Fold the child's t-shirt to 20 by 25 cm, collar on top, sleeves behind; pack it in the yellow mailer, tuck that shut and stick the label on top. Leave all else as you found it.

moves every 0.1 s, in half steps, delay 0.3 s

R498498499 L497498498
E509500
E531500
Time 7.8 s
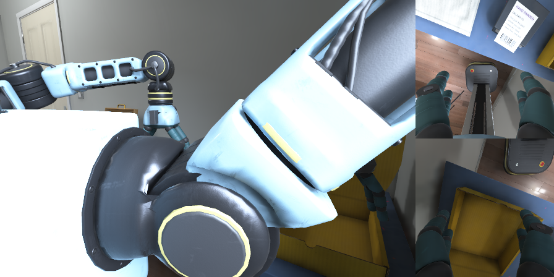C512 R565561347500600500402500521112t519434631i519566631m481566631r481434631e547479277 L470545380500600500598500479112t519566631i519434631m481434631r481566631e394501374

L498500499 E562500
R497498498 E596501
E624501
E643501
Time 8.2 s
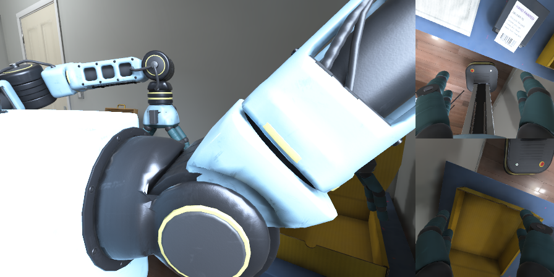C512 R565561347500600500402500521112t519434631i519566631m481566631r481434631e547479277 L469545380500600500598500479112t519566631i519434631m481434631r481566631e394501374

E649501
E643501
E624501
E595501
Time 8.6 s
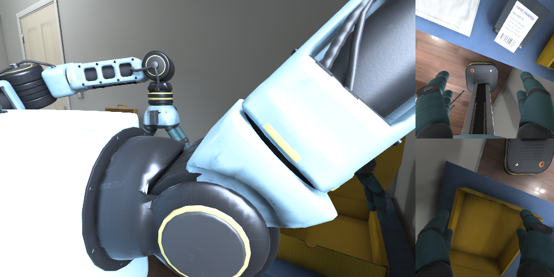C512 R565561347500600500402500521112t519434631i519566631m481566631r481434631e547479277 L470545380500600500598500479112t519566631i519434631m481434631r481566631e394501374

E559501
hold
hold
hold
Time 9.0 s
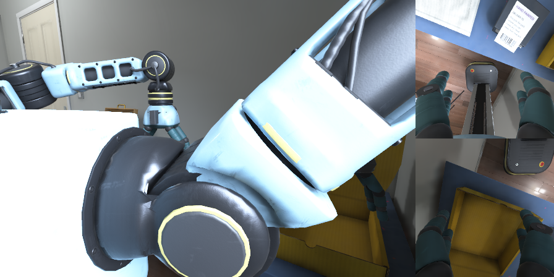C512 R565561347500600500402500521112t519434631i519566631m481566631r481434631e547479277 L470545380500600500598500479112t519566631i519434631m481434631r481566631e394501374

hold
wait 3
B502504498
B507511493
B513520487
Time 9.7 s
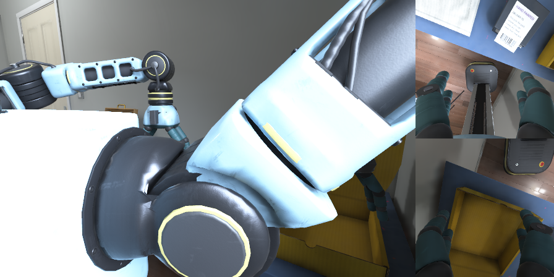C512 R565561347500600500402500521112t519434631i519566631m481566631r481434631e547479277 L470545380500600500598500479112t519566631i519434631m481434631r481566631e394501374

B519528482
B524536477
B529542472
B533547469
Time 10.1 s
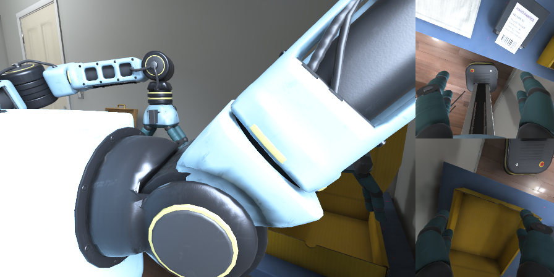C512 R563561347500600500403499523112t519434631i519566631m481566631r481434631e543479279 L468545382499600500597501477112t519566631i519434631m481434631r481566631e392501379

B536551466
B538555464
B539557463
B540557463
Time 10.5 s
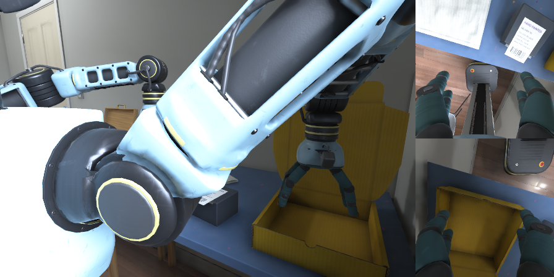C512 R553561353500600500405500531112t519434631i519566631m481566631r481434631e529479286 L462545396500600500595500469112t519566631i519434631m481434631r481566631e386501397

B539556463
R500500498 B538554464
B535551466
B532546470
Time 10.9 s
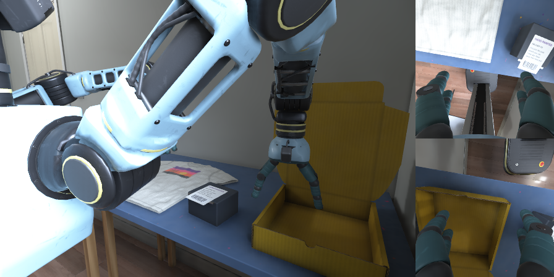C512 R542561361500600500408500540112t519434631i519566631m481566631r481434631e509479297 L455545412500600500592500460112t519566631i519434631m481434631r481566631e379501424

B528541474
B523534478
B518527482
B512518488
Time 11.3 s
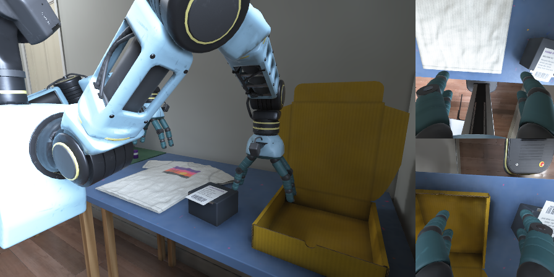C512 R531561371500600500413500550112t519434631i519566631m481566631r481434631e493479310 L450545432500600500587500450112t519566631i519434631m481434631r481566631e376501449

B507510493
hold
hold
hold
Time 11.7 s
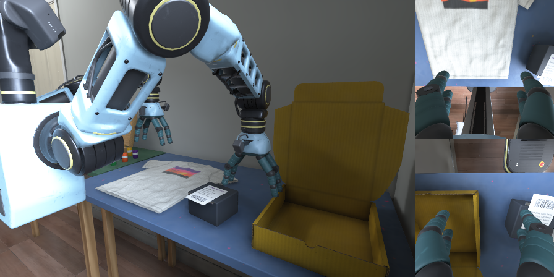C512 R525561377500600500416500554112t519434631i519566631m481566631r481434631e484479317 L448545442500600500584500445112t519566631i519434631m481434631r481566631e375501463

hold
hold
hold
R497498497
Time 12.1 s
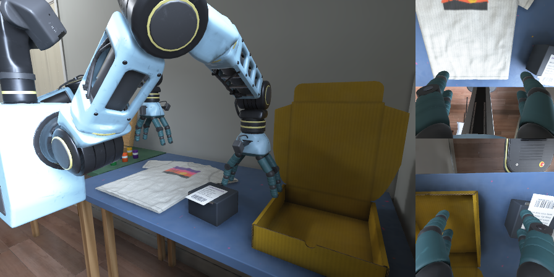C512 R525561376500600500416500555112t519434631i519566631m481566631r481434631e484479318 L448545442500600500584500445112t519566631i519434631m481434631r481566631e376501463

R500498492502500501500
R501496485507500504500e504518474
R502496481512498507500e507532459
R501498477516496509500e508546445
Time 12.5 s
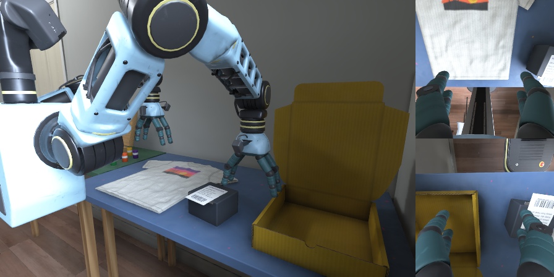C512 R525561377500600500416500555112t519434631i519566631m481566631r481434631e484479318 L448545442500600500584500445112t519566631i519434631m481434631r481566631e376501464

R499504478519492512500e512562438
R494510481522486515500e518578434
R488516491525480519500e522592437
R481520505527472520500e528606446
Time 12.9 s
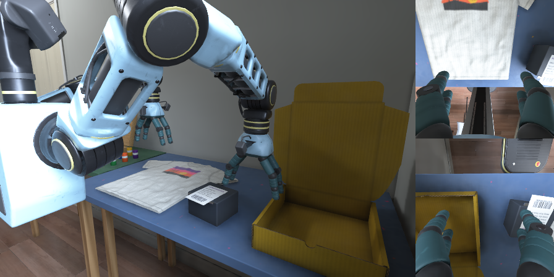C512 R526561374496600505416494554112t519434631i519566631m481566631r481434631e484483312 L448545442500600500584500445112t519566631i519434631m481434631r481566631e376501464

R471524523529464520500e536618461
R461524544531454517500e545626481
R453520564530444516500e552626504
R447510582529434510500e558616530
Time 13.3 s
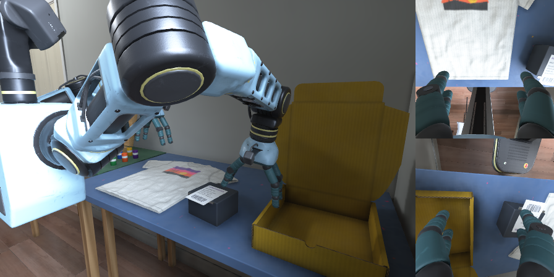C512 R524563372486597518413479544112t519434631i519566631m481566631r481434631e487497302 L448545442500600500584500445112t519566631i519434631m481434631r481566631e375501464

R440498596526426504500e567600558
R438482605521418495500e566578579
R438468605518416488500e564554596
R439454599513416478500e558524606 Le501498498
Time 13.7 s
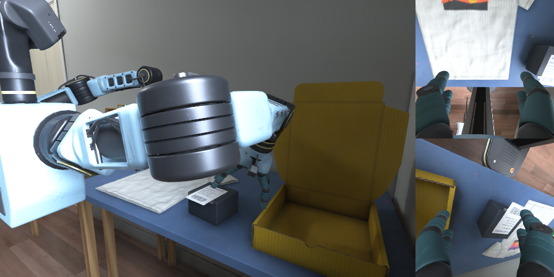C512 R518567381470591528407466514112t519434631i519566631m481566631r481434631e494516300 L448545442500600500584500445112t519566631i519434631m481434631r481566631e375501464

R445444589510418471500e546500608
R450436577504422464500e537474606
R460428567499428459500e528450602
R469428552496436458500e517440590
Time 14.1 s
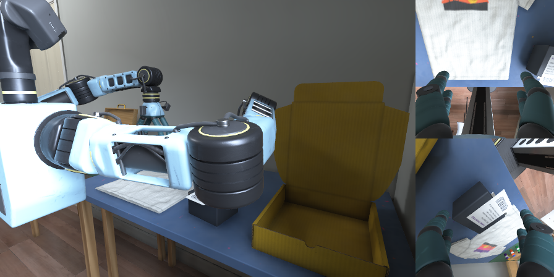C512 R510564395463590523409469473112t519434631i519566631m481566631r481434631e504527314 L448545442500600500584500445112t519566631i519434631m481434631r481566631e375500464

R477430540494446458500e507436574
R484434528493456461500e500438562
R488442519492466465500e495440548
R493452512493476471500e492448537
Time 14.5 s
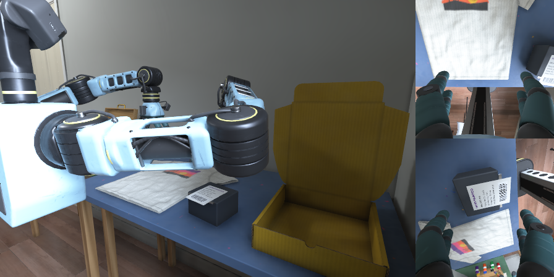C512 R502555408472596511424485437112t519434631i519566631m481566631r481434631e510521330 L448545442500600500584500445112t519566631i519434631m481434631r481566631e375500463

R494464508495484477500e493464524
R497478505496490484500e495478514
R497488503
hold
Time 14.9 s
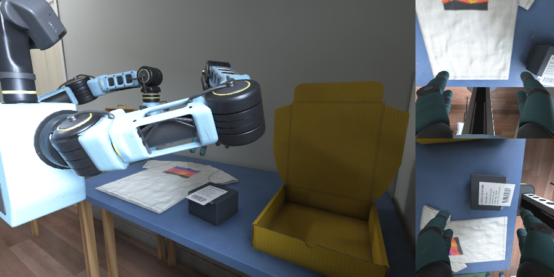C512 R501544412494600502441497419112t519434631i519566631m481566631r481434631e509512339 L448545442500600500584500445112t519566631i519434631m481434631r481566631e375500463

hold
hold
hold
hold
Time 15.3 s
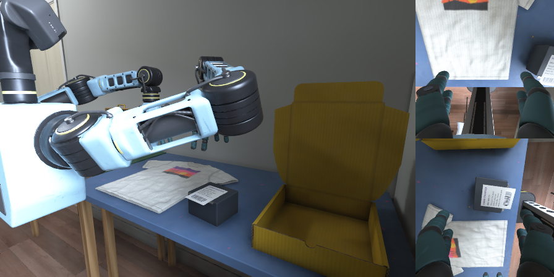C512 R501541413500600500445500417112t519434631i519566631m481566631r481434631e509509340 L448545442500600500584500445112t519566631i519434631m481434631r481566631e375500463

R495498497
hold
hold
R496498499
R496498499
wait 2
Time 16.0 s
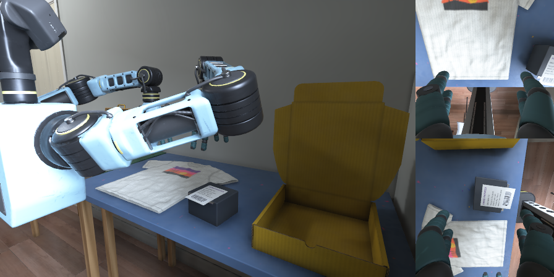C512 R500541413500600500445500417112t519434631i519566631m481566631r481434631e509509340 L448545442500600500584500445112t519566631i519434631m481434631r481566631e375500463

B502500500
B510500500
B522501499
B534502498
B543503498
B548503499
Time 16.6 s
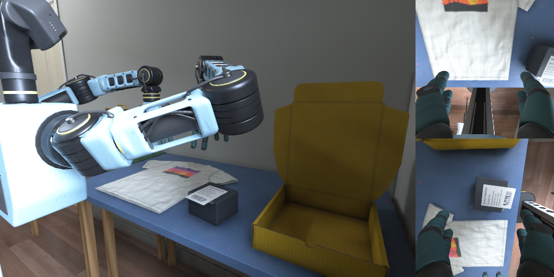C512 R501541414500600500445500417112t519434631i519566631m481566631r481434631e509509342 L449544443500600500584500445112t519566631i519434631m481434631r481566631e376500465

B548503499
B544503498
B537502498
B526501499
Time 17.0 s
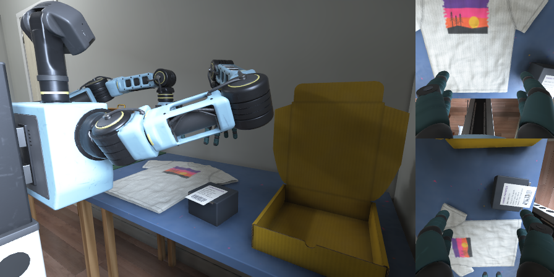C512 R511542431500600500444500417112t519434631i519566631m481566631r481434631e518509356 L459545460500600500583500445112t519566631i519434631m481434631r481566631e385500479

B513500500
hold
hold
hold
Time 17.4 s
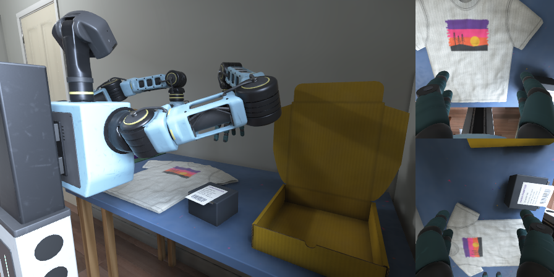C512 R518542442500600500444500417112t519434631i519566631m481566631r481434631e526509369 L467545472500600500583500444112t519566631i519434631m481434631r481566631e394500493

hold
hold
hold
hold
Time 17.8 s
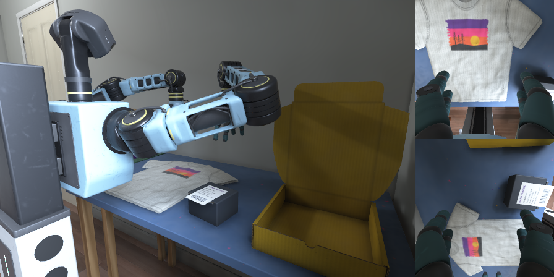C512 R518541441500600500444500417112t519434631i519566631m481566631r481434631e526509369 L466544471500600500583500444112t519566631i519434631m481434631r481566631e394500494

hold
hold
hold
hold
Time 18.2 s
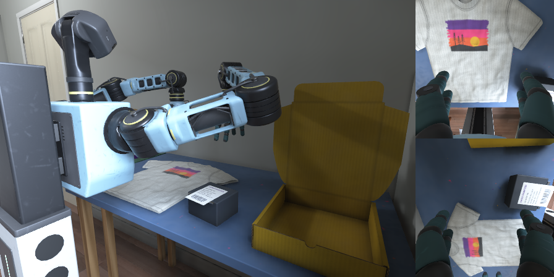C512 R518541442500600500444500417112t519434631i519566631m481566631r481434631e526509370 L467545472500600500583500444112t519566631i519434631m481434631r481566631e394500494

E488503
E463510
E436518
E423522
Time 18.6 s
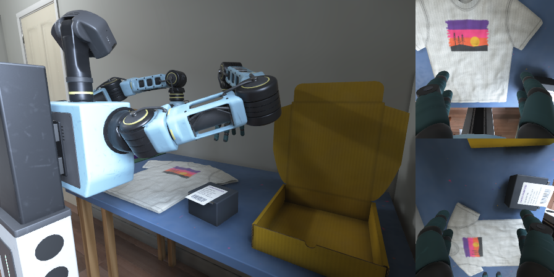C512 R519541442500600500444500417112t519434631i519566631m481566631r481434631e526509370 L467545472500600500583500444112t519566631i519434631m481434631r481566631e394500494

E433519
hold
hold
hold
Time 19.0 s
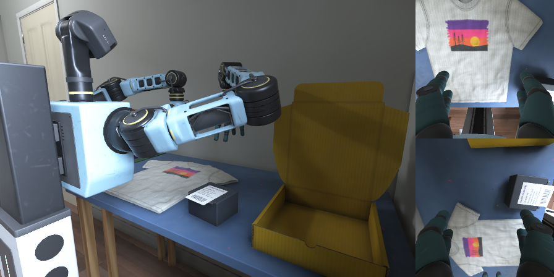C512 R519541442500600500444500417112t519434631i519566631m481566631r481434631e526509370 L467545472500600500583500444112t519566631i519434631m481434631r481566631e394500494

hold
hold
hold
hold
R496502508t500511500i500490500m500490500r500510500 L494502509500492500500t500489500i500511500m500511500r500489500
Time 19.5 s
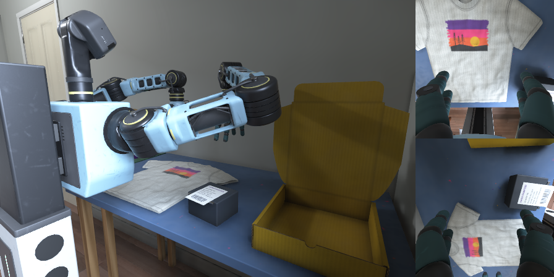C512 R519541442500600500444500417112t519434631i519566631m481566631r481434631e526509370 L467545472500600500583500444112t519566631i519434631m481434631r481566631e394500494

R496506515500502500500t500512500i500488500m500488500r500512500 L492504520500484500500t500488500i500512500m500512500r500488500
R493510526500504500500t500511500i500489500m500489500r500511500 L489508534500474500500t500489500i500511500m500512500r500488500
R493514536500506500500t500510499i500490499m500490499r500510499 L486512543500468500500t500489499i500510499m500511499r500489499
R491516544500506500500t500511500i500489500m500489500r500511500 L484514552500460500500t500489500i500511500m500511500r500489500
R491518547500508500500t500511500i500489500m500489500r500511500 L483516557500456500500t500488500i500511500m500511500r500489500
R492520549502508499500t500512500i500488500m500488500r500512500 L481516561502452499500t500488500i500512500m500512500r500488500
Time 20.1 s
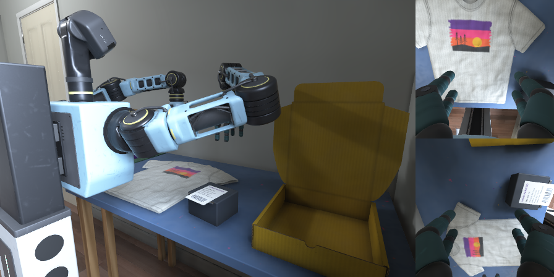C512 R518542444500600500443500418094t519445631i519556632m481556632r481444632e526508371 L466545474500600500587500450094t519555631i519444631m481445631r481556631e393501495

R492522549502508499500t500512500i500489500m500489500r500511500 L481518561502452499500t500488500i500511500m500511500r500488500
R492520549502506499500t500512500i500489500m500489500r500511500 L481518561500452500500t500488500i500511500m500511500r500489500
R490520550502506499500t500510500i500488500m500488500r500512500 L481518561500452500500t500493500i500512500m500512500r500488500
R490520550500506500500t500505500i500490500m500490500r500510500 L482516563500452500500t500495500i500506500m500505500r500495500
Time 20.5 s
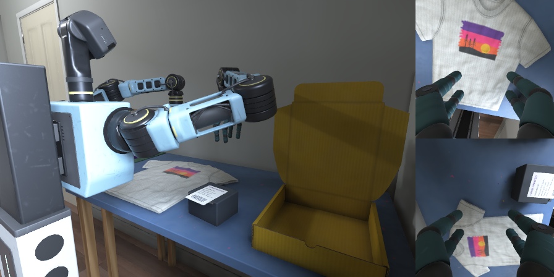C512 R517545451500600499440499420070t519458631i519544631m481544631r481456631e526508378 L464548483500600500596500471070t519542631i519456631m481456631r481544631e389502497

R490520550500508500500t500503500i500495500m500495500r500505500 L482516563502452499500t500496500i500505500m500505500r500495500
R490520550502508499500t500504499i500496499m500496499r500504499 L482516563502452499500t500496499i500505499m500505499r500495499
R492520549502508499500t500510498i500488497m500488497r500512497 L481518561501454502500t500489497i500517496m500518496r500482496
R492520549502508499500t500501500i500499500m500499500r500501500 L482518560500454500500t500496499i500506499m500506499r500494499
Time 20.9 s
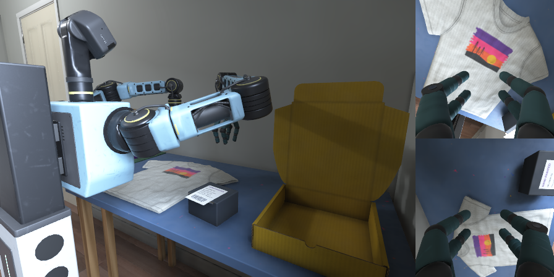C512 R517548458500600499437500422047t519470631i519533631m481533631r481467631e525508385 L462551492500600499600500494048t519531631i519467631m481467631r481532631e385503499

R492522549502508499500 L482518560500452500500t500502501i500499501m500499501r500502501
R490522550502508499500t500495501 L482516560500452500500
R490520550500506500500 L482516563502452499500i500495501m500494501r500506501
R490520550500506500500i500501500m500501500r500499500 L482516560503452501500
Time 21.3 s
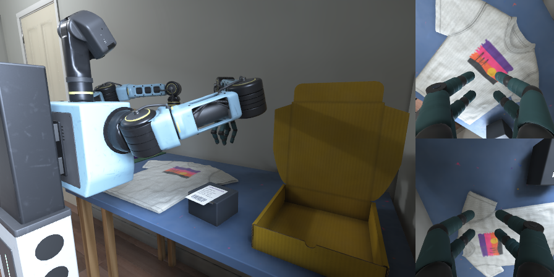C512 R515552468500600499434500425030t519477630i519524630m481524630r481476630e523508392 L459554503500600499597500524028t519522629i519478629m481479629r481521629e382505501

R493520550502506499500 L482518563503452501500
R492522549502508499500 L482518560500452500500
R492520549502508499500 L482518560500452500500
R492520549502508499500 L482516560500452500500
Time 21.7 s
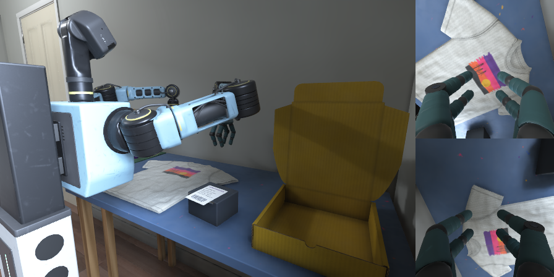C512 R514556476500600499431499428039t519472631i519528631m481528631r481472631e521509400 L456557513500600500587500549039t519528631i519472631m481472631r481528631e380506502

R492522549502508499500 L482518560502452499500
R492538549502510499500 L485534556502454499500
R490552550500512500500 L488552551502454499500
R490568550500514500500 L493568548501452502500e517528501
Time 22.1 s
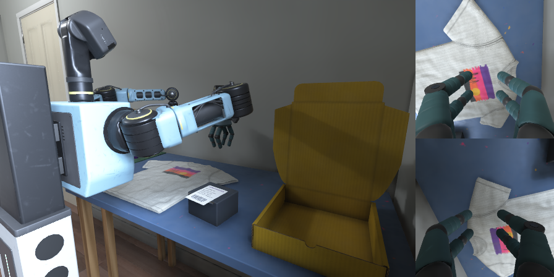C512 R513559484500600499428500431040t519472631i519528631m481528631r481472631e517510408 L454560523500600499571501570040t519528631i519472631m481472631r481528631e380508503

R490576550502514499500 L496576544501452502500
R491576547502514499500 L496576541500454500500
R491572544502512499500 L496570537502458499500
R490562538502510499500 L497560531502464499500
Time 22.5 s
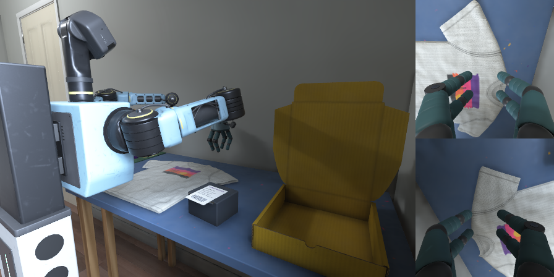C512 R512565491500600499424499435040t519472631i519528631m481528631r481472631e513514416 L452565531500600500554500584040t519528631i519472631m481472631r481528631e381512504

R491550530502508499500 L495550525502470499500
R495532518502506499500 L497532517
hold
R498504501
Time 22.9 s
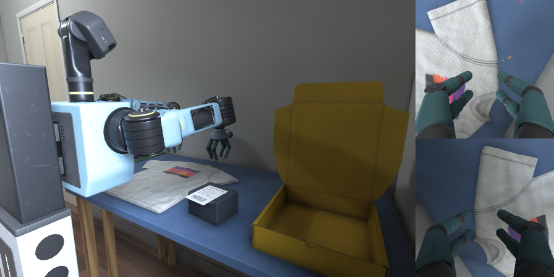C512 R511578500500600499419499441040t519472631i519528631m481528631r481472631e507520424 L452579538500600499529501596040t519528631i519472631m481472631r481528631e383517504

hold
hold
hold
hold
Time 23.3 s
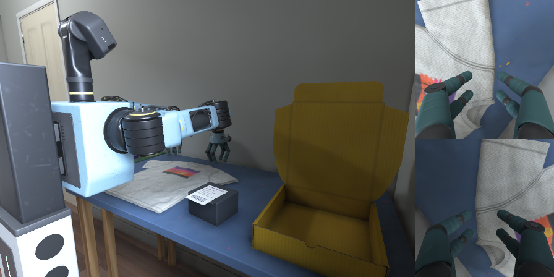C512 R510583503500600499418500443040t519472631i519528631m481528631r481472631e505522426 L452583541500600500521500598040t519528631i519472631m481472631r481528631e384519504

hold
R501498494 L498496494
hold
hold
L498498497
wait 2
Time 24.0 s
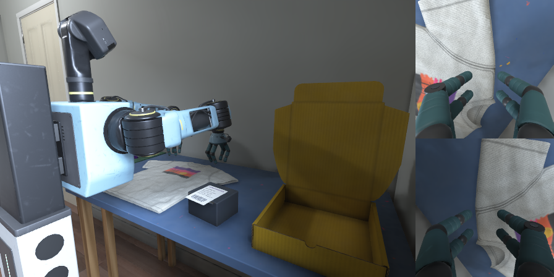C512 R510583503500600499418500443040t519472631i519528631m481528631r481472631e505522426 L452583540500600500521500598040t519528631i519472631m481472631r481528631e384519504

R498506497 L498506497
R494514494 L498514494
R492524491 L496524491
R489530491 L498530489
R489534491 L497534488
R488534489 L497534488
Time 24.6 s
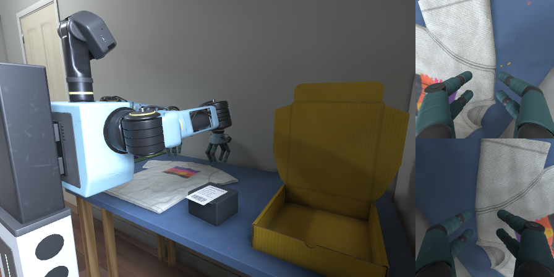C512 R510583502500600499418500443040t519472631i519528631m481528631r481472631e505523426 L452583540500600500521500598040t519528631i519472631m481472631r481528631e384519504

R491530489 L497530488
R492524491 L496526491
R494516494 L497516492
R495508496
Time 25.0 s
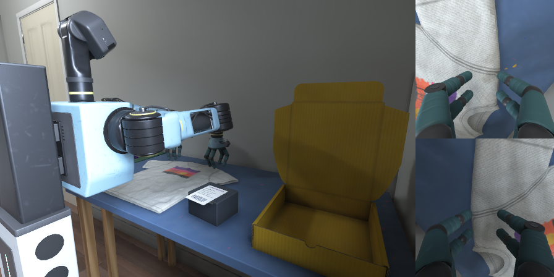C512 R509589501500600499418500443040t519472631i519528631m481528631r481472631e506525425 L451589539500600500521500598040t519528631i519472631m481472631r481528631e383521505

hold
hold
hold
L499500498
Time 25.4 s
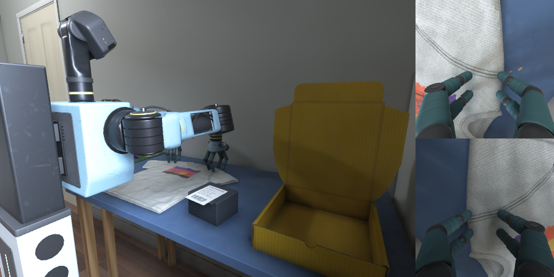C512 R508592501500600499418500443040t519472631i519528631m481528631r481472631e507526425 L451592538500600500521500598040t519528631i519472631m481472631r481528631e383522505

R501502497 L499502498
R501504497 L499506498
R498506497 L498506497
R498506497 L498506497
R498506497 L498506497
R501506497 L499506498
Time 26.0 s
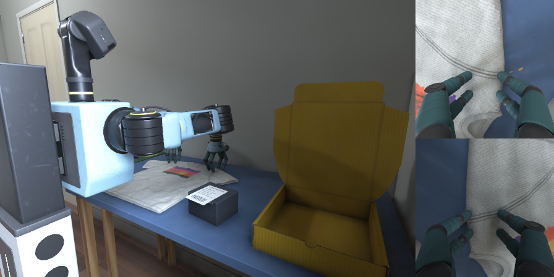C512 R508593501500600500418500443040t519472631i519528631m481528631r481472631e507526425 L451592538500600500521500598040t519528631i519472631m481472631r481528631e383523505

R501506497 L499506498
R499506498 L499506498
R498506497 L498506497
R498506497 L498506497
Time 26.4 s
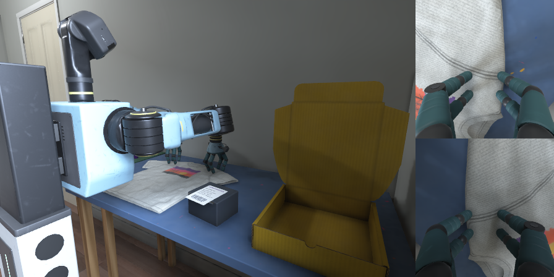C512 R508594501500600500418500443040t519472631i519528631m481528631r481472631e507527425 L451594538500600500521500598040t519528631i519472631m481472631r481528631e383523505

R498508497 L498506497
L501508497
R499508498 L501508497
hold
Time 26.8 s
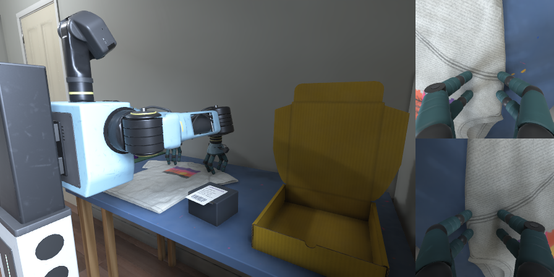C512 R508595501500600499418500443040t519472631i519528631m481528631r481472631e507527425 L451595538500600500521500598040t519528631i519472631m481472631r481528631e383524505

R499506498 L499506498
Li500499501
Li500498501
Rm500502501r500501500 Lm500499501
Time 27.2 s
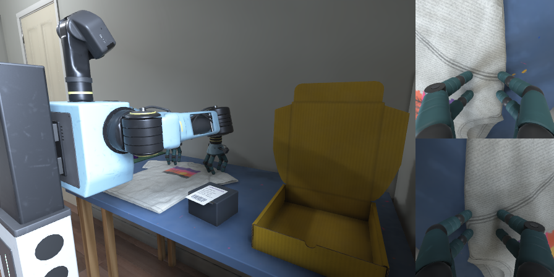C512 R508595500500600500418500443039t519472631i519527631m481527631r481472631e506528425 L451595538500600500521500598040t519528631i519473631m481472631r481528631e383524505

Ri500502501
Lt500499500r500499500
hold
Li500497501
hold
Rm500503501
Ri500503501r500501500 Lm500498500
hold
Lt500499499
Ri500503500m500503500
Li500497501m500498501
Rm500504500 Li500496501
Rt500504500i500499501m500499501r500504500 Lt500498501i500501501m500502501r500496501
Rt500505500i500496500m500496500r500505500 L499504498t500496501i500504500m500505500r500495500
Rt500505500 Li500505500r500495500
Rt500505500i500495500m500495500r500505500 L500506500t500495500i500505500m500506500r500494500
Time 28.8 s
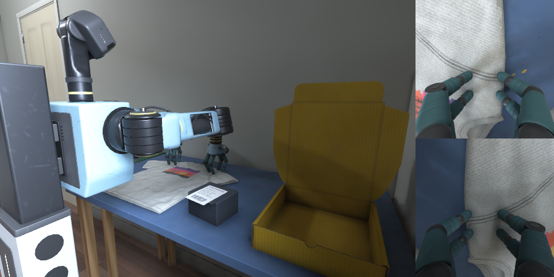C512 R508595500500600500418500443040t519472631i519528631m481528631r481472631e506528425 L451595538500600500521500598038t519527630i519473631m481472631r481528631e383524505

Rt500505500i500495500m500495500r500505500 Lt500495500i500505500m500505500r500494500
Rt500505500r500505500 Lt500495500i500505500m500505500
Rt500505500i500495500m500495500r500505500 Lt500495500i500505500m500505500r500494500
Rt500505500r500505500 Lt500495500i500505500m500505500r500494500
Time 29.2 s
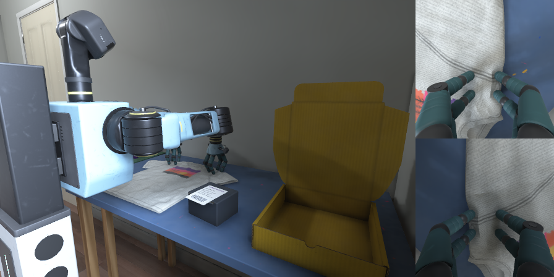C512 R507595500500600500418500443031t519478631i519525631m481525631r481477631e506528425 L451595537500600500521500598030t519522631i519476631m481476631r481522631e383524505

Rt500505500i500495500m500495500r500505500 Lt500495500i500505500m500505500r500494500
Rt500505500i500495500r500505500 Lt500495500i500505500m500505500r500494500
Rt500505500m500496500r500505500 Lt500495500i500505500m500505500r500494500
Rt500505500i500496500m500496500r500505500 Lt500495500i500501500m500505500r500494500
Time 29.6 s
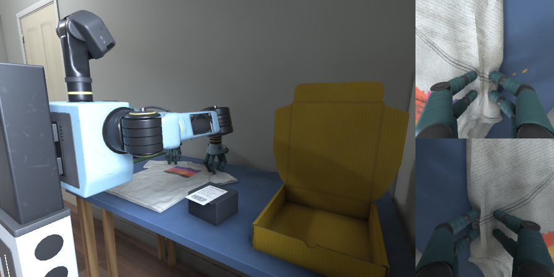C512 R507595500500600500418500443021t519484631i519521631m481521631r481482631e506528425 L451595537500600500521500598020t519517631i519480631m481480631r481516631e384524505

Rt500505500i500496500m500496500r500505500 Lt500495500i500499500m500505500r500494500
Rt500505500i500496500m500496500r500505500 Lt500495500m500506500r500494500
Rt500505500i500496500m500496500r500505500 Lt500495500r500494500
Rt500505500i500496500m500501500r500505500 Lt500495500m500506500r500494500
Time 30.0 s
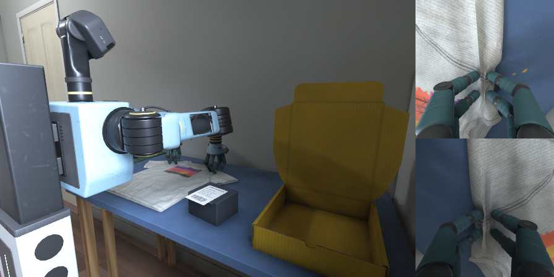C512 R507595500500600500418500443012t519489631i519517631m481518631r481487631e506528425 L451595537500600500521500598011t519511631i519484631m481484631r481510631e384524505

Rt500505500i500495500r500505500 L498506501501498502500t500495500m500501499r500493499
Rt500505500i500500501r500505500 Lt500494500
R502506499t500505500i500500499r500505500 Lt500491495i500515495m500517493r500484492
Rt500501499i500500499r500505500 Lt500480487i500533483m500535480r500468478
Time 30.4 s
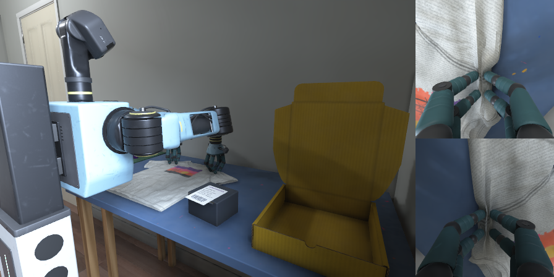C512 R507595500500600500418500443005t519494631i519515631m481515631r481492631e506528425 L451595537501600500521500598007t519506631i519483631m481486632r481507632e383524505

Rt500506497i500492497m500495498r500506497 Lt500472478i500545468m500547465r500458461
R501506497t500517490i500473488m500475489r500523486 Lt500471477i500544467m500547463r500457459
Rt500527482i500459474m500461476r500535471
Rt500531476i500454465m500457468r500539463 Lt500471478
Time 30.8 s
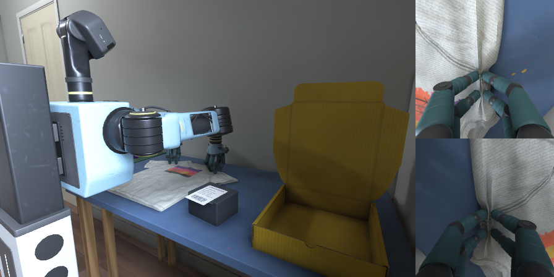C512 R508595501500600499418500443004t519497632i519517631m481518631r481497631e506528425 L451595538500600500520500598002t518503631i519485630m481486631r481504632e384524505

Li500543468
R502506499i500455466
Rm500458469r500538463
hold
hold
hold
R502508499 L499508498
hold
R502506499 L497506499
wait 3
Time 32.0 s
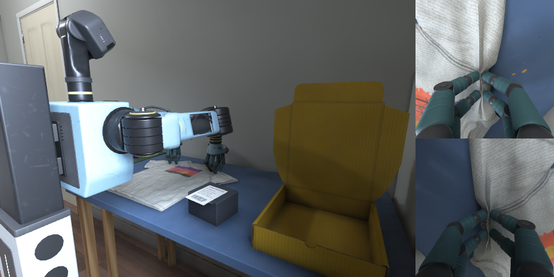C512 R507595500500600499418500443001t519498631i519515631m481515630r481499630e506528425 L451595538501600500520500598001t518502630i519485630m481487631r481504632e384524505

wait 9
R501496497 L497498499
R501486497 L496486498
R502470496503500501500 L496470498
R500452493 L497454495
R497440492506500498500 L496440493504502499500
R497434492508500494500 L496434493509502496500
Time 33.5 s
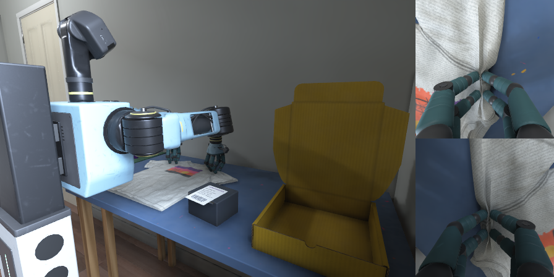C512 R508594501500600499418500443001t519498631i519515631m481515630r481499630e506527425 L451594538500600500520500598001t518502630i519485630m481487631r481504632e383524505

R497434492513500491500 L495434496512500492500
R498432494515500490500 L495432496515500490500
R497432492517500489500 L495432496517500489500
R497432492517500489500 L497432495517500489500
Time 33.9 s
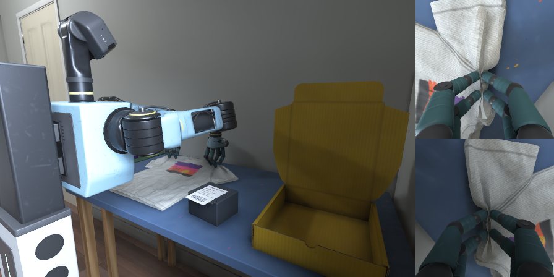C512 R507587500501600502418502443001t519498631i519515631m481515630r481499630e509523422 L451587537501600502521498598001t518502630i519485630m481487631r481504632e381520505

R499432491517500489500 L497432495517500489500
R498432494517500489500 L497432495517500489500
R498432494517500489500 L495432496517500489500
R498434494517500489500 L495432496517500489500
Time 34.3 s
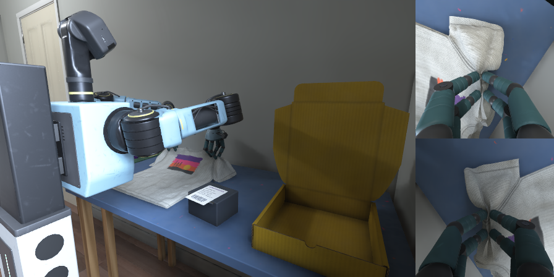C512 R507575499508599512418513444001t519497631i519515631m481515630r481499630e513517417 L450575537507599511520487597001t518502630i519485630m481487631r481504632e375514506

R498436494517500489500 L495436496517500489500
R498440494515500490500 L495440496515500490500
R497448495513500491500 L497448495513500491500
R498458494512500492500 L496458498512500492500
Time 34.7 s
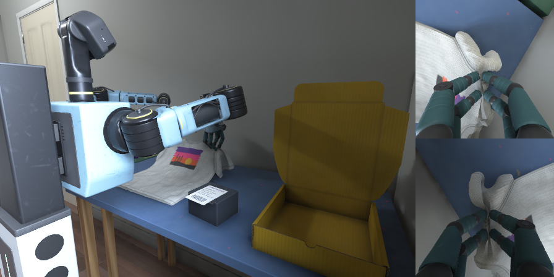C512 R507564499514597521419523445001t519497631i519514630m481515630r481499630e515512412 L450564537513597520519477595001t518503631i519486630m481487631r481504632e369508505

R499472496 L498472497
hold
hold
hold
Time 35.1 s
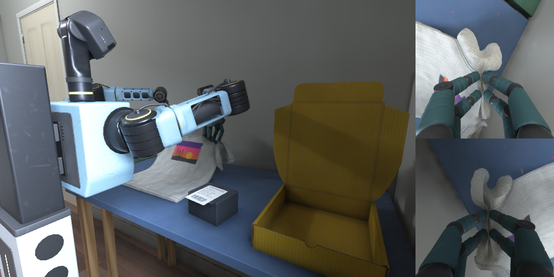C512 R507556499518594528421531448001t519497631i519514630m481515630r481499630e516508409 L450556537518594527518469594001t518503631i519486630m481487631r481504632e365505504

hold
hold
hold
hold
hold
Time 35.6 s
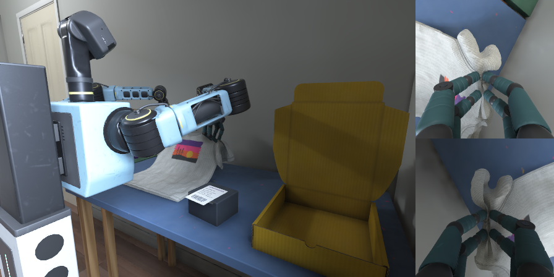C512 R507555499519594529421532448001t519497631i519514630m481515630r481499630e516507408 L450555537519594528518469593001t518503631i519486630m481487631r481504632e364504504

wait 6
R499488498503500498500 L497488499504500499500
R498476501505500497500 L498476501506500498500e499486496
R498460504508500494500 L499460503508498494500
R498448504512500492500 L499448503512498492500
R499438506513500491500 L499438506513500491500
R499432506515500490500 L499432506515500490500
R500428507515500490500 L500428507517500489500
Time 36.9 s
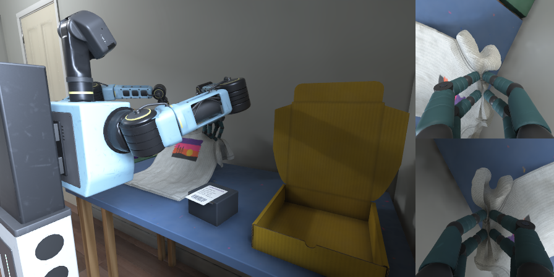C512 R507552499520593531421534448001t519497631i519514630m481515630r481499630e516506408 L450552537520593530517466592001t518503631i519486630m481487631r481504632e364503504

R500428507517500489500 L500428507517500489500
R500426507517500489500 L500426507517500489500
R497428507516500487500e487470494 L500428507517500489500
R497428507516500487500 L498428508518498491500m500545464
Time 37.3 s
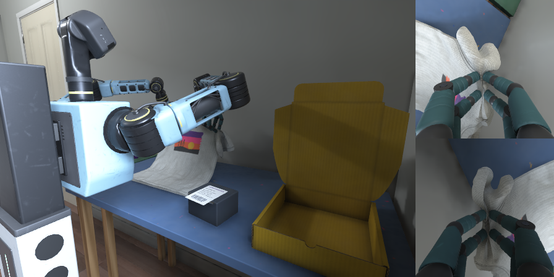C512 R507542500524589538423542451001t519497631i519514630m481515630r481498630e515502406 L450542538525590537515459590001t518503631i519486630m481488631r481504632e362500502

R498428508517500489500 L498428508518498491500
R498428508515500490500 L499426506517500489500
R500426507515500490500 L500428507517500489500e494478487
R501428509515500490500i500457467 L501428509515500490500
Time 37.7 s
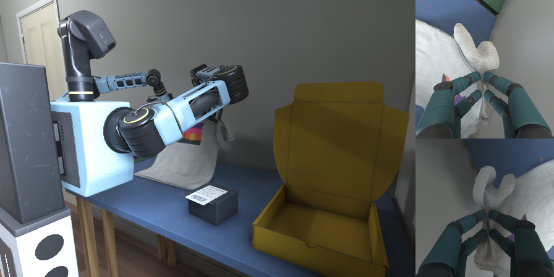C512 R507530502530584545426550455001t519497631i519514630m481515630r481498630e514498405 L450530540530584545512450586001t518503631i519486630m481488631r481505632e360497501

R501428512515500490500 L501428512515500490500
R503430515515500490500 L502428513515500490500
R504430517515500490500 L504430517515500490500
R504430517515500490500 L505430518516500492500
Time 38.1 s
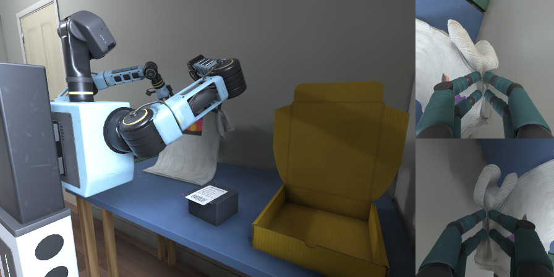C512 R507519504534578552429558459001t519497631i519513630m481515630r481498630e512494405 L450519542534578552509442581001t518503631i519486630m481488631r481505632e358493499

R506430516515502490500 L505430518514500493500r500456458
R506428516515500490500 L504430517513500491500i500541469
R506428516513500491500 L504430517513498491500
R504430517513500491500 L504430517515498490500
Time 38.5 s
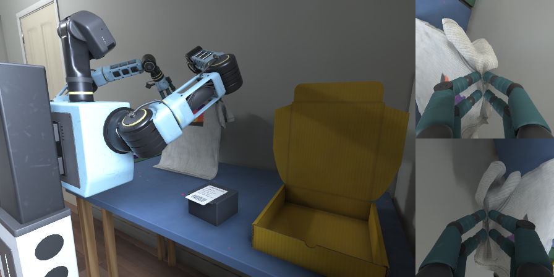C512 R508509507538573557432563464001t519497631i519513630m481514630r481498630e509491405 L451509544538573557507436577000t518503631i519486629m481488631r481505632e359491497

R504432517513500491500 L504430517515500490500
R506434516513500491500 L504432517513500491500
R506438516513500491500 L503436515513500491500
R503446512512500492500 L503446512512500492500
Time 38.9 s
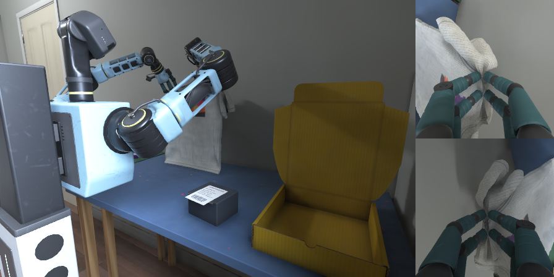C512 R509496510541566563435570469000t519496631i519513630m481514630r481498630e506488407 L452497548541566563503430572000t519503631i519487629m481488631r481505633e361489496

R502456511510500493500 L504456509511500495500
R502470503 L501470504t500470477
hold
Ri500458468
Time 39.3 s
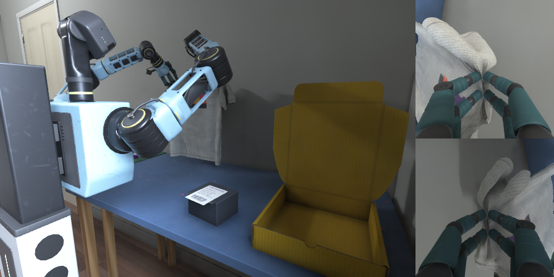C512 R510486513544560567438574474000t519496632i519513629m481514630r481498630e502486409 L453486551544560567500426567000t519503631i519487629m481488631r481505633e363487495

L499498498
hold
hold
hold
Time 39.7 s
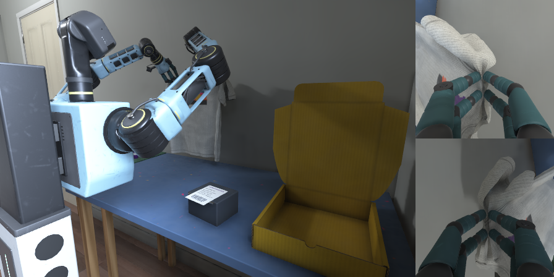C512 R510483514545558568440576476000t519496632i519513629m481514630r481498630e501485410 L453483552545558568499424565000t519503631i519487629m481488631r481505633e363486494

hold
hold
hold
hold
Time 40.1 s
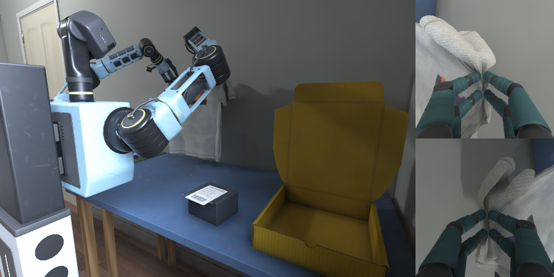C512 R510483514545558568440576476000t519496632i519513629m481514630r481498630e501485410 L453483552545557569499424565000t519503631i519487629m481488631r481505633e363486494

hold
hold
hold
hold
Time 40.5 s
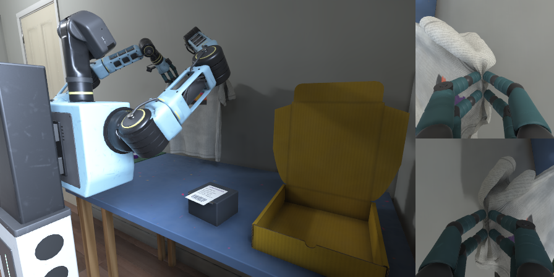C512 R510483514545558568440576476000t519496632i519513629m481514630r481498630e501485410 L453483552545557569499424565000t519503631i519487629m481488631r481505633e363486494

hold
hold
hold
hold
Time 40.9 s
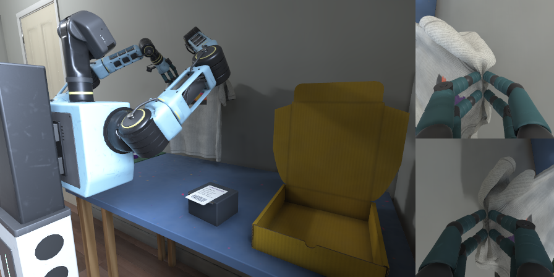C512 R510483514545558568440576476000t519496632i519513629m481514630r481498630e501485410 L453483552545557569499424565000t519503631i519487629m481488631r481505633e363486494

hold
hold
hold
R494506492 L493506490500500500500
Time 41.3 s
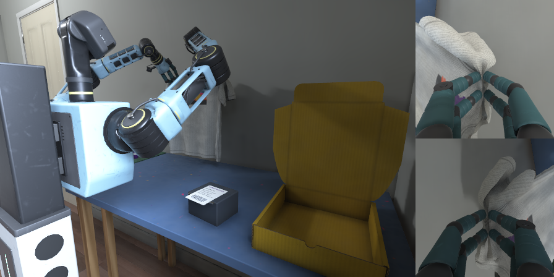C512 R510483514545558568440576476000t519496632i519513629m481514630r481498630e501485410 L453483552545557569499424565000t519503631i519487629m481488631r481505633e363486494

R489516483498502501500 L489514483497500499500
R481526475 L482526473496500501500e472502502
R475534466497500502500 L477534465
R472542461495500503500e523500473 L475542459495500503500
R469546458493500504500 L472546454493500504500
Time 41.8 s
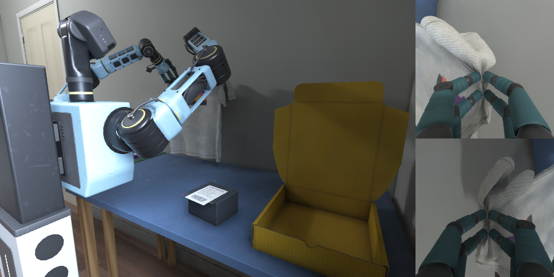C512 R510484514545558568439576476000t519496632i519513629m481514630r481498630e501485409 L453484551545558568499424565000t519503631i519487629m481488631r481505633e362486494

R470548455492500506500 L469548453492500506500
R470550452490500507500 L469550453490500507500
R470550452490500507500 L469550453490500507500
R468550452490500507500 L470550452490500507500i500541470
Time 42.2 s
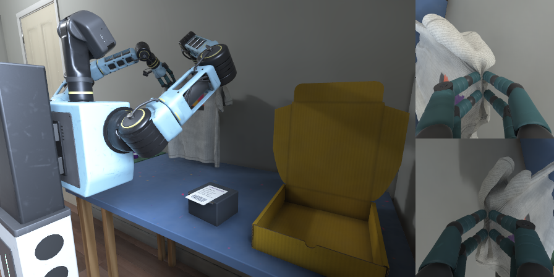C512 R505490508545560567438575474000t519496632i519513629m481514630r481498630e505485404 L449490546544560567499426567000t519503631i519487629m481488631r481505633e356487495

R469550451490500507500 L470548452490500507500
R469548451490500507500 L469548453490500507500
R470548452490500507500 L468548452490500507500
R470550452489500505500 L469550451490500507500
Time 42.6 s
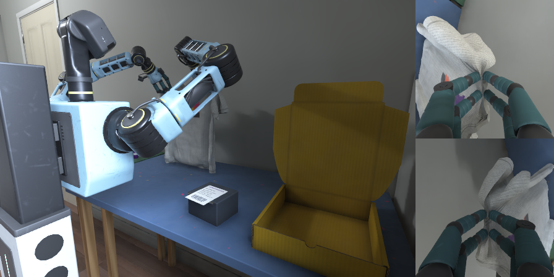C512 R501497502543564564436572471000t519496632i519513629m481514630r481498630e509487400 L445497539543564564501428570000t519503631i519487629m481488631r481505633e350489495

R469550453489500505500 L469550453488500508500
R469550453488500508500 L470550452488500508500
R470548452488500508500 L469548453488500508500
R470548452488500508500 L469548453488500508500e478508496
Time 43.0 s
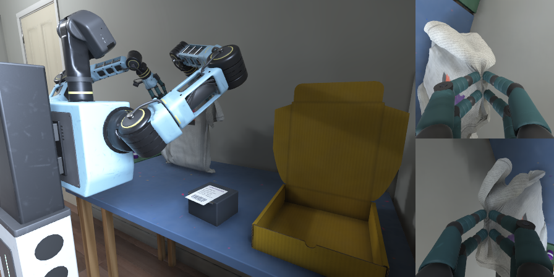C512 R496506494540569560434567467000t519496631i519513629m481514630r481498630e512488397 L440506531540569560504433574000t519503631i519487629m481488631r481505633e344492495

R470548452488500508500 L469548453488500508500
R469550451488500508500e507504486 L469548451488500508500
R469550451488500508500 L469548451488500508500
R469550453488500508500 L469550453488500508500
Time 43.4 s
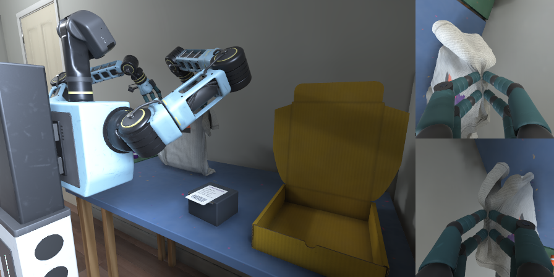C512 R491515487538574556431563464001t519496631i519513630m481514630r481498630e514490394 L435515524538574556507437578000t519503631i519487629m481488631r481505633e340494495

R469550453488500508500i500457468 L469550453489500509500
R470550452488500508500 L469550453488500508500
R470548452488500508500 L470548452488500508500
R470548452487500506500 L469548453488500508500
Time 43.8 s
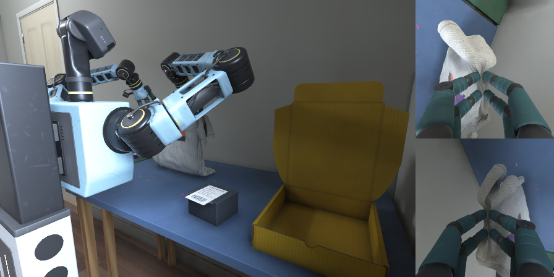C512 R486523479535578552429558460001t519497631i519513630m481515630r481498630e515490392 L430523516535578552509442581000t519503631i519487629m481488631r481505633e336496495

R472546454487500506500 L470546455489500509500
R471544457490500507500 L471544457490500507500
R476538463492500506500 L477538462492500506500
R482530469493500504500 L482530469493500504500
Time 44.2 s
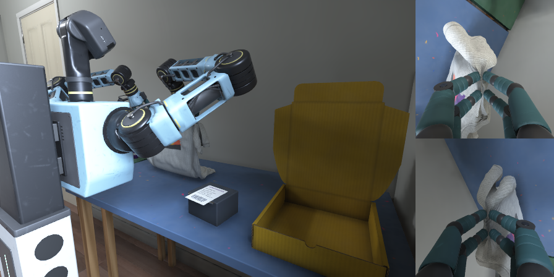C512 R481531472531582547427553457001t519497631i519513630m481515630r481499630e517492391 L425531509532583547511448585001t519503631i519487629m481488631r481505632e333499495

R488518479495500503500 L488518479
L493508490497500502500
L497502495
hold
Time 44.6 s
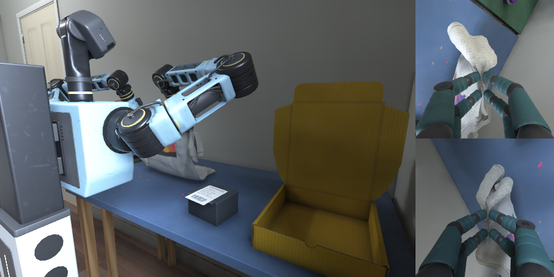C512 R478537466529585544425549455001t519497631i519514630m481515630r481499630e517493390 L421537504529585543513452587001t519503631i519486629m481488631r481505632e331501495

Li500541469
hold
hold
hold
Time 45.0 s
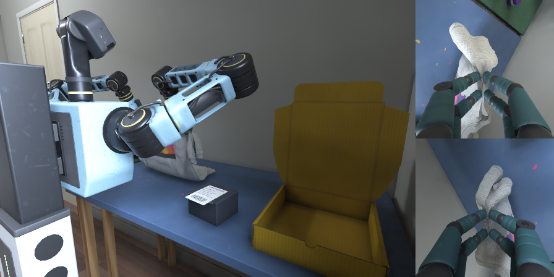C512 R476539465528586542425547454001t519497631i519514630m481515630r481499630e518494390 L420539502528586542513453587001t519503631i519486629m481488631r481505632e331501495

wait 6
L502500499
R503500501 L503500501 B498501500
R507500503 L507500503 B496501500
R511500505 L511498505 B494502500
R514498507 L514498507 B492503501
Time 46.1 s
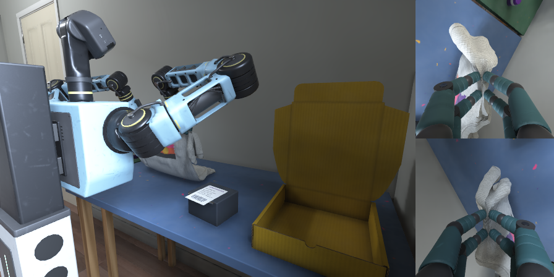C512 R476539465528586542425547454001t519497631i519514630m481515630r481499630e518494390 L420539502528586542513453588001t519503631i519486629m481488631r481505632e331501495

R521498513 L521498513e518486502 B490504501
R523498516 L523498516 B489504501
R528500517 L527498518 B487504500
R531500518 L531498521 B486505500
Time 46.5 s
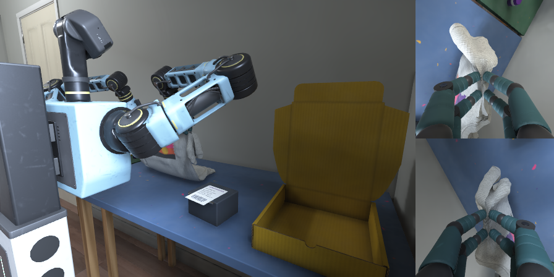C512 R476539464528586542425547454001t519497631i519514630m481515630r481499630e516494389 L420539502528587542513454588001t519503631i519486629m481488631r481505632e330501494

R532498519 L533498521 B485505501
R533498521 L534498523 B485505501
R534498523 L533500524 B485505501
R536500522500502500500e502502499 L534500523 B485505501
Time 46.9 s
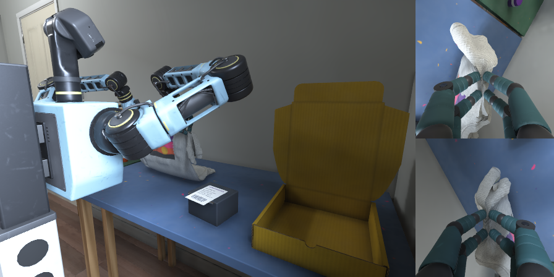C512 R476539464528586542425547453001t519497631i519514630m481515630r481499630e512496385 L420539501528587542513454588001t519503631i519486629m481488631r481505632e329499491

R533500521 L533500521 B486505501
R529498519 L530498521 B487505500
R528498517 L527498518 B488505500
R525500517 L525498517 B489504501
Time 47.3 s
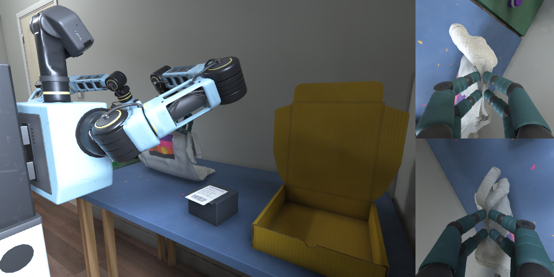C512 R476539464528587542425547453001t519497631i519514630m481515630r481499630e508497381 L419539501527587542513454588001t519503631i519486629m481488631r481505632e329497488

R522500512 L522498514 B491503501
R518498510 L518500510 B493502500
R513498506 L513500508 B495501500
R508498504
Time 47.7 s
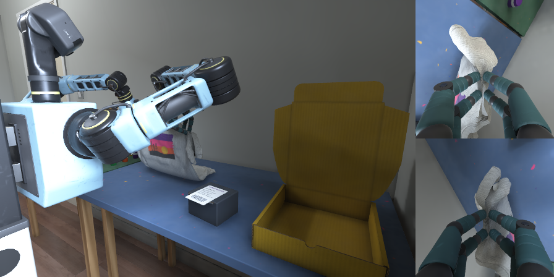C512 R476539464528587542425547454001t519497631i519514630m481515630r481499630e504498378 L419539501527587542513454588001t519503631i519486629m481488631r481505632e328497486

L503498501
hold
hold
hold
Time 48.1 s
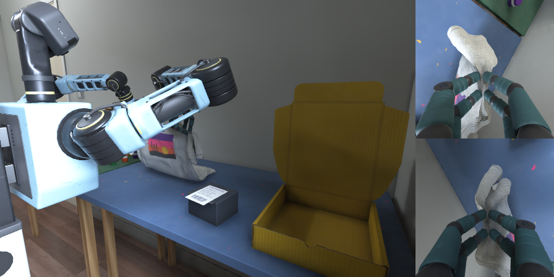C512 R476539464528586542425547454001t519497631i519514630m481515630r481499630e502498377 L420539502528587542513454588001t519503631i519486629m481488631r481505632e329496485

hold
R494506492498500501500 L494506492498500501500
R490516485497500502500 L490516485
R483528475495500503500 L483528475495500503500
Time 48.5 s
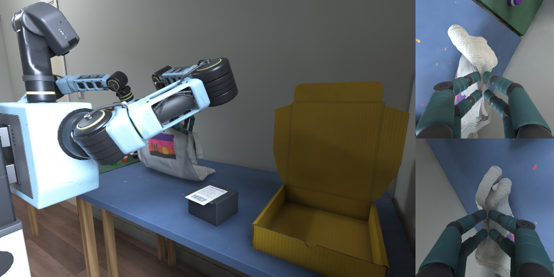C512 R477539465528586542425547454001t519497631i519514630m481515630r481499630e502498377 L420539502528587542513454588001t519503631i519486629m481488631r481505632e329496485

R479536468493500504500 L479534468493500504500
R475542462493500504500i500457467 L476542463492500506500
R472546458492500506500 L474546460492500506500
R471548457492500506500 L471548457492500506500
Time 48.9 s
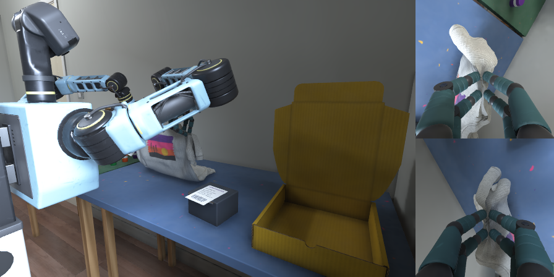C512 R476541463527587541424546453001t519497631i519514630m481515630r481499630e503499377 L419541500527587541513454588001t519503631i519486629m481488631r481505632e328497485

R471548457490500507500 L471548457492500506500
R471550457490500507500 L470548458492500506500
R471550457490500507500 L470550458490502507500
R471550457490500507500 L470550458490502507500
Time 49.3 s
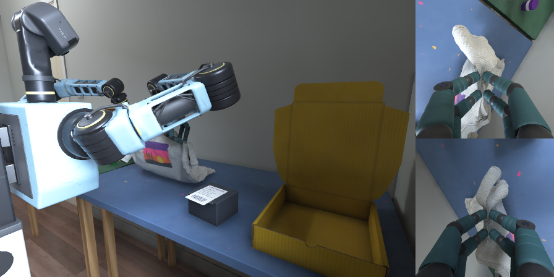C512 R471548457525589537423542452001t519497631i519514630m481515630r481499630e504501375 L415548494525589537514459590001t519503631i519486629m481488631r481505632e326499486

R471550457492500506500 L471550457490500507500
R470550455490500507500 L471548457491500508500e492506503
R470550455490500507500 L470548455491500508500
R472548454488500508500e503508498 L470548455488500508500
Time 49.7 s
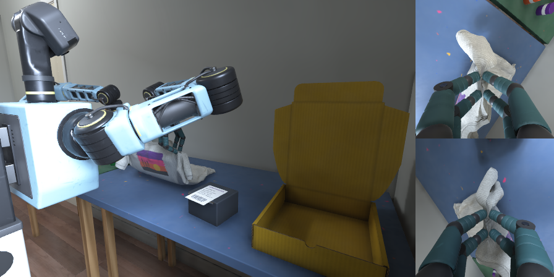C512 R467555451522592533422537450001t519497631i519514630m481515630r481499630e505503375 L411555488523591534516463591001t519503631i519486629m481488631r481505632e324502486

R472546454487500509500 L469548453487500509500
R470546455487500509500 L470548455487500509500
R469546453485500510500 L469546453487500509500
R469546453485500510500 L470546455487500509500m500545463
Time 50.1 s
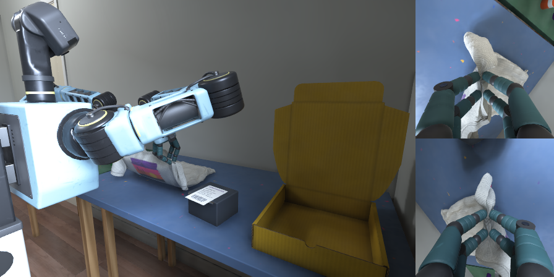C512 R463563444519594529421532448001t519497631i519514630m481515630r481499630e506506374 L407563481519594529517468593001t518503631i519486629m481488631r481505632e323503486

R470544455485500510500 L470544455485500510500
R471544457487500509500 L471544457485500510500
R474540460488500508500 L475540462487500509500
R476536463490498507500 L482528473490500507500
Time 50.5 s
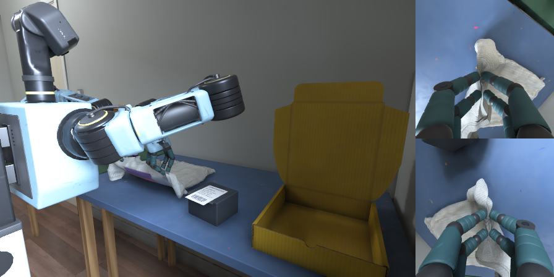C512 R458572436514597521419523446001t519497631i519514630m481515630r481499630e507508375 L401572473514597521519476595001t518503631i519486630m481488631r481504632e323506487

R480528470492500506500r500538464
R488518479493500504500
hold
hold
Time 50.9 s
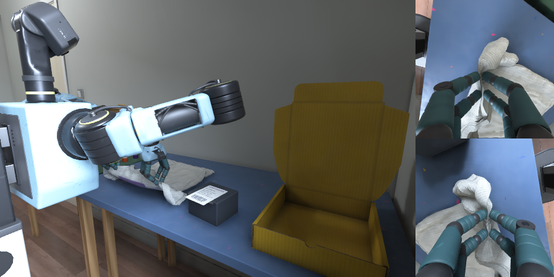C512 R453579430510598514418516444001t519497631i519514630m481515630r481499630e507510376 L397578467510598514520484597001t518503631i519486630m481487631r481504632e323509488

hold
hold
hold
hold
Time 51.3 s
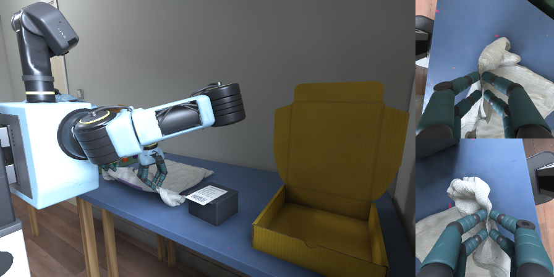C512 R452581427508599511418513444001t519497631i519514630m481515630r481499630e507512376 L397579467509599513520485597001t518503631i519486630m481487631r481504632e323509488

R500500500
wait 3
R499500498
L499500498e504492499
Le504486499
R499500498e499488503 Le507486503
Re501484504 L499500498e508486504
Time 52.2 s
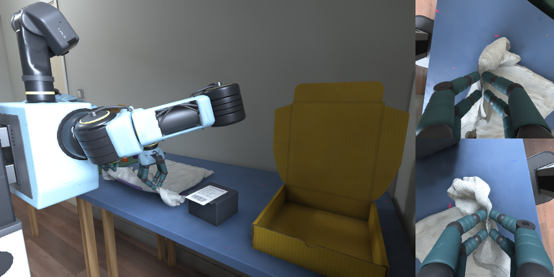C512 R452581427508599511418513444001t519497631i519514630m481515630r481499630e507512376 L397579467509599513520485597001t518503631i519486630m481487631r481504632e323509488

Re500482507 Le509484506
Re501480509 Le512478507
Re500476512 Le513474508
Re502474513 Le515470509
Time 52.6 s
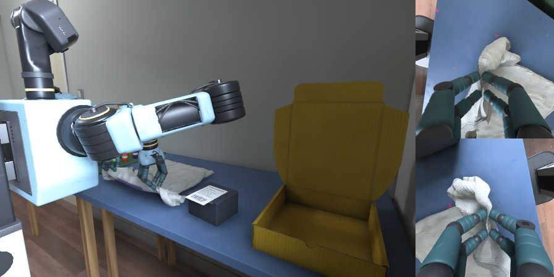C512 R452581427508599511418513444001t519497631i519514630m481515630r481499630e507510377 L397579467509599513520485597001t518503631i519486630m481487631r481504632e324507489

Re500472514 L499500498e517468511
Re500470514 Le518468510
Re500472514 Le518470510
Re500472514 Le518468510
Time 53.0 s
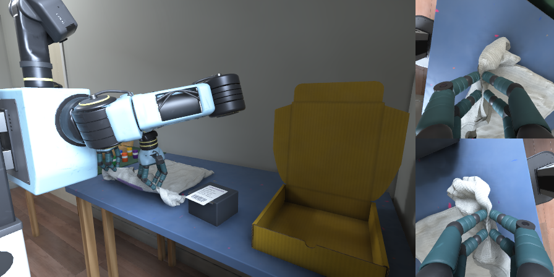C512 R452581427508599511418513444001t519497631i519514630m481515630r481499630e507507379 L397579467509599513520485597001t518503631i519486630m481487631r481504632e326503490

Re498470516 Le520468508
Re498472516 Le520470508
Re497472514 Le518468510
Re497472514 Le519472507
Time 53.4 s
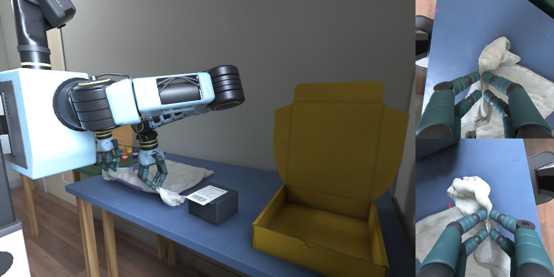C512 R452581427508599511418513444001t519497631i519514630m481515630r481499630e507502381 L397579467509599513520485597001t518503631i519486630m481487631r481504632e329498491

Re496474512 Le516474506
Re498478511 Le515478505
Re498482508 Le512480504
Re497484507 L498496497e511484502
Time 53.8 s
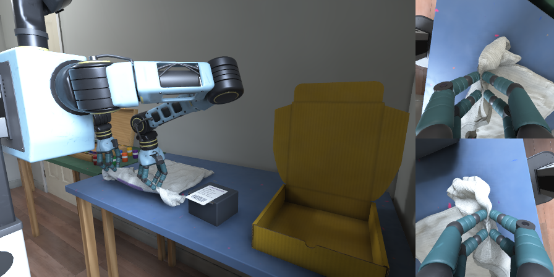C512 R452581427508599511418513444001t519497631i519514630m481515630r481499630e507498384 L397580467509599513520485597001t518503631i519486630m481487631r481504632e332493493

R501498497e498488504 Le508488502
Re499490503
hold
hold
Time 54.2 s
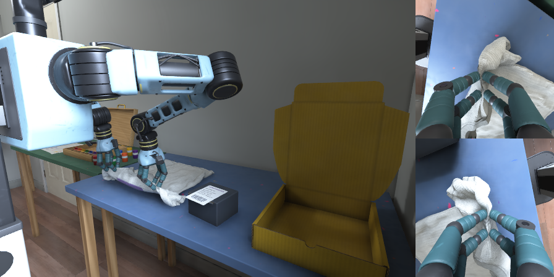C512 R452582427508599511418513444001t519497631i519514630m481515630r481499630e506494385 L397579467509599513520485597001t518503631i519486630m481487631r481504632e334489493

hold
hold
hold
hold
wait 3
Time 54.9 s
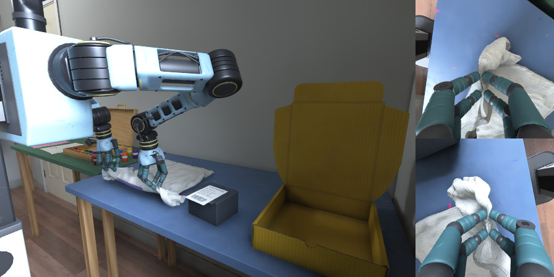C512 R452581427508599511418513444001t519497631i519514630m481515630r481499630e506493386 L397579466509599513520485597001t518503631i519486630m481487631r481504632e334489493

R496502493503500498500 L496504493503500498500
R492508488507500496500 L491510487507500496500e496520501
R488514482512498492500 L484518479510500493500e493536500
R486516478515498490500 L480524473513500491500
R483518475518498488500 L476528468515500490500e483560497
R481522472518500488500 L476530463517500489500e489564495
R479524468518500488500 L474532460517500489500
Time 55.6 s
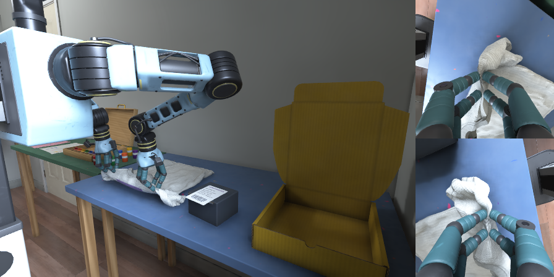C512 R451582427509599513418515444001t519497631i519514630m481515630r481499630e506494386 L396580465510598515520483597001t518503631i519486630m481487631r481504632e334491493

R476526463517500489500e486554512 L477530462517500489500
R475524462517500489500e488564503 L483522471
R476522463513500491500e486564500
R482516473510500493500e489544502
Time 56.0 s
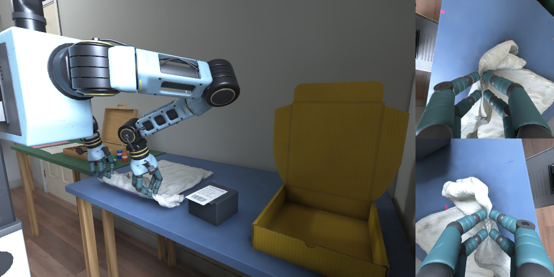C512 R449586423516596524420527446001t519497631i519514630m481515630r481499630e505499388 L392585460516596524518473595001t518503631i519486630m481488631r481504632e332500493

R490508485
hold
hold
hold
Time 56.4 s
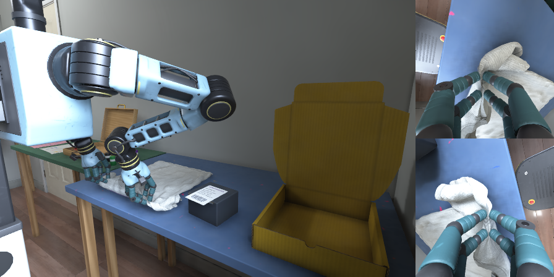C512 R445589417521593531422535448001t519497631i519514630m481515630r481499630e503509389 L391588457519594529517468593000t518503631i519486630m481488631r481504632e334505492

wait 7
R499502498498500501500 L497504495497500502500
R499504498495500503500 L494506492492500506500
R501504497493500504500 L493510490488500508500
R501504497492500506500 L492510488487500509500
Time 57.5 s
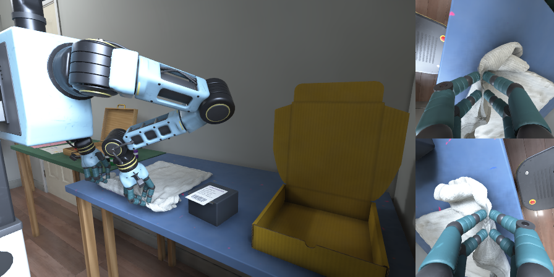C512 R445590417521592532422536449001t519497631i519514630m481515630r481499630e502510389 L391588457519594529517468593000t518503631i519486630m481488631r481504632e334505492

R501504497492500506500 L492512488487500509500
R499504498493500507500 L492510488487500509500
L494506492490500507500
R499502498
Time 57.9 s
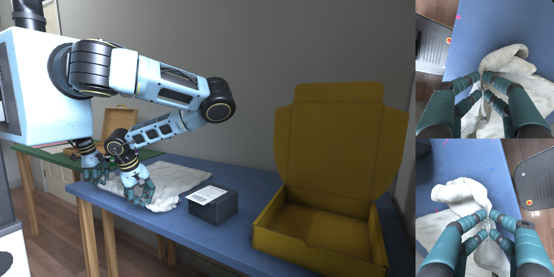C512 R445591417519594529421532447001t519497631i519514630m481515630r481499630e503509389 L390590455515596523519474595001t518503631i519486630m481488631r481504632e333505492

L498500497
hold
L499500498
hold
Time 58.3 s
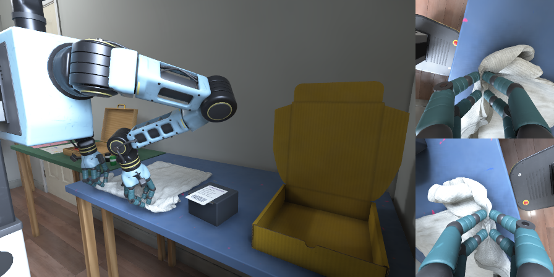C512 R445591417516595526420528447001t519497631i519514630m481515630r481499630e504508388 L389591454512598518519480596001t518503631i519486630m481488631r481504632e333505492

hold
L499500498
L497502499
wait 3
Rt500531477i500457468 L499500498498500501500t500471478i500541470m500545464r500457459
R499498496497500499500t500521485i500465478m500467480r500528477 Lt500480486i500533480m500536476r500467473
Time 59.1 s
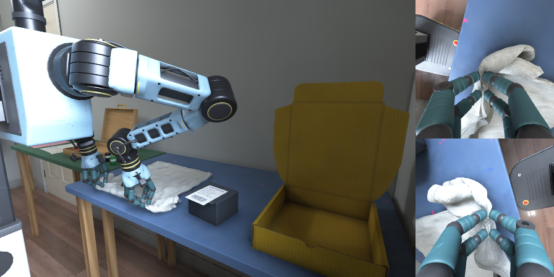C512 R445591416516595526420528447001t519497631i519514630m481515630r481499630e504508387 L389591454512598518519480596001t518503631i519486630m481488631r481504632e333505492

R499498496496500501500t500500496i500486494m500487495r500503495 L498498497497500502500t500500497i500513495m500513493r500492492
R497498495t500485500i500504501m500503501r500484501 Lt500515500i500496501m500495499r500513498
R498500497497502502500t500483500i500507501m500506501r500481501 L497498495497500502500t500517501i500493502m500492500r500516499
R497500495495502503500t500484501i500510502m500509502r500480502 L497498495497500502500t500516501i500490502m500489501r500517500
Rt500492500i500507501m500506501r500489501 Lt500508501i500493502m500493501r500510501
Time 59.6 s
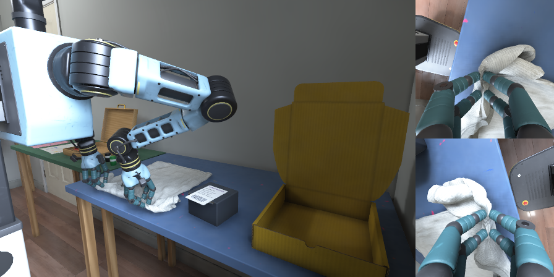C512 R445591416516595525420528446002t519495631i519513630m481514630r481498630e504508388 L389592454511598517520481596002t518504630i519487629m481488631r481505632e333505492

R498498497497500502500t500499500i500503500r500497500 L499498496497500502500t500501500i500497500m500497500r500503500
Lr500499500
Rt500502500i500499500 Lt500496499i500506498m500505499r500495499
Lt500499500i500501500m500501500r500499500
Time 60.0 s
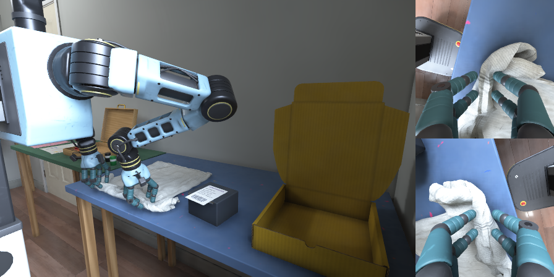C512 R444591416515596523420525446026t519478631i519520631m481520631r481479631e504508387 L388591454510598515520483597026t518522631i519480631m481480631r481521631e332504492

L499500498
hold
Rm500499500
R499496498498500501500 L499496498i500499500
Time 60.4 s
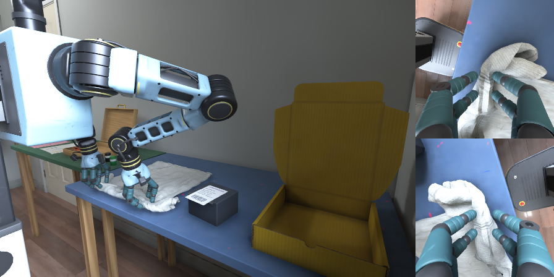C512 R444591416515596522420524446024t519480631i519520631m481521631r481479631e504508387 L388591453509599514520484597023t518520631i519481631m481481631r481520631e333504492

R499488496495500503500 L499486498498500501500
R499476496490500507500 L499476498495500503500m500499500e498476504
R499466496487500509500 L496466498492500506500e492470503
R501458497485500510500 L496458498490500507500
R499454496482500512500 L497452499488500508500
R505450497482500512500 L498458501490500507500
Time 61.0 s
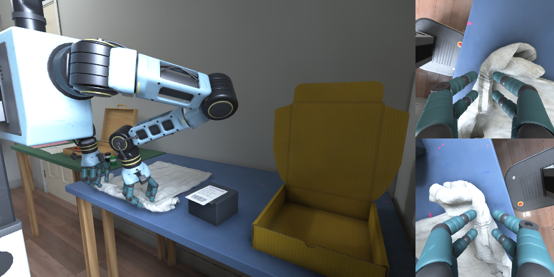C512 R444590415513597520419522445024t519480631i519520631m481520631r481479631e505506386 L388590453509599513520485597024t518520631i519480631m481481631r481520631e332503492

R515452497485500510500e515454471
R519462500490500507500
R513476498
L499498498
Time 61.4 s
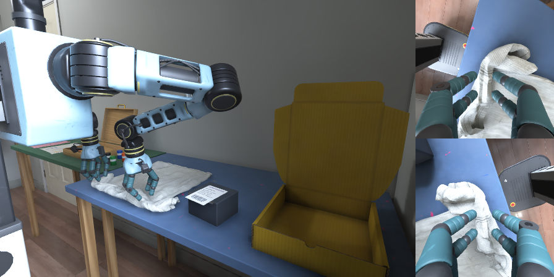C512 R444583415507599510418512444024t519480631i519520631m481520631r481479631e507501384 L388583453505600507520492598024t518520631i519480631m481480631r481520631e330498493

hold
hold
hold
R502500499 L502500499
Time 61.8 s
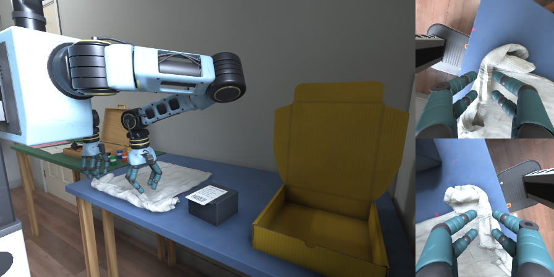C512 R447578415504600506418507443024t519480631i519520631m481520631r481479631e508496380 L388582453504600506520493598024t518520631i519480631m481480631r481520631e329497493

R504500502 L504500502 B498501500
R509500506 L508500504 B495501500
R511500509 L511498509 B492502500
R515498512500500500500 L513498513 B490502499
R519498518 L518498517 B488503499
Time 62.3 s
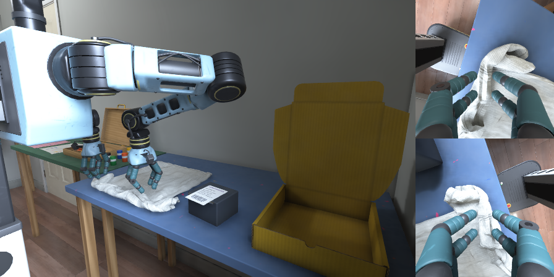C512 R447578415504600506418507443024t519480631i519520631m481520631r481479631e508496380 L388582454504600506520493598024t518520631i519480631m481480631r481520631e329497492

R524498522500498500500 L523500521 B487504499
R527500526 L525500524 B486504500
R528500527 L527500526 B485504500
R527500526 L528498524 B485504499
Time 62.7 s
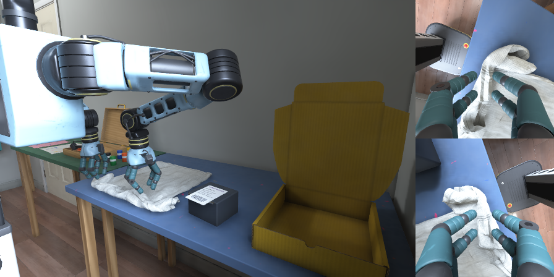C512 R446578414504600506418507443024t519480631i519520631m481520631r481479631e505495375 L387581453504600506521493598024t518520631i519480631m481480631r481520631e328496490

R528498525 L528498525 B485504499
R527498526 L525498524 B486503499
R525500524 L524500522e517490503 B487503500
R523500521 L522500519 B489503499
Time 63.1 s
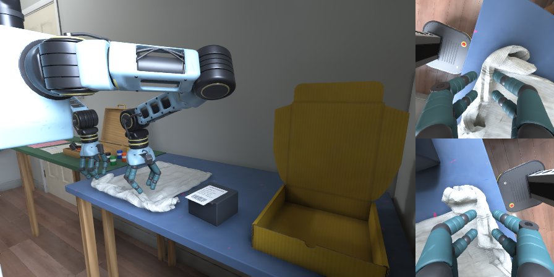C512 R446578414504600505418507443024t519480631i519520631m481520631r481479631e501494370 L387581453504600506521493598024t518520631i519480631m481480631r481520631e325496486

R518500517 L518500517500498500500 B491503500
R513498513 L514498514 B494502500
R508498509 L510498508 B496501500
R506500506
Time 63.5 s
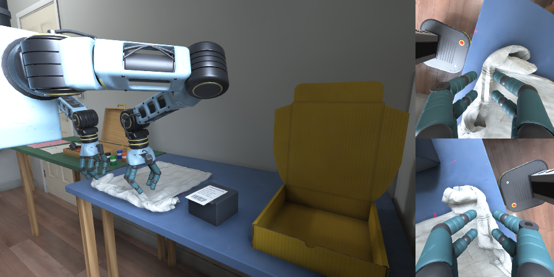C512 R446578414504600505418507443024t519480631i519520631m481520631r481479631e497494365 L387582452504600506521493598024t518520631i519480631m481480631r481520631e324495483

L503500501
hold
hold
hold
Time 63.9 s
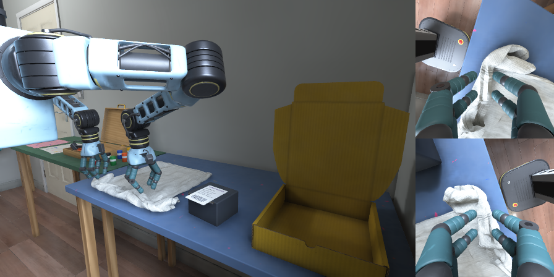C512 R446578414504600506418507443024t519480631i519520631m481520631r481479631e495493363 L387581453504600506520494598024t518520631i519480631m481480631r481520631e323494482

R497500507497500502500t500497500i500503500m500503500r500498500 L503500501496500501500t500503500i500497500m500497500r500503500
R498502516494498506500 L509500503492502503500
R496506527489498512500i500503500m500503500 L519502507486502504500
R496508537487498516500 L527502511481502508500
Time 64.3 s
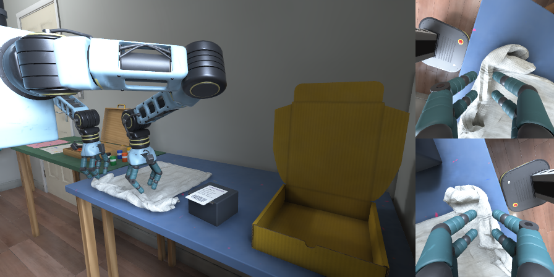C512 R447578414504600506418507443024t519480631i519520631m481520631r481479631e496494363 L387582453504600506520494598024t518520631i519480631m481480631r481520631e324495482

R494510542484498520500r500499500 L531502513477502508500
R493510548484498520500 L532502512474504508500
R493510550483496521500 L535502513474504508500
R490510550483496521500 L534504511473504506500
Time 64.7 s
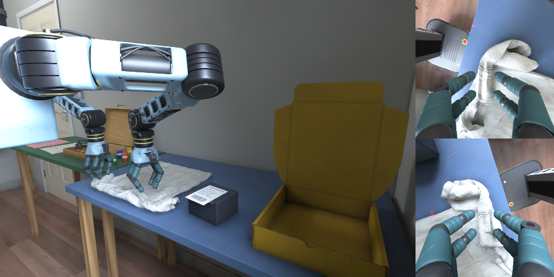C512 R446579419498600499418498442030t519477631i519523631m481523631r481478631e495494366 L390582454501600498521502598030t518523631i519477631m481477631r481523631e325495482

R487516545484498523500 L533510507474502505500
R481522539486500522500 L532518501474500505500
R477528534487500521500 L529524493474500505500
R477532530487500521500 L528528491477500506500
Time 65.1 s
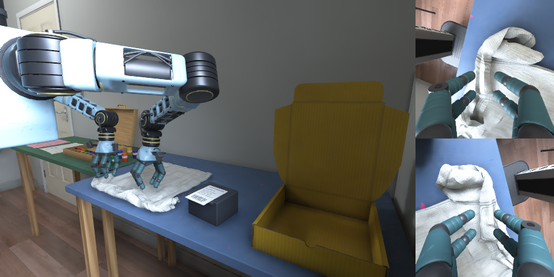C512 R445581426488599491420485442030t519477631i519523631m481523631r481477631e492497373 L395582456496599485523515596030t518523631i519477631m481477631r481523631e330497482

R481534522 L521530491483500504500
R486536512494500509500 L512532492
R492534503 L504530495496500501500
R496530498 L499526496
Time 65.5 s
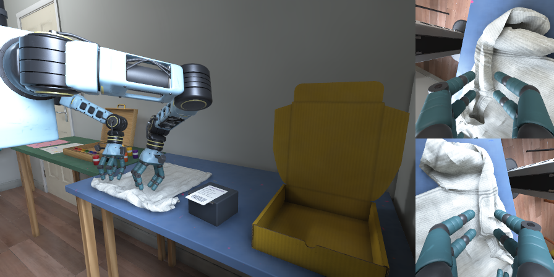C512 R441586432475595481424469443030t519477631i519523631m481523631r481477631e489502380 L400586456492595470522531592030t518523631i519477631m481477631r481523631e335501481

R498520497 L498518497
hold
hold
hold
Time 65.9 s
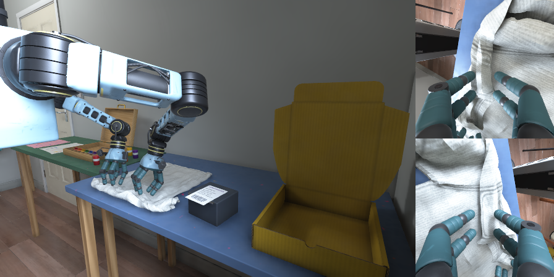C512 R440590433473594479425466444030t519477631i519523631m481523631r481477631e486506383 L402591455492594467522534591030t518523631i519477631m481477631r481523631e338505481

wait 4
L499498498
hold
hold
R499500498t500505500i500495500m500495500r500505500 Lt500495500i500505500m500505500r500495500
R496500498 L499500496
R495502496i500495500m500495500 Lt500495500
Rt500505500i500495500m500495500r500505500 L498502494t500495500i500505500m500505500r500495500
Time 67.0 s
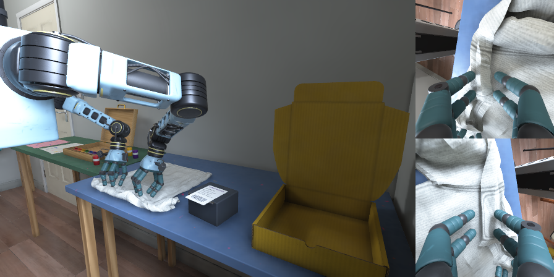C512 R440592433473594479425466444030t519477631i519523631m481523631r481477631e486506383 L401592455492594467522534591030t518523631i519477631m481477631r481523631e338505480

R497502495t500505500i500495500m500495500r500505500 Lt500495500i500505500m500504500r500496500
R495502496i500495500m500495500r500505500 L498502494t500495500i500505500m500504500r500496500
R494502494t500505500i500495500m500495500r500505500 L498502494t500495500i500505500m500504500r500496500
R494502494t500505500i500495500m500495500r500505500 L498502494t500495500i500505500m500504500r500496500
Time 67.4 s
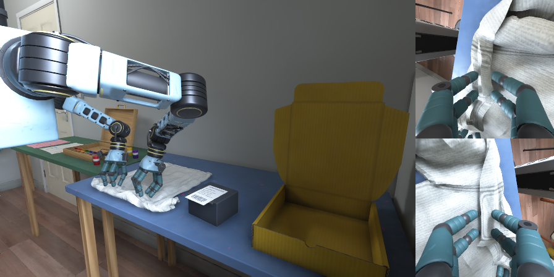C512 R440592433473594479425466444019t519482631i519518631m481518631r481482631e486507383 L402592454492594467522534591019t518517631i519482631m481482631r481518631e338505480

Ri500495500m500495500r500505500 L498502494t500495500i500505500m500504500r500496500
R497502495t500505500i500495500m500495500r500505500 Lt500495500i500505500m500504500r500496500
R495502496t500505500i500495500m500495500r500505500 L497502495t500495500i500505500m500504500r500496500
R495502496t500505500i500495500m500495500r500505500 L497502495t500494500i500505500m500504500r500495500
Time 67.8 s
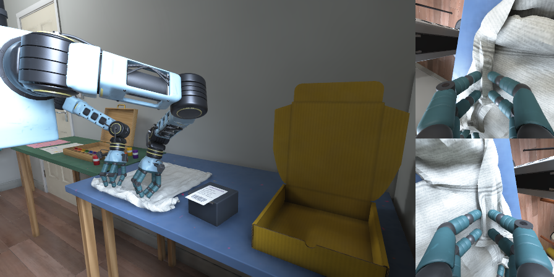C512 R439593432473594479425466444008t519488631i519512631m481512631r481487631e486507383 L401593454492594467522534591008t518511631i519488631m481486631r481514631e338506480

R495502496t500505500i500495500m500495500r500505500 L497502495t500494499i500506499m500505500
R495502496t500506500i500494500m500494500r500506500 L498502494t500493499i500507499m500505500r500495500
Rt500506499i500493499m500493499r500507499 Lt500497499i500503499m500505500r500495500
Rt500503498i500495498m500496498r500505498 Lm500506499r500494499
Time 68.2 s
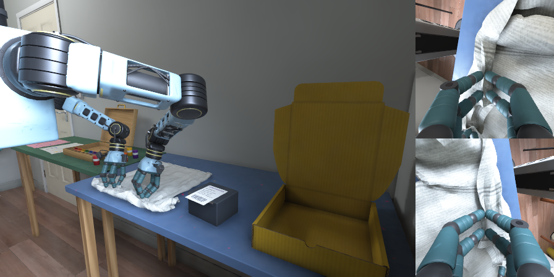C512 R439593432473594479424466444000t519493631i519508631m481508631r481492631e486507383 L401593453492594467522534591001t518508632i519491632m481490631r481510631e338506480

R498498497t500516492i500476487m500477487r500523487 Lm500507499r500493499
Rt500527483i500461471m500461471r500538472 Lt500495498i500506498m500505498r500495498
Rt500534475i500453457m500453457r500546458 Lt500483491i500524488m500522488r500478488
Lt500472482i500539473m500537472r500463472
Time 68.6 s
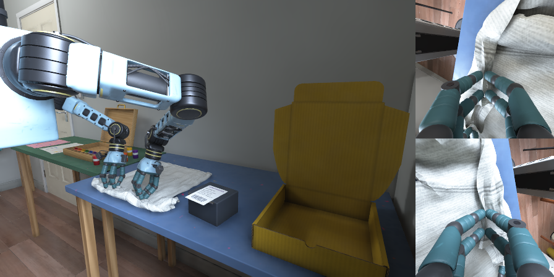C512 R438594432473594479424466444000t519494633i519508633m481507633r481492633e486507383 L401593453492594467522534591000t518507633i519490633m481492632r481508632e338506480

Lt500465474i500546459m500545459r500455459
Rt499530477
R499500498
hold
Rm500457460
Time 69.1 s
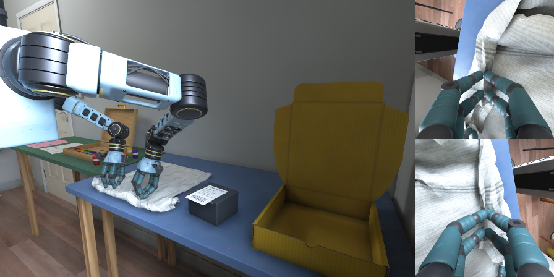C512 R438593432473594479425466444000t519498630i519506633m481506633r481493632e486507383 L401593453492594467522534591000t518506632i519491632m481493632r481507632e338506480

hold
hold
hold
Lr500457461
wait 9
R499498498
R497494495503498498500 L497494495503502498500
R496488491507494496500 L496488493507506496500
R493480486509490492500 L493482490511510495500
R491474482511488488500 L491476487516512494500
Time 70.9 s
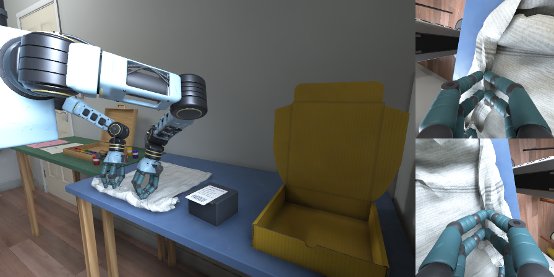C512 R438593432473594479425466444000t518498630i519506633m481504632r481495632e486507383 L401593453492594467522534591000t518506632i519491632m481493632r481506632e338506480

R489470481512486485500 L490472485518514495500
R489470481512486485500 L490472485518516495500
R492472484511486488500e504470499 L492474488516514494500e507472503
R493478486509488489500 L493478490512512497500
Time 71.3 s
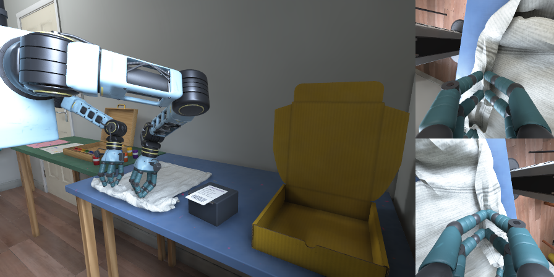C512 R437590430478596483426472439000t518498630i519506633m481504632r481495632e487505382 L400591451493596473527528592000t518506632i519491632m481493632r481506632e337504481

R496484491 L494486492508508497500
R496492493t500503499i500490495m500492496r500508496
hold
Rt500503498i500490495m500492496
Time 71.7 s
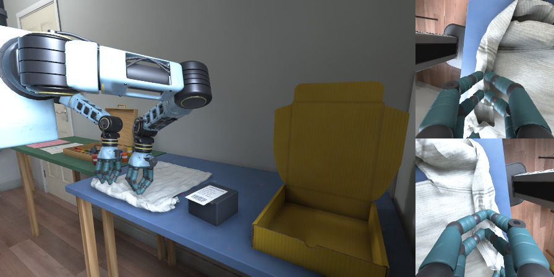C512 R436586427486598488429482432000t518498630i519506633m481504632r481495632e488500381 L399587450494598482535519592000t518506632i519491632m481493632r481506632e337499481

Rt500503498i500491496m500493496r500508496
Rr500508496
Rt500505497i500489494m500490494r500510494
Rt500503498i500492496m500493496r500507496
Rt500501499i500495497m500496498r500504498
Rt500502499i500495497m500496498r500505498
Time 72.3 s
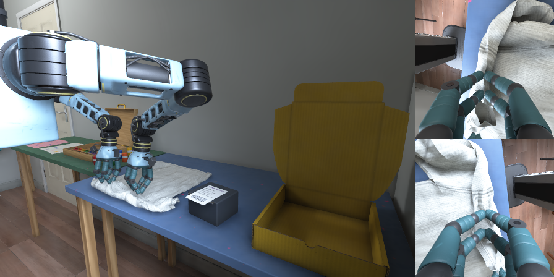C512 R436586427487598488430483431000t518495631i519507632m481506631r481494631e488499381 L399586450494598483536518592000t518506632i519491632m481493632r481506632e337498481

R500500500t500500499i500497497m500498498r500502498
R501500502500504500500t500492500i500506499m500507499r500493499
R502502503500506500500t500482500i500516500m500517500r500483500
R503502505500508500500t500480500i500519500m500519500r500480500
R505504504500508500500t500486500r500485500
R506504506500508500500t500494500i500508500m500508500
R505504504500508500500t500499500m500503500r500498500
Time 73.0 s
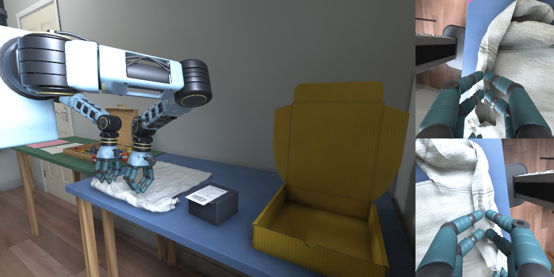C512 R436586428487598488429482432007t518488631i519511631m481511631r481489631e488499381 L399586450494598483536518592000t518506632i519491632m481493632r481506632e337498481

R503502505500508500500t500501500
R503504505500508500500i500499500m500499500
R503506505
R504510502502504499500r500501500
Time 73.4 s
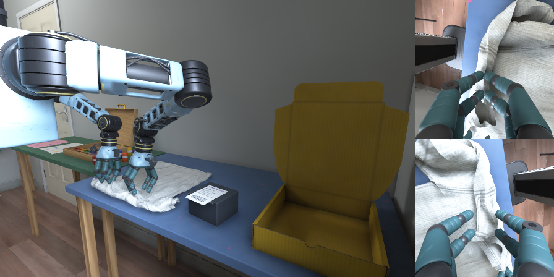C512 R437587429486598488426482435035t518474631i519525631m481525631r481474631e488500381 L399586450494598483536518592000t518506632i519491632m481493632r481506632e337498481

R504514502t500501500i500499500m500499500
R503514501
hold
hold
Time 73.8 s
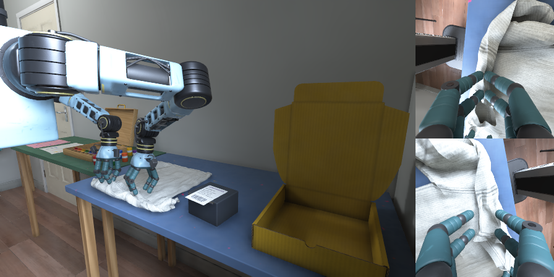C512 R438588430486598489424482438034t518475631i519525631m481525631r481475631e488500381 L399586450494598483536518592000t518506632i519491632m481493632r481506632e337498481

hold
R499500498
hold
hold
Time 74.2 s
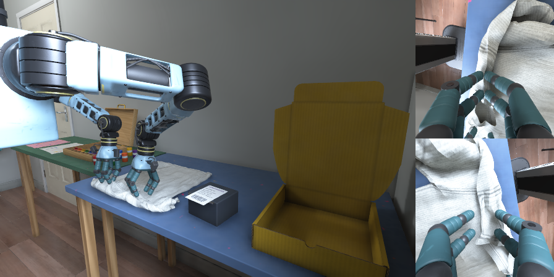C512 R438590430486599489423483438032t518476631i519524631m481524631r481475631e488501382 L399586450494598483536518592000t518506632i519491632m481493632r481506632e337498481

R499502498
R499506498
R499510498
R499514498
R499514498500502500500
R501514497
R501510497
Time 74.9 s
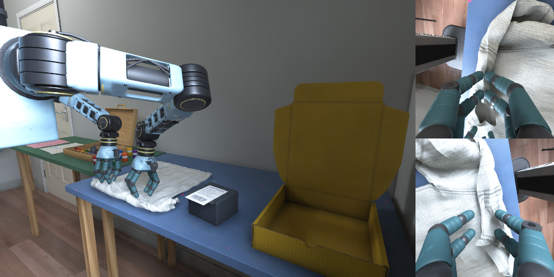C512 R438590430486599489423483438032t518476631i519524631m481524631r481475631e488502382 L399586450494598483536518592000t518506632i519491632m481493632r481506632e337498481

hold
R499502498
hold
hold
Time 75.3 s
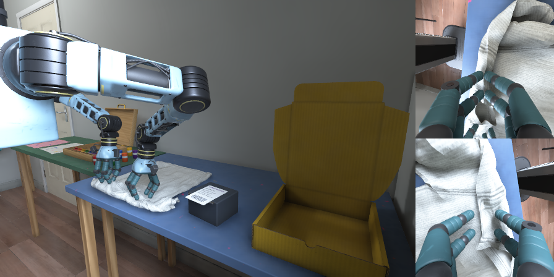C512 R438593430486598490423483439032t518476631i519524631m481524631r481475631e487503382 L399586450494598483536518592000t518506632i519491632m481493632r481506632e337498481

R499500498t500503500i500496500m500497500r500503500
R498502497t500504500i500495500m500495500r500505500
Ri500495500
Rt500504500i500495500m500495500r500505500
R496500498t500504500i500495500m500495500r500505500
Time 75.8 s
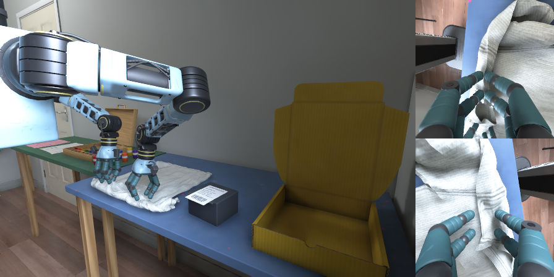C512 R438593430486598489423483439031t518476631i519524631m481524631r481476631e487503382 L399586450494598483536518592000t518506632i519491632m481493632r481506632e337498481

R495500496t500504500i500495500m500495500r500505500
R495502496499498498500t500504500i500495500m500495500r500505500
Rt500504500i500495500m500495500r500505500
R498502497t500504500i500495500m500495500r500505500
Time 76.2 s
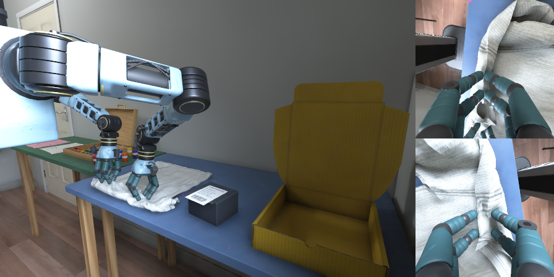C512 R438594430486598489423483439019t518482631i519517631m481518631r481482631e487503382 L399586450494598483536518592000t518506632i519491632m481493632r481506632e337498481

R498500497500500500500t500504500i500495500m500495500r500505500
R498500497t500504500i500495500m500495500r500505500
R496500498t500504500i500495500m500495500r500505500
Rt500504500i500495500m500495500r500505500
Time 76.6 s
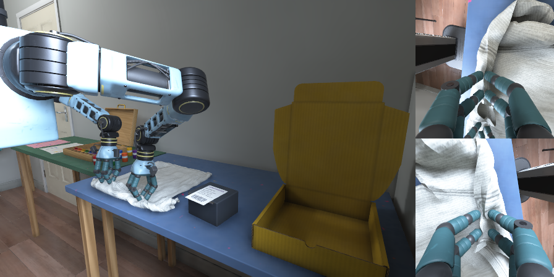C512 R437594429487599489423483438009t518486631i519512631m481512631r481487631e487504383 L399586450494598483536518592000t518506632i519491632m481493632r481506632e337498481

Rt500504500i500494500m500495500r500505500
R499500498t500504500i500494499m500495500r500505500
Rt500505500i500493499m500494499r500506499
Rt500506500i500497499m500493499r500508499
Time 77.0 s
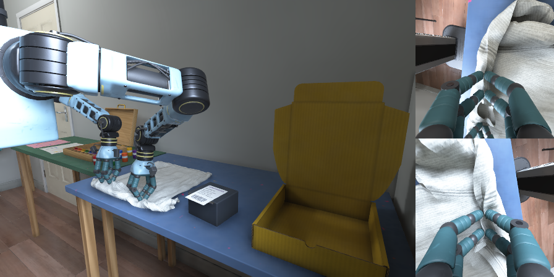C512 R437594429487598489423483439002t518490631i519508632m481508631r481491631e487504383 L399586450494598483536518592000t518506632i519491632m481493632r481506632e337498481

Rt500507497i500487495m500488495r500512495
Rt500520488i500468480m500470481r500531481
Rt500530479i500455463m500456464r500544464
Rt500534476i500452457m500453457r500547457
Ri500453457
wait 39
R497494495500496500500 L499498498502500499500
R494488492502494499500 L499498498503502501500
R492478488502490499500 L498498497504502499500
R491472487502488496500 L498498494506502498500
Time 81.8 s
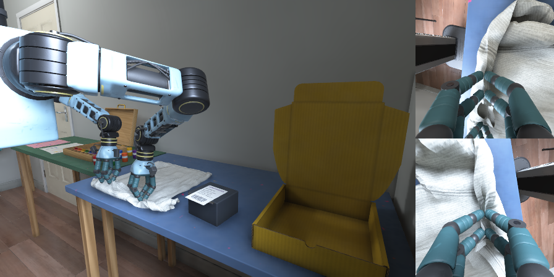C512 R437594429487598489423483439000t518492632i519507633m481507633r481493633e487504383 L399586450494598483536518592000t518506632i519491632m481493632r481506632e337498481

R489466483504486495500 L497498492506504498500
R488464482506484494500 L493496490508506497500
R482470473507480493500 L489494483511510495500
R479476468511478491500 L483492475514516493500
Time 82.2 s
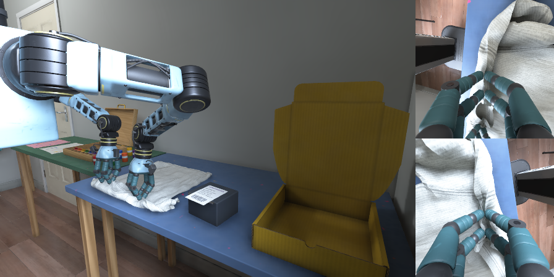C512 R436592428487599489425483436000t518492632i519507633m481507633r481493633e487502382 L399586450494599485537516592000t518506632i519491632m481493632r481506632e338498481

R477484465512476489500 L481492472516518492500
R477486465514478488500 L481492472514520493500
R480490470511480491500 L483492475513518494500
R483492475509484492500e501484504 L486494478511514495500
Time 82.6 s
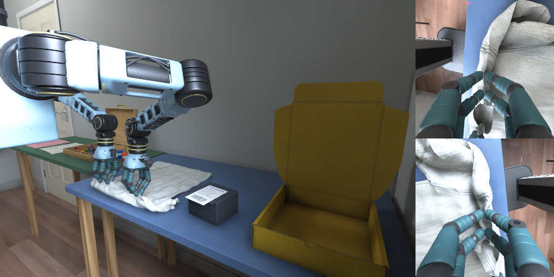C512 R434587424493599492432489427000t518492632i519507633m481507633r481493633e488499381 L398586447496599491541510590000t518506632i519491632m481493632r481506632e338497482

R489494483e499492503
Re499494503 L494498492
hold
L498500497500502500500
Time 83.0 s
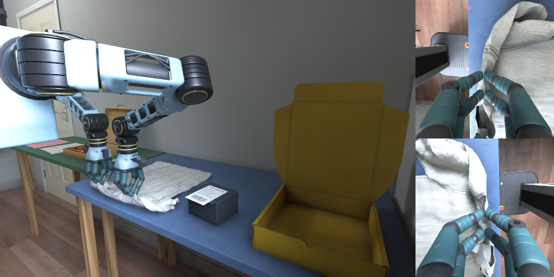C512 R431585420499600498440498420000t519492632i519507633m481507633r481493633e488497381 L395584444499600499551502586000t518506632i519491632m481493632r481506632e338496482

L499498498
hold
hold
R497502492503494498500 L496502493503504498500
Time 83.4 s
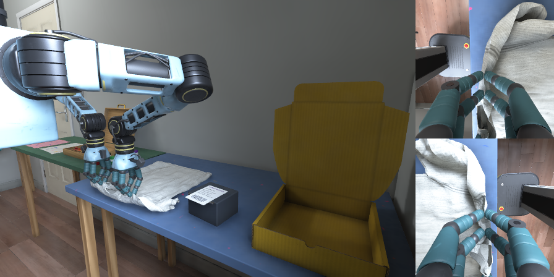C512 R430584419500600499442500419000t519492632i519507633m481507633r481493633e488496382 L394584443500600500552500586000t518506632i519491632m481493632r481506632e338496482

R493504486508490497500 L489504488507508496500
R488506479513484494500 L484508479510516493500
R484508472514480493500 L479508473513520491500
R482512466517478489500 L476512468517524489500
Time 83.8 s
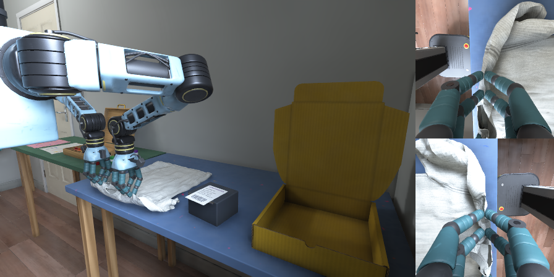C512 R430585418500600500443500418000t519492632i519507633m481507633r481493633e488496382 L394584443501600501553499585000t519506632i519491632m481493632r481506632e338495482

R481514464519476489500 L475514466517524486500
R481520464518476491500 L476520468516524487500
R482526469519476492500 L478526471514522488500e515518497
R483528471516478492500e492522510 L479528473512520489500
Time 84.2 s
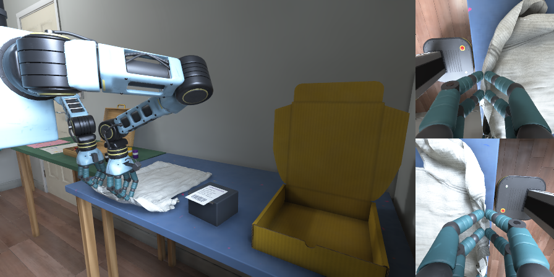C512 R428586414504600508452509413000t519492632i519507633m481507633r481493633e488497382 L391586439506600508562490578000t519506632i519491632m481493632r481506632e339496481

R485528474516482494500m500455458r500545458e491522508 L483528475511520488500
R487524477514484496500 L486524478509516489500
R489518481511488498500 L488520482509514492500
R493512486508492497500 L491512487
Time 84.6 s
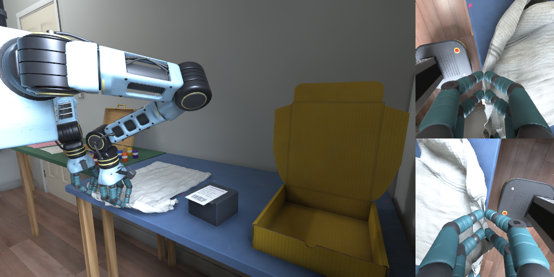C512 R426590410507598519465520409000t519492632i519507633m481505632r481494632e487501383 L388590435514598514570480569000t519506632i519491632m481493632r481506632e341500481

hold
R498502497502498499500
hold
hold
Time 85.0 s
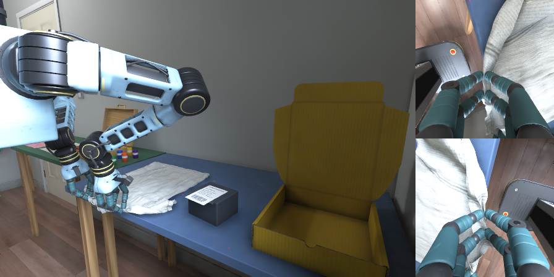C512 R424593407508597525471526408000t519492632i519507633m481505632r481495632e486504384 L387593432519597517573474563000t518506632i519491632m481493632r481507632e342503480

hold
R497500495496500501500t500532478i500455460m500458461r500542461 L497500495497500502500t500468476i500544463m500542462r500458463
R494500492492500503500t500520488i500469478m500472479r500528479 L493502493493500504500t500481486i500530479m500529479r500472480
R492502488489500502500t500501497i500496495m500498495r500502495 L491504489493500507500t500501496i500505495m500504495r500497495
R491502487488500503500t500491499i500511498m500513499r500488499 L489504488491500508500t500511499i500491499m500490499r500511499
R493502486488500503500t500489500i500513499m500514499r500487499 L489504488491500508500t500511500i500488500m500488499r500513500
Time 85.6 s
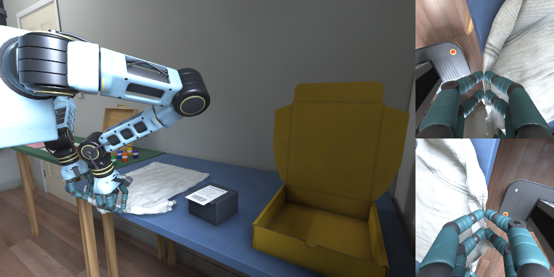C512 R424593407508597525471526408000t519492632i519507633m481505632r481495632e486504384 L386593432519597517574474563000t518506632i519491632m481493632r481507632e342503480

R493502486486500504500t500489501i500514500m500514500r500487500 L489502488491500511500t500512501i500487501m500487500r500513501
R493502486484500506500t500496500i500506500m500507500r500494500 L489502488489500512500t500505500i500494501m500494500r500506501
R493502486484500506500i500501500m500502500 L489502488489500512500t500501500
R493502486483500507500t500501500m500499500r500501500 L489502488487500513500t500498500i500501500r500499500
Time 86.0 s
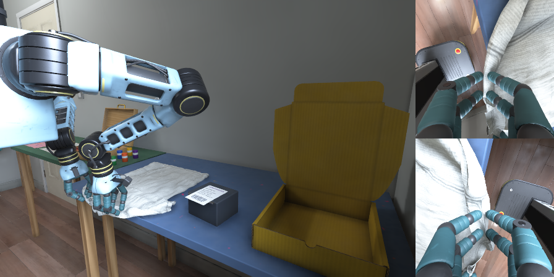C512 R423594406506598519471520407005t519488630i519510630m481510630r481490631e486504384 L385594431516598513574479564006t518512630i519490630m481490630r481510630e342503480

R493502486482500505500 L489502488488500515500m500501500
R493502486482500505500 L491500487488500515500
R492500488484500506500e496492508 L491500487490500514500
R493500490 L493500490
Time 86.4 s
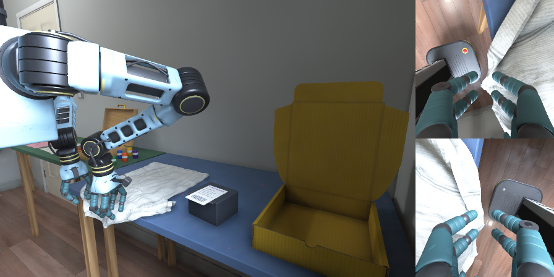C512 R422594403504599511470512405021t519481631i519519631m481519631r481481631e486504384 L383594429510599508575488565022t518519631i519481631m481481631r481519631e342503480

R496500493494500502500
L498500497498500501500
hold
hold
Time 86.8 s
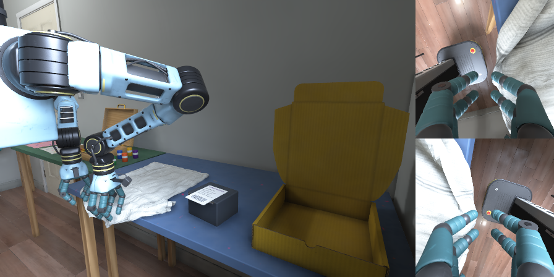C512 R421595401500600501470501405020t519481631i519518631m481518631r481482631e485503385 L382595427501600501576499565020t518518631i519482631m481482631r481519631e343502480

hold
R502488499497504502500 L498490501496496505500
R504476499491508504500 L497478502491492508500
R507462500483514507500 L496462505487488513500e487466506
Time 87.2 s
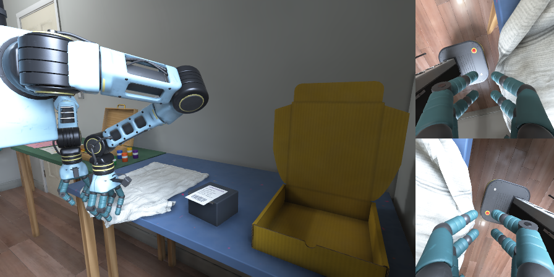C512 R421595401500600500470500405020t519481631i519518631m481518631r481482631e485503385 L382595426500600500576499565020t518518631i519482631m481482631r481519631e343502480

R510454501479516509500 L495452511484484516500
R521450506481518508500 L494450523486484514500
R534452511487516506500 L494454538489484512500
R544456516491514504500 L491462552493486507500
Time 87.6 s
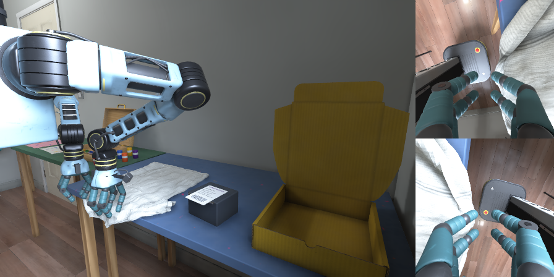C512 R421592401498600496467496406020t519482631i519518631m481518631r481482631e486500384 L381592427497600497574505567020t518518631i519482631m481482631r481519631e342500481

R551460519494514502500 L491466559496486505500
R555462521496512501500 L490468564497488502500
R555464521498512501500e516466458 L490470564498488501500
R556464523498512501500e514470460 L491470566498488501500
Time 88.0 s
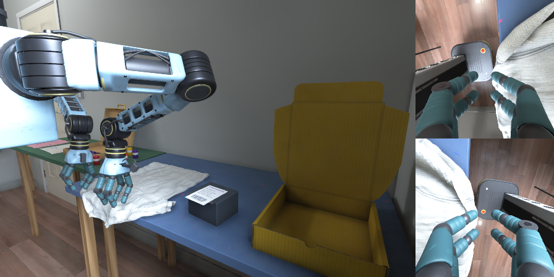C512 R427584402493599487458486410020t519482631i519518631m481518631r481482631e490495378 L380584433491599489566515574020t518518631i519482631m481482631r481518631e335494482

R556464523498512501500 L491470566499488503500
R556462523498512501500 L489468567499488503500
R556464523498512501500 L489470567499488503500
R559468523499514498500 L489474567500486500500
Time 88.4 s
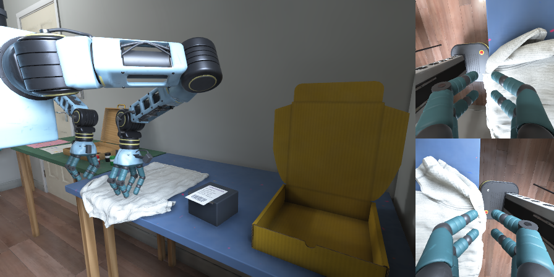C512 R436578406492599486452484414020t519482631i519518631m481518631r481482631e493490371 L379579444491599487561516578020t518518631i519482631m481482631r481518631e325490482

R560476525501514497500 L489482567502486499500
R563484526502514496500 L488488568506486498500
R564490527504514495500 L489494570506486498500
R567494528506516494500 L489498570508484497500
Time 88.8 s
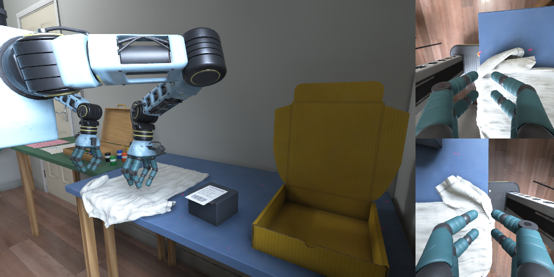C512 R445572410490599486446483418020t519482631i519518631m481518631r481482631e495487365 L377575455491598485555517582020t518518631i519482631m481482631r481518631e317487481

R567496528506516494500 L491498569508484497500
R564496527508516494500 L491500566508484497500
R560496525507514496500 L491498562508486497500e477508494
R550496522507512496500 L491500554508488497500e479510494
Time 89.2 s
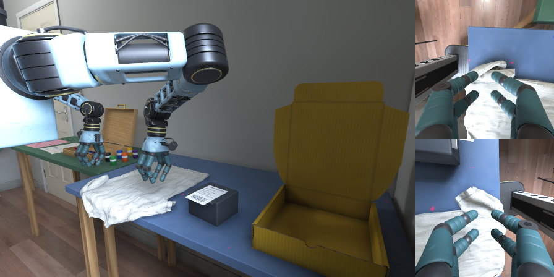C512 R455571415491599489439486422020t519482631i519518631m481518631r481482631e496487360 L376574466493599487548514586020t518518631i519482631m481482631r481518631e311487479

R540496517504510495500 L492500542506490498500
R526498509 L494500528
hold
hold
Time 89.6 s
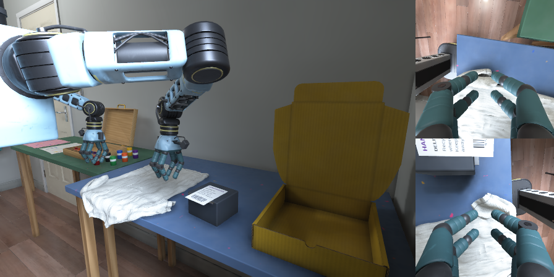C512 R464570419493599492434489426020t519482631i519518631m481518631r481482631e496486358 L375574475495599490542511590020t518518631i519482631m481482631r481518631e307488478

hold
R499498498
hold
hold
R498500497500494500500t500494500i500507500m500507500r500493500 L499500496501508497500t500503500i500497500m500497500r500503500
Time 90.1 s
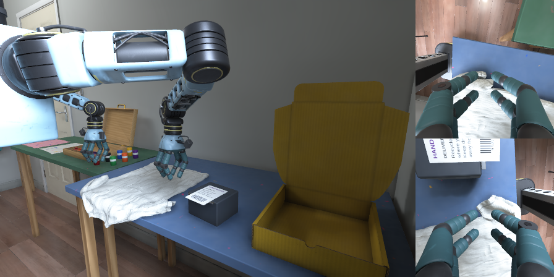C512 R467570420494600494431491428020t519482631i519518631m481518631r481482631e496486357 L374574479496600492540509591020t518518631i519482631m481482631r481518631e306488478

R497504495503488501500t500493500 L498502494501516497500
R494506492503480501500t500494500 L497506492501524497500
R495508489503474501500 L497508492502532499500r500501500
R494510487503470498500 L499508491502538499500
R494512487503466498500 L498510489502544496500
R493512486504464499500 L498510489502546496500
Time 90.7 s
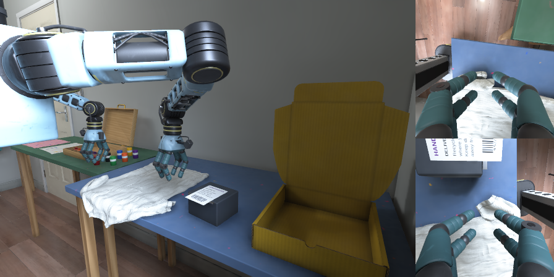C512 R467570420494600494435492424032t519476631i519524631m481524631r481476631e496487357 L374574478497600492546509588025t518521631i519479631m481479631r481521631e306489478

R493512486504464499500 L497510488502546496500
R493512486503464501500 L497510488502546496500
R493512486503464498500 L497510488502546496500
R494512487503464498500e501498497 L498510489502546496500
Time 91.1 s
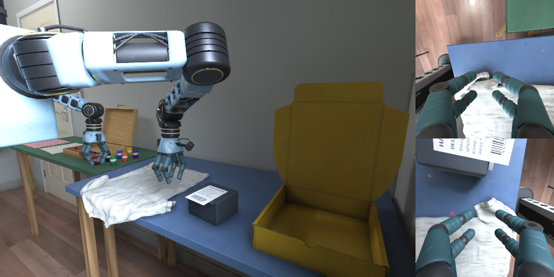C512 R466572418496600495450493414034t519475631i519525631m481525631r481475631e497487356 L374576477496600494564507576026t518521631i519479631m481479631r481521631e306489478

R494512487503464498500e500500500 L498510489502546496500e507500500
R494512487504464499500e498498501 L498510489502546496500
R491512487503464501500e501502497 L498510489502546496500
R493512486503464501500e501502497 L498512489501546497500e502512499
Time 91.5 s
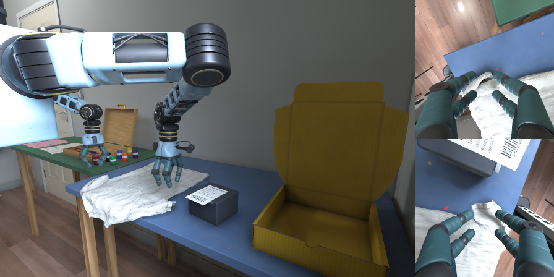C512 R465574416497600496468495405034t519475631i519525631m481525631r481475631e497488355 L374578475497600496582505557026t518521631i519479631m481479631r481521631e306490478

R493512486504464499500e501504494 L498512489502546499500e495518496
R493512486504462499500e501516490 L496512491503546498500
R493512486503462498500e503518486 L496510491502546496500
R493514486503464498500e503518486 L497510488502546496500
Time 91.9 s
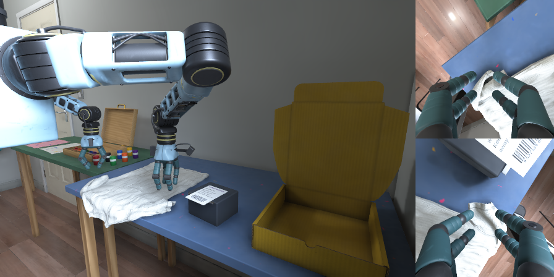C512 R464577414498600497487497401034t519475631i519525631m481525631r481475631e497488354 L374579474498600497594503535026t518521631i519479631m481479631r481521631e306490478

R493512486503464498500e500514493 L497510488502546496500
R496520486503464501500 L497514488501546497500
R494526484500464500500 L497520488501546497500
R496532483500464500500 L497524488500546500500
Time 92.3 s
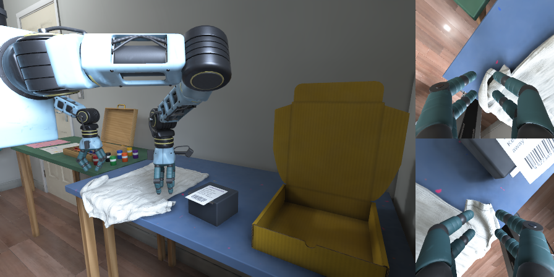C512 R464578413499600499506499400034t519475631i519525631m481525631r481475631e497490352 L373581473499600499599501513026t518521631i519479631m481479631r481521631e305492477

R496534483500466500500e500526493 L497526488500546500500e506518501
R498536487502472499500 L498528489500538500500
R498538489500478500500 L496528491500530500500
R499538491 L497530492
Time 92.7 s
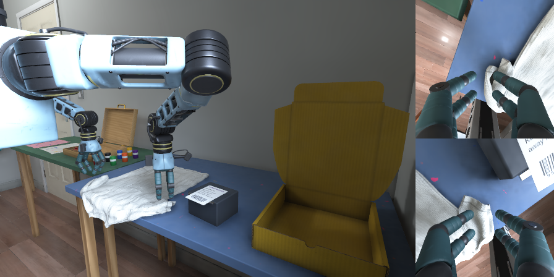C512 R463582410500600499528500404034t519475631i519525631m481525631r481475631e497492352 L373584471500600499599500484026t518521631i519479631m481479631r481521631e305493477

R499536496 L499530496
R498530497 L499528496
R499524498 L499522496
R499516498 L499512498502500499500
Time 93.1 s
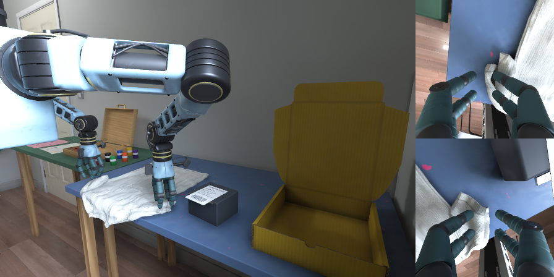C512 R463589408500600499541500409034t519475631i519525631m481525631r481475631e497496352 L372589470500600499594500466026t518521631i519479631m481479631r481521631e306496478

L499506498
hold
hold
hold
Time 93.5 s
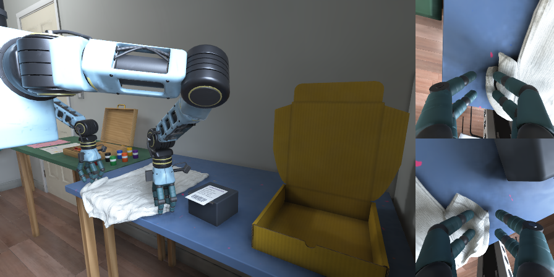C512 R463593408500600499541499409034t519475631i519525631m481525631r481475631e497498353 L373593469500600499594500465026t518521631i519479631m481479631r481521631e308498478

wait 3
R499502498t500504500i500496500m500496500r500504500 L501502497
R501504497503500501500t500512497i500482495m500482495r500518495 L502504496
R499506496t500524490i500465483m500465483r500535483 L505508497
R501506494t500530484i500457473m500457473r500543473 L507508496
Rt500520491i500472484m500472484r500528484
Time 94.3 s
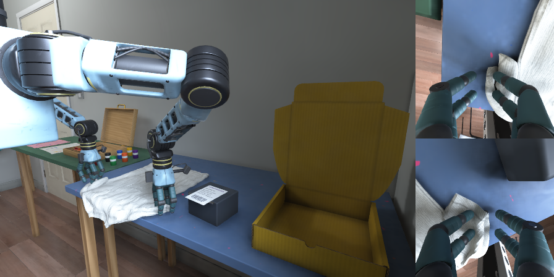C512 R463593408500600499541500409033t519475631i519525631m481525631r481475631e497498353 L373593469500600500594500465026t518521631i519479631m481479631r481521631e308498478

R501502497t500511497i500485494m500484493r500517493
Rt500505500i500494499m500492498r500509498
Rt500502501i500498501m500496500r500504500
Rt500501501i500500501m500498501r500502500
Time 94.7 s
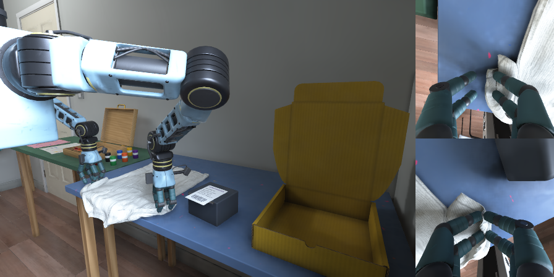C512 R463595408499600501541501409000t519490626i519506625m481508626r481492626e497499352 L374595469500600500594500465026t518521631i519479631m481479631r481521631e309499479

Rt500500501i500501502m500500501r500500501 Lt500501500
Rt500505499i500495499m500494498r500506498 Lt500496500i500505500m500504500r500495500
Rt500515493i500480489m500479488r500522488
R499500498t500525485i500467475m500466475r500534475 Lt500496500r500495500
Rt500527483i500465471m500464471r500537471 Lt500496500i500505500m500504500r500495500
L499500498t500496500i500505500m500504500r500495500
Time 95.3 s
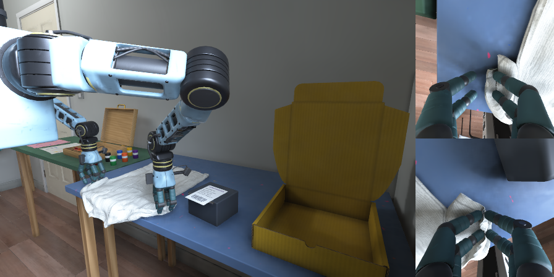C512 R463595408499600501541501409001t519490629i519507628m481508628r481492628e497499352 L374595469500600500594500465025t518520631i519479631m481479631r481520631e310499479

R499500498499500498500m500464471 Lt500496500i500505500r500495500
Lt500496500i500505500m500504500r500495500
Lt500496500i500505500m500504500r500495500
Lt500496500i500505500r500495500
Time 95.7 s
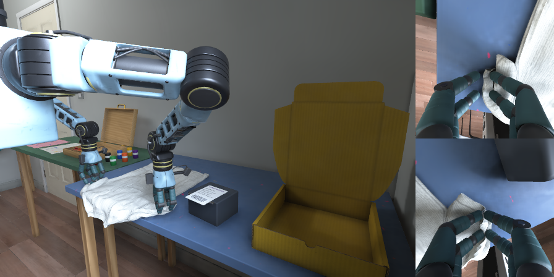C512 R463595408499600501541501409000t518491629i519506628m481508628r481492628e497499352 L374595469500600500594500465013t518515631i519485631m481484631r481515631e310499479

L499502498t500496500i500505500m500504500r500495500
Lt500496500i500505500m500504500r500495500
Lt500495500i500505500r500495500
Lt500495500i500506500m500504501r500494500
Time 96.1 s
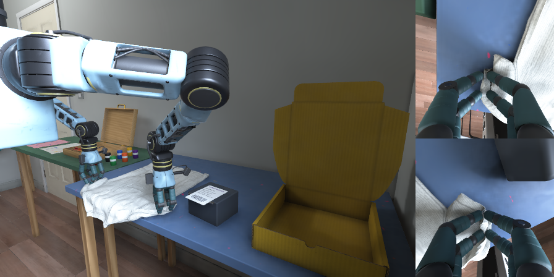C512 R463595408500600500541500409000t518491629i519506628m481508628r481492628e497499353 L374595469500600500594500465003t518510631i519491631m481488631r481510631e310499479

Lt500499499i500507499m500505500r500494499
Lt500499499i500503499m500506500r500493499
Li500503498m500508499r500497499
Lt500495498i500508497m500507497r500493497
Lt500483492i500526485m500525486r500475485
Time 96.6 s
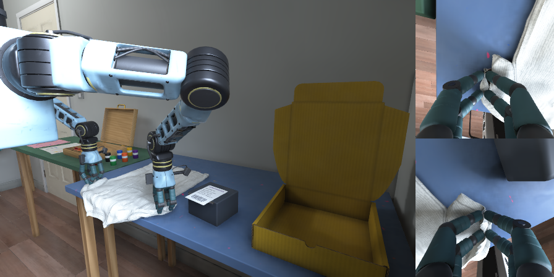C512 R463595408500600500541500409000t518491629i519506628m481508628r481492628e497499353 L374595469500600500594500465000t518509632i519492633m481490632r481507633e310499479

Lt500473483i500540469m500539470r500461469
Lt500467477i500546458m500545460r500455458
hold
L497502499
R499494498500504500500 L494496499503494501500
R499488496500508500500 L493490500503488501500
R499482496502510499500 L490484499502484499500
R498480494502512499500 L492480498500482500500
R498480494500512500500 L490480499500482500500
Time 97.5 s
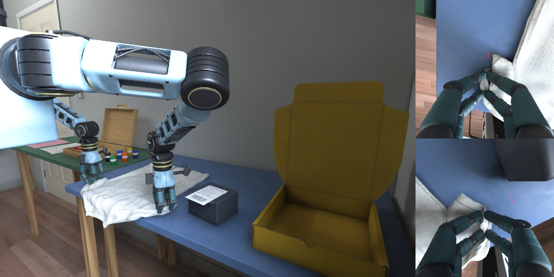C512 R463595408500600500541500409000t518491629i519506628m481508628r481492628e497499353 L374595469500600500594500466000t519509631i519493632m481491632r481506632e310499479

R500482493500512500500 L492482498501482502500
L494486499
R501492497
Lr500457459
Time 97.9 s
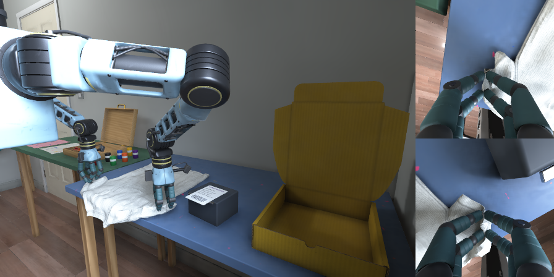C512 R463592407500600501535500406000t518491629i519506628m481508628r481493628e497498351 L372592469500600500597500474000t518509631i519493632m481491632r481506632e307498478

hold
hold
hold
R499500496499504498500 L494500499499494498500
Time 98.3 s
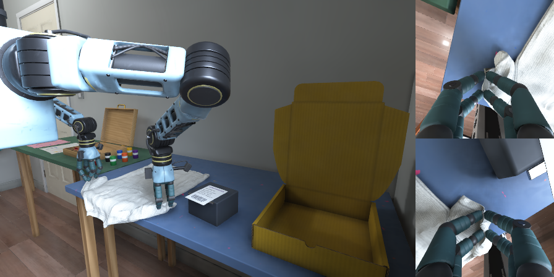C512 R463590407500600500532500405000t518491629i519506628m481508628r481493628e497497349 L372590469499600501598501480000t518509631i519493632m481491632r481505632e306498478

R503500493500508500500 L490500499499488498500
R503500491500510500500 L487500502499482498500
R505500489500512500500 L484500501502480499500
R505500489500512500500 L484500501502478499500
R505500489500514500500 L484500501500478500500
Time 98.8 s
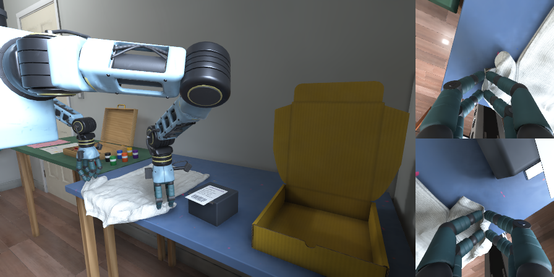C512 R463590406500600500530500405000t518491629i519506628m481508628r481493628e497497349 L371590469500600500599500483000t518509631i519493632m481491632r481505632e305498477

R505500489500514500500 L484500501500478500500r500457460
R505500489500512500500 L482500502500478500500
R507500488500512500500 L482500502500478500500
R504500488500512500500 L483500504500478500500
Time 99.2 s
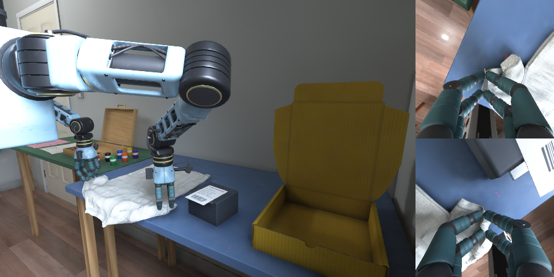C512 R464590405500600500524500403000t518491629i519506628m481508628r481493628e497497347 L369591469500600501600500494000t518509631i519493632m481491632r481504632e302498476

R504500488498514501500 L483500504500478500500
R504500488498514501500 L485500503500478500500
R507500488500514500500 L484500501500478500500
R507500488500512500500 L484500501500478500500
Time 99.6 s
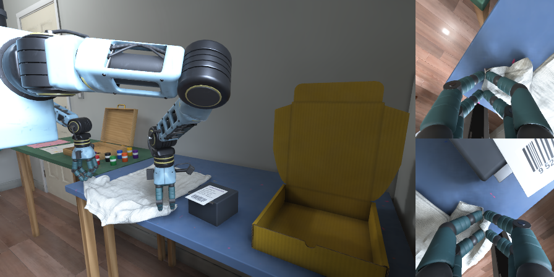C512 R465590404500600500518500402000t518491629i519506628m481508628r481493628e497498345 L366591470500600500600500506000t518509631i519493632m481491632r481504632e300498475

R505500489499512498500 L484500501500478500500
R505500489499512498500 L482500502500478500500
R504500492500510500500 L487500502500482500500
R503500493 L491498501
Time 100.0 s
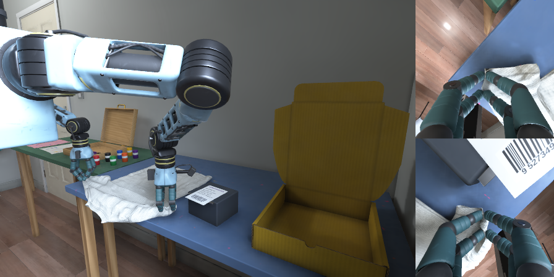C512 R466591402500600500510500401000t518491629i519506628m481508628r481493628e497498343 L364591471500600500598500518000t518509631i519493632m481491632r481504632e297498473

R502500496500504500500
hold
hold
R499498498 L499500498
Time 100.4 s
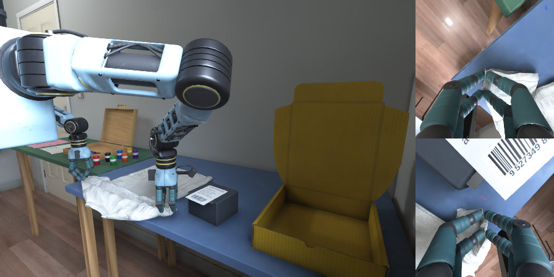C512 R467591401500600500505500400000t518491629i519506628m481508628r481493628e497498341 L362591471500600500596500528000t518509631i519493632m481493631r481502631e295499472

hold
hold
hold
hold
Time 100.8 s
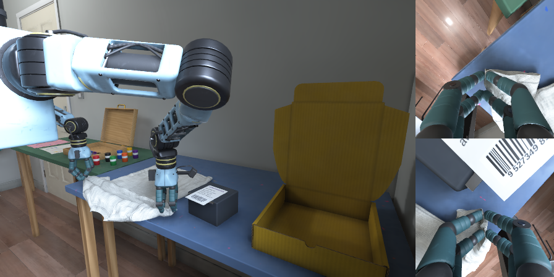C512 R467591401500600499504499400000t518491629i519506628m481508628r481493628e497498341 L362591471500600500596500529000t518509631i519494632m481493631r481502631e295499472

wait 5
R497502499 L497502499
R497504499 L496504501
R493506500 L494508502
R493508500 L495510503
R490510499 L495510503
R490510499502498499500 L494512502
R491510501 L494510502e501498502
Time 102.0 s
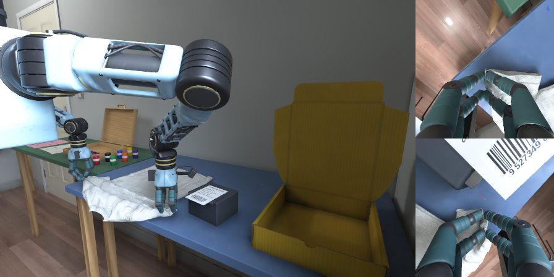C512 R467591401500600499504499400000t518491629i519506628m481508628r481493628e497498342 L361591471500600500596500528000t518509631i519494632m481493631r481502631e295499472

R493508500 L494508502e501496502
Le501496502
L497502499
hold
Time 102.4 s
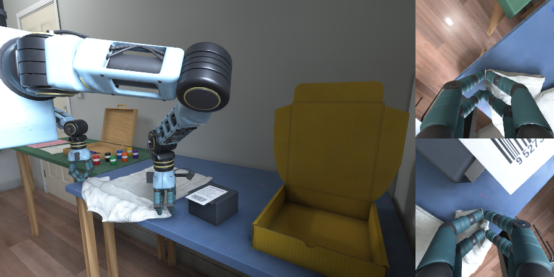C512 R465593401500600500504500400000t518491629i519506628m481508628r481493628e497499343 L361593472500600500596500529000t518509631i519494632m481493631r481502631e295499472

R499500498
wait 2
Rt501526484i500466473m500464472r500535472 Lt501468478i500544460m500541463r500460463
R499500496501500502500t501517490i500475484m500474483r500526483 Lt501478486i500533475m500531477r500472477
Rt500502499i500496498m500495498r500505498 L497500499t501497496i500508493m500507494r500497495
R498500494t500491502i500511503m500510503r500490503 Lt501509499i500489498m500489499r500515500
R498500494t500490502i500514503m500512503r500487503 L496498498t501511500i500486499m500488500r500516501
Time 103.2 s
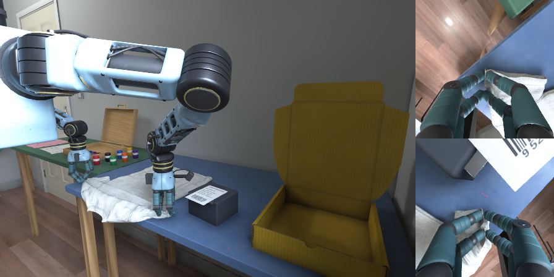C512 R465594401501600500505500400000t518491629i519506628m481508628r481493628e497499344 L360594472500600500596500529000t518509631i519493632m481493631r481502631e295499472

R498498494t500489502i500516504m500514503r500486503e499506491 L496498498t500512501i500484500
R498498494t500495501i500508502m500507502r500492502e499506491 Lt500506501i500492501
R499500496500502500500t500499500m500502500r500497500e500504493 Lt500501500
R499500496i500499500r500501500e499504496
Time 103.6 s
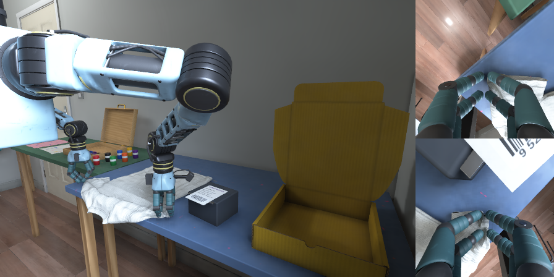C512 R465594401500600500505500400006t518487630i519509629m481510629r481490629e497499343 L360594472500600500596500529005t519512630i519491630m481490630r481508630e295499472

Rr500501500 Lt500497499i500505499m500506498r500494498
Lt500493498i500511497m500513496r500487496
Lt500490496i500516494m500517493r500482493
Lt500501501i500498501m500495501r500505501
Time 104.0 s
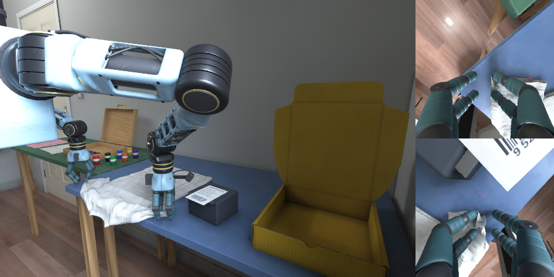C512 R465594400500600500504500400024t518480631i519520631m481519631r481480631e497500342 L360594472500600500596500529024t519520631i519480631m481482631r481519631e295499472

Lr500510503
R499496498t500494500i500507500m500507500r500493500 L499496498t500513503i500483504m500482504r500518504
R500486500 L499486498m500487502r500513502
R498472501 L499474498
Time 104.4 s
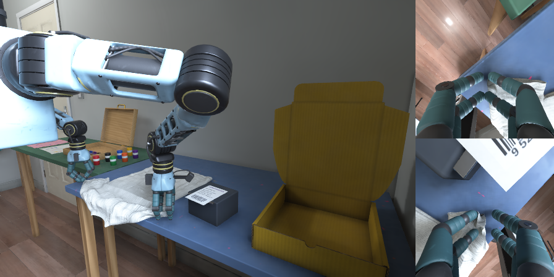C512 R465594400500600500504500400023t518480631i519519631m481519631r481481631e497500342 L360594472500600500596500529006t519513628i519491628m481493627r481507627e295499472

R497456502500498500500 L499460498i500496500
R499446506 L501450502502502499500
R502440513498494501500 L506446508502504499500
R508442526500490500500 L514446517500508500500
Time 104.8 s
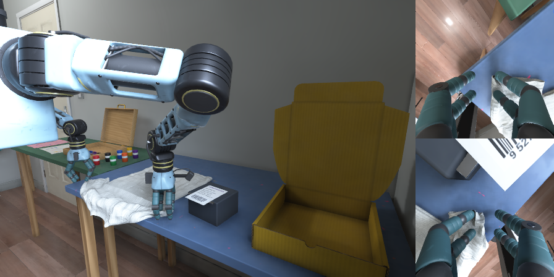C512 R465592400500600500504500400034t518475631i519525632m481525631r481475631e497500341 L360592472500600500596500529033t519525631i519476631m481476631r481524631e294498471

R514448539500484500500 L525450527500512500500
R521454549500480500500 L533456535500516500500
R523458557500476500500 L538458542500518500500e531482521
R524460558500476500500 L539460544500520500500e537480523
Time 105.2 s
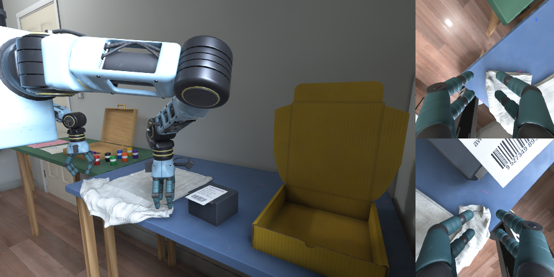C512 R465583402500600500507500400035t518474631i519526631m481526631r481474631e497497340 L361584473501600501596499527035t519526631i519474631m481475631r481525631e291496470

R524460558500476500500 L539460544500520500500
R524460558500476500500 L539460541500520500500
R524462554500476500500 L538462539500518500500
R523466549502478499500 L533466535500516500500
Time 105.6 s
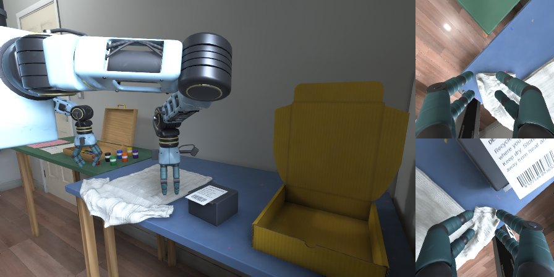C512 R469576411499600500518500402035t518474631i519526631m481526631r481474631e497495345 L366578480500600500598500518035t519526631i519474631m481475631r481525631e295494473

R519472543502482499500 L528470532500514500500
R514476532502486499500 L523476523502512499500
R508484519e497488521
hold
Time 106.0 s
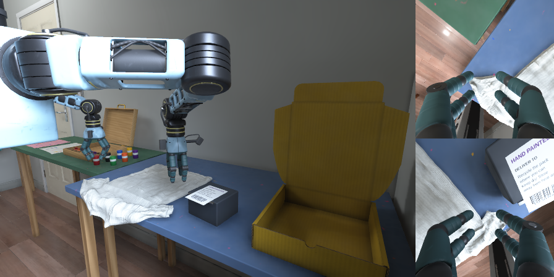C512 R473570420499600499531500405035t518474631i519526631m481526631r481474631e497492351 L372572486500600500600500507035t519526631i519474631m481475631r481525631e301491475

hold
L500498500
hold
hold
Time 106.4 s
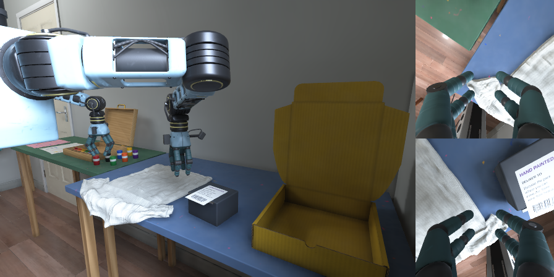C512 R474568424500600500537500407035t518474631i519526631m481526631r481474631e497491354 L375569489500600500600500502035t519526631i519474631m481475631r481525631e303490477

B504500500
B515499500
B528498500
B538497501
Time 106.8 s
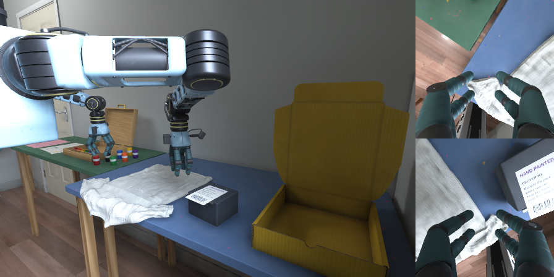C512 R475567424500600500537500407035t518474631i519526631m481526631r481474631e497490354 L376569490500600501600500502035t519526631i519474631m481475631r481525631e303490477

L506504506498500501500 B544496501
B546496501
B543496500
B535497500
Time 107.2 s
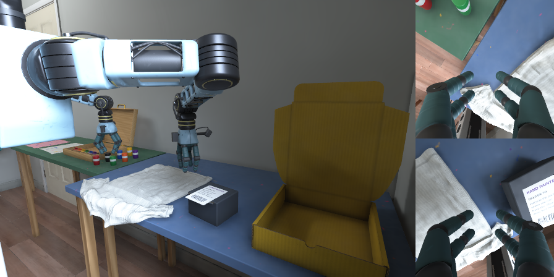C512 R482567434500600500537500407035t518474631i519526631m481526631r481474631e503491362 L383569500501600501600499502035t519526631i519474631m481475631r481525631e310490485

B524498500
B511499500
L494496494
hold
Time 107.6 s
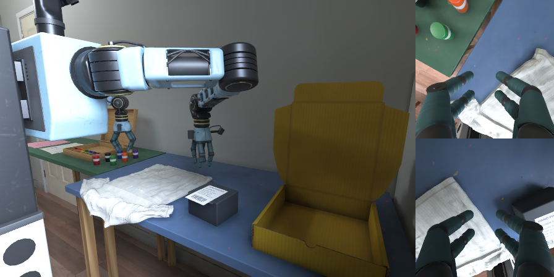C512 R493568448500600500537500407035t518474631i519526631m481526631r481474631e514490376 L394569513500600500600500502035t519526631i519474631m481475631r481525631e320490498

hold
hold
hold
hold
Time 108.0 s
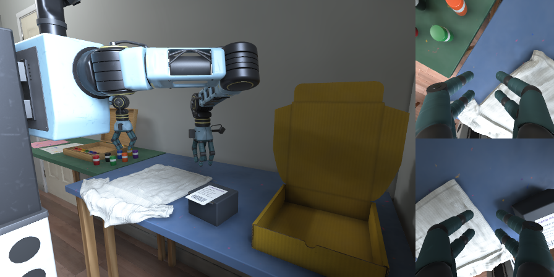C512 R493567448500600500537500407035t518474631i519526631m481526631r481474631e516490378 L394568514500600500600499502035t519526631i519474631m481475631r481525631e322490500

hold
hold
R499502498 L499502498
R500516500e499516503 L500516500e504516502
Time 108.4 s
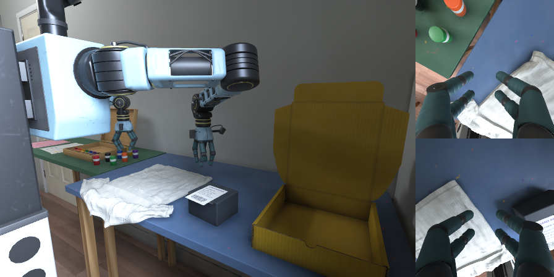C512 R494568449500600500537500407035t518474631i519526631m481526631r481474631e516491379 L395569514500600500600500502035t519526631i519474631m481475631r481525631e322490501

R500534500e499534503 L500534500e504534502
R499552498e499550503 L499552498e503548501
R499564498e499560503 L499564498e504558502
R498564497e499562503 L498564497e504562502
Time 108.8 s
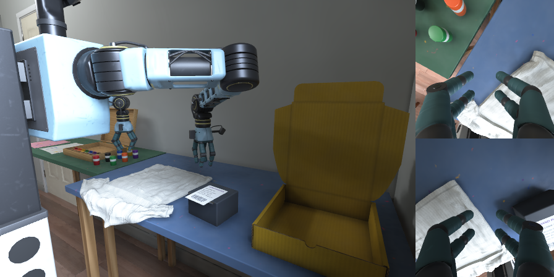C512 R494569449500600500537500407035t518474631i519526631m481526631r481474631e516491379 L394570514500600500600500502035t519526631i519474631m481475631r481525631e322491501

R499558498e499558503 L499556498e503558501
R499550498e500554500 L499550498e500556500
R499540498e500550500 L499540498e500550500
hold
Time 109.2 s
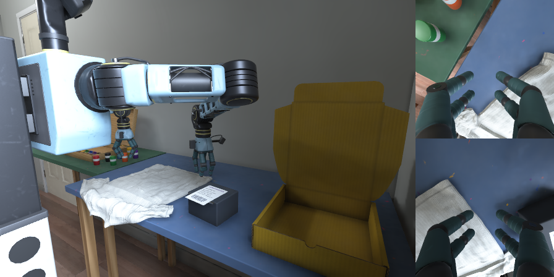C512 R494577449500600500537500407035t518474631i519526631m481526631r481474631e516500379 L394579514500600500600500502035t519526631i519474631m481475631r481525631e323499501

hold
hold
hold
R499502506500496500500 L511500498500504500500
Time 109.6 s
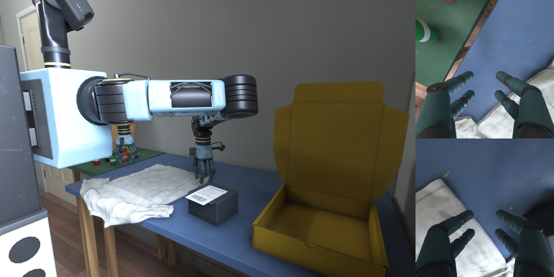C512 R494585449500600500537500407035t518474631i519526631m481526631r481474631e516507379 L394586514500600500600500502035t519526631i519474631m481475631r481525631e322507501

R500500514500490500500 L522500500500510500500
R499500524500484500500 L536500500500516500500
R499500532500480500500 L547498502500520500500
R498500537500476500500 L557498503500524500500
R499500542500474500500 L562496502500526500500
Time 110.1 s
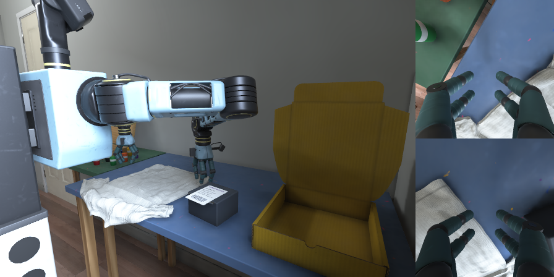C512 R493585449500600500538500408035t518474631i519526631m481526631r481474631e516508379 L395586514500600500600500502035t519526631i519474631m481475631r481525631e324508501

R497500543502472499500 L564498503500528500500
R497500545502472499500 L566498502500528500500
R497500545502472499500 L566496502502528499500
R497500545500472500500 L566496502502528499500
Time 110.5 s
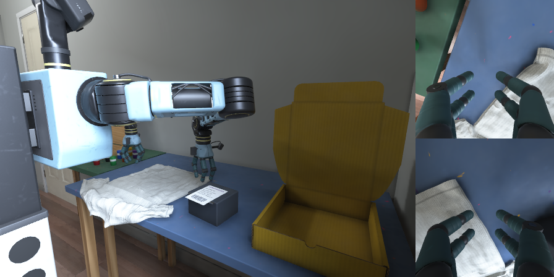C512 R494585455500600499550500413035t518474631i519526631m481526631r481474631e515508385 L404586515500600500599500488035t519526631i519474631m481475631r481525631e332508504

R498500544500472500500 L566496502502528499500
R498500544502472499500 L566498502499528498500
R497504543503472501500 L566502502499528498500
R493510540503474501500 L563508501500526500500
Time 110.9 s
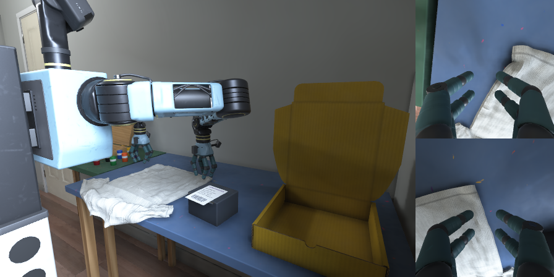C512 R493585462500600500561500421035t518474631i519526631m481526631r481474631e514509392 L413586515500600500597500475035t519526631i519474631m481475631r481525631e342508506

R490518535500476500500 L561518498502524499500
R488524532500478500500 L557526496502522499500
R487528530502480499500 L553528493502520499500
R486528526502482499500 L549528494502518499500
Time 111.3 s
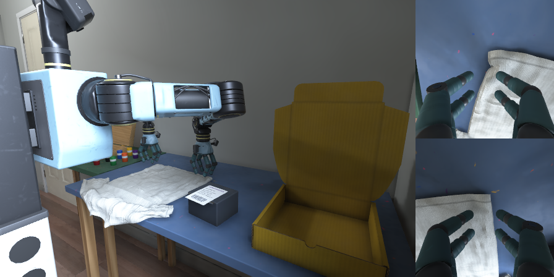C512 R493586470500600500574500433035t518474631i519526631m481526631r481474631e511510398 L425586516500600499591500459035t519526631i519474631m481475631r481525631e353509506

R489530519502486499500 L537528495501514497500
R492526510 L524526496
R495520503 L509520496
R497510499 L502510499500502500500
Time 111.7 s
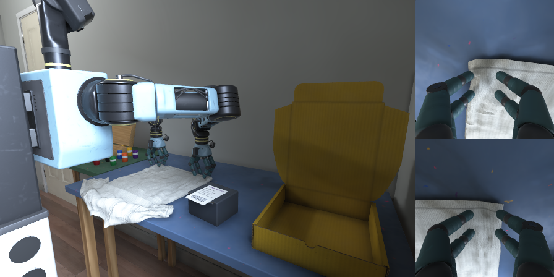C512 R491590475500600499581500442035t518474631i519526631m481526631r481474631e509512404 L434590516499600500586501448035t519526631i519474631m481475631r481525631e362512505

hold
L499500498
hold
hold
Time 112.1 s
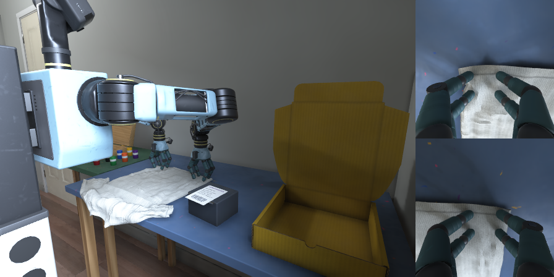C512 R490594477500600500583500445035t518474631i519526631m481526631r481474631e507514406 L437594515500600500584500445035t519526631i519474631m481475631r481525631e365514504

hold
R499500498 L499500498
L499502498
R499502498
R499502498 L499502498
R499504498 L499502498
hold
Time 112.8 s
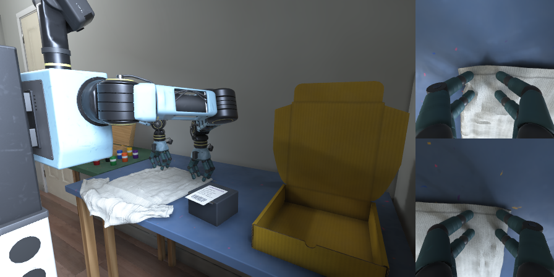C512 R490594477500600500583500445035t518474631i519526631m481526631r481474631e507514406 L437594515500600500583500445035t519526631i519474631m481475631r481525631e366515504

L499502498
hold
hold
R501500502 L498500501t500501500
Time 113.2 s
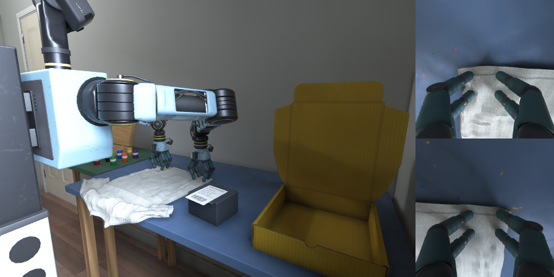C512 R490595477500600500583500445035t518474631i519526631m481526631r481474631e507514406 L437595515500600500583500445035t519526631i519474631m481474631r481525631e366515504

R502502506i500500499 L498502504
R502502511r500500499 L499502510m500499500r500501500
R504502517 L502502513
R506500520 L502502518i500499500
R508500523t501499500r500499500 L504502521
R508502523 L504502524t499500500
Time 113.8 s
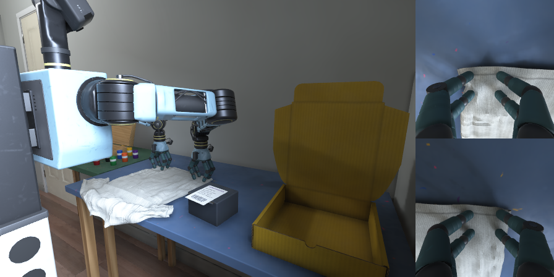C512 R491595477500600500583500445035t518474631i519526631m481526631r481474631e507515407 L437595516500600500583500445036t519526631i519474631m481474631r481526631e366515504

R508502523 L502502525
R507502524i500500501 L502502525
R508502526 L502502525
R509502528m500501501r500500501 L502502525
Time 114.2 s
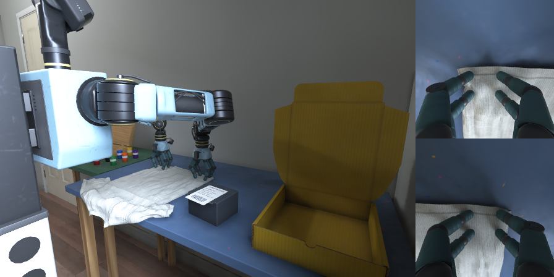C512 R492595481500600500583500445035t519474631i519526630m481526631r481474631e505515410 L438595519500600500583500445036t519526631i519474631m481474631r481526631e367516504

R509502528t500499501 L504502524t501500500
R509502525 L502502525r500499499
R508502526 L502502525i500499500
R509502525t499500500 L504502524
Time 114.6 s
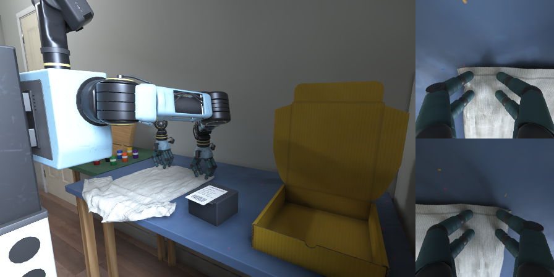C512 R493595485500600500583500445036t519474631i519526631m481526631r481474631e503516413 L439595523500600499583500445036t518526631i519474631m481474631r481527631e369516503

R508502526 L504502524t500499500
R509502525 L504502524502500499500
R509502525m500499500 L502502525r500500501
R509502525 L502502525m500499501
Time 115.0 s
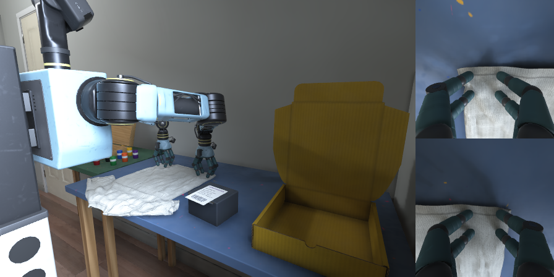C512 R495595489500600500583500445036t519473632i519526631m481527632r481474631e500517416 L440595527500600500583500445036t519526631i519474631m481474631r481526630e371517502

R508502526i500501500m500499499r500499500 L504502524
R508502526t500501500 L504502524
R509502525 L503502522i500499501
R507502522t501501500 L502502521
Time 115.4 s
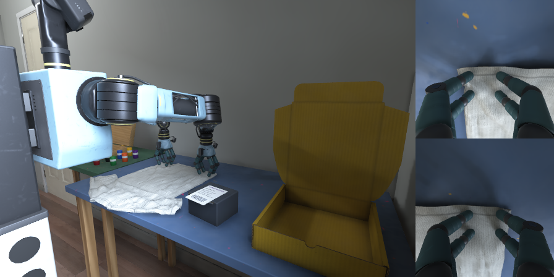C512 R496595494500600500583500445036t518473631i519526631m481526632r481474631e496518420 L440595531500600500583500445036t519526631i519474631m481474631r481526631e373518502

R507502517 L499502517
R503502512r500500499 L499502513
hold
L499502503
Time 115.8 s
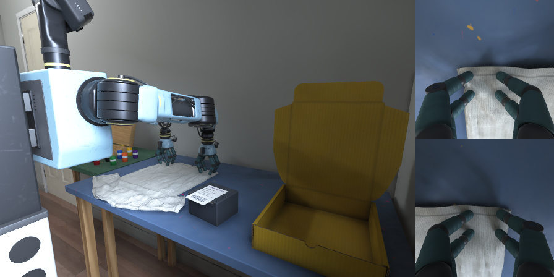C512 R498595498500600500583500445036t518474631i519526631m481526631r481474631e492520424 L441595534500600500583500445036t519526631i519473631m481474631r481526631e375519500

Lt500501500r500500499
Lm500499500
Ri500499500
Li500500499
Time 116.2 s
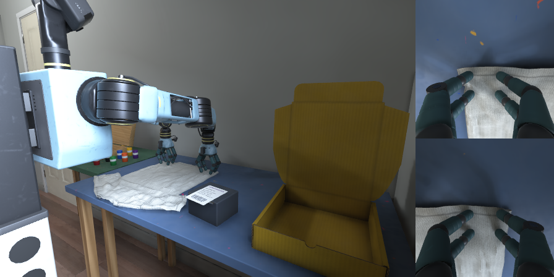C512 R498595499500600500583500445036t519474631i519527631m481526631r481474631e490520426 L441595536500600500583500445036t519526631i519474631m481474631r481526631e376519500

Lt500499500i500502499m500501499
R498492497t500503499i500496499m500497500r500503500 L497500499t500496500i500504500m500504500r500496501
R494478492500504500500t500507498i500490498m500491498r500508499 L497494499i500504500
R487462487500510500500t500510497i500486496m500486496r500513497 L496488501t500496500
R478446478500516500500i500489497m500489497 L494482499t500492498i500512497m500512497r500489497
R461446473499522503500t500495502i500506502m500506502r500495502 L494482499t500481493i500528488m500528488r500473488
R446458469500528507500i500510503m500510503r500491503 L494486499499500498500t500479492i500531486m500531486r500470486
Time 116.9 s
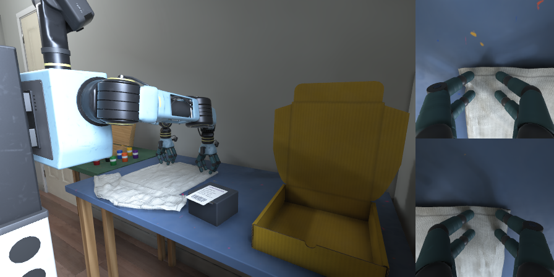C512 R498594499500600500583500444030t519477630i519523630m481523630r481476630e490520425 L441595536500600500583500445032t519524631i519476631m481476631r481525631e376519500

R453474476500524507500t500492502 L496492501t500506502i500492502m500492502r500507502
R470488484r500495501
L497498499
Li500490503
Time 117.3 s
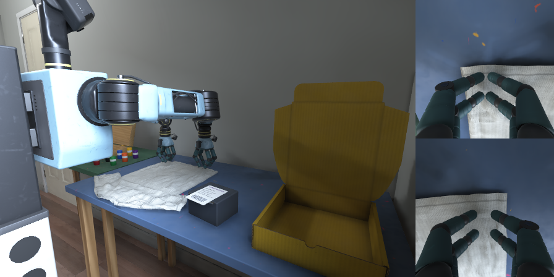C512 R494587497500600500578500437021t519480630i519517629m481517629r481482629e496514421 L441593537500600500583500445004t519512628i519492626m481492627r481509627e375518501

hold
hold
R486496493501506502500
R471492486501514504500 L496498498
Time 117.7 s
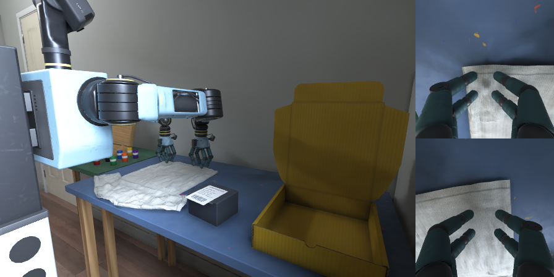C512 R489585495497600500572502431033t519475631i519525631m481524631r481475631e498514419 L441592537501600500583499445025t519521631i519480630m481480630r481520630e375518501

R452488479502522506500 L494498499499500498500
R436486473500530507500 L493496500
R426484468501534509500 L493496500
R416482464499538510500 L494496502499500498500
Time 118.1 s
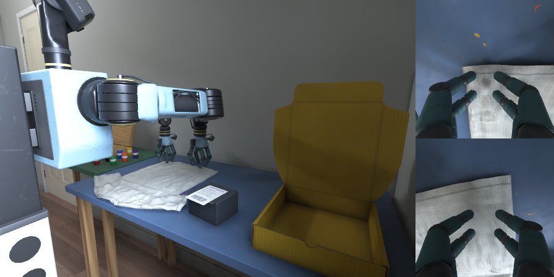C512 R487585494496600501569504428034t519475631i519525631m481525631r481475631e498513419 L440592537501600500583499445028t519522631i519478631m481478631r481522631e375518501

R414480461501540512500 L494496502
R412480462501542512500 L494496502499500498500
R412480462501542512500 L493496500
R412480462501542512500 L493496500499500498500
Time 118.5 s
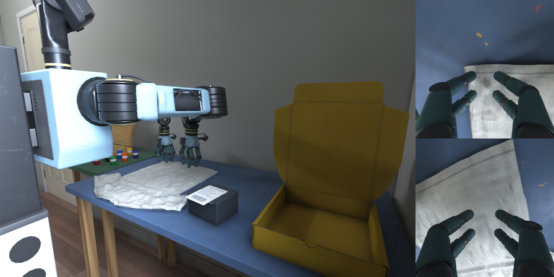C512 R477582490492600503557506418034t519475631i519525631m481525631r481475631e501512416 L440592537502600499583498445028t519522631i519478631m481478631r481522631e374517501

R411480460499542513500 L491496501
R411480460499542513500 L492496503499500498500
R411480460499542513500 L492496503
R412480462501542512500 L494496502501500497500
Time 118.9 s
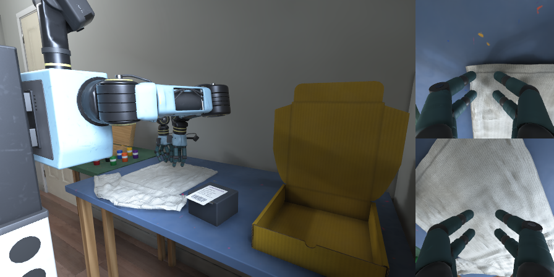C512 R461579483487599506533510406034t519475631i519525631m481525631r481475631e503510413 L439591538502600498583497445028t519522631i519478631m481478631r481522631e373517502

R411480463502542513500 L493496500
R412482465502540513500e492490510 L493496500499500498500
R410488476499536513500 L493496500499500498500
R408496489499530513500 L494498502
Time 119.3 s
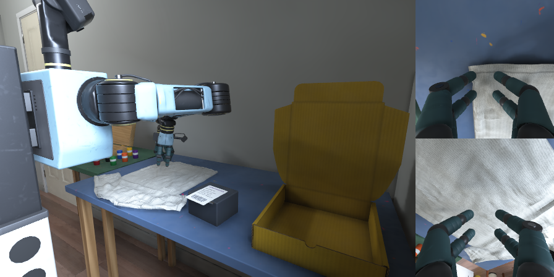C512 R447576478483598510510512401034t519475631i519525631m481525631r481475631e503509413 L438591539503600498583496445028t519522631i519478631m481478631r481522631e372517502

R406504503498526511500 L496500501
R406508510498524511500
R406508514498524511500 L497500499
R406508514499522513500 L497500499
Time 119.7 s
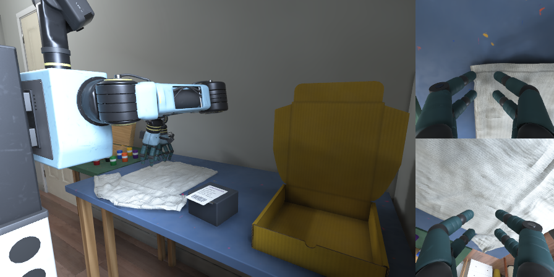C512 R434574474479597514491512401034t519475631i519525631m481525631r481475631e501508416 L437591539504600497583495445028t519522631i519478631m481478631r481522631e371517502

R406510514499522513500 L496500501
R406510514499522513500
R406510514499522513500
R406510514499522513500 L496500498
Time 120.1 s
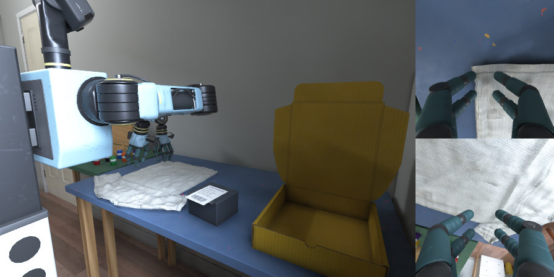C512 R418576477475596516476510403034t519475631i519525631m481525631r481475631e494510423 L437591540504600497583495445028t519522631i519478631m481478631r481522631e370517502

R406510514499522513500 L496500498
R406510514501522512500 L496500501
R406510514499522510500
R406510514499522510500 L497500499
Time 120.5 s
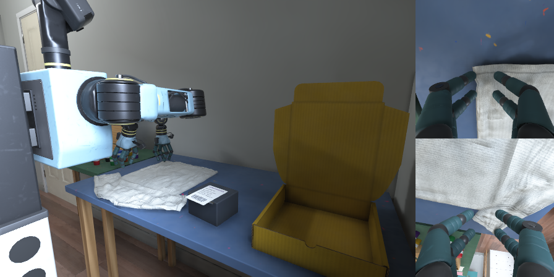C512 R404577479471594517466507406034t519475631i519525631m481525631r481475631e485513430 L436591540504600497583495445028t519522631i519478631m481478631r481522631e370517503

R406510514499522513500
R409512515499522513500e426518523 L496500498
R426528511499516510500e435518517 L497502499
R445544508e449520510 L499506498
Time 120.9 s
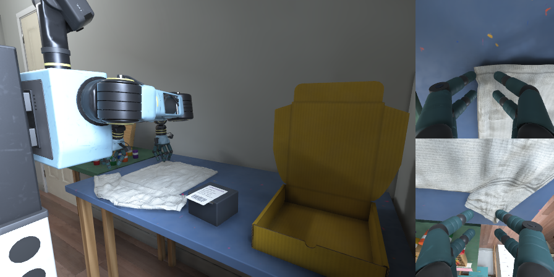C512 R387579483468592520453503412034t519475631i519525631m481525631r481475631e473516436 L436592540504600497583495445028t519522631i519478631m481478631r481522631e370517503

R463550505e462526504 L499506498
R475548502 L501506497
R487532502
hold
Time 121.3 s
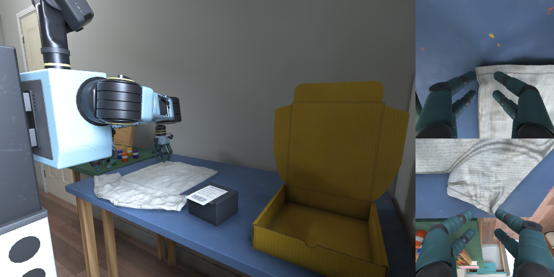C512 R375584485465591522445500416034t519475631i519525631m481525631r481475631e463519439 L435592541504600497583495445028t519522631i519478631m481478631r481522631e370518503

L499500496
hold
hold
hold
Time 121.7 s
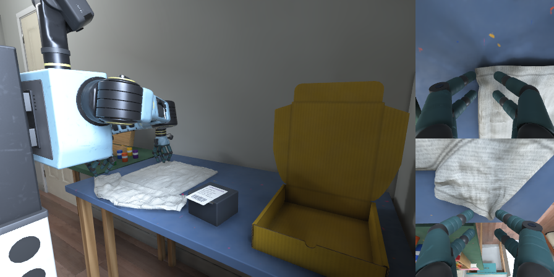C512 R373589485465591523445500416034t519475631i519525631m481525631r481475631e459522439 L435593541504600497583495445028t519522631i519478631m481478631r481522631e370518502

hold
hold
R502498496
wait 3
R501504497500502500500 L501500494
R499510496 L502502492
R499514496 L502504489
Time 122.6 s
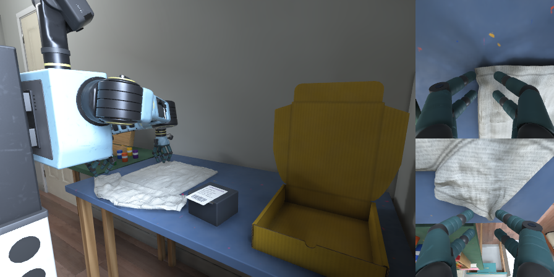C512 R373590485465591523445500416034t519475631i519525631m481525631r481475631e459522439 L435593540504600497583495445028t519522631i519478631m481478631r481522631e370518502

R501514494 L501506490
R502510496
hold
hold
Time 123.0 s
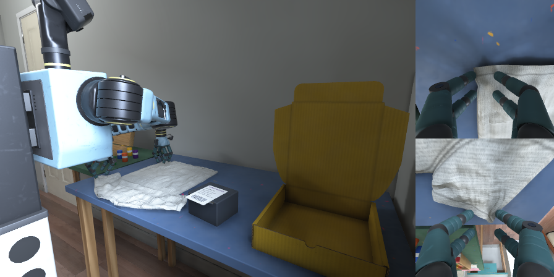C512 R373591485465591523445500417034t519475631i519525631m481525631r481475631e459523439 L436594540504600497583495445028t519522631i519478631m481478631r481522631e370518502

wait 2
R499500498 L501500497
R499502498 L501502497
R501504497 L501504497
R501504497 L499504496
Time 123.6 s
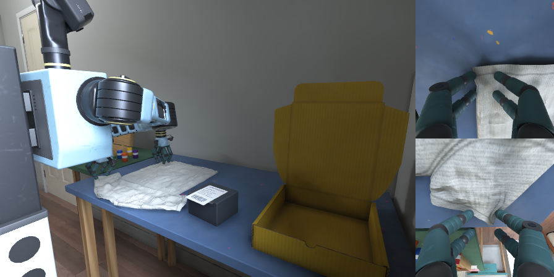C512 R373592485465591523445500417034t519475631i519525631m481525631r481475631e459524439 L436595539504600497583495445028t519522631i519478631m481478631r481522631e370519502

R501504497 L499504496
R501506497 L499506496
R501506497 L501504497
R501506497
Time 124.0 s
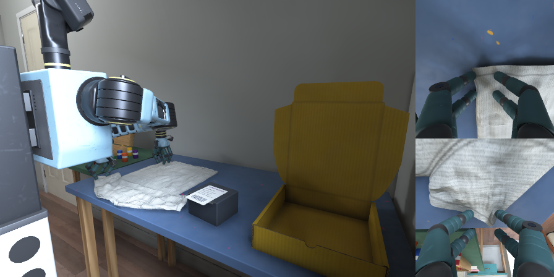C512 R373593485465591523445500417034t519475631i519525631m481525631r481475631e458524439 L436595539504600497583495445028t519522631i519478631m481478631r481522631e370519502

Lm500499501
hold
R501506497
hold
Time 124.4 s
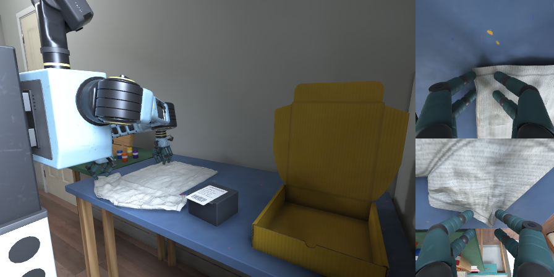C512 R373593485465591523445500417034t519475631i519525631m481525631r481475631e458524439 L436595539504600498583495445028t519522631i519478631m481478631r481522631e370519502

R501506497501500502500t500501501i500501500 Li500499501
hold
hold
R499506498500500500500
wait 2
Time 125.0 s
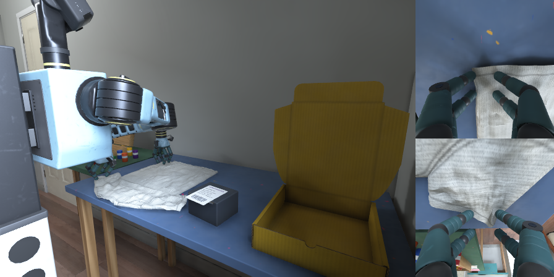C512 R373593485465591524444500417034t518475631i519525631m481525631r481475631e458524439 L436595539504600498583495445028t519522631i519478631m481478631r481522631e371519502

Rt500506500i500496500m500495500r500506500 Lt500495500i500505500m500505500r500496500
L501504497
R501504497 L504504495t500495500i500506500r500496500
Rt500506499i500496500m500495500r500506499 L506502494t500495500i500506500m500505500r500496500
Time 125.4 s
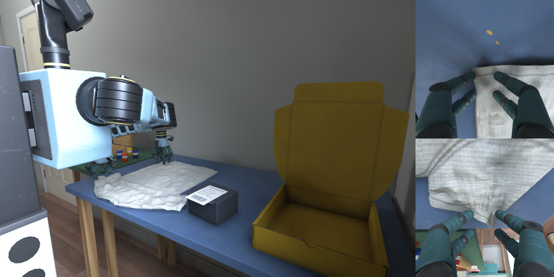C512 R373593485465591524444501417034t518475631i519525631m481525631r481475631e458524439 L436595539504600498583495445028t519522631i519478631m481478631r481522631e371519502

R501502497t501506500i500496500m500495500r500506500 L506502491t500495500i500506500m500505500r500496500
Ri500496500m500495500 L506502491497500499500t500495500i500506500m500505500r500496500
Rt500505500i500496500m500495500r500505500 L506504494t500495500i500506500m500505500r500496500
R502504499t500505500i500496500m500495500r500505500 L506502494t500495500i500506500m500505500r500496500
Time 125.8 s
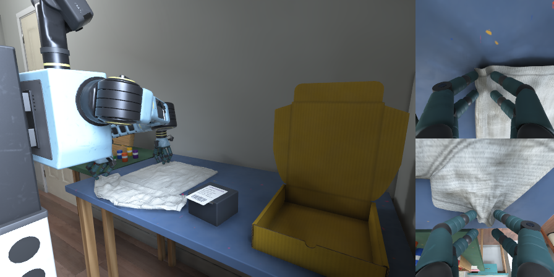C512 R373593485465591524444501417026t518480631i519522631m481520631r481481631e458524439 L436595539504600498583495445019t519517631i519482631m481482631r481518631e371519502

Rt500505500i500496500m500495500r500505500 L506504494t500495500i500505500m500505500r500496500
Rt500505500i500496500m500495500r500505500 L506504494t500494500i500506500m500505500r500496500
Rt500505500i500496500m500495500r500505500 L506502494t500494500i500506500m500505500r500496501
Rt500505500i500496500m500495500r500505500 Lt500494500i500506500m500506500r500496501
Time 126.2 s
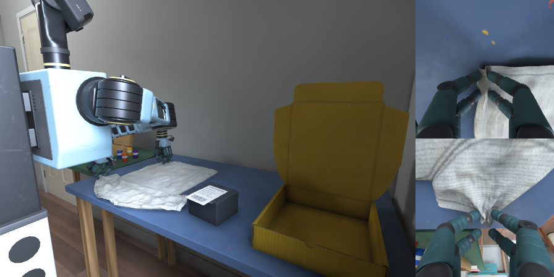C512 R373593485465591524444500417016t518486631i519518631m481514631r481487631e458524439 L437595538504600497583495445007t519511631i519488631m481487631r481513631e372519502

Rt501505500i500496500m500495500r500505500 L502504496t500500499i500507499m500506499r500495500
Rt501505500i500501500m500495500r500505500 Lt500500499i500504498m500507499r500493499
Rt501505500m500495500r500506500 Lm500508499r500493499
Rt500505500m500494500 Lr500497499
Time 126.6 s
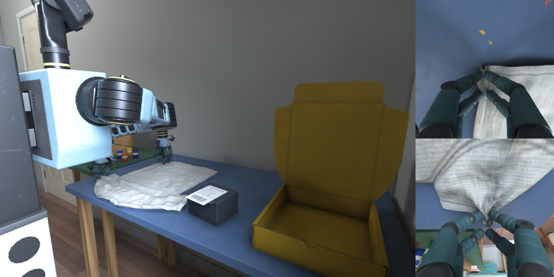C512 R373593485465591524444500417006t518492631i519513631m481508631r481493631e458524439 L438595538505600497583494445001t519507632i519490633m481491632r481510632e372519502

Rt500505500m500493499r500506499 Lt500490496i500516493m500516492r500485493
Rt500509496i500486495m500484492r500517492 Lt500478488i500533480m500532478r500468479
Rt501520487i500468483m500467477r500534476 Lt500469479i500544463m500543461r500456462
R498504497t501529477i500455467m500456459r500545458 Lt500468477i500545460m500544459r500455460
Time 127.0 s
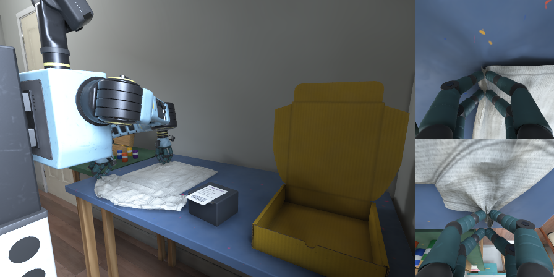C512 R373593485465591524444500417003t518496631i519515631m481507633r481494633e458524439 L438595538504600496583495445001t519509632i519491632m481492633r481509633e372519501

Rt501530477i500455465m500456458r500545457
hold
R501498497 L499502498
R499490496499498503500 L499498498
R500476493 L501494497501500497500
R499462488t500528479i500457468m500458462r500543460 L501488497
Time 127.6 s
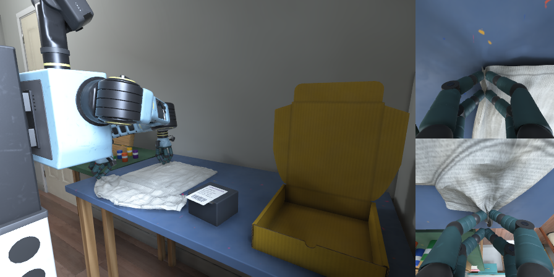C512 R373593485465591523444500417000t518498631i519514631m481504632r481496632e458524439 L438595538504600496583494445000t519508631i519492632m481494632r481508632e373520501

R504452485t500524484i500463477m500463471r500538470 L503482498m500543460
R508446483t500518489i500470484m500470480r500531479 L505476497499498496500
R514442481t501515492i500475489m500475485r500526484 L507474496
R520442480t501517491i500473487m500473483r500529482 L507474493498500497500
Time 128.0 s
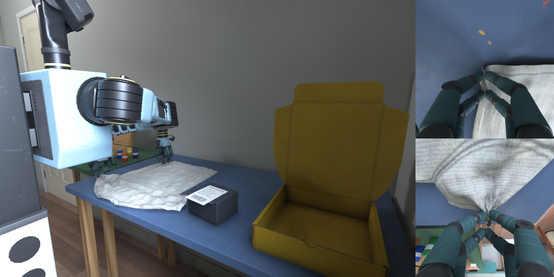C512 R373590484464590523445499416000t518498631i519514631m481505632r481496632e460523439 L438594538505600496583494445000t519508631i519492632m481494632r481508632e372519502

R524444479t500520488i500469483m500468478r500533477 L510476493498500497500
R529446476t500523485i500465478m500465473r500537472 L512478492498500497500
R533450473t500526482i500462474m500461468r500540467 L513480491498500497500
R538454470t501528479i500458469m500459463r500543462 L512480489498500497500r500457461
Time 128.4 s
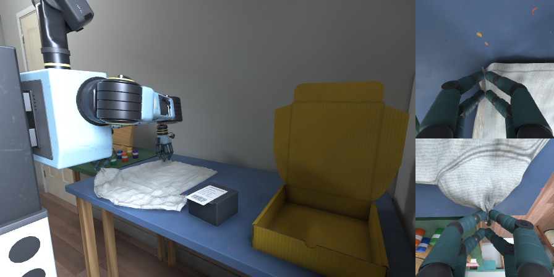C512 R375582482464590523445499416000t518497631i519513631m481505632r481495633e464519439 L439591537507600496583492445000t519508631i519492632m481494632r481508632e371518502

R539458469t501530477i500456465m500456459r500545457 L515482490
R543462467 L515484490498500497500
R543466467 L517486489498500497500
R547470466 L517486489498500497500
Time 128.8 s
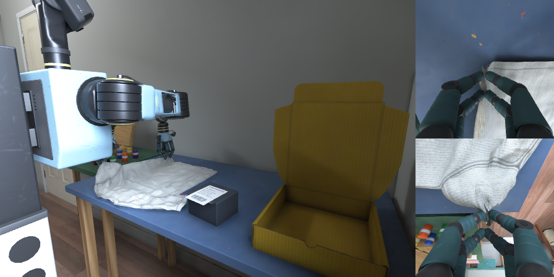C512 R381573478464590523445499416000t518497631i519513631m481505632r481495633e470515437 L441587536509599494583489445000t519508631i519492632m481493632r481507631e371516502

R549474465 L517488486499500496500
R549478462 L517490486499500496500
R551482461 L517492486
R551486461 L518492488498500497500
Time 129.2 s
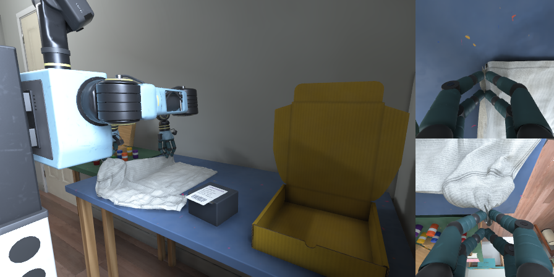C512 R387568473464590523445499416000t518497631i519513631m481504632r481496633e478512434 L444585535510599493583487446000t519508631i519492632m481493632r481507632e372516502

R553492460 L518494488498500497500
R554496462t500529479i500457468m500458462r500543460 L518496488498500497500
R554502462t500526481i500460472m500461467r500541465e550496460 L517498486498500497500
R552506463e549496458 L517500486498500497500
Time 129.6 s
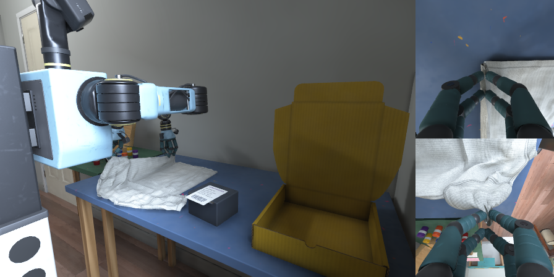C512 R395565468464590523445499416000t518497631i519513631m481504632r481496633e486510429 L447584534512599492583485446000t519508631i519492632m481493632r481507632e373516502

R551508464t501523485i500465478m500465473r500536472 L517502486498500497500
R549512465t501517490i500473486m500472482r500529481 L514502486
R544512468t500516491i500476488m500475484r500527483 L513504487498500497500
R534512472 L509502489
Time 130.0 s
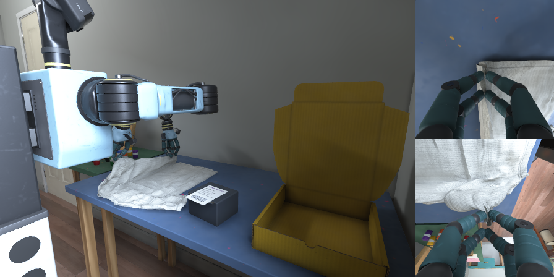C512 R405565461464590523445499416000t518497631i519513631m481505632r481495633e495509423 L450584532514599491582483446000t519508631i519492632m481493632r481507631e375516501

R524510479 L507502493
hold
R507502493499500498500 L501500497
R502500496
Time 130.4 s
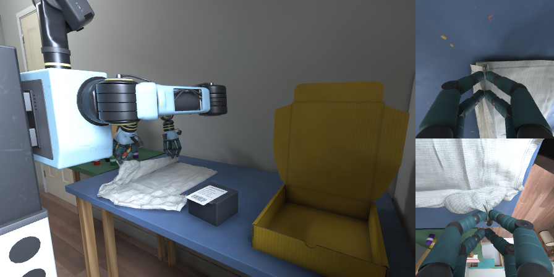C512 R411567457463590523445499416000t518497631i519513631m481505632r481495633e501510416 L452584530516598490582481446000t519508631i519492632m481493632r481507631e377517500

hold
R499500498
Lr500458462
hold
hold
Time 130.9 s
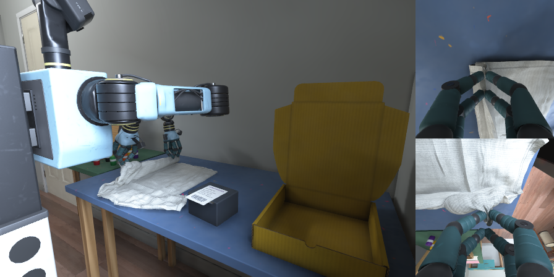C512 R413567456464591523445499416000t518497631i519513631m481505632r481495633e503510414 L453585530516598490582481446000t519508631i519492632m481493632r481507631e377517500

R497500499 L497498499
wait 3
Lr500459463
hold
hold
R504502495 L501500494
R509506492 L504502492
R517512486 L509504489499500498500
R526518481 L516506487
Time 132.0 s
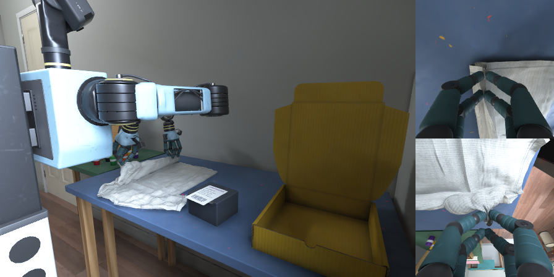C512 R413567456464591523445499416000t518497631i519513631m481505632r481495633e502510414 L453585530516598489582481446000t519508631i519492632m481493632r481505630e377517500

R531522477502502499500 L519508485
R534526475 L522510483501500497500
R531532477 L519510482i500544461
R527538480 L518510483
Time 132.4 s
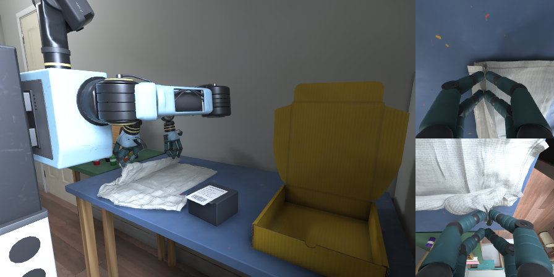C512 R414569455464590523445499416000t518497631i519513631m481505632r481495633e504511412 L454585529516598489582481446000t519508631i519492632m481493632r481505630e378517499

R524542482e514516471 L514510486
R524544482e513514472 L514510488
R522544483 L514510488
R519542482 L514508488
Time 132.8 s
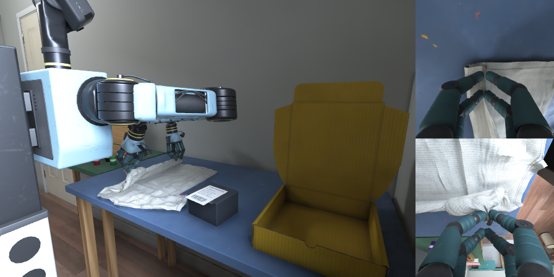C512 R420574451464590524445500417000t518497631i519513631m481505632r481495633e508514406 L458587526517598489582480446000t519508631i519492632m481493632r481505630e381518498

R516536485 L509506489
R514530488 L508506490
R509520492
R504510495 L502502496
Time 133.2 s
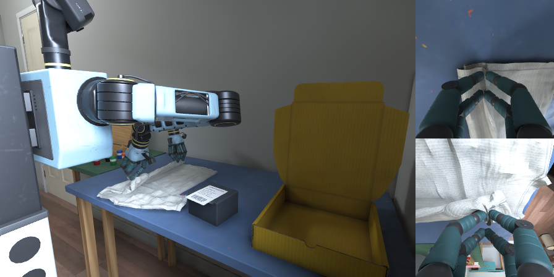C512 R424581449464590524445500417000t518497631i519513631m481505632r481495633e510516401 L460589525517598489582480446000t519508631i519492632m481493632r481505630e384520496

hold
hold
R499500498
hold
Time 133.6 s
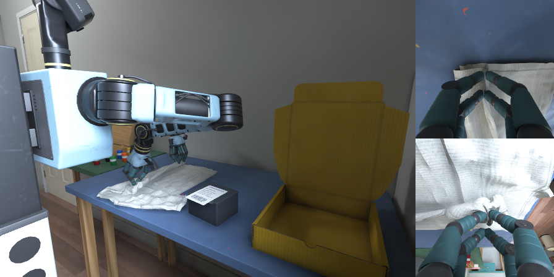C512 R426585447464590524445500417000t518497631i519513631m481505632r481495633e511518399 L461590524517598489582480446000t519508631i519492632m481493632r481505630e385520495

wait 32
R492494503 L494496499
R484486506 L491494501
R476476511 L489492505
R471470514 L487490506501500502500
R467466519 L486488507
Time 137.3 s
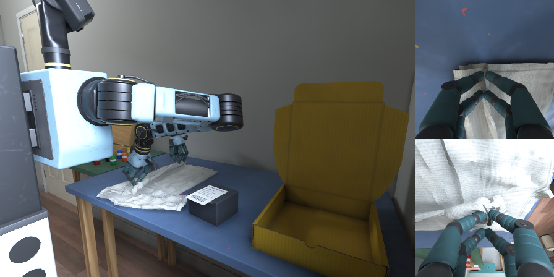C512 R426585447465590524445500417000t518497631i519513631m481505632r481495633e511518399 L462590524517598489582480446000t519508631i519493631m481493632r481505630e385520495

R464462522 L486486507501502504500
R461460521e475480545 L486486507
R459460522 L484486508502502503500
R456464524500498500500 L484488508502500503500
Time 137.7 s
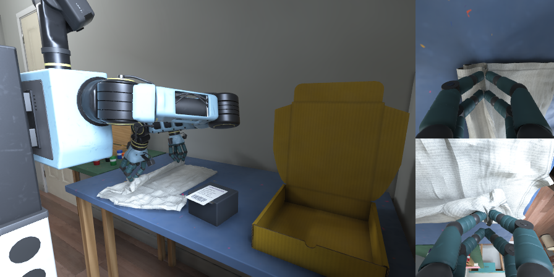C512 R422581450465591523445500417000t518497631i519513631m481505632r481495633e509517403 L460589525517598489582480446000t519508631i519493631m481493632r481505630e384519496

R453468527 L481490508502500503500
R452472525 L481492511502500503500
R454476525 L481494511503500505500
R464486519 L486496507
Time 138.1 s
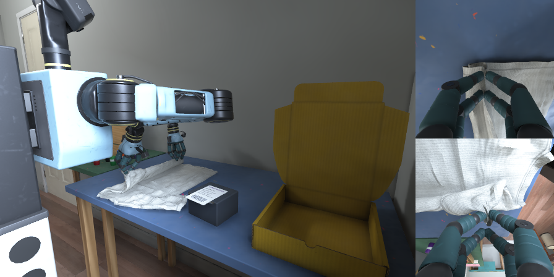C512 R416575454465591523445500417000t518497631i519513631m481505632r481495633e504514411 L458587527515598490582482445000t519508631i519493631m481493632r481505630e383518497

R479500509 L491500501
R499516496 L498504497500500500500
R516530484 L503510493499500498500
R528540477 L507512493
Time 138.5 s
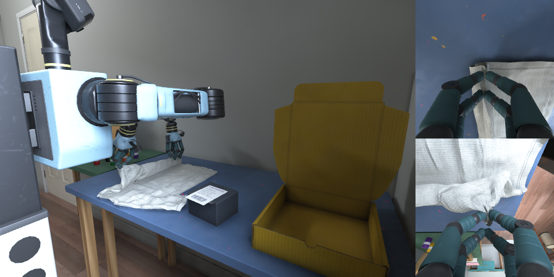C512 R409571458465591523445500416000t518497631i519513631m481505632r481495633e499513418 L455586529513599491582485445000t519508631i519492631m481493632r481505630e381518498

R532544476 L509512492498500497500
R532544476 L509512492
R529540478e521512470 L506512491
R524534482e518510473 L504510492499500498500
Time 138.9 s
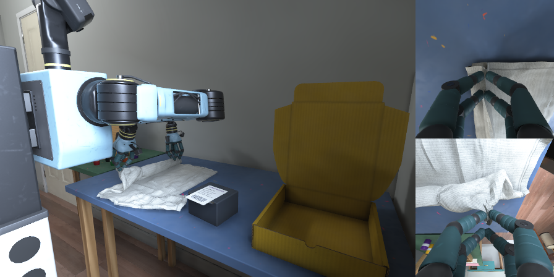C512 R410575457465591523445500416000t518497631i519513631m481505632r481495633e500515417 L455587528513599491582484445000t519508631i519493631m481493632r481505630e382518497

R518526483e513508480 L501508494
R511516488e508504487
hold
hold
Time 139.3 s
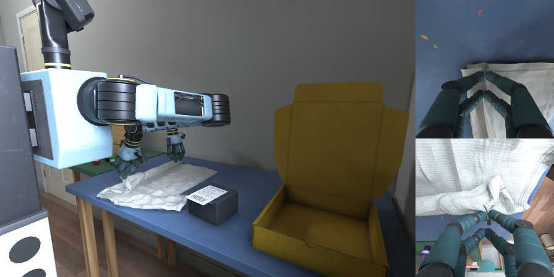C512 R415581454464590523445500416000t518497631i519513631m481505632r481495633e504518412 L457590527514599490582483445000t519508631i519493631m481493632r481505630e383519496

L499498498
R499500498
hold
hold
hold
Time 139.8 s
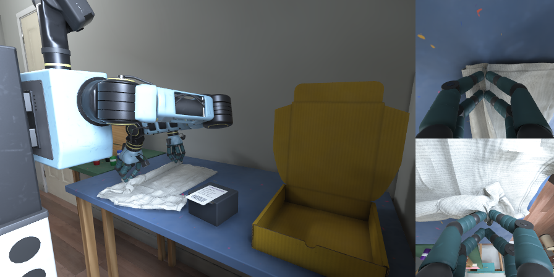C512 R417584452464591523445500416000t518497631i519513631m481505632r481495633e505518410 L457590527514598490582482446000t519508631i519493631m481493632r481505630e383520496

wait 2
R494492502 L496496498
R488484508 L494494499502500499500
R480474513 L491490501503500501500
R473466518 L489486505
R467460519500502500500 L487484506502500503500
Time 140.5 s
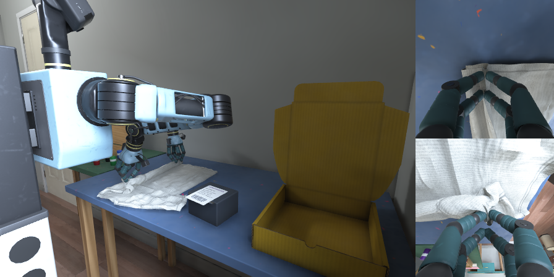C512 R416583453465591523445500416000t518497631i519513631m481505632r481495633e504518410 L457590527514598490582482445000t519508631i519493631m481493632r481505630e384520496

R465456523 L487482506
R462454525 L486482504502498503500
R462454525 L486484504504498502500
R457464529 L484488506504500502500
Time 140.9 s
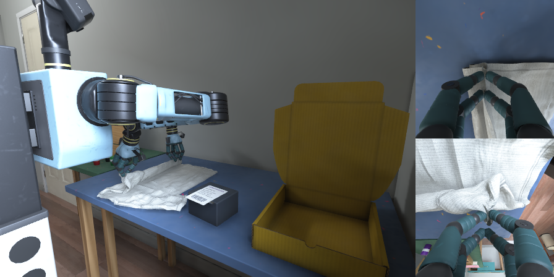C512 R412578456465591523445500416000t518497631i519513631m481505632r481495633e502516414 L456588528514599491582484445000t519508631i519493631m481493632r481505630e382519497

R452478529 L481490508502500503500
R450490533 L479494509502500503500
R447496535e451496542 L479496509502500503500
R447498535t501517490i500473486m500472482r500529481 L478498510502500503500
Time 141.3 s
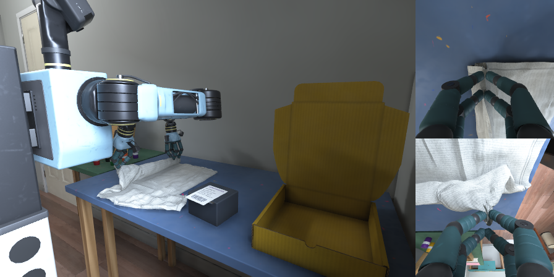C512 R406571460465591523445500417000t518497631i519513631m481505632r481495633e497514420 L454586529512599493583486445000t519508631i519493631m481493632r481505630e380517498

R447498535t501520488i500469483m500468478r500533477 L478498510503500505500
R447498535t501523485i500465478m500464473r500537472 L478500510
R447500535t500526482i500462474m500461468r500540467 L479500509503500505500
R448506534t500528480i500459470m500459464r500542463 L479500509
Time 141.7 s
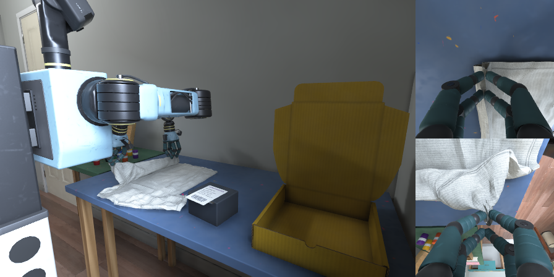C512 R398571466465591523445500417000t518497631i519513631m481505632r481495633e489513427 L451586531510599494583488445000t519508631i519493631m481493632r481505630e378516499

R452514532t500530477i500456465m500456459r500545457 L481502508502500503500
R454524528 L483504507502500503500
R457532526 L484508506
R459538525 L484510506502500503500
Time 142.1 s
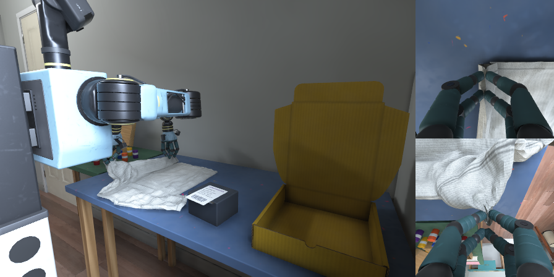C512 R390571471465591523445500417000t518497631i519513631m481505632r481496632e481514432 L448586533508600495583490445000t519508631i519493631m481493632r481505630e377516500

R460540527 L486510507
R462538525 L486508507502500503500
R463534524 L487508506
R469530518 L488506503
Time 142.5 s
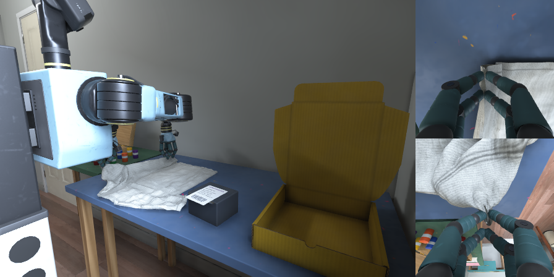C512 R382577477465591523445499417000t518497631i519513631m481505632r481496632e473517436 L445587535507600496583492445000t519508631i519492631m481493632r481505630e375516501

R476524514 L489506502501500502500
R486516507
R492506503t501526482i500461473m500461468r500540466
Rt501521487i500468481m500467477r500534475 L501498497503500501500
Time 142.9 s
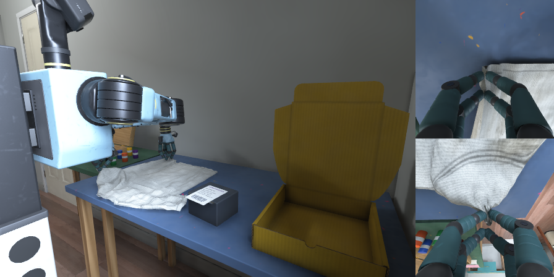C512 R377582481465591523445500417000t518497631i519513631m481505632r481496632e466520438 L443589536505600497583494445000t519508631i519492631m481493632r481505630e375517501

Rt501516491i500476488m500475484r500527483 L501498497
hold
hold
hold
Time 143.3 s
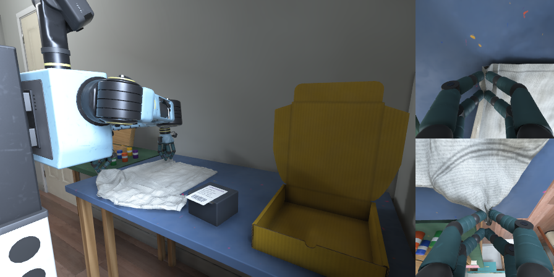C512 R375584482465591523445500417000t518497631i519513631m481505632r481495633e463522438 L442589536505600497583494445000t519508631i519492631m481493632r481505630e374517501

hold
L501498494
R502498496
hold
L501498497
hold
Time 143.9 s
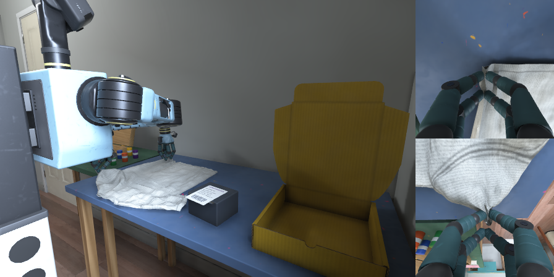C512 R375584482465591523445500417000t518497631i519513631m481505632r481495633e463522438 L442589536505600498583495445000t519508631i519492631m481493632r481505630e374517501

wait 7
R507494493 L502496496
R516490487 L504494495499500498500
R524484479 L509492492
R531482475 L511490491497500499500
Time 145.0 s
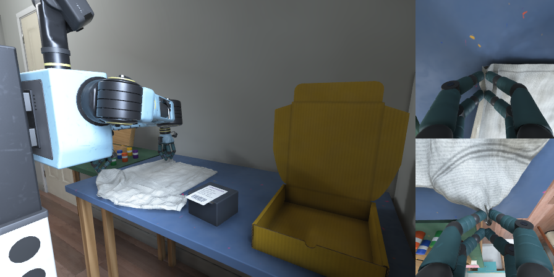C512 R376584482465591523445500417000t518497631i519513631m481505632r481495633e464521438 L442589536505600498583495445000t519508631i519492632m481493632r481505630e374517501

R538478470 L514488488496500498500
R541476468 L514486488
R544476466 L514488488498500497500
R546480465t500519489i500471484m500470480r500531479 L516488487498500497500
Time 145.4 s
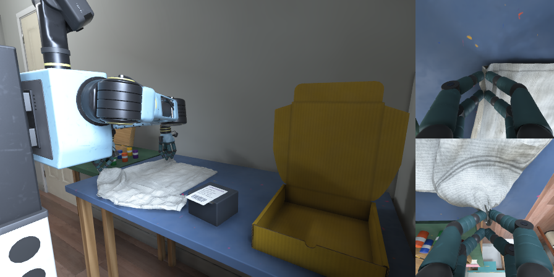C512 R379581479465591524445500417000t518497631i519513631m481505632r481495633e468520437 L444588536506600497583493445000t519508631i519492632m481493632r481505630e375517501

R547484462t500522487i500467481m500466476r500535475 L517492486498500497500
R549490462t500524484i500464476m500463471r500538470e551486476 L517494486497500495500
R549492462t501527481i500460472m500460466r500541465 L517496486
R549494462t501529478i500457467m500457461r500544459 L517496486497500495500
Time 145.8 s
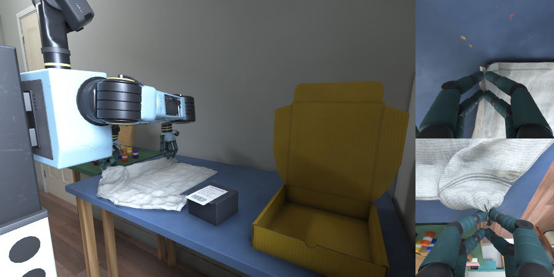C512 R385578475465590524445500417000t518497631i519513631m481505632r481495633e476518435 L446587534507600495583491445000t519508631i519492632m481493632r481505630e376517500

R548494461t501530477i500456465m500456459r500545457 L517496486497500495500
R549496462t500529479i500458469m500458463r500543461 L519498485497500495500
R548500463i500457468m500458462r500543460 L519500485
R549504465t500527481i500460472m500460467r500541465 L519502485499500496500
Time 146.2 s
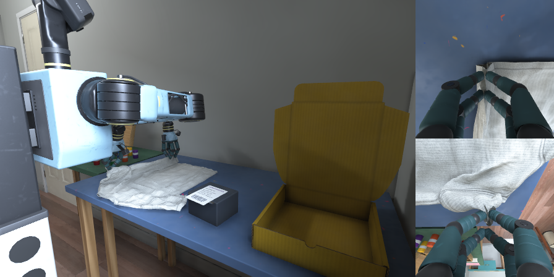C512 R393577469465590524445500417000t518497631i519513631m481505632r481496632e484516430 L449586533509599493583489445000t519508631i519492631m481493632r481505630e377517500

R549508465t501522486i500466479m500466475r500536473 L517504486499500496500
R549508465t501517491i500474487m500473483r500528482 L517506486498500497500
R546510465t501516491i500476488m500475484r500526483e543492460 L514506486498500497500
R543510467e537496461 L514506486498500497500
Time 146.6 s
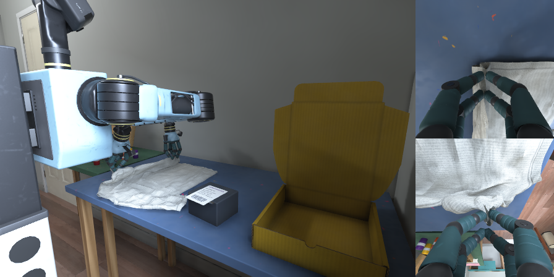C512 R402577463465590524445500417000t518497631i519513631m481505632r481496632e492516425 L452586530512599492583486445000t519508631i519492631m481493632r481505630e379517499

R536508471e528496467 L511506488
R528506477 L511504491
R518504483
hold
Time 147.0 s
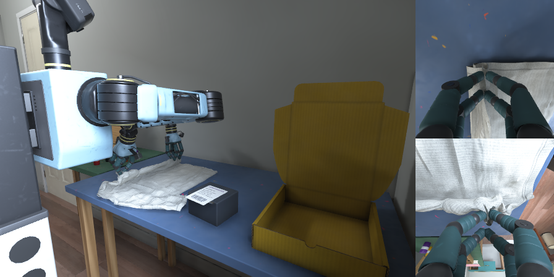C512 R410578458464590524445500417000t518497631i519513631m481505632r481495633e498515418 L455588529514599491582483446000t519508631i519492631m481493632r481505630e381519498

hold
hold
hold
hold
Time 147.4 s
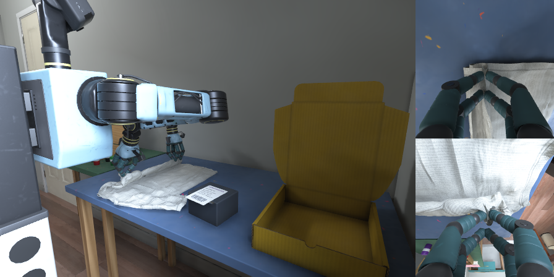C512 R413579455465591524445500417000t518497631i519513631m481505632r481495633e502515415 L456588528514599490582483446000t519508631i519493631m481493632r481505630e382519497

hold
L496498498
hold
hold
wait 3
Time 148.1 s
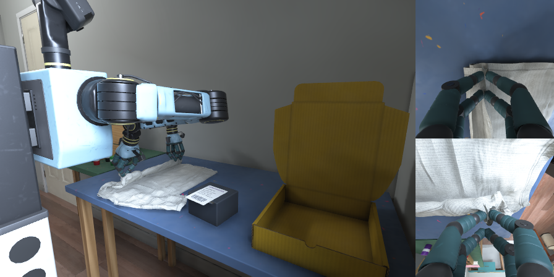C512 R413579455465591523445500417000t518497631i519513631m481505632r481495633e502515415 L456588528514599490582483446000t519508631i519493631m481493632r481505630e382519497

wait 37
R502504496 L499500496
R507508493502500499500 L501504494
R511512491 L503506493499500498500
R514516488 L504508495
R517518486 L506508494
R519522485 L507510493502500499500
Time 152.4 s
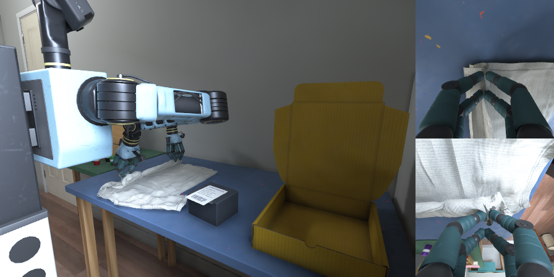C512 R413580455465591524445500417000t518497631i519513631m481505632r481495633e502515414 L456589528514599490582483446000t519508631i519492631m481493632r481505630e382519497

R519524485 L506510494
R516526485 L504510492503500501500
R514528486 L503510493502500503500
R511526488 L503510493503500505500
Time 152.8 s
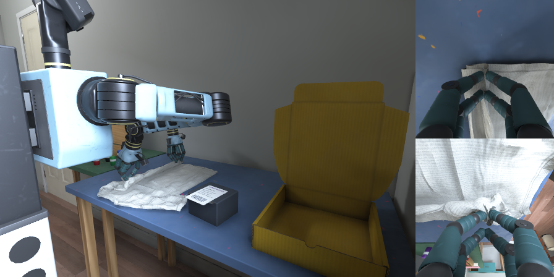C512 R416583453465591524445501417000t518497631i519513631m481505632r481495633e504517411 L458590527515598490582482446000t519508631i519492631m481493632r481505630e383520496

R508522490 L501508494
R507518493 L502506496
R504512495
R502506496
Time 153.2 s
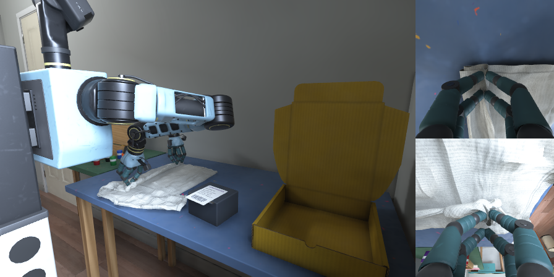C512 R419587451465591524445501417000t518497631i519513631m481505632r481495633e505519408 L458592526513599491582484446000t519508631i519492631m481493632r481505630e385521495

hold
hold
hold
hold
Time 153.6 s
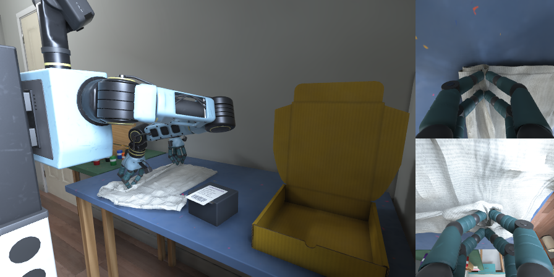C512 R420589451465591524445501417000t518497631i519513631m481505632r481495633e506520407 L459593526512599492583485446000t519508631i519492631m481493632r481505630e386521494

hold
R497500499
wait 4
Rt500515491m500475485r500526484 L499500496501500502500t500469478i500543462m500543461r500460465
R501498497t500507495i500484493m500485491r500516490 L503500493502500503500t500478486i500533476m500533475r500470478
R502498496t500494499i500497498m500502497r500498496 L506500491t500495495i500510493m500510492r500493494
Rt500485500i500505500m500513499r500487498 L508500490502502503500t500507499i500493499m500493498r500509500
R504500495t500485501i500508501m500513500r500487500 L508500490502500503500t500508500i500490500m500491499r500512501
Rt501487501r500489501 L508500490502500503500t500509501i500489501m500490500r500513502
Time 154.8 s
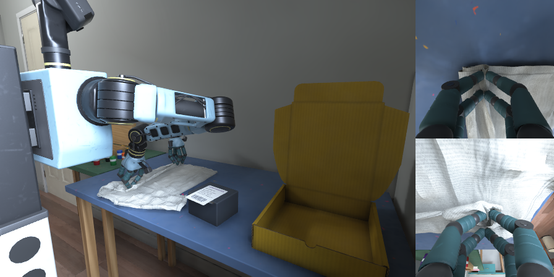C512 R419589451465591524445501417000t518496631i519513631m481505632r481495633e506520407 L459593526512599492583486446000t519508631i519492631m481493632r481505630e387521494

R504500495498500501500t500495500 L508500490504500502500t500505501i500493501m500493501r500507502
Rt500499500i500502500r500497500 L506500491504500502500t500501501i500498501m500498501r500502501
Rt500501500 L504500492i500501500r500499500
Rt500501500 L501498494501500502500t500499500i500501500m500501500
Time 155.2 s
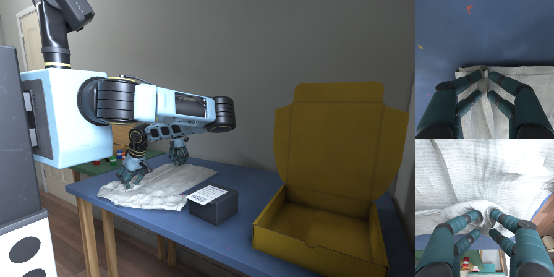C512 R420589450465591524445501417020t518481631i519518631m481516631r481484631e506520406 L461593525510599493583488445014t519515631i519485631m481486631r481515630e390521492

Rt500501500
hold
hold
hold
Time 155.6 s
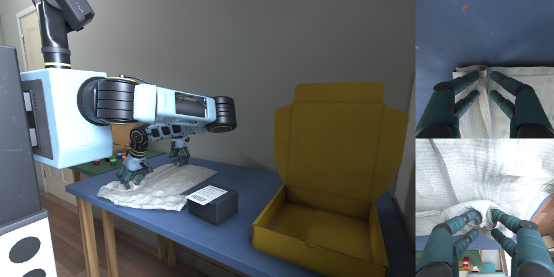C512 R421589450465591523445500417023t518480631i519519631m481518631r481481631e507520406 L462593524509599495583490445017t519517631i519483631m481483631r481517631e392521490

R502488496e502488499 L501494494501500502500
R507478493e507478493 L504488492502500503500
R512466489502498499500 L509480489503500505500
R521462488501496497500 L511476488504500507500
R535464491500492493500 L508476490504500507500
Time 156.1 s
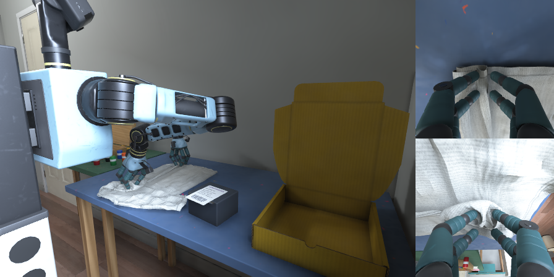C512 R421589450465591523445500417022t518481631i519519631m481519631r481481631e507520406 L462593524508600495583490445017t519516631i519484631m481484631r481516631e392521490

R549472494498486489500 L503478493
R559478495497482488500 L497480495
R563482497496482486500 L493482497501500502500
R564484496497482485500 L493482497501500502500
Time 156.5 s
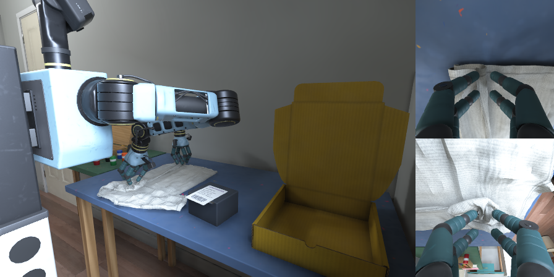C512 R424584448465591523446501416022t518481631i519519631m481519631r481481631e509515403 L464590523505600497583494445017t519516631i519484631m481484631r481516631e396520487

R564484496497480485500 L495482496502500503500
R564484496497480485500 L495482496
R565484497497480485500 L495482496
R565484497497482485500e508478468 L493482497501500502500
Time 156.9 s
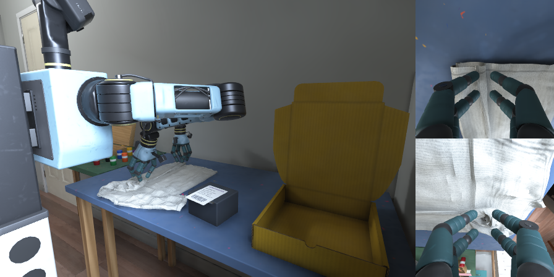C512 R434580448470594518455503411022t518481631i519519631m481519631r481481631e512510397 L464587522503600497583496445017t519516631i519484631m481484631r481516631e395518488

R565484497497482485500e508474468 L492482498
R564482496497482485500e506476470 L492482498501500502500
R564482496497482485500e506482470 L493482497
R562484495497482485500 L495482496501500502500
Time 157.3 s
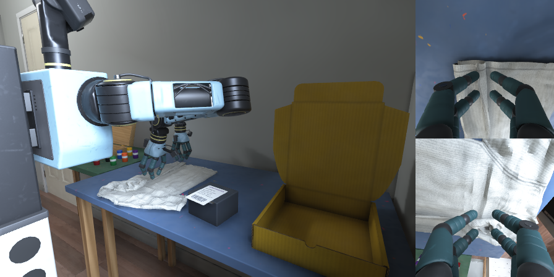C512 R445578447476596514465505406022t518481631i519519631m481519631r481481631e514507391 L464585522502600498583497445017t519516631i519484631m481484631r481516631e395517488

R558486497497482485500 L495482496
R548488497497484488500 L495486496501500502500
R539490498498488489500 L493488497
R523492499 L494492499501500502500
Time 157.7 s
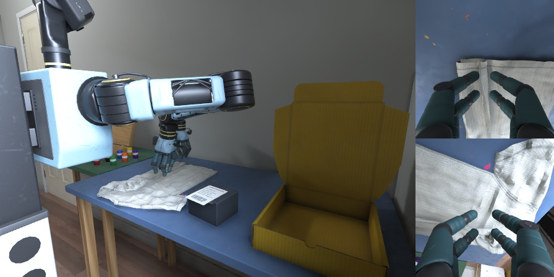C512 R455576447481598511474506404022t518481631i519519631m481519631r481481631e515504385 L463582522501600499583498445017t519516631i519484631m481484631r481516631e394515489

hold
L496498498
hold
hold
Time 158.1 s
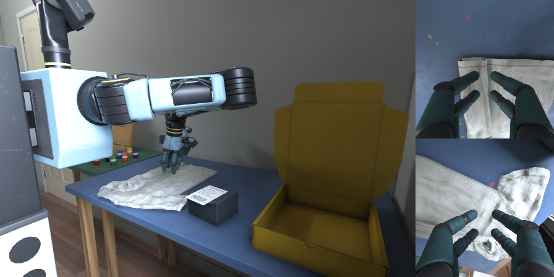C512 R463574446487599508483506402022t518481631i519519631m481519631r481481631e515503382 L463580522500600499583500445017t519516631i519484631m481484631r481516631e394514490

hold
hold
L494498499
hold
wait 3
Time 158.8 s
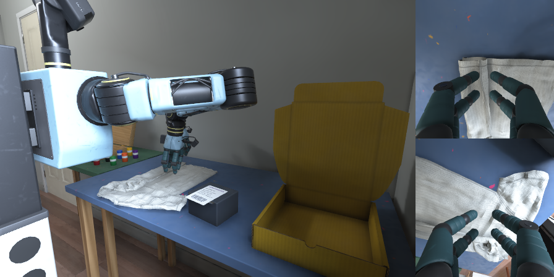C512 R464574446487599508483506402022t518481631i519519631m481519631r481481631e515502382 L463580522500600500583500445017t519516631i519484631m481484631r481516631e394514489

R493498500502494499500t500505500i500495500m500494500r500505500 L483498492499502498500t500495500i500505500m500505500r500495500
R487498502503488498500 L470498487498504497500
R479498502507482496500t500505500r500505500 L451496480496508493500t500495500i500505500m500505500r500495500
R472500502508476494500t500505500i500495500m500494500r500506500 L436494475493510490500t500499500i500502500m500502500r500499500
R468500502511472495500t500505500i500495500r500505500 L425490470491512489500t500493497i500511495m500511495r500489495
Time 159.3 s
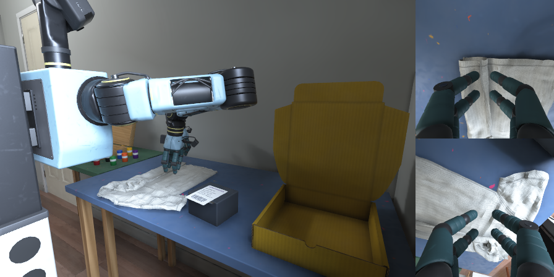C512 R464574446487599508483506402021t518482631i519519631m481518631r481481631e515502382 L463580522500600500583500445015t519516631i519484631m481484631r481516631e393514490

R466500503513468494500i500495500 L420490467491514489500t500499500i500501500m500501500r500499500
R466498503513466494500t500504499i500495498m500494498r500505498 L416490464488514489500t500493497i500511495m500511495r500489495
R467498500513466494500t500508496i500488495m500487494r500513494 L416490464488514489500t500489495i500517492m500517492r500483492e396490531
R467498500513466494500t501500500i500499500m500501500r500501500e493496522 L416490464488514489500t500502501i500497501m500498501r500503501
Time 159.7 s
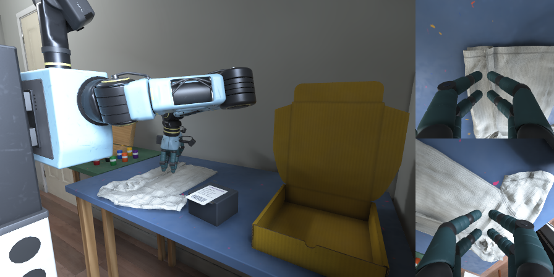C512 R460574447488599511495510401008t518488631i519513631m481511631r481488631e515502384 L454580519504600497580495441005t519511631i519490631m481490631r481511631e379512500

R465500502513466494500t500498501m500503501 L415492465489516491500t500501500i500500501m500500501r500500501
R466500503513466494500 L414492464489516491500t500503502i500495502m500496502r500504502
R465500502513466494500 L414492464489516491500r500502501
R467500500513466494500 L416492464489514491500
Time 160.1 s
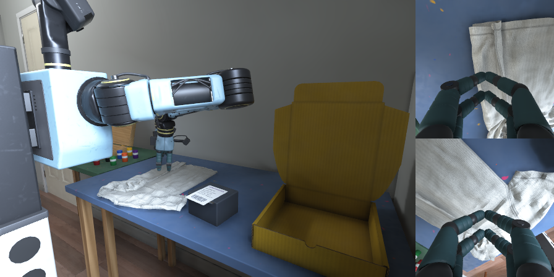C512 R456574447489598515512516402000t518493629i519507629m481506630r481493629e515502387 L443578514510599492576488436000t519507629i519495629m481495629r481506629e361510505

R467500500511466495500 L418492463489514491500
R467502500512464499500 L430498453489514491500
R467502500512460507500 L446504440487514492500
R467504500512458511500 L458508429487514492500
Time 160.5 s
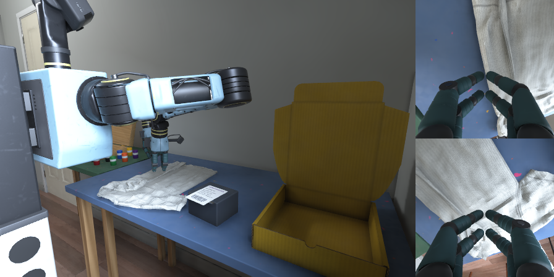C512 R450574448489597521533523408002t518490631i519509631m481509631r481491631e514502391 L428577508515598485568479430003t519510631i519491631m481491631r481509631e345509506

R468504499512456514500 L465510425487514492500
R466506499512456514500 L468512423487514492500
R466506499512456514500e499510498 L468512423487514494500
R466506499512456514500 L467512421487514494500
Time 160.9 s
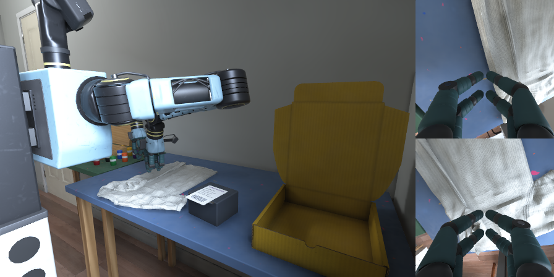C512 R444574449483596524551529419002t518490631i519509631m481509631r481491631e513503392 L419577499519596478562471427003t519510631i519490631m481491631r481510631e333511504

R466506499510456515500 L468512423488514493500
R467506500510456515500 L467512421487514492500
R467506500509456513500 L470512422487514492500
R465506502512456514500 L467512421487514492500
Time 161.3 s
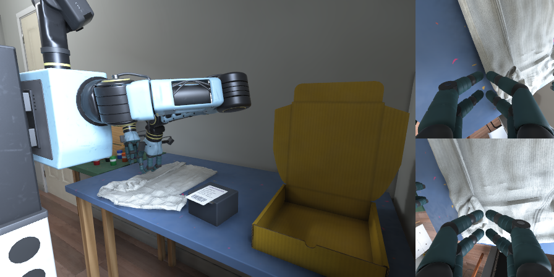C512 R439575449470593524567538436002t518490631i519509631m481509631r481491631e514505391 L414579487521593471555464424003t519510631i519490631m481491631r481510631e327513502

R465506502512456514500 L468512423488514493500e476504489
R464508500510456515500 L468512423488514493500
R466508499510456515500 L468514423488514493500
R464510500509458513500 L470516422488514493500
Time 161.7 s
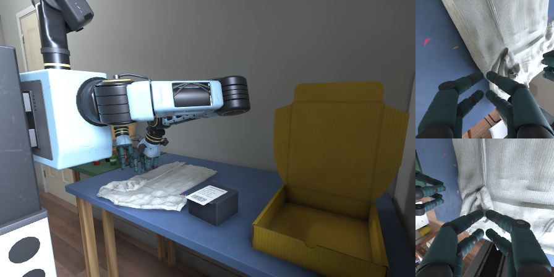C512 R434576449460589520576545453002t518490631i519509631m481509631r481491631e514507392 L409581476522591464548458423003t519510631i519490631m481491631r481510631e322515500

R464514500509464511500 L471518423488512493500
R460522500507474507500 L472528429
R460532500e484518537 L477536436
R462534501 L482536447497502499500
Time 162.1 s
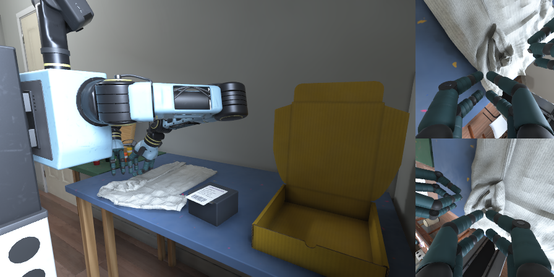C512 R427577449447584512581554477002t518490631i519509631m481509631r481491631e513511395 L404583462523587456539451422003t519510631i519490631m481491631r481510631e318516498

R468532499 L487532458
R480520499 L491520472
R489512498
hold
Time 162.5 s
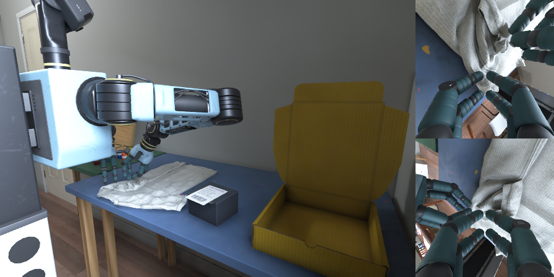C512 R422581449444582508581557488002t518490631i519509631m481509631r481491631e510515401 L400588453523585452536447423003t519510631i519490631m481491631r481510631e317519497

hold
hold
hold
R501498497
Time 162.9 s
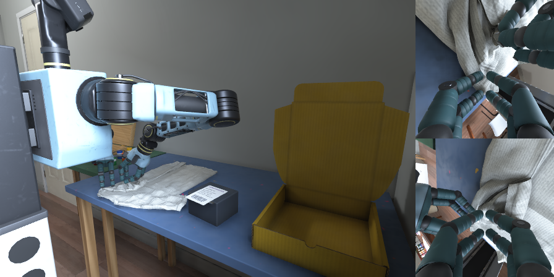C512 R418585450444582508581557488002t518490631i519509631m481509631r481491631e509516403 L399591449523585452535447423003t519510631i519490631m481491631r481510631e317520497

L502500499
L504500499
hold
hold
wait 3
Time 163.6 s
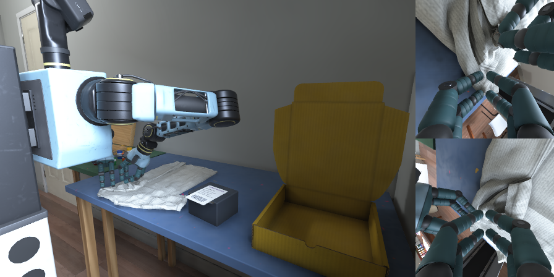C512 R418584450444582509581557488002t518490631i519509631m481509631r481491631e509516403 L399591449523585452535447423003t519510631i519490631m481491631r481510631e318521497

hold
L499502498
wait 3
L501500497
L501502497
hold
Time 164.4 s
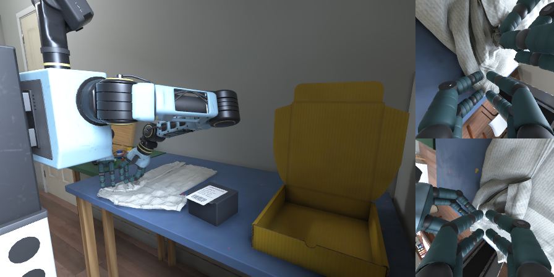C512 R418584450444582509581557488002t518490631i519509631m481509631r481491631e509516403 L399592449523585452535447423003t519510631i519490631m481491631r481510631e318521497

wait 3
R499502498
R499506498 L499502498
R497510499
R498514501498500501500
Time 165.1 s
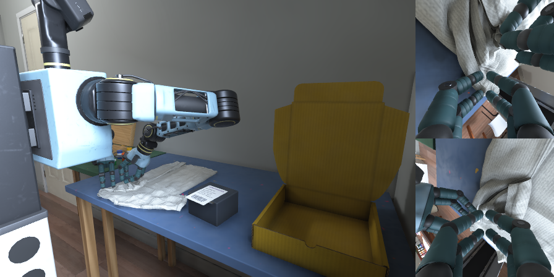C512 R418584450444582509581557488002t518490631i519509631m481509631r481491631e509516403 L399592449523585452535447423003t519510631i519490631m481491631r481510631e318521498

R498514501
R500514500 L501502497
R502514499
R505514497
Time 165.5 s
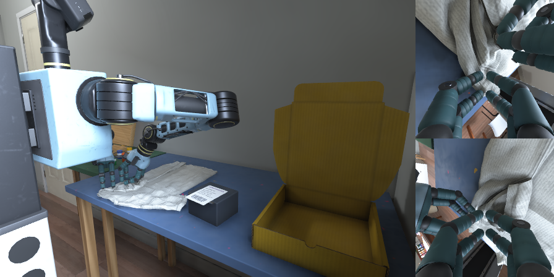C512 R418586450443582508581557488002t518490631i519509631m481509631r481491631e509517403 L399592449523585452535447423003t519510631i519490631m481491631r481510631e318521497

R507512496
R508512494 L499502498
R509510496
R507508496
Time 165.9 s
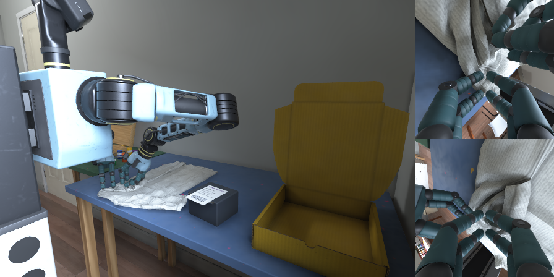C512 R418589450443582508581557488002t518490631i519509631m481509631r481491631e508518404 L399592449523585452535447423003t519510631i519490631m481491631r481510631e318521498

hold
L501502497
hold
hold
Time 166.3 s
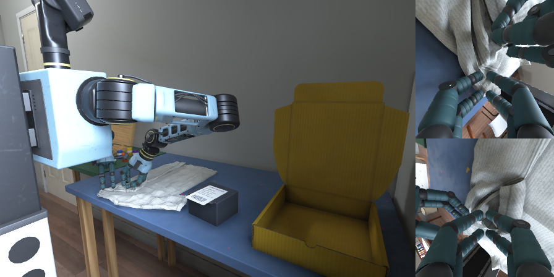C512 R420590450443582508581557488002t518490631i519509631m481509631r481491631e509519403 L399593449523585452535447423003t519510631i519490631m481491631r481510631e318521497

Li500500501
L499502498
hold
R503498498
hold
L501502497
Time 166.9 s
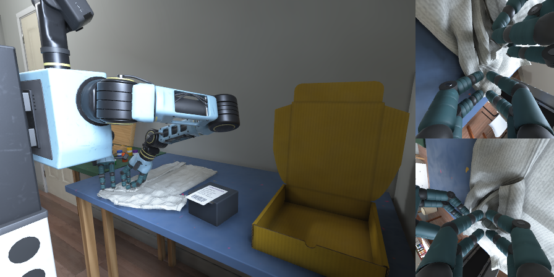C512 R420590450443582508581557488002t518490631i519509631m481509631r481491631e509519402 L399593449523585452535447423003t519510631i519491631m481491631r481510631e318521498

hold
hold
R499500498
Li500498500
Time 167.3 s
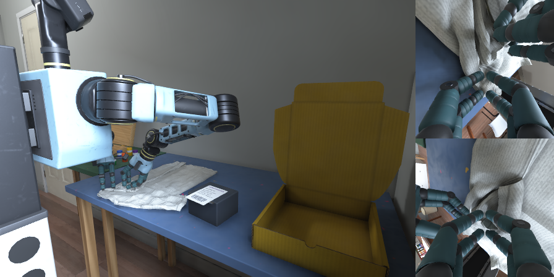C512 R420590450443582508581557488002t518490631i519509631m481509631r481491631e509519402 L399593449523585452535447423003t519510631i519491631m481491631r481510631e318521498

R501504497 L501502497
R502512496
R507516496
R511514495503502501500 L499502498i500497501
R517508493
R522504493
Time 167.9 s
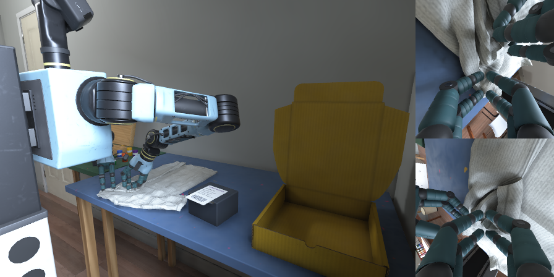C512 R420591449443582508581557488002t518490631i519509631m481509631r481491631e509519402 L399594449523585452535447423002t519510631i519491630m481491631r481510631e318522498

R526502492m500501500
R526502492 L501502497i500496502
R526502492 Lm500499501
R525500491
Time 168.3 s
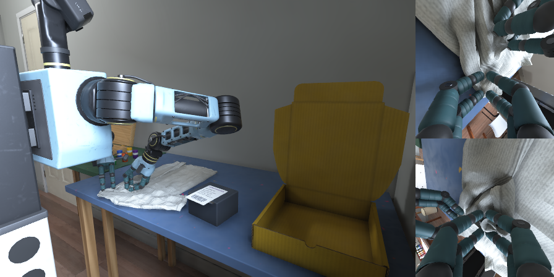C512 R423593449443582509581558488002t518490631i519509631m481509631r481491631e510520400 L399594449523585452535447423002t519510631i519492630m481491631r481510631e318522498

R525500491
R526500492m500502501 Li500495502
R526500492i500501501 Lm500498500
R526500492
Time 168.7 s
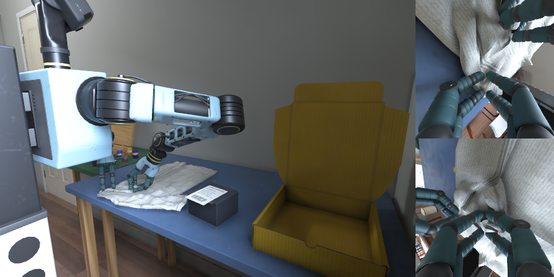C512 R427593448443582509581558488002t518490631i519509631m481509631r481491631e512520396 L399594449523585452535447423002t519510631i519492631m481491631r481510631e318522498

R526500492
R526500492m500502501
R526500492 L499502498i500494503m500498501
R526500492i500502500
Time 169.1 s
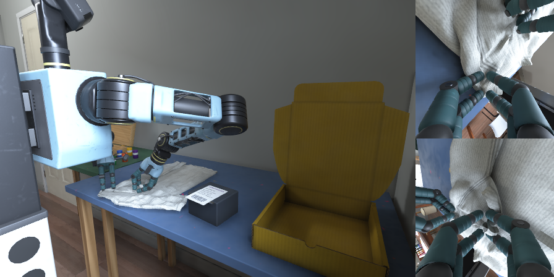C512 R431593447443582509581558488002t518490631i519509631m481509631r481491631e513519392 L399594449523585452535447423002t519510631i519492631m481491631r481510631e318522498

R526500492m500501500
R526500492m500500499 Li500493502m500498501
R526500492m500499499
R526500492i500500501m500499500e503494483
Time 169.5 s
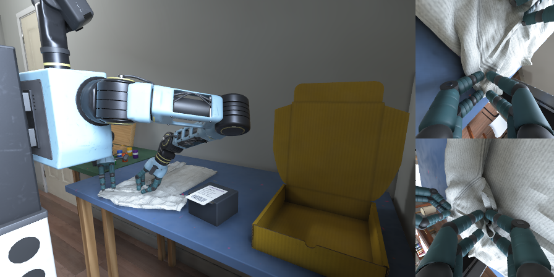C512 R436593446443582509581558488002t518490631i519509631m481510632r481491631e514519388 L399594449523585452535447423002t519510631i519492631m481491631r481510631e318522498

R524500493i500499500e504490485
R524500493
R520500494 Li500493503
hold
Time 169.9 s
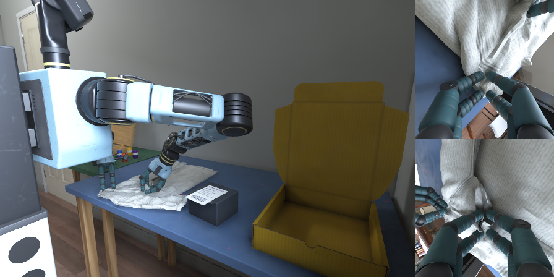C512 R440593445443582509581558488003t518490631i519510631m481510631r481491631e515519384 L399594449523585452535447423002t519510631i519491631m481490631r481510631e318522497

Li500492503
Li500492502
hold
hold
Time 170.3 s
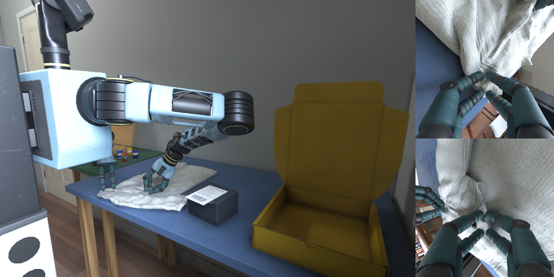C512 R443593444443582509581558488003t518490631i519509631m481510631r481491631e515518382 L399594449523585452535447423003t519510631i519491631m481490631r481510631e318522497

R505490497 L501490504
R512482497499498498500 L504478509i500492503
R521470496 L506460516501502502500
R528464496 L507450522m500501500
R538464503497502495500 L510448534504496502500i500502499
R549468516496506491500 L514454546506490506500i500506498
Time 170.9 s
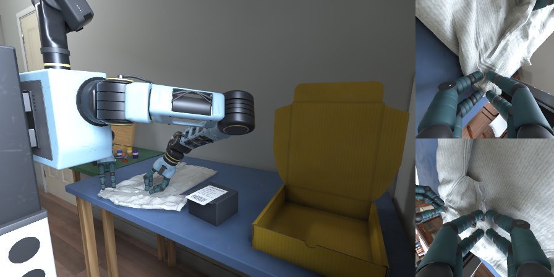C512 R444593444443582509581558488003t518490631i519509631m481510631r481491631e516517381 L399593449523585452535447423005t519510631i519489631m481490631r481510631e318521497

R558474529496512486500 L516464557510484508500
R563480537495514482500 L517472565513480508500
R565482541494514480500 L518476567514478510500
R565482541494514480500 L518478567514478510500
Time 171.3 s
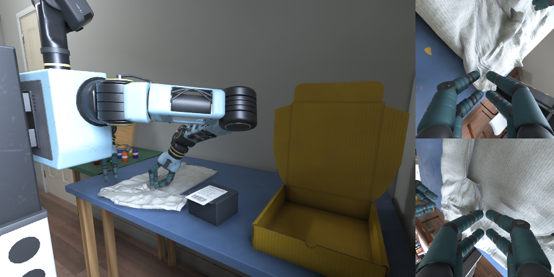C512 R450587444445583508582556487003t518490631i519509631m481510631r481491631e516514378 L401585455522586454537449423008t519510631i519486633m481490632r481510631e317518498

R565482541494516480500 L518478567514478510500
R566482542496516479500 L519478569516478509500e518482509
R565482543496516479500e497476528 L519476569517478511500e518478512
R565482543496516479500 L518476567517478511500
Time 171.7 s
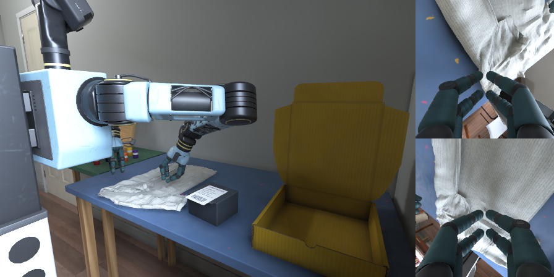C512 R459584450453588509585548480003t518490631i519509631m481510631r481491631e516511379 L404581464522589461547455424004t519510631i519489632m481490631r481510631e318516498

R563482540494514480500 L517478565514478510500
R559484538495514482500 L517480561513480508500
R550486532496512483500 L514482551512482507500
R541488526498510487500 L512486540509486506500
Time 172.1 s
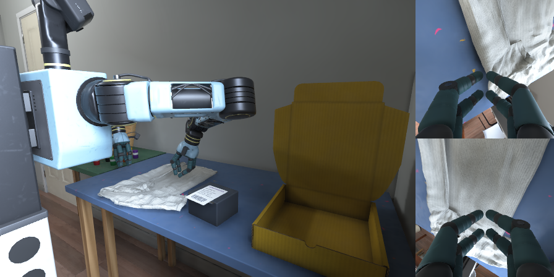C512 R470582457464593510588538471003t518490631i519509631m481510631r481491631e516508383 L407578475521593471558464427004t519510631i519490631m481490631r481510631e321513500

R527492516499506491500 L507490524508490504500
L503494512
hold
hold
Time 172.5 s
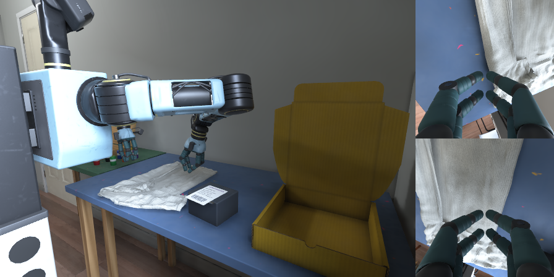C512 R480579464474596510589528463003t518490631i519509631m481510631r481491631e515506387 L410575486519596480568472432004t519510631i519490631m481490631r481510631e323511501

hold
R501502504499500498500t500494500i500506500m500506500r500494500 L506500491498492501500t500506500i500495500m500494500r500506501
R505504511499502498500t500488500i500513500m500512500r500487500 L516500485496484501500t500515500i500485500m500485500r500515501
R513506520498504497500 L528498474492474503500
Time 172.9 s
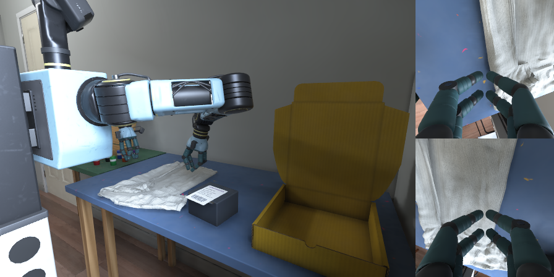C512 R482579465476597510589526462003t518490631i519509631m481510631r481491631e515505388 L410574488518597482570474433004t519510631i519490631m481490631r481510631e324510501

R518508527498506494500t500492500 L538498467489466502500r500511500
R522508533498506494500 L546496460488460503500
R523510538498506494500 L548496456488456503500
R525510538498506494500 L551496454488454503500e552498513
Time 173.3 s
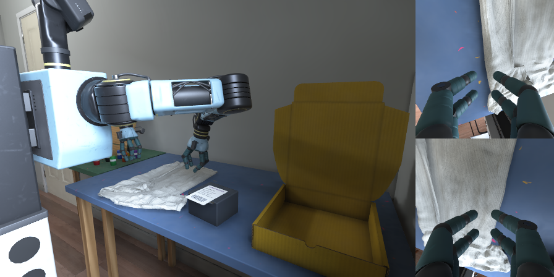C512 R483580467477597509588524460023t518480631i519520631m481519631r481481631e514506389 L413574485519596482576474441029t519523631i519478632m481479632r481521632e326511502

R525510538497506492500 L551498454488452503500e554494512
R525510538497506492500 L552498451488452503500e557496510
R524512539497506492500 L552496451488452503500
R524512539497508492500 L552496451486452504500
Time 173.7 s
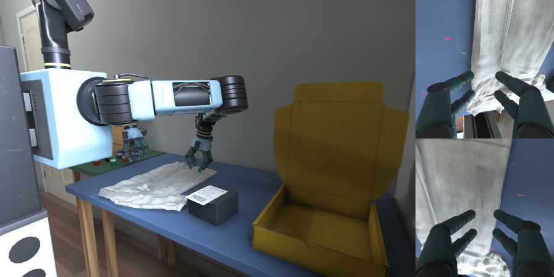C512 R487581472480598509588521457028t518478631i519522631m481521631r481478631e513506395 L420574480521596480587472459034t519525631i519475632m481476632r481525631e333511504

R525510541499508491500 L553496453486452504500
R525510541499508491500 L553496453486452504500
R525510538497506492500 L553496453488452503500
R524512539497506492500 L552496451488452503500
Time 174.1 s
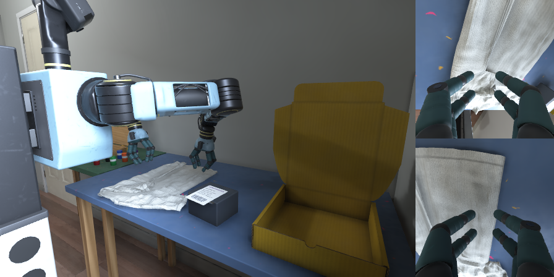C512 R491583479485599507587517453028t518478631i519522631m481522631r481478631e510507402 L430573472525595480596473489034t519525631i519475632m481475632r481525631e343511506

R523510538498506494500 L552498451488452503500
R519510533498506494500 L553500446486454504500
R517510525 L553502436485456503500
R512508518499504496500 L555504427485460503500
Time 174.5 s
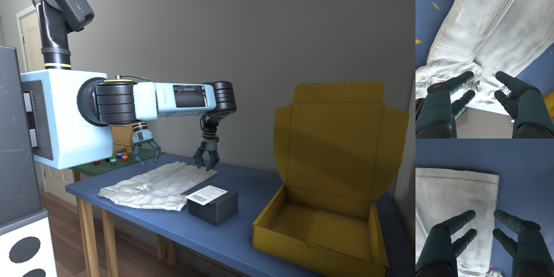C512 R496585486489599505586512450028t518478631i519522631m481522631r481478631e506509408 L438573464527594480596476517034t519525631i519475632m481475632r481525631e353511506

R509508513499502496500 L553506421485462503500
R507506510499502496500 L555506420486464504500
R507508510499502496500 L556508417486464504500e581514470
R507508510 L556508417483462504500e579510467
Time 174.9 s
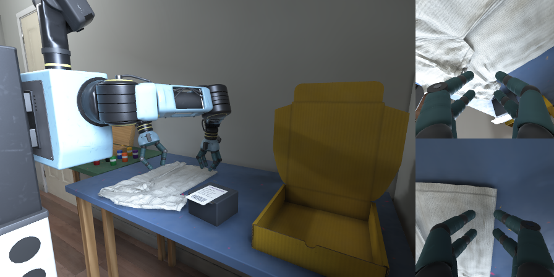C512 R499587490491600505585510448028t518478631i519522631m481522631r481478631e503511413 L447573454530593480589480541034t519525631i519475632m481475632r481525631e364513505

R507508510499502496500 L556508417483462504500e577516461
R506508508 L554508419483462504500e573518459
R507506510498502497500 L554506419485464503500
R504508509498502497500 L554508419485464503500
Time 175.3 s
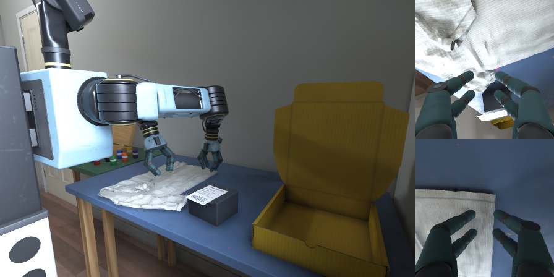C512 R500588492493600504584508447028t518478631i519522631m481522631r481478631e501512416 L455575443531593479581486557034t519525631i519475632m481475632r481525631e377515500

R505506511 L555508420485464503500
R506508508 L553518424488468503500
R503510505501502497500 L548530432489476502500
R501510502 L541546442493484500500
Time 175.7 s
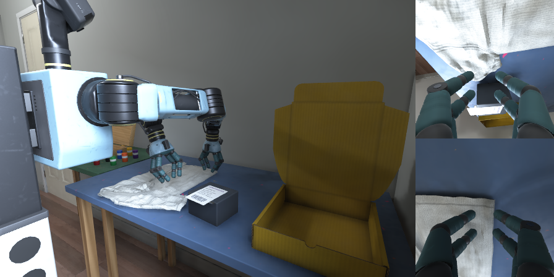C512 R501590494495600503584506446028t518478631i519522631m481522631r481478631e499513418 L466576429533592477566494575034t519525631i519475632m481475632r481525631e389518493

R498510501 L532556455
R498508501 L526556466
R496508501 L519548475
L512532485
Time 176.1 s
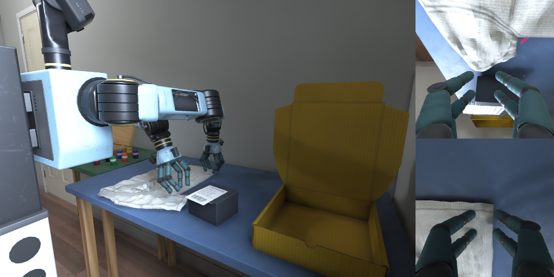C512 R502592495496600503583505445028t518478631i519522631m481522631r481478631e497515420 L474581418535591477556500583034t519525631i519475632m481475632r481525631e399522484

L504518492
hold
hold
hold
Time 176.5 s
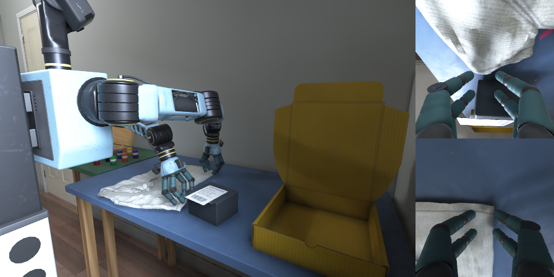C512 R502593495496600503583505445028t518478631i519522631m481522631r481478631e497516420 L477589414535591477555500584034t519525631i519475632m481475632r481525631e402526478

L497498499
hold
hold
L496498501
R496496498
L496498501
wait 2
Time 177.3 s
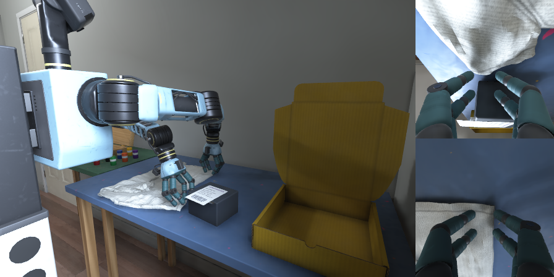C512 R502593495496600503583505445028t518478631i519522631m481522631r481478631e497516420 L477589414535591477555500584034t519525631i519475632m481475632r481525631e402527478

R494502499 L496504501
R494504499498500501500 L494510502
R493506500 L493516500500502500500
R493506500 L494516502
L494512502
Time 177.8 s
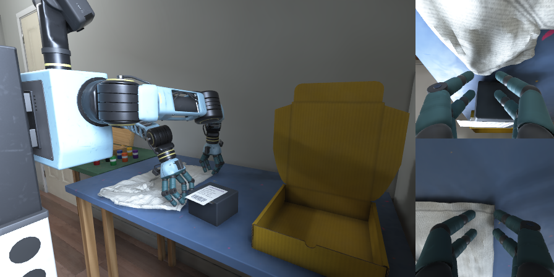C512 R502593495496600503583505445028t518478631i519522631m481522631r481478631e497515420 L477590414535591477555500584034t519525631i519475632m481475632r481525631e402527478

hold
R497500499
hold
hold
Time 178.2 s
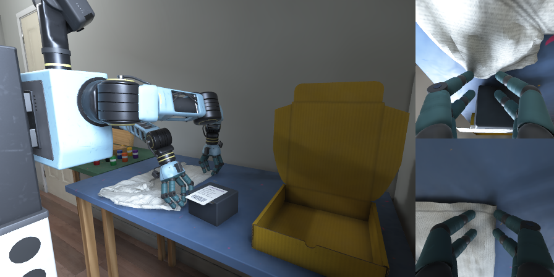C512 R501594495495600502583505445028t518478631i519522631m481522631r481478631e496516421 L476592414535591476555500583034t519525631i519475632m481475632r481525631e402528478

hold
R496500498
R496502498 L497502499
hold
R499504498 L497504499
R499504498 L497504499
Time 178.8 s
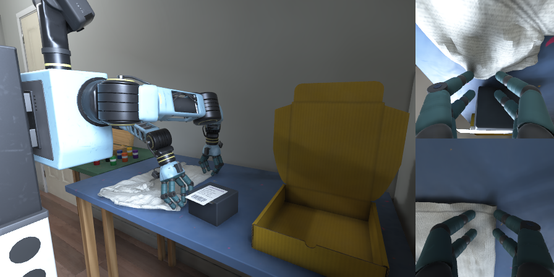C512 R501595495495600502583505445028t518478631i519522631m481522631r481478631e496517421 L476592414535591476556500583034t519525631i519475632m481475632r481525631e402528478

R497506499m500501500 L497506499
R497506499
L500506500
hold
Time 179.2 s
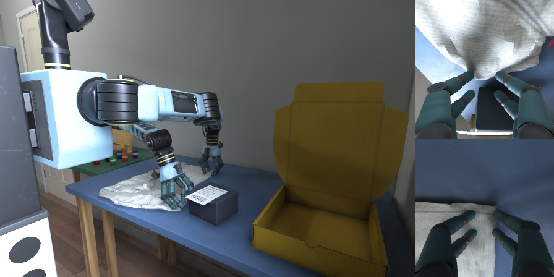C512 R501595495496600502583505445028t518478631i519522631m481521631r481478631e496517421 L476593414535591476556500583034t519525631i519475632m481475632r481525631e401528478

hold
Rm500502500
hold
hold
R497504499t500505500i500496500m500496500r500505500 Lt500495500i500505500m500506500r500494500
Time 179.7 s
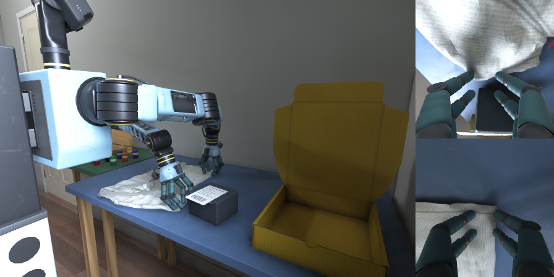C512 R501595495496600502583505445028t518478631i519522631m481522631r481478631e495517421 L476593414535591476556500583034t519525631i519475631m481475632r481525631e402529478

R496504501 L498504501
R494504502t500505500 Lm500506500
R492504503t500505500i500496500m500496500r500505500 L498502501t500495500i500505500m500506500r500494500
Rt500505500i500496500m500496500r500505500 Lt500495500i500505500m500506500r500494500
R491502501t500505500m500496500 Lt500495500i500505500m500506500r500494500
R493504500t500505500i500496500m500496500r500505500 Lt500495500i500505500m500506500r500494500
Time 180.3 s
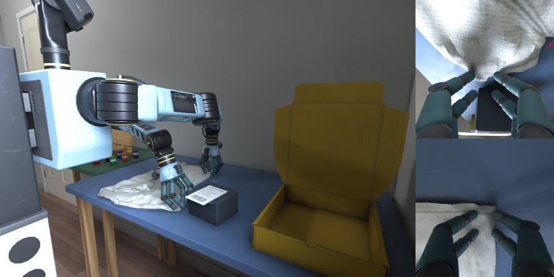C512 R501595496496600503583505445023t518481631i519520631m481519631r481481631e495517422 L476593414535591476556500583029t518522631i519477631m481480632r481521631e402529478

R494504502t500505500i500496500m500496500r500505500 L499504498t500495500i500505500m500506500r500494500
R494504502500500500500t500505500m500496500r500504500 Lt500495500i500505500m500506500r500494500
R494504502t500505500i500496500m500496500r500504500 Lt500494500i500505500m500506500r500494500
R494504502t500505500i500496500m500496500r500504500 L500502500t500494500i500505500m500506500r500494500
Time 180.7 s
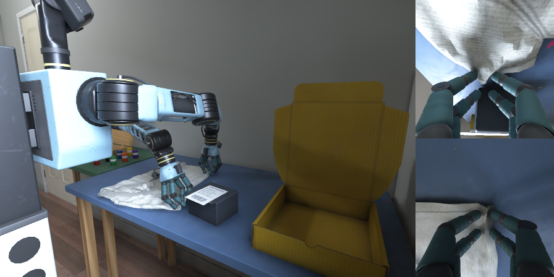C512 R500595496496600503583505445013t519487631i519516631m481515631r481487631e495517422 L476593415535591476556500583019t518516631i519481631m481487632r481514631e401529478

Rt500505500m500496500r500504500 Lt500494500i500505500m500506500r500494500
Rt500505500i500496500m500496500r500504500 L500504500t500494500i500505500m500506500r500494500
Rt500500499i500495500m500501500r500505500 Lt500494500i500505500m500506499r500493499
Rt500499500r500505500 Lt500494500i500506500
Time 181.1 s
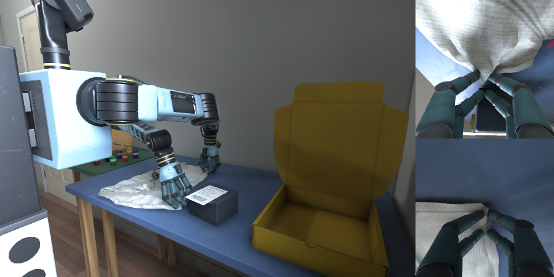C512 R499595497495600503583506445005t519492631i519513631m481511631r481491631e494517422 L476593414535591476556500583010t518512631i519485631m481492632r481508631e402529478

Ri500493499m500500499r500506499 Lt500493499m500506498
Ri500493499r500501499 Lt501495499i500503499
Ri500493499 Lt501486493i500519491m500522489r500479489
Ri500493499 Lt501475484i500535477m500537473r500463473
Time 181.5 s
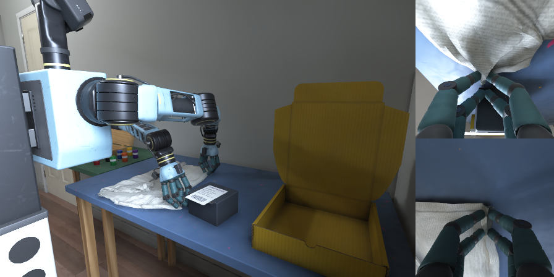C512 R499595497495600503583505445002t519493631i519512632m481512632r481493632e494517423 L476593414535591477556500583002t518506632i519488632m481494633r481506633e402528478

R498504497t500511495i500484492m500485494r500516493 Lt500466474i500546460m500547455r500453455
Rt500522487i500468479m500469481r500532479 Li500546461m500546456
Rt500532477i500457462m500458466r500542463 Lt500467475r500454456
Ri500456462m500458465r500542462
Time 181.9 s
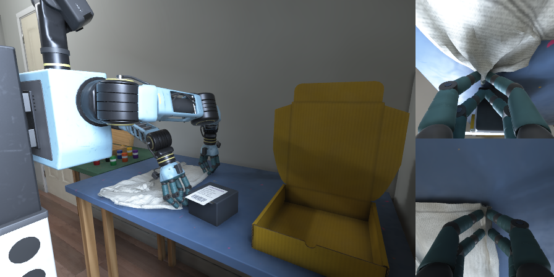C512 R499595497496600503583505445002t519492632i519510632m481512631r481493631e494517423 L476593414535591477556500583000t518505632i519489632m481495633r481505633e402528478

R499502498i500457462 L496500501
R499498498 L494490502
R497492499 L491478504500498500500
R497484502 L486464504t500469478i500543466m500543461r500457461
R495478503 L483456507t500474483i500537475m500538471r500462471
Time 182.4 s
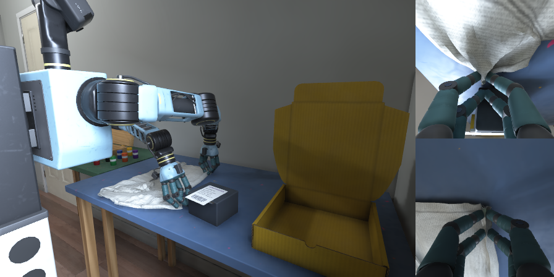C512 R499595497496600503583505445000t518493631i519509632m481511631r481495631e494517422 L476593414535591477556500583000t518505632i519489632m481496633r481504633e402529478

R495476503501500502500 L477452508t500480488i500530483m500531480r500469480
R492478506 L470456513t500482490i500526486m500527483r500472483
R490480507 L463462520
R488484508502500503500 L458470523t500479488i500531482m500532479r500468479
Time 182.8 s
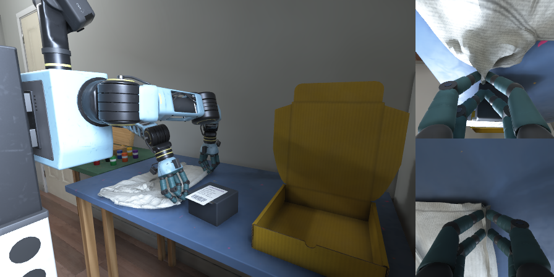C512 R499593498495600503583505445000t518493631i519509632m481511631r481495631e494516423 L474588415535591477555500584000t518505632i519489632m481495633r481505633e401526480

R487484509 L454474528t500476485i500535478m500536474r500464474
R487486509502500503500 L452476529t500473482i500538473m500539469r500461469
R485486510502500503500 L452478529t500470480i500542469m500542464r500458464
R485490510503500505500 L449480529t500468477i500544464m500545459r500455459
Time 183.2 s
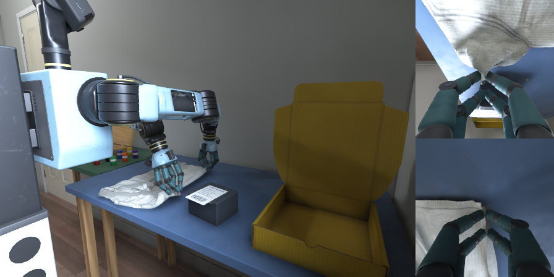C512 R498590499494600503583507445000t518493631i519509632m481511631r481495631e494515423 L470582418535591477555500584000t518505632i519489632m481495633r481505633e397523485

R483492511503500505500 L449486529t500467475i500546461m500546456r500454456
R483494511503500505500 L448490530
R482496509503500505500 L449494532e451486535
R482496509503500505500 L449494532
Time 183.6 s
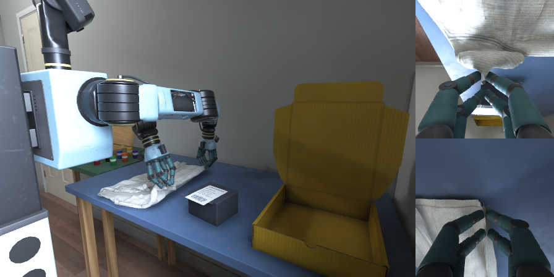C512 R496588501492600505583510445000t518493631i519509632m481511631r481495631e493515424 L461578423536591477555500584000t518505632i519489632m481496633r481505633e391521491

R482496509503500505500 L449494532
R482498509 L448498530t500469478i500543466m500543461r500457461
R481502510502500503500 L448502530t500472481i500540471m500541467r500459467
R481504511502500503500 L448508530t500474483i500537475m500537471r500462471
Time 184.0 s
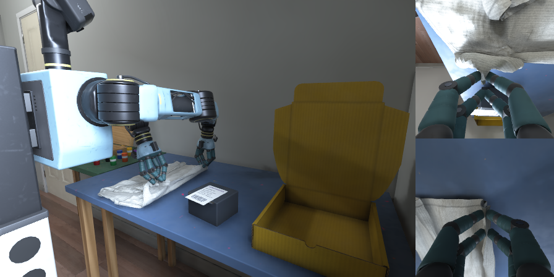C512 R493588502489599506583512445000t518493631i519509632m481511631r481495631e492515424 L454577428536590477555500584000t518505632i519489632m481496633r481505633e383520496

R481506511502500503500 L449510529t500480488i500529483m500530480r500469480
R481506508502500503500 L451512528t500482490i500526486m500528483r500472483
R481506508504500502500 L454510528
R486504507 L459508525
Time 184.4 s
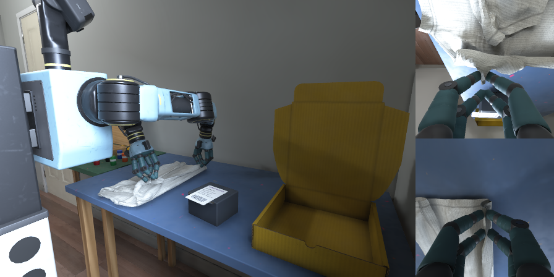C512 R490588505487599508583515446000t518493631i519509632m481511631r481495631e491516426 L445578434536590477555500584000t518505632i519489632m481495633r481505633e375519501

R487504506504500502500 L466506520
L474506512
R493500500501500502500
R496500498 L494502502
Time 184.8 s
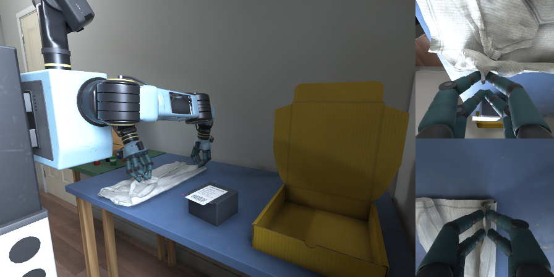C512 R488589506486599509582517446000t518493631i519509632m481511631r481495631e489517427 L439579438536590477555500584000t518505632i519489632m481495633r481505633e366519504

hold
hold
hold
hold
hold
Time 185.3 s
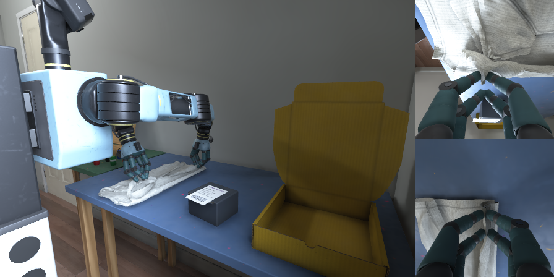C512 R487590507485598509582518446000t518493631i519509632m481511631r481495631e489517427 L436580440535591477555500584000t518505632i519489632m481495633r481505633e362520504

hold
R501498497 L501500497
hold
hold
L499500498
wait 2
R498500497 L496504501
R496502498 L492506503
R496504498 L487512506e485498503
R494506499 L484514508502500499500
R494506499 L481518511
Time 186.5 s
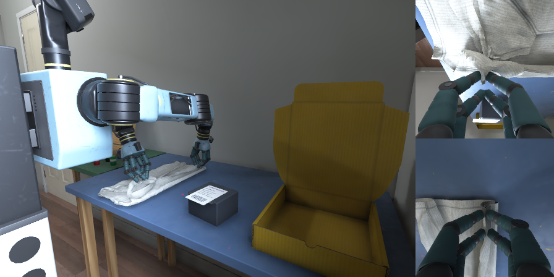C512 R487590507485598509582518446000t518493631i519509632m481511631r481495631e488517427 L436580440535591477555500584000t518505632i519489632m481495633r481505633e362520504

R494508499501502497500 L478520510
R494508499 L479522509
R494510499498500497500 L481524508
R496510501498500497500 L483524507
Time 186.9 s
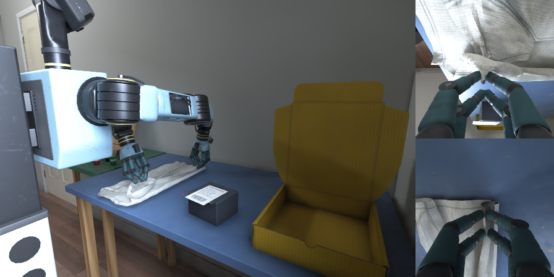C512 R486591507485598509582518446000t518493631i519509632m481511631r481495631e488518427 L434582441536591477555500584000t518505632i519489632m481495633r481505633e359520505

R496510501498500497500 L486524507
R496508501498500497500 L487520506
R496506498498500497500 L491516504
L494510502
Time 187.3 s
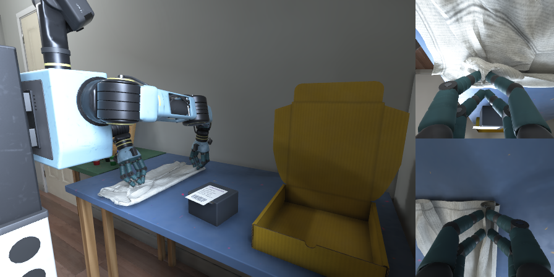C512 R486592507486599509582516445000t518493631i519509632m481511631r481495631e486519428 L431586443536591477555499584000t518505632i519489632m481495633r481505633e355521505

R498502497
hold
hold
L499500498
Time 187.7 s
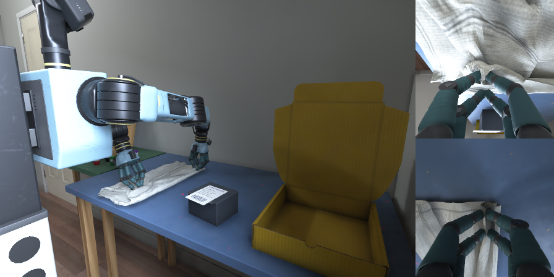C512 R485593508488599507583514445000t518493631i519509632m481511631r481495631e484519430 L429589444536591477555499584000t518505632i519489632m481495633r481505633e353523505

R497502499t500527481i500461468m500462471r500537468 L497500499t500485491i500523488m500524485r500476485
R494502502499500498500t500513492i500478486m500477488r500520487 Lt500497496i500510494m500508493r500492493
R492502503t500497498i500500497m500498498r500497498 L496500501t500510499i500496499m500491498r500509498
R491502504501500497500t500492500i500508500m500505500r500489500 L496500501t500513499i500492499m500486498r500514498
R489502502501500497500t500491501i500509500m500506500r500488500 L496500501t500514500i500489501
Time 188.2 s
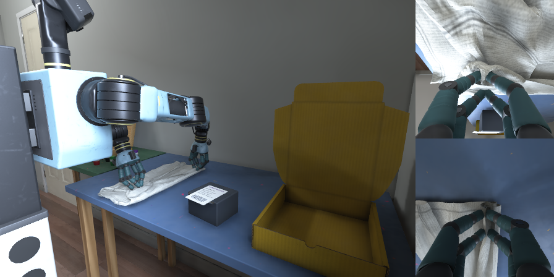C512 R485594508489599507583514445000t518492631i519508631m481511631r481495631e484519430 L429589444536591477555499584000t518506632i519489632m481495633r481505633e353523505

R489500502t500491502i500509502m500508502r500489501 L496500501t500508500i500492500m500491500r500509500
R492500503498500497500t500497501i500507501r500495501 L496500501t500502500i500497500
R494502502i500506501m500505501r500499500 L496500501
R496502501t500502500m500504501r500501500 L497500499498500501500i500501500m500501500r500499500
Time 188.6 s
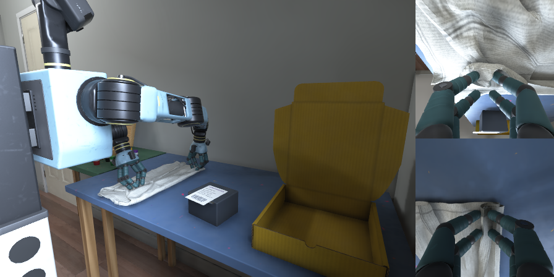C512 R484594509490599507583512445010t518486630i519513630m481513630r481487630e482520431 L428589444536591477555499584017t518517631i519484631m481485631r481515631e352523505

Lt500497499i500507498m500507498r500493498
Rm500502501r500501500 Lt500493498i500512496m500512496r500488496
Ri500502501m500501501r500501500 Lm500512496r500488496
Ri500501501 Lt500496499i500506498m500506498r500494498
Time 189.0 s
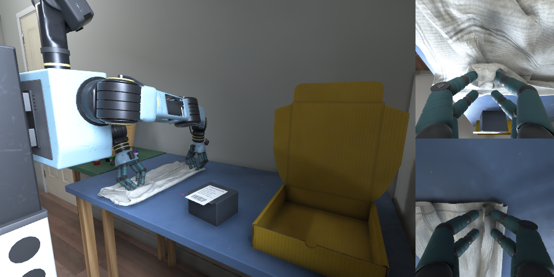C512 R483594510491599506583511445018t518484631i519518631m481518631r481483631e480520432 L428589444536591477555500584022t518519631i519481631m481482631r481519631e351523505

Rm500500501 Li500500501m500501501r500499501
R496502498i500500501 L500498500t500501501i500497502m500497502r500503502
R489502502 L500496500t500502501i500496502m500496502r500504502
R483502507i500500501 L498492501
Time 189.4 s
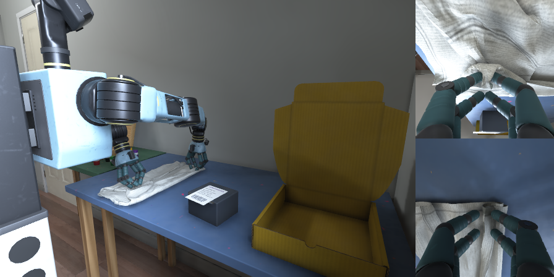C512 R483594510491599506583510445017t518484631i519518631m481518631r481484631e479520432 L428589444535591477555500584007t518513629i519491628m481492628r481508628e351523505

R473504513501500497500m500499500 L497488499502502499500t500501501i500498501
R468502517499500496500i500499500 L496484501m500498501r500502501
R468492517 L496476501i500499501
R474480512497498495500i500499500m500498500 L493470504
R482470505497500495500i500498500 L491466508501504502500e489470505
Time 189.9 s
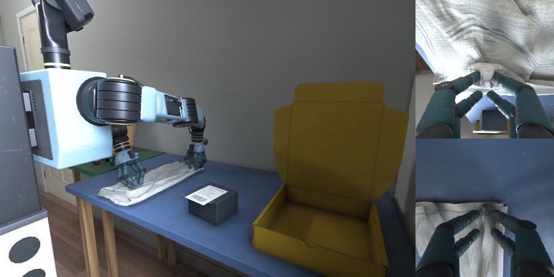C512 R481594511492599506583510445017t518484631i519518632m481518632r481484631e477521434 L428588445535591477555500584012t518515630i519487630m481489630r481511630e351522505

R489466498497500495500 L487466513503508501500
R499468491 L481474522507514500500
R506474487498500497500 L479482530509518499500t500501501i500497501m500496501r500504501
R506480484 L476486535509522499500t500504501i500495501m500493501r500506501
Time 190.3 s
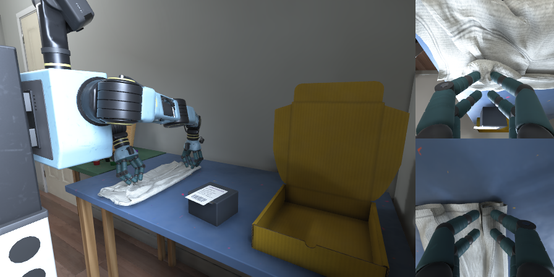C512 R477592514494600504583507445016t518484631i519517632m481516632r481484631e468521437 L427584446535591477556500583013t518515631i519486631m481488630r481513630e349520505

R506484484 L476490535509522499500t500503500
L482492527507516500500m500496500r500504500
Li500498500
hold
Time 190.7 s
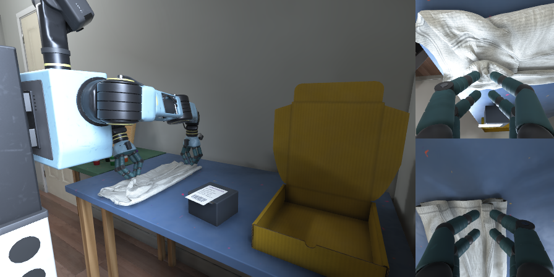C512 R477588513497600503583504445015t518484631i519516632m481516632r481484631e472518436 L423581450534591477563496578016t518517631i519484631m481485631r481515631e344515506

hold
hold
L506498494498496501500t500498500i500503500m500502500r500498500
L514498488497492499500t500496499i500507498m500506499r500495499
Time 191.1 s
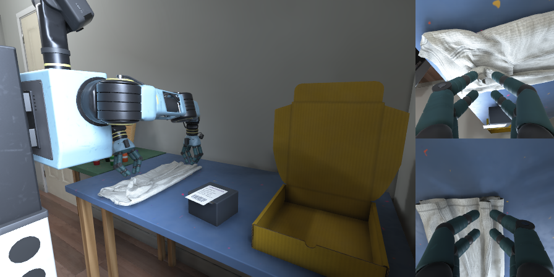C512 R478587512497600502583504445015t518484631i519516632m481516632r481484631e476516435 L421580454532592478568494573021t518519631i519481631m481481631r481519631e340514506

L522496483496488501500t500487495i500521491m500520492r500480492
L530496480493484500500t500496499i500507498m500506498r500494498
L537494476491480501500t500488495i500518492m500517492r500482492
L540496473491478501500t500505503i500491504m500492504r500508504
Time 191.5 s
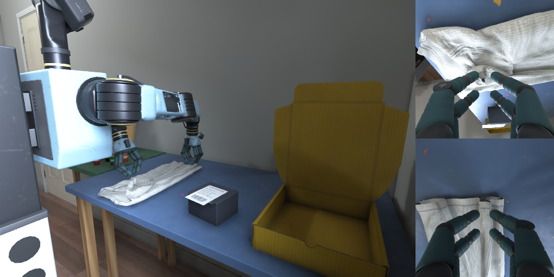C512 R478587512497600502583504445015t518484631i519516632m481516632r481484631e476516435 L422580453532592478566495575016t518516631i519484631m481484631r481516631e341514506

L540500473493482500500
L538508475
L538514475497494499500
L537520476
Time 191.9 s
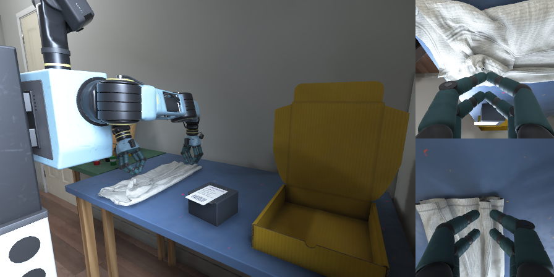C512 R478587512497600502583504445015t518484631i519516632m481516632r481484631e475516435 L428579450534591477558499581000t518510629i519494628m481492628r481508628e347515506

L532526479
L525532483e534516494
L514538488
L506540494
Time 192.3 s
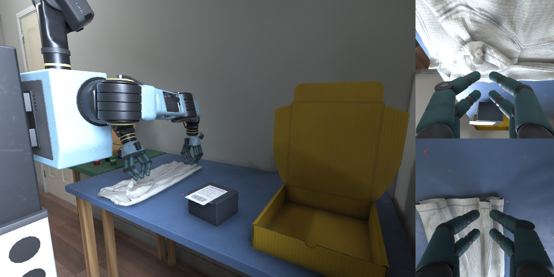C512 R478587512497600502583504445015t518484631i519516632m481516632r481484631e476516435 L434581446535591477555500583013t518515631i519485631m481485631r481515631e355518505

L491534504
L477524515
L466512525
L461508528
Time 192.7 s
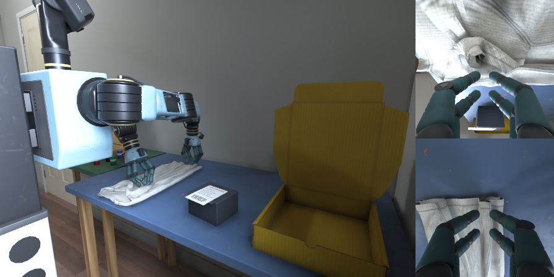C512 R478587512497600502583504445015t518484631i519516632m481516632r481484631e476516435 L437587445535591477555500583013t518515631i519485631m481485631r481515631e360521505

L461506528
L461504528
L461504528e446486502
L461502528e445486500
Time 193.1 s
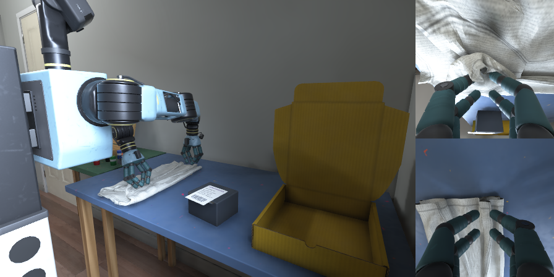C512 R478587512497600502583504445015t518484631i519516632m481516632r481484631e476516435 L433590448535591477555500584013t518515631i519485631m481485631r481515631e354522505

L461502528e448484498
L461502528
L461502528
L462500530
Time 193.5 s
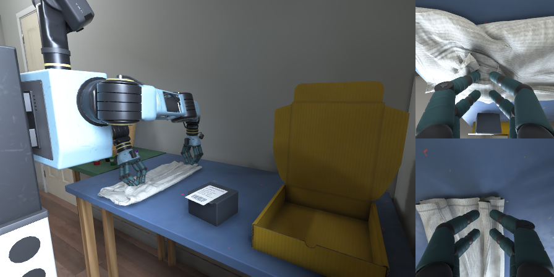C512 R478587512497600502583504445015t518484631i519516632m481516632r481484631e476516435 L426591453535591477555500584013t518515631i519485631m481485631r481515631e345520505

L467494529
L474486529
L481476529
L487468528
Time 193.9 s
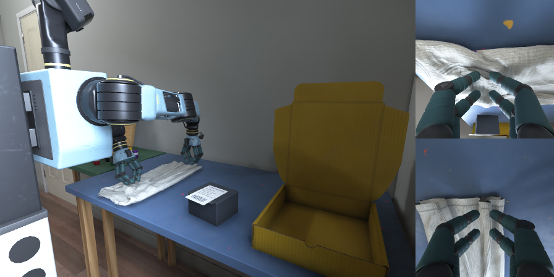C512 R478587512497600502583504445015t518484631i519516632m481516632r481484631e475516435 L419591458535591477555500584013t518515631i519485631m481485631r481515631e336519504

L490464528
L493464529
L499470532505504504500
L507478536507508507500
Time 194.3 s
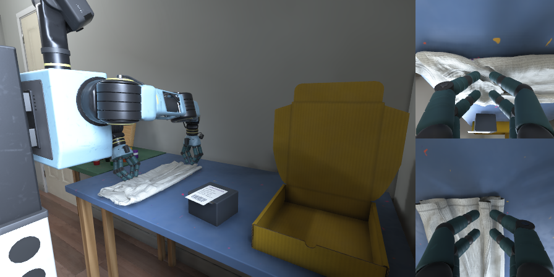C512 R478587512497600502583504445015t518484631i519516632m481516632r481484631e475516435 L416587463535591477555500584013t518515631i519485631m481485631r481515631e329516503

L513484542509512511500
L515488545511514512500e537478512
L514490543513514513500
L514490543513514513500
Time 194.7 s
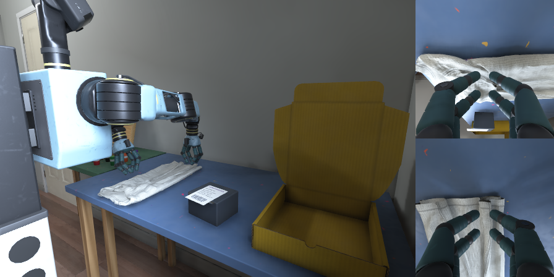C512 R478587512497600502583504445015t518484631i519516632m481516632r481484631e475516435 L416583469533592478557499582013t518515631i519485631m481485631r481515631e327513502

L514488543513512513500
L514488543512512511500
L514488543512512511500
L514490543512514511500
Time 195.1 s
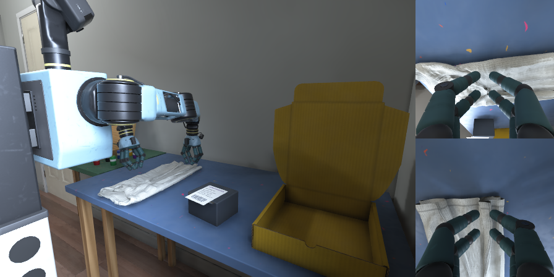C512 R478587512497600502583504445015t518484631i519516632m481516632r481484631e476516435 L418581477525595482563498577013t518515631i519485631m481485631r481515631e332510504

L514490543513514513500
L514490543513512513500
L514488543513512513500
L515488545513512513500
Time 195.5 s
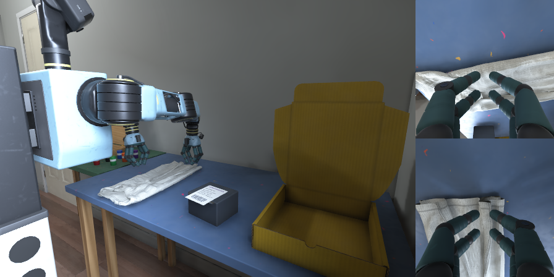C512 R478587512497600502583504445015t518484631i519516632m481516632r481484631e476516435 L420580484517597486569498572013t518515631i519485631m481485631r481515631e337508505

L514490543512514511500
L514490543512514511500
L513490542512512511500
L514490539511512512500
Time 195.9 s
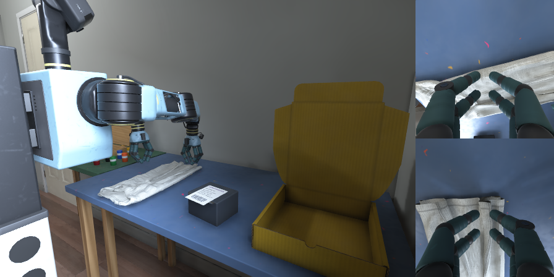C512 R478587512497600502583504445015t518484631i519516632m481516632r481484631e476516435 L422578492510599492574498567013t518515631i519485631m481485631r481515631e342506506

L512492533509510511500
L509494525507508507500
L506496516
L503496508504502502500
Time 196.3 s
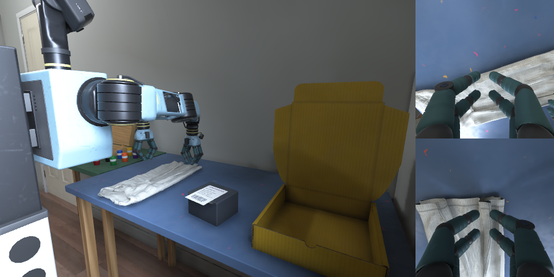C512 R478587512497600502583504445015t518484631i519516632m481516632r481484631e476516435 L424577498504600496578499562013t518515631i519485631m481485631r481515631e348505506

hold
L499498498
hold
hold
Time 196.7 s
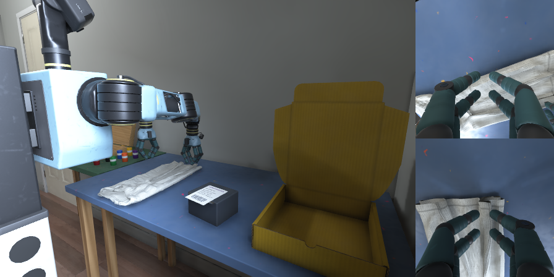C512 R478587512497600502583504445015t518484631i519516632m481516632r481484631e476516435 L425576502500600499580500560013t518515631i519485631m481485631r481515631e351504506

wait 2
R494498492 L496500493 B502499500
R488498489 L489500491 B505498500
R483498485 L484500487 B508496500
R481500482 L481500486 B510495500
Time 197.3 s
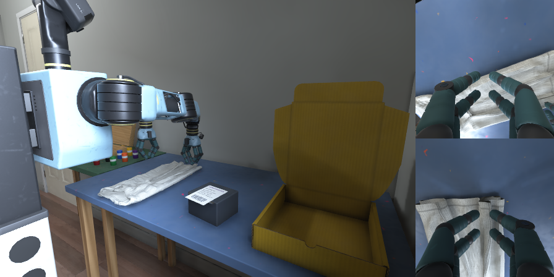C512 R478587512497600502583504445015t518484631i519516632m481516632r481484631e476516435 L425576502500600500580500560013t518515631i519485631m481485631r481515631e351504506

R478500481 L477498484 B511495500
R479498483 L479498483 B509496500
R481498486 L482498488 B506497500
L487498492
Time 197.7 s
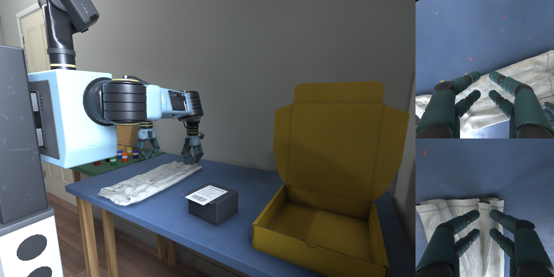C512 R478587512497600502584504445015t518484631i519516632m481516632r481484631e481515435 L426577502500600500580500560013t518515631i519485631m481485631r481515631e351504508

hold
hold
hold
hold
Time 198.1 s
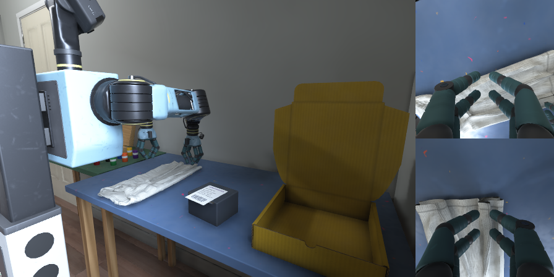C512 R478587512497600503583504445015t518484631i519516632m481516632r481484631e487514435 L426576502500600500580500560013t518515631i519485631m481485631r481515631e351504509

hold
hold
hold
hold
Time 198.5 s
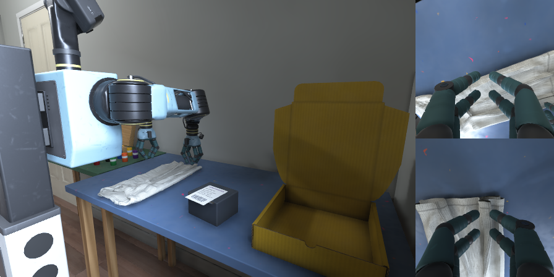C512 R478587511497600502583504445015t518484631i519516632m481516632r481484631e487514435 L425576502500600500580500560013t518515631i519485631m481485631r481515631e351504509

R501496497e498508501 L501496497e500508500
Re500512500 Le499514498
Re503518498 Le497522499
Re503520498 L499498498e499526498
R501498497e502520499 L499500498e499524498
Re500520500 Le499522498
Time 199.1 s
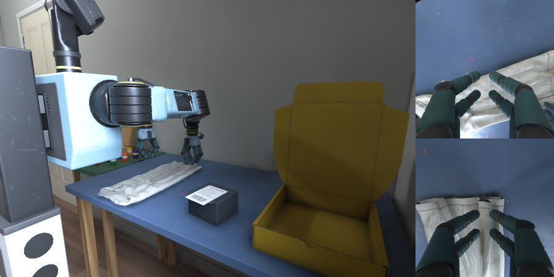C512 R478587511497600502584504445015t518484631i519516632m481516632r481484631e487514435 L425576502500600500580500560013t518515631i519485631m481485631r481515631e351505509

R499500496
hold
hold
hold
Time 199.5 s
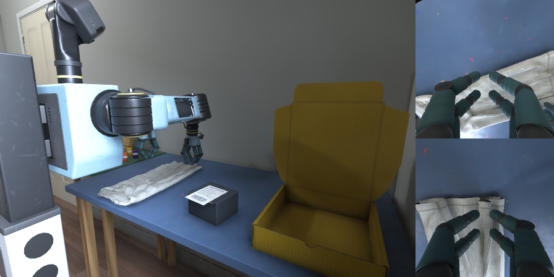C512 R478587512497600503583504445015t518484631i519516632m481516632r481484631e488517435 L425576502500600500580500560013t518515631i519485631m481485631r481515631e350508509

R501498494500508500500t500493500i500507500m500507500r500494500 L505502504500498500500t500507500i500493500m500493500r500507500
R503498493500516500500t500491500i500509500m500509500r500491500 L511504509500496500500t500510500i500490500m500490500r500510500
R504494492499526498500 L519506518498494501500
R506494491499532498500 L527506526498492501500i500494500m500494500
R505492489497540499500 L530508531499490503500t500502500
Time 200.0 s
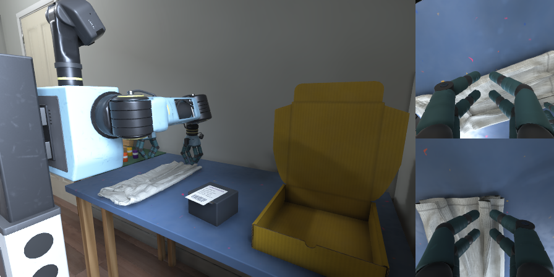C512 R478586511497600502583504444017t518483631i519516632m481516632r481483631e488518435 L425576502500600500580500560015t518516631i519484631m481484631r481516631e350509509

R507490488497544499500 L534508533501488502500
R507490488497546499500 L535510534501486502500
R506490487499548498500 L534510537500486500500
R506490487499548498500 L534510537500488500500
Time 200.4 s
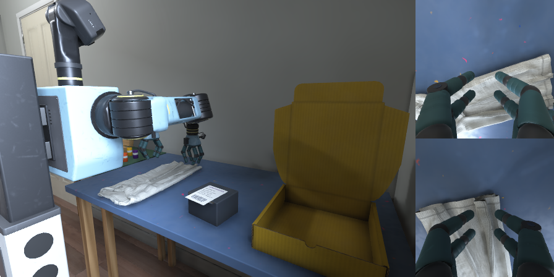C512 R478586511498600502575503434032t518475631i519524632m481524632r481475631e489517434 L428577505499600499578501562032t518524631i519476631m481476631r481524631e354510509

R506490487499548498500 L535508539500488500500
R507490488497548499500 L537508538500488500500
R507490488497548499500 L536508536500488500500
R506492491497548499500 L534510533500488500500
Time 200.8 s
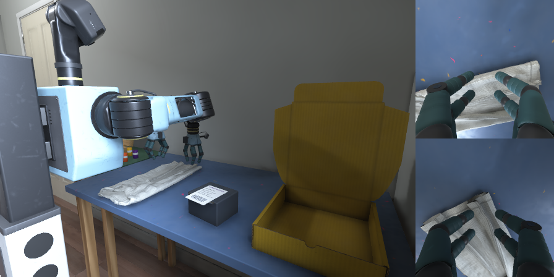C512 R480584509499600502553502415033t518475631i519525632m481525632r481475631e491515433 L434579512498600498573502568033t518525631i519475631m481475631r481525631e360511509

R504496492497548499500 L533510531500488500500
R503500498497548499500 L529510526500488500500
R502504503497546499500 L526510521501490502500
R500506507496546501500 L524510518501492502500
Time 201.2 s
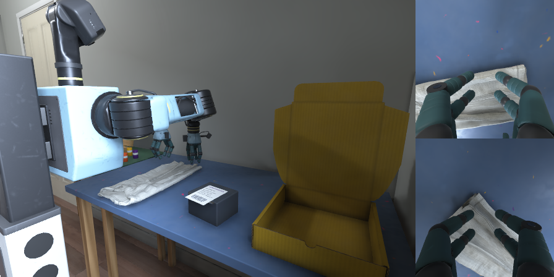C512 R481583508500600501528501404033t518475631i519525632m481525632r481475631e492514432 L440581518498600497568503573033t518525631i519475631m481475631r481525631e367513508

R500508507496546501500 L523510516500492500500
R498508508497548499500 L523510516500492500500
R498508508497548499500 L523510516500492500500
R498508508497548499500 L524510518500492500500
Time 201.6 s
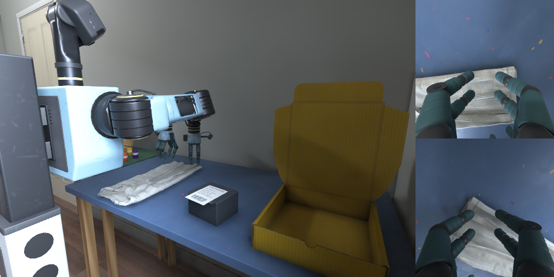C512 R481584508500600499503499400033t518475631i519525632m481525632r481475631e490515433 L445583522497600497564504577033t518525631i519475631m481475631r481525631e373515507

R500508507498548501500 L524510518500490500500
R501508509498548501500 L525510517500490500500
R501508509498546501500 L523512516500492500500
R500514507497540499500 L519516511500494500500
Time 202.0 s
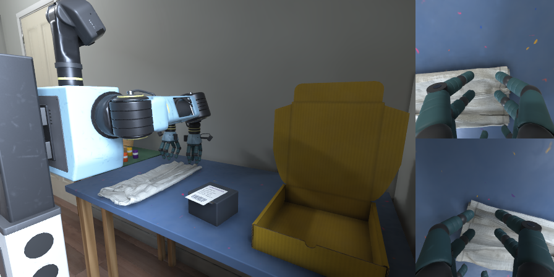C512 R481585510499600497479497402033t518475631i519525632m481525632r481475631e486517436 L448584525497600496561505579033t518525631i519475631m481475631r481525631e378517505

R499520506497532499500 L514522510502494499500
R499526503 L508528504
R498530501500510500500 L504530502
R499522498 L502522499
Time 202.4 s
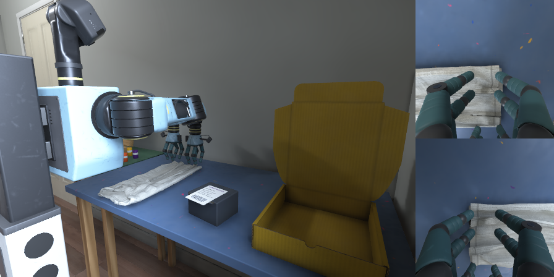C512 R482586512497600496455495411033t518475631i519525632m481525632r481475631e482519438 L452586528497600495557506582033t518525631i519475631m481475631r481525631e384519503

hold
R499504496 L498504497
hold
hold
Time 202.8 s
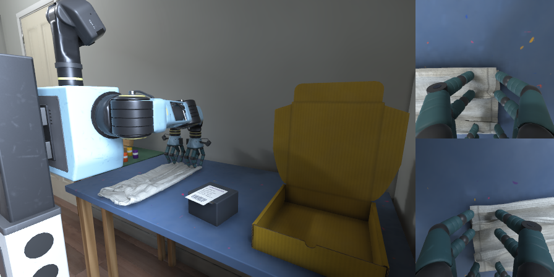C512 R481591513497600495445494417033t518475631i519525632m481525632r481475631e478523439 L454591529497600496555505583033t518525631i519475631m481475631r481525631e386521502

hold
hold
hold
hold
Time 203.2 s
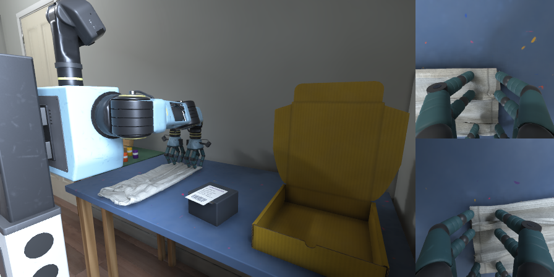C512 R481592513497600496445495417033t518475631i519525632m481525632r481475631e478523440 L454592529497600496555505583033t518525631i519475631m481475631r481525631e386522502

hold
R497502492502500499500 L497502492
R495508489503500498500 L495506489502500499500
R493512486505500497500 L493512486503500498500
R493512486505500497500 L494512487505500497500
L493508490
hold
R497500495502500499500i500501499
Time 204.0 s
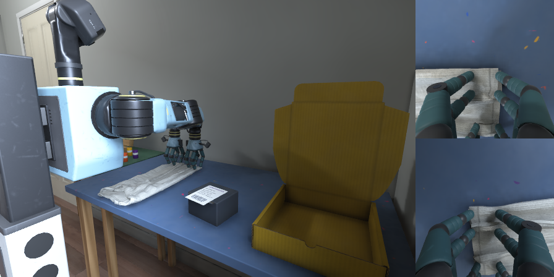C512 R481593512498600497445496417033t518475631i519525632m481525632r481475631e481522438 L453593528498600497555504583033t518525631i519475631m481475631r481525631e385522503

hold
hold
R499500496
hold
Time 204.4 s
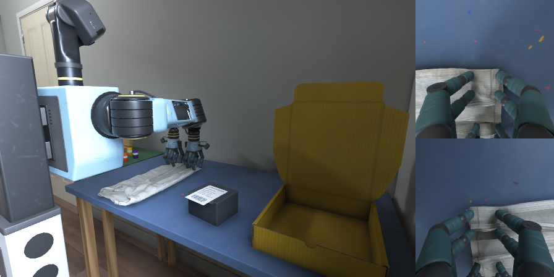C512 R480594511499600498445498417033t518475631i519524631m481525632r481475631e483522437 L453594527499600498555502584034t518525631i519475631m481475631r481525631e383522503

Rt500499499
L499502498
R499502496 L499504498
R499504496 L501506497
Rt500500501i500500501 L499506496
R499504498 L498506497
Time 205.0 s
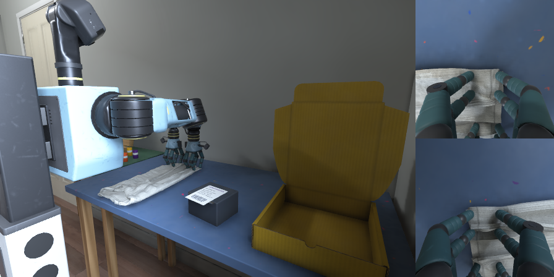C512 R480594511500600499445499417034t518475631i519525631m481525632r481475631e484521437 L453594527499600498555502584034t518525631i519475631m481475631r481525631e383522503

hold
R499504498
Rm500501499 Lt500501500m500499500
Ri500501500
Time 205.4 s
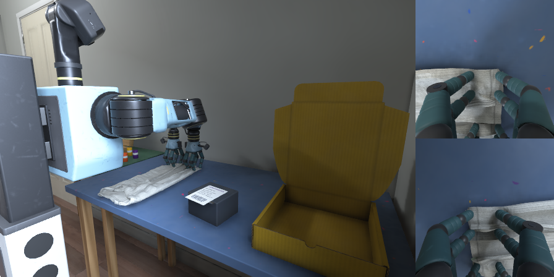C512 R480594511500600499445499417034t518475631i519525631m481525631r481475631e484522437 L453595527499600498555502584033t518525631i519475631m481475631r481525631e383522503

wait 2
R499506496t500505500i500495500m500496500r500505500 Lt500496500i500504500m500504500r500495500
R498506494 L497506495
R497504492t500505500 Lt500495500i500505500m500505500
R494504492t500505500i500495500m500496500r500504500 L496504493t500496500i500505500m500505500r500495500
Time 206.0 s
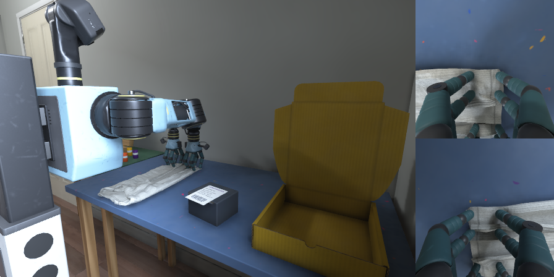C512 R480595511500600499445499417033t518475631i519525631m481525631r481475631e483522437 L453595527499600498555502584034t518525631i519475631m481476631r481525631e383522503

R496506493499500503500t500505500i500495500m500496500r500504500 L496504493t500496500
R497506492t500505500i500495500r500504500 L496506493501502502500t500496500i500505500m500504500r500496500
R496504491t500505500i500495500m500496500r500504500 L496506493t500496500i500505500m500505500r500496500
R496504491t500505500i500494500m500496500r500504500 L496506493t500496500r500496500
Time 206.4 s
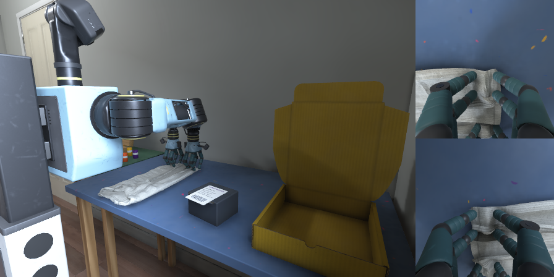C512 R480595511500600499445499417025t518480631i519521631m481521631r481479631e484522437 L453595527499600498555502584025t518521631i519480631m481479631r481521631e382522503

R496506491t500505500i500494500r500504500 L496506493t500496500i500505500m500504500r500496500
R496506493t500505500i500494500m500496500r500504500 L496506493t500501500i500505500m500504500r500496500
R496506493t500505500i500494499m500496500r500499500 L494506492i500505500m500504500r500496500
R496506493t500505500i500494499m500496500 Li500505500m500504500r500496500
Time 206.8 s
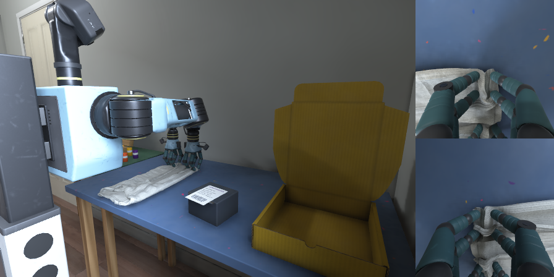C512 R479594510499600499445499417014t518486631i519516631m481517631r481483631e485521436 L452595526499600499555502583015t518516631i519484631m481484631r481517631e382522504

R497506492t500503500i500494499m500496500 L496506493i500505500m500504500r500501500
Rt500500499m500495500 Li500505500m500504500
Rt500500499i500494499 Li500505500m500501500
Ri500494499m500495500 Li500505500m500498500
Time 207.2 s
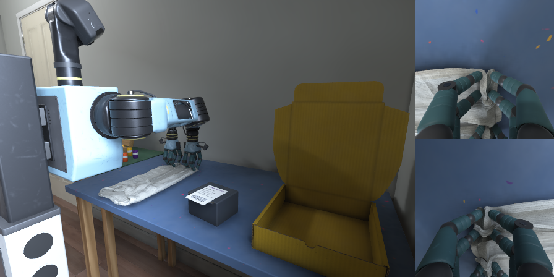C512 R479594509499600499445499417007t518489632i519513631m481514631r481483631e486521436 L451595525499600499556502583012t518517631i519489631m481487631r481515631e381522504

Rt500501500i500494500m500495500 Li500506499
Rt500501500i500499500m500495500
Rm500494500
Rm500494500 Lt500488496i500517490m500516493r500482493
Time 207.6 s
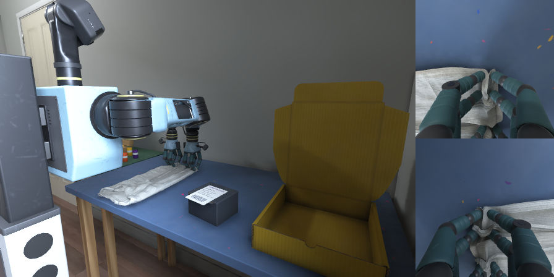C512 R479594509499600499445498417007t518488631i519511632m481510631r481482631e487520435 L451595525499600499555502583008t518518631i519494631m481489630r481517631e380522504

Ri500499499m500493499 Lt500477488i500532476m500532480r500466480
Rt500506497i500489495m500490495r500509497 Lt500469482i500540463m500541468r500458468
Rt500519491i500472484m500474483r500527487 Lm500537470r500461470
Rt500528482i500459469m500463467r500541473
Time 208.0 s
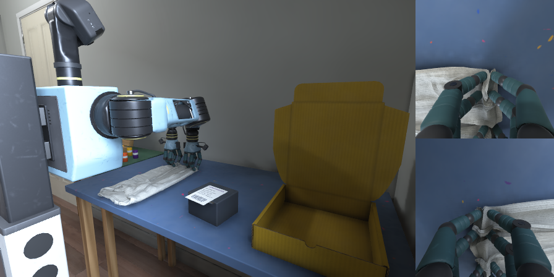C512 R479594509499600499445498417007t518488631i519511632m481506632r481482631e487520435 L451595525499600499555502583002t518516630i519497630m481492629r481512630e380522504

Rt500530480i500458464m500462463r500542469
Ri500459465
Rt500529481
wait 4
R497494495 L498492497
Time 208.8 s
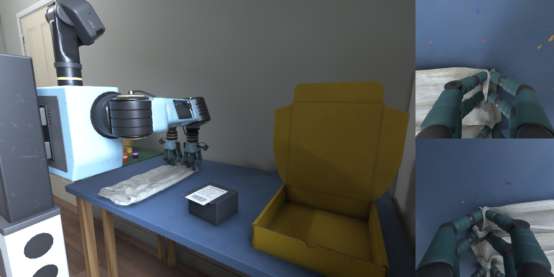C512 R479595509499600499445498417001t518490630i519508630m481501630r481485630e487520435 L451595525499600499555502583001t519515630i519498630m481494628r481512629e380522504

R496484493 L497482495
R494468492502500499500 L496466493502500499500
R495454489 L495454489
R491446482503500498500 L491444482502500496500
R485442474503500498500 L486442476502500496500
R483444468505500497500 L483442471505500497500
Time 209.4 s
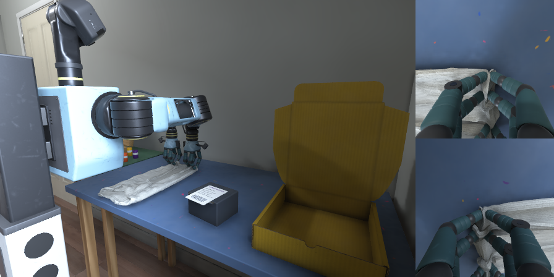C512 R478593508499600499445498417001t518490630i519508630m481501630r481486630e488519435 L451593525499600499555502583001t519515630i519498630m481494628r481511629e379520505

R481444464505500497500 L481444467505500497500
R479446461505500497500 L478444464505500497500
R478448459503500498500 L477448462505500497500
R475456454505500497500 L474456457505500497500
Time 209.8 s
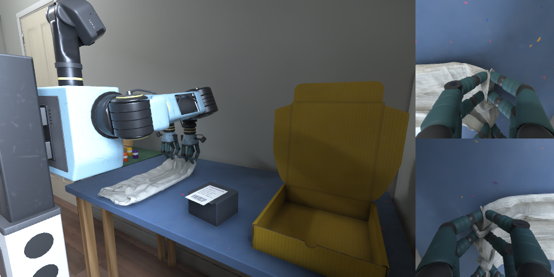C512 R477584505500600501445501417001t518490630i519508630m481501630r481486630e493512431 L449584522501600501555499583001t519515630i519498630m481494628r481512629e375515506

R472464451505500497500 L472464451505500497500
R469474446505500497500 L469474446505500497500
R467478443505500497500 L468478444505500497500
R466482441505500497500 L467482443505500497500
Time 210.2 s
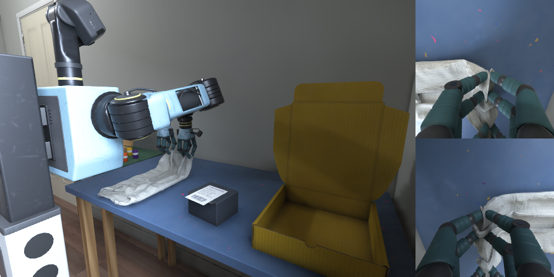C512 R473575499503600505445506417001t518490630i519508630m481501630r481486630e498505426 L445575515503600505555494583001t519515630i519498630m481494628r481512629e368511508

R466484441505500497500 L467482443507500496500
R466484441505500497500 L466484441507500496500
R466484441505500497500 L466484441507500496500
R466488441507500496500 L466488441505500497500
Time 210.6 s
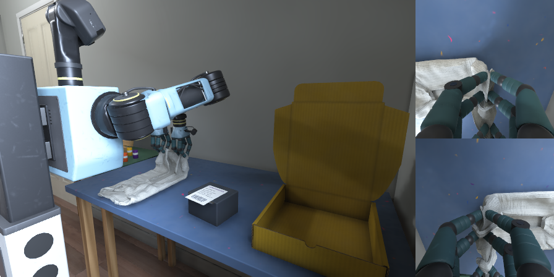C512 R468572491505600508445509417001t518490630i519508630m481501630r481486630e502500421 L441572508505600508555491583000t519515630i519498630m481494628r481512629e362508508

R465494439507500496500 L466494441505500497500
R465498439505500497500e504478481 L466498441505500497500e482488498
R465502439505500497500 L464500442505500497500
R466502441505500497500 L465502444505502497500
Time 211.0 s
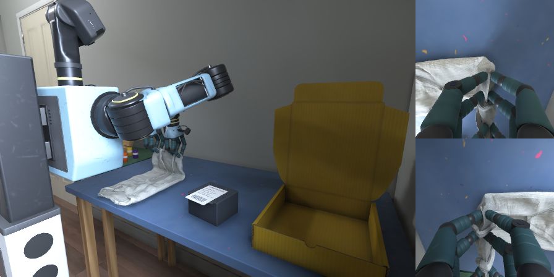C512 R462570481508599512445514417001t518490630i519508630m481501630r481486630e504497416 L435569498508599512554486583000t519515630i519498630m481494628r481512629e357506508

R467500447505500497500 L467502447505500497500
R472500454 L472502454
R477500462503500498500 L478500464504500499500
R486500476m500463464 L486500476
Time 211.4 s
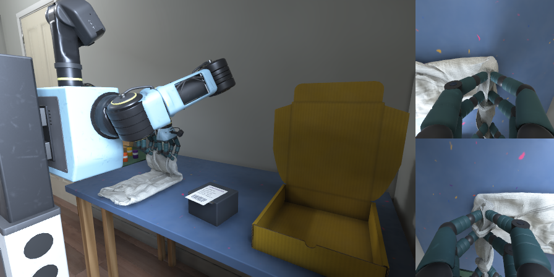C512 R457570472510598516446518418001t518490630i519507630m481501630r481486630e505493413 L430569489510598515554482582000t519515630i519498630m481494628r481512629e354504508

R493500486 L493500486
hold
hold
hold
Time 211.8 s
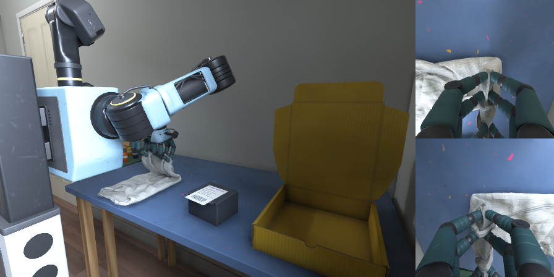C512 R454570466511598518446521418001t518490630i519507630m481501630r481486630e505491412 L426570483511598517554479582000t519515630i519498630m481494628r481512629e353504508

hold
hold
R500500500
R498500501
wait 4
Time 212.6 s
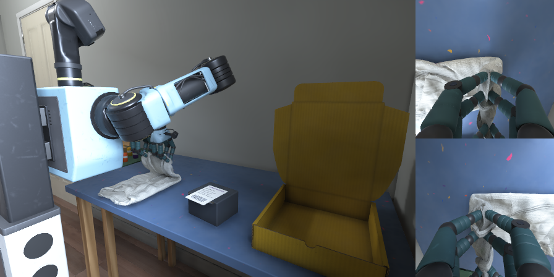C512 R454570466511598517446520418001t518490630i519507630m481501630r481486630e505491412 L426570483511598517554480582000t519515630i519498630m481494628r481512629e353504508

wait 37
R502498499 L500498500
R504498502 L503498501 B498500500
R505500504 L505500504 B496500500
R506500506 L506500506 B495501500
R507498507 L508498509 B494501500
R511498512 L511498512 B493501500
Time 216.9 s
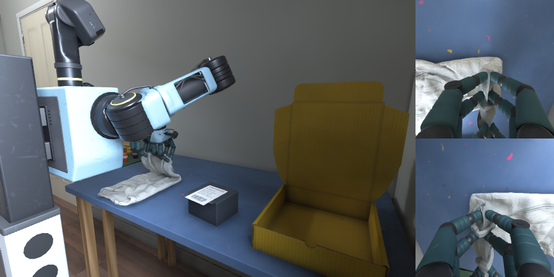C512 R454570466511598517446520418001t518490630i519507630m481501630r481486630e504492412 L426570483511598517554480582000t519515630i519498630m481494628r481512629e353504508

R513500516 L513498516 B492501500
R515500516 L515498516 B491501500
R515500519 L517500518 B490501500
R518498519 L518500519 B489501500
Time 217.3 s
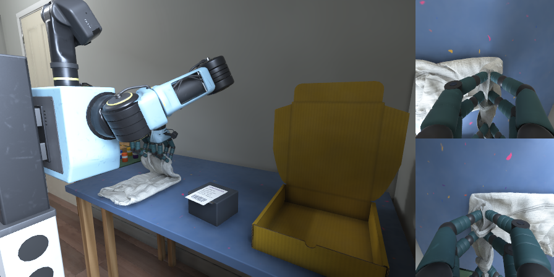C512 R453570466511598517446520418001t518490630i519507630m481501630r481486630e503492410 L426570483511598517554480582000t519515630i519498630m481494628r481512629e352504506

R520498523 L520500523 B488501500
R521498524 L521498524 B486501500
R522500526 L522498526 B486502499
R523498528 L523498528 B485502499
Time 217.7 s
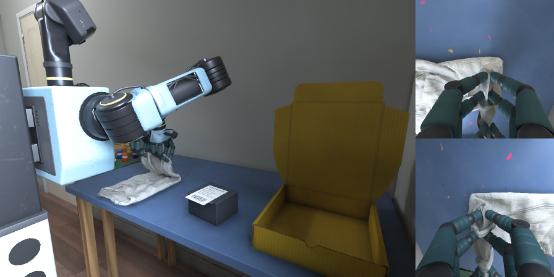C512 R453570466511598517446520418001t518490630i519507630m481501630r481486630e501493407 L426570483511598517554480582000t519515630i519498630m481494628r481512629e351504503

R525498531 L525498531 B485502500
R528498532 L527500533 B484502500
R528500532 L528498532 B484502500
R528500532 L528498532e516496499 B483501500
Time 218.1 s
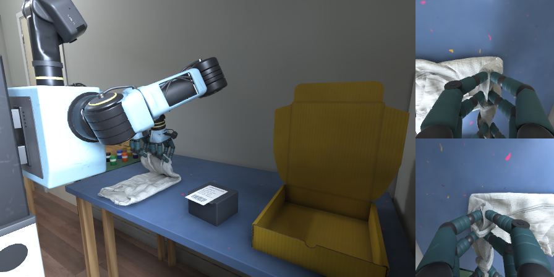C512 R453570466511598517446520418001t518490630i519507630m481501630r481486630e497494403 L426570482511598517554480582000t519515630i519498630m481494628r481512629e349505498

R529500533 L529498533 B483501500
R529498533 L529498533 B483502500
R529498533 L529498533 B483502500
R528498534 L528500534 B482502500
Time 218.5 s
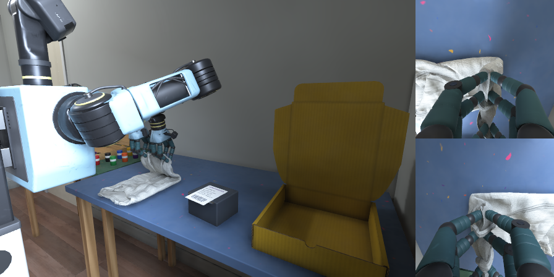C512 R453570466511598517446520418001t518490630i519507630m481501630r481486630e493496398 L426570483511598517554480582000t519515630i519498630m481494628r481512629e347505493

R529498533 L528498534m500535471 B482502499
R529498533 L529498533 B483502499
R528498532 L528498532 B484502500
R528500534 L528500532 B484502500
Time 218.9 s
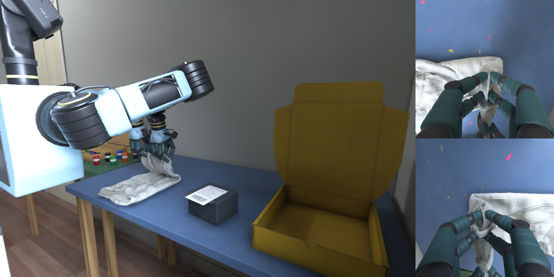C512 R453570466511598517446520418001t518490630i519507630m481501630r481486630e488497394 L426570483511598517554480582000t519515630i519498630m481494628r481512629e346505487

R527500533e488504515 L527500533 B484502500
R524498529 L526498531 B485501500
R525498527 L524498529 B486501500
R525498527 L523498528 B486502500
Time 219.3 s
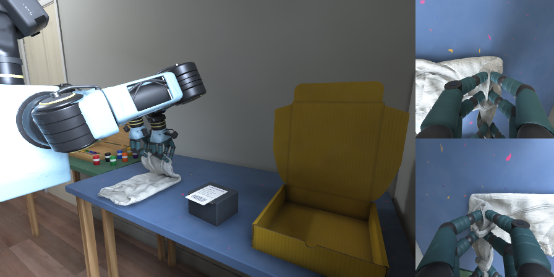C512 R453570466511598517446520418001t518490630i519507630m481501630r481486630e482499390 L426570483511598517554480582000t519515630i519498630m481494628r481512629e345506481

R524500525 L522500526 B487502500
R518498524 L518498524 B488501500
R517498522 L519498521 B489501500
R518500519 L518498519 B490501500
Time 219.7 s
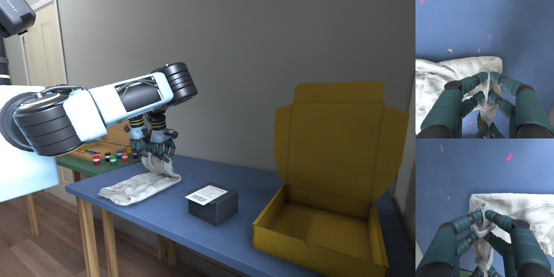C512 R454570466511598517446520418001t518490630i519507630m481501630r481486630e477499387 L427570483511598517554480582000t519515630i519498630m481494628r481512629e345507475

R517498518 L516498516 B492501499
R513498516 L513498516 B493501499
R511498512 L512500514 B494501500
R508500509 L509500511 B494500500
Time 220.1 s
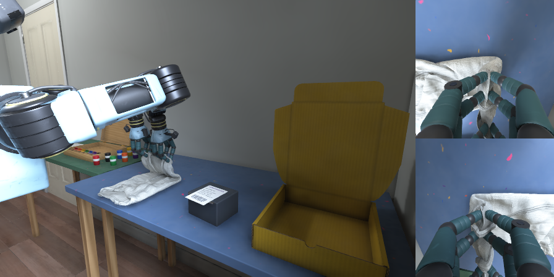C512 R454570466511598517446520418001t518490630i519507630m481501630r481486630e472501386 L427570483511598517554480582000t519515630i519498630m481494628r481512629e345508471

R506498506 L506498506 B496500500
R507498503 L504498502 B497500500
hold
R501500502 L501500502
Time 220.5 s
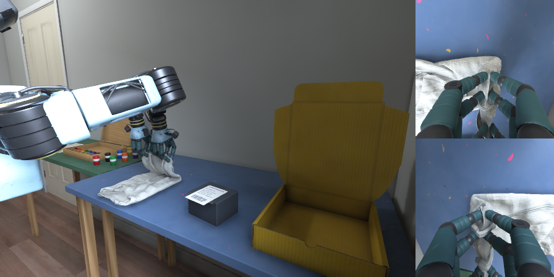C512 R454570467511598517446520418001t518490630i519507630m481501630r481486630e470502385 L427570484511598517554480581000t519515630i519498630m481494628r481512629e345509468

hold
hold
hold
R498498497 L498498497
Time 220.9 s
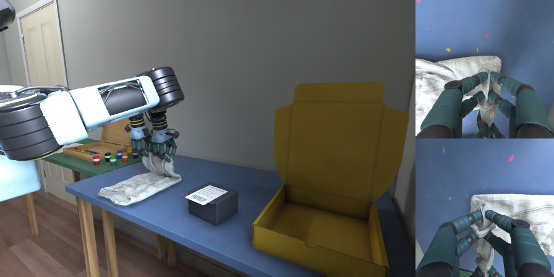C512 R455570467511598517446520419001t518490630i519507630m481501630r481486630e469502384 L428570483511598517554480581000t519515630i519498630m481494628r481512629e345509468

R493500490 L493500490502500499500
R489504483502500499500 L488504482
R484508472503500498500 L481508472503500498500
R478510464505500497500 L477510465503500498500
R474510457505500497500 L472512458505500497500
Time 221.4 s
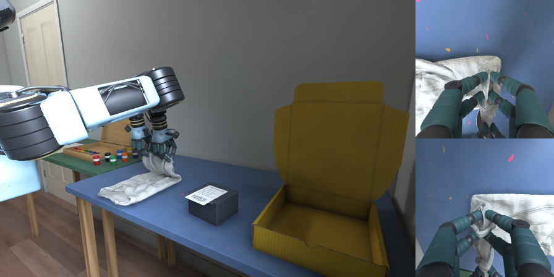C512 R454570467511598517446520419001t518490630i519507630m481501630r481486630e469502384 L428570483511598517554480581000t519515630i519498630m481494628r481512629e345509468

R470512455505500497500 L470512455505500497500
R469512453505500497500 L469514453505500497500
R468514452 L468514452505500497500
R469514451503500498500 L468516452505500497500
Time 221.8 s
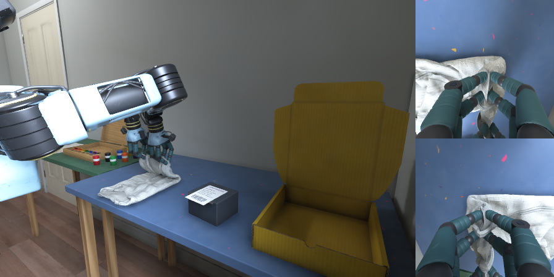C512 R452572462512597519446523419001t518490630i519507630m481501630r481486630e472501381 L424571479512597519554477581000t519515630i519498630m481494628r481512630e341508469

R469516451505500497500 L468518452505500497500
R470522452505500497500 L469522453505500497500
R473528456505500497500 L473528456505500497500
R474532457505500497500 L474532457505500497500
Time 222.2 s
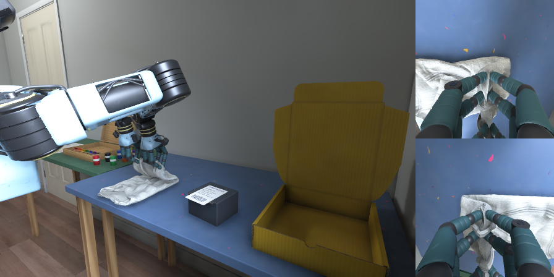C512 R447574455514597522447526420001t518490630i519507630m481501630r481486630e474499378 L420574472514596522553473580000t519515630i519498630m481494628r481512630e337508470

R475534459505500497500 L475534459505500497500
R476532461505500497500e500500500 L476532461505500497500
R477530462504500495500 L477530462
R479526468 L481526467503500498500
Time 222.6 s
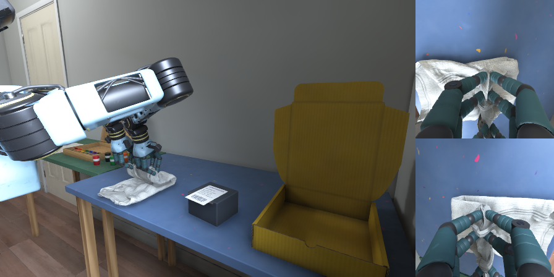C512 R443578448516595525447530421001t518490630i519507630m481501630r481486630e475499376 L415578465516595525553470579000t519515630i519498630m481494628r481512630e334509470

R482522473503500498500 L484522472
hold
R495506489
hold
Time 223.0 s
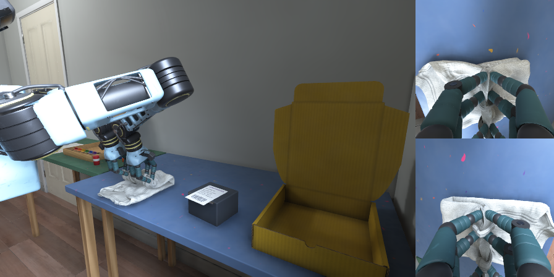C512 R439583442518594527448533421001t518490630i519507630m481501630r481486630e475499376 L412583459518594528552467579000t519515630i519498630m481495628r481512630e333511471

hold
L499500498502500499500
hold
hold
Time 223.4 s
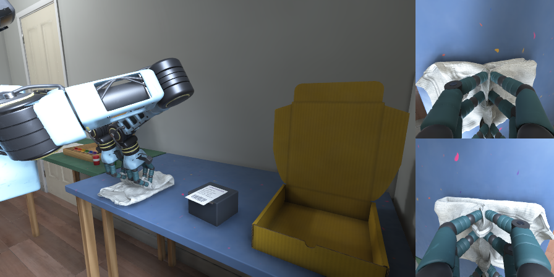C512 R438585440519594529448534422001t518490630i519507630m481501630r481486630e476499375 L411585457518594528552467579000t519515630i519498630m481495628r481512630e333512471

hold
hold
R497502495 L497500495
R494504492 L494504492
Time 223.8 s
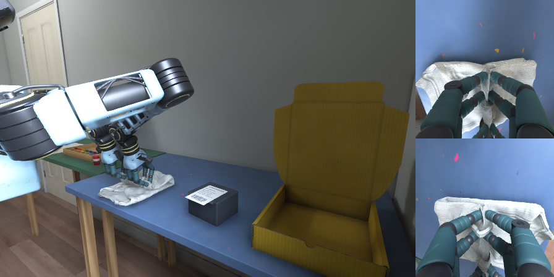C512 R438585440519594528448534422001t518490630i519507630m481501630r481486630e476499375 L411585457519594529552466578000t519515630i519498630m481495628r481512630e333512471

R491508487 L491506487e500498500
R490510485 L489510483e498500501
R489514483 L488512482
R488516482 L488516482
R488518482 L489518483
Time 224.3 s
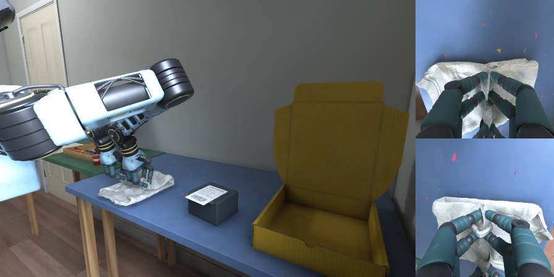C512 R437586439519594528448534422001t518490630i519507630m481501630r481486630e476499375 L410586456519594529552466578000t519515630i519498630m481495628r481512630e333512471

R487518484 L489518483
R491516487 L491516487
R493512490 L492512488
R496508493
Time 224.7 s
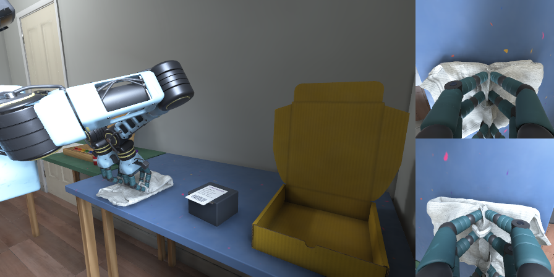C512 R435588436519594528448534422001t518490630i519507630m481501630r481486630e476500376 L408588453519594529552466578000t519515630i519498630m481495628r481512630e333512471

L497504495
hold
hold
hold
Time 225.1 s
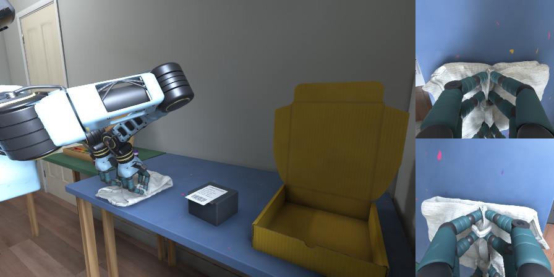C512 R434590435519594529448534422001t518490630i519507630m481501630r481486630e476502377 L407590452519594529552466578000t519515630i519498630m481494628r481512630e334514471

hold
Rt500527483i500462469m500465468r500539473 Lt500473484i500536468m500533474r500463472
R498498497t500514492i500477486m500482486r500525487 L499498498t500484493i500519486m500518489r500476487
Rt500497499i500502498m500508498r500504498 Lt500499500i500493499m500495501r500498499
R497498495501500497500t500489501i500513501m500520501r500494501 L498498497499502498500t500506501i500481501m500485503r500509501
Rt500488502i500516502m500521502r500492502 L498498497t500508502i500479502m500483503r500510502
R498498497t500489502i500516502m500518502r500489503 L498498497t500509502i500482502m500484503r500511502
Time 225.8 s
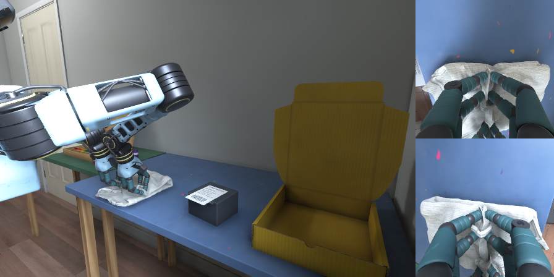C512 R434591435519594528448534422001t518490630i519507630m481502630r481486630e476502377 L407590452519594529552466578001t519515630i519498629m481494628r481512630e334514471

R498496497500500500500t500496501i500507501m500507501r500495501 L498498497t500503501i500493501m500493501r500505501
Rt501500500i500501500m500501500 Li500499500m500499500r500501500
Rt500502500
Rt500504499i500495499m500495499r500506499 L499498498
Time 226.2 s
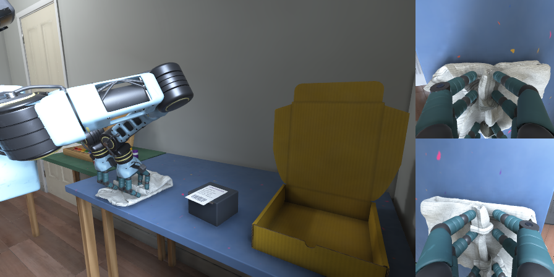C512 R434590435520594529448535422028t518477631i519522631m481522631r481479631e475502377 L407590451519594528552466578028t519522631i519478631m481478631r481521631e333514471

Rt500507498i500489497m500490497r500512497
Rt500508497i500488496m500488496r500513496 Lm500501500
Rt500505499i500493498m500493498r500508498
Ri500498500m500498500r500502500
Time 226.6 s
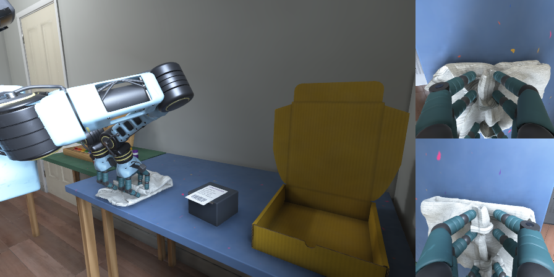C512 R434590434519594528448534422024t518480631i519520631m481520631r481480631e475501377 L407590451519594528552466578027t519521631i519478631m481478631r481522631e333514471

R501498497t500499501i500502502m500503502r500498502 L499496498
R499492496498500501500 L498490497498500501500
R498484494495500503500t500499501i500502501r500498501 L497482495495498503500
R497474492492500506500m500502501 L496474493493498507500
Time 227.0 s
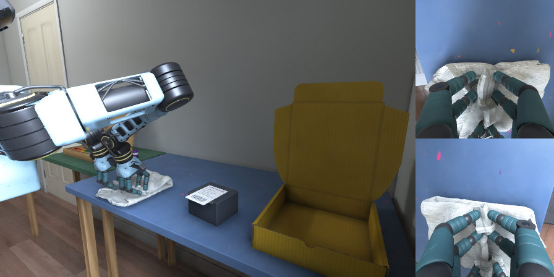C512 R434590434519594528448534422010t519486629i519512629m481512628r481489629e475501377 L407590451519594528552466578027t519521631i519478631m481479631r481521631e333514471

R498468494490500507500i500501501 L497470495491498508500
R501464497488500508500 L497466499489500509500
R504464502487500509500e502486489 L501464504488500508500
R508466509487500509500t500494501i500506501m500506501r500492501e502488492 L505466511487500509500
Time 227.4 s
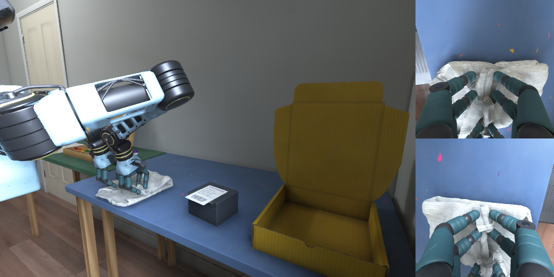C512 R434587434518595526448531421014t519484631i519514630m481515630r481487630e476500376 L406587451517595526552469579027t519521631i519478631m481479631r481521631e332513471

R509470513487500509500i500506500e499492496 L509470513488500508500
R508480512 L507478510490500507500e502490499
R504488507t500498500 Le502490499
Rm500501500 L501494502
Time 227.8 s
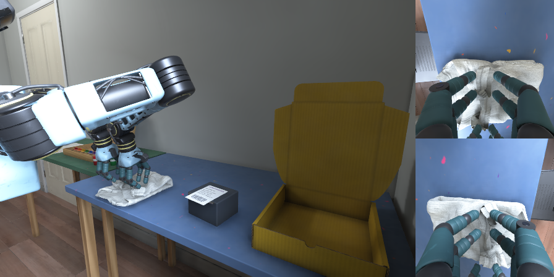C512 R435582434513597519446523419018t519482631i519517631m481518631r481484631e476498374 L406582452513597519554477581027t519521631i519478631m481479631r481521631e332511471

hold
hold
R500500500495500503500 L500500500495500503500
R502500503488500508500 L502500503488500508500
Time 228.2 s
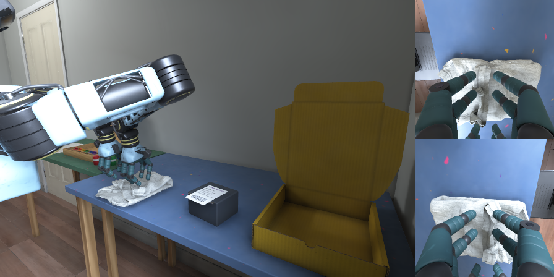C512 R435580435511598516446519418026t519479631i519521631m481521631r481479631e476498373 L407580453510598516554481582027t519521631i519478631m481479631r481521631e332509471

R503500505480500513500 L504500507480500513500
R506500508473500518500 L507500507475500517500
R505500511470500520500 L508500509470500520500
R505502511467500522500 L508500512467500522500
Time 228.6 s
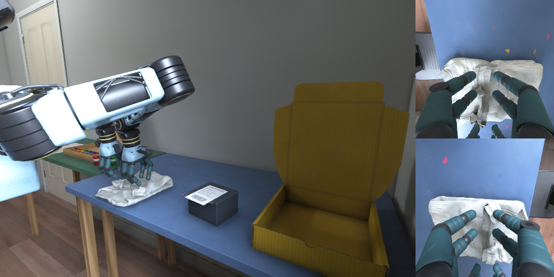C512 R436580436509599512445515418026t519479631i519521631m481521631r481479631e476498374 L407580453508599513555485582027t519521631i519478631m481479631r481521631e332509471

R505500511465500523500 L509500513464500522500
R505502511463500524500 L509502513462500523500
R505502511465500526500 L509502511462500523500
R505502511465500526500 L509502511463500524500
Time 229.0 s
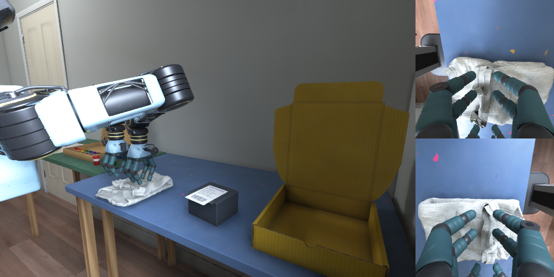C512 R436581437498600495445495417026t519479631i519521631m481521631r481479631e476502377 L409580455497600496555505583027t519521631i519478631m481479631r481521631e336512470

R504504509466500525500 L508504509467500522500
R502508506470500520500 L506508506470500520500
R499518503480500513500 L501518502479500512500
R498528497 L498528497
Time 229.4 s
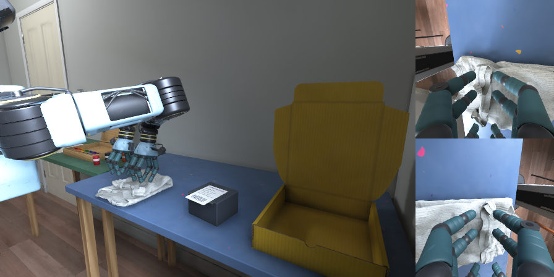C512 R437581439486596478447474420026t519479631i519521631m481521631r481479631e473508382 L410581456485596478553527580027t519521631i519478631m481479631r481521631e342516469

R496534493 L496534493497500502500
R493534490 L493536490
R488526482500500500500 L489526483
R482516473 L483516475
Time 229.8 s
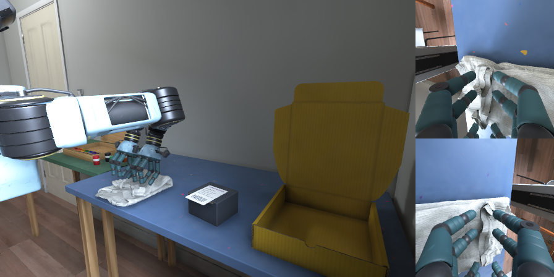C512 R437584439477591465450458424026t519479631i519521631m481521631r481479631e470513387 L410584457477591465550542575027t519521631i519478631m481479631r481521631e348520468

R478506467 L479506468
R477502465 L476502463
R477502462 L476502463
R477504462 L476504463
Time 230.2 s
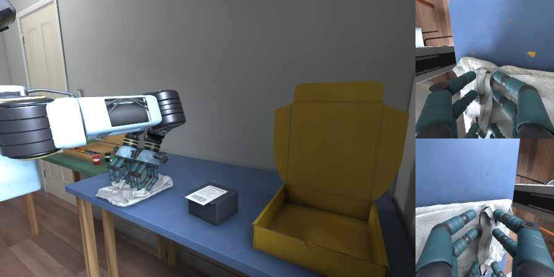C512 R436588437477591465450458424026t519479631i519521631m481521631r481479631e470515386 L409588455477591465550542576027t519521631i519478631m481479631r481521631e347522468

R478504464 L477504465
R477504465 L477504465
R477504465 L476502463
R476504463e508494490 L476502463
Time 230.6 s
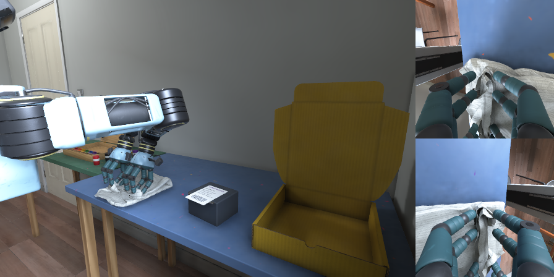C512 R432589431477591465450458424026t519479631i519521631m481521631r481479631e473515383 L405589449477591465550542576027t519521631i519478631m481479631r481521631e343522469

R476504463e506490491 L476502463
R476502463e506490491 L476504463
R476502463e508498490 L476504463
R477500465e508498490 L477502465
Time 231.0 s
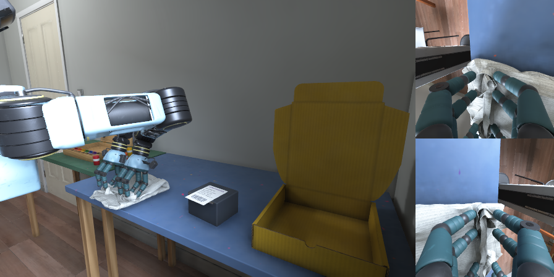C512 R428590426477591465450458424026t519479631i519521631m481521631r481479631e475514381 L401589443477591465550542576027t519521631i519478631m481479631r481521631e340522470

R481492472 L481492472
R488480479 L487480480
R493472486 L491470487
R493468490 L493466490
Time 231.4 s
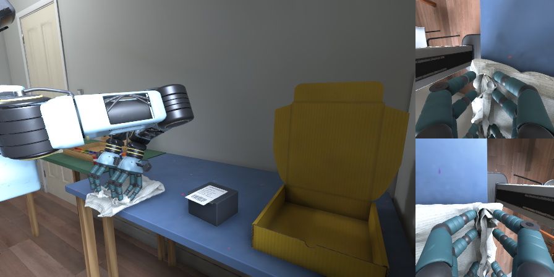C512 R424590420477591465450458424026t519479631i519521631m481521631r481479631e476513379 L398590438477591465550542576027t519521631i519478631m481479631r481521631e337522470

R496470493 L496468493
R497474495 L497474495
R498482497 L498484497
hold
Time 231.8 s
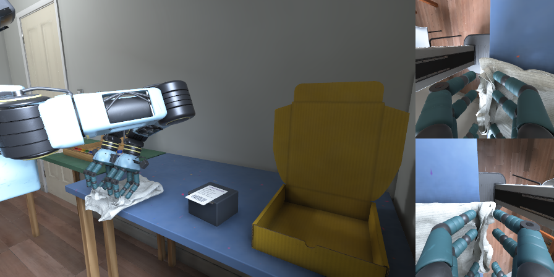C512 R423586418477591465450458424026t519479631i519521631m481521631r481479631e477511378 L396586436477591465550542576027t519521631i519478631m481479631r481521631e336520471

L499496498
hold
hold
hold
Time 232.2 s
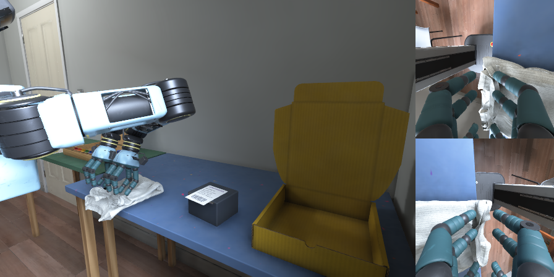C512 R423583418477591465450458424026t519479631i519521631m481521631r481479631e477509377 L396583435477591465550542576027t519521631i519478631m481479631r481521631e335519471

R501498502502500499500t500488500i500512500m500512500r500488500 L501498502502500499500t500512500i500489500m500488500r500512500
R504496507505500497500t500477500i500524500m500524500r500476500 L504496507505500497500t500523500i500477500m500476500r500523500
R508492512508500494500t500470500i500531500m500531500r500469500 L509492513508500494500t500530500i500470500m500469500r500530500
R511490517512500492500i500524500 L511490517512500492500
R513490520513500491500m500514499 L513490520513500491500t500512499
R514488522515500490500 L514490522513500491500
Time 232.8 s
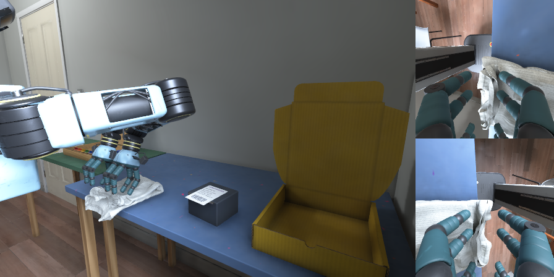C512 R423583418477591466450459424053t519464632i519534631m481534632r481466632e477509377 L397583436478591466550541576054t519536632i519466632m481466632r481534632e335519471

R516488523515500490500 L516488523515500490500
R516488523515500490500 L515488526515500490500e502482499
R516488523515500490500 L514488524515500490500r500501500e497480499
R516490523515500490500 L514490524515500490500
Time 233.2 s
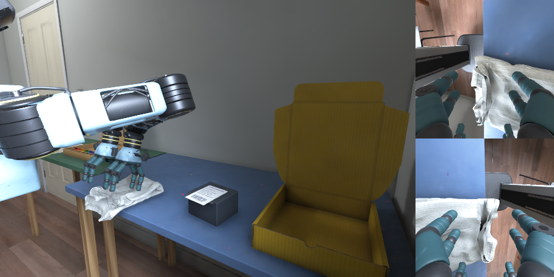C512 R426581422482594473448467421089t519447631i519552631m481552631r481448631e477507377 L399581440482594472552533579088t519553631i519448631m481447631r481552631e335517471

R516494523515500490500 L516494523515500490500
R517498525515500490500 L516498523515500490500
R517502525515500490500 L517504525515500490500
R517506525517500489500 L517506525517500489500
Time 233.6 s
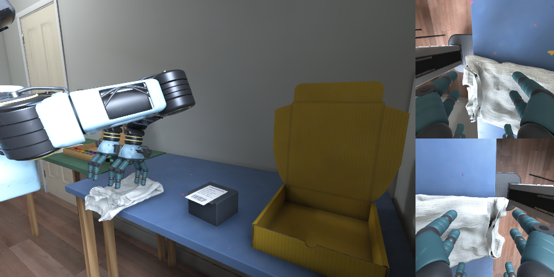C512 R428580426487597480446476419089t519447631i519553631m481553631r481447631e477505376 L402580444487597480554524581089t519553631i519448631m481447631r481553631e335514471

R516508523517500489500 L517508525517500489500
R516508523517500489500 L514508524517500489500
R514508522515500490500 L513508523515500490500
R514508522513500491500 L512506521513500491500
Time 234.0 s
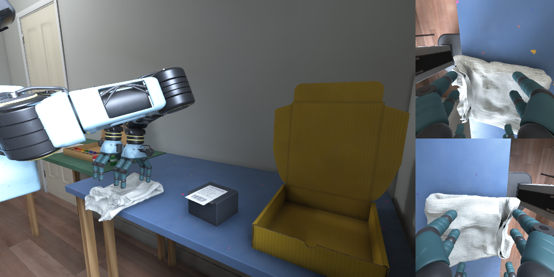C512 R431580431492599488445486417089t519447631i519553631m481553631r481447631e476503376 L405580448492599488555514583089t519553631i519448631m481447631r481553631e335513471

R512508518512500492500 L512506518512500492500
R509506513510500493500 L510504515510500493500
R506502508
R502500503
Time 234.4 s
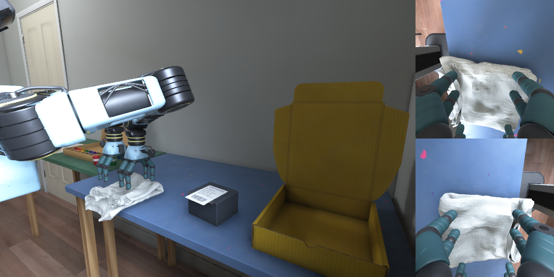C512 R434582435498600496445496417089t519447631i519553631m481553631r481447631e476503376 L407582452498600496555505583089t519553631i519448631m481447631r481553631e335513471

L500500500
hold
hold
hold
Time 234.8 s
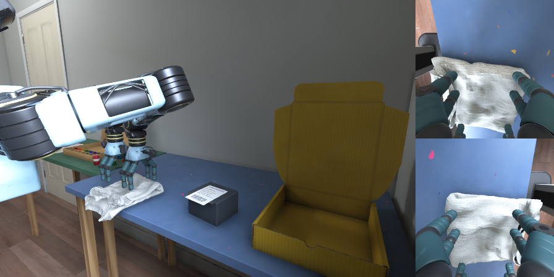C512 R435582436500600500445500417089t519447631i519553631m481553631r481447631e476503377 L408582454500600499555501583089t519553631i519448631m481447631r481553631e335512471

R498504497 L499504498
R499510496 L501510497
R499518496 L501518497
R499522496 L502522496502500499500
R498528497 L502526496
R497530495e497508507 L502530496
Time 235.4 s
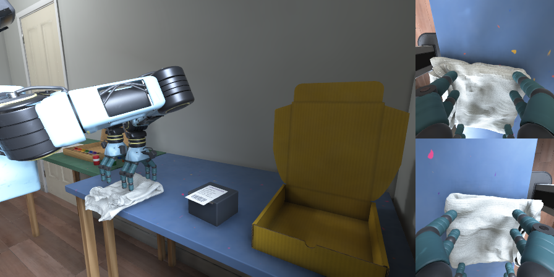C512 R435583436500600500445500417089t519447631i519553631m481553631r481447631e476503377 L408583454500600499555501583089t519553631i519448631m481447631r481553631e335513471

R497530495 L502530496
R498528494 L505528497
R499524496 L505524497
R499520496 L502520496
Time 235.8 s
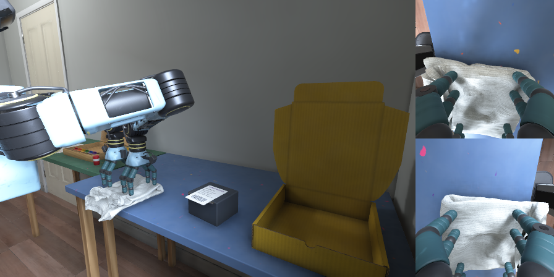C512 R435588436500600500445500417089t519447631i519553631m481553631r481447631e476505377 L409588454500600500555500583089t519553631i519448631m481447631r481553631e336515471

hold
L499506498
hold
hold
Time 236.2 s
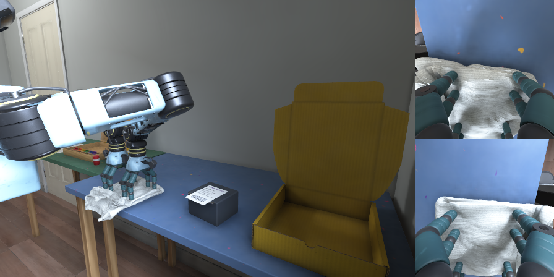C512 R435592435500600500445500417089t519447631i519553631m481553631r481447631e476506378 L410592454500600500555500583089t519553631i519448631m481447631r481553631e337517470

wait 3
Rt500500499 L500500500
Lr500501499
Rm500501500
Rt500499500
Ri500501499 L499500498
hold
Rm500501501
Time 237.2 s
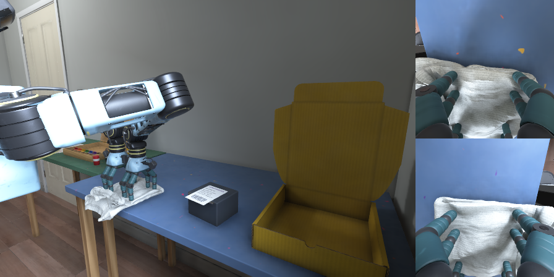C512 R435592435500600500445500417090t519447631i519553631m481553631r481447631e476506378 L410592454500600500555500583089t519553631i519447631m481447631r481553631e338517470

Lr500500501
L499502498
R499502498i500500501
Rt500501501
Lm500501500
R499500498m500500499
Li500499500
Rt500503500i500495500m500497500r500506500 L499502498r500499500
Rt500508500i500487501m500489501r500513501
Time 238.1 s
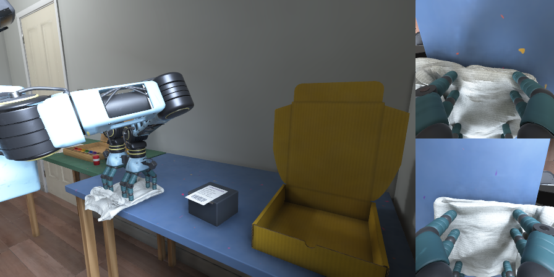C512 R435592435500600500445500417090t519447632i519553631m481553632r481447631e476506378 L410593454500600500555500583089t519553631i519447631m481447631r481554631e338517470

Rt500512501i500481501m500482502r500520501
Rt500509500i500486500m500487500r500514500
Rt500506499i500492499
Rt500505499i500497499m500496499
Rt500505499i500497499m500496499r500503499 Lm500499500
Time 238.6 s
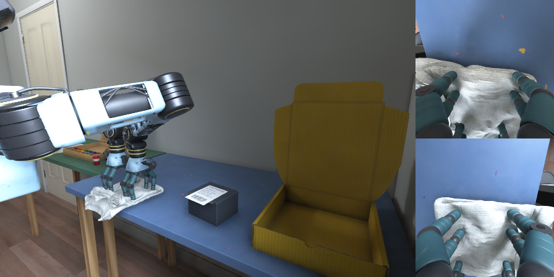C512 R435592435500600500445500417069t519455632i519541632m481543633r481459632e476506378 L410593454500600500555500583090t519553631i519447631m481447631r481553631e338517470

Rm500497499
R496502501t500504500 L494500502
R489502505 L487502506r500500499
R480500513m500498500r500501500 L479502512501498502500
R472500519t500502500i500499500 L472502516
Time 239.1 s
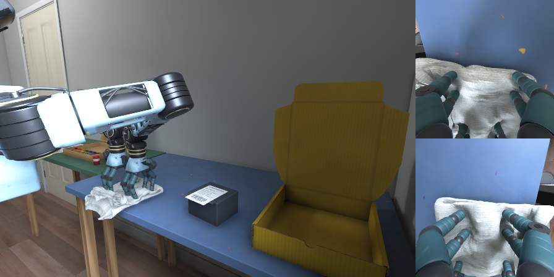C512 R435592435500600500445500417058t519462631i519536631m481538632r481465631e476506378 L410593454500600500555500583090t519553631i519447631m481447631r481553631e338517470

R465500523502498499500r500501500 L466500521
R462502526i500499500 L461500524500498500500
R460502527r500501500 L459502525m500501500
R457502526t500501500 L457502526r500500501
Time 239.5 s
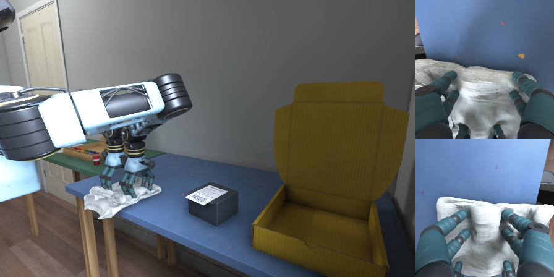C512 R433592436500600500445500417054t519464631i519535631m481537631r481466631e474507380 L408593455500600500555500584090t519553631i519447631m481447631r481553631e335517471

R457500526501498502500 L456502525500498500500
R459500525 L456502525
R460502527i500499500 L456502525
R458502528500498500500 L457502526503498501500
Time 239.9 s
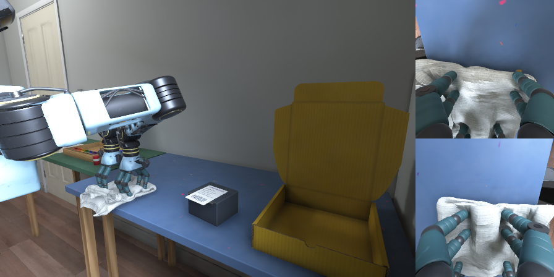C512 R427593441500600500446500416052t519465631i519534631m481537631r481467631e470508386 L401593459500600500554500584090t519553631i519447631m481447631r481553630e328517472

R458502528 L457502526
R458500528502498499500m500498500 L457502526501498502500m500499500
R460500527 L456502525
R460502527503498501500r500501500 L456502525500498500500
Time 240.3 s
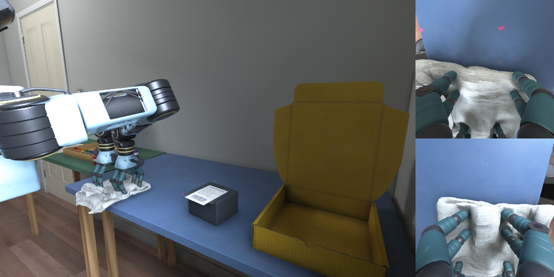C512 R421593445500600500446500416052t519466631i519534631m481537631r481467631e465509390 L395593463500600500553500585090t519553631i519447631m481447631r481553631e321517472

R457502526 L456502525500498500500
R457502526 L457502526
R457500526500498500500t500501500 L457502526501498502500
R458500528 L457502526
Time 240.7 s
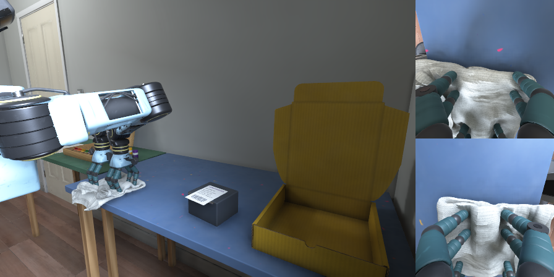C512 R414593450500600500447500415052t519466631i519534631m481536631r481467631e459511395 L388593468500600500552500585090t519553631i519447631m481447631r481553631e314517471

R460502527500498500500 L457502526501498502500
R460502527 L457502526
R462502526503498501500 L459502525i500501500m500501500
R462500526 L461502524501498502500
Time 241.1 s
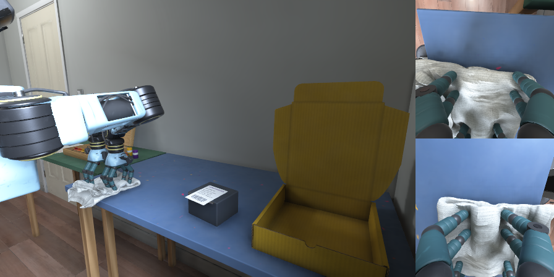C512 R408593454500600500448500414051t519466631i519534631m481536631r481467631e453513399 L382593471500600500551500586090t519553631i519447631m481447631r481553631e307517470

R467502522 L466500521
R473502518i500499500 L471500517
R481502511 L481502511
R491500504500498500500 L489502505r500499500
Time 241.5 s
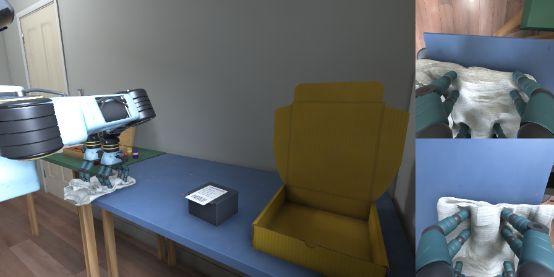C512 R401593459500600500449500414051t519466631i519534631m481536631r481467631e446515402 L375593476500600500550500586090t519553631i519447631m481447631r481553631e301518468

Lm500500501
hold
hold
hold
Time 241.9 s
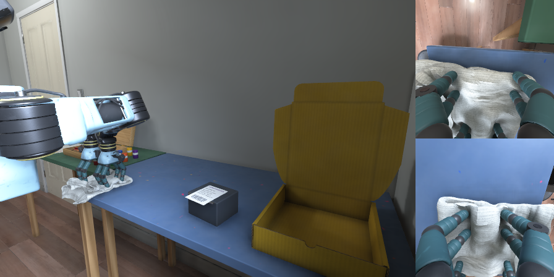C512 R397593462500600500449500414051t519466631i519533631m481536631r481467631e442516403 L371593478500600500550500587089t519553631i519447631m481447631r481553631e298518467

R502488499 L499488498502500499500i500499500
R502474499 L499472498m500499500
R502454499502502499500 L499452498
R504440495t500501500r500501500 L501438497500502500500
R514436486500498500500 L506436494500506500500r500501500
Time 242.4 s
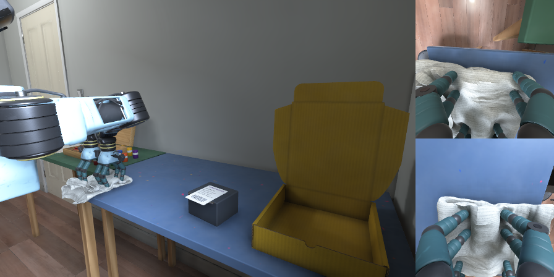C512 R397593462500600500450500413051t519466631i519533631m481536631r481467631e442516403 L371593478500600500550500587089t519553631i519447631m481447632r481553631e298518467

R529442476500494500500t500489500i500511500m500509500r500488500 L510442493500510500500m500500499
R544452466500488500500t500480500i500520500m500518500r500479500 L513454491500516500500
R538470470 L512470492
R524484479
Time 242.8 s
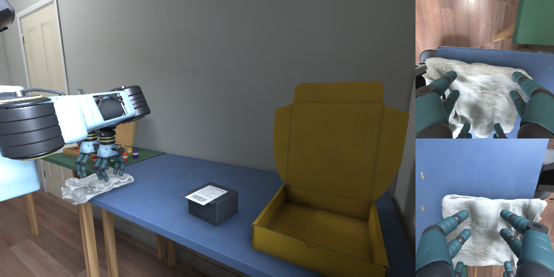C512 R397586462500600501449501414050t519467631i519533631m481535631r481468631e444511402 L370586478500600500550499586090t519553631i519447631m481447632r481553631e296516466

hold
hold
hold
hold
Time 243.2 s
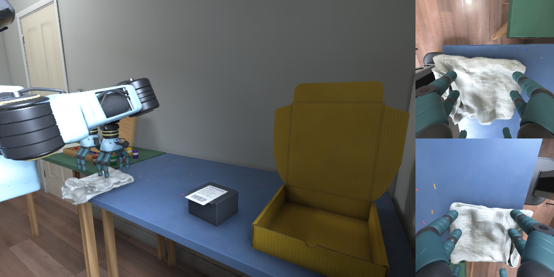C512 R403579457500600501454501411086t519448631i519551631m481551631r481449631e450507399 L372579477500600500556499583090t519553631i519447631m481447631r481553631e297514466

R512492492500492500500t500509500i500491500m500492500r500509500 L507492496500504500500t500491500i500508500m500509500r500492500
R522484490500484500500t500512500i500488500m500488500r500513500 L513486494500510500500t500488500i500512500m500513500r500488500
R536474486500474500500t500512500i500488500m500488500 L519478492500516500500t500488500i500512500m500513500
R548468482500466500500t500512500i500488500m500488500r500512500 L525472491500522500500t500488500i500512500m500513500r500489500
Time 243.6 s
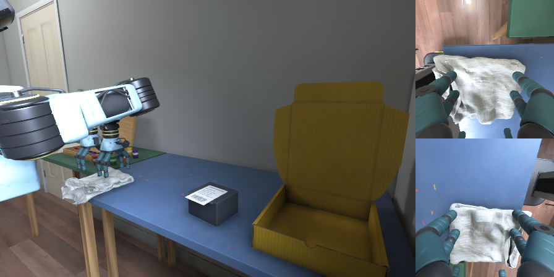C512 R403579457500600501454501411089t519447631i519553631m481553631r481447631e451507399 L372579477500600500557499582090t519553631i519447631m481447631r481553631e297514466

R556462479500458500500t500512500i500488500m500488500r500512500 L531466489500526500500t500488500i500512500m500513500r500488500
R561458476500454500500t500503500i500497500m500497500r500503500 L534462489500530500500t500494500i500512500r500488500
R565456475500452500500t500509499i500485498m500485498r500515498 L535460488500530500500t500495500i500505500m500505500r500495500
R565454475500450500500t500503500i500495500m500495500r500504500 L535460488500530500500t500497500i500505500m500503500r500495500
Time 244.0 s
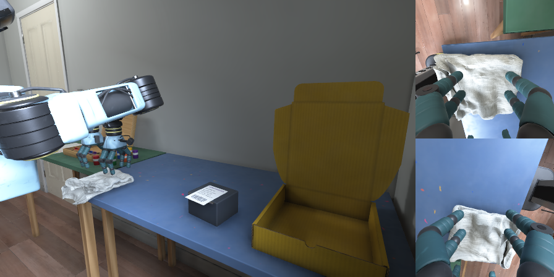C512 R408576456500600501465501406064t519460631i519541631m481541631r481459631e455505396 L375576477500600500562500578065t519540631i519458631m481460631r481542631e299513467

R567454474498450501500t500511498i500484497m500484497r500516497 L535460488500530500500t500492499i500509499m500510499r500491499
R568456476497450499500t500523493i500469489m500469489r500531489 L537460487501532502500t500498500i500502500m500502500r500497500
R573460480501452497500t500499501i500502501m500502501r500498501 L542464487503530501500
R578466487502452496500t500493502 L550468485506530501500i500498500
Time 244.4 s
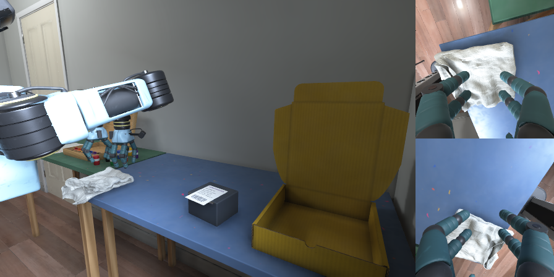C512 R418569452500600501490501400043t519470631i519529631m481529631r481471630e463503390 L380570476500600500574500567048t519532631i519468631m481468631r481533631e304511469

R588474494506452494500m500518505 L560476482508530502500
R596482503508452490500 L572480481511530502500t500501500
R603488506509452489500m500504500 L579484478514530503500
R605490509511452488500i500502500 L581486477514530503500e584480499
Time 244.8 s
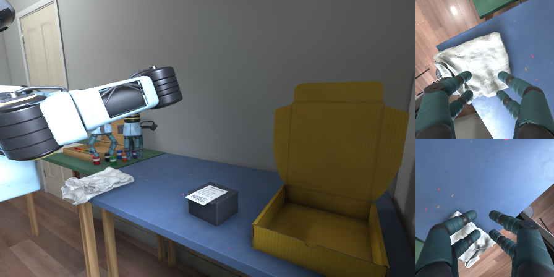C512 R428563449500600501514501401018t519480629i519515628m481515628r481485628e470501384 L386565474500600501583500555042t519529631i519471631m481472631r481529631e310508470

R605490509511452488500 L581486477516530502500
R606490511511454488500 L581486477516532502500
R606490511511454488500 L581486477514532500500
R604492512511454488500 L580486475514530500500
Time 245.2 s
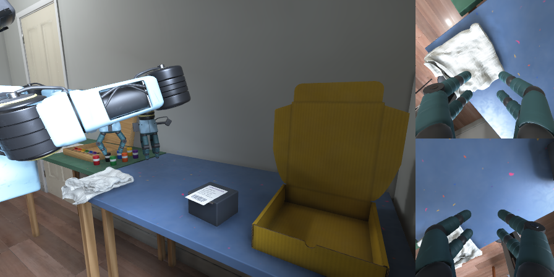C512 R445560451504600506543504410042t519470631i519529631m481529631r481471631e475501377 L398562471499600507592498538044t519530631i519470631m481471631r481530631e323506471

R604490512511452488500 L579486478514530500500
R603490510511452488500 L579486478516530502500
R605490509511452488500 L579488478516530502500
R605490509511452488500 L579488478516530502500
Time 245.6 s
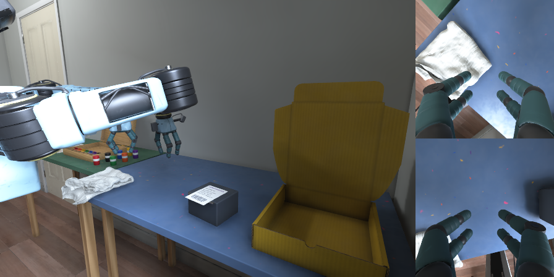C512 R462559453508599514565506424043t519470631i519530631m481530631r481470631e479503371 L411560468499599515598497522044t519530631i519470631m481471631r481530631e336503469

R604490512511452488500 L578488477516530502500
R604490512511454488500 L577486478514530500500
R599490511512456489500 L575486479514530500500
R593490510511458491500 L569488480513528501500
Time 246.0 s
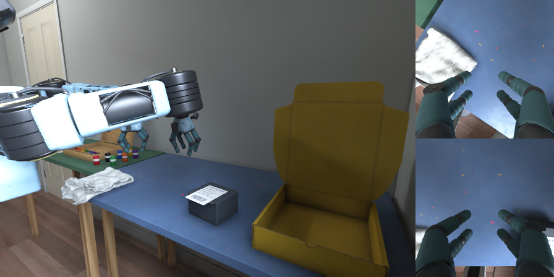C512 R479557455509597522583505444043t519470631i519530631m481530631r481470631e482505367 L425558465501597523600498505044t519530631i519470631m481471631r481530631e348502465

R578492508511464491500 L559490484513524501500
R564494505508470490500 L547492488510520501500
R538496503 L529494490
R518496502502490496500
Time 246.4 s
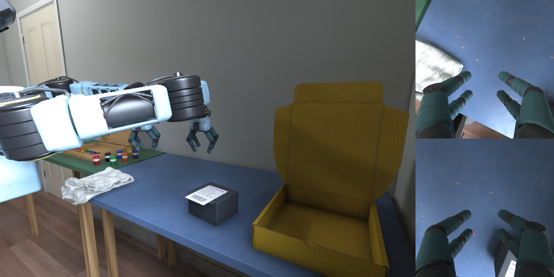C512 R494556457508596528593503464043t519470631i519530631m481530631r481470631e484508365 L436556462504596529600499491044t519530631i519470631m481471631r481530631e359501459

hold
L497498499
hold
hold
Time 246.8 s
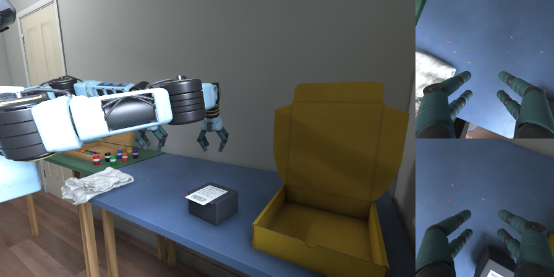C512 R504555458507594533598500479043t519470631i519530631m481530631r481470631e484509365 L444555460506594534598501480044t519530631i519470631m481471631r481530631e364501455

hold
hold
R494498499 L496498501
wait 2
R496498501
hold
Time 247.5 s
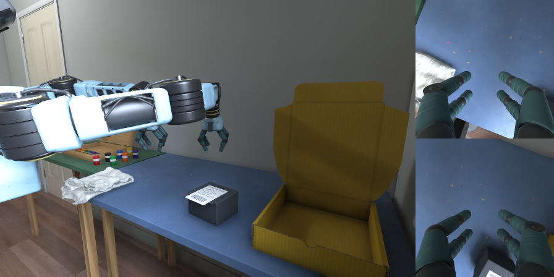C512 R504555458507594533598500480043t519470631i519530631m481530631r481470631e484509365 L444555460507594534598500480044t519530631i519470631m481471631r481530631e364501455

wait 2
E492496
E468486
E435473
E405461
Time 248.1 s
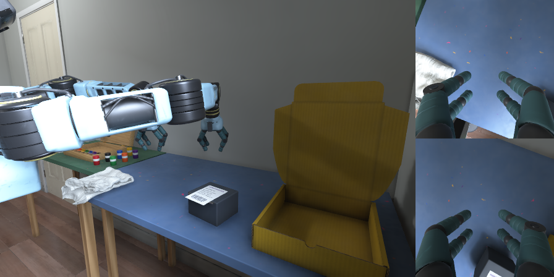C512 R504555459507594533598500480043t519470631i519530631m481530631r481470631e484509365 L444555461507594534598500480044t519530631i519470631m481471631r481530631e364501456

E391455
E398457
E424468
hold
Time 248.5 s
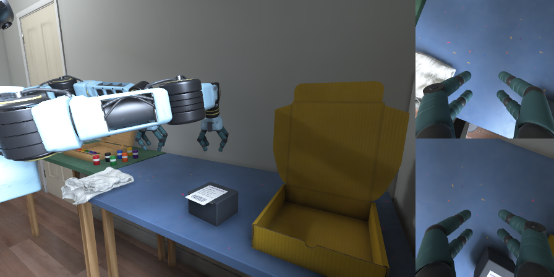C512 R504555459507594533598500480043t519470631i519530631m481530631r481470631e484509365 L444555461507594534598500480044t519530631i519470631m481471631r481530631e364501456

hold
hold
hold
hold
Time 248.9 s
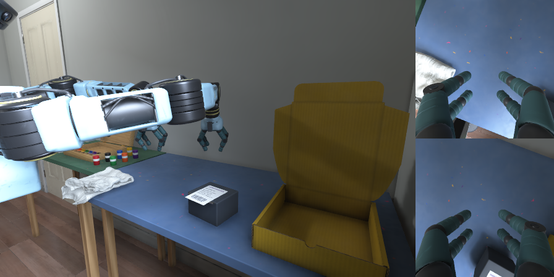C512 R504555459507594533598500480043t519470631i519530631m481530631r481470631e484509365 L444555461507594534598500480044t519530631i519470631m481471631r481530631e364501456

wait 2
B500499496
B499497484
B498494468
B497491452
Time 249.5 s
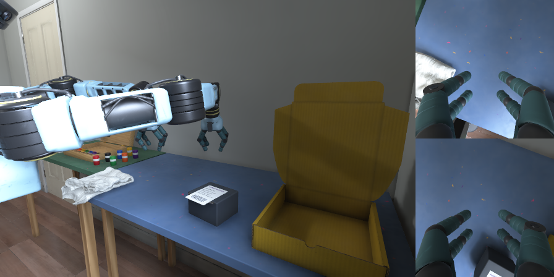C512 R504555458507594533598500480043t519470631i519530631m481530631r481470631e484509365 L444555461507594534598500480044t519530631i519470631m481471631r481530631e364501456

B496489440
B495487433
B495487431
B495488434
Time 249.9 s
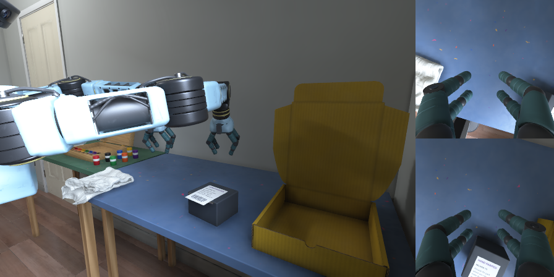C512 R516555441510594532595500469043t519470631i519530631m481530631r481470631e486509353 L456555449510594533595500470044t519530631i519470631m481471631r481530631e374501453

B495490442
B496491455
B498494471
R496498502 B500497487
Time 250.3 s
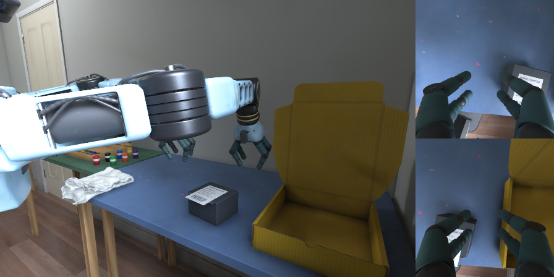C512 R533555404516594530587500451043t519470631i519530631m481530631r481470631e486509324 L476555424516594530587500451044t519530631i519470631m481471631r481530631e396501444

B504494498
B511486501
B519474501
B526464500
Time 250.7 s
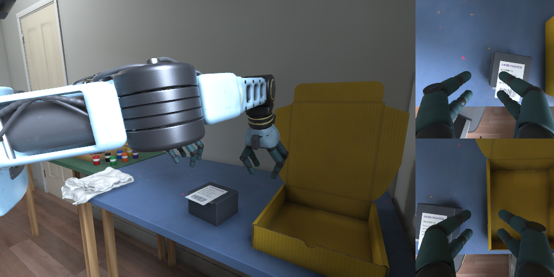C512 R537555389518594529584500445043t519470631i519530631m481530631r481470631e484509310 L482555413519594529584500445044t519530631i519470631m481471631r481530631e406501438

B531456500
B535451499
B537448500
B538448500
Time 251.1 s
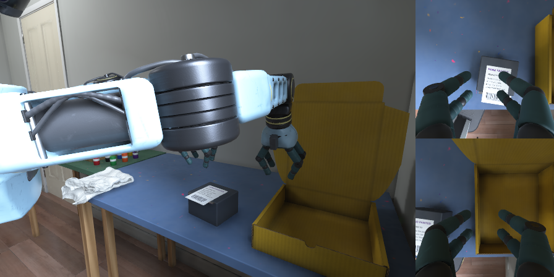C512 R547555386519594528584500445043t519470631i519530631m481530631r481470631e495509307 L492555410519594529584500445044t519530631i519470631m481471631r481530631e417501434

B536450500
B532455499
B527462500
B521470500
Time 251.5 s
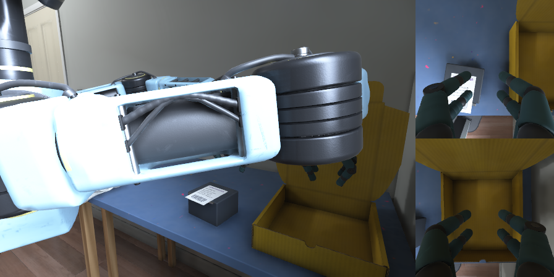C512 R576555375518594528584500445043t519470631i519530631m481530631r481470631e520509297 L521555400519594529584500445044t519530631i519470631m481471631r481530631e442501425

B514480500
B507491500
hold
hold
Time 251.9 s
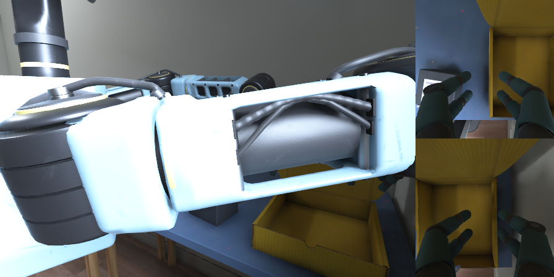C512 R594555369518594529584500445043t519470631i519530631m481530631r481470631e539509290 L539555393519594529584500445044t519530631i519470631m481471631r481530631e461501419

hold
hold
hold
hold
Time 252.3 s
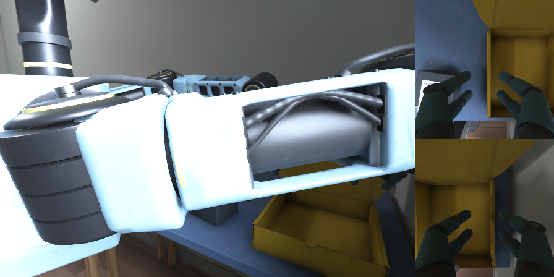C512 R595555369519594528584500445043t519470631i519530631m481530631r481470631e542509289 L539554393519594529584500445044t519530631i519470631m481471631r481530631e464501418

hold
hold
hold
hold
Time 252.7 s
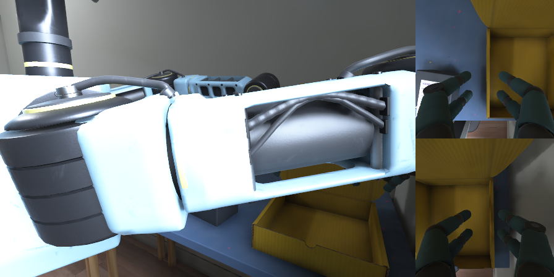C512 R595555368518594529584500445043t519470631i519530631m481530631r481470631e542509289 L540555393519594529584500445044t519530631i519470631m481471631r481530631e464501417

E501500
E516502
E543506
E571509
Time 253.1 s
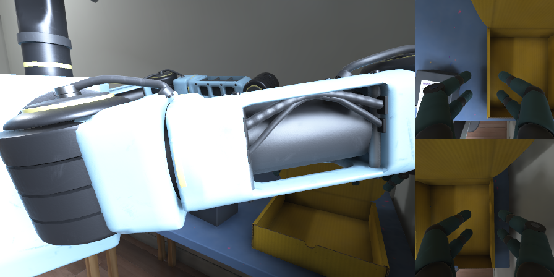C512 R595555369518594528584500445043t519470631i519530631m481530631r481470631e542509289 L540555393519594529584500445044t519530631i519470631m481471631r481530631e464501417

E584511
E574509
E548506
hold
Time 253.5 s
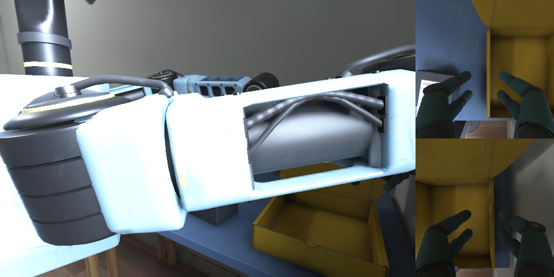C512 R595555369518594528584500445043t519470631i519530631m481530631r481470631e542509289 L540555393519594529584500445044t519530631i519470631m481471631r481530631e464501417

hold
hold
hold
hold
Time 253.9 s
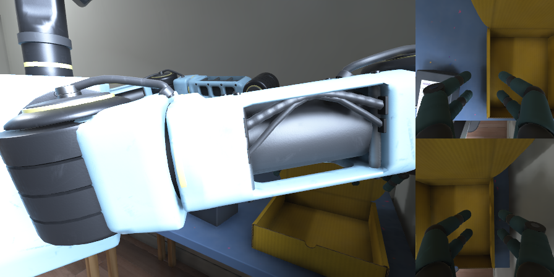C512 R595555369518594528584500445043t519470631i519530631m481530631r481470631e542509289 L540555393519594529584500445044t519530631i519470631m481471631r481530631e464501417

hold
Rt500505500i500495500m500495500r500505500 L497500501t500495500i500505500m500505500r500495500
R498504499 L499504502
R500508500t500505500i500495500r500505500 L501508503t500495500r500495500
R502512501t500505499i500491498m500492499r500509498 L501512503t500494499i500509498m500509498r500491498
R504512502t500501500i500498500m500499500r500502500 L500512504t500499500i500501500m500501500r500498500
R502512501m500499500 L500514504
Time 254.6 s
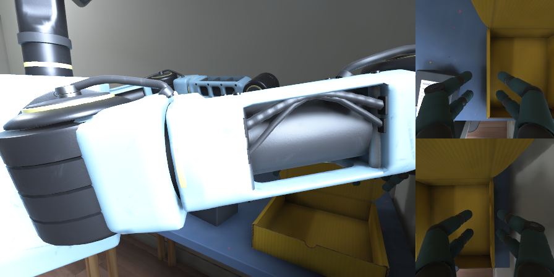C512 R595555369518594528584500445040t519472631i519528631m481528631r481472631e542509289 L540555393519594529584500445040t519528631i519472631m481472631r481528631e465501417

R503512499 L500514504i500498501
R503512499r500498500 L503514503r500502500
R503512499i500501500 L503512503
R504512500 L503512503
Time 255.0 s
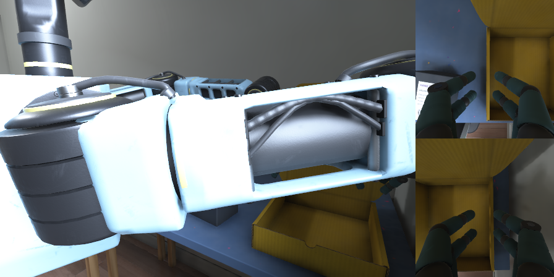C512 R596557369518594528584500445029t519477631i519522631m481523631r481478631e542510290 L541557393519594529584500445029t519523631i519478630m481478630r481522631e465502417

R502512501 L503512503
R502512501 L500514504
R502512501 L500514504
R503512499 L500514504
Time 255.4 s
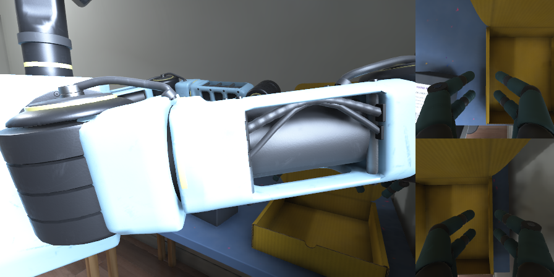C512 R597559368518594528584500445031t519476631i519524631m481524631r481476631e542511290 L542559394519594529584500445032t519524631i519476631m481476631r481524631e465503417

R504512500 L503512503
R504512500 L503512503
R503512499 L503512503
R503512499 L503514503
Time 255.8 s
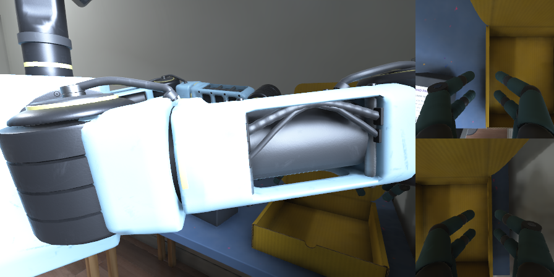C512 R598562369518594528584500445032t519476631i519524631m481524631r481476631e542512291 L542562394519594529584500445032t519524631i519476631m481476631r481524631e466504417

R503512499 L501514503500502500500
R502512501 L501514503
R502512501501502498500 L500512504
R502512501 L502512505
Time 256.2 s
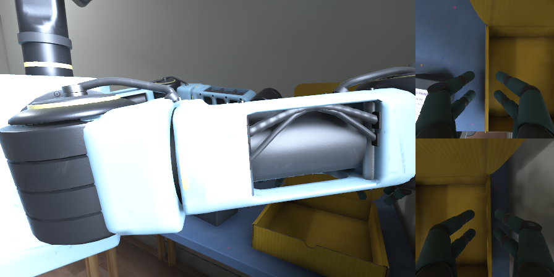C512 R599564368518594528584500445032t519476631i519524631m481524631r481476631e543513291 L543564395519594529584500445032t519524631i519476631m481476631r481524631e466506417

R503512499 L503514503
R503512499 L503514503
R502512501 L501514503
R502512501 L501512503
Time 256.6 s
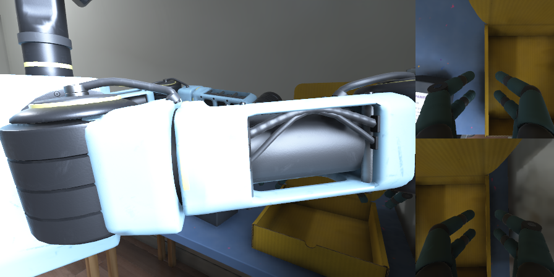C512 R600566368519594529583500445032t519476631i519524631m481524631r481476631e543514292 L544566395519594529583500445032t519524631i519476631m481476631r481524631e467507416

R502512501 L501512503
R502512501 L501514503
R502514501 L500514504
R500514500 L498514504
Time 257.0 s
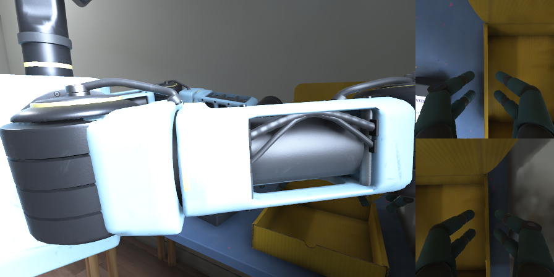C512 R601568368519594529583500444032t519476631i519524631m481524631r481476631e543515292 L545568396519594529583501445032t519524631i519476631m481476631r481524631e467508416

R498514499 L498514504
R497512501 L497514501
R497512501 L497514501
R497514501 L497514501
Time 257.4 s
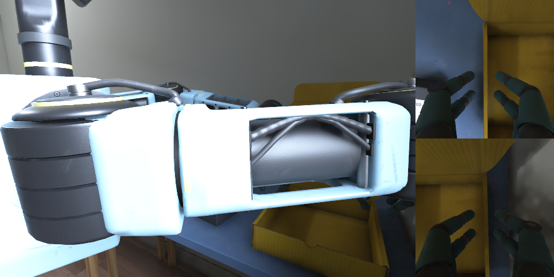C512 R602571369519594529583500444032t519476631i519524631m481524631r481476631e543516293 L546571396519594529583500445032t519524631i519476631m481476631r481524631e467509416

R497514501 L497514501
R497514501 L499514502
R497514501 L497514501
R497514501 L497514501
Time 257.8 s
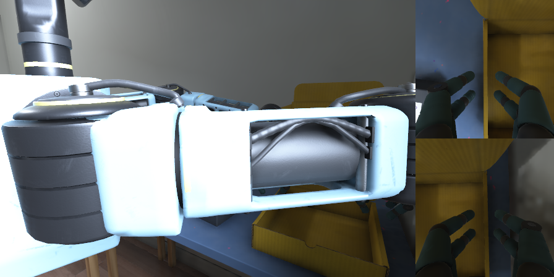C512 R602573369519594529583500444032t519476631i519524631m481524631r481476631e543517293 L546573396519594529583500445032t519524631i519476631m481476631r481524631e468511416

R497514501 L497514501
R497512501 L497514501
R497512501 L499514502
R497514501 L499514502
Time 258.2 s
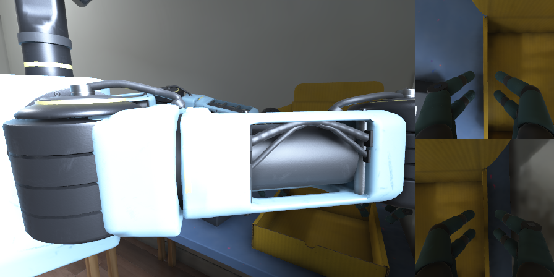C512 R602576369519594529583500444032t519476631i519524631m481524631r481476631e543518294 L546576397519594529583501445032t519524631i519476631m481476631r481524631e468512416

R497514503 L497514501
R497514501 L497514501
R497514501 L497516503
R497514501 L497516503
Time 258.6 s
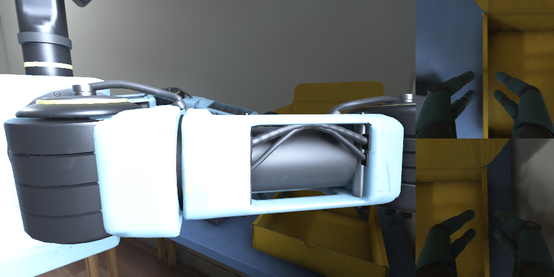C512 R602578369519594529583500444032t519476631i519524631m481524631r481476631e543519294 L546578397519594529583500445032t519524631i519476631m481476631r481524631e468513415

R497514501 L497514501
R497512501 L497514501
R496512500 L499514502
R496514500 L499514502
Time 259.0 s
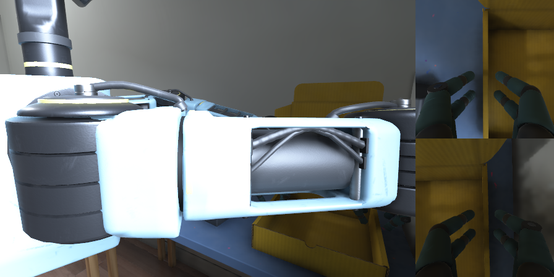C512 R602581369519594529583500444032t519476631i519524631m481524631r481476631e542521295 L546581397519594529583501445032t519524631i519476631m481476631r481524631e468514415

R497514501 L497514501
R497514501 L497514501
R497512501 L497514501
R497512501 L497514501
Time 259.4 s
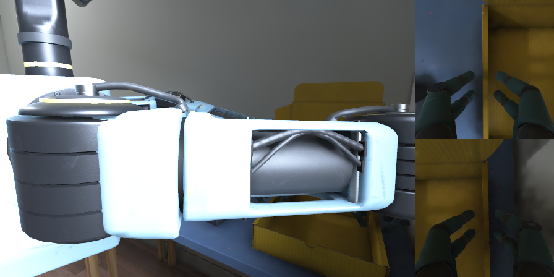C512 R602583370519594529583500444032t519476631i519524631m481524631r481476631e542522295 L546583397519594529583500445032t519524631i519476631m481476631r481524631e469516415

R497514501 L497514501
R497514501 L497514503
R497512501 L497512503
R496506500
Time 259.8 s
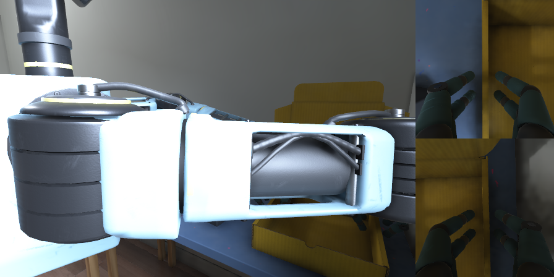C512 R603586370519594529583500444032t519476631i519524631m481524631r481476631e542523296 L546586397519594529583500445032t519524631i519476631m481476631r481524631e469517415

L497502501
hold
hold
Rt500505500i500495500m500495500r500505500 L498498499t500495500i500505500m500504500r500495500
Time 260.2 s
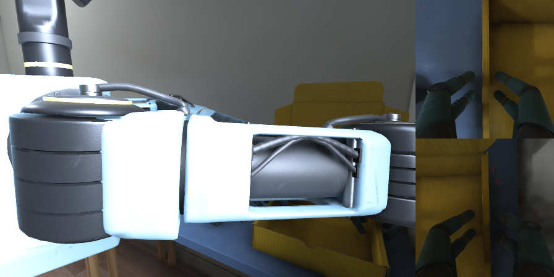C512 R603588370519594529583500444032t519476631i519524631m481524631r481476631e542524297 L546588398519594529583500445032t519524631i519476631m481476631r481524631e469518414

R498498499
Rt500505500i500495500 L498498499498500499500t500495500i500505500m500504500
R498498499t500505500i500495500m500495500r500505500 Lt500495500i500505500m500504500r500496500
R498498499t500505500i500495500m500496500r500505500 L498500499t500495500i500505500m500504500r500496500
Rt500505500i500495500m500496500 L498500499t500495500i500505500m500504500r500496500
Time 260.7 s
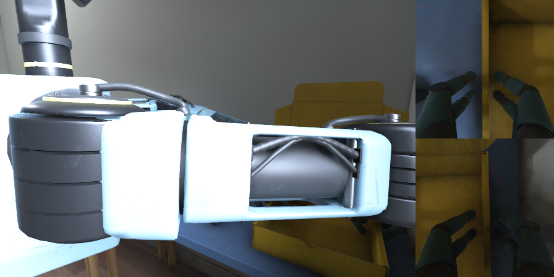C512 R603588370519594529583500444028t519478631i519522631m481522631r481477631e542524297 L546588398519594529583500445029t519522631i519478631m481477631r481523631e469518414

R498498499t500505500i500495500m500495500r500505500 Lt500495500i500505500m500504500r500496500
Rt500505500i500495500r500505500 L498498499t500495500i500505500m500504500r500496500
Rt500505500i500495500m500496500 Lt500495500i500505500m500504500r500496500
Rt500505500i500495500m500495500r500505500 Lt500495500i500505500m500504500r500496500
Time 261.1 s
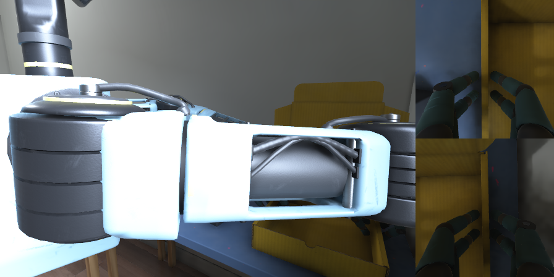C512 R603588370519594529583500444016t519484631i519517631m481517631r481483631e542524297 L547588397519594528583500445017t519516631i519483631m481482631r481518631e469518414

Rt500500499i500499500m500501500r500505500 Lt500499500i500500499m500504500r500496500
Rt500500499m500501500r500505500 Li500500499m500504500r500496500
Rt500506498i500492497m500493498r500505498 Lt500498499i500503499m500501500r500499500
Rt500510497i500486494m500486495r500510495 Lt500493498i500510497m500506498r500494498
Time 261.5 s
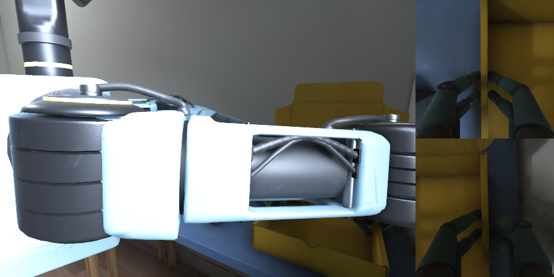C512 R603588370519594529583500444007t519489632i519512632m481513631r481488631e542524297 L547588397519594528583500445008t519511631i519487632m481486631r481513631e469518414

Rt500513495i500481491m500481492r500515492 Lt500489495i500516494m500512494r500488494
Rm500483492 Lt500487494i500518492m500516492r500484492
Lm500515493
Lt500489495
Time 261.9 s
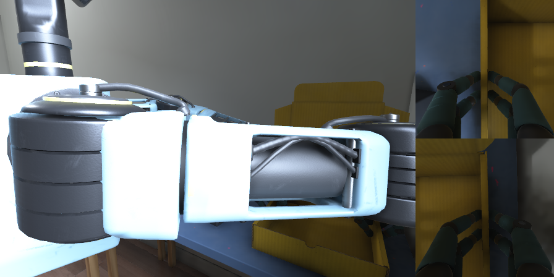C512 R603588370519594529583500444005t519490631i519511631m481512631r481491631e542524297 L547588397519594528583500445006t519510631i519488631m481488631r481511631e469518414

Rt500511495
hold
R496492500 L496494500
R496484500 L495486502
R496474500 L495474502
R494464499497500501500 L494464504501500498500
R493456501 L492456503
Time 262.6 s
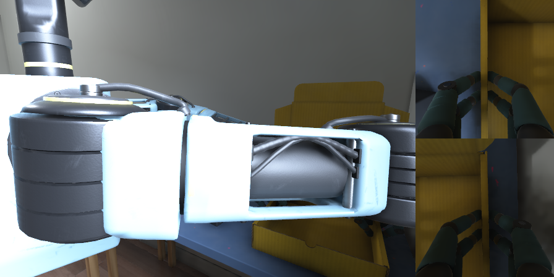C512 R603588370519594529583500445004t519491631i519511631m481511631r481491631e542524297 L547588397519594528583500445004t519509631i519489631m481489630r481510630e469518414

R491448501 L490450502
R490446502 L488448502
R488444502 L488446502
R488444502 L488446503
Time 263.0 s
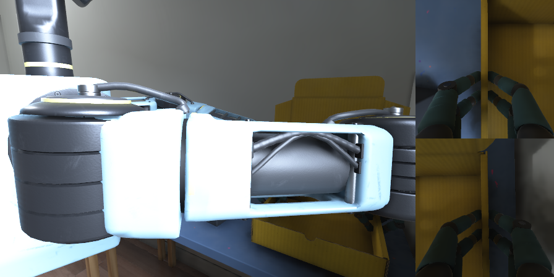C512 R603584370519594528583500445004t519491631i519511631m481511631r481491631e542522297 L547584398519594528583500445004t519509631i519489631m481489630r481510630e468516415

R487444501 L486446503
R487444499 L487446501
R487444499 L487446501
R487446499 L488446502
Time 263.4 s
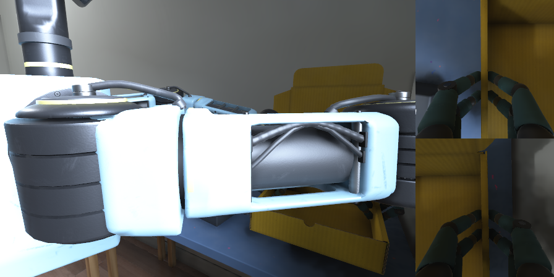C512 R602576370519594528583500445004t519491631i519511631m481511631r481491631e542518295 L545576398520594528583500445004t519509631i519489631m481489630r481510630e467512417

R488448502 L487448501
R488454502 L488454502
R490460502 L488462502
R491470501 L490472502
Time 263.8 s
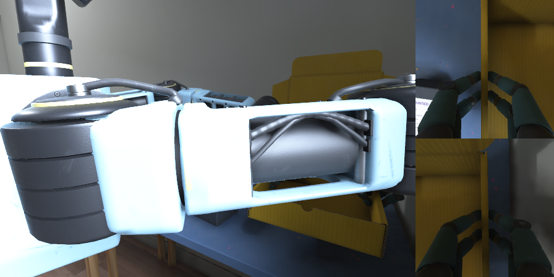C512 R600567370519594528583500445004t519491631i519511631m481511631r481491631e542515294 L544567398520594528583499445004t519509631i519489631m481489630r481510630e465507419

L493482501
hold
hold
hold
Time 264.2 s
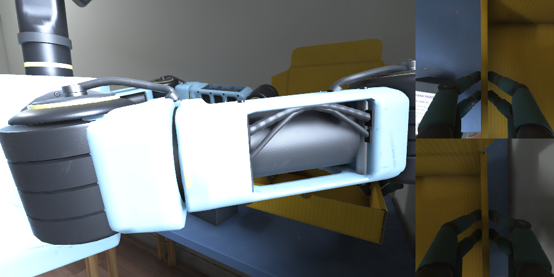C512 R599561371519594528583500445004t519490631i519511631m481511631r481491631e542512294 L543561398520594528583499445004t519509631i519489631m481489630r481510630e464504419

hold
B499502500
B497507500
B494514500
B491522500
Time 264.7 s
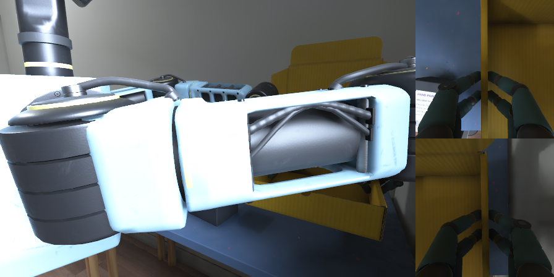C512 R599560371519594528583500445004t519490631i519511631m481511631r481491631e542512294 L542560398519594528583500445004t519509631i519489631m481489630r481510630e464504419

B487530501
B484537501
B482543501
B480549500
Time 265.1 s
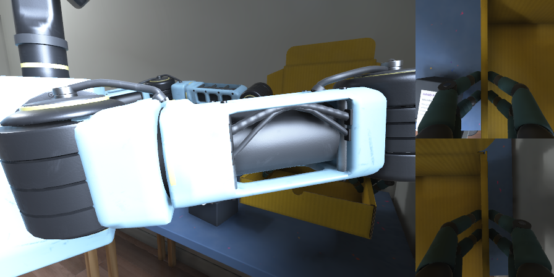C512 R594560373518594528583500445004t519490631i519511631m481511631r481491631e537512297 L538560401519594528583500445004t519509631i519489631m481489630r481510630e459504423

B477554500
B475558501
B474561501
B473564501
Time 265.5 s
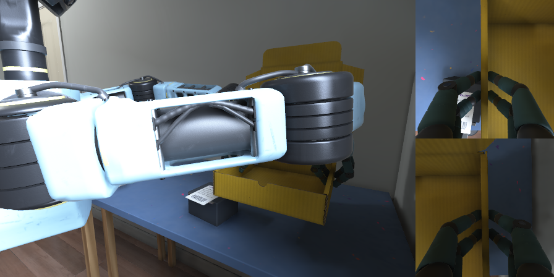C512 R580560383519594528583500445004t519490631i519511631m481511631r481491631e521512307 L524560410519594528583500445004t519509631i519489631m481489630r481510630e443504433

B472566501
B471567501
B472567501
B472565501
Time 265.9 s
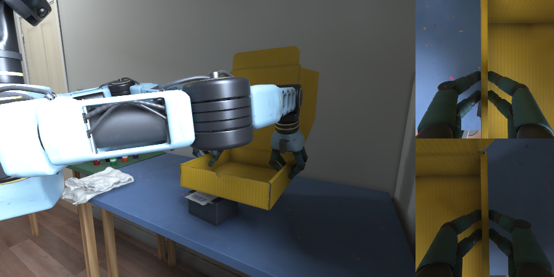C512 R554560400519594528584500445004t519490631i519511631m481511631r481491631e497512323 L497560427519594528583500445004t519509631i519489631m481489630r481510630e419504448

B473563501
B474561501
B476557501
B478552501
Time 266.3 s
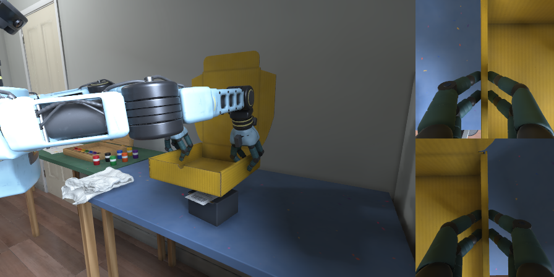C512 R527560417518594528584500445004t519490631i519511631m481511631r481491631e472512339 L471560444519594528584499445004t519509631i519489631m481489630r481510630e393504464

R499498497 B480547501
B482542500
B485535500
B488528500
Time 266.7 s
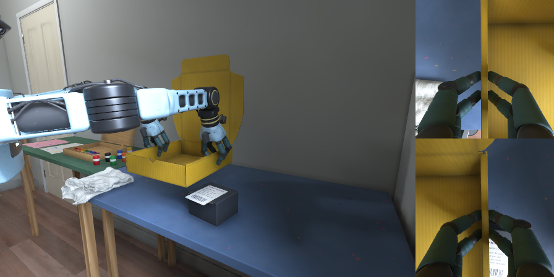C512 R504560432518594528584500446004t519490631i519511631m481511631r481491631e449512354 L448560459519594528584499445004t519509631i519489631m481489630r481510630e370504479

B492520501
B495513500
hold
hold
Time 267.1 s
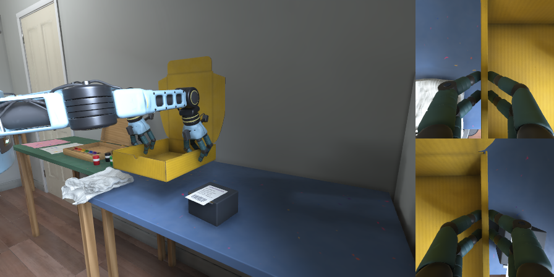C512 R490560441519594528584499446004t519490631i519511631m481511631r481491631e435512363 L433560468519594528584499445004t519509631i519489631m481489630r481510630e355504488

hold
R496508498 L496508498 B500500500
R493516501 L492516503
R490528502t500510496i500483492r500515492 L491530505
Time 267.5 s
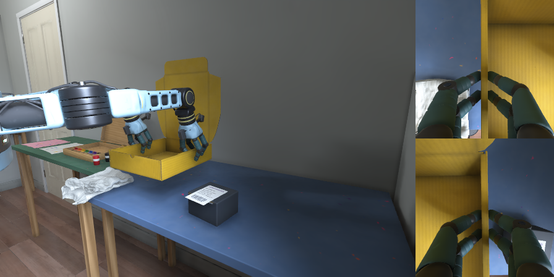C512 R487560442518594528584500446004t519490631i519511631m481511631r481491631e432512365 L431560470519594528584499445004t519509631i519489631m481489630r481510630e352504490

R490538502 L491538505500502500500
R493546501502502501500 L492546503
R491552500 L492550503
R490554502503502499500 L492554503
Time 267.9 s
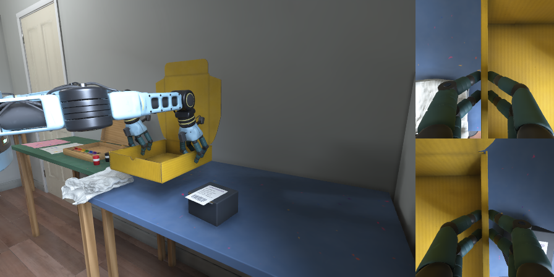C512 R487562442518594528584500446004t519490631i519511631m481511631r481491631e432513364 L430562470519594529584500445004t519509631i519489631m481489630r481510630e352505490

R490554502 L492556503
R493556501 L494556504
R494554499 L495556502
R494554499 L497554503
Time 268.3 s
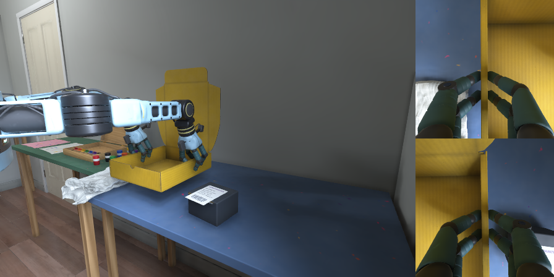C512 R486570443518594529584500445004t519490631i519511631m481511631r481491630e432516364 L430570470519594528583500445004t519509631i519489631m481489630r481510630e352508491

R496548498 L497550501
R496542498 L497542501
R496532498 L496532498
R496520498 L496520500
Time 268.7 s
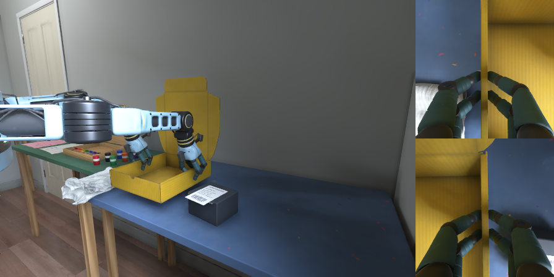C512 R486579443519594529583500445004t519490631i519511631m481511631r481491630e432520363 L429578470519594528583500445004t519509631i519489631m481489630r481510630e353513491

hold
R496502500
L497500501
hold
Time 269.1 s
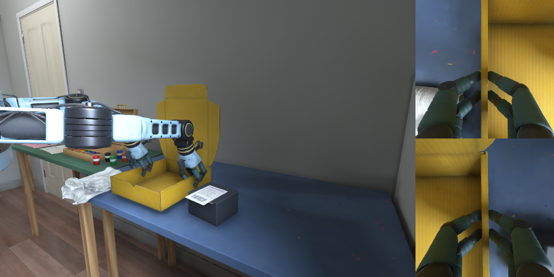C512 R486586443519594529583500445004t519490631i519511631m481511631r481491630e432523364 L429586470519594528583500445004t519509631i519489631m481489630r481510630e353516491

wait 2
R496500500 L496502500
R496502500 L496504500
R496504500 L497506503
R496506500498502499500 L497506503
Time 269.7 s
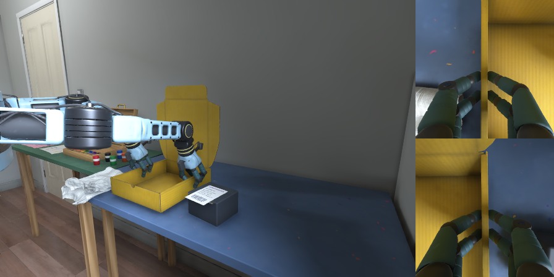C512 R486587443519594529583500445004t519490631i519511631m481511631r481491630e432523364 L429586471519594528583500445004t519509631i519489631m481489630r481510630e353516491

R495506502 L497506503
R497506503 L496506500
R497504503 L496506500
R496504500
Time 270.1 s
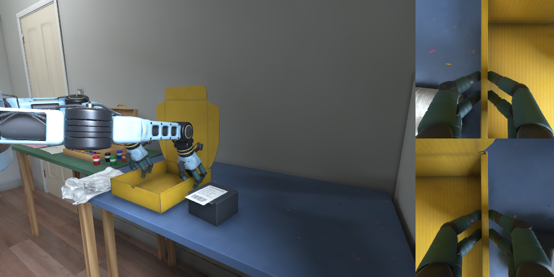C512 R485587443519594529583500445004t519490631i519511631m481511631r481491630e432523364 L429587471519594528583500445004t519509631i519489631m481489630r481510630e353517491

L497502501
Li500516493m500515493
hold
R497500501
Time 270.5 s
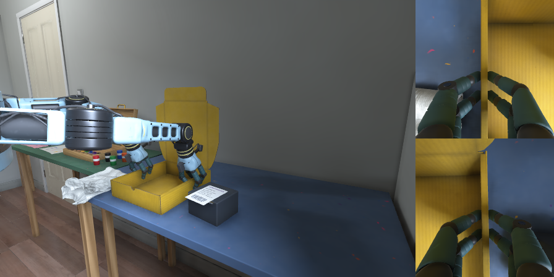C512 R485588443519594528583500444004t519490631i519511631m481511631r481491630e432524365 L429588471519594528583500445004t519509631i519489631m481489630r481510630e353517491

L497500501
R497498501 L497498501
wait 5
Rt500506498i500490496m500490496r500509496 L497500501500500500500t500494498i500510496m500509496r500492497
Rt500501499i500498499m500498499r500502499 Lt500499499i500502499m500502499r500499499
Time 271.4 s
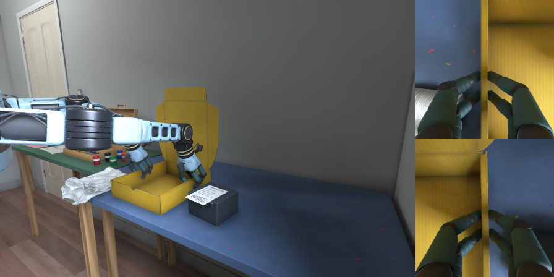C512 R485589443519594528583500444004t519490631i519511631m481511631r481491630e432524365 L429588471519594529583500445004t519509631i519489631m481489630r481510630e353517491

Rt500498500i500502500m500502500r500498500 Lt500502500i500498500m500498500r500502500
Rt500496500i500504500m500504500r500496500 Lt500504500i500496500m500496500r500504500
Rt500491500i500508500m500508500r500492500 Lt500509500i500492500m500492500r500508500
Rt500487500i500511500m500512500r500487500 Lt500513499i500489499m500488500r500512500
Rt500491500i500508500m500507500r500491500 Lt500509500i500492500m500492501r500509501
Rt500496500 Lt500504500i500496500m500496500r500505500
Ri500501500
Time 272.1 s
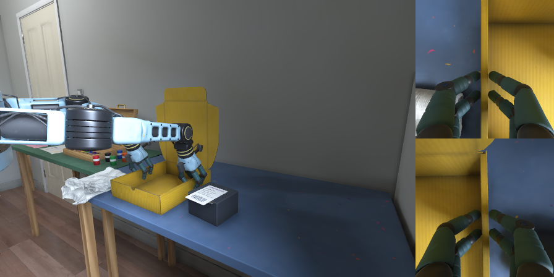C512 R485589443519594528583500444016t519484631i519516631m481517631r481485631e432524365 L429589471519594529583500445016t519516631i519484631m481484631r481515630e353517491

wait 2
R495490498500498500500 L496488498500502500500
R493480497 L495478498
R492466494 L493466495
R492456492502500501500 L492458492
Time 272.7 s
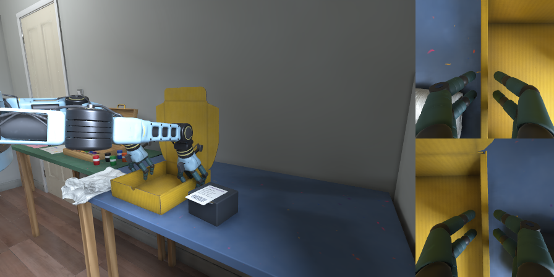C512 R485589443519594528583500444028t519478631i519522631m481522631r481478631e432524365 L429589471519594529583500445028t519522631i519478631m481478631r481522631e353517491

R493448490 L491450492
R489444491 L489444491
R484446486 L486446487
R477448483 L482450486
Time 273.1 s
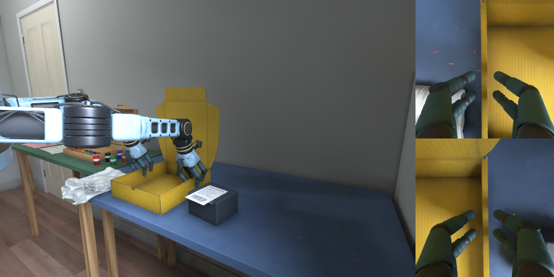C512 R485585442519594528583500445028t519478631i519522631m481522631r481478631e432522363 L429584470519594528583500444028t519522631i519478631m481478631r481522631e353515491

R468454477 L478456481
R466456474 L475460478
R462458472 L471464476
R460460472 L471466476
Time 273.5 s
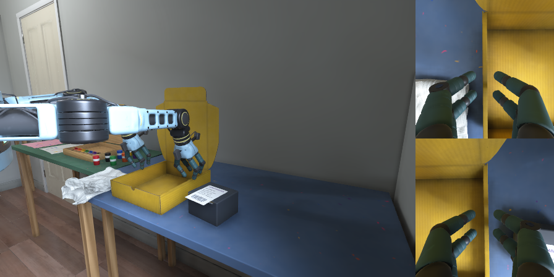C512 R482575440519594529583500444028t519478631i519522631m481522631r481478631e433518359 L427575468519594528583500444028t519522631i519478631m481478631r481522631e352511492

R461462474 L472468479
R463466475 L474468480
R468470479 L477474483
R475476482 L480478485
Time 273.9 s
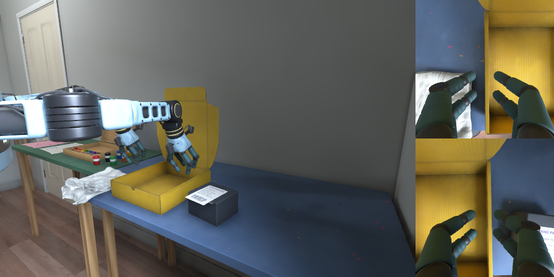C512 R477569436519594529583500444028t519478631i519522631m481522631r481478631e432515352 L423569464519594529583500444028t519522631i519478631m481478631r481522631e351507493

R483482488 L487486490
hold
hold
hold
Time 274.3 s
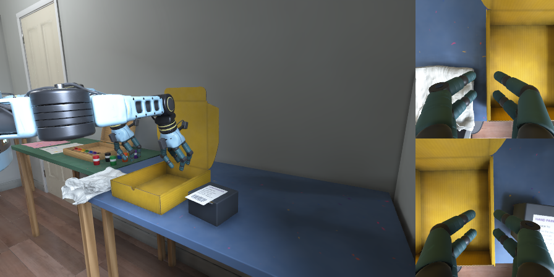C512 R472564432519594529583500445028t519478631i519522631m481522631r481478631e432514346 L420565462519594529583500444028t519522631i519478631m481478631r481522631e350505494

hold
B497498503
B489493513
B477485528
B466477542
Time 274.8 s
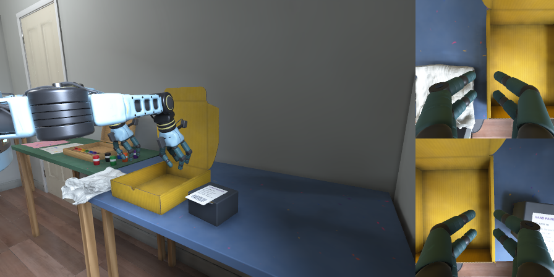C512 R472564432519594529583501445028t519478631i519522631m481522631r481478631e431513345 L419565461519594528583500444028t519522631i519478631m481478631r481522631e350504494

B458471552
B452467559
B449464563
B450464562
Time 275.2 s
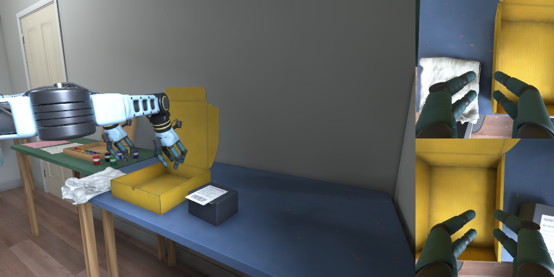C512 R465564434516594530587500451028t519478631i519522631m481522631r481478631e431513344 L411565460517594529587500450028t519522631i519478631m481478631r481522631e339504486

B454467558
B460472550
B469479539
B480487525
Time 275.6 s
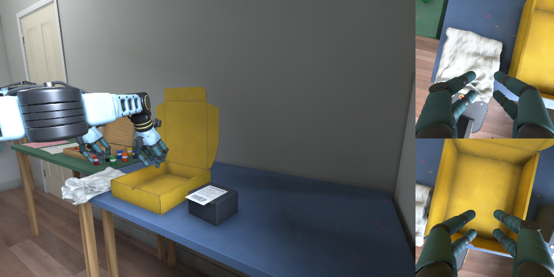C512 R448563435511594533594500467028t519478631i519522631m481522631r481478631e431513341 L389565450512594532594500466028t519522631i519478631m481478631r481522631e314504465

B491495511
hold
hold
hold
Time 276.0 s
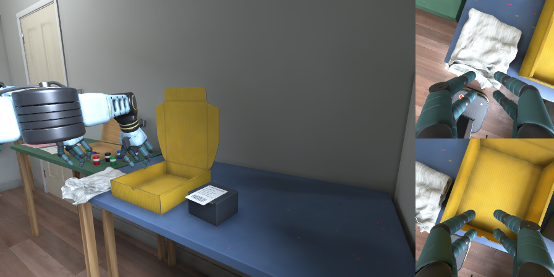C512 R436563435507594534598501479028t519478631i519522631m481522631r481478631e430513340 L377565443507594534598500478028t519522631i519478631m481478631r481522631e300504448

hold
hold
hold
hold
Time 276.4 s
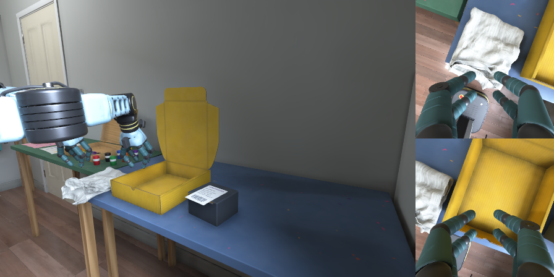C512 R436564436507594534598501479028t519478631i519522631m481522631r481478631e430513340 L377565444507594533598500478028t519522631i519478631m481478631r481522631e300504448

hold
E507502
E525506
E544511
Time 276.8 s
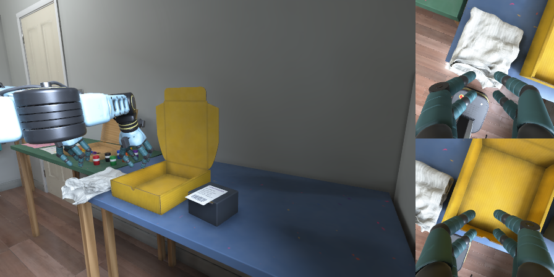C512 R436564435507594534598501479028t519478631i519522631m481522631r481478631e430513340 L376565443507594534598500478028t519522631i519478631m481478631r481522631e300504448

E548512
E535509
hold
hold
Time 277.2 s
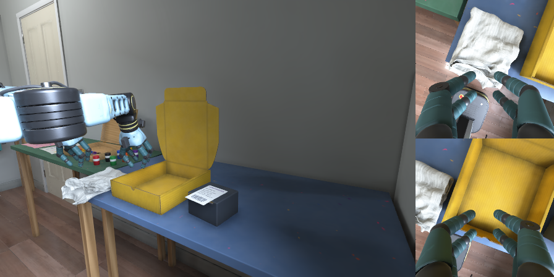C512 R436564435507594534598501479028t519478631i519522631m481522631r481478631e430513340 L376565443507594534598500478028t519522631i519478631m481478631r481522631e300504448

hold
hold
hold
hold
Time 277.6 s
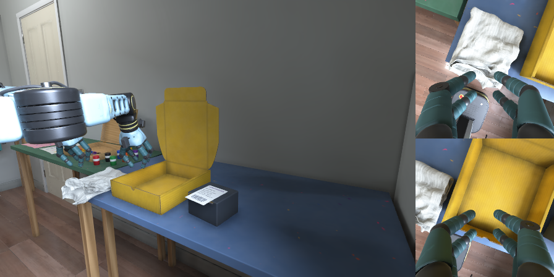C512 R436564435507594534598501479028t519478631i519522631m481522631r481478631e430513340 L376565443507594533598500478028t519522631i519478631m481478631r481522631e300504448

R491498497499506503500t500492500i500508500m500508500r500492501 L492500498498498497500t500509500i500491500m500491500r500509500
R482498495500512507500t500480500i500520500m500520500r500480501 L486500497496496491500t500521500i500479500m500479500r500521500
R471498493500522512500t500469500i500531500m500531500r500469501 L479502497493492486500t500531500i500468500m500468500r500532500
R463498491501528516500t500471500i500530500m500530500r500470500 L473504499491488482500t500528500i500470500m500470500r500530500
R457500490503534519500i500521499r500479499 L468506499489486479500r500520500
R453500490503536522500t500492499 L466506499487486477500i500490499
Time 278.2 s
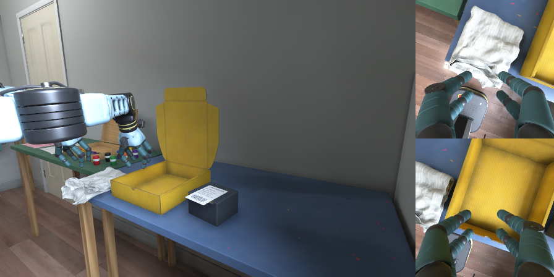C512 R435564435506594534597502477041t519471632i519528632m481528631r481472631e430513340 L376565443508594533598499479042t519530631i519472631m481472631r481529631e299504448

R450502490501538523500 L466506499486486475500
R449500488501538523500 L465506497486484475500
R449500488501538523500 L465506497486484475500
R449500488501538523500 L465506497486484475500
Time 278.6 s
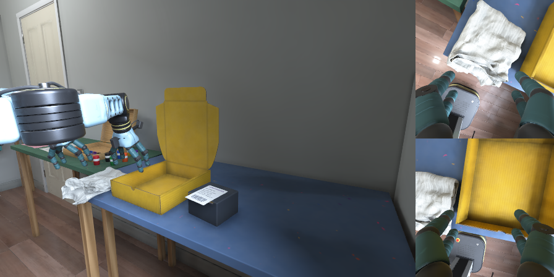C512 R429564433502594534590513458098t519442631i519557631m481557632r481443631e431514338 L371566443518594528598485487098t519557631i519443631m481443631r481557631e291506453

R451500487501538523500 L465506497486486475500
R452500488501540523500 L463506498486486475500
R450500490501540523500 L463506498486484475500
R449502488501540523500 L463508498486484475500
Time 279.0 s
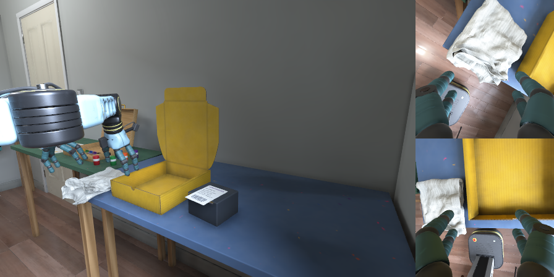C512 R422564432498594534579523443099t519442631i519558631m481558631r481442631e431514337 L367567442528593524596473496099t519558631i519442631m481442631r481558631e281508456

R449502488501538523500 L465508497486484475500
R451502487501538523500 L465508497488486474500
R451500487503538522500 L465508497488486474500
R451502487503538522500 L465508497488484474500
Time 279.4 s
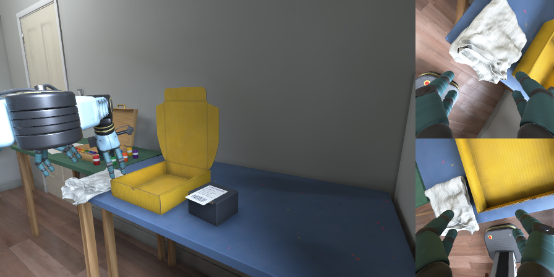C512 R414564430494593536560532427099t519442631i519558631m481558631r481442631e431515335 L362568442539590520591460506099t519558631i519442631m481442631r481558631e269511459

R451506487506538520500e501500487 L468510495490482478500
R451512487510538515500 L471514493496480479500
R451522487515538509500 L476520492500478481500
R450528485521536503500 L480524491505474482500
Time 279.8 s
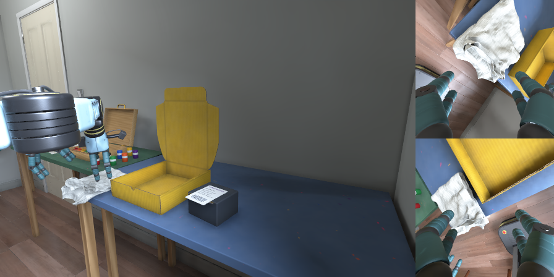C512 R405565428490591539536540416099t519442631i519558631m481558631r481442631e432516333 L356570442551584517582446518100t519558631i519442631m481442631r481558631e258515459

R448534486525536498500 L482526490509472485500
R447534484527536497500 L482528490512470485500
R447536484527536497500 L485528491513470484500e516532502
R445534486528536499500 L485528491512470482500e520530501
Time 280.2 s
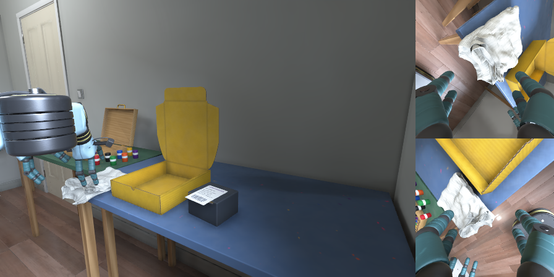C512 R398568427495587549517549414099t519442631i519558631m481558631r481442631e432516330 L352573441557579524573438528100t519558631i519442631m481442631r481558631e252520458

R446534487528536496500 L483528489511470483500e523538499
R446534487528536496500 L485528488511470483500e532534501
R446534487528536496500 L486528485511472483500e557492506
R445534488529536498500e482544571 L487528484512472485500e605422510
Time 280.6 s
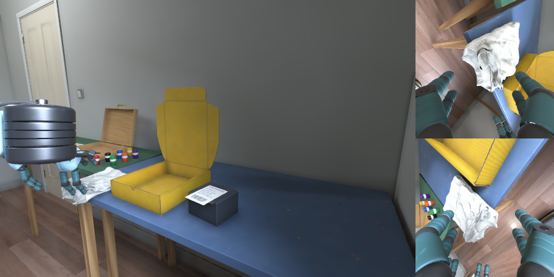C512 R391574425506580559503559419099t519442631i519558631m481558631r481442631e432520331 L350577440558573537564431534100t519558631i519442631m481442631r481558631e253525458

R440534489528536499500e471490612 L485528491512470485500e636382500
R444534487528536499500e448426658 L482528498513468487500e641394489
R451534487528536496500e426414675 L479528501513468487500e628436476
R459534489529538493500e408446663 L480528499513470487500e608480475
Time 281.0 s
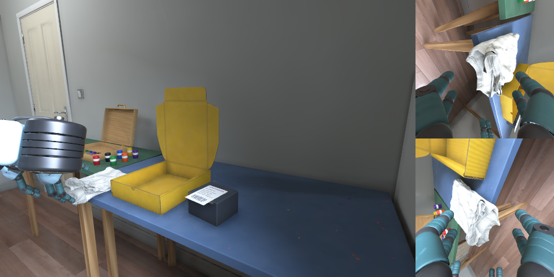C512 R382580423523569569488572432099t519442631i519558631m481558631r481442631e430528339 L348582438557564552550423540100t519558631i519442631m481442631r481558631e261525459

R461536492526536492500e404498632 L483528497512470485500e592512473
R463538495523534495500e412532603 L491530497510474486500e573530476
R477542505518524498500e432534568 L502538506508482490500e555528478
R497546517e455518541 L512544518504490495500e541512483
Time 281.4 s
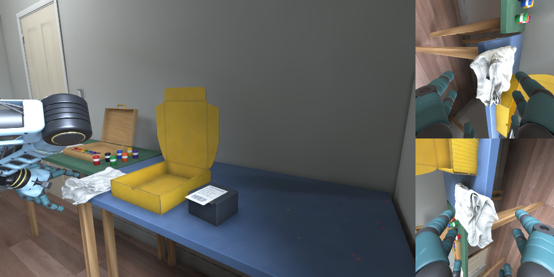C512 R374586421538558573477582447099t519442631i519558631m481558631r481442631e421519364 L345586438552555565536417542100t519558631i519442631m481442631r481558631e282512457

R511546524e472504523 L516546525e532504484
R515540523e483498514 L515538523e526498485
R510526515 L510526515
R504512507 L504512507
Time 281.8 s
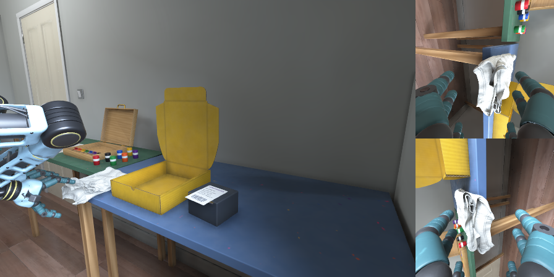C512 R371591422548550572472587458099t519442631i519558631m481558631r481442631e409523377 L345592439548550572528413541100t519558631i519442631m481442631r481558631e293516453

hold
hold
hold
hold
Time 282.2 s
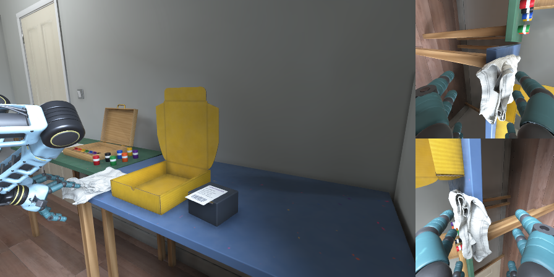C512 R373597425548550572472587459099t519442631i519558631m481558631r481442631e406523379 L347597443548550572527413541100t519558631i519442631m481442631r481558631e296516451

hold
R502500499 L501500497
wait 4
R502498503 L502498503
R505498508 L505498508
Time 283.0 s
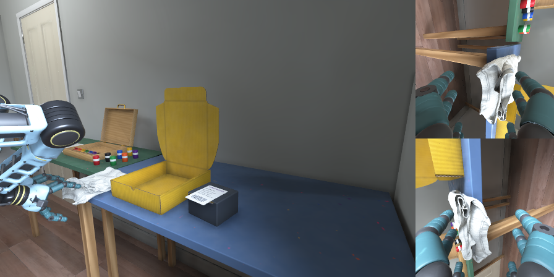C512 R373597425548550572472587459099t519442631i519558631m481558631r481442631e407523379 L347597442548550572528413542100t519558631i519442631m481442631r481558631e296516451

R510498515 L511498517
R513500520 L514498522
R515500523 L516498525
R517498527 L517498527
R520498527 L519500526
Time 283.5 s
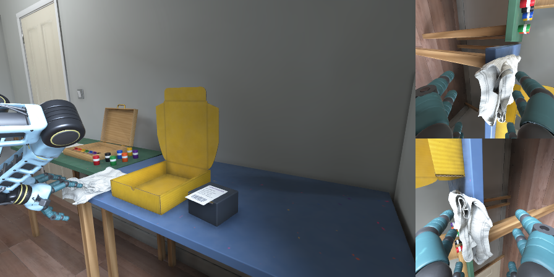C512 R374597427548550572472587458099t519442631i519558631m481558631r481442631e407522379 L348597444548550572528413542100t519558631i519442631m481442631r481558631e296516452

R520498527e502484499 L520500527
R520498527e503486498 L520498527
R519498528 L520498530
R519498528 L519498528
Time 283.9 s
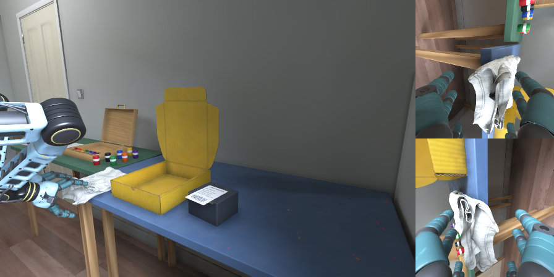C512 R377597432548550572472587459099t519442631i519558631m481558631r481442631e408521378 L351597449548550572528413542100t519558631i519442631m481442631r481558631e295515452

R519498528 L519498528
R517500527500498500500 L517498527e502490499
R516500525 L516498525e502492499
R514500522 L514500522
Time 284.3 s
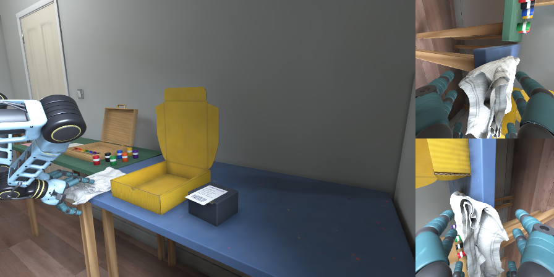C512 R380597436548550572472587458099t519442631i519558631m481558631r481442631e408519378 L355597453548550572528413542100t519558631i519442631m481442631r481558631e294514453

R511500517 L511500517
L507500510
L503498505
R500498500
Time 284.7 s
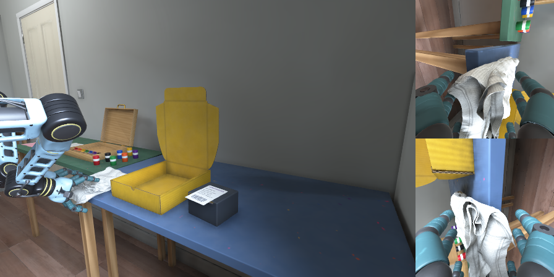C512 R383597441548550572472587458099t519442631i519558631m481558631r481442631e409518377 L358597458548550572528413542100t519558631i519442631m481442631r481558631e294513452

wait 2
R499498498497500502500t500512500i500488500m500489500r500511500 L499498498498498501500t500489500i500512500m500512500r500489500
R499498498495500503500 L499498498495498503500
R499496498493500504500t500512500i500488500m500489500r500511500 L499496498493500504500t500489500i500512500m500512500r500489500
R500496500492500505500t500512500i500489500m500490500r500511500 L500496500492500505500t500489500i500511500m500512500r500489500
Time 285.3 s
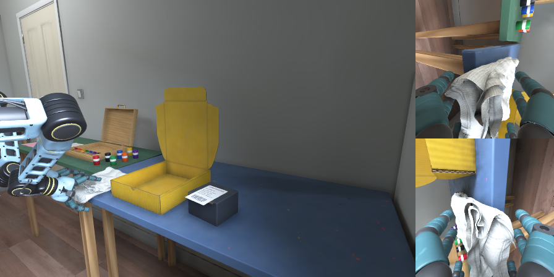C512 R384597442548550572472587458099t519442631i519558631m481558631r481442631e409518377 L358597459548550572528413542100t519558631i519442631m481442631r481558631e294512453

R500496500492500505500t500512500i500489500m500489500r500511500 L500496500492500505500t500489500i500511500m500512500r500489500
R500496500492500505500t500512500i500488500m500489500r500511500 L500496500492500505500t500489500i500512500m500512500r500489500
R502496499492500505500t500505500i500489500m500489500r500511500 L500496500492500505500t500490500i500511500m500511500r500489500
R499496498492500505500t500505500i500495500m500491500r500504500 L499496498492500505500t500496499i500506499m500506499r500494499
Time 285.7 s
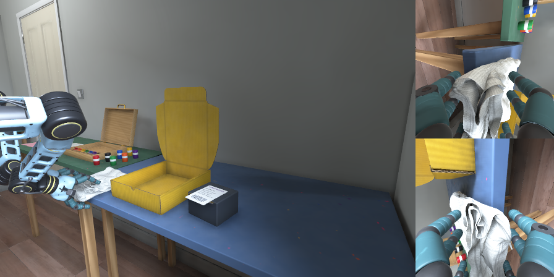C512 R384597442546554571471584455073t519456631i519545631m481546632r481454631e410517377 L358597459547553571529415544075t519545631i519454631m481455631r481546631e293511453

R499496498492500505500i500495500m500495500r500505500 L500496500492500505500t500494499i500510499m500510499r500491499
R500496500492500505500t500506499i500491498m500492498r500509498 L500496500492500505500t500494499i500510499m500511499r500491499
R500496500492500505500t500518495i500471492m500473492r500529492 L500496500492500505500t500494499i500510499m500510499r500492499
R500496500492500505500t500528490i500458482m500459482r500542482 L501496502493500504500t500494499i500509499m500509499r500493499
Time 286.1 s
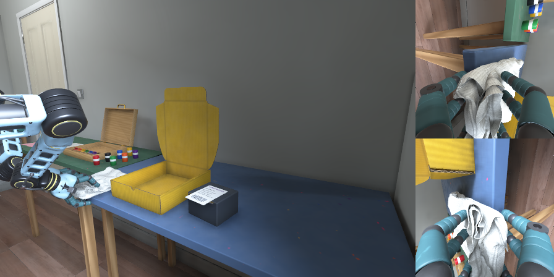C512 R384596442545558568468581451051t519466631i519534631m481535632r481465631e411516376 L358596459545558568532419549052t519533631i519465631m481466631r481534631e291510453

R501496502492500505500t500521494i500469488m500469489r500530489 L501496502493500504500t500495500i500509499m500509499r500494499
R506494506493502504500t500509499i500483495m500484496r500511498 L502498503492500505500t500495500i500508499m500508499r500495499
R509496511493502504500t500498503i500495500m500496501r500499503 L503498505492500505500t500496500i500508499m500508499r500495500
R508498509493500504500t500495504i500500503m500501503r500494505 L503498505492500505500t500496500i500508499m500508499r500496500
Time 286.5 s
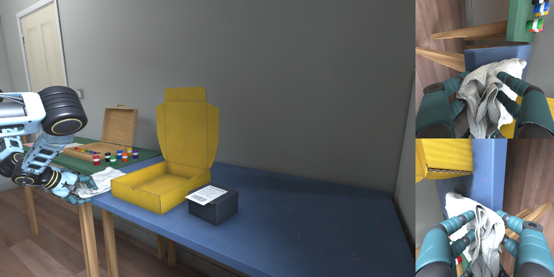C512 R384596441543562565466578448028t519478629i519522629m481523629r481480629e412514375 L358596458543562565534422552040t519527630i519471631m481472631r481527630e290508454

R509500511493500504500t500497503i500499502m500500502r500495503 L503496505492500505500
R508500509493500504500 L503496505493500504500i500505499m500505499r500499500
R508502509493502504500i500500501m500501501r500497501 L503496505493500504500
R508502509493500504500t500499500i500500501m500501501r500497501 L503498505493500504500i500503500m500504500r500501501
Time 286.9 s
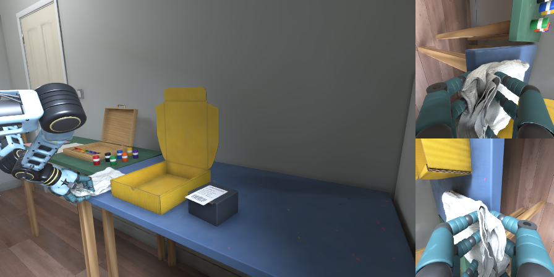C512 R383595440541568561463574444008t519488628i519512628m481513628r481491627e412513374 L358596458541567562537426556029t519522630i519476630m481477630r481521630e289507454

Ri500500501m500501501 Lm500503500r500502501
R507502507498500501500t500499501i500501502m500502502r500497502 Lt500501501i500502500e494502502
Rt500499501e495498503 Lm500503500
R507504507r500498501
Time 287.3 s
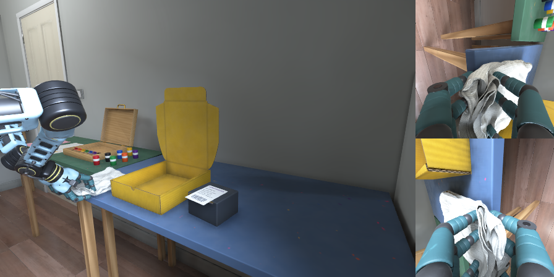C512 R383595441539572558460570440011t519486630i519514629m481514629r481487629e413512373 L358595458539571559539429559027t519520630i519477630m481478630r481520630e288505454

Ri500501501 Lr500501500
hold
hold
R506504506t500505499i500493499m500494499r500507498 L502498503501500502500t500494498i500510498m500510497r500493498
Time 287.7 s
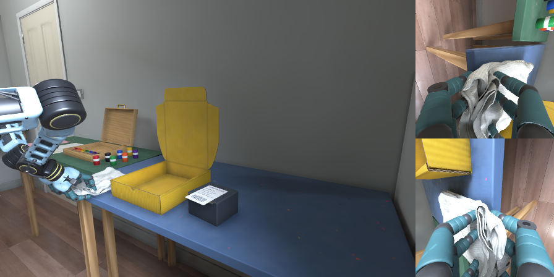C512 R383595441538573557460569439014t519484631i519514630m481515630r481484631e413511373 L358595458538572558539430560028t519521631i519477631m481477631r481521631e287505454

R505502504 L499496503
R504500502 L500496500
R504498502t500503499i500493498m500494498r500504499 L500494500i500509498m500509498r500496499
R504496502t500503499i500492498m500493498r500503499 L500494500t500498500
R503494501r500503499 L499492498i500508498m500508499r500498500
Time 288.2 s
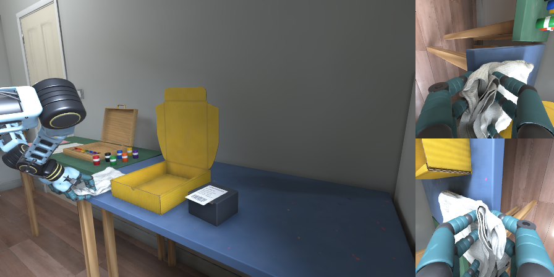C512 R383595441538573557460568439010t519487630i519514630m481514630r481487630e413511373 L358595458538572558540431560023t519517630i519478631m481479631r481518630e287505454

R502494499 L499492498r500498500
R501492497 L499494498t500498500i500507499m500507499r500498500
L499496498t500498500i500506499r500497500
Rt500502499i500493498m500494498r500503499 Lt500498500m500507498
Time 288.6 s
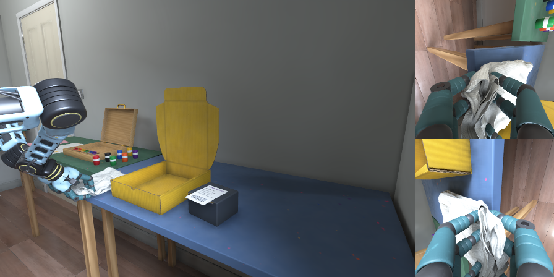C512 R383594440538573557460568439008t519489630i519513630m481514630r481491629e413510373 L358594458538572558540431560016t519515629i519482630m481483630r481514629e287505454

Rt500504499i500493498m500494498r500505499 Lt500498500i500507498m500507498
Rt500505498i500492497m500493497r500506498 Lt500497500m500507498r500498500
Rt500506498i500491496m500492497r500508497 Lm500507498r500497499
Rt500507497i500489495m500490496r500509496 Lt500497499i500506498m500506498r500496499
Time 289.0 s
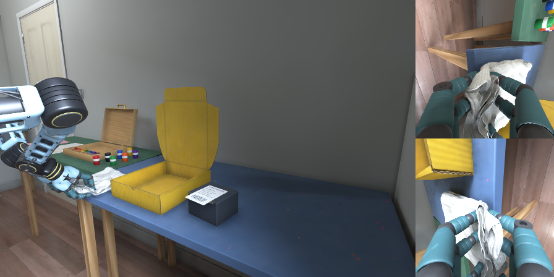C512 R383594440538572557460569440006t519489630i519510630m481511629r481490629e413510372 L357594457538572558540431560013t519513630i519485630m481485630r481512629e286504454

Rt500508497i500488495m500489496r500510496 Lt500495498i500507498m500507498r500494498
Rt500509496i500487494m500488495r500511495 Li500508497m500508497r500493497
Rt500510496i500486493m500487494r500512494 Lt500494498i500508497m500509497r500491497
Ri500485493m500486494r500514494 Li500509496m500510496r500490496
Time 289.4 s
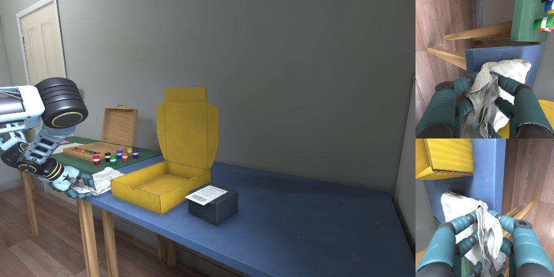C512 R383594440538572558460569440005t519489630i519510630m481510629r481491629e413510372 L358594458538572558540431560008t519512630i519488629m481490629r481512629e286504454

Rt500511495i500484492m500485493r500515493 Lt500493498i500510496m500511496r500489496
Rt500512495i500482491m500483492r500516492 Lt500492497i500512495m500512495r500487495
Rt500513494i500481490m500482491r500517491 L499498498t500491496i500513494m500514493r500486494
Ri500480490m500481490r500518490 Lt500490496i500515494m500515493r500485493
Rt500514494i500479489m500480490r500520490 Lt500489495i500516493m500516492r500483492
Rt500515493i500478488m500479489r500521489 Li500517492m500517491
Ri500477487m500478488r500522488 Lt500487495i500518491m500519491r500481491
Rt500517492i500476486m500477487r500523487 Lt500487494i500519490m500520490r500480490
Rt500517491i500475485m500476486r500524486 Lt500486493i500520489m500521489r500479489
Rt500518491i500474484m500475485r500525485 Lt500485492i500521488m500522487r500477488
Rt500519490i500473483m500474484r500526484 Lt500484492i500522487m500523486r500476487
Ri500472483m500473483r500527483 Li500523487m500524486r500475487
Rt500520489i500471481m500472482r500528482 Lt500483491i500524486m500525485r500474485
Ri500470480m500471481r500529481 Lt500482491i500525485m500526484r500473485
Rt500521488m500470480 Lt499481490i500526484m500527483r500472483
Rt500522487i500468478m500469479r500530479 Li500527483m500528482r500471483
Rt500523487m500468478r500531478 Lt500480489i500528482m500529481r500470481
Ri500467476m500467477r500532477 Li500529481m500530480
R500498500t500524486i500466475m500467476r500533476 L499498498t500479488i500530480m500531479r500468480
R501490502498500501500t500525485i500465474m500466475r500534475 L500490500498500501500t499478487i500531479m500531478r500468478
R501478504497500502500m500465474r500535474 L502480503495500503500t499477487i500531478m500532477r500467478
R503466508493500504500t500526484i500464472m500464473r500535473 L504466507491500504500t500477486i500532477m500533476r500466476
R505458508492500505500i500463471m500464472r500536472 L505456508489500505500t500476486i500533476m500534475r500465476
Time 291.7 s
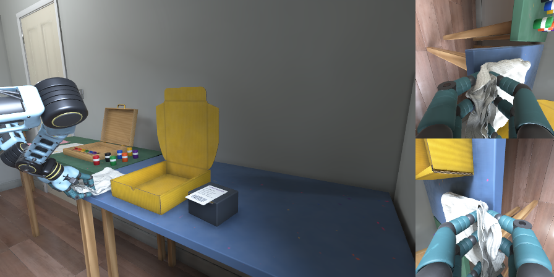C512 R383594440538572558460569440003t519490630i519509629m481509629r481491629e413510372 L357594458538572558540430560003t519510630i519491629m481491629r481511630e286504454

R509450511488502508500t500527483i500462470m500463471r500537471 L508448512486500507500t500475485i500534475m500535474r500464474e468472502
R509446513485502510500t500528482i500462469m500462470r500537470 L509444513485500510500i500535474m500536473r500464473e471482502
R510444515482500512500m500462469r500538469 L508442516483500511500t499474484i500535473m500536472r500463472
R511442517482500512500i500461468 L510442515482500512500i500536472m500537471
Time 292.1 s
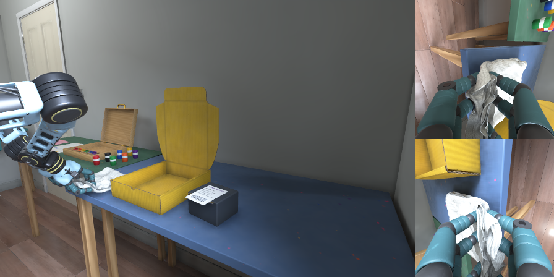C512 R384589442537575555459566437003t519490630i519509629m481509629r481491629e414507371 L358589459536575555541434563002t519510629i519492629m481491629r481511630e284501454

R511440517481500515500e500468486 L511442517480500513500t500473483i500537471m500537470r500462470
R511442517481500515500 L511442517480500513500t500473482i500538469m500538468r500461469
R511440517481500515500 L511442517480500513500
R510442515482500512500 L510442515480500513500
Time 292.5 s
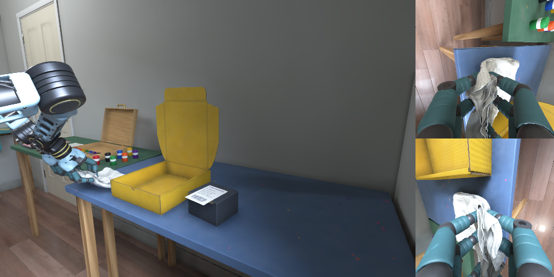C512 R386580444532582547455557431002t519490629i519509629m481509629r481491629e415502368 L360580461531582547545443569002t519510629i519491629m481492629r481510629e279497454

R510440515482500512500 L512442514482500512500
R509442513483500511500 L510440512483502511500
R506442513483500511500r500537470 L509440511483502511500
R506440513485500510500 L508440512483500511500
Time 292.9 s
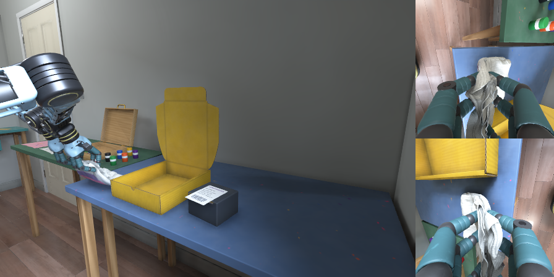C512 R388571447526589538451546426002t519490629i519509629m481510629r481492629e415498366 L361571464525589538549455575002t519510629i519491629m481492629r481510629e277494453

R505440511485500510500 L508442512485500510500
R508440512486500512500 L508442512485500510500
R508442512486500512500 L508442512485500510500
R508442512486500512500 L507440510485500510500
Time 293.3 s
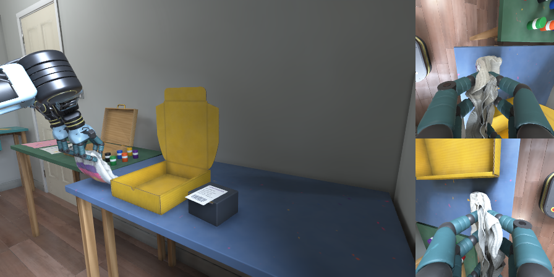C512 R389562449520594529448535422002t519490629i519509629m481510630r481492629e414496366 L363562466519594529551465578002t519509629i519491629m481492629r481510629e277492453

R505442508485500510500 L507440507487500509500
R505440508488500508500 L506442506488500508500
R503440505492500505500 L505440504490500507500
R502440503493500504500 L502442503e517482486
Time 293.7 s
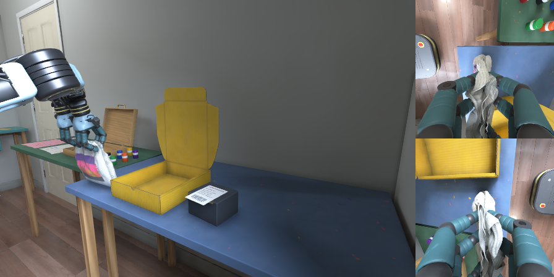C512 R390553451514597521446526420002t518490629i519509629m481510630r481492629e412494368 L364553468514597521553475581002t519509629i519491629m481492629r481510629e280491452

R503440501495500503500 L501440502495500503500
R501440502495500503500 L501440502497500502500
R501440502 L500440500495500503500
R500442500497500502500 L500440500
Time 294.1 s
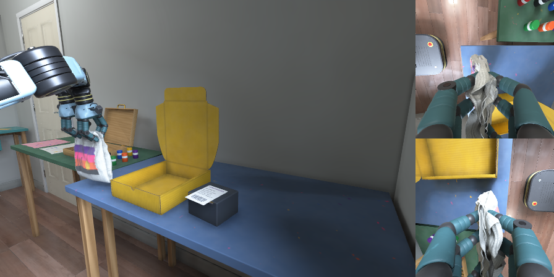C512 R391544452511598516446519418002t519491629i519509630m481510630r481492628e409493370 L365544469511598516554481582002t519509629i519491629m481492629r481510629e283490450

R500442500497500502500 L501442502495500503500
R502446499497500502500 L500446500
R502454499497500502500 L500456500497500502500
R500464500 L499466498
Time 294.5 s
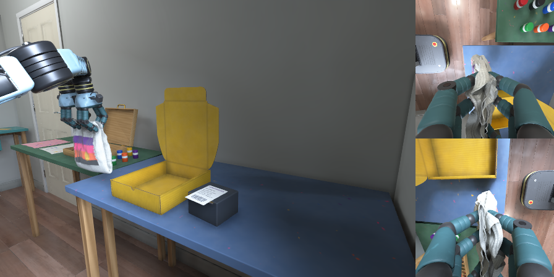C512 R391534452509599514446517418002t519491629i519509630m481510630r481492628e406490371 L365534470509599514554484583002t519509629i519491629m481491629r481510629e285487448

L499478498
R499488498
L499494498
hold
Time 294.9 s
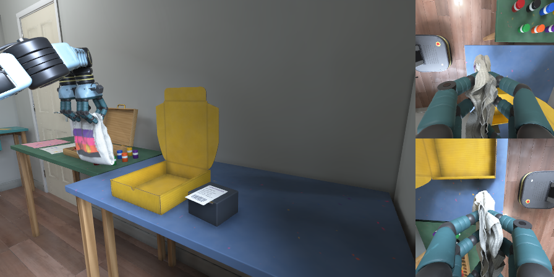C512 R391527453508599512445515417002t519491629i519509630m481510630r481492628e404488372 L365527470508599512554486583002t519509629i519491629m481491630r481510629e287485446

hold
hold
hold
hold
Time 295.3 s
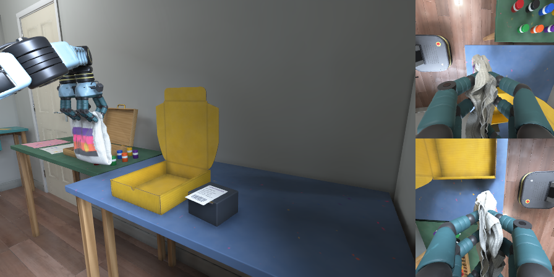C512 R391526453508599512446515417002t519491629i519509630m481510630r481492628e403487372 L365526470508599512554486583002t519509629i519491629m481491630r481510629e287484446

R498500497498500501500
hold
hold
hold
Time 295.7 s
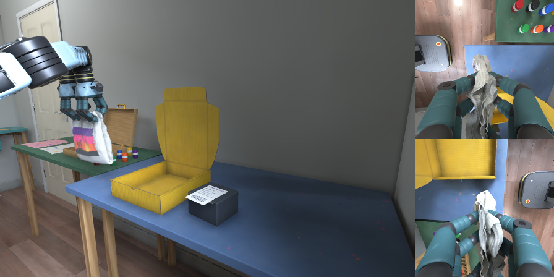C512 R391526453508599512446515417002t519491629i519509630m481510630r481492628e403487372 L365526470508599512554486583002t519509629i519491629m481491629r481510629e287484446

hold
hold
hold
hold
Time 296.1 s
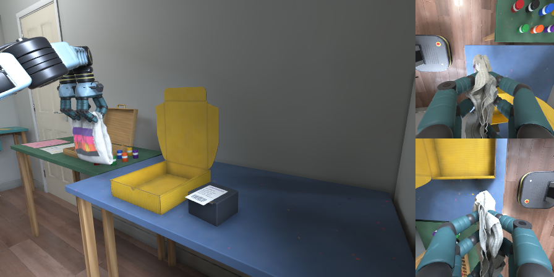C512 R391527453508599512446514417002t519491629i519509630m481510630r481492628e403487373 L365526470508599512554486583002t519509629i519491629m481491630r481510629e287484446

hold
hold
hold
hold
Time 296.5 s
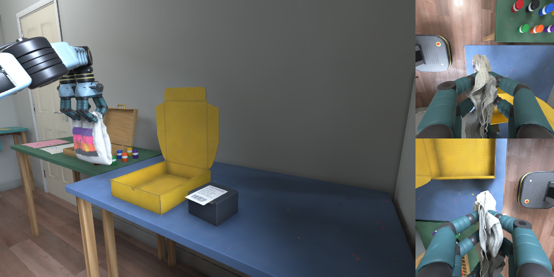C512 R391527453508599511446514417002t519491629i519509630m481510630r481492628e403487373 L365526470508599512554486583002t519509629i519491629m481491630r481510629e287484446

hold
B500498500
B501490500
R501498497 B503478500
B505465500
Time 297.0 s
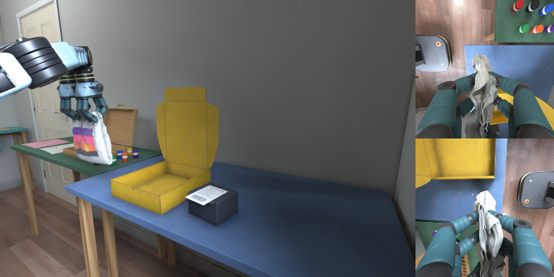C512 R391526453508599511446514417002t519491629i519509630m481510630r481492628e403487373 L365526470508599512554486583002t519509629i519491629m481491629r481510629e287484446

L511498491499502503500 B506455500
B507446500
B508440500
L496498498500500500500 B509437500
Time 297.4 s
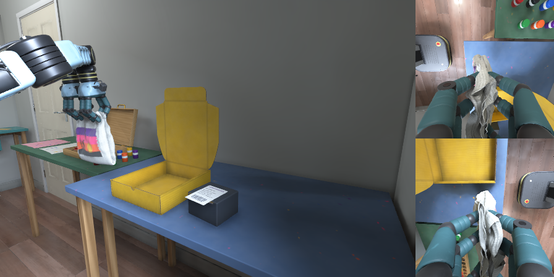C512 R398526450508599511446514417002t519491629i519509630m481510630r481492628e410487369 L372526467509599512554486583002t519509629i519491629m481491630r481510629e295485442

B509437500
B508439500
B507443500
B507450500
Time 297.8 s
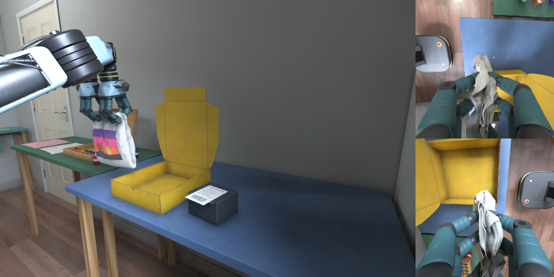C512 R418526440508599511446514417002t519491629i519509630m481510630r481492628e433487358 L392526457508599511555486583002t519509629i519491629m481491630r481510629e317485431

L494498499 B506459500
B504469500
B502481500
hold
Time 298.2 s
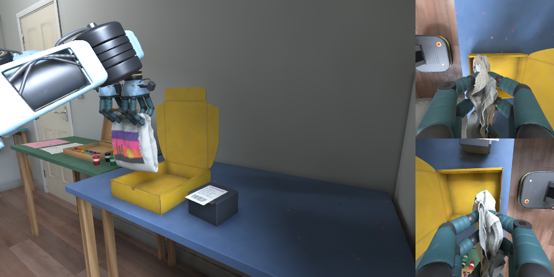C512 R442526429507599512446514417002t519491629i519509630m481510630r481492628e455487348 L416526446507599511554486583002t519509629i519491629m481491630r481510629e339485421

hold
hold
hold
hold
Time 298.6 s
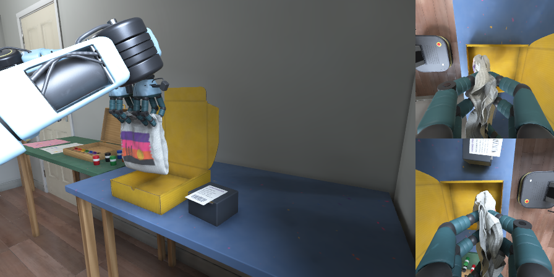C512 R452526423507599512445514417002t519491629i519509630m481510630r481492628e463487344 L426526440507599512554486583002t519509629i519491629m481491630r481510629e347485417

hold
hold
hold
hold
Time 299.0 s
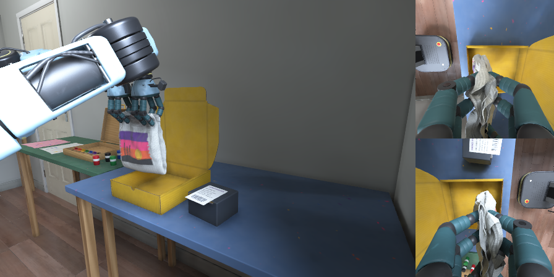C512 R451526424508599511446514417002t519491629i519509630m481510630r481492628e463487344 L425526441508599511554486583002t519509629i519491629m481491630r481510629e347485417

hold
R499500496 L498498497 B501500500
R497500492 L496498493 B502500500
R495500492 L495500492 B503500500
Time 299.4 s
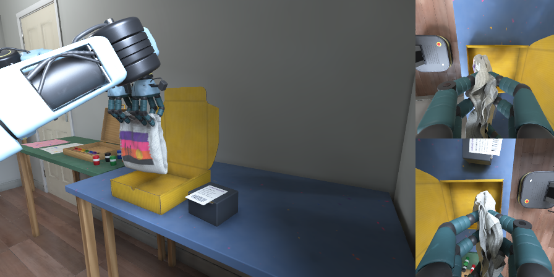C512 R451526424508599511446514417002t519491629i519509630m481510630r481492628e463487344 L425526441508599511554486583002t519509629i519491629m481491630r481510629e348485417

R492498491 L493500490 B504500500
R490498488 L491498487 B505500500
R490498485 L490498485 B506500500
R489498483 L487498484 B508500499
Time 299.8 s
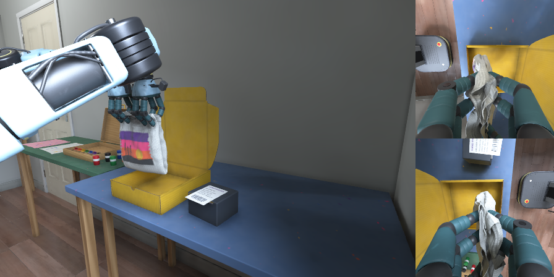C512 R452527424508599512445514417002t519491629i519509630m481510630r481492628e464487344 L425526441508599511554486583002t519509629i519491629m481491630r481510629e347484417

R488498482 L485500481 B509500499
R487500480 L485500481 B509500500
R485500477 L485500477 B510500500
R480498473 L482498473 B511500500
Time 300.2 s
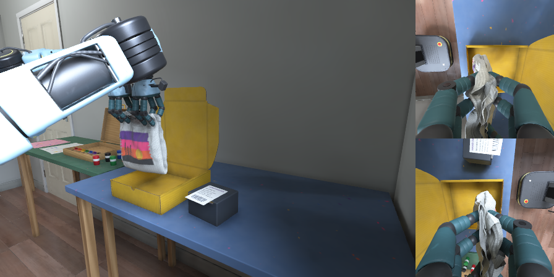C512 R452526424508599512445514417002t519491629i519509630m481510630r481492628e466487345 L426526441508599512555486583002t519509629i519491629m481491630r481510629e347484420

R481498472 L481498472 B512499499
R480498473 L480498473 B512499499
R480498470 L480498470 B513500499
R479498468 L476498468 B514500500
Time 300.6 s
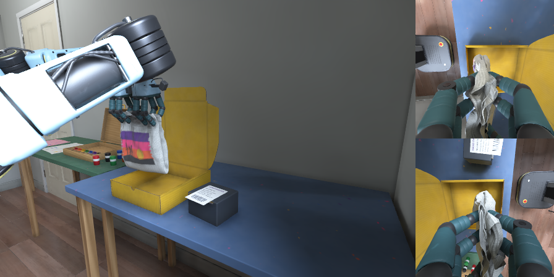C512 R452526425508599512445514417002t519491629i519509630m481510630r481492628e470486346 L426526442508599512555486583002t519509629i519491629m481491630r481510629e346483424

R475500466 L474500467 B515500500
R475500466 L475500466 B516500500
R474500464 L476500463 B516500499
R474498464 L476498463 B516499499
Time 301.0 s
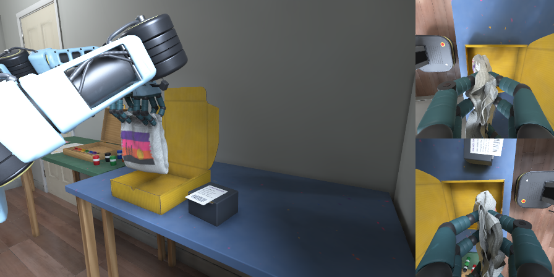C512 R452526425508599512445514418002t519491629i519509630m481510630r481492628e475485348 L426526442508599512555486583002t519509629i519491629m481491630r481510629e346482429

R475498462 L473498463 B516499499
R474498460 L472498461 B517500500
R474500460 L472498461 B518500500
R471500464 L470500462 B518500499
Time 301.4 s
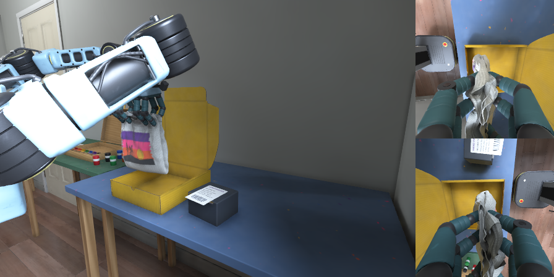C512 R452527425508599512445514418002t519491629i519509630m481510630r481492628e481484350 L426526442508599512555486582002t519509629i519491629m481491630r481510629e346481435

R473500463 L472500461 B517499499
R474498460 L472498458 B517499499
R472498458 L472498458 B518500500
R472498458 L471498459e479490494 B518500499
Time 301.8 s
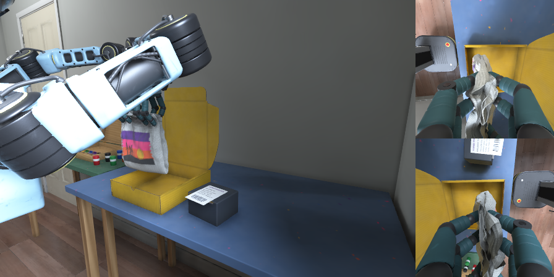C512 R452526425508599512445514418002t518491629i519509630m481510630r481492628e487483353 L426526442508599512555486582002t519509629i519491629m481491630r481510629e346480441

R471500464498498501500 L471500464498498501500 B517500499
R471498464 L471500464 B517500499
R472498461 L473498460 B517500500
R472498461 L473498460 B517499500
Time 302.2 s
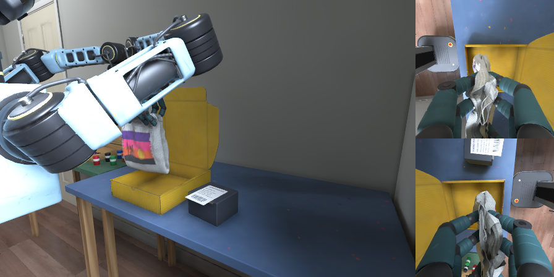C512 R453526425508599512445514418002t518491629i519509630m481510630r481492628e492482357 L427526442508599512555486582002t519509629i519491629m481491630r481510629e347479447

R476500463 L476498463 B516499499
R476500463e498490487 L476500463 B515500499
R477500465 L475500466 B515500499
R475498466 L475498466 B515500500
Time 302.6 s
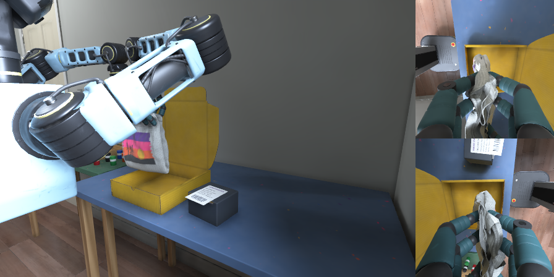C512 R452526425507599512445514417002t519491629i519509630m481510630r481492628e497481360 L427526442508599511554486583002t519509629i519491629m481491630r481510629e348478452

R477498470 L477498470 B514500500
R480500470 L480500470 B513500500
R480498470 L478500471 B512499499
R481498472 L480498470 B511499499
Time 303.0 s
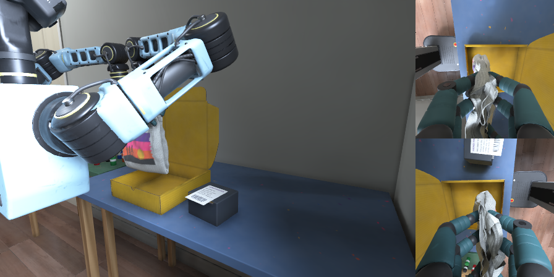C512 R453526425508599512445514418002t518491629i519509630m481510630r481492628e501480363 L427526442508599511555486583002t519509629i519491629m481491630r481510629e349477457

R482498473 L482498473 B511500500
R483500475 L483498475 B510500500
R484500480 L484500480 B509500500
R485500481 L485500481 B508500500
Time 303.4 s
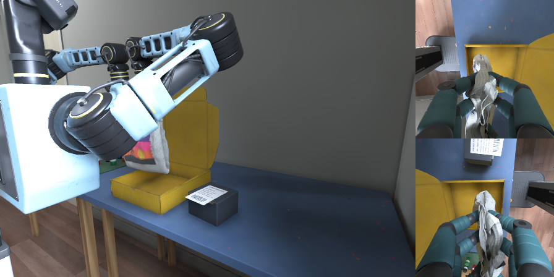C512 R453526425507599512445514418002t518491629i519509630m481510630r481492628e504479366 L427526442508599511555486583002t519509629i519491629m481491630r481510629e350477460

R488498482 L488498482 B507500500
R490498485 L490498485 B505500499
R491498487 L491498487 B504500499
R492498488 L492498488 B504500500
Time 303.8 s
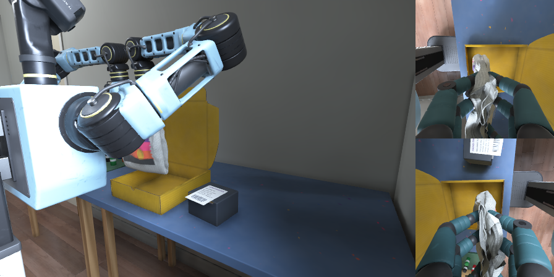C512 R452526425507599511445514418002t518491629i519509630m481510630r481492628e506478368 L426526442508599511555486583002t519509629i519491629m481491630r481510629e351477463

R494500492 L494500492
R497500495 L497500495 B501500500
hold
hold
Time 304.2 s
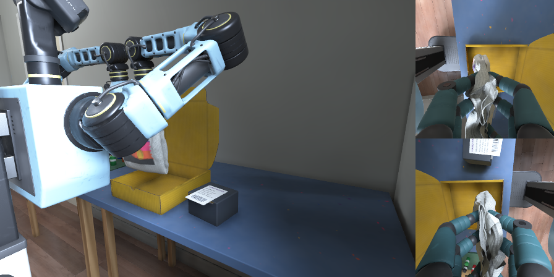C512 R452526424507599511445514418002t518491629i519509630m481510630r481492628e507478369 L426526441508599511555486583002t519509629i519491629m481491630r481510629e352476465

hold
hold
hold
hold
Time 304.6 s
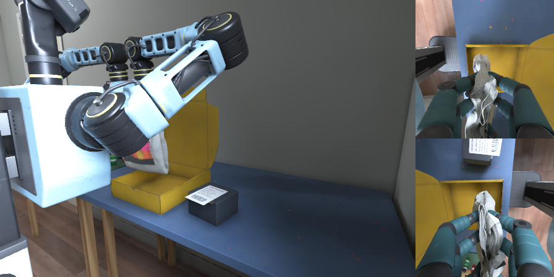C512 R452526424507599511445513418002t518491629i519509630m481510630r481492628e507478369 L426526441508599511555486582002t519509629i519491629m481491630r481510629e352476465

R497504495498500501500 L497504495498500501500
R495512489497500502500 L495512489497500502500
R493520486495500503500 L493520486495500503500
R490526482493500504500 L490526482493500504500
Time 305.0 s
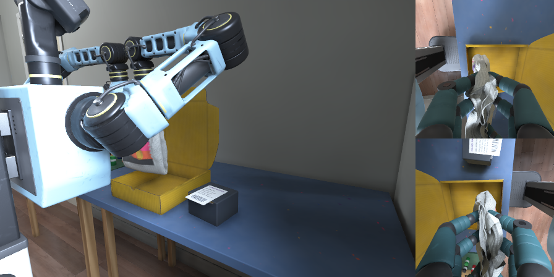C512 R452526424507599511445513418002t518491629i519509630m481510630r481492628e507478369 L426526441508599511555487583002t519509629i519491629m481491630r481510629e352476465

R489530481492500506500 L489532481492500506500
R488534479490500507500 L488536479490500507500
R490538482490500507500 L490538482490500507500
R494542487 L494542487
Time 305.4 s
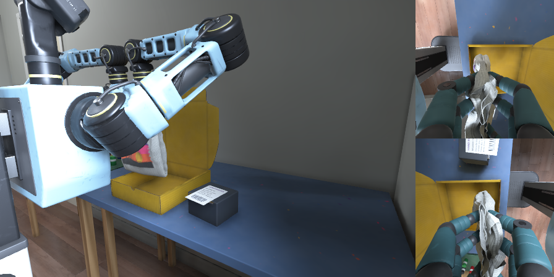C512 R451529422506599509445511417002t518491629i519509630m481510630r481492628e507479370 L425529440506599509555489583002t519509629i519491629m481491630r481510629e352477466

R497544492493500504500 L497544492495500503500r500462470
R497544495 L498544494495500503500
R497544495495500503500 L497544495495502503500
R497546495 L497544495495502503500
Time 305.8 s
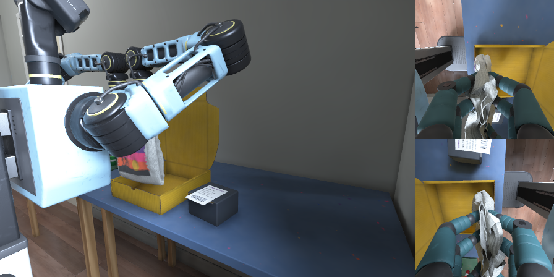C512 R450534420503600505445505417002t518491629i519509630m481510630r481492628e509481371 L424534437503600504555495583002t519509629i519491629m481491630r481510629e353479467

R498544497497500502500 L498544497
R499544498497500502500 L499542498497500502500
R506538508495500503500 L506538508495500503500
R512532518493500504500 L512532518493500504500
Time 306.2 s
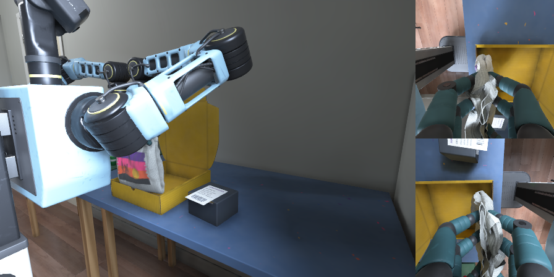C512 R449541419501600502445502417002t519491629i519510630m481510630r481492628e510484373 L424542436501600502555498583002t519509629i519491629m481491630r481510629e355481469

R520526525493500504500 L519526528493500504500
R523524530493500504500 L521524532493500504500e516514509
R521522532493500504500 L521522532493500504500
R521524532493500504500 L521524532493500504500
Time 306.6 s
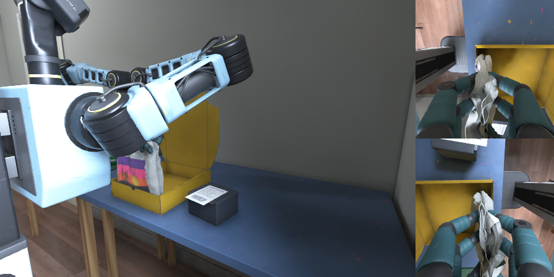C512 R450549420499600499445499417002t519491629i519510630m481510630r481492628e511487375 L424549437499600499556501583002t519509629i519491629m481491630r481509629e357484471

R520524530493500504500 L520526530493500504500
R520528530493500504500 L519528528493500504500
R519530528493500504500 L519528528493500504500
R518530527493502504500 L518528527493500504500
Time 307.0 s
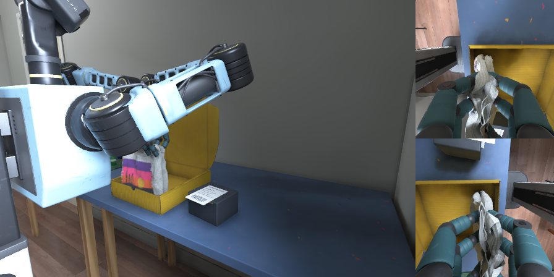C512 R453553425497600494445494417002t519491629i519510630m481510630r481492628e511491377 L428553443496600495555506583002t519509629i519491629m481491630r481509629e359487472

R517528525493502504500 L518528527493500504500
R517526525495500503500 L516528523493500504500
R515522522496500505500r500536471 L513524520
R511518517 L511518517497500502500
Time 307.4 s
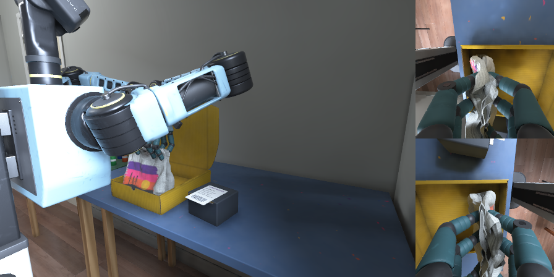C512 R456557430494599491445489417002t519491629i519510630m481510630r481493628e511494380 L431557447494599491555511583002t519509629i519491629m481491630r481509629e362490474

R506512508 L507510510
hold
hold
hold
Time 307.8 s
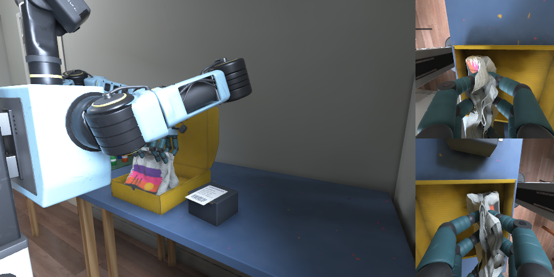C512 R459562434491599487445485418002t519491629i519510630m481510630r481493628e511498382 L433562451491599488555515582002t519509629i519491629m481491630r481509629e365493475

L499500498
hold
hold
hold
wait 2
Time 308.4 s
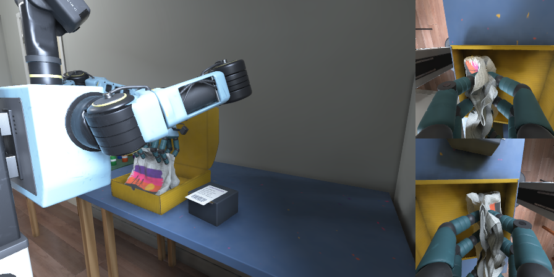C512 R459562435491599487445485418002t519491629i519510630m481510630r481493628e511498382 L434562452491599487555516582002t519509629i519491629m481491630r481509629e365493475

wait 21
R504504502497500499500 L501504502
R506508506 L504508507497500499500
R508514512 L508514512
R511518517498500501500 L508518516497500502500
R513522520497500502500 L512522518497500502500
R515524522 L513526520497500502500
R515528522497500502500 L515526522
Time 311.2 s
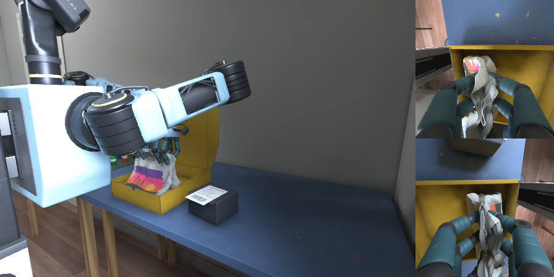C512 R460563436491599486445484418002t519491629i519510630m481510630r481493628e511499383 L435563453491599486555516582002t519509629i519491629m481491630r481509629e366494475

R515528522497500502500e491514518 L515528522497500502500
R517528522 L515528522
R516526520497500502500 L516528523497500502500
R516528520 L516528523
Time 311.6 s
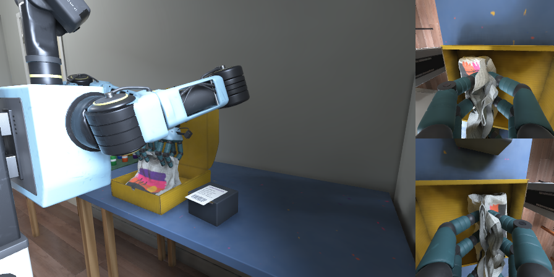C512 R462567439490598485446482418002t519491629i519510630m481510630r481493628e510501385 L436567456490598485555518582002t519509629i519491629m481491630r481509629e368497476

R515528522497500502500 L515528522496500501500
R515528522 L515528522
R515528522 L513528523
R515528522498502501500 L513528523498500501500
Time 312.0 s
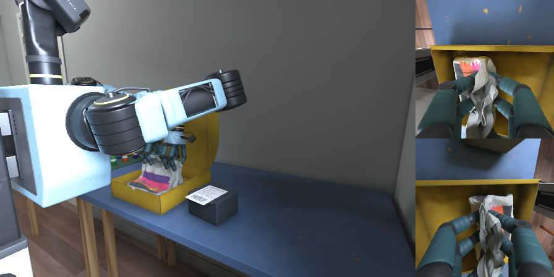C512 R465572443489598482446479418002t519491628i519510630m481510630r481493628e509504388 L439572460489598483554521581002t519509629i519491629m481491630r481509629e371500476

R515528522 L513528520
R513528520498500501500 L513528520498500501500
R513528520498500501500 L513528520498500501500
R513530520 L515530522498500501500
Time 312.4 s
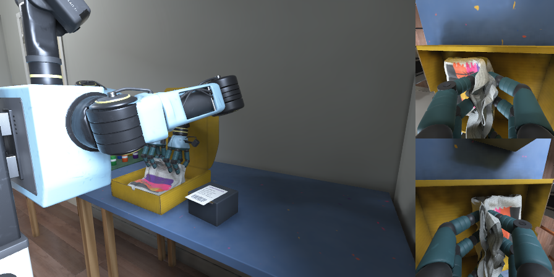C512 R468577447488597481446477419002t519491628i519510630m481510630r481493628e508507390 L442577464488597481554522581002t519509629i519491629m481491630r481509629e374503477

R515530522 L515530522
R513530520500500500500 L513530520
R515530519 L513530520
R515528519 L513528520500500500500
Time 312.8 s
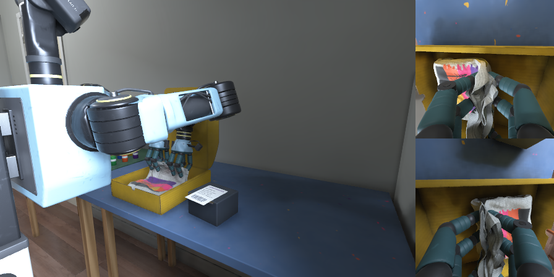C512 R470581450487597480446476419002t519491628i519510630m481510630r481493628e506510393 L444581467487597480554524581002t519509629i519491629m481491630r481509629e377507477

R513528520 L513528520
R513528520 L512528518502500499500
R511526517502500499500 L511526517
R510522515503500498500 L510522515503500498500
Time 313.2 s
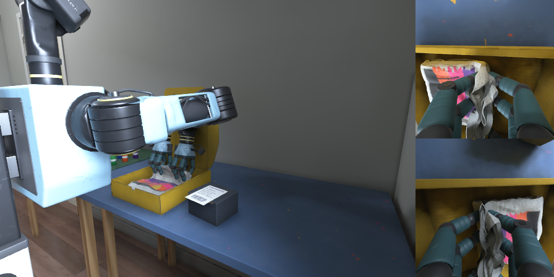C512 R472586453487597479446475419002t519491628i519510630m481510630r481493628e504514395 L446586471487597479554524581002t519509629i519491629m481491630r481509629e380510476

R508518512 L508518512
L504512507
R502508503
L501504502
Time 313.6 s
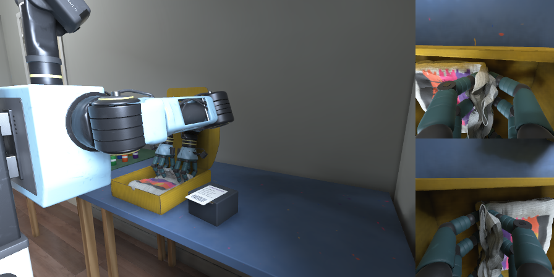C512 R474590457487597479446476419002t519491628i519510630m481510630r481493628e502516397 L448590474487597480554524581002t519509629i519491629m481491630r481509629e383513476

hold
hold
hold
hold
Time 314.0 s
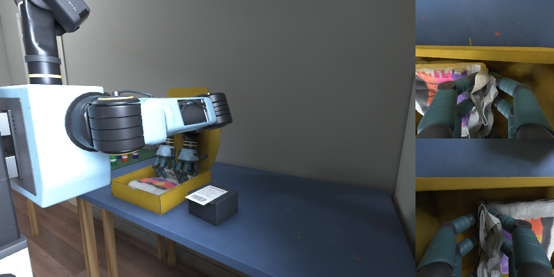C512 R475592458488597480446477419002t519491628i519510630m481510630r481493628e502517398 L449592475488597481554523581002t519509629i519491629m481491630r481509629e384514476

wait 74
R498494494502500499500 L496494493502500499500
R494486487 L492486488
R489474481 L489474481e487474502
R485466474502502499500 L485466474502500499500
R484458470 L482458469
R482454466503500501500 L479454466503502501500
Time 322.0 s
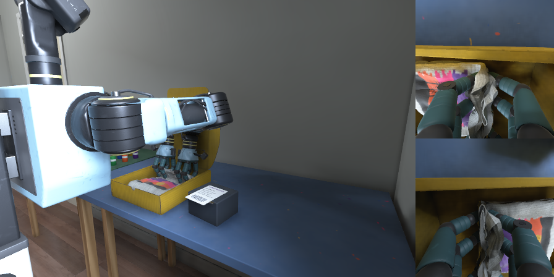C512 R475591457488597481446477419002t519491628i519510630m481510630r481493628e502517397 L449591475488597481554522581002t519509629i519491629m481491630r481509629e383513476

R481450465503500501500 L479450466
R478450464504500499500 L479450466502502499500
R478450464503500498500 L479452466503500498500
R478452464503500498500 L478452464503500498500
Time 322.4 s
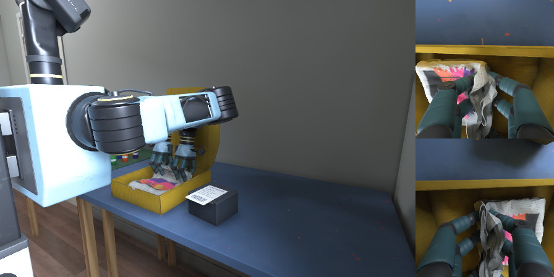C512 R473586453488598482446479419002t519491628i519510630m481510630r481493628e506512394 L446586471489598482554521581002t519509629i519491629m481491630r481509629e380508476

R477452465503500498500 L477452465505500497500
R477452465505500497500 L475452464505500497500
R475454464 L477452465505500497500
R477454465505500497500 L477452465
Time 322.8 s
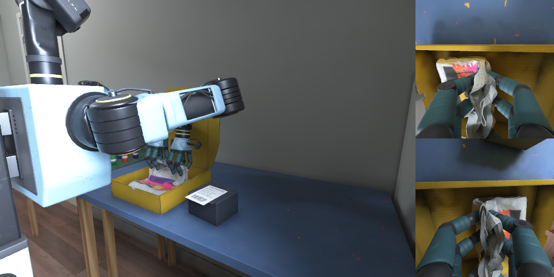C512 R469578448489598485446481418002t519491628i519510630m481510630r481493628e509507389 L443578465490598484555519582002t519509629i519491629m481491630r481509629e375503476

R477454465505500497500 L477452465503500498500
R477452465505500497500e503466479 L475454464505500497500
R475452464505500497500 L475454464505500497500
R474454462505500497500 L474454462505500497500
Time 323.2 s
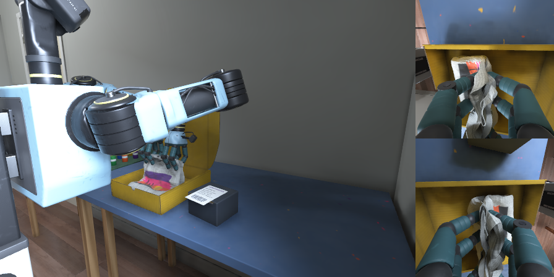C512 R466570443491599487445485418002t519491628i519510630m481510630r481493628e511503386 L440570460492599487555515582002t519509629i519491629m481491630r481509629e370498476

R476456461505500497500 L474456462505500497500
R475458459505500497500 L473458460506500498500
R475460459505500497500 L473460460506500498500
R472460459505500497500 L474460457505500497500e479470487
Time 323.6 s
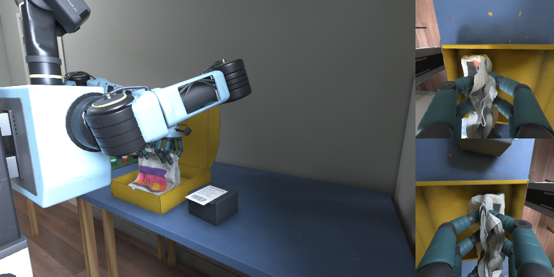C512 R462563437493599491445489417002t519491629i519510630m481510630r481493628e511497382 L436563455494599490555512583002t519509629i519491629m481491630r481510629e366494475

R472460459504500495500 L474460457507500496500
R471460457506500494500 L472460459507500496500
R473462456 L472462459
R473466456505500497500 L472464459505502497500
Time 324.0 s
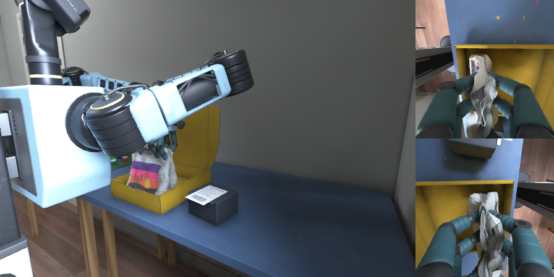C512 R459557432495600494445492417002t519491629i519510630m481510630r481493628e512493378 L433557449495600493555508583002t519509629i519491629m481491630r481510629e362489473

R471472457503500498500 L472470459
R472478459503500498500 L475478459503500498500
R474482462 L477484465
R479486468502500499500 L481488472502500499500
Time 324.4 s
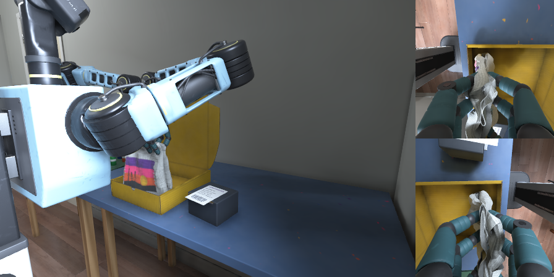C512 R454550425498600497445496417002t519491629i519510630m481510630r481492628e511489375 L428550442498600497555504583002t519509629i519491629m481491630r481510629e358485471

R485492478 L487492480
hold
hold
hold
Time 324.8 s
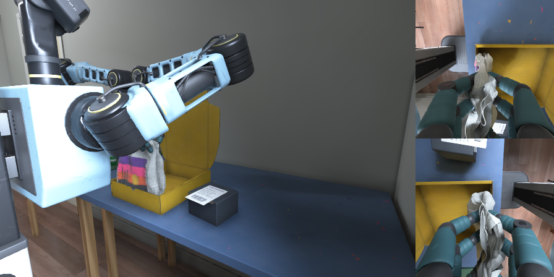C512 R450547419499600499445499417002t519491629i519510630m481510630r481492628e511486373 L424547437499600499555501583002t519509629i519491629m481491630r481510629e356483470

hold
hold
hold
hold
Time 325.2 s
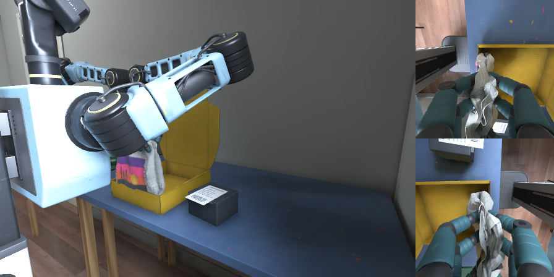C512 R449547418499600499445499417002t519491629i519510630m481510630r481492628e511486373 L423547435499600499556501583002t519509629i519491629m481491630r481510629e356482470

hold
hold
hold
hold
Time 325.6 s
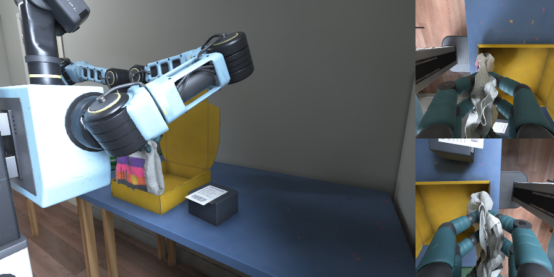C512 R449547418499600499445499417002t519491629i519510630m481510630r481492628e511486373 L423547435499600499556501583002t519509629i519491629m481491630r481510629e356482470

hold
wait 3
R502502503 L502502503498500501500
R507508510498500501500 L506508508
R512514518495500503500 L512514514495500503500
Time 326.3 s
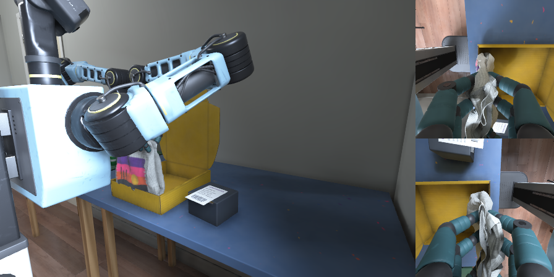C512 R449547418499600499445499417002t519491629i519510630m481510630r481492628e511486373 L423547435499600499556501583002t519509629i519491629m481491630r481510629e356483470

R516518523493500504500 L515518519495500503500
R518522527493500504500 L518522524493500504500
R519526528495500503500 L518526527493500504500
R519528528495500503500 L519528528495500503500
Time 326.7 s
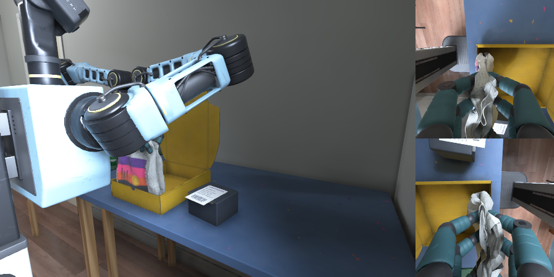C512 R450548419498600497445497417002t519491629i519510630m481510630r481492628e511487374 L424548437498600497556503583002t519509629i519491629m481491630r481510629e357483470

R519530528495502503500 L519530528495500503500
R521532527495500503500 L519532528495500503500
R521532527493500504500 L519532528493500504500
R521532527493500504500 L519534528493500504500
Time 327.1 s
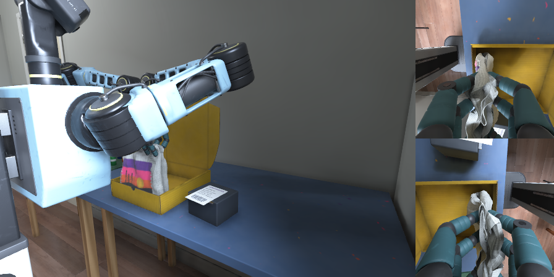C512 R453552424496600493445492417002t519491629i519510630m481510630r481493628e512490376 L428552441496600493555508583002t519509629i519491629m481491630r481510629e359486472

R518534527493500504500 L518534527495500503500
R518534527495500503500 L518534527495500503500
R518534527495500503500 L518534527495500503500
R518534527496500505500 L518534527495500503500
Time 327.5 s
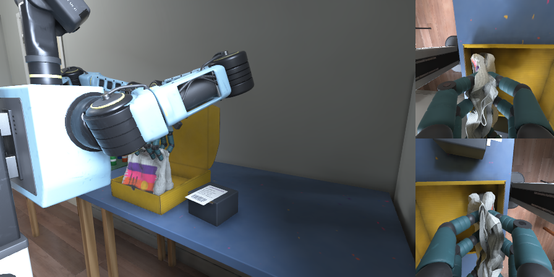C512 R457558429493599489445487417002t519491629i519510630m481510630r481493628e512494379 L431558446493599489555513583002t519509629i519491629m481491630r481510629e362490474

R518536527495502503500 L517536525493500504500
R517536525493502504500 L517536525493500504500
R517536525493500504500 L515536526493500504500
R517536525493500504500e493520519 L517536525495500503500
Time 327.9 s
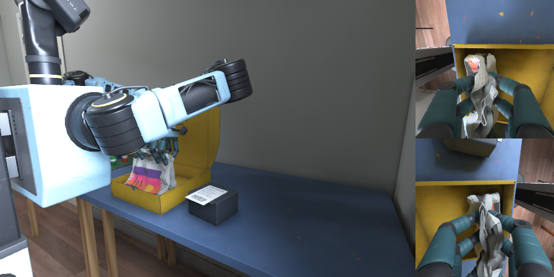C512 R459563433491599486446483418002t519491628i519510630m481510630r481493628e512498381 L434563450491599486555517582002t519509629i519491629m481491630r481509629e365494475

R516536523493500504500 L516536523493500504500
R516536523495500503500 L516536523493500504500
R516536523495500503500 L516536523493500504500
R518538524495500503500 L517538525493500504500
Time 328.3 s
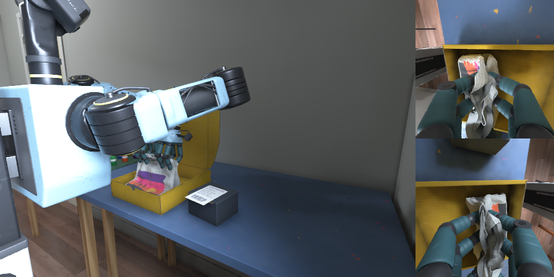C512 R462569438488598482446478419002t519491628i519510630m481510630r481493628e511502384 L437569455488598483554521581002t519509629i519491629m481491630r481509629e369498476

R518538524493500504500 L517536525495500503500
R517536525493500504500 L517538525493500504500
R516536523493500504500 L516536523493500504500
R516536523493500504500m500460468 L516536523493500504500
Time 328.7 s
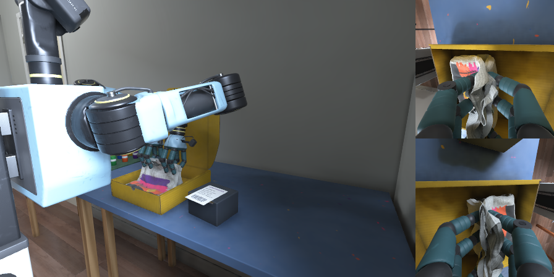C512 R465575441486597479446475419002t519491628i519510630m481510630r481493628e510505388 L439575458485597479553526581002t519509629i519491629m481491630r481509629e373502477

R516538523493500504500 L516538523493500504500
R516538523493500504500 L516538523495500503500
R516538523495500503500 L516538523495500503500
R515536522495502503500 L515536522495500503500
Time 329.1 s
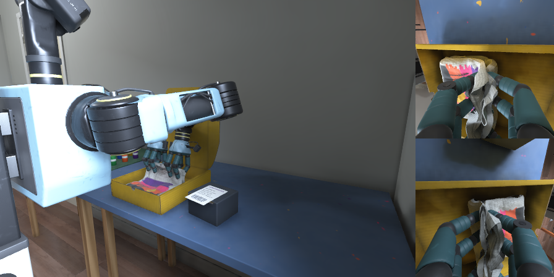C512 R468581446483595474447469421002t519491628i519510630m481511630r481493628e508510391 L442581463482595475553531579002t519509628i519491629m481491630r481509629e377506477

R513534520 L513534520495500503500
R511530517 L510530515
R509524510498500501500 L508524512
R506516506
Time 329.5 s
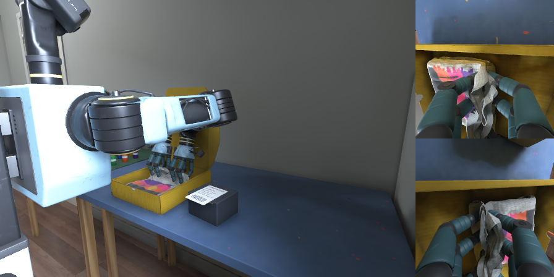C512 R470587450481594471448465422002t519491628i519510630m481511630r481493628e505515395 L445587467480594471552535578002t519509628i519491629m481491630r481509629e382511476

R504508502500500500500 L502508503
hold
hold
hold
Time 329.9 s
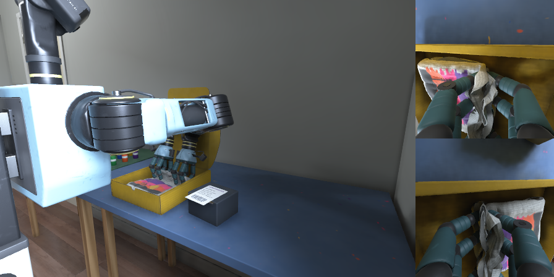C512 R472591452480593470448464423002t519491628i519510630m481511630r481493628e503518397 L446591469479593470551536578002t519509628i519491629m481491630r481509629e385515475

hold
R499500498
Rt500522486i500463472m500464472r500532476 Lt500477486i500535474m500535473r500466475
R500498500502500499500t500506496i500483489m500483489r500513492 L500500500502500499500t500494496i500516490m500516490r500485491
R501498502503500498500t500485502i500510500m500510500r500486502 L498498501503500498500t500514502i500489501m500489500r500511501
R501496502505500497500t500478503i500521501m500520501r500476503 L499496503504500495500t500522502i500478501m500478501r500522502
R501496502505500497500t500476503i500525502m500523502r500473504 L499496503504500495500t500523502i500474502m500475501r500525502
R501494502506500498500t500486501i500519501r500480502 L502494503507500496500t500514501i500480501r500518501
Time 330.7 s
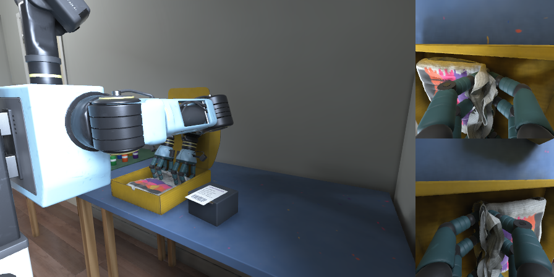C512 R472591452480593470448464422002t519491628i519510630m481511630r481493628e502519397 L446591469480593470552536578002t519509629i519491629m481491630r481509629e385515475

R502494503508500497500t500496500i500508500m500508500r500492500 L501494502507500496500t500504501i500492501m500492501r500507501e502488499
R502494503507500496500t500501500i500501500m500501500r500499500 L502494503507500496500i500499500m500499500
R502494503507500496500i500497500m500497500r500503500 L502494503507500496500t500496500i500506500m500506500r500494500
R502494503507500496500t500507499i500488498m500488498r500512498 L502494503507500496500t500491498i500515497m500515497r500485497
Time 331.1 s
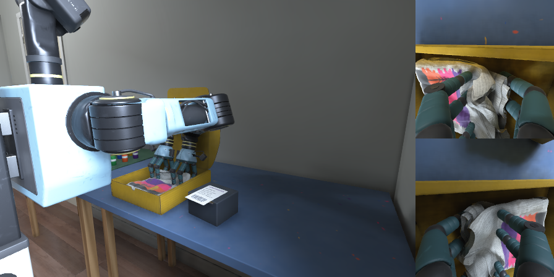C512 R472591453482594473448467421046t519468631i519530631m481530631r481469631e503518397 L446591470482594473552533579046t519532631i519470631m481470630r481531631e384514476

R502494503507500496500t500512497i500481495m500480495r500520495 L502494503507500496500t500487497i500521495m500521495r500479495
R502494503507500496500t500511498i500484496m500483496r500517496 L502494503507500496500t500491498i500514497m500514497r500486497
Ri500491498m500490498r500509498 Li500506499m500506499r500494499
R501496502505500497500t500503501i500498501m500498501r500502501 L499496503504500495500t500498501i500500502m500500502r500500502
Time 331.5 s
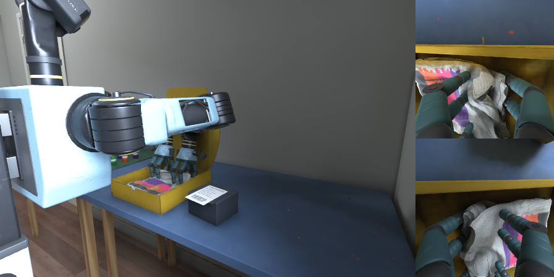C512 R473590454484596476447471420044t519469631i519530631m481530631r481470631e504517396 L447590471484596476553529580041t519529631i519472630m481472630r481528631e384512475

Ri500501502m500501502r500498502 Lt500499501i500498502m500498502r500502502
Rt500500501i500502502m500502502 Lt500500501i500498502m500497502r500503502
R500498500 Lt500500501m500499501r500502501
Ri500501501m500502501r500499501 Lm500499501
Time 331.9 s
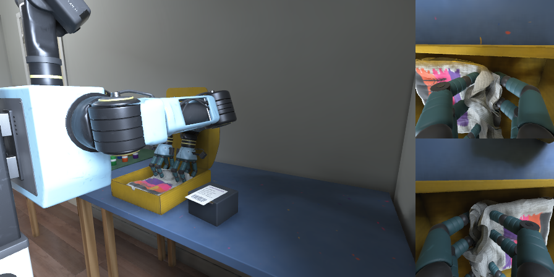C512 R473590454486597479446475419019t519480629i519515628m481514628r481485628e504516395 L447590471486597479554525581019t519520629i519485628m481485628r481515628e383511476

Ri500501501r500498501 Li500499501m500499501
Ri500501501
Ri500501501
R499498498502500499500t500499501m500501501 L502498499503500501500
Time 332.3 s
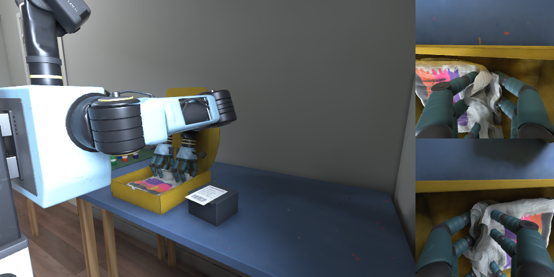C512 R473589455486597480446476419020t519480630i519517629m481516630r481483629e504515395 L447590472487597479554524581021t519520630i519483630m481483630r481517630e382511476

R500496500505500497500 L503494501504500499500r500501501
R502492503508500494500i500501500 L504490502509500496500
R505488504512500492500t500501500 L504486507512500492500
R507484507513500491500 L506484508515500490500
R507482510517500489500 L507484510517500489500
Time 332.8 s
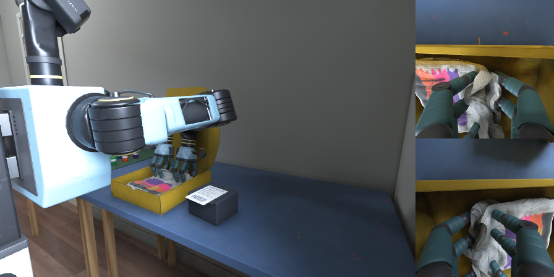C512 R473589455487597481446477419023t519479631i519519631m481518631r481482630e504515395 L448589472487597481554523581022t519520631i519482631m481482631r481518630e382511476

R507482510518500488500i500499500 L508482509518500490500
R507480510518500488500 L507480510519500489500
R507478507520500487500 L506478508520500487500
R504478507520500487500e507470486 L504476507522500485500
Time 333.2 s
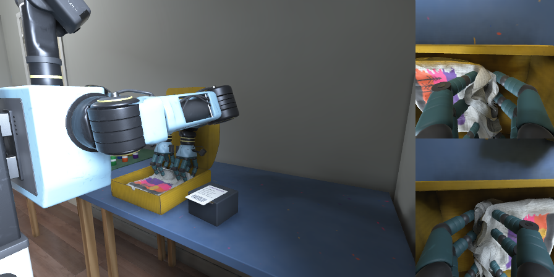C512 R475587456491599487445485418023t519480631i519519631m481518631r481482630e505513394 L449587473492599487555515582022t519520631i519482631m481482631r481518631e381508476

R504476507522500485500 L504476507522500485500
R503476505522500485500t500490500i500511500m500511500r500489501 L504476507522500485500
R502476503520500487500t500489500i500513500m500513500r500487501 L503476505520500487500t500504500i500495500m500495500r500505500
R500474500517500489500t500490500 L500474500517500489500t500512500i500487500m500487500r500513500
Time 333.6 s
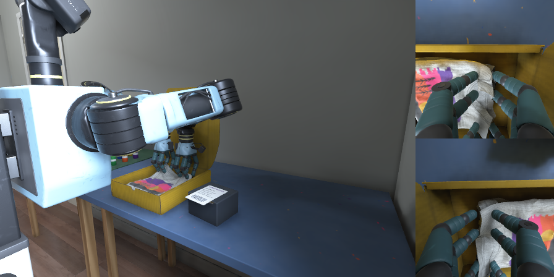C512 R476584458499600498445497417022t519480631i519518631m481518631r481482630e507509392 L450584475498600498555502583022t519520631i519482631m481482631r481519631e378504476

R498474497515500490500i500506500r500494500 L498474497515500490500r500512500
R497472495513500491500 L497474495513500491500
R497474495512500492500 L497474495512500492500i500496500m500496500
R497476495512500492500 L497474495512500492500
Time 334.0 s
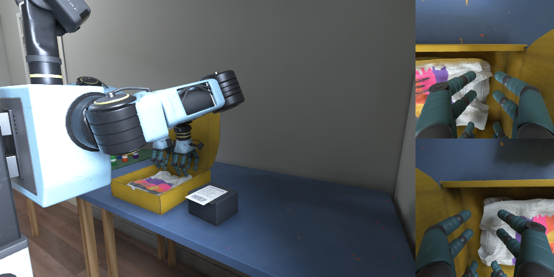C512 R477580459507599510445512417043t519470631i519530631m481529631r481470631e508504389 L451580477506599510555488583035t519526631i519475631m481475631r481525631e376500475

R497478495510500493500 L497478495510500493500
R497482495508500494500 L497480495508500494500
R498486497507500496500 L497486495507500496500
hold
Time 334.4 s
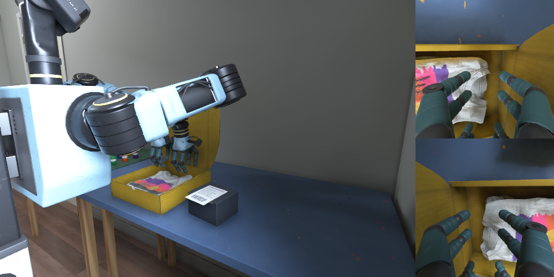C512 R476576459511598517446520418045t519469631i519530631m481531631r481469631e508501387 L451576476511598517554480582046t519531631i519469631m481469631r481531631e373496475

hold
R501498497
hold
hold
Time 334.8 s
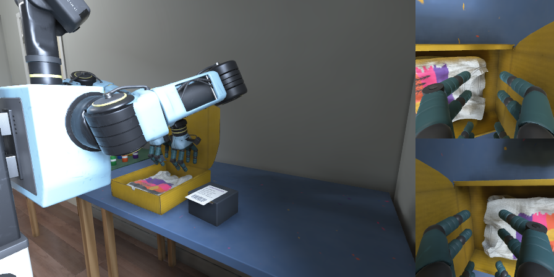C512 R476574459514597520446524419045t519469631i519530631m481531631r481469631e509499386 L450574476513597521554475581046t519531631i519469631m481469631r481531631e372494475

R498500497t500504500i500496500m500495500r500505500 L498500497t500496500i500504500m500504500r500495500
R497502495502500499500t500505500i500495500 L497504495502500499500i500505500
R496506493503500498500m500495500r500505500 L496508493503500498500t500495500m500505500r500495500
R494508492505500497500t500505500i500495500m500495500r500505500 L494512492505500497500t500496500i500505500m500504500r500495500
R493510490505500497500t500505500i500495500m500495500r500505500 L493512490505500497500t500496500i500505500m500504500r500495500
R492512488506498498500t500505500m500495500r500505500 L493514490505500497500t500496500i500505500m500504500r500495500
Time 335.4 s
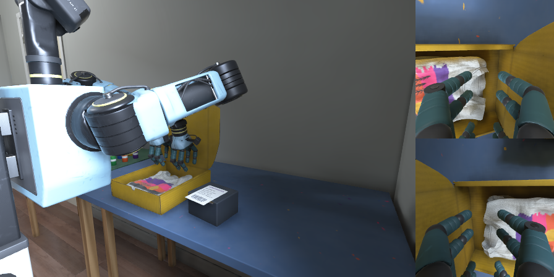C512 R476574459514597520446525419039t519473631i519528631m481528631r481473631e509499386 L450574476514597521554475581040t519528631i519472631m481472631r481528631e372494475

R492514488508500497500t500505500i500496500m500495500r500505500 L492514488505500497500t500496500i500505500m500504500r500495500
R492514488507500496500t500505500i500496500m500495500r500505500 L492516488505500497500t500496500i500505500m500504500r500495500
R493514490507500496500t500505500i500496500m500495500r500505500 L492516488507500496500t500496500i500505500m500504500r500495500
R491512490505500497500t500505500i500496500m500495500r500505500 L493516490507500496500t500496500i500505500m500499500r500495500
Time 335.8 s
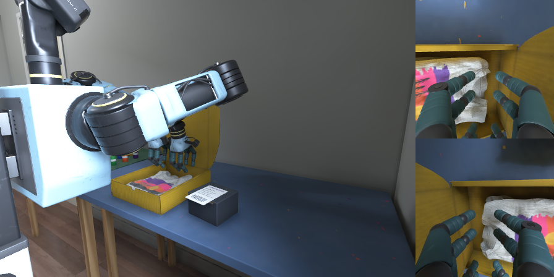C512 R475576457515596523447528420028t519478631i519523631m481522631r481478631e509499386 L449576475515596524553472580030t519524631i519478631m481476631r481522631e371494475

R491514490505500497500t500505500i500496500m500495500r500505500 L493516490507500496500t500496500i500505500r500495500
R493514490505500497500t500505500i500496500m500495500r500505500 L493516490505500497500t500496500i500505500r500495500e506498498
R494514492505500497500t500505500i500496500m500495500r500505500 L494516492505500497500t500496500i500505500r500495500
R496514493t500505500i500496500m500495500r500505500 L496518493t500496500i500505500r500495500
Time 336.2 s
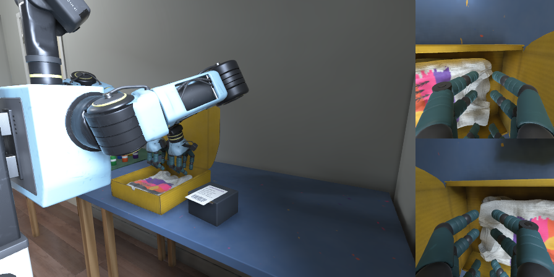C512 R474578456517595526447532421019t519483631i519519631m481518631r481482631e509499385 L449579473517595526552468579021t519520631i519482631m481480631r481518631e371495475

R497516495503500498500t500505500i500496500m500495500r500505500 L497518495503500498500t500496500i500505500r500495500
R498518497503500498500t500505500i500496500m500495500r500505500 L495518496t500496500i500505500r500495500
R498518497503500498500t500505500i500501500m500495500r500505500 L497518495503500498500t500496500i500505500r500495500
R498516497503500498500m500495500r500505500 L497516495t500496500i500505500r500495500
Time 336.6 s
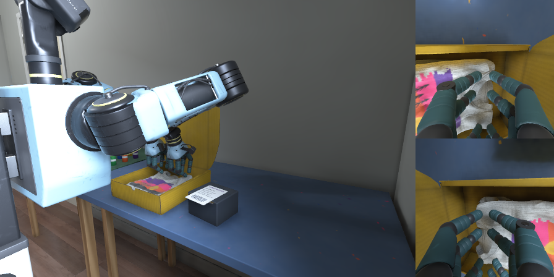C512 R473581455519594529448535422008t519490631i519514631m481512631r481489631e509499386 L448582472519594529552465578010t519514631i519488631m481477631r481511631e372494475

R497512495t500504498i500494498m500493497r500506497e496500505 L498514497t500496500i500504500r500496500
R498508497t500513493i500477490m500479488r500521488 L498510497502500499500t500496500
R498504497502500499500t500522485i500463476m500465474r500534474 Lt500496500
Rt500524483i500463472m500462469r500537469 L499504498t500498499i500505498m500504499r500495498
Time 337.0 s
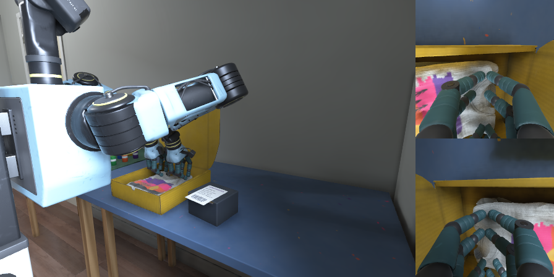C512 R473583455520593530448536422002t518495631i519513631m481507631r481493631e509500387 L447585472520593530551464578001t519510631i519493631m481477631r481507631e373496475

Rt500518489i500471481m500470479r500529479 Lt500495498i500510496m500510498r500491496
Rt500511493i500480488m500479486r500521486 L499500498t500495500i500506499m500504500r500496500
Rt500504497i500489494m500488493r500512493 Li500505500m500503501
Rt500498500i500499499m500498498r500502498 Lm500502501
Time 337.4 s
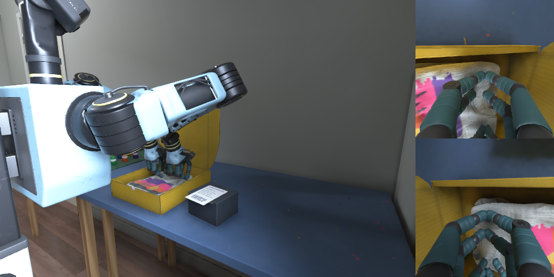C512 R473585455521593531449537423000t518498629i519507629m481505630r481495630e509500387 L447586472520593531551463577000t519508631i519494631m481478630r481503631e373496475

R499502498t500497501i500501500m500500499r500500499 L499500498t500493499m500503501
R501504497i500502500m500500499 L499502498m500504500
R501510497 L499506498m500504500
R501512497t500511494i500484491m500483490r500517490 L499510498m500505500
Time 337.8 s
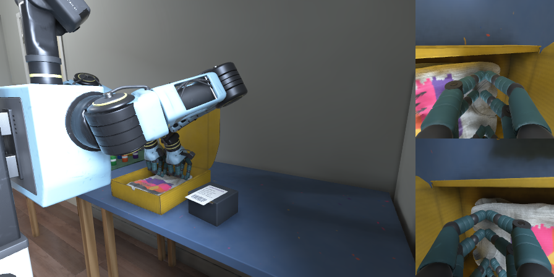C512 R473585455521593531449537423000t519496629i519508629m481506630r481494630e509500387 L447586472520593531551463577000t519506633i519494633m481483631r481500631e373496475

R499516498t500500501i500501501m500501501r500499501 L499512498502500499500m500505500
R499518498m500501502 L499514498m500505500
R499520498t500499502i500502503m500501502r500499502 L499514498m500506500
R499520498t500502501i500500502m500498501r500501501 L501514497m500507499
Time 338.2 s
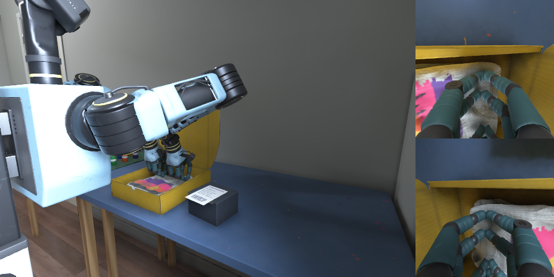C512 R473586454521593531449537423000t519496629i519508628m481506629r481494629e509501387 L447587472520593531551463577000t519505633i519493634m481487631r481501631e374497475

R500518500t500503500i500498501m500496500r500503500 L501512497m500507499
R500514500t500504500i500496500m500496500r500499500 L499510498500502500500m500508499
R501510497t500504500i500495500m500495500 Lm500508499
R501506497i500494500m500495500 L499504498m500508499
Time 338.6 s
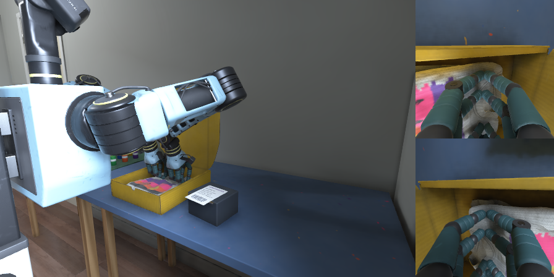C512 R473589455521593531449537423000t518495631i519510631m481507631r481492631e509503388 L447590472521593532551462577000t519505633i519493634m481489632r481502632e374498475

Ri500494499 L499502498t500491496i500512495m500510496r500491496
Rt500504499i500492499 Lt499479488i500530481m500527483r500473483
Rt500511495i500485493m500486493r500514494 Lt499469478i500544464m500541467r500459466
Rt500523486i500468479m500470479r500531481 Lt500466473i500548454m500544458r500455456
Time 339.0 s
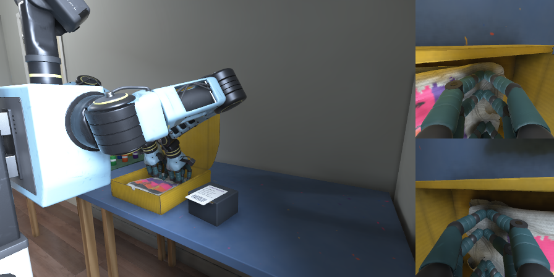C512 R473591454521593531449537423000t518496633i519508633m481503632r481490632e508504389 L447591472521593531552462577000t519505633i519493634m481492633r481504633e375499476

Rt500533476i500457462m500459462r500543466 Lt500467474i500548455m500544459r500455457
Rt500533474i500456459m500458459r500544463 Lt500468475m500543460r500456457
Rr500543463 Li500548455m500543460
hold
Ri500456459
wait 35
R500500500
L500502500
R501500502 L500504500500498500500
R502500503 L501504502
R503502505 L502504503
R504502507 L503502505
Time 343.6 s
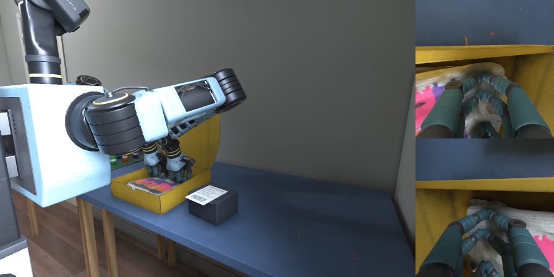C512 R473591454521593531449537423000t518498631i519507632m481501631r481492631e508504389 L447591472521593531552462577000t519502631i519494633m481494632r481503632e375499476

R506502508 L504502507
R507500510 L506500508
R508500512 L506500508
R508500512 L506500508
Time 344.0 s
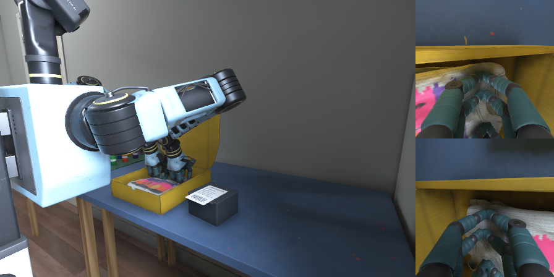C512 R474591455521593531449537423000t518498631i519507632m481501631r481492631e508504389 L448592472521593531551463577000t519502631i519494633m481494632r481503632e375500476

R507500510 L504500507
R507500510 L504500507
R508500512 L504500507
R508500512 L504500507
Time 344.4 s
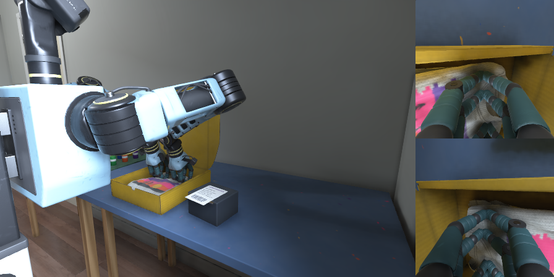C512 R475591457521593531449537423000t518498631i519507632m481501631r481492631e508504389 L449592474521593531551463577000t519502631i519494633m481494632r481503632e375500476

R506500513 L504500507
R505500511 L504500507
R507500510 L506500508
R507500510 L504500507
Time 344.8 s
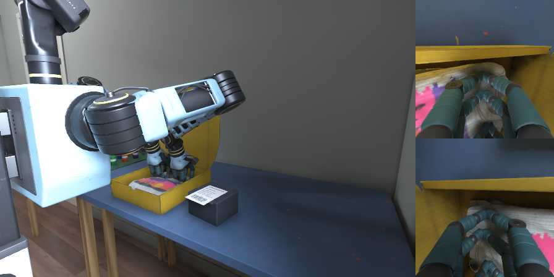C512 R476591459521593531449537423000t518498631i519507632m481501631r481492631e508505389 L449592475521593531551463577000t519502631i519494633m481494632r481503632e376500476

R506502508 L504500507
R506502508 L503500505
hold
R502500503 L501500502
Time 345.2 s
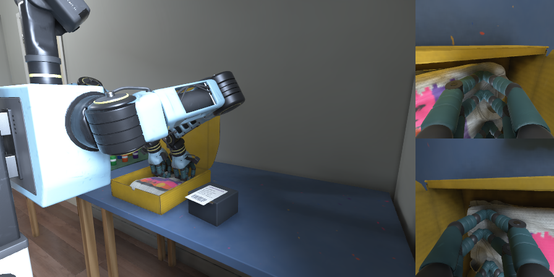C512 R477591461521593531449537423000t518498631i519507632m481501631r481492631e508505390 L450592476521593531551463577000t519502631i519494633m481494632r481503632e376501476

hold
hold
hold
L500500500
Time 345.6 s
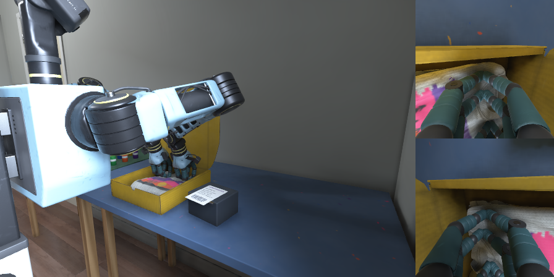C512 R478591462521593531449537423000t518498631i519507632m481501631r481492631e508506390 L451592477521593531551463577000t519502631i519494633m481494632r481503632e376501476

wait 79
R501494497500502500500 L500494500499498498500
R498488494498504501500 L500488500497496499500
R497478492499506503500 L500480500494492499500e498488497
R495472489499508506500 L499474498494490499500
R494464487497510507500e504480488 L499466498493490500500
R494462484497512507500 L501462497493488500500
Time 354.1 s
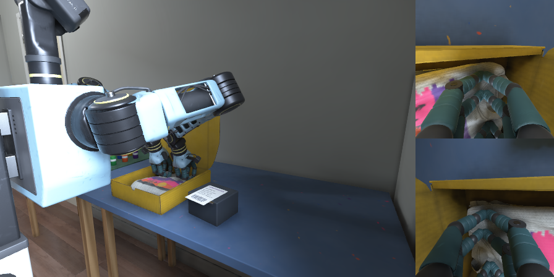C512 R478590462521593531448537423000t518498631i519507632m481501631r481492631e508505390 L451591477521593531550463578000t519502631i519494633m481494632r481503632e376501476

R494462484497512507500 L499462498493488500500
R493464486497512507500 L500466500493488500500
R494468487497510507500 L500470500494490499500
R496474491498508504500t500497500i500498499m500504500r500499500 L500476500496492501500t500503500i500502498m500501499r500502499
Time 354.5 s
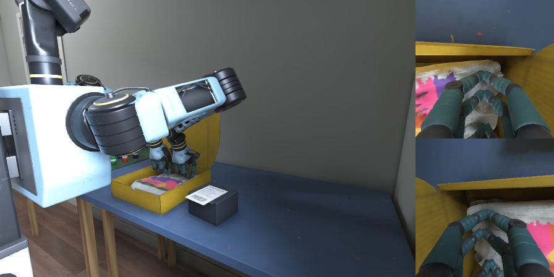C512 R477586460519594529444535425000t518498631i519507632m481501631r481492631e508503388 L451587477519594529547465581000t519502631i519494633m481494632r481503632e374498475

R498484494i500499499m500505500 L499484498i500501498m500500499
Rt500497499 Lt500503499i500500498m500500499r500503499
Rt500510494i500483490m500486491r500516492 Lt500499498i500504496m500504497r500497497
R499498498t500509494i500484491m500486492r500514493 Lt500495497i500509495m500508496r500492496
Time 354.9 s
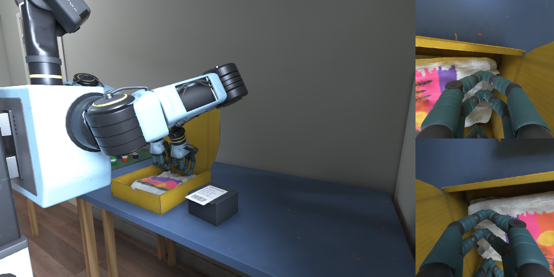C512 R476580458518595527438532429000t518497631i519507632m481501631r481492631e509500386 L451582477518595527541468586000t519503632i519494633m481494632r481503632e373496475

Rt500503499i500495497m500496498r500504498 Lt500492496i500514493m500514493r500486493
Rt500502499r500502499 Lt500497498i500506497m500506497r500494497
R497498495501502502500t500496501i500502500m500503501r500497501 L501498497499498498500t500503501i500501500m500499500r500501500
R494496492499508503500t500474505i500524505m500526505r500476505 L501498497499494498500t500526506i500476505m500476505r500525505
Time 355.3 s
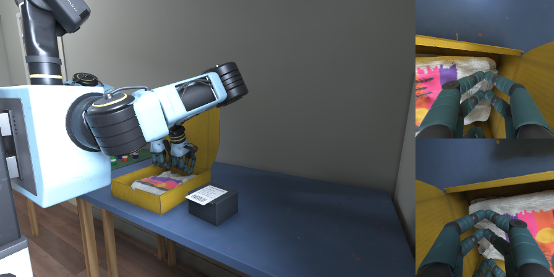C512 R476579458518595526437531429000t518494630i519506631m481504631r481492630e509500386 L451581477517595526540469586000t519505630i519494631m481494631r481505631e373496475

R489496488499512506500t500453504i500551503m500553503r500451503 L501496497496490498500t500546504i500449503m500450503r500551503
R486494483499518506500t500447499i500557499m500558499r500446499 L499496496496484498500t500555499i500443499m500444499r500557499
R481494479498522508500t500461496i500542496m500543496r500460496 L499494496495480496500
R479492476498526508500t500480495m500522495 L499494496494476494500r500522495
R477492472498526508500t500493498i500508497 L499492496494476494500t500506498i500492497r500511496
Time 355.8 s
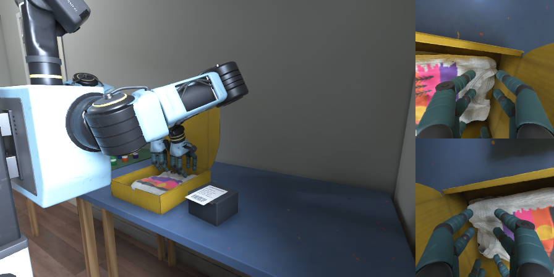C512 R475579457517595525433530432055t518463636i519534637m481533636r481465636e509500386 L451580477517595526537470588054t519536636i519466637m481467636r481533637e373496475

R477490472499528510500t500499499r500498499 L501492497492474496500t500501499m500497499r500507497
R477490472499528510500i500500499m500501499 L499492496492474496500
R477490472499528510500 L501494494492474496500
R478492471498528508500m500499500 L501494494494474494500t500499500i500501500m500501500
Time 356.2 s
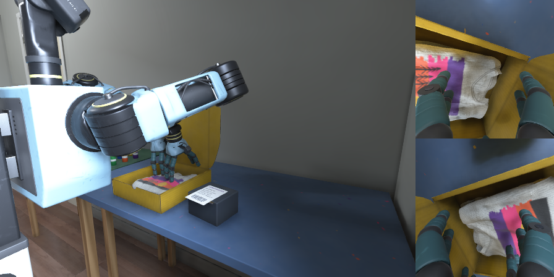C512 R473578454516596522425527440112t518435631i519565632m481564632r481436632e509499386 L451580477516595525526472592112t519565631i519436632m481436631r481562632e373496475

R477492472497528509500t500501500 L501494494494474494500r500499500
R477492472498528511500 L499494496495474496500
R477490472498528511500e499490496 L499492496493474497500r500498501
R477490472499528510500 L501492494492474496500
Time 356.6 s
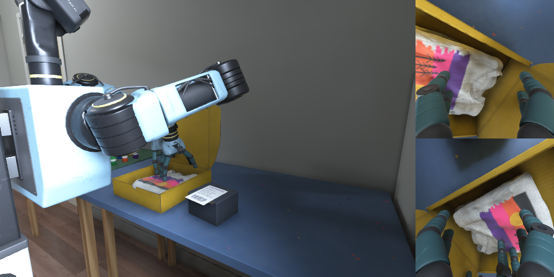C512 R469577449514597520414522454112t518435631i519564631m481565631r481436631e510498385 L451578476515596523510475596112t519564631i519436631m481435631r481567630e373496475

R478492471498528508500 L501492494492474496500
R478494474498528508500 L501494494494474494500r500499500e505494497
R478496478498526508500 L504496495495474496500
R480498485498526508500 L508498497495474496500
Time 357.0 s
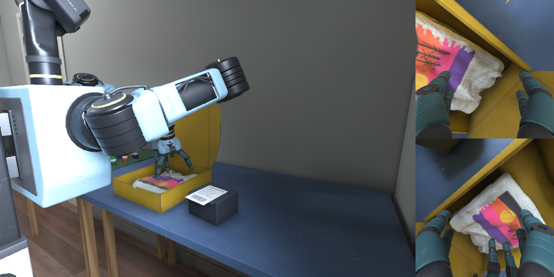C512 R465575445512598517407516468112t518436631i519564631m481564631r481436631e510497384 L452577475514597521496479598111t519564631i519436631m481436631r481565631e373496475

R482502491499524506500 L512500497495472496500
R482504495501524504500 L513502498495472496500
R482506498501522504500 L515504497494472494500
R482506498501522504500 L515506497494472494500
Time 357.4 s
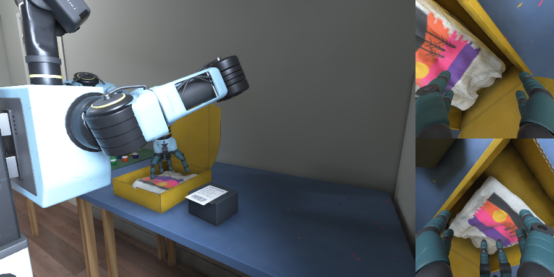C512 R462575442509598514402512482112t518436631i519564631m481564631r481436631e509496384 L452577475513597520481482597111t519564631i519436631m481436631r481564631e374495474

R483506497501522504500 L517506496495472496500
R483506497501522504500 L515504497495470496500
R483506497501522504500 L517504496495470496500
R482508498501524504500 L515504497495470496500
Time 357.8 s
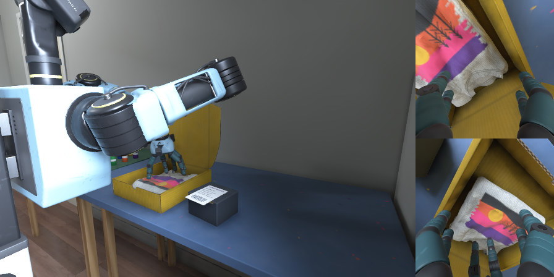C512 R459576441509599513401510495112t518436631i519564631m481564631r481436631e508497386 L455578475513597519466486593111t519564631i519436631m481436631r481564631e377496474

R483508500501524504500 L515504497495472496500
R483506500501524504500 L515504497495472496500
R483506500501522504500 L517504496495472496500
R482506498501522504500 L515504497495472496500
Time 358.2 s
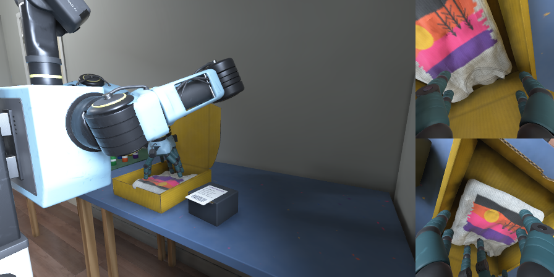C512 R456577441508599513401507508112t518436631i519564631m481564631r481436631e507497387 L458579475511598518450490586111t519564631i519436631m481436631r481564631e380497473

R482506498501522504500 L515504497495472496500
R482506498501522504500 L515504497494472494500
R482506498499522503500 L515504497494470494500
R472508495498518504500e463460517 L517504496494470494500
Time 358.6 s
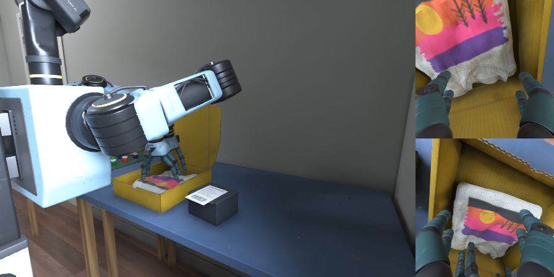C512 R454578441508599512402505520112t518436631i519564631m481564631r481436631e506498389 L460580474510598517437493578111t519564631i519436631m481436631r481564631e383499473

R473510492498520504500e412390513 L517504496495472496500
R484510498502522503500e389368507 L515508497497474495500
R497512502504522502500e408404504 L511512498498480497500
R501518504503516501500e438452508 L511518498498484497500
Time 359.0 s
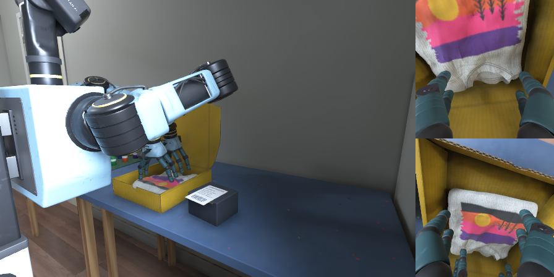C512 R450580441507599510405503531112t518436631i519564631m481564631r481436631e503497391 L463581474510598515425497566111t519564631i519436631m481436631r481564631e385500472

R499524503501510502500e453476512 L512522499499490498500
R498526501501508502500e457484515 L512524499
R497522499e460488512 L509520499500496500500
R496516498e470492508 L503514498
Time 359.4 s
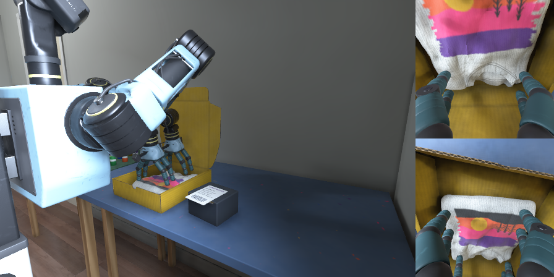C512 R448582441507599510408502540112t518436631i519564631m481564631r481436631e489480393 L465582474510598515419499558111t519564631i519436631m481436631r481564631e388501471

Re483498507
hold
hold
hold
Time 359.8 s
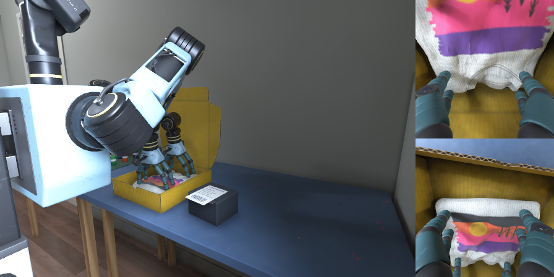C512 R448586441506599510410501543112t518436631i519564631m481564631r481436631e482478395 L467586474509598515417500556111t519564631i519436631m481436631r481564631e390503471

R499502498 L500500500
R497504499 L500504500
R498506501 L501506502
R499508503 L501508502
R501510502499500498500 L501510502
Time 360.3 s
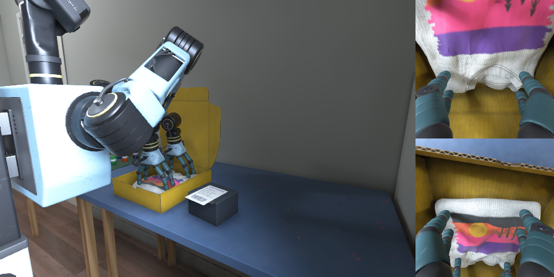C512 R448586441506599511410501543112t518436631i519564631m481564631r481436631e481478395 L467586474509598515417500556111t519564631i519436631m481436631r481564631e390503471

R501512502 L501512502
R501512502 L501512502499498498500
R498512501 L501512502
R500510500 L501510502
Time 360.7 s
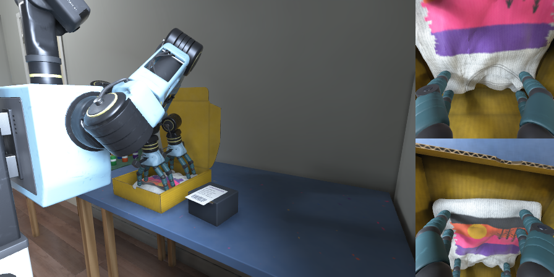C512 R448587442506599510410501543112t518436631i519564631m481564631r481436631e481478396 L467587475509598515417500556111t519564631i519436631m481436631r481564631e391504471

R500508500 L501508502
hold
hold
hold
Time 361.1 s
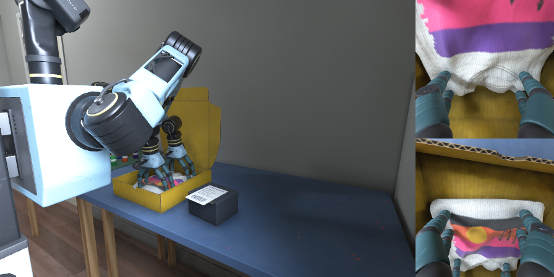C512 R448589442507599510410502543112t518436631i519564631m481564631r481436631e480480397 L467589475510598514417500555111t519564631i519436631m481436631r481564631e391506471

Ri500499500
hold
Li500500499
L499500498
L499502498
L499504498
L499506498
L499506498i500500501
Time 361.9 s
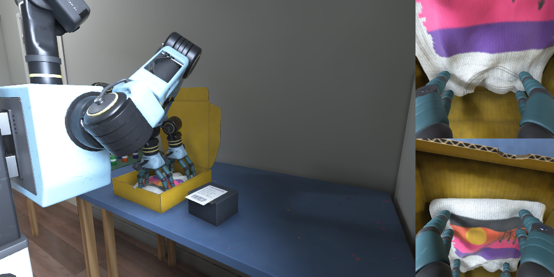C512 R448590442507599510410502543111t518436631i519564631m481564631r481436631e480480397 L467590476510598514416501555112t519564631i519436631m481436631r481564631e391506471

L499506498
L499506498i500501501
Ri500501500 L499508498
L499508498
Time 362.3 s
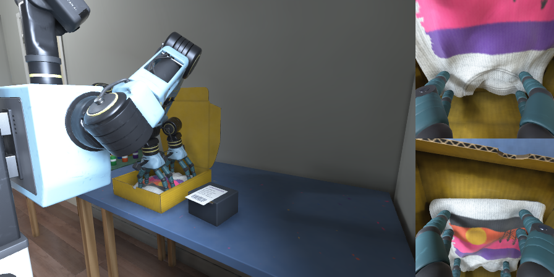C512 R448590442507599510410502543111t518436631i519564631m481564631r481436631e480480397 L467591475510598514416501555112t519564631i519435630m481436631r481564631e391507471

Li500502501
hold
Lt500501500
Ri500499500 Li500503501
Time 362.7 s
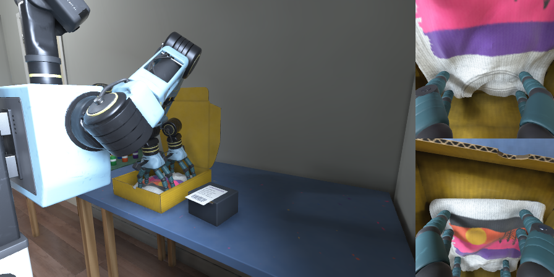C512 R448590442507599510410502543112t518436631i519564631m481564631r481436631e480480397 L467592475510598514416501555112t519564631i519435631m481436631r481564631e392507471

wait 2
Li500503501
hold
R499502498 L500506500
Lt500499500
L499504498i500503501
hold
L499504498503500501500i500504502
hold
R500502500
hold
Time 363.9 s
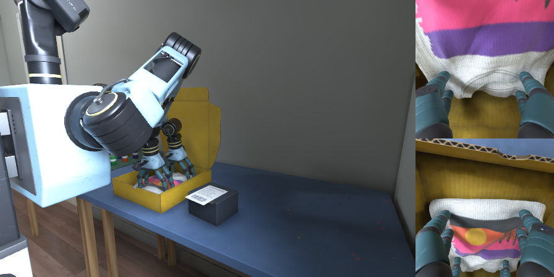C512 R448591442507599510410502543111t518436631i519564631m481564631r481436631e480480398 L467592475510599514416501555112t519564631i519435631m481436631r481564631e392507471

L500506500i500504501
hold
hold
hold
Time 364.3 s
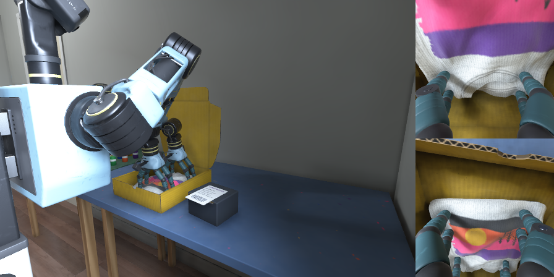C512 R448591442507599510410502543111t518436631i519564631m481564631r481436631e480480398 L467592475511598514416501555112t519564631i519435631m481436631r481564631e391507471

R499502498i500500501
Re491498501
R499504498 Li500505502
R501504497
R499506498
R500506500
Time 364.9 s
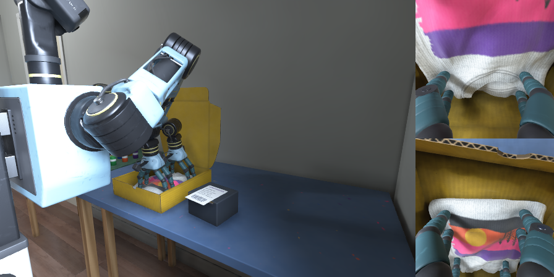C512 R448591442507599510410502543112t518436631i519564631m481564631r481436631e479480398 L467592475511598514417501555112t519564631i519435631m481436631r481564631e392507471

R500506500i500500499m500499499
hold
hold
hold
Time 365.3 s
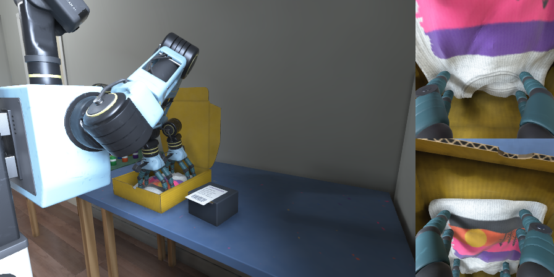C512 R448592442507599510410502543112t518436631i519564632m481564631r481436631e478480398 L467592475511598514417501555112t519564631i519436631m481436631r481564631e392507471

hold
Rm500500501 Lt499499501
hold
Ri500499500
Lt500498501
Rt501500500
Ri500499501
L500504500
Lt500499500
R501502497e491498501
R498502497e487494502
R497502495500502500500e481492501 Lt501499500i500505501
R496502493t499500501e479492502
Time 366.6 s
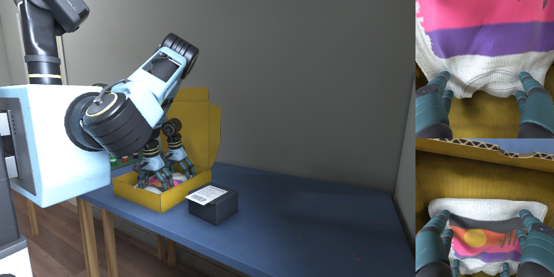C512 R448592442507599510410502543112t519436631i519564631m481564631r481436631e478481398 L467592475510598514416501555112t518564631i519436631m481436631r481564631e392507471

R494502492500504500500t499500500e477490501
R492502491e476490500
R492502491500504500500e476490500 Lt500498500i500505502
R491502490500504500500e476492500 L497506499
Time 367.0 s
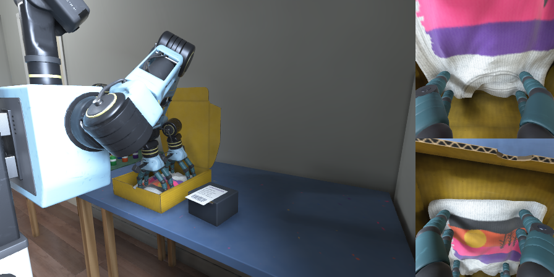C512 R448592442507599510410501544112t519436631i519564631m481564631r481436631e476479398 L467592475510598514417501555112t519564631i519436631m481436631r481564631e392507471

R493502490t501500500e478492500
R493502490500504500500e478492500
R493502490e478492500 L499504498
R492500491500504500500t501501501m500501500e478494500 Lt499499501
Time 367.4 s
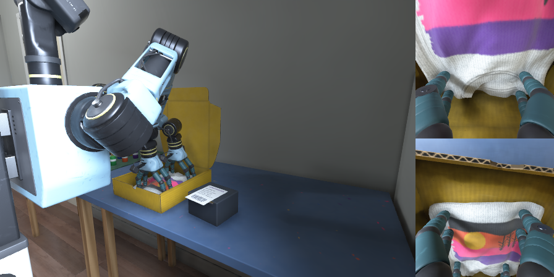C512 R447592441507599510411501546112t518435631i519564631m481564631r481435631e472477398 L467592475511598514417501555112t519564631i519436631m481436631r481564631e392507471

R492502491e480494499 Li500506503
R492502491500504500500e480494499 L500506500
R493500490e482494498 Lt500499501
R493500490t500501500i500501500 L500506500i500506502
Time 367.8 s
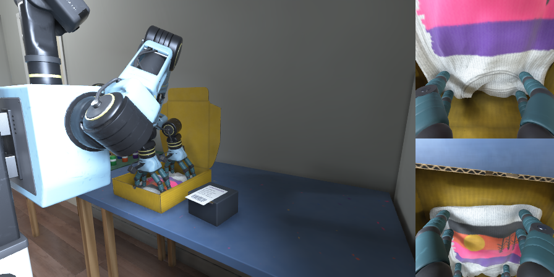C512 R446592440507599510412501547112t519435631i519564631m481564631r481435631e468476398 L467592475511598514417501555112t518564631i519435631m481436631r481564631e391507471

R496500493500502500500
Rt500500499
Rm500499500 Li500506502
hold
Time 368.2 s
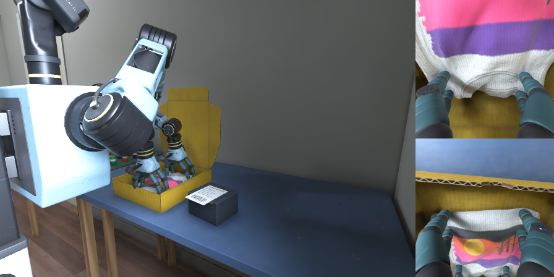C512 R444592438507599510413501549111t519437632i519564631m481565631r481435631e465475397 L467592475511598514416501555112t518564631i519436631m481436631r481564631e391507471

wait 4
Lt501499500i500506501
hold
hold
L499502498
R500500500497500502500 L499500498i500506502
R500502500495500503500 L499498498
R500502500493500504500 L499494498
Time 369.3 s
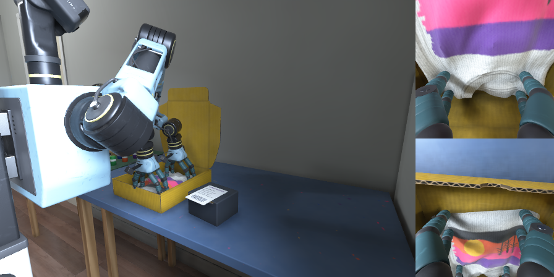C512 R444592438507599510413501549112t519436631i519565631m481564631r481435631e465474397 L467592475511598514417501555112t519564631i519436631m481436631r481564631e392507471

R499502498492500506500 L499492498
R499502498490500507500 L496488498501500502500t499498501i500505502
R500502500490500509500 L496486498i500504502
R500502500488500508500r500501500 L498486497502502503500t499500500
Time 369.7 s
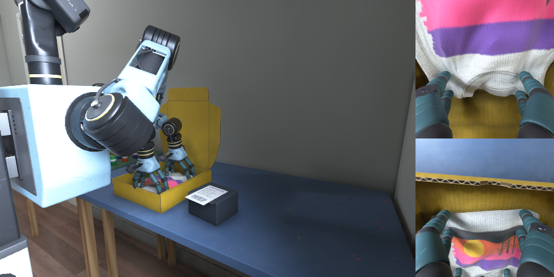C512 R444593438505600507413501549112t519436631i519565631m481564631r481435631e467475398 L467592475510598514417501555111t519564631i519437631m481436631r481564631e392507471

R499502498492502506500 L497488495i500501501
R497500495493502504500 L496490491i500499500
R494502492 L492494488
R492500491497502502500 L491496487i500497499
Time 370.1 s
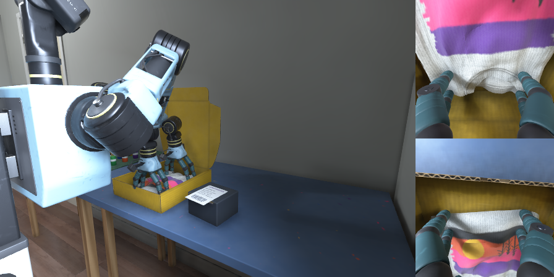C512 R444593438501600502413500549112t519436631i519565631m481564631r481435631e473478398 L467590475510598515417500555106t518563632i519440633m481436631r481564631e391506471

R491502490498502501500 L491498487i500496499
R491500490498504501500r500502500 L491498487
R491500490 L491498487i500498499
R491500490498504501500 L491498487
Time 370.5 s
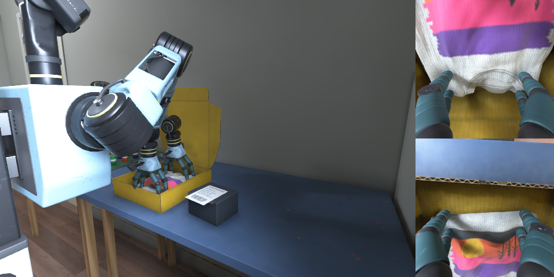C512 R444593438499600499414500550112t519436631i519565631m481564631r481435631e474479399 L466589474509598515417499556109t518564631i519439632m481436631r481564631e391505471

R492502491r500501501 L491498487
R492502491498504501500 L491498487
R492500491 L491498487
R493500490498502501500 L492498488
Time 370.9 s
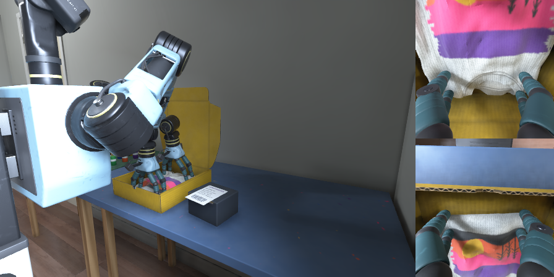C512 R442593436499600499415500552112t519436631i519565631m481564631r481436631e474479399 L465589472509598515417499556111t518564631i519436631m481436631r481564631e390504471

R493500490498502501500 L492498488
R494502492498502501500 L493498490
hold
L497500495
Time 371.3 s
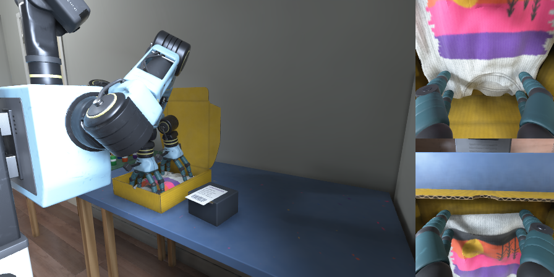C512 R441593435498600498415500553112t519436631i519565631m481564631r481436631e473478399 L464588470509598515417499556111t518564631i519436631m481436631r481564631e389503471

hold
hold
hold
hold
hold
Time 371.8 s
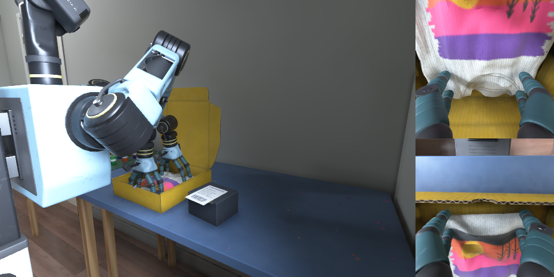C512 R441593435498600498416500554112t519436631i519565631m481564631r481436631e473478399 L463588469509598515417499556111t518564631i519436631m481436631r481564631e389503472

hold
hold
Rr500502501
Rm500500501
hold
Rm500499501r500502500
hold
Rm500499500
hold
hold
hold
Rm500499500
hold
hold
Rm500499500
hold
Rr500501501
hold
hold
Rr500502501
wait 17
Rm500499501 L499500498
L499502498
L499504498
R499502498 L499506498499498498500
R499504498 L499508498
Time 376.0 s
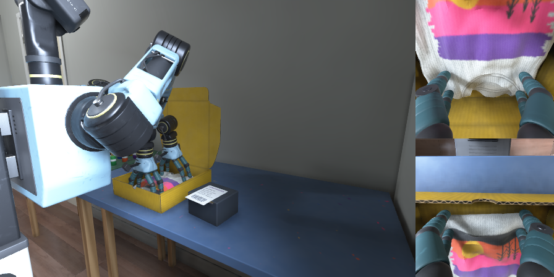C512 R441593435498600497416500554112t519436631i519565631m481564631r481436631e473478399 L463589469509598515417499556111t518564631i519436631m481436631r481564631e389503472

R499504498498500501500 L499508498
R501506497 L499508498
L499508498
L499508498
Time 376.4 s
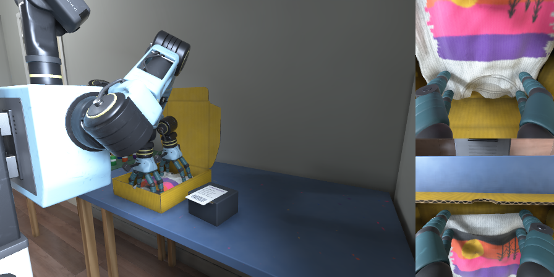C512 R441593435498600498416500554112t519436631i519565631m481564631r481436631e473479399 L463589469509598515417500555111t518564631i519436631m481436631r481564631e389503472

Rm500499500
L500504500
L500502500500500500500
hold
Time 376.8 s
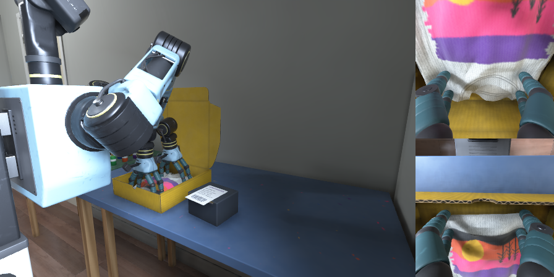C512 R441593435498600497416500554112t519436631i519565631m481564631r481436631e473479399 L463591469510598515417500555112t518564631i519436631m481436631r481564631e389504472

hold
Lt501501500
Rr500503500
hold
hold
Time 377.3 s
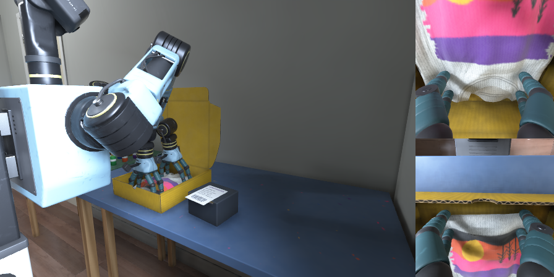C512 R441593435498600497416500554112t519436631i519565631m481564631r481436631e473479399 L463591469510598514417500555112t519564631i519435631m481436631r481564631e389504472

hold
Rr500502501 L502500499i500501500
R499504498 L503500501
Rr500502502 L505500504
Rm500498501 L504500507
L507500510t499499499
L507502510
Rr500503501 L507502510
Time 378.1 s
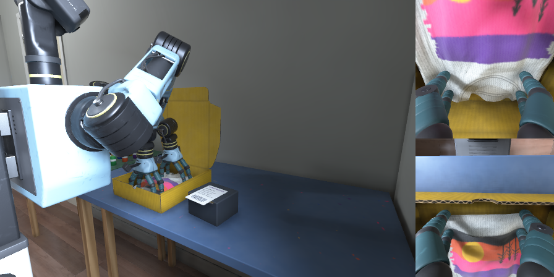C512 R441593435498600497416500554112t519436631i519565631m481565631r481436630e473479399 L463591470510599514417500555112t519565631i519436631m481436631r481564631e389505472

L508502512502500499500
L508500512t500500501i500501501
L508500512
L508500512503500501500
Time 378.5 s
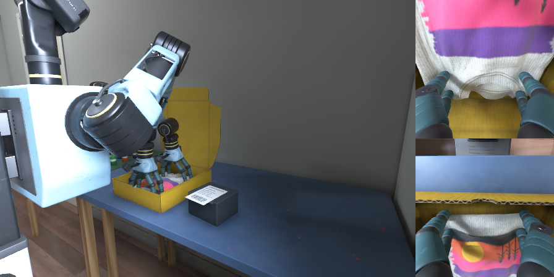C512 R441593435498600497416500554112t519436631i519565631m481564631r481436631e473479399 L464591471510599514417500555112t518564630i519436631m481436631r481564631e390505472

Rm500498500 L508502512i500502501
L508502512
L508502512
L508502512
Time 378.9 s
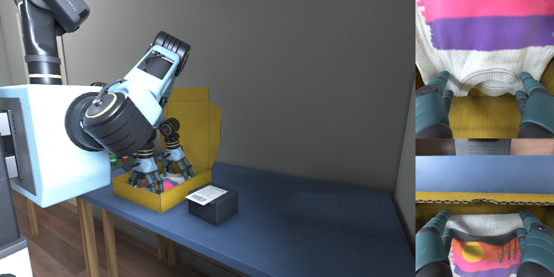C512 R441593435498600497416500554112t519436631i519565631m481564631r481436631e473479399 L465591473510598515417500555112t518564631i519435631m481436631r481564631e390506472

Rm500498501 L508502512502500499500
L507502510
L507502510i500503501
L507500507
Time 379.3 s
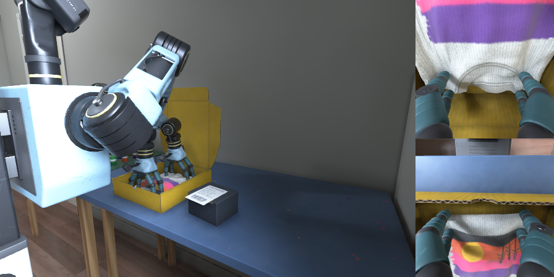C512 R441593435498600497416500554112t519436631i519565631m481564631r481436631e473479399 L467592475510598515417500556112t518564631i519435631m481436631r481564631e391507471

L506500506
Rm500498501
L501502502i500502500
Rr500504501
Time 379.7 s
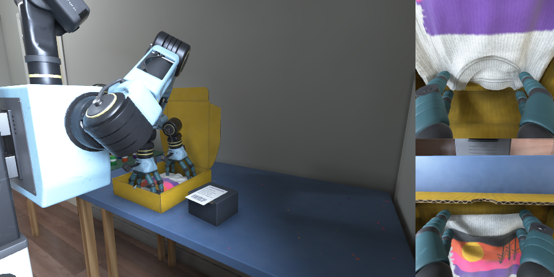C512 R441593435498600497416500554112t519436631i519565631m481564631r481436631e473479399 L468592477511598515417500556112t518564631i519436631m481436631r481564631e392508471

Lt501500500
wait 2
Rr500503501 L499498498i500501501
L499494498
L498490497
L498486497t499500500
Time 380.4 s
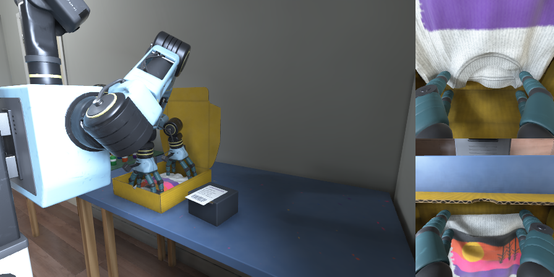C512 R441593435498600497416500554112t519436631i519565631m481564631r481436631e473479399 L468592477511598515417500556112t519564631i519436631m481436631r481564631e392508471

L497484495501498502500
R498504497 L497484495
Rm500497502 L498482494i500499500
L498482494498500501500
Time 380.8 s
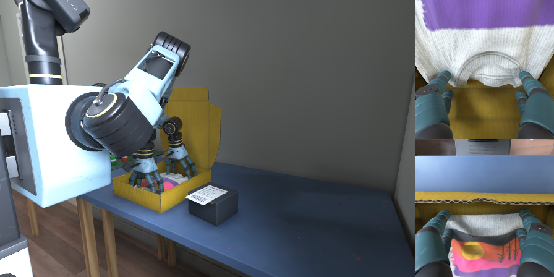C512 R441593435498600497416500554112t519436631i519565631m481564631r481436631e473479399 L468591477511598515417500556111t519564631i519437631m481436631r481564631e392507471

R497504492 L496482493
R495504489498500501500r500504502 L493484493
R493504486 L492484491
R491504487497498502500 L493484490
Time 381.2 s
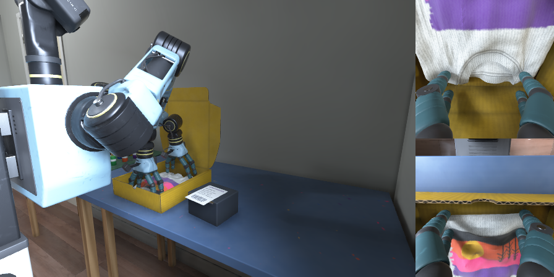C512 R441593435498600497416500554112t519436631i519565631m481564632r481436631e473479399 L468588477510598515417500555112t518564631i519436632m481436631r481564631e391506471

R493504486m500497500 L493486490
R493506486 L493486490
R494506487r500503501 L494488492
L496490493
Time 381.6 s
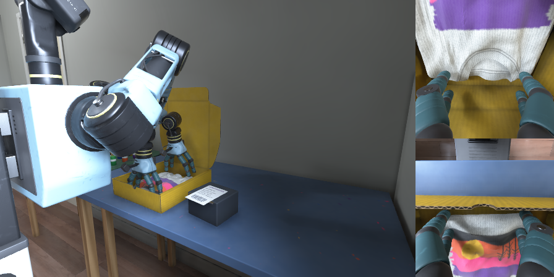C512 R440593434498600497416500554112t519436631i519565631m481564632r481436631e473478399 L467586476509598515417500555112t518564631i519436631m481436631r481564631e390504471

R497504492
R498504494
hold
Rm500498501
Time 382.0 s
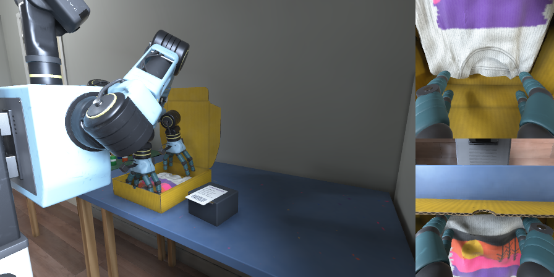C512 R439593432497600496415500553112t519436631i519565631m481564631r481436631e472478399 L466584475510598515417500555112t518564631i519436631m481436631r481564631e389503471

R498504497498500501500
hold
Rm500498501
hold
R499502496498498501500t500513500i500489500m500488500r500512500 L498496497t500488500i500511500m500512500r500488500
R499494496500496500500 L496494493500502500500
R502486496t500512500i500489500m500488500r500512500 L494492492t500489500i500510500m500511500r500488500
R503476498502494499500t500512500i500490499m500488500r500512500 L491488490501506502500t500490499i500509499m500511499r500489499
R504468499503494501500t500512500i500490499m500488500r500512500 L489486488501506502500t500489500i500510500m500511500r500489500
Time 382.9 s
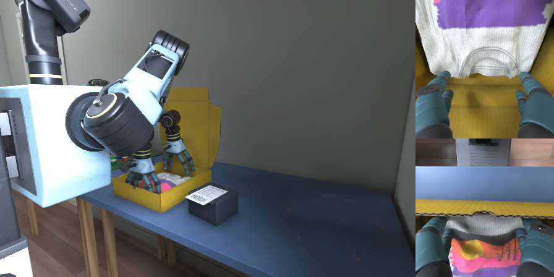C512 R439593432497600496415500553112t519437631i519564631m481564631r481436631e472478399 L466583474509598515417500555112t518564631i519436632m481436631r481564631e389503471

R504462499504492499500t500512500i500490499m500488500r500512500 L487484487499508503500t500489500i500510500m500511500r500488500
R504458499503490498500t500505500i500489500m500488500r500512500 L487484485499508503500t500489500i500511500m500512500r500488500
R504456499503490498500t500505500i500489500m500495500r500510500 L486484486498508501500t500495500i500510500m500505500r500495500
R504456499503490498500i500494500m500495500r500505500 L486484483498508501500t500495500i500503500m500505500r500495500
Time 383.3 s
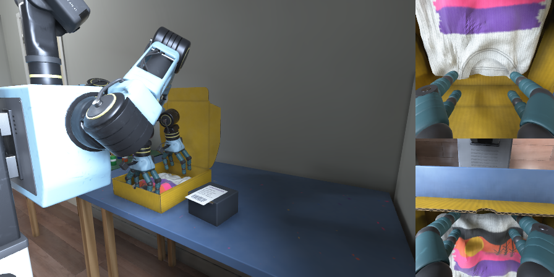C512 R439590432498600496414500551077t519456631i519549631m481549631r481451631e473476397 L465582473509598515418499557080t518547631i519450632m481452631r481548631e388501472

R506456498503492498500i500495500m500496500r500504500 L486484483498508501500i500504500m500504500r500497500
R509462499503488498500t500507499i500490499m500488499r500510499 L486484486499512503500r500496500
R516472502503482498500t500501500i500498500m500497500r500502500 L486488490501518504500t500490499i500516498m500516498r500484498
R522484504502474496500 L486492493501524504500t500497499i500504499m500504499r500496499
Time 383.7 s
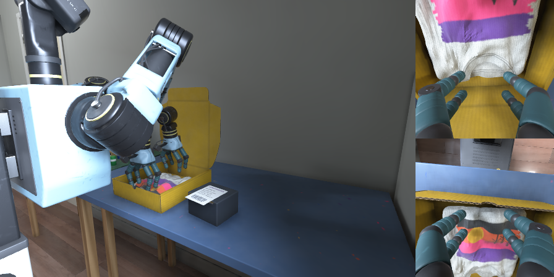C512 R440584432498600498411500546060t519462631i519539631m481540631r481461631e475473393 L463580471509599514420499560061t518538631i519460632m481461631r481538631e386500472

R529490507502470496500 L485494496501530504500t500501500i500500499m500499500r500502500
R529494507502470496500 L485494496502532503500i500495500
R531494506502470496500 L485494496503532505500
R529494507503468498500 L484496494503532505500
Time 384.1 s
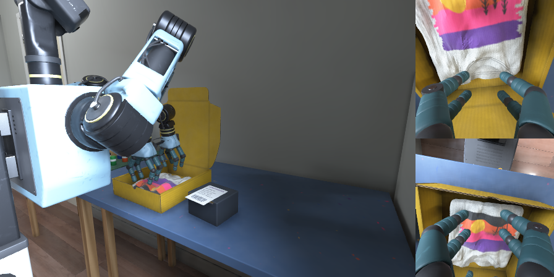C512 R442578432500600500407500538051t519466631i519534631m481534631r481466631e478470390 L460578469509599513426497567045t518530631i519469631m481471630r481529630e384499472

R531494506503468498500 L485496496502530506500
R531492506503468498500 L485496496501530504500e489496502
R531494506502468496500 L485496496501530504500
R529494507502468496500 L483494497502532503500
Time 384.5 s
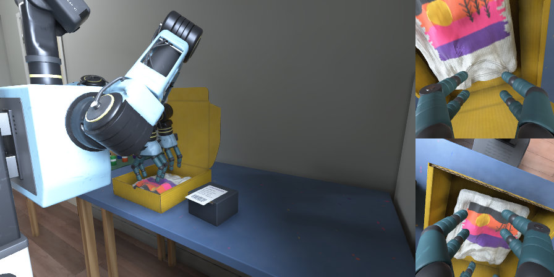C512 R447577434502600501402501522054t519465631i519535631m481535631r481465631e482471388 L458577469509599513439495579054t518535631i519465631m481465631r481535631e382498473

R529494507502468496500 L483494497503532505500
R530494509502468496500 L484496498503532505500
R528496510504470495500 L487498499503532505500
R526498514504470495500 L490498499503532505500
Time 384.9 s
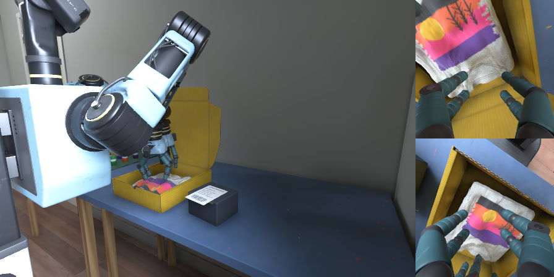C512 R451576435502600503400502506054t519465631i519535631m481535631r481465631e486472387 L456576469508599512452493587054t518535631i519465631m481465631r481535631e379497474

R524500518503470493500 L489500502503532505500
R521502520501470494500 L491500504503530505500
R521504520501470494500 L489502505502530503500
R521504520501470494500 L491502504504532502500
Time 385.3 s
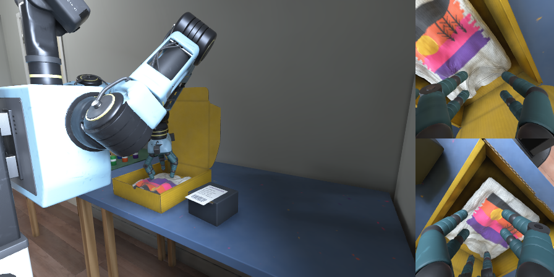C512 R456576437504600505401504488054t519465631i519535631m481535631r481465631e489473385 L454576469508599512468491594054t518535631i519465631m481465631r481535631e378497474

R521504520503470493500 L491502504504532502500
R521504520503470493500 L491502504505532504500
R521504520503470493500 L491502504505532504500
R521502520501470494500 L491502504505530504500
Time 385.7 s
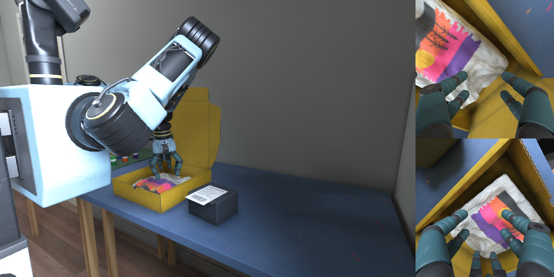C512 R460576441506600506405507470054t519465631i519535631m481535631r481465631e491475386 L452576470508599512487489599054t518535631i519465631m481465631r481535631e376498475

R521504520501470494500 L491502504505532504500
R522504519501470494500 L491502504505530504500
R522504519504470495500 L491502504503532505500
R522502519504470495500 L491502504502532503500
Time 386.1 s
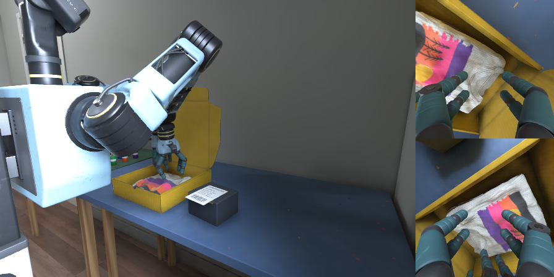C512 R464577444508599509412511455054t519465631i519535631m481535631r481465631e493477387 L451577471509599513505486599054t518535631i519465631m481465631r481535631e374498475

R521502520503470493500 L491502504504532502500
R522502522501470494500 L492502506504532502500
R521504520501470494500 L490502507505530504500
R520508523501472494500 L493506507505528504500
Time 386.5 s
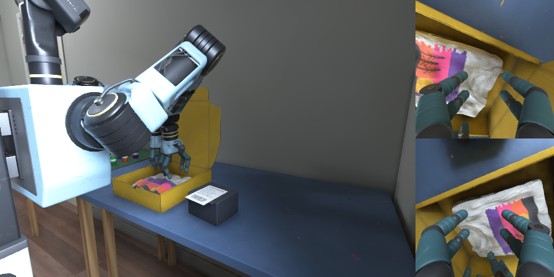C512 R467578447509599511421513441054t519465631i519535631m481535631r481465631e495479387 L450577471509599514523484596054t518535631i519465631m481465631r481535631e373499476

R520514523503476493500e512526511 L498512508504524502500
R518520524504480495500e518536512 L505518511506520501500
R520524525502484496500e519542514 L508522512506516501500
R520524525502486496500e513538515 L509524513506514501500e514508500
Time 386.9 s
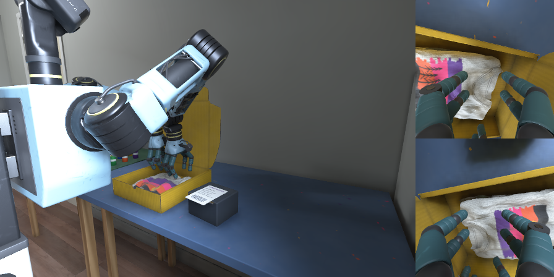C512 R470578451509599513431516430054t519465631i519535631m481535631r481465631e496482388 L448578473510598514537483591054t518535631i519465631m481465631r481535631e371499476

R517522525502486496500 L508524512504512499500e512508499
R515520522502488496500 L508520512504512499500
R511518517502490496500e505526511 L506516508504510499500
R509512513e506522508 L504512507503508501500
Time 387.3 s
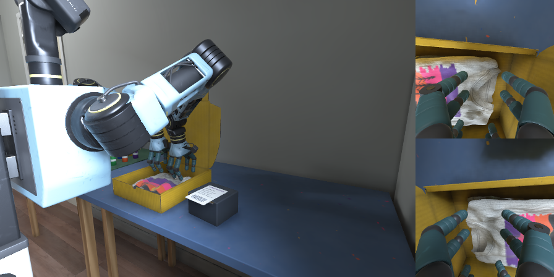C512 R474582456511598515440518422054t519465631i519535631m481535631r481465631e499487390 L449581475510598516548481585054t518535631i519465631m481465631r481535631e372501477

R504506507502496499500
R501502502502498499500
hold
hold
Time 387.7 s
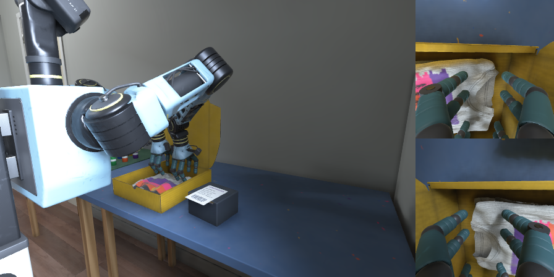C512 R476585459512598516445520419054t519465631i519535631m481535631r481465631e500491392 L451584477512598517553479582054t518535631i519465631m481465631r481535631e374502477

hold
R498488494t500506500i500494500m500494500r500506500 L497488495499500498500t500494500i500506500m500506500r500494500
R498474489499500503500t500512500i500488500m500488500r500512500 L493474493t500488500i500512500m500512500r500488500
R499456484t500503500i500495500m500495500r500505500 L487458487497500499500t500491500i500508500m500508500r500491500
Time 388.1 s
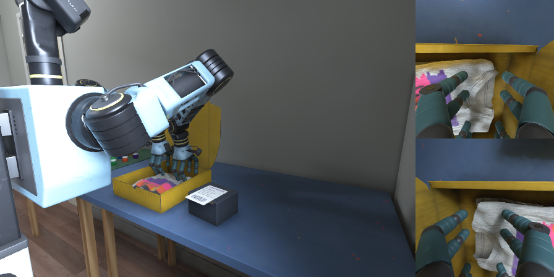C512 R476586459512598517446520418054t519465631i519535631m481535631r481465631e500492392 L451585477511598517554479581054t518535631i519465631m481465631r481535631e374502477

R498444479501500504500t500514496i500478494m500478494r500522494 L484446484497500499500t500491498i500514497m500514497r500486497
R498434475501500504500t500502500i500497500m500497500r500503500 L482438483494500499500t500497500i500504500m500504500r500496500
R497428473499500506500t500515496i500480494m500480494r500520494 L480432482t500490497i500514496m500515496r500486496
R498426472499500506500t500499502i500504502m500504502r500496502 L479428483494502499500t500481493i500526489m500527489r500473489
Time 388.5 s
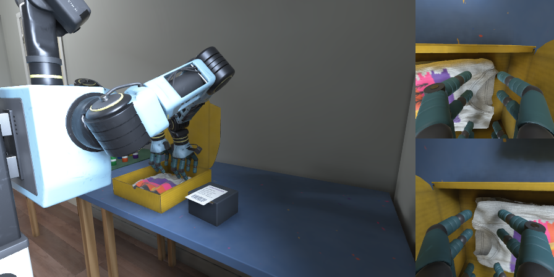C512 R476582458511598517446520418039t519473631i519528631m481528631r481472631e501490390 L450582476512598517554480582038t518526631i519473631m481473631r481528631e372501477

R498426472500498507500 L477426487493502497500t500501501i500498501m500498501r500502501
R509426474502498511500 L473428496492502496500
R518426476503498512500 L471428507490502492500
R528426477505498514500 L470428516489502491500
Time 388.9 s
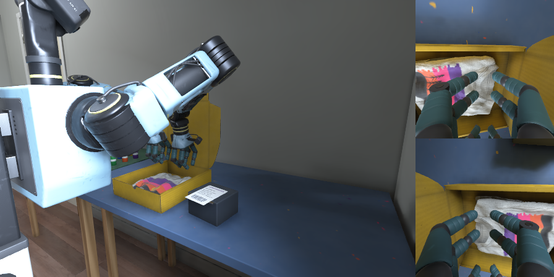C512 R476572455508598517445519418016t519483629i519515628m481514628r481485628e503485384 L447571474513598514554481582014t518516628i519486628m481487628r481514628e367497476

R530426477505498514500 L469428518489502491500t500502500e441490494
R530428477505498514500 L469428518491502490500
R530428477506498516500 L469426518491504490500m500499500
R530428477507498514500 L469426518489504488500
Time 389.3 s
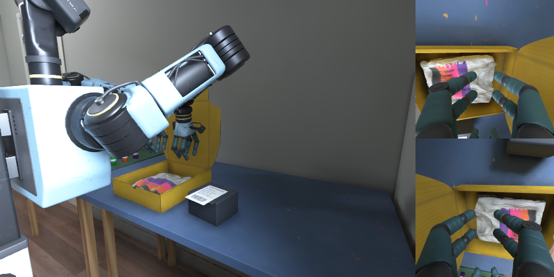C512 R478560451502598519445517418029t519477631i519523631m481522631r481477631e508483374 L443560474517598509554483582028t518522631i519478631m481479631r481522631e358495476

R532428479507498514500 L467426520488504489500
R533428480507496514500 L470430523488502489500
R537432483505496514500e512504461 L470432527488502489500
R543434488505498514500 L475434534488502489500
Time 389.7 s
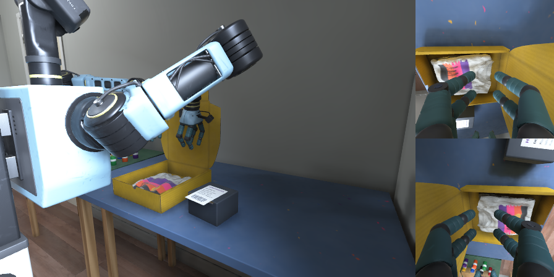C512 R483548448494597522445515418029t519477631i519523631m481523631r481477631e513483364 L438548477523597503555484582030t518523631i519477631m481477631r481523631e349494475

R547436495503498515500 L476436540489502491500
R549436498504498517500 L477436544489502491500
R550438500504498517500 L479438548489502491500
R552438499506498516500 L479438548486500490500
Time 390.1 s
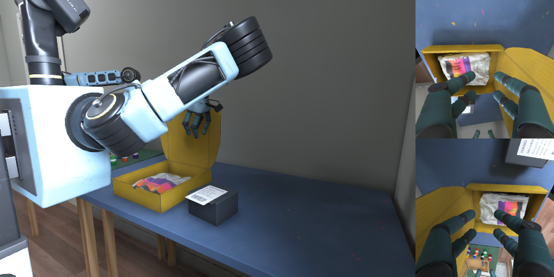C512 R488539445487596525445514418029t519477631i519523631m481523631r481477631e515484357 L434539481528596497555486583030t518523631i519477631m481477631r481523631e342495473

R552438499506498516500 L480438545486500490500
R551438497505498514500 L480438545486500490500
R550440500503500515500 L481440547489502491500
R548446511503500515500 L492446549487502492500e528486503
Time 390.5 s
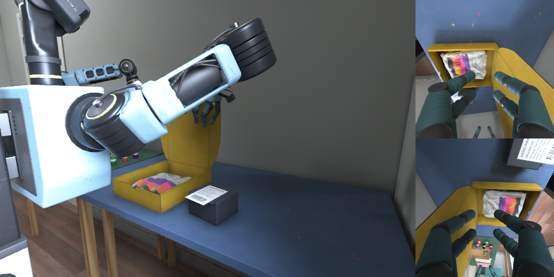C512 R495528445478594527445511417029t519477631i519523631m481523631r481477631e517486355 L431528488533594491555489583030t518523631i519477631m481477631r481523631e341495473

R544452526501500516500 L507452550486502493500
R541460542500500517500 L524458554484500494500
R539466554498500518500 L535466556485500496500
R535472559497500517500 L541470554485500496500
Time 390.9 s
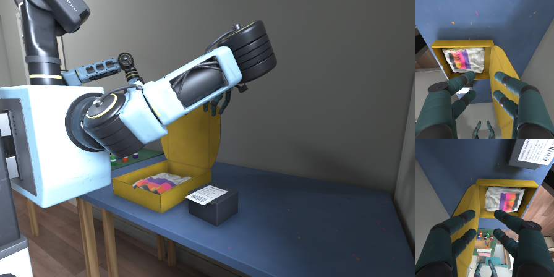C512 R505518446469591529445507417029t519477631i519523631m481523631r481477631e517486355 L428518497539590482555493583030t518523631i519477631m481477631r481523631e342494473

R531474556496500515500 L541474550485500496500
R525478551497500514500 L537478540486500497500
R519482538 L528484531489498498500
R510488525500500507500 L520490518
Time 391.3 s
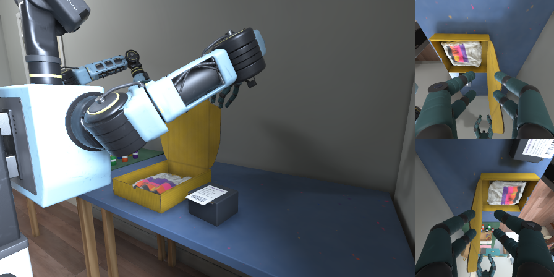C512 R511512454460587527445501417029t519477631i519523631m481523631r481477631e514486368 L432511506541587474555499583030t518523631i519477631m481477631r481523631e355492474

hold
L502496499
hold
hold
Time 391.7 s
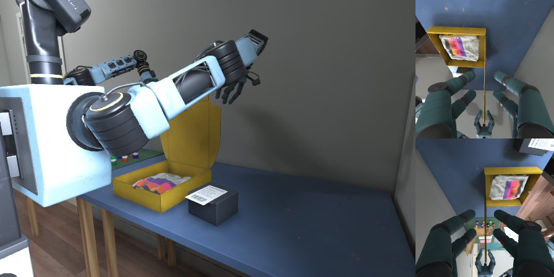C512 R515509461454585526445496417029t519477631i519523631m481523631r481477631e506488383 L438508512542585468555504583030t518523631i519477631m481477631r481523631e371491473

L498500497
hold
hold
R497502492 L497500495
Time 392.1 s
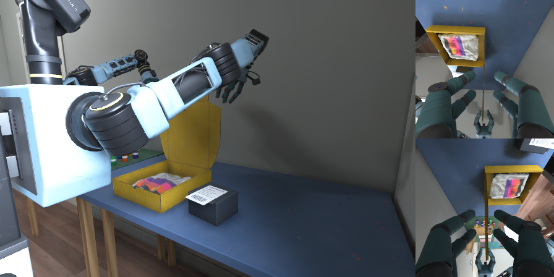C512 R515508462453585526445495417029t519477631i519523631m481523631r481477631e505489385 L438508512543585468555504583030t518523631i519477631m481477631r481523631e372491473

hold
hold
R497500495 L498500494
hold
hold
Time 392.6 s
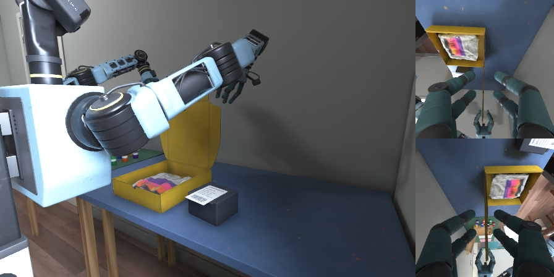C512 R515508461454585526445495417029t519477631i519523631m481523631r481477631e505489384 L438508512543585468555504584030t518523631i519477631m481477631r481523631e372491473

hold
R495504496t500506500i500496500m500495500r500505500 L498504494t500495500i500504500m500505500r500495500
R492508498502500499500 L502508492
R489514498i500496500 L505514489t500495500i500504500m500505500
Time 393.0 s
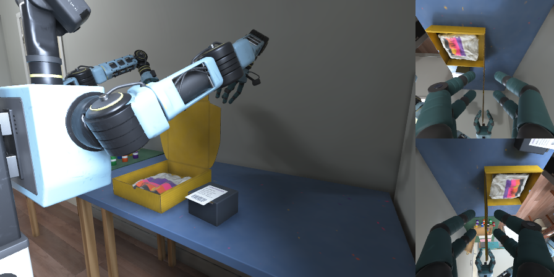C512 R515508461454585526445495417029t519477631i519523631m481523631r481477631e506489384 L438508512543585468555504584030t518523631i519477631m481477631r481523631e372491473

R486518500t500503500i500496500m500496500r500504500 L505518487502502499500t500496500i500504500m500504500r500496500
R484522501502502499500t500504499i500496499m500496499r500505499 L507522486t500496499i500505499m500506499r500494499
R481524501t500509497i500488496m500487496r500513496 L509524484t500489496i500517494m500517494r500483494
R481524501t499500500i500498500m500499500r500501500 L509526484t500497499i500505499m500505499r500495499
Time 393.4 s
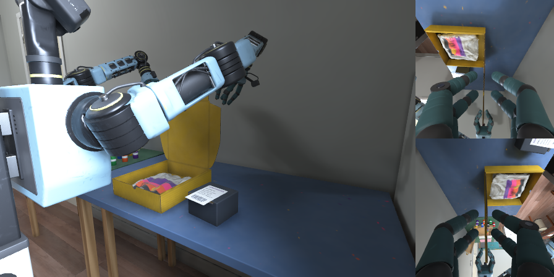C512 R514510462454585526445496417020t519483631i519519631m481518631r481482631e507489382 L439510512543585468555504584021t518518631i519481631m481482631r481518631e370491474

R482526502502500499500t500497501 L510526483t500502501i500498501m500497501r500503501
R483526504i500504502 L510526483i500493503
R483526504 L510526486
R484524506 L511526488
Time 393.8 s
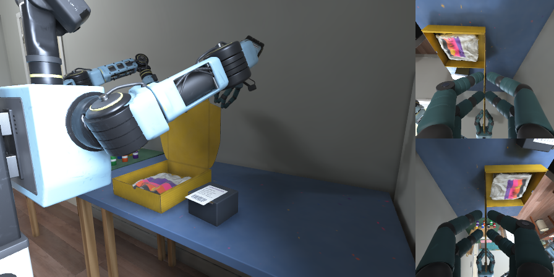C512 R511514462455585527444497417008t519488630i519512629m481512629r481489629e509489379 L440514510543585468556503583004t518511629i519491628m481492628r481508628e367493475

R486522505 L509524489
R488520503 L509520489
R489516502 L506516491
hold
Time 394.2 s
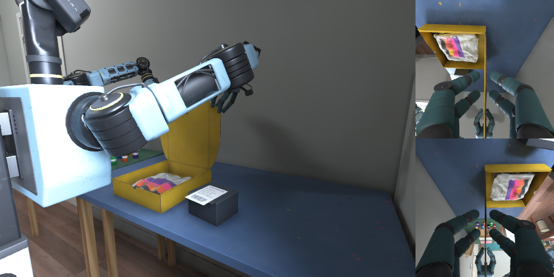C512 R509518464455585527444497417015t519484631i519515631m481515631r481485631e511490377 L442518508543585468556503583015t518516631i519485631m481484631r481516631e365495476

R494504499
hold
hold
hold
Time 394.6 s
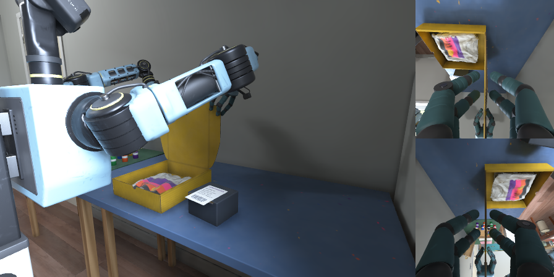C512 R508520464455585527444497417016t519484631i519516631m481515631r481485631e512491377 L444521507543585468555503583015t518516631i519484631m481484631r481516631e364496476

hold
hold
L501498497
R499498498
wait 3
Rt500506499i500496500m500496500r500504500 Lt500495500i500504500m500505500r500495500
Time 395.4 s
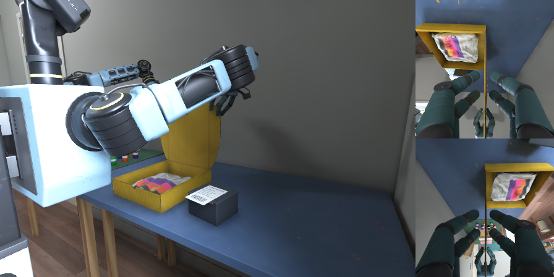C512 R508520464455585527444497417016t519484631i519516631m481515631r481485631e512491377 L444521507543585468556503583015t518516631i519484631m481484631r481516631e364496476

hold
Rt500505500i500496500 Li500505500
Rt500501500i500499500m500499500r500501500 Li500503499m500503499r500497499
Rt500503499i500494498m500494498r500506498 Lt500495498i500508497m500508497r500493497
Rt500501500i500498500m500498500r500502500 Lt500498499i500502499m500503499r500498499
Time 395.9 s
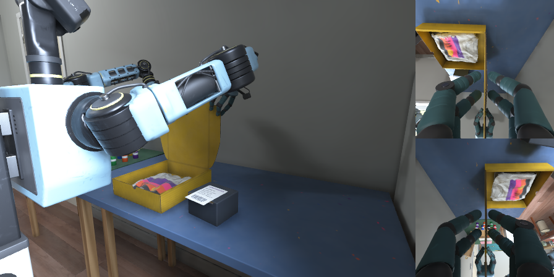C512 R508520465455585527444497417008t519488631i519513631m481513631r481487631e511491377 L444521507543585468555503583009t518512631i519487631m481488631r481512631e364496476

Rt500504499i500494498m500494498r500506498 Lt500496498i500506498m500506498r500494498
Rt500506497i500491496m500491496r500509496 Lt500494497i500508496m500509496r500490496
Rt500507497i500490495m500490495r500510495 Li500510496m500510496
Rt500498502i500502502m500502502r500498502 Li500509496
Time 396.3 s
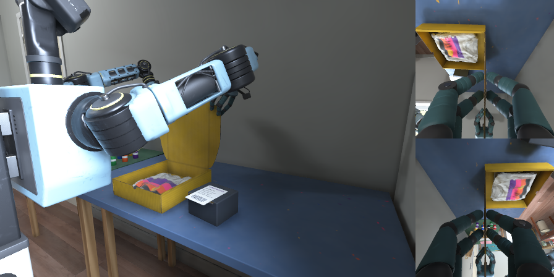C512 R508520465455585527444497417003t519490630i519510630m481510630r481491630e511491377 L444521507543585468555503583001t518509630i519492629m481492630r481509630e364496476

R499498496t500499501i500500501m500500501r500500501
Rt500503499i500495498m500495498r500505498
Rt500506497i500491496m500491496r500509496
Rt500503498i500494497m500495497r500505497
Rt500501500i500497499m500497499r500502499
Ri500498499m500499499
Rm500498499r500503499
Rt500502499
Rt500501499i500498499r500502499
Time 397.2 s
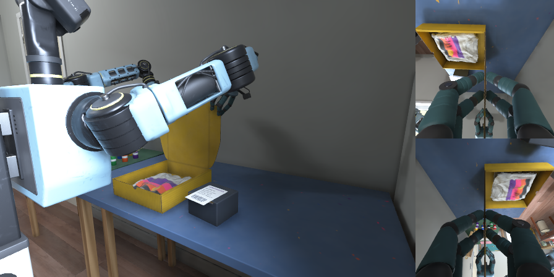C512 R508520465455585527444497417000t519492630i519508630m481508630r481492630e512491377 L444521507543585468555503583000t518508629i519493629m481493629r481508629e364496476

Ri500499500m500499500r500501500
Rt499500500
R498498497500502500500t500502500i500496499m500496499r500504499 L498498497502498499500
R497500495500506500500t500503499i500495498m500495498r500505498e498492497 L497498495503494501500
R496500493500512500500i500495498e501490487 L496498493501488502500
R494498492500518500500t500502499i500497499m500497499r500503499e505490479 L494498492501484502500
R493498490500522500500t500501500i500499500m500498500r500501500 L494498492500478500500
R493500490500524500500m500499500 L493498490500476500500
R492500491500526500500t500501500i500501500m500499500r500499500 L495498489501474502500t500495499i500507497r500491496e468490495
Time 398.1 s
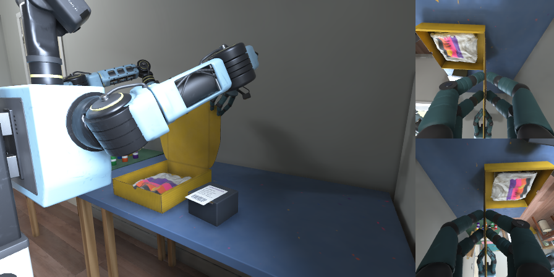C512 R507520464456585528442497418000t519492630i519508630m481508630r481492630e512490376 L444521507543585470553503585000t518508629i519493629m481493630r481508629e363496476

R492500491499526498500 L495496489501472502500
R492500491499528498500t500501499m500500499 L495496489501472502500
R492500491499528498500 L495498489500472500500t500494497i500505498m500510495
R490500492500528500500 L497498488500472500500t500494497i500504498m500510495r500493497
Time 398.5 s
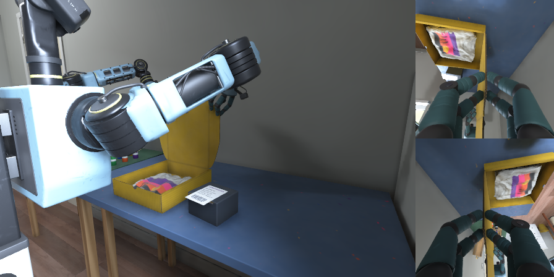C512 R507520463460585534432497426001t519491631i519508630m481509631r481492630e513489371 L443521506546585475542503590000t518509630i519494629m481493630r481507629e357495476

R490498492500528500500t500504499i500498500m500497499r500502500 L497498488500472500500i500503499m500510496r500494498
R490498492500528500500t500507497i500494497m500491497r500507497 L498498487500472500500m500510495r500494497
R490498492500528500500t500510496i500489495m500487495r500511495 L498498487500472500500t500492497m500511495
R488500493500528500500i500491496r500509496 L498498487500472500500
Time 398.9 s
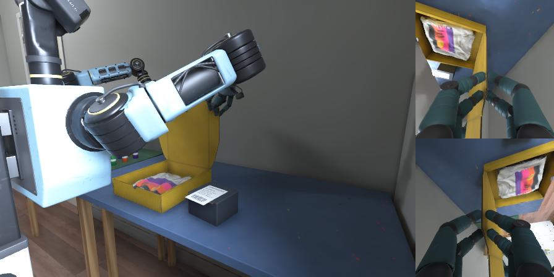C512 R506520463466585539422498437003t519489631i519509630m481511631r481491630e514487366 L443520505549585483528502596000t518510630i519495629m481491630r481506629e352494475

R488498493498528501500t500509497i500495498m500489496r500506498 L499498488499472503500
R488498493498528501500 L499498488498472501500t500493497
R488496496500528500500i500497499r500505498 L501498487500472500500
R488498496500528500500t500508497i500498499m500490496r500504498 L502498484500470500500
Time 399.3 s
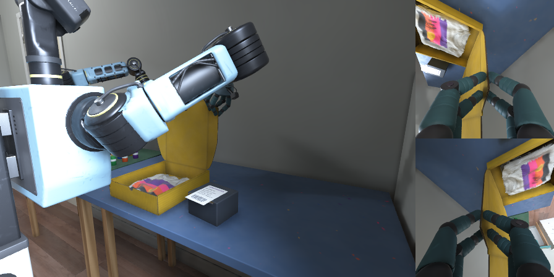C512 R505520462473586544413498450000t519489631i519504628m481510630r481495629e515485361 L442520503551586491514502599000t518511630i519495629m481491630r481506629e348493474

R488498496500528500500t500507497i500501500m500492497r500502498 L502498484500470500500
R488498496500528500500t500506498i500502501m500494498r500501499 L503498486500472500500
R486498497500528500500t500505498i500503501m500495498r500500499 L503498486500472500500
R486498497500528500500t500506498i500500501m500494498r500502500 L504498488500472500500
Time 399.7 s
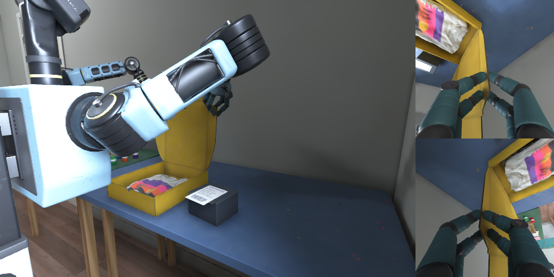C512 R504520461480586547407498463000t519489631i519504629m481510631r481495630e514483359 L442520502551586499498502600000t518511630i519496628m481491630r481507629e345492473

R486498497500528500500t500507497i500498499m500493497r500503499 L504498488500472500500
R486498497500528500500t500509497i500495498m500491497r500505498 L505498487500472500500e503480491
R487498499500528500500m500492497e478474500 L505498487500472500500
R487498499500528500500t500508497i500498499e479474502 L505498487500472500500
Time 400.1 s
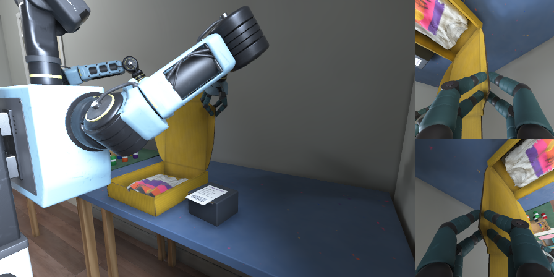C512 R503520461487586549402498478002t519488631i519506629m481510631r481493629e513480357 L442520501550586507483501599000t518511630i519496628m481492630r481507629e344490472

R488498501500528500500m500493497r500504498e483480504 L504498488500474500500t500492497i500501500m500511495
R490500499500524500500t500507498i500499500m500495498r500503499e490488507 L505498489500476500500
R490500499500520500500t500506498i500501500r500502499e496496508 L503498491500480500500
R493500500500514500500 L504498492500486500500
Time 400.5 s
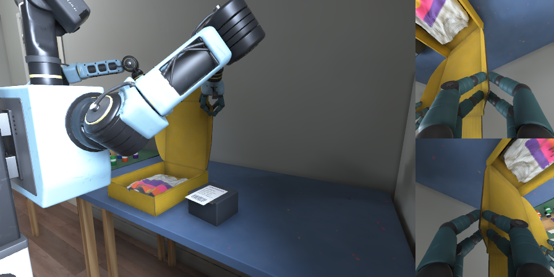C512 R501520460495586551400499493000t519489631i519504629m481510631r481494630e510476356 L442520499548586515468501595000t518511630i519496628m481492630r481507630e344487470

Rm500496499r500501500 L503498493
L501498494499496498500
Li500502499r500491496
hold
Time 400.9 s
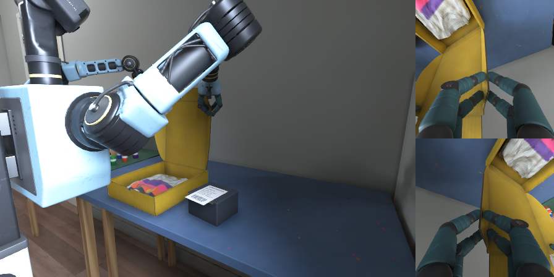C512 R500520460501586551400499504000t519489631i519505629m481510631r481493630e509475356 L443520499546587521457501591000t518510630i519495629m481492630r481507630e344485469

Rt500505498
R497500499500502500500i500501501m500497499r500500499
R496500501500506500500 L502498496500496500500
R494500502500510500500 L504498495500492500500
R492500503498514501500t500507497i500498499m500495498r500503499 L506498494502486499500
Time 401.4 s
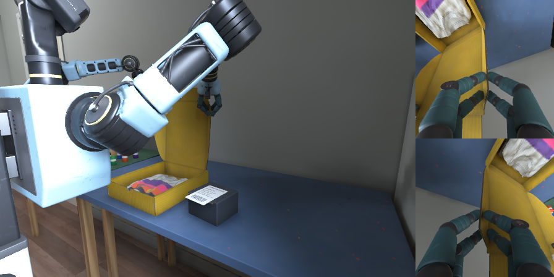C512 R500520460502586551400499506001t519489631i519505629m481510631r481493630e509475356 L443520498545587521456501590000t518510630i519495629m481493630r481507630e344485469

R492500503499518503500t500508497i500496498m500493497r500505498e495498513 L507500493502482499500
R491498504499520503500t500509497i500495498m500492497r500506498e496498515 L507500493502478499500
R491498504500524500500t500509497i500495498m500491497r500507498e494498516 L509500492500478500500
R491498504500524500500m500491496r500507497 L509500492500476500500
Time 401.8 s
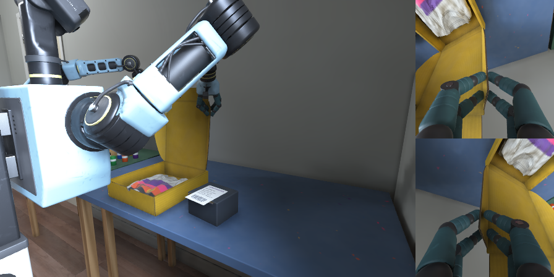C512 R500520461505586550401499511001t519489631i519506629m481510631r481493629e508474357 L443520498544587523452501588000t518510630i519495629m481493630r481507630e345484469

R489500505500526500500m500492497r500506498 L509500492500476500500
R488500503500526500500t500507497i500498499m500494497r500503498 L508498490500474500500
R488500503500526500500t500506498i500500499m500496498r500502499 L508498490502474499500
R488500503500524500500t500505499i500501501m500497499r500501500 L508500490502474499500
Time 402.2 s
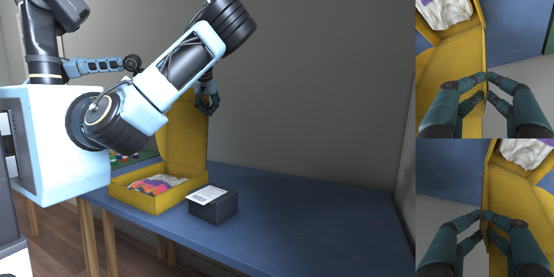C512 R499520461511587549403499523000t519489631i519504629m481509631r481494630e507473358 L444520497541587529441501581000t518510630i519495629m481493630r481508630e346482468

R491500504500524500500m500498499e482490520 L509500492502476499500
R491500504500526500500t499505498i500499500m500496499r500503499e486494522 L509500492500476500500
R491500504500526500500i500499500m500497499r500502499e487498523 L509500492500476500500
R489500505500526500500t500504498i500501500m500498499r500500499e485494524 L507500493500474500500
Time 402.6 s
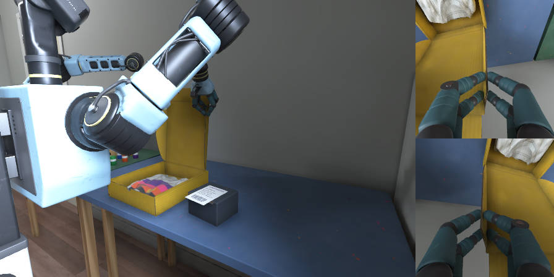C512 R497520461517587547407499536000t519489631i519506629m481509630r481493630e504470360 L445520496536587535430500572000t518509630i519494629m481493629r481508630e349479467

R489500505499524498500t500503499m500499500r500499500e481492522 L509500492500474500500
R489498505499526498500i500502500 L507500493500474500500
R491500504501526497500t500505498i500500499m500498499r500503499 L507500493503476501500
R492500506502526499500t500506498i500498499m500496498r500505498 L508500494503476501500
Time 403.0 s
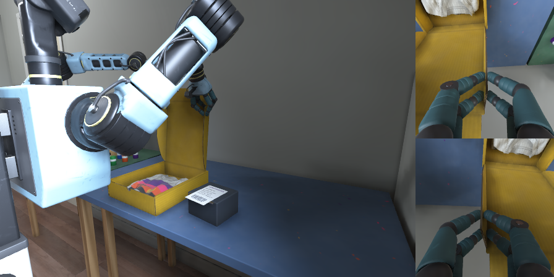C512 R497520462523587544412499548000t518489631i519506630m481509631r481493630e501469363 L446520496532587539422500563000t518509630i519494629m481493629r481508630e352477465

R490500507502524499500 L510500493503474501500
R490498507500524500500t500507498i500497499m500495498r500505498 L510500493500474500500
R490498507500524500500i500497499m500494498r500505498 L508500494500474500500
R490498507500526500500t500506498m500495498 L508500494500476500500
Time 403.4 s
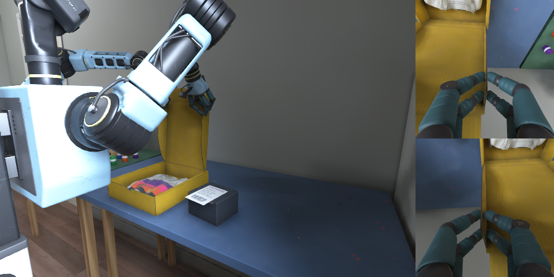C512 R496520462530587540420500559001t519489631i519506629m481509631r481492630e498468366 L447520495526587543415500552000t518509630i519494629m481493630r481508630e356475464

R492500506500526500500t500505498i500498500m500496499r500503499 L508500494502476499500
R492500506500524500500t500504498i500500501m500498499r500501499 L508500494503476501500
R492500506499522498500t500503499i500501500m500499499r500500501 L508500494501476502500
R493500504499520498500t500502499i500501500r500499500 L508500497501480502500
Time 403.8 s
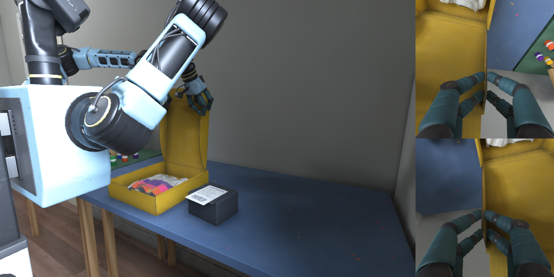C512 R495520463535587536428500570000t519490631i519506629m481509630r481493630e494466370 L448520494519587546408499540000t518509630i519494629m481493630r481507630e361473462

R493500504500516500500i500501500m500499500 L508500497500484500500
Ri500502500
Rt500505498i500499499m500496499r500503499
R497500499500502500500t500508497i500496498m500494497r500506498 L501500497
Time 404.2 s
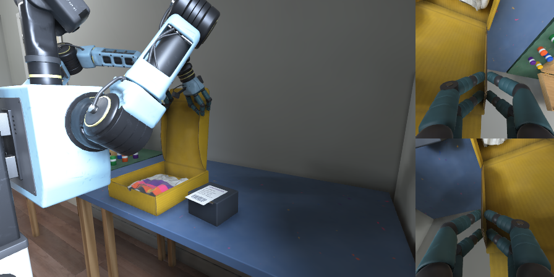C512 R494520464540587530439501579001t519489631i519507630m481510630r481492630e490465373 L449520494512587549404498527000t518509630i519494629m481493630r481507630e366471461

Ri500494498m500493497r500507497
Rt500508497m500492497
Rm500493497r500505498
Rt500503499i500498499m500497499r500502499 Lt500497499i500502499m500506497r500495498
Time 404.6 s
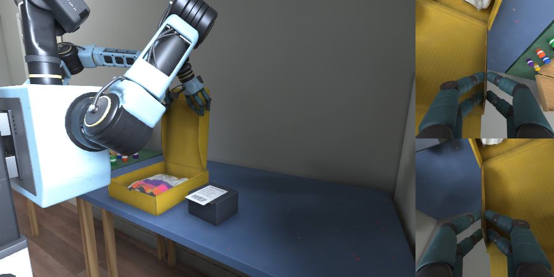C512 R494520464541587529441501581000t518490631i519506629m481509630r481493630e489465374 L449520494511587549403499524000t518509630i519494629m481493630r481507630e367471460

R498498501t500499500i500501500m500501500r500499500 Lt500501500i500501500m500501500r500501500
Rt500498500i500503500m500502500r500498500 Lt500502500i500498500m500498500r500502500
Rt500496500i500505500m500504500r500496500 Lt500503500i500496500m500497500r500503500
Ri500504500
hold
Li500499500
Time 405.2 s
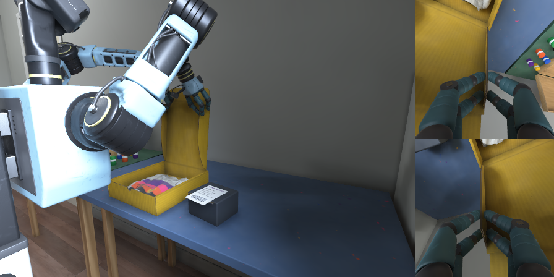C512 R494520464541587528441501581002t518488631i519506629m481510631r481492630e489465375 L449520494511587549403499524001t518511630i519494629m481492630r481509630e367471460

Rt500503499 Lt500498499
Lt500497499
Rt500504498
Rt501504498
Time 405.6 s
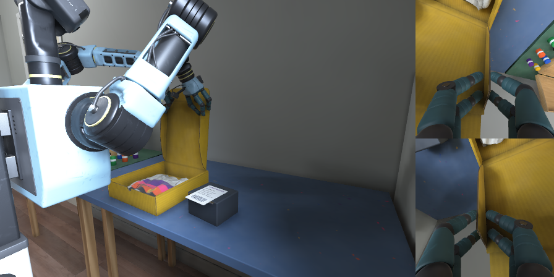C512 R494520465541587528441501581010t518483632i519510629m481513630r481489630e489465375 L449520494511586549403499524008t518515630i519490629m481490630r481511630e367471460

Rt501505498 Lt500496499
Rm500501500
Lt500496498
Rt500505499 Lt500496498
hold
R496498498 Lt501496499
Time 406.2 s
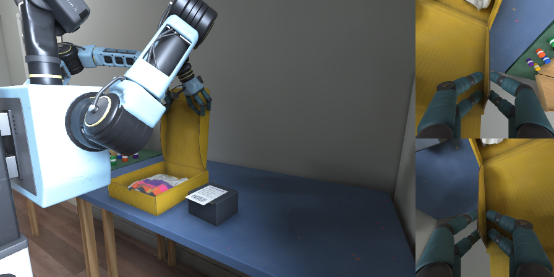C512 R494520465541587528441501581009t519484631i519510629m481513630r481489630e489465375 L449520494511586549403499524008t518514630i519490629m481489630r481511630e367471460

R495496496500498500500 L498496494500502500500
R494492494500494500500 L497492492500504500500t501496499
R492488491500490500500 L493488490500508500500
R491484490500488500500 L492484488500510500500
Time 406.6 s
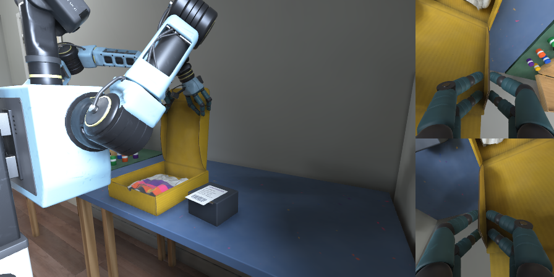C512 R494520465541587528441501581008t518485631i519510629m481513630r481489630e489465374 L449520494511586549403499524007t518513630i519490629m481489630r481511630e367471460

R490480485501488502500 L491480487500512500500t500496499
R490476485501488502500 L490478485500512500500
R490476485501490502500 L490476485500510500500t499496499
R491474487500490500500 L491476487500510500500
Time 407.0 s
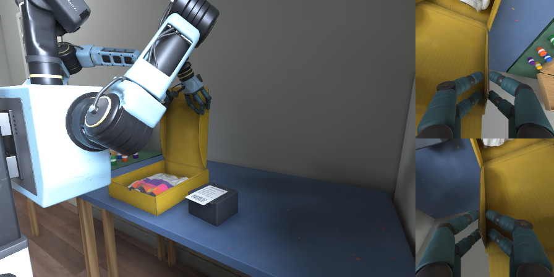C512 R493519464540587530437501578008t518486631i519510629m481513630r481489630e490465373 L449519493513586549404499527007t519513630i519490629m481489630r481511630e365471460

R491474487500490500500 L491476487500508500500
R491474487500490500500 L491476487498508501500
R491474487500492500500t500504498 L491476487498508501500
R491476487500492500500 L493474486500510500500t500498498e490492492
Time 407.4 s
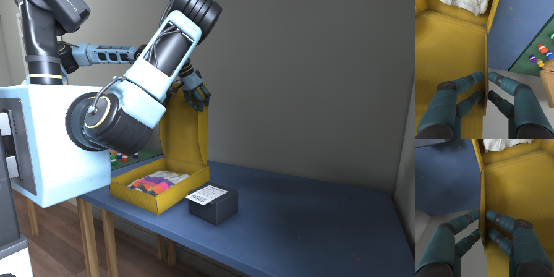C512 R492516462538587533434501575008t518486631i519510629m481513630r481489630e491464369 L447516491516586548405499532006t518512630i519490629m481489630r481511630e362470460

R491474487500492500500 L491474487500510500500
R491474487500490500500t500503499 L491474487500510500500
R491476487500492500500 L491476487500508500500t500498499
R492478488500492500500t500502499 L493478486500508500500r500499499
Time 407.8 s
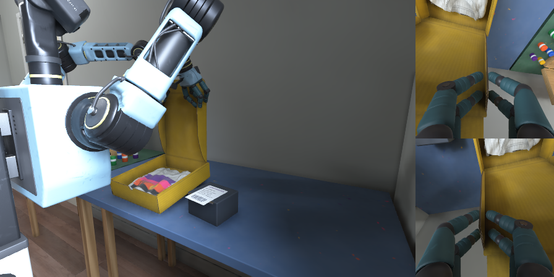C512 R491512460536587535430501571007t519486630i519510629m481513630r481488630e492464367 L446512490518586547407499537006t518512629i519490629m481489630r481512630e360470460

R493480490500494500500r500501500 L494480487
R494482492501494502500t500502499 L493484490498506501500t500498500
R496488493 L496488493r500498499
Rt500502500 Lt500498500
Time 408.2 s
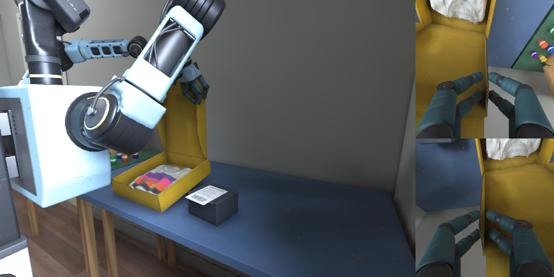C512 R490509458535587536427501568007t519486630i519510629m481513630r481488630e492463364 L445509488520586546409499541006t518512629i519490629m481489630r481512630e358469459

Rr500502499 Lr500497499
hold
Lt500498499
Lr500497499
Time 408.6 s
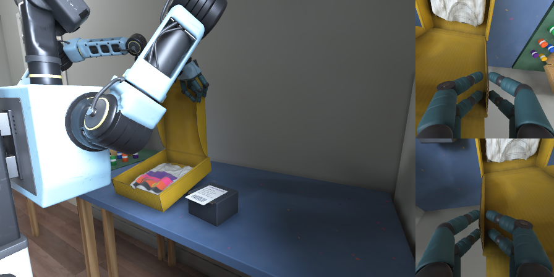C512 R489507457533587537425500567008t519486630i519510629m481513630r481488630e493463363 L444507487521587545410499543006t518512630i519490629m481489630r481513630e357469458

L501500497r500496499
R498502501r500503499 L502502499
R501504502 L503506501
R502508503 L503508505
R503512505t499502499 L503512505r500496499
R504514507 L504514507t501499499
R504514507r500503499 L504514507
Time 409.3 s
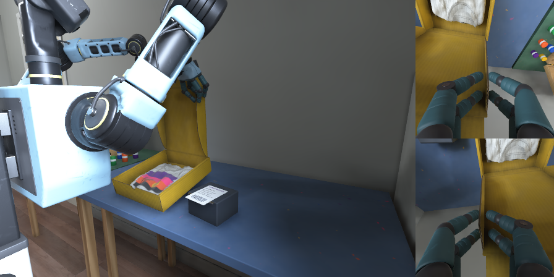C512 R490507457533587537425500567008t519486631i519510629m481513630r481488630e493463363 L444507488521587545410499543006t518512630i519490629m481489630r481512630e357469459

R504514507 L504516507
R504516507499500498500r500503499 L504516507
R504516507t501502499 L504516507t500498500
R504516507 L506516508
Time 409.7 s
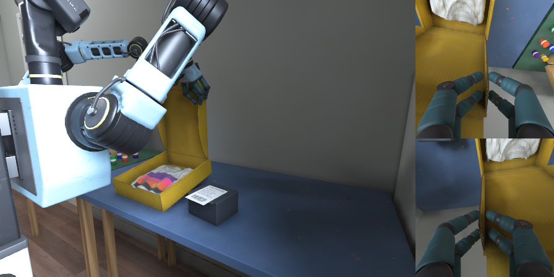C512 R491509458533587537425500567008t518485631i519510629m481513630r481488630e494464364 L445509489521587545410499543006t518513629i519490629m481489630r481511630e357470459

R504516507 L506516508
R504516507 L506516508t499498500
R504514507 L504516507502500499500
R504514507 L504516507
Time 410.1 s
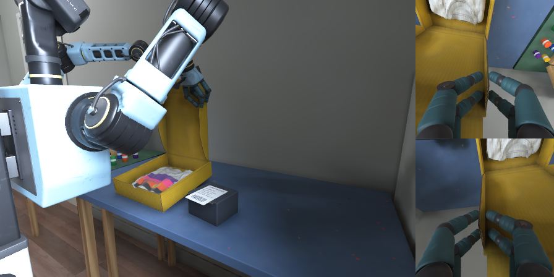C512 R492512460534587537426501567008t518485631i519510629m481513630r481489630e494465365 L445512490521587545410499543007t519513630i519490629m481489630r481511630e358471460

R504516507 L504516507r500498499
R504516507 L504516507
R506516508 L506516508
R506514508 L504514507r500499499
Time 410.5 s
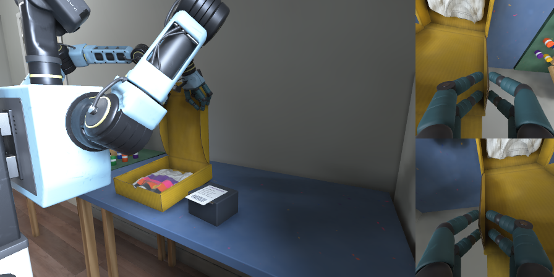C512 R493515461534587537426501567008t519485631i519510629m481513630r481489630e495465367 L447515492521587545410499543006t518513630i519490629m481489630r481510630e359471461

R504514507t500503500 L504514507
R503512505 L503512505t500499499
R502510503 L502510503r500500499
R502508503 L501508502
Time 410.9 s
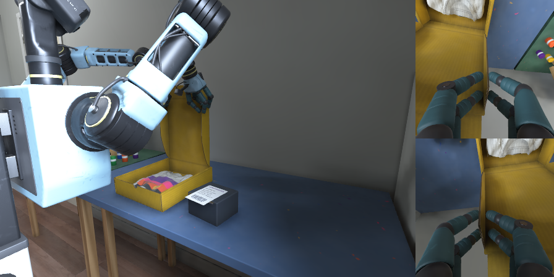C512 R494518462534587537426501567008t519485631i519510629m481513630r481489630e495466368 L447518494521586546410499543006t518513630i519490629m481489630r481510630e359472462

Rr500501499
Lr500500501
Rt499501499 L500500500t501498499r500500501
hold
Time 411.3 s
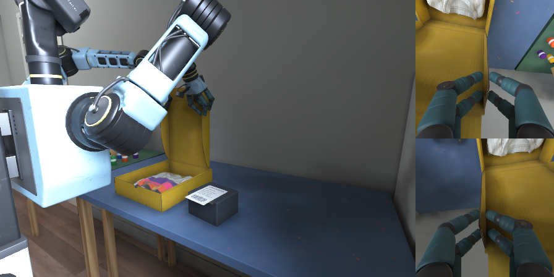C512 R495520463534587537425501567007t519486631i519510629m481513630r481490630e496467369 L448520495521587546410499543007t518513630i519490629m481489630r481510629e360473463

Rr500499500
Lr500501500
hold
Rt501502499
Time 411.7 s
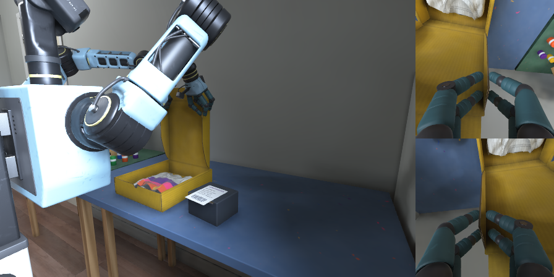C512 R495520464534587537425501567007t518486631i519510629m481513630r481490629e496467369 L448520495521586546410499543007t518513630i519490629m481489630r481511630e360473463

Rr500500501
R499498498500498500500 L499498498500502500500t500498500
R499498498500496500500 L499500498500504500500
R501498497500494500500t500502500 L497500499500508500500t499498500
R502498496500490500500 L494500499500510500500
R504498495500486500500 L494500499499514498500
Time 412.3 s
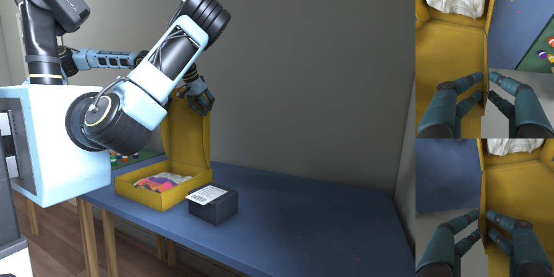C512 R495520464534587537425501566008t518485630i519510629m481513630r481489630e496467369 L448520495521586546410499543007t519513629i519490629m481489630r481511630e360473463

R504500495501484502500 L493500500499516498500
R506500494501482502500 L494500502499518498500
R506500494501480502500 L492500503500520500500
R506500494500480500500 L494500502500520500500
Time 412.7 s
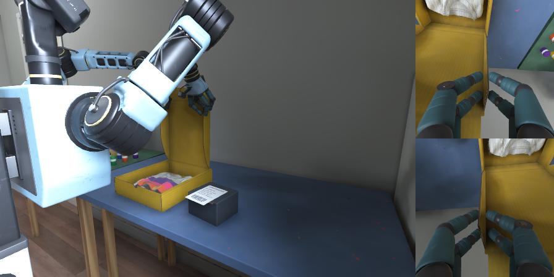C512 R496520463531587539421501562008t518485631i519510629m481513630r481489630e497468368 L448520495524587544413500549006t518512630i519490629m481489630r481511630e358474464

R506500494500480500500e514506486 L492500503500520500500
R504500495500480500500 L494500502500520500500
R504498495501482502500 L492498503500518500500t501499499
R504498495501482502500 L494498502501518497500
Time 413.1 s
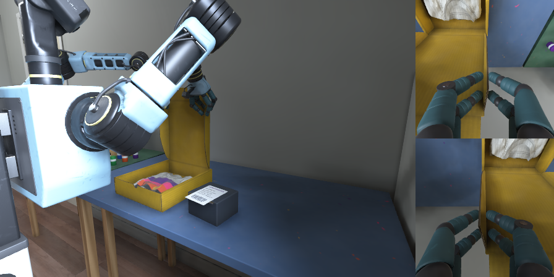C512 R497520463527587542415500553008t518486631i519510629m481513630r481489630e500469365 L447520496529587541418500558006t518512630i519490629m481489630r481511630e355476465

R504500495501486502500 L496498501501516497500
R502500496502488499500 L496498501499512498500
R501498497502492499500 L497498499500508500500
R501498497 Lt500499500
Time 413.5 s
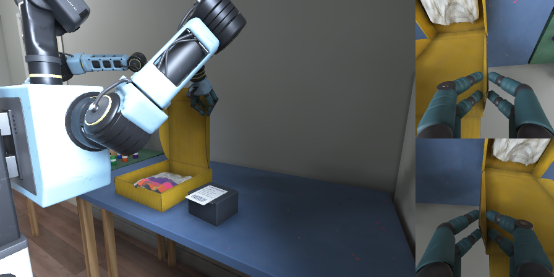C512 R497520462521587545410500544008t518486631i519510629m481513630r481489630e503470363 L446520496533586537425500566006t519512629i519490629m481489630r481511630e352478466

R501498497500498500500t500501499 L499500498t499500500
hold
Rt500500499
hold
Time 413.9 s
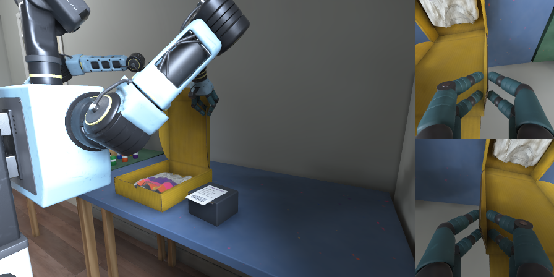C512 R498520462520586546408500540007t518486631i519510629m481513630r481489630e504471362 L446520497535586536428501569006t519512629i519490629m481489630r481511630e350479467

Lt500499500
Rt500501500
Lt501499500
hold
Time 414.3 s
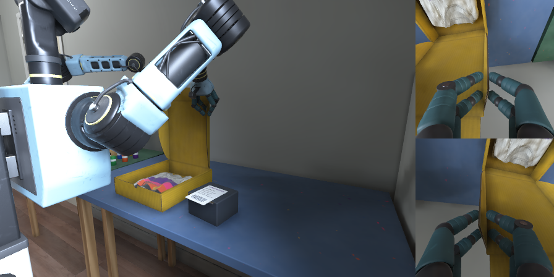C512 R498520462520587546408500540008t518485630i519510629m481513630r481489630e504471362 L446521497535586536428501570007t518513630i519490629m481489630r481511630e350479467

R499500498500498500500t500494500i500508501m500507500r500492500 Lt501507501i500491501m500491501r500508501
R499500498500496500500t500492501i500510502m500507501r500491501 L499498498500504500500t500510501i500490501
R501500497500492500500t500492501 L497498499500508500500t500511501m500491501r500508501
R502500496500488500500t500495500i500506501 L496498501500512500500t500508501i500494501
R504500495501486502500t500499500m500502500r500497500 L495500503500514500500t500502500
R506500494501484502500t500501500r500498500 L495500503499516498500t500498500r500502500
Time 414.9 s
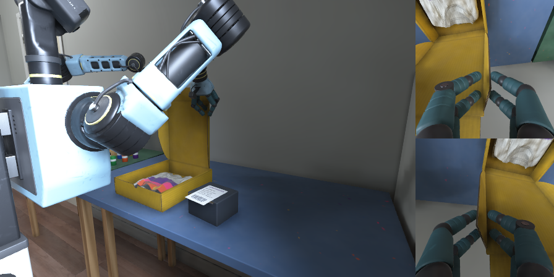C512 R498520462519587546408500539017t518481631i519515630m481517631r481484630e504472362 L446520497535586536428501570017t519518631i519485630m481484631r481516630e350479467

R507500496501484502500t500502500i500501500 L495498503499516498500t500496500m500499500
R505500497500482500500t500502500 L495498503499518498500
R505498497500482500500 L495498503500518500500
R505498497500482500500 L495500503500518500500
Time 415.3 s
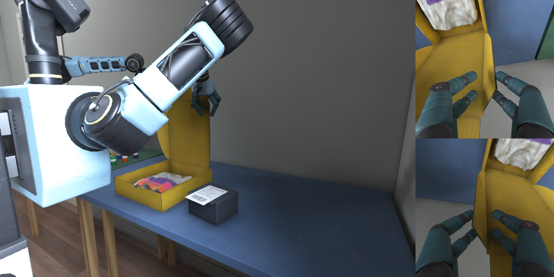C512 R498520462516587547406499533027t518477631i519520631m481520631r481480631e506473361 L445521497537587533433501574029t519525631i519480631m481480631r481520631e349481468

R505498497501482502500 L494500502500518500500
R507500496501482502500 L495498503500518500500
R507500496500482500500 L495498503500518500500
R505498497502482499500 L495498503500518500500
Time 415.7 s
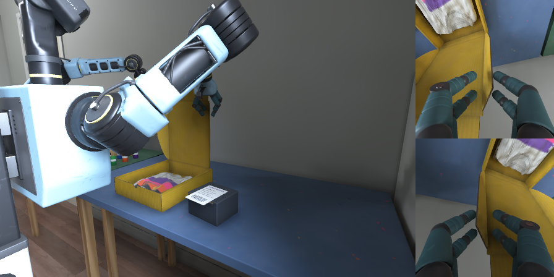C512 R499520462510587549403499523025t518479631i519521631m481521631r481479631e508475359 L445520498541586528441501581026t519521631i519479631m481479631r481521631e347483469

R503498498500484500500 L497500502500516500500
R503500498500486500500 L497500502500514500500
hold
hold
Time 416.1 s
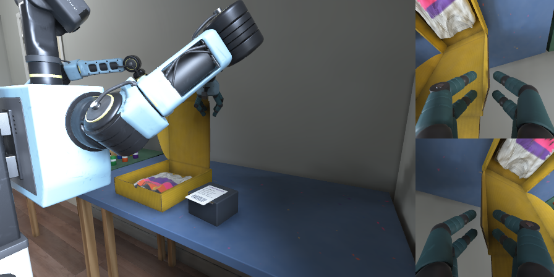C512 R500520461505586550401499513025t518479631i519521631m481521631r481479631e511478358 L444520499544587524450502586026t519521631i519479631m481479631r481521631e346485470

hold
hold
R498494494500498500500 L495494496
R499488491 L492488496499502498500
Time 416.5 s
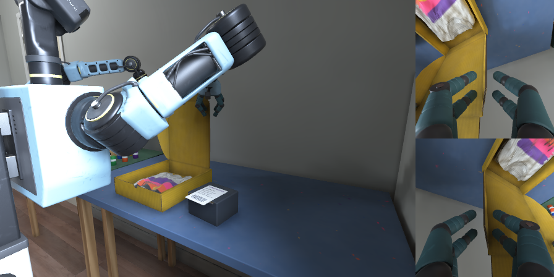C512 R501521462502587550400498507025t518479631i519521631m481521631r481479631e512479358 L444521499545587521455502589026t519521631i519479631m481479631r481521631e345486470

R499482488 L489482495
R500478486501498502500 L486478493e493492493
R500474483 L484474491500502500500
R501472480501496502500 L483472492502504499500
R500470478 L483470492
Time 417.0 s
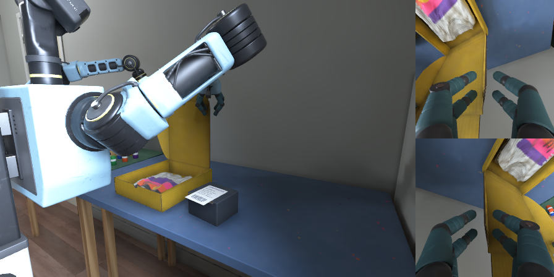C512 R501520461502587550400498506025t518479631i519521631m481521631r481479631e512479357 L443520499546586521456502590026t519521631i519479631m481479631r481521631e344486470

R500470478502496499500 L481470493
R499472481 L483472492500502500500
R499474481500496500500 L483474492
R499478484 L486478493500504500500
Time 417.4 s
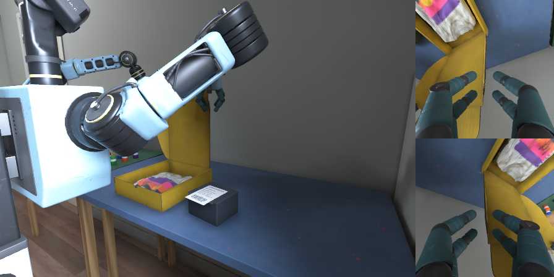C512 R501515458500586551400498504025t518479631i519521631m481521631r481479631e512479355 L441515498547586520457502590026t519521631i519479631m481479631r481521631e342485469

R501482487 L488482493
R501488490 L492488496
R499492496
hold
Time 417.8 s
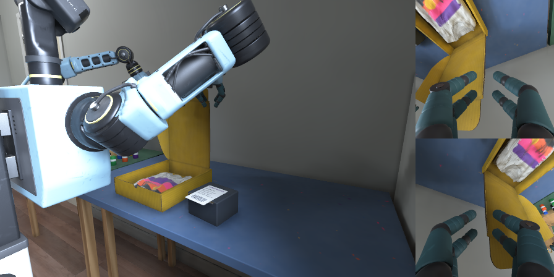C512 R501511456500586551400498503025t518479631i519521631m481521631r481479631e512479353 L438512497547586520458502591026t519521631i519479631m481479631r481521631e341484468

hold
hold
R498498497499496496500t500494500i500507500m500506500r500494500 L497498499500504500500t500495500i500505500m500505500r500496500
R495496496502492492500t500485500i500515500m500515500r500485500 L496498501502510499500
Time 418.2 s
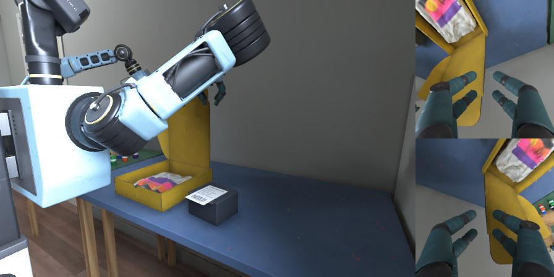C512 R501510455499586551400498502025t518479631i519521631m481521631r481479631e512478352 L437510497547586519459502591026t519521631i519479631m481479631r481521631e340484468

R493492497501486487500i500515500 L493498500503516498500t500495500r500496500
R491490497502482484500 L489498502504522495500t500495500i500505500m500505500r500496500
R489488498501478480500i500505500 L488498503504526495500t500495500i500505500m500505500r500496500
R488488496502476477500 L489498505506528494500t500495500m500505500r500496500
R489488498502476477500 L489498505506528494500t500495500i500505500m500505500r500496500
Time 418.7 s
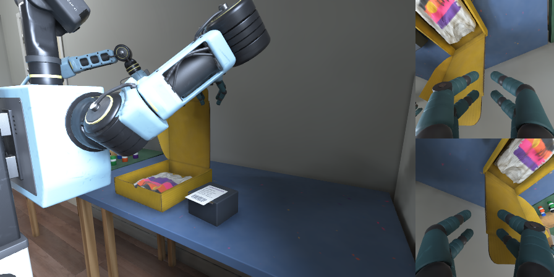C512 R501509454500586551400501499047t518468631i519531631m481531631r481469631e512478352 L437510497548586518463502593017t519516631i519483631m481483631r481518631e339485468

R491488497502474477500e493490500 L488498503506530494500t500495500i500505500m500505500r500496500
R491488497502474477500 L488500503507530496500t500495500i500505500m500505500r500496500
R488488496502474477500 L486500505507530496500t500495500i500505500m500505500r500496500
R488490496502476477500 L489498505506530494500i500505500m500505500r500496500
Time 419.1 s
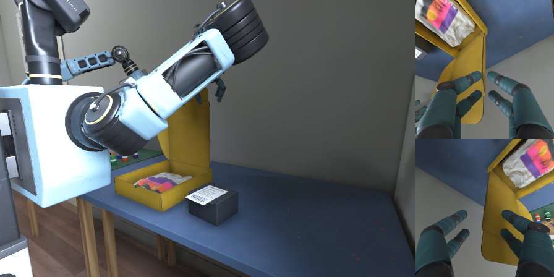C512 R499507454504586552402512486055t518464631i519536631m481536631r481465631e511477352 L435509498553584512477500597007t519511631i519488631m481488631r481514631e337488469

R488488496502474477500 L487498506506530494500r500496500
R489488495502474477500 L489498505506530494500r500496500
R489488495502474477500 L489498505506530494500t500495498i500505498m500504498r500497499
R489488495502474477500 L489498505506530494500i500507497m500506498r500495498
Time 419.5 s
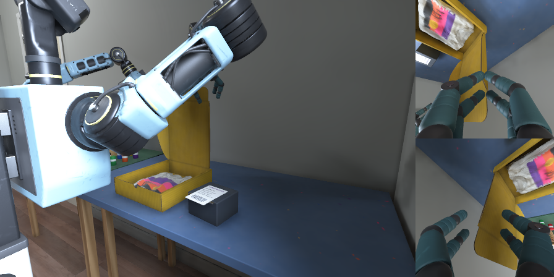C512 R498506454507584553407525473055t518464631i519536631m481536631r481464631e510476352 L434509499557582506493497600000t519506632i519492631m481494631r481510631e335491469

R489488498500476476500 L489498505506530494500r500496498
R489488498502476477500 L488498503507530496500m500505498
R489488498502474477500 L489498505507530496500
R489488495502474477500 L489498505506530494500
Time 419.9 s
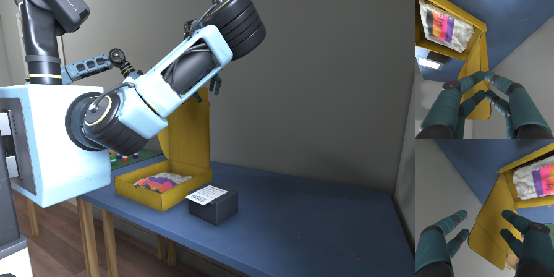C512 R496504454510583555416536460055t518464631i519536631m481536631r481464631e510476351 L432509500560580498510494599000t519505632i519493632m481495631r481508631e334493470

R489488495502474477500 L489498505506530494500
R489488495502474477500 L489498505506530494500t500496498i500506497
R489488495502474477500 L488498503507530496500
R489488495502474477500 L489498505506530494500
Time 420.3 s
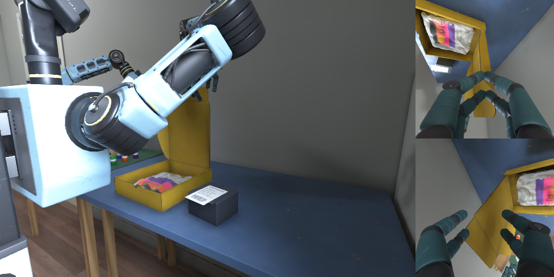C512 R495502454512581557426545451055t518464631i519536631m481536631r481464631e510475351 L430509501561579492524491597000t519505632i519493632m481495631r481508631e335495471

R488488496502476477500 L491500504506530494500
R487488499503478476500 L492502506504528495500t500497498i500505497
R483490504506484477500 L492504506502524496500e515500504
R476490511509492477500e483482507 L494512509498516497500e515500504
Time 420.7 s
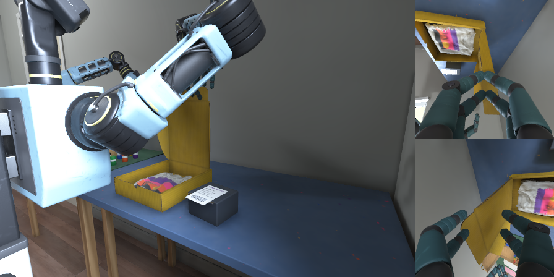C512 R493501454514579559440554441055t518464631i519536631m481536631r481464631e510475351 L429509502562577484540487591000t519505631i519493632m481495631r481508631e336497472

R469492518512500478500e475474512 L498518511494508499500i500505498m500504498
R464492525514506478500 L499524513491504501500
R462492526517510479500 L500526514489502502500t500497499r500497498
R460494527519510478500 L502526513487500502500
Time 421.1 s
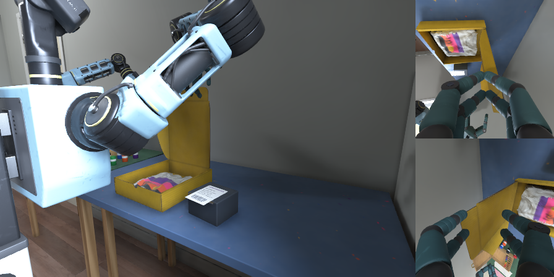C512 R491499455518575563456564437055t518464631i519536631m481536631r481464631e509474351 L427510503561575475553485583000t519505631i519493631m481495631r481508631e338497473

R462492526519510478500 L502528513487500502500t500498499i500505498
R462492526519510478500 L502526513488500501500i500504498
R462492526517510479500 L501526512488500501500m500503498
R465492526517510479500 L501524512489500502500
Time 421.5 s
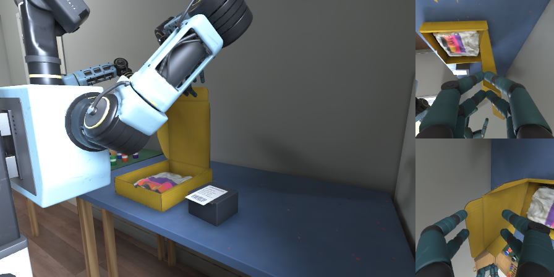C512 R485497459530567568462573444055t518464631i519536631m481536631r481464631e503469354 L427514506560574469555490583000t519506631i519493631m481496631r481509631e340498474

R466494525517508482500 L502524511489500502500
R470494520515506483500 L503520508491500501500
R477496516513506487500 L503516508493500500500
R486496507
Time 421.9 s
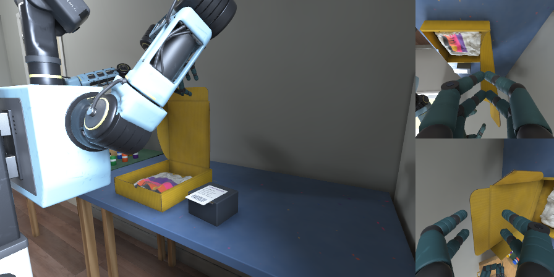C512 R479496464541556572468583453055t518464631i519536631m481536631r481464631e496464359 L427518508559572464555496583000t519506631i519493631m481496631r481509630e343500475

L500504500
hold
hold
hold
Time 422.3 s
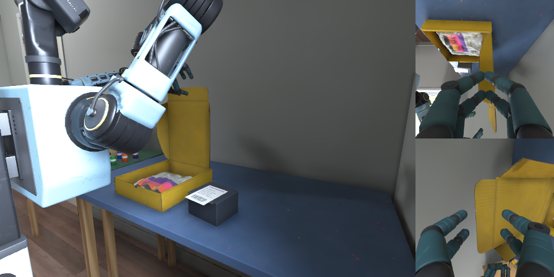C512 R475495467548548574473588460055t518464631i519536631m481536631r481464631e491462363 L428521510559571461555500583000t519506631i519493631m481495630r481508630e345501476

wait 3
R502500496
hold
Li500503498
Lt500498498
hold
Lt500499499
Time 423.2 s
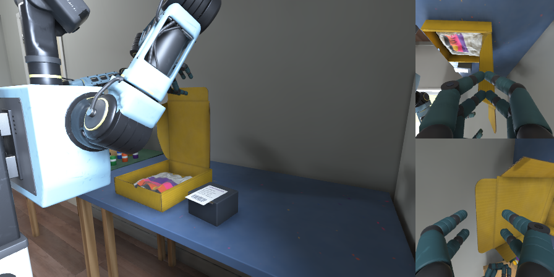C512 R475495468549547574474588461055t518464631i519536631m481536631r481464631e490462363 L428521510559571461555500583000t519506631i519493631m481495630r481508630e345501476

hold
R502498499
R505500504
R507502510e494500509
R510506515
R511506519
R513508523
R516508523
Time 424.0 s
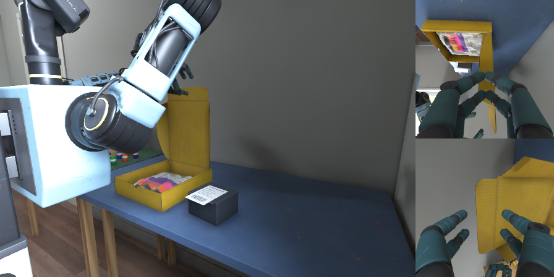C512 R476495468549547574474588461055t518464631i519536631m481536631r481464631e490462364 L428521510559571461555500583000t519506630i519493630m481495630r481508630e345501476

R517510525500500500500
R517510525
R516512523
R516514523
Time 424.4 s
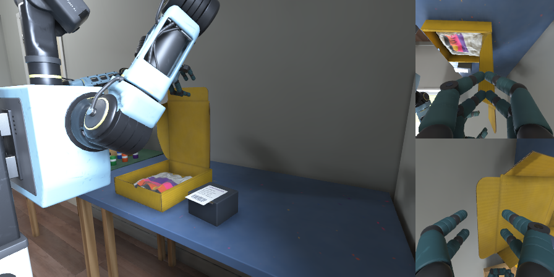C512 R477497472549547574474588461055t518464631i519536631m481536631r481464631e490462366 L428521510559571461555500583000t519506630i519493630m481495630r481508630e345501476

R515514522
R515518519 Li500504499
R514520517 Lt500498500
R512522514
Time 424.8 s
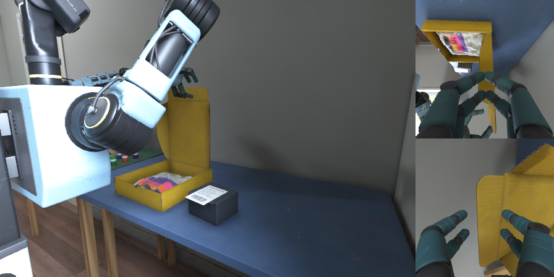C512 R480499477549547573474588461055t518464631i519536631m481536631r481464631e490464369 L428521510559571461555500583000t519506630i519493630m481495630r481508630e345501476

R508524509 Lt500497499
R506524506
R504520502
R503516501 Lt500498499
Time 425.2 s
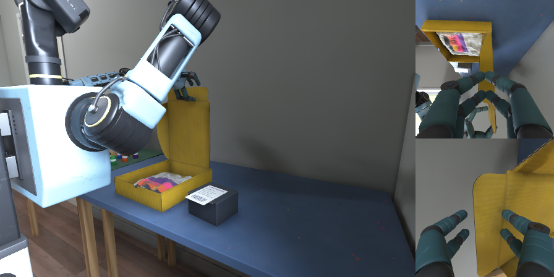C512 R482502480549547574474588461055t518464631i519536631m481536631r481464631e491465372 L428521510559571461555500583000t519506631i519493630m481495630r481508630e345501476

hold
hold
hold
hold
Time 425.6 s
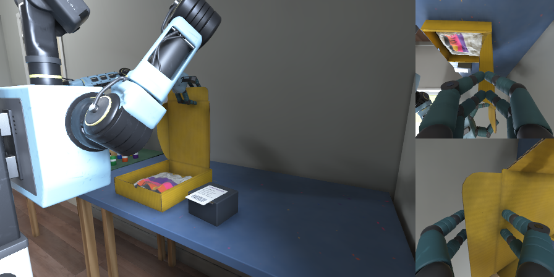C512 R483505481549547574474588461055t518464631i519536631m481536631r481464631e491466374 L428521510559571461555500583000t519506631i519493631m481495630r481508630e345501476

hold
R500500493
R499502491
R497502488
R494504487
R493504486e493494497
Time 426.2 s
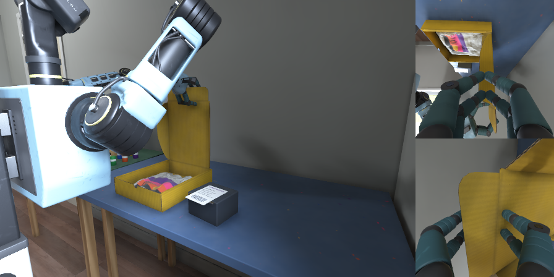C512 R483506482549547574474588461055t518464631i519536631m481536631r481464631e491467374 L428521510559571461555500583000t519506631i519493631m481495630r481508630e345501476

R492506484
R492504484
R492504484
R492504484
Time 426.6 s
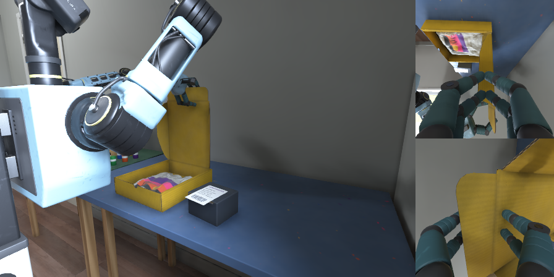C512 R482507480549547574474588461055t518464631i519536631m481536631r481464631e491466373 L428521510559571461555500583000t519506631i519493631m481495630r481508630e345501476

R492504484
R492504484 Li500503499
R493506486
R494506484
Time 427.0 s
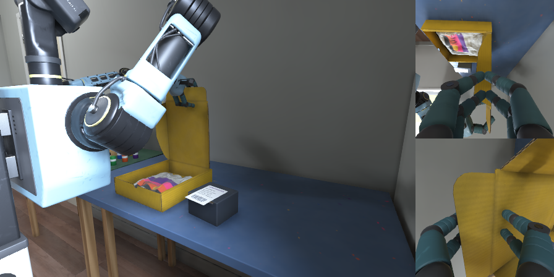C512 R481508478549547574474588461055t518464631i519536631m481536631r481464631e491465372 L428521510559571461555500583000t519506631i519493631m481495630r481508630e345501476

R494506484 Li500503498
R494506484r500500501
R493506486
R493508486
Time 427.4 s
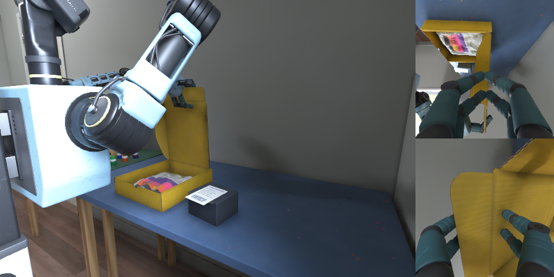C512 R479509476549547574474588461055t518464631i519536631m481536631r481464631e491465371 L428521510559571461555500583000t519506631i519493631m481495630r481508630e345501476

R493508486r500501500
R493508486
R494508487
R494508487
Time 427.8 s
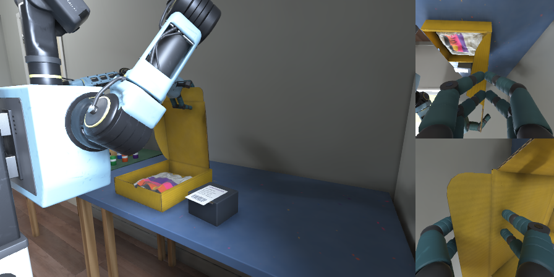C512 R478510474549547574474588461055t518464631i519536631m481536631r481463632e491465370 L428521510559571461555500583000t519506630i519493630m481495630r481508630e345501476

R493506486r500501500
R493506486
R493506486
R493506486r500501499
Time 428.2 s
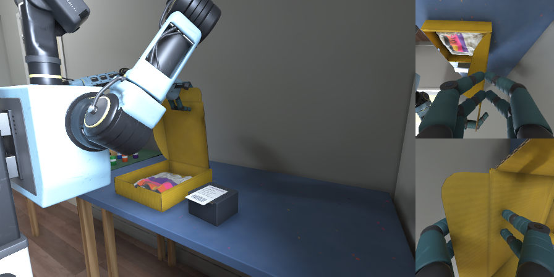C512 R477511473549547574474588461055t518464631i519536631m481536631r481464631e491464370 L428521510559571461555500583000t519506630i519493630m481495630r481508630e345501476

R493508486
R495510486
R495510486r500501500
R495512489
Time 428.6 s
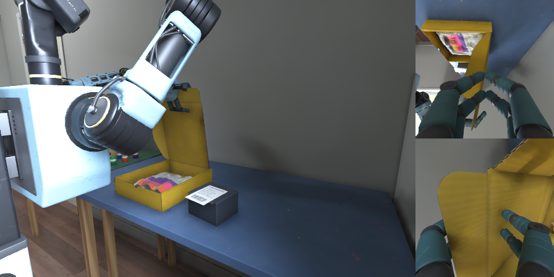C512 R476512471549547574474588461055t518464631i519536631m481536631r481464631e491464370 L428521510559571461555500583000t519506630i519493630m481495630r481508630e345501476

R495512489
R496516491
R497516492
R500518493t500502500
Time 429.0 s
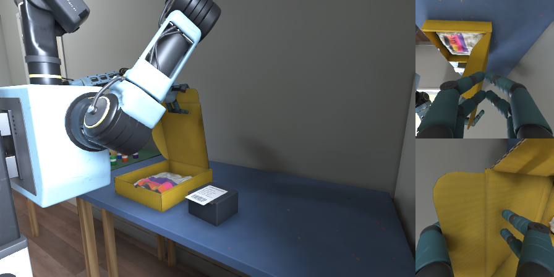C512 R475514469549547574474588461056t518463631i519536631m481536631r481464631e491464369 L427521510559571461555500583000t519506630i519493630m481495630r481508630e345501476

R503500501500500500500t500501500r500502501
R506500506t500504500i500495499m500495499r500507500
Rt500507500i500490499m500491499r500511500
Ri500491499m500491499
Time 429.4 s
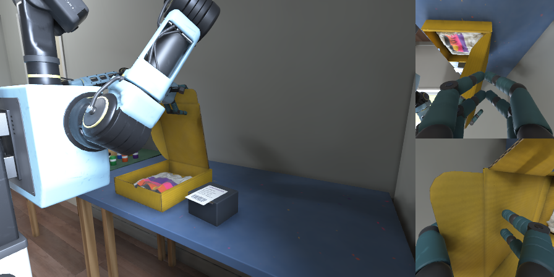C512 R474514468549546574474589461058t518461631i519536631m481536631r481462630e491464369 L427521509559571461555500583000t519506630i519493630m481495630r481508630e345501476

hold
Rr500506500
Rr500504500
R506506501t500501500i500501500m500501500r500501500
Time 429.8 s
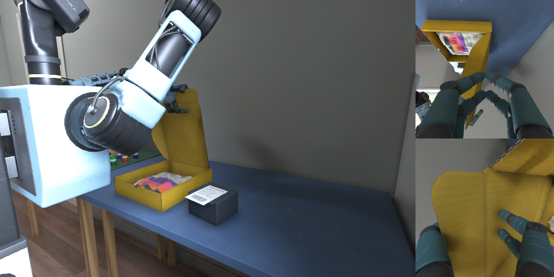C512 R474514468549546574474589462050t518464631i519530630m481531630r481465631e491464369 L428521510559571461555500583000t519506630i519493630m481495630r481508630e345502476

R507504503t500499500r500499500
R507502503499500498500t500497500i500503500m500504500r500497500
R508498504501502497500t500495500i500505500m500506500r500495500
R508494504502502496500t500487501i500517501m500517501r500487501
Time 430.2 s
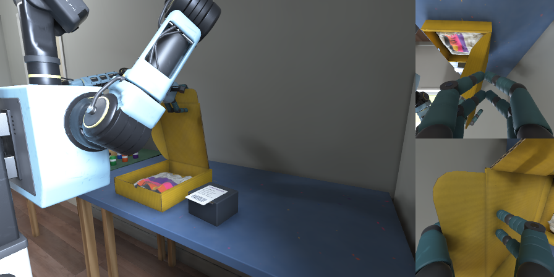C512 R474514468549546574474589462044t518467631i519527630m481527630r481468630e491464369 L427521510559571461555500583000t519506630i519493630m481495630r481508630e345501476

R506490506t500473499i500528501m500527501r500473499
R505486504505500497500t500464497i500531502m500531502r500466498
R505484504505500497500t500478499i500526500m500525500r500465494
R505486504507500496500t500493500r500475493
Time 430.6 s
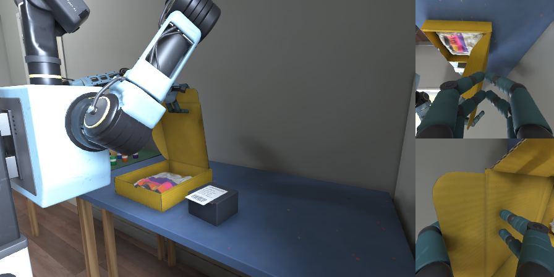C512 R475513470550546574475589462062t518457631i519536631m481536631r481459631e491464370 L428521510559571461555500583000t519506630i519493630m481495630r481508630e345502476

R509490506507500496500t500504502r500493498 Li500504499
R508494509507500496500t500504501r500507503
R509496510508500494500r500512505
R509498510508500494500m500501500r500510504
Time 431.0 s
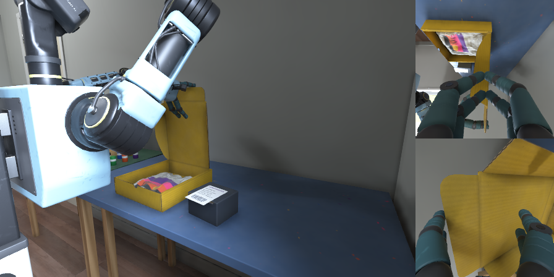C512 R476511471551543575477590464112t518431630i519565632m481564632r481422626e490464370 L428521510559571461555500583000t519506630i519493630m481495630r481508630e345501476

R509498510508500494500
R508498509508500494500
R508498509508500494500
R510496508508500494500
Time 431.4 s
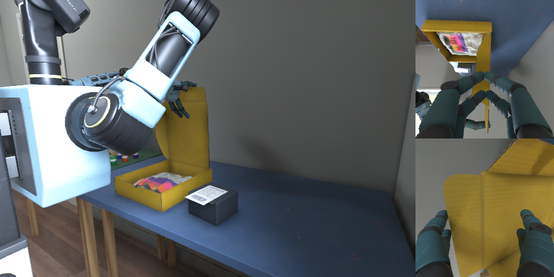C512 R477511473552538576479592468112t518434631i519566631m481566631r481432631e490464371 L428521510559571461555500583000t519506630i519493630m481495630r481508630e345501476

R511496509509500496500
R511498509508500494500
R509500510508500494500
R509500510508500494500
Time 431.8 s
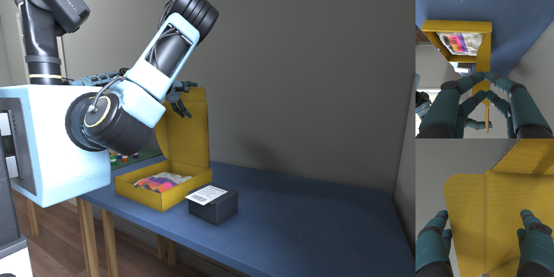C512 R479510475553533578482594472112t518434631i519566631m481566631r481434631e490465372 L428521510559571461555500583000t519506630i519493630m481495630r481508630e345501476

R509500510e495502511
R509500510507500496500
R508500509507500496500
R508500509507500496500
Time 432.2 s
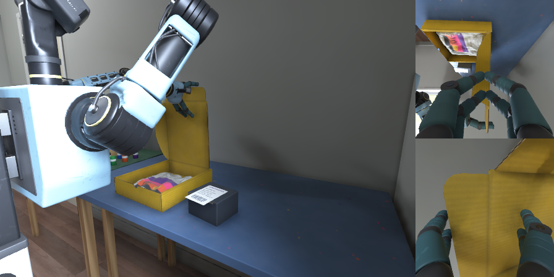C512 R480510477554528579485596476112t518434631i519566631m481566631r481434631e490465374 L428521510559571461555500583000t519506630i519493630m481495630r481508630e345501476

R508500509507500496500
R508500509
R507500507505500497500
hold
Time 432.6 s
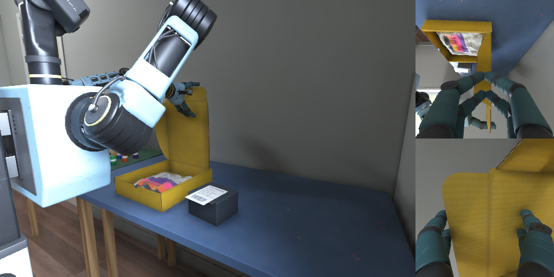C512 R482510479554525580487597479112t518434631i519566631m481566631r481434631e489466375 L428521510559571461555500583000t519506630i519493630m481495630r481508630e345501476

hold
hold
Li500503499
hold
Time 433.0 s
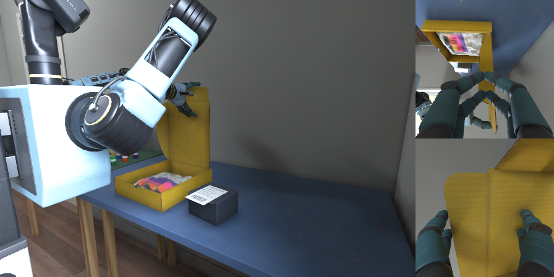C512 R483510481555522581489598481112t518434631i519566631m481566631r481434631e489466376 L428521510559571461555500583000t519506630i519493630m481495630r481508630e345501476

Li500503498
hold
R502500496
R502502499503498501500
R502506499 Li500503499
R502508499504498499500
R502508499504498499500
R502506499506500498500
R502506499508500497500
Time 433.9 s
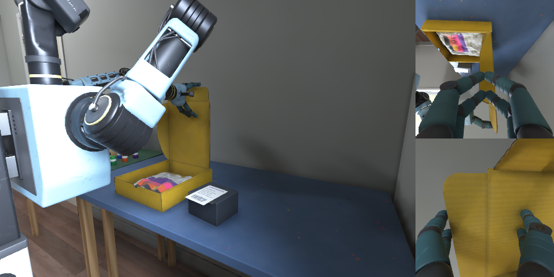C512 R483511481554521581489598482112t518434631i519566631m481566631r481434631e489467377 L428521510559571461555500583000t519506630i519493630m481495630r481508630e345501476

R502504499509500496500
R503504501508500494500
R503504501508500494500t500502501
R504506502510500493500r500502501
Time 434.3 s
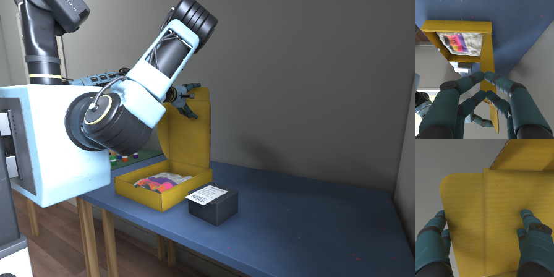C512 R483512481554518582490598485112t518433631i519566631m481566631r481433631e489468378 L428521510559571461555500583000t519506630i519493630m481495630r481508630e345501476

R504506502510500493500i500499500 Li500504499
R503506501510500493500
R501506497508500494500
R499508496508498494500t500502501r500503500
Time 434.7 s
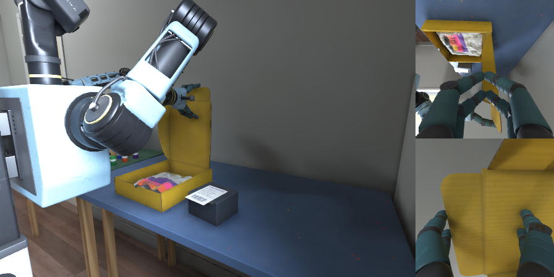C512 R483512482555513583493599489112t518433631i519566631m481566631r481433631e489468379 L428521510559571461555500583000t519506630i519493630m481495630r481508630e345501476

R500508493508500494500i500501500r500501500e492504510
R499508491e492502510
R496506491505500497500t500499500r500498500
R495504489t500499499
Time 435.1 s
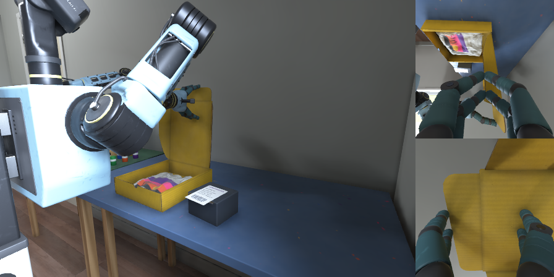C512 R483513482555507583496600494112t518434631i519565631m481566631r481435632e489469381 L428521510559571461555500583000t519506630i519493631m481495630r481508630e345501476

R494504487r500499500
R494504487
R494504487
R495504489
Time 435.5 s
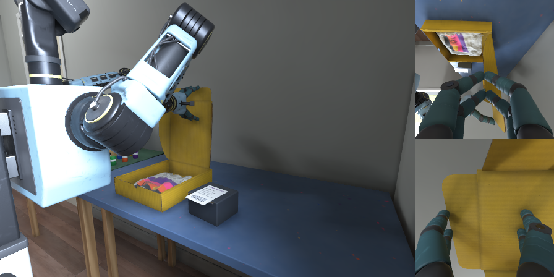C512 R483514481555504584498600497112t518434632i519566631m481566631r481434631e488469382 L428521510559571461555500583000t519506630i519493631m481495630r481508630e345501476

R495504489
R495504489
R495504489
R496504491
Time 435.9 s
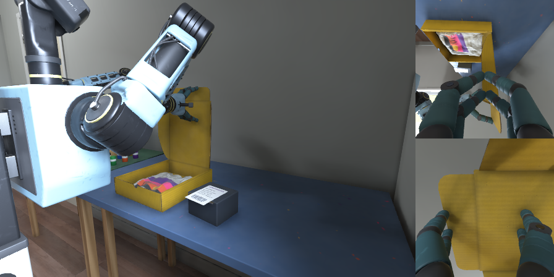C512 R482515480555503584498600497112t518434631i519566631m481566631r481434631e488469382 L428521510559571461555500583000t519506630i519493631m481495630r481508630e345501476

R497502492
hold
hold
hold
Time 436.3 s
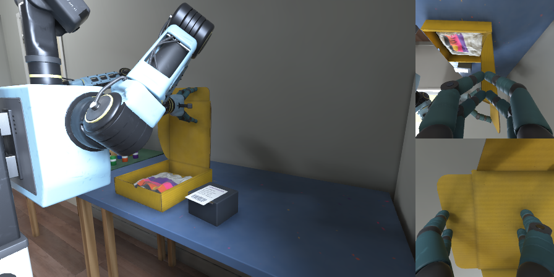C512 R481516478555503584498600497112t518434631i519566631m481566631r481434631e488469382 L428521510559571461555500583000t519506630i519493631m481495630r481508630e345501476

Rt500500499r500498499
Rt500507502r500502501 Li500503498
Rt500510503r500506502
Rt500510503r500506502
Rt500510502r500506502
Rt500510502r500506502 Li500503499
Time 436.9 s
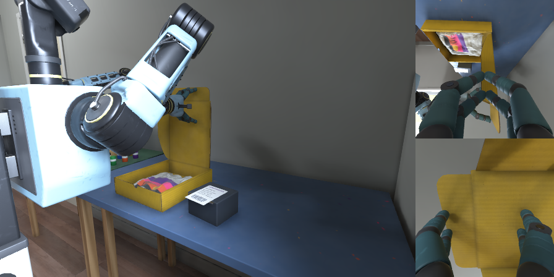C512 R481516478555503584498600497112t518435631i519566631m481566631r481433631e488469382 L428521510559571461555500583000t519506630i519493630m481495630r481508630e345501476

Rt500510502r500506502
Rt500510501r500506502
Rt500510501r500506502
Rt500510501r500506502
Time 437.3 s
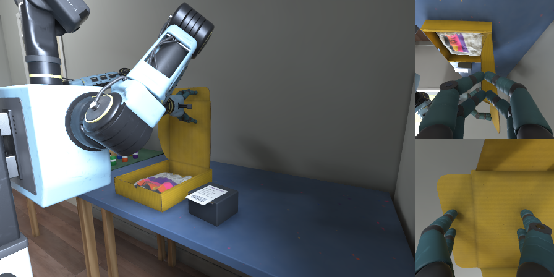C512 R481516478555503584498600497102t518448634i519566631m481566631r481440633e488469382 L428521510559571461555500583000t519506630i519493630m481495630r481508630e345501476

Rt500510500r500506501
Rt500510500r500506501
Rt500510499r500506501
Rt500510499r500506501 Li500504499
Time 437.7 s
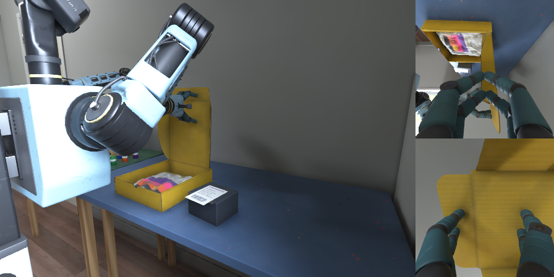C512 R481516478555503584498600497090t518460636i519566631m481566631r481446636e488469382 L428521510559571461555500583000t519506630i519493630m481495630r481508630e345501476

R501498494t500510499r500506501
R500494493497500502500t500510498r500506501
R499488491495500503500t500508498r500506501
R495484489493500504500r500506501
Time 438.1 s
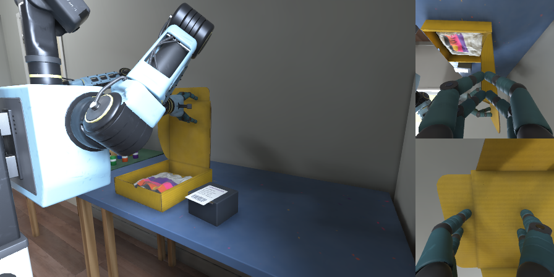C512 R481516478555503584498600497080t518470636i519566631m481566631r481452637e488469382 L428521510559571461555500583000t519506630i519493630m481495630r481508630e345501476

R494480487492502506500t500504498r500506500
R494478487490502507500t500504498r500506500
R494474487490500507500r500506500e499484477
R494474487490500507500r500506500
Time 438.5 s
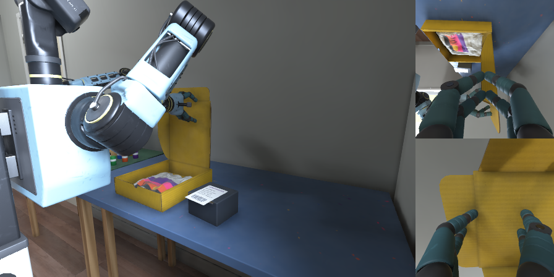C512 R481515478555505584497600495069t518482633i519566631m481566631r481458638e488469380 L428521510559571461555500583000t519506630i519493631m481495630r481508630e345501476

R494474487490500507500r500506500
R495474489491500508500
R497474492490500507500r500504500
R499472496490500507500
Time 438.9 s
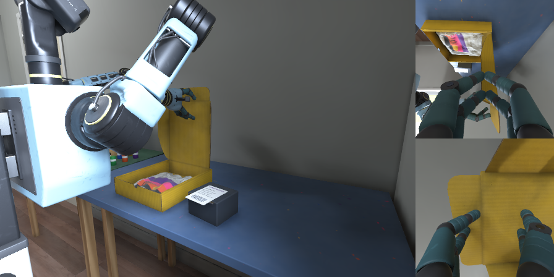C512 R479512476555513583493599489064t518486631i519566631m481566631r481466638e488466377 L428521510559571461555500583000t519506630i519493631m481495630r481508630e345501476

R502472499490500507500
R503472501492500506500
R503472501492500506500
R504470502492500506500
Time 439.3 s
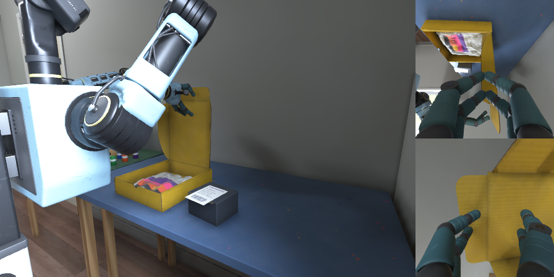C512 R479508475554518582490598485064t518486631i519566631m481566631r481470638e489464373 L428521510559571461555500583000t519506630i519493631m481495630r481508630e345501476

R506470501492500506500
R504470502493500507500
R503472501491500508500e497496492 Li500503498
R504472502490500507500
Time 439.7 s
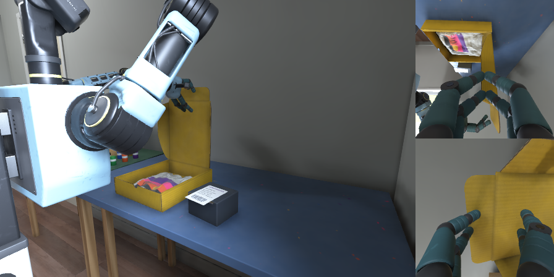C512 R479504476554525580486597479064t518486631i519566631m481566631r481471638e490464371 L428521510559571461555500583000t519506630i519493631m481495630r481508630e345501476

R503472501492500506500
R503472501492500506500
R503476501493500504500
R503480501493500504500
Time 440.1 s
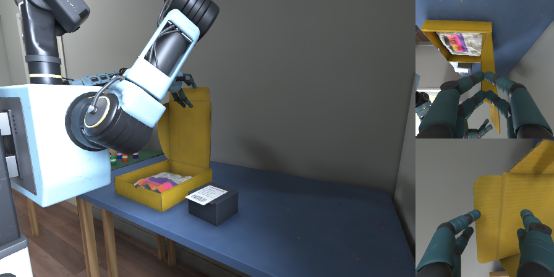C512 R480500476553531579482595474064t518486631i519566631m481566631r481471638e490463369 L428521510559571461555500583000t519506630i519493630m481495630r481508630e345501476

R503484501
hold
hold
hold
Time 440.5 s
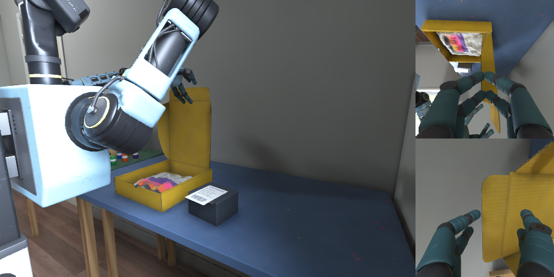C512 R480496477552536577480593470064t518486631i519566631m481566631r481471638e490463369 L428521510559571461555500583000t519506630i519493630m481495630r481508630e345501476

hold
Rr500498500
Rr500501500
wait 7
R504500499498500501500
R507500503
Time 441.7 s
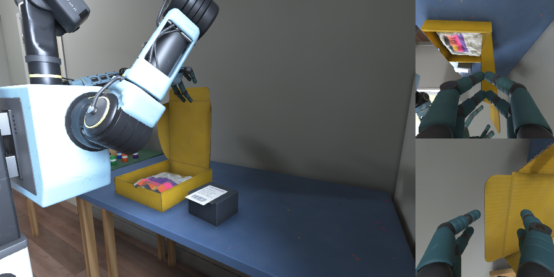C512 R480495477552537577479593469064t518486631i519566631m481566631r481472638e490463369 L428521510559571461555500583000t519506630i519493630m481495630r481508630e345501476

R510500508497500502500
R512500511
R513500515497500502500
R514500517497498502500
R515502519497498502500
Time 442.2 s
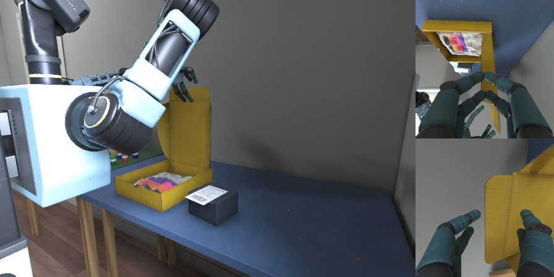C512 R481495478551538577479592468064t518486631i519566631m481566631r481472638e490463369 L428521510559571461555500583000t519506630i519493630m481495630r481508630e345501476

R515504519497500502500
R517506518
R514508517
R512512514
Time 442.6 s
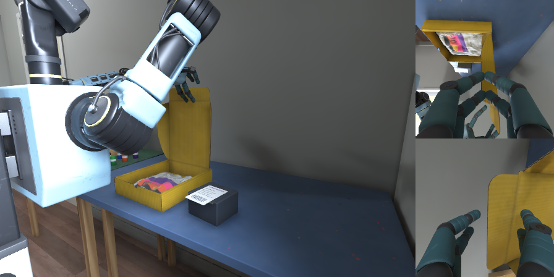C512 R483495482550541576478591466064t518486631i519566631m481566631r481472638e490465371 L428521510559571461555500583000t519506630i519493630m481495630r481508630e345501476

R508518509
R508522504503500501500
R506522501e499504506
R506520501
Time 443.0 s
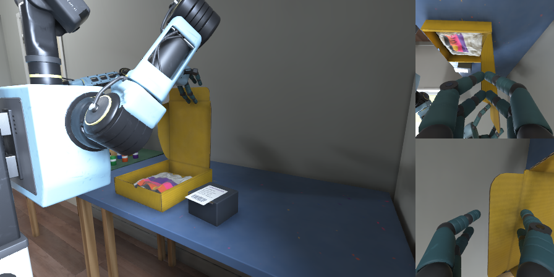C512 R485497485551542575477591465064t518486631i519566631m481566631r481472638e491466374 L428521510559571461555500583000t519506630i519493630m481495630r481508630e345501476

R503516501502500499500
hold
hold
hold
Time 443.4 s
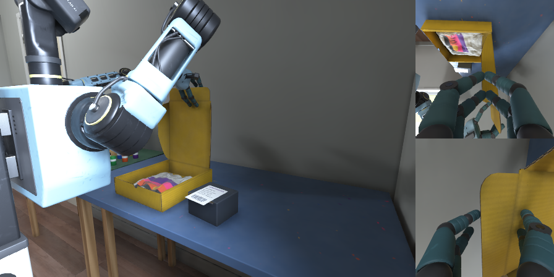C512 R486500486551541576477591466064t518486631i519566631m481566631r481472638e491467375 L428521510559571461555500583000t519506630i519493630m481495630r481508630e345501476

hold
Li500504499
R499500496
R499502496
R498506494502498499500
R498508494
R498508494
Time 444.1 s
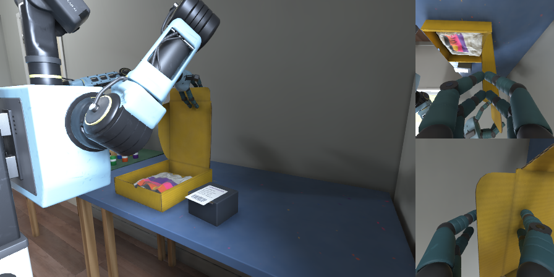C512 R486501486551541576477591466064t518486631i519566631m481566631r481472638e491467375 L428521510559571461555500583000t519506630i519493630m481495630r481508630e345501476

R498508494503500498500
R498508494505500497500
R498506494507500496500
R499504496507500496500
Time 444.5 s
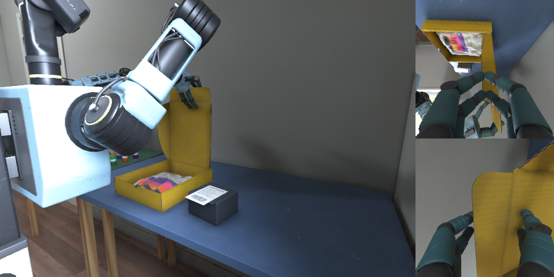C512 R486503486550540577478592466064t518486631i519566631m481566631r481472638e491467375 L428521510559571461555500583000t519506630i519493630m481495630r481508630e345501476

R499502496508500494500t500502499
R501502497510500493500
R501502497510500493500t500504498
R502502499513500494500t500505498
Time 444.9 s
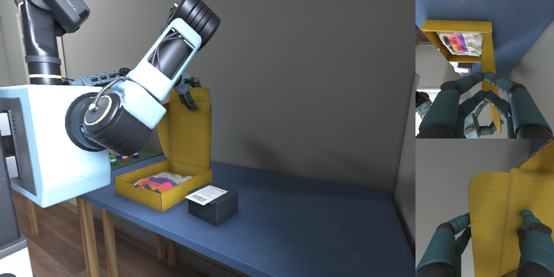C512 R485504485551537577480593469065t518485632i519567631m481566631r481472638e491467375 L428521510559571461555500583000t519506630i519493630m481495630r481508630e345501476

R502504499513500494500i500499500
R502504499512500492500
R502506499512500492500
R502506499512500492500
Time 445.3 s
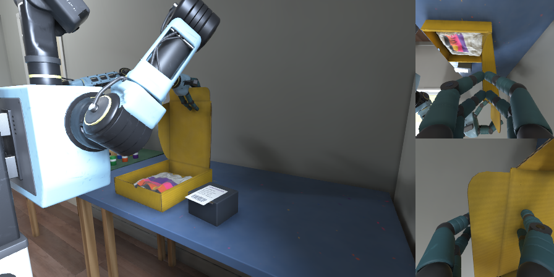C512 R485504485552532579483595473065t518486631i519567631m481566631r481472638e491467375 L427521510559571461555500583000t519506630i519493630m481495630r481508630e345501476

R503506501513500494500
R503506501513500494500t500500501
R503508501513502494500 Li500503499
R503508501513502491500t500501501e492502513
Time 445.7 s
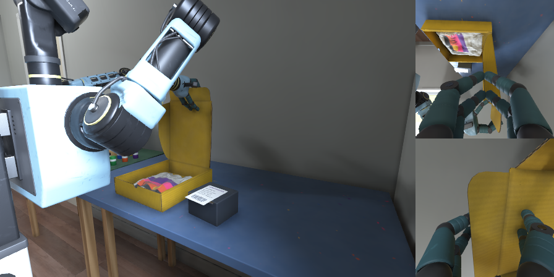C512 R485504485553525581486597478065t518486631i519567631m481567631r481472638e491467376 L427521510559571461555500583000t519506630i519493630m481495630r481508630e345502476

R502510499513500491500t500505499e492502513
R502510499513500491500t500509497
R502510499514500493500i500501500
R502510499514500493500
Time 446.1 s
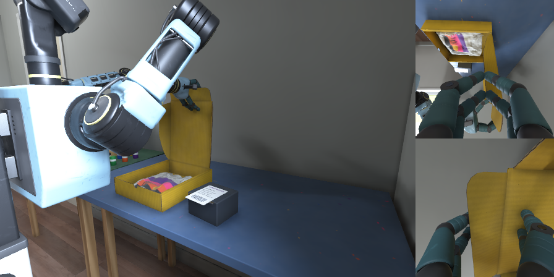C512 R485504485554520582489598483067t518483633i519566631m481566631r481472638e490468377 L428521510559571461555500583000t519506630i519493631m481495630r481508630e345502476

R502512499514500493500
R501512497512500492500
R499512496512500492500t500501499
R498512494512500492500t500502499
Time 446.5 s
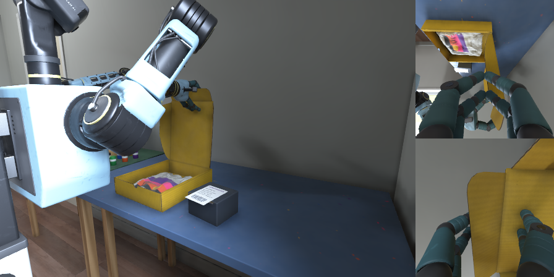C512 R485504485554512583493599489065t519485632i519566631m481566631r481472638e490468378 L427521510559571461555500583000t519506630i519493631m481495630r481508630e345501476

R498514494513500494500t500504498
R498512494513500494500t500507497
R498512494513502494500t500509497
R498514494512502492500i500502499
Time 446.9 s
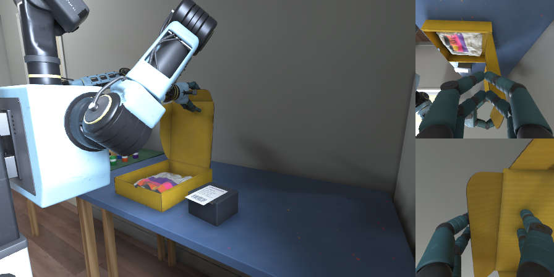C512 R485505485555506584497600495066t519483632i519566631m481566631r481472638e489468379 L427521510559571461555500583000t519506630i519493631m481495630r481508630e345501476

R498514494512500492500
R500512493510500493500
R500510493t500500501
R501508494506500498500
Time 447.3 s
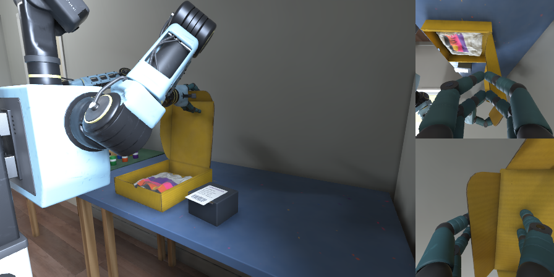C512 R484506484555499583501600501064t519486631i519566631m481566631r481472638e489469381 L427521510559571461555500583000t519506630i519493631m481495630r481508630e345501476

Rt500500501
Rt500504500
Rt500507498i500499500
Rt500509497
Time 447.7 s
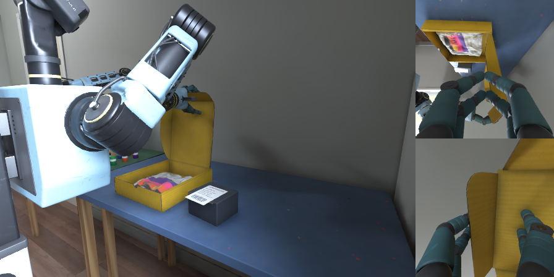C512 R484508483555495583504600504066t519485631i519567631m481566631r481472638e489470382 L427521510559571461555500583000t519506630i519493631m481495630r481508630e345501476

hold
hold
Rt500501499
Rt500501499
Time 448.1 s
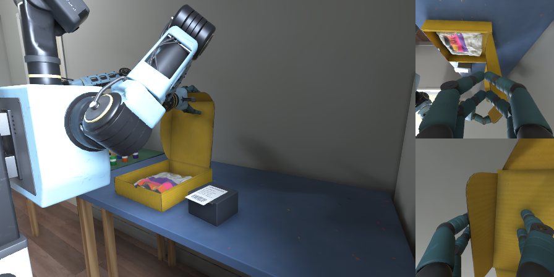C512 R484508483555493584504600505066t519484632i519567631m481566631r481472638e489470382 L427521510559571461555500583000t519506630i519493631m481495630r481508630e345501476

hold
R501504497t500503498
R499506496t500505498
R498508494500502500500t500507498
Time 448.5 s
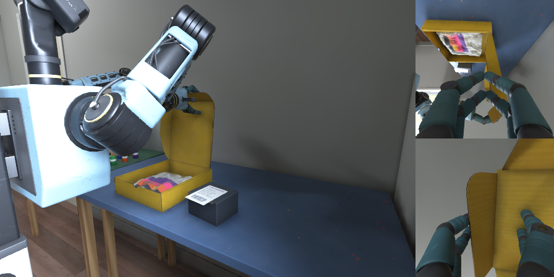C512 R484508483555493584504600505065t519485631i519566631m481566631r481472638e489470382 L427521510559571461555500583000t519506630i519493631m481495630r481508630e345501476

R500510493t500506499
R499512491
R499512491t500501501
R499512491e493500504 Li500504498
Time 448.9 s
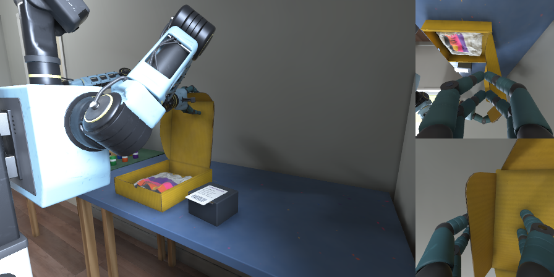C512 R484508483555494583504600505064t519486631i519566631m481566631r481472638e489470383 L427521510559571461555500583000t519506630i519493631m481495630r481508630e345501476

R497512492499500503500t500501501
R496512491t500503500
R496512491t500506498
R498512489t500507497
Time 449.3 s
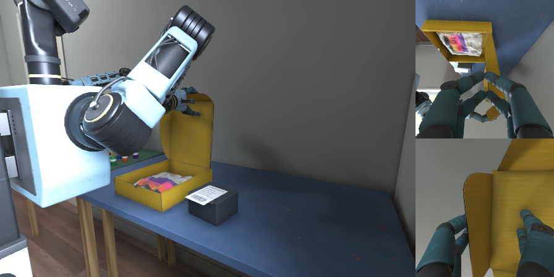C512 R483509482555494583504600505065t519484632i519566631m481566631r481472638e488470383 L427521510559571461555500583000t519506630i519493631m481495630r481508630e345501476

R499510491498502501500t500507497
R499510491t500507497
R498512489 Li500503499
R498512489499500503500t500507497
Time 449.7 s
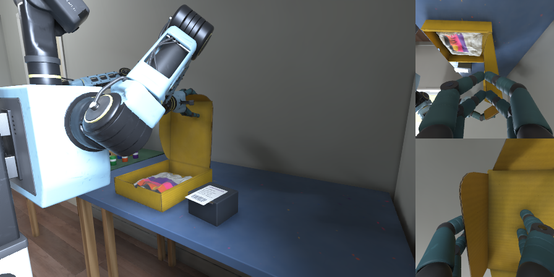C512 R482511481555495583503600504064t519486631i519566631m481566631r481472638e488470383 L427521510559571461555500583000t519506630i519493630m481495630r481508630e345501476

R496514491498500504500t500508497
R497514492
R498516494498500504500
R500516493497500502500t500508498
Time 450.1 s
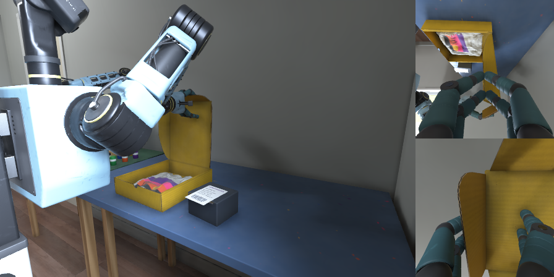C512 R482512480556496583503600503065t519485631i519566631m481566631r481472638e488470383 L427521510559571461555500583000t519506630i519493630m481495630r481508630e345501476

hold
hold
hold
R502500499500500500500
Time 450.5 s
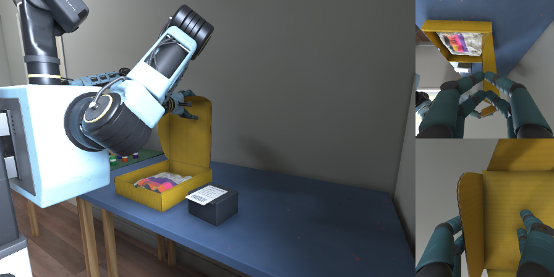C512 R481513479556497583502600502067t519482632i519566631m481566631r481472638e488470383 L427521510559571461555500583000t519506630i519493630m481495630r481508630e345501476

Rt500508498
hold
hold
hold
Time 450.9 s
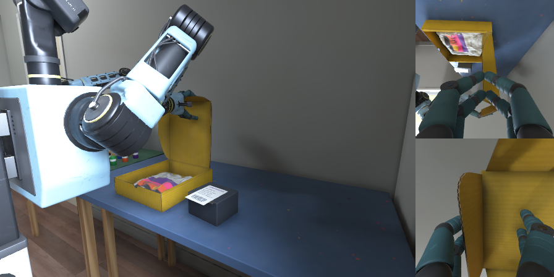C512 R481513479556497583502600502068t519481632i519566631m481566631r481472638e488470383 L427521510559571461555500583000t519506630i519493630m481495630r481508630e345502476

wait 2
R501504494
R500506493499500503500
R497506492
R497508492501500504500
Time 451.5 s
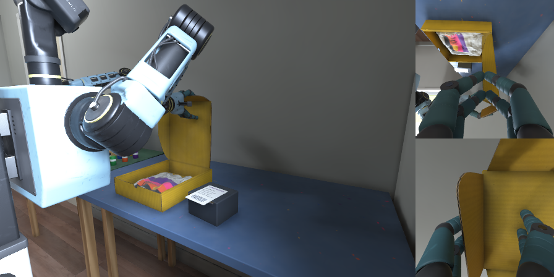C512 R481513479556497583503600502068t519482632i519566631m481566631r481472638e488470383 L427521510559571461555500583000t519506630i519493630m481495630r481508630e345501476

R499508491499500506500t500508497
R499510491
R500512493496500505500
R500512493495500503500
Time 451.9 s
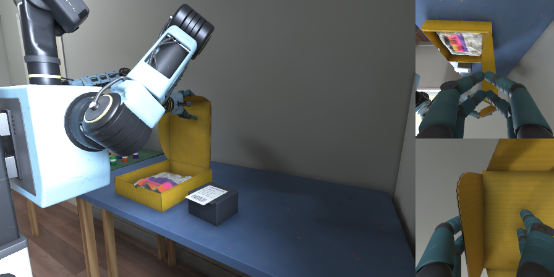C512 R481513478556498583501600502068t519481633i519566631m481566631r481472638e488470382 L427521510559571461555500583000t519506630i519493630m481495630r481508630e345501476

R500512493495500503500t500508498
R500514493495500503500
R498514494496500505500
R498514494494500506500
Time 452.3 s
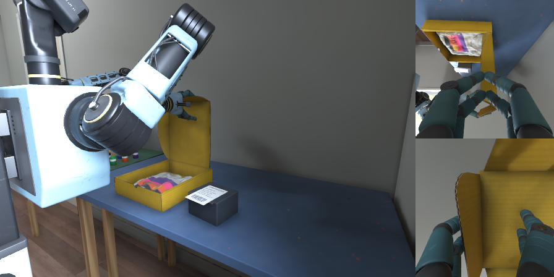C512 R480514477556500583500600500070t518479633i519566631m481566631r481472638e489470382 L427521510559571461555500583000t519506630i519493630m481495630r481508630e345501476

R498514494
R501516494494500506500
R501516494t500509498
R502518496496500505500
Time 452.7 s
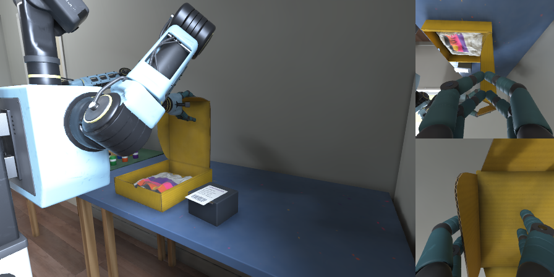C512 R480515477556502583499600498073t518476633i519566631m481566631r481472638e489470382 L427521510559571461555500583000t519506630i519493630m481495630r481508630e345501476

R502518496
R502518496496500505500r500499500
R502518496r500499500
R502518496495500503500t500509499
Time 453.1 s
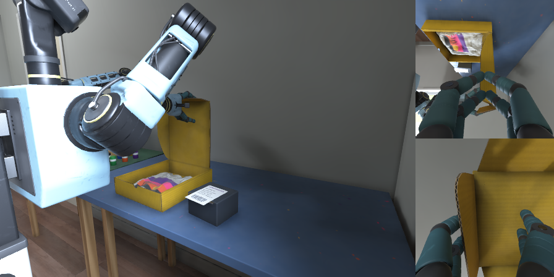C512 R479516476555505583497600496077t518472634i519566631m481566631r481471638e489470381 L427521510559571461555500583000t519506630i519493630m481495630r481508630e345501476

R503516498495500503500
R503516498
hold
R503512498498500504500
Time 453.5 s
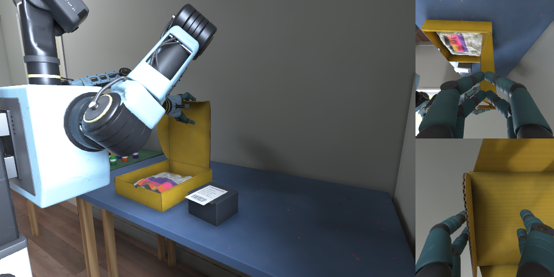C512 R479517476555506583496600495079t518470634i519566631m481566631r481468638e489470382 L427521510559571461555500583000t519506630i519493630m481495630r481508630e345501476

hold
hold
hold
hold
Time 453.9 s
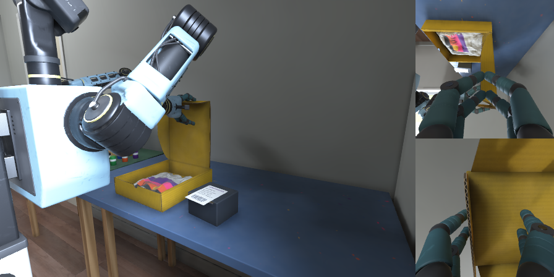C512 R479518476555507583496600494080t518469635i519566631m481566631r481467638e490471382 L427521510559571461555500583000t519506630i519493630m481495630r481508630e345501476

hold
hold
R503510498
hold
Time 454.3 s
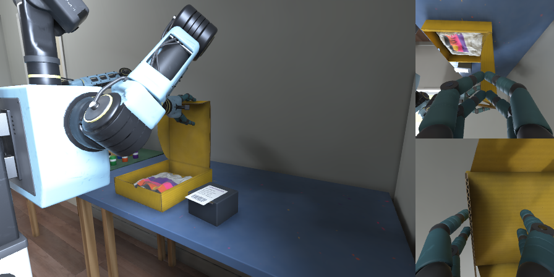C512 R479518476555508583496600494080t518469635i519566631m481566631r481467638e490471382 L427521510559571461555500583000t519506630i519493630m481495630r481508630e345501476

R502512496497500502500
R502514496
R501514494
R501516494
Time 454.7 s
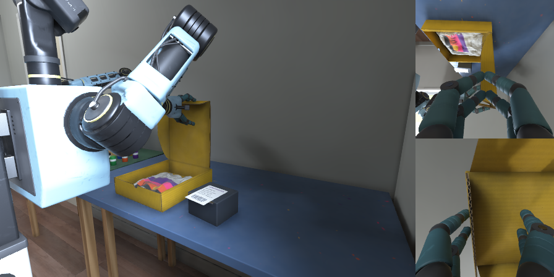C512 R479519476555508583496600494080t518469635i519566631m481566631r481467638e490471382 L427521510559571461555500583000t519506630i519493630m481495630r481508630e345501476

R499516496e496500505
R501516497498500504500
R501516497
R502516496
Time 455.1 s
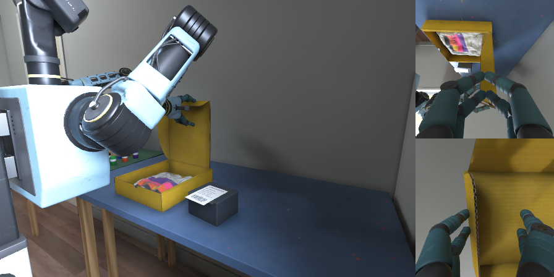C512 R479519475555508583496600493081t518469635i519566631m481566631r481466638e490471382 L427521510559571461555500583000t519506630i519493630m481495630r481508630e345501476

R502518496
R502518496497500502500
hold
R499510496r500502500
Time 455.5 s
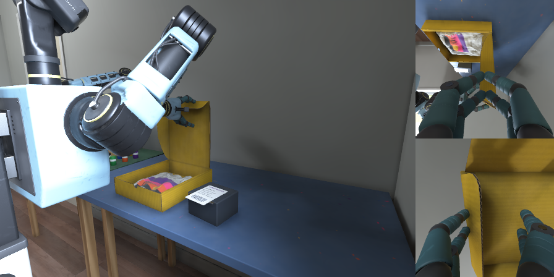C512 R479520475555508583495600493081t518468635i519566631m481566631r481465638e489471383 L427521510559571461555500583000t519506630i519493630m481495630r481508630e345501476

R499506496
Rt500508499
hold
Rt500508498
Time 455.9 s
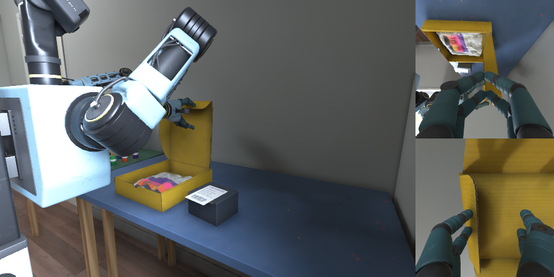C512 R479522475555509583495600492076t518473634i519566631m481566631r481469638e489471383 L428521510559571461555500583000t519506630i519493630m481495630r481508630e345501476

R501500497500500500500t500508498
Rt500508498
Rt500507499
Rt500507499
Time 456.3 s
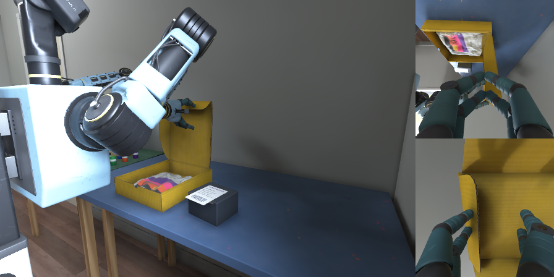C512 R479523475555510583495600492074t518475634i519566631m481566631r481469638e489471383 L427521510559571461555500583000t519506630i519493630m481495630r481508630e345501476

Rt500507499
Rt500508498
R502500499
R501498497t500508498
R501494497
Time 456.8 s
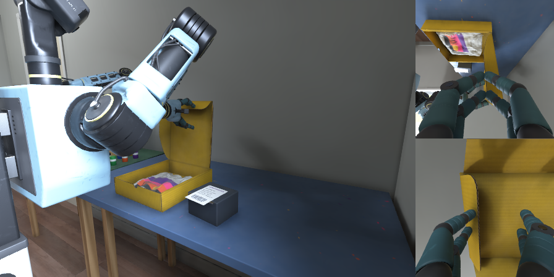C512 R478522475555509583495600492071t518478633i519566631m481566631r481469638e489471383 L427521510559571461555500583000t519506630i519493630m481495630r481508630e345501476

R499490496t500507498
R498488494t500507498
R500486493t500507498
R500484493
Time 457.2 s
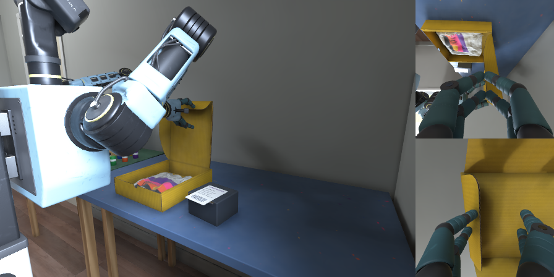C512 R478522475555509583495600492067t518482633i519566631m481566631r481469638e489471383 L428521510559571461555500583000t519506630i519493630m481495630r481508630e345501476

R500484493t500506498
R498484494
R498484494
R498482494t500503499
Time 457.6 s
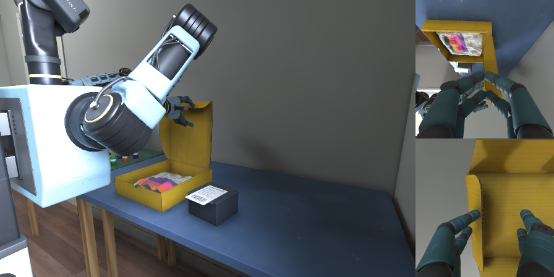C512 R478519474555509583495600492064t518486632i519566631m481566631r481469638e489470381 L427521510559571461555500583000t519506630i519493630m481495630r481508630e345501476

R500482493499500503500
R500482493
R501482494497500502500
R499482496
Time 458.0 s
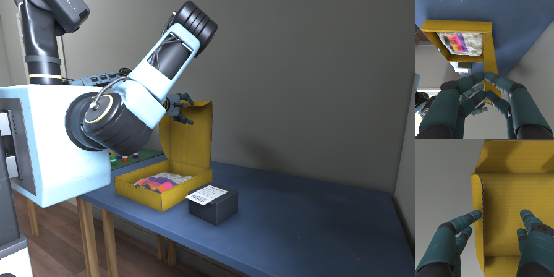C512 R478517473555510583495600492062t518488631i519566631m481566631r481469638e490469380 L428521510559571461555500583000t519506630i519493630m481495630r481508630e345501476

R501482497497500502500
R501482497497500502500
R502482499498500504500e498492489
R503482501498500504500
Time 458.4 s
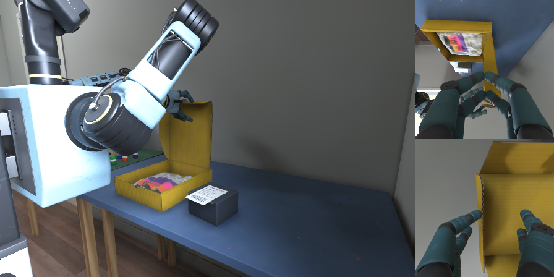C512 R477514473555511583494599490061t518488631i519566631m481566631r481469638e490468378 L428521510559571461555500583000t519506630i519493630m481495630r481508630e345501476

R503482501495500503500
R504482502495500503500
R504482502
R504482502497500502500
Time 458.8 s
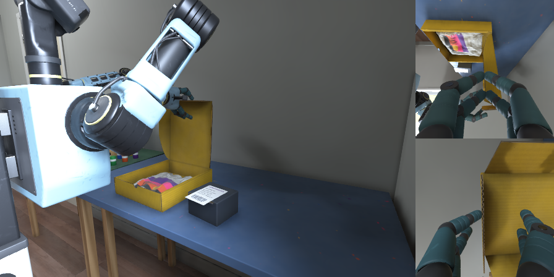C512 R478511473555514583492599489061t518489630i519566631m481566631r481469638e490467376 L428521510559571461555500583000t519506630i519493630m481495630r481508630e345501476

R503484501497500502500
R502484496495500503500
R498484494495500503500
R497482492495500503500
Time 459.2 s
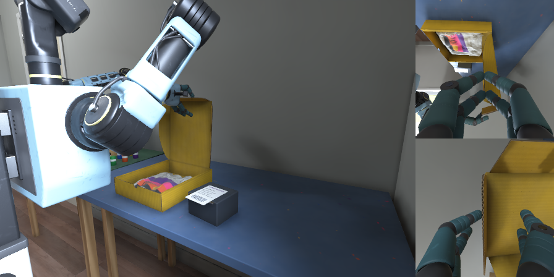C512 R478509474554516582491599486060t518489630i519566631m481566631r481469638e491466374 L428521510559571461555500583000t519506630i519493630m481495630r481508630e345501476

R496482491495500503500
R496482491495500503500
R498484489495500503500
R497486492496500505500
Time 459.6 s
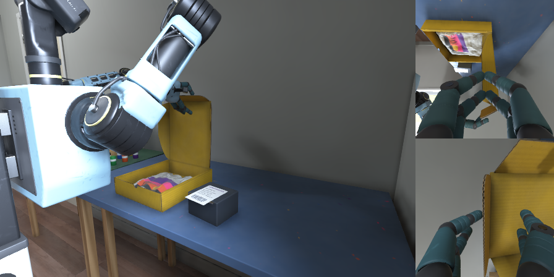C512 R478506474554520582489598483060t518490630i519566631m481566631r481469638e491466373 L428521510559571461555500583000t519506630i519493630m481495630r481508630e345501476

R497488492
R498490494
R501494494498500501500
hold
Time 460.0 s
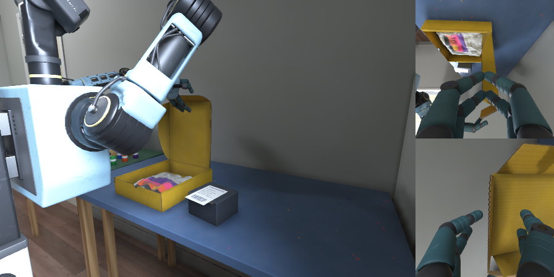C512 R477504473554523581487597481060t518490630i519566631m481566631r481469638e491465371 L428521510559571461555500583000t519506630i519493630m481495630r481508630e345501476

hold
hold
R499500496t500499501i500498500m500499500r500507499
R495500486497500502500t500503501i500494500m500495500r500527493
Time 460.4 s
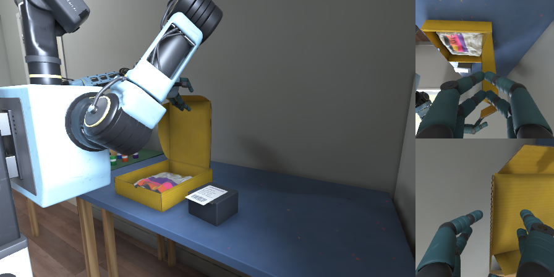C512 R477503473554525581486597480060t518490630i519566631m481566631r481469638e492465370 L428521510559571461555500583000t519506630i519493630m481495630r481508630e345501476

R492500477493500504500
R487498463488500508500t500504500i500495500e502492477
R483498453485500510500t500505500i500495500m500496499e503490472
R479498444480500513500i500495500m500496499e505490465
R479500440478500515500i500495500m500496500
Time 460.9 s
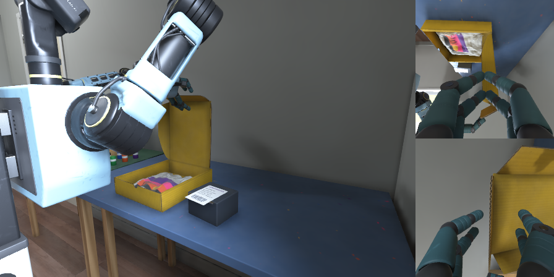C512 R477503471553526580485596478054t518491631i519561631m481562632r481486635e492465369 L428521510559571461555500583000t519506630i519493630m481495630r481508630e345501476

R480500439477498516500i500495500m500495500
R489502440478496517500i500495500m500495500
R502504446478492522500i500495500m500495500
R516506453481488525500i500495500m500495500
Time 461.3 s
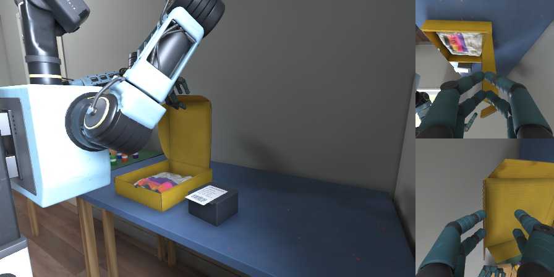C512 R474503465552535578480594471044t518496631i519556631m481558631r481495631e493463364 L428521510559571461555500583000t519506630i519493630m481495630r481508630e345501476

R527508458481486529500i500495500m500495500
R532508462484482530500i500495500m500495500
R532508462484482530500i500495500m500495500
R532510462484482530500i500495500m500495500
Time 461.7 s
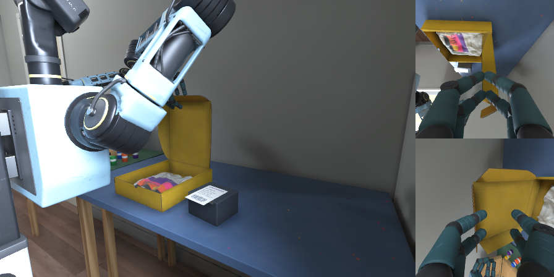C512 R473505455544551574471586458038t518496631i519550631m481553631r481495631e498465357 L427521510559571461555500583000t519506630i519493630m481495630r481508630e345501476

R533510463482482531500i500495500m500495500
R533510463482482531500i500495500m500495500
R533510463482482531500i500495500m500495500
R533510463484482530500i500495500m500495500
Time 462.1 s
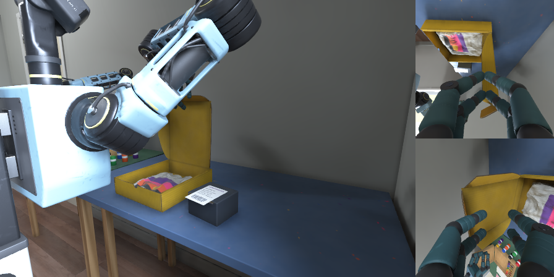C512 R477506450529562573463577448033t518496631i519546631m481548631r481495631e508473348 L428521510559571461555500583000t519506630i519493630m481495630r481508630e345501476

R538510470485484532500i500495500m500495500
R542514476486486533500i500495500m500495500e523544473
R547516480486488533500i500495500m500495500
R548518482487490535500i500495500m500495500
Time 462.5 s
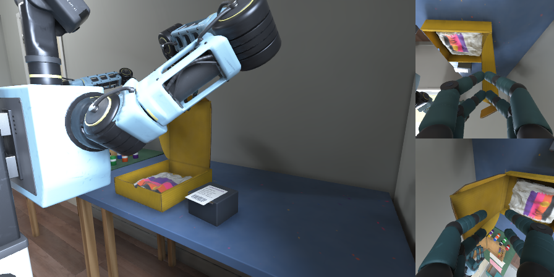C512 R482508444508573567456563436027t518496631i519540631m481542631r481495631e515482341 L428521510559571461555500583000t519506630i519493630m481495630r481508630e345501476

R549516484487490535500i500495500m500495500
R549518484487490535500i500495500m500495500
R548518485487490535500i500495500m500495500
R548518485489490534500i500495500m500495500
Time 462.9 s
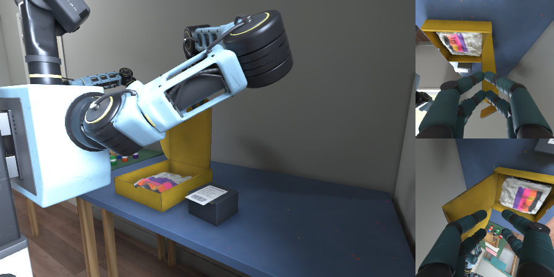C512 R488511440492578562451551429023t518496631i519535631m481537631r481495631e519489337 L428521510559571461555500583000t519506630i519493630m481495630r481508630e345501476

R548518485489490534500i500495500m500495500
R549518486489490534500i500495500m500495500
R547520502489494529500i500495500m500495500
R545522520490496524500i500495500m500495500
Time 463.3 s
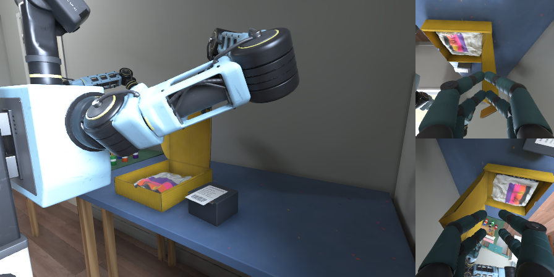C512 R495514438473579556447536423018t518496631i519530631m481532631r481495631e521495335 L428521510559571461555500583000t519506630i519493630m481495630r481508630e345501476

R541524535489498519500i500495500m500495500
R541526542490498517500i500495500m500495500
R540526545490500517500i500495500m500495500
R540526545490500514500i500495500m500495500 Li500504498
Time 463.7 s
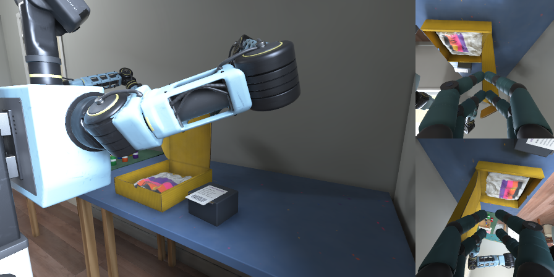C512 R504517437455575548445520419012t518496631i519524631m481526631r481495631e522498338 L428521510559571461555500583000t519506630i519493630m481495630r481508630e345501476

R537524545490500514500i500495500m500495500
R535522541492500513500i500495500m500495500
R531518535493500512500i500495500m500495500 Lr500497499
R523516528494502509500i500495500m500495500e491500552
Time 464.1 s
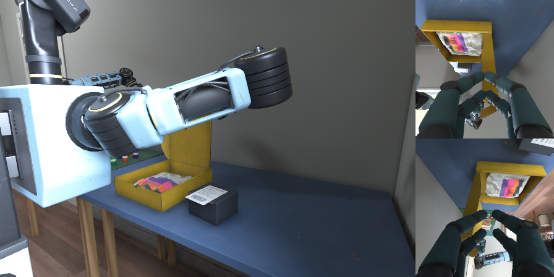C512 R510521444448573544445510417007t518496631i519519631m481522631r481495631e523499348 L428521510559571461555500583000t519506630i519493630m481495630r481508630e345501476

R514510517i500495500m500495500
R507504507i500495500m500495500
Ri500495500m500495500
Ri500495500m500495500
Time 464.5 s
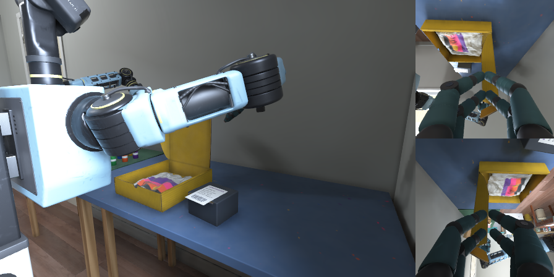C512 R515524450442571540445502417001t518496631i519514631m481516631r481495631e522499358 L428521510559571461555500583000t519506630i519493630m481495630r481508630e345501476

Ri500494500m500495500 Li500503499
Rm500495500
Rt500502499i500497499m500498499r500502499
Rt500504498i500494497m500496498r500506498
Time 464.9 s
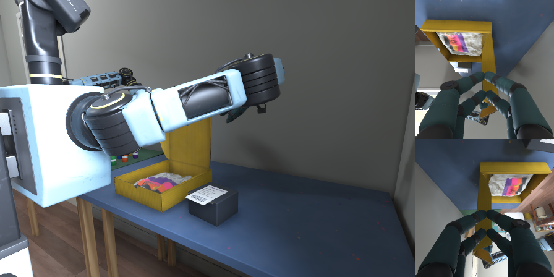C512 R517525452441571539444500417000t518496631i519509632m481510631r481495631e521499359 L428521510559571461555500583000t519506630i519493630m481495630r481509630e345501476

R496498498r500505498
Ri500494497m500495498r500506498
Rt500504498i500494497r500506497
hold
hold
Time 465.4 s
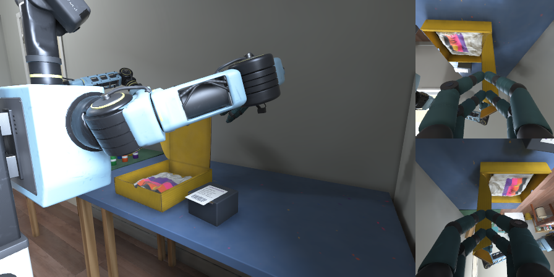C512 R517525452442571540444500417000t518495631i519508632m481508631r481496631e521499359 L428521510559571461555500583000t519506630i519493630m481495630r481509630e345501476

R496502501499496498500 L503502498501502502500
R493504504497494495500t500503499r500505498 L507506500503506505500
R492506510496490491500 L514510500507510507500
R492506513494488487500 L518514502509514510500
R490508514493486486500i500495498 L523516502511516512500
R488508515492486484500r500505498 L524518500512518514500
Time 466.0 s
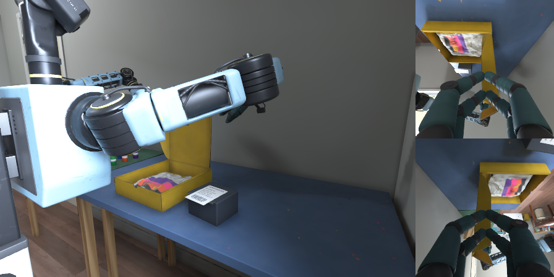C512 R516525452442572538445500416000t518496631i519508631m481508631r481496631e521499360 L428522510558571461556500583000t519506630i519493630m481495630r481509630e346501477

R488508518492484484500 L526520502512518514500
R488508518492484484500t500502499r500504498 L526520502513520515500
R488508518492484484500t500502498 L527520501513518515500
R486508514492486484500 L526518499513518513500
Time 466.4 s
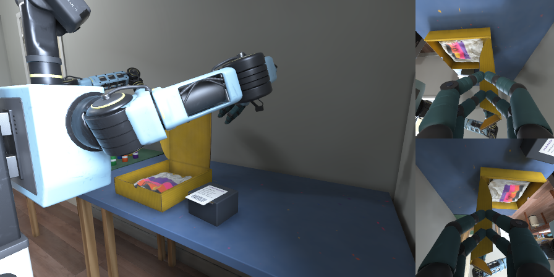C512 R515527455445578530452501412000t518495631i519508631m481508631r481496631e519497366 L432525511549578460564500577000t519506630i519493630m481495630r481509630e353500477

R481506511494490487500m500496498 L521512488508512509500
R475502502 L514506481
R473500499i500496498 L508502476
R476498497 L504500478
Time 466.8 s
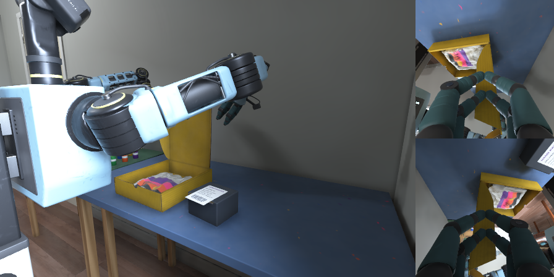C512 R513529458450584522460500408000t518495631i519508631m481508631r481496631e515496374 L436528511538584461572500570000t519506630i519493630m481495630r481509630e363499477

L503498483
Ri500496498
hold
hold
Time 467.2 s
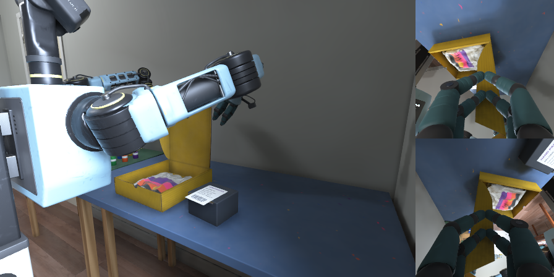C512 R510529459451585520461500408000t518495630i519507631m481508631r481496631e515495374 L438529509536585461573500569000t519506630i519493630m481495630r481509630e364499477

Rt500502499
hold
R496500498
R495500496r500503498 L499500496
R492500496m500497498 L500500493
R489498495i500497498 L499500488503500501500
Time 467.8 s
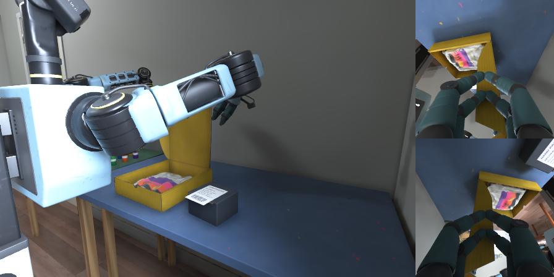C512 R509529459451585520461500408000t518495630i519507631m481508631r481496631e515495374 L438529508536585461573500569000t519506630i519493630m481495630r481509630e364499477

R488498493m500497498 L498498487
R487498495 L498498487
R486498493501498502500 L500498486
R485498496 L500500486
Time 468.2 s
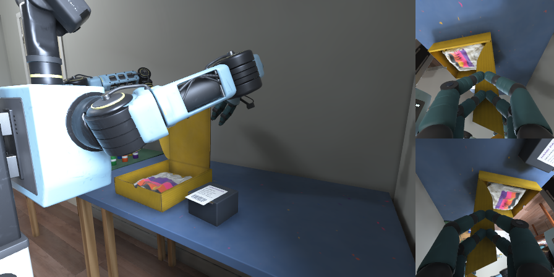C512 R508529458451585520461500408000t518494630i519507631m481509631r481495631e515495374 L438529507536585461573500569000t519506630i519493630m481495630r481509630e363498477

R485498496 L502500484
R485498496 L500500483
R485498496 L502498484
R485498496 L502498484
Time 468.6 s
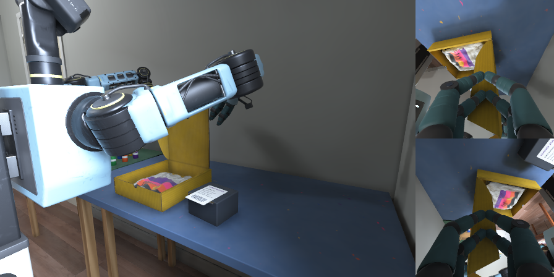C512 R506529458451585520462500407000t518495630i519508630m481509630r481496631e515495373 L439529505536585462573500569000t519506630i519493630m481495630r481509630e361498477

R485498496 L502498484
R485500496 L502500484
R485500496 L502500484
R485500496 L500500483
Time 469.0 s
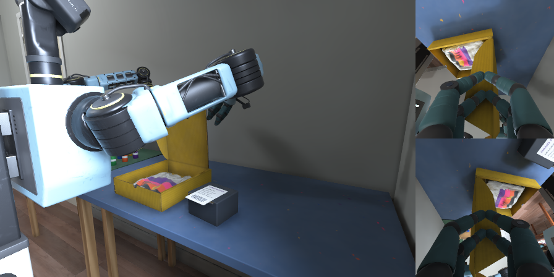C512 R504529458451585520462500407000t518495630i519508630m481509630r481496631e516494372 L439529503536585462573500569000t519506630i519493630m481495630r481509630e360498477

R485500496 L500500483
R485500496 L500500483
R484500494 L502498484
R486500493 L502500484
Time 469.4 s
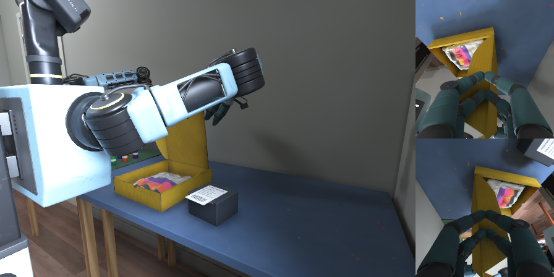C512 R502529457451585520462500407000t518495630i519508630m481508630r481495631e516494371 L439529501536585462573500569000t519506630i519493630m481496630r481509630e359498477

R486500493 L502500484
R487500495 L499500484
R488500496 L500500486
R489500495 L499500488i500504499
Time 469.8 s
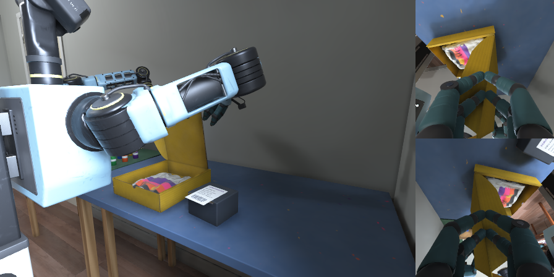C512 R500529457451585520462500407000t518495630i519508630m481508630r481495631e516494370 L440529499536585462573500569000t519506630i519493630m481496630r481509630e358498477

R492500496 L501500490
hold
R496500498
hold
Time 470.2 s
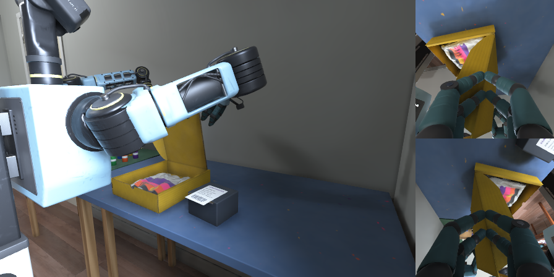C512 R498529456451585520462500407000t518495630i519508630m481508630r481495631e516494369 L440529497536585462573500569000t519506630i519493630m481496630r481509630e356498477

hold
R494500494 L496500493
R491502490m500498499r500503498 L493502490
R487504485500502500500 L490502485
R487504480 L487504480
R485506478499502498500 L486504476
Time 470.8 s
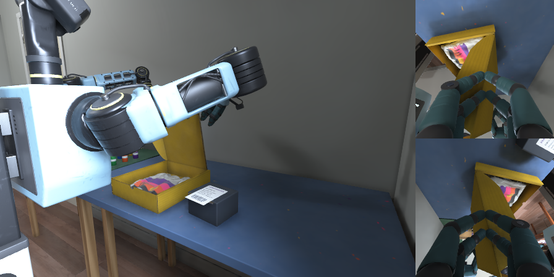C512 R498529456450584520462500407000t518495630i519508630m481508630r481495631e517494369 L440529497536585462573500569000t519506630i519493631m481496630r481509630e356498477

R484506477 L485506474
R482506476e504496481 L485508474
R483508475e504496481 L483508475
R483508475 L483510475497502499500i500503498
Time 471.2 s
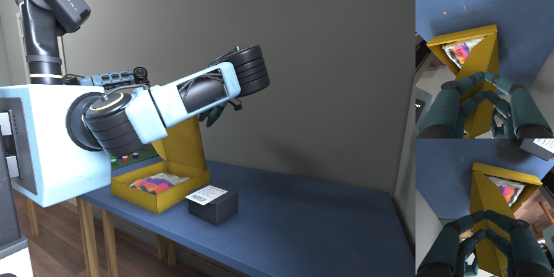C512 R496530454451584521461500408000t518495630i519508630m481508630r481495630e518494366 L438530495536585462573500569000t519506630i519493631m481496630r481509630e353498477

R483510475 L483510475
R483510475 L483510475m500502499
R482510476 L483510475500500500500
R483510475 L483510475
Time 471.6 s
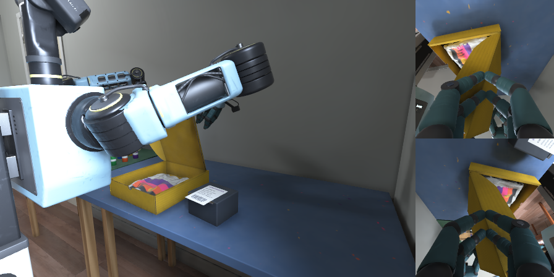C512 R494532450451585521461500408000t518495630i519508630m481508630r481495630e519493362 L436531491536585462573500569000t519506630i519493631m481496630r481509630e349499476

R483510475 L483510475e479498495
R483512475 L483512475
R483512475 L483512475
R483512475 L483512475
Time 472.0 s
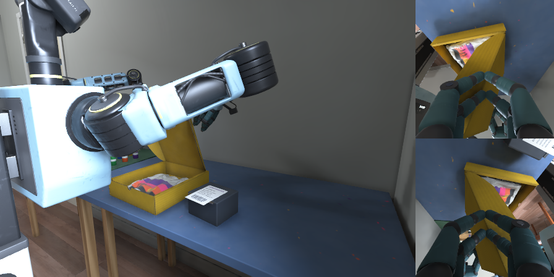C512 R492533447451585521461500408000t518495630i519508630m481508630r481495630e520494359 L434533487537585461573500568000t519506630i519493630m481496630r481509630e345500476

R484512477 L484512477
R484514477 L484514477
R485516478 L484514477
R485516478 L484516477
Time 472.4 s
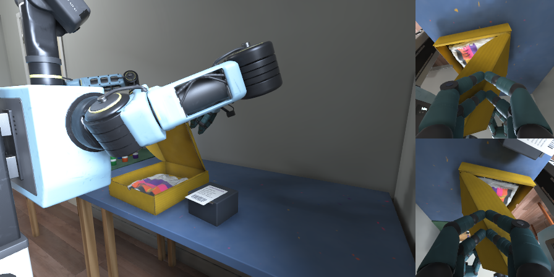C512 R489535443451585521461500408000t518495630i519508630m481508630r481495630e521495355 L431535483537585461573500568000t519506630i519493630m481496630r481509630e341501475

R485516478 L485516478
R485516478 L485516478
R484516477 L487516477
R484518477 L487518477
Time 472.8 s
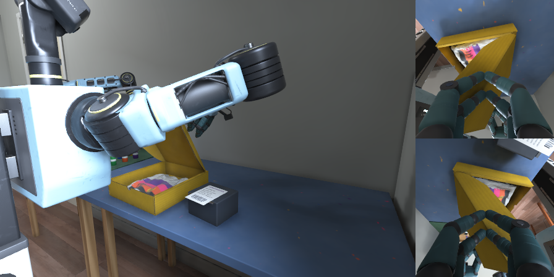C512 R487537440451585521461500408000t518495630i519508630m481509630r481495630e521496352 L429537480537585461573500568000t519506630i519493630m481496630r481509630e337502474

R485518478 L485518478r500497499
R487518480r500503499 L485518478
R487518480 L487518480
R487518480 L487520480
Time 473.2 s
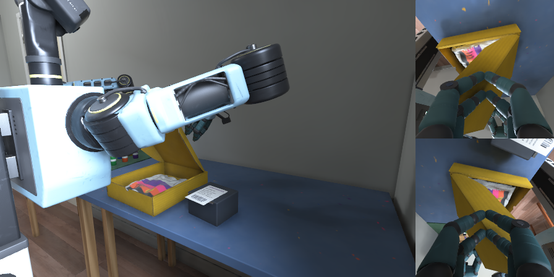C512 R484540437451585521461500408000t518495630i519508630m481508630r481495630e522497349 L426540477537585461573500568000t519506630i519493630m481496630r481509630e334503473

R484520480 L487520480
R485522481 L487520480r500497498
R485522481e501502487 L488520479
R488520482 L488520482
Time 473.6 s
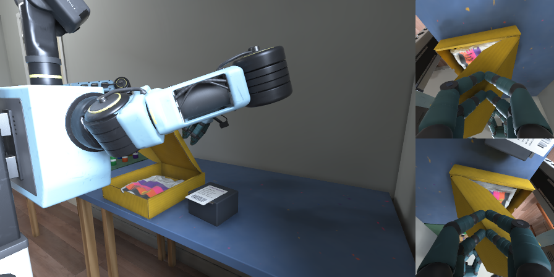C512 R482543434451585520461500408000t518495630i519508630m481508629r481495630e523498347 L424543474537585461573500568000t519506630i519493630m481496630r481509631e331505473

R489518483 L489520483r500497499
R490516485 L490516485
R492512488 L492514488
R494508492 L494508492
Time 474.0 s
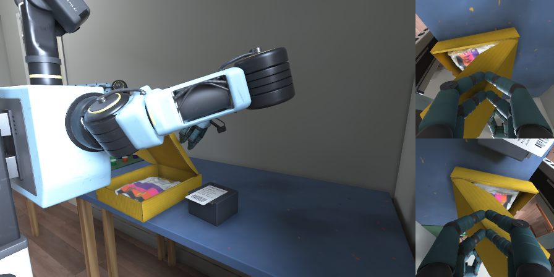C512 R480546431451585520461500408000t518495630i519508630m481508629r481495630e523499345 L423546472537585461573500568000t519506630i519493630m481496630r481509630e329506472

hold
hold
hold
R499500498
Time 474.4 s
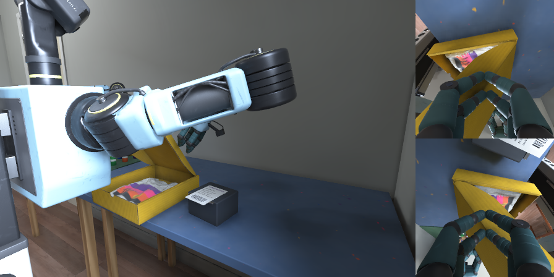C512 R479549429451585520461500408000t518495630i519508630m481508629r481495630e523500343 L421549470537585461573500568000t519506630i519493630m481496630r481510630e327508471

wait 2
R500498500 L500498500
R502496503 L502496503
R504492507 L504492507
R507490507 L506490508
R509488510 L508488512
R511488512 L507486514
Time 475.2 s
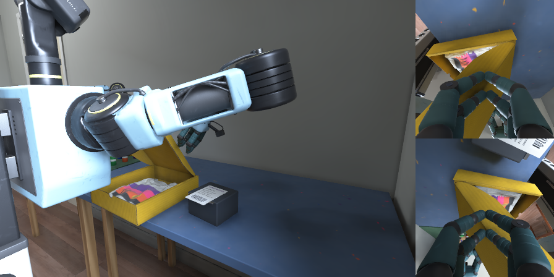C512 R479549429451585520461500408000t518495630i519508630m481508630r481495630e523500343 L421549470536585461573500568000t519506630i519493630m481496630r481509630e327508471

R511486512 L507486514
R511486512 L507486514
R511486512 L507486514
R512486514 L508486516
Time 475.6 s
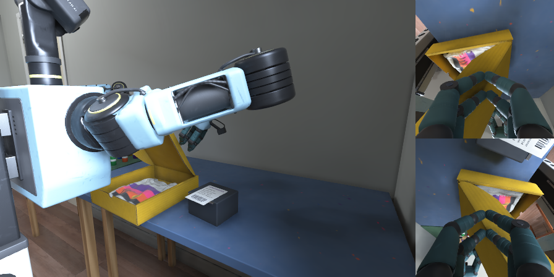C512 R480548431451585520461500408000t518495630i519508630m481508630r481495630e523499345 L422547471536585461573500568000t519506630i519493630m481496630r481509630e329507472

R512486514 L508486516m500502499
R512484514502502499500 L508486516501498502500
R512484511501504497500m500497499 L507484514504494502500
R512484511499508496500 L506484516505490504500r500496499
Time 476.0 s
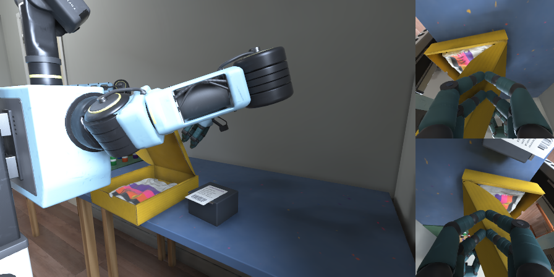C512 R483545434451585520461500408000t518495630i519508630m481508630r481495630e523499347 L424545474536585461573500568000t519506630i519493630m481496630r481509630e331506473

R513484508498510494500 L505484514505488504500
R513484508496510493500 L503484515503488505500
R513484508496510493500 L503484515505488504500m500503499e509482499
R514484510496510493500 L504482517506486506500
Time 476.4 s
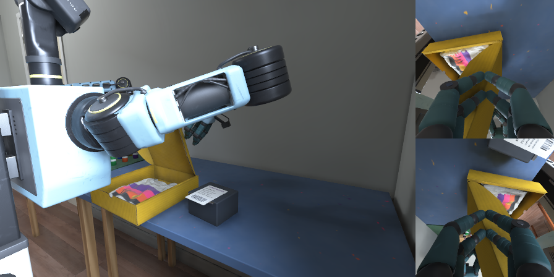C512 R485543436452585521460500408000t518495630i519508630m481508630r481495630e522498348 L425543477536585462572500570000t519506630i519493630m481496630r481509630e333505473

R514484510498510494500 L503484515506486506500
R513482508498510494500 L503482515506486506500
R513482508498510494500 L503484515504486507500
R513482508498510494500 L503482515503488505500
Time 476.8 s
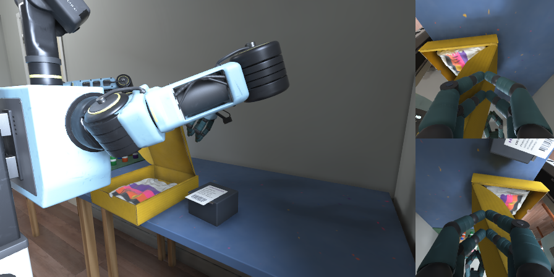C512 R487541437456587522455499411000t518495630i519508630m481508630r481495630e522496350 L426541480536587467567500574000t519506630i519493630m481495630r481509631e334502473

R512484504496512493500 L499484513504486507500
R511484498496514493500r500504498 L494484509504488507500
R510484491494516492500 L488482508504486507500
R510482486494516492500 L484482506504486507500
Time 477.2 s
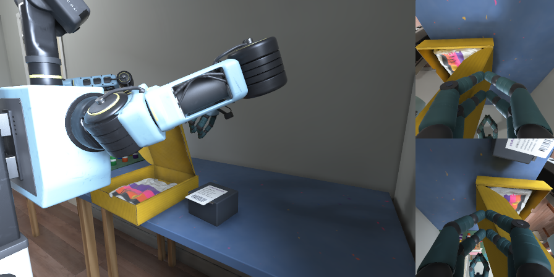C512 R489538439460589523450500413000t518495630i519508630m481508630r481495630e521494351 L426538483536589472561500579000t519506630i519493630m481496630r481509631e335500473

R510482486494516492500r500504499e492480491 L484482506506486508500
R510482486496516493500 L484482506506488508500
R510482486496514493500 L484482506506488508500
R510482486494516494500 L484484506506488508500
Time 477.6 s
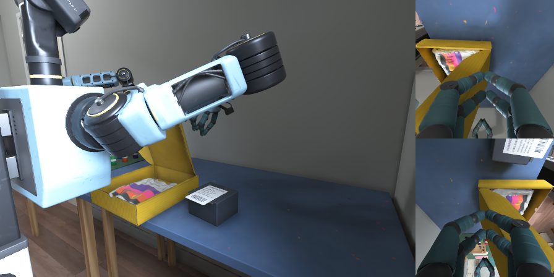C512 R491536439466591523444500417000t518495630i519508630m481508630r481495630e520492350 L426536485534591477555501583000t519506630i519493630m481496630r481509631e335499472

R512482485493516493500 L483482504506488508500
R510482486493516493500 L483482504504486509500
R509482484493516493500 L484482506503486508500
R509482484494516492500 L484482506503486508500
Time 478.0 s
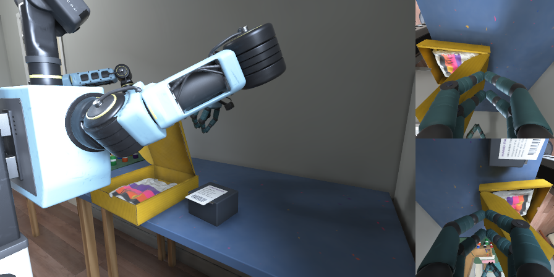C512 R494533437472593523436500423000t518495630i519508630m481509630r481496631e519489348 L423533486531593482548500588000t519506630i519493630m481496630r481509631e334497472

R509482484494516492500t500501499 L484482506504488507500
R510482486494516492500 L483484504506488508500
R504486485494514494500 L484486498506486508500
R495492486494514494500 L487492492503486508500
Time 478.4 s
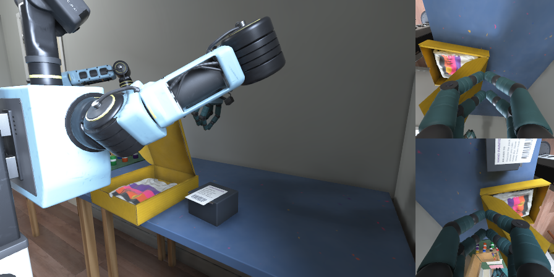C512 R495530435477595522430499429000t518495630i519508630m481509630r481496631e518487347 L421530487529595486542501591000t519506630i519493630m481496630r481509631e334496471

R491496487495514496500 L491496487503486508500
R489498488495512496500 L493498486502488506500
hold
Rt500502500r500503498
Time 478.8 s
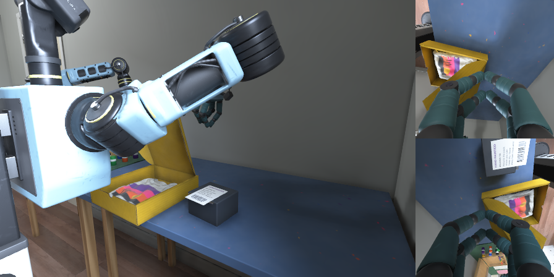C512 R497528433483596521424500435000t518494630i519508630m481509630r481496631e517485346 L418528488525596491535500594000t519506630i519493630m481496630r481509631e333494470

Li500504499
hold
Rt500502499
hold
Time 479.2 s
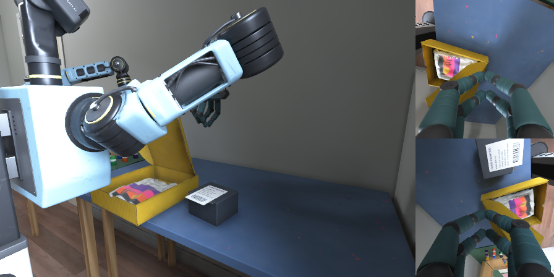C512 R495528431485597520420500439000t518494630i519508630m481509630r481496631e517484346 L417528487523597493530500595000t519506630i519493630m481496630r481509631e333494470

R498500497 L499500496
R494502494503502498500 L497502492502500499500
R491506490505502497500 L494506487505500497500
R487510485507500496500 L489510483508500494500r500496498
R485512478508500494500 L485512478510500493500
R484516477510500493500 L484514477510500493500m500504499
R483516475512500492500 L483516475510500493500
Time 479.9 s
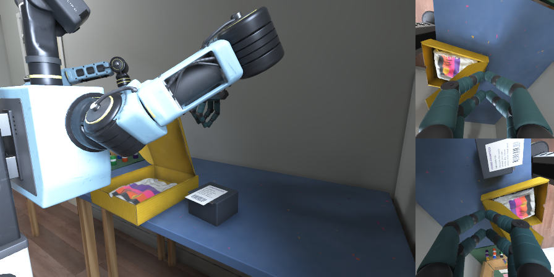C512 R495528431486597520420501440000t518494630i519508630m481509630r481495630e517485345 L417528486523597493530500595000t519506630i519493631m481496630r481509631e332494470

R483518475512500492500 L482516476510500493500
R483516475510500493500 L483516475512500492500i500503498
R483518475510500493500 L483518475512500492500
R482516473510500493500 L483518475512500492500
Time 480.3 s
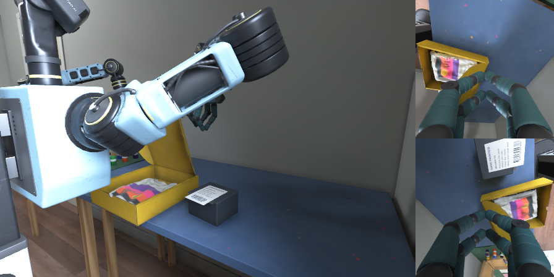C512 R493531428490596526420507440000t518494630i519508630m481509630r481495630e517487340 L415531483527596499529493595000t519506630i519493631m481496630r481509630e327497468

R482518473512500492500 L482518473512500492500m500503498
R482516476510500493500e501510473 L485516474510500493500
R479514480 L489514473
R478512486503500498500 L495510475503500498500
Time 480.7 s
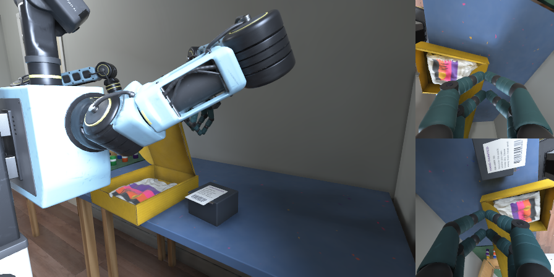C512 R491533425493595531420513441000t518494630i519508630m481509630r481495630e518489335 L413533480531595504529486595000t519506630i519493630m481496631r481509630e322500466

R479508490r500504499 L497508478m500503499
R484506494 L499506481
R489502495
hold
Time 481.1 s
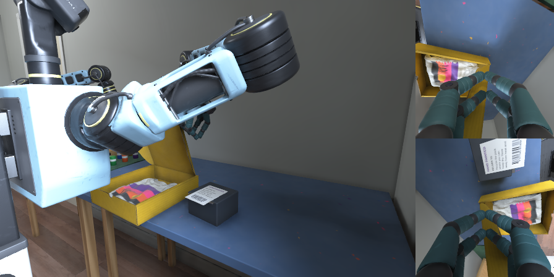C512 R487536421497593536421519442000t518494630i519508630m481509630r481495630e518491331 L410536475534594509528480594000t519506630i519493630m481496630r481509630e318503464

hold
hold
R497500499 L501498497
R496500501 L502498496
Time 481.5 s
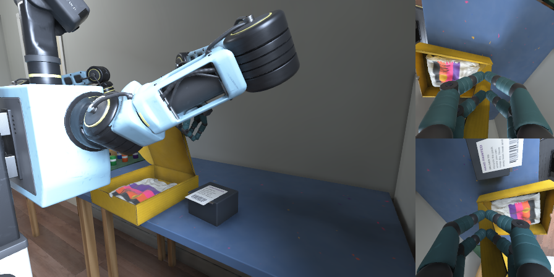C512 R485537421497593536421519442000t518494630i519508630m481509630r481496631e518491331 L410537473534593510528480594000t519506630i519493630m481496630r481509630e317504464

R494500502 L504498495
R492498503 L506498494
R491498504 L507498493
R491498504 L509500492
R489500505 L509500492499500498500
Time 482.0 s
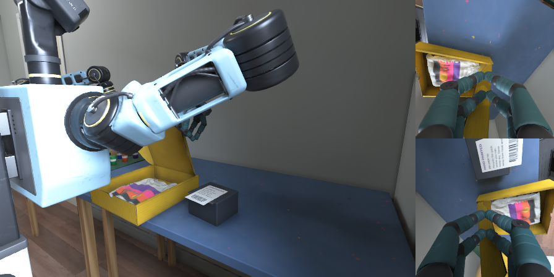C512 R485537421497593536421519442000t518494630i519508630m481509630r481496631e518490332 L411537473534594509528480594000t519506630i519493630m481496630r481509630e318503464

R489500505 L507500493
R489500505 L507498493
R489500505r500503498 L507498493
R492500506 L509500492
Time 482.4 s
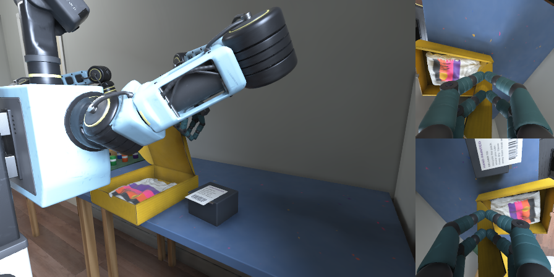C512 R483537422497593536421519442000t518494630i519508630m481509630r481496631e518489333 L412537472534593509528480594000t519506630i519493630m481496630r481509630e319502465

R492500506501500497500 L509500492r500497499
R492500506 L509500492
R491500504 L508498494
R491500504500500500500 L507498496
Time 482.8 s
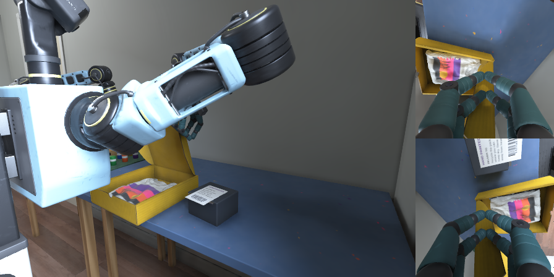C512 R482537423497593536421519442000t518494630i519508630m481509630r481495630e518488335 L414537471535593509528481594000t519506630i519493630m481496630r481509630e320502465

L507500496
L504500495
R497498499
hold
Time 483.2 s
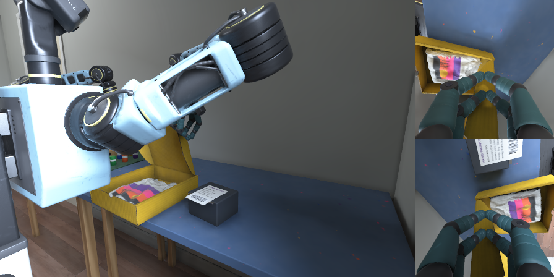C512 R481537424498593536421520442000t518494630i519508630m481508630r481495630e517487336 L415537470535593509528481594000t519506630i519493630m481496630r481509631e321501466

hold
hold
R497500499 L501498497i500504499
R496500501 L502500496
R492500503 L506500494
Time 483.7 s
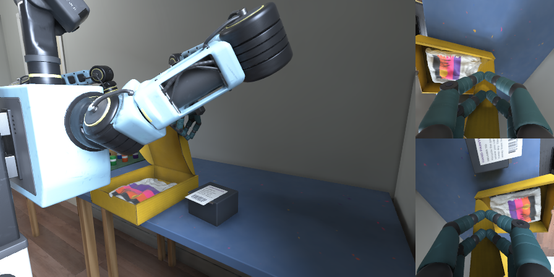C512 R480537424497593536421520442000t518494630i519508630m481508630r481495630e517486337 L415537470535593509528481594000t519506630i519493630m481496630r481509631e321501466

R491500504 L506500494
R491500504 L507500493e507488500
R492500506 L507500493
R490498507 L509500492
R490498507 L509498492
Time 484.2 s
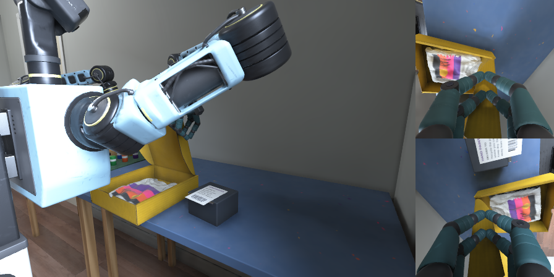C512 R480537425497593536421520442000t518494630i519508630m481508630r481495630e517486337 L416537470535593509528481594000t519506630i519493630m481496630r481509631e322500466

R489498505 L509500492502500499500m500502499
R491500504 L509500492
R492500503 L506500491
R492500503 L506500494
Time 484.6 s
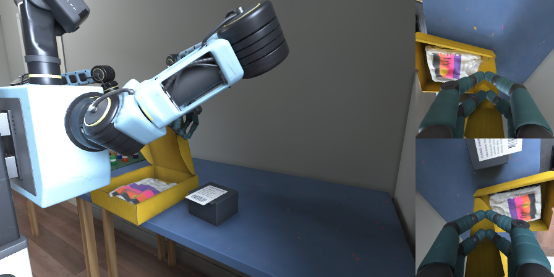C512 R478537426497593536421520442000t518494630i519508630m481508630r481495630e516485339 L418537469535593509528481594000t519506630i519493630m481496630r481509631e323498466

hold
hold
hold
hold
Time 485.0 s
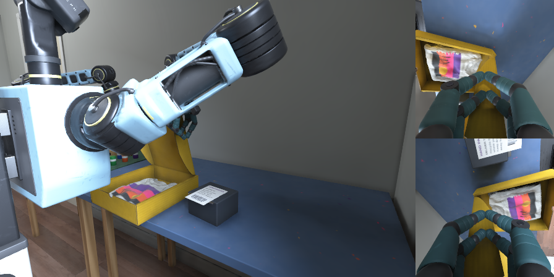C512 R477537427497593536421520442000t518494630i519508630m481508630r481495630e516484340 L419537468535593509528480594000t519506630i519493630m481496630r481509631e324498466

hold
R499500498499498503500 L501498497498502501500
R499498498498496504500m500498499 L501498497496502501500
R499498498498496508500 L501500497493504500500
R499498498497494509500 L499500496490506499500
R498500497496494512500 L499500496488506501500i500503498
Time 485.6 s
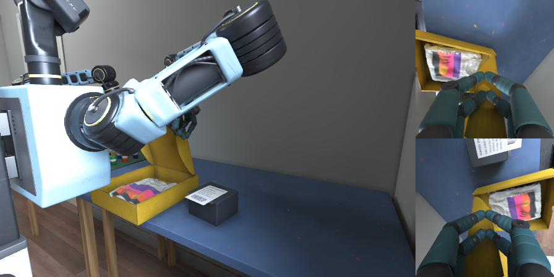C512 R477537427497593536421519441000t518494630i519508630m481508630r481495630e516484340 L419537468535593509528480594000t519506630i519493630m481496630r481509631e324498467

R498500497497494514500 L498500494486506500500
R497502495498494516500 L497502492486506500500
R497504495498494516500 L497504492484508498500i500503499m500501499
R496506493497492517500r500503499 L494506492486508497500r500497498
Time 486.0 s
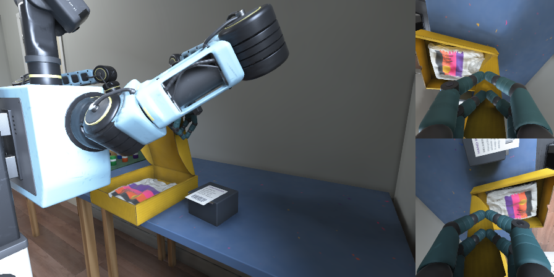C512 R477537427491594534422514439000t518494630i519508630m481508630r481495630e517485340 L419537467535594503531486594000t519506630i519493630m481496630r481509631e324498467

R494506492496492515500 L494506492486508497500
R492508491496494515500 L493508490484506498500
R491510490497494514500 L492510488484506498500r500497499
R489510488498494516500 L491512487484506498500
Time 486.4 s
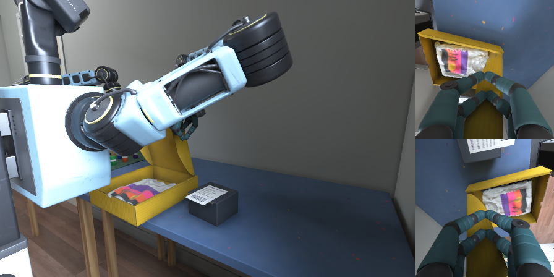C512 R476538426481593532424507436000t518494630i519508630m481508630r481495630e518488339 L419538466536593494535493594000t519506630i519493630m481497629r481509630e324500467

R490512485498494516500e505514489 L492512484486506497500
R490512485498494516500 L492512484486504497500
R490512485497496514500 L492512484486504497500
R490512485496496512500 L490514485486504497500
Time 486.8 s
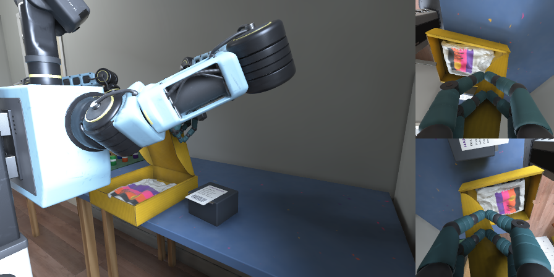C512 R475539424473592529426500433000t518494630i519508630m481508629r481495630e520491338 L417539465536592485538500593000t519506630i519493630m481497629r481510630e322502467

R490512485498496511500 L490514485489504498500i500504499
R488512486498498511500 L490514485489504498500
R488514486499498510500 L491514487492504498500
R488514486498498508500 L491514487490502499500
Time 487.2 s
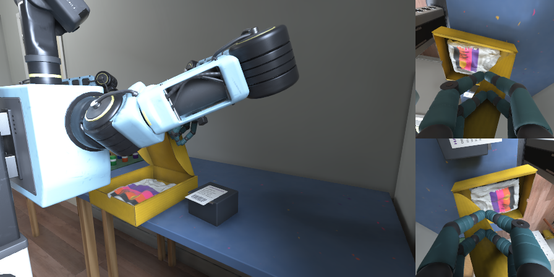C512 R474541423466590528427494432000t518494630i519508630m481508629r481495631e520493336 L416541463537590478539506592000t519506630i519493630m481497629r481510630e321504466

R490514485498498508500 L490514485492502498500
R490514485497498507500m500499500 L490514485493502500500
R488514486499498506500 L490514485
R488512486 L492514484
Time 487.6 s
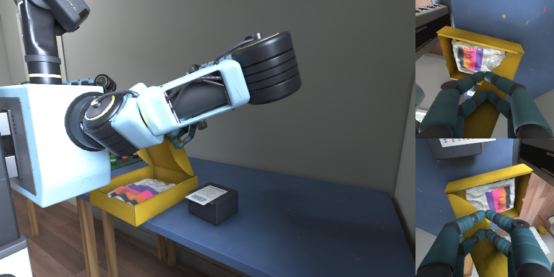C512 R472543421461588526429489431000t518494630i519508630m481508629r481495631e521496335 L415543461538588473541510591000t519506630i519493631m481497629r481510630e319506466

R488512486 L492514484
R488514486 L492514484
R490514485 L490514485
R490514485 L491514487
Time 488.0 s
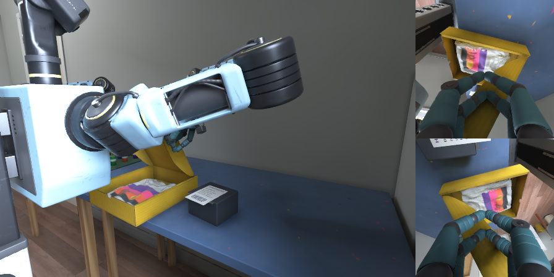C512 R471545418458587525430487430000t518494630i519508630m481508630r481495631e522498333 L413545459538587470542513590000t519506630i519493631m481497629r481510630e318508465

R491514487 L491514487
R489516488 L493516486
R489516488 L491516487
R491516490 L492516488
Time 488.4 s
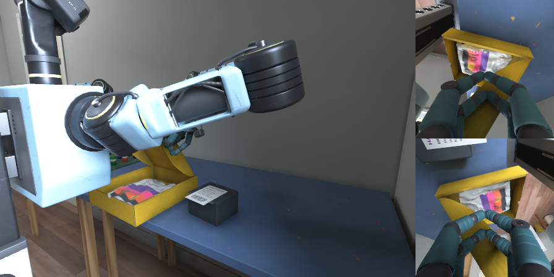C512 R469548416458587525430486430000t518494630i519508630m481508630r481495631e522499332 L412548457538587470542513590000t519506630i519493631m481497629r481510630e316509464

R493514490r500503498 L493516490i500503498
R493514490 L494514492
R494512492 L496512491
hold
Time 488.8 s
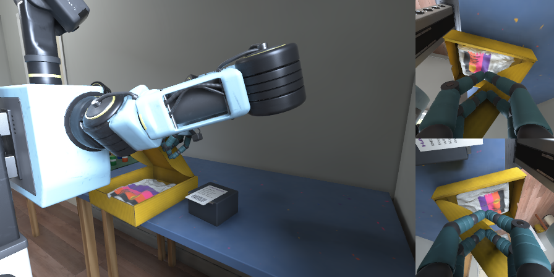C512 R468550415458587525430486430000t518494630i519508630m481508630r481495631e522501331 L411550455538587470542513590000t519506630i519493631m481497629r481510630e315511463

hold
Rr500503499
hold
hold
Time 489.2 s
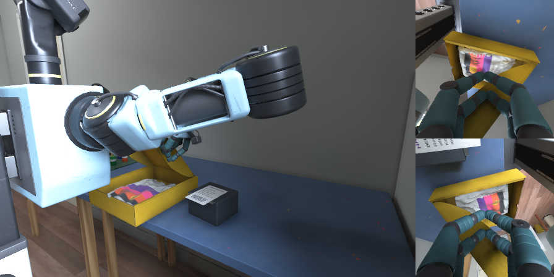C512 R467552414458587525430486430000t518494630i519508630m481508630r481495630e522502330 L410552454538587470542513590000t519506630i519493630m481497629r481510630e314511462

R496502498 L499502498499500498500
R496506498 L498504497
R495510496 L498508497
R495512496 L497510495
R494514494 L498514494
R496516493 L498514494497500499500
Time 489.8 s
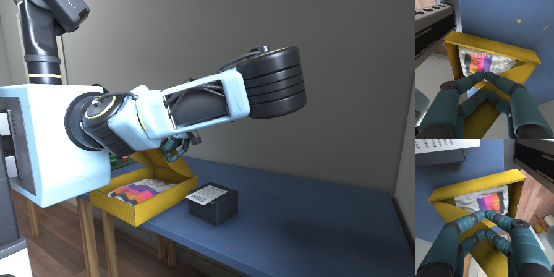C512 R467552414458587525430486430000t518494630i519508630m481508630r481495630e522502330 L410552454538587469542513590000t519506630i519493630m481497629r481510630e313512462

R497516495 L498516497
R498516497 L499516498
R499516498 L500516500
R500518500r500504499 L502516499
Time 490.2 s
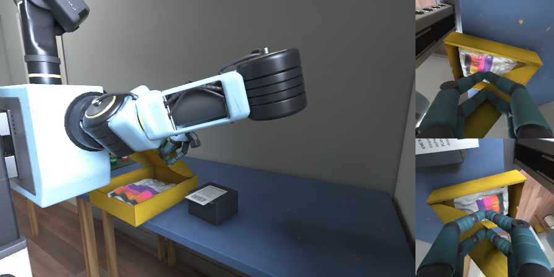C512 R467554413458587525430486430000t518494630i519508630m481508630r481495630e522502330 L410554453538587468542514590000t519506630i519493630m481496629r481510630e313513462

R500518500 L502516499
R500516500 L502516499
R501516502m500498499 L501516502
R502514503m500497499 L502516503
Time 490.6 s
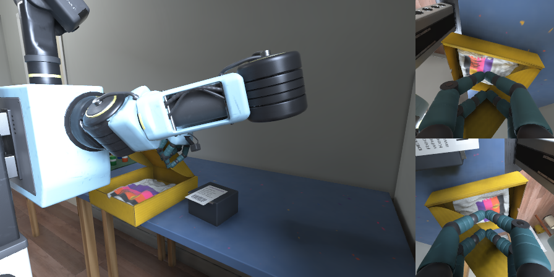C512 R467557413458587525430486430000t518494630i519508630m481508630r481495630e522503330 L410557453539586468542515590000t519506630i519493630m481496629r481510630e313513462

R503514505 L503514505
R503512505 L503512505
R502510503 L502510503r500496499
R501508502 L501508502m500502500
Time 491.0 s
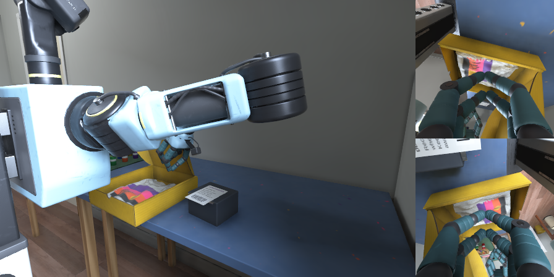C512 R467560414458587525430486430000t518494630i519508630m481509630r481495630e523504331 L410560454538587468542515590000t519506630i519493630m481496629r481509630e313514462

hold
R500502500
Lm500503499
hold
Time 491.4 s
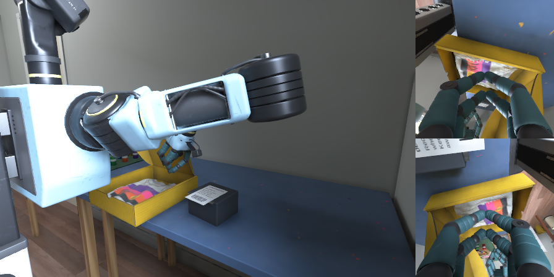C512 R467561414458587525430486430000t518494630i519508630m481509630r481495631e523504332 L411561455538587468542515590000t519506630i519493630m481495630r481509630e314514462

hold
R501504497499498498500 L497504499502502499500
R504506495499496496500 L496510501503504498500
R506510494500494493500 L492516503505506497500
R507514493501490490500 L488520503507508496500
R508516490500488486500 L486524505508508494500
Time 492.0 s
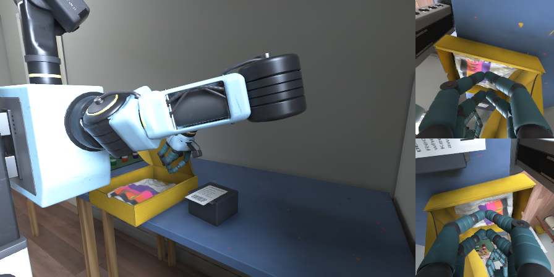C512 R468562414458587525430486430000t518494630i519508630m481509630r481495631e523504332 L411562455538587468542514589000t519506630i519493630m481495630r481509631e314514462

R509518489499486484500 L484526506508510494500
R510520491499486484500 L484528506508510494500
R510520491499486484500r500504498 L483528507508510494500
R510520491499486484500 L483528507508510494500
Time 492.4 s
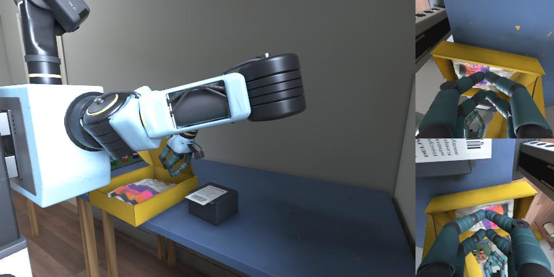C512 R469564413462590523433490426000t518494630i519508630m481509630r481495631e523504333 L409565456539587469546510588000t519506630i519493630m481496630r481509631e312515461

R510520491500486483500 L483530507508510494500
R510520491500486486500 L484528506508510494500
R509522492500486486500 L486530505508508494500
R506524494499490488500e503506515 L489530502
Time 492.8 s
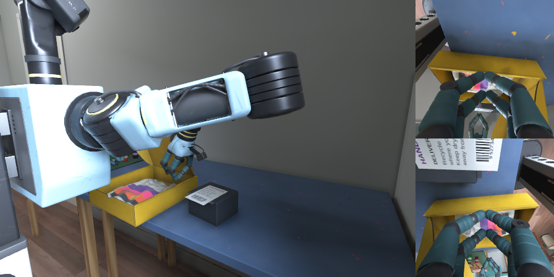C512 R471568412468593519439495421000t518494630i519508630m481509630r481495630e523503334 L406570457541587471552505586000t519506630i519493630m481496630r481509631e309518459

R501528494499494491500e502508518 L496532501i500504499
R501532497497498492500e505514518 L499532498m500504499
R499534498497500495500e505512521 L501532497
R499534498497500495500e505512521 L501530497
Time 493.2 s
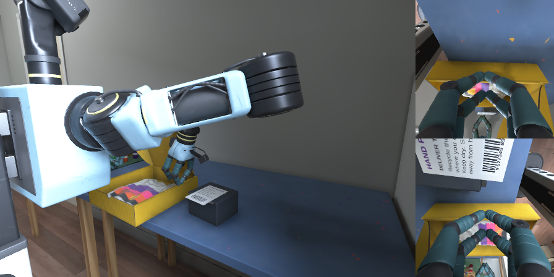C512 R472571411473595517444499417000t518494630i519508630m481509630r481496630e523503336 L405574458542586472555500583000t519506630i519493630m481496630r481509631e307519456

R499532498497500495500 L501532497r500496498
R499532498497500495500 L501532497
R499532498497500495500 L501532497
R497532499 L501530497
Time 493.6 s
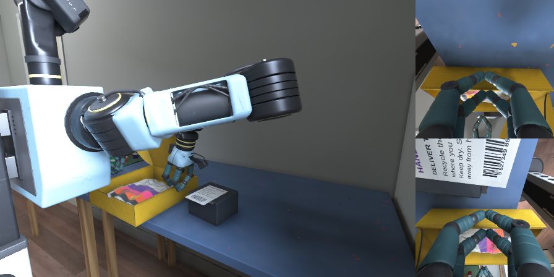C512 R473577411477596515445500417000t518494630i519508630m481509630r481496630e524505339 L405580458542587472555500583000t519506630i519493630m481496631r481509631e308520457

R499530498499500496500 L499528498
R499526498499500496500e503516515 L501524497
R499520498e502518513 L501520497m500503498
R499512498498500497500e504516509
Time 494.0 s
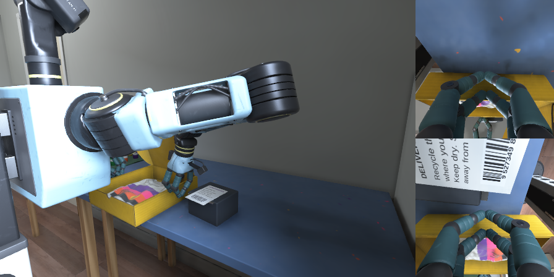C512 R472582411479597513445499417000t518494630i519508630m481509630r481496630e525506343 L405585458542587472555500583000t519506630i519493630m481496631r481509630e309520458

R499506498i500497499e501508509
hold
Lm500503499
hold
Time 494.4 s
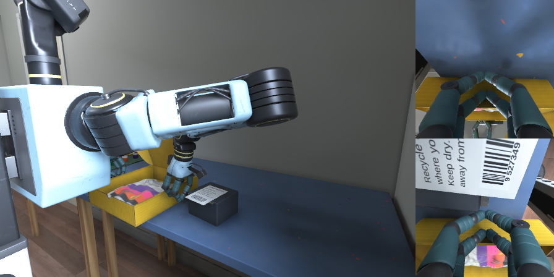C512 R472585411481597513445500417000t518494630i519508630m481509630r481496630e525508345 L405588458542587473555500583000t519506630i519493630m481496630r481509630e310520459

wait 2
L501500497
R497498499
L502500496
R496498501 L504498495i500503499
R496500501 L506498494
R494500502 L506498494500502500500
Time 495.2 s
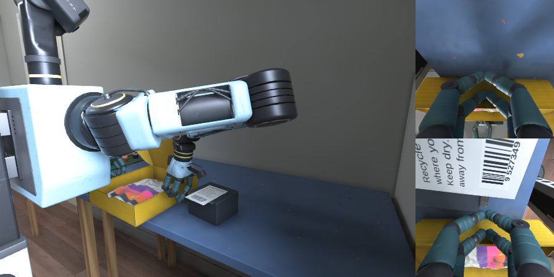C512 R472585411481597512444500417000t518495630i519508630m481509630r481496630e525508345 L405589458542587473555500583000t519506630i519493630m481496630r481509630e310520459

L506498494i500503498
R496498501 L506498494
R496498501503500501500 L506498494
R496498501
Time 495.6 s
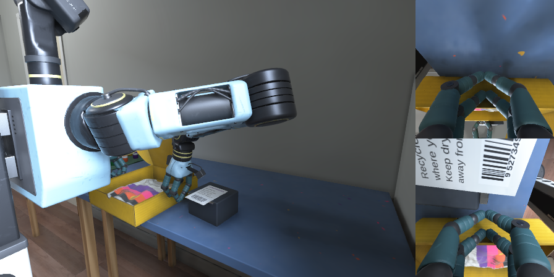C512 R472585412481597512445500417000t518495630i519508630m481509630r481496630e525508346 L406588457542587472556500583000t519506630i519493631m481496630r481509630e310520460

R496500501 L503500493
hold
R497500499500500500500
hold
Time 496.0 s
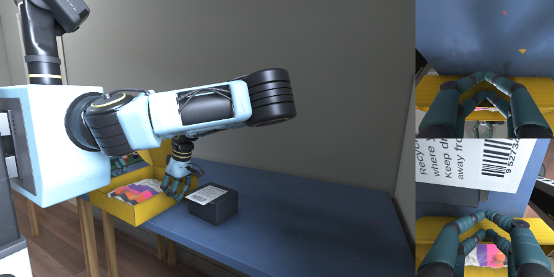C512 R471585412481597513445500417000t518495630i519508630m481509630r481496630e525508347 L407588457541587472556500583000t519506630i519493630m481496630r481509630e311520460

Lm500502499
hold
Rr500503499 Lr500496499
hold
Lr500497499
hold
Ri500496499
L503498498
R501500504 L506498501
R502500511 L507498507m500502499
R508500519 L512500514
R511498524 L516500520
R512498528 L520498525
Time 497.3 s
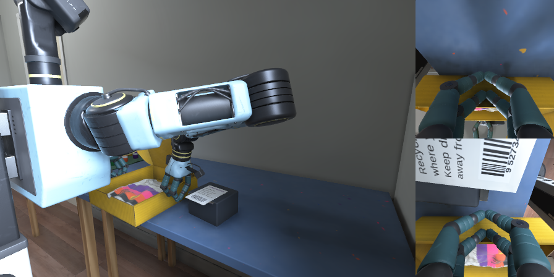C512 R471585412481597513444500417000t518494630i519508631m481509630r481496630e525508347 L407588457541587472556500583000t519506630i519493630m481496630r481509630e311520461

R514500532 L519498528i500504499m500502499
R514500532 L520498530
R515500533 L520498530
R515500533 L520498530
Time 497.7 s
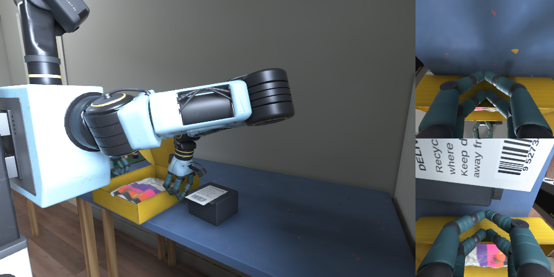C512 R473585415481597513444500417000t518494630i519507631m481509630r481496630e525508349 L409588460541587472556500583000t519506630i519493630m481496630r481509630e314519463

R515498533 L520498530
R515498533r500502499 L521498532r500498499
R515498533m500497499 L521498532
R515500533 L520498530e529490519
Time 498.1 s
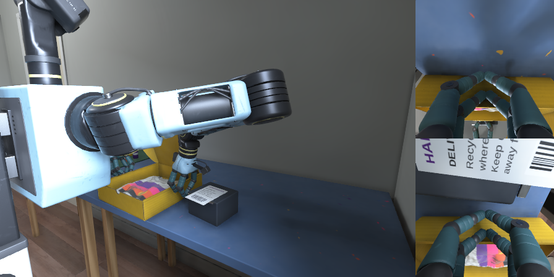C512 R476585421481597513444500417000t518494630i519507631m481509630r481496630e525508352 L411588465541587472556500583000t519506630i519493630m481496630r481509630e317519466

R515500533 L520498530m500501499
R515500533 L520498530
R515498533 L520498530
R515498533 L520498530
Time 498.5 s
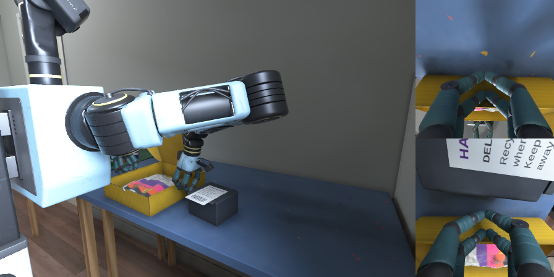C512 R478585426481597513444500417000t518494630i519507631m481509630r481496630e524508355 L414588470541587472556500583000t519506630i519493630m481496630r481509630e321518468

R516498535 L520498530
R517500532 L520498530
R515500533 L521498532
R517498532e492496524 L523498530
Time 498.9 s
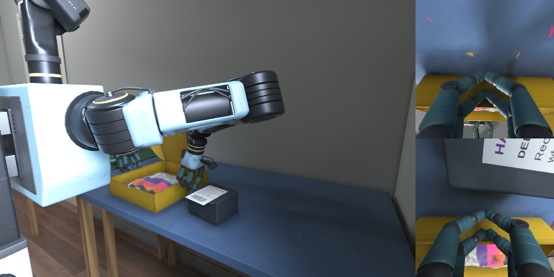C512 R481585430481597513444500417000t518494630i519507631m481509630r481496630e524508359 L417588475541587472556500583000t519506630i519493630m481495629r481509630e324517471

R515498533 L521498532e532496515
R515498533 L519498528
R514498532 L518498527
R512500525 L516498523
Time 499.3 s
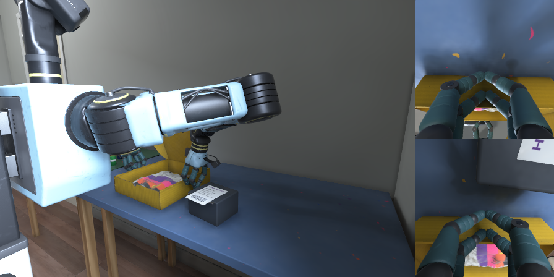C512 R484585436481597513444500417000t518494630i519507631m481509630r481496630e523508362 L420588481541587472556500583000t519506630i519493630m481495629r481509630e328517473

R509500520 L514498517
L509498510
Ri500497498
hold
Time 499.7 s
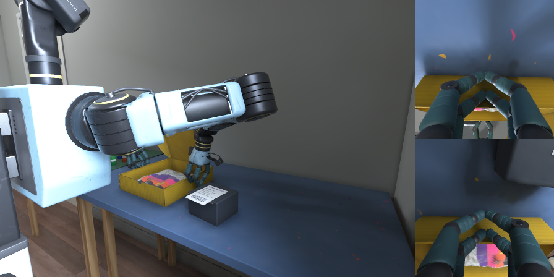C512 R487585441481597513444500417000t518494630i519507631m481509630r481496630e522508366 L423589486541587472556500583000t519506630i519493630m481495629r481508630e332516475

hold
Li500503498
hold
hold
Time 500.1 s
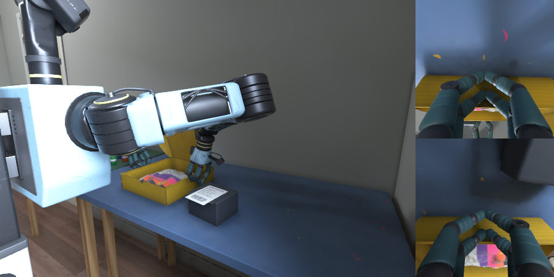C512 R488585443481597513444500417000t518494630i519508630m481509630r481496630e522508367 L424588487541587472556500583000t519506630i519493630m481495629r481508630e334516475

R503496498 L496496501i500503499m500502500
R508492497 L491492504500498500500
R513484494 L486486507501498502500
R516478492 L483478511504498502500
R516472492502500499500 L485468510
R516466492 L488462508507500503500m500503499r500497499
R513464491503500498500 L492456506508500504500
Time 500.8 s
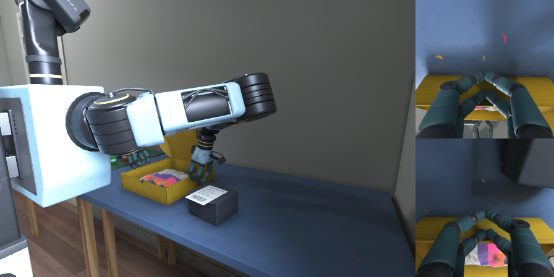C512 R489585443481597513444500417000t518494630i519508630m481509630r481496630e522508366 L423588488542587472555500583000t519506630i519493630m481495630r481509630e333516475

R513462491503500498500 L492454506508500504500
R513462491504500499500 L492454506508500504500
R513460491504500499500 L492454506508500504500
R513462491504500499500 L493454504508500504500
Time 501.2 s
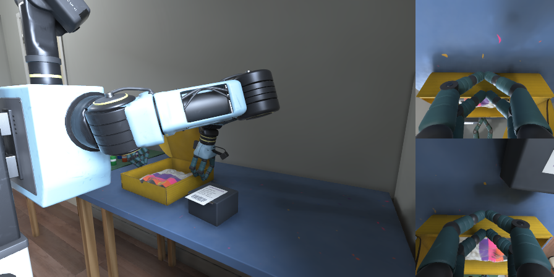C512 R491580442481597514444501417000t518494630i519508630m481509630r481496630e523506363 L421582490540588475555498583000t519506630i519493630m481495630r481509630e330515474

R513460491 L494454506508500504500i500504499
R513460494503502498500 L496454508508498504500
R512460497503504498500 L497454507508494504500
R512460499505508497500 L498454508508492504500
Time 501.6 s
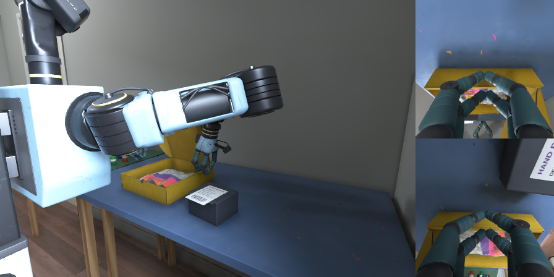C512 R494574441482597516444504417000t518494630i519508630m481509630r481496630e523505359 L420575491538590479555496583000t519506630i519493630m481496630r481509630e329512473

R509458503505512497500 L502456511508490504500m500503499
R509458503505514497500 L503456512508488504500
R511458505505514497500 L503456512508488504500e510476501
R511458505505514497500 L503454512509488503500r500496499
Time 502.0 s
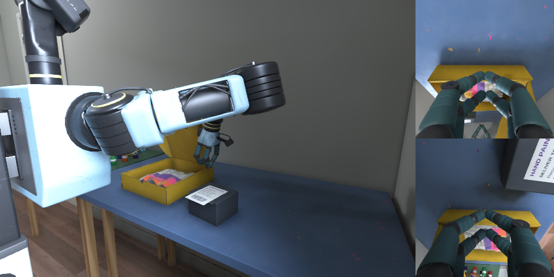C512 R496567440484597519442506419000t518494630i519508630m481509630r481496630e523503356 L419567493536592485553493585000t519506630i519493631m481496630r481509630e328510472

R511458505505514497500r500503499 L505454511509488503500
R511456505505514497500 L505456511509488503500
R511456505504514495500i500496499e493478497 L505456511508488502500
R509458506504514495500 L503456512508488502500
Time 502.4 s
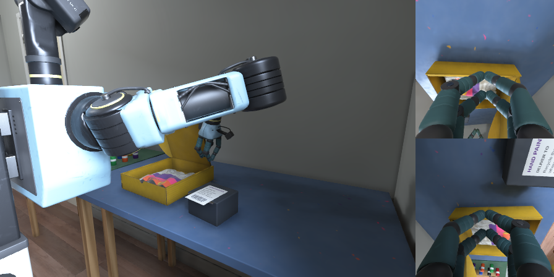C512 R498561441487597522437509423000t518494630i519508630m481509630r481496630e523501355 L420561495535593490548491587000t519506630i519493631m481496630r481509630e329507472

R510458508505514497500 L505456511507488503500
R509458510506512498500 L509456513507490503500
R510460515506510498500 L512458514506490501500
R510460518506508498500 L514460517504490499500
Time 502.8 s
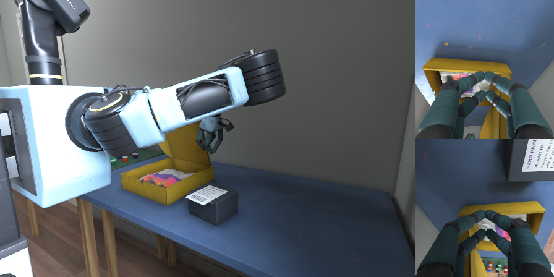C512 R499554443491596525431513428000t518494630i519508630m481509630r481495630e522498354 L420554497534594497542487590000t519506630i519493631m481496630r481509630e330504472

R510462518507508500500m500496499 L514460517504490499500i500503498
R510462518507510500500 L514460517506492498500
R510460518507510500500 L516460516506492498500
R510460518507510500500r500504498 L516460516505492497500
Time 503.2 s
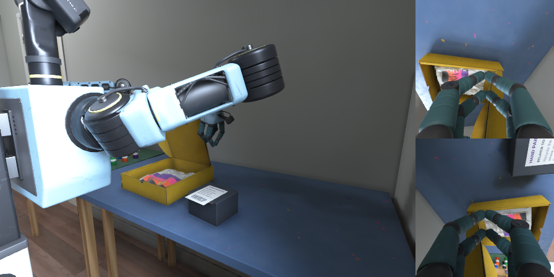C512 R501547446494595529427516434000t518494630i519507631m481509630r481495630e521496354 L422547500534594502536485592000t519506630i519493631m481495630r481509630e332502472

R510460518507510500500 L516462516503492498500
R507464517506508498500 L514464514503492498500
R504468517504506499500 L515468512504492499500
R495478513504504499500 L514478503
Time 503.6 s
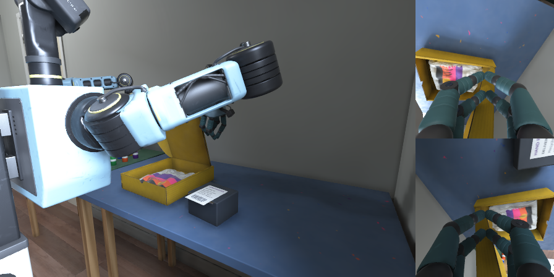C512 R503541449495594533423518438000t518494630i519507631m481508630r481495630e521494355 L425541503534594506532482593000t519506630i519493630m481495630r481509630e335499472

R490488509 L516488494e514484500
R489496505 L510496491
R492498503
R496500501500500500500
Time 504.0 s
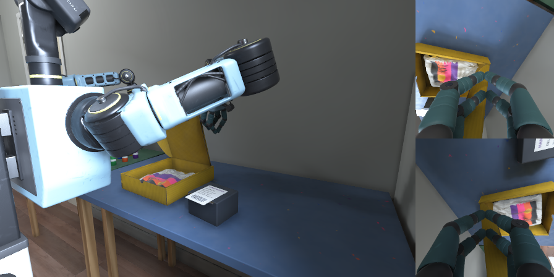C512 R504536452497593536421520441000t518494630i519507631m481508630r481495630e520493357 L427536505534594509528480594000t519506630i519493630m481495630r481509630e338497473

hold
hold
hold
Rr500503498 L501498497
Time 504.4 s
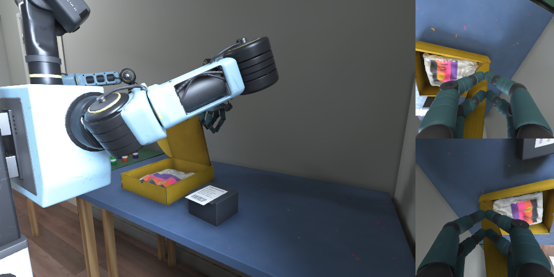C512 R502536452497593536421520442000t518494630i519507631m481508630r481495630e519492358 L428536505534593510528480594000t519506630i519493630m481495630r481509630e338495473

R497498499 L502498496
R494498502m500497498 L506498494
R491498504 L507498493
R491500504m500497499 L509498492
R489500505i500497498 L508500490
R489500505 L508500490
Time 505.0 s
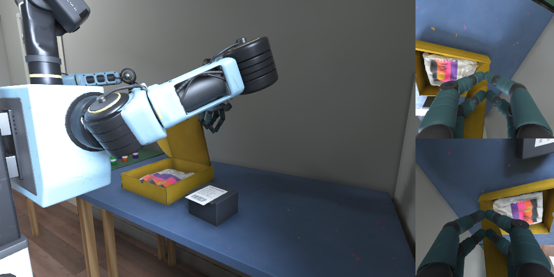C512 R502536453497593536421520442000t518494630i519507631m481508630r481495630e519492358 L429536504534593510528480594000t519506630i519493630m481495630r481509630e339495473

R489500505m500497499 L509500489
R489500505i500497499 L510498491
R487500506 L510498491
R487498506 L510500491
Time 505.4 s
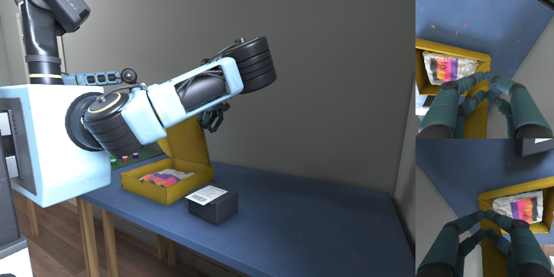C512 R500536454497593536421520442000t518494630i519508630m481508630r481495630e519492359 L430536503534593510528480594000t519506630i519493630m481496630r481509630e340495473

R489498505 L510500491
R489500505 L510500491
R489500505 L509498492499500498500
R489500505 L509500492
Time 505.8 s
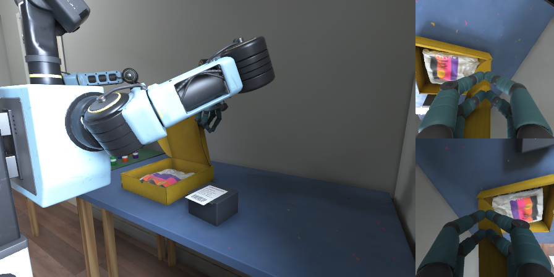C512 R499536455497593536421520442000t518494630i519508630m481508630r481495630e518491360 L432536502534593509528480594000t519506630i519493630m481496630r481509630e341495473

R489500505 L509500492
R487500506 L510500491
R489500505i500496499 L509498489
R490498507 L510498491
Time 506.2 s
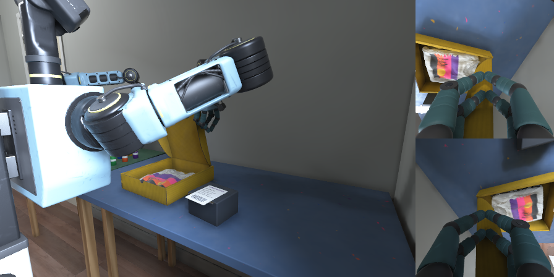C512 R497536456497593536421520441000t518494630i519508630m481508630r481495630e518491362 L434536501535593509528480594000t519506630i519493630m481495630r481509630e342494473

R490498507 L509498492
R491498504 L509500492
R492500503
L503500493
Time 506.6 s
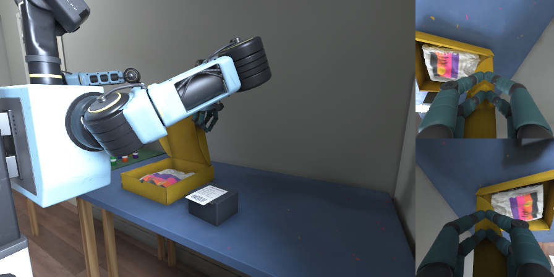C512 R496536457497593536421520442000t518494630i519508631m481508630r481495630e517491363 L435536500535593509528480594000t519506630i519493630m481496630r481509630e343494473

hold
Rr500504499
hold
hold
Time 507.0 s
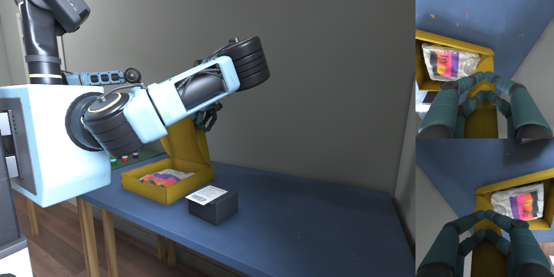C512 R495536458497593536421520441000t518494630i519507631m481508630r481495630e517490364 L436536499535593509528480594000t519506630i519493630m481496630r481509631e343494474

R497500499498500501500 L502500496498502501500
R497500499498498504500 L503500498497504499500r500497498
R496500498500496507500 L503500498493506497500i500504499m500502499
R496500498499494510500m500498499 L504500499491506497500
R495502496501492512500 L502500499489508495500
R494502494500492514500r500503498 L501500494488508496500
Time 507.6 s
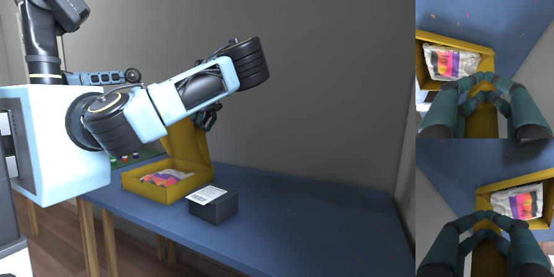C512 R494536458495593535421518441000t518494630i519507631m481508630r481495631e517490364 L436536499535593507529481594000t519506630i519493630m481496630r481509631e344494474

R493504493500492514500 L497502492487508495500
R492506491501492516500 L496504491487508495500
R492508491501492516500 L495506489487508495500
R491508490501492516500 L494508487487508495500
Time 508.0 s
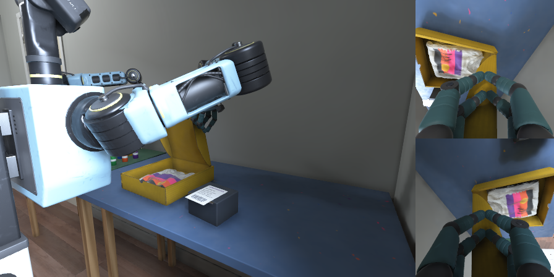C512 R494537458489593535423514438000t518494630i519507631m481507630r481495631e518492364 L437536499537593501532486594000t519506630i519493630m481497630r481510630e344495474

R489510488500492514500 L493510486487508495500
R488510486500492514500e504508492 L492510484487508495500
R488512486499494513500e504510492 L492510484487506495500m500500499
R488512486501494512500i500497498 L492512484488506496500
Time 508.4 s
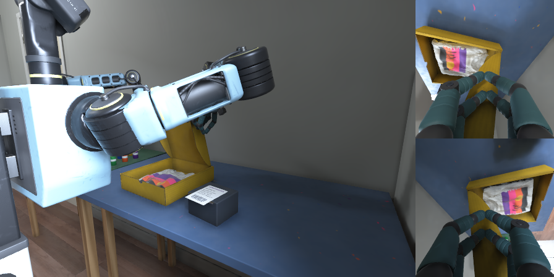C512 R493538456479591535425507435000t518494630i519507631m481507629r481494630e519495362 L436538497540591492536493593000t519506630i519493630m481497629r481510630e343497475

R487512485501494512500m500500499 L490512482489506495500r500497499
R487512485501494509500r500503499 L490512482491506497500
R487512485501496509500 L490512482493504497500r500497499
R487514485500496507500m500499500 L490512482493504497500
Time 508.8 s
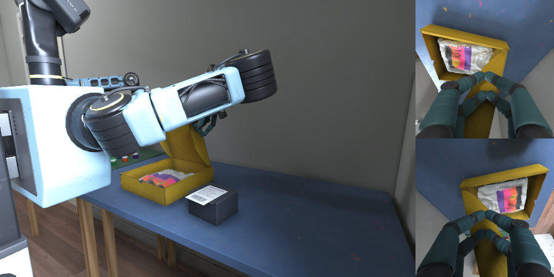C512 R491540454471590534427502432000t518494630i519507631m481507629r481494630e520497361 L435540495542590484539498592000t519506630i519493630m481497629r481510630e341500475

R487514485500498507500m500498500 L490512482m500501500
R487514487499498506500r500503499 L492512484494502499500
R487514487499498506500 L493512483496502498500
R487514487 L493512483496502498500i500503498m500501500
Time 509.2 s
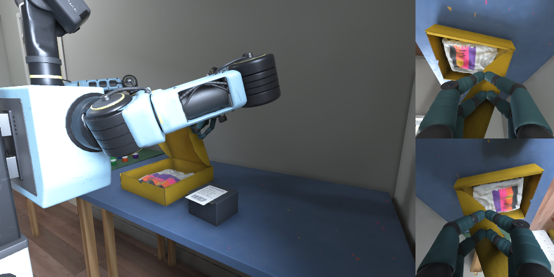C512 R490542452467588533428499431000t518494630i519508630m481509629r481495630e522499358 L433541493543588480541501591000t519506630i519493630m481496629r481510630e339502475

R488514486499498503500 L493512483
R487514485 L493514483
R488514486 L493514483i500503499
R488516486 L493514483
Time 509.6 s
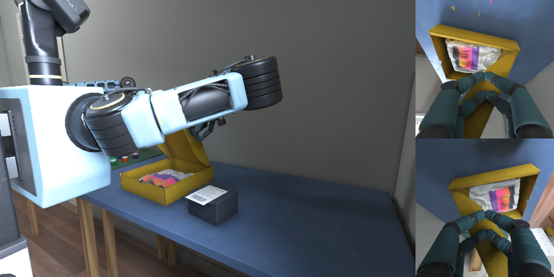C512 R488543450464587533428497430000t518494630i519508630m481509630r481495630e522500357 L432543491543587478542502591000t519506630i519493630m481496629r481509630e337503475

R488516486 L493514483
R488516486 L492514484
R488516486 L492516484
R488516486 L492516484
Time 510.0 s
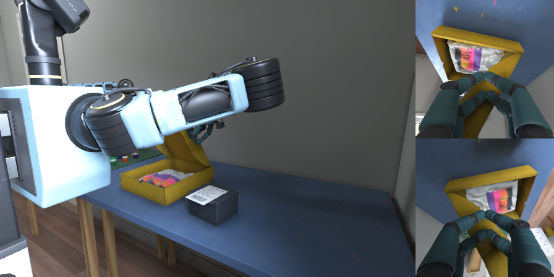C512 R487546448464587533429497430000t518494630i519508630m481508630r481495630e523501355 L430545489544587477542503591000t519506630i519493630m481496629r481509630e335504474

R488516486r500503499 L493516483
R489516488 L494516484
R489516488 L494516484e493498497
R489516488 L493516486
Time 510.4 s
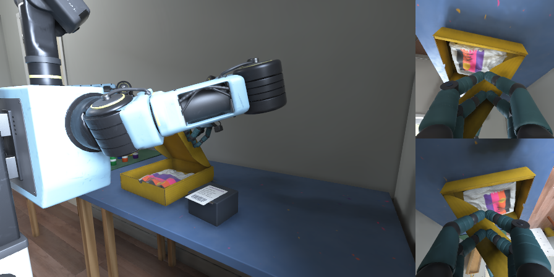C512 R485548446463587533429496430000t518494630i519508630m481508630r481495630e523502354 L429548487544587477542503591000t519506630i519493630m481496629r481510630e333505473

R489516488 L493516486
R489516488 L493518486i500504499
R491516487 L493518486
R491516487 L494518487
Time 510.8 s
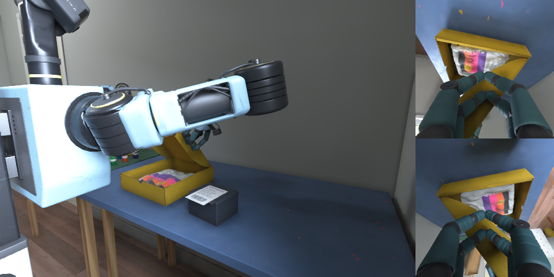C512 R484551445464587533429496430000t518494630i519508630m481508630r481495630e524503352 L428550485544587477542503591000t519506630i519493630m481497629r481510630e331506473

R492516488 L494516487
R491516490 L494514487
R492514491 L495512489
R493512493i500496499 L496510491
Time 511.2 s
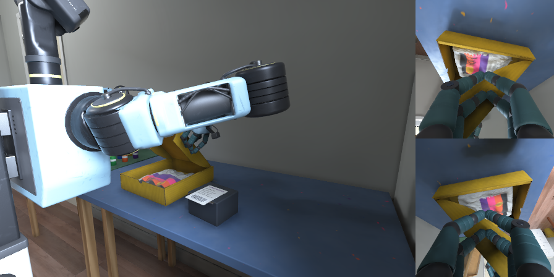C512 R483553443464587532429496430000t518494630i519508630m481508630r481495630e524504351 L426553483544587477542503591000t519506630i519493631m481497629r481510630e329507472

Rr500503499
L498504494
hold
hold
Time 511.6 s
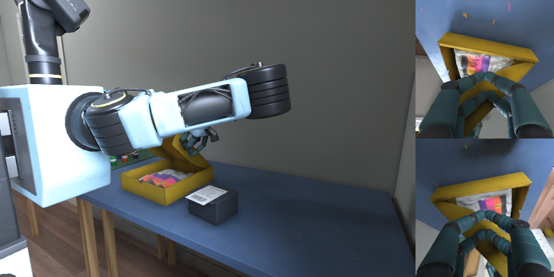C512 R482555441463587533429496430000t518494630i519508630m481508629r481495630e524505350 L425555482544587477542503591000t519506630i519493631m481497629r481510630e328508472

hold
R498502497 L499502496
R497504495 L499504496
R496508493 L498508494
R493512493 L497510492
R493514493501500502500 L496514491i500503498
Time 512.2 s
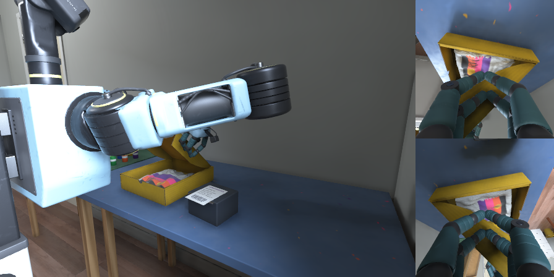C512 R482556441463587532429496430000t518494630i519507631m481508629r481495630e524505350 L425555482544587477542503591000t519506630i519493631m481497629r481510630e328508472

R492514491 L496514491498500501500
R493514490 L495516489
R493516490 L495516489
R493516490 L495516489
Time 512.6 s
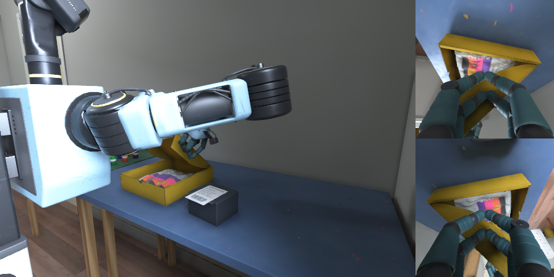C512 R481557440463587532429496430000t518494630i519507631m481507629r481495630e524505349 L425557481544587477542503591000t519506630i519493631m481497629r481510630e327508471

R493516490 L495516489
R493516493 L496516491
R493516493 L496516491m500499500
R493516493 L496516491r500497499
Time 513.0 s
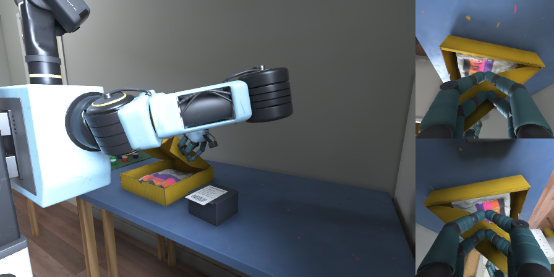C512 R480560439463587533429496430000t518494630i519507631m481507629r481494630e525506348 L424559480543587476542504591000t519506630i519493630m481497629r481510630e326509471

R494516492 L496516491
R494516492 L496516491
R494516492 L496516491m500500501
R494516492 L496516491
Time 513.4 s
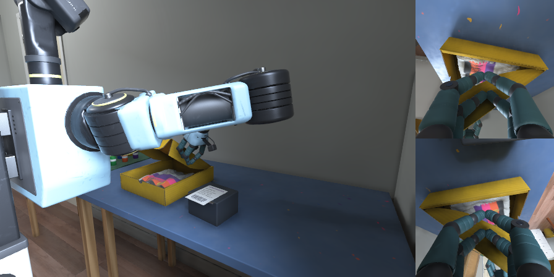C512 R480563438463587533429496430000t518494630i519507631m481507629r481494630e525507348 L423562479543587476542504591000t519506630i519493630m481497628r481510630e326510471

R494516492 L496518491
R493516493i500497498 L496516491
R494516494 L497516492
R494512494r500503499 L497514492
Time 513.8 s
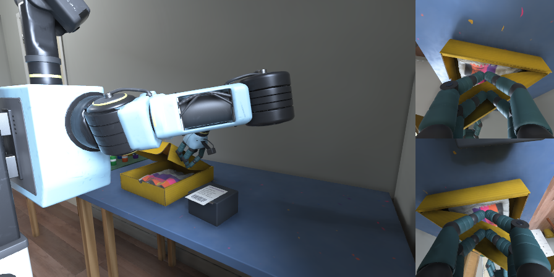C512 R479565437463587533429496430000t518494630i519507631m481507629r481494630e525508347 L422564478543587476542504591000t519506630i519493630m481497628r481510630e325511470

R495510496i500497499 L498512494
Rm500500499
hold
hold
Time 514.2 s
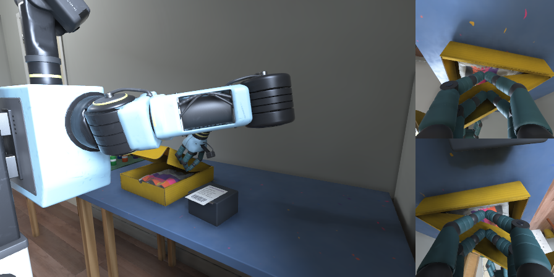C512 R478567436463587533429496430000t518494630i519508630m481507629r481494630e525509347 L422566477543587476542504591000t519506630i519493630m481497629r481510630e324512470

R498500497
hold
Rm500500501
hold
Ri500496499
hold
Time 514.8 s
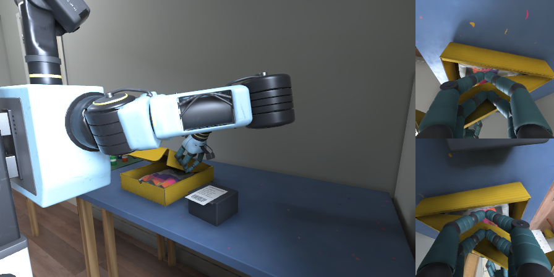C512 R478568436463587533429496430000t518494630i519508630m481507628r481494631e525509347 L422568477543587476542504591000t519506630i519493630m481497629r481510630e324512470

Rr500503498
R497502499 L499500496
R497504499 L499502496
R496508498502498499500 L499506496
R496510498 L497510495
R495512496 L497512495
R495514496 L496514493
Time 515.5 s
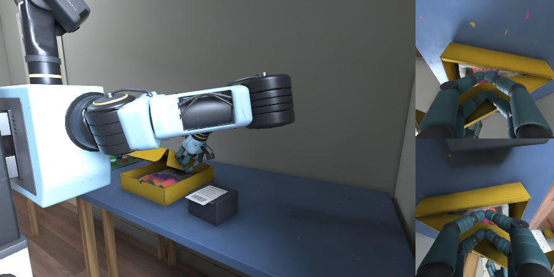C512 R478569436463587533429496430000t518494630i519507631m481507629r481494630e525509347 L422568476543587476542504591000t519506630i519493630m481497629r481510630e324512470

R495516496e499498506 L496514493502502499500
R495516496 L497514492
R497514495 L498514494
R497514495 L498516494m500499500
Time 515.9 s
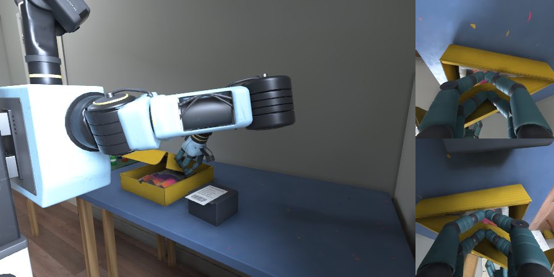C512 R478571436463587533430497429000t518494630i519507631m481507629r481494630e525510347 L421570476543587476542504591000t519506630i519493630m481497629r481510630e324513470

R497514495 L498516494
R495516496 L498516494
R495516496 L498516494
R495516496 L497516495
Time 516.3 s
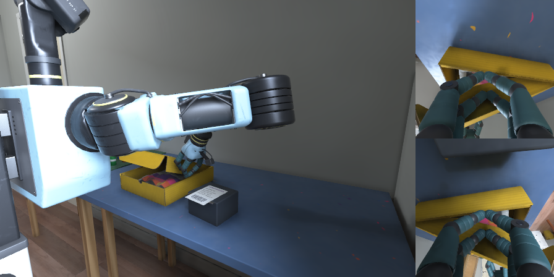C512 R477573435463587533430497429000t518494630i519507631m481507629r481494630e525510347 L421572476544587476543503590000t519506630i519493630m481497629r481510630e323514470

R497516495 L497516495500500500500
R497516495 L497516495
R496514498 L498514494
R496512498 L499514496
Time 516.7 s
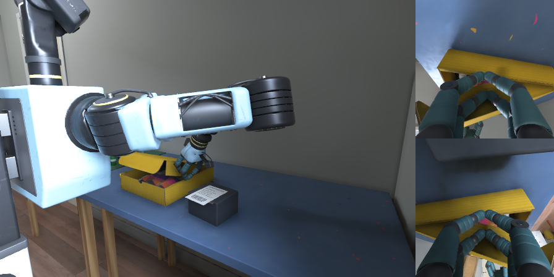C512 R477575435463587533430497429000t518494630i519507631m481507629r481494630e525511347 L420574475544587476543503590000t519506630i519493630m481497628r481510630e323514470

R496510498 L499512496
R498508497i500497498 Li500504499e504494502
hold
Rr500504499
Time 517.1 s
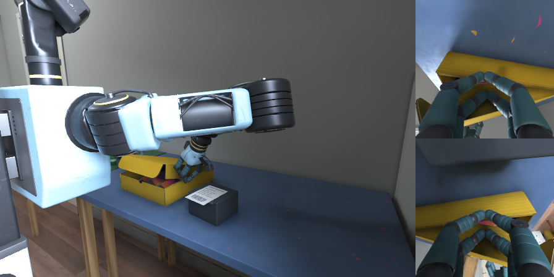C512 R477578435463587533430497429000t518494630i519507631m481507629r481494630e525512347 L420577475544587476543503590000t519506630i519493630m481497628r481510630e323515470

hold
hold
Rm500499500
hold
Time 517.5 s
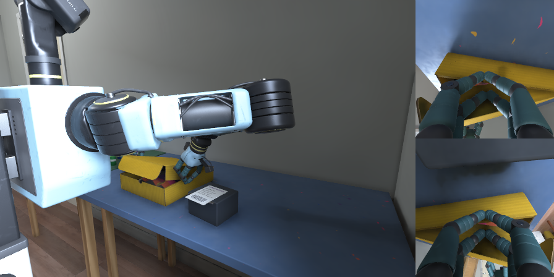C512 R477579434463587533430497429000t518494630i519508630m481507629r481494630e526512347 L420578475544587476543503590000t519506630i519493630m481497628r481510630e323515470

hold
L499500498
R501500497 L497500499
R502500496 L496500501
R504500495 L494498502
R506498494 L492498503m500500501
R507498493 L491498504
R507498493 L491498504
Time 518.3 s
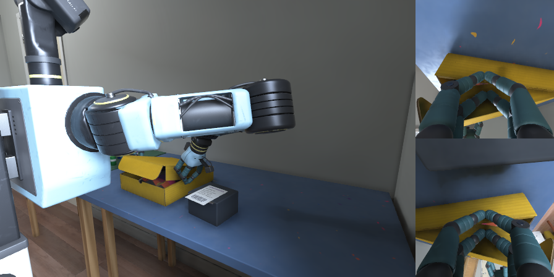C512 R477579434463587533430497429000t518494630i519508630m481507629r481494631e526512347 L420578475544587476543503590000t519506630i519493630m481497628r481510630e323515470

R507498493m500499500 L491498504
R507498493 L491498504
R507498493 L491498504
R507498493 L492498503i500503498
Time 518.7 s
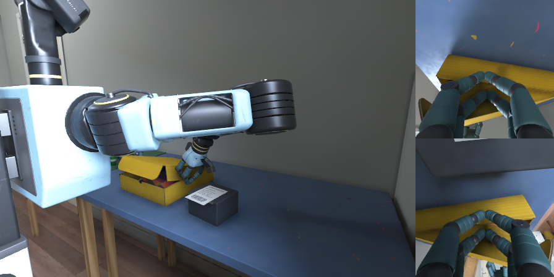C512 R479579433463587533430497429000t518494630i519508630m481508629r481494631e526512346 L418578476544587476543503590000t519506630i519493630m481496629r481510630e322515469

L494498502
L496498501m500502499r500496498
Li500503499r500496499
hold
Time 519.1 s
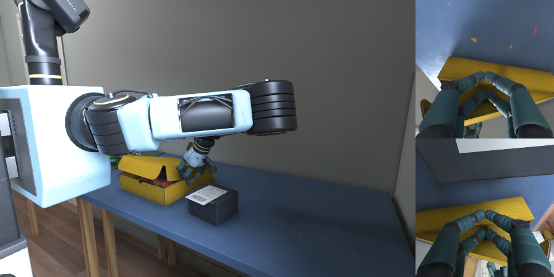C512 R480579433463587533430497429000t518494630i519508630m481508630r481495630e526513344 L417578476544587476543503590000t519506630i519493630m481496630r481510630e321515468

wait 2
R501492497501498497500 L499492498
R499484498501496497500 L498486501503504501500
R499472498501492494500m500498499 L499478503504506502500
R496466498500490493500r500504498 L499470506507508503500
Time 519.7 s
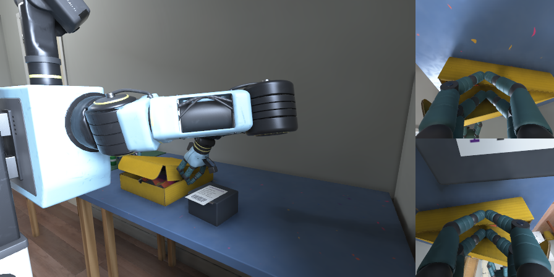C512 R480579432463587533430497429000t518494630i519508630m481508630r481495630e526513344 L417577477544587476543503590000t519506630i519493630m481496630r481509630e321515468

R496460498499486491500i500496499 L500466507508510504500
R496456498499486491500 L500462507508510504500
R497454499501486490500 L500460507508510504500
R497454499501486490500m500497499 L500458507508510504500
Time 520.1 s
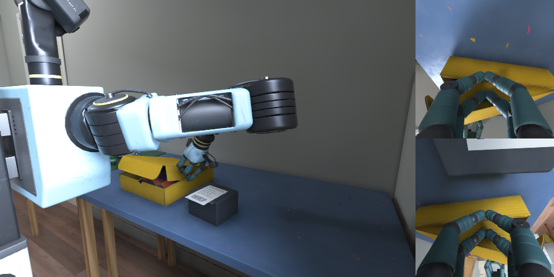C512 R480575432464588532432499427000t518494630i519508630m481508630r481495630e525511344 L417575477542588477545502589000t519506630i519493630m481496630r481509630e321514468

R496456498501486490500 L500460507508510504500m500503499
R497458499500486493500 L500464507507510503500
R497464499500488493500 L500468507507508503500
R499470498501490494500e496482508 L499474506506508501500
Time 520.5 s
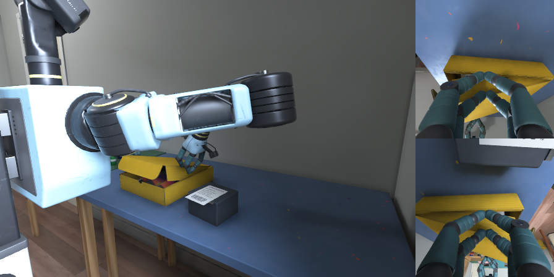C512 R480568432466590529438502422000t518494630i519507631m481508630r481495630e525509345 L417569479539590478550499587000t519506630i519493630m481496630r481509630e322513469

R498480497
hold
hold
Li500504498
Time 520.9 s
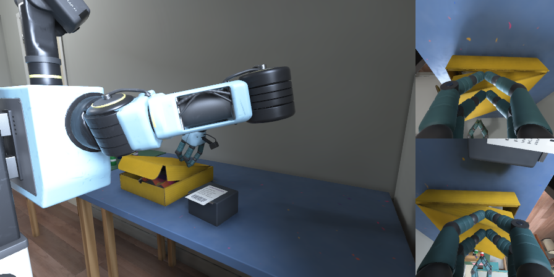C512 R479562432469591527444505417000t518494630i519507631m481508630r481495630e525506346 L417563480536591480555497584000t519506630i519493630m481496630r481509631e323511469

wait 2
Li500504499 B496500500
Lr500496498 B484500500
B469500500
B462500500
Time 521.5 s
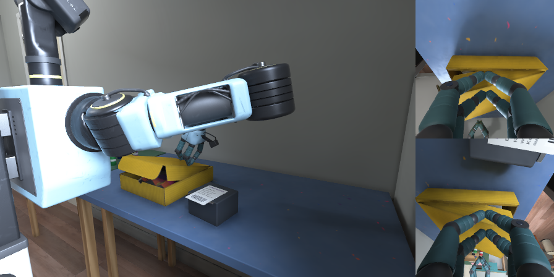C512 R479561432469591527445505417000t518494630i519507631m481508630r481495630e524505346 L417563481536591480555496583000t519506630i519493630m481496630r481509631e323511469

Lr500496499 B467500500
B481500500
hold
hold
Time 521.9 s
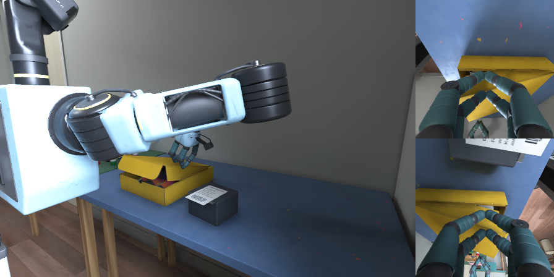C512 R475562426468591527445505417000t518494630i519507631m481508630r481495630e519505337 L412563474536591479555497583000t519506630i519493631m481496630r481509630e317511460

hold
hold
Ri500497498
Li500503498
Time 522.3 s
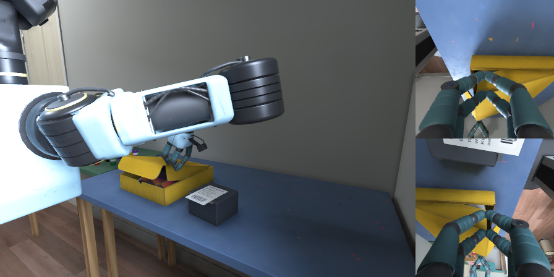C512 R471561420469591527444505417000t518494630i519507631m481508630r481495630e516505334 L408563468536591480555497583000t519506630i519493631m481496630r481509631e315511457

hold
Ri500497499
hold
hold
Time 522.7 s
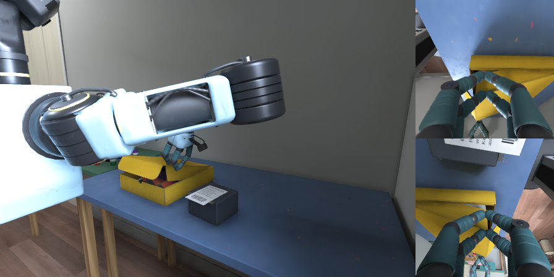C512 R470561419469591527445506417000t518494630i519507630m481508630r481495630e516505333 L408562468536591480555496583000t519506630i519493631m481496630r481509631e315511457

R493494500501500497500 L503496501503500501500
R489490505500500493500t500498500i500500499m500501500r500500499 L511494505504500502500
R481484511501500490500t500488501i500510501m500509501r500489501 L518492512507500503500
R476480514501502487500t500479501i500519501m500518501r500480501 L522490514508500504500
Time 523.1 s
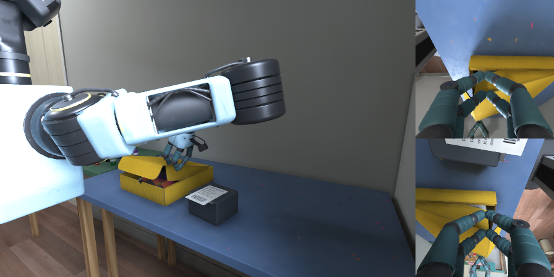C512 R471561420469591527445505417000t518494630i519508630m481508630r481495630e516505333 L408563468536591480555497583000t519506630i519493630m481496630r481509631e315511457

R470476516500502486500t500480501i500519501m500518501r500479501 L526488517511498505500
R466474518500502483500 L528486517511498505500
R465474519499502481500t500495500i500506500m500506500 L531486520513498505500
R465472519499502481500t500499500r500497500 L531486520513500505500
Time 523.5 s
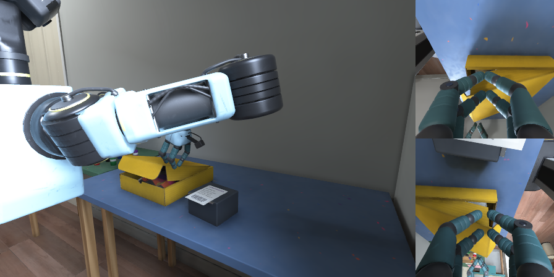C512 R468559421473592527445508417013t518485631i519514631m481515630r481488631e515503337 L410562470535592482556495583000t519506630i519493630m481496630r481509631e317509458

R465472519499502481500t500501500 L532484522513498505500
R465472519500502483500 L532484519512498504500
R465472519500502483500i500499500m500499500r500501500 L532484519512498504500
R465474519500502483500t500501500 L532486519513500505500
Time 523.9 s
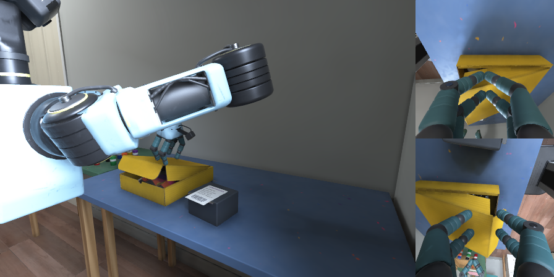C512 R463555424483595527445513418039t518472631i519527631m481527631r481473631e513497344 L415560473532594488555492583000t519506630i519493630m481496630r481509631e323507461

R467478515502502482500 L534490518513500505500
R469486511503502483500 L537496519511500505500
R470494506505502487500 L540502516511498505500
R472498502507504488500e474474522 L542506515509498503500
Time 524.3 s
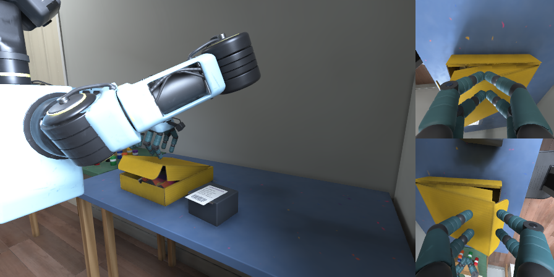C512 R458551428492596527445518418037t518473631i519527631m481527631r481473631e508491352 L420558477529596495555488583000t519506630i519493630m481496630r481509631e329504462

R474500501507504488500 L542510515509498503500
R474502498508504487500 L541510514509500503500e552488506
R473502499508504487500 L542512513511500505500
R473504499508504487500 L542510513511500505500
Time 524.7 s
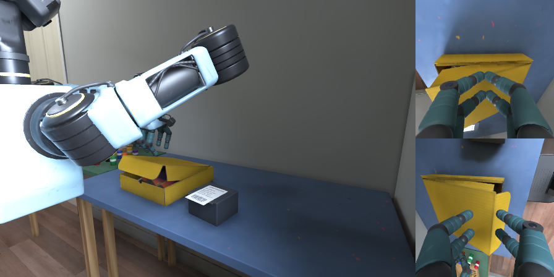C512 R453550430501596529446525420036t518474631i519526631m481526631r481474631e504487357 L426558480526597500555485582000t519506630i519493630m481496630r481509631e337502464

R473504499507504488500 L543510514509500503500
R474502501507502488500 L542510515509500503500
R474502501508502490500 L542512515509500503500
R474502501508502490500 L542512515511498505500
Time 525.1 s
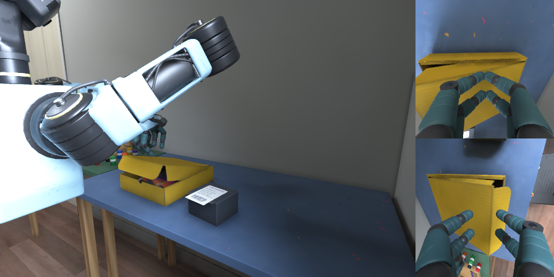C512 R449550430508594533446532422036t518474631i519526631m481526631r481474631e499482361 L433560483523597505555482581000t519506630i519493630m481496630r481509631e345501465

R473502499508504490500 L543510514511498505500
R473502499508504487500 L542510513511498505500
R473502499508504487500 L542510513509500503500
R473504499508504487500 L541510514509500503500r500497498
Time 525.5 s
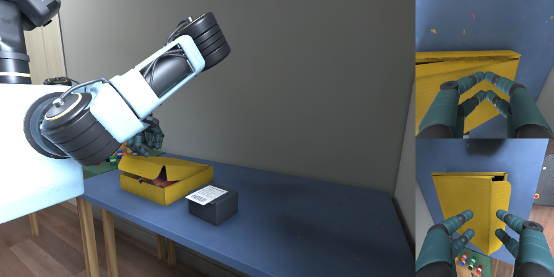C512 R445551430515592536447538424036t518474631i519526631m481526631r481474631e495480364 L440562486521597510556480581000t519506630i519493630m481496630r481509631e353501465

R473504499507504488500 L542510515509500503500
R473504499507504488500 L542512515509500503500
R473502499507504488500 L543512514509500503500
R476504500508502487500 L542512513509500503500
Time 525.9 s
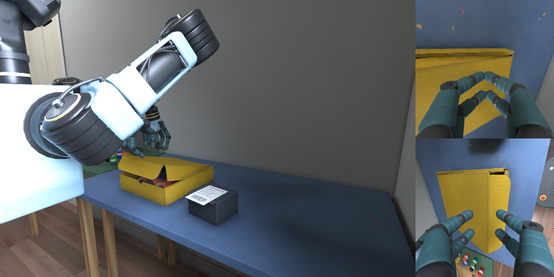C512 R441551431522589539448545427036t518474631i519526631m481526631r481474631e489477369 L447564489518597515556478580000t519506630i519493630m481496630r481509631e362501464

R477514498513502487500 L539514515
R479524497517500486500 L534520515
R481534496522500483500 L530524516503498501500
R483538497525500483500 L529526514r500496499
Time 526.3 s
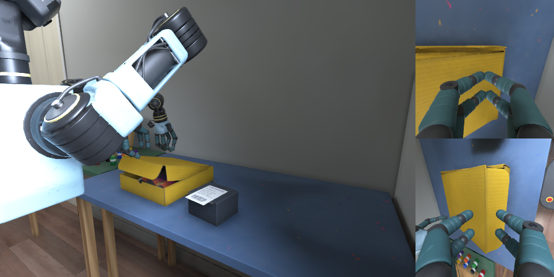C512 R437552431529586542450551430036t518474631i519526631m481526631r481474631e482474373 L453566491516597519556475579000t519506630i519493630m481496630r481509630e371503463

R483540497525500483500 L526528514
R485538496523500484500 L525526512
R488532496520500487500 L522522512
R491524497515500490500e451504521 L518516509
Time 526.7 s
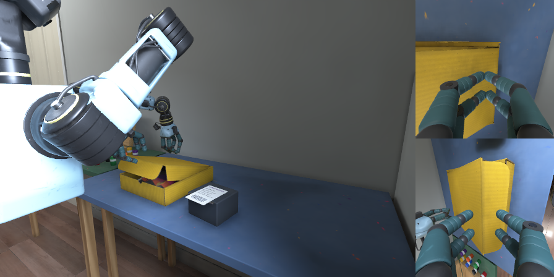C512 R435556431536578551455562436036t518474631i519526631m481526631r481474631e474473377 L459569494515597521556475579000t519506630i519493630m481496630r481509630e378506461

R493516497510500493500
L506504501
hold
hold
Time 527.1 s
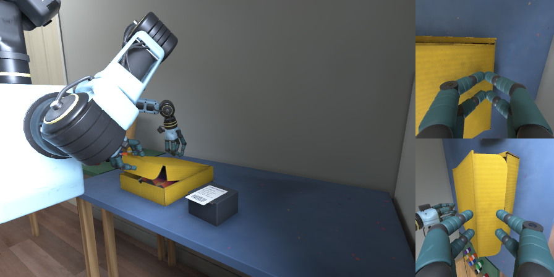C512 R433561431542569559460573444036t518474631i519526631m481526631r481474631e465474382 L463573496515597521556475579000t519506630i519493630m481496630r481509631e383509459

Li500504499
hold
hold
R502500499 L499500498
R503500501 L501502502
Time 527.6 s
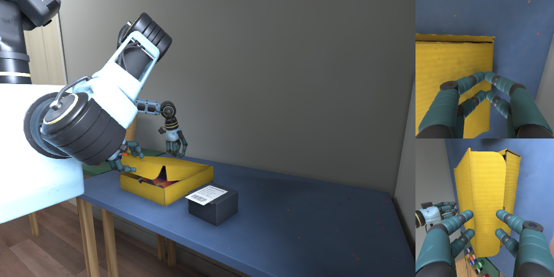C512 R432563431543567561461575446036t518474631i519526631m481526631r481474631e462474383 L463574497515597521556474579000t519506630i519493630m481496630r481509631e384510459

R505500504 L502504503
R506500506 L503506505
R507500507 L503506505
R507500507 L504508507
R507500507 L504508507
R506500508 L503508505
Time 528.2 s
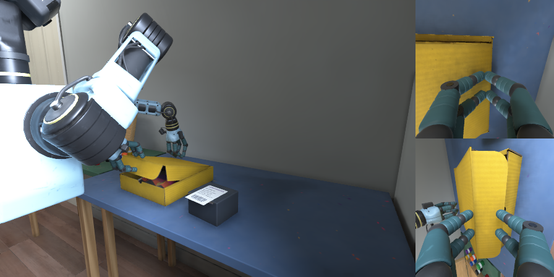C512 R433563432543567561461575446036t518474631i519526631m481526631r481474631e463474383 L464575498515597521556474579000t519506630i519493630m481496630r481509631e385511458

R504500507 L504506502
R503500505 L502504503
R504500502
L500500500
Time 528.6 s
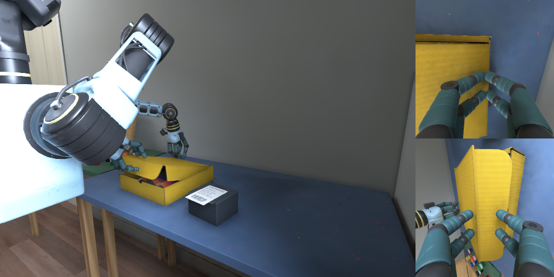C512 R434563434543567561461574446036t518474631i519526631m481526631r481474631e463474383 L465576499515597521556474579000t519506630i519493630m481496630r481509631e386512457

hold
hold
hold
L498502497
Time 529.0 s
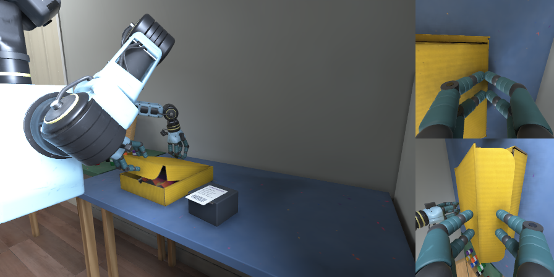C512 R435563435543567561461574446036t518474631i519526631m481526631r481474631e464475383 L465577500515597521556474579000t519506630i519493630m481496630r481509631e387513457

L498504497
L499508498
L499508498i500503498
L501510497t500498499
L501510497500502500500t500498499i500502499
Lt500498499
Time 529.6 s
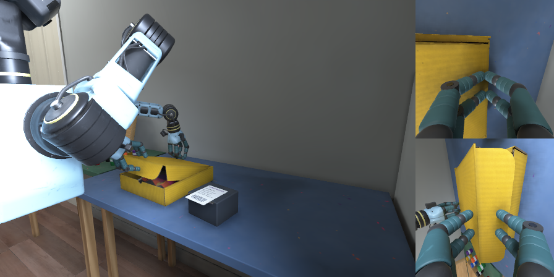C512 R435563435543567561461575446036t518474631i519526631m481526631r481474631e464475383 L465578500515597521556474579000t519506631i519493630m481496630r481509631e387513457

L499506498t500498499i500501500
L499506498500500500500
Lt500498499
hold
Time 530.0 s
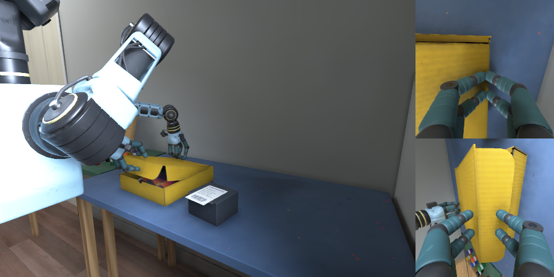C512 R435563434543567561461575446036t518474631i519526631m481526631r481474631e464475383 L465578500515597521556474578000t519507631i519495629m481496630r481509631e388514457

L499508498
Lt500498499r500497498
hold
Li500500501
Lt500498499
Li500499500
Lt500498499m500501500
hold
R501500502498500501500
R502500503
R503500505 Lt500499500
R503502505 Li500499501
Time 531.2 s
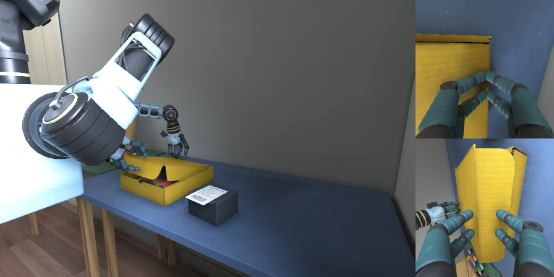C512 R435563434543567561461575446036t518474631i519526631m481526631r481474631e464475383 L465578500515597521556474578000t519508630i519495628m481497629r481510630e387514457

R503502508 Lt500503501i500493503m500497502r500499501
R503502508
R503504508
R504504507 Lt500500501i500494503r500497500
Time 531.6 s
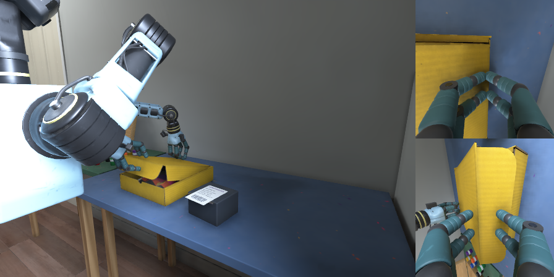C512 R435563435543567560461574445036t518474631i519526631m481526631r481474631e465475383 L465578500515597521556474578000t519508630i519495628m481497629r481510630e387514457

R504506507 Lt500499500i500495503r500496500
R504506507 Lt500502500i500492503m500496502r500499499
R504506507 Lt500498498i500498501m500501499r500494497
R506506508 Lt500494497i500503499m500506497r500489494
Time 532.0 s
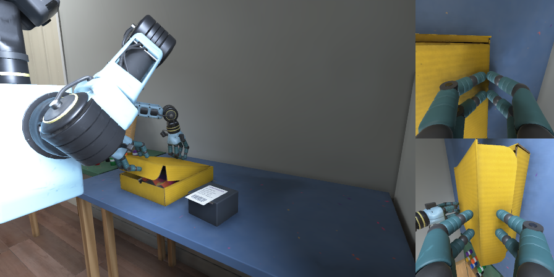C512 R436564436543567560461574445036t518474631i519527631m481526631r481474631e465475383 L465578500515596521556474578000t519510631i519495628m481497629r481511632e387514457

R506506508 Lt500491496i500506497m500509495r500486493
R506506508i500499500
R506506508 Lt500499500i500497501m500500501r500496498
R506504508 L502506499t500500501m500499500
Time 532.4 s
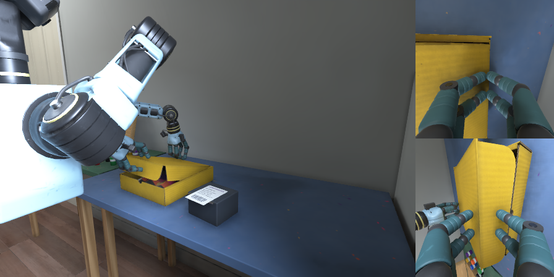C512 R436564437543567560461574445036t518474631i519526631m481526631r481474631e465476384 L465578500515596521556474578000t519510631i519495628m481497629r481510631e387514457

R506504508 Lt500501500r500497498
R506504508 L501508497t500499499m500499500
R507504507 Lt500499499
R507504507 Lt500496498i500502500m500503498r500492496
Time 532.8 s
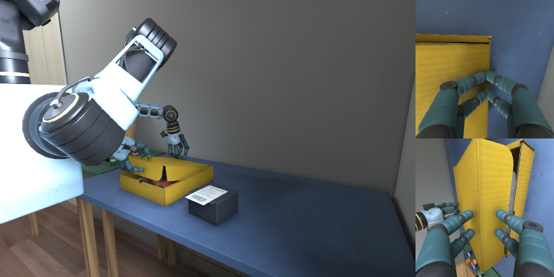C512 R437565439543567560461574445036t518474631i519526631m481526631r481474631e465477384 L465579500515596521556474578000t519508630i519495628m481497629r481510631e387514457

R507504507 Lt500499500i500498502m500499501r500496499
hold
Lt500499500i500497502r500497499
Rm500500501 L499508498
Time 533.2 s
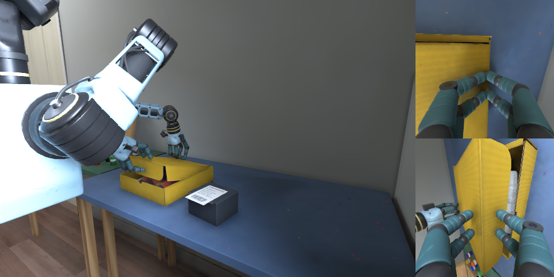C512 R438566440543567560461574445036t518474631i519526631m481526631r481474631e466477384 L465579500515596521556474578000t519509630i519496627m481497628r481510630e388514457

Lm500498501
hold
Lt500498499
Rm500499500
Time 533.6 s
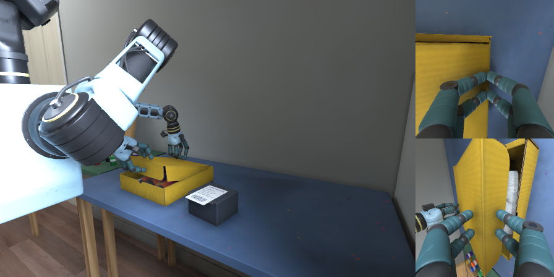C512 R438566440543568560461574445036t518474631i519526631m481526631r481474631e466477384 L465579500515596521556474578000t519509630i519496627m481498628r481510631e388514457

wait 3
R501502502i500500499
R501506502
R501508502m500498500
R501510502m500498499
R502510499i500500501
R502512499
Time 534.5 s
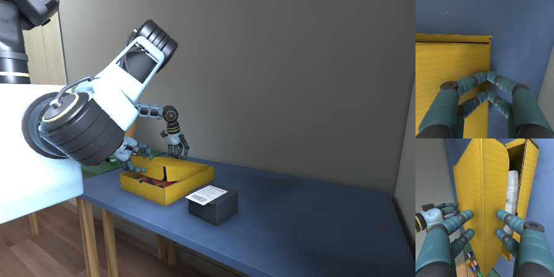C512 R438567440543568560461574445036t518474631i519526630m481526631r481474631e466477385 L465579500515596522556474578000t519509630i519496627m481498628r481510631e388514457

R502512499
R502512499 Li500498502
R502512499m500500501
R502512499
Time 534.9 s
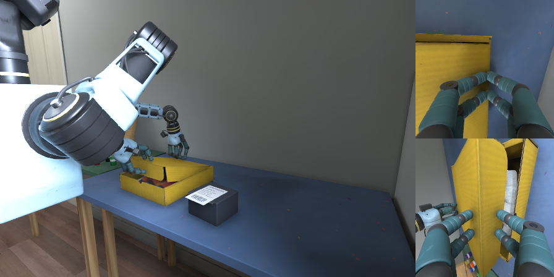C512 R438568440543567560461574445036t518474631i519526631m481525630r481474631e465478385 L465579500515596521556474578000t519509630i519496627m481498628r481510631e388514457

R502512499
R500512500
R500512500
R500512500
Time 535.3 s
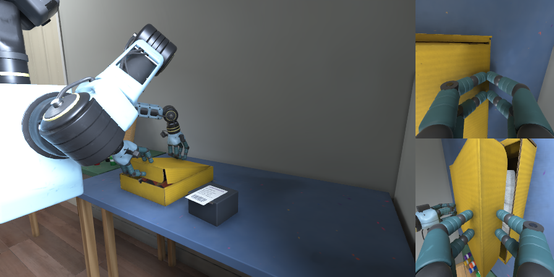C512 R438570440543567560461574445036t518474631i519526631m481526631r481474631e465479386 L465579500515596521556474578000t519509630i519496628m481497628r481510631e388514457

R502512499i500499500
R502512499 Lm500498501
R502512499
R502510499t500501499
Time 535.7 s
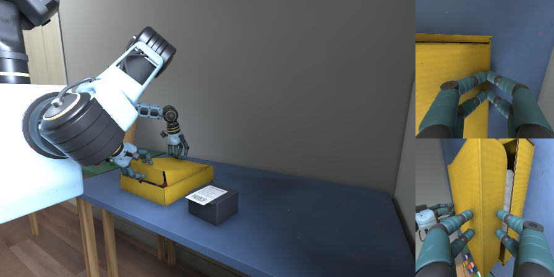C512 R438572440543567560461574445037t518474631i519527631m481526631r481474631e464480387 L465579500515596521556474578000t519509630i519496628m481497628r481510631e388514457

R502508499i500498500m500500499
R502506499e505510504 L502508499
Re507510503
Rm500499500 Lt500497500
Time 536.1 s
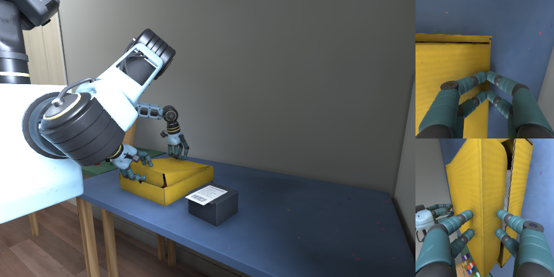C512 R438573440543567560461574445037t518474631i519527631m481526631r481474631e464481388 L465579500515596521556474578000t519509630i519496628m481497628r481510631e388514457

Rt501501500
Rm500498500
Ri500497499 L499508498t500498499
Rm500498500
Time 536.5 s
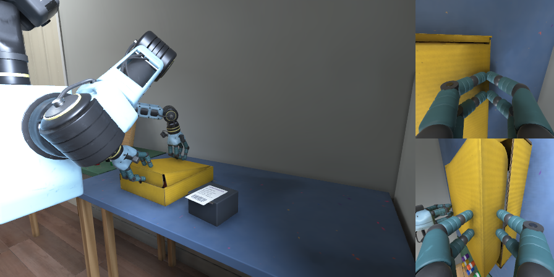C512 R438574439543567560461574445037t518474631i519527631m481527631r481474631e464482388 L465579500515596521556474578000t519509630i519496628m481497628r481510631e388515457

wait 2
Rt499501500r500501499
Rm500498500
Ri500496500
R500500500497500502500m500497500
R500500500495500503500r500501500
R500500500493500504500
R500500500492500506500t500501501r500502501
R500500500490500507500
R498500501488498508500
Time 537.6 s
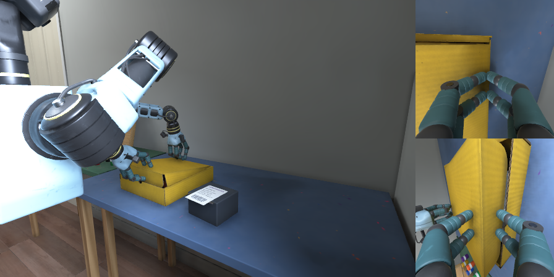C512 R438574439543568560460573445036t518474631i519526631m481526631r481474630e465482388 L465579500515596521556474578000t519509631i519496628m481497628r481510631e388515457

R498502501490498509500t500501500i500497499 Li500497502
R497502499490500509500
R499502498488500508500
R499502498488500508500
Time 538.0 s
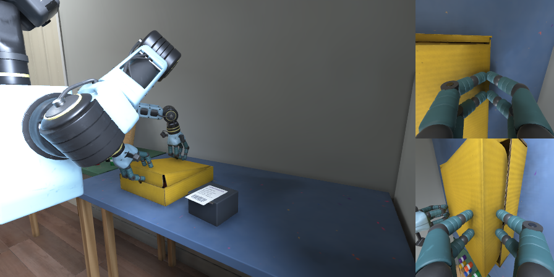C512 R437574439540573556458569441036t518474632i519526631m481526631r481474631e468482387 L465579500515596521556474578000t519509631i519496628m481497628r481510631e388515457

R500502500488500508500t500501499i500497499r500502499
R500502500488500508500 Lt500498499
R500502500488500508500
R499502498488498508500
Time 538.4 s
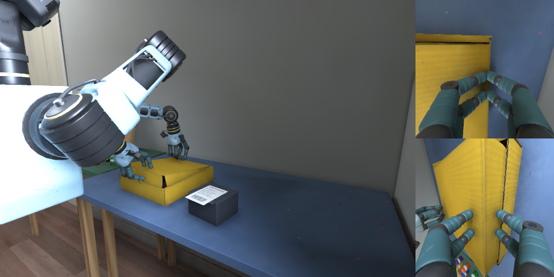C512 R437574439537578551455563437036t518474632i519526631m481526631r481474632e471483387 L465579500515596521556474578000t519509631i519496628m481497628r481510631e387515457

R499504498490500509500i500499500
R499504498490500509500i500500501m500501500
R499506498488500508500i500502501
R499506498488500508500t500501500
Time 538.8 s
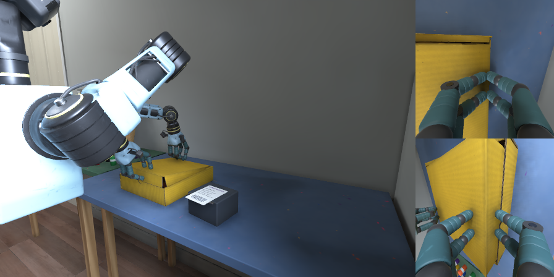C512 R437574439533582546453557433034t518474631i519524630m481525631r481474631e473483386 L465579500515596521556474578000t519509630i519496628m481497628r481510631e387515457

R499506498488500508500i500502500
R499506498490500507500
R499508498492500506500
R499510498493500504500
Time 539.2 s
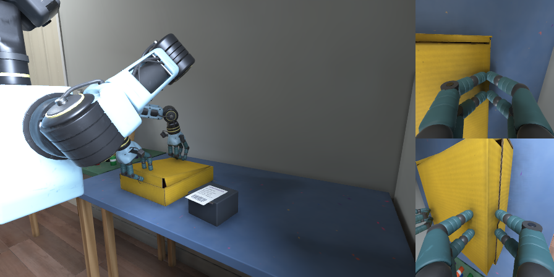C512 R437575439530586542450551430034t518474631i519524631m481525631r481474631e476485385 L465579500515596521556474578000t519509630i519496628m481497628r481510631e387515457

R501510497495500503500
R502512499495500503500
R502512499495500503500
R500512500495500503500
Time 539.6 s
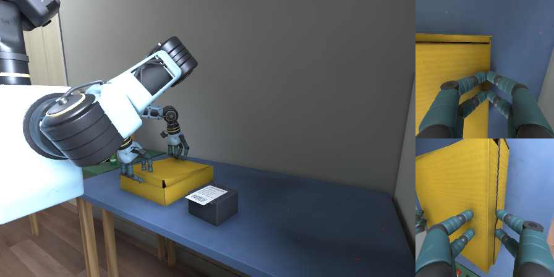C512 R437576438527589537449546427036t518474631i519526631m481525631r481474631e477486385 L465579500515597521556474578000t519509630i519496628m481497628r481510631e387515457

R499512498
R499512498497500502500
R499512498 L499508498m500499500
R499512498r500500501
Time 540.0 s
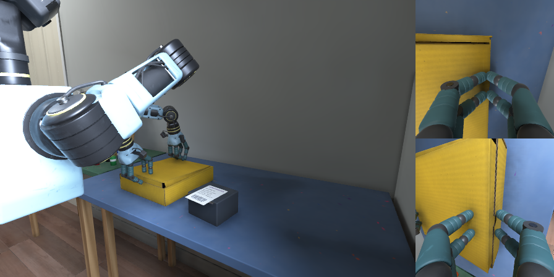C512 R437578438525591534448542426035t518474631i519526631m481525631r481475631e478487386 L465579500515597521556474578000t519509630i519496628m481497628r481510631e387515457

R501512497
R502512499t501500500 Lm500500501r500496499
R500512500e496504505
R500510500t500499500e495500503
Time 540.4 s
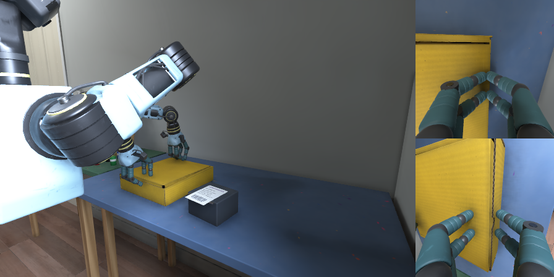C512 R436580438524591533447541426035t518474631i519526631m481525631r481475631e478489386 L465579500515597521556474578000t519509630i519496628m481497628r481510630e387515457

R500510500
hold
Rr500500499
Lr500496498
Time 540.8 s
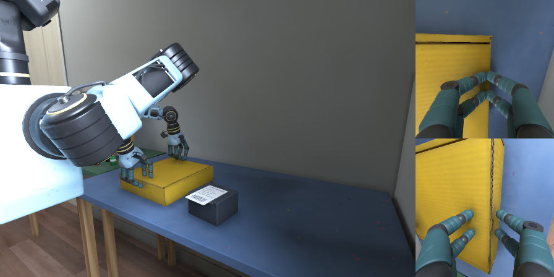C512 R437582438524591533447541426035t519474631i519526631m481525631r481474632e478489387 L465579500515596521556474578000t519509630i519496628m481497628r481510631e387515457

hold
hold
hold
R499502498t500501500 Li500498501
R499504498
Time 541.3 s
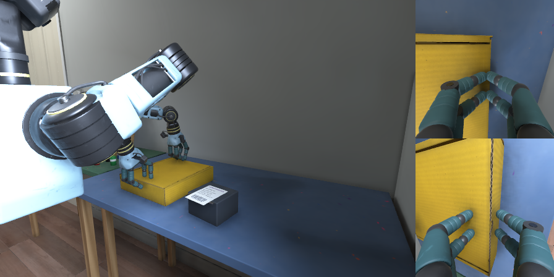C512 R437582438524591533447541426036t519474631i519526631m481525631r481474631e477489387 L465579500515597521556474578000t519509630i519496628m481497628r481509631e387515457

hold
R500506500r500501501
R500506500
L502508499
hold
R502504499
hold
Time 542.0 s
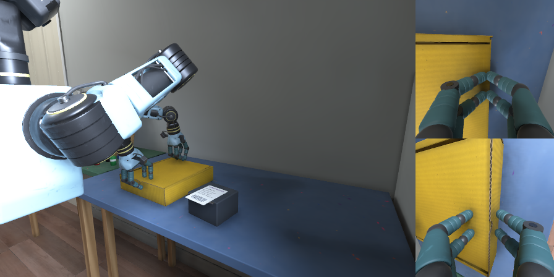C512 R436583438524591533447541426036t519474631i519526631m481525631r481474631e477489388 L465579500515597521556474578000t519509630i519496628m481497628r481509630e387515457

Rr500501500
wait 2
R500500500 L499504498
R500496500r500502500 L499502498
R499490498 L498496497
R499486498 L498492494r500497498
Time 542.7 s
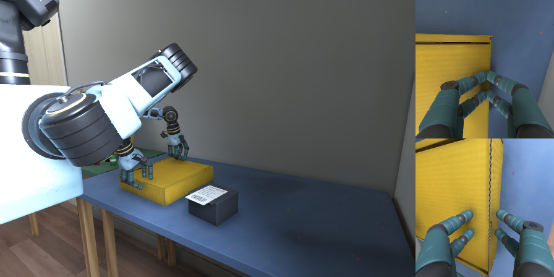C512 R436583438524591534447541426036t519474631i519526631m481525631r481473631e477489388 L465579500515597521556474578000t519509630i519496628m481497628r481509630e388515457

R499480496r500500499 L498486494r500497499
R498478494r500499500 L496482493t500498499
R498476494 L496478493t500495498i500505498m500505497r500493497
R497478495 L496480493t500492497i500509497m500509495r500489495
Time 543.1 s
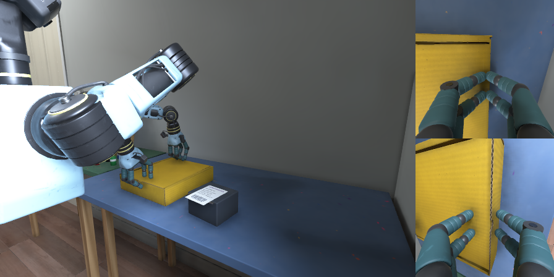C512 R436582438524591533447541425035t519474631i519526631m481525631r481475631e477489387 L465579500515597521556474578000t519509630i519495629m481496629r481509630e387514457

R497478495 L496480493
R497478495 L497480495t500499500i500500501m500501500r500498499
R498478497 L497480495i500499500m500499500
R498480497 L497482495r500499499
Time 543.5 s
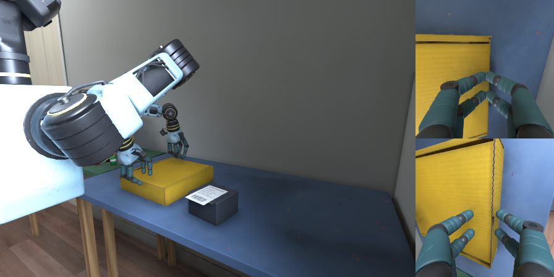C512 R436579438524591533447541425035t519474631i519526631m481525631r481474631e478487386 L465576499515597521556474578000t519507630i519495629m481496629r481508630e386512458

R498482497 L497484495t500497501i500502502m500497502r500502502
R499486496 L497488495i500502502
Li500502501r500501501
Lm500500501r500498500
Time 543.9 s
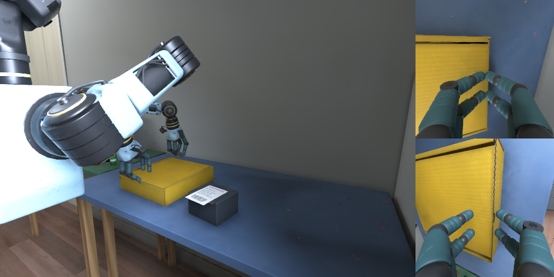C512 R436575437524591533447541425035t519474631i519526631m481525631r481474631e479486385 L464573498515597521556474578000t519507630i519493630m481494629r481508630e385511458

Li500503499m500501500r500496500
Lm500499500
Lt500496498i500504498m500501499r500500499
Lt500494497i500507497m500505498r500497498
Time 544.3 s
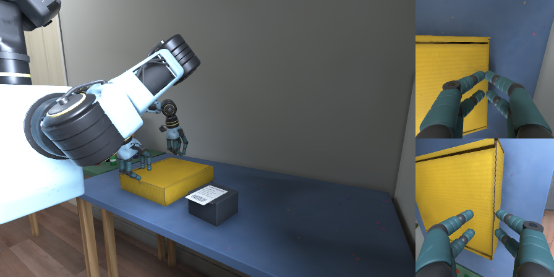C512 R436574437524591533447541425035t519474631i519526631m481525631r481474631e479485384 L464572498515597521556474578000t519507632i519493632m481492631r481509631e385510458

hold
Lt500495498m500505498
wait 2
Lt500496498r500497499 B497497500
B490490500
R499498496 Li500506498 B479479501
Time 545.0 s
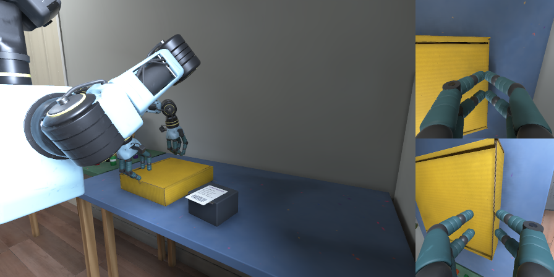C512 R436574437524591533447541425035t519474631i519526631m481525631r481474631e479485384 L464572498515597521556474578000t519506632i519494632m481494630r481507630e385510458

Li500506497 B469468501
Lt500496498 B462461501
Li500505497 B460458501
Lt500497498 B460459502
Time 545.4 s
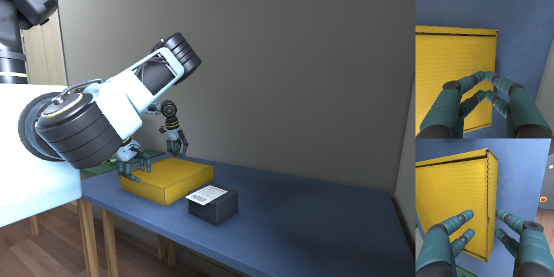C512 R437574430524592532447540425035t519474631i519526631m481525631r481474631e480485378 L465573491515597521556474579000t519506631i519494632m481494630r481507631e386510452

B465464502
B472472501
R497500502500500500500 B482482500
Li500504498
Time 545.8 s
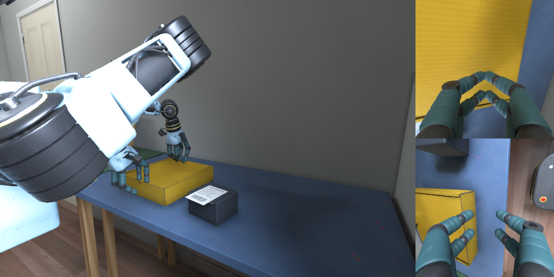C512 R442573405524591533448541425035t519474631i519526631m481525631r481474631e485485355 L470572466515597522556474579000t519506631i519494631m481494630r481507631e390510429

hold
L496502505
R498500501
Lt500498499
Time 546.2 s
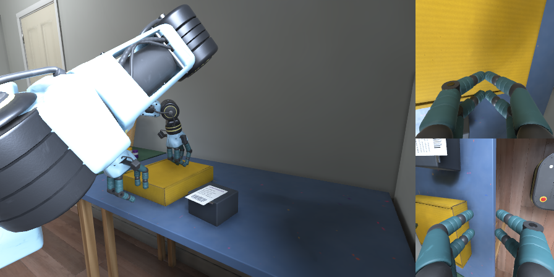C512 R444573396523591534448541425035t519474631i519526631m481525631r481474631e487485344 L472572457515596522556474579000t519506631i519494631m481494630r481507631e393510417

hold
hold
hold
hold
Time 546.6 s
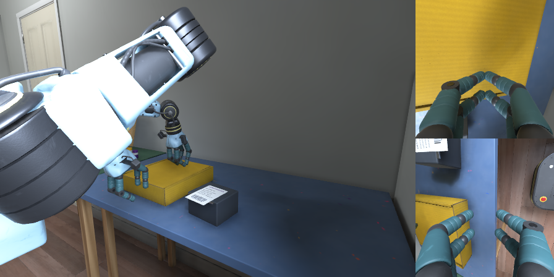C512 R443574397523591533448541425035t519474631i519526631m481525631r481474631e487485344 L471572458515597521556474579000t519506631i519494631m481494630r481507631e392510418

Lr500496499
hold
Li500503499
Li500503498
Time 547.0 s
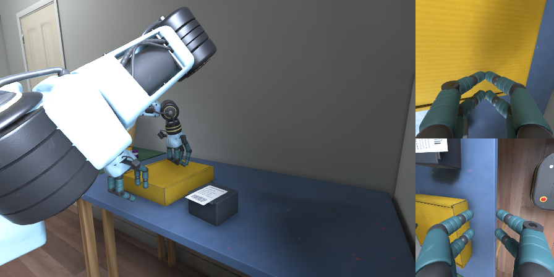C512 R444574397523591533448541425035t519474631i519526631m481525631r481474631e487485344 L471572458515597521556474579000t519507631i519494631m481494630r481507631e392510418

Rt500501500i500499500m500499500r500501500
R502500496502500499500i500497500m500497500r500503500 L497498499
R508498494507502496500t500505499i500492498m500492498r500508498 L494496502502500499500
R518498491512502492500t500501500i500498500m500498500r500502500 L488494508r500497498
R524498486514502488500t500505499i500494498m500494498r500507498 L483492511503500498500
R531498485517504486500t500499501i500501501m500501501r500499501 L481490515505500497500
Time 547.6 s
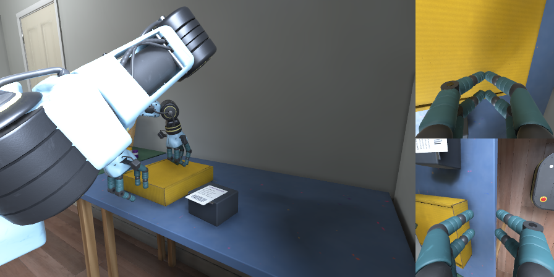C512 R444574397524591533448541425034t519475631i519525631m481525631r481475631e487485344 L471572458515597521556474579000t519506631i519493630m481494630r481507631e392510418

R532498483521504484500t500503499i500496499m500496499r500504499 L479488516505500497500
R536498481522504483500t500499501i500502501m500501501r500499501 L478488517505500497500
R537498483522504483500t500504499i500496499m500496499r500505499 L476488518505500497500
R538498482522504483500t500499501i500501501m500501501r500499501 L476488518505500497500
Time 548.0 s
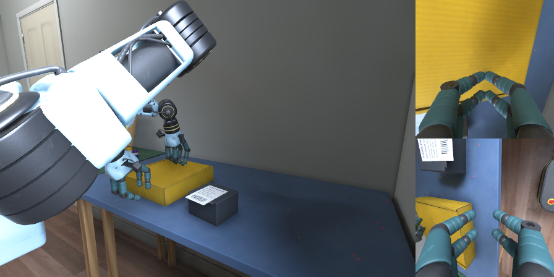C512 R447573396529587539449549429025t519479630i519520630m481520630r481480630e487483343 L469571460516596523556472578000t519506631i519493630m481494630r481507630e390509419

R538498482523504485500t500500501m500502501r500498501 L477488520505500497500
R537498480522504483500t500499501r500497501 L477488520505500497500
R537498480522504483500e482492502 L477488520505500497500
R536500481522504483500e478494507 L476490521505500497500
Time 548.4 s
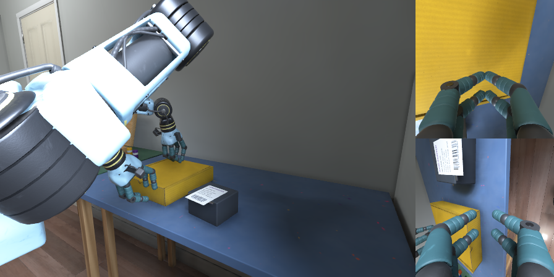C512 R453573393537579549453561437023t519480631i519519630m481518630r481482630e486480342 L466570463518595525555469578000t519506631i519493630m481494630r481507630e385508421

R536504481521504484500 L474492522
R536508481519504485500 L472494523503500498500
R536512478518504483500e491518518 L471496524503500498500
R536512478519504485500e504532521 L471496524505500497500
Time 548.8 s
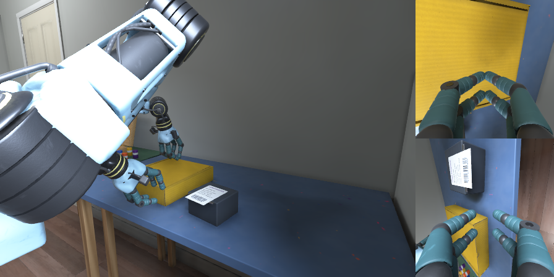C512 R460573391545569557458573446026t519479632i519521631m481521631r481479631e483479342 L462568467520594528554466577000t519506631i519493630m481494630r481507630e381507422

R536512478518504483500e515542523 L471496524i500503499
R536512478519504485500e524550522 L471496524505500497500
R534512480518504483500e519548521 L471496524t500498499
R534514480519502485500 L472496523505500497500
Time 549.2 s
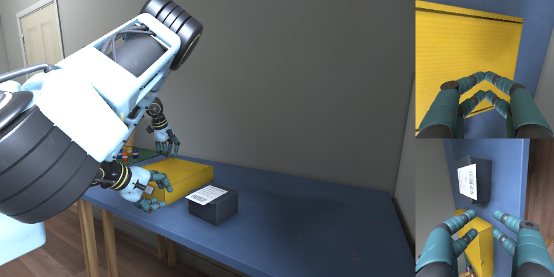C512 R465574388551558563463581455026t519479632i519521631m481521631r481479631e482481344 L458567471521593530554464576000t519506631i519493630m481494630r481507630e377507423

R534512480518502483500 L471496524
R534512480519502485500 L471496524505500497500
R536512478518504483500 L471496524
R535512484517504486500 L471496524503500498500
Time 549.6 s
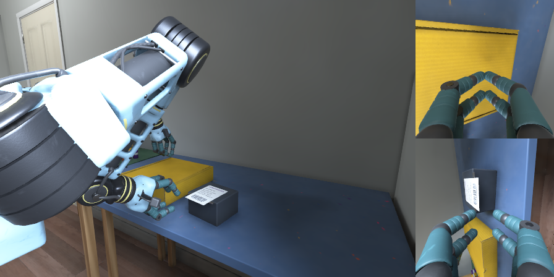C512 R471576385557547567469588464026t519479632i519521631m481521631r481479631e485488347 L454567476523592532553461575000t519506631i519493630m481494630r481507630e373507424

R533512492516504487500 L471498524503500498500
R527512501512502489500e520542508 L471502524
R524510511511500491500e545556496 L472504523
R521510513509500492500e558556490 L476504521
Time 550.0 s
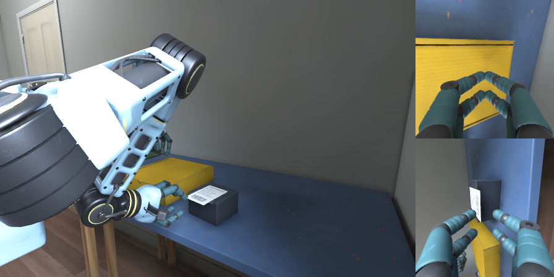C512 R477578383562535570477594473026t519479632i519521631m481521631r481479631e483494351 L449566480524591533553459574000t519506631i519493630m481494630r481507630e369507425

R519508511507500493500e546546489 L482504517
R514504507506500494500e531530492 L488502511
R507502503 L492500506
hold
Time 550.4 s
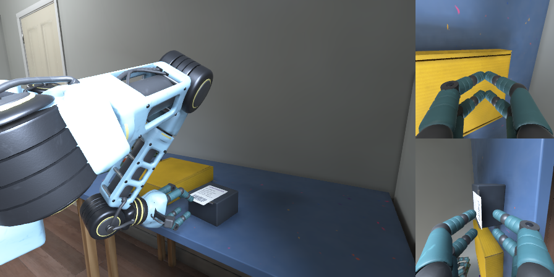C512 R481580384564527572482596479026t519479632i519521631m481521631r481479631e488501351 L444567484525591534552458574000t519506631i519493630m481494630r481507630e366508426

hold
hold
Rt500502500i500499500m500498500r500502500
R500498500t500503499i500497499m500496499r500503499
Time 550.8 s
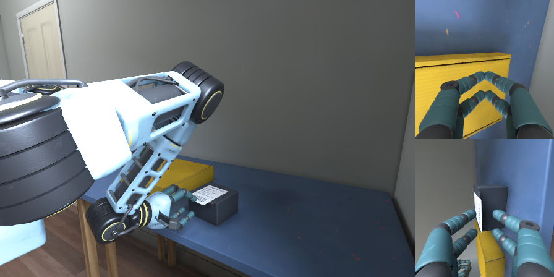C512 R483580385564524572484597482026t519479632i519521631m481521631r481479631e491505351 L443567486525591534552458574000t519506631i519493630m481494630r481507630e365508426

R502498503t500507498i500492498m500491498r500509498
R506498506t500503499i500498499m500497499r500503499
R507500507t500504498i500494498m500494498r500506498e510502493
R508500509t500499500i500500501m500500501r500500501e510504493
R508498509t500503500i500495499m500495499r500505499e513506491
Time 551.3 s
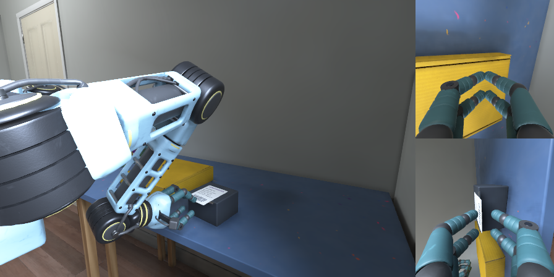C512 R483580386564524573484597482017t519483630i519517630m481516630r481484630e491505351 L443568486525591534552458574000t519506631i519493630m481494630r481507630e365508426

R511498509t500498501i500502501m500501501r500499501 Li500504499
R511498509502500499500t500503500i500496499m500495499r500504499
R511498509t500499501i500502501m500503501r500497501
R509498511e510502493
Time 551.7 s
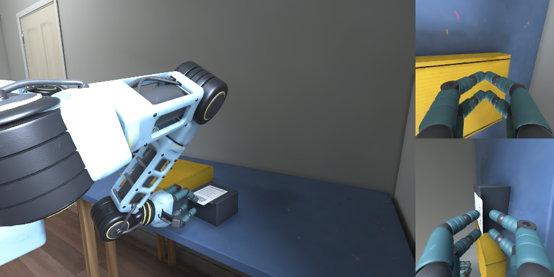C512 R484580387565524573484597482013t519485630i519514630m481513630r481487630e493505350 L443567486525591534552458574000t519506631i519493630m481494630r481507630e365508426

R509498511e512502492
R509498511i500502501e512504492
R510500508
R510500508
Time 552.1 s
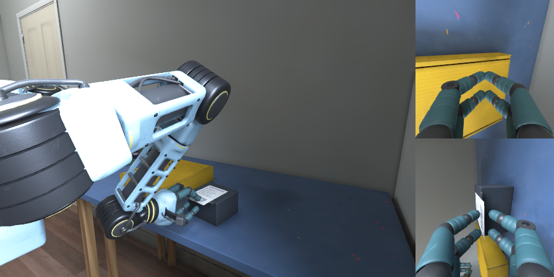C512 R486580389565523573485597482013t519485631i519514630m481514630r481486630e494505349 L443568486525591534552458574000t519507631i519494631m481494630r481507630e365508426

R508500509503500501500
R507498507
R505498504
R503498501500500500500
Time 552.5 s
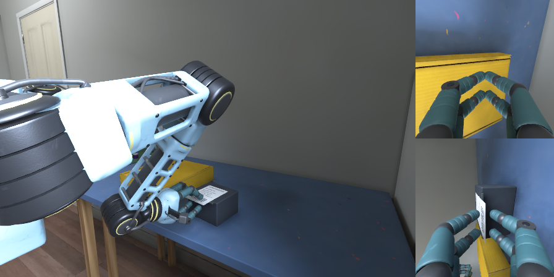C512 R488580391565523573485597482015t519484631i519516631m481515631r481484631e496505348 L443567486525591534552458574000t519507631i519494631m481494630r481507630e365508426

hold
hold
Rt500505500i500496500m500496500r500504500
Ri500495500
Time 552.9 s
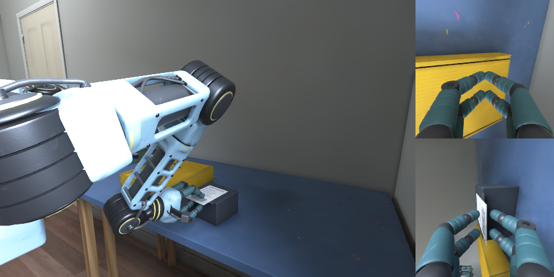C512 R488580392565523573485597483015t519484631i519516631m481516631r481484631e496505347 L443568486525591534552458574000t519507631i519494631m481494630r481507630e365508426

Rt500505500m500496500
Rt500505500i500495500m500496500r500504500
Rt500505500i500495500m500496500r500504500
Rt500505500i500495500m500496500r500504500 Lt500498499
Rt500504500i500495500m500496500r500504500
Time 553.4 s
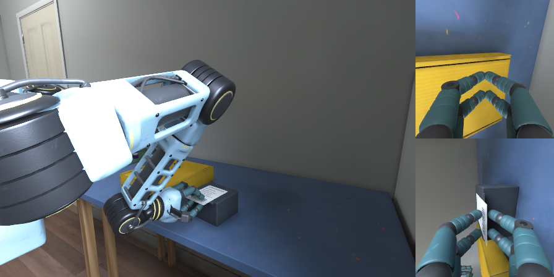C512 R489580392565523573485597483007t519489631i519512631m481512631r481488631e496505347 L443567486525591534552458574000t519507631i519494631m481494630r481507630e365508426

Rt500500499i500496500m500496500r500504500
Rt500500499i500500499m500496500r500504500
Rt500506497i500492496m500494497r500506497 Li500503499
Rt500512495i500485492m500486493r500513493
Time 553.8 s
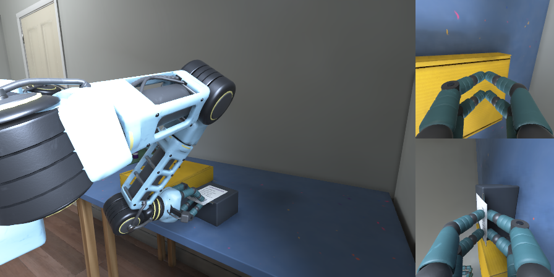C512 R488580392565523573485597483000t519493631i519508631m481509631r481491631e496505347 L443567486525591534552458574000t519507631i519494631m481494630r481507630e365508426

Rt500517492i500478488m500479488r500520488
Rt500515493m500480488
hold
hold
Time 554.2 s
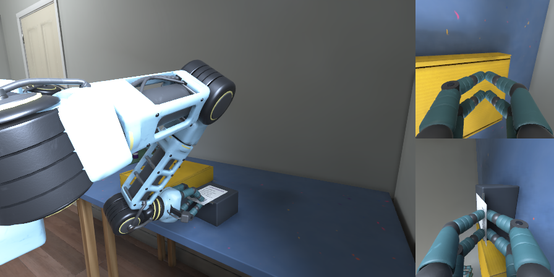C512 R489580392565523573485597483000t519494631i519507631m481506631r481494631e496505347 L443568486525591534552458574000t519507631i519494631m481494630r481507630e365508426

hold
hold
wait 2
R498498497
R498494497
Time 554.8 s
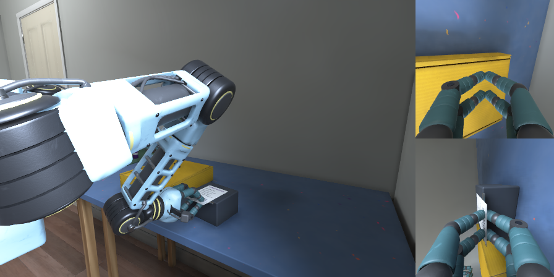C512 R489580392565523573485597483000t519495630i519506630m481506630r481494630e496505347 L443568486525591534552458574000t519507631i519494631m481494630r481507630e365508426

R497490495
R496488493
R496486493 L498498497
R494486492
R497486492
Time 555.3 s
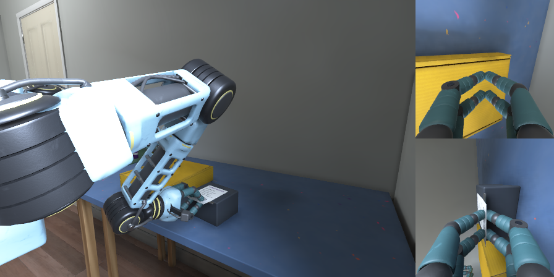C512 R489579392565523573485597483000t519495630i519506631m481506630r481494630e496504347 L443568486525591534553458574000t519507631i519494631m481494630r481507630e365508426

R498486494
R499486496
R498484497
R497484495
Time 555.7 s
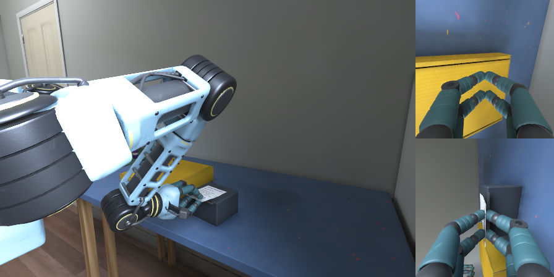C512 R488577391565523573485597483000t519495630i519506631m481505630r481494630e496503347 L443567486525591534552458574000t519507631i519494631m481494630r481507630e365508426

R496486493
R496486493
R497486495
R497486495
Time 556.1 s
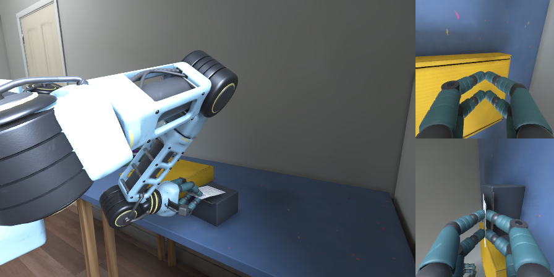C512 R487575391565523573485597483000t519495630i519506631m481505630r481494630e497501346 L443568486525591534552458574000t519507631i519494631m481494630r481507630e365508426

R497486495
R498486494
R499486496
R499484498
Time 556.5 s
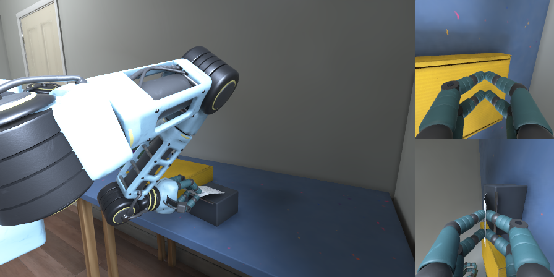C512 R487573390565523573485597483000t519495630i519506631m481505630r481494630e497500345 L443568486525591534552458574000t519507631i519494631m481494630r481507630e365508426

R499484498
R499484498498500501500
R499486496
R499486496
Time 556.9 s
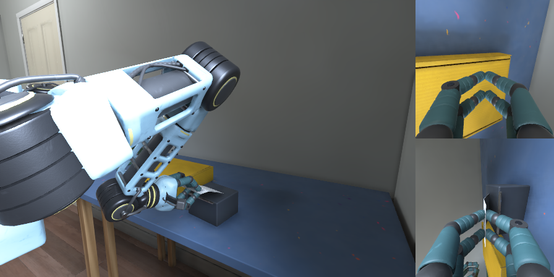C512 R487570390565523573485597483000t519495630i519506631m481505630r481494630e497498344 L443568486525591534552458574000t519507631i519494631m481494630r481507630e365508426

R499486496
R499488498
R499492498
hold
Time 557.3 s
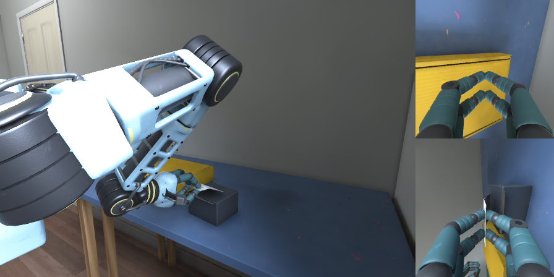C512 R487568390565524573484597482000t519495630i519506631m481505630r481494630e498496343 L443568486525591534552458574000t519507631i519494631m481494630r481507630e365508426

hold
hold
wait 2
R501494497499500503500
R499488498
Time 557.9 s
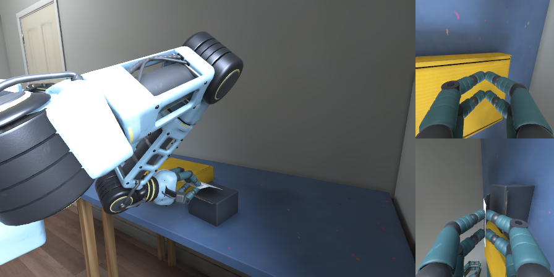C512 R486567390565524573484597482000t519495630i519506631m481505630r481494630e498495342 L443568486525591534552458574000t519507631i519494631m481494630r481507630e365508426

R500480500
R500476500498500501500
R501472502497500502500
R501470502
R502468503497500502500
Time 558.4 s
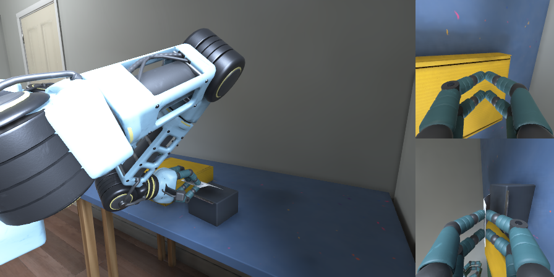C512 R486566390564525572483597482000t519495630i519506631m481505630r481494630e499493341 L443568486525591534552458574000t519507631i519494631m481494630r481507630e365508426

R501468502497500502500
R501468502
R501470502498500504500
R501474502
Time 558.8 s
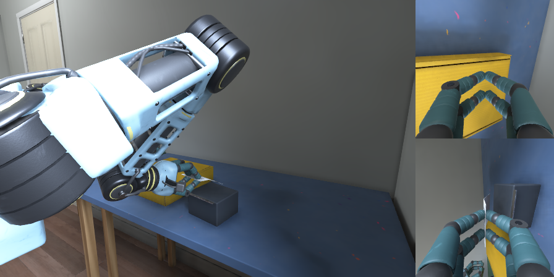C512 R487561390564527572482596480000t519495630i519506631m481505630r481494630e500490337 L443568486525591534552458574000t519507631i519494631m481494630r481507630e365508426

R501478502
R502486499 Lr500497499
hold
hold
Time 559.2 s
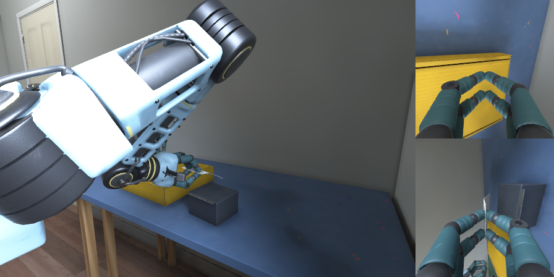C512 R487557391564529572480596479000t519495630i519506631m481505630r481494630e502486333 L443568486525591534552458574000t519507631i519494631m481494630r481507630e365508426

hold
R493498507498500501500 L501498497500506500500
R486498519497500502500e489496509 L498498497502512499500
R478498532495498503500e484498516 L498500497503522498500
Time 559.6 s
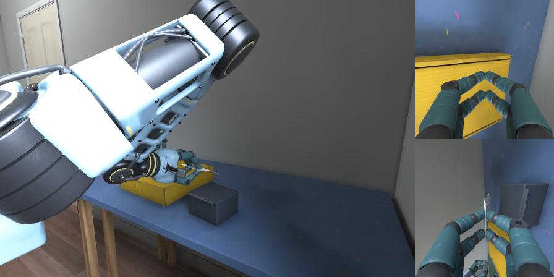C512 R487555391563529571480596478000t519495630i519506631m481505630r481494630e502485332 L443568486525591534552458574000t519507631i519494631m481494630r481507630e365508426

R472498540495498503500e482500519 L497500495502528496500
R467496548495498503500e481504522 L497500495502532496500
R466496554494498506500e476506525 L497500495502536496500
R464496558494498506500e479508526 L496500493502538496500
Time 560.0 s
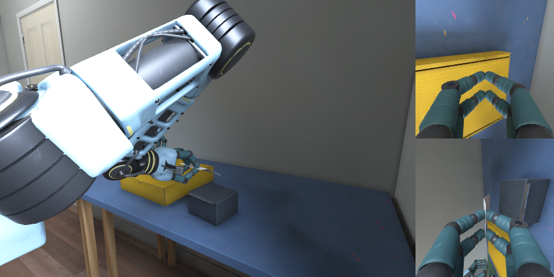C512 R485555395563531571479595477000t519495630i519506631m481505630r481494630e501485333 L443568486527590533558457570000t519507631i519494631m481494630r481507630e364509426

R462498559494496506500e477508527 L496500493504538495500
R461498557494496506500t500513494i500479488 L496500493504538495500
R461496557494496506500 L498498494504538495500
R464496558493498507500 L498500494502540496500
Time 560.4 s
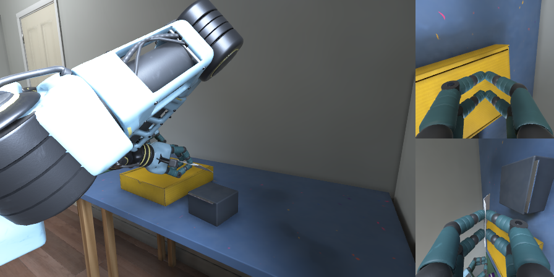C512 R480555404562535570477594473000t519495630i519506631m481505630r481494630e497485337 L442568485535589528569455557000t519507631i519494631m481494630r481507630e361510426

R464496558493498507500 L498500494502540496500
R464496558493498504500 L498500494502540496500
R462498559493496504500 L497500495504538495500
R462500559494496506500 L498500494504538495500
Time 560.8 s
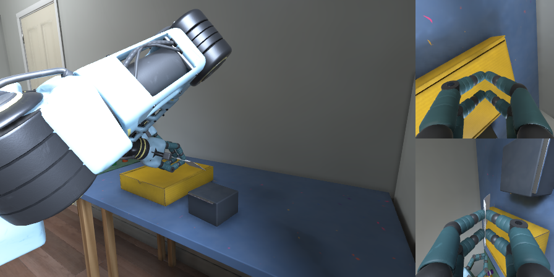C512 R474555412560539570474592470000t519495631i519506631m481505630r481494630e493487341 L442568485542588522577452542000t519507631i519494631m481494630r481507630e358513427

R464504562494496506500 L497502495501538494500
R467508563494496506500e465522530 L498502494501538494500
R467510563494496506500 L498502494500538493500
R467510563494496506500 L498502494500538493500
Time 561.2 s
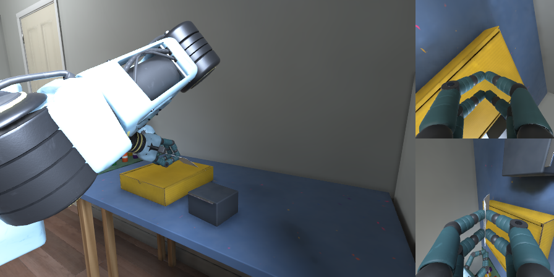C512 R467555423558545569472590466000t519495631i519506631m481505630r481494630e489490346 L442568484549587513584450522000t519507631i519494631m481494630r481507630e357515427

R467510563494498506500 L498502494500540493500
R466510564494498506500 L500504493498540494500
R468510564494498506500 L500504493499540496500
R468512564494496506500 L500502493499538496500
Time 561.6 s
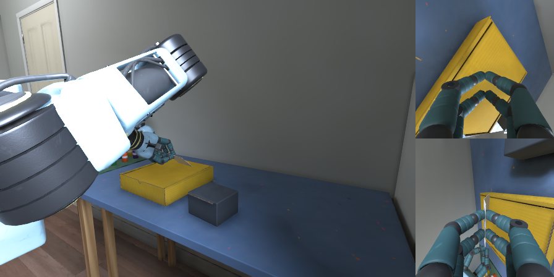C512 R463556433556548568470588462000t519495631i519506631m481505630r481494630e483493351 L442569484553585503585447506000t519507631i519494631m481494630r481507630e359518427

R467512563494496506500 L498502494501538494500
R468510560494496506500 L497502492501536494500
R470508556 L497502492501534494500
R476506547495498503500e457546519 L499500491499526496500e607504472
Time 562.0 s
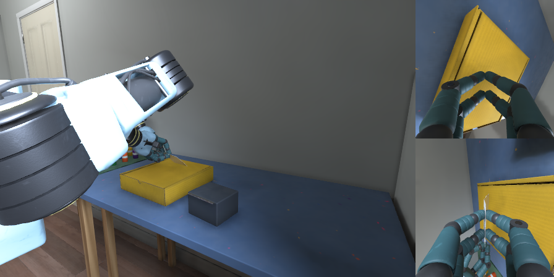C512 R457559445553553566467585458000t519495631i519506631m481505630r481494630e476499355 L442570483555583489582444486000t519507631i519494631m481494630r481507630e365521427

R482506538497498502500e466544513 L499500488e608502467
R489504524e479534509 L498500487499508498500e579502471
hold
L496498491
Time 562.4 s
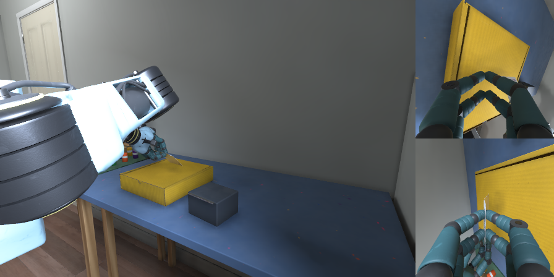C512 R452560454551557565465582455000t519495631i519506631m481505630r481494630e469505359 L441570483555581480576442472000t519507631i519494631m481494630r481507630e377522425

hold
hold
Lr500496499
hold
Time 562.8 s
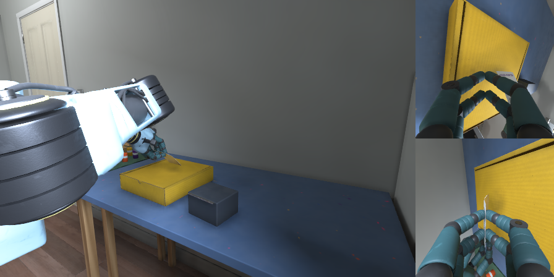C512 R451561456550558564465582454000t519495631i519506631m481505630r481494630e466509360 L442570482555581478575441470000t519507631i519494631m481494630r481507630e387522421

Lt500497499
hold
hold
Li500504498
hold
R504498495 Lt500498499
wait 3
Li500503499
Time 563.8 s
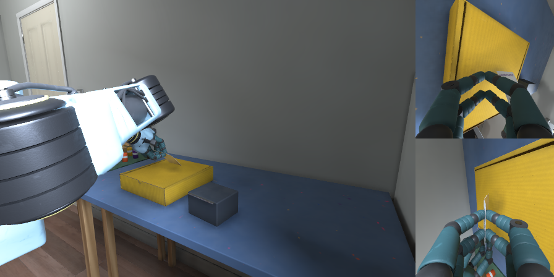C512 R451561456550557565465582454000t519495631i519506631m481505630r481494630e466509360 L441570482554581478575441470000t519507631i519494630m481494630r481507631e387522421

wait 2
R499500496
R499504496
R497508495502498499500
R497510495504498499500
R497512495506498498500
R497514495
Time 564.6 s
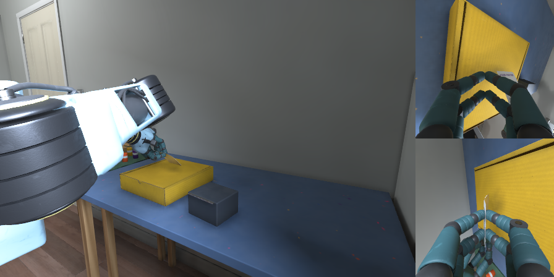C512 R451561456550557565465582454000t519495631i519506631m481505630r481494630e466509360 L441570482554581478575441470000t519507631i519494631m481494630r481507631e387522421

R497514495503498498500
R496514493503498498500 Lr500497499
R497514495503498498500
R497514495503498498500e504520502
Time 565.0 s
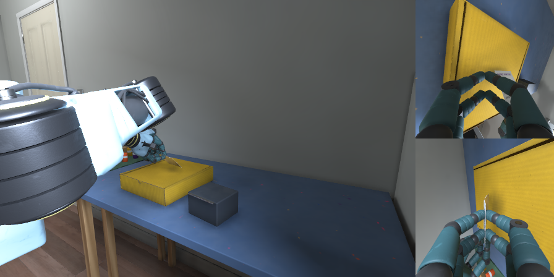C512 R450563456550555566466583456000t519495631i519506631m481505630r481494630e467510360 L441570482554581478575441470000t519507631i519494631m481494630r481507631e387522421

R497514495503498498500e504524502
R497512495
R496514493
R497512492498498501500
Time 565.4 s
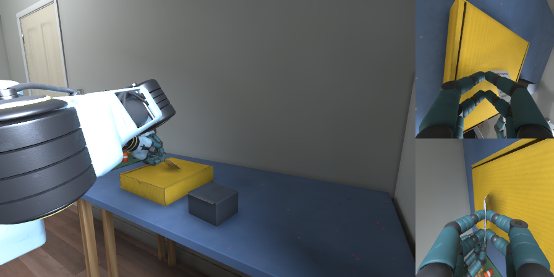C512 R450566456550554568468584457000t519495631i519506631m481505630r481494630e466512360 L441570482554581478575441470000t519507631i519494631m481494630r481507631e387522421

R496512491497500502500
R496510491495500503500
R496510491493500504500
R496512491493500504500
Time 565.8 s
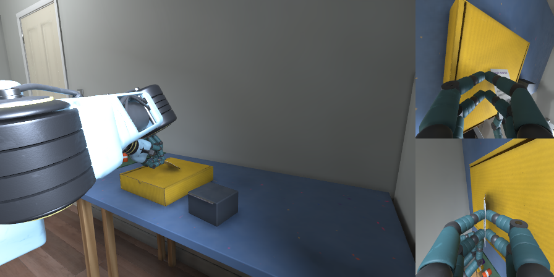C512 R449568455550553569469585457000t519495631i519506631m481505630r481494630e467514361 L441570482554581478575441470000t519507631i519494631m481494630r481507631e387522421

R498512489494500506500
R497512492494500506500
R497510492494500506500
R497510492493500504500
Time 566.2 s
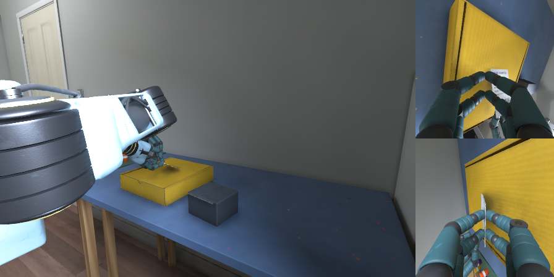C512 R448570454549557567467582454000t519495631i519506631m481505630r481494630e467515361 L441570482554581478575441470000t519507631i519494631m481494630r481507631e387522421

R497512492493500504500
R497512492492500506500
R497512492491500508500
R498510494489500509500
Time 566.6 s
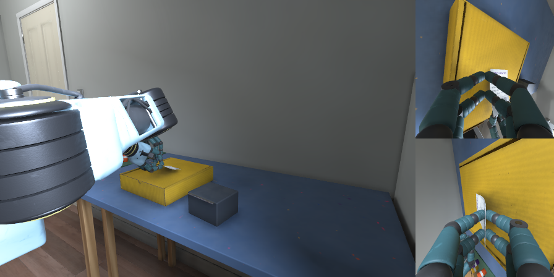C512 R448572453547560565464580452000t519495631i519506631m481505630r481494630e468515360 L441570482554581478575441470000t519507631i519494631m481494630r481507631e387522421

R500510493489500509500
R501510494490500507500
R500510493490500507500
R499508496492500506500
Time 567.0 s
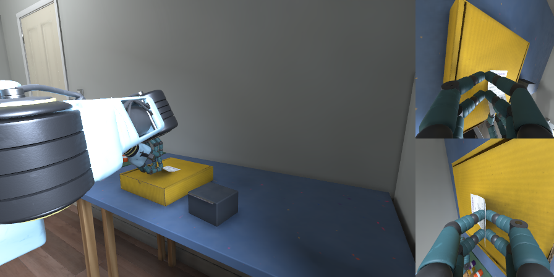C512 R447575453544565561461576447000t519495631i519506631m481505630r481494630e468516361 L441570482554581478575441470000t519507631i519494631m481494630r481507631e387522421

hold
hold
hold
hold
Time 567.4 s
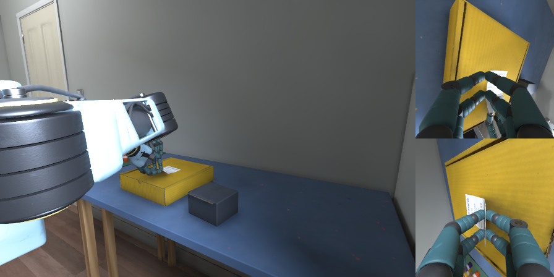C512 R447576452542570558458571444000t519495631i519506631m481505630r481494630e468517361 L441570482554581478575441470000t519507631i519494631m481494630r481507631e387522421

L505500489e466504513
L511502483
L515504476500502500500
L519506468502502499500
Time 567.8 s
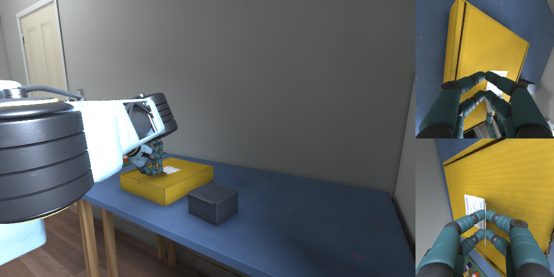C512 R447577452542571557458571443000t519495631i519506631m481505630r481494630e468518361 L441570482554581478575441470000t519507631i519494631m481494630r481507631e387522421

L524508465
L529510461502502499500
L531510463500504500500
L533510463t500498499
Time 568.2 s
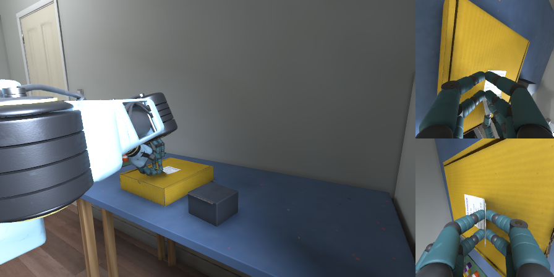C512 R447577452542571557458571443000t519495631i519506631m481505630r481494630e468518361 L444571480554581478575442470000t519507631i519494631m481494630r481507631e377523424

L533510463500504500500
L532510465
L528512467r500497498
L526516471
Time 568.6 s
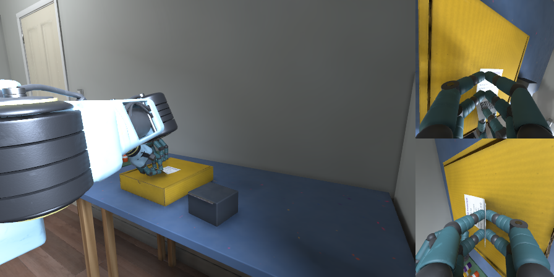C512 R447577452542571557458571443000t519495631i519506631m481505630r481494630e468518361 L449573474554581477575442468000t519507631i519494631m481494630r481507631e373524425

L522516476
L517516482
L510510486
hold
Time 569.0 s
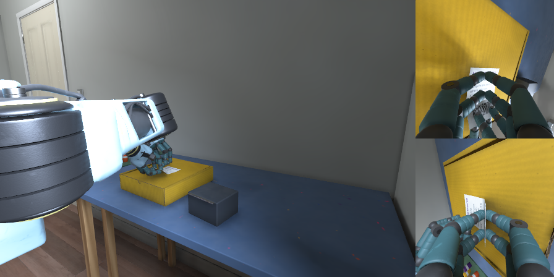C512 R447577452542571557458571443000t519495631i519506631m481505630r481494630e468518361 L454576470553581477574442467000t519507631i519494631m481494630r481507630e373525425

hold
hold
Rm500480488
hold
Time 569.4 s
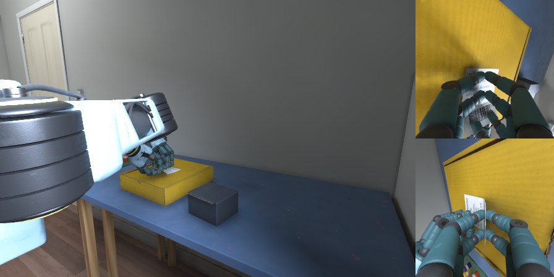C512 R447577452542571557458571443000t519495631i519506631m481505630r481494630e468518361 L456578468553581477574442467000t519507631i519494631m481494630r481507630e374526425

hold
L501496494
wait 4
L499500496
L499504496
L499506496
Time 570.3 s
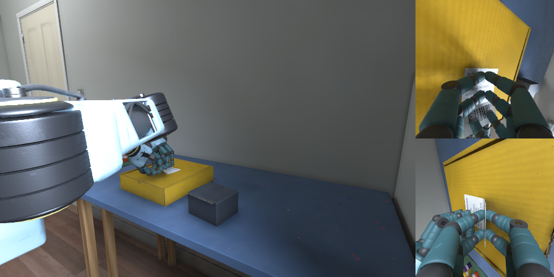C512 R447577452542571557458571443000t519495631i519506631m481505630r481494630e468518361 L456578468554581477574442467000t519507631i519494631m481494630r481507630e373526425

L499506496
L499506496
L499508496
L499508496
L501508497
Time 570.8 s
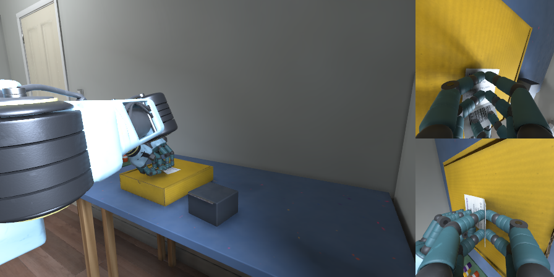C512 R447577452542571557458571443000t519495631i519506631m481505630r481494630e468518361 L456578468554581477574442467000t519507631i519494631m481494630r481507630e374526425

Li500502499m500502499
hold
Lt500498499
hold
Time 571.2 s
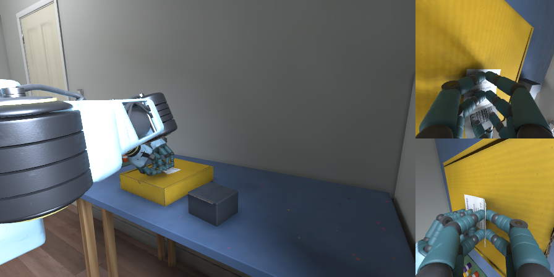C512 R447577452542571557458571443000t519495631i519506630m481505630r481494630e468518361 L456579468554581477574442467000t519507631i519495630m481496630r481508630e374527425

hold
Li500500499m500501500r500496499
hold
Lr500497499
Lt500498499
hold
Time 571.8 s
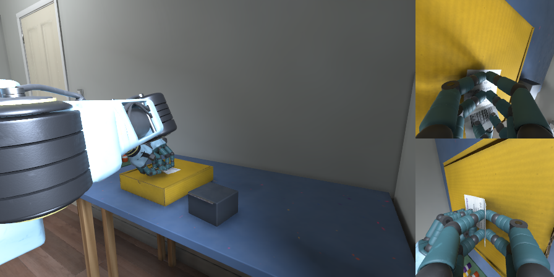C512 R447577452542571557458571443000t519495631i519506630m481505630r481494630e468518361 L456579468554581477574442467000t519508631i519495629m481496629r481509631e374527425

Lr500496498
Lm500500499
Rt500507497i500489495m500489495r500510495 L499504496500500500500m500499500
Rt499500500i500501500m500501500r500501500 Lm500499500
Rt500498500i500502500m500502500r500498500
Rt500496500i500504500m500504500r500496500
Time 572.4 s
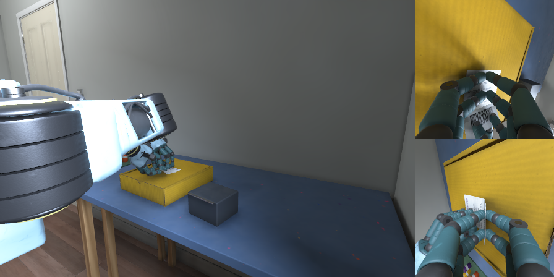C512 R447577452542571557458571443000t519495631i519506630m481505630r481494630e468518361 L456580468554581477574442467000t519508630i519495629m481496629r481509631e374527425

Rt500491500i500508500m500507500r500491500 Lt500499499
Rt500491500i500509500m500509500r500491500 L499504496
Rt500494500i500508499m500506500r500495500 L499504496i500500501r500497499
Rr500498501
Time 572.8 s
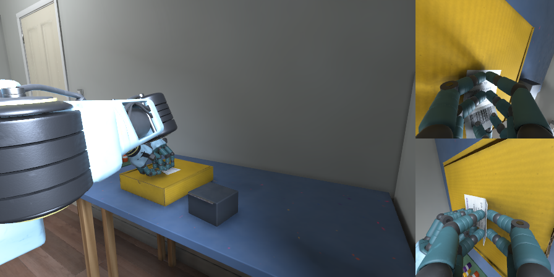C512 R447577452542571557458571443000t518493631i519509631m481508631r481492630e468518361 L456580468554581477574441467000t519508630i519495628m481496629r481509630e374527425

Ri500503499
Ri500501499
hold
Ri500499500
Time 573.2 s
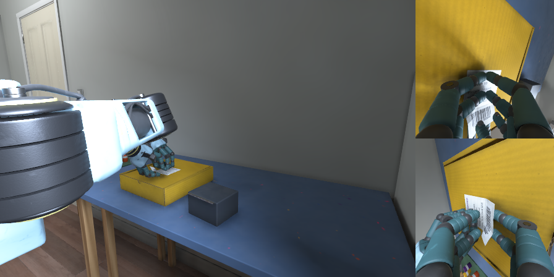C512 R447577452541571557458571443017t518485631i519518631m481516631r481485631e468518361 L456580468554581477574441467000t519508630i519496629m481496629r481509630e374527425

Ri500499500 Li500499500
R499498496i500498500
L499506496
Ri500498500
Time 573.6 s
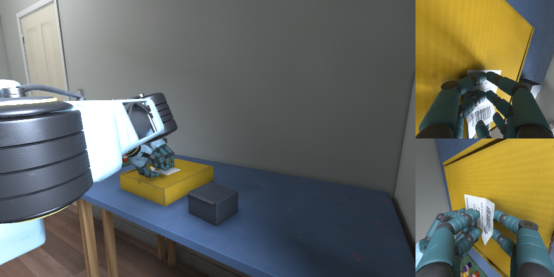C512 R447577452541571557458571443017t518485631i519518631m481516631r481485631e468518361 L456580468554581477574441467000t519509630i519496629m481496629r481509631e374527425

Rm500499500
Ri500498500 L499504496
hold
R498498494
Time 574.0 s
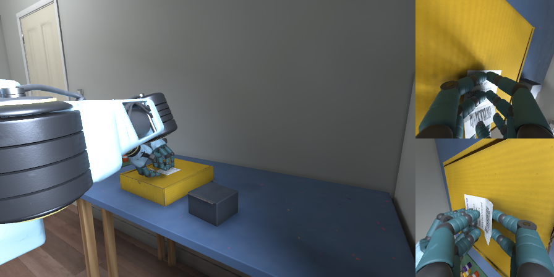C512 R447577452542571557458571443016t518485631i519517631m481516631r481485631e468518361 L456580468554581477574441467000t519508630i519496628m481496629r481509631e374527425

R497498492 Li500498501
R495498489 L499506496
R493498486 L499504496
R491498482
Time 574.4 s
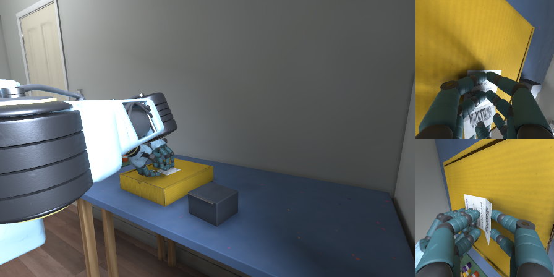C512 R447577452542571557458571443014t518485631i519515631m481515631r481485631e468518361 L456580468554581477574441467000t519508630i519496628m481496628r481509631e374527425

R502498499
Lt500499500
hold
hold
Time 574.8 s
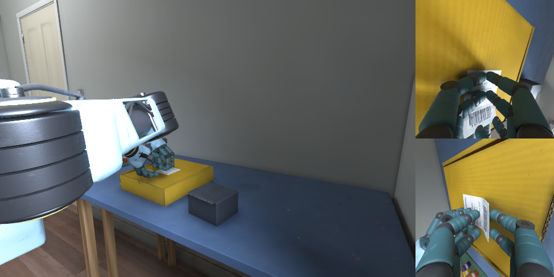C512 R446577450541571557458571443014t518485631i519515631m481515631r481485631e468517360 L456580468554581477574441467000t519509630i519496628m481496629r481509631e374527425

Lt500498499
hold
R501498497
R498498494498500501500
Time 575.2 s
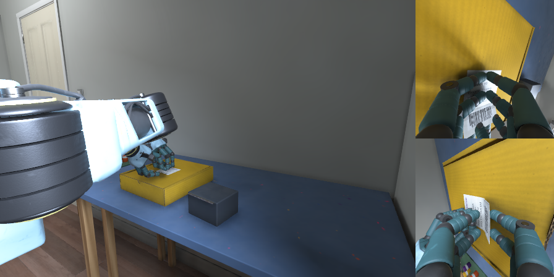C512 R446577451542571557458571443014t518485631i519515631m481515631r481485631e468518361 L456580468554581477574441467000t519509630i519496628m481496629r481509631e374527425

R496496491497500502500
R497496488495500503500
R496496486
R493498486495500503500
R492498484
R492498484495500503500
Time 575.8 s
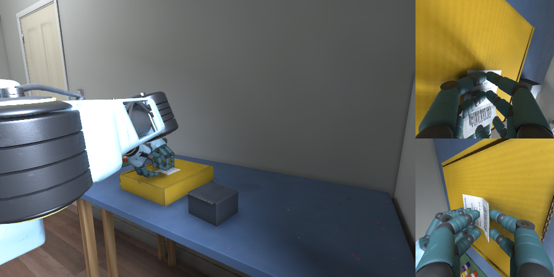C512 R446576450541572556457569442014t518485631i519515631m481515631r481485631e468517360 L456580468554581477574441467000t519509630i519496628m481496629r481509631e374527425

R494496484
R496498483495500503500
R496498483
R498498482497500502500
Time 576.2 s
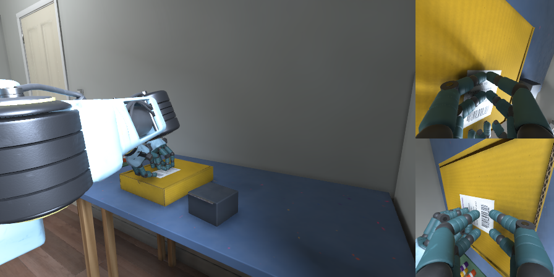C512 R445576448540574555457568440014t518485631i519515631m481515631r481485631e469517360 L456580468554581477574441467000t519509630i519496628m481496629r481509631e374527425

R498498482497500502500 L499506496
R498498482497500502500
R497498485498500504500 L499504496
R497498485498500504500
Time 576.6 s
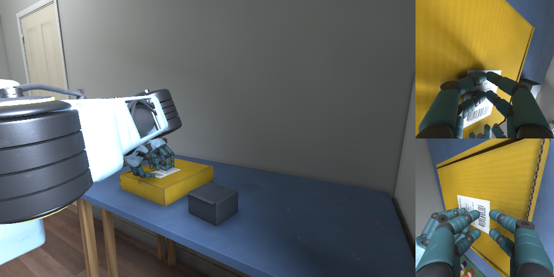C512 R444576446539575553456566439014t518485631i519515631m481515631r481485631e471516360 L456580468554581477574441467000t519509630i519496628m481496629r481509631e374527425

R497498485495500503500
R498500482 L499506496r500497499
R498500482497500502500
R497500485497500502500 L499504496
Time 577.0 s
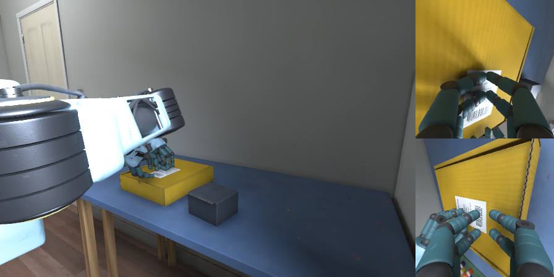C512 R443576443537577552454564438014t518485631i519515631m481515631r481485631e472515360 L456580468554581477574441467000t519509630i519496628m481496628r481509631e374527425

R498498489
R500498493
L499506496
hold
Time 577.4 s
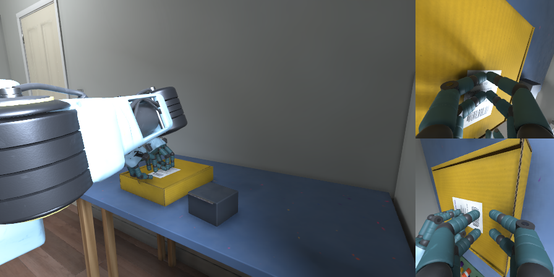C512 R443576441536579550454562436014t518485631i519515631m481515631r481485631e474515359 L456580468554581477574441467000t519509630i519496628m481496628r481509631e374527425

L499504496
hold
hold
L499506496
R500500500 Lt500499500
L499504496
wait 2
Lt500498499
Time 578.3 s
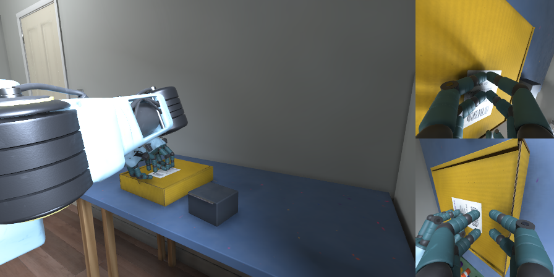C512 R443576441536579550454561436014t518485631i519515631m481515631r481485631e474514359 L456580468554581477574441467000t519509630i519496628m481496628r481509631e374527425

L499506496
hold
R502500496t500505500i500495500m500496500r500506500 L499504496
R503502493502500499500
R503504491503502498500t500505500m500496500r500506500 Lr500497498
R504504488505502497500t500505500i500495500m500496500r500506500 L499506496
R503506483507500496500t500505500i500495500m500496500r500506500
R503506483507500496500t500505500i500495500m500496500 L499504496r500497499
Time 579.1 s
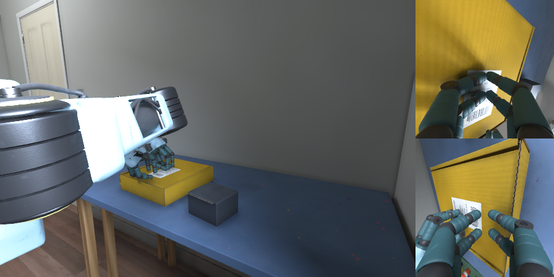C512 R443576441536579550454562436008t518488631i519512631m481513631r481488631e474515359 L456580468554581477574441467000t519509630i519496628m481496628r481509631e374527425

R503506483507500496500t500504500i500496500m500496500
R503504486m500495500 Lr500497499
R502504489503500498500t500503499i500495498m500496499r500505498 L499506496
Rt500505498i500493497m500495498r500507497
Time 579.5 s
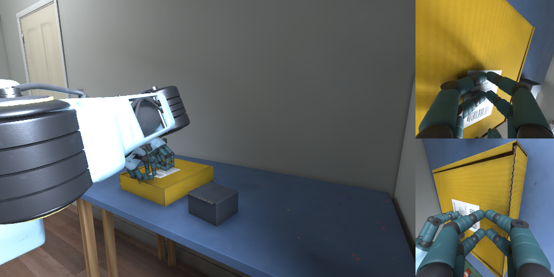C512 R443577439538576552455565438000t518493631i519507631m481509631r481494632e475514359 L456580468554581477574441467000t519509630i519496628m481496628r481509630e374527425

Ri500494497r500506497 L499504496
Ri500494498r500506497
hold
Rm500495498
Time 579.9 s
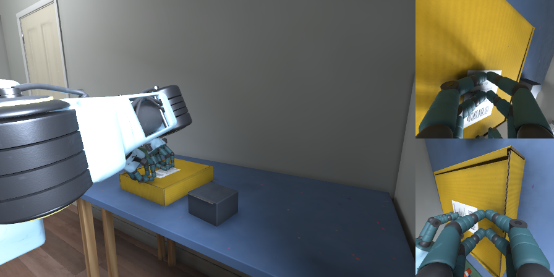C512 R443578437539575554456567440000t518494632i519507632m481508632r481495632e476514359 L456580468554581477574441467000t519509630i519496628m481497628r481510630e374527425

hold
R501500497t500503498i500494497
R501504497m500496498r500505498
R501506497
R502508499r500505497
R502508499
R502510499m500495498
R501510497
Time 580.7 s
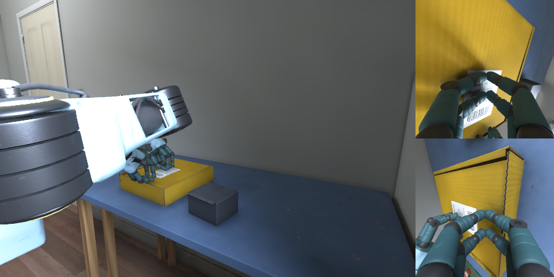C512 R443579437539575554456567440000t518494631i519507631m481508631r481495631e476514359 L456580468554581477574441467000t519509630i519496628m481496628r481510630e374527425

R501510497i500495498
Ri500496498m500497499 L501506497
R502506499t500503498 L501506497
Ri500497498m500498499r500506497
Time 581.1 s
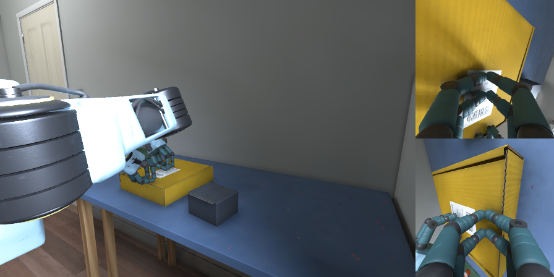C512 R443580437539575554456567440000t518494631i519506631m481507630r481494631e476515359 L456580468554581477574441467000t519509630i519496628m481496628r481510630e374527425

Ri500498498m500499499
R502506499r500505498
Rt500503499i500498499
Rr500505498
hold
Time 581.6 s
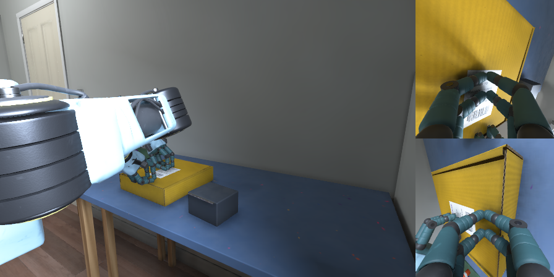C512 R443580437539575554456567440000t518493631i519505630m481506630r481494631e476515359 L456580468554581477574441467000t519509630i519496628m481496628r481510630e375527425

Ri500499499
Rt500503499m500500499r500505498
Rt500502499
Rr500504498
L499506496
R501506497 L498504494
Ri500500499r500504498 L496504491r500496499
L494504484
Rt500502499 L491504479
Ri500501500 L488504479i500497501
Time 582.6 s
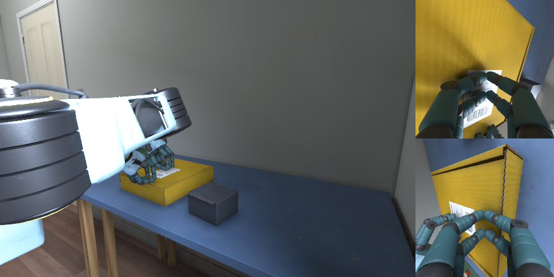C512 R443580437539575554456567440000t518492631i519505629m481506629r481494631e476515359 L456580468554581477574441467000t519509630i519496628m481497628r481510630e374527425

L487504477
R502506499 L487504477
L487506477
L488506479i500498501
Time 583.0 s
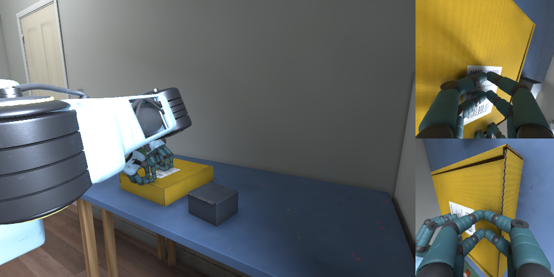C512 R443580437539575554456567440000t518492631i519505628m481506628r481494631e476515359 L455580466554581477574441467000t519509630i519496628m481496628r481509631e370527426

Rm500500501 L488504479
Rt500501499r500503498 L488504479
Rm500501500 L488506479
Rm500501500 L490506478
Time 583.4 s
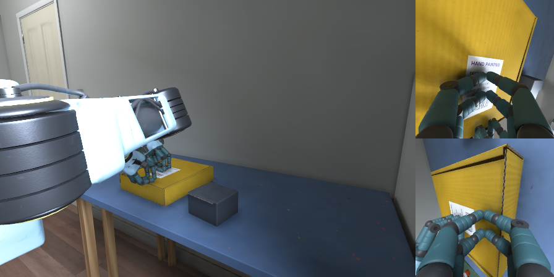C512 R443580437539575554456567440000t518492631i519505629m481506628r481494631e476515359 L453580463554581477574441467000t519509630i519496628m481496628r481509631e365527426

L490504478
R501506497 L489504476
L487504477
L488506479
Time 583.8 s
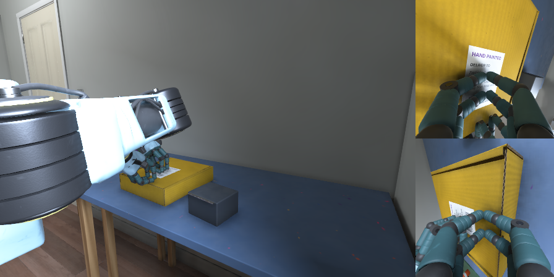C512 R443580437539575554456566440000t518492630i519504628m481506628r481493631e476515359 L451580461554581477574441467000t519509630i519496628m481496628r481509631e361527427

L488504479
Ri500502501 L491504482
L492504484
hold
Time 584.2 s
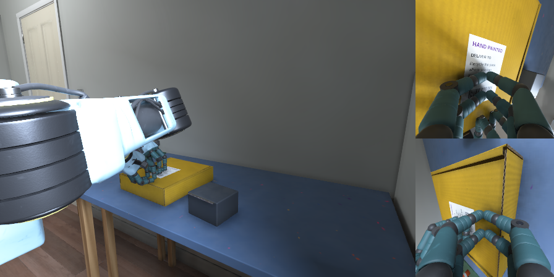C512 R443580437539575554456566440000t518491630i519504628m481506628r481493630e476515359 L450580458554581477574441467000t519509630i519496628m481496628r481509631e357526427

Li500499501
L499506496
hold
hold
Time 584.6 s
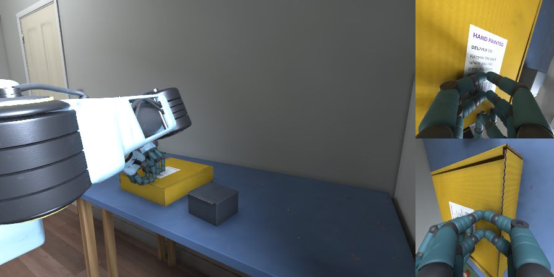C512 R443580437539575554456566440000t518491630i519504628m481506628r481493630e476515359 L448580455554581477574441467000t519509630i519496628m481496628r481509631e355526426

hold
L506506494
L509506492r500497498
L514506488
L519506485
L523506485r500497499
R501508497 L524506486
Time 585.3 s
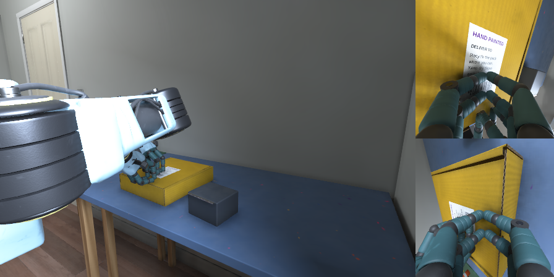C512 R443580437540575554456567440000t518491630i519504628m481506628r481493630e476515359 L448580455554581477574441467000t519509630i519496628m481496628r481509631e355526426

L526506492
R501506497 L526508499
L524506508
L523506513
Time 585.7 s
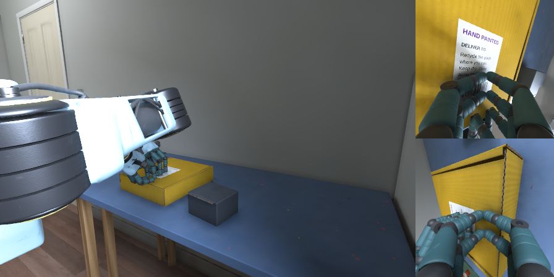C512 R443580437540575554456567440000t518491630i519504628m481506628r481493630e476515359 L451580453554581477574441467000t519509630i519496628m481496628r481510630e357526427

R502508499 L521506517
Rm500502501 L518506519
Ri500503501 L516508521i500498502
R502506499t500501500r500503499 L519506521
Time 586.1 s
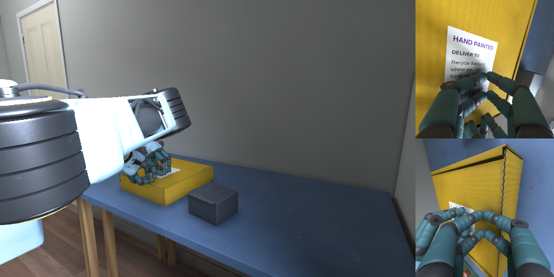C512 R443580437540575554456567440000t518491630i519504628m481506628r481493630e476515359 L455580454554581477574441467000t519509630i519496627m481497628r481510630e361527426

L519508521
R502508499 L519508521
Rt500501499 L519506521
L517506522
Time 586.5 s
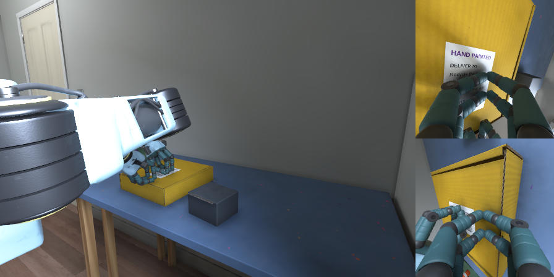C512 R443580437539575554456567440000t518491630i519504628m481506628r481493630e476516359 L457580457554581477574441467000t519509630i519497628m481497628r481510631e366527426

Ri500503501 L513508523i500496501
R502506499 L507508524
L499508524
Rt500502500 L493506522t500498499
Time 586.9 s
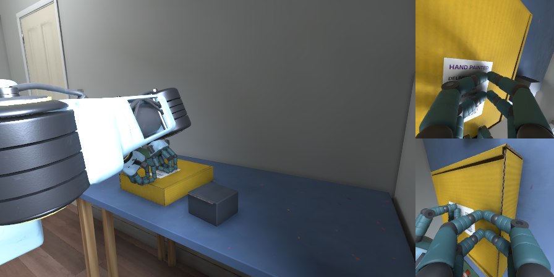C512 R443580437539575554456567440000t518491630i519504628m481506628r481493631e476516359 L460580461554581476574441467000t519510630i519497628m481497628r481510631e372528425

R502508499 L486506519
L481506518i500496502
L478506517
R502506499t500502499 L475506517
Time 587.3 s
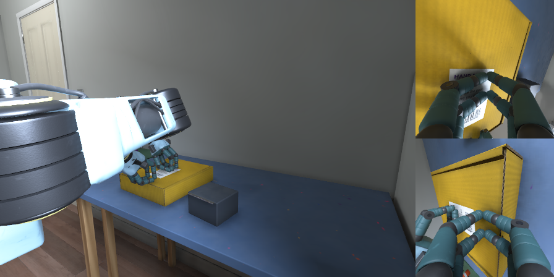C512 R443580437539575554456566440000t518491630i519504628m481506628r481493631e476516359 L460580464554581476574441467000t519510630i519497627m481498628r481510631e376528424

L476508514
L476508511
L474506505
L473506496m500497501
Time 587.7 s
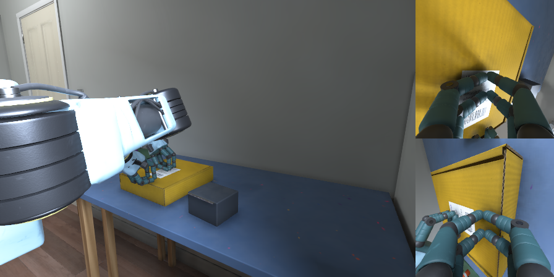C512 R443580437539575554456566440000t518491630i519504628m481506628r481493631e476516359 L457580467554581477574441467000t519510630i519497627m481498628r481510631e376528424

L475508488
L478508481
L480508477
L483506475
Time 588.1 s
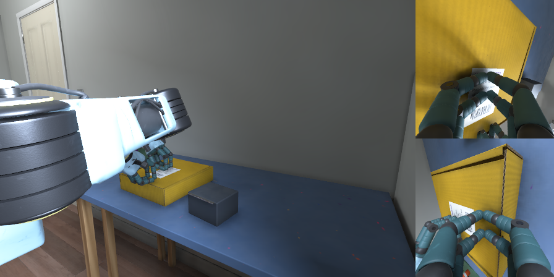C512 R443580437539575554456566440000t518491630i519504628m481506628r481493631e476516359 L453580468554581477574441467000t519510630i519497627m481498628r481510631e372528425

L483508475t500499500
L482508473i500496502
L482508473
Rm500501501 L482508473t500498499
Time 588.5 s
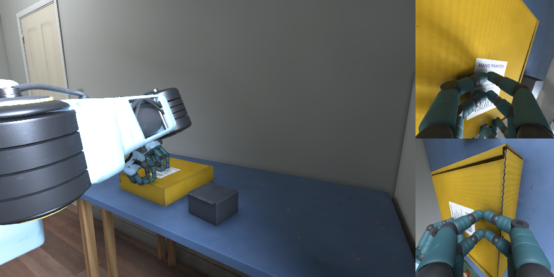C512 R443580437539575554456566440000t518491630i519504628m481506628r481493631e476515359 L451580465554581477574441467000t519510630i519497627m481497627r481510631e365528426

L482508473
L483508475
L483508475
L486508478
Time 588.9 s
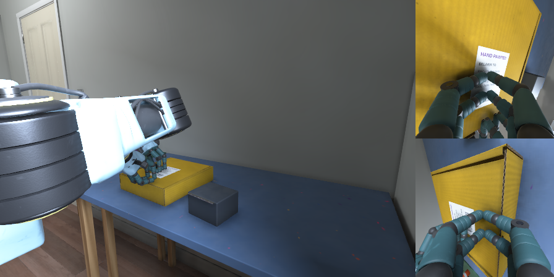C512 R443580437539575554456566440000t518491630i519504628m481506628r481493631e476515359 L448580462554581477574441467000t519510630i519497627m481497627r481510631e360528426

L488506479
L491508482
hold
hold
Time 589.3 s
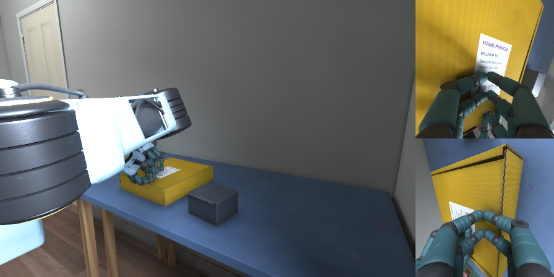C512 R443580437539575554456566440000t518491630i519504628m481506628r481493631e476515359 L446581459554581477574441467000t519510630i519497627m481497627r481510631e355527426

hold
hold
hold
hold
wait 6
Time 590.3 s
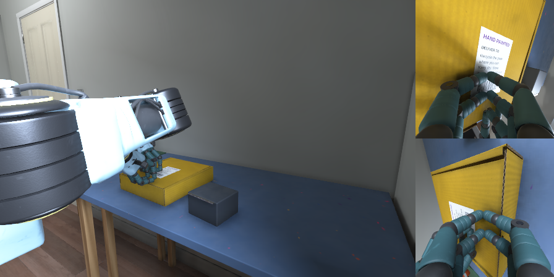C512 R443580437539575554456566440000t518491630i519504628m481506628r481493631e476515359 L445581457554581477574441467000t519510630i519497627m481497627r481510631e353527426

hold
hold
hold
hold
Rr500504499
hold
hold
Rr500504498 Li500496502
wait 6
R502500496 L497500499
R501490494 L496490501
R502478492502500499500 L492478503
R502466489 L491468504498500501500
R505458482t500506497i500493496m500492496r500510495 L485458503t500497499i500501500m500502500r500495498
R509456477t500511494i500485491m500484491r500517490 L480456506498498501500t500493498i500508497m500507497r500491496
R513458472498500501500t500496502i500506503m500504502r500497502 L474458508501496502500t500492497i500510496m500509496r500490495
R517460472497502502500t500494502i500508503r500496502 L471462510501492502500t500496499i500505498m500505498r500494497
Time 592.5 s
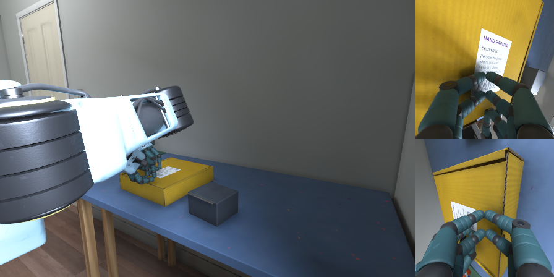C512 R444579437539575554456567440000t518492630i519507629m481508629r481494630e477514358 L444579458554581477574441467000t519509630i519494628m481495629r481509630e352526426

R517464472m500505502 L471464510501492502500t500499500i500500501m500501500r500499499
R517466472497500502500t500498501i500503501m500502501r500498501 L472466509501492502500t500500501m500500501
R514470474m500499500r500501500 L476470507501494502500t500499500m500501500
R512476478498500501500t500497500i500503500m500503500r500499500 L482476505m500501499
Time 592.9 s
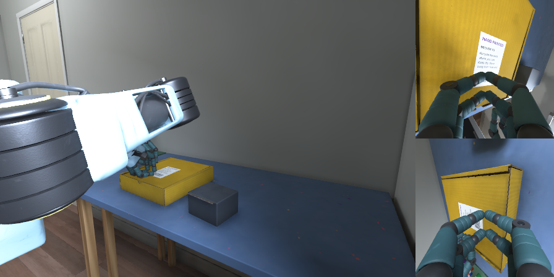C512 R445571433539575554456566440001t518491630i519508630m481509630r481494631e481510356 L440572459554581477575442469000t519507629i519495628m481495629r481507630e349524426

R507484486t500503498i500494497m500493497r500508496 L488484503t500496498i500506497m500506497r500494498
R504492492t500510495i500485492m500485492r500516491 Lt500493497i500510495m500510495r500490496
Rt500515493i500479489m500479489r500521488 Lt500496498i500506497m500506498r500494498
Lt500499500i500501500m500501500r500499500
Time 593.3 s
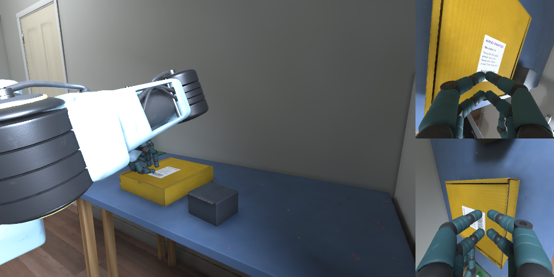C512 R448566429538576553455565439007t518488631i519512631m481511631r481492631e485506354 L436567461554582480577443472000t519507630i519493630m481494630r481508630e345522426

Rt500506498i500491496m500487494r500513493
Rt500499501i500501501m500497499r500503499
R502498496t500495502i500506503m500502501r500498501 L499498496500498500500t500501500i500499500m500500499r500500499
R504496492498500501500t500480506i500520507m500517505r500481506 L495496496t500517505i500483505m500484505r500515505
R509494484t500460506i500545507m500543506r500454506 L489494498499494503500t500544506i500454506m500456506r500543506
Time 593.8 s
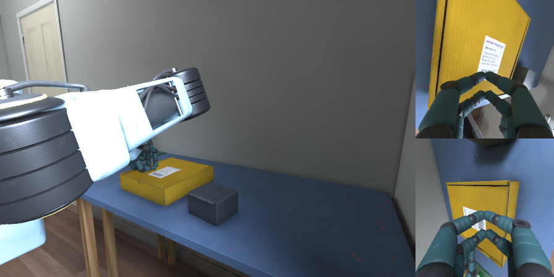C512 R448565429539576552455565439000t518493628i519505627m481508629r481497629e486506354 L435566462554582480577443472000t519507630i519494630m481494630r481508630e345522425

R514492478t500448501i500557501m500556501r500440501 L483492499499492503500t500555501i500440501m500442501r500556501
R519492471498500501500t500458497m500547497r500450497 L476490499499490503500t500547496i500450497m500450497r500548497
R522490468t500475495r500470494 L471490500501490502500t500525494i500471494m500470494
R524488465497498502500m500511496r500488496 L468488499501488502500r500512496
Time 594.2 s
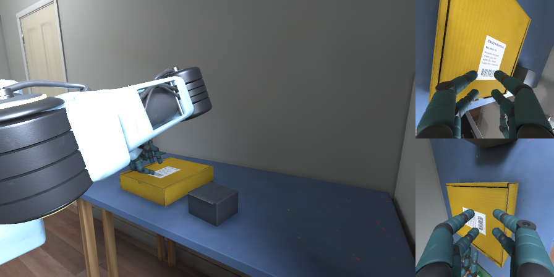C512 R449565427538577552455564438047t518467636i519530635m481530636r481472636e487506353 L434566462554582481578443473047t519533637i519471636m481473636r481529636e344521425

R524488465t500497499 L467488501499488503500t500501499i500497498m500496498
R526488463497498502500 L467488501501488504500i500500499
R526488463497500502500 L468488502501488504500
R526488463497500502500 L468488502501488504500t500499500
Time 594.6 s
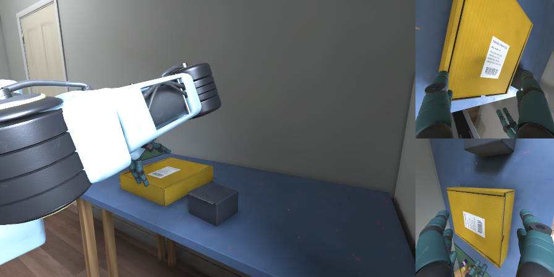C512 R452564423538577551454564438112t518434631i519565631m481566631r481434632e491504351 L430565462554583484580444477112t519568632i519433632m481434632r481566632e340521424

R526488463497500502500t500501500i500499500m500499500r500501500 L467486501499488503500i500501500
R526488463 L467486501499488503500
R525488462497500502500 L467488501501488502500t500499499i500501500m500501500r500499500
R525488462497498502500 L467488501501488502500
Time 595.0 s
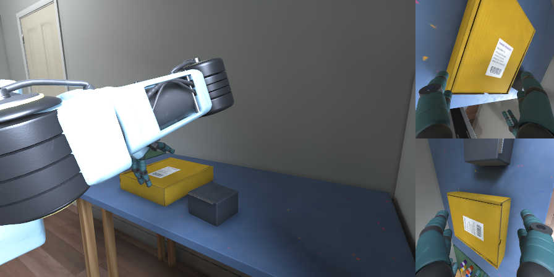C512 R456562417536579550454562436112t518433631i519567631m481567631r481433631e497503346 L424563463553584488582446484112t519567632i519433631m481433631r481567631e335520423

R525488462e528488470 L467488501499488503500
R526488463497500502500e527486468 L465486502501488504500
R526488463497500502500 L467486501501488504500
R524486465497500502500 L467488501501488504500
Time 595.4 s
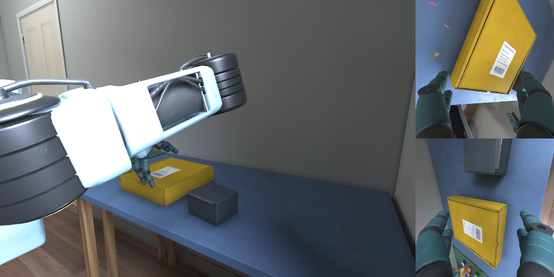C512 R460560412535580549454560435112t518434631i519566631m481566631r481434631e502502342 L419561464553584492584446489112t519566631i519434631m481434631r481566631e330519421

R523488463 L467488501499488503500
R526488463497500502500 L468488502499486503500
R526488463 L468488502501488502500
R526488463497498502500 L468488502501488502500
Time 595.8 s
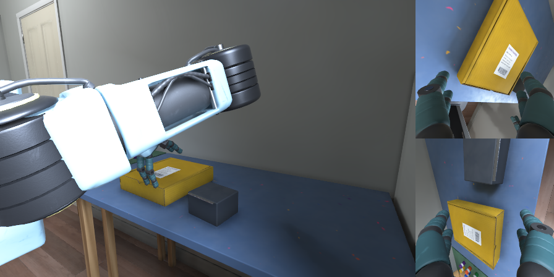C512 R464558407534581548453559434112t518434631i519566631m481566631r481434631e506500336 L414559464552585495585448494112t519566631i519434631m481434631r481566631e326518419

R526488463497498502500 L467486501502488503500
R526488463 L467486501501488504500
R526488463497500502500 L467486501501488504500
R525488462497500502500 L467488501499488503500
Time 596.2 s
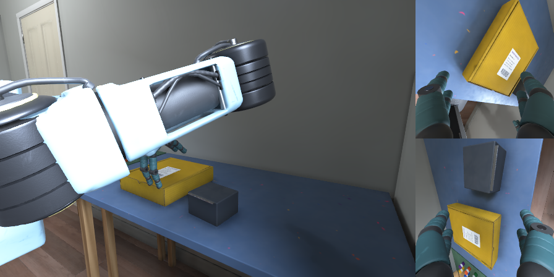C512 R468557401533582547453558433112t518434631i519566631m481566631r481434631e511499331 L409558465551586499586449500112t519566631i519434631m481434631r481566631e322518416

R525488462 L467488501499486503500
R523488463497498502500 L467488501499486503500
R526488463 L467488501501488504500
R526488463497500502500 L468488502501488504500
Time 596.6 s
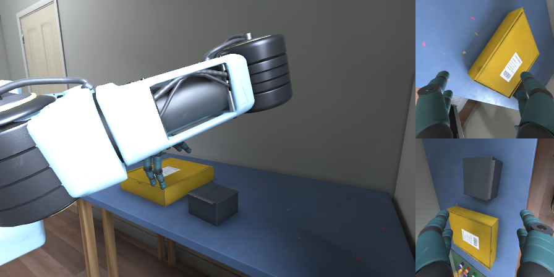C512 R472554395531583546453556432112t518434631i519566631m481566631r481434631e515499324 L403556466549587503587451507112t519566631i519434631m481434631r481566631e319518414

R524488465 L469488501499488503500
R522488468496500501500 L471488503501488502500
R518490473 L474490501501490502500
R514492478 L480492499
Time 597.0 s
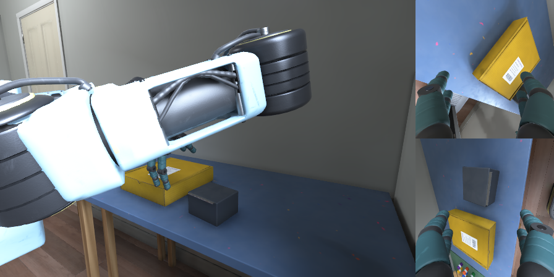C512 R476553390530584545453554431112t518434631i519566631m481566631r481434631e518499317 L397554466547588506587452513112t519566631i519434631m481434631r481566631e316517412

R511496483 L487494499
hold
hold
hold
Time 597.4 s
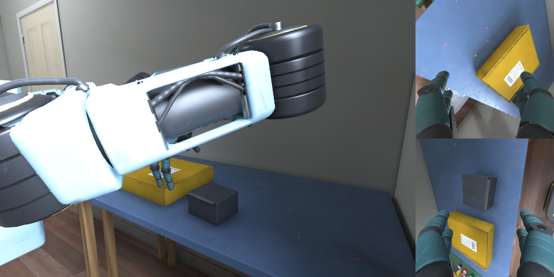C512 R479551386529585544453553430112t518434631i519566631m481566631r481434631e520500312 L393553467546588509587453517112t519566631i519434631m481434631r481566631e313517410

hold
hold
hold
L501498497500498500500
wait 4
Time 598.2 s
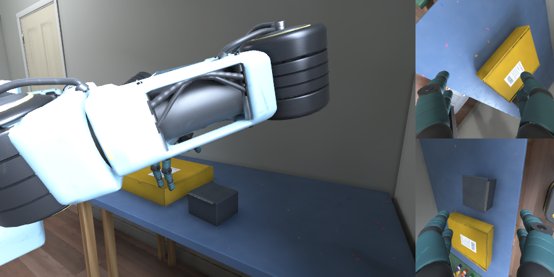C512 R479551385530585544453553429112t518434631i519566631m481566631r481434631e520500311 L393552467546588509587453518112t519566631i519434631m481434631r481566631e313517410

hold
hold
hold
hold
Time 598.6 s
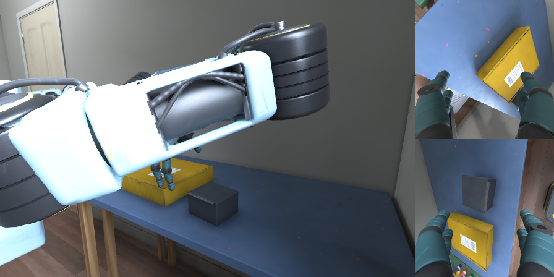C512 R479551385530585544453553429112t518434631i519566631m481566631r481434631e520500311 L393552467546588509586453518112t519566631i519434631m481434631r481566631e313517409

hold
hold
hold
hold
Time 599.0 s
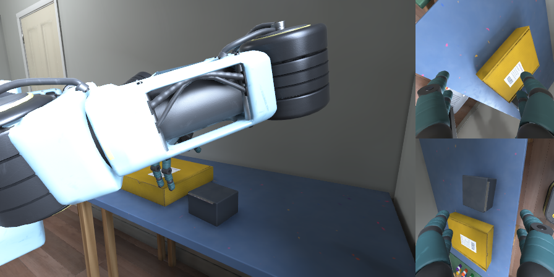C512 R479551385530585544453553429112t518434631i519566631m481566631r481434631e520500311 L393552467546588509586453518112t519566631i519434631m481434631r481566631e313517409

done
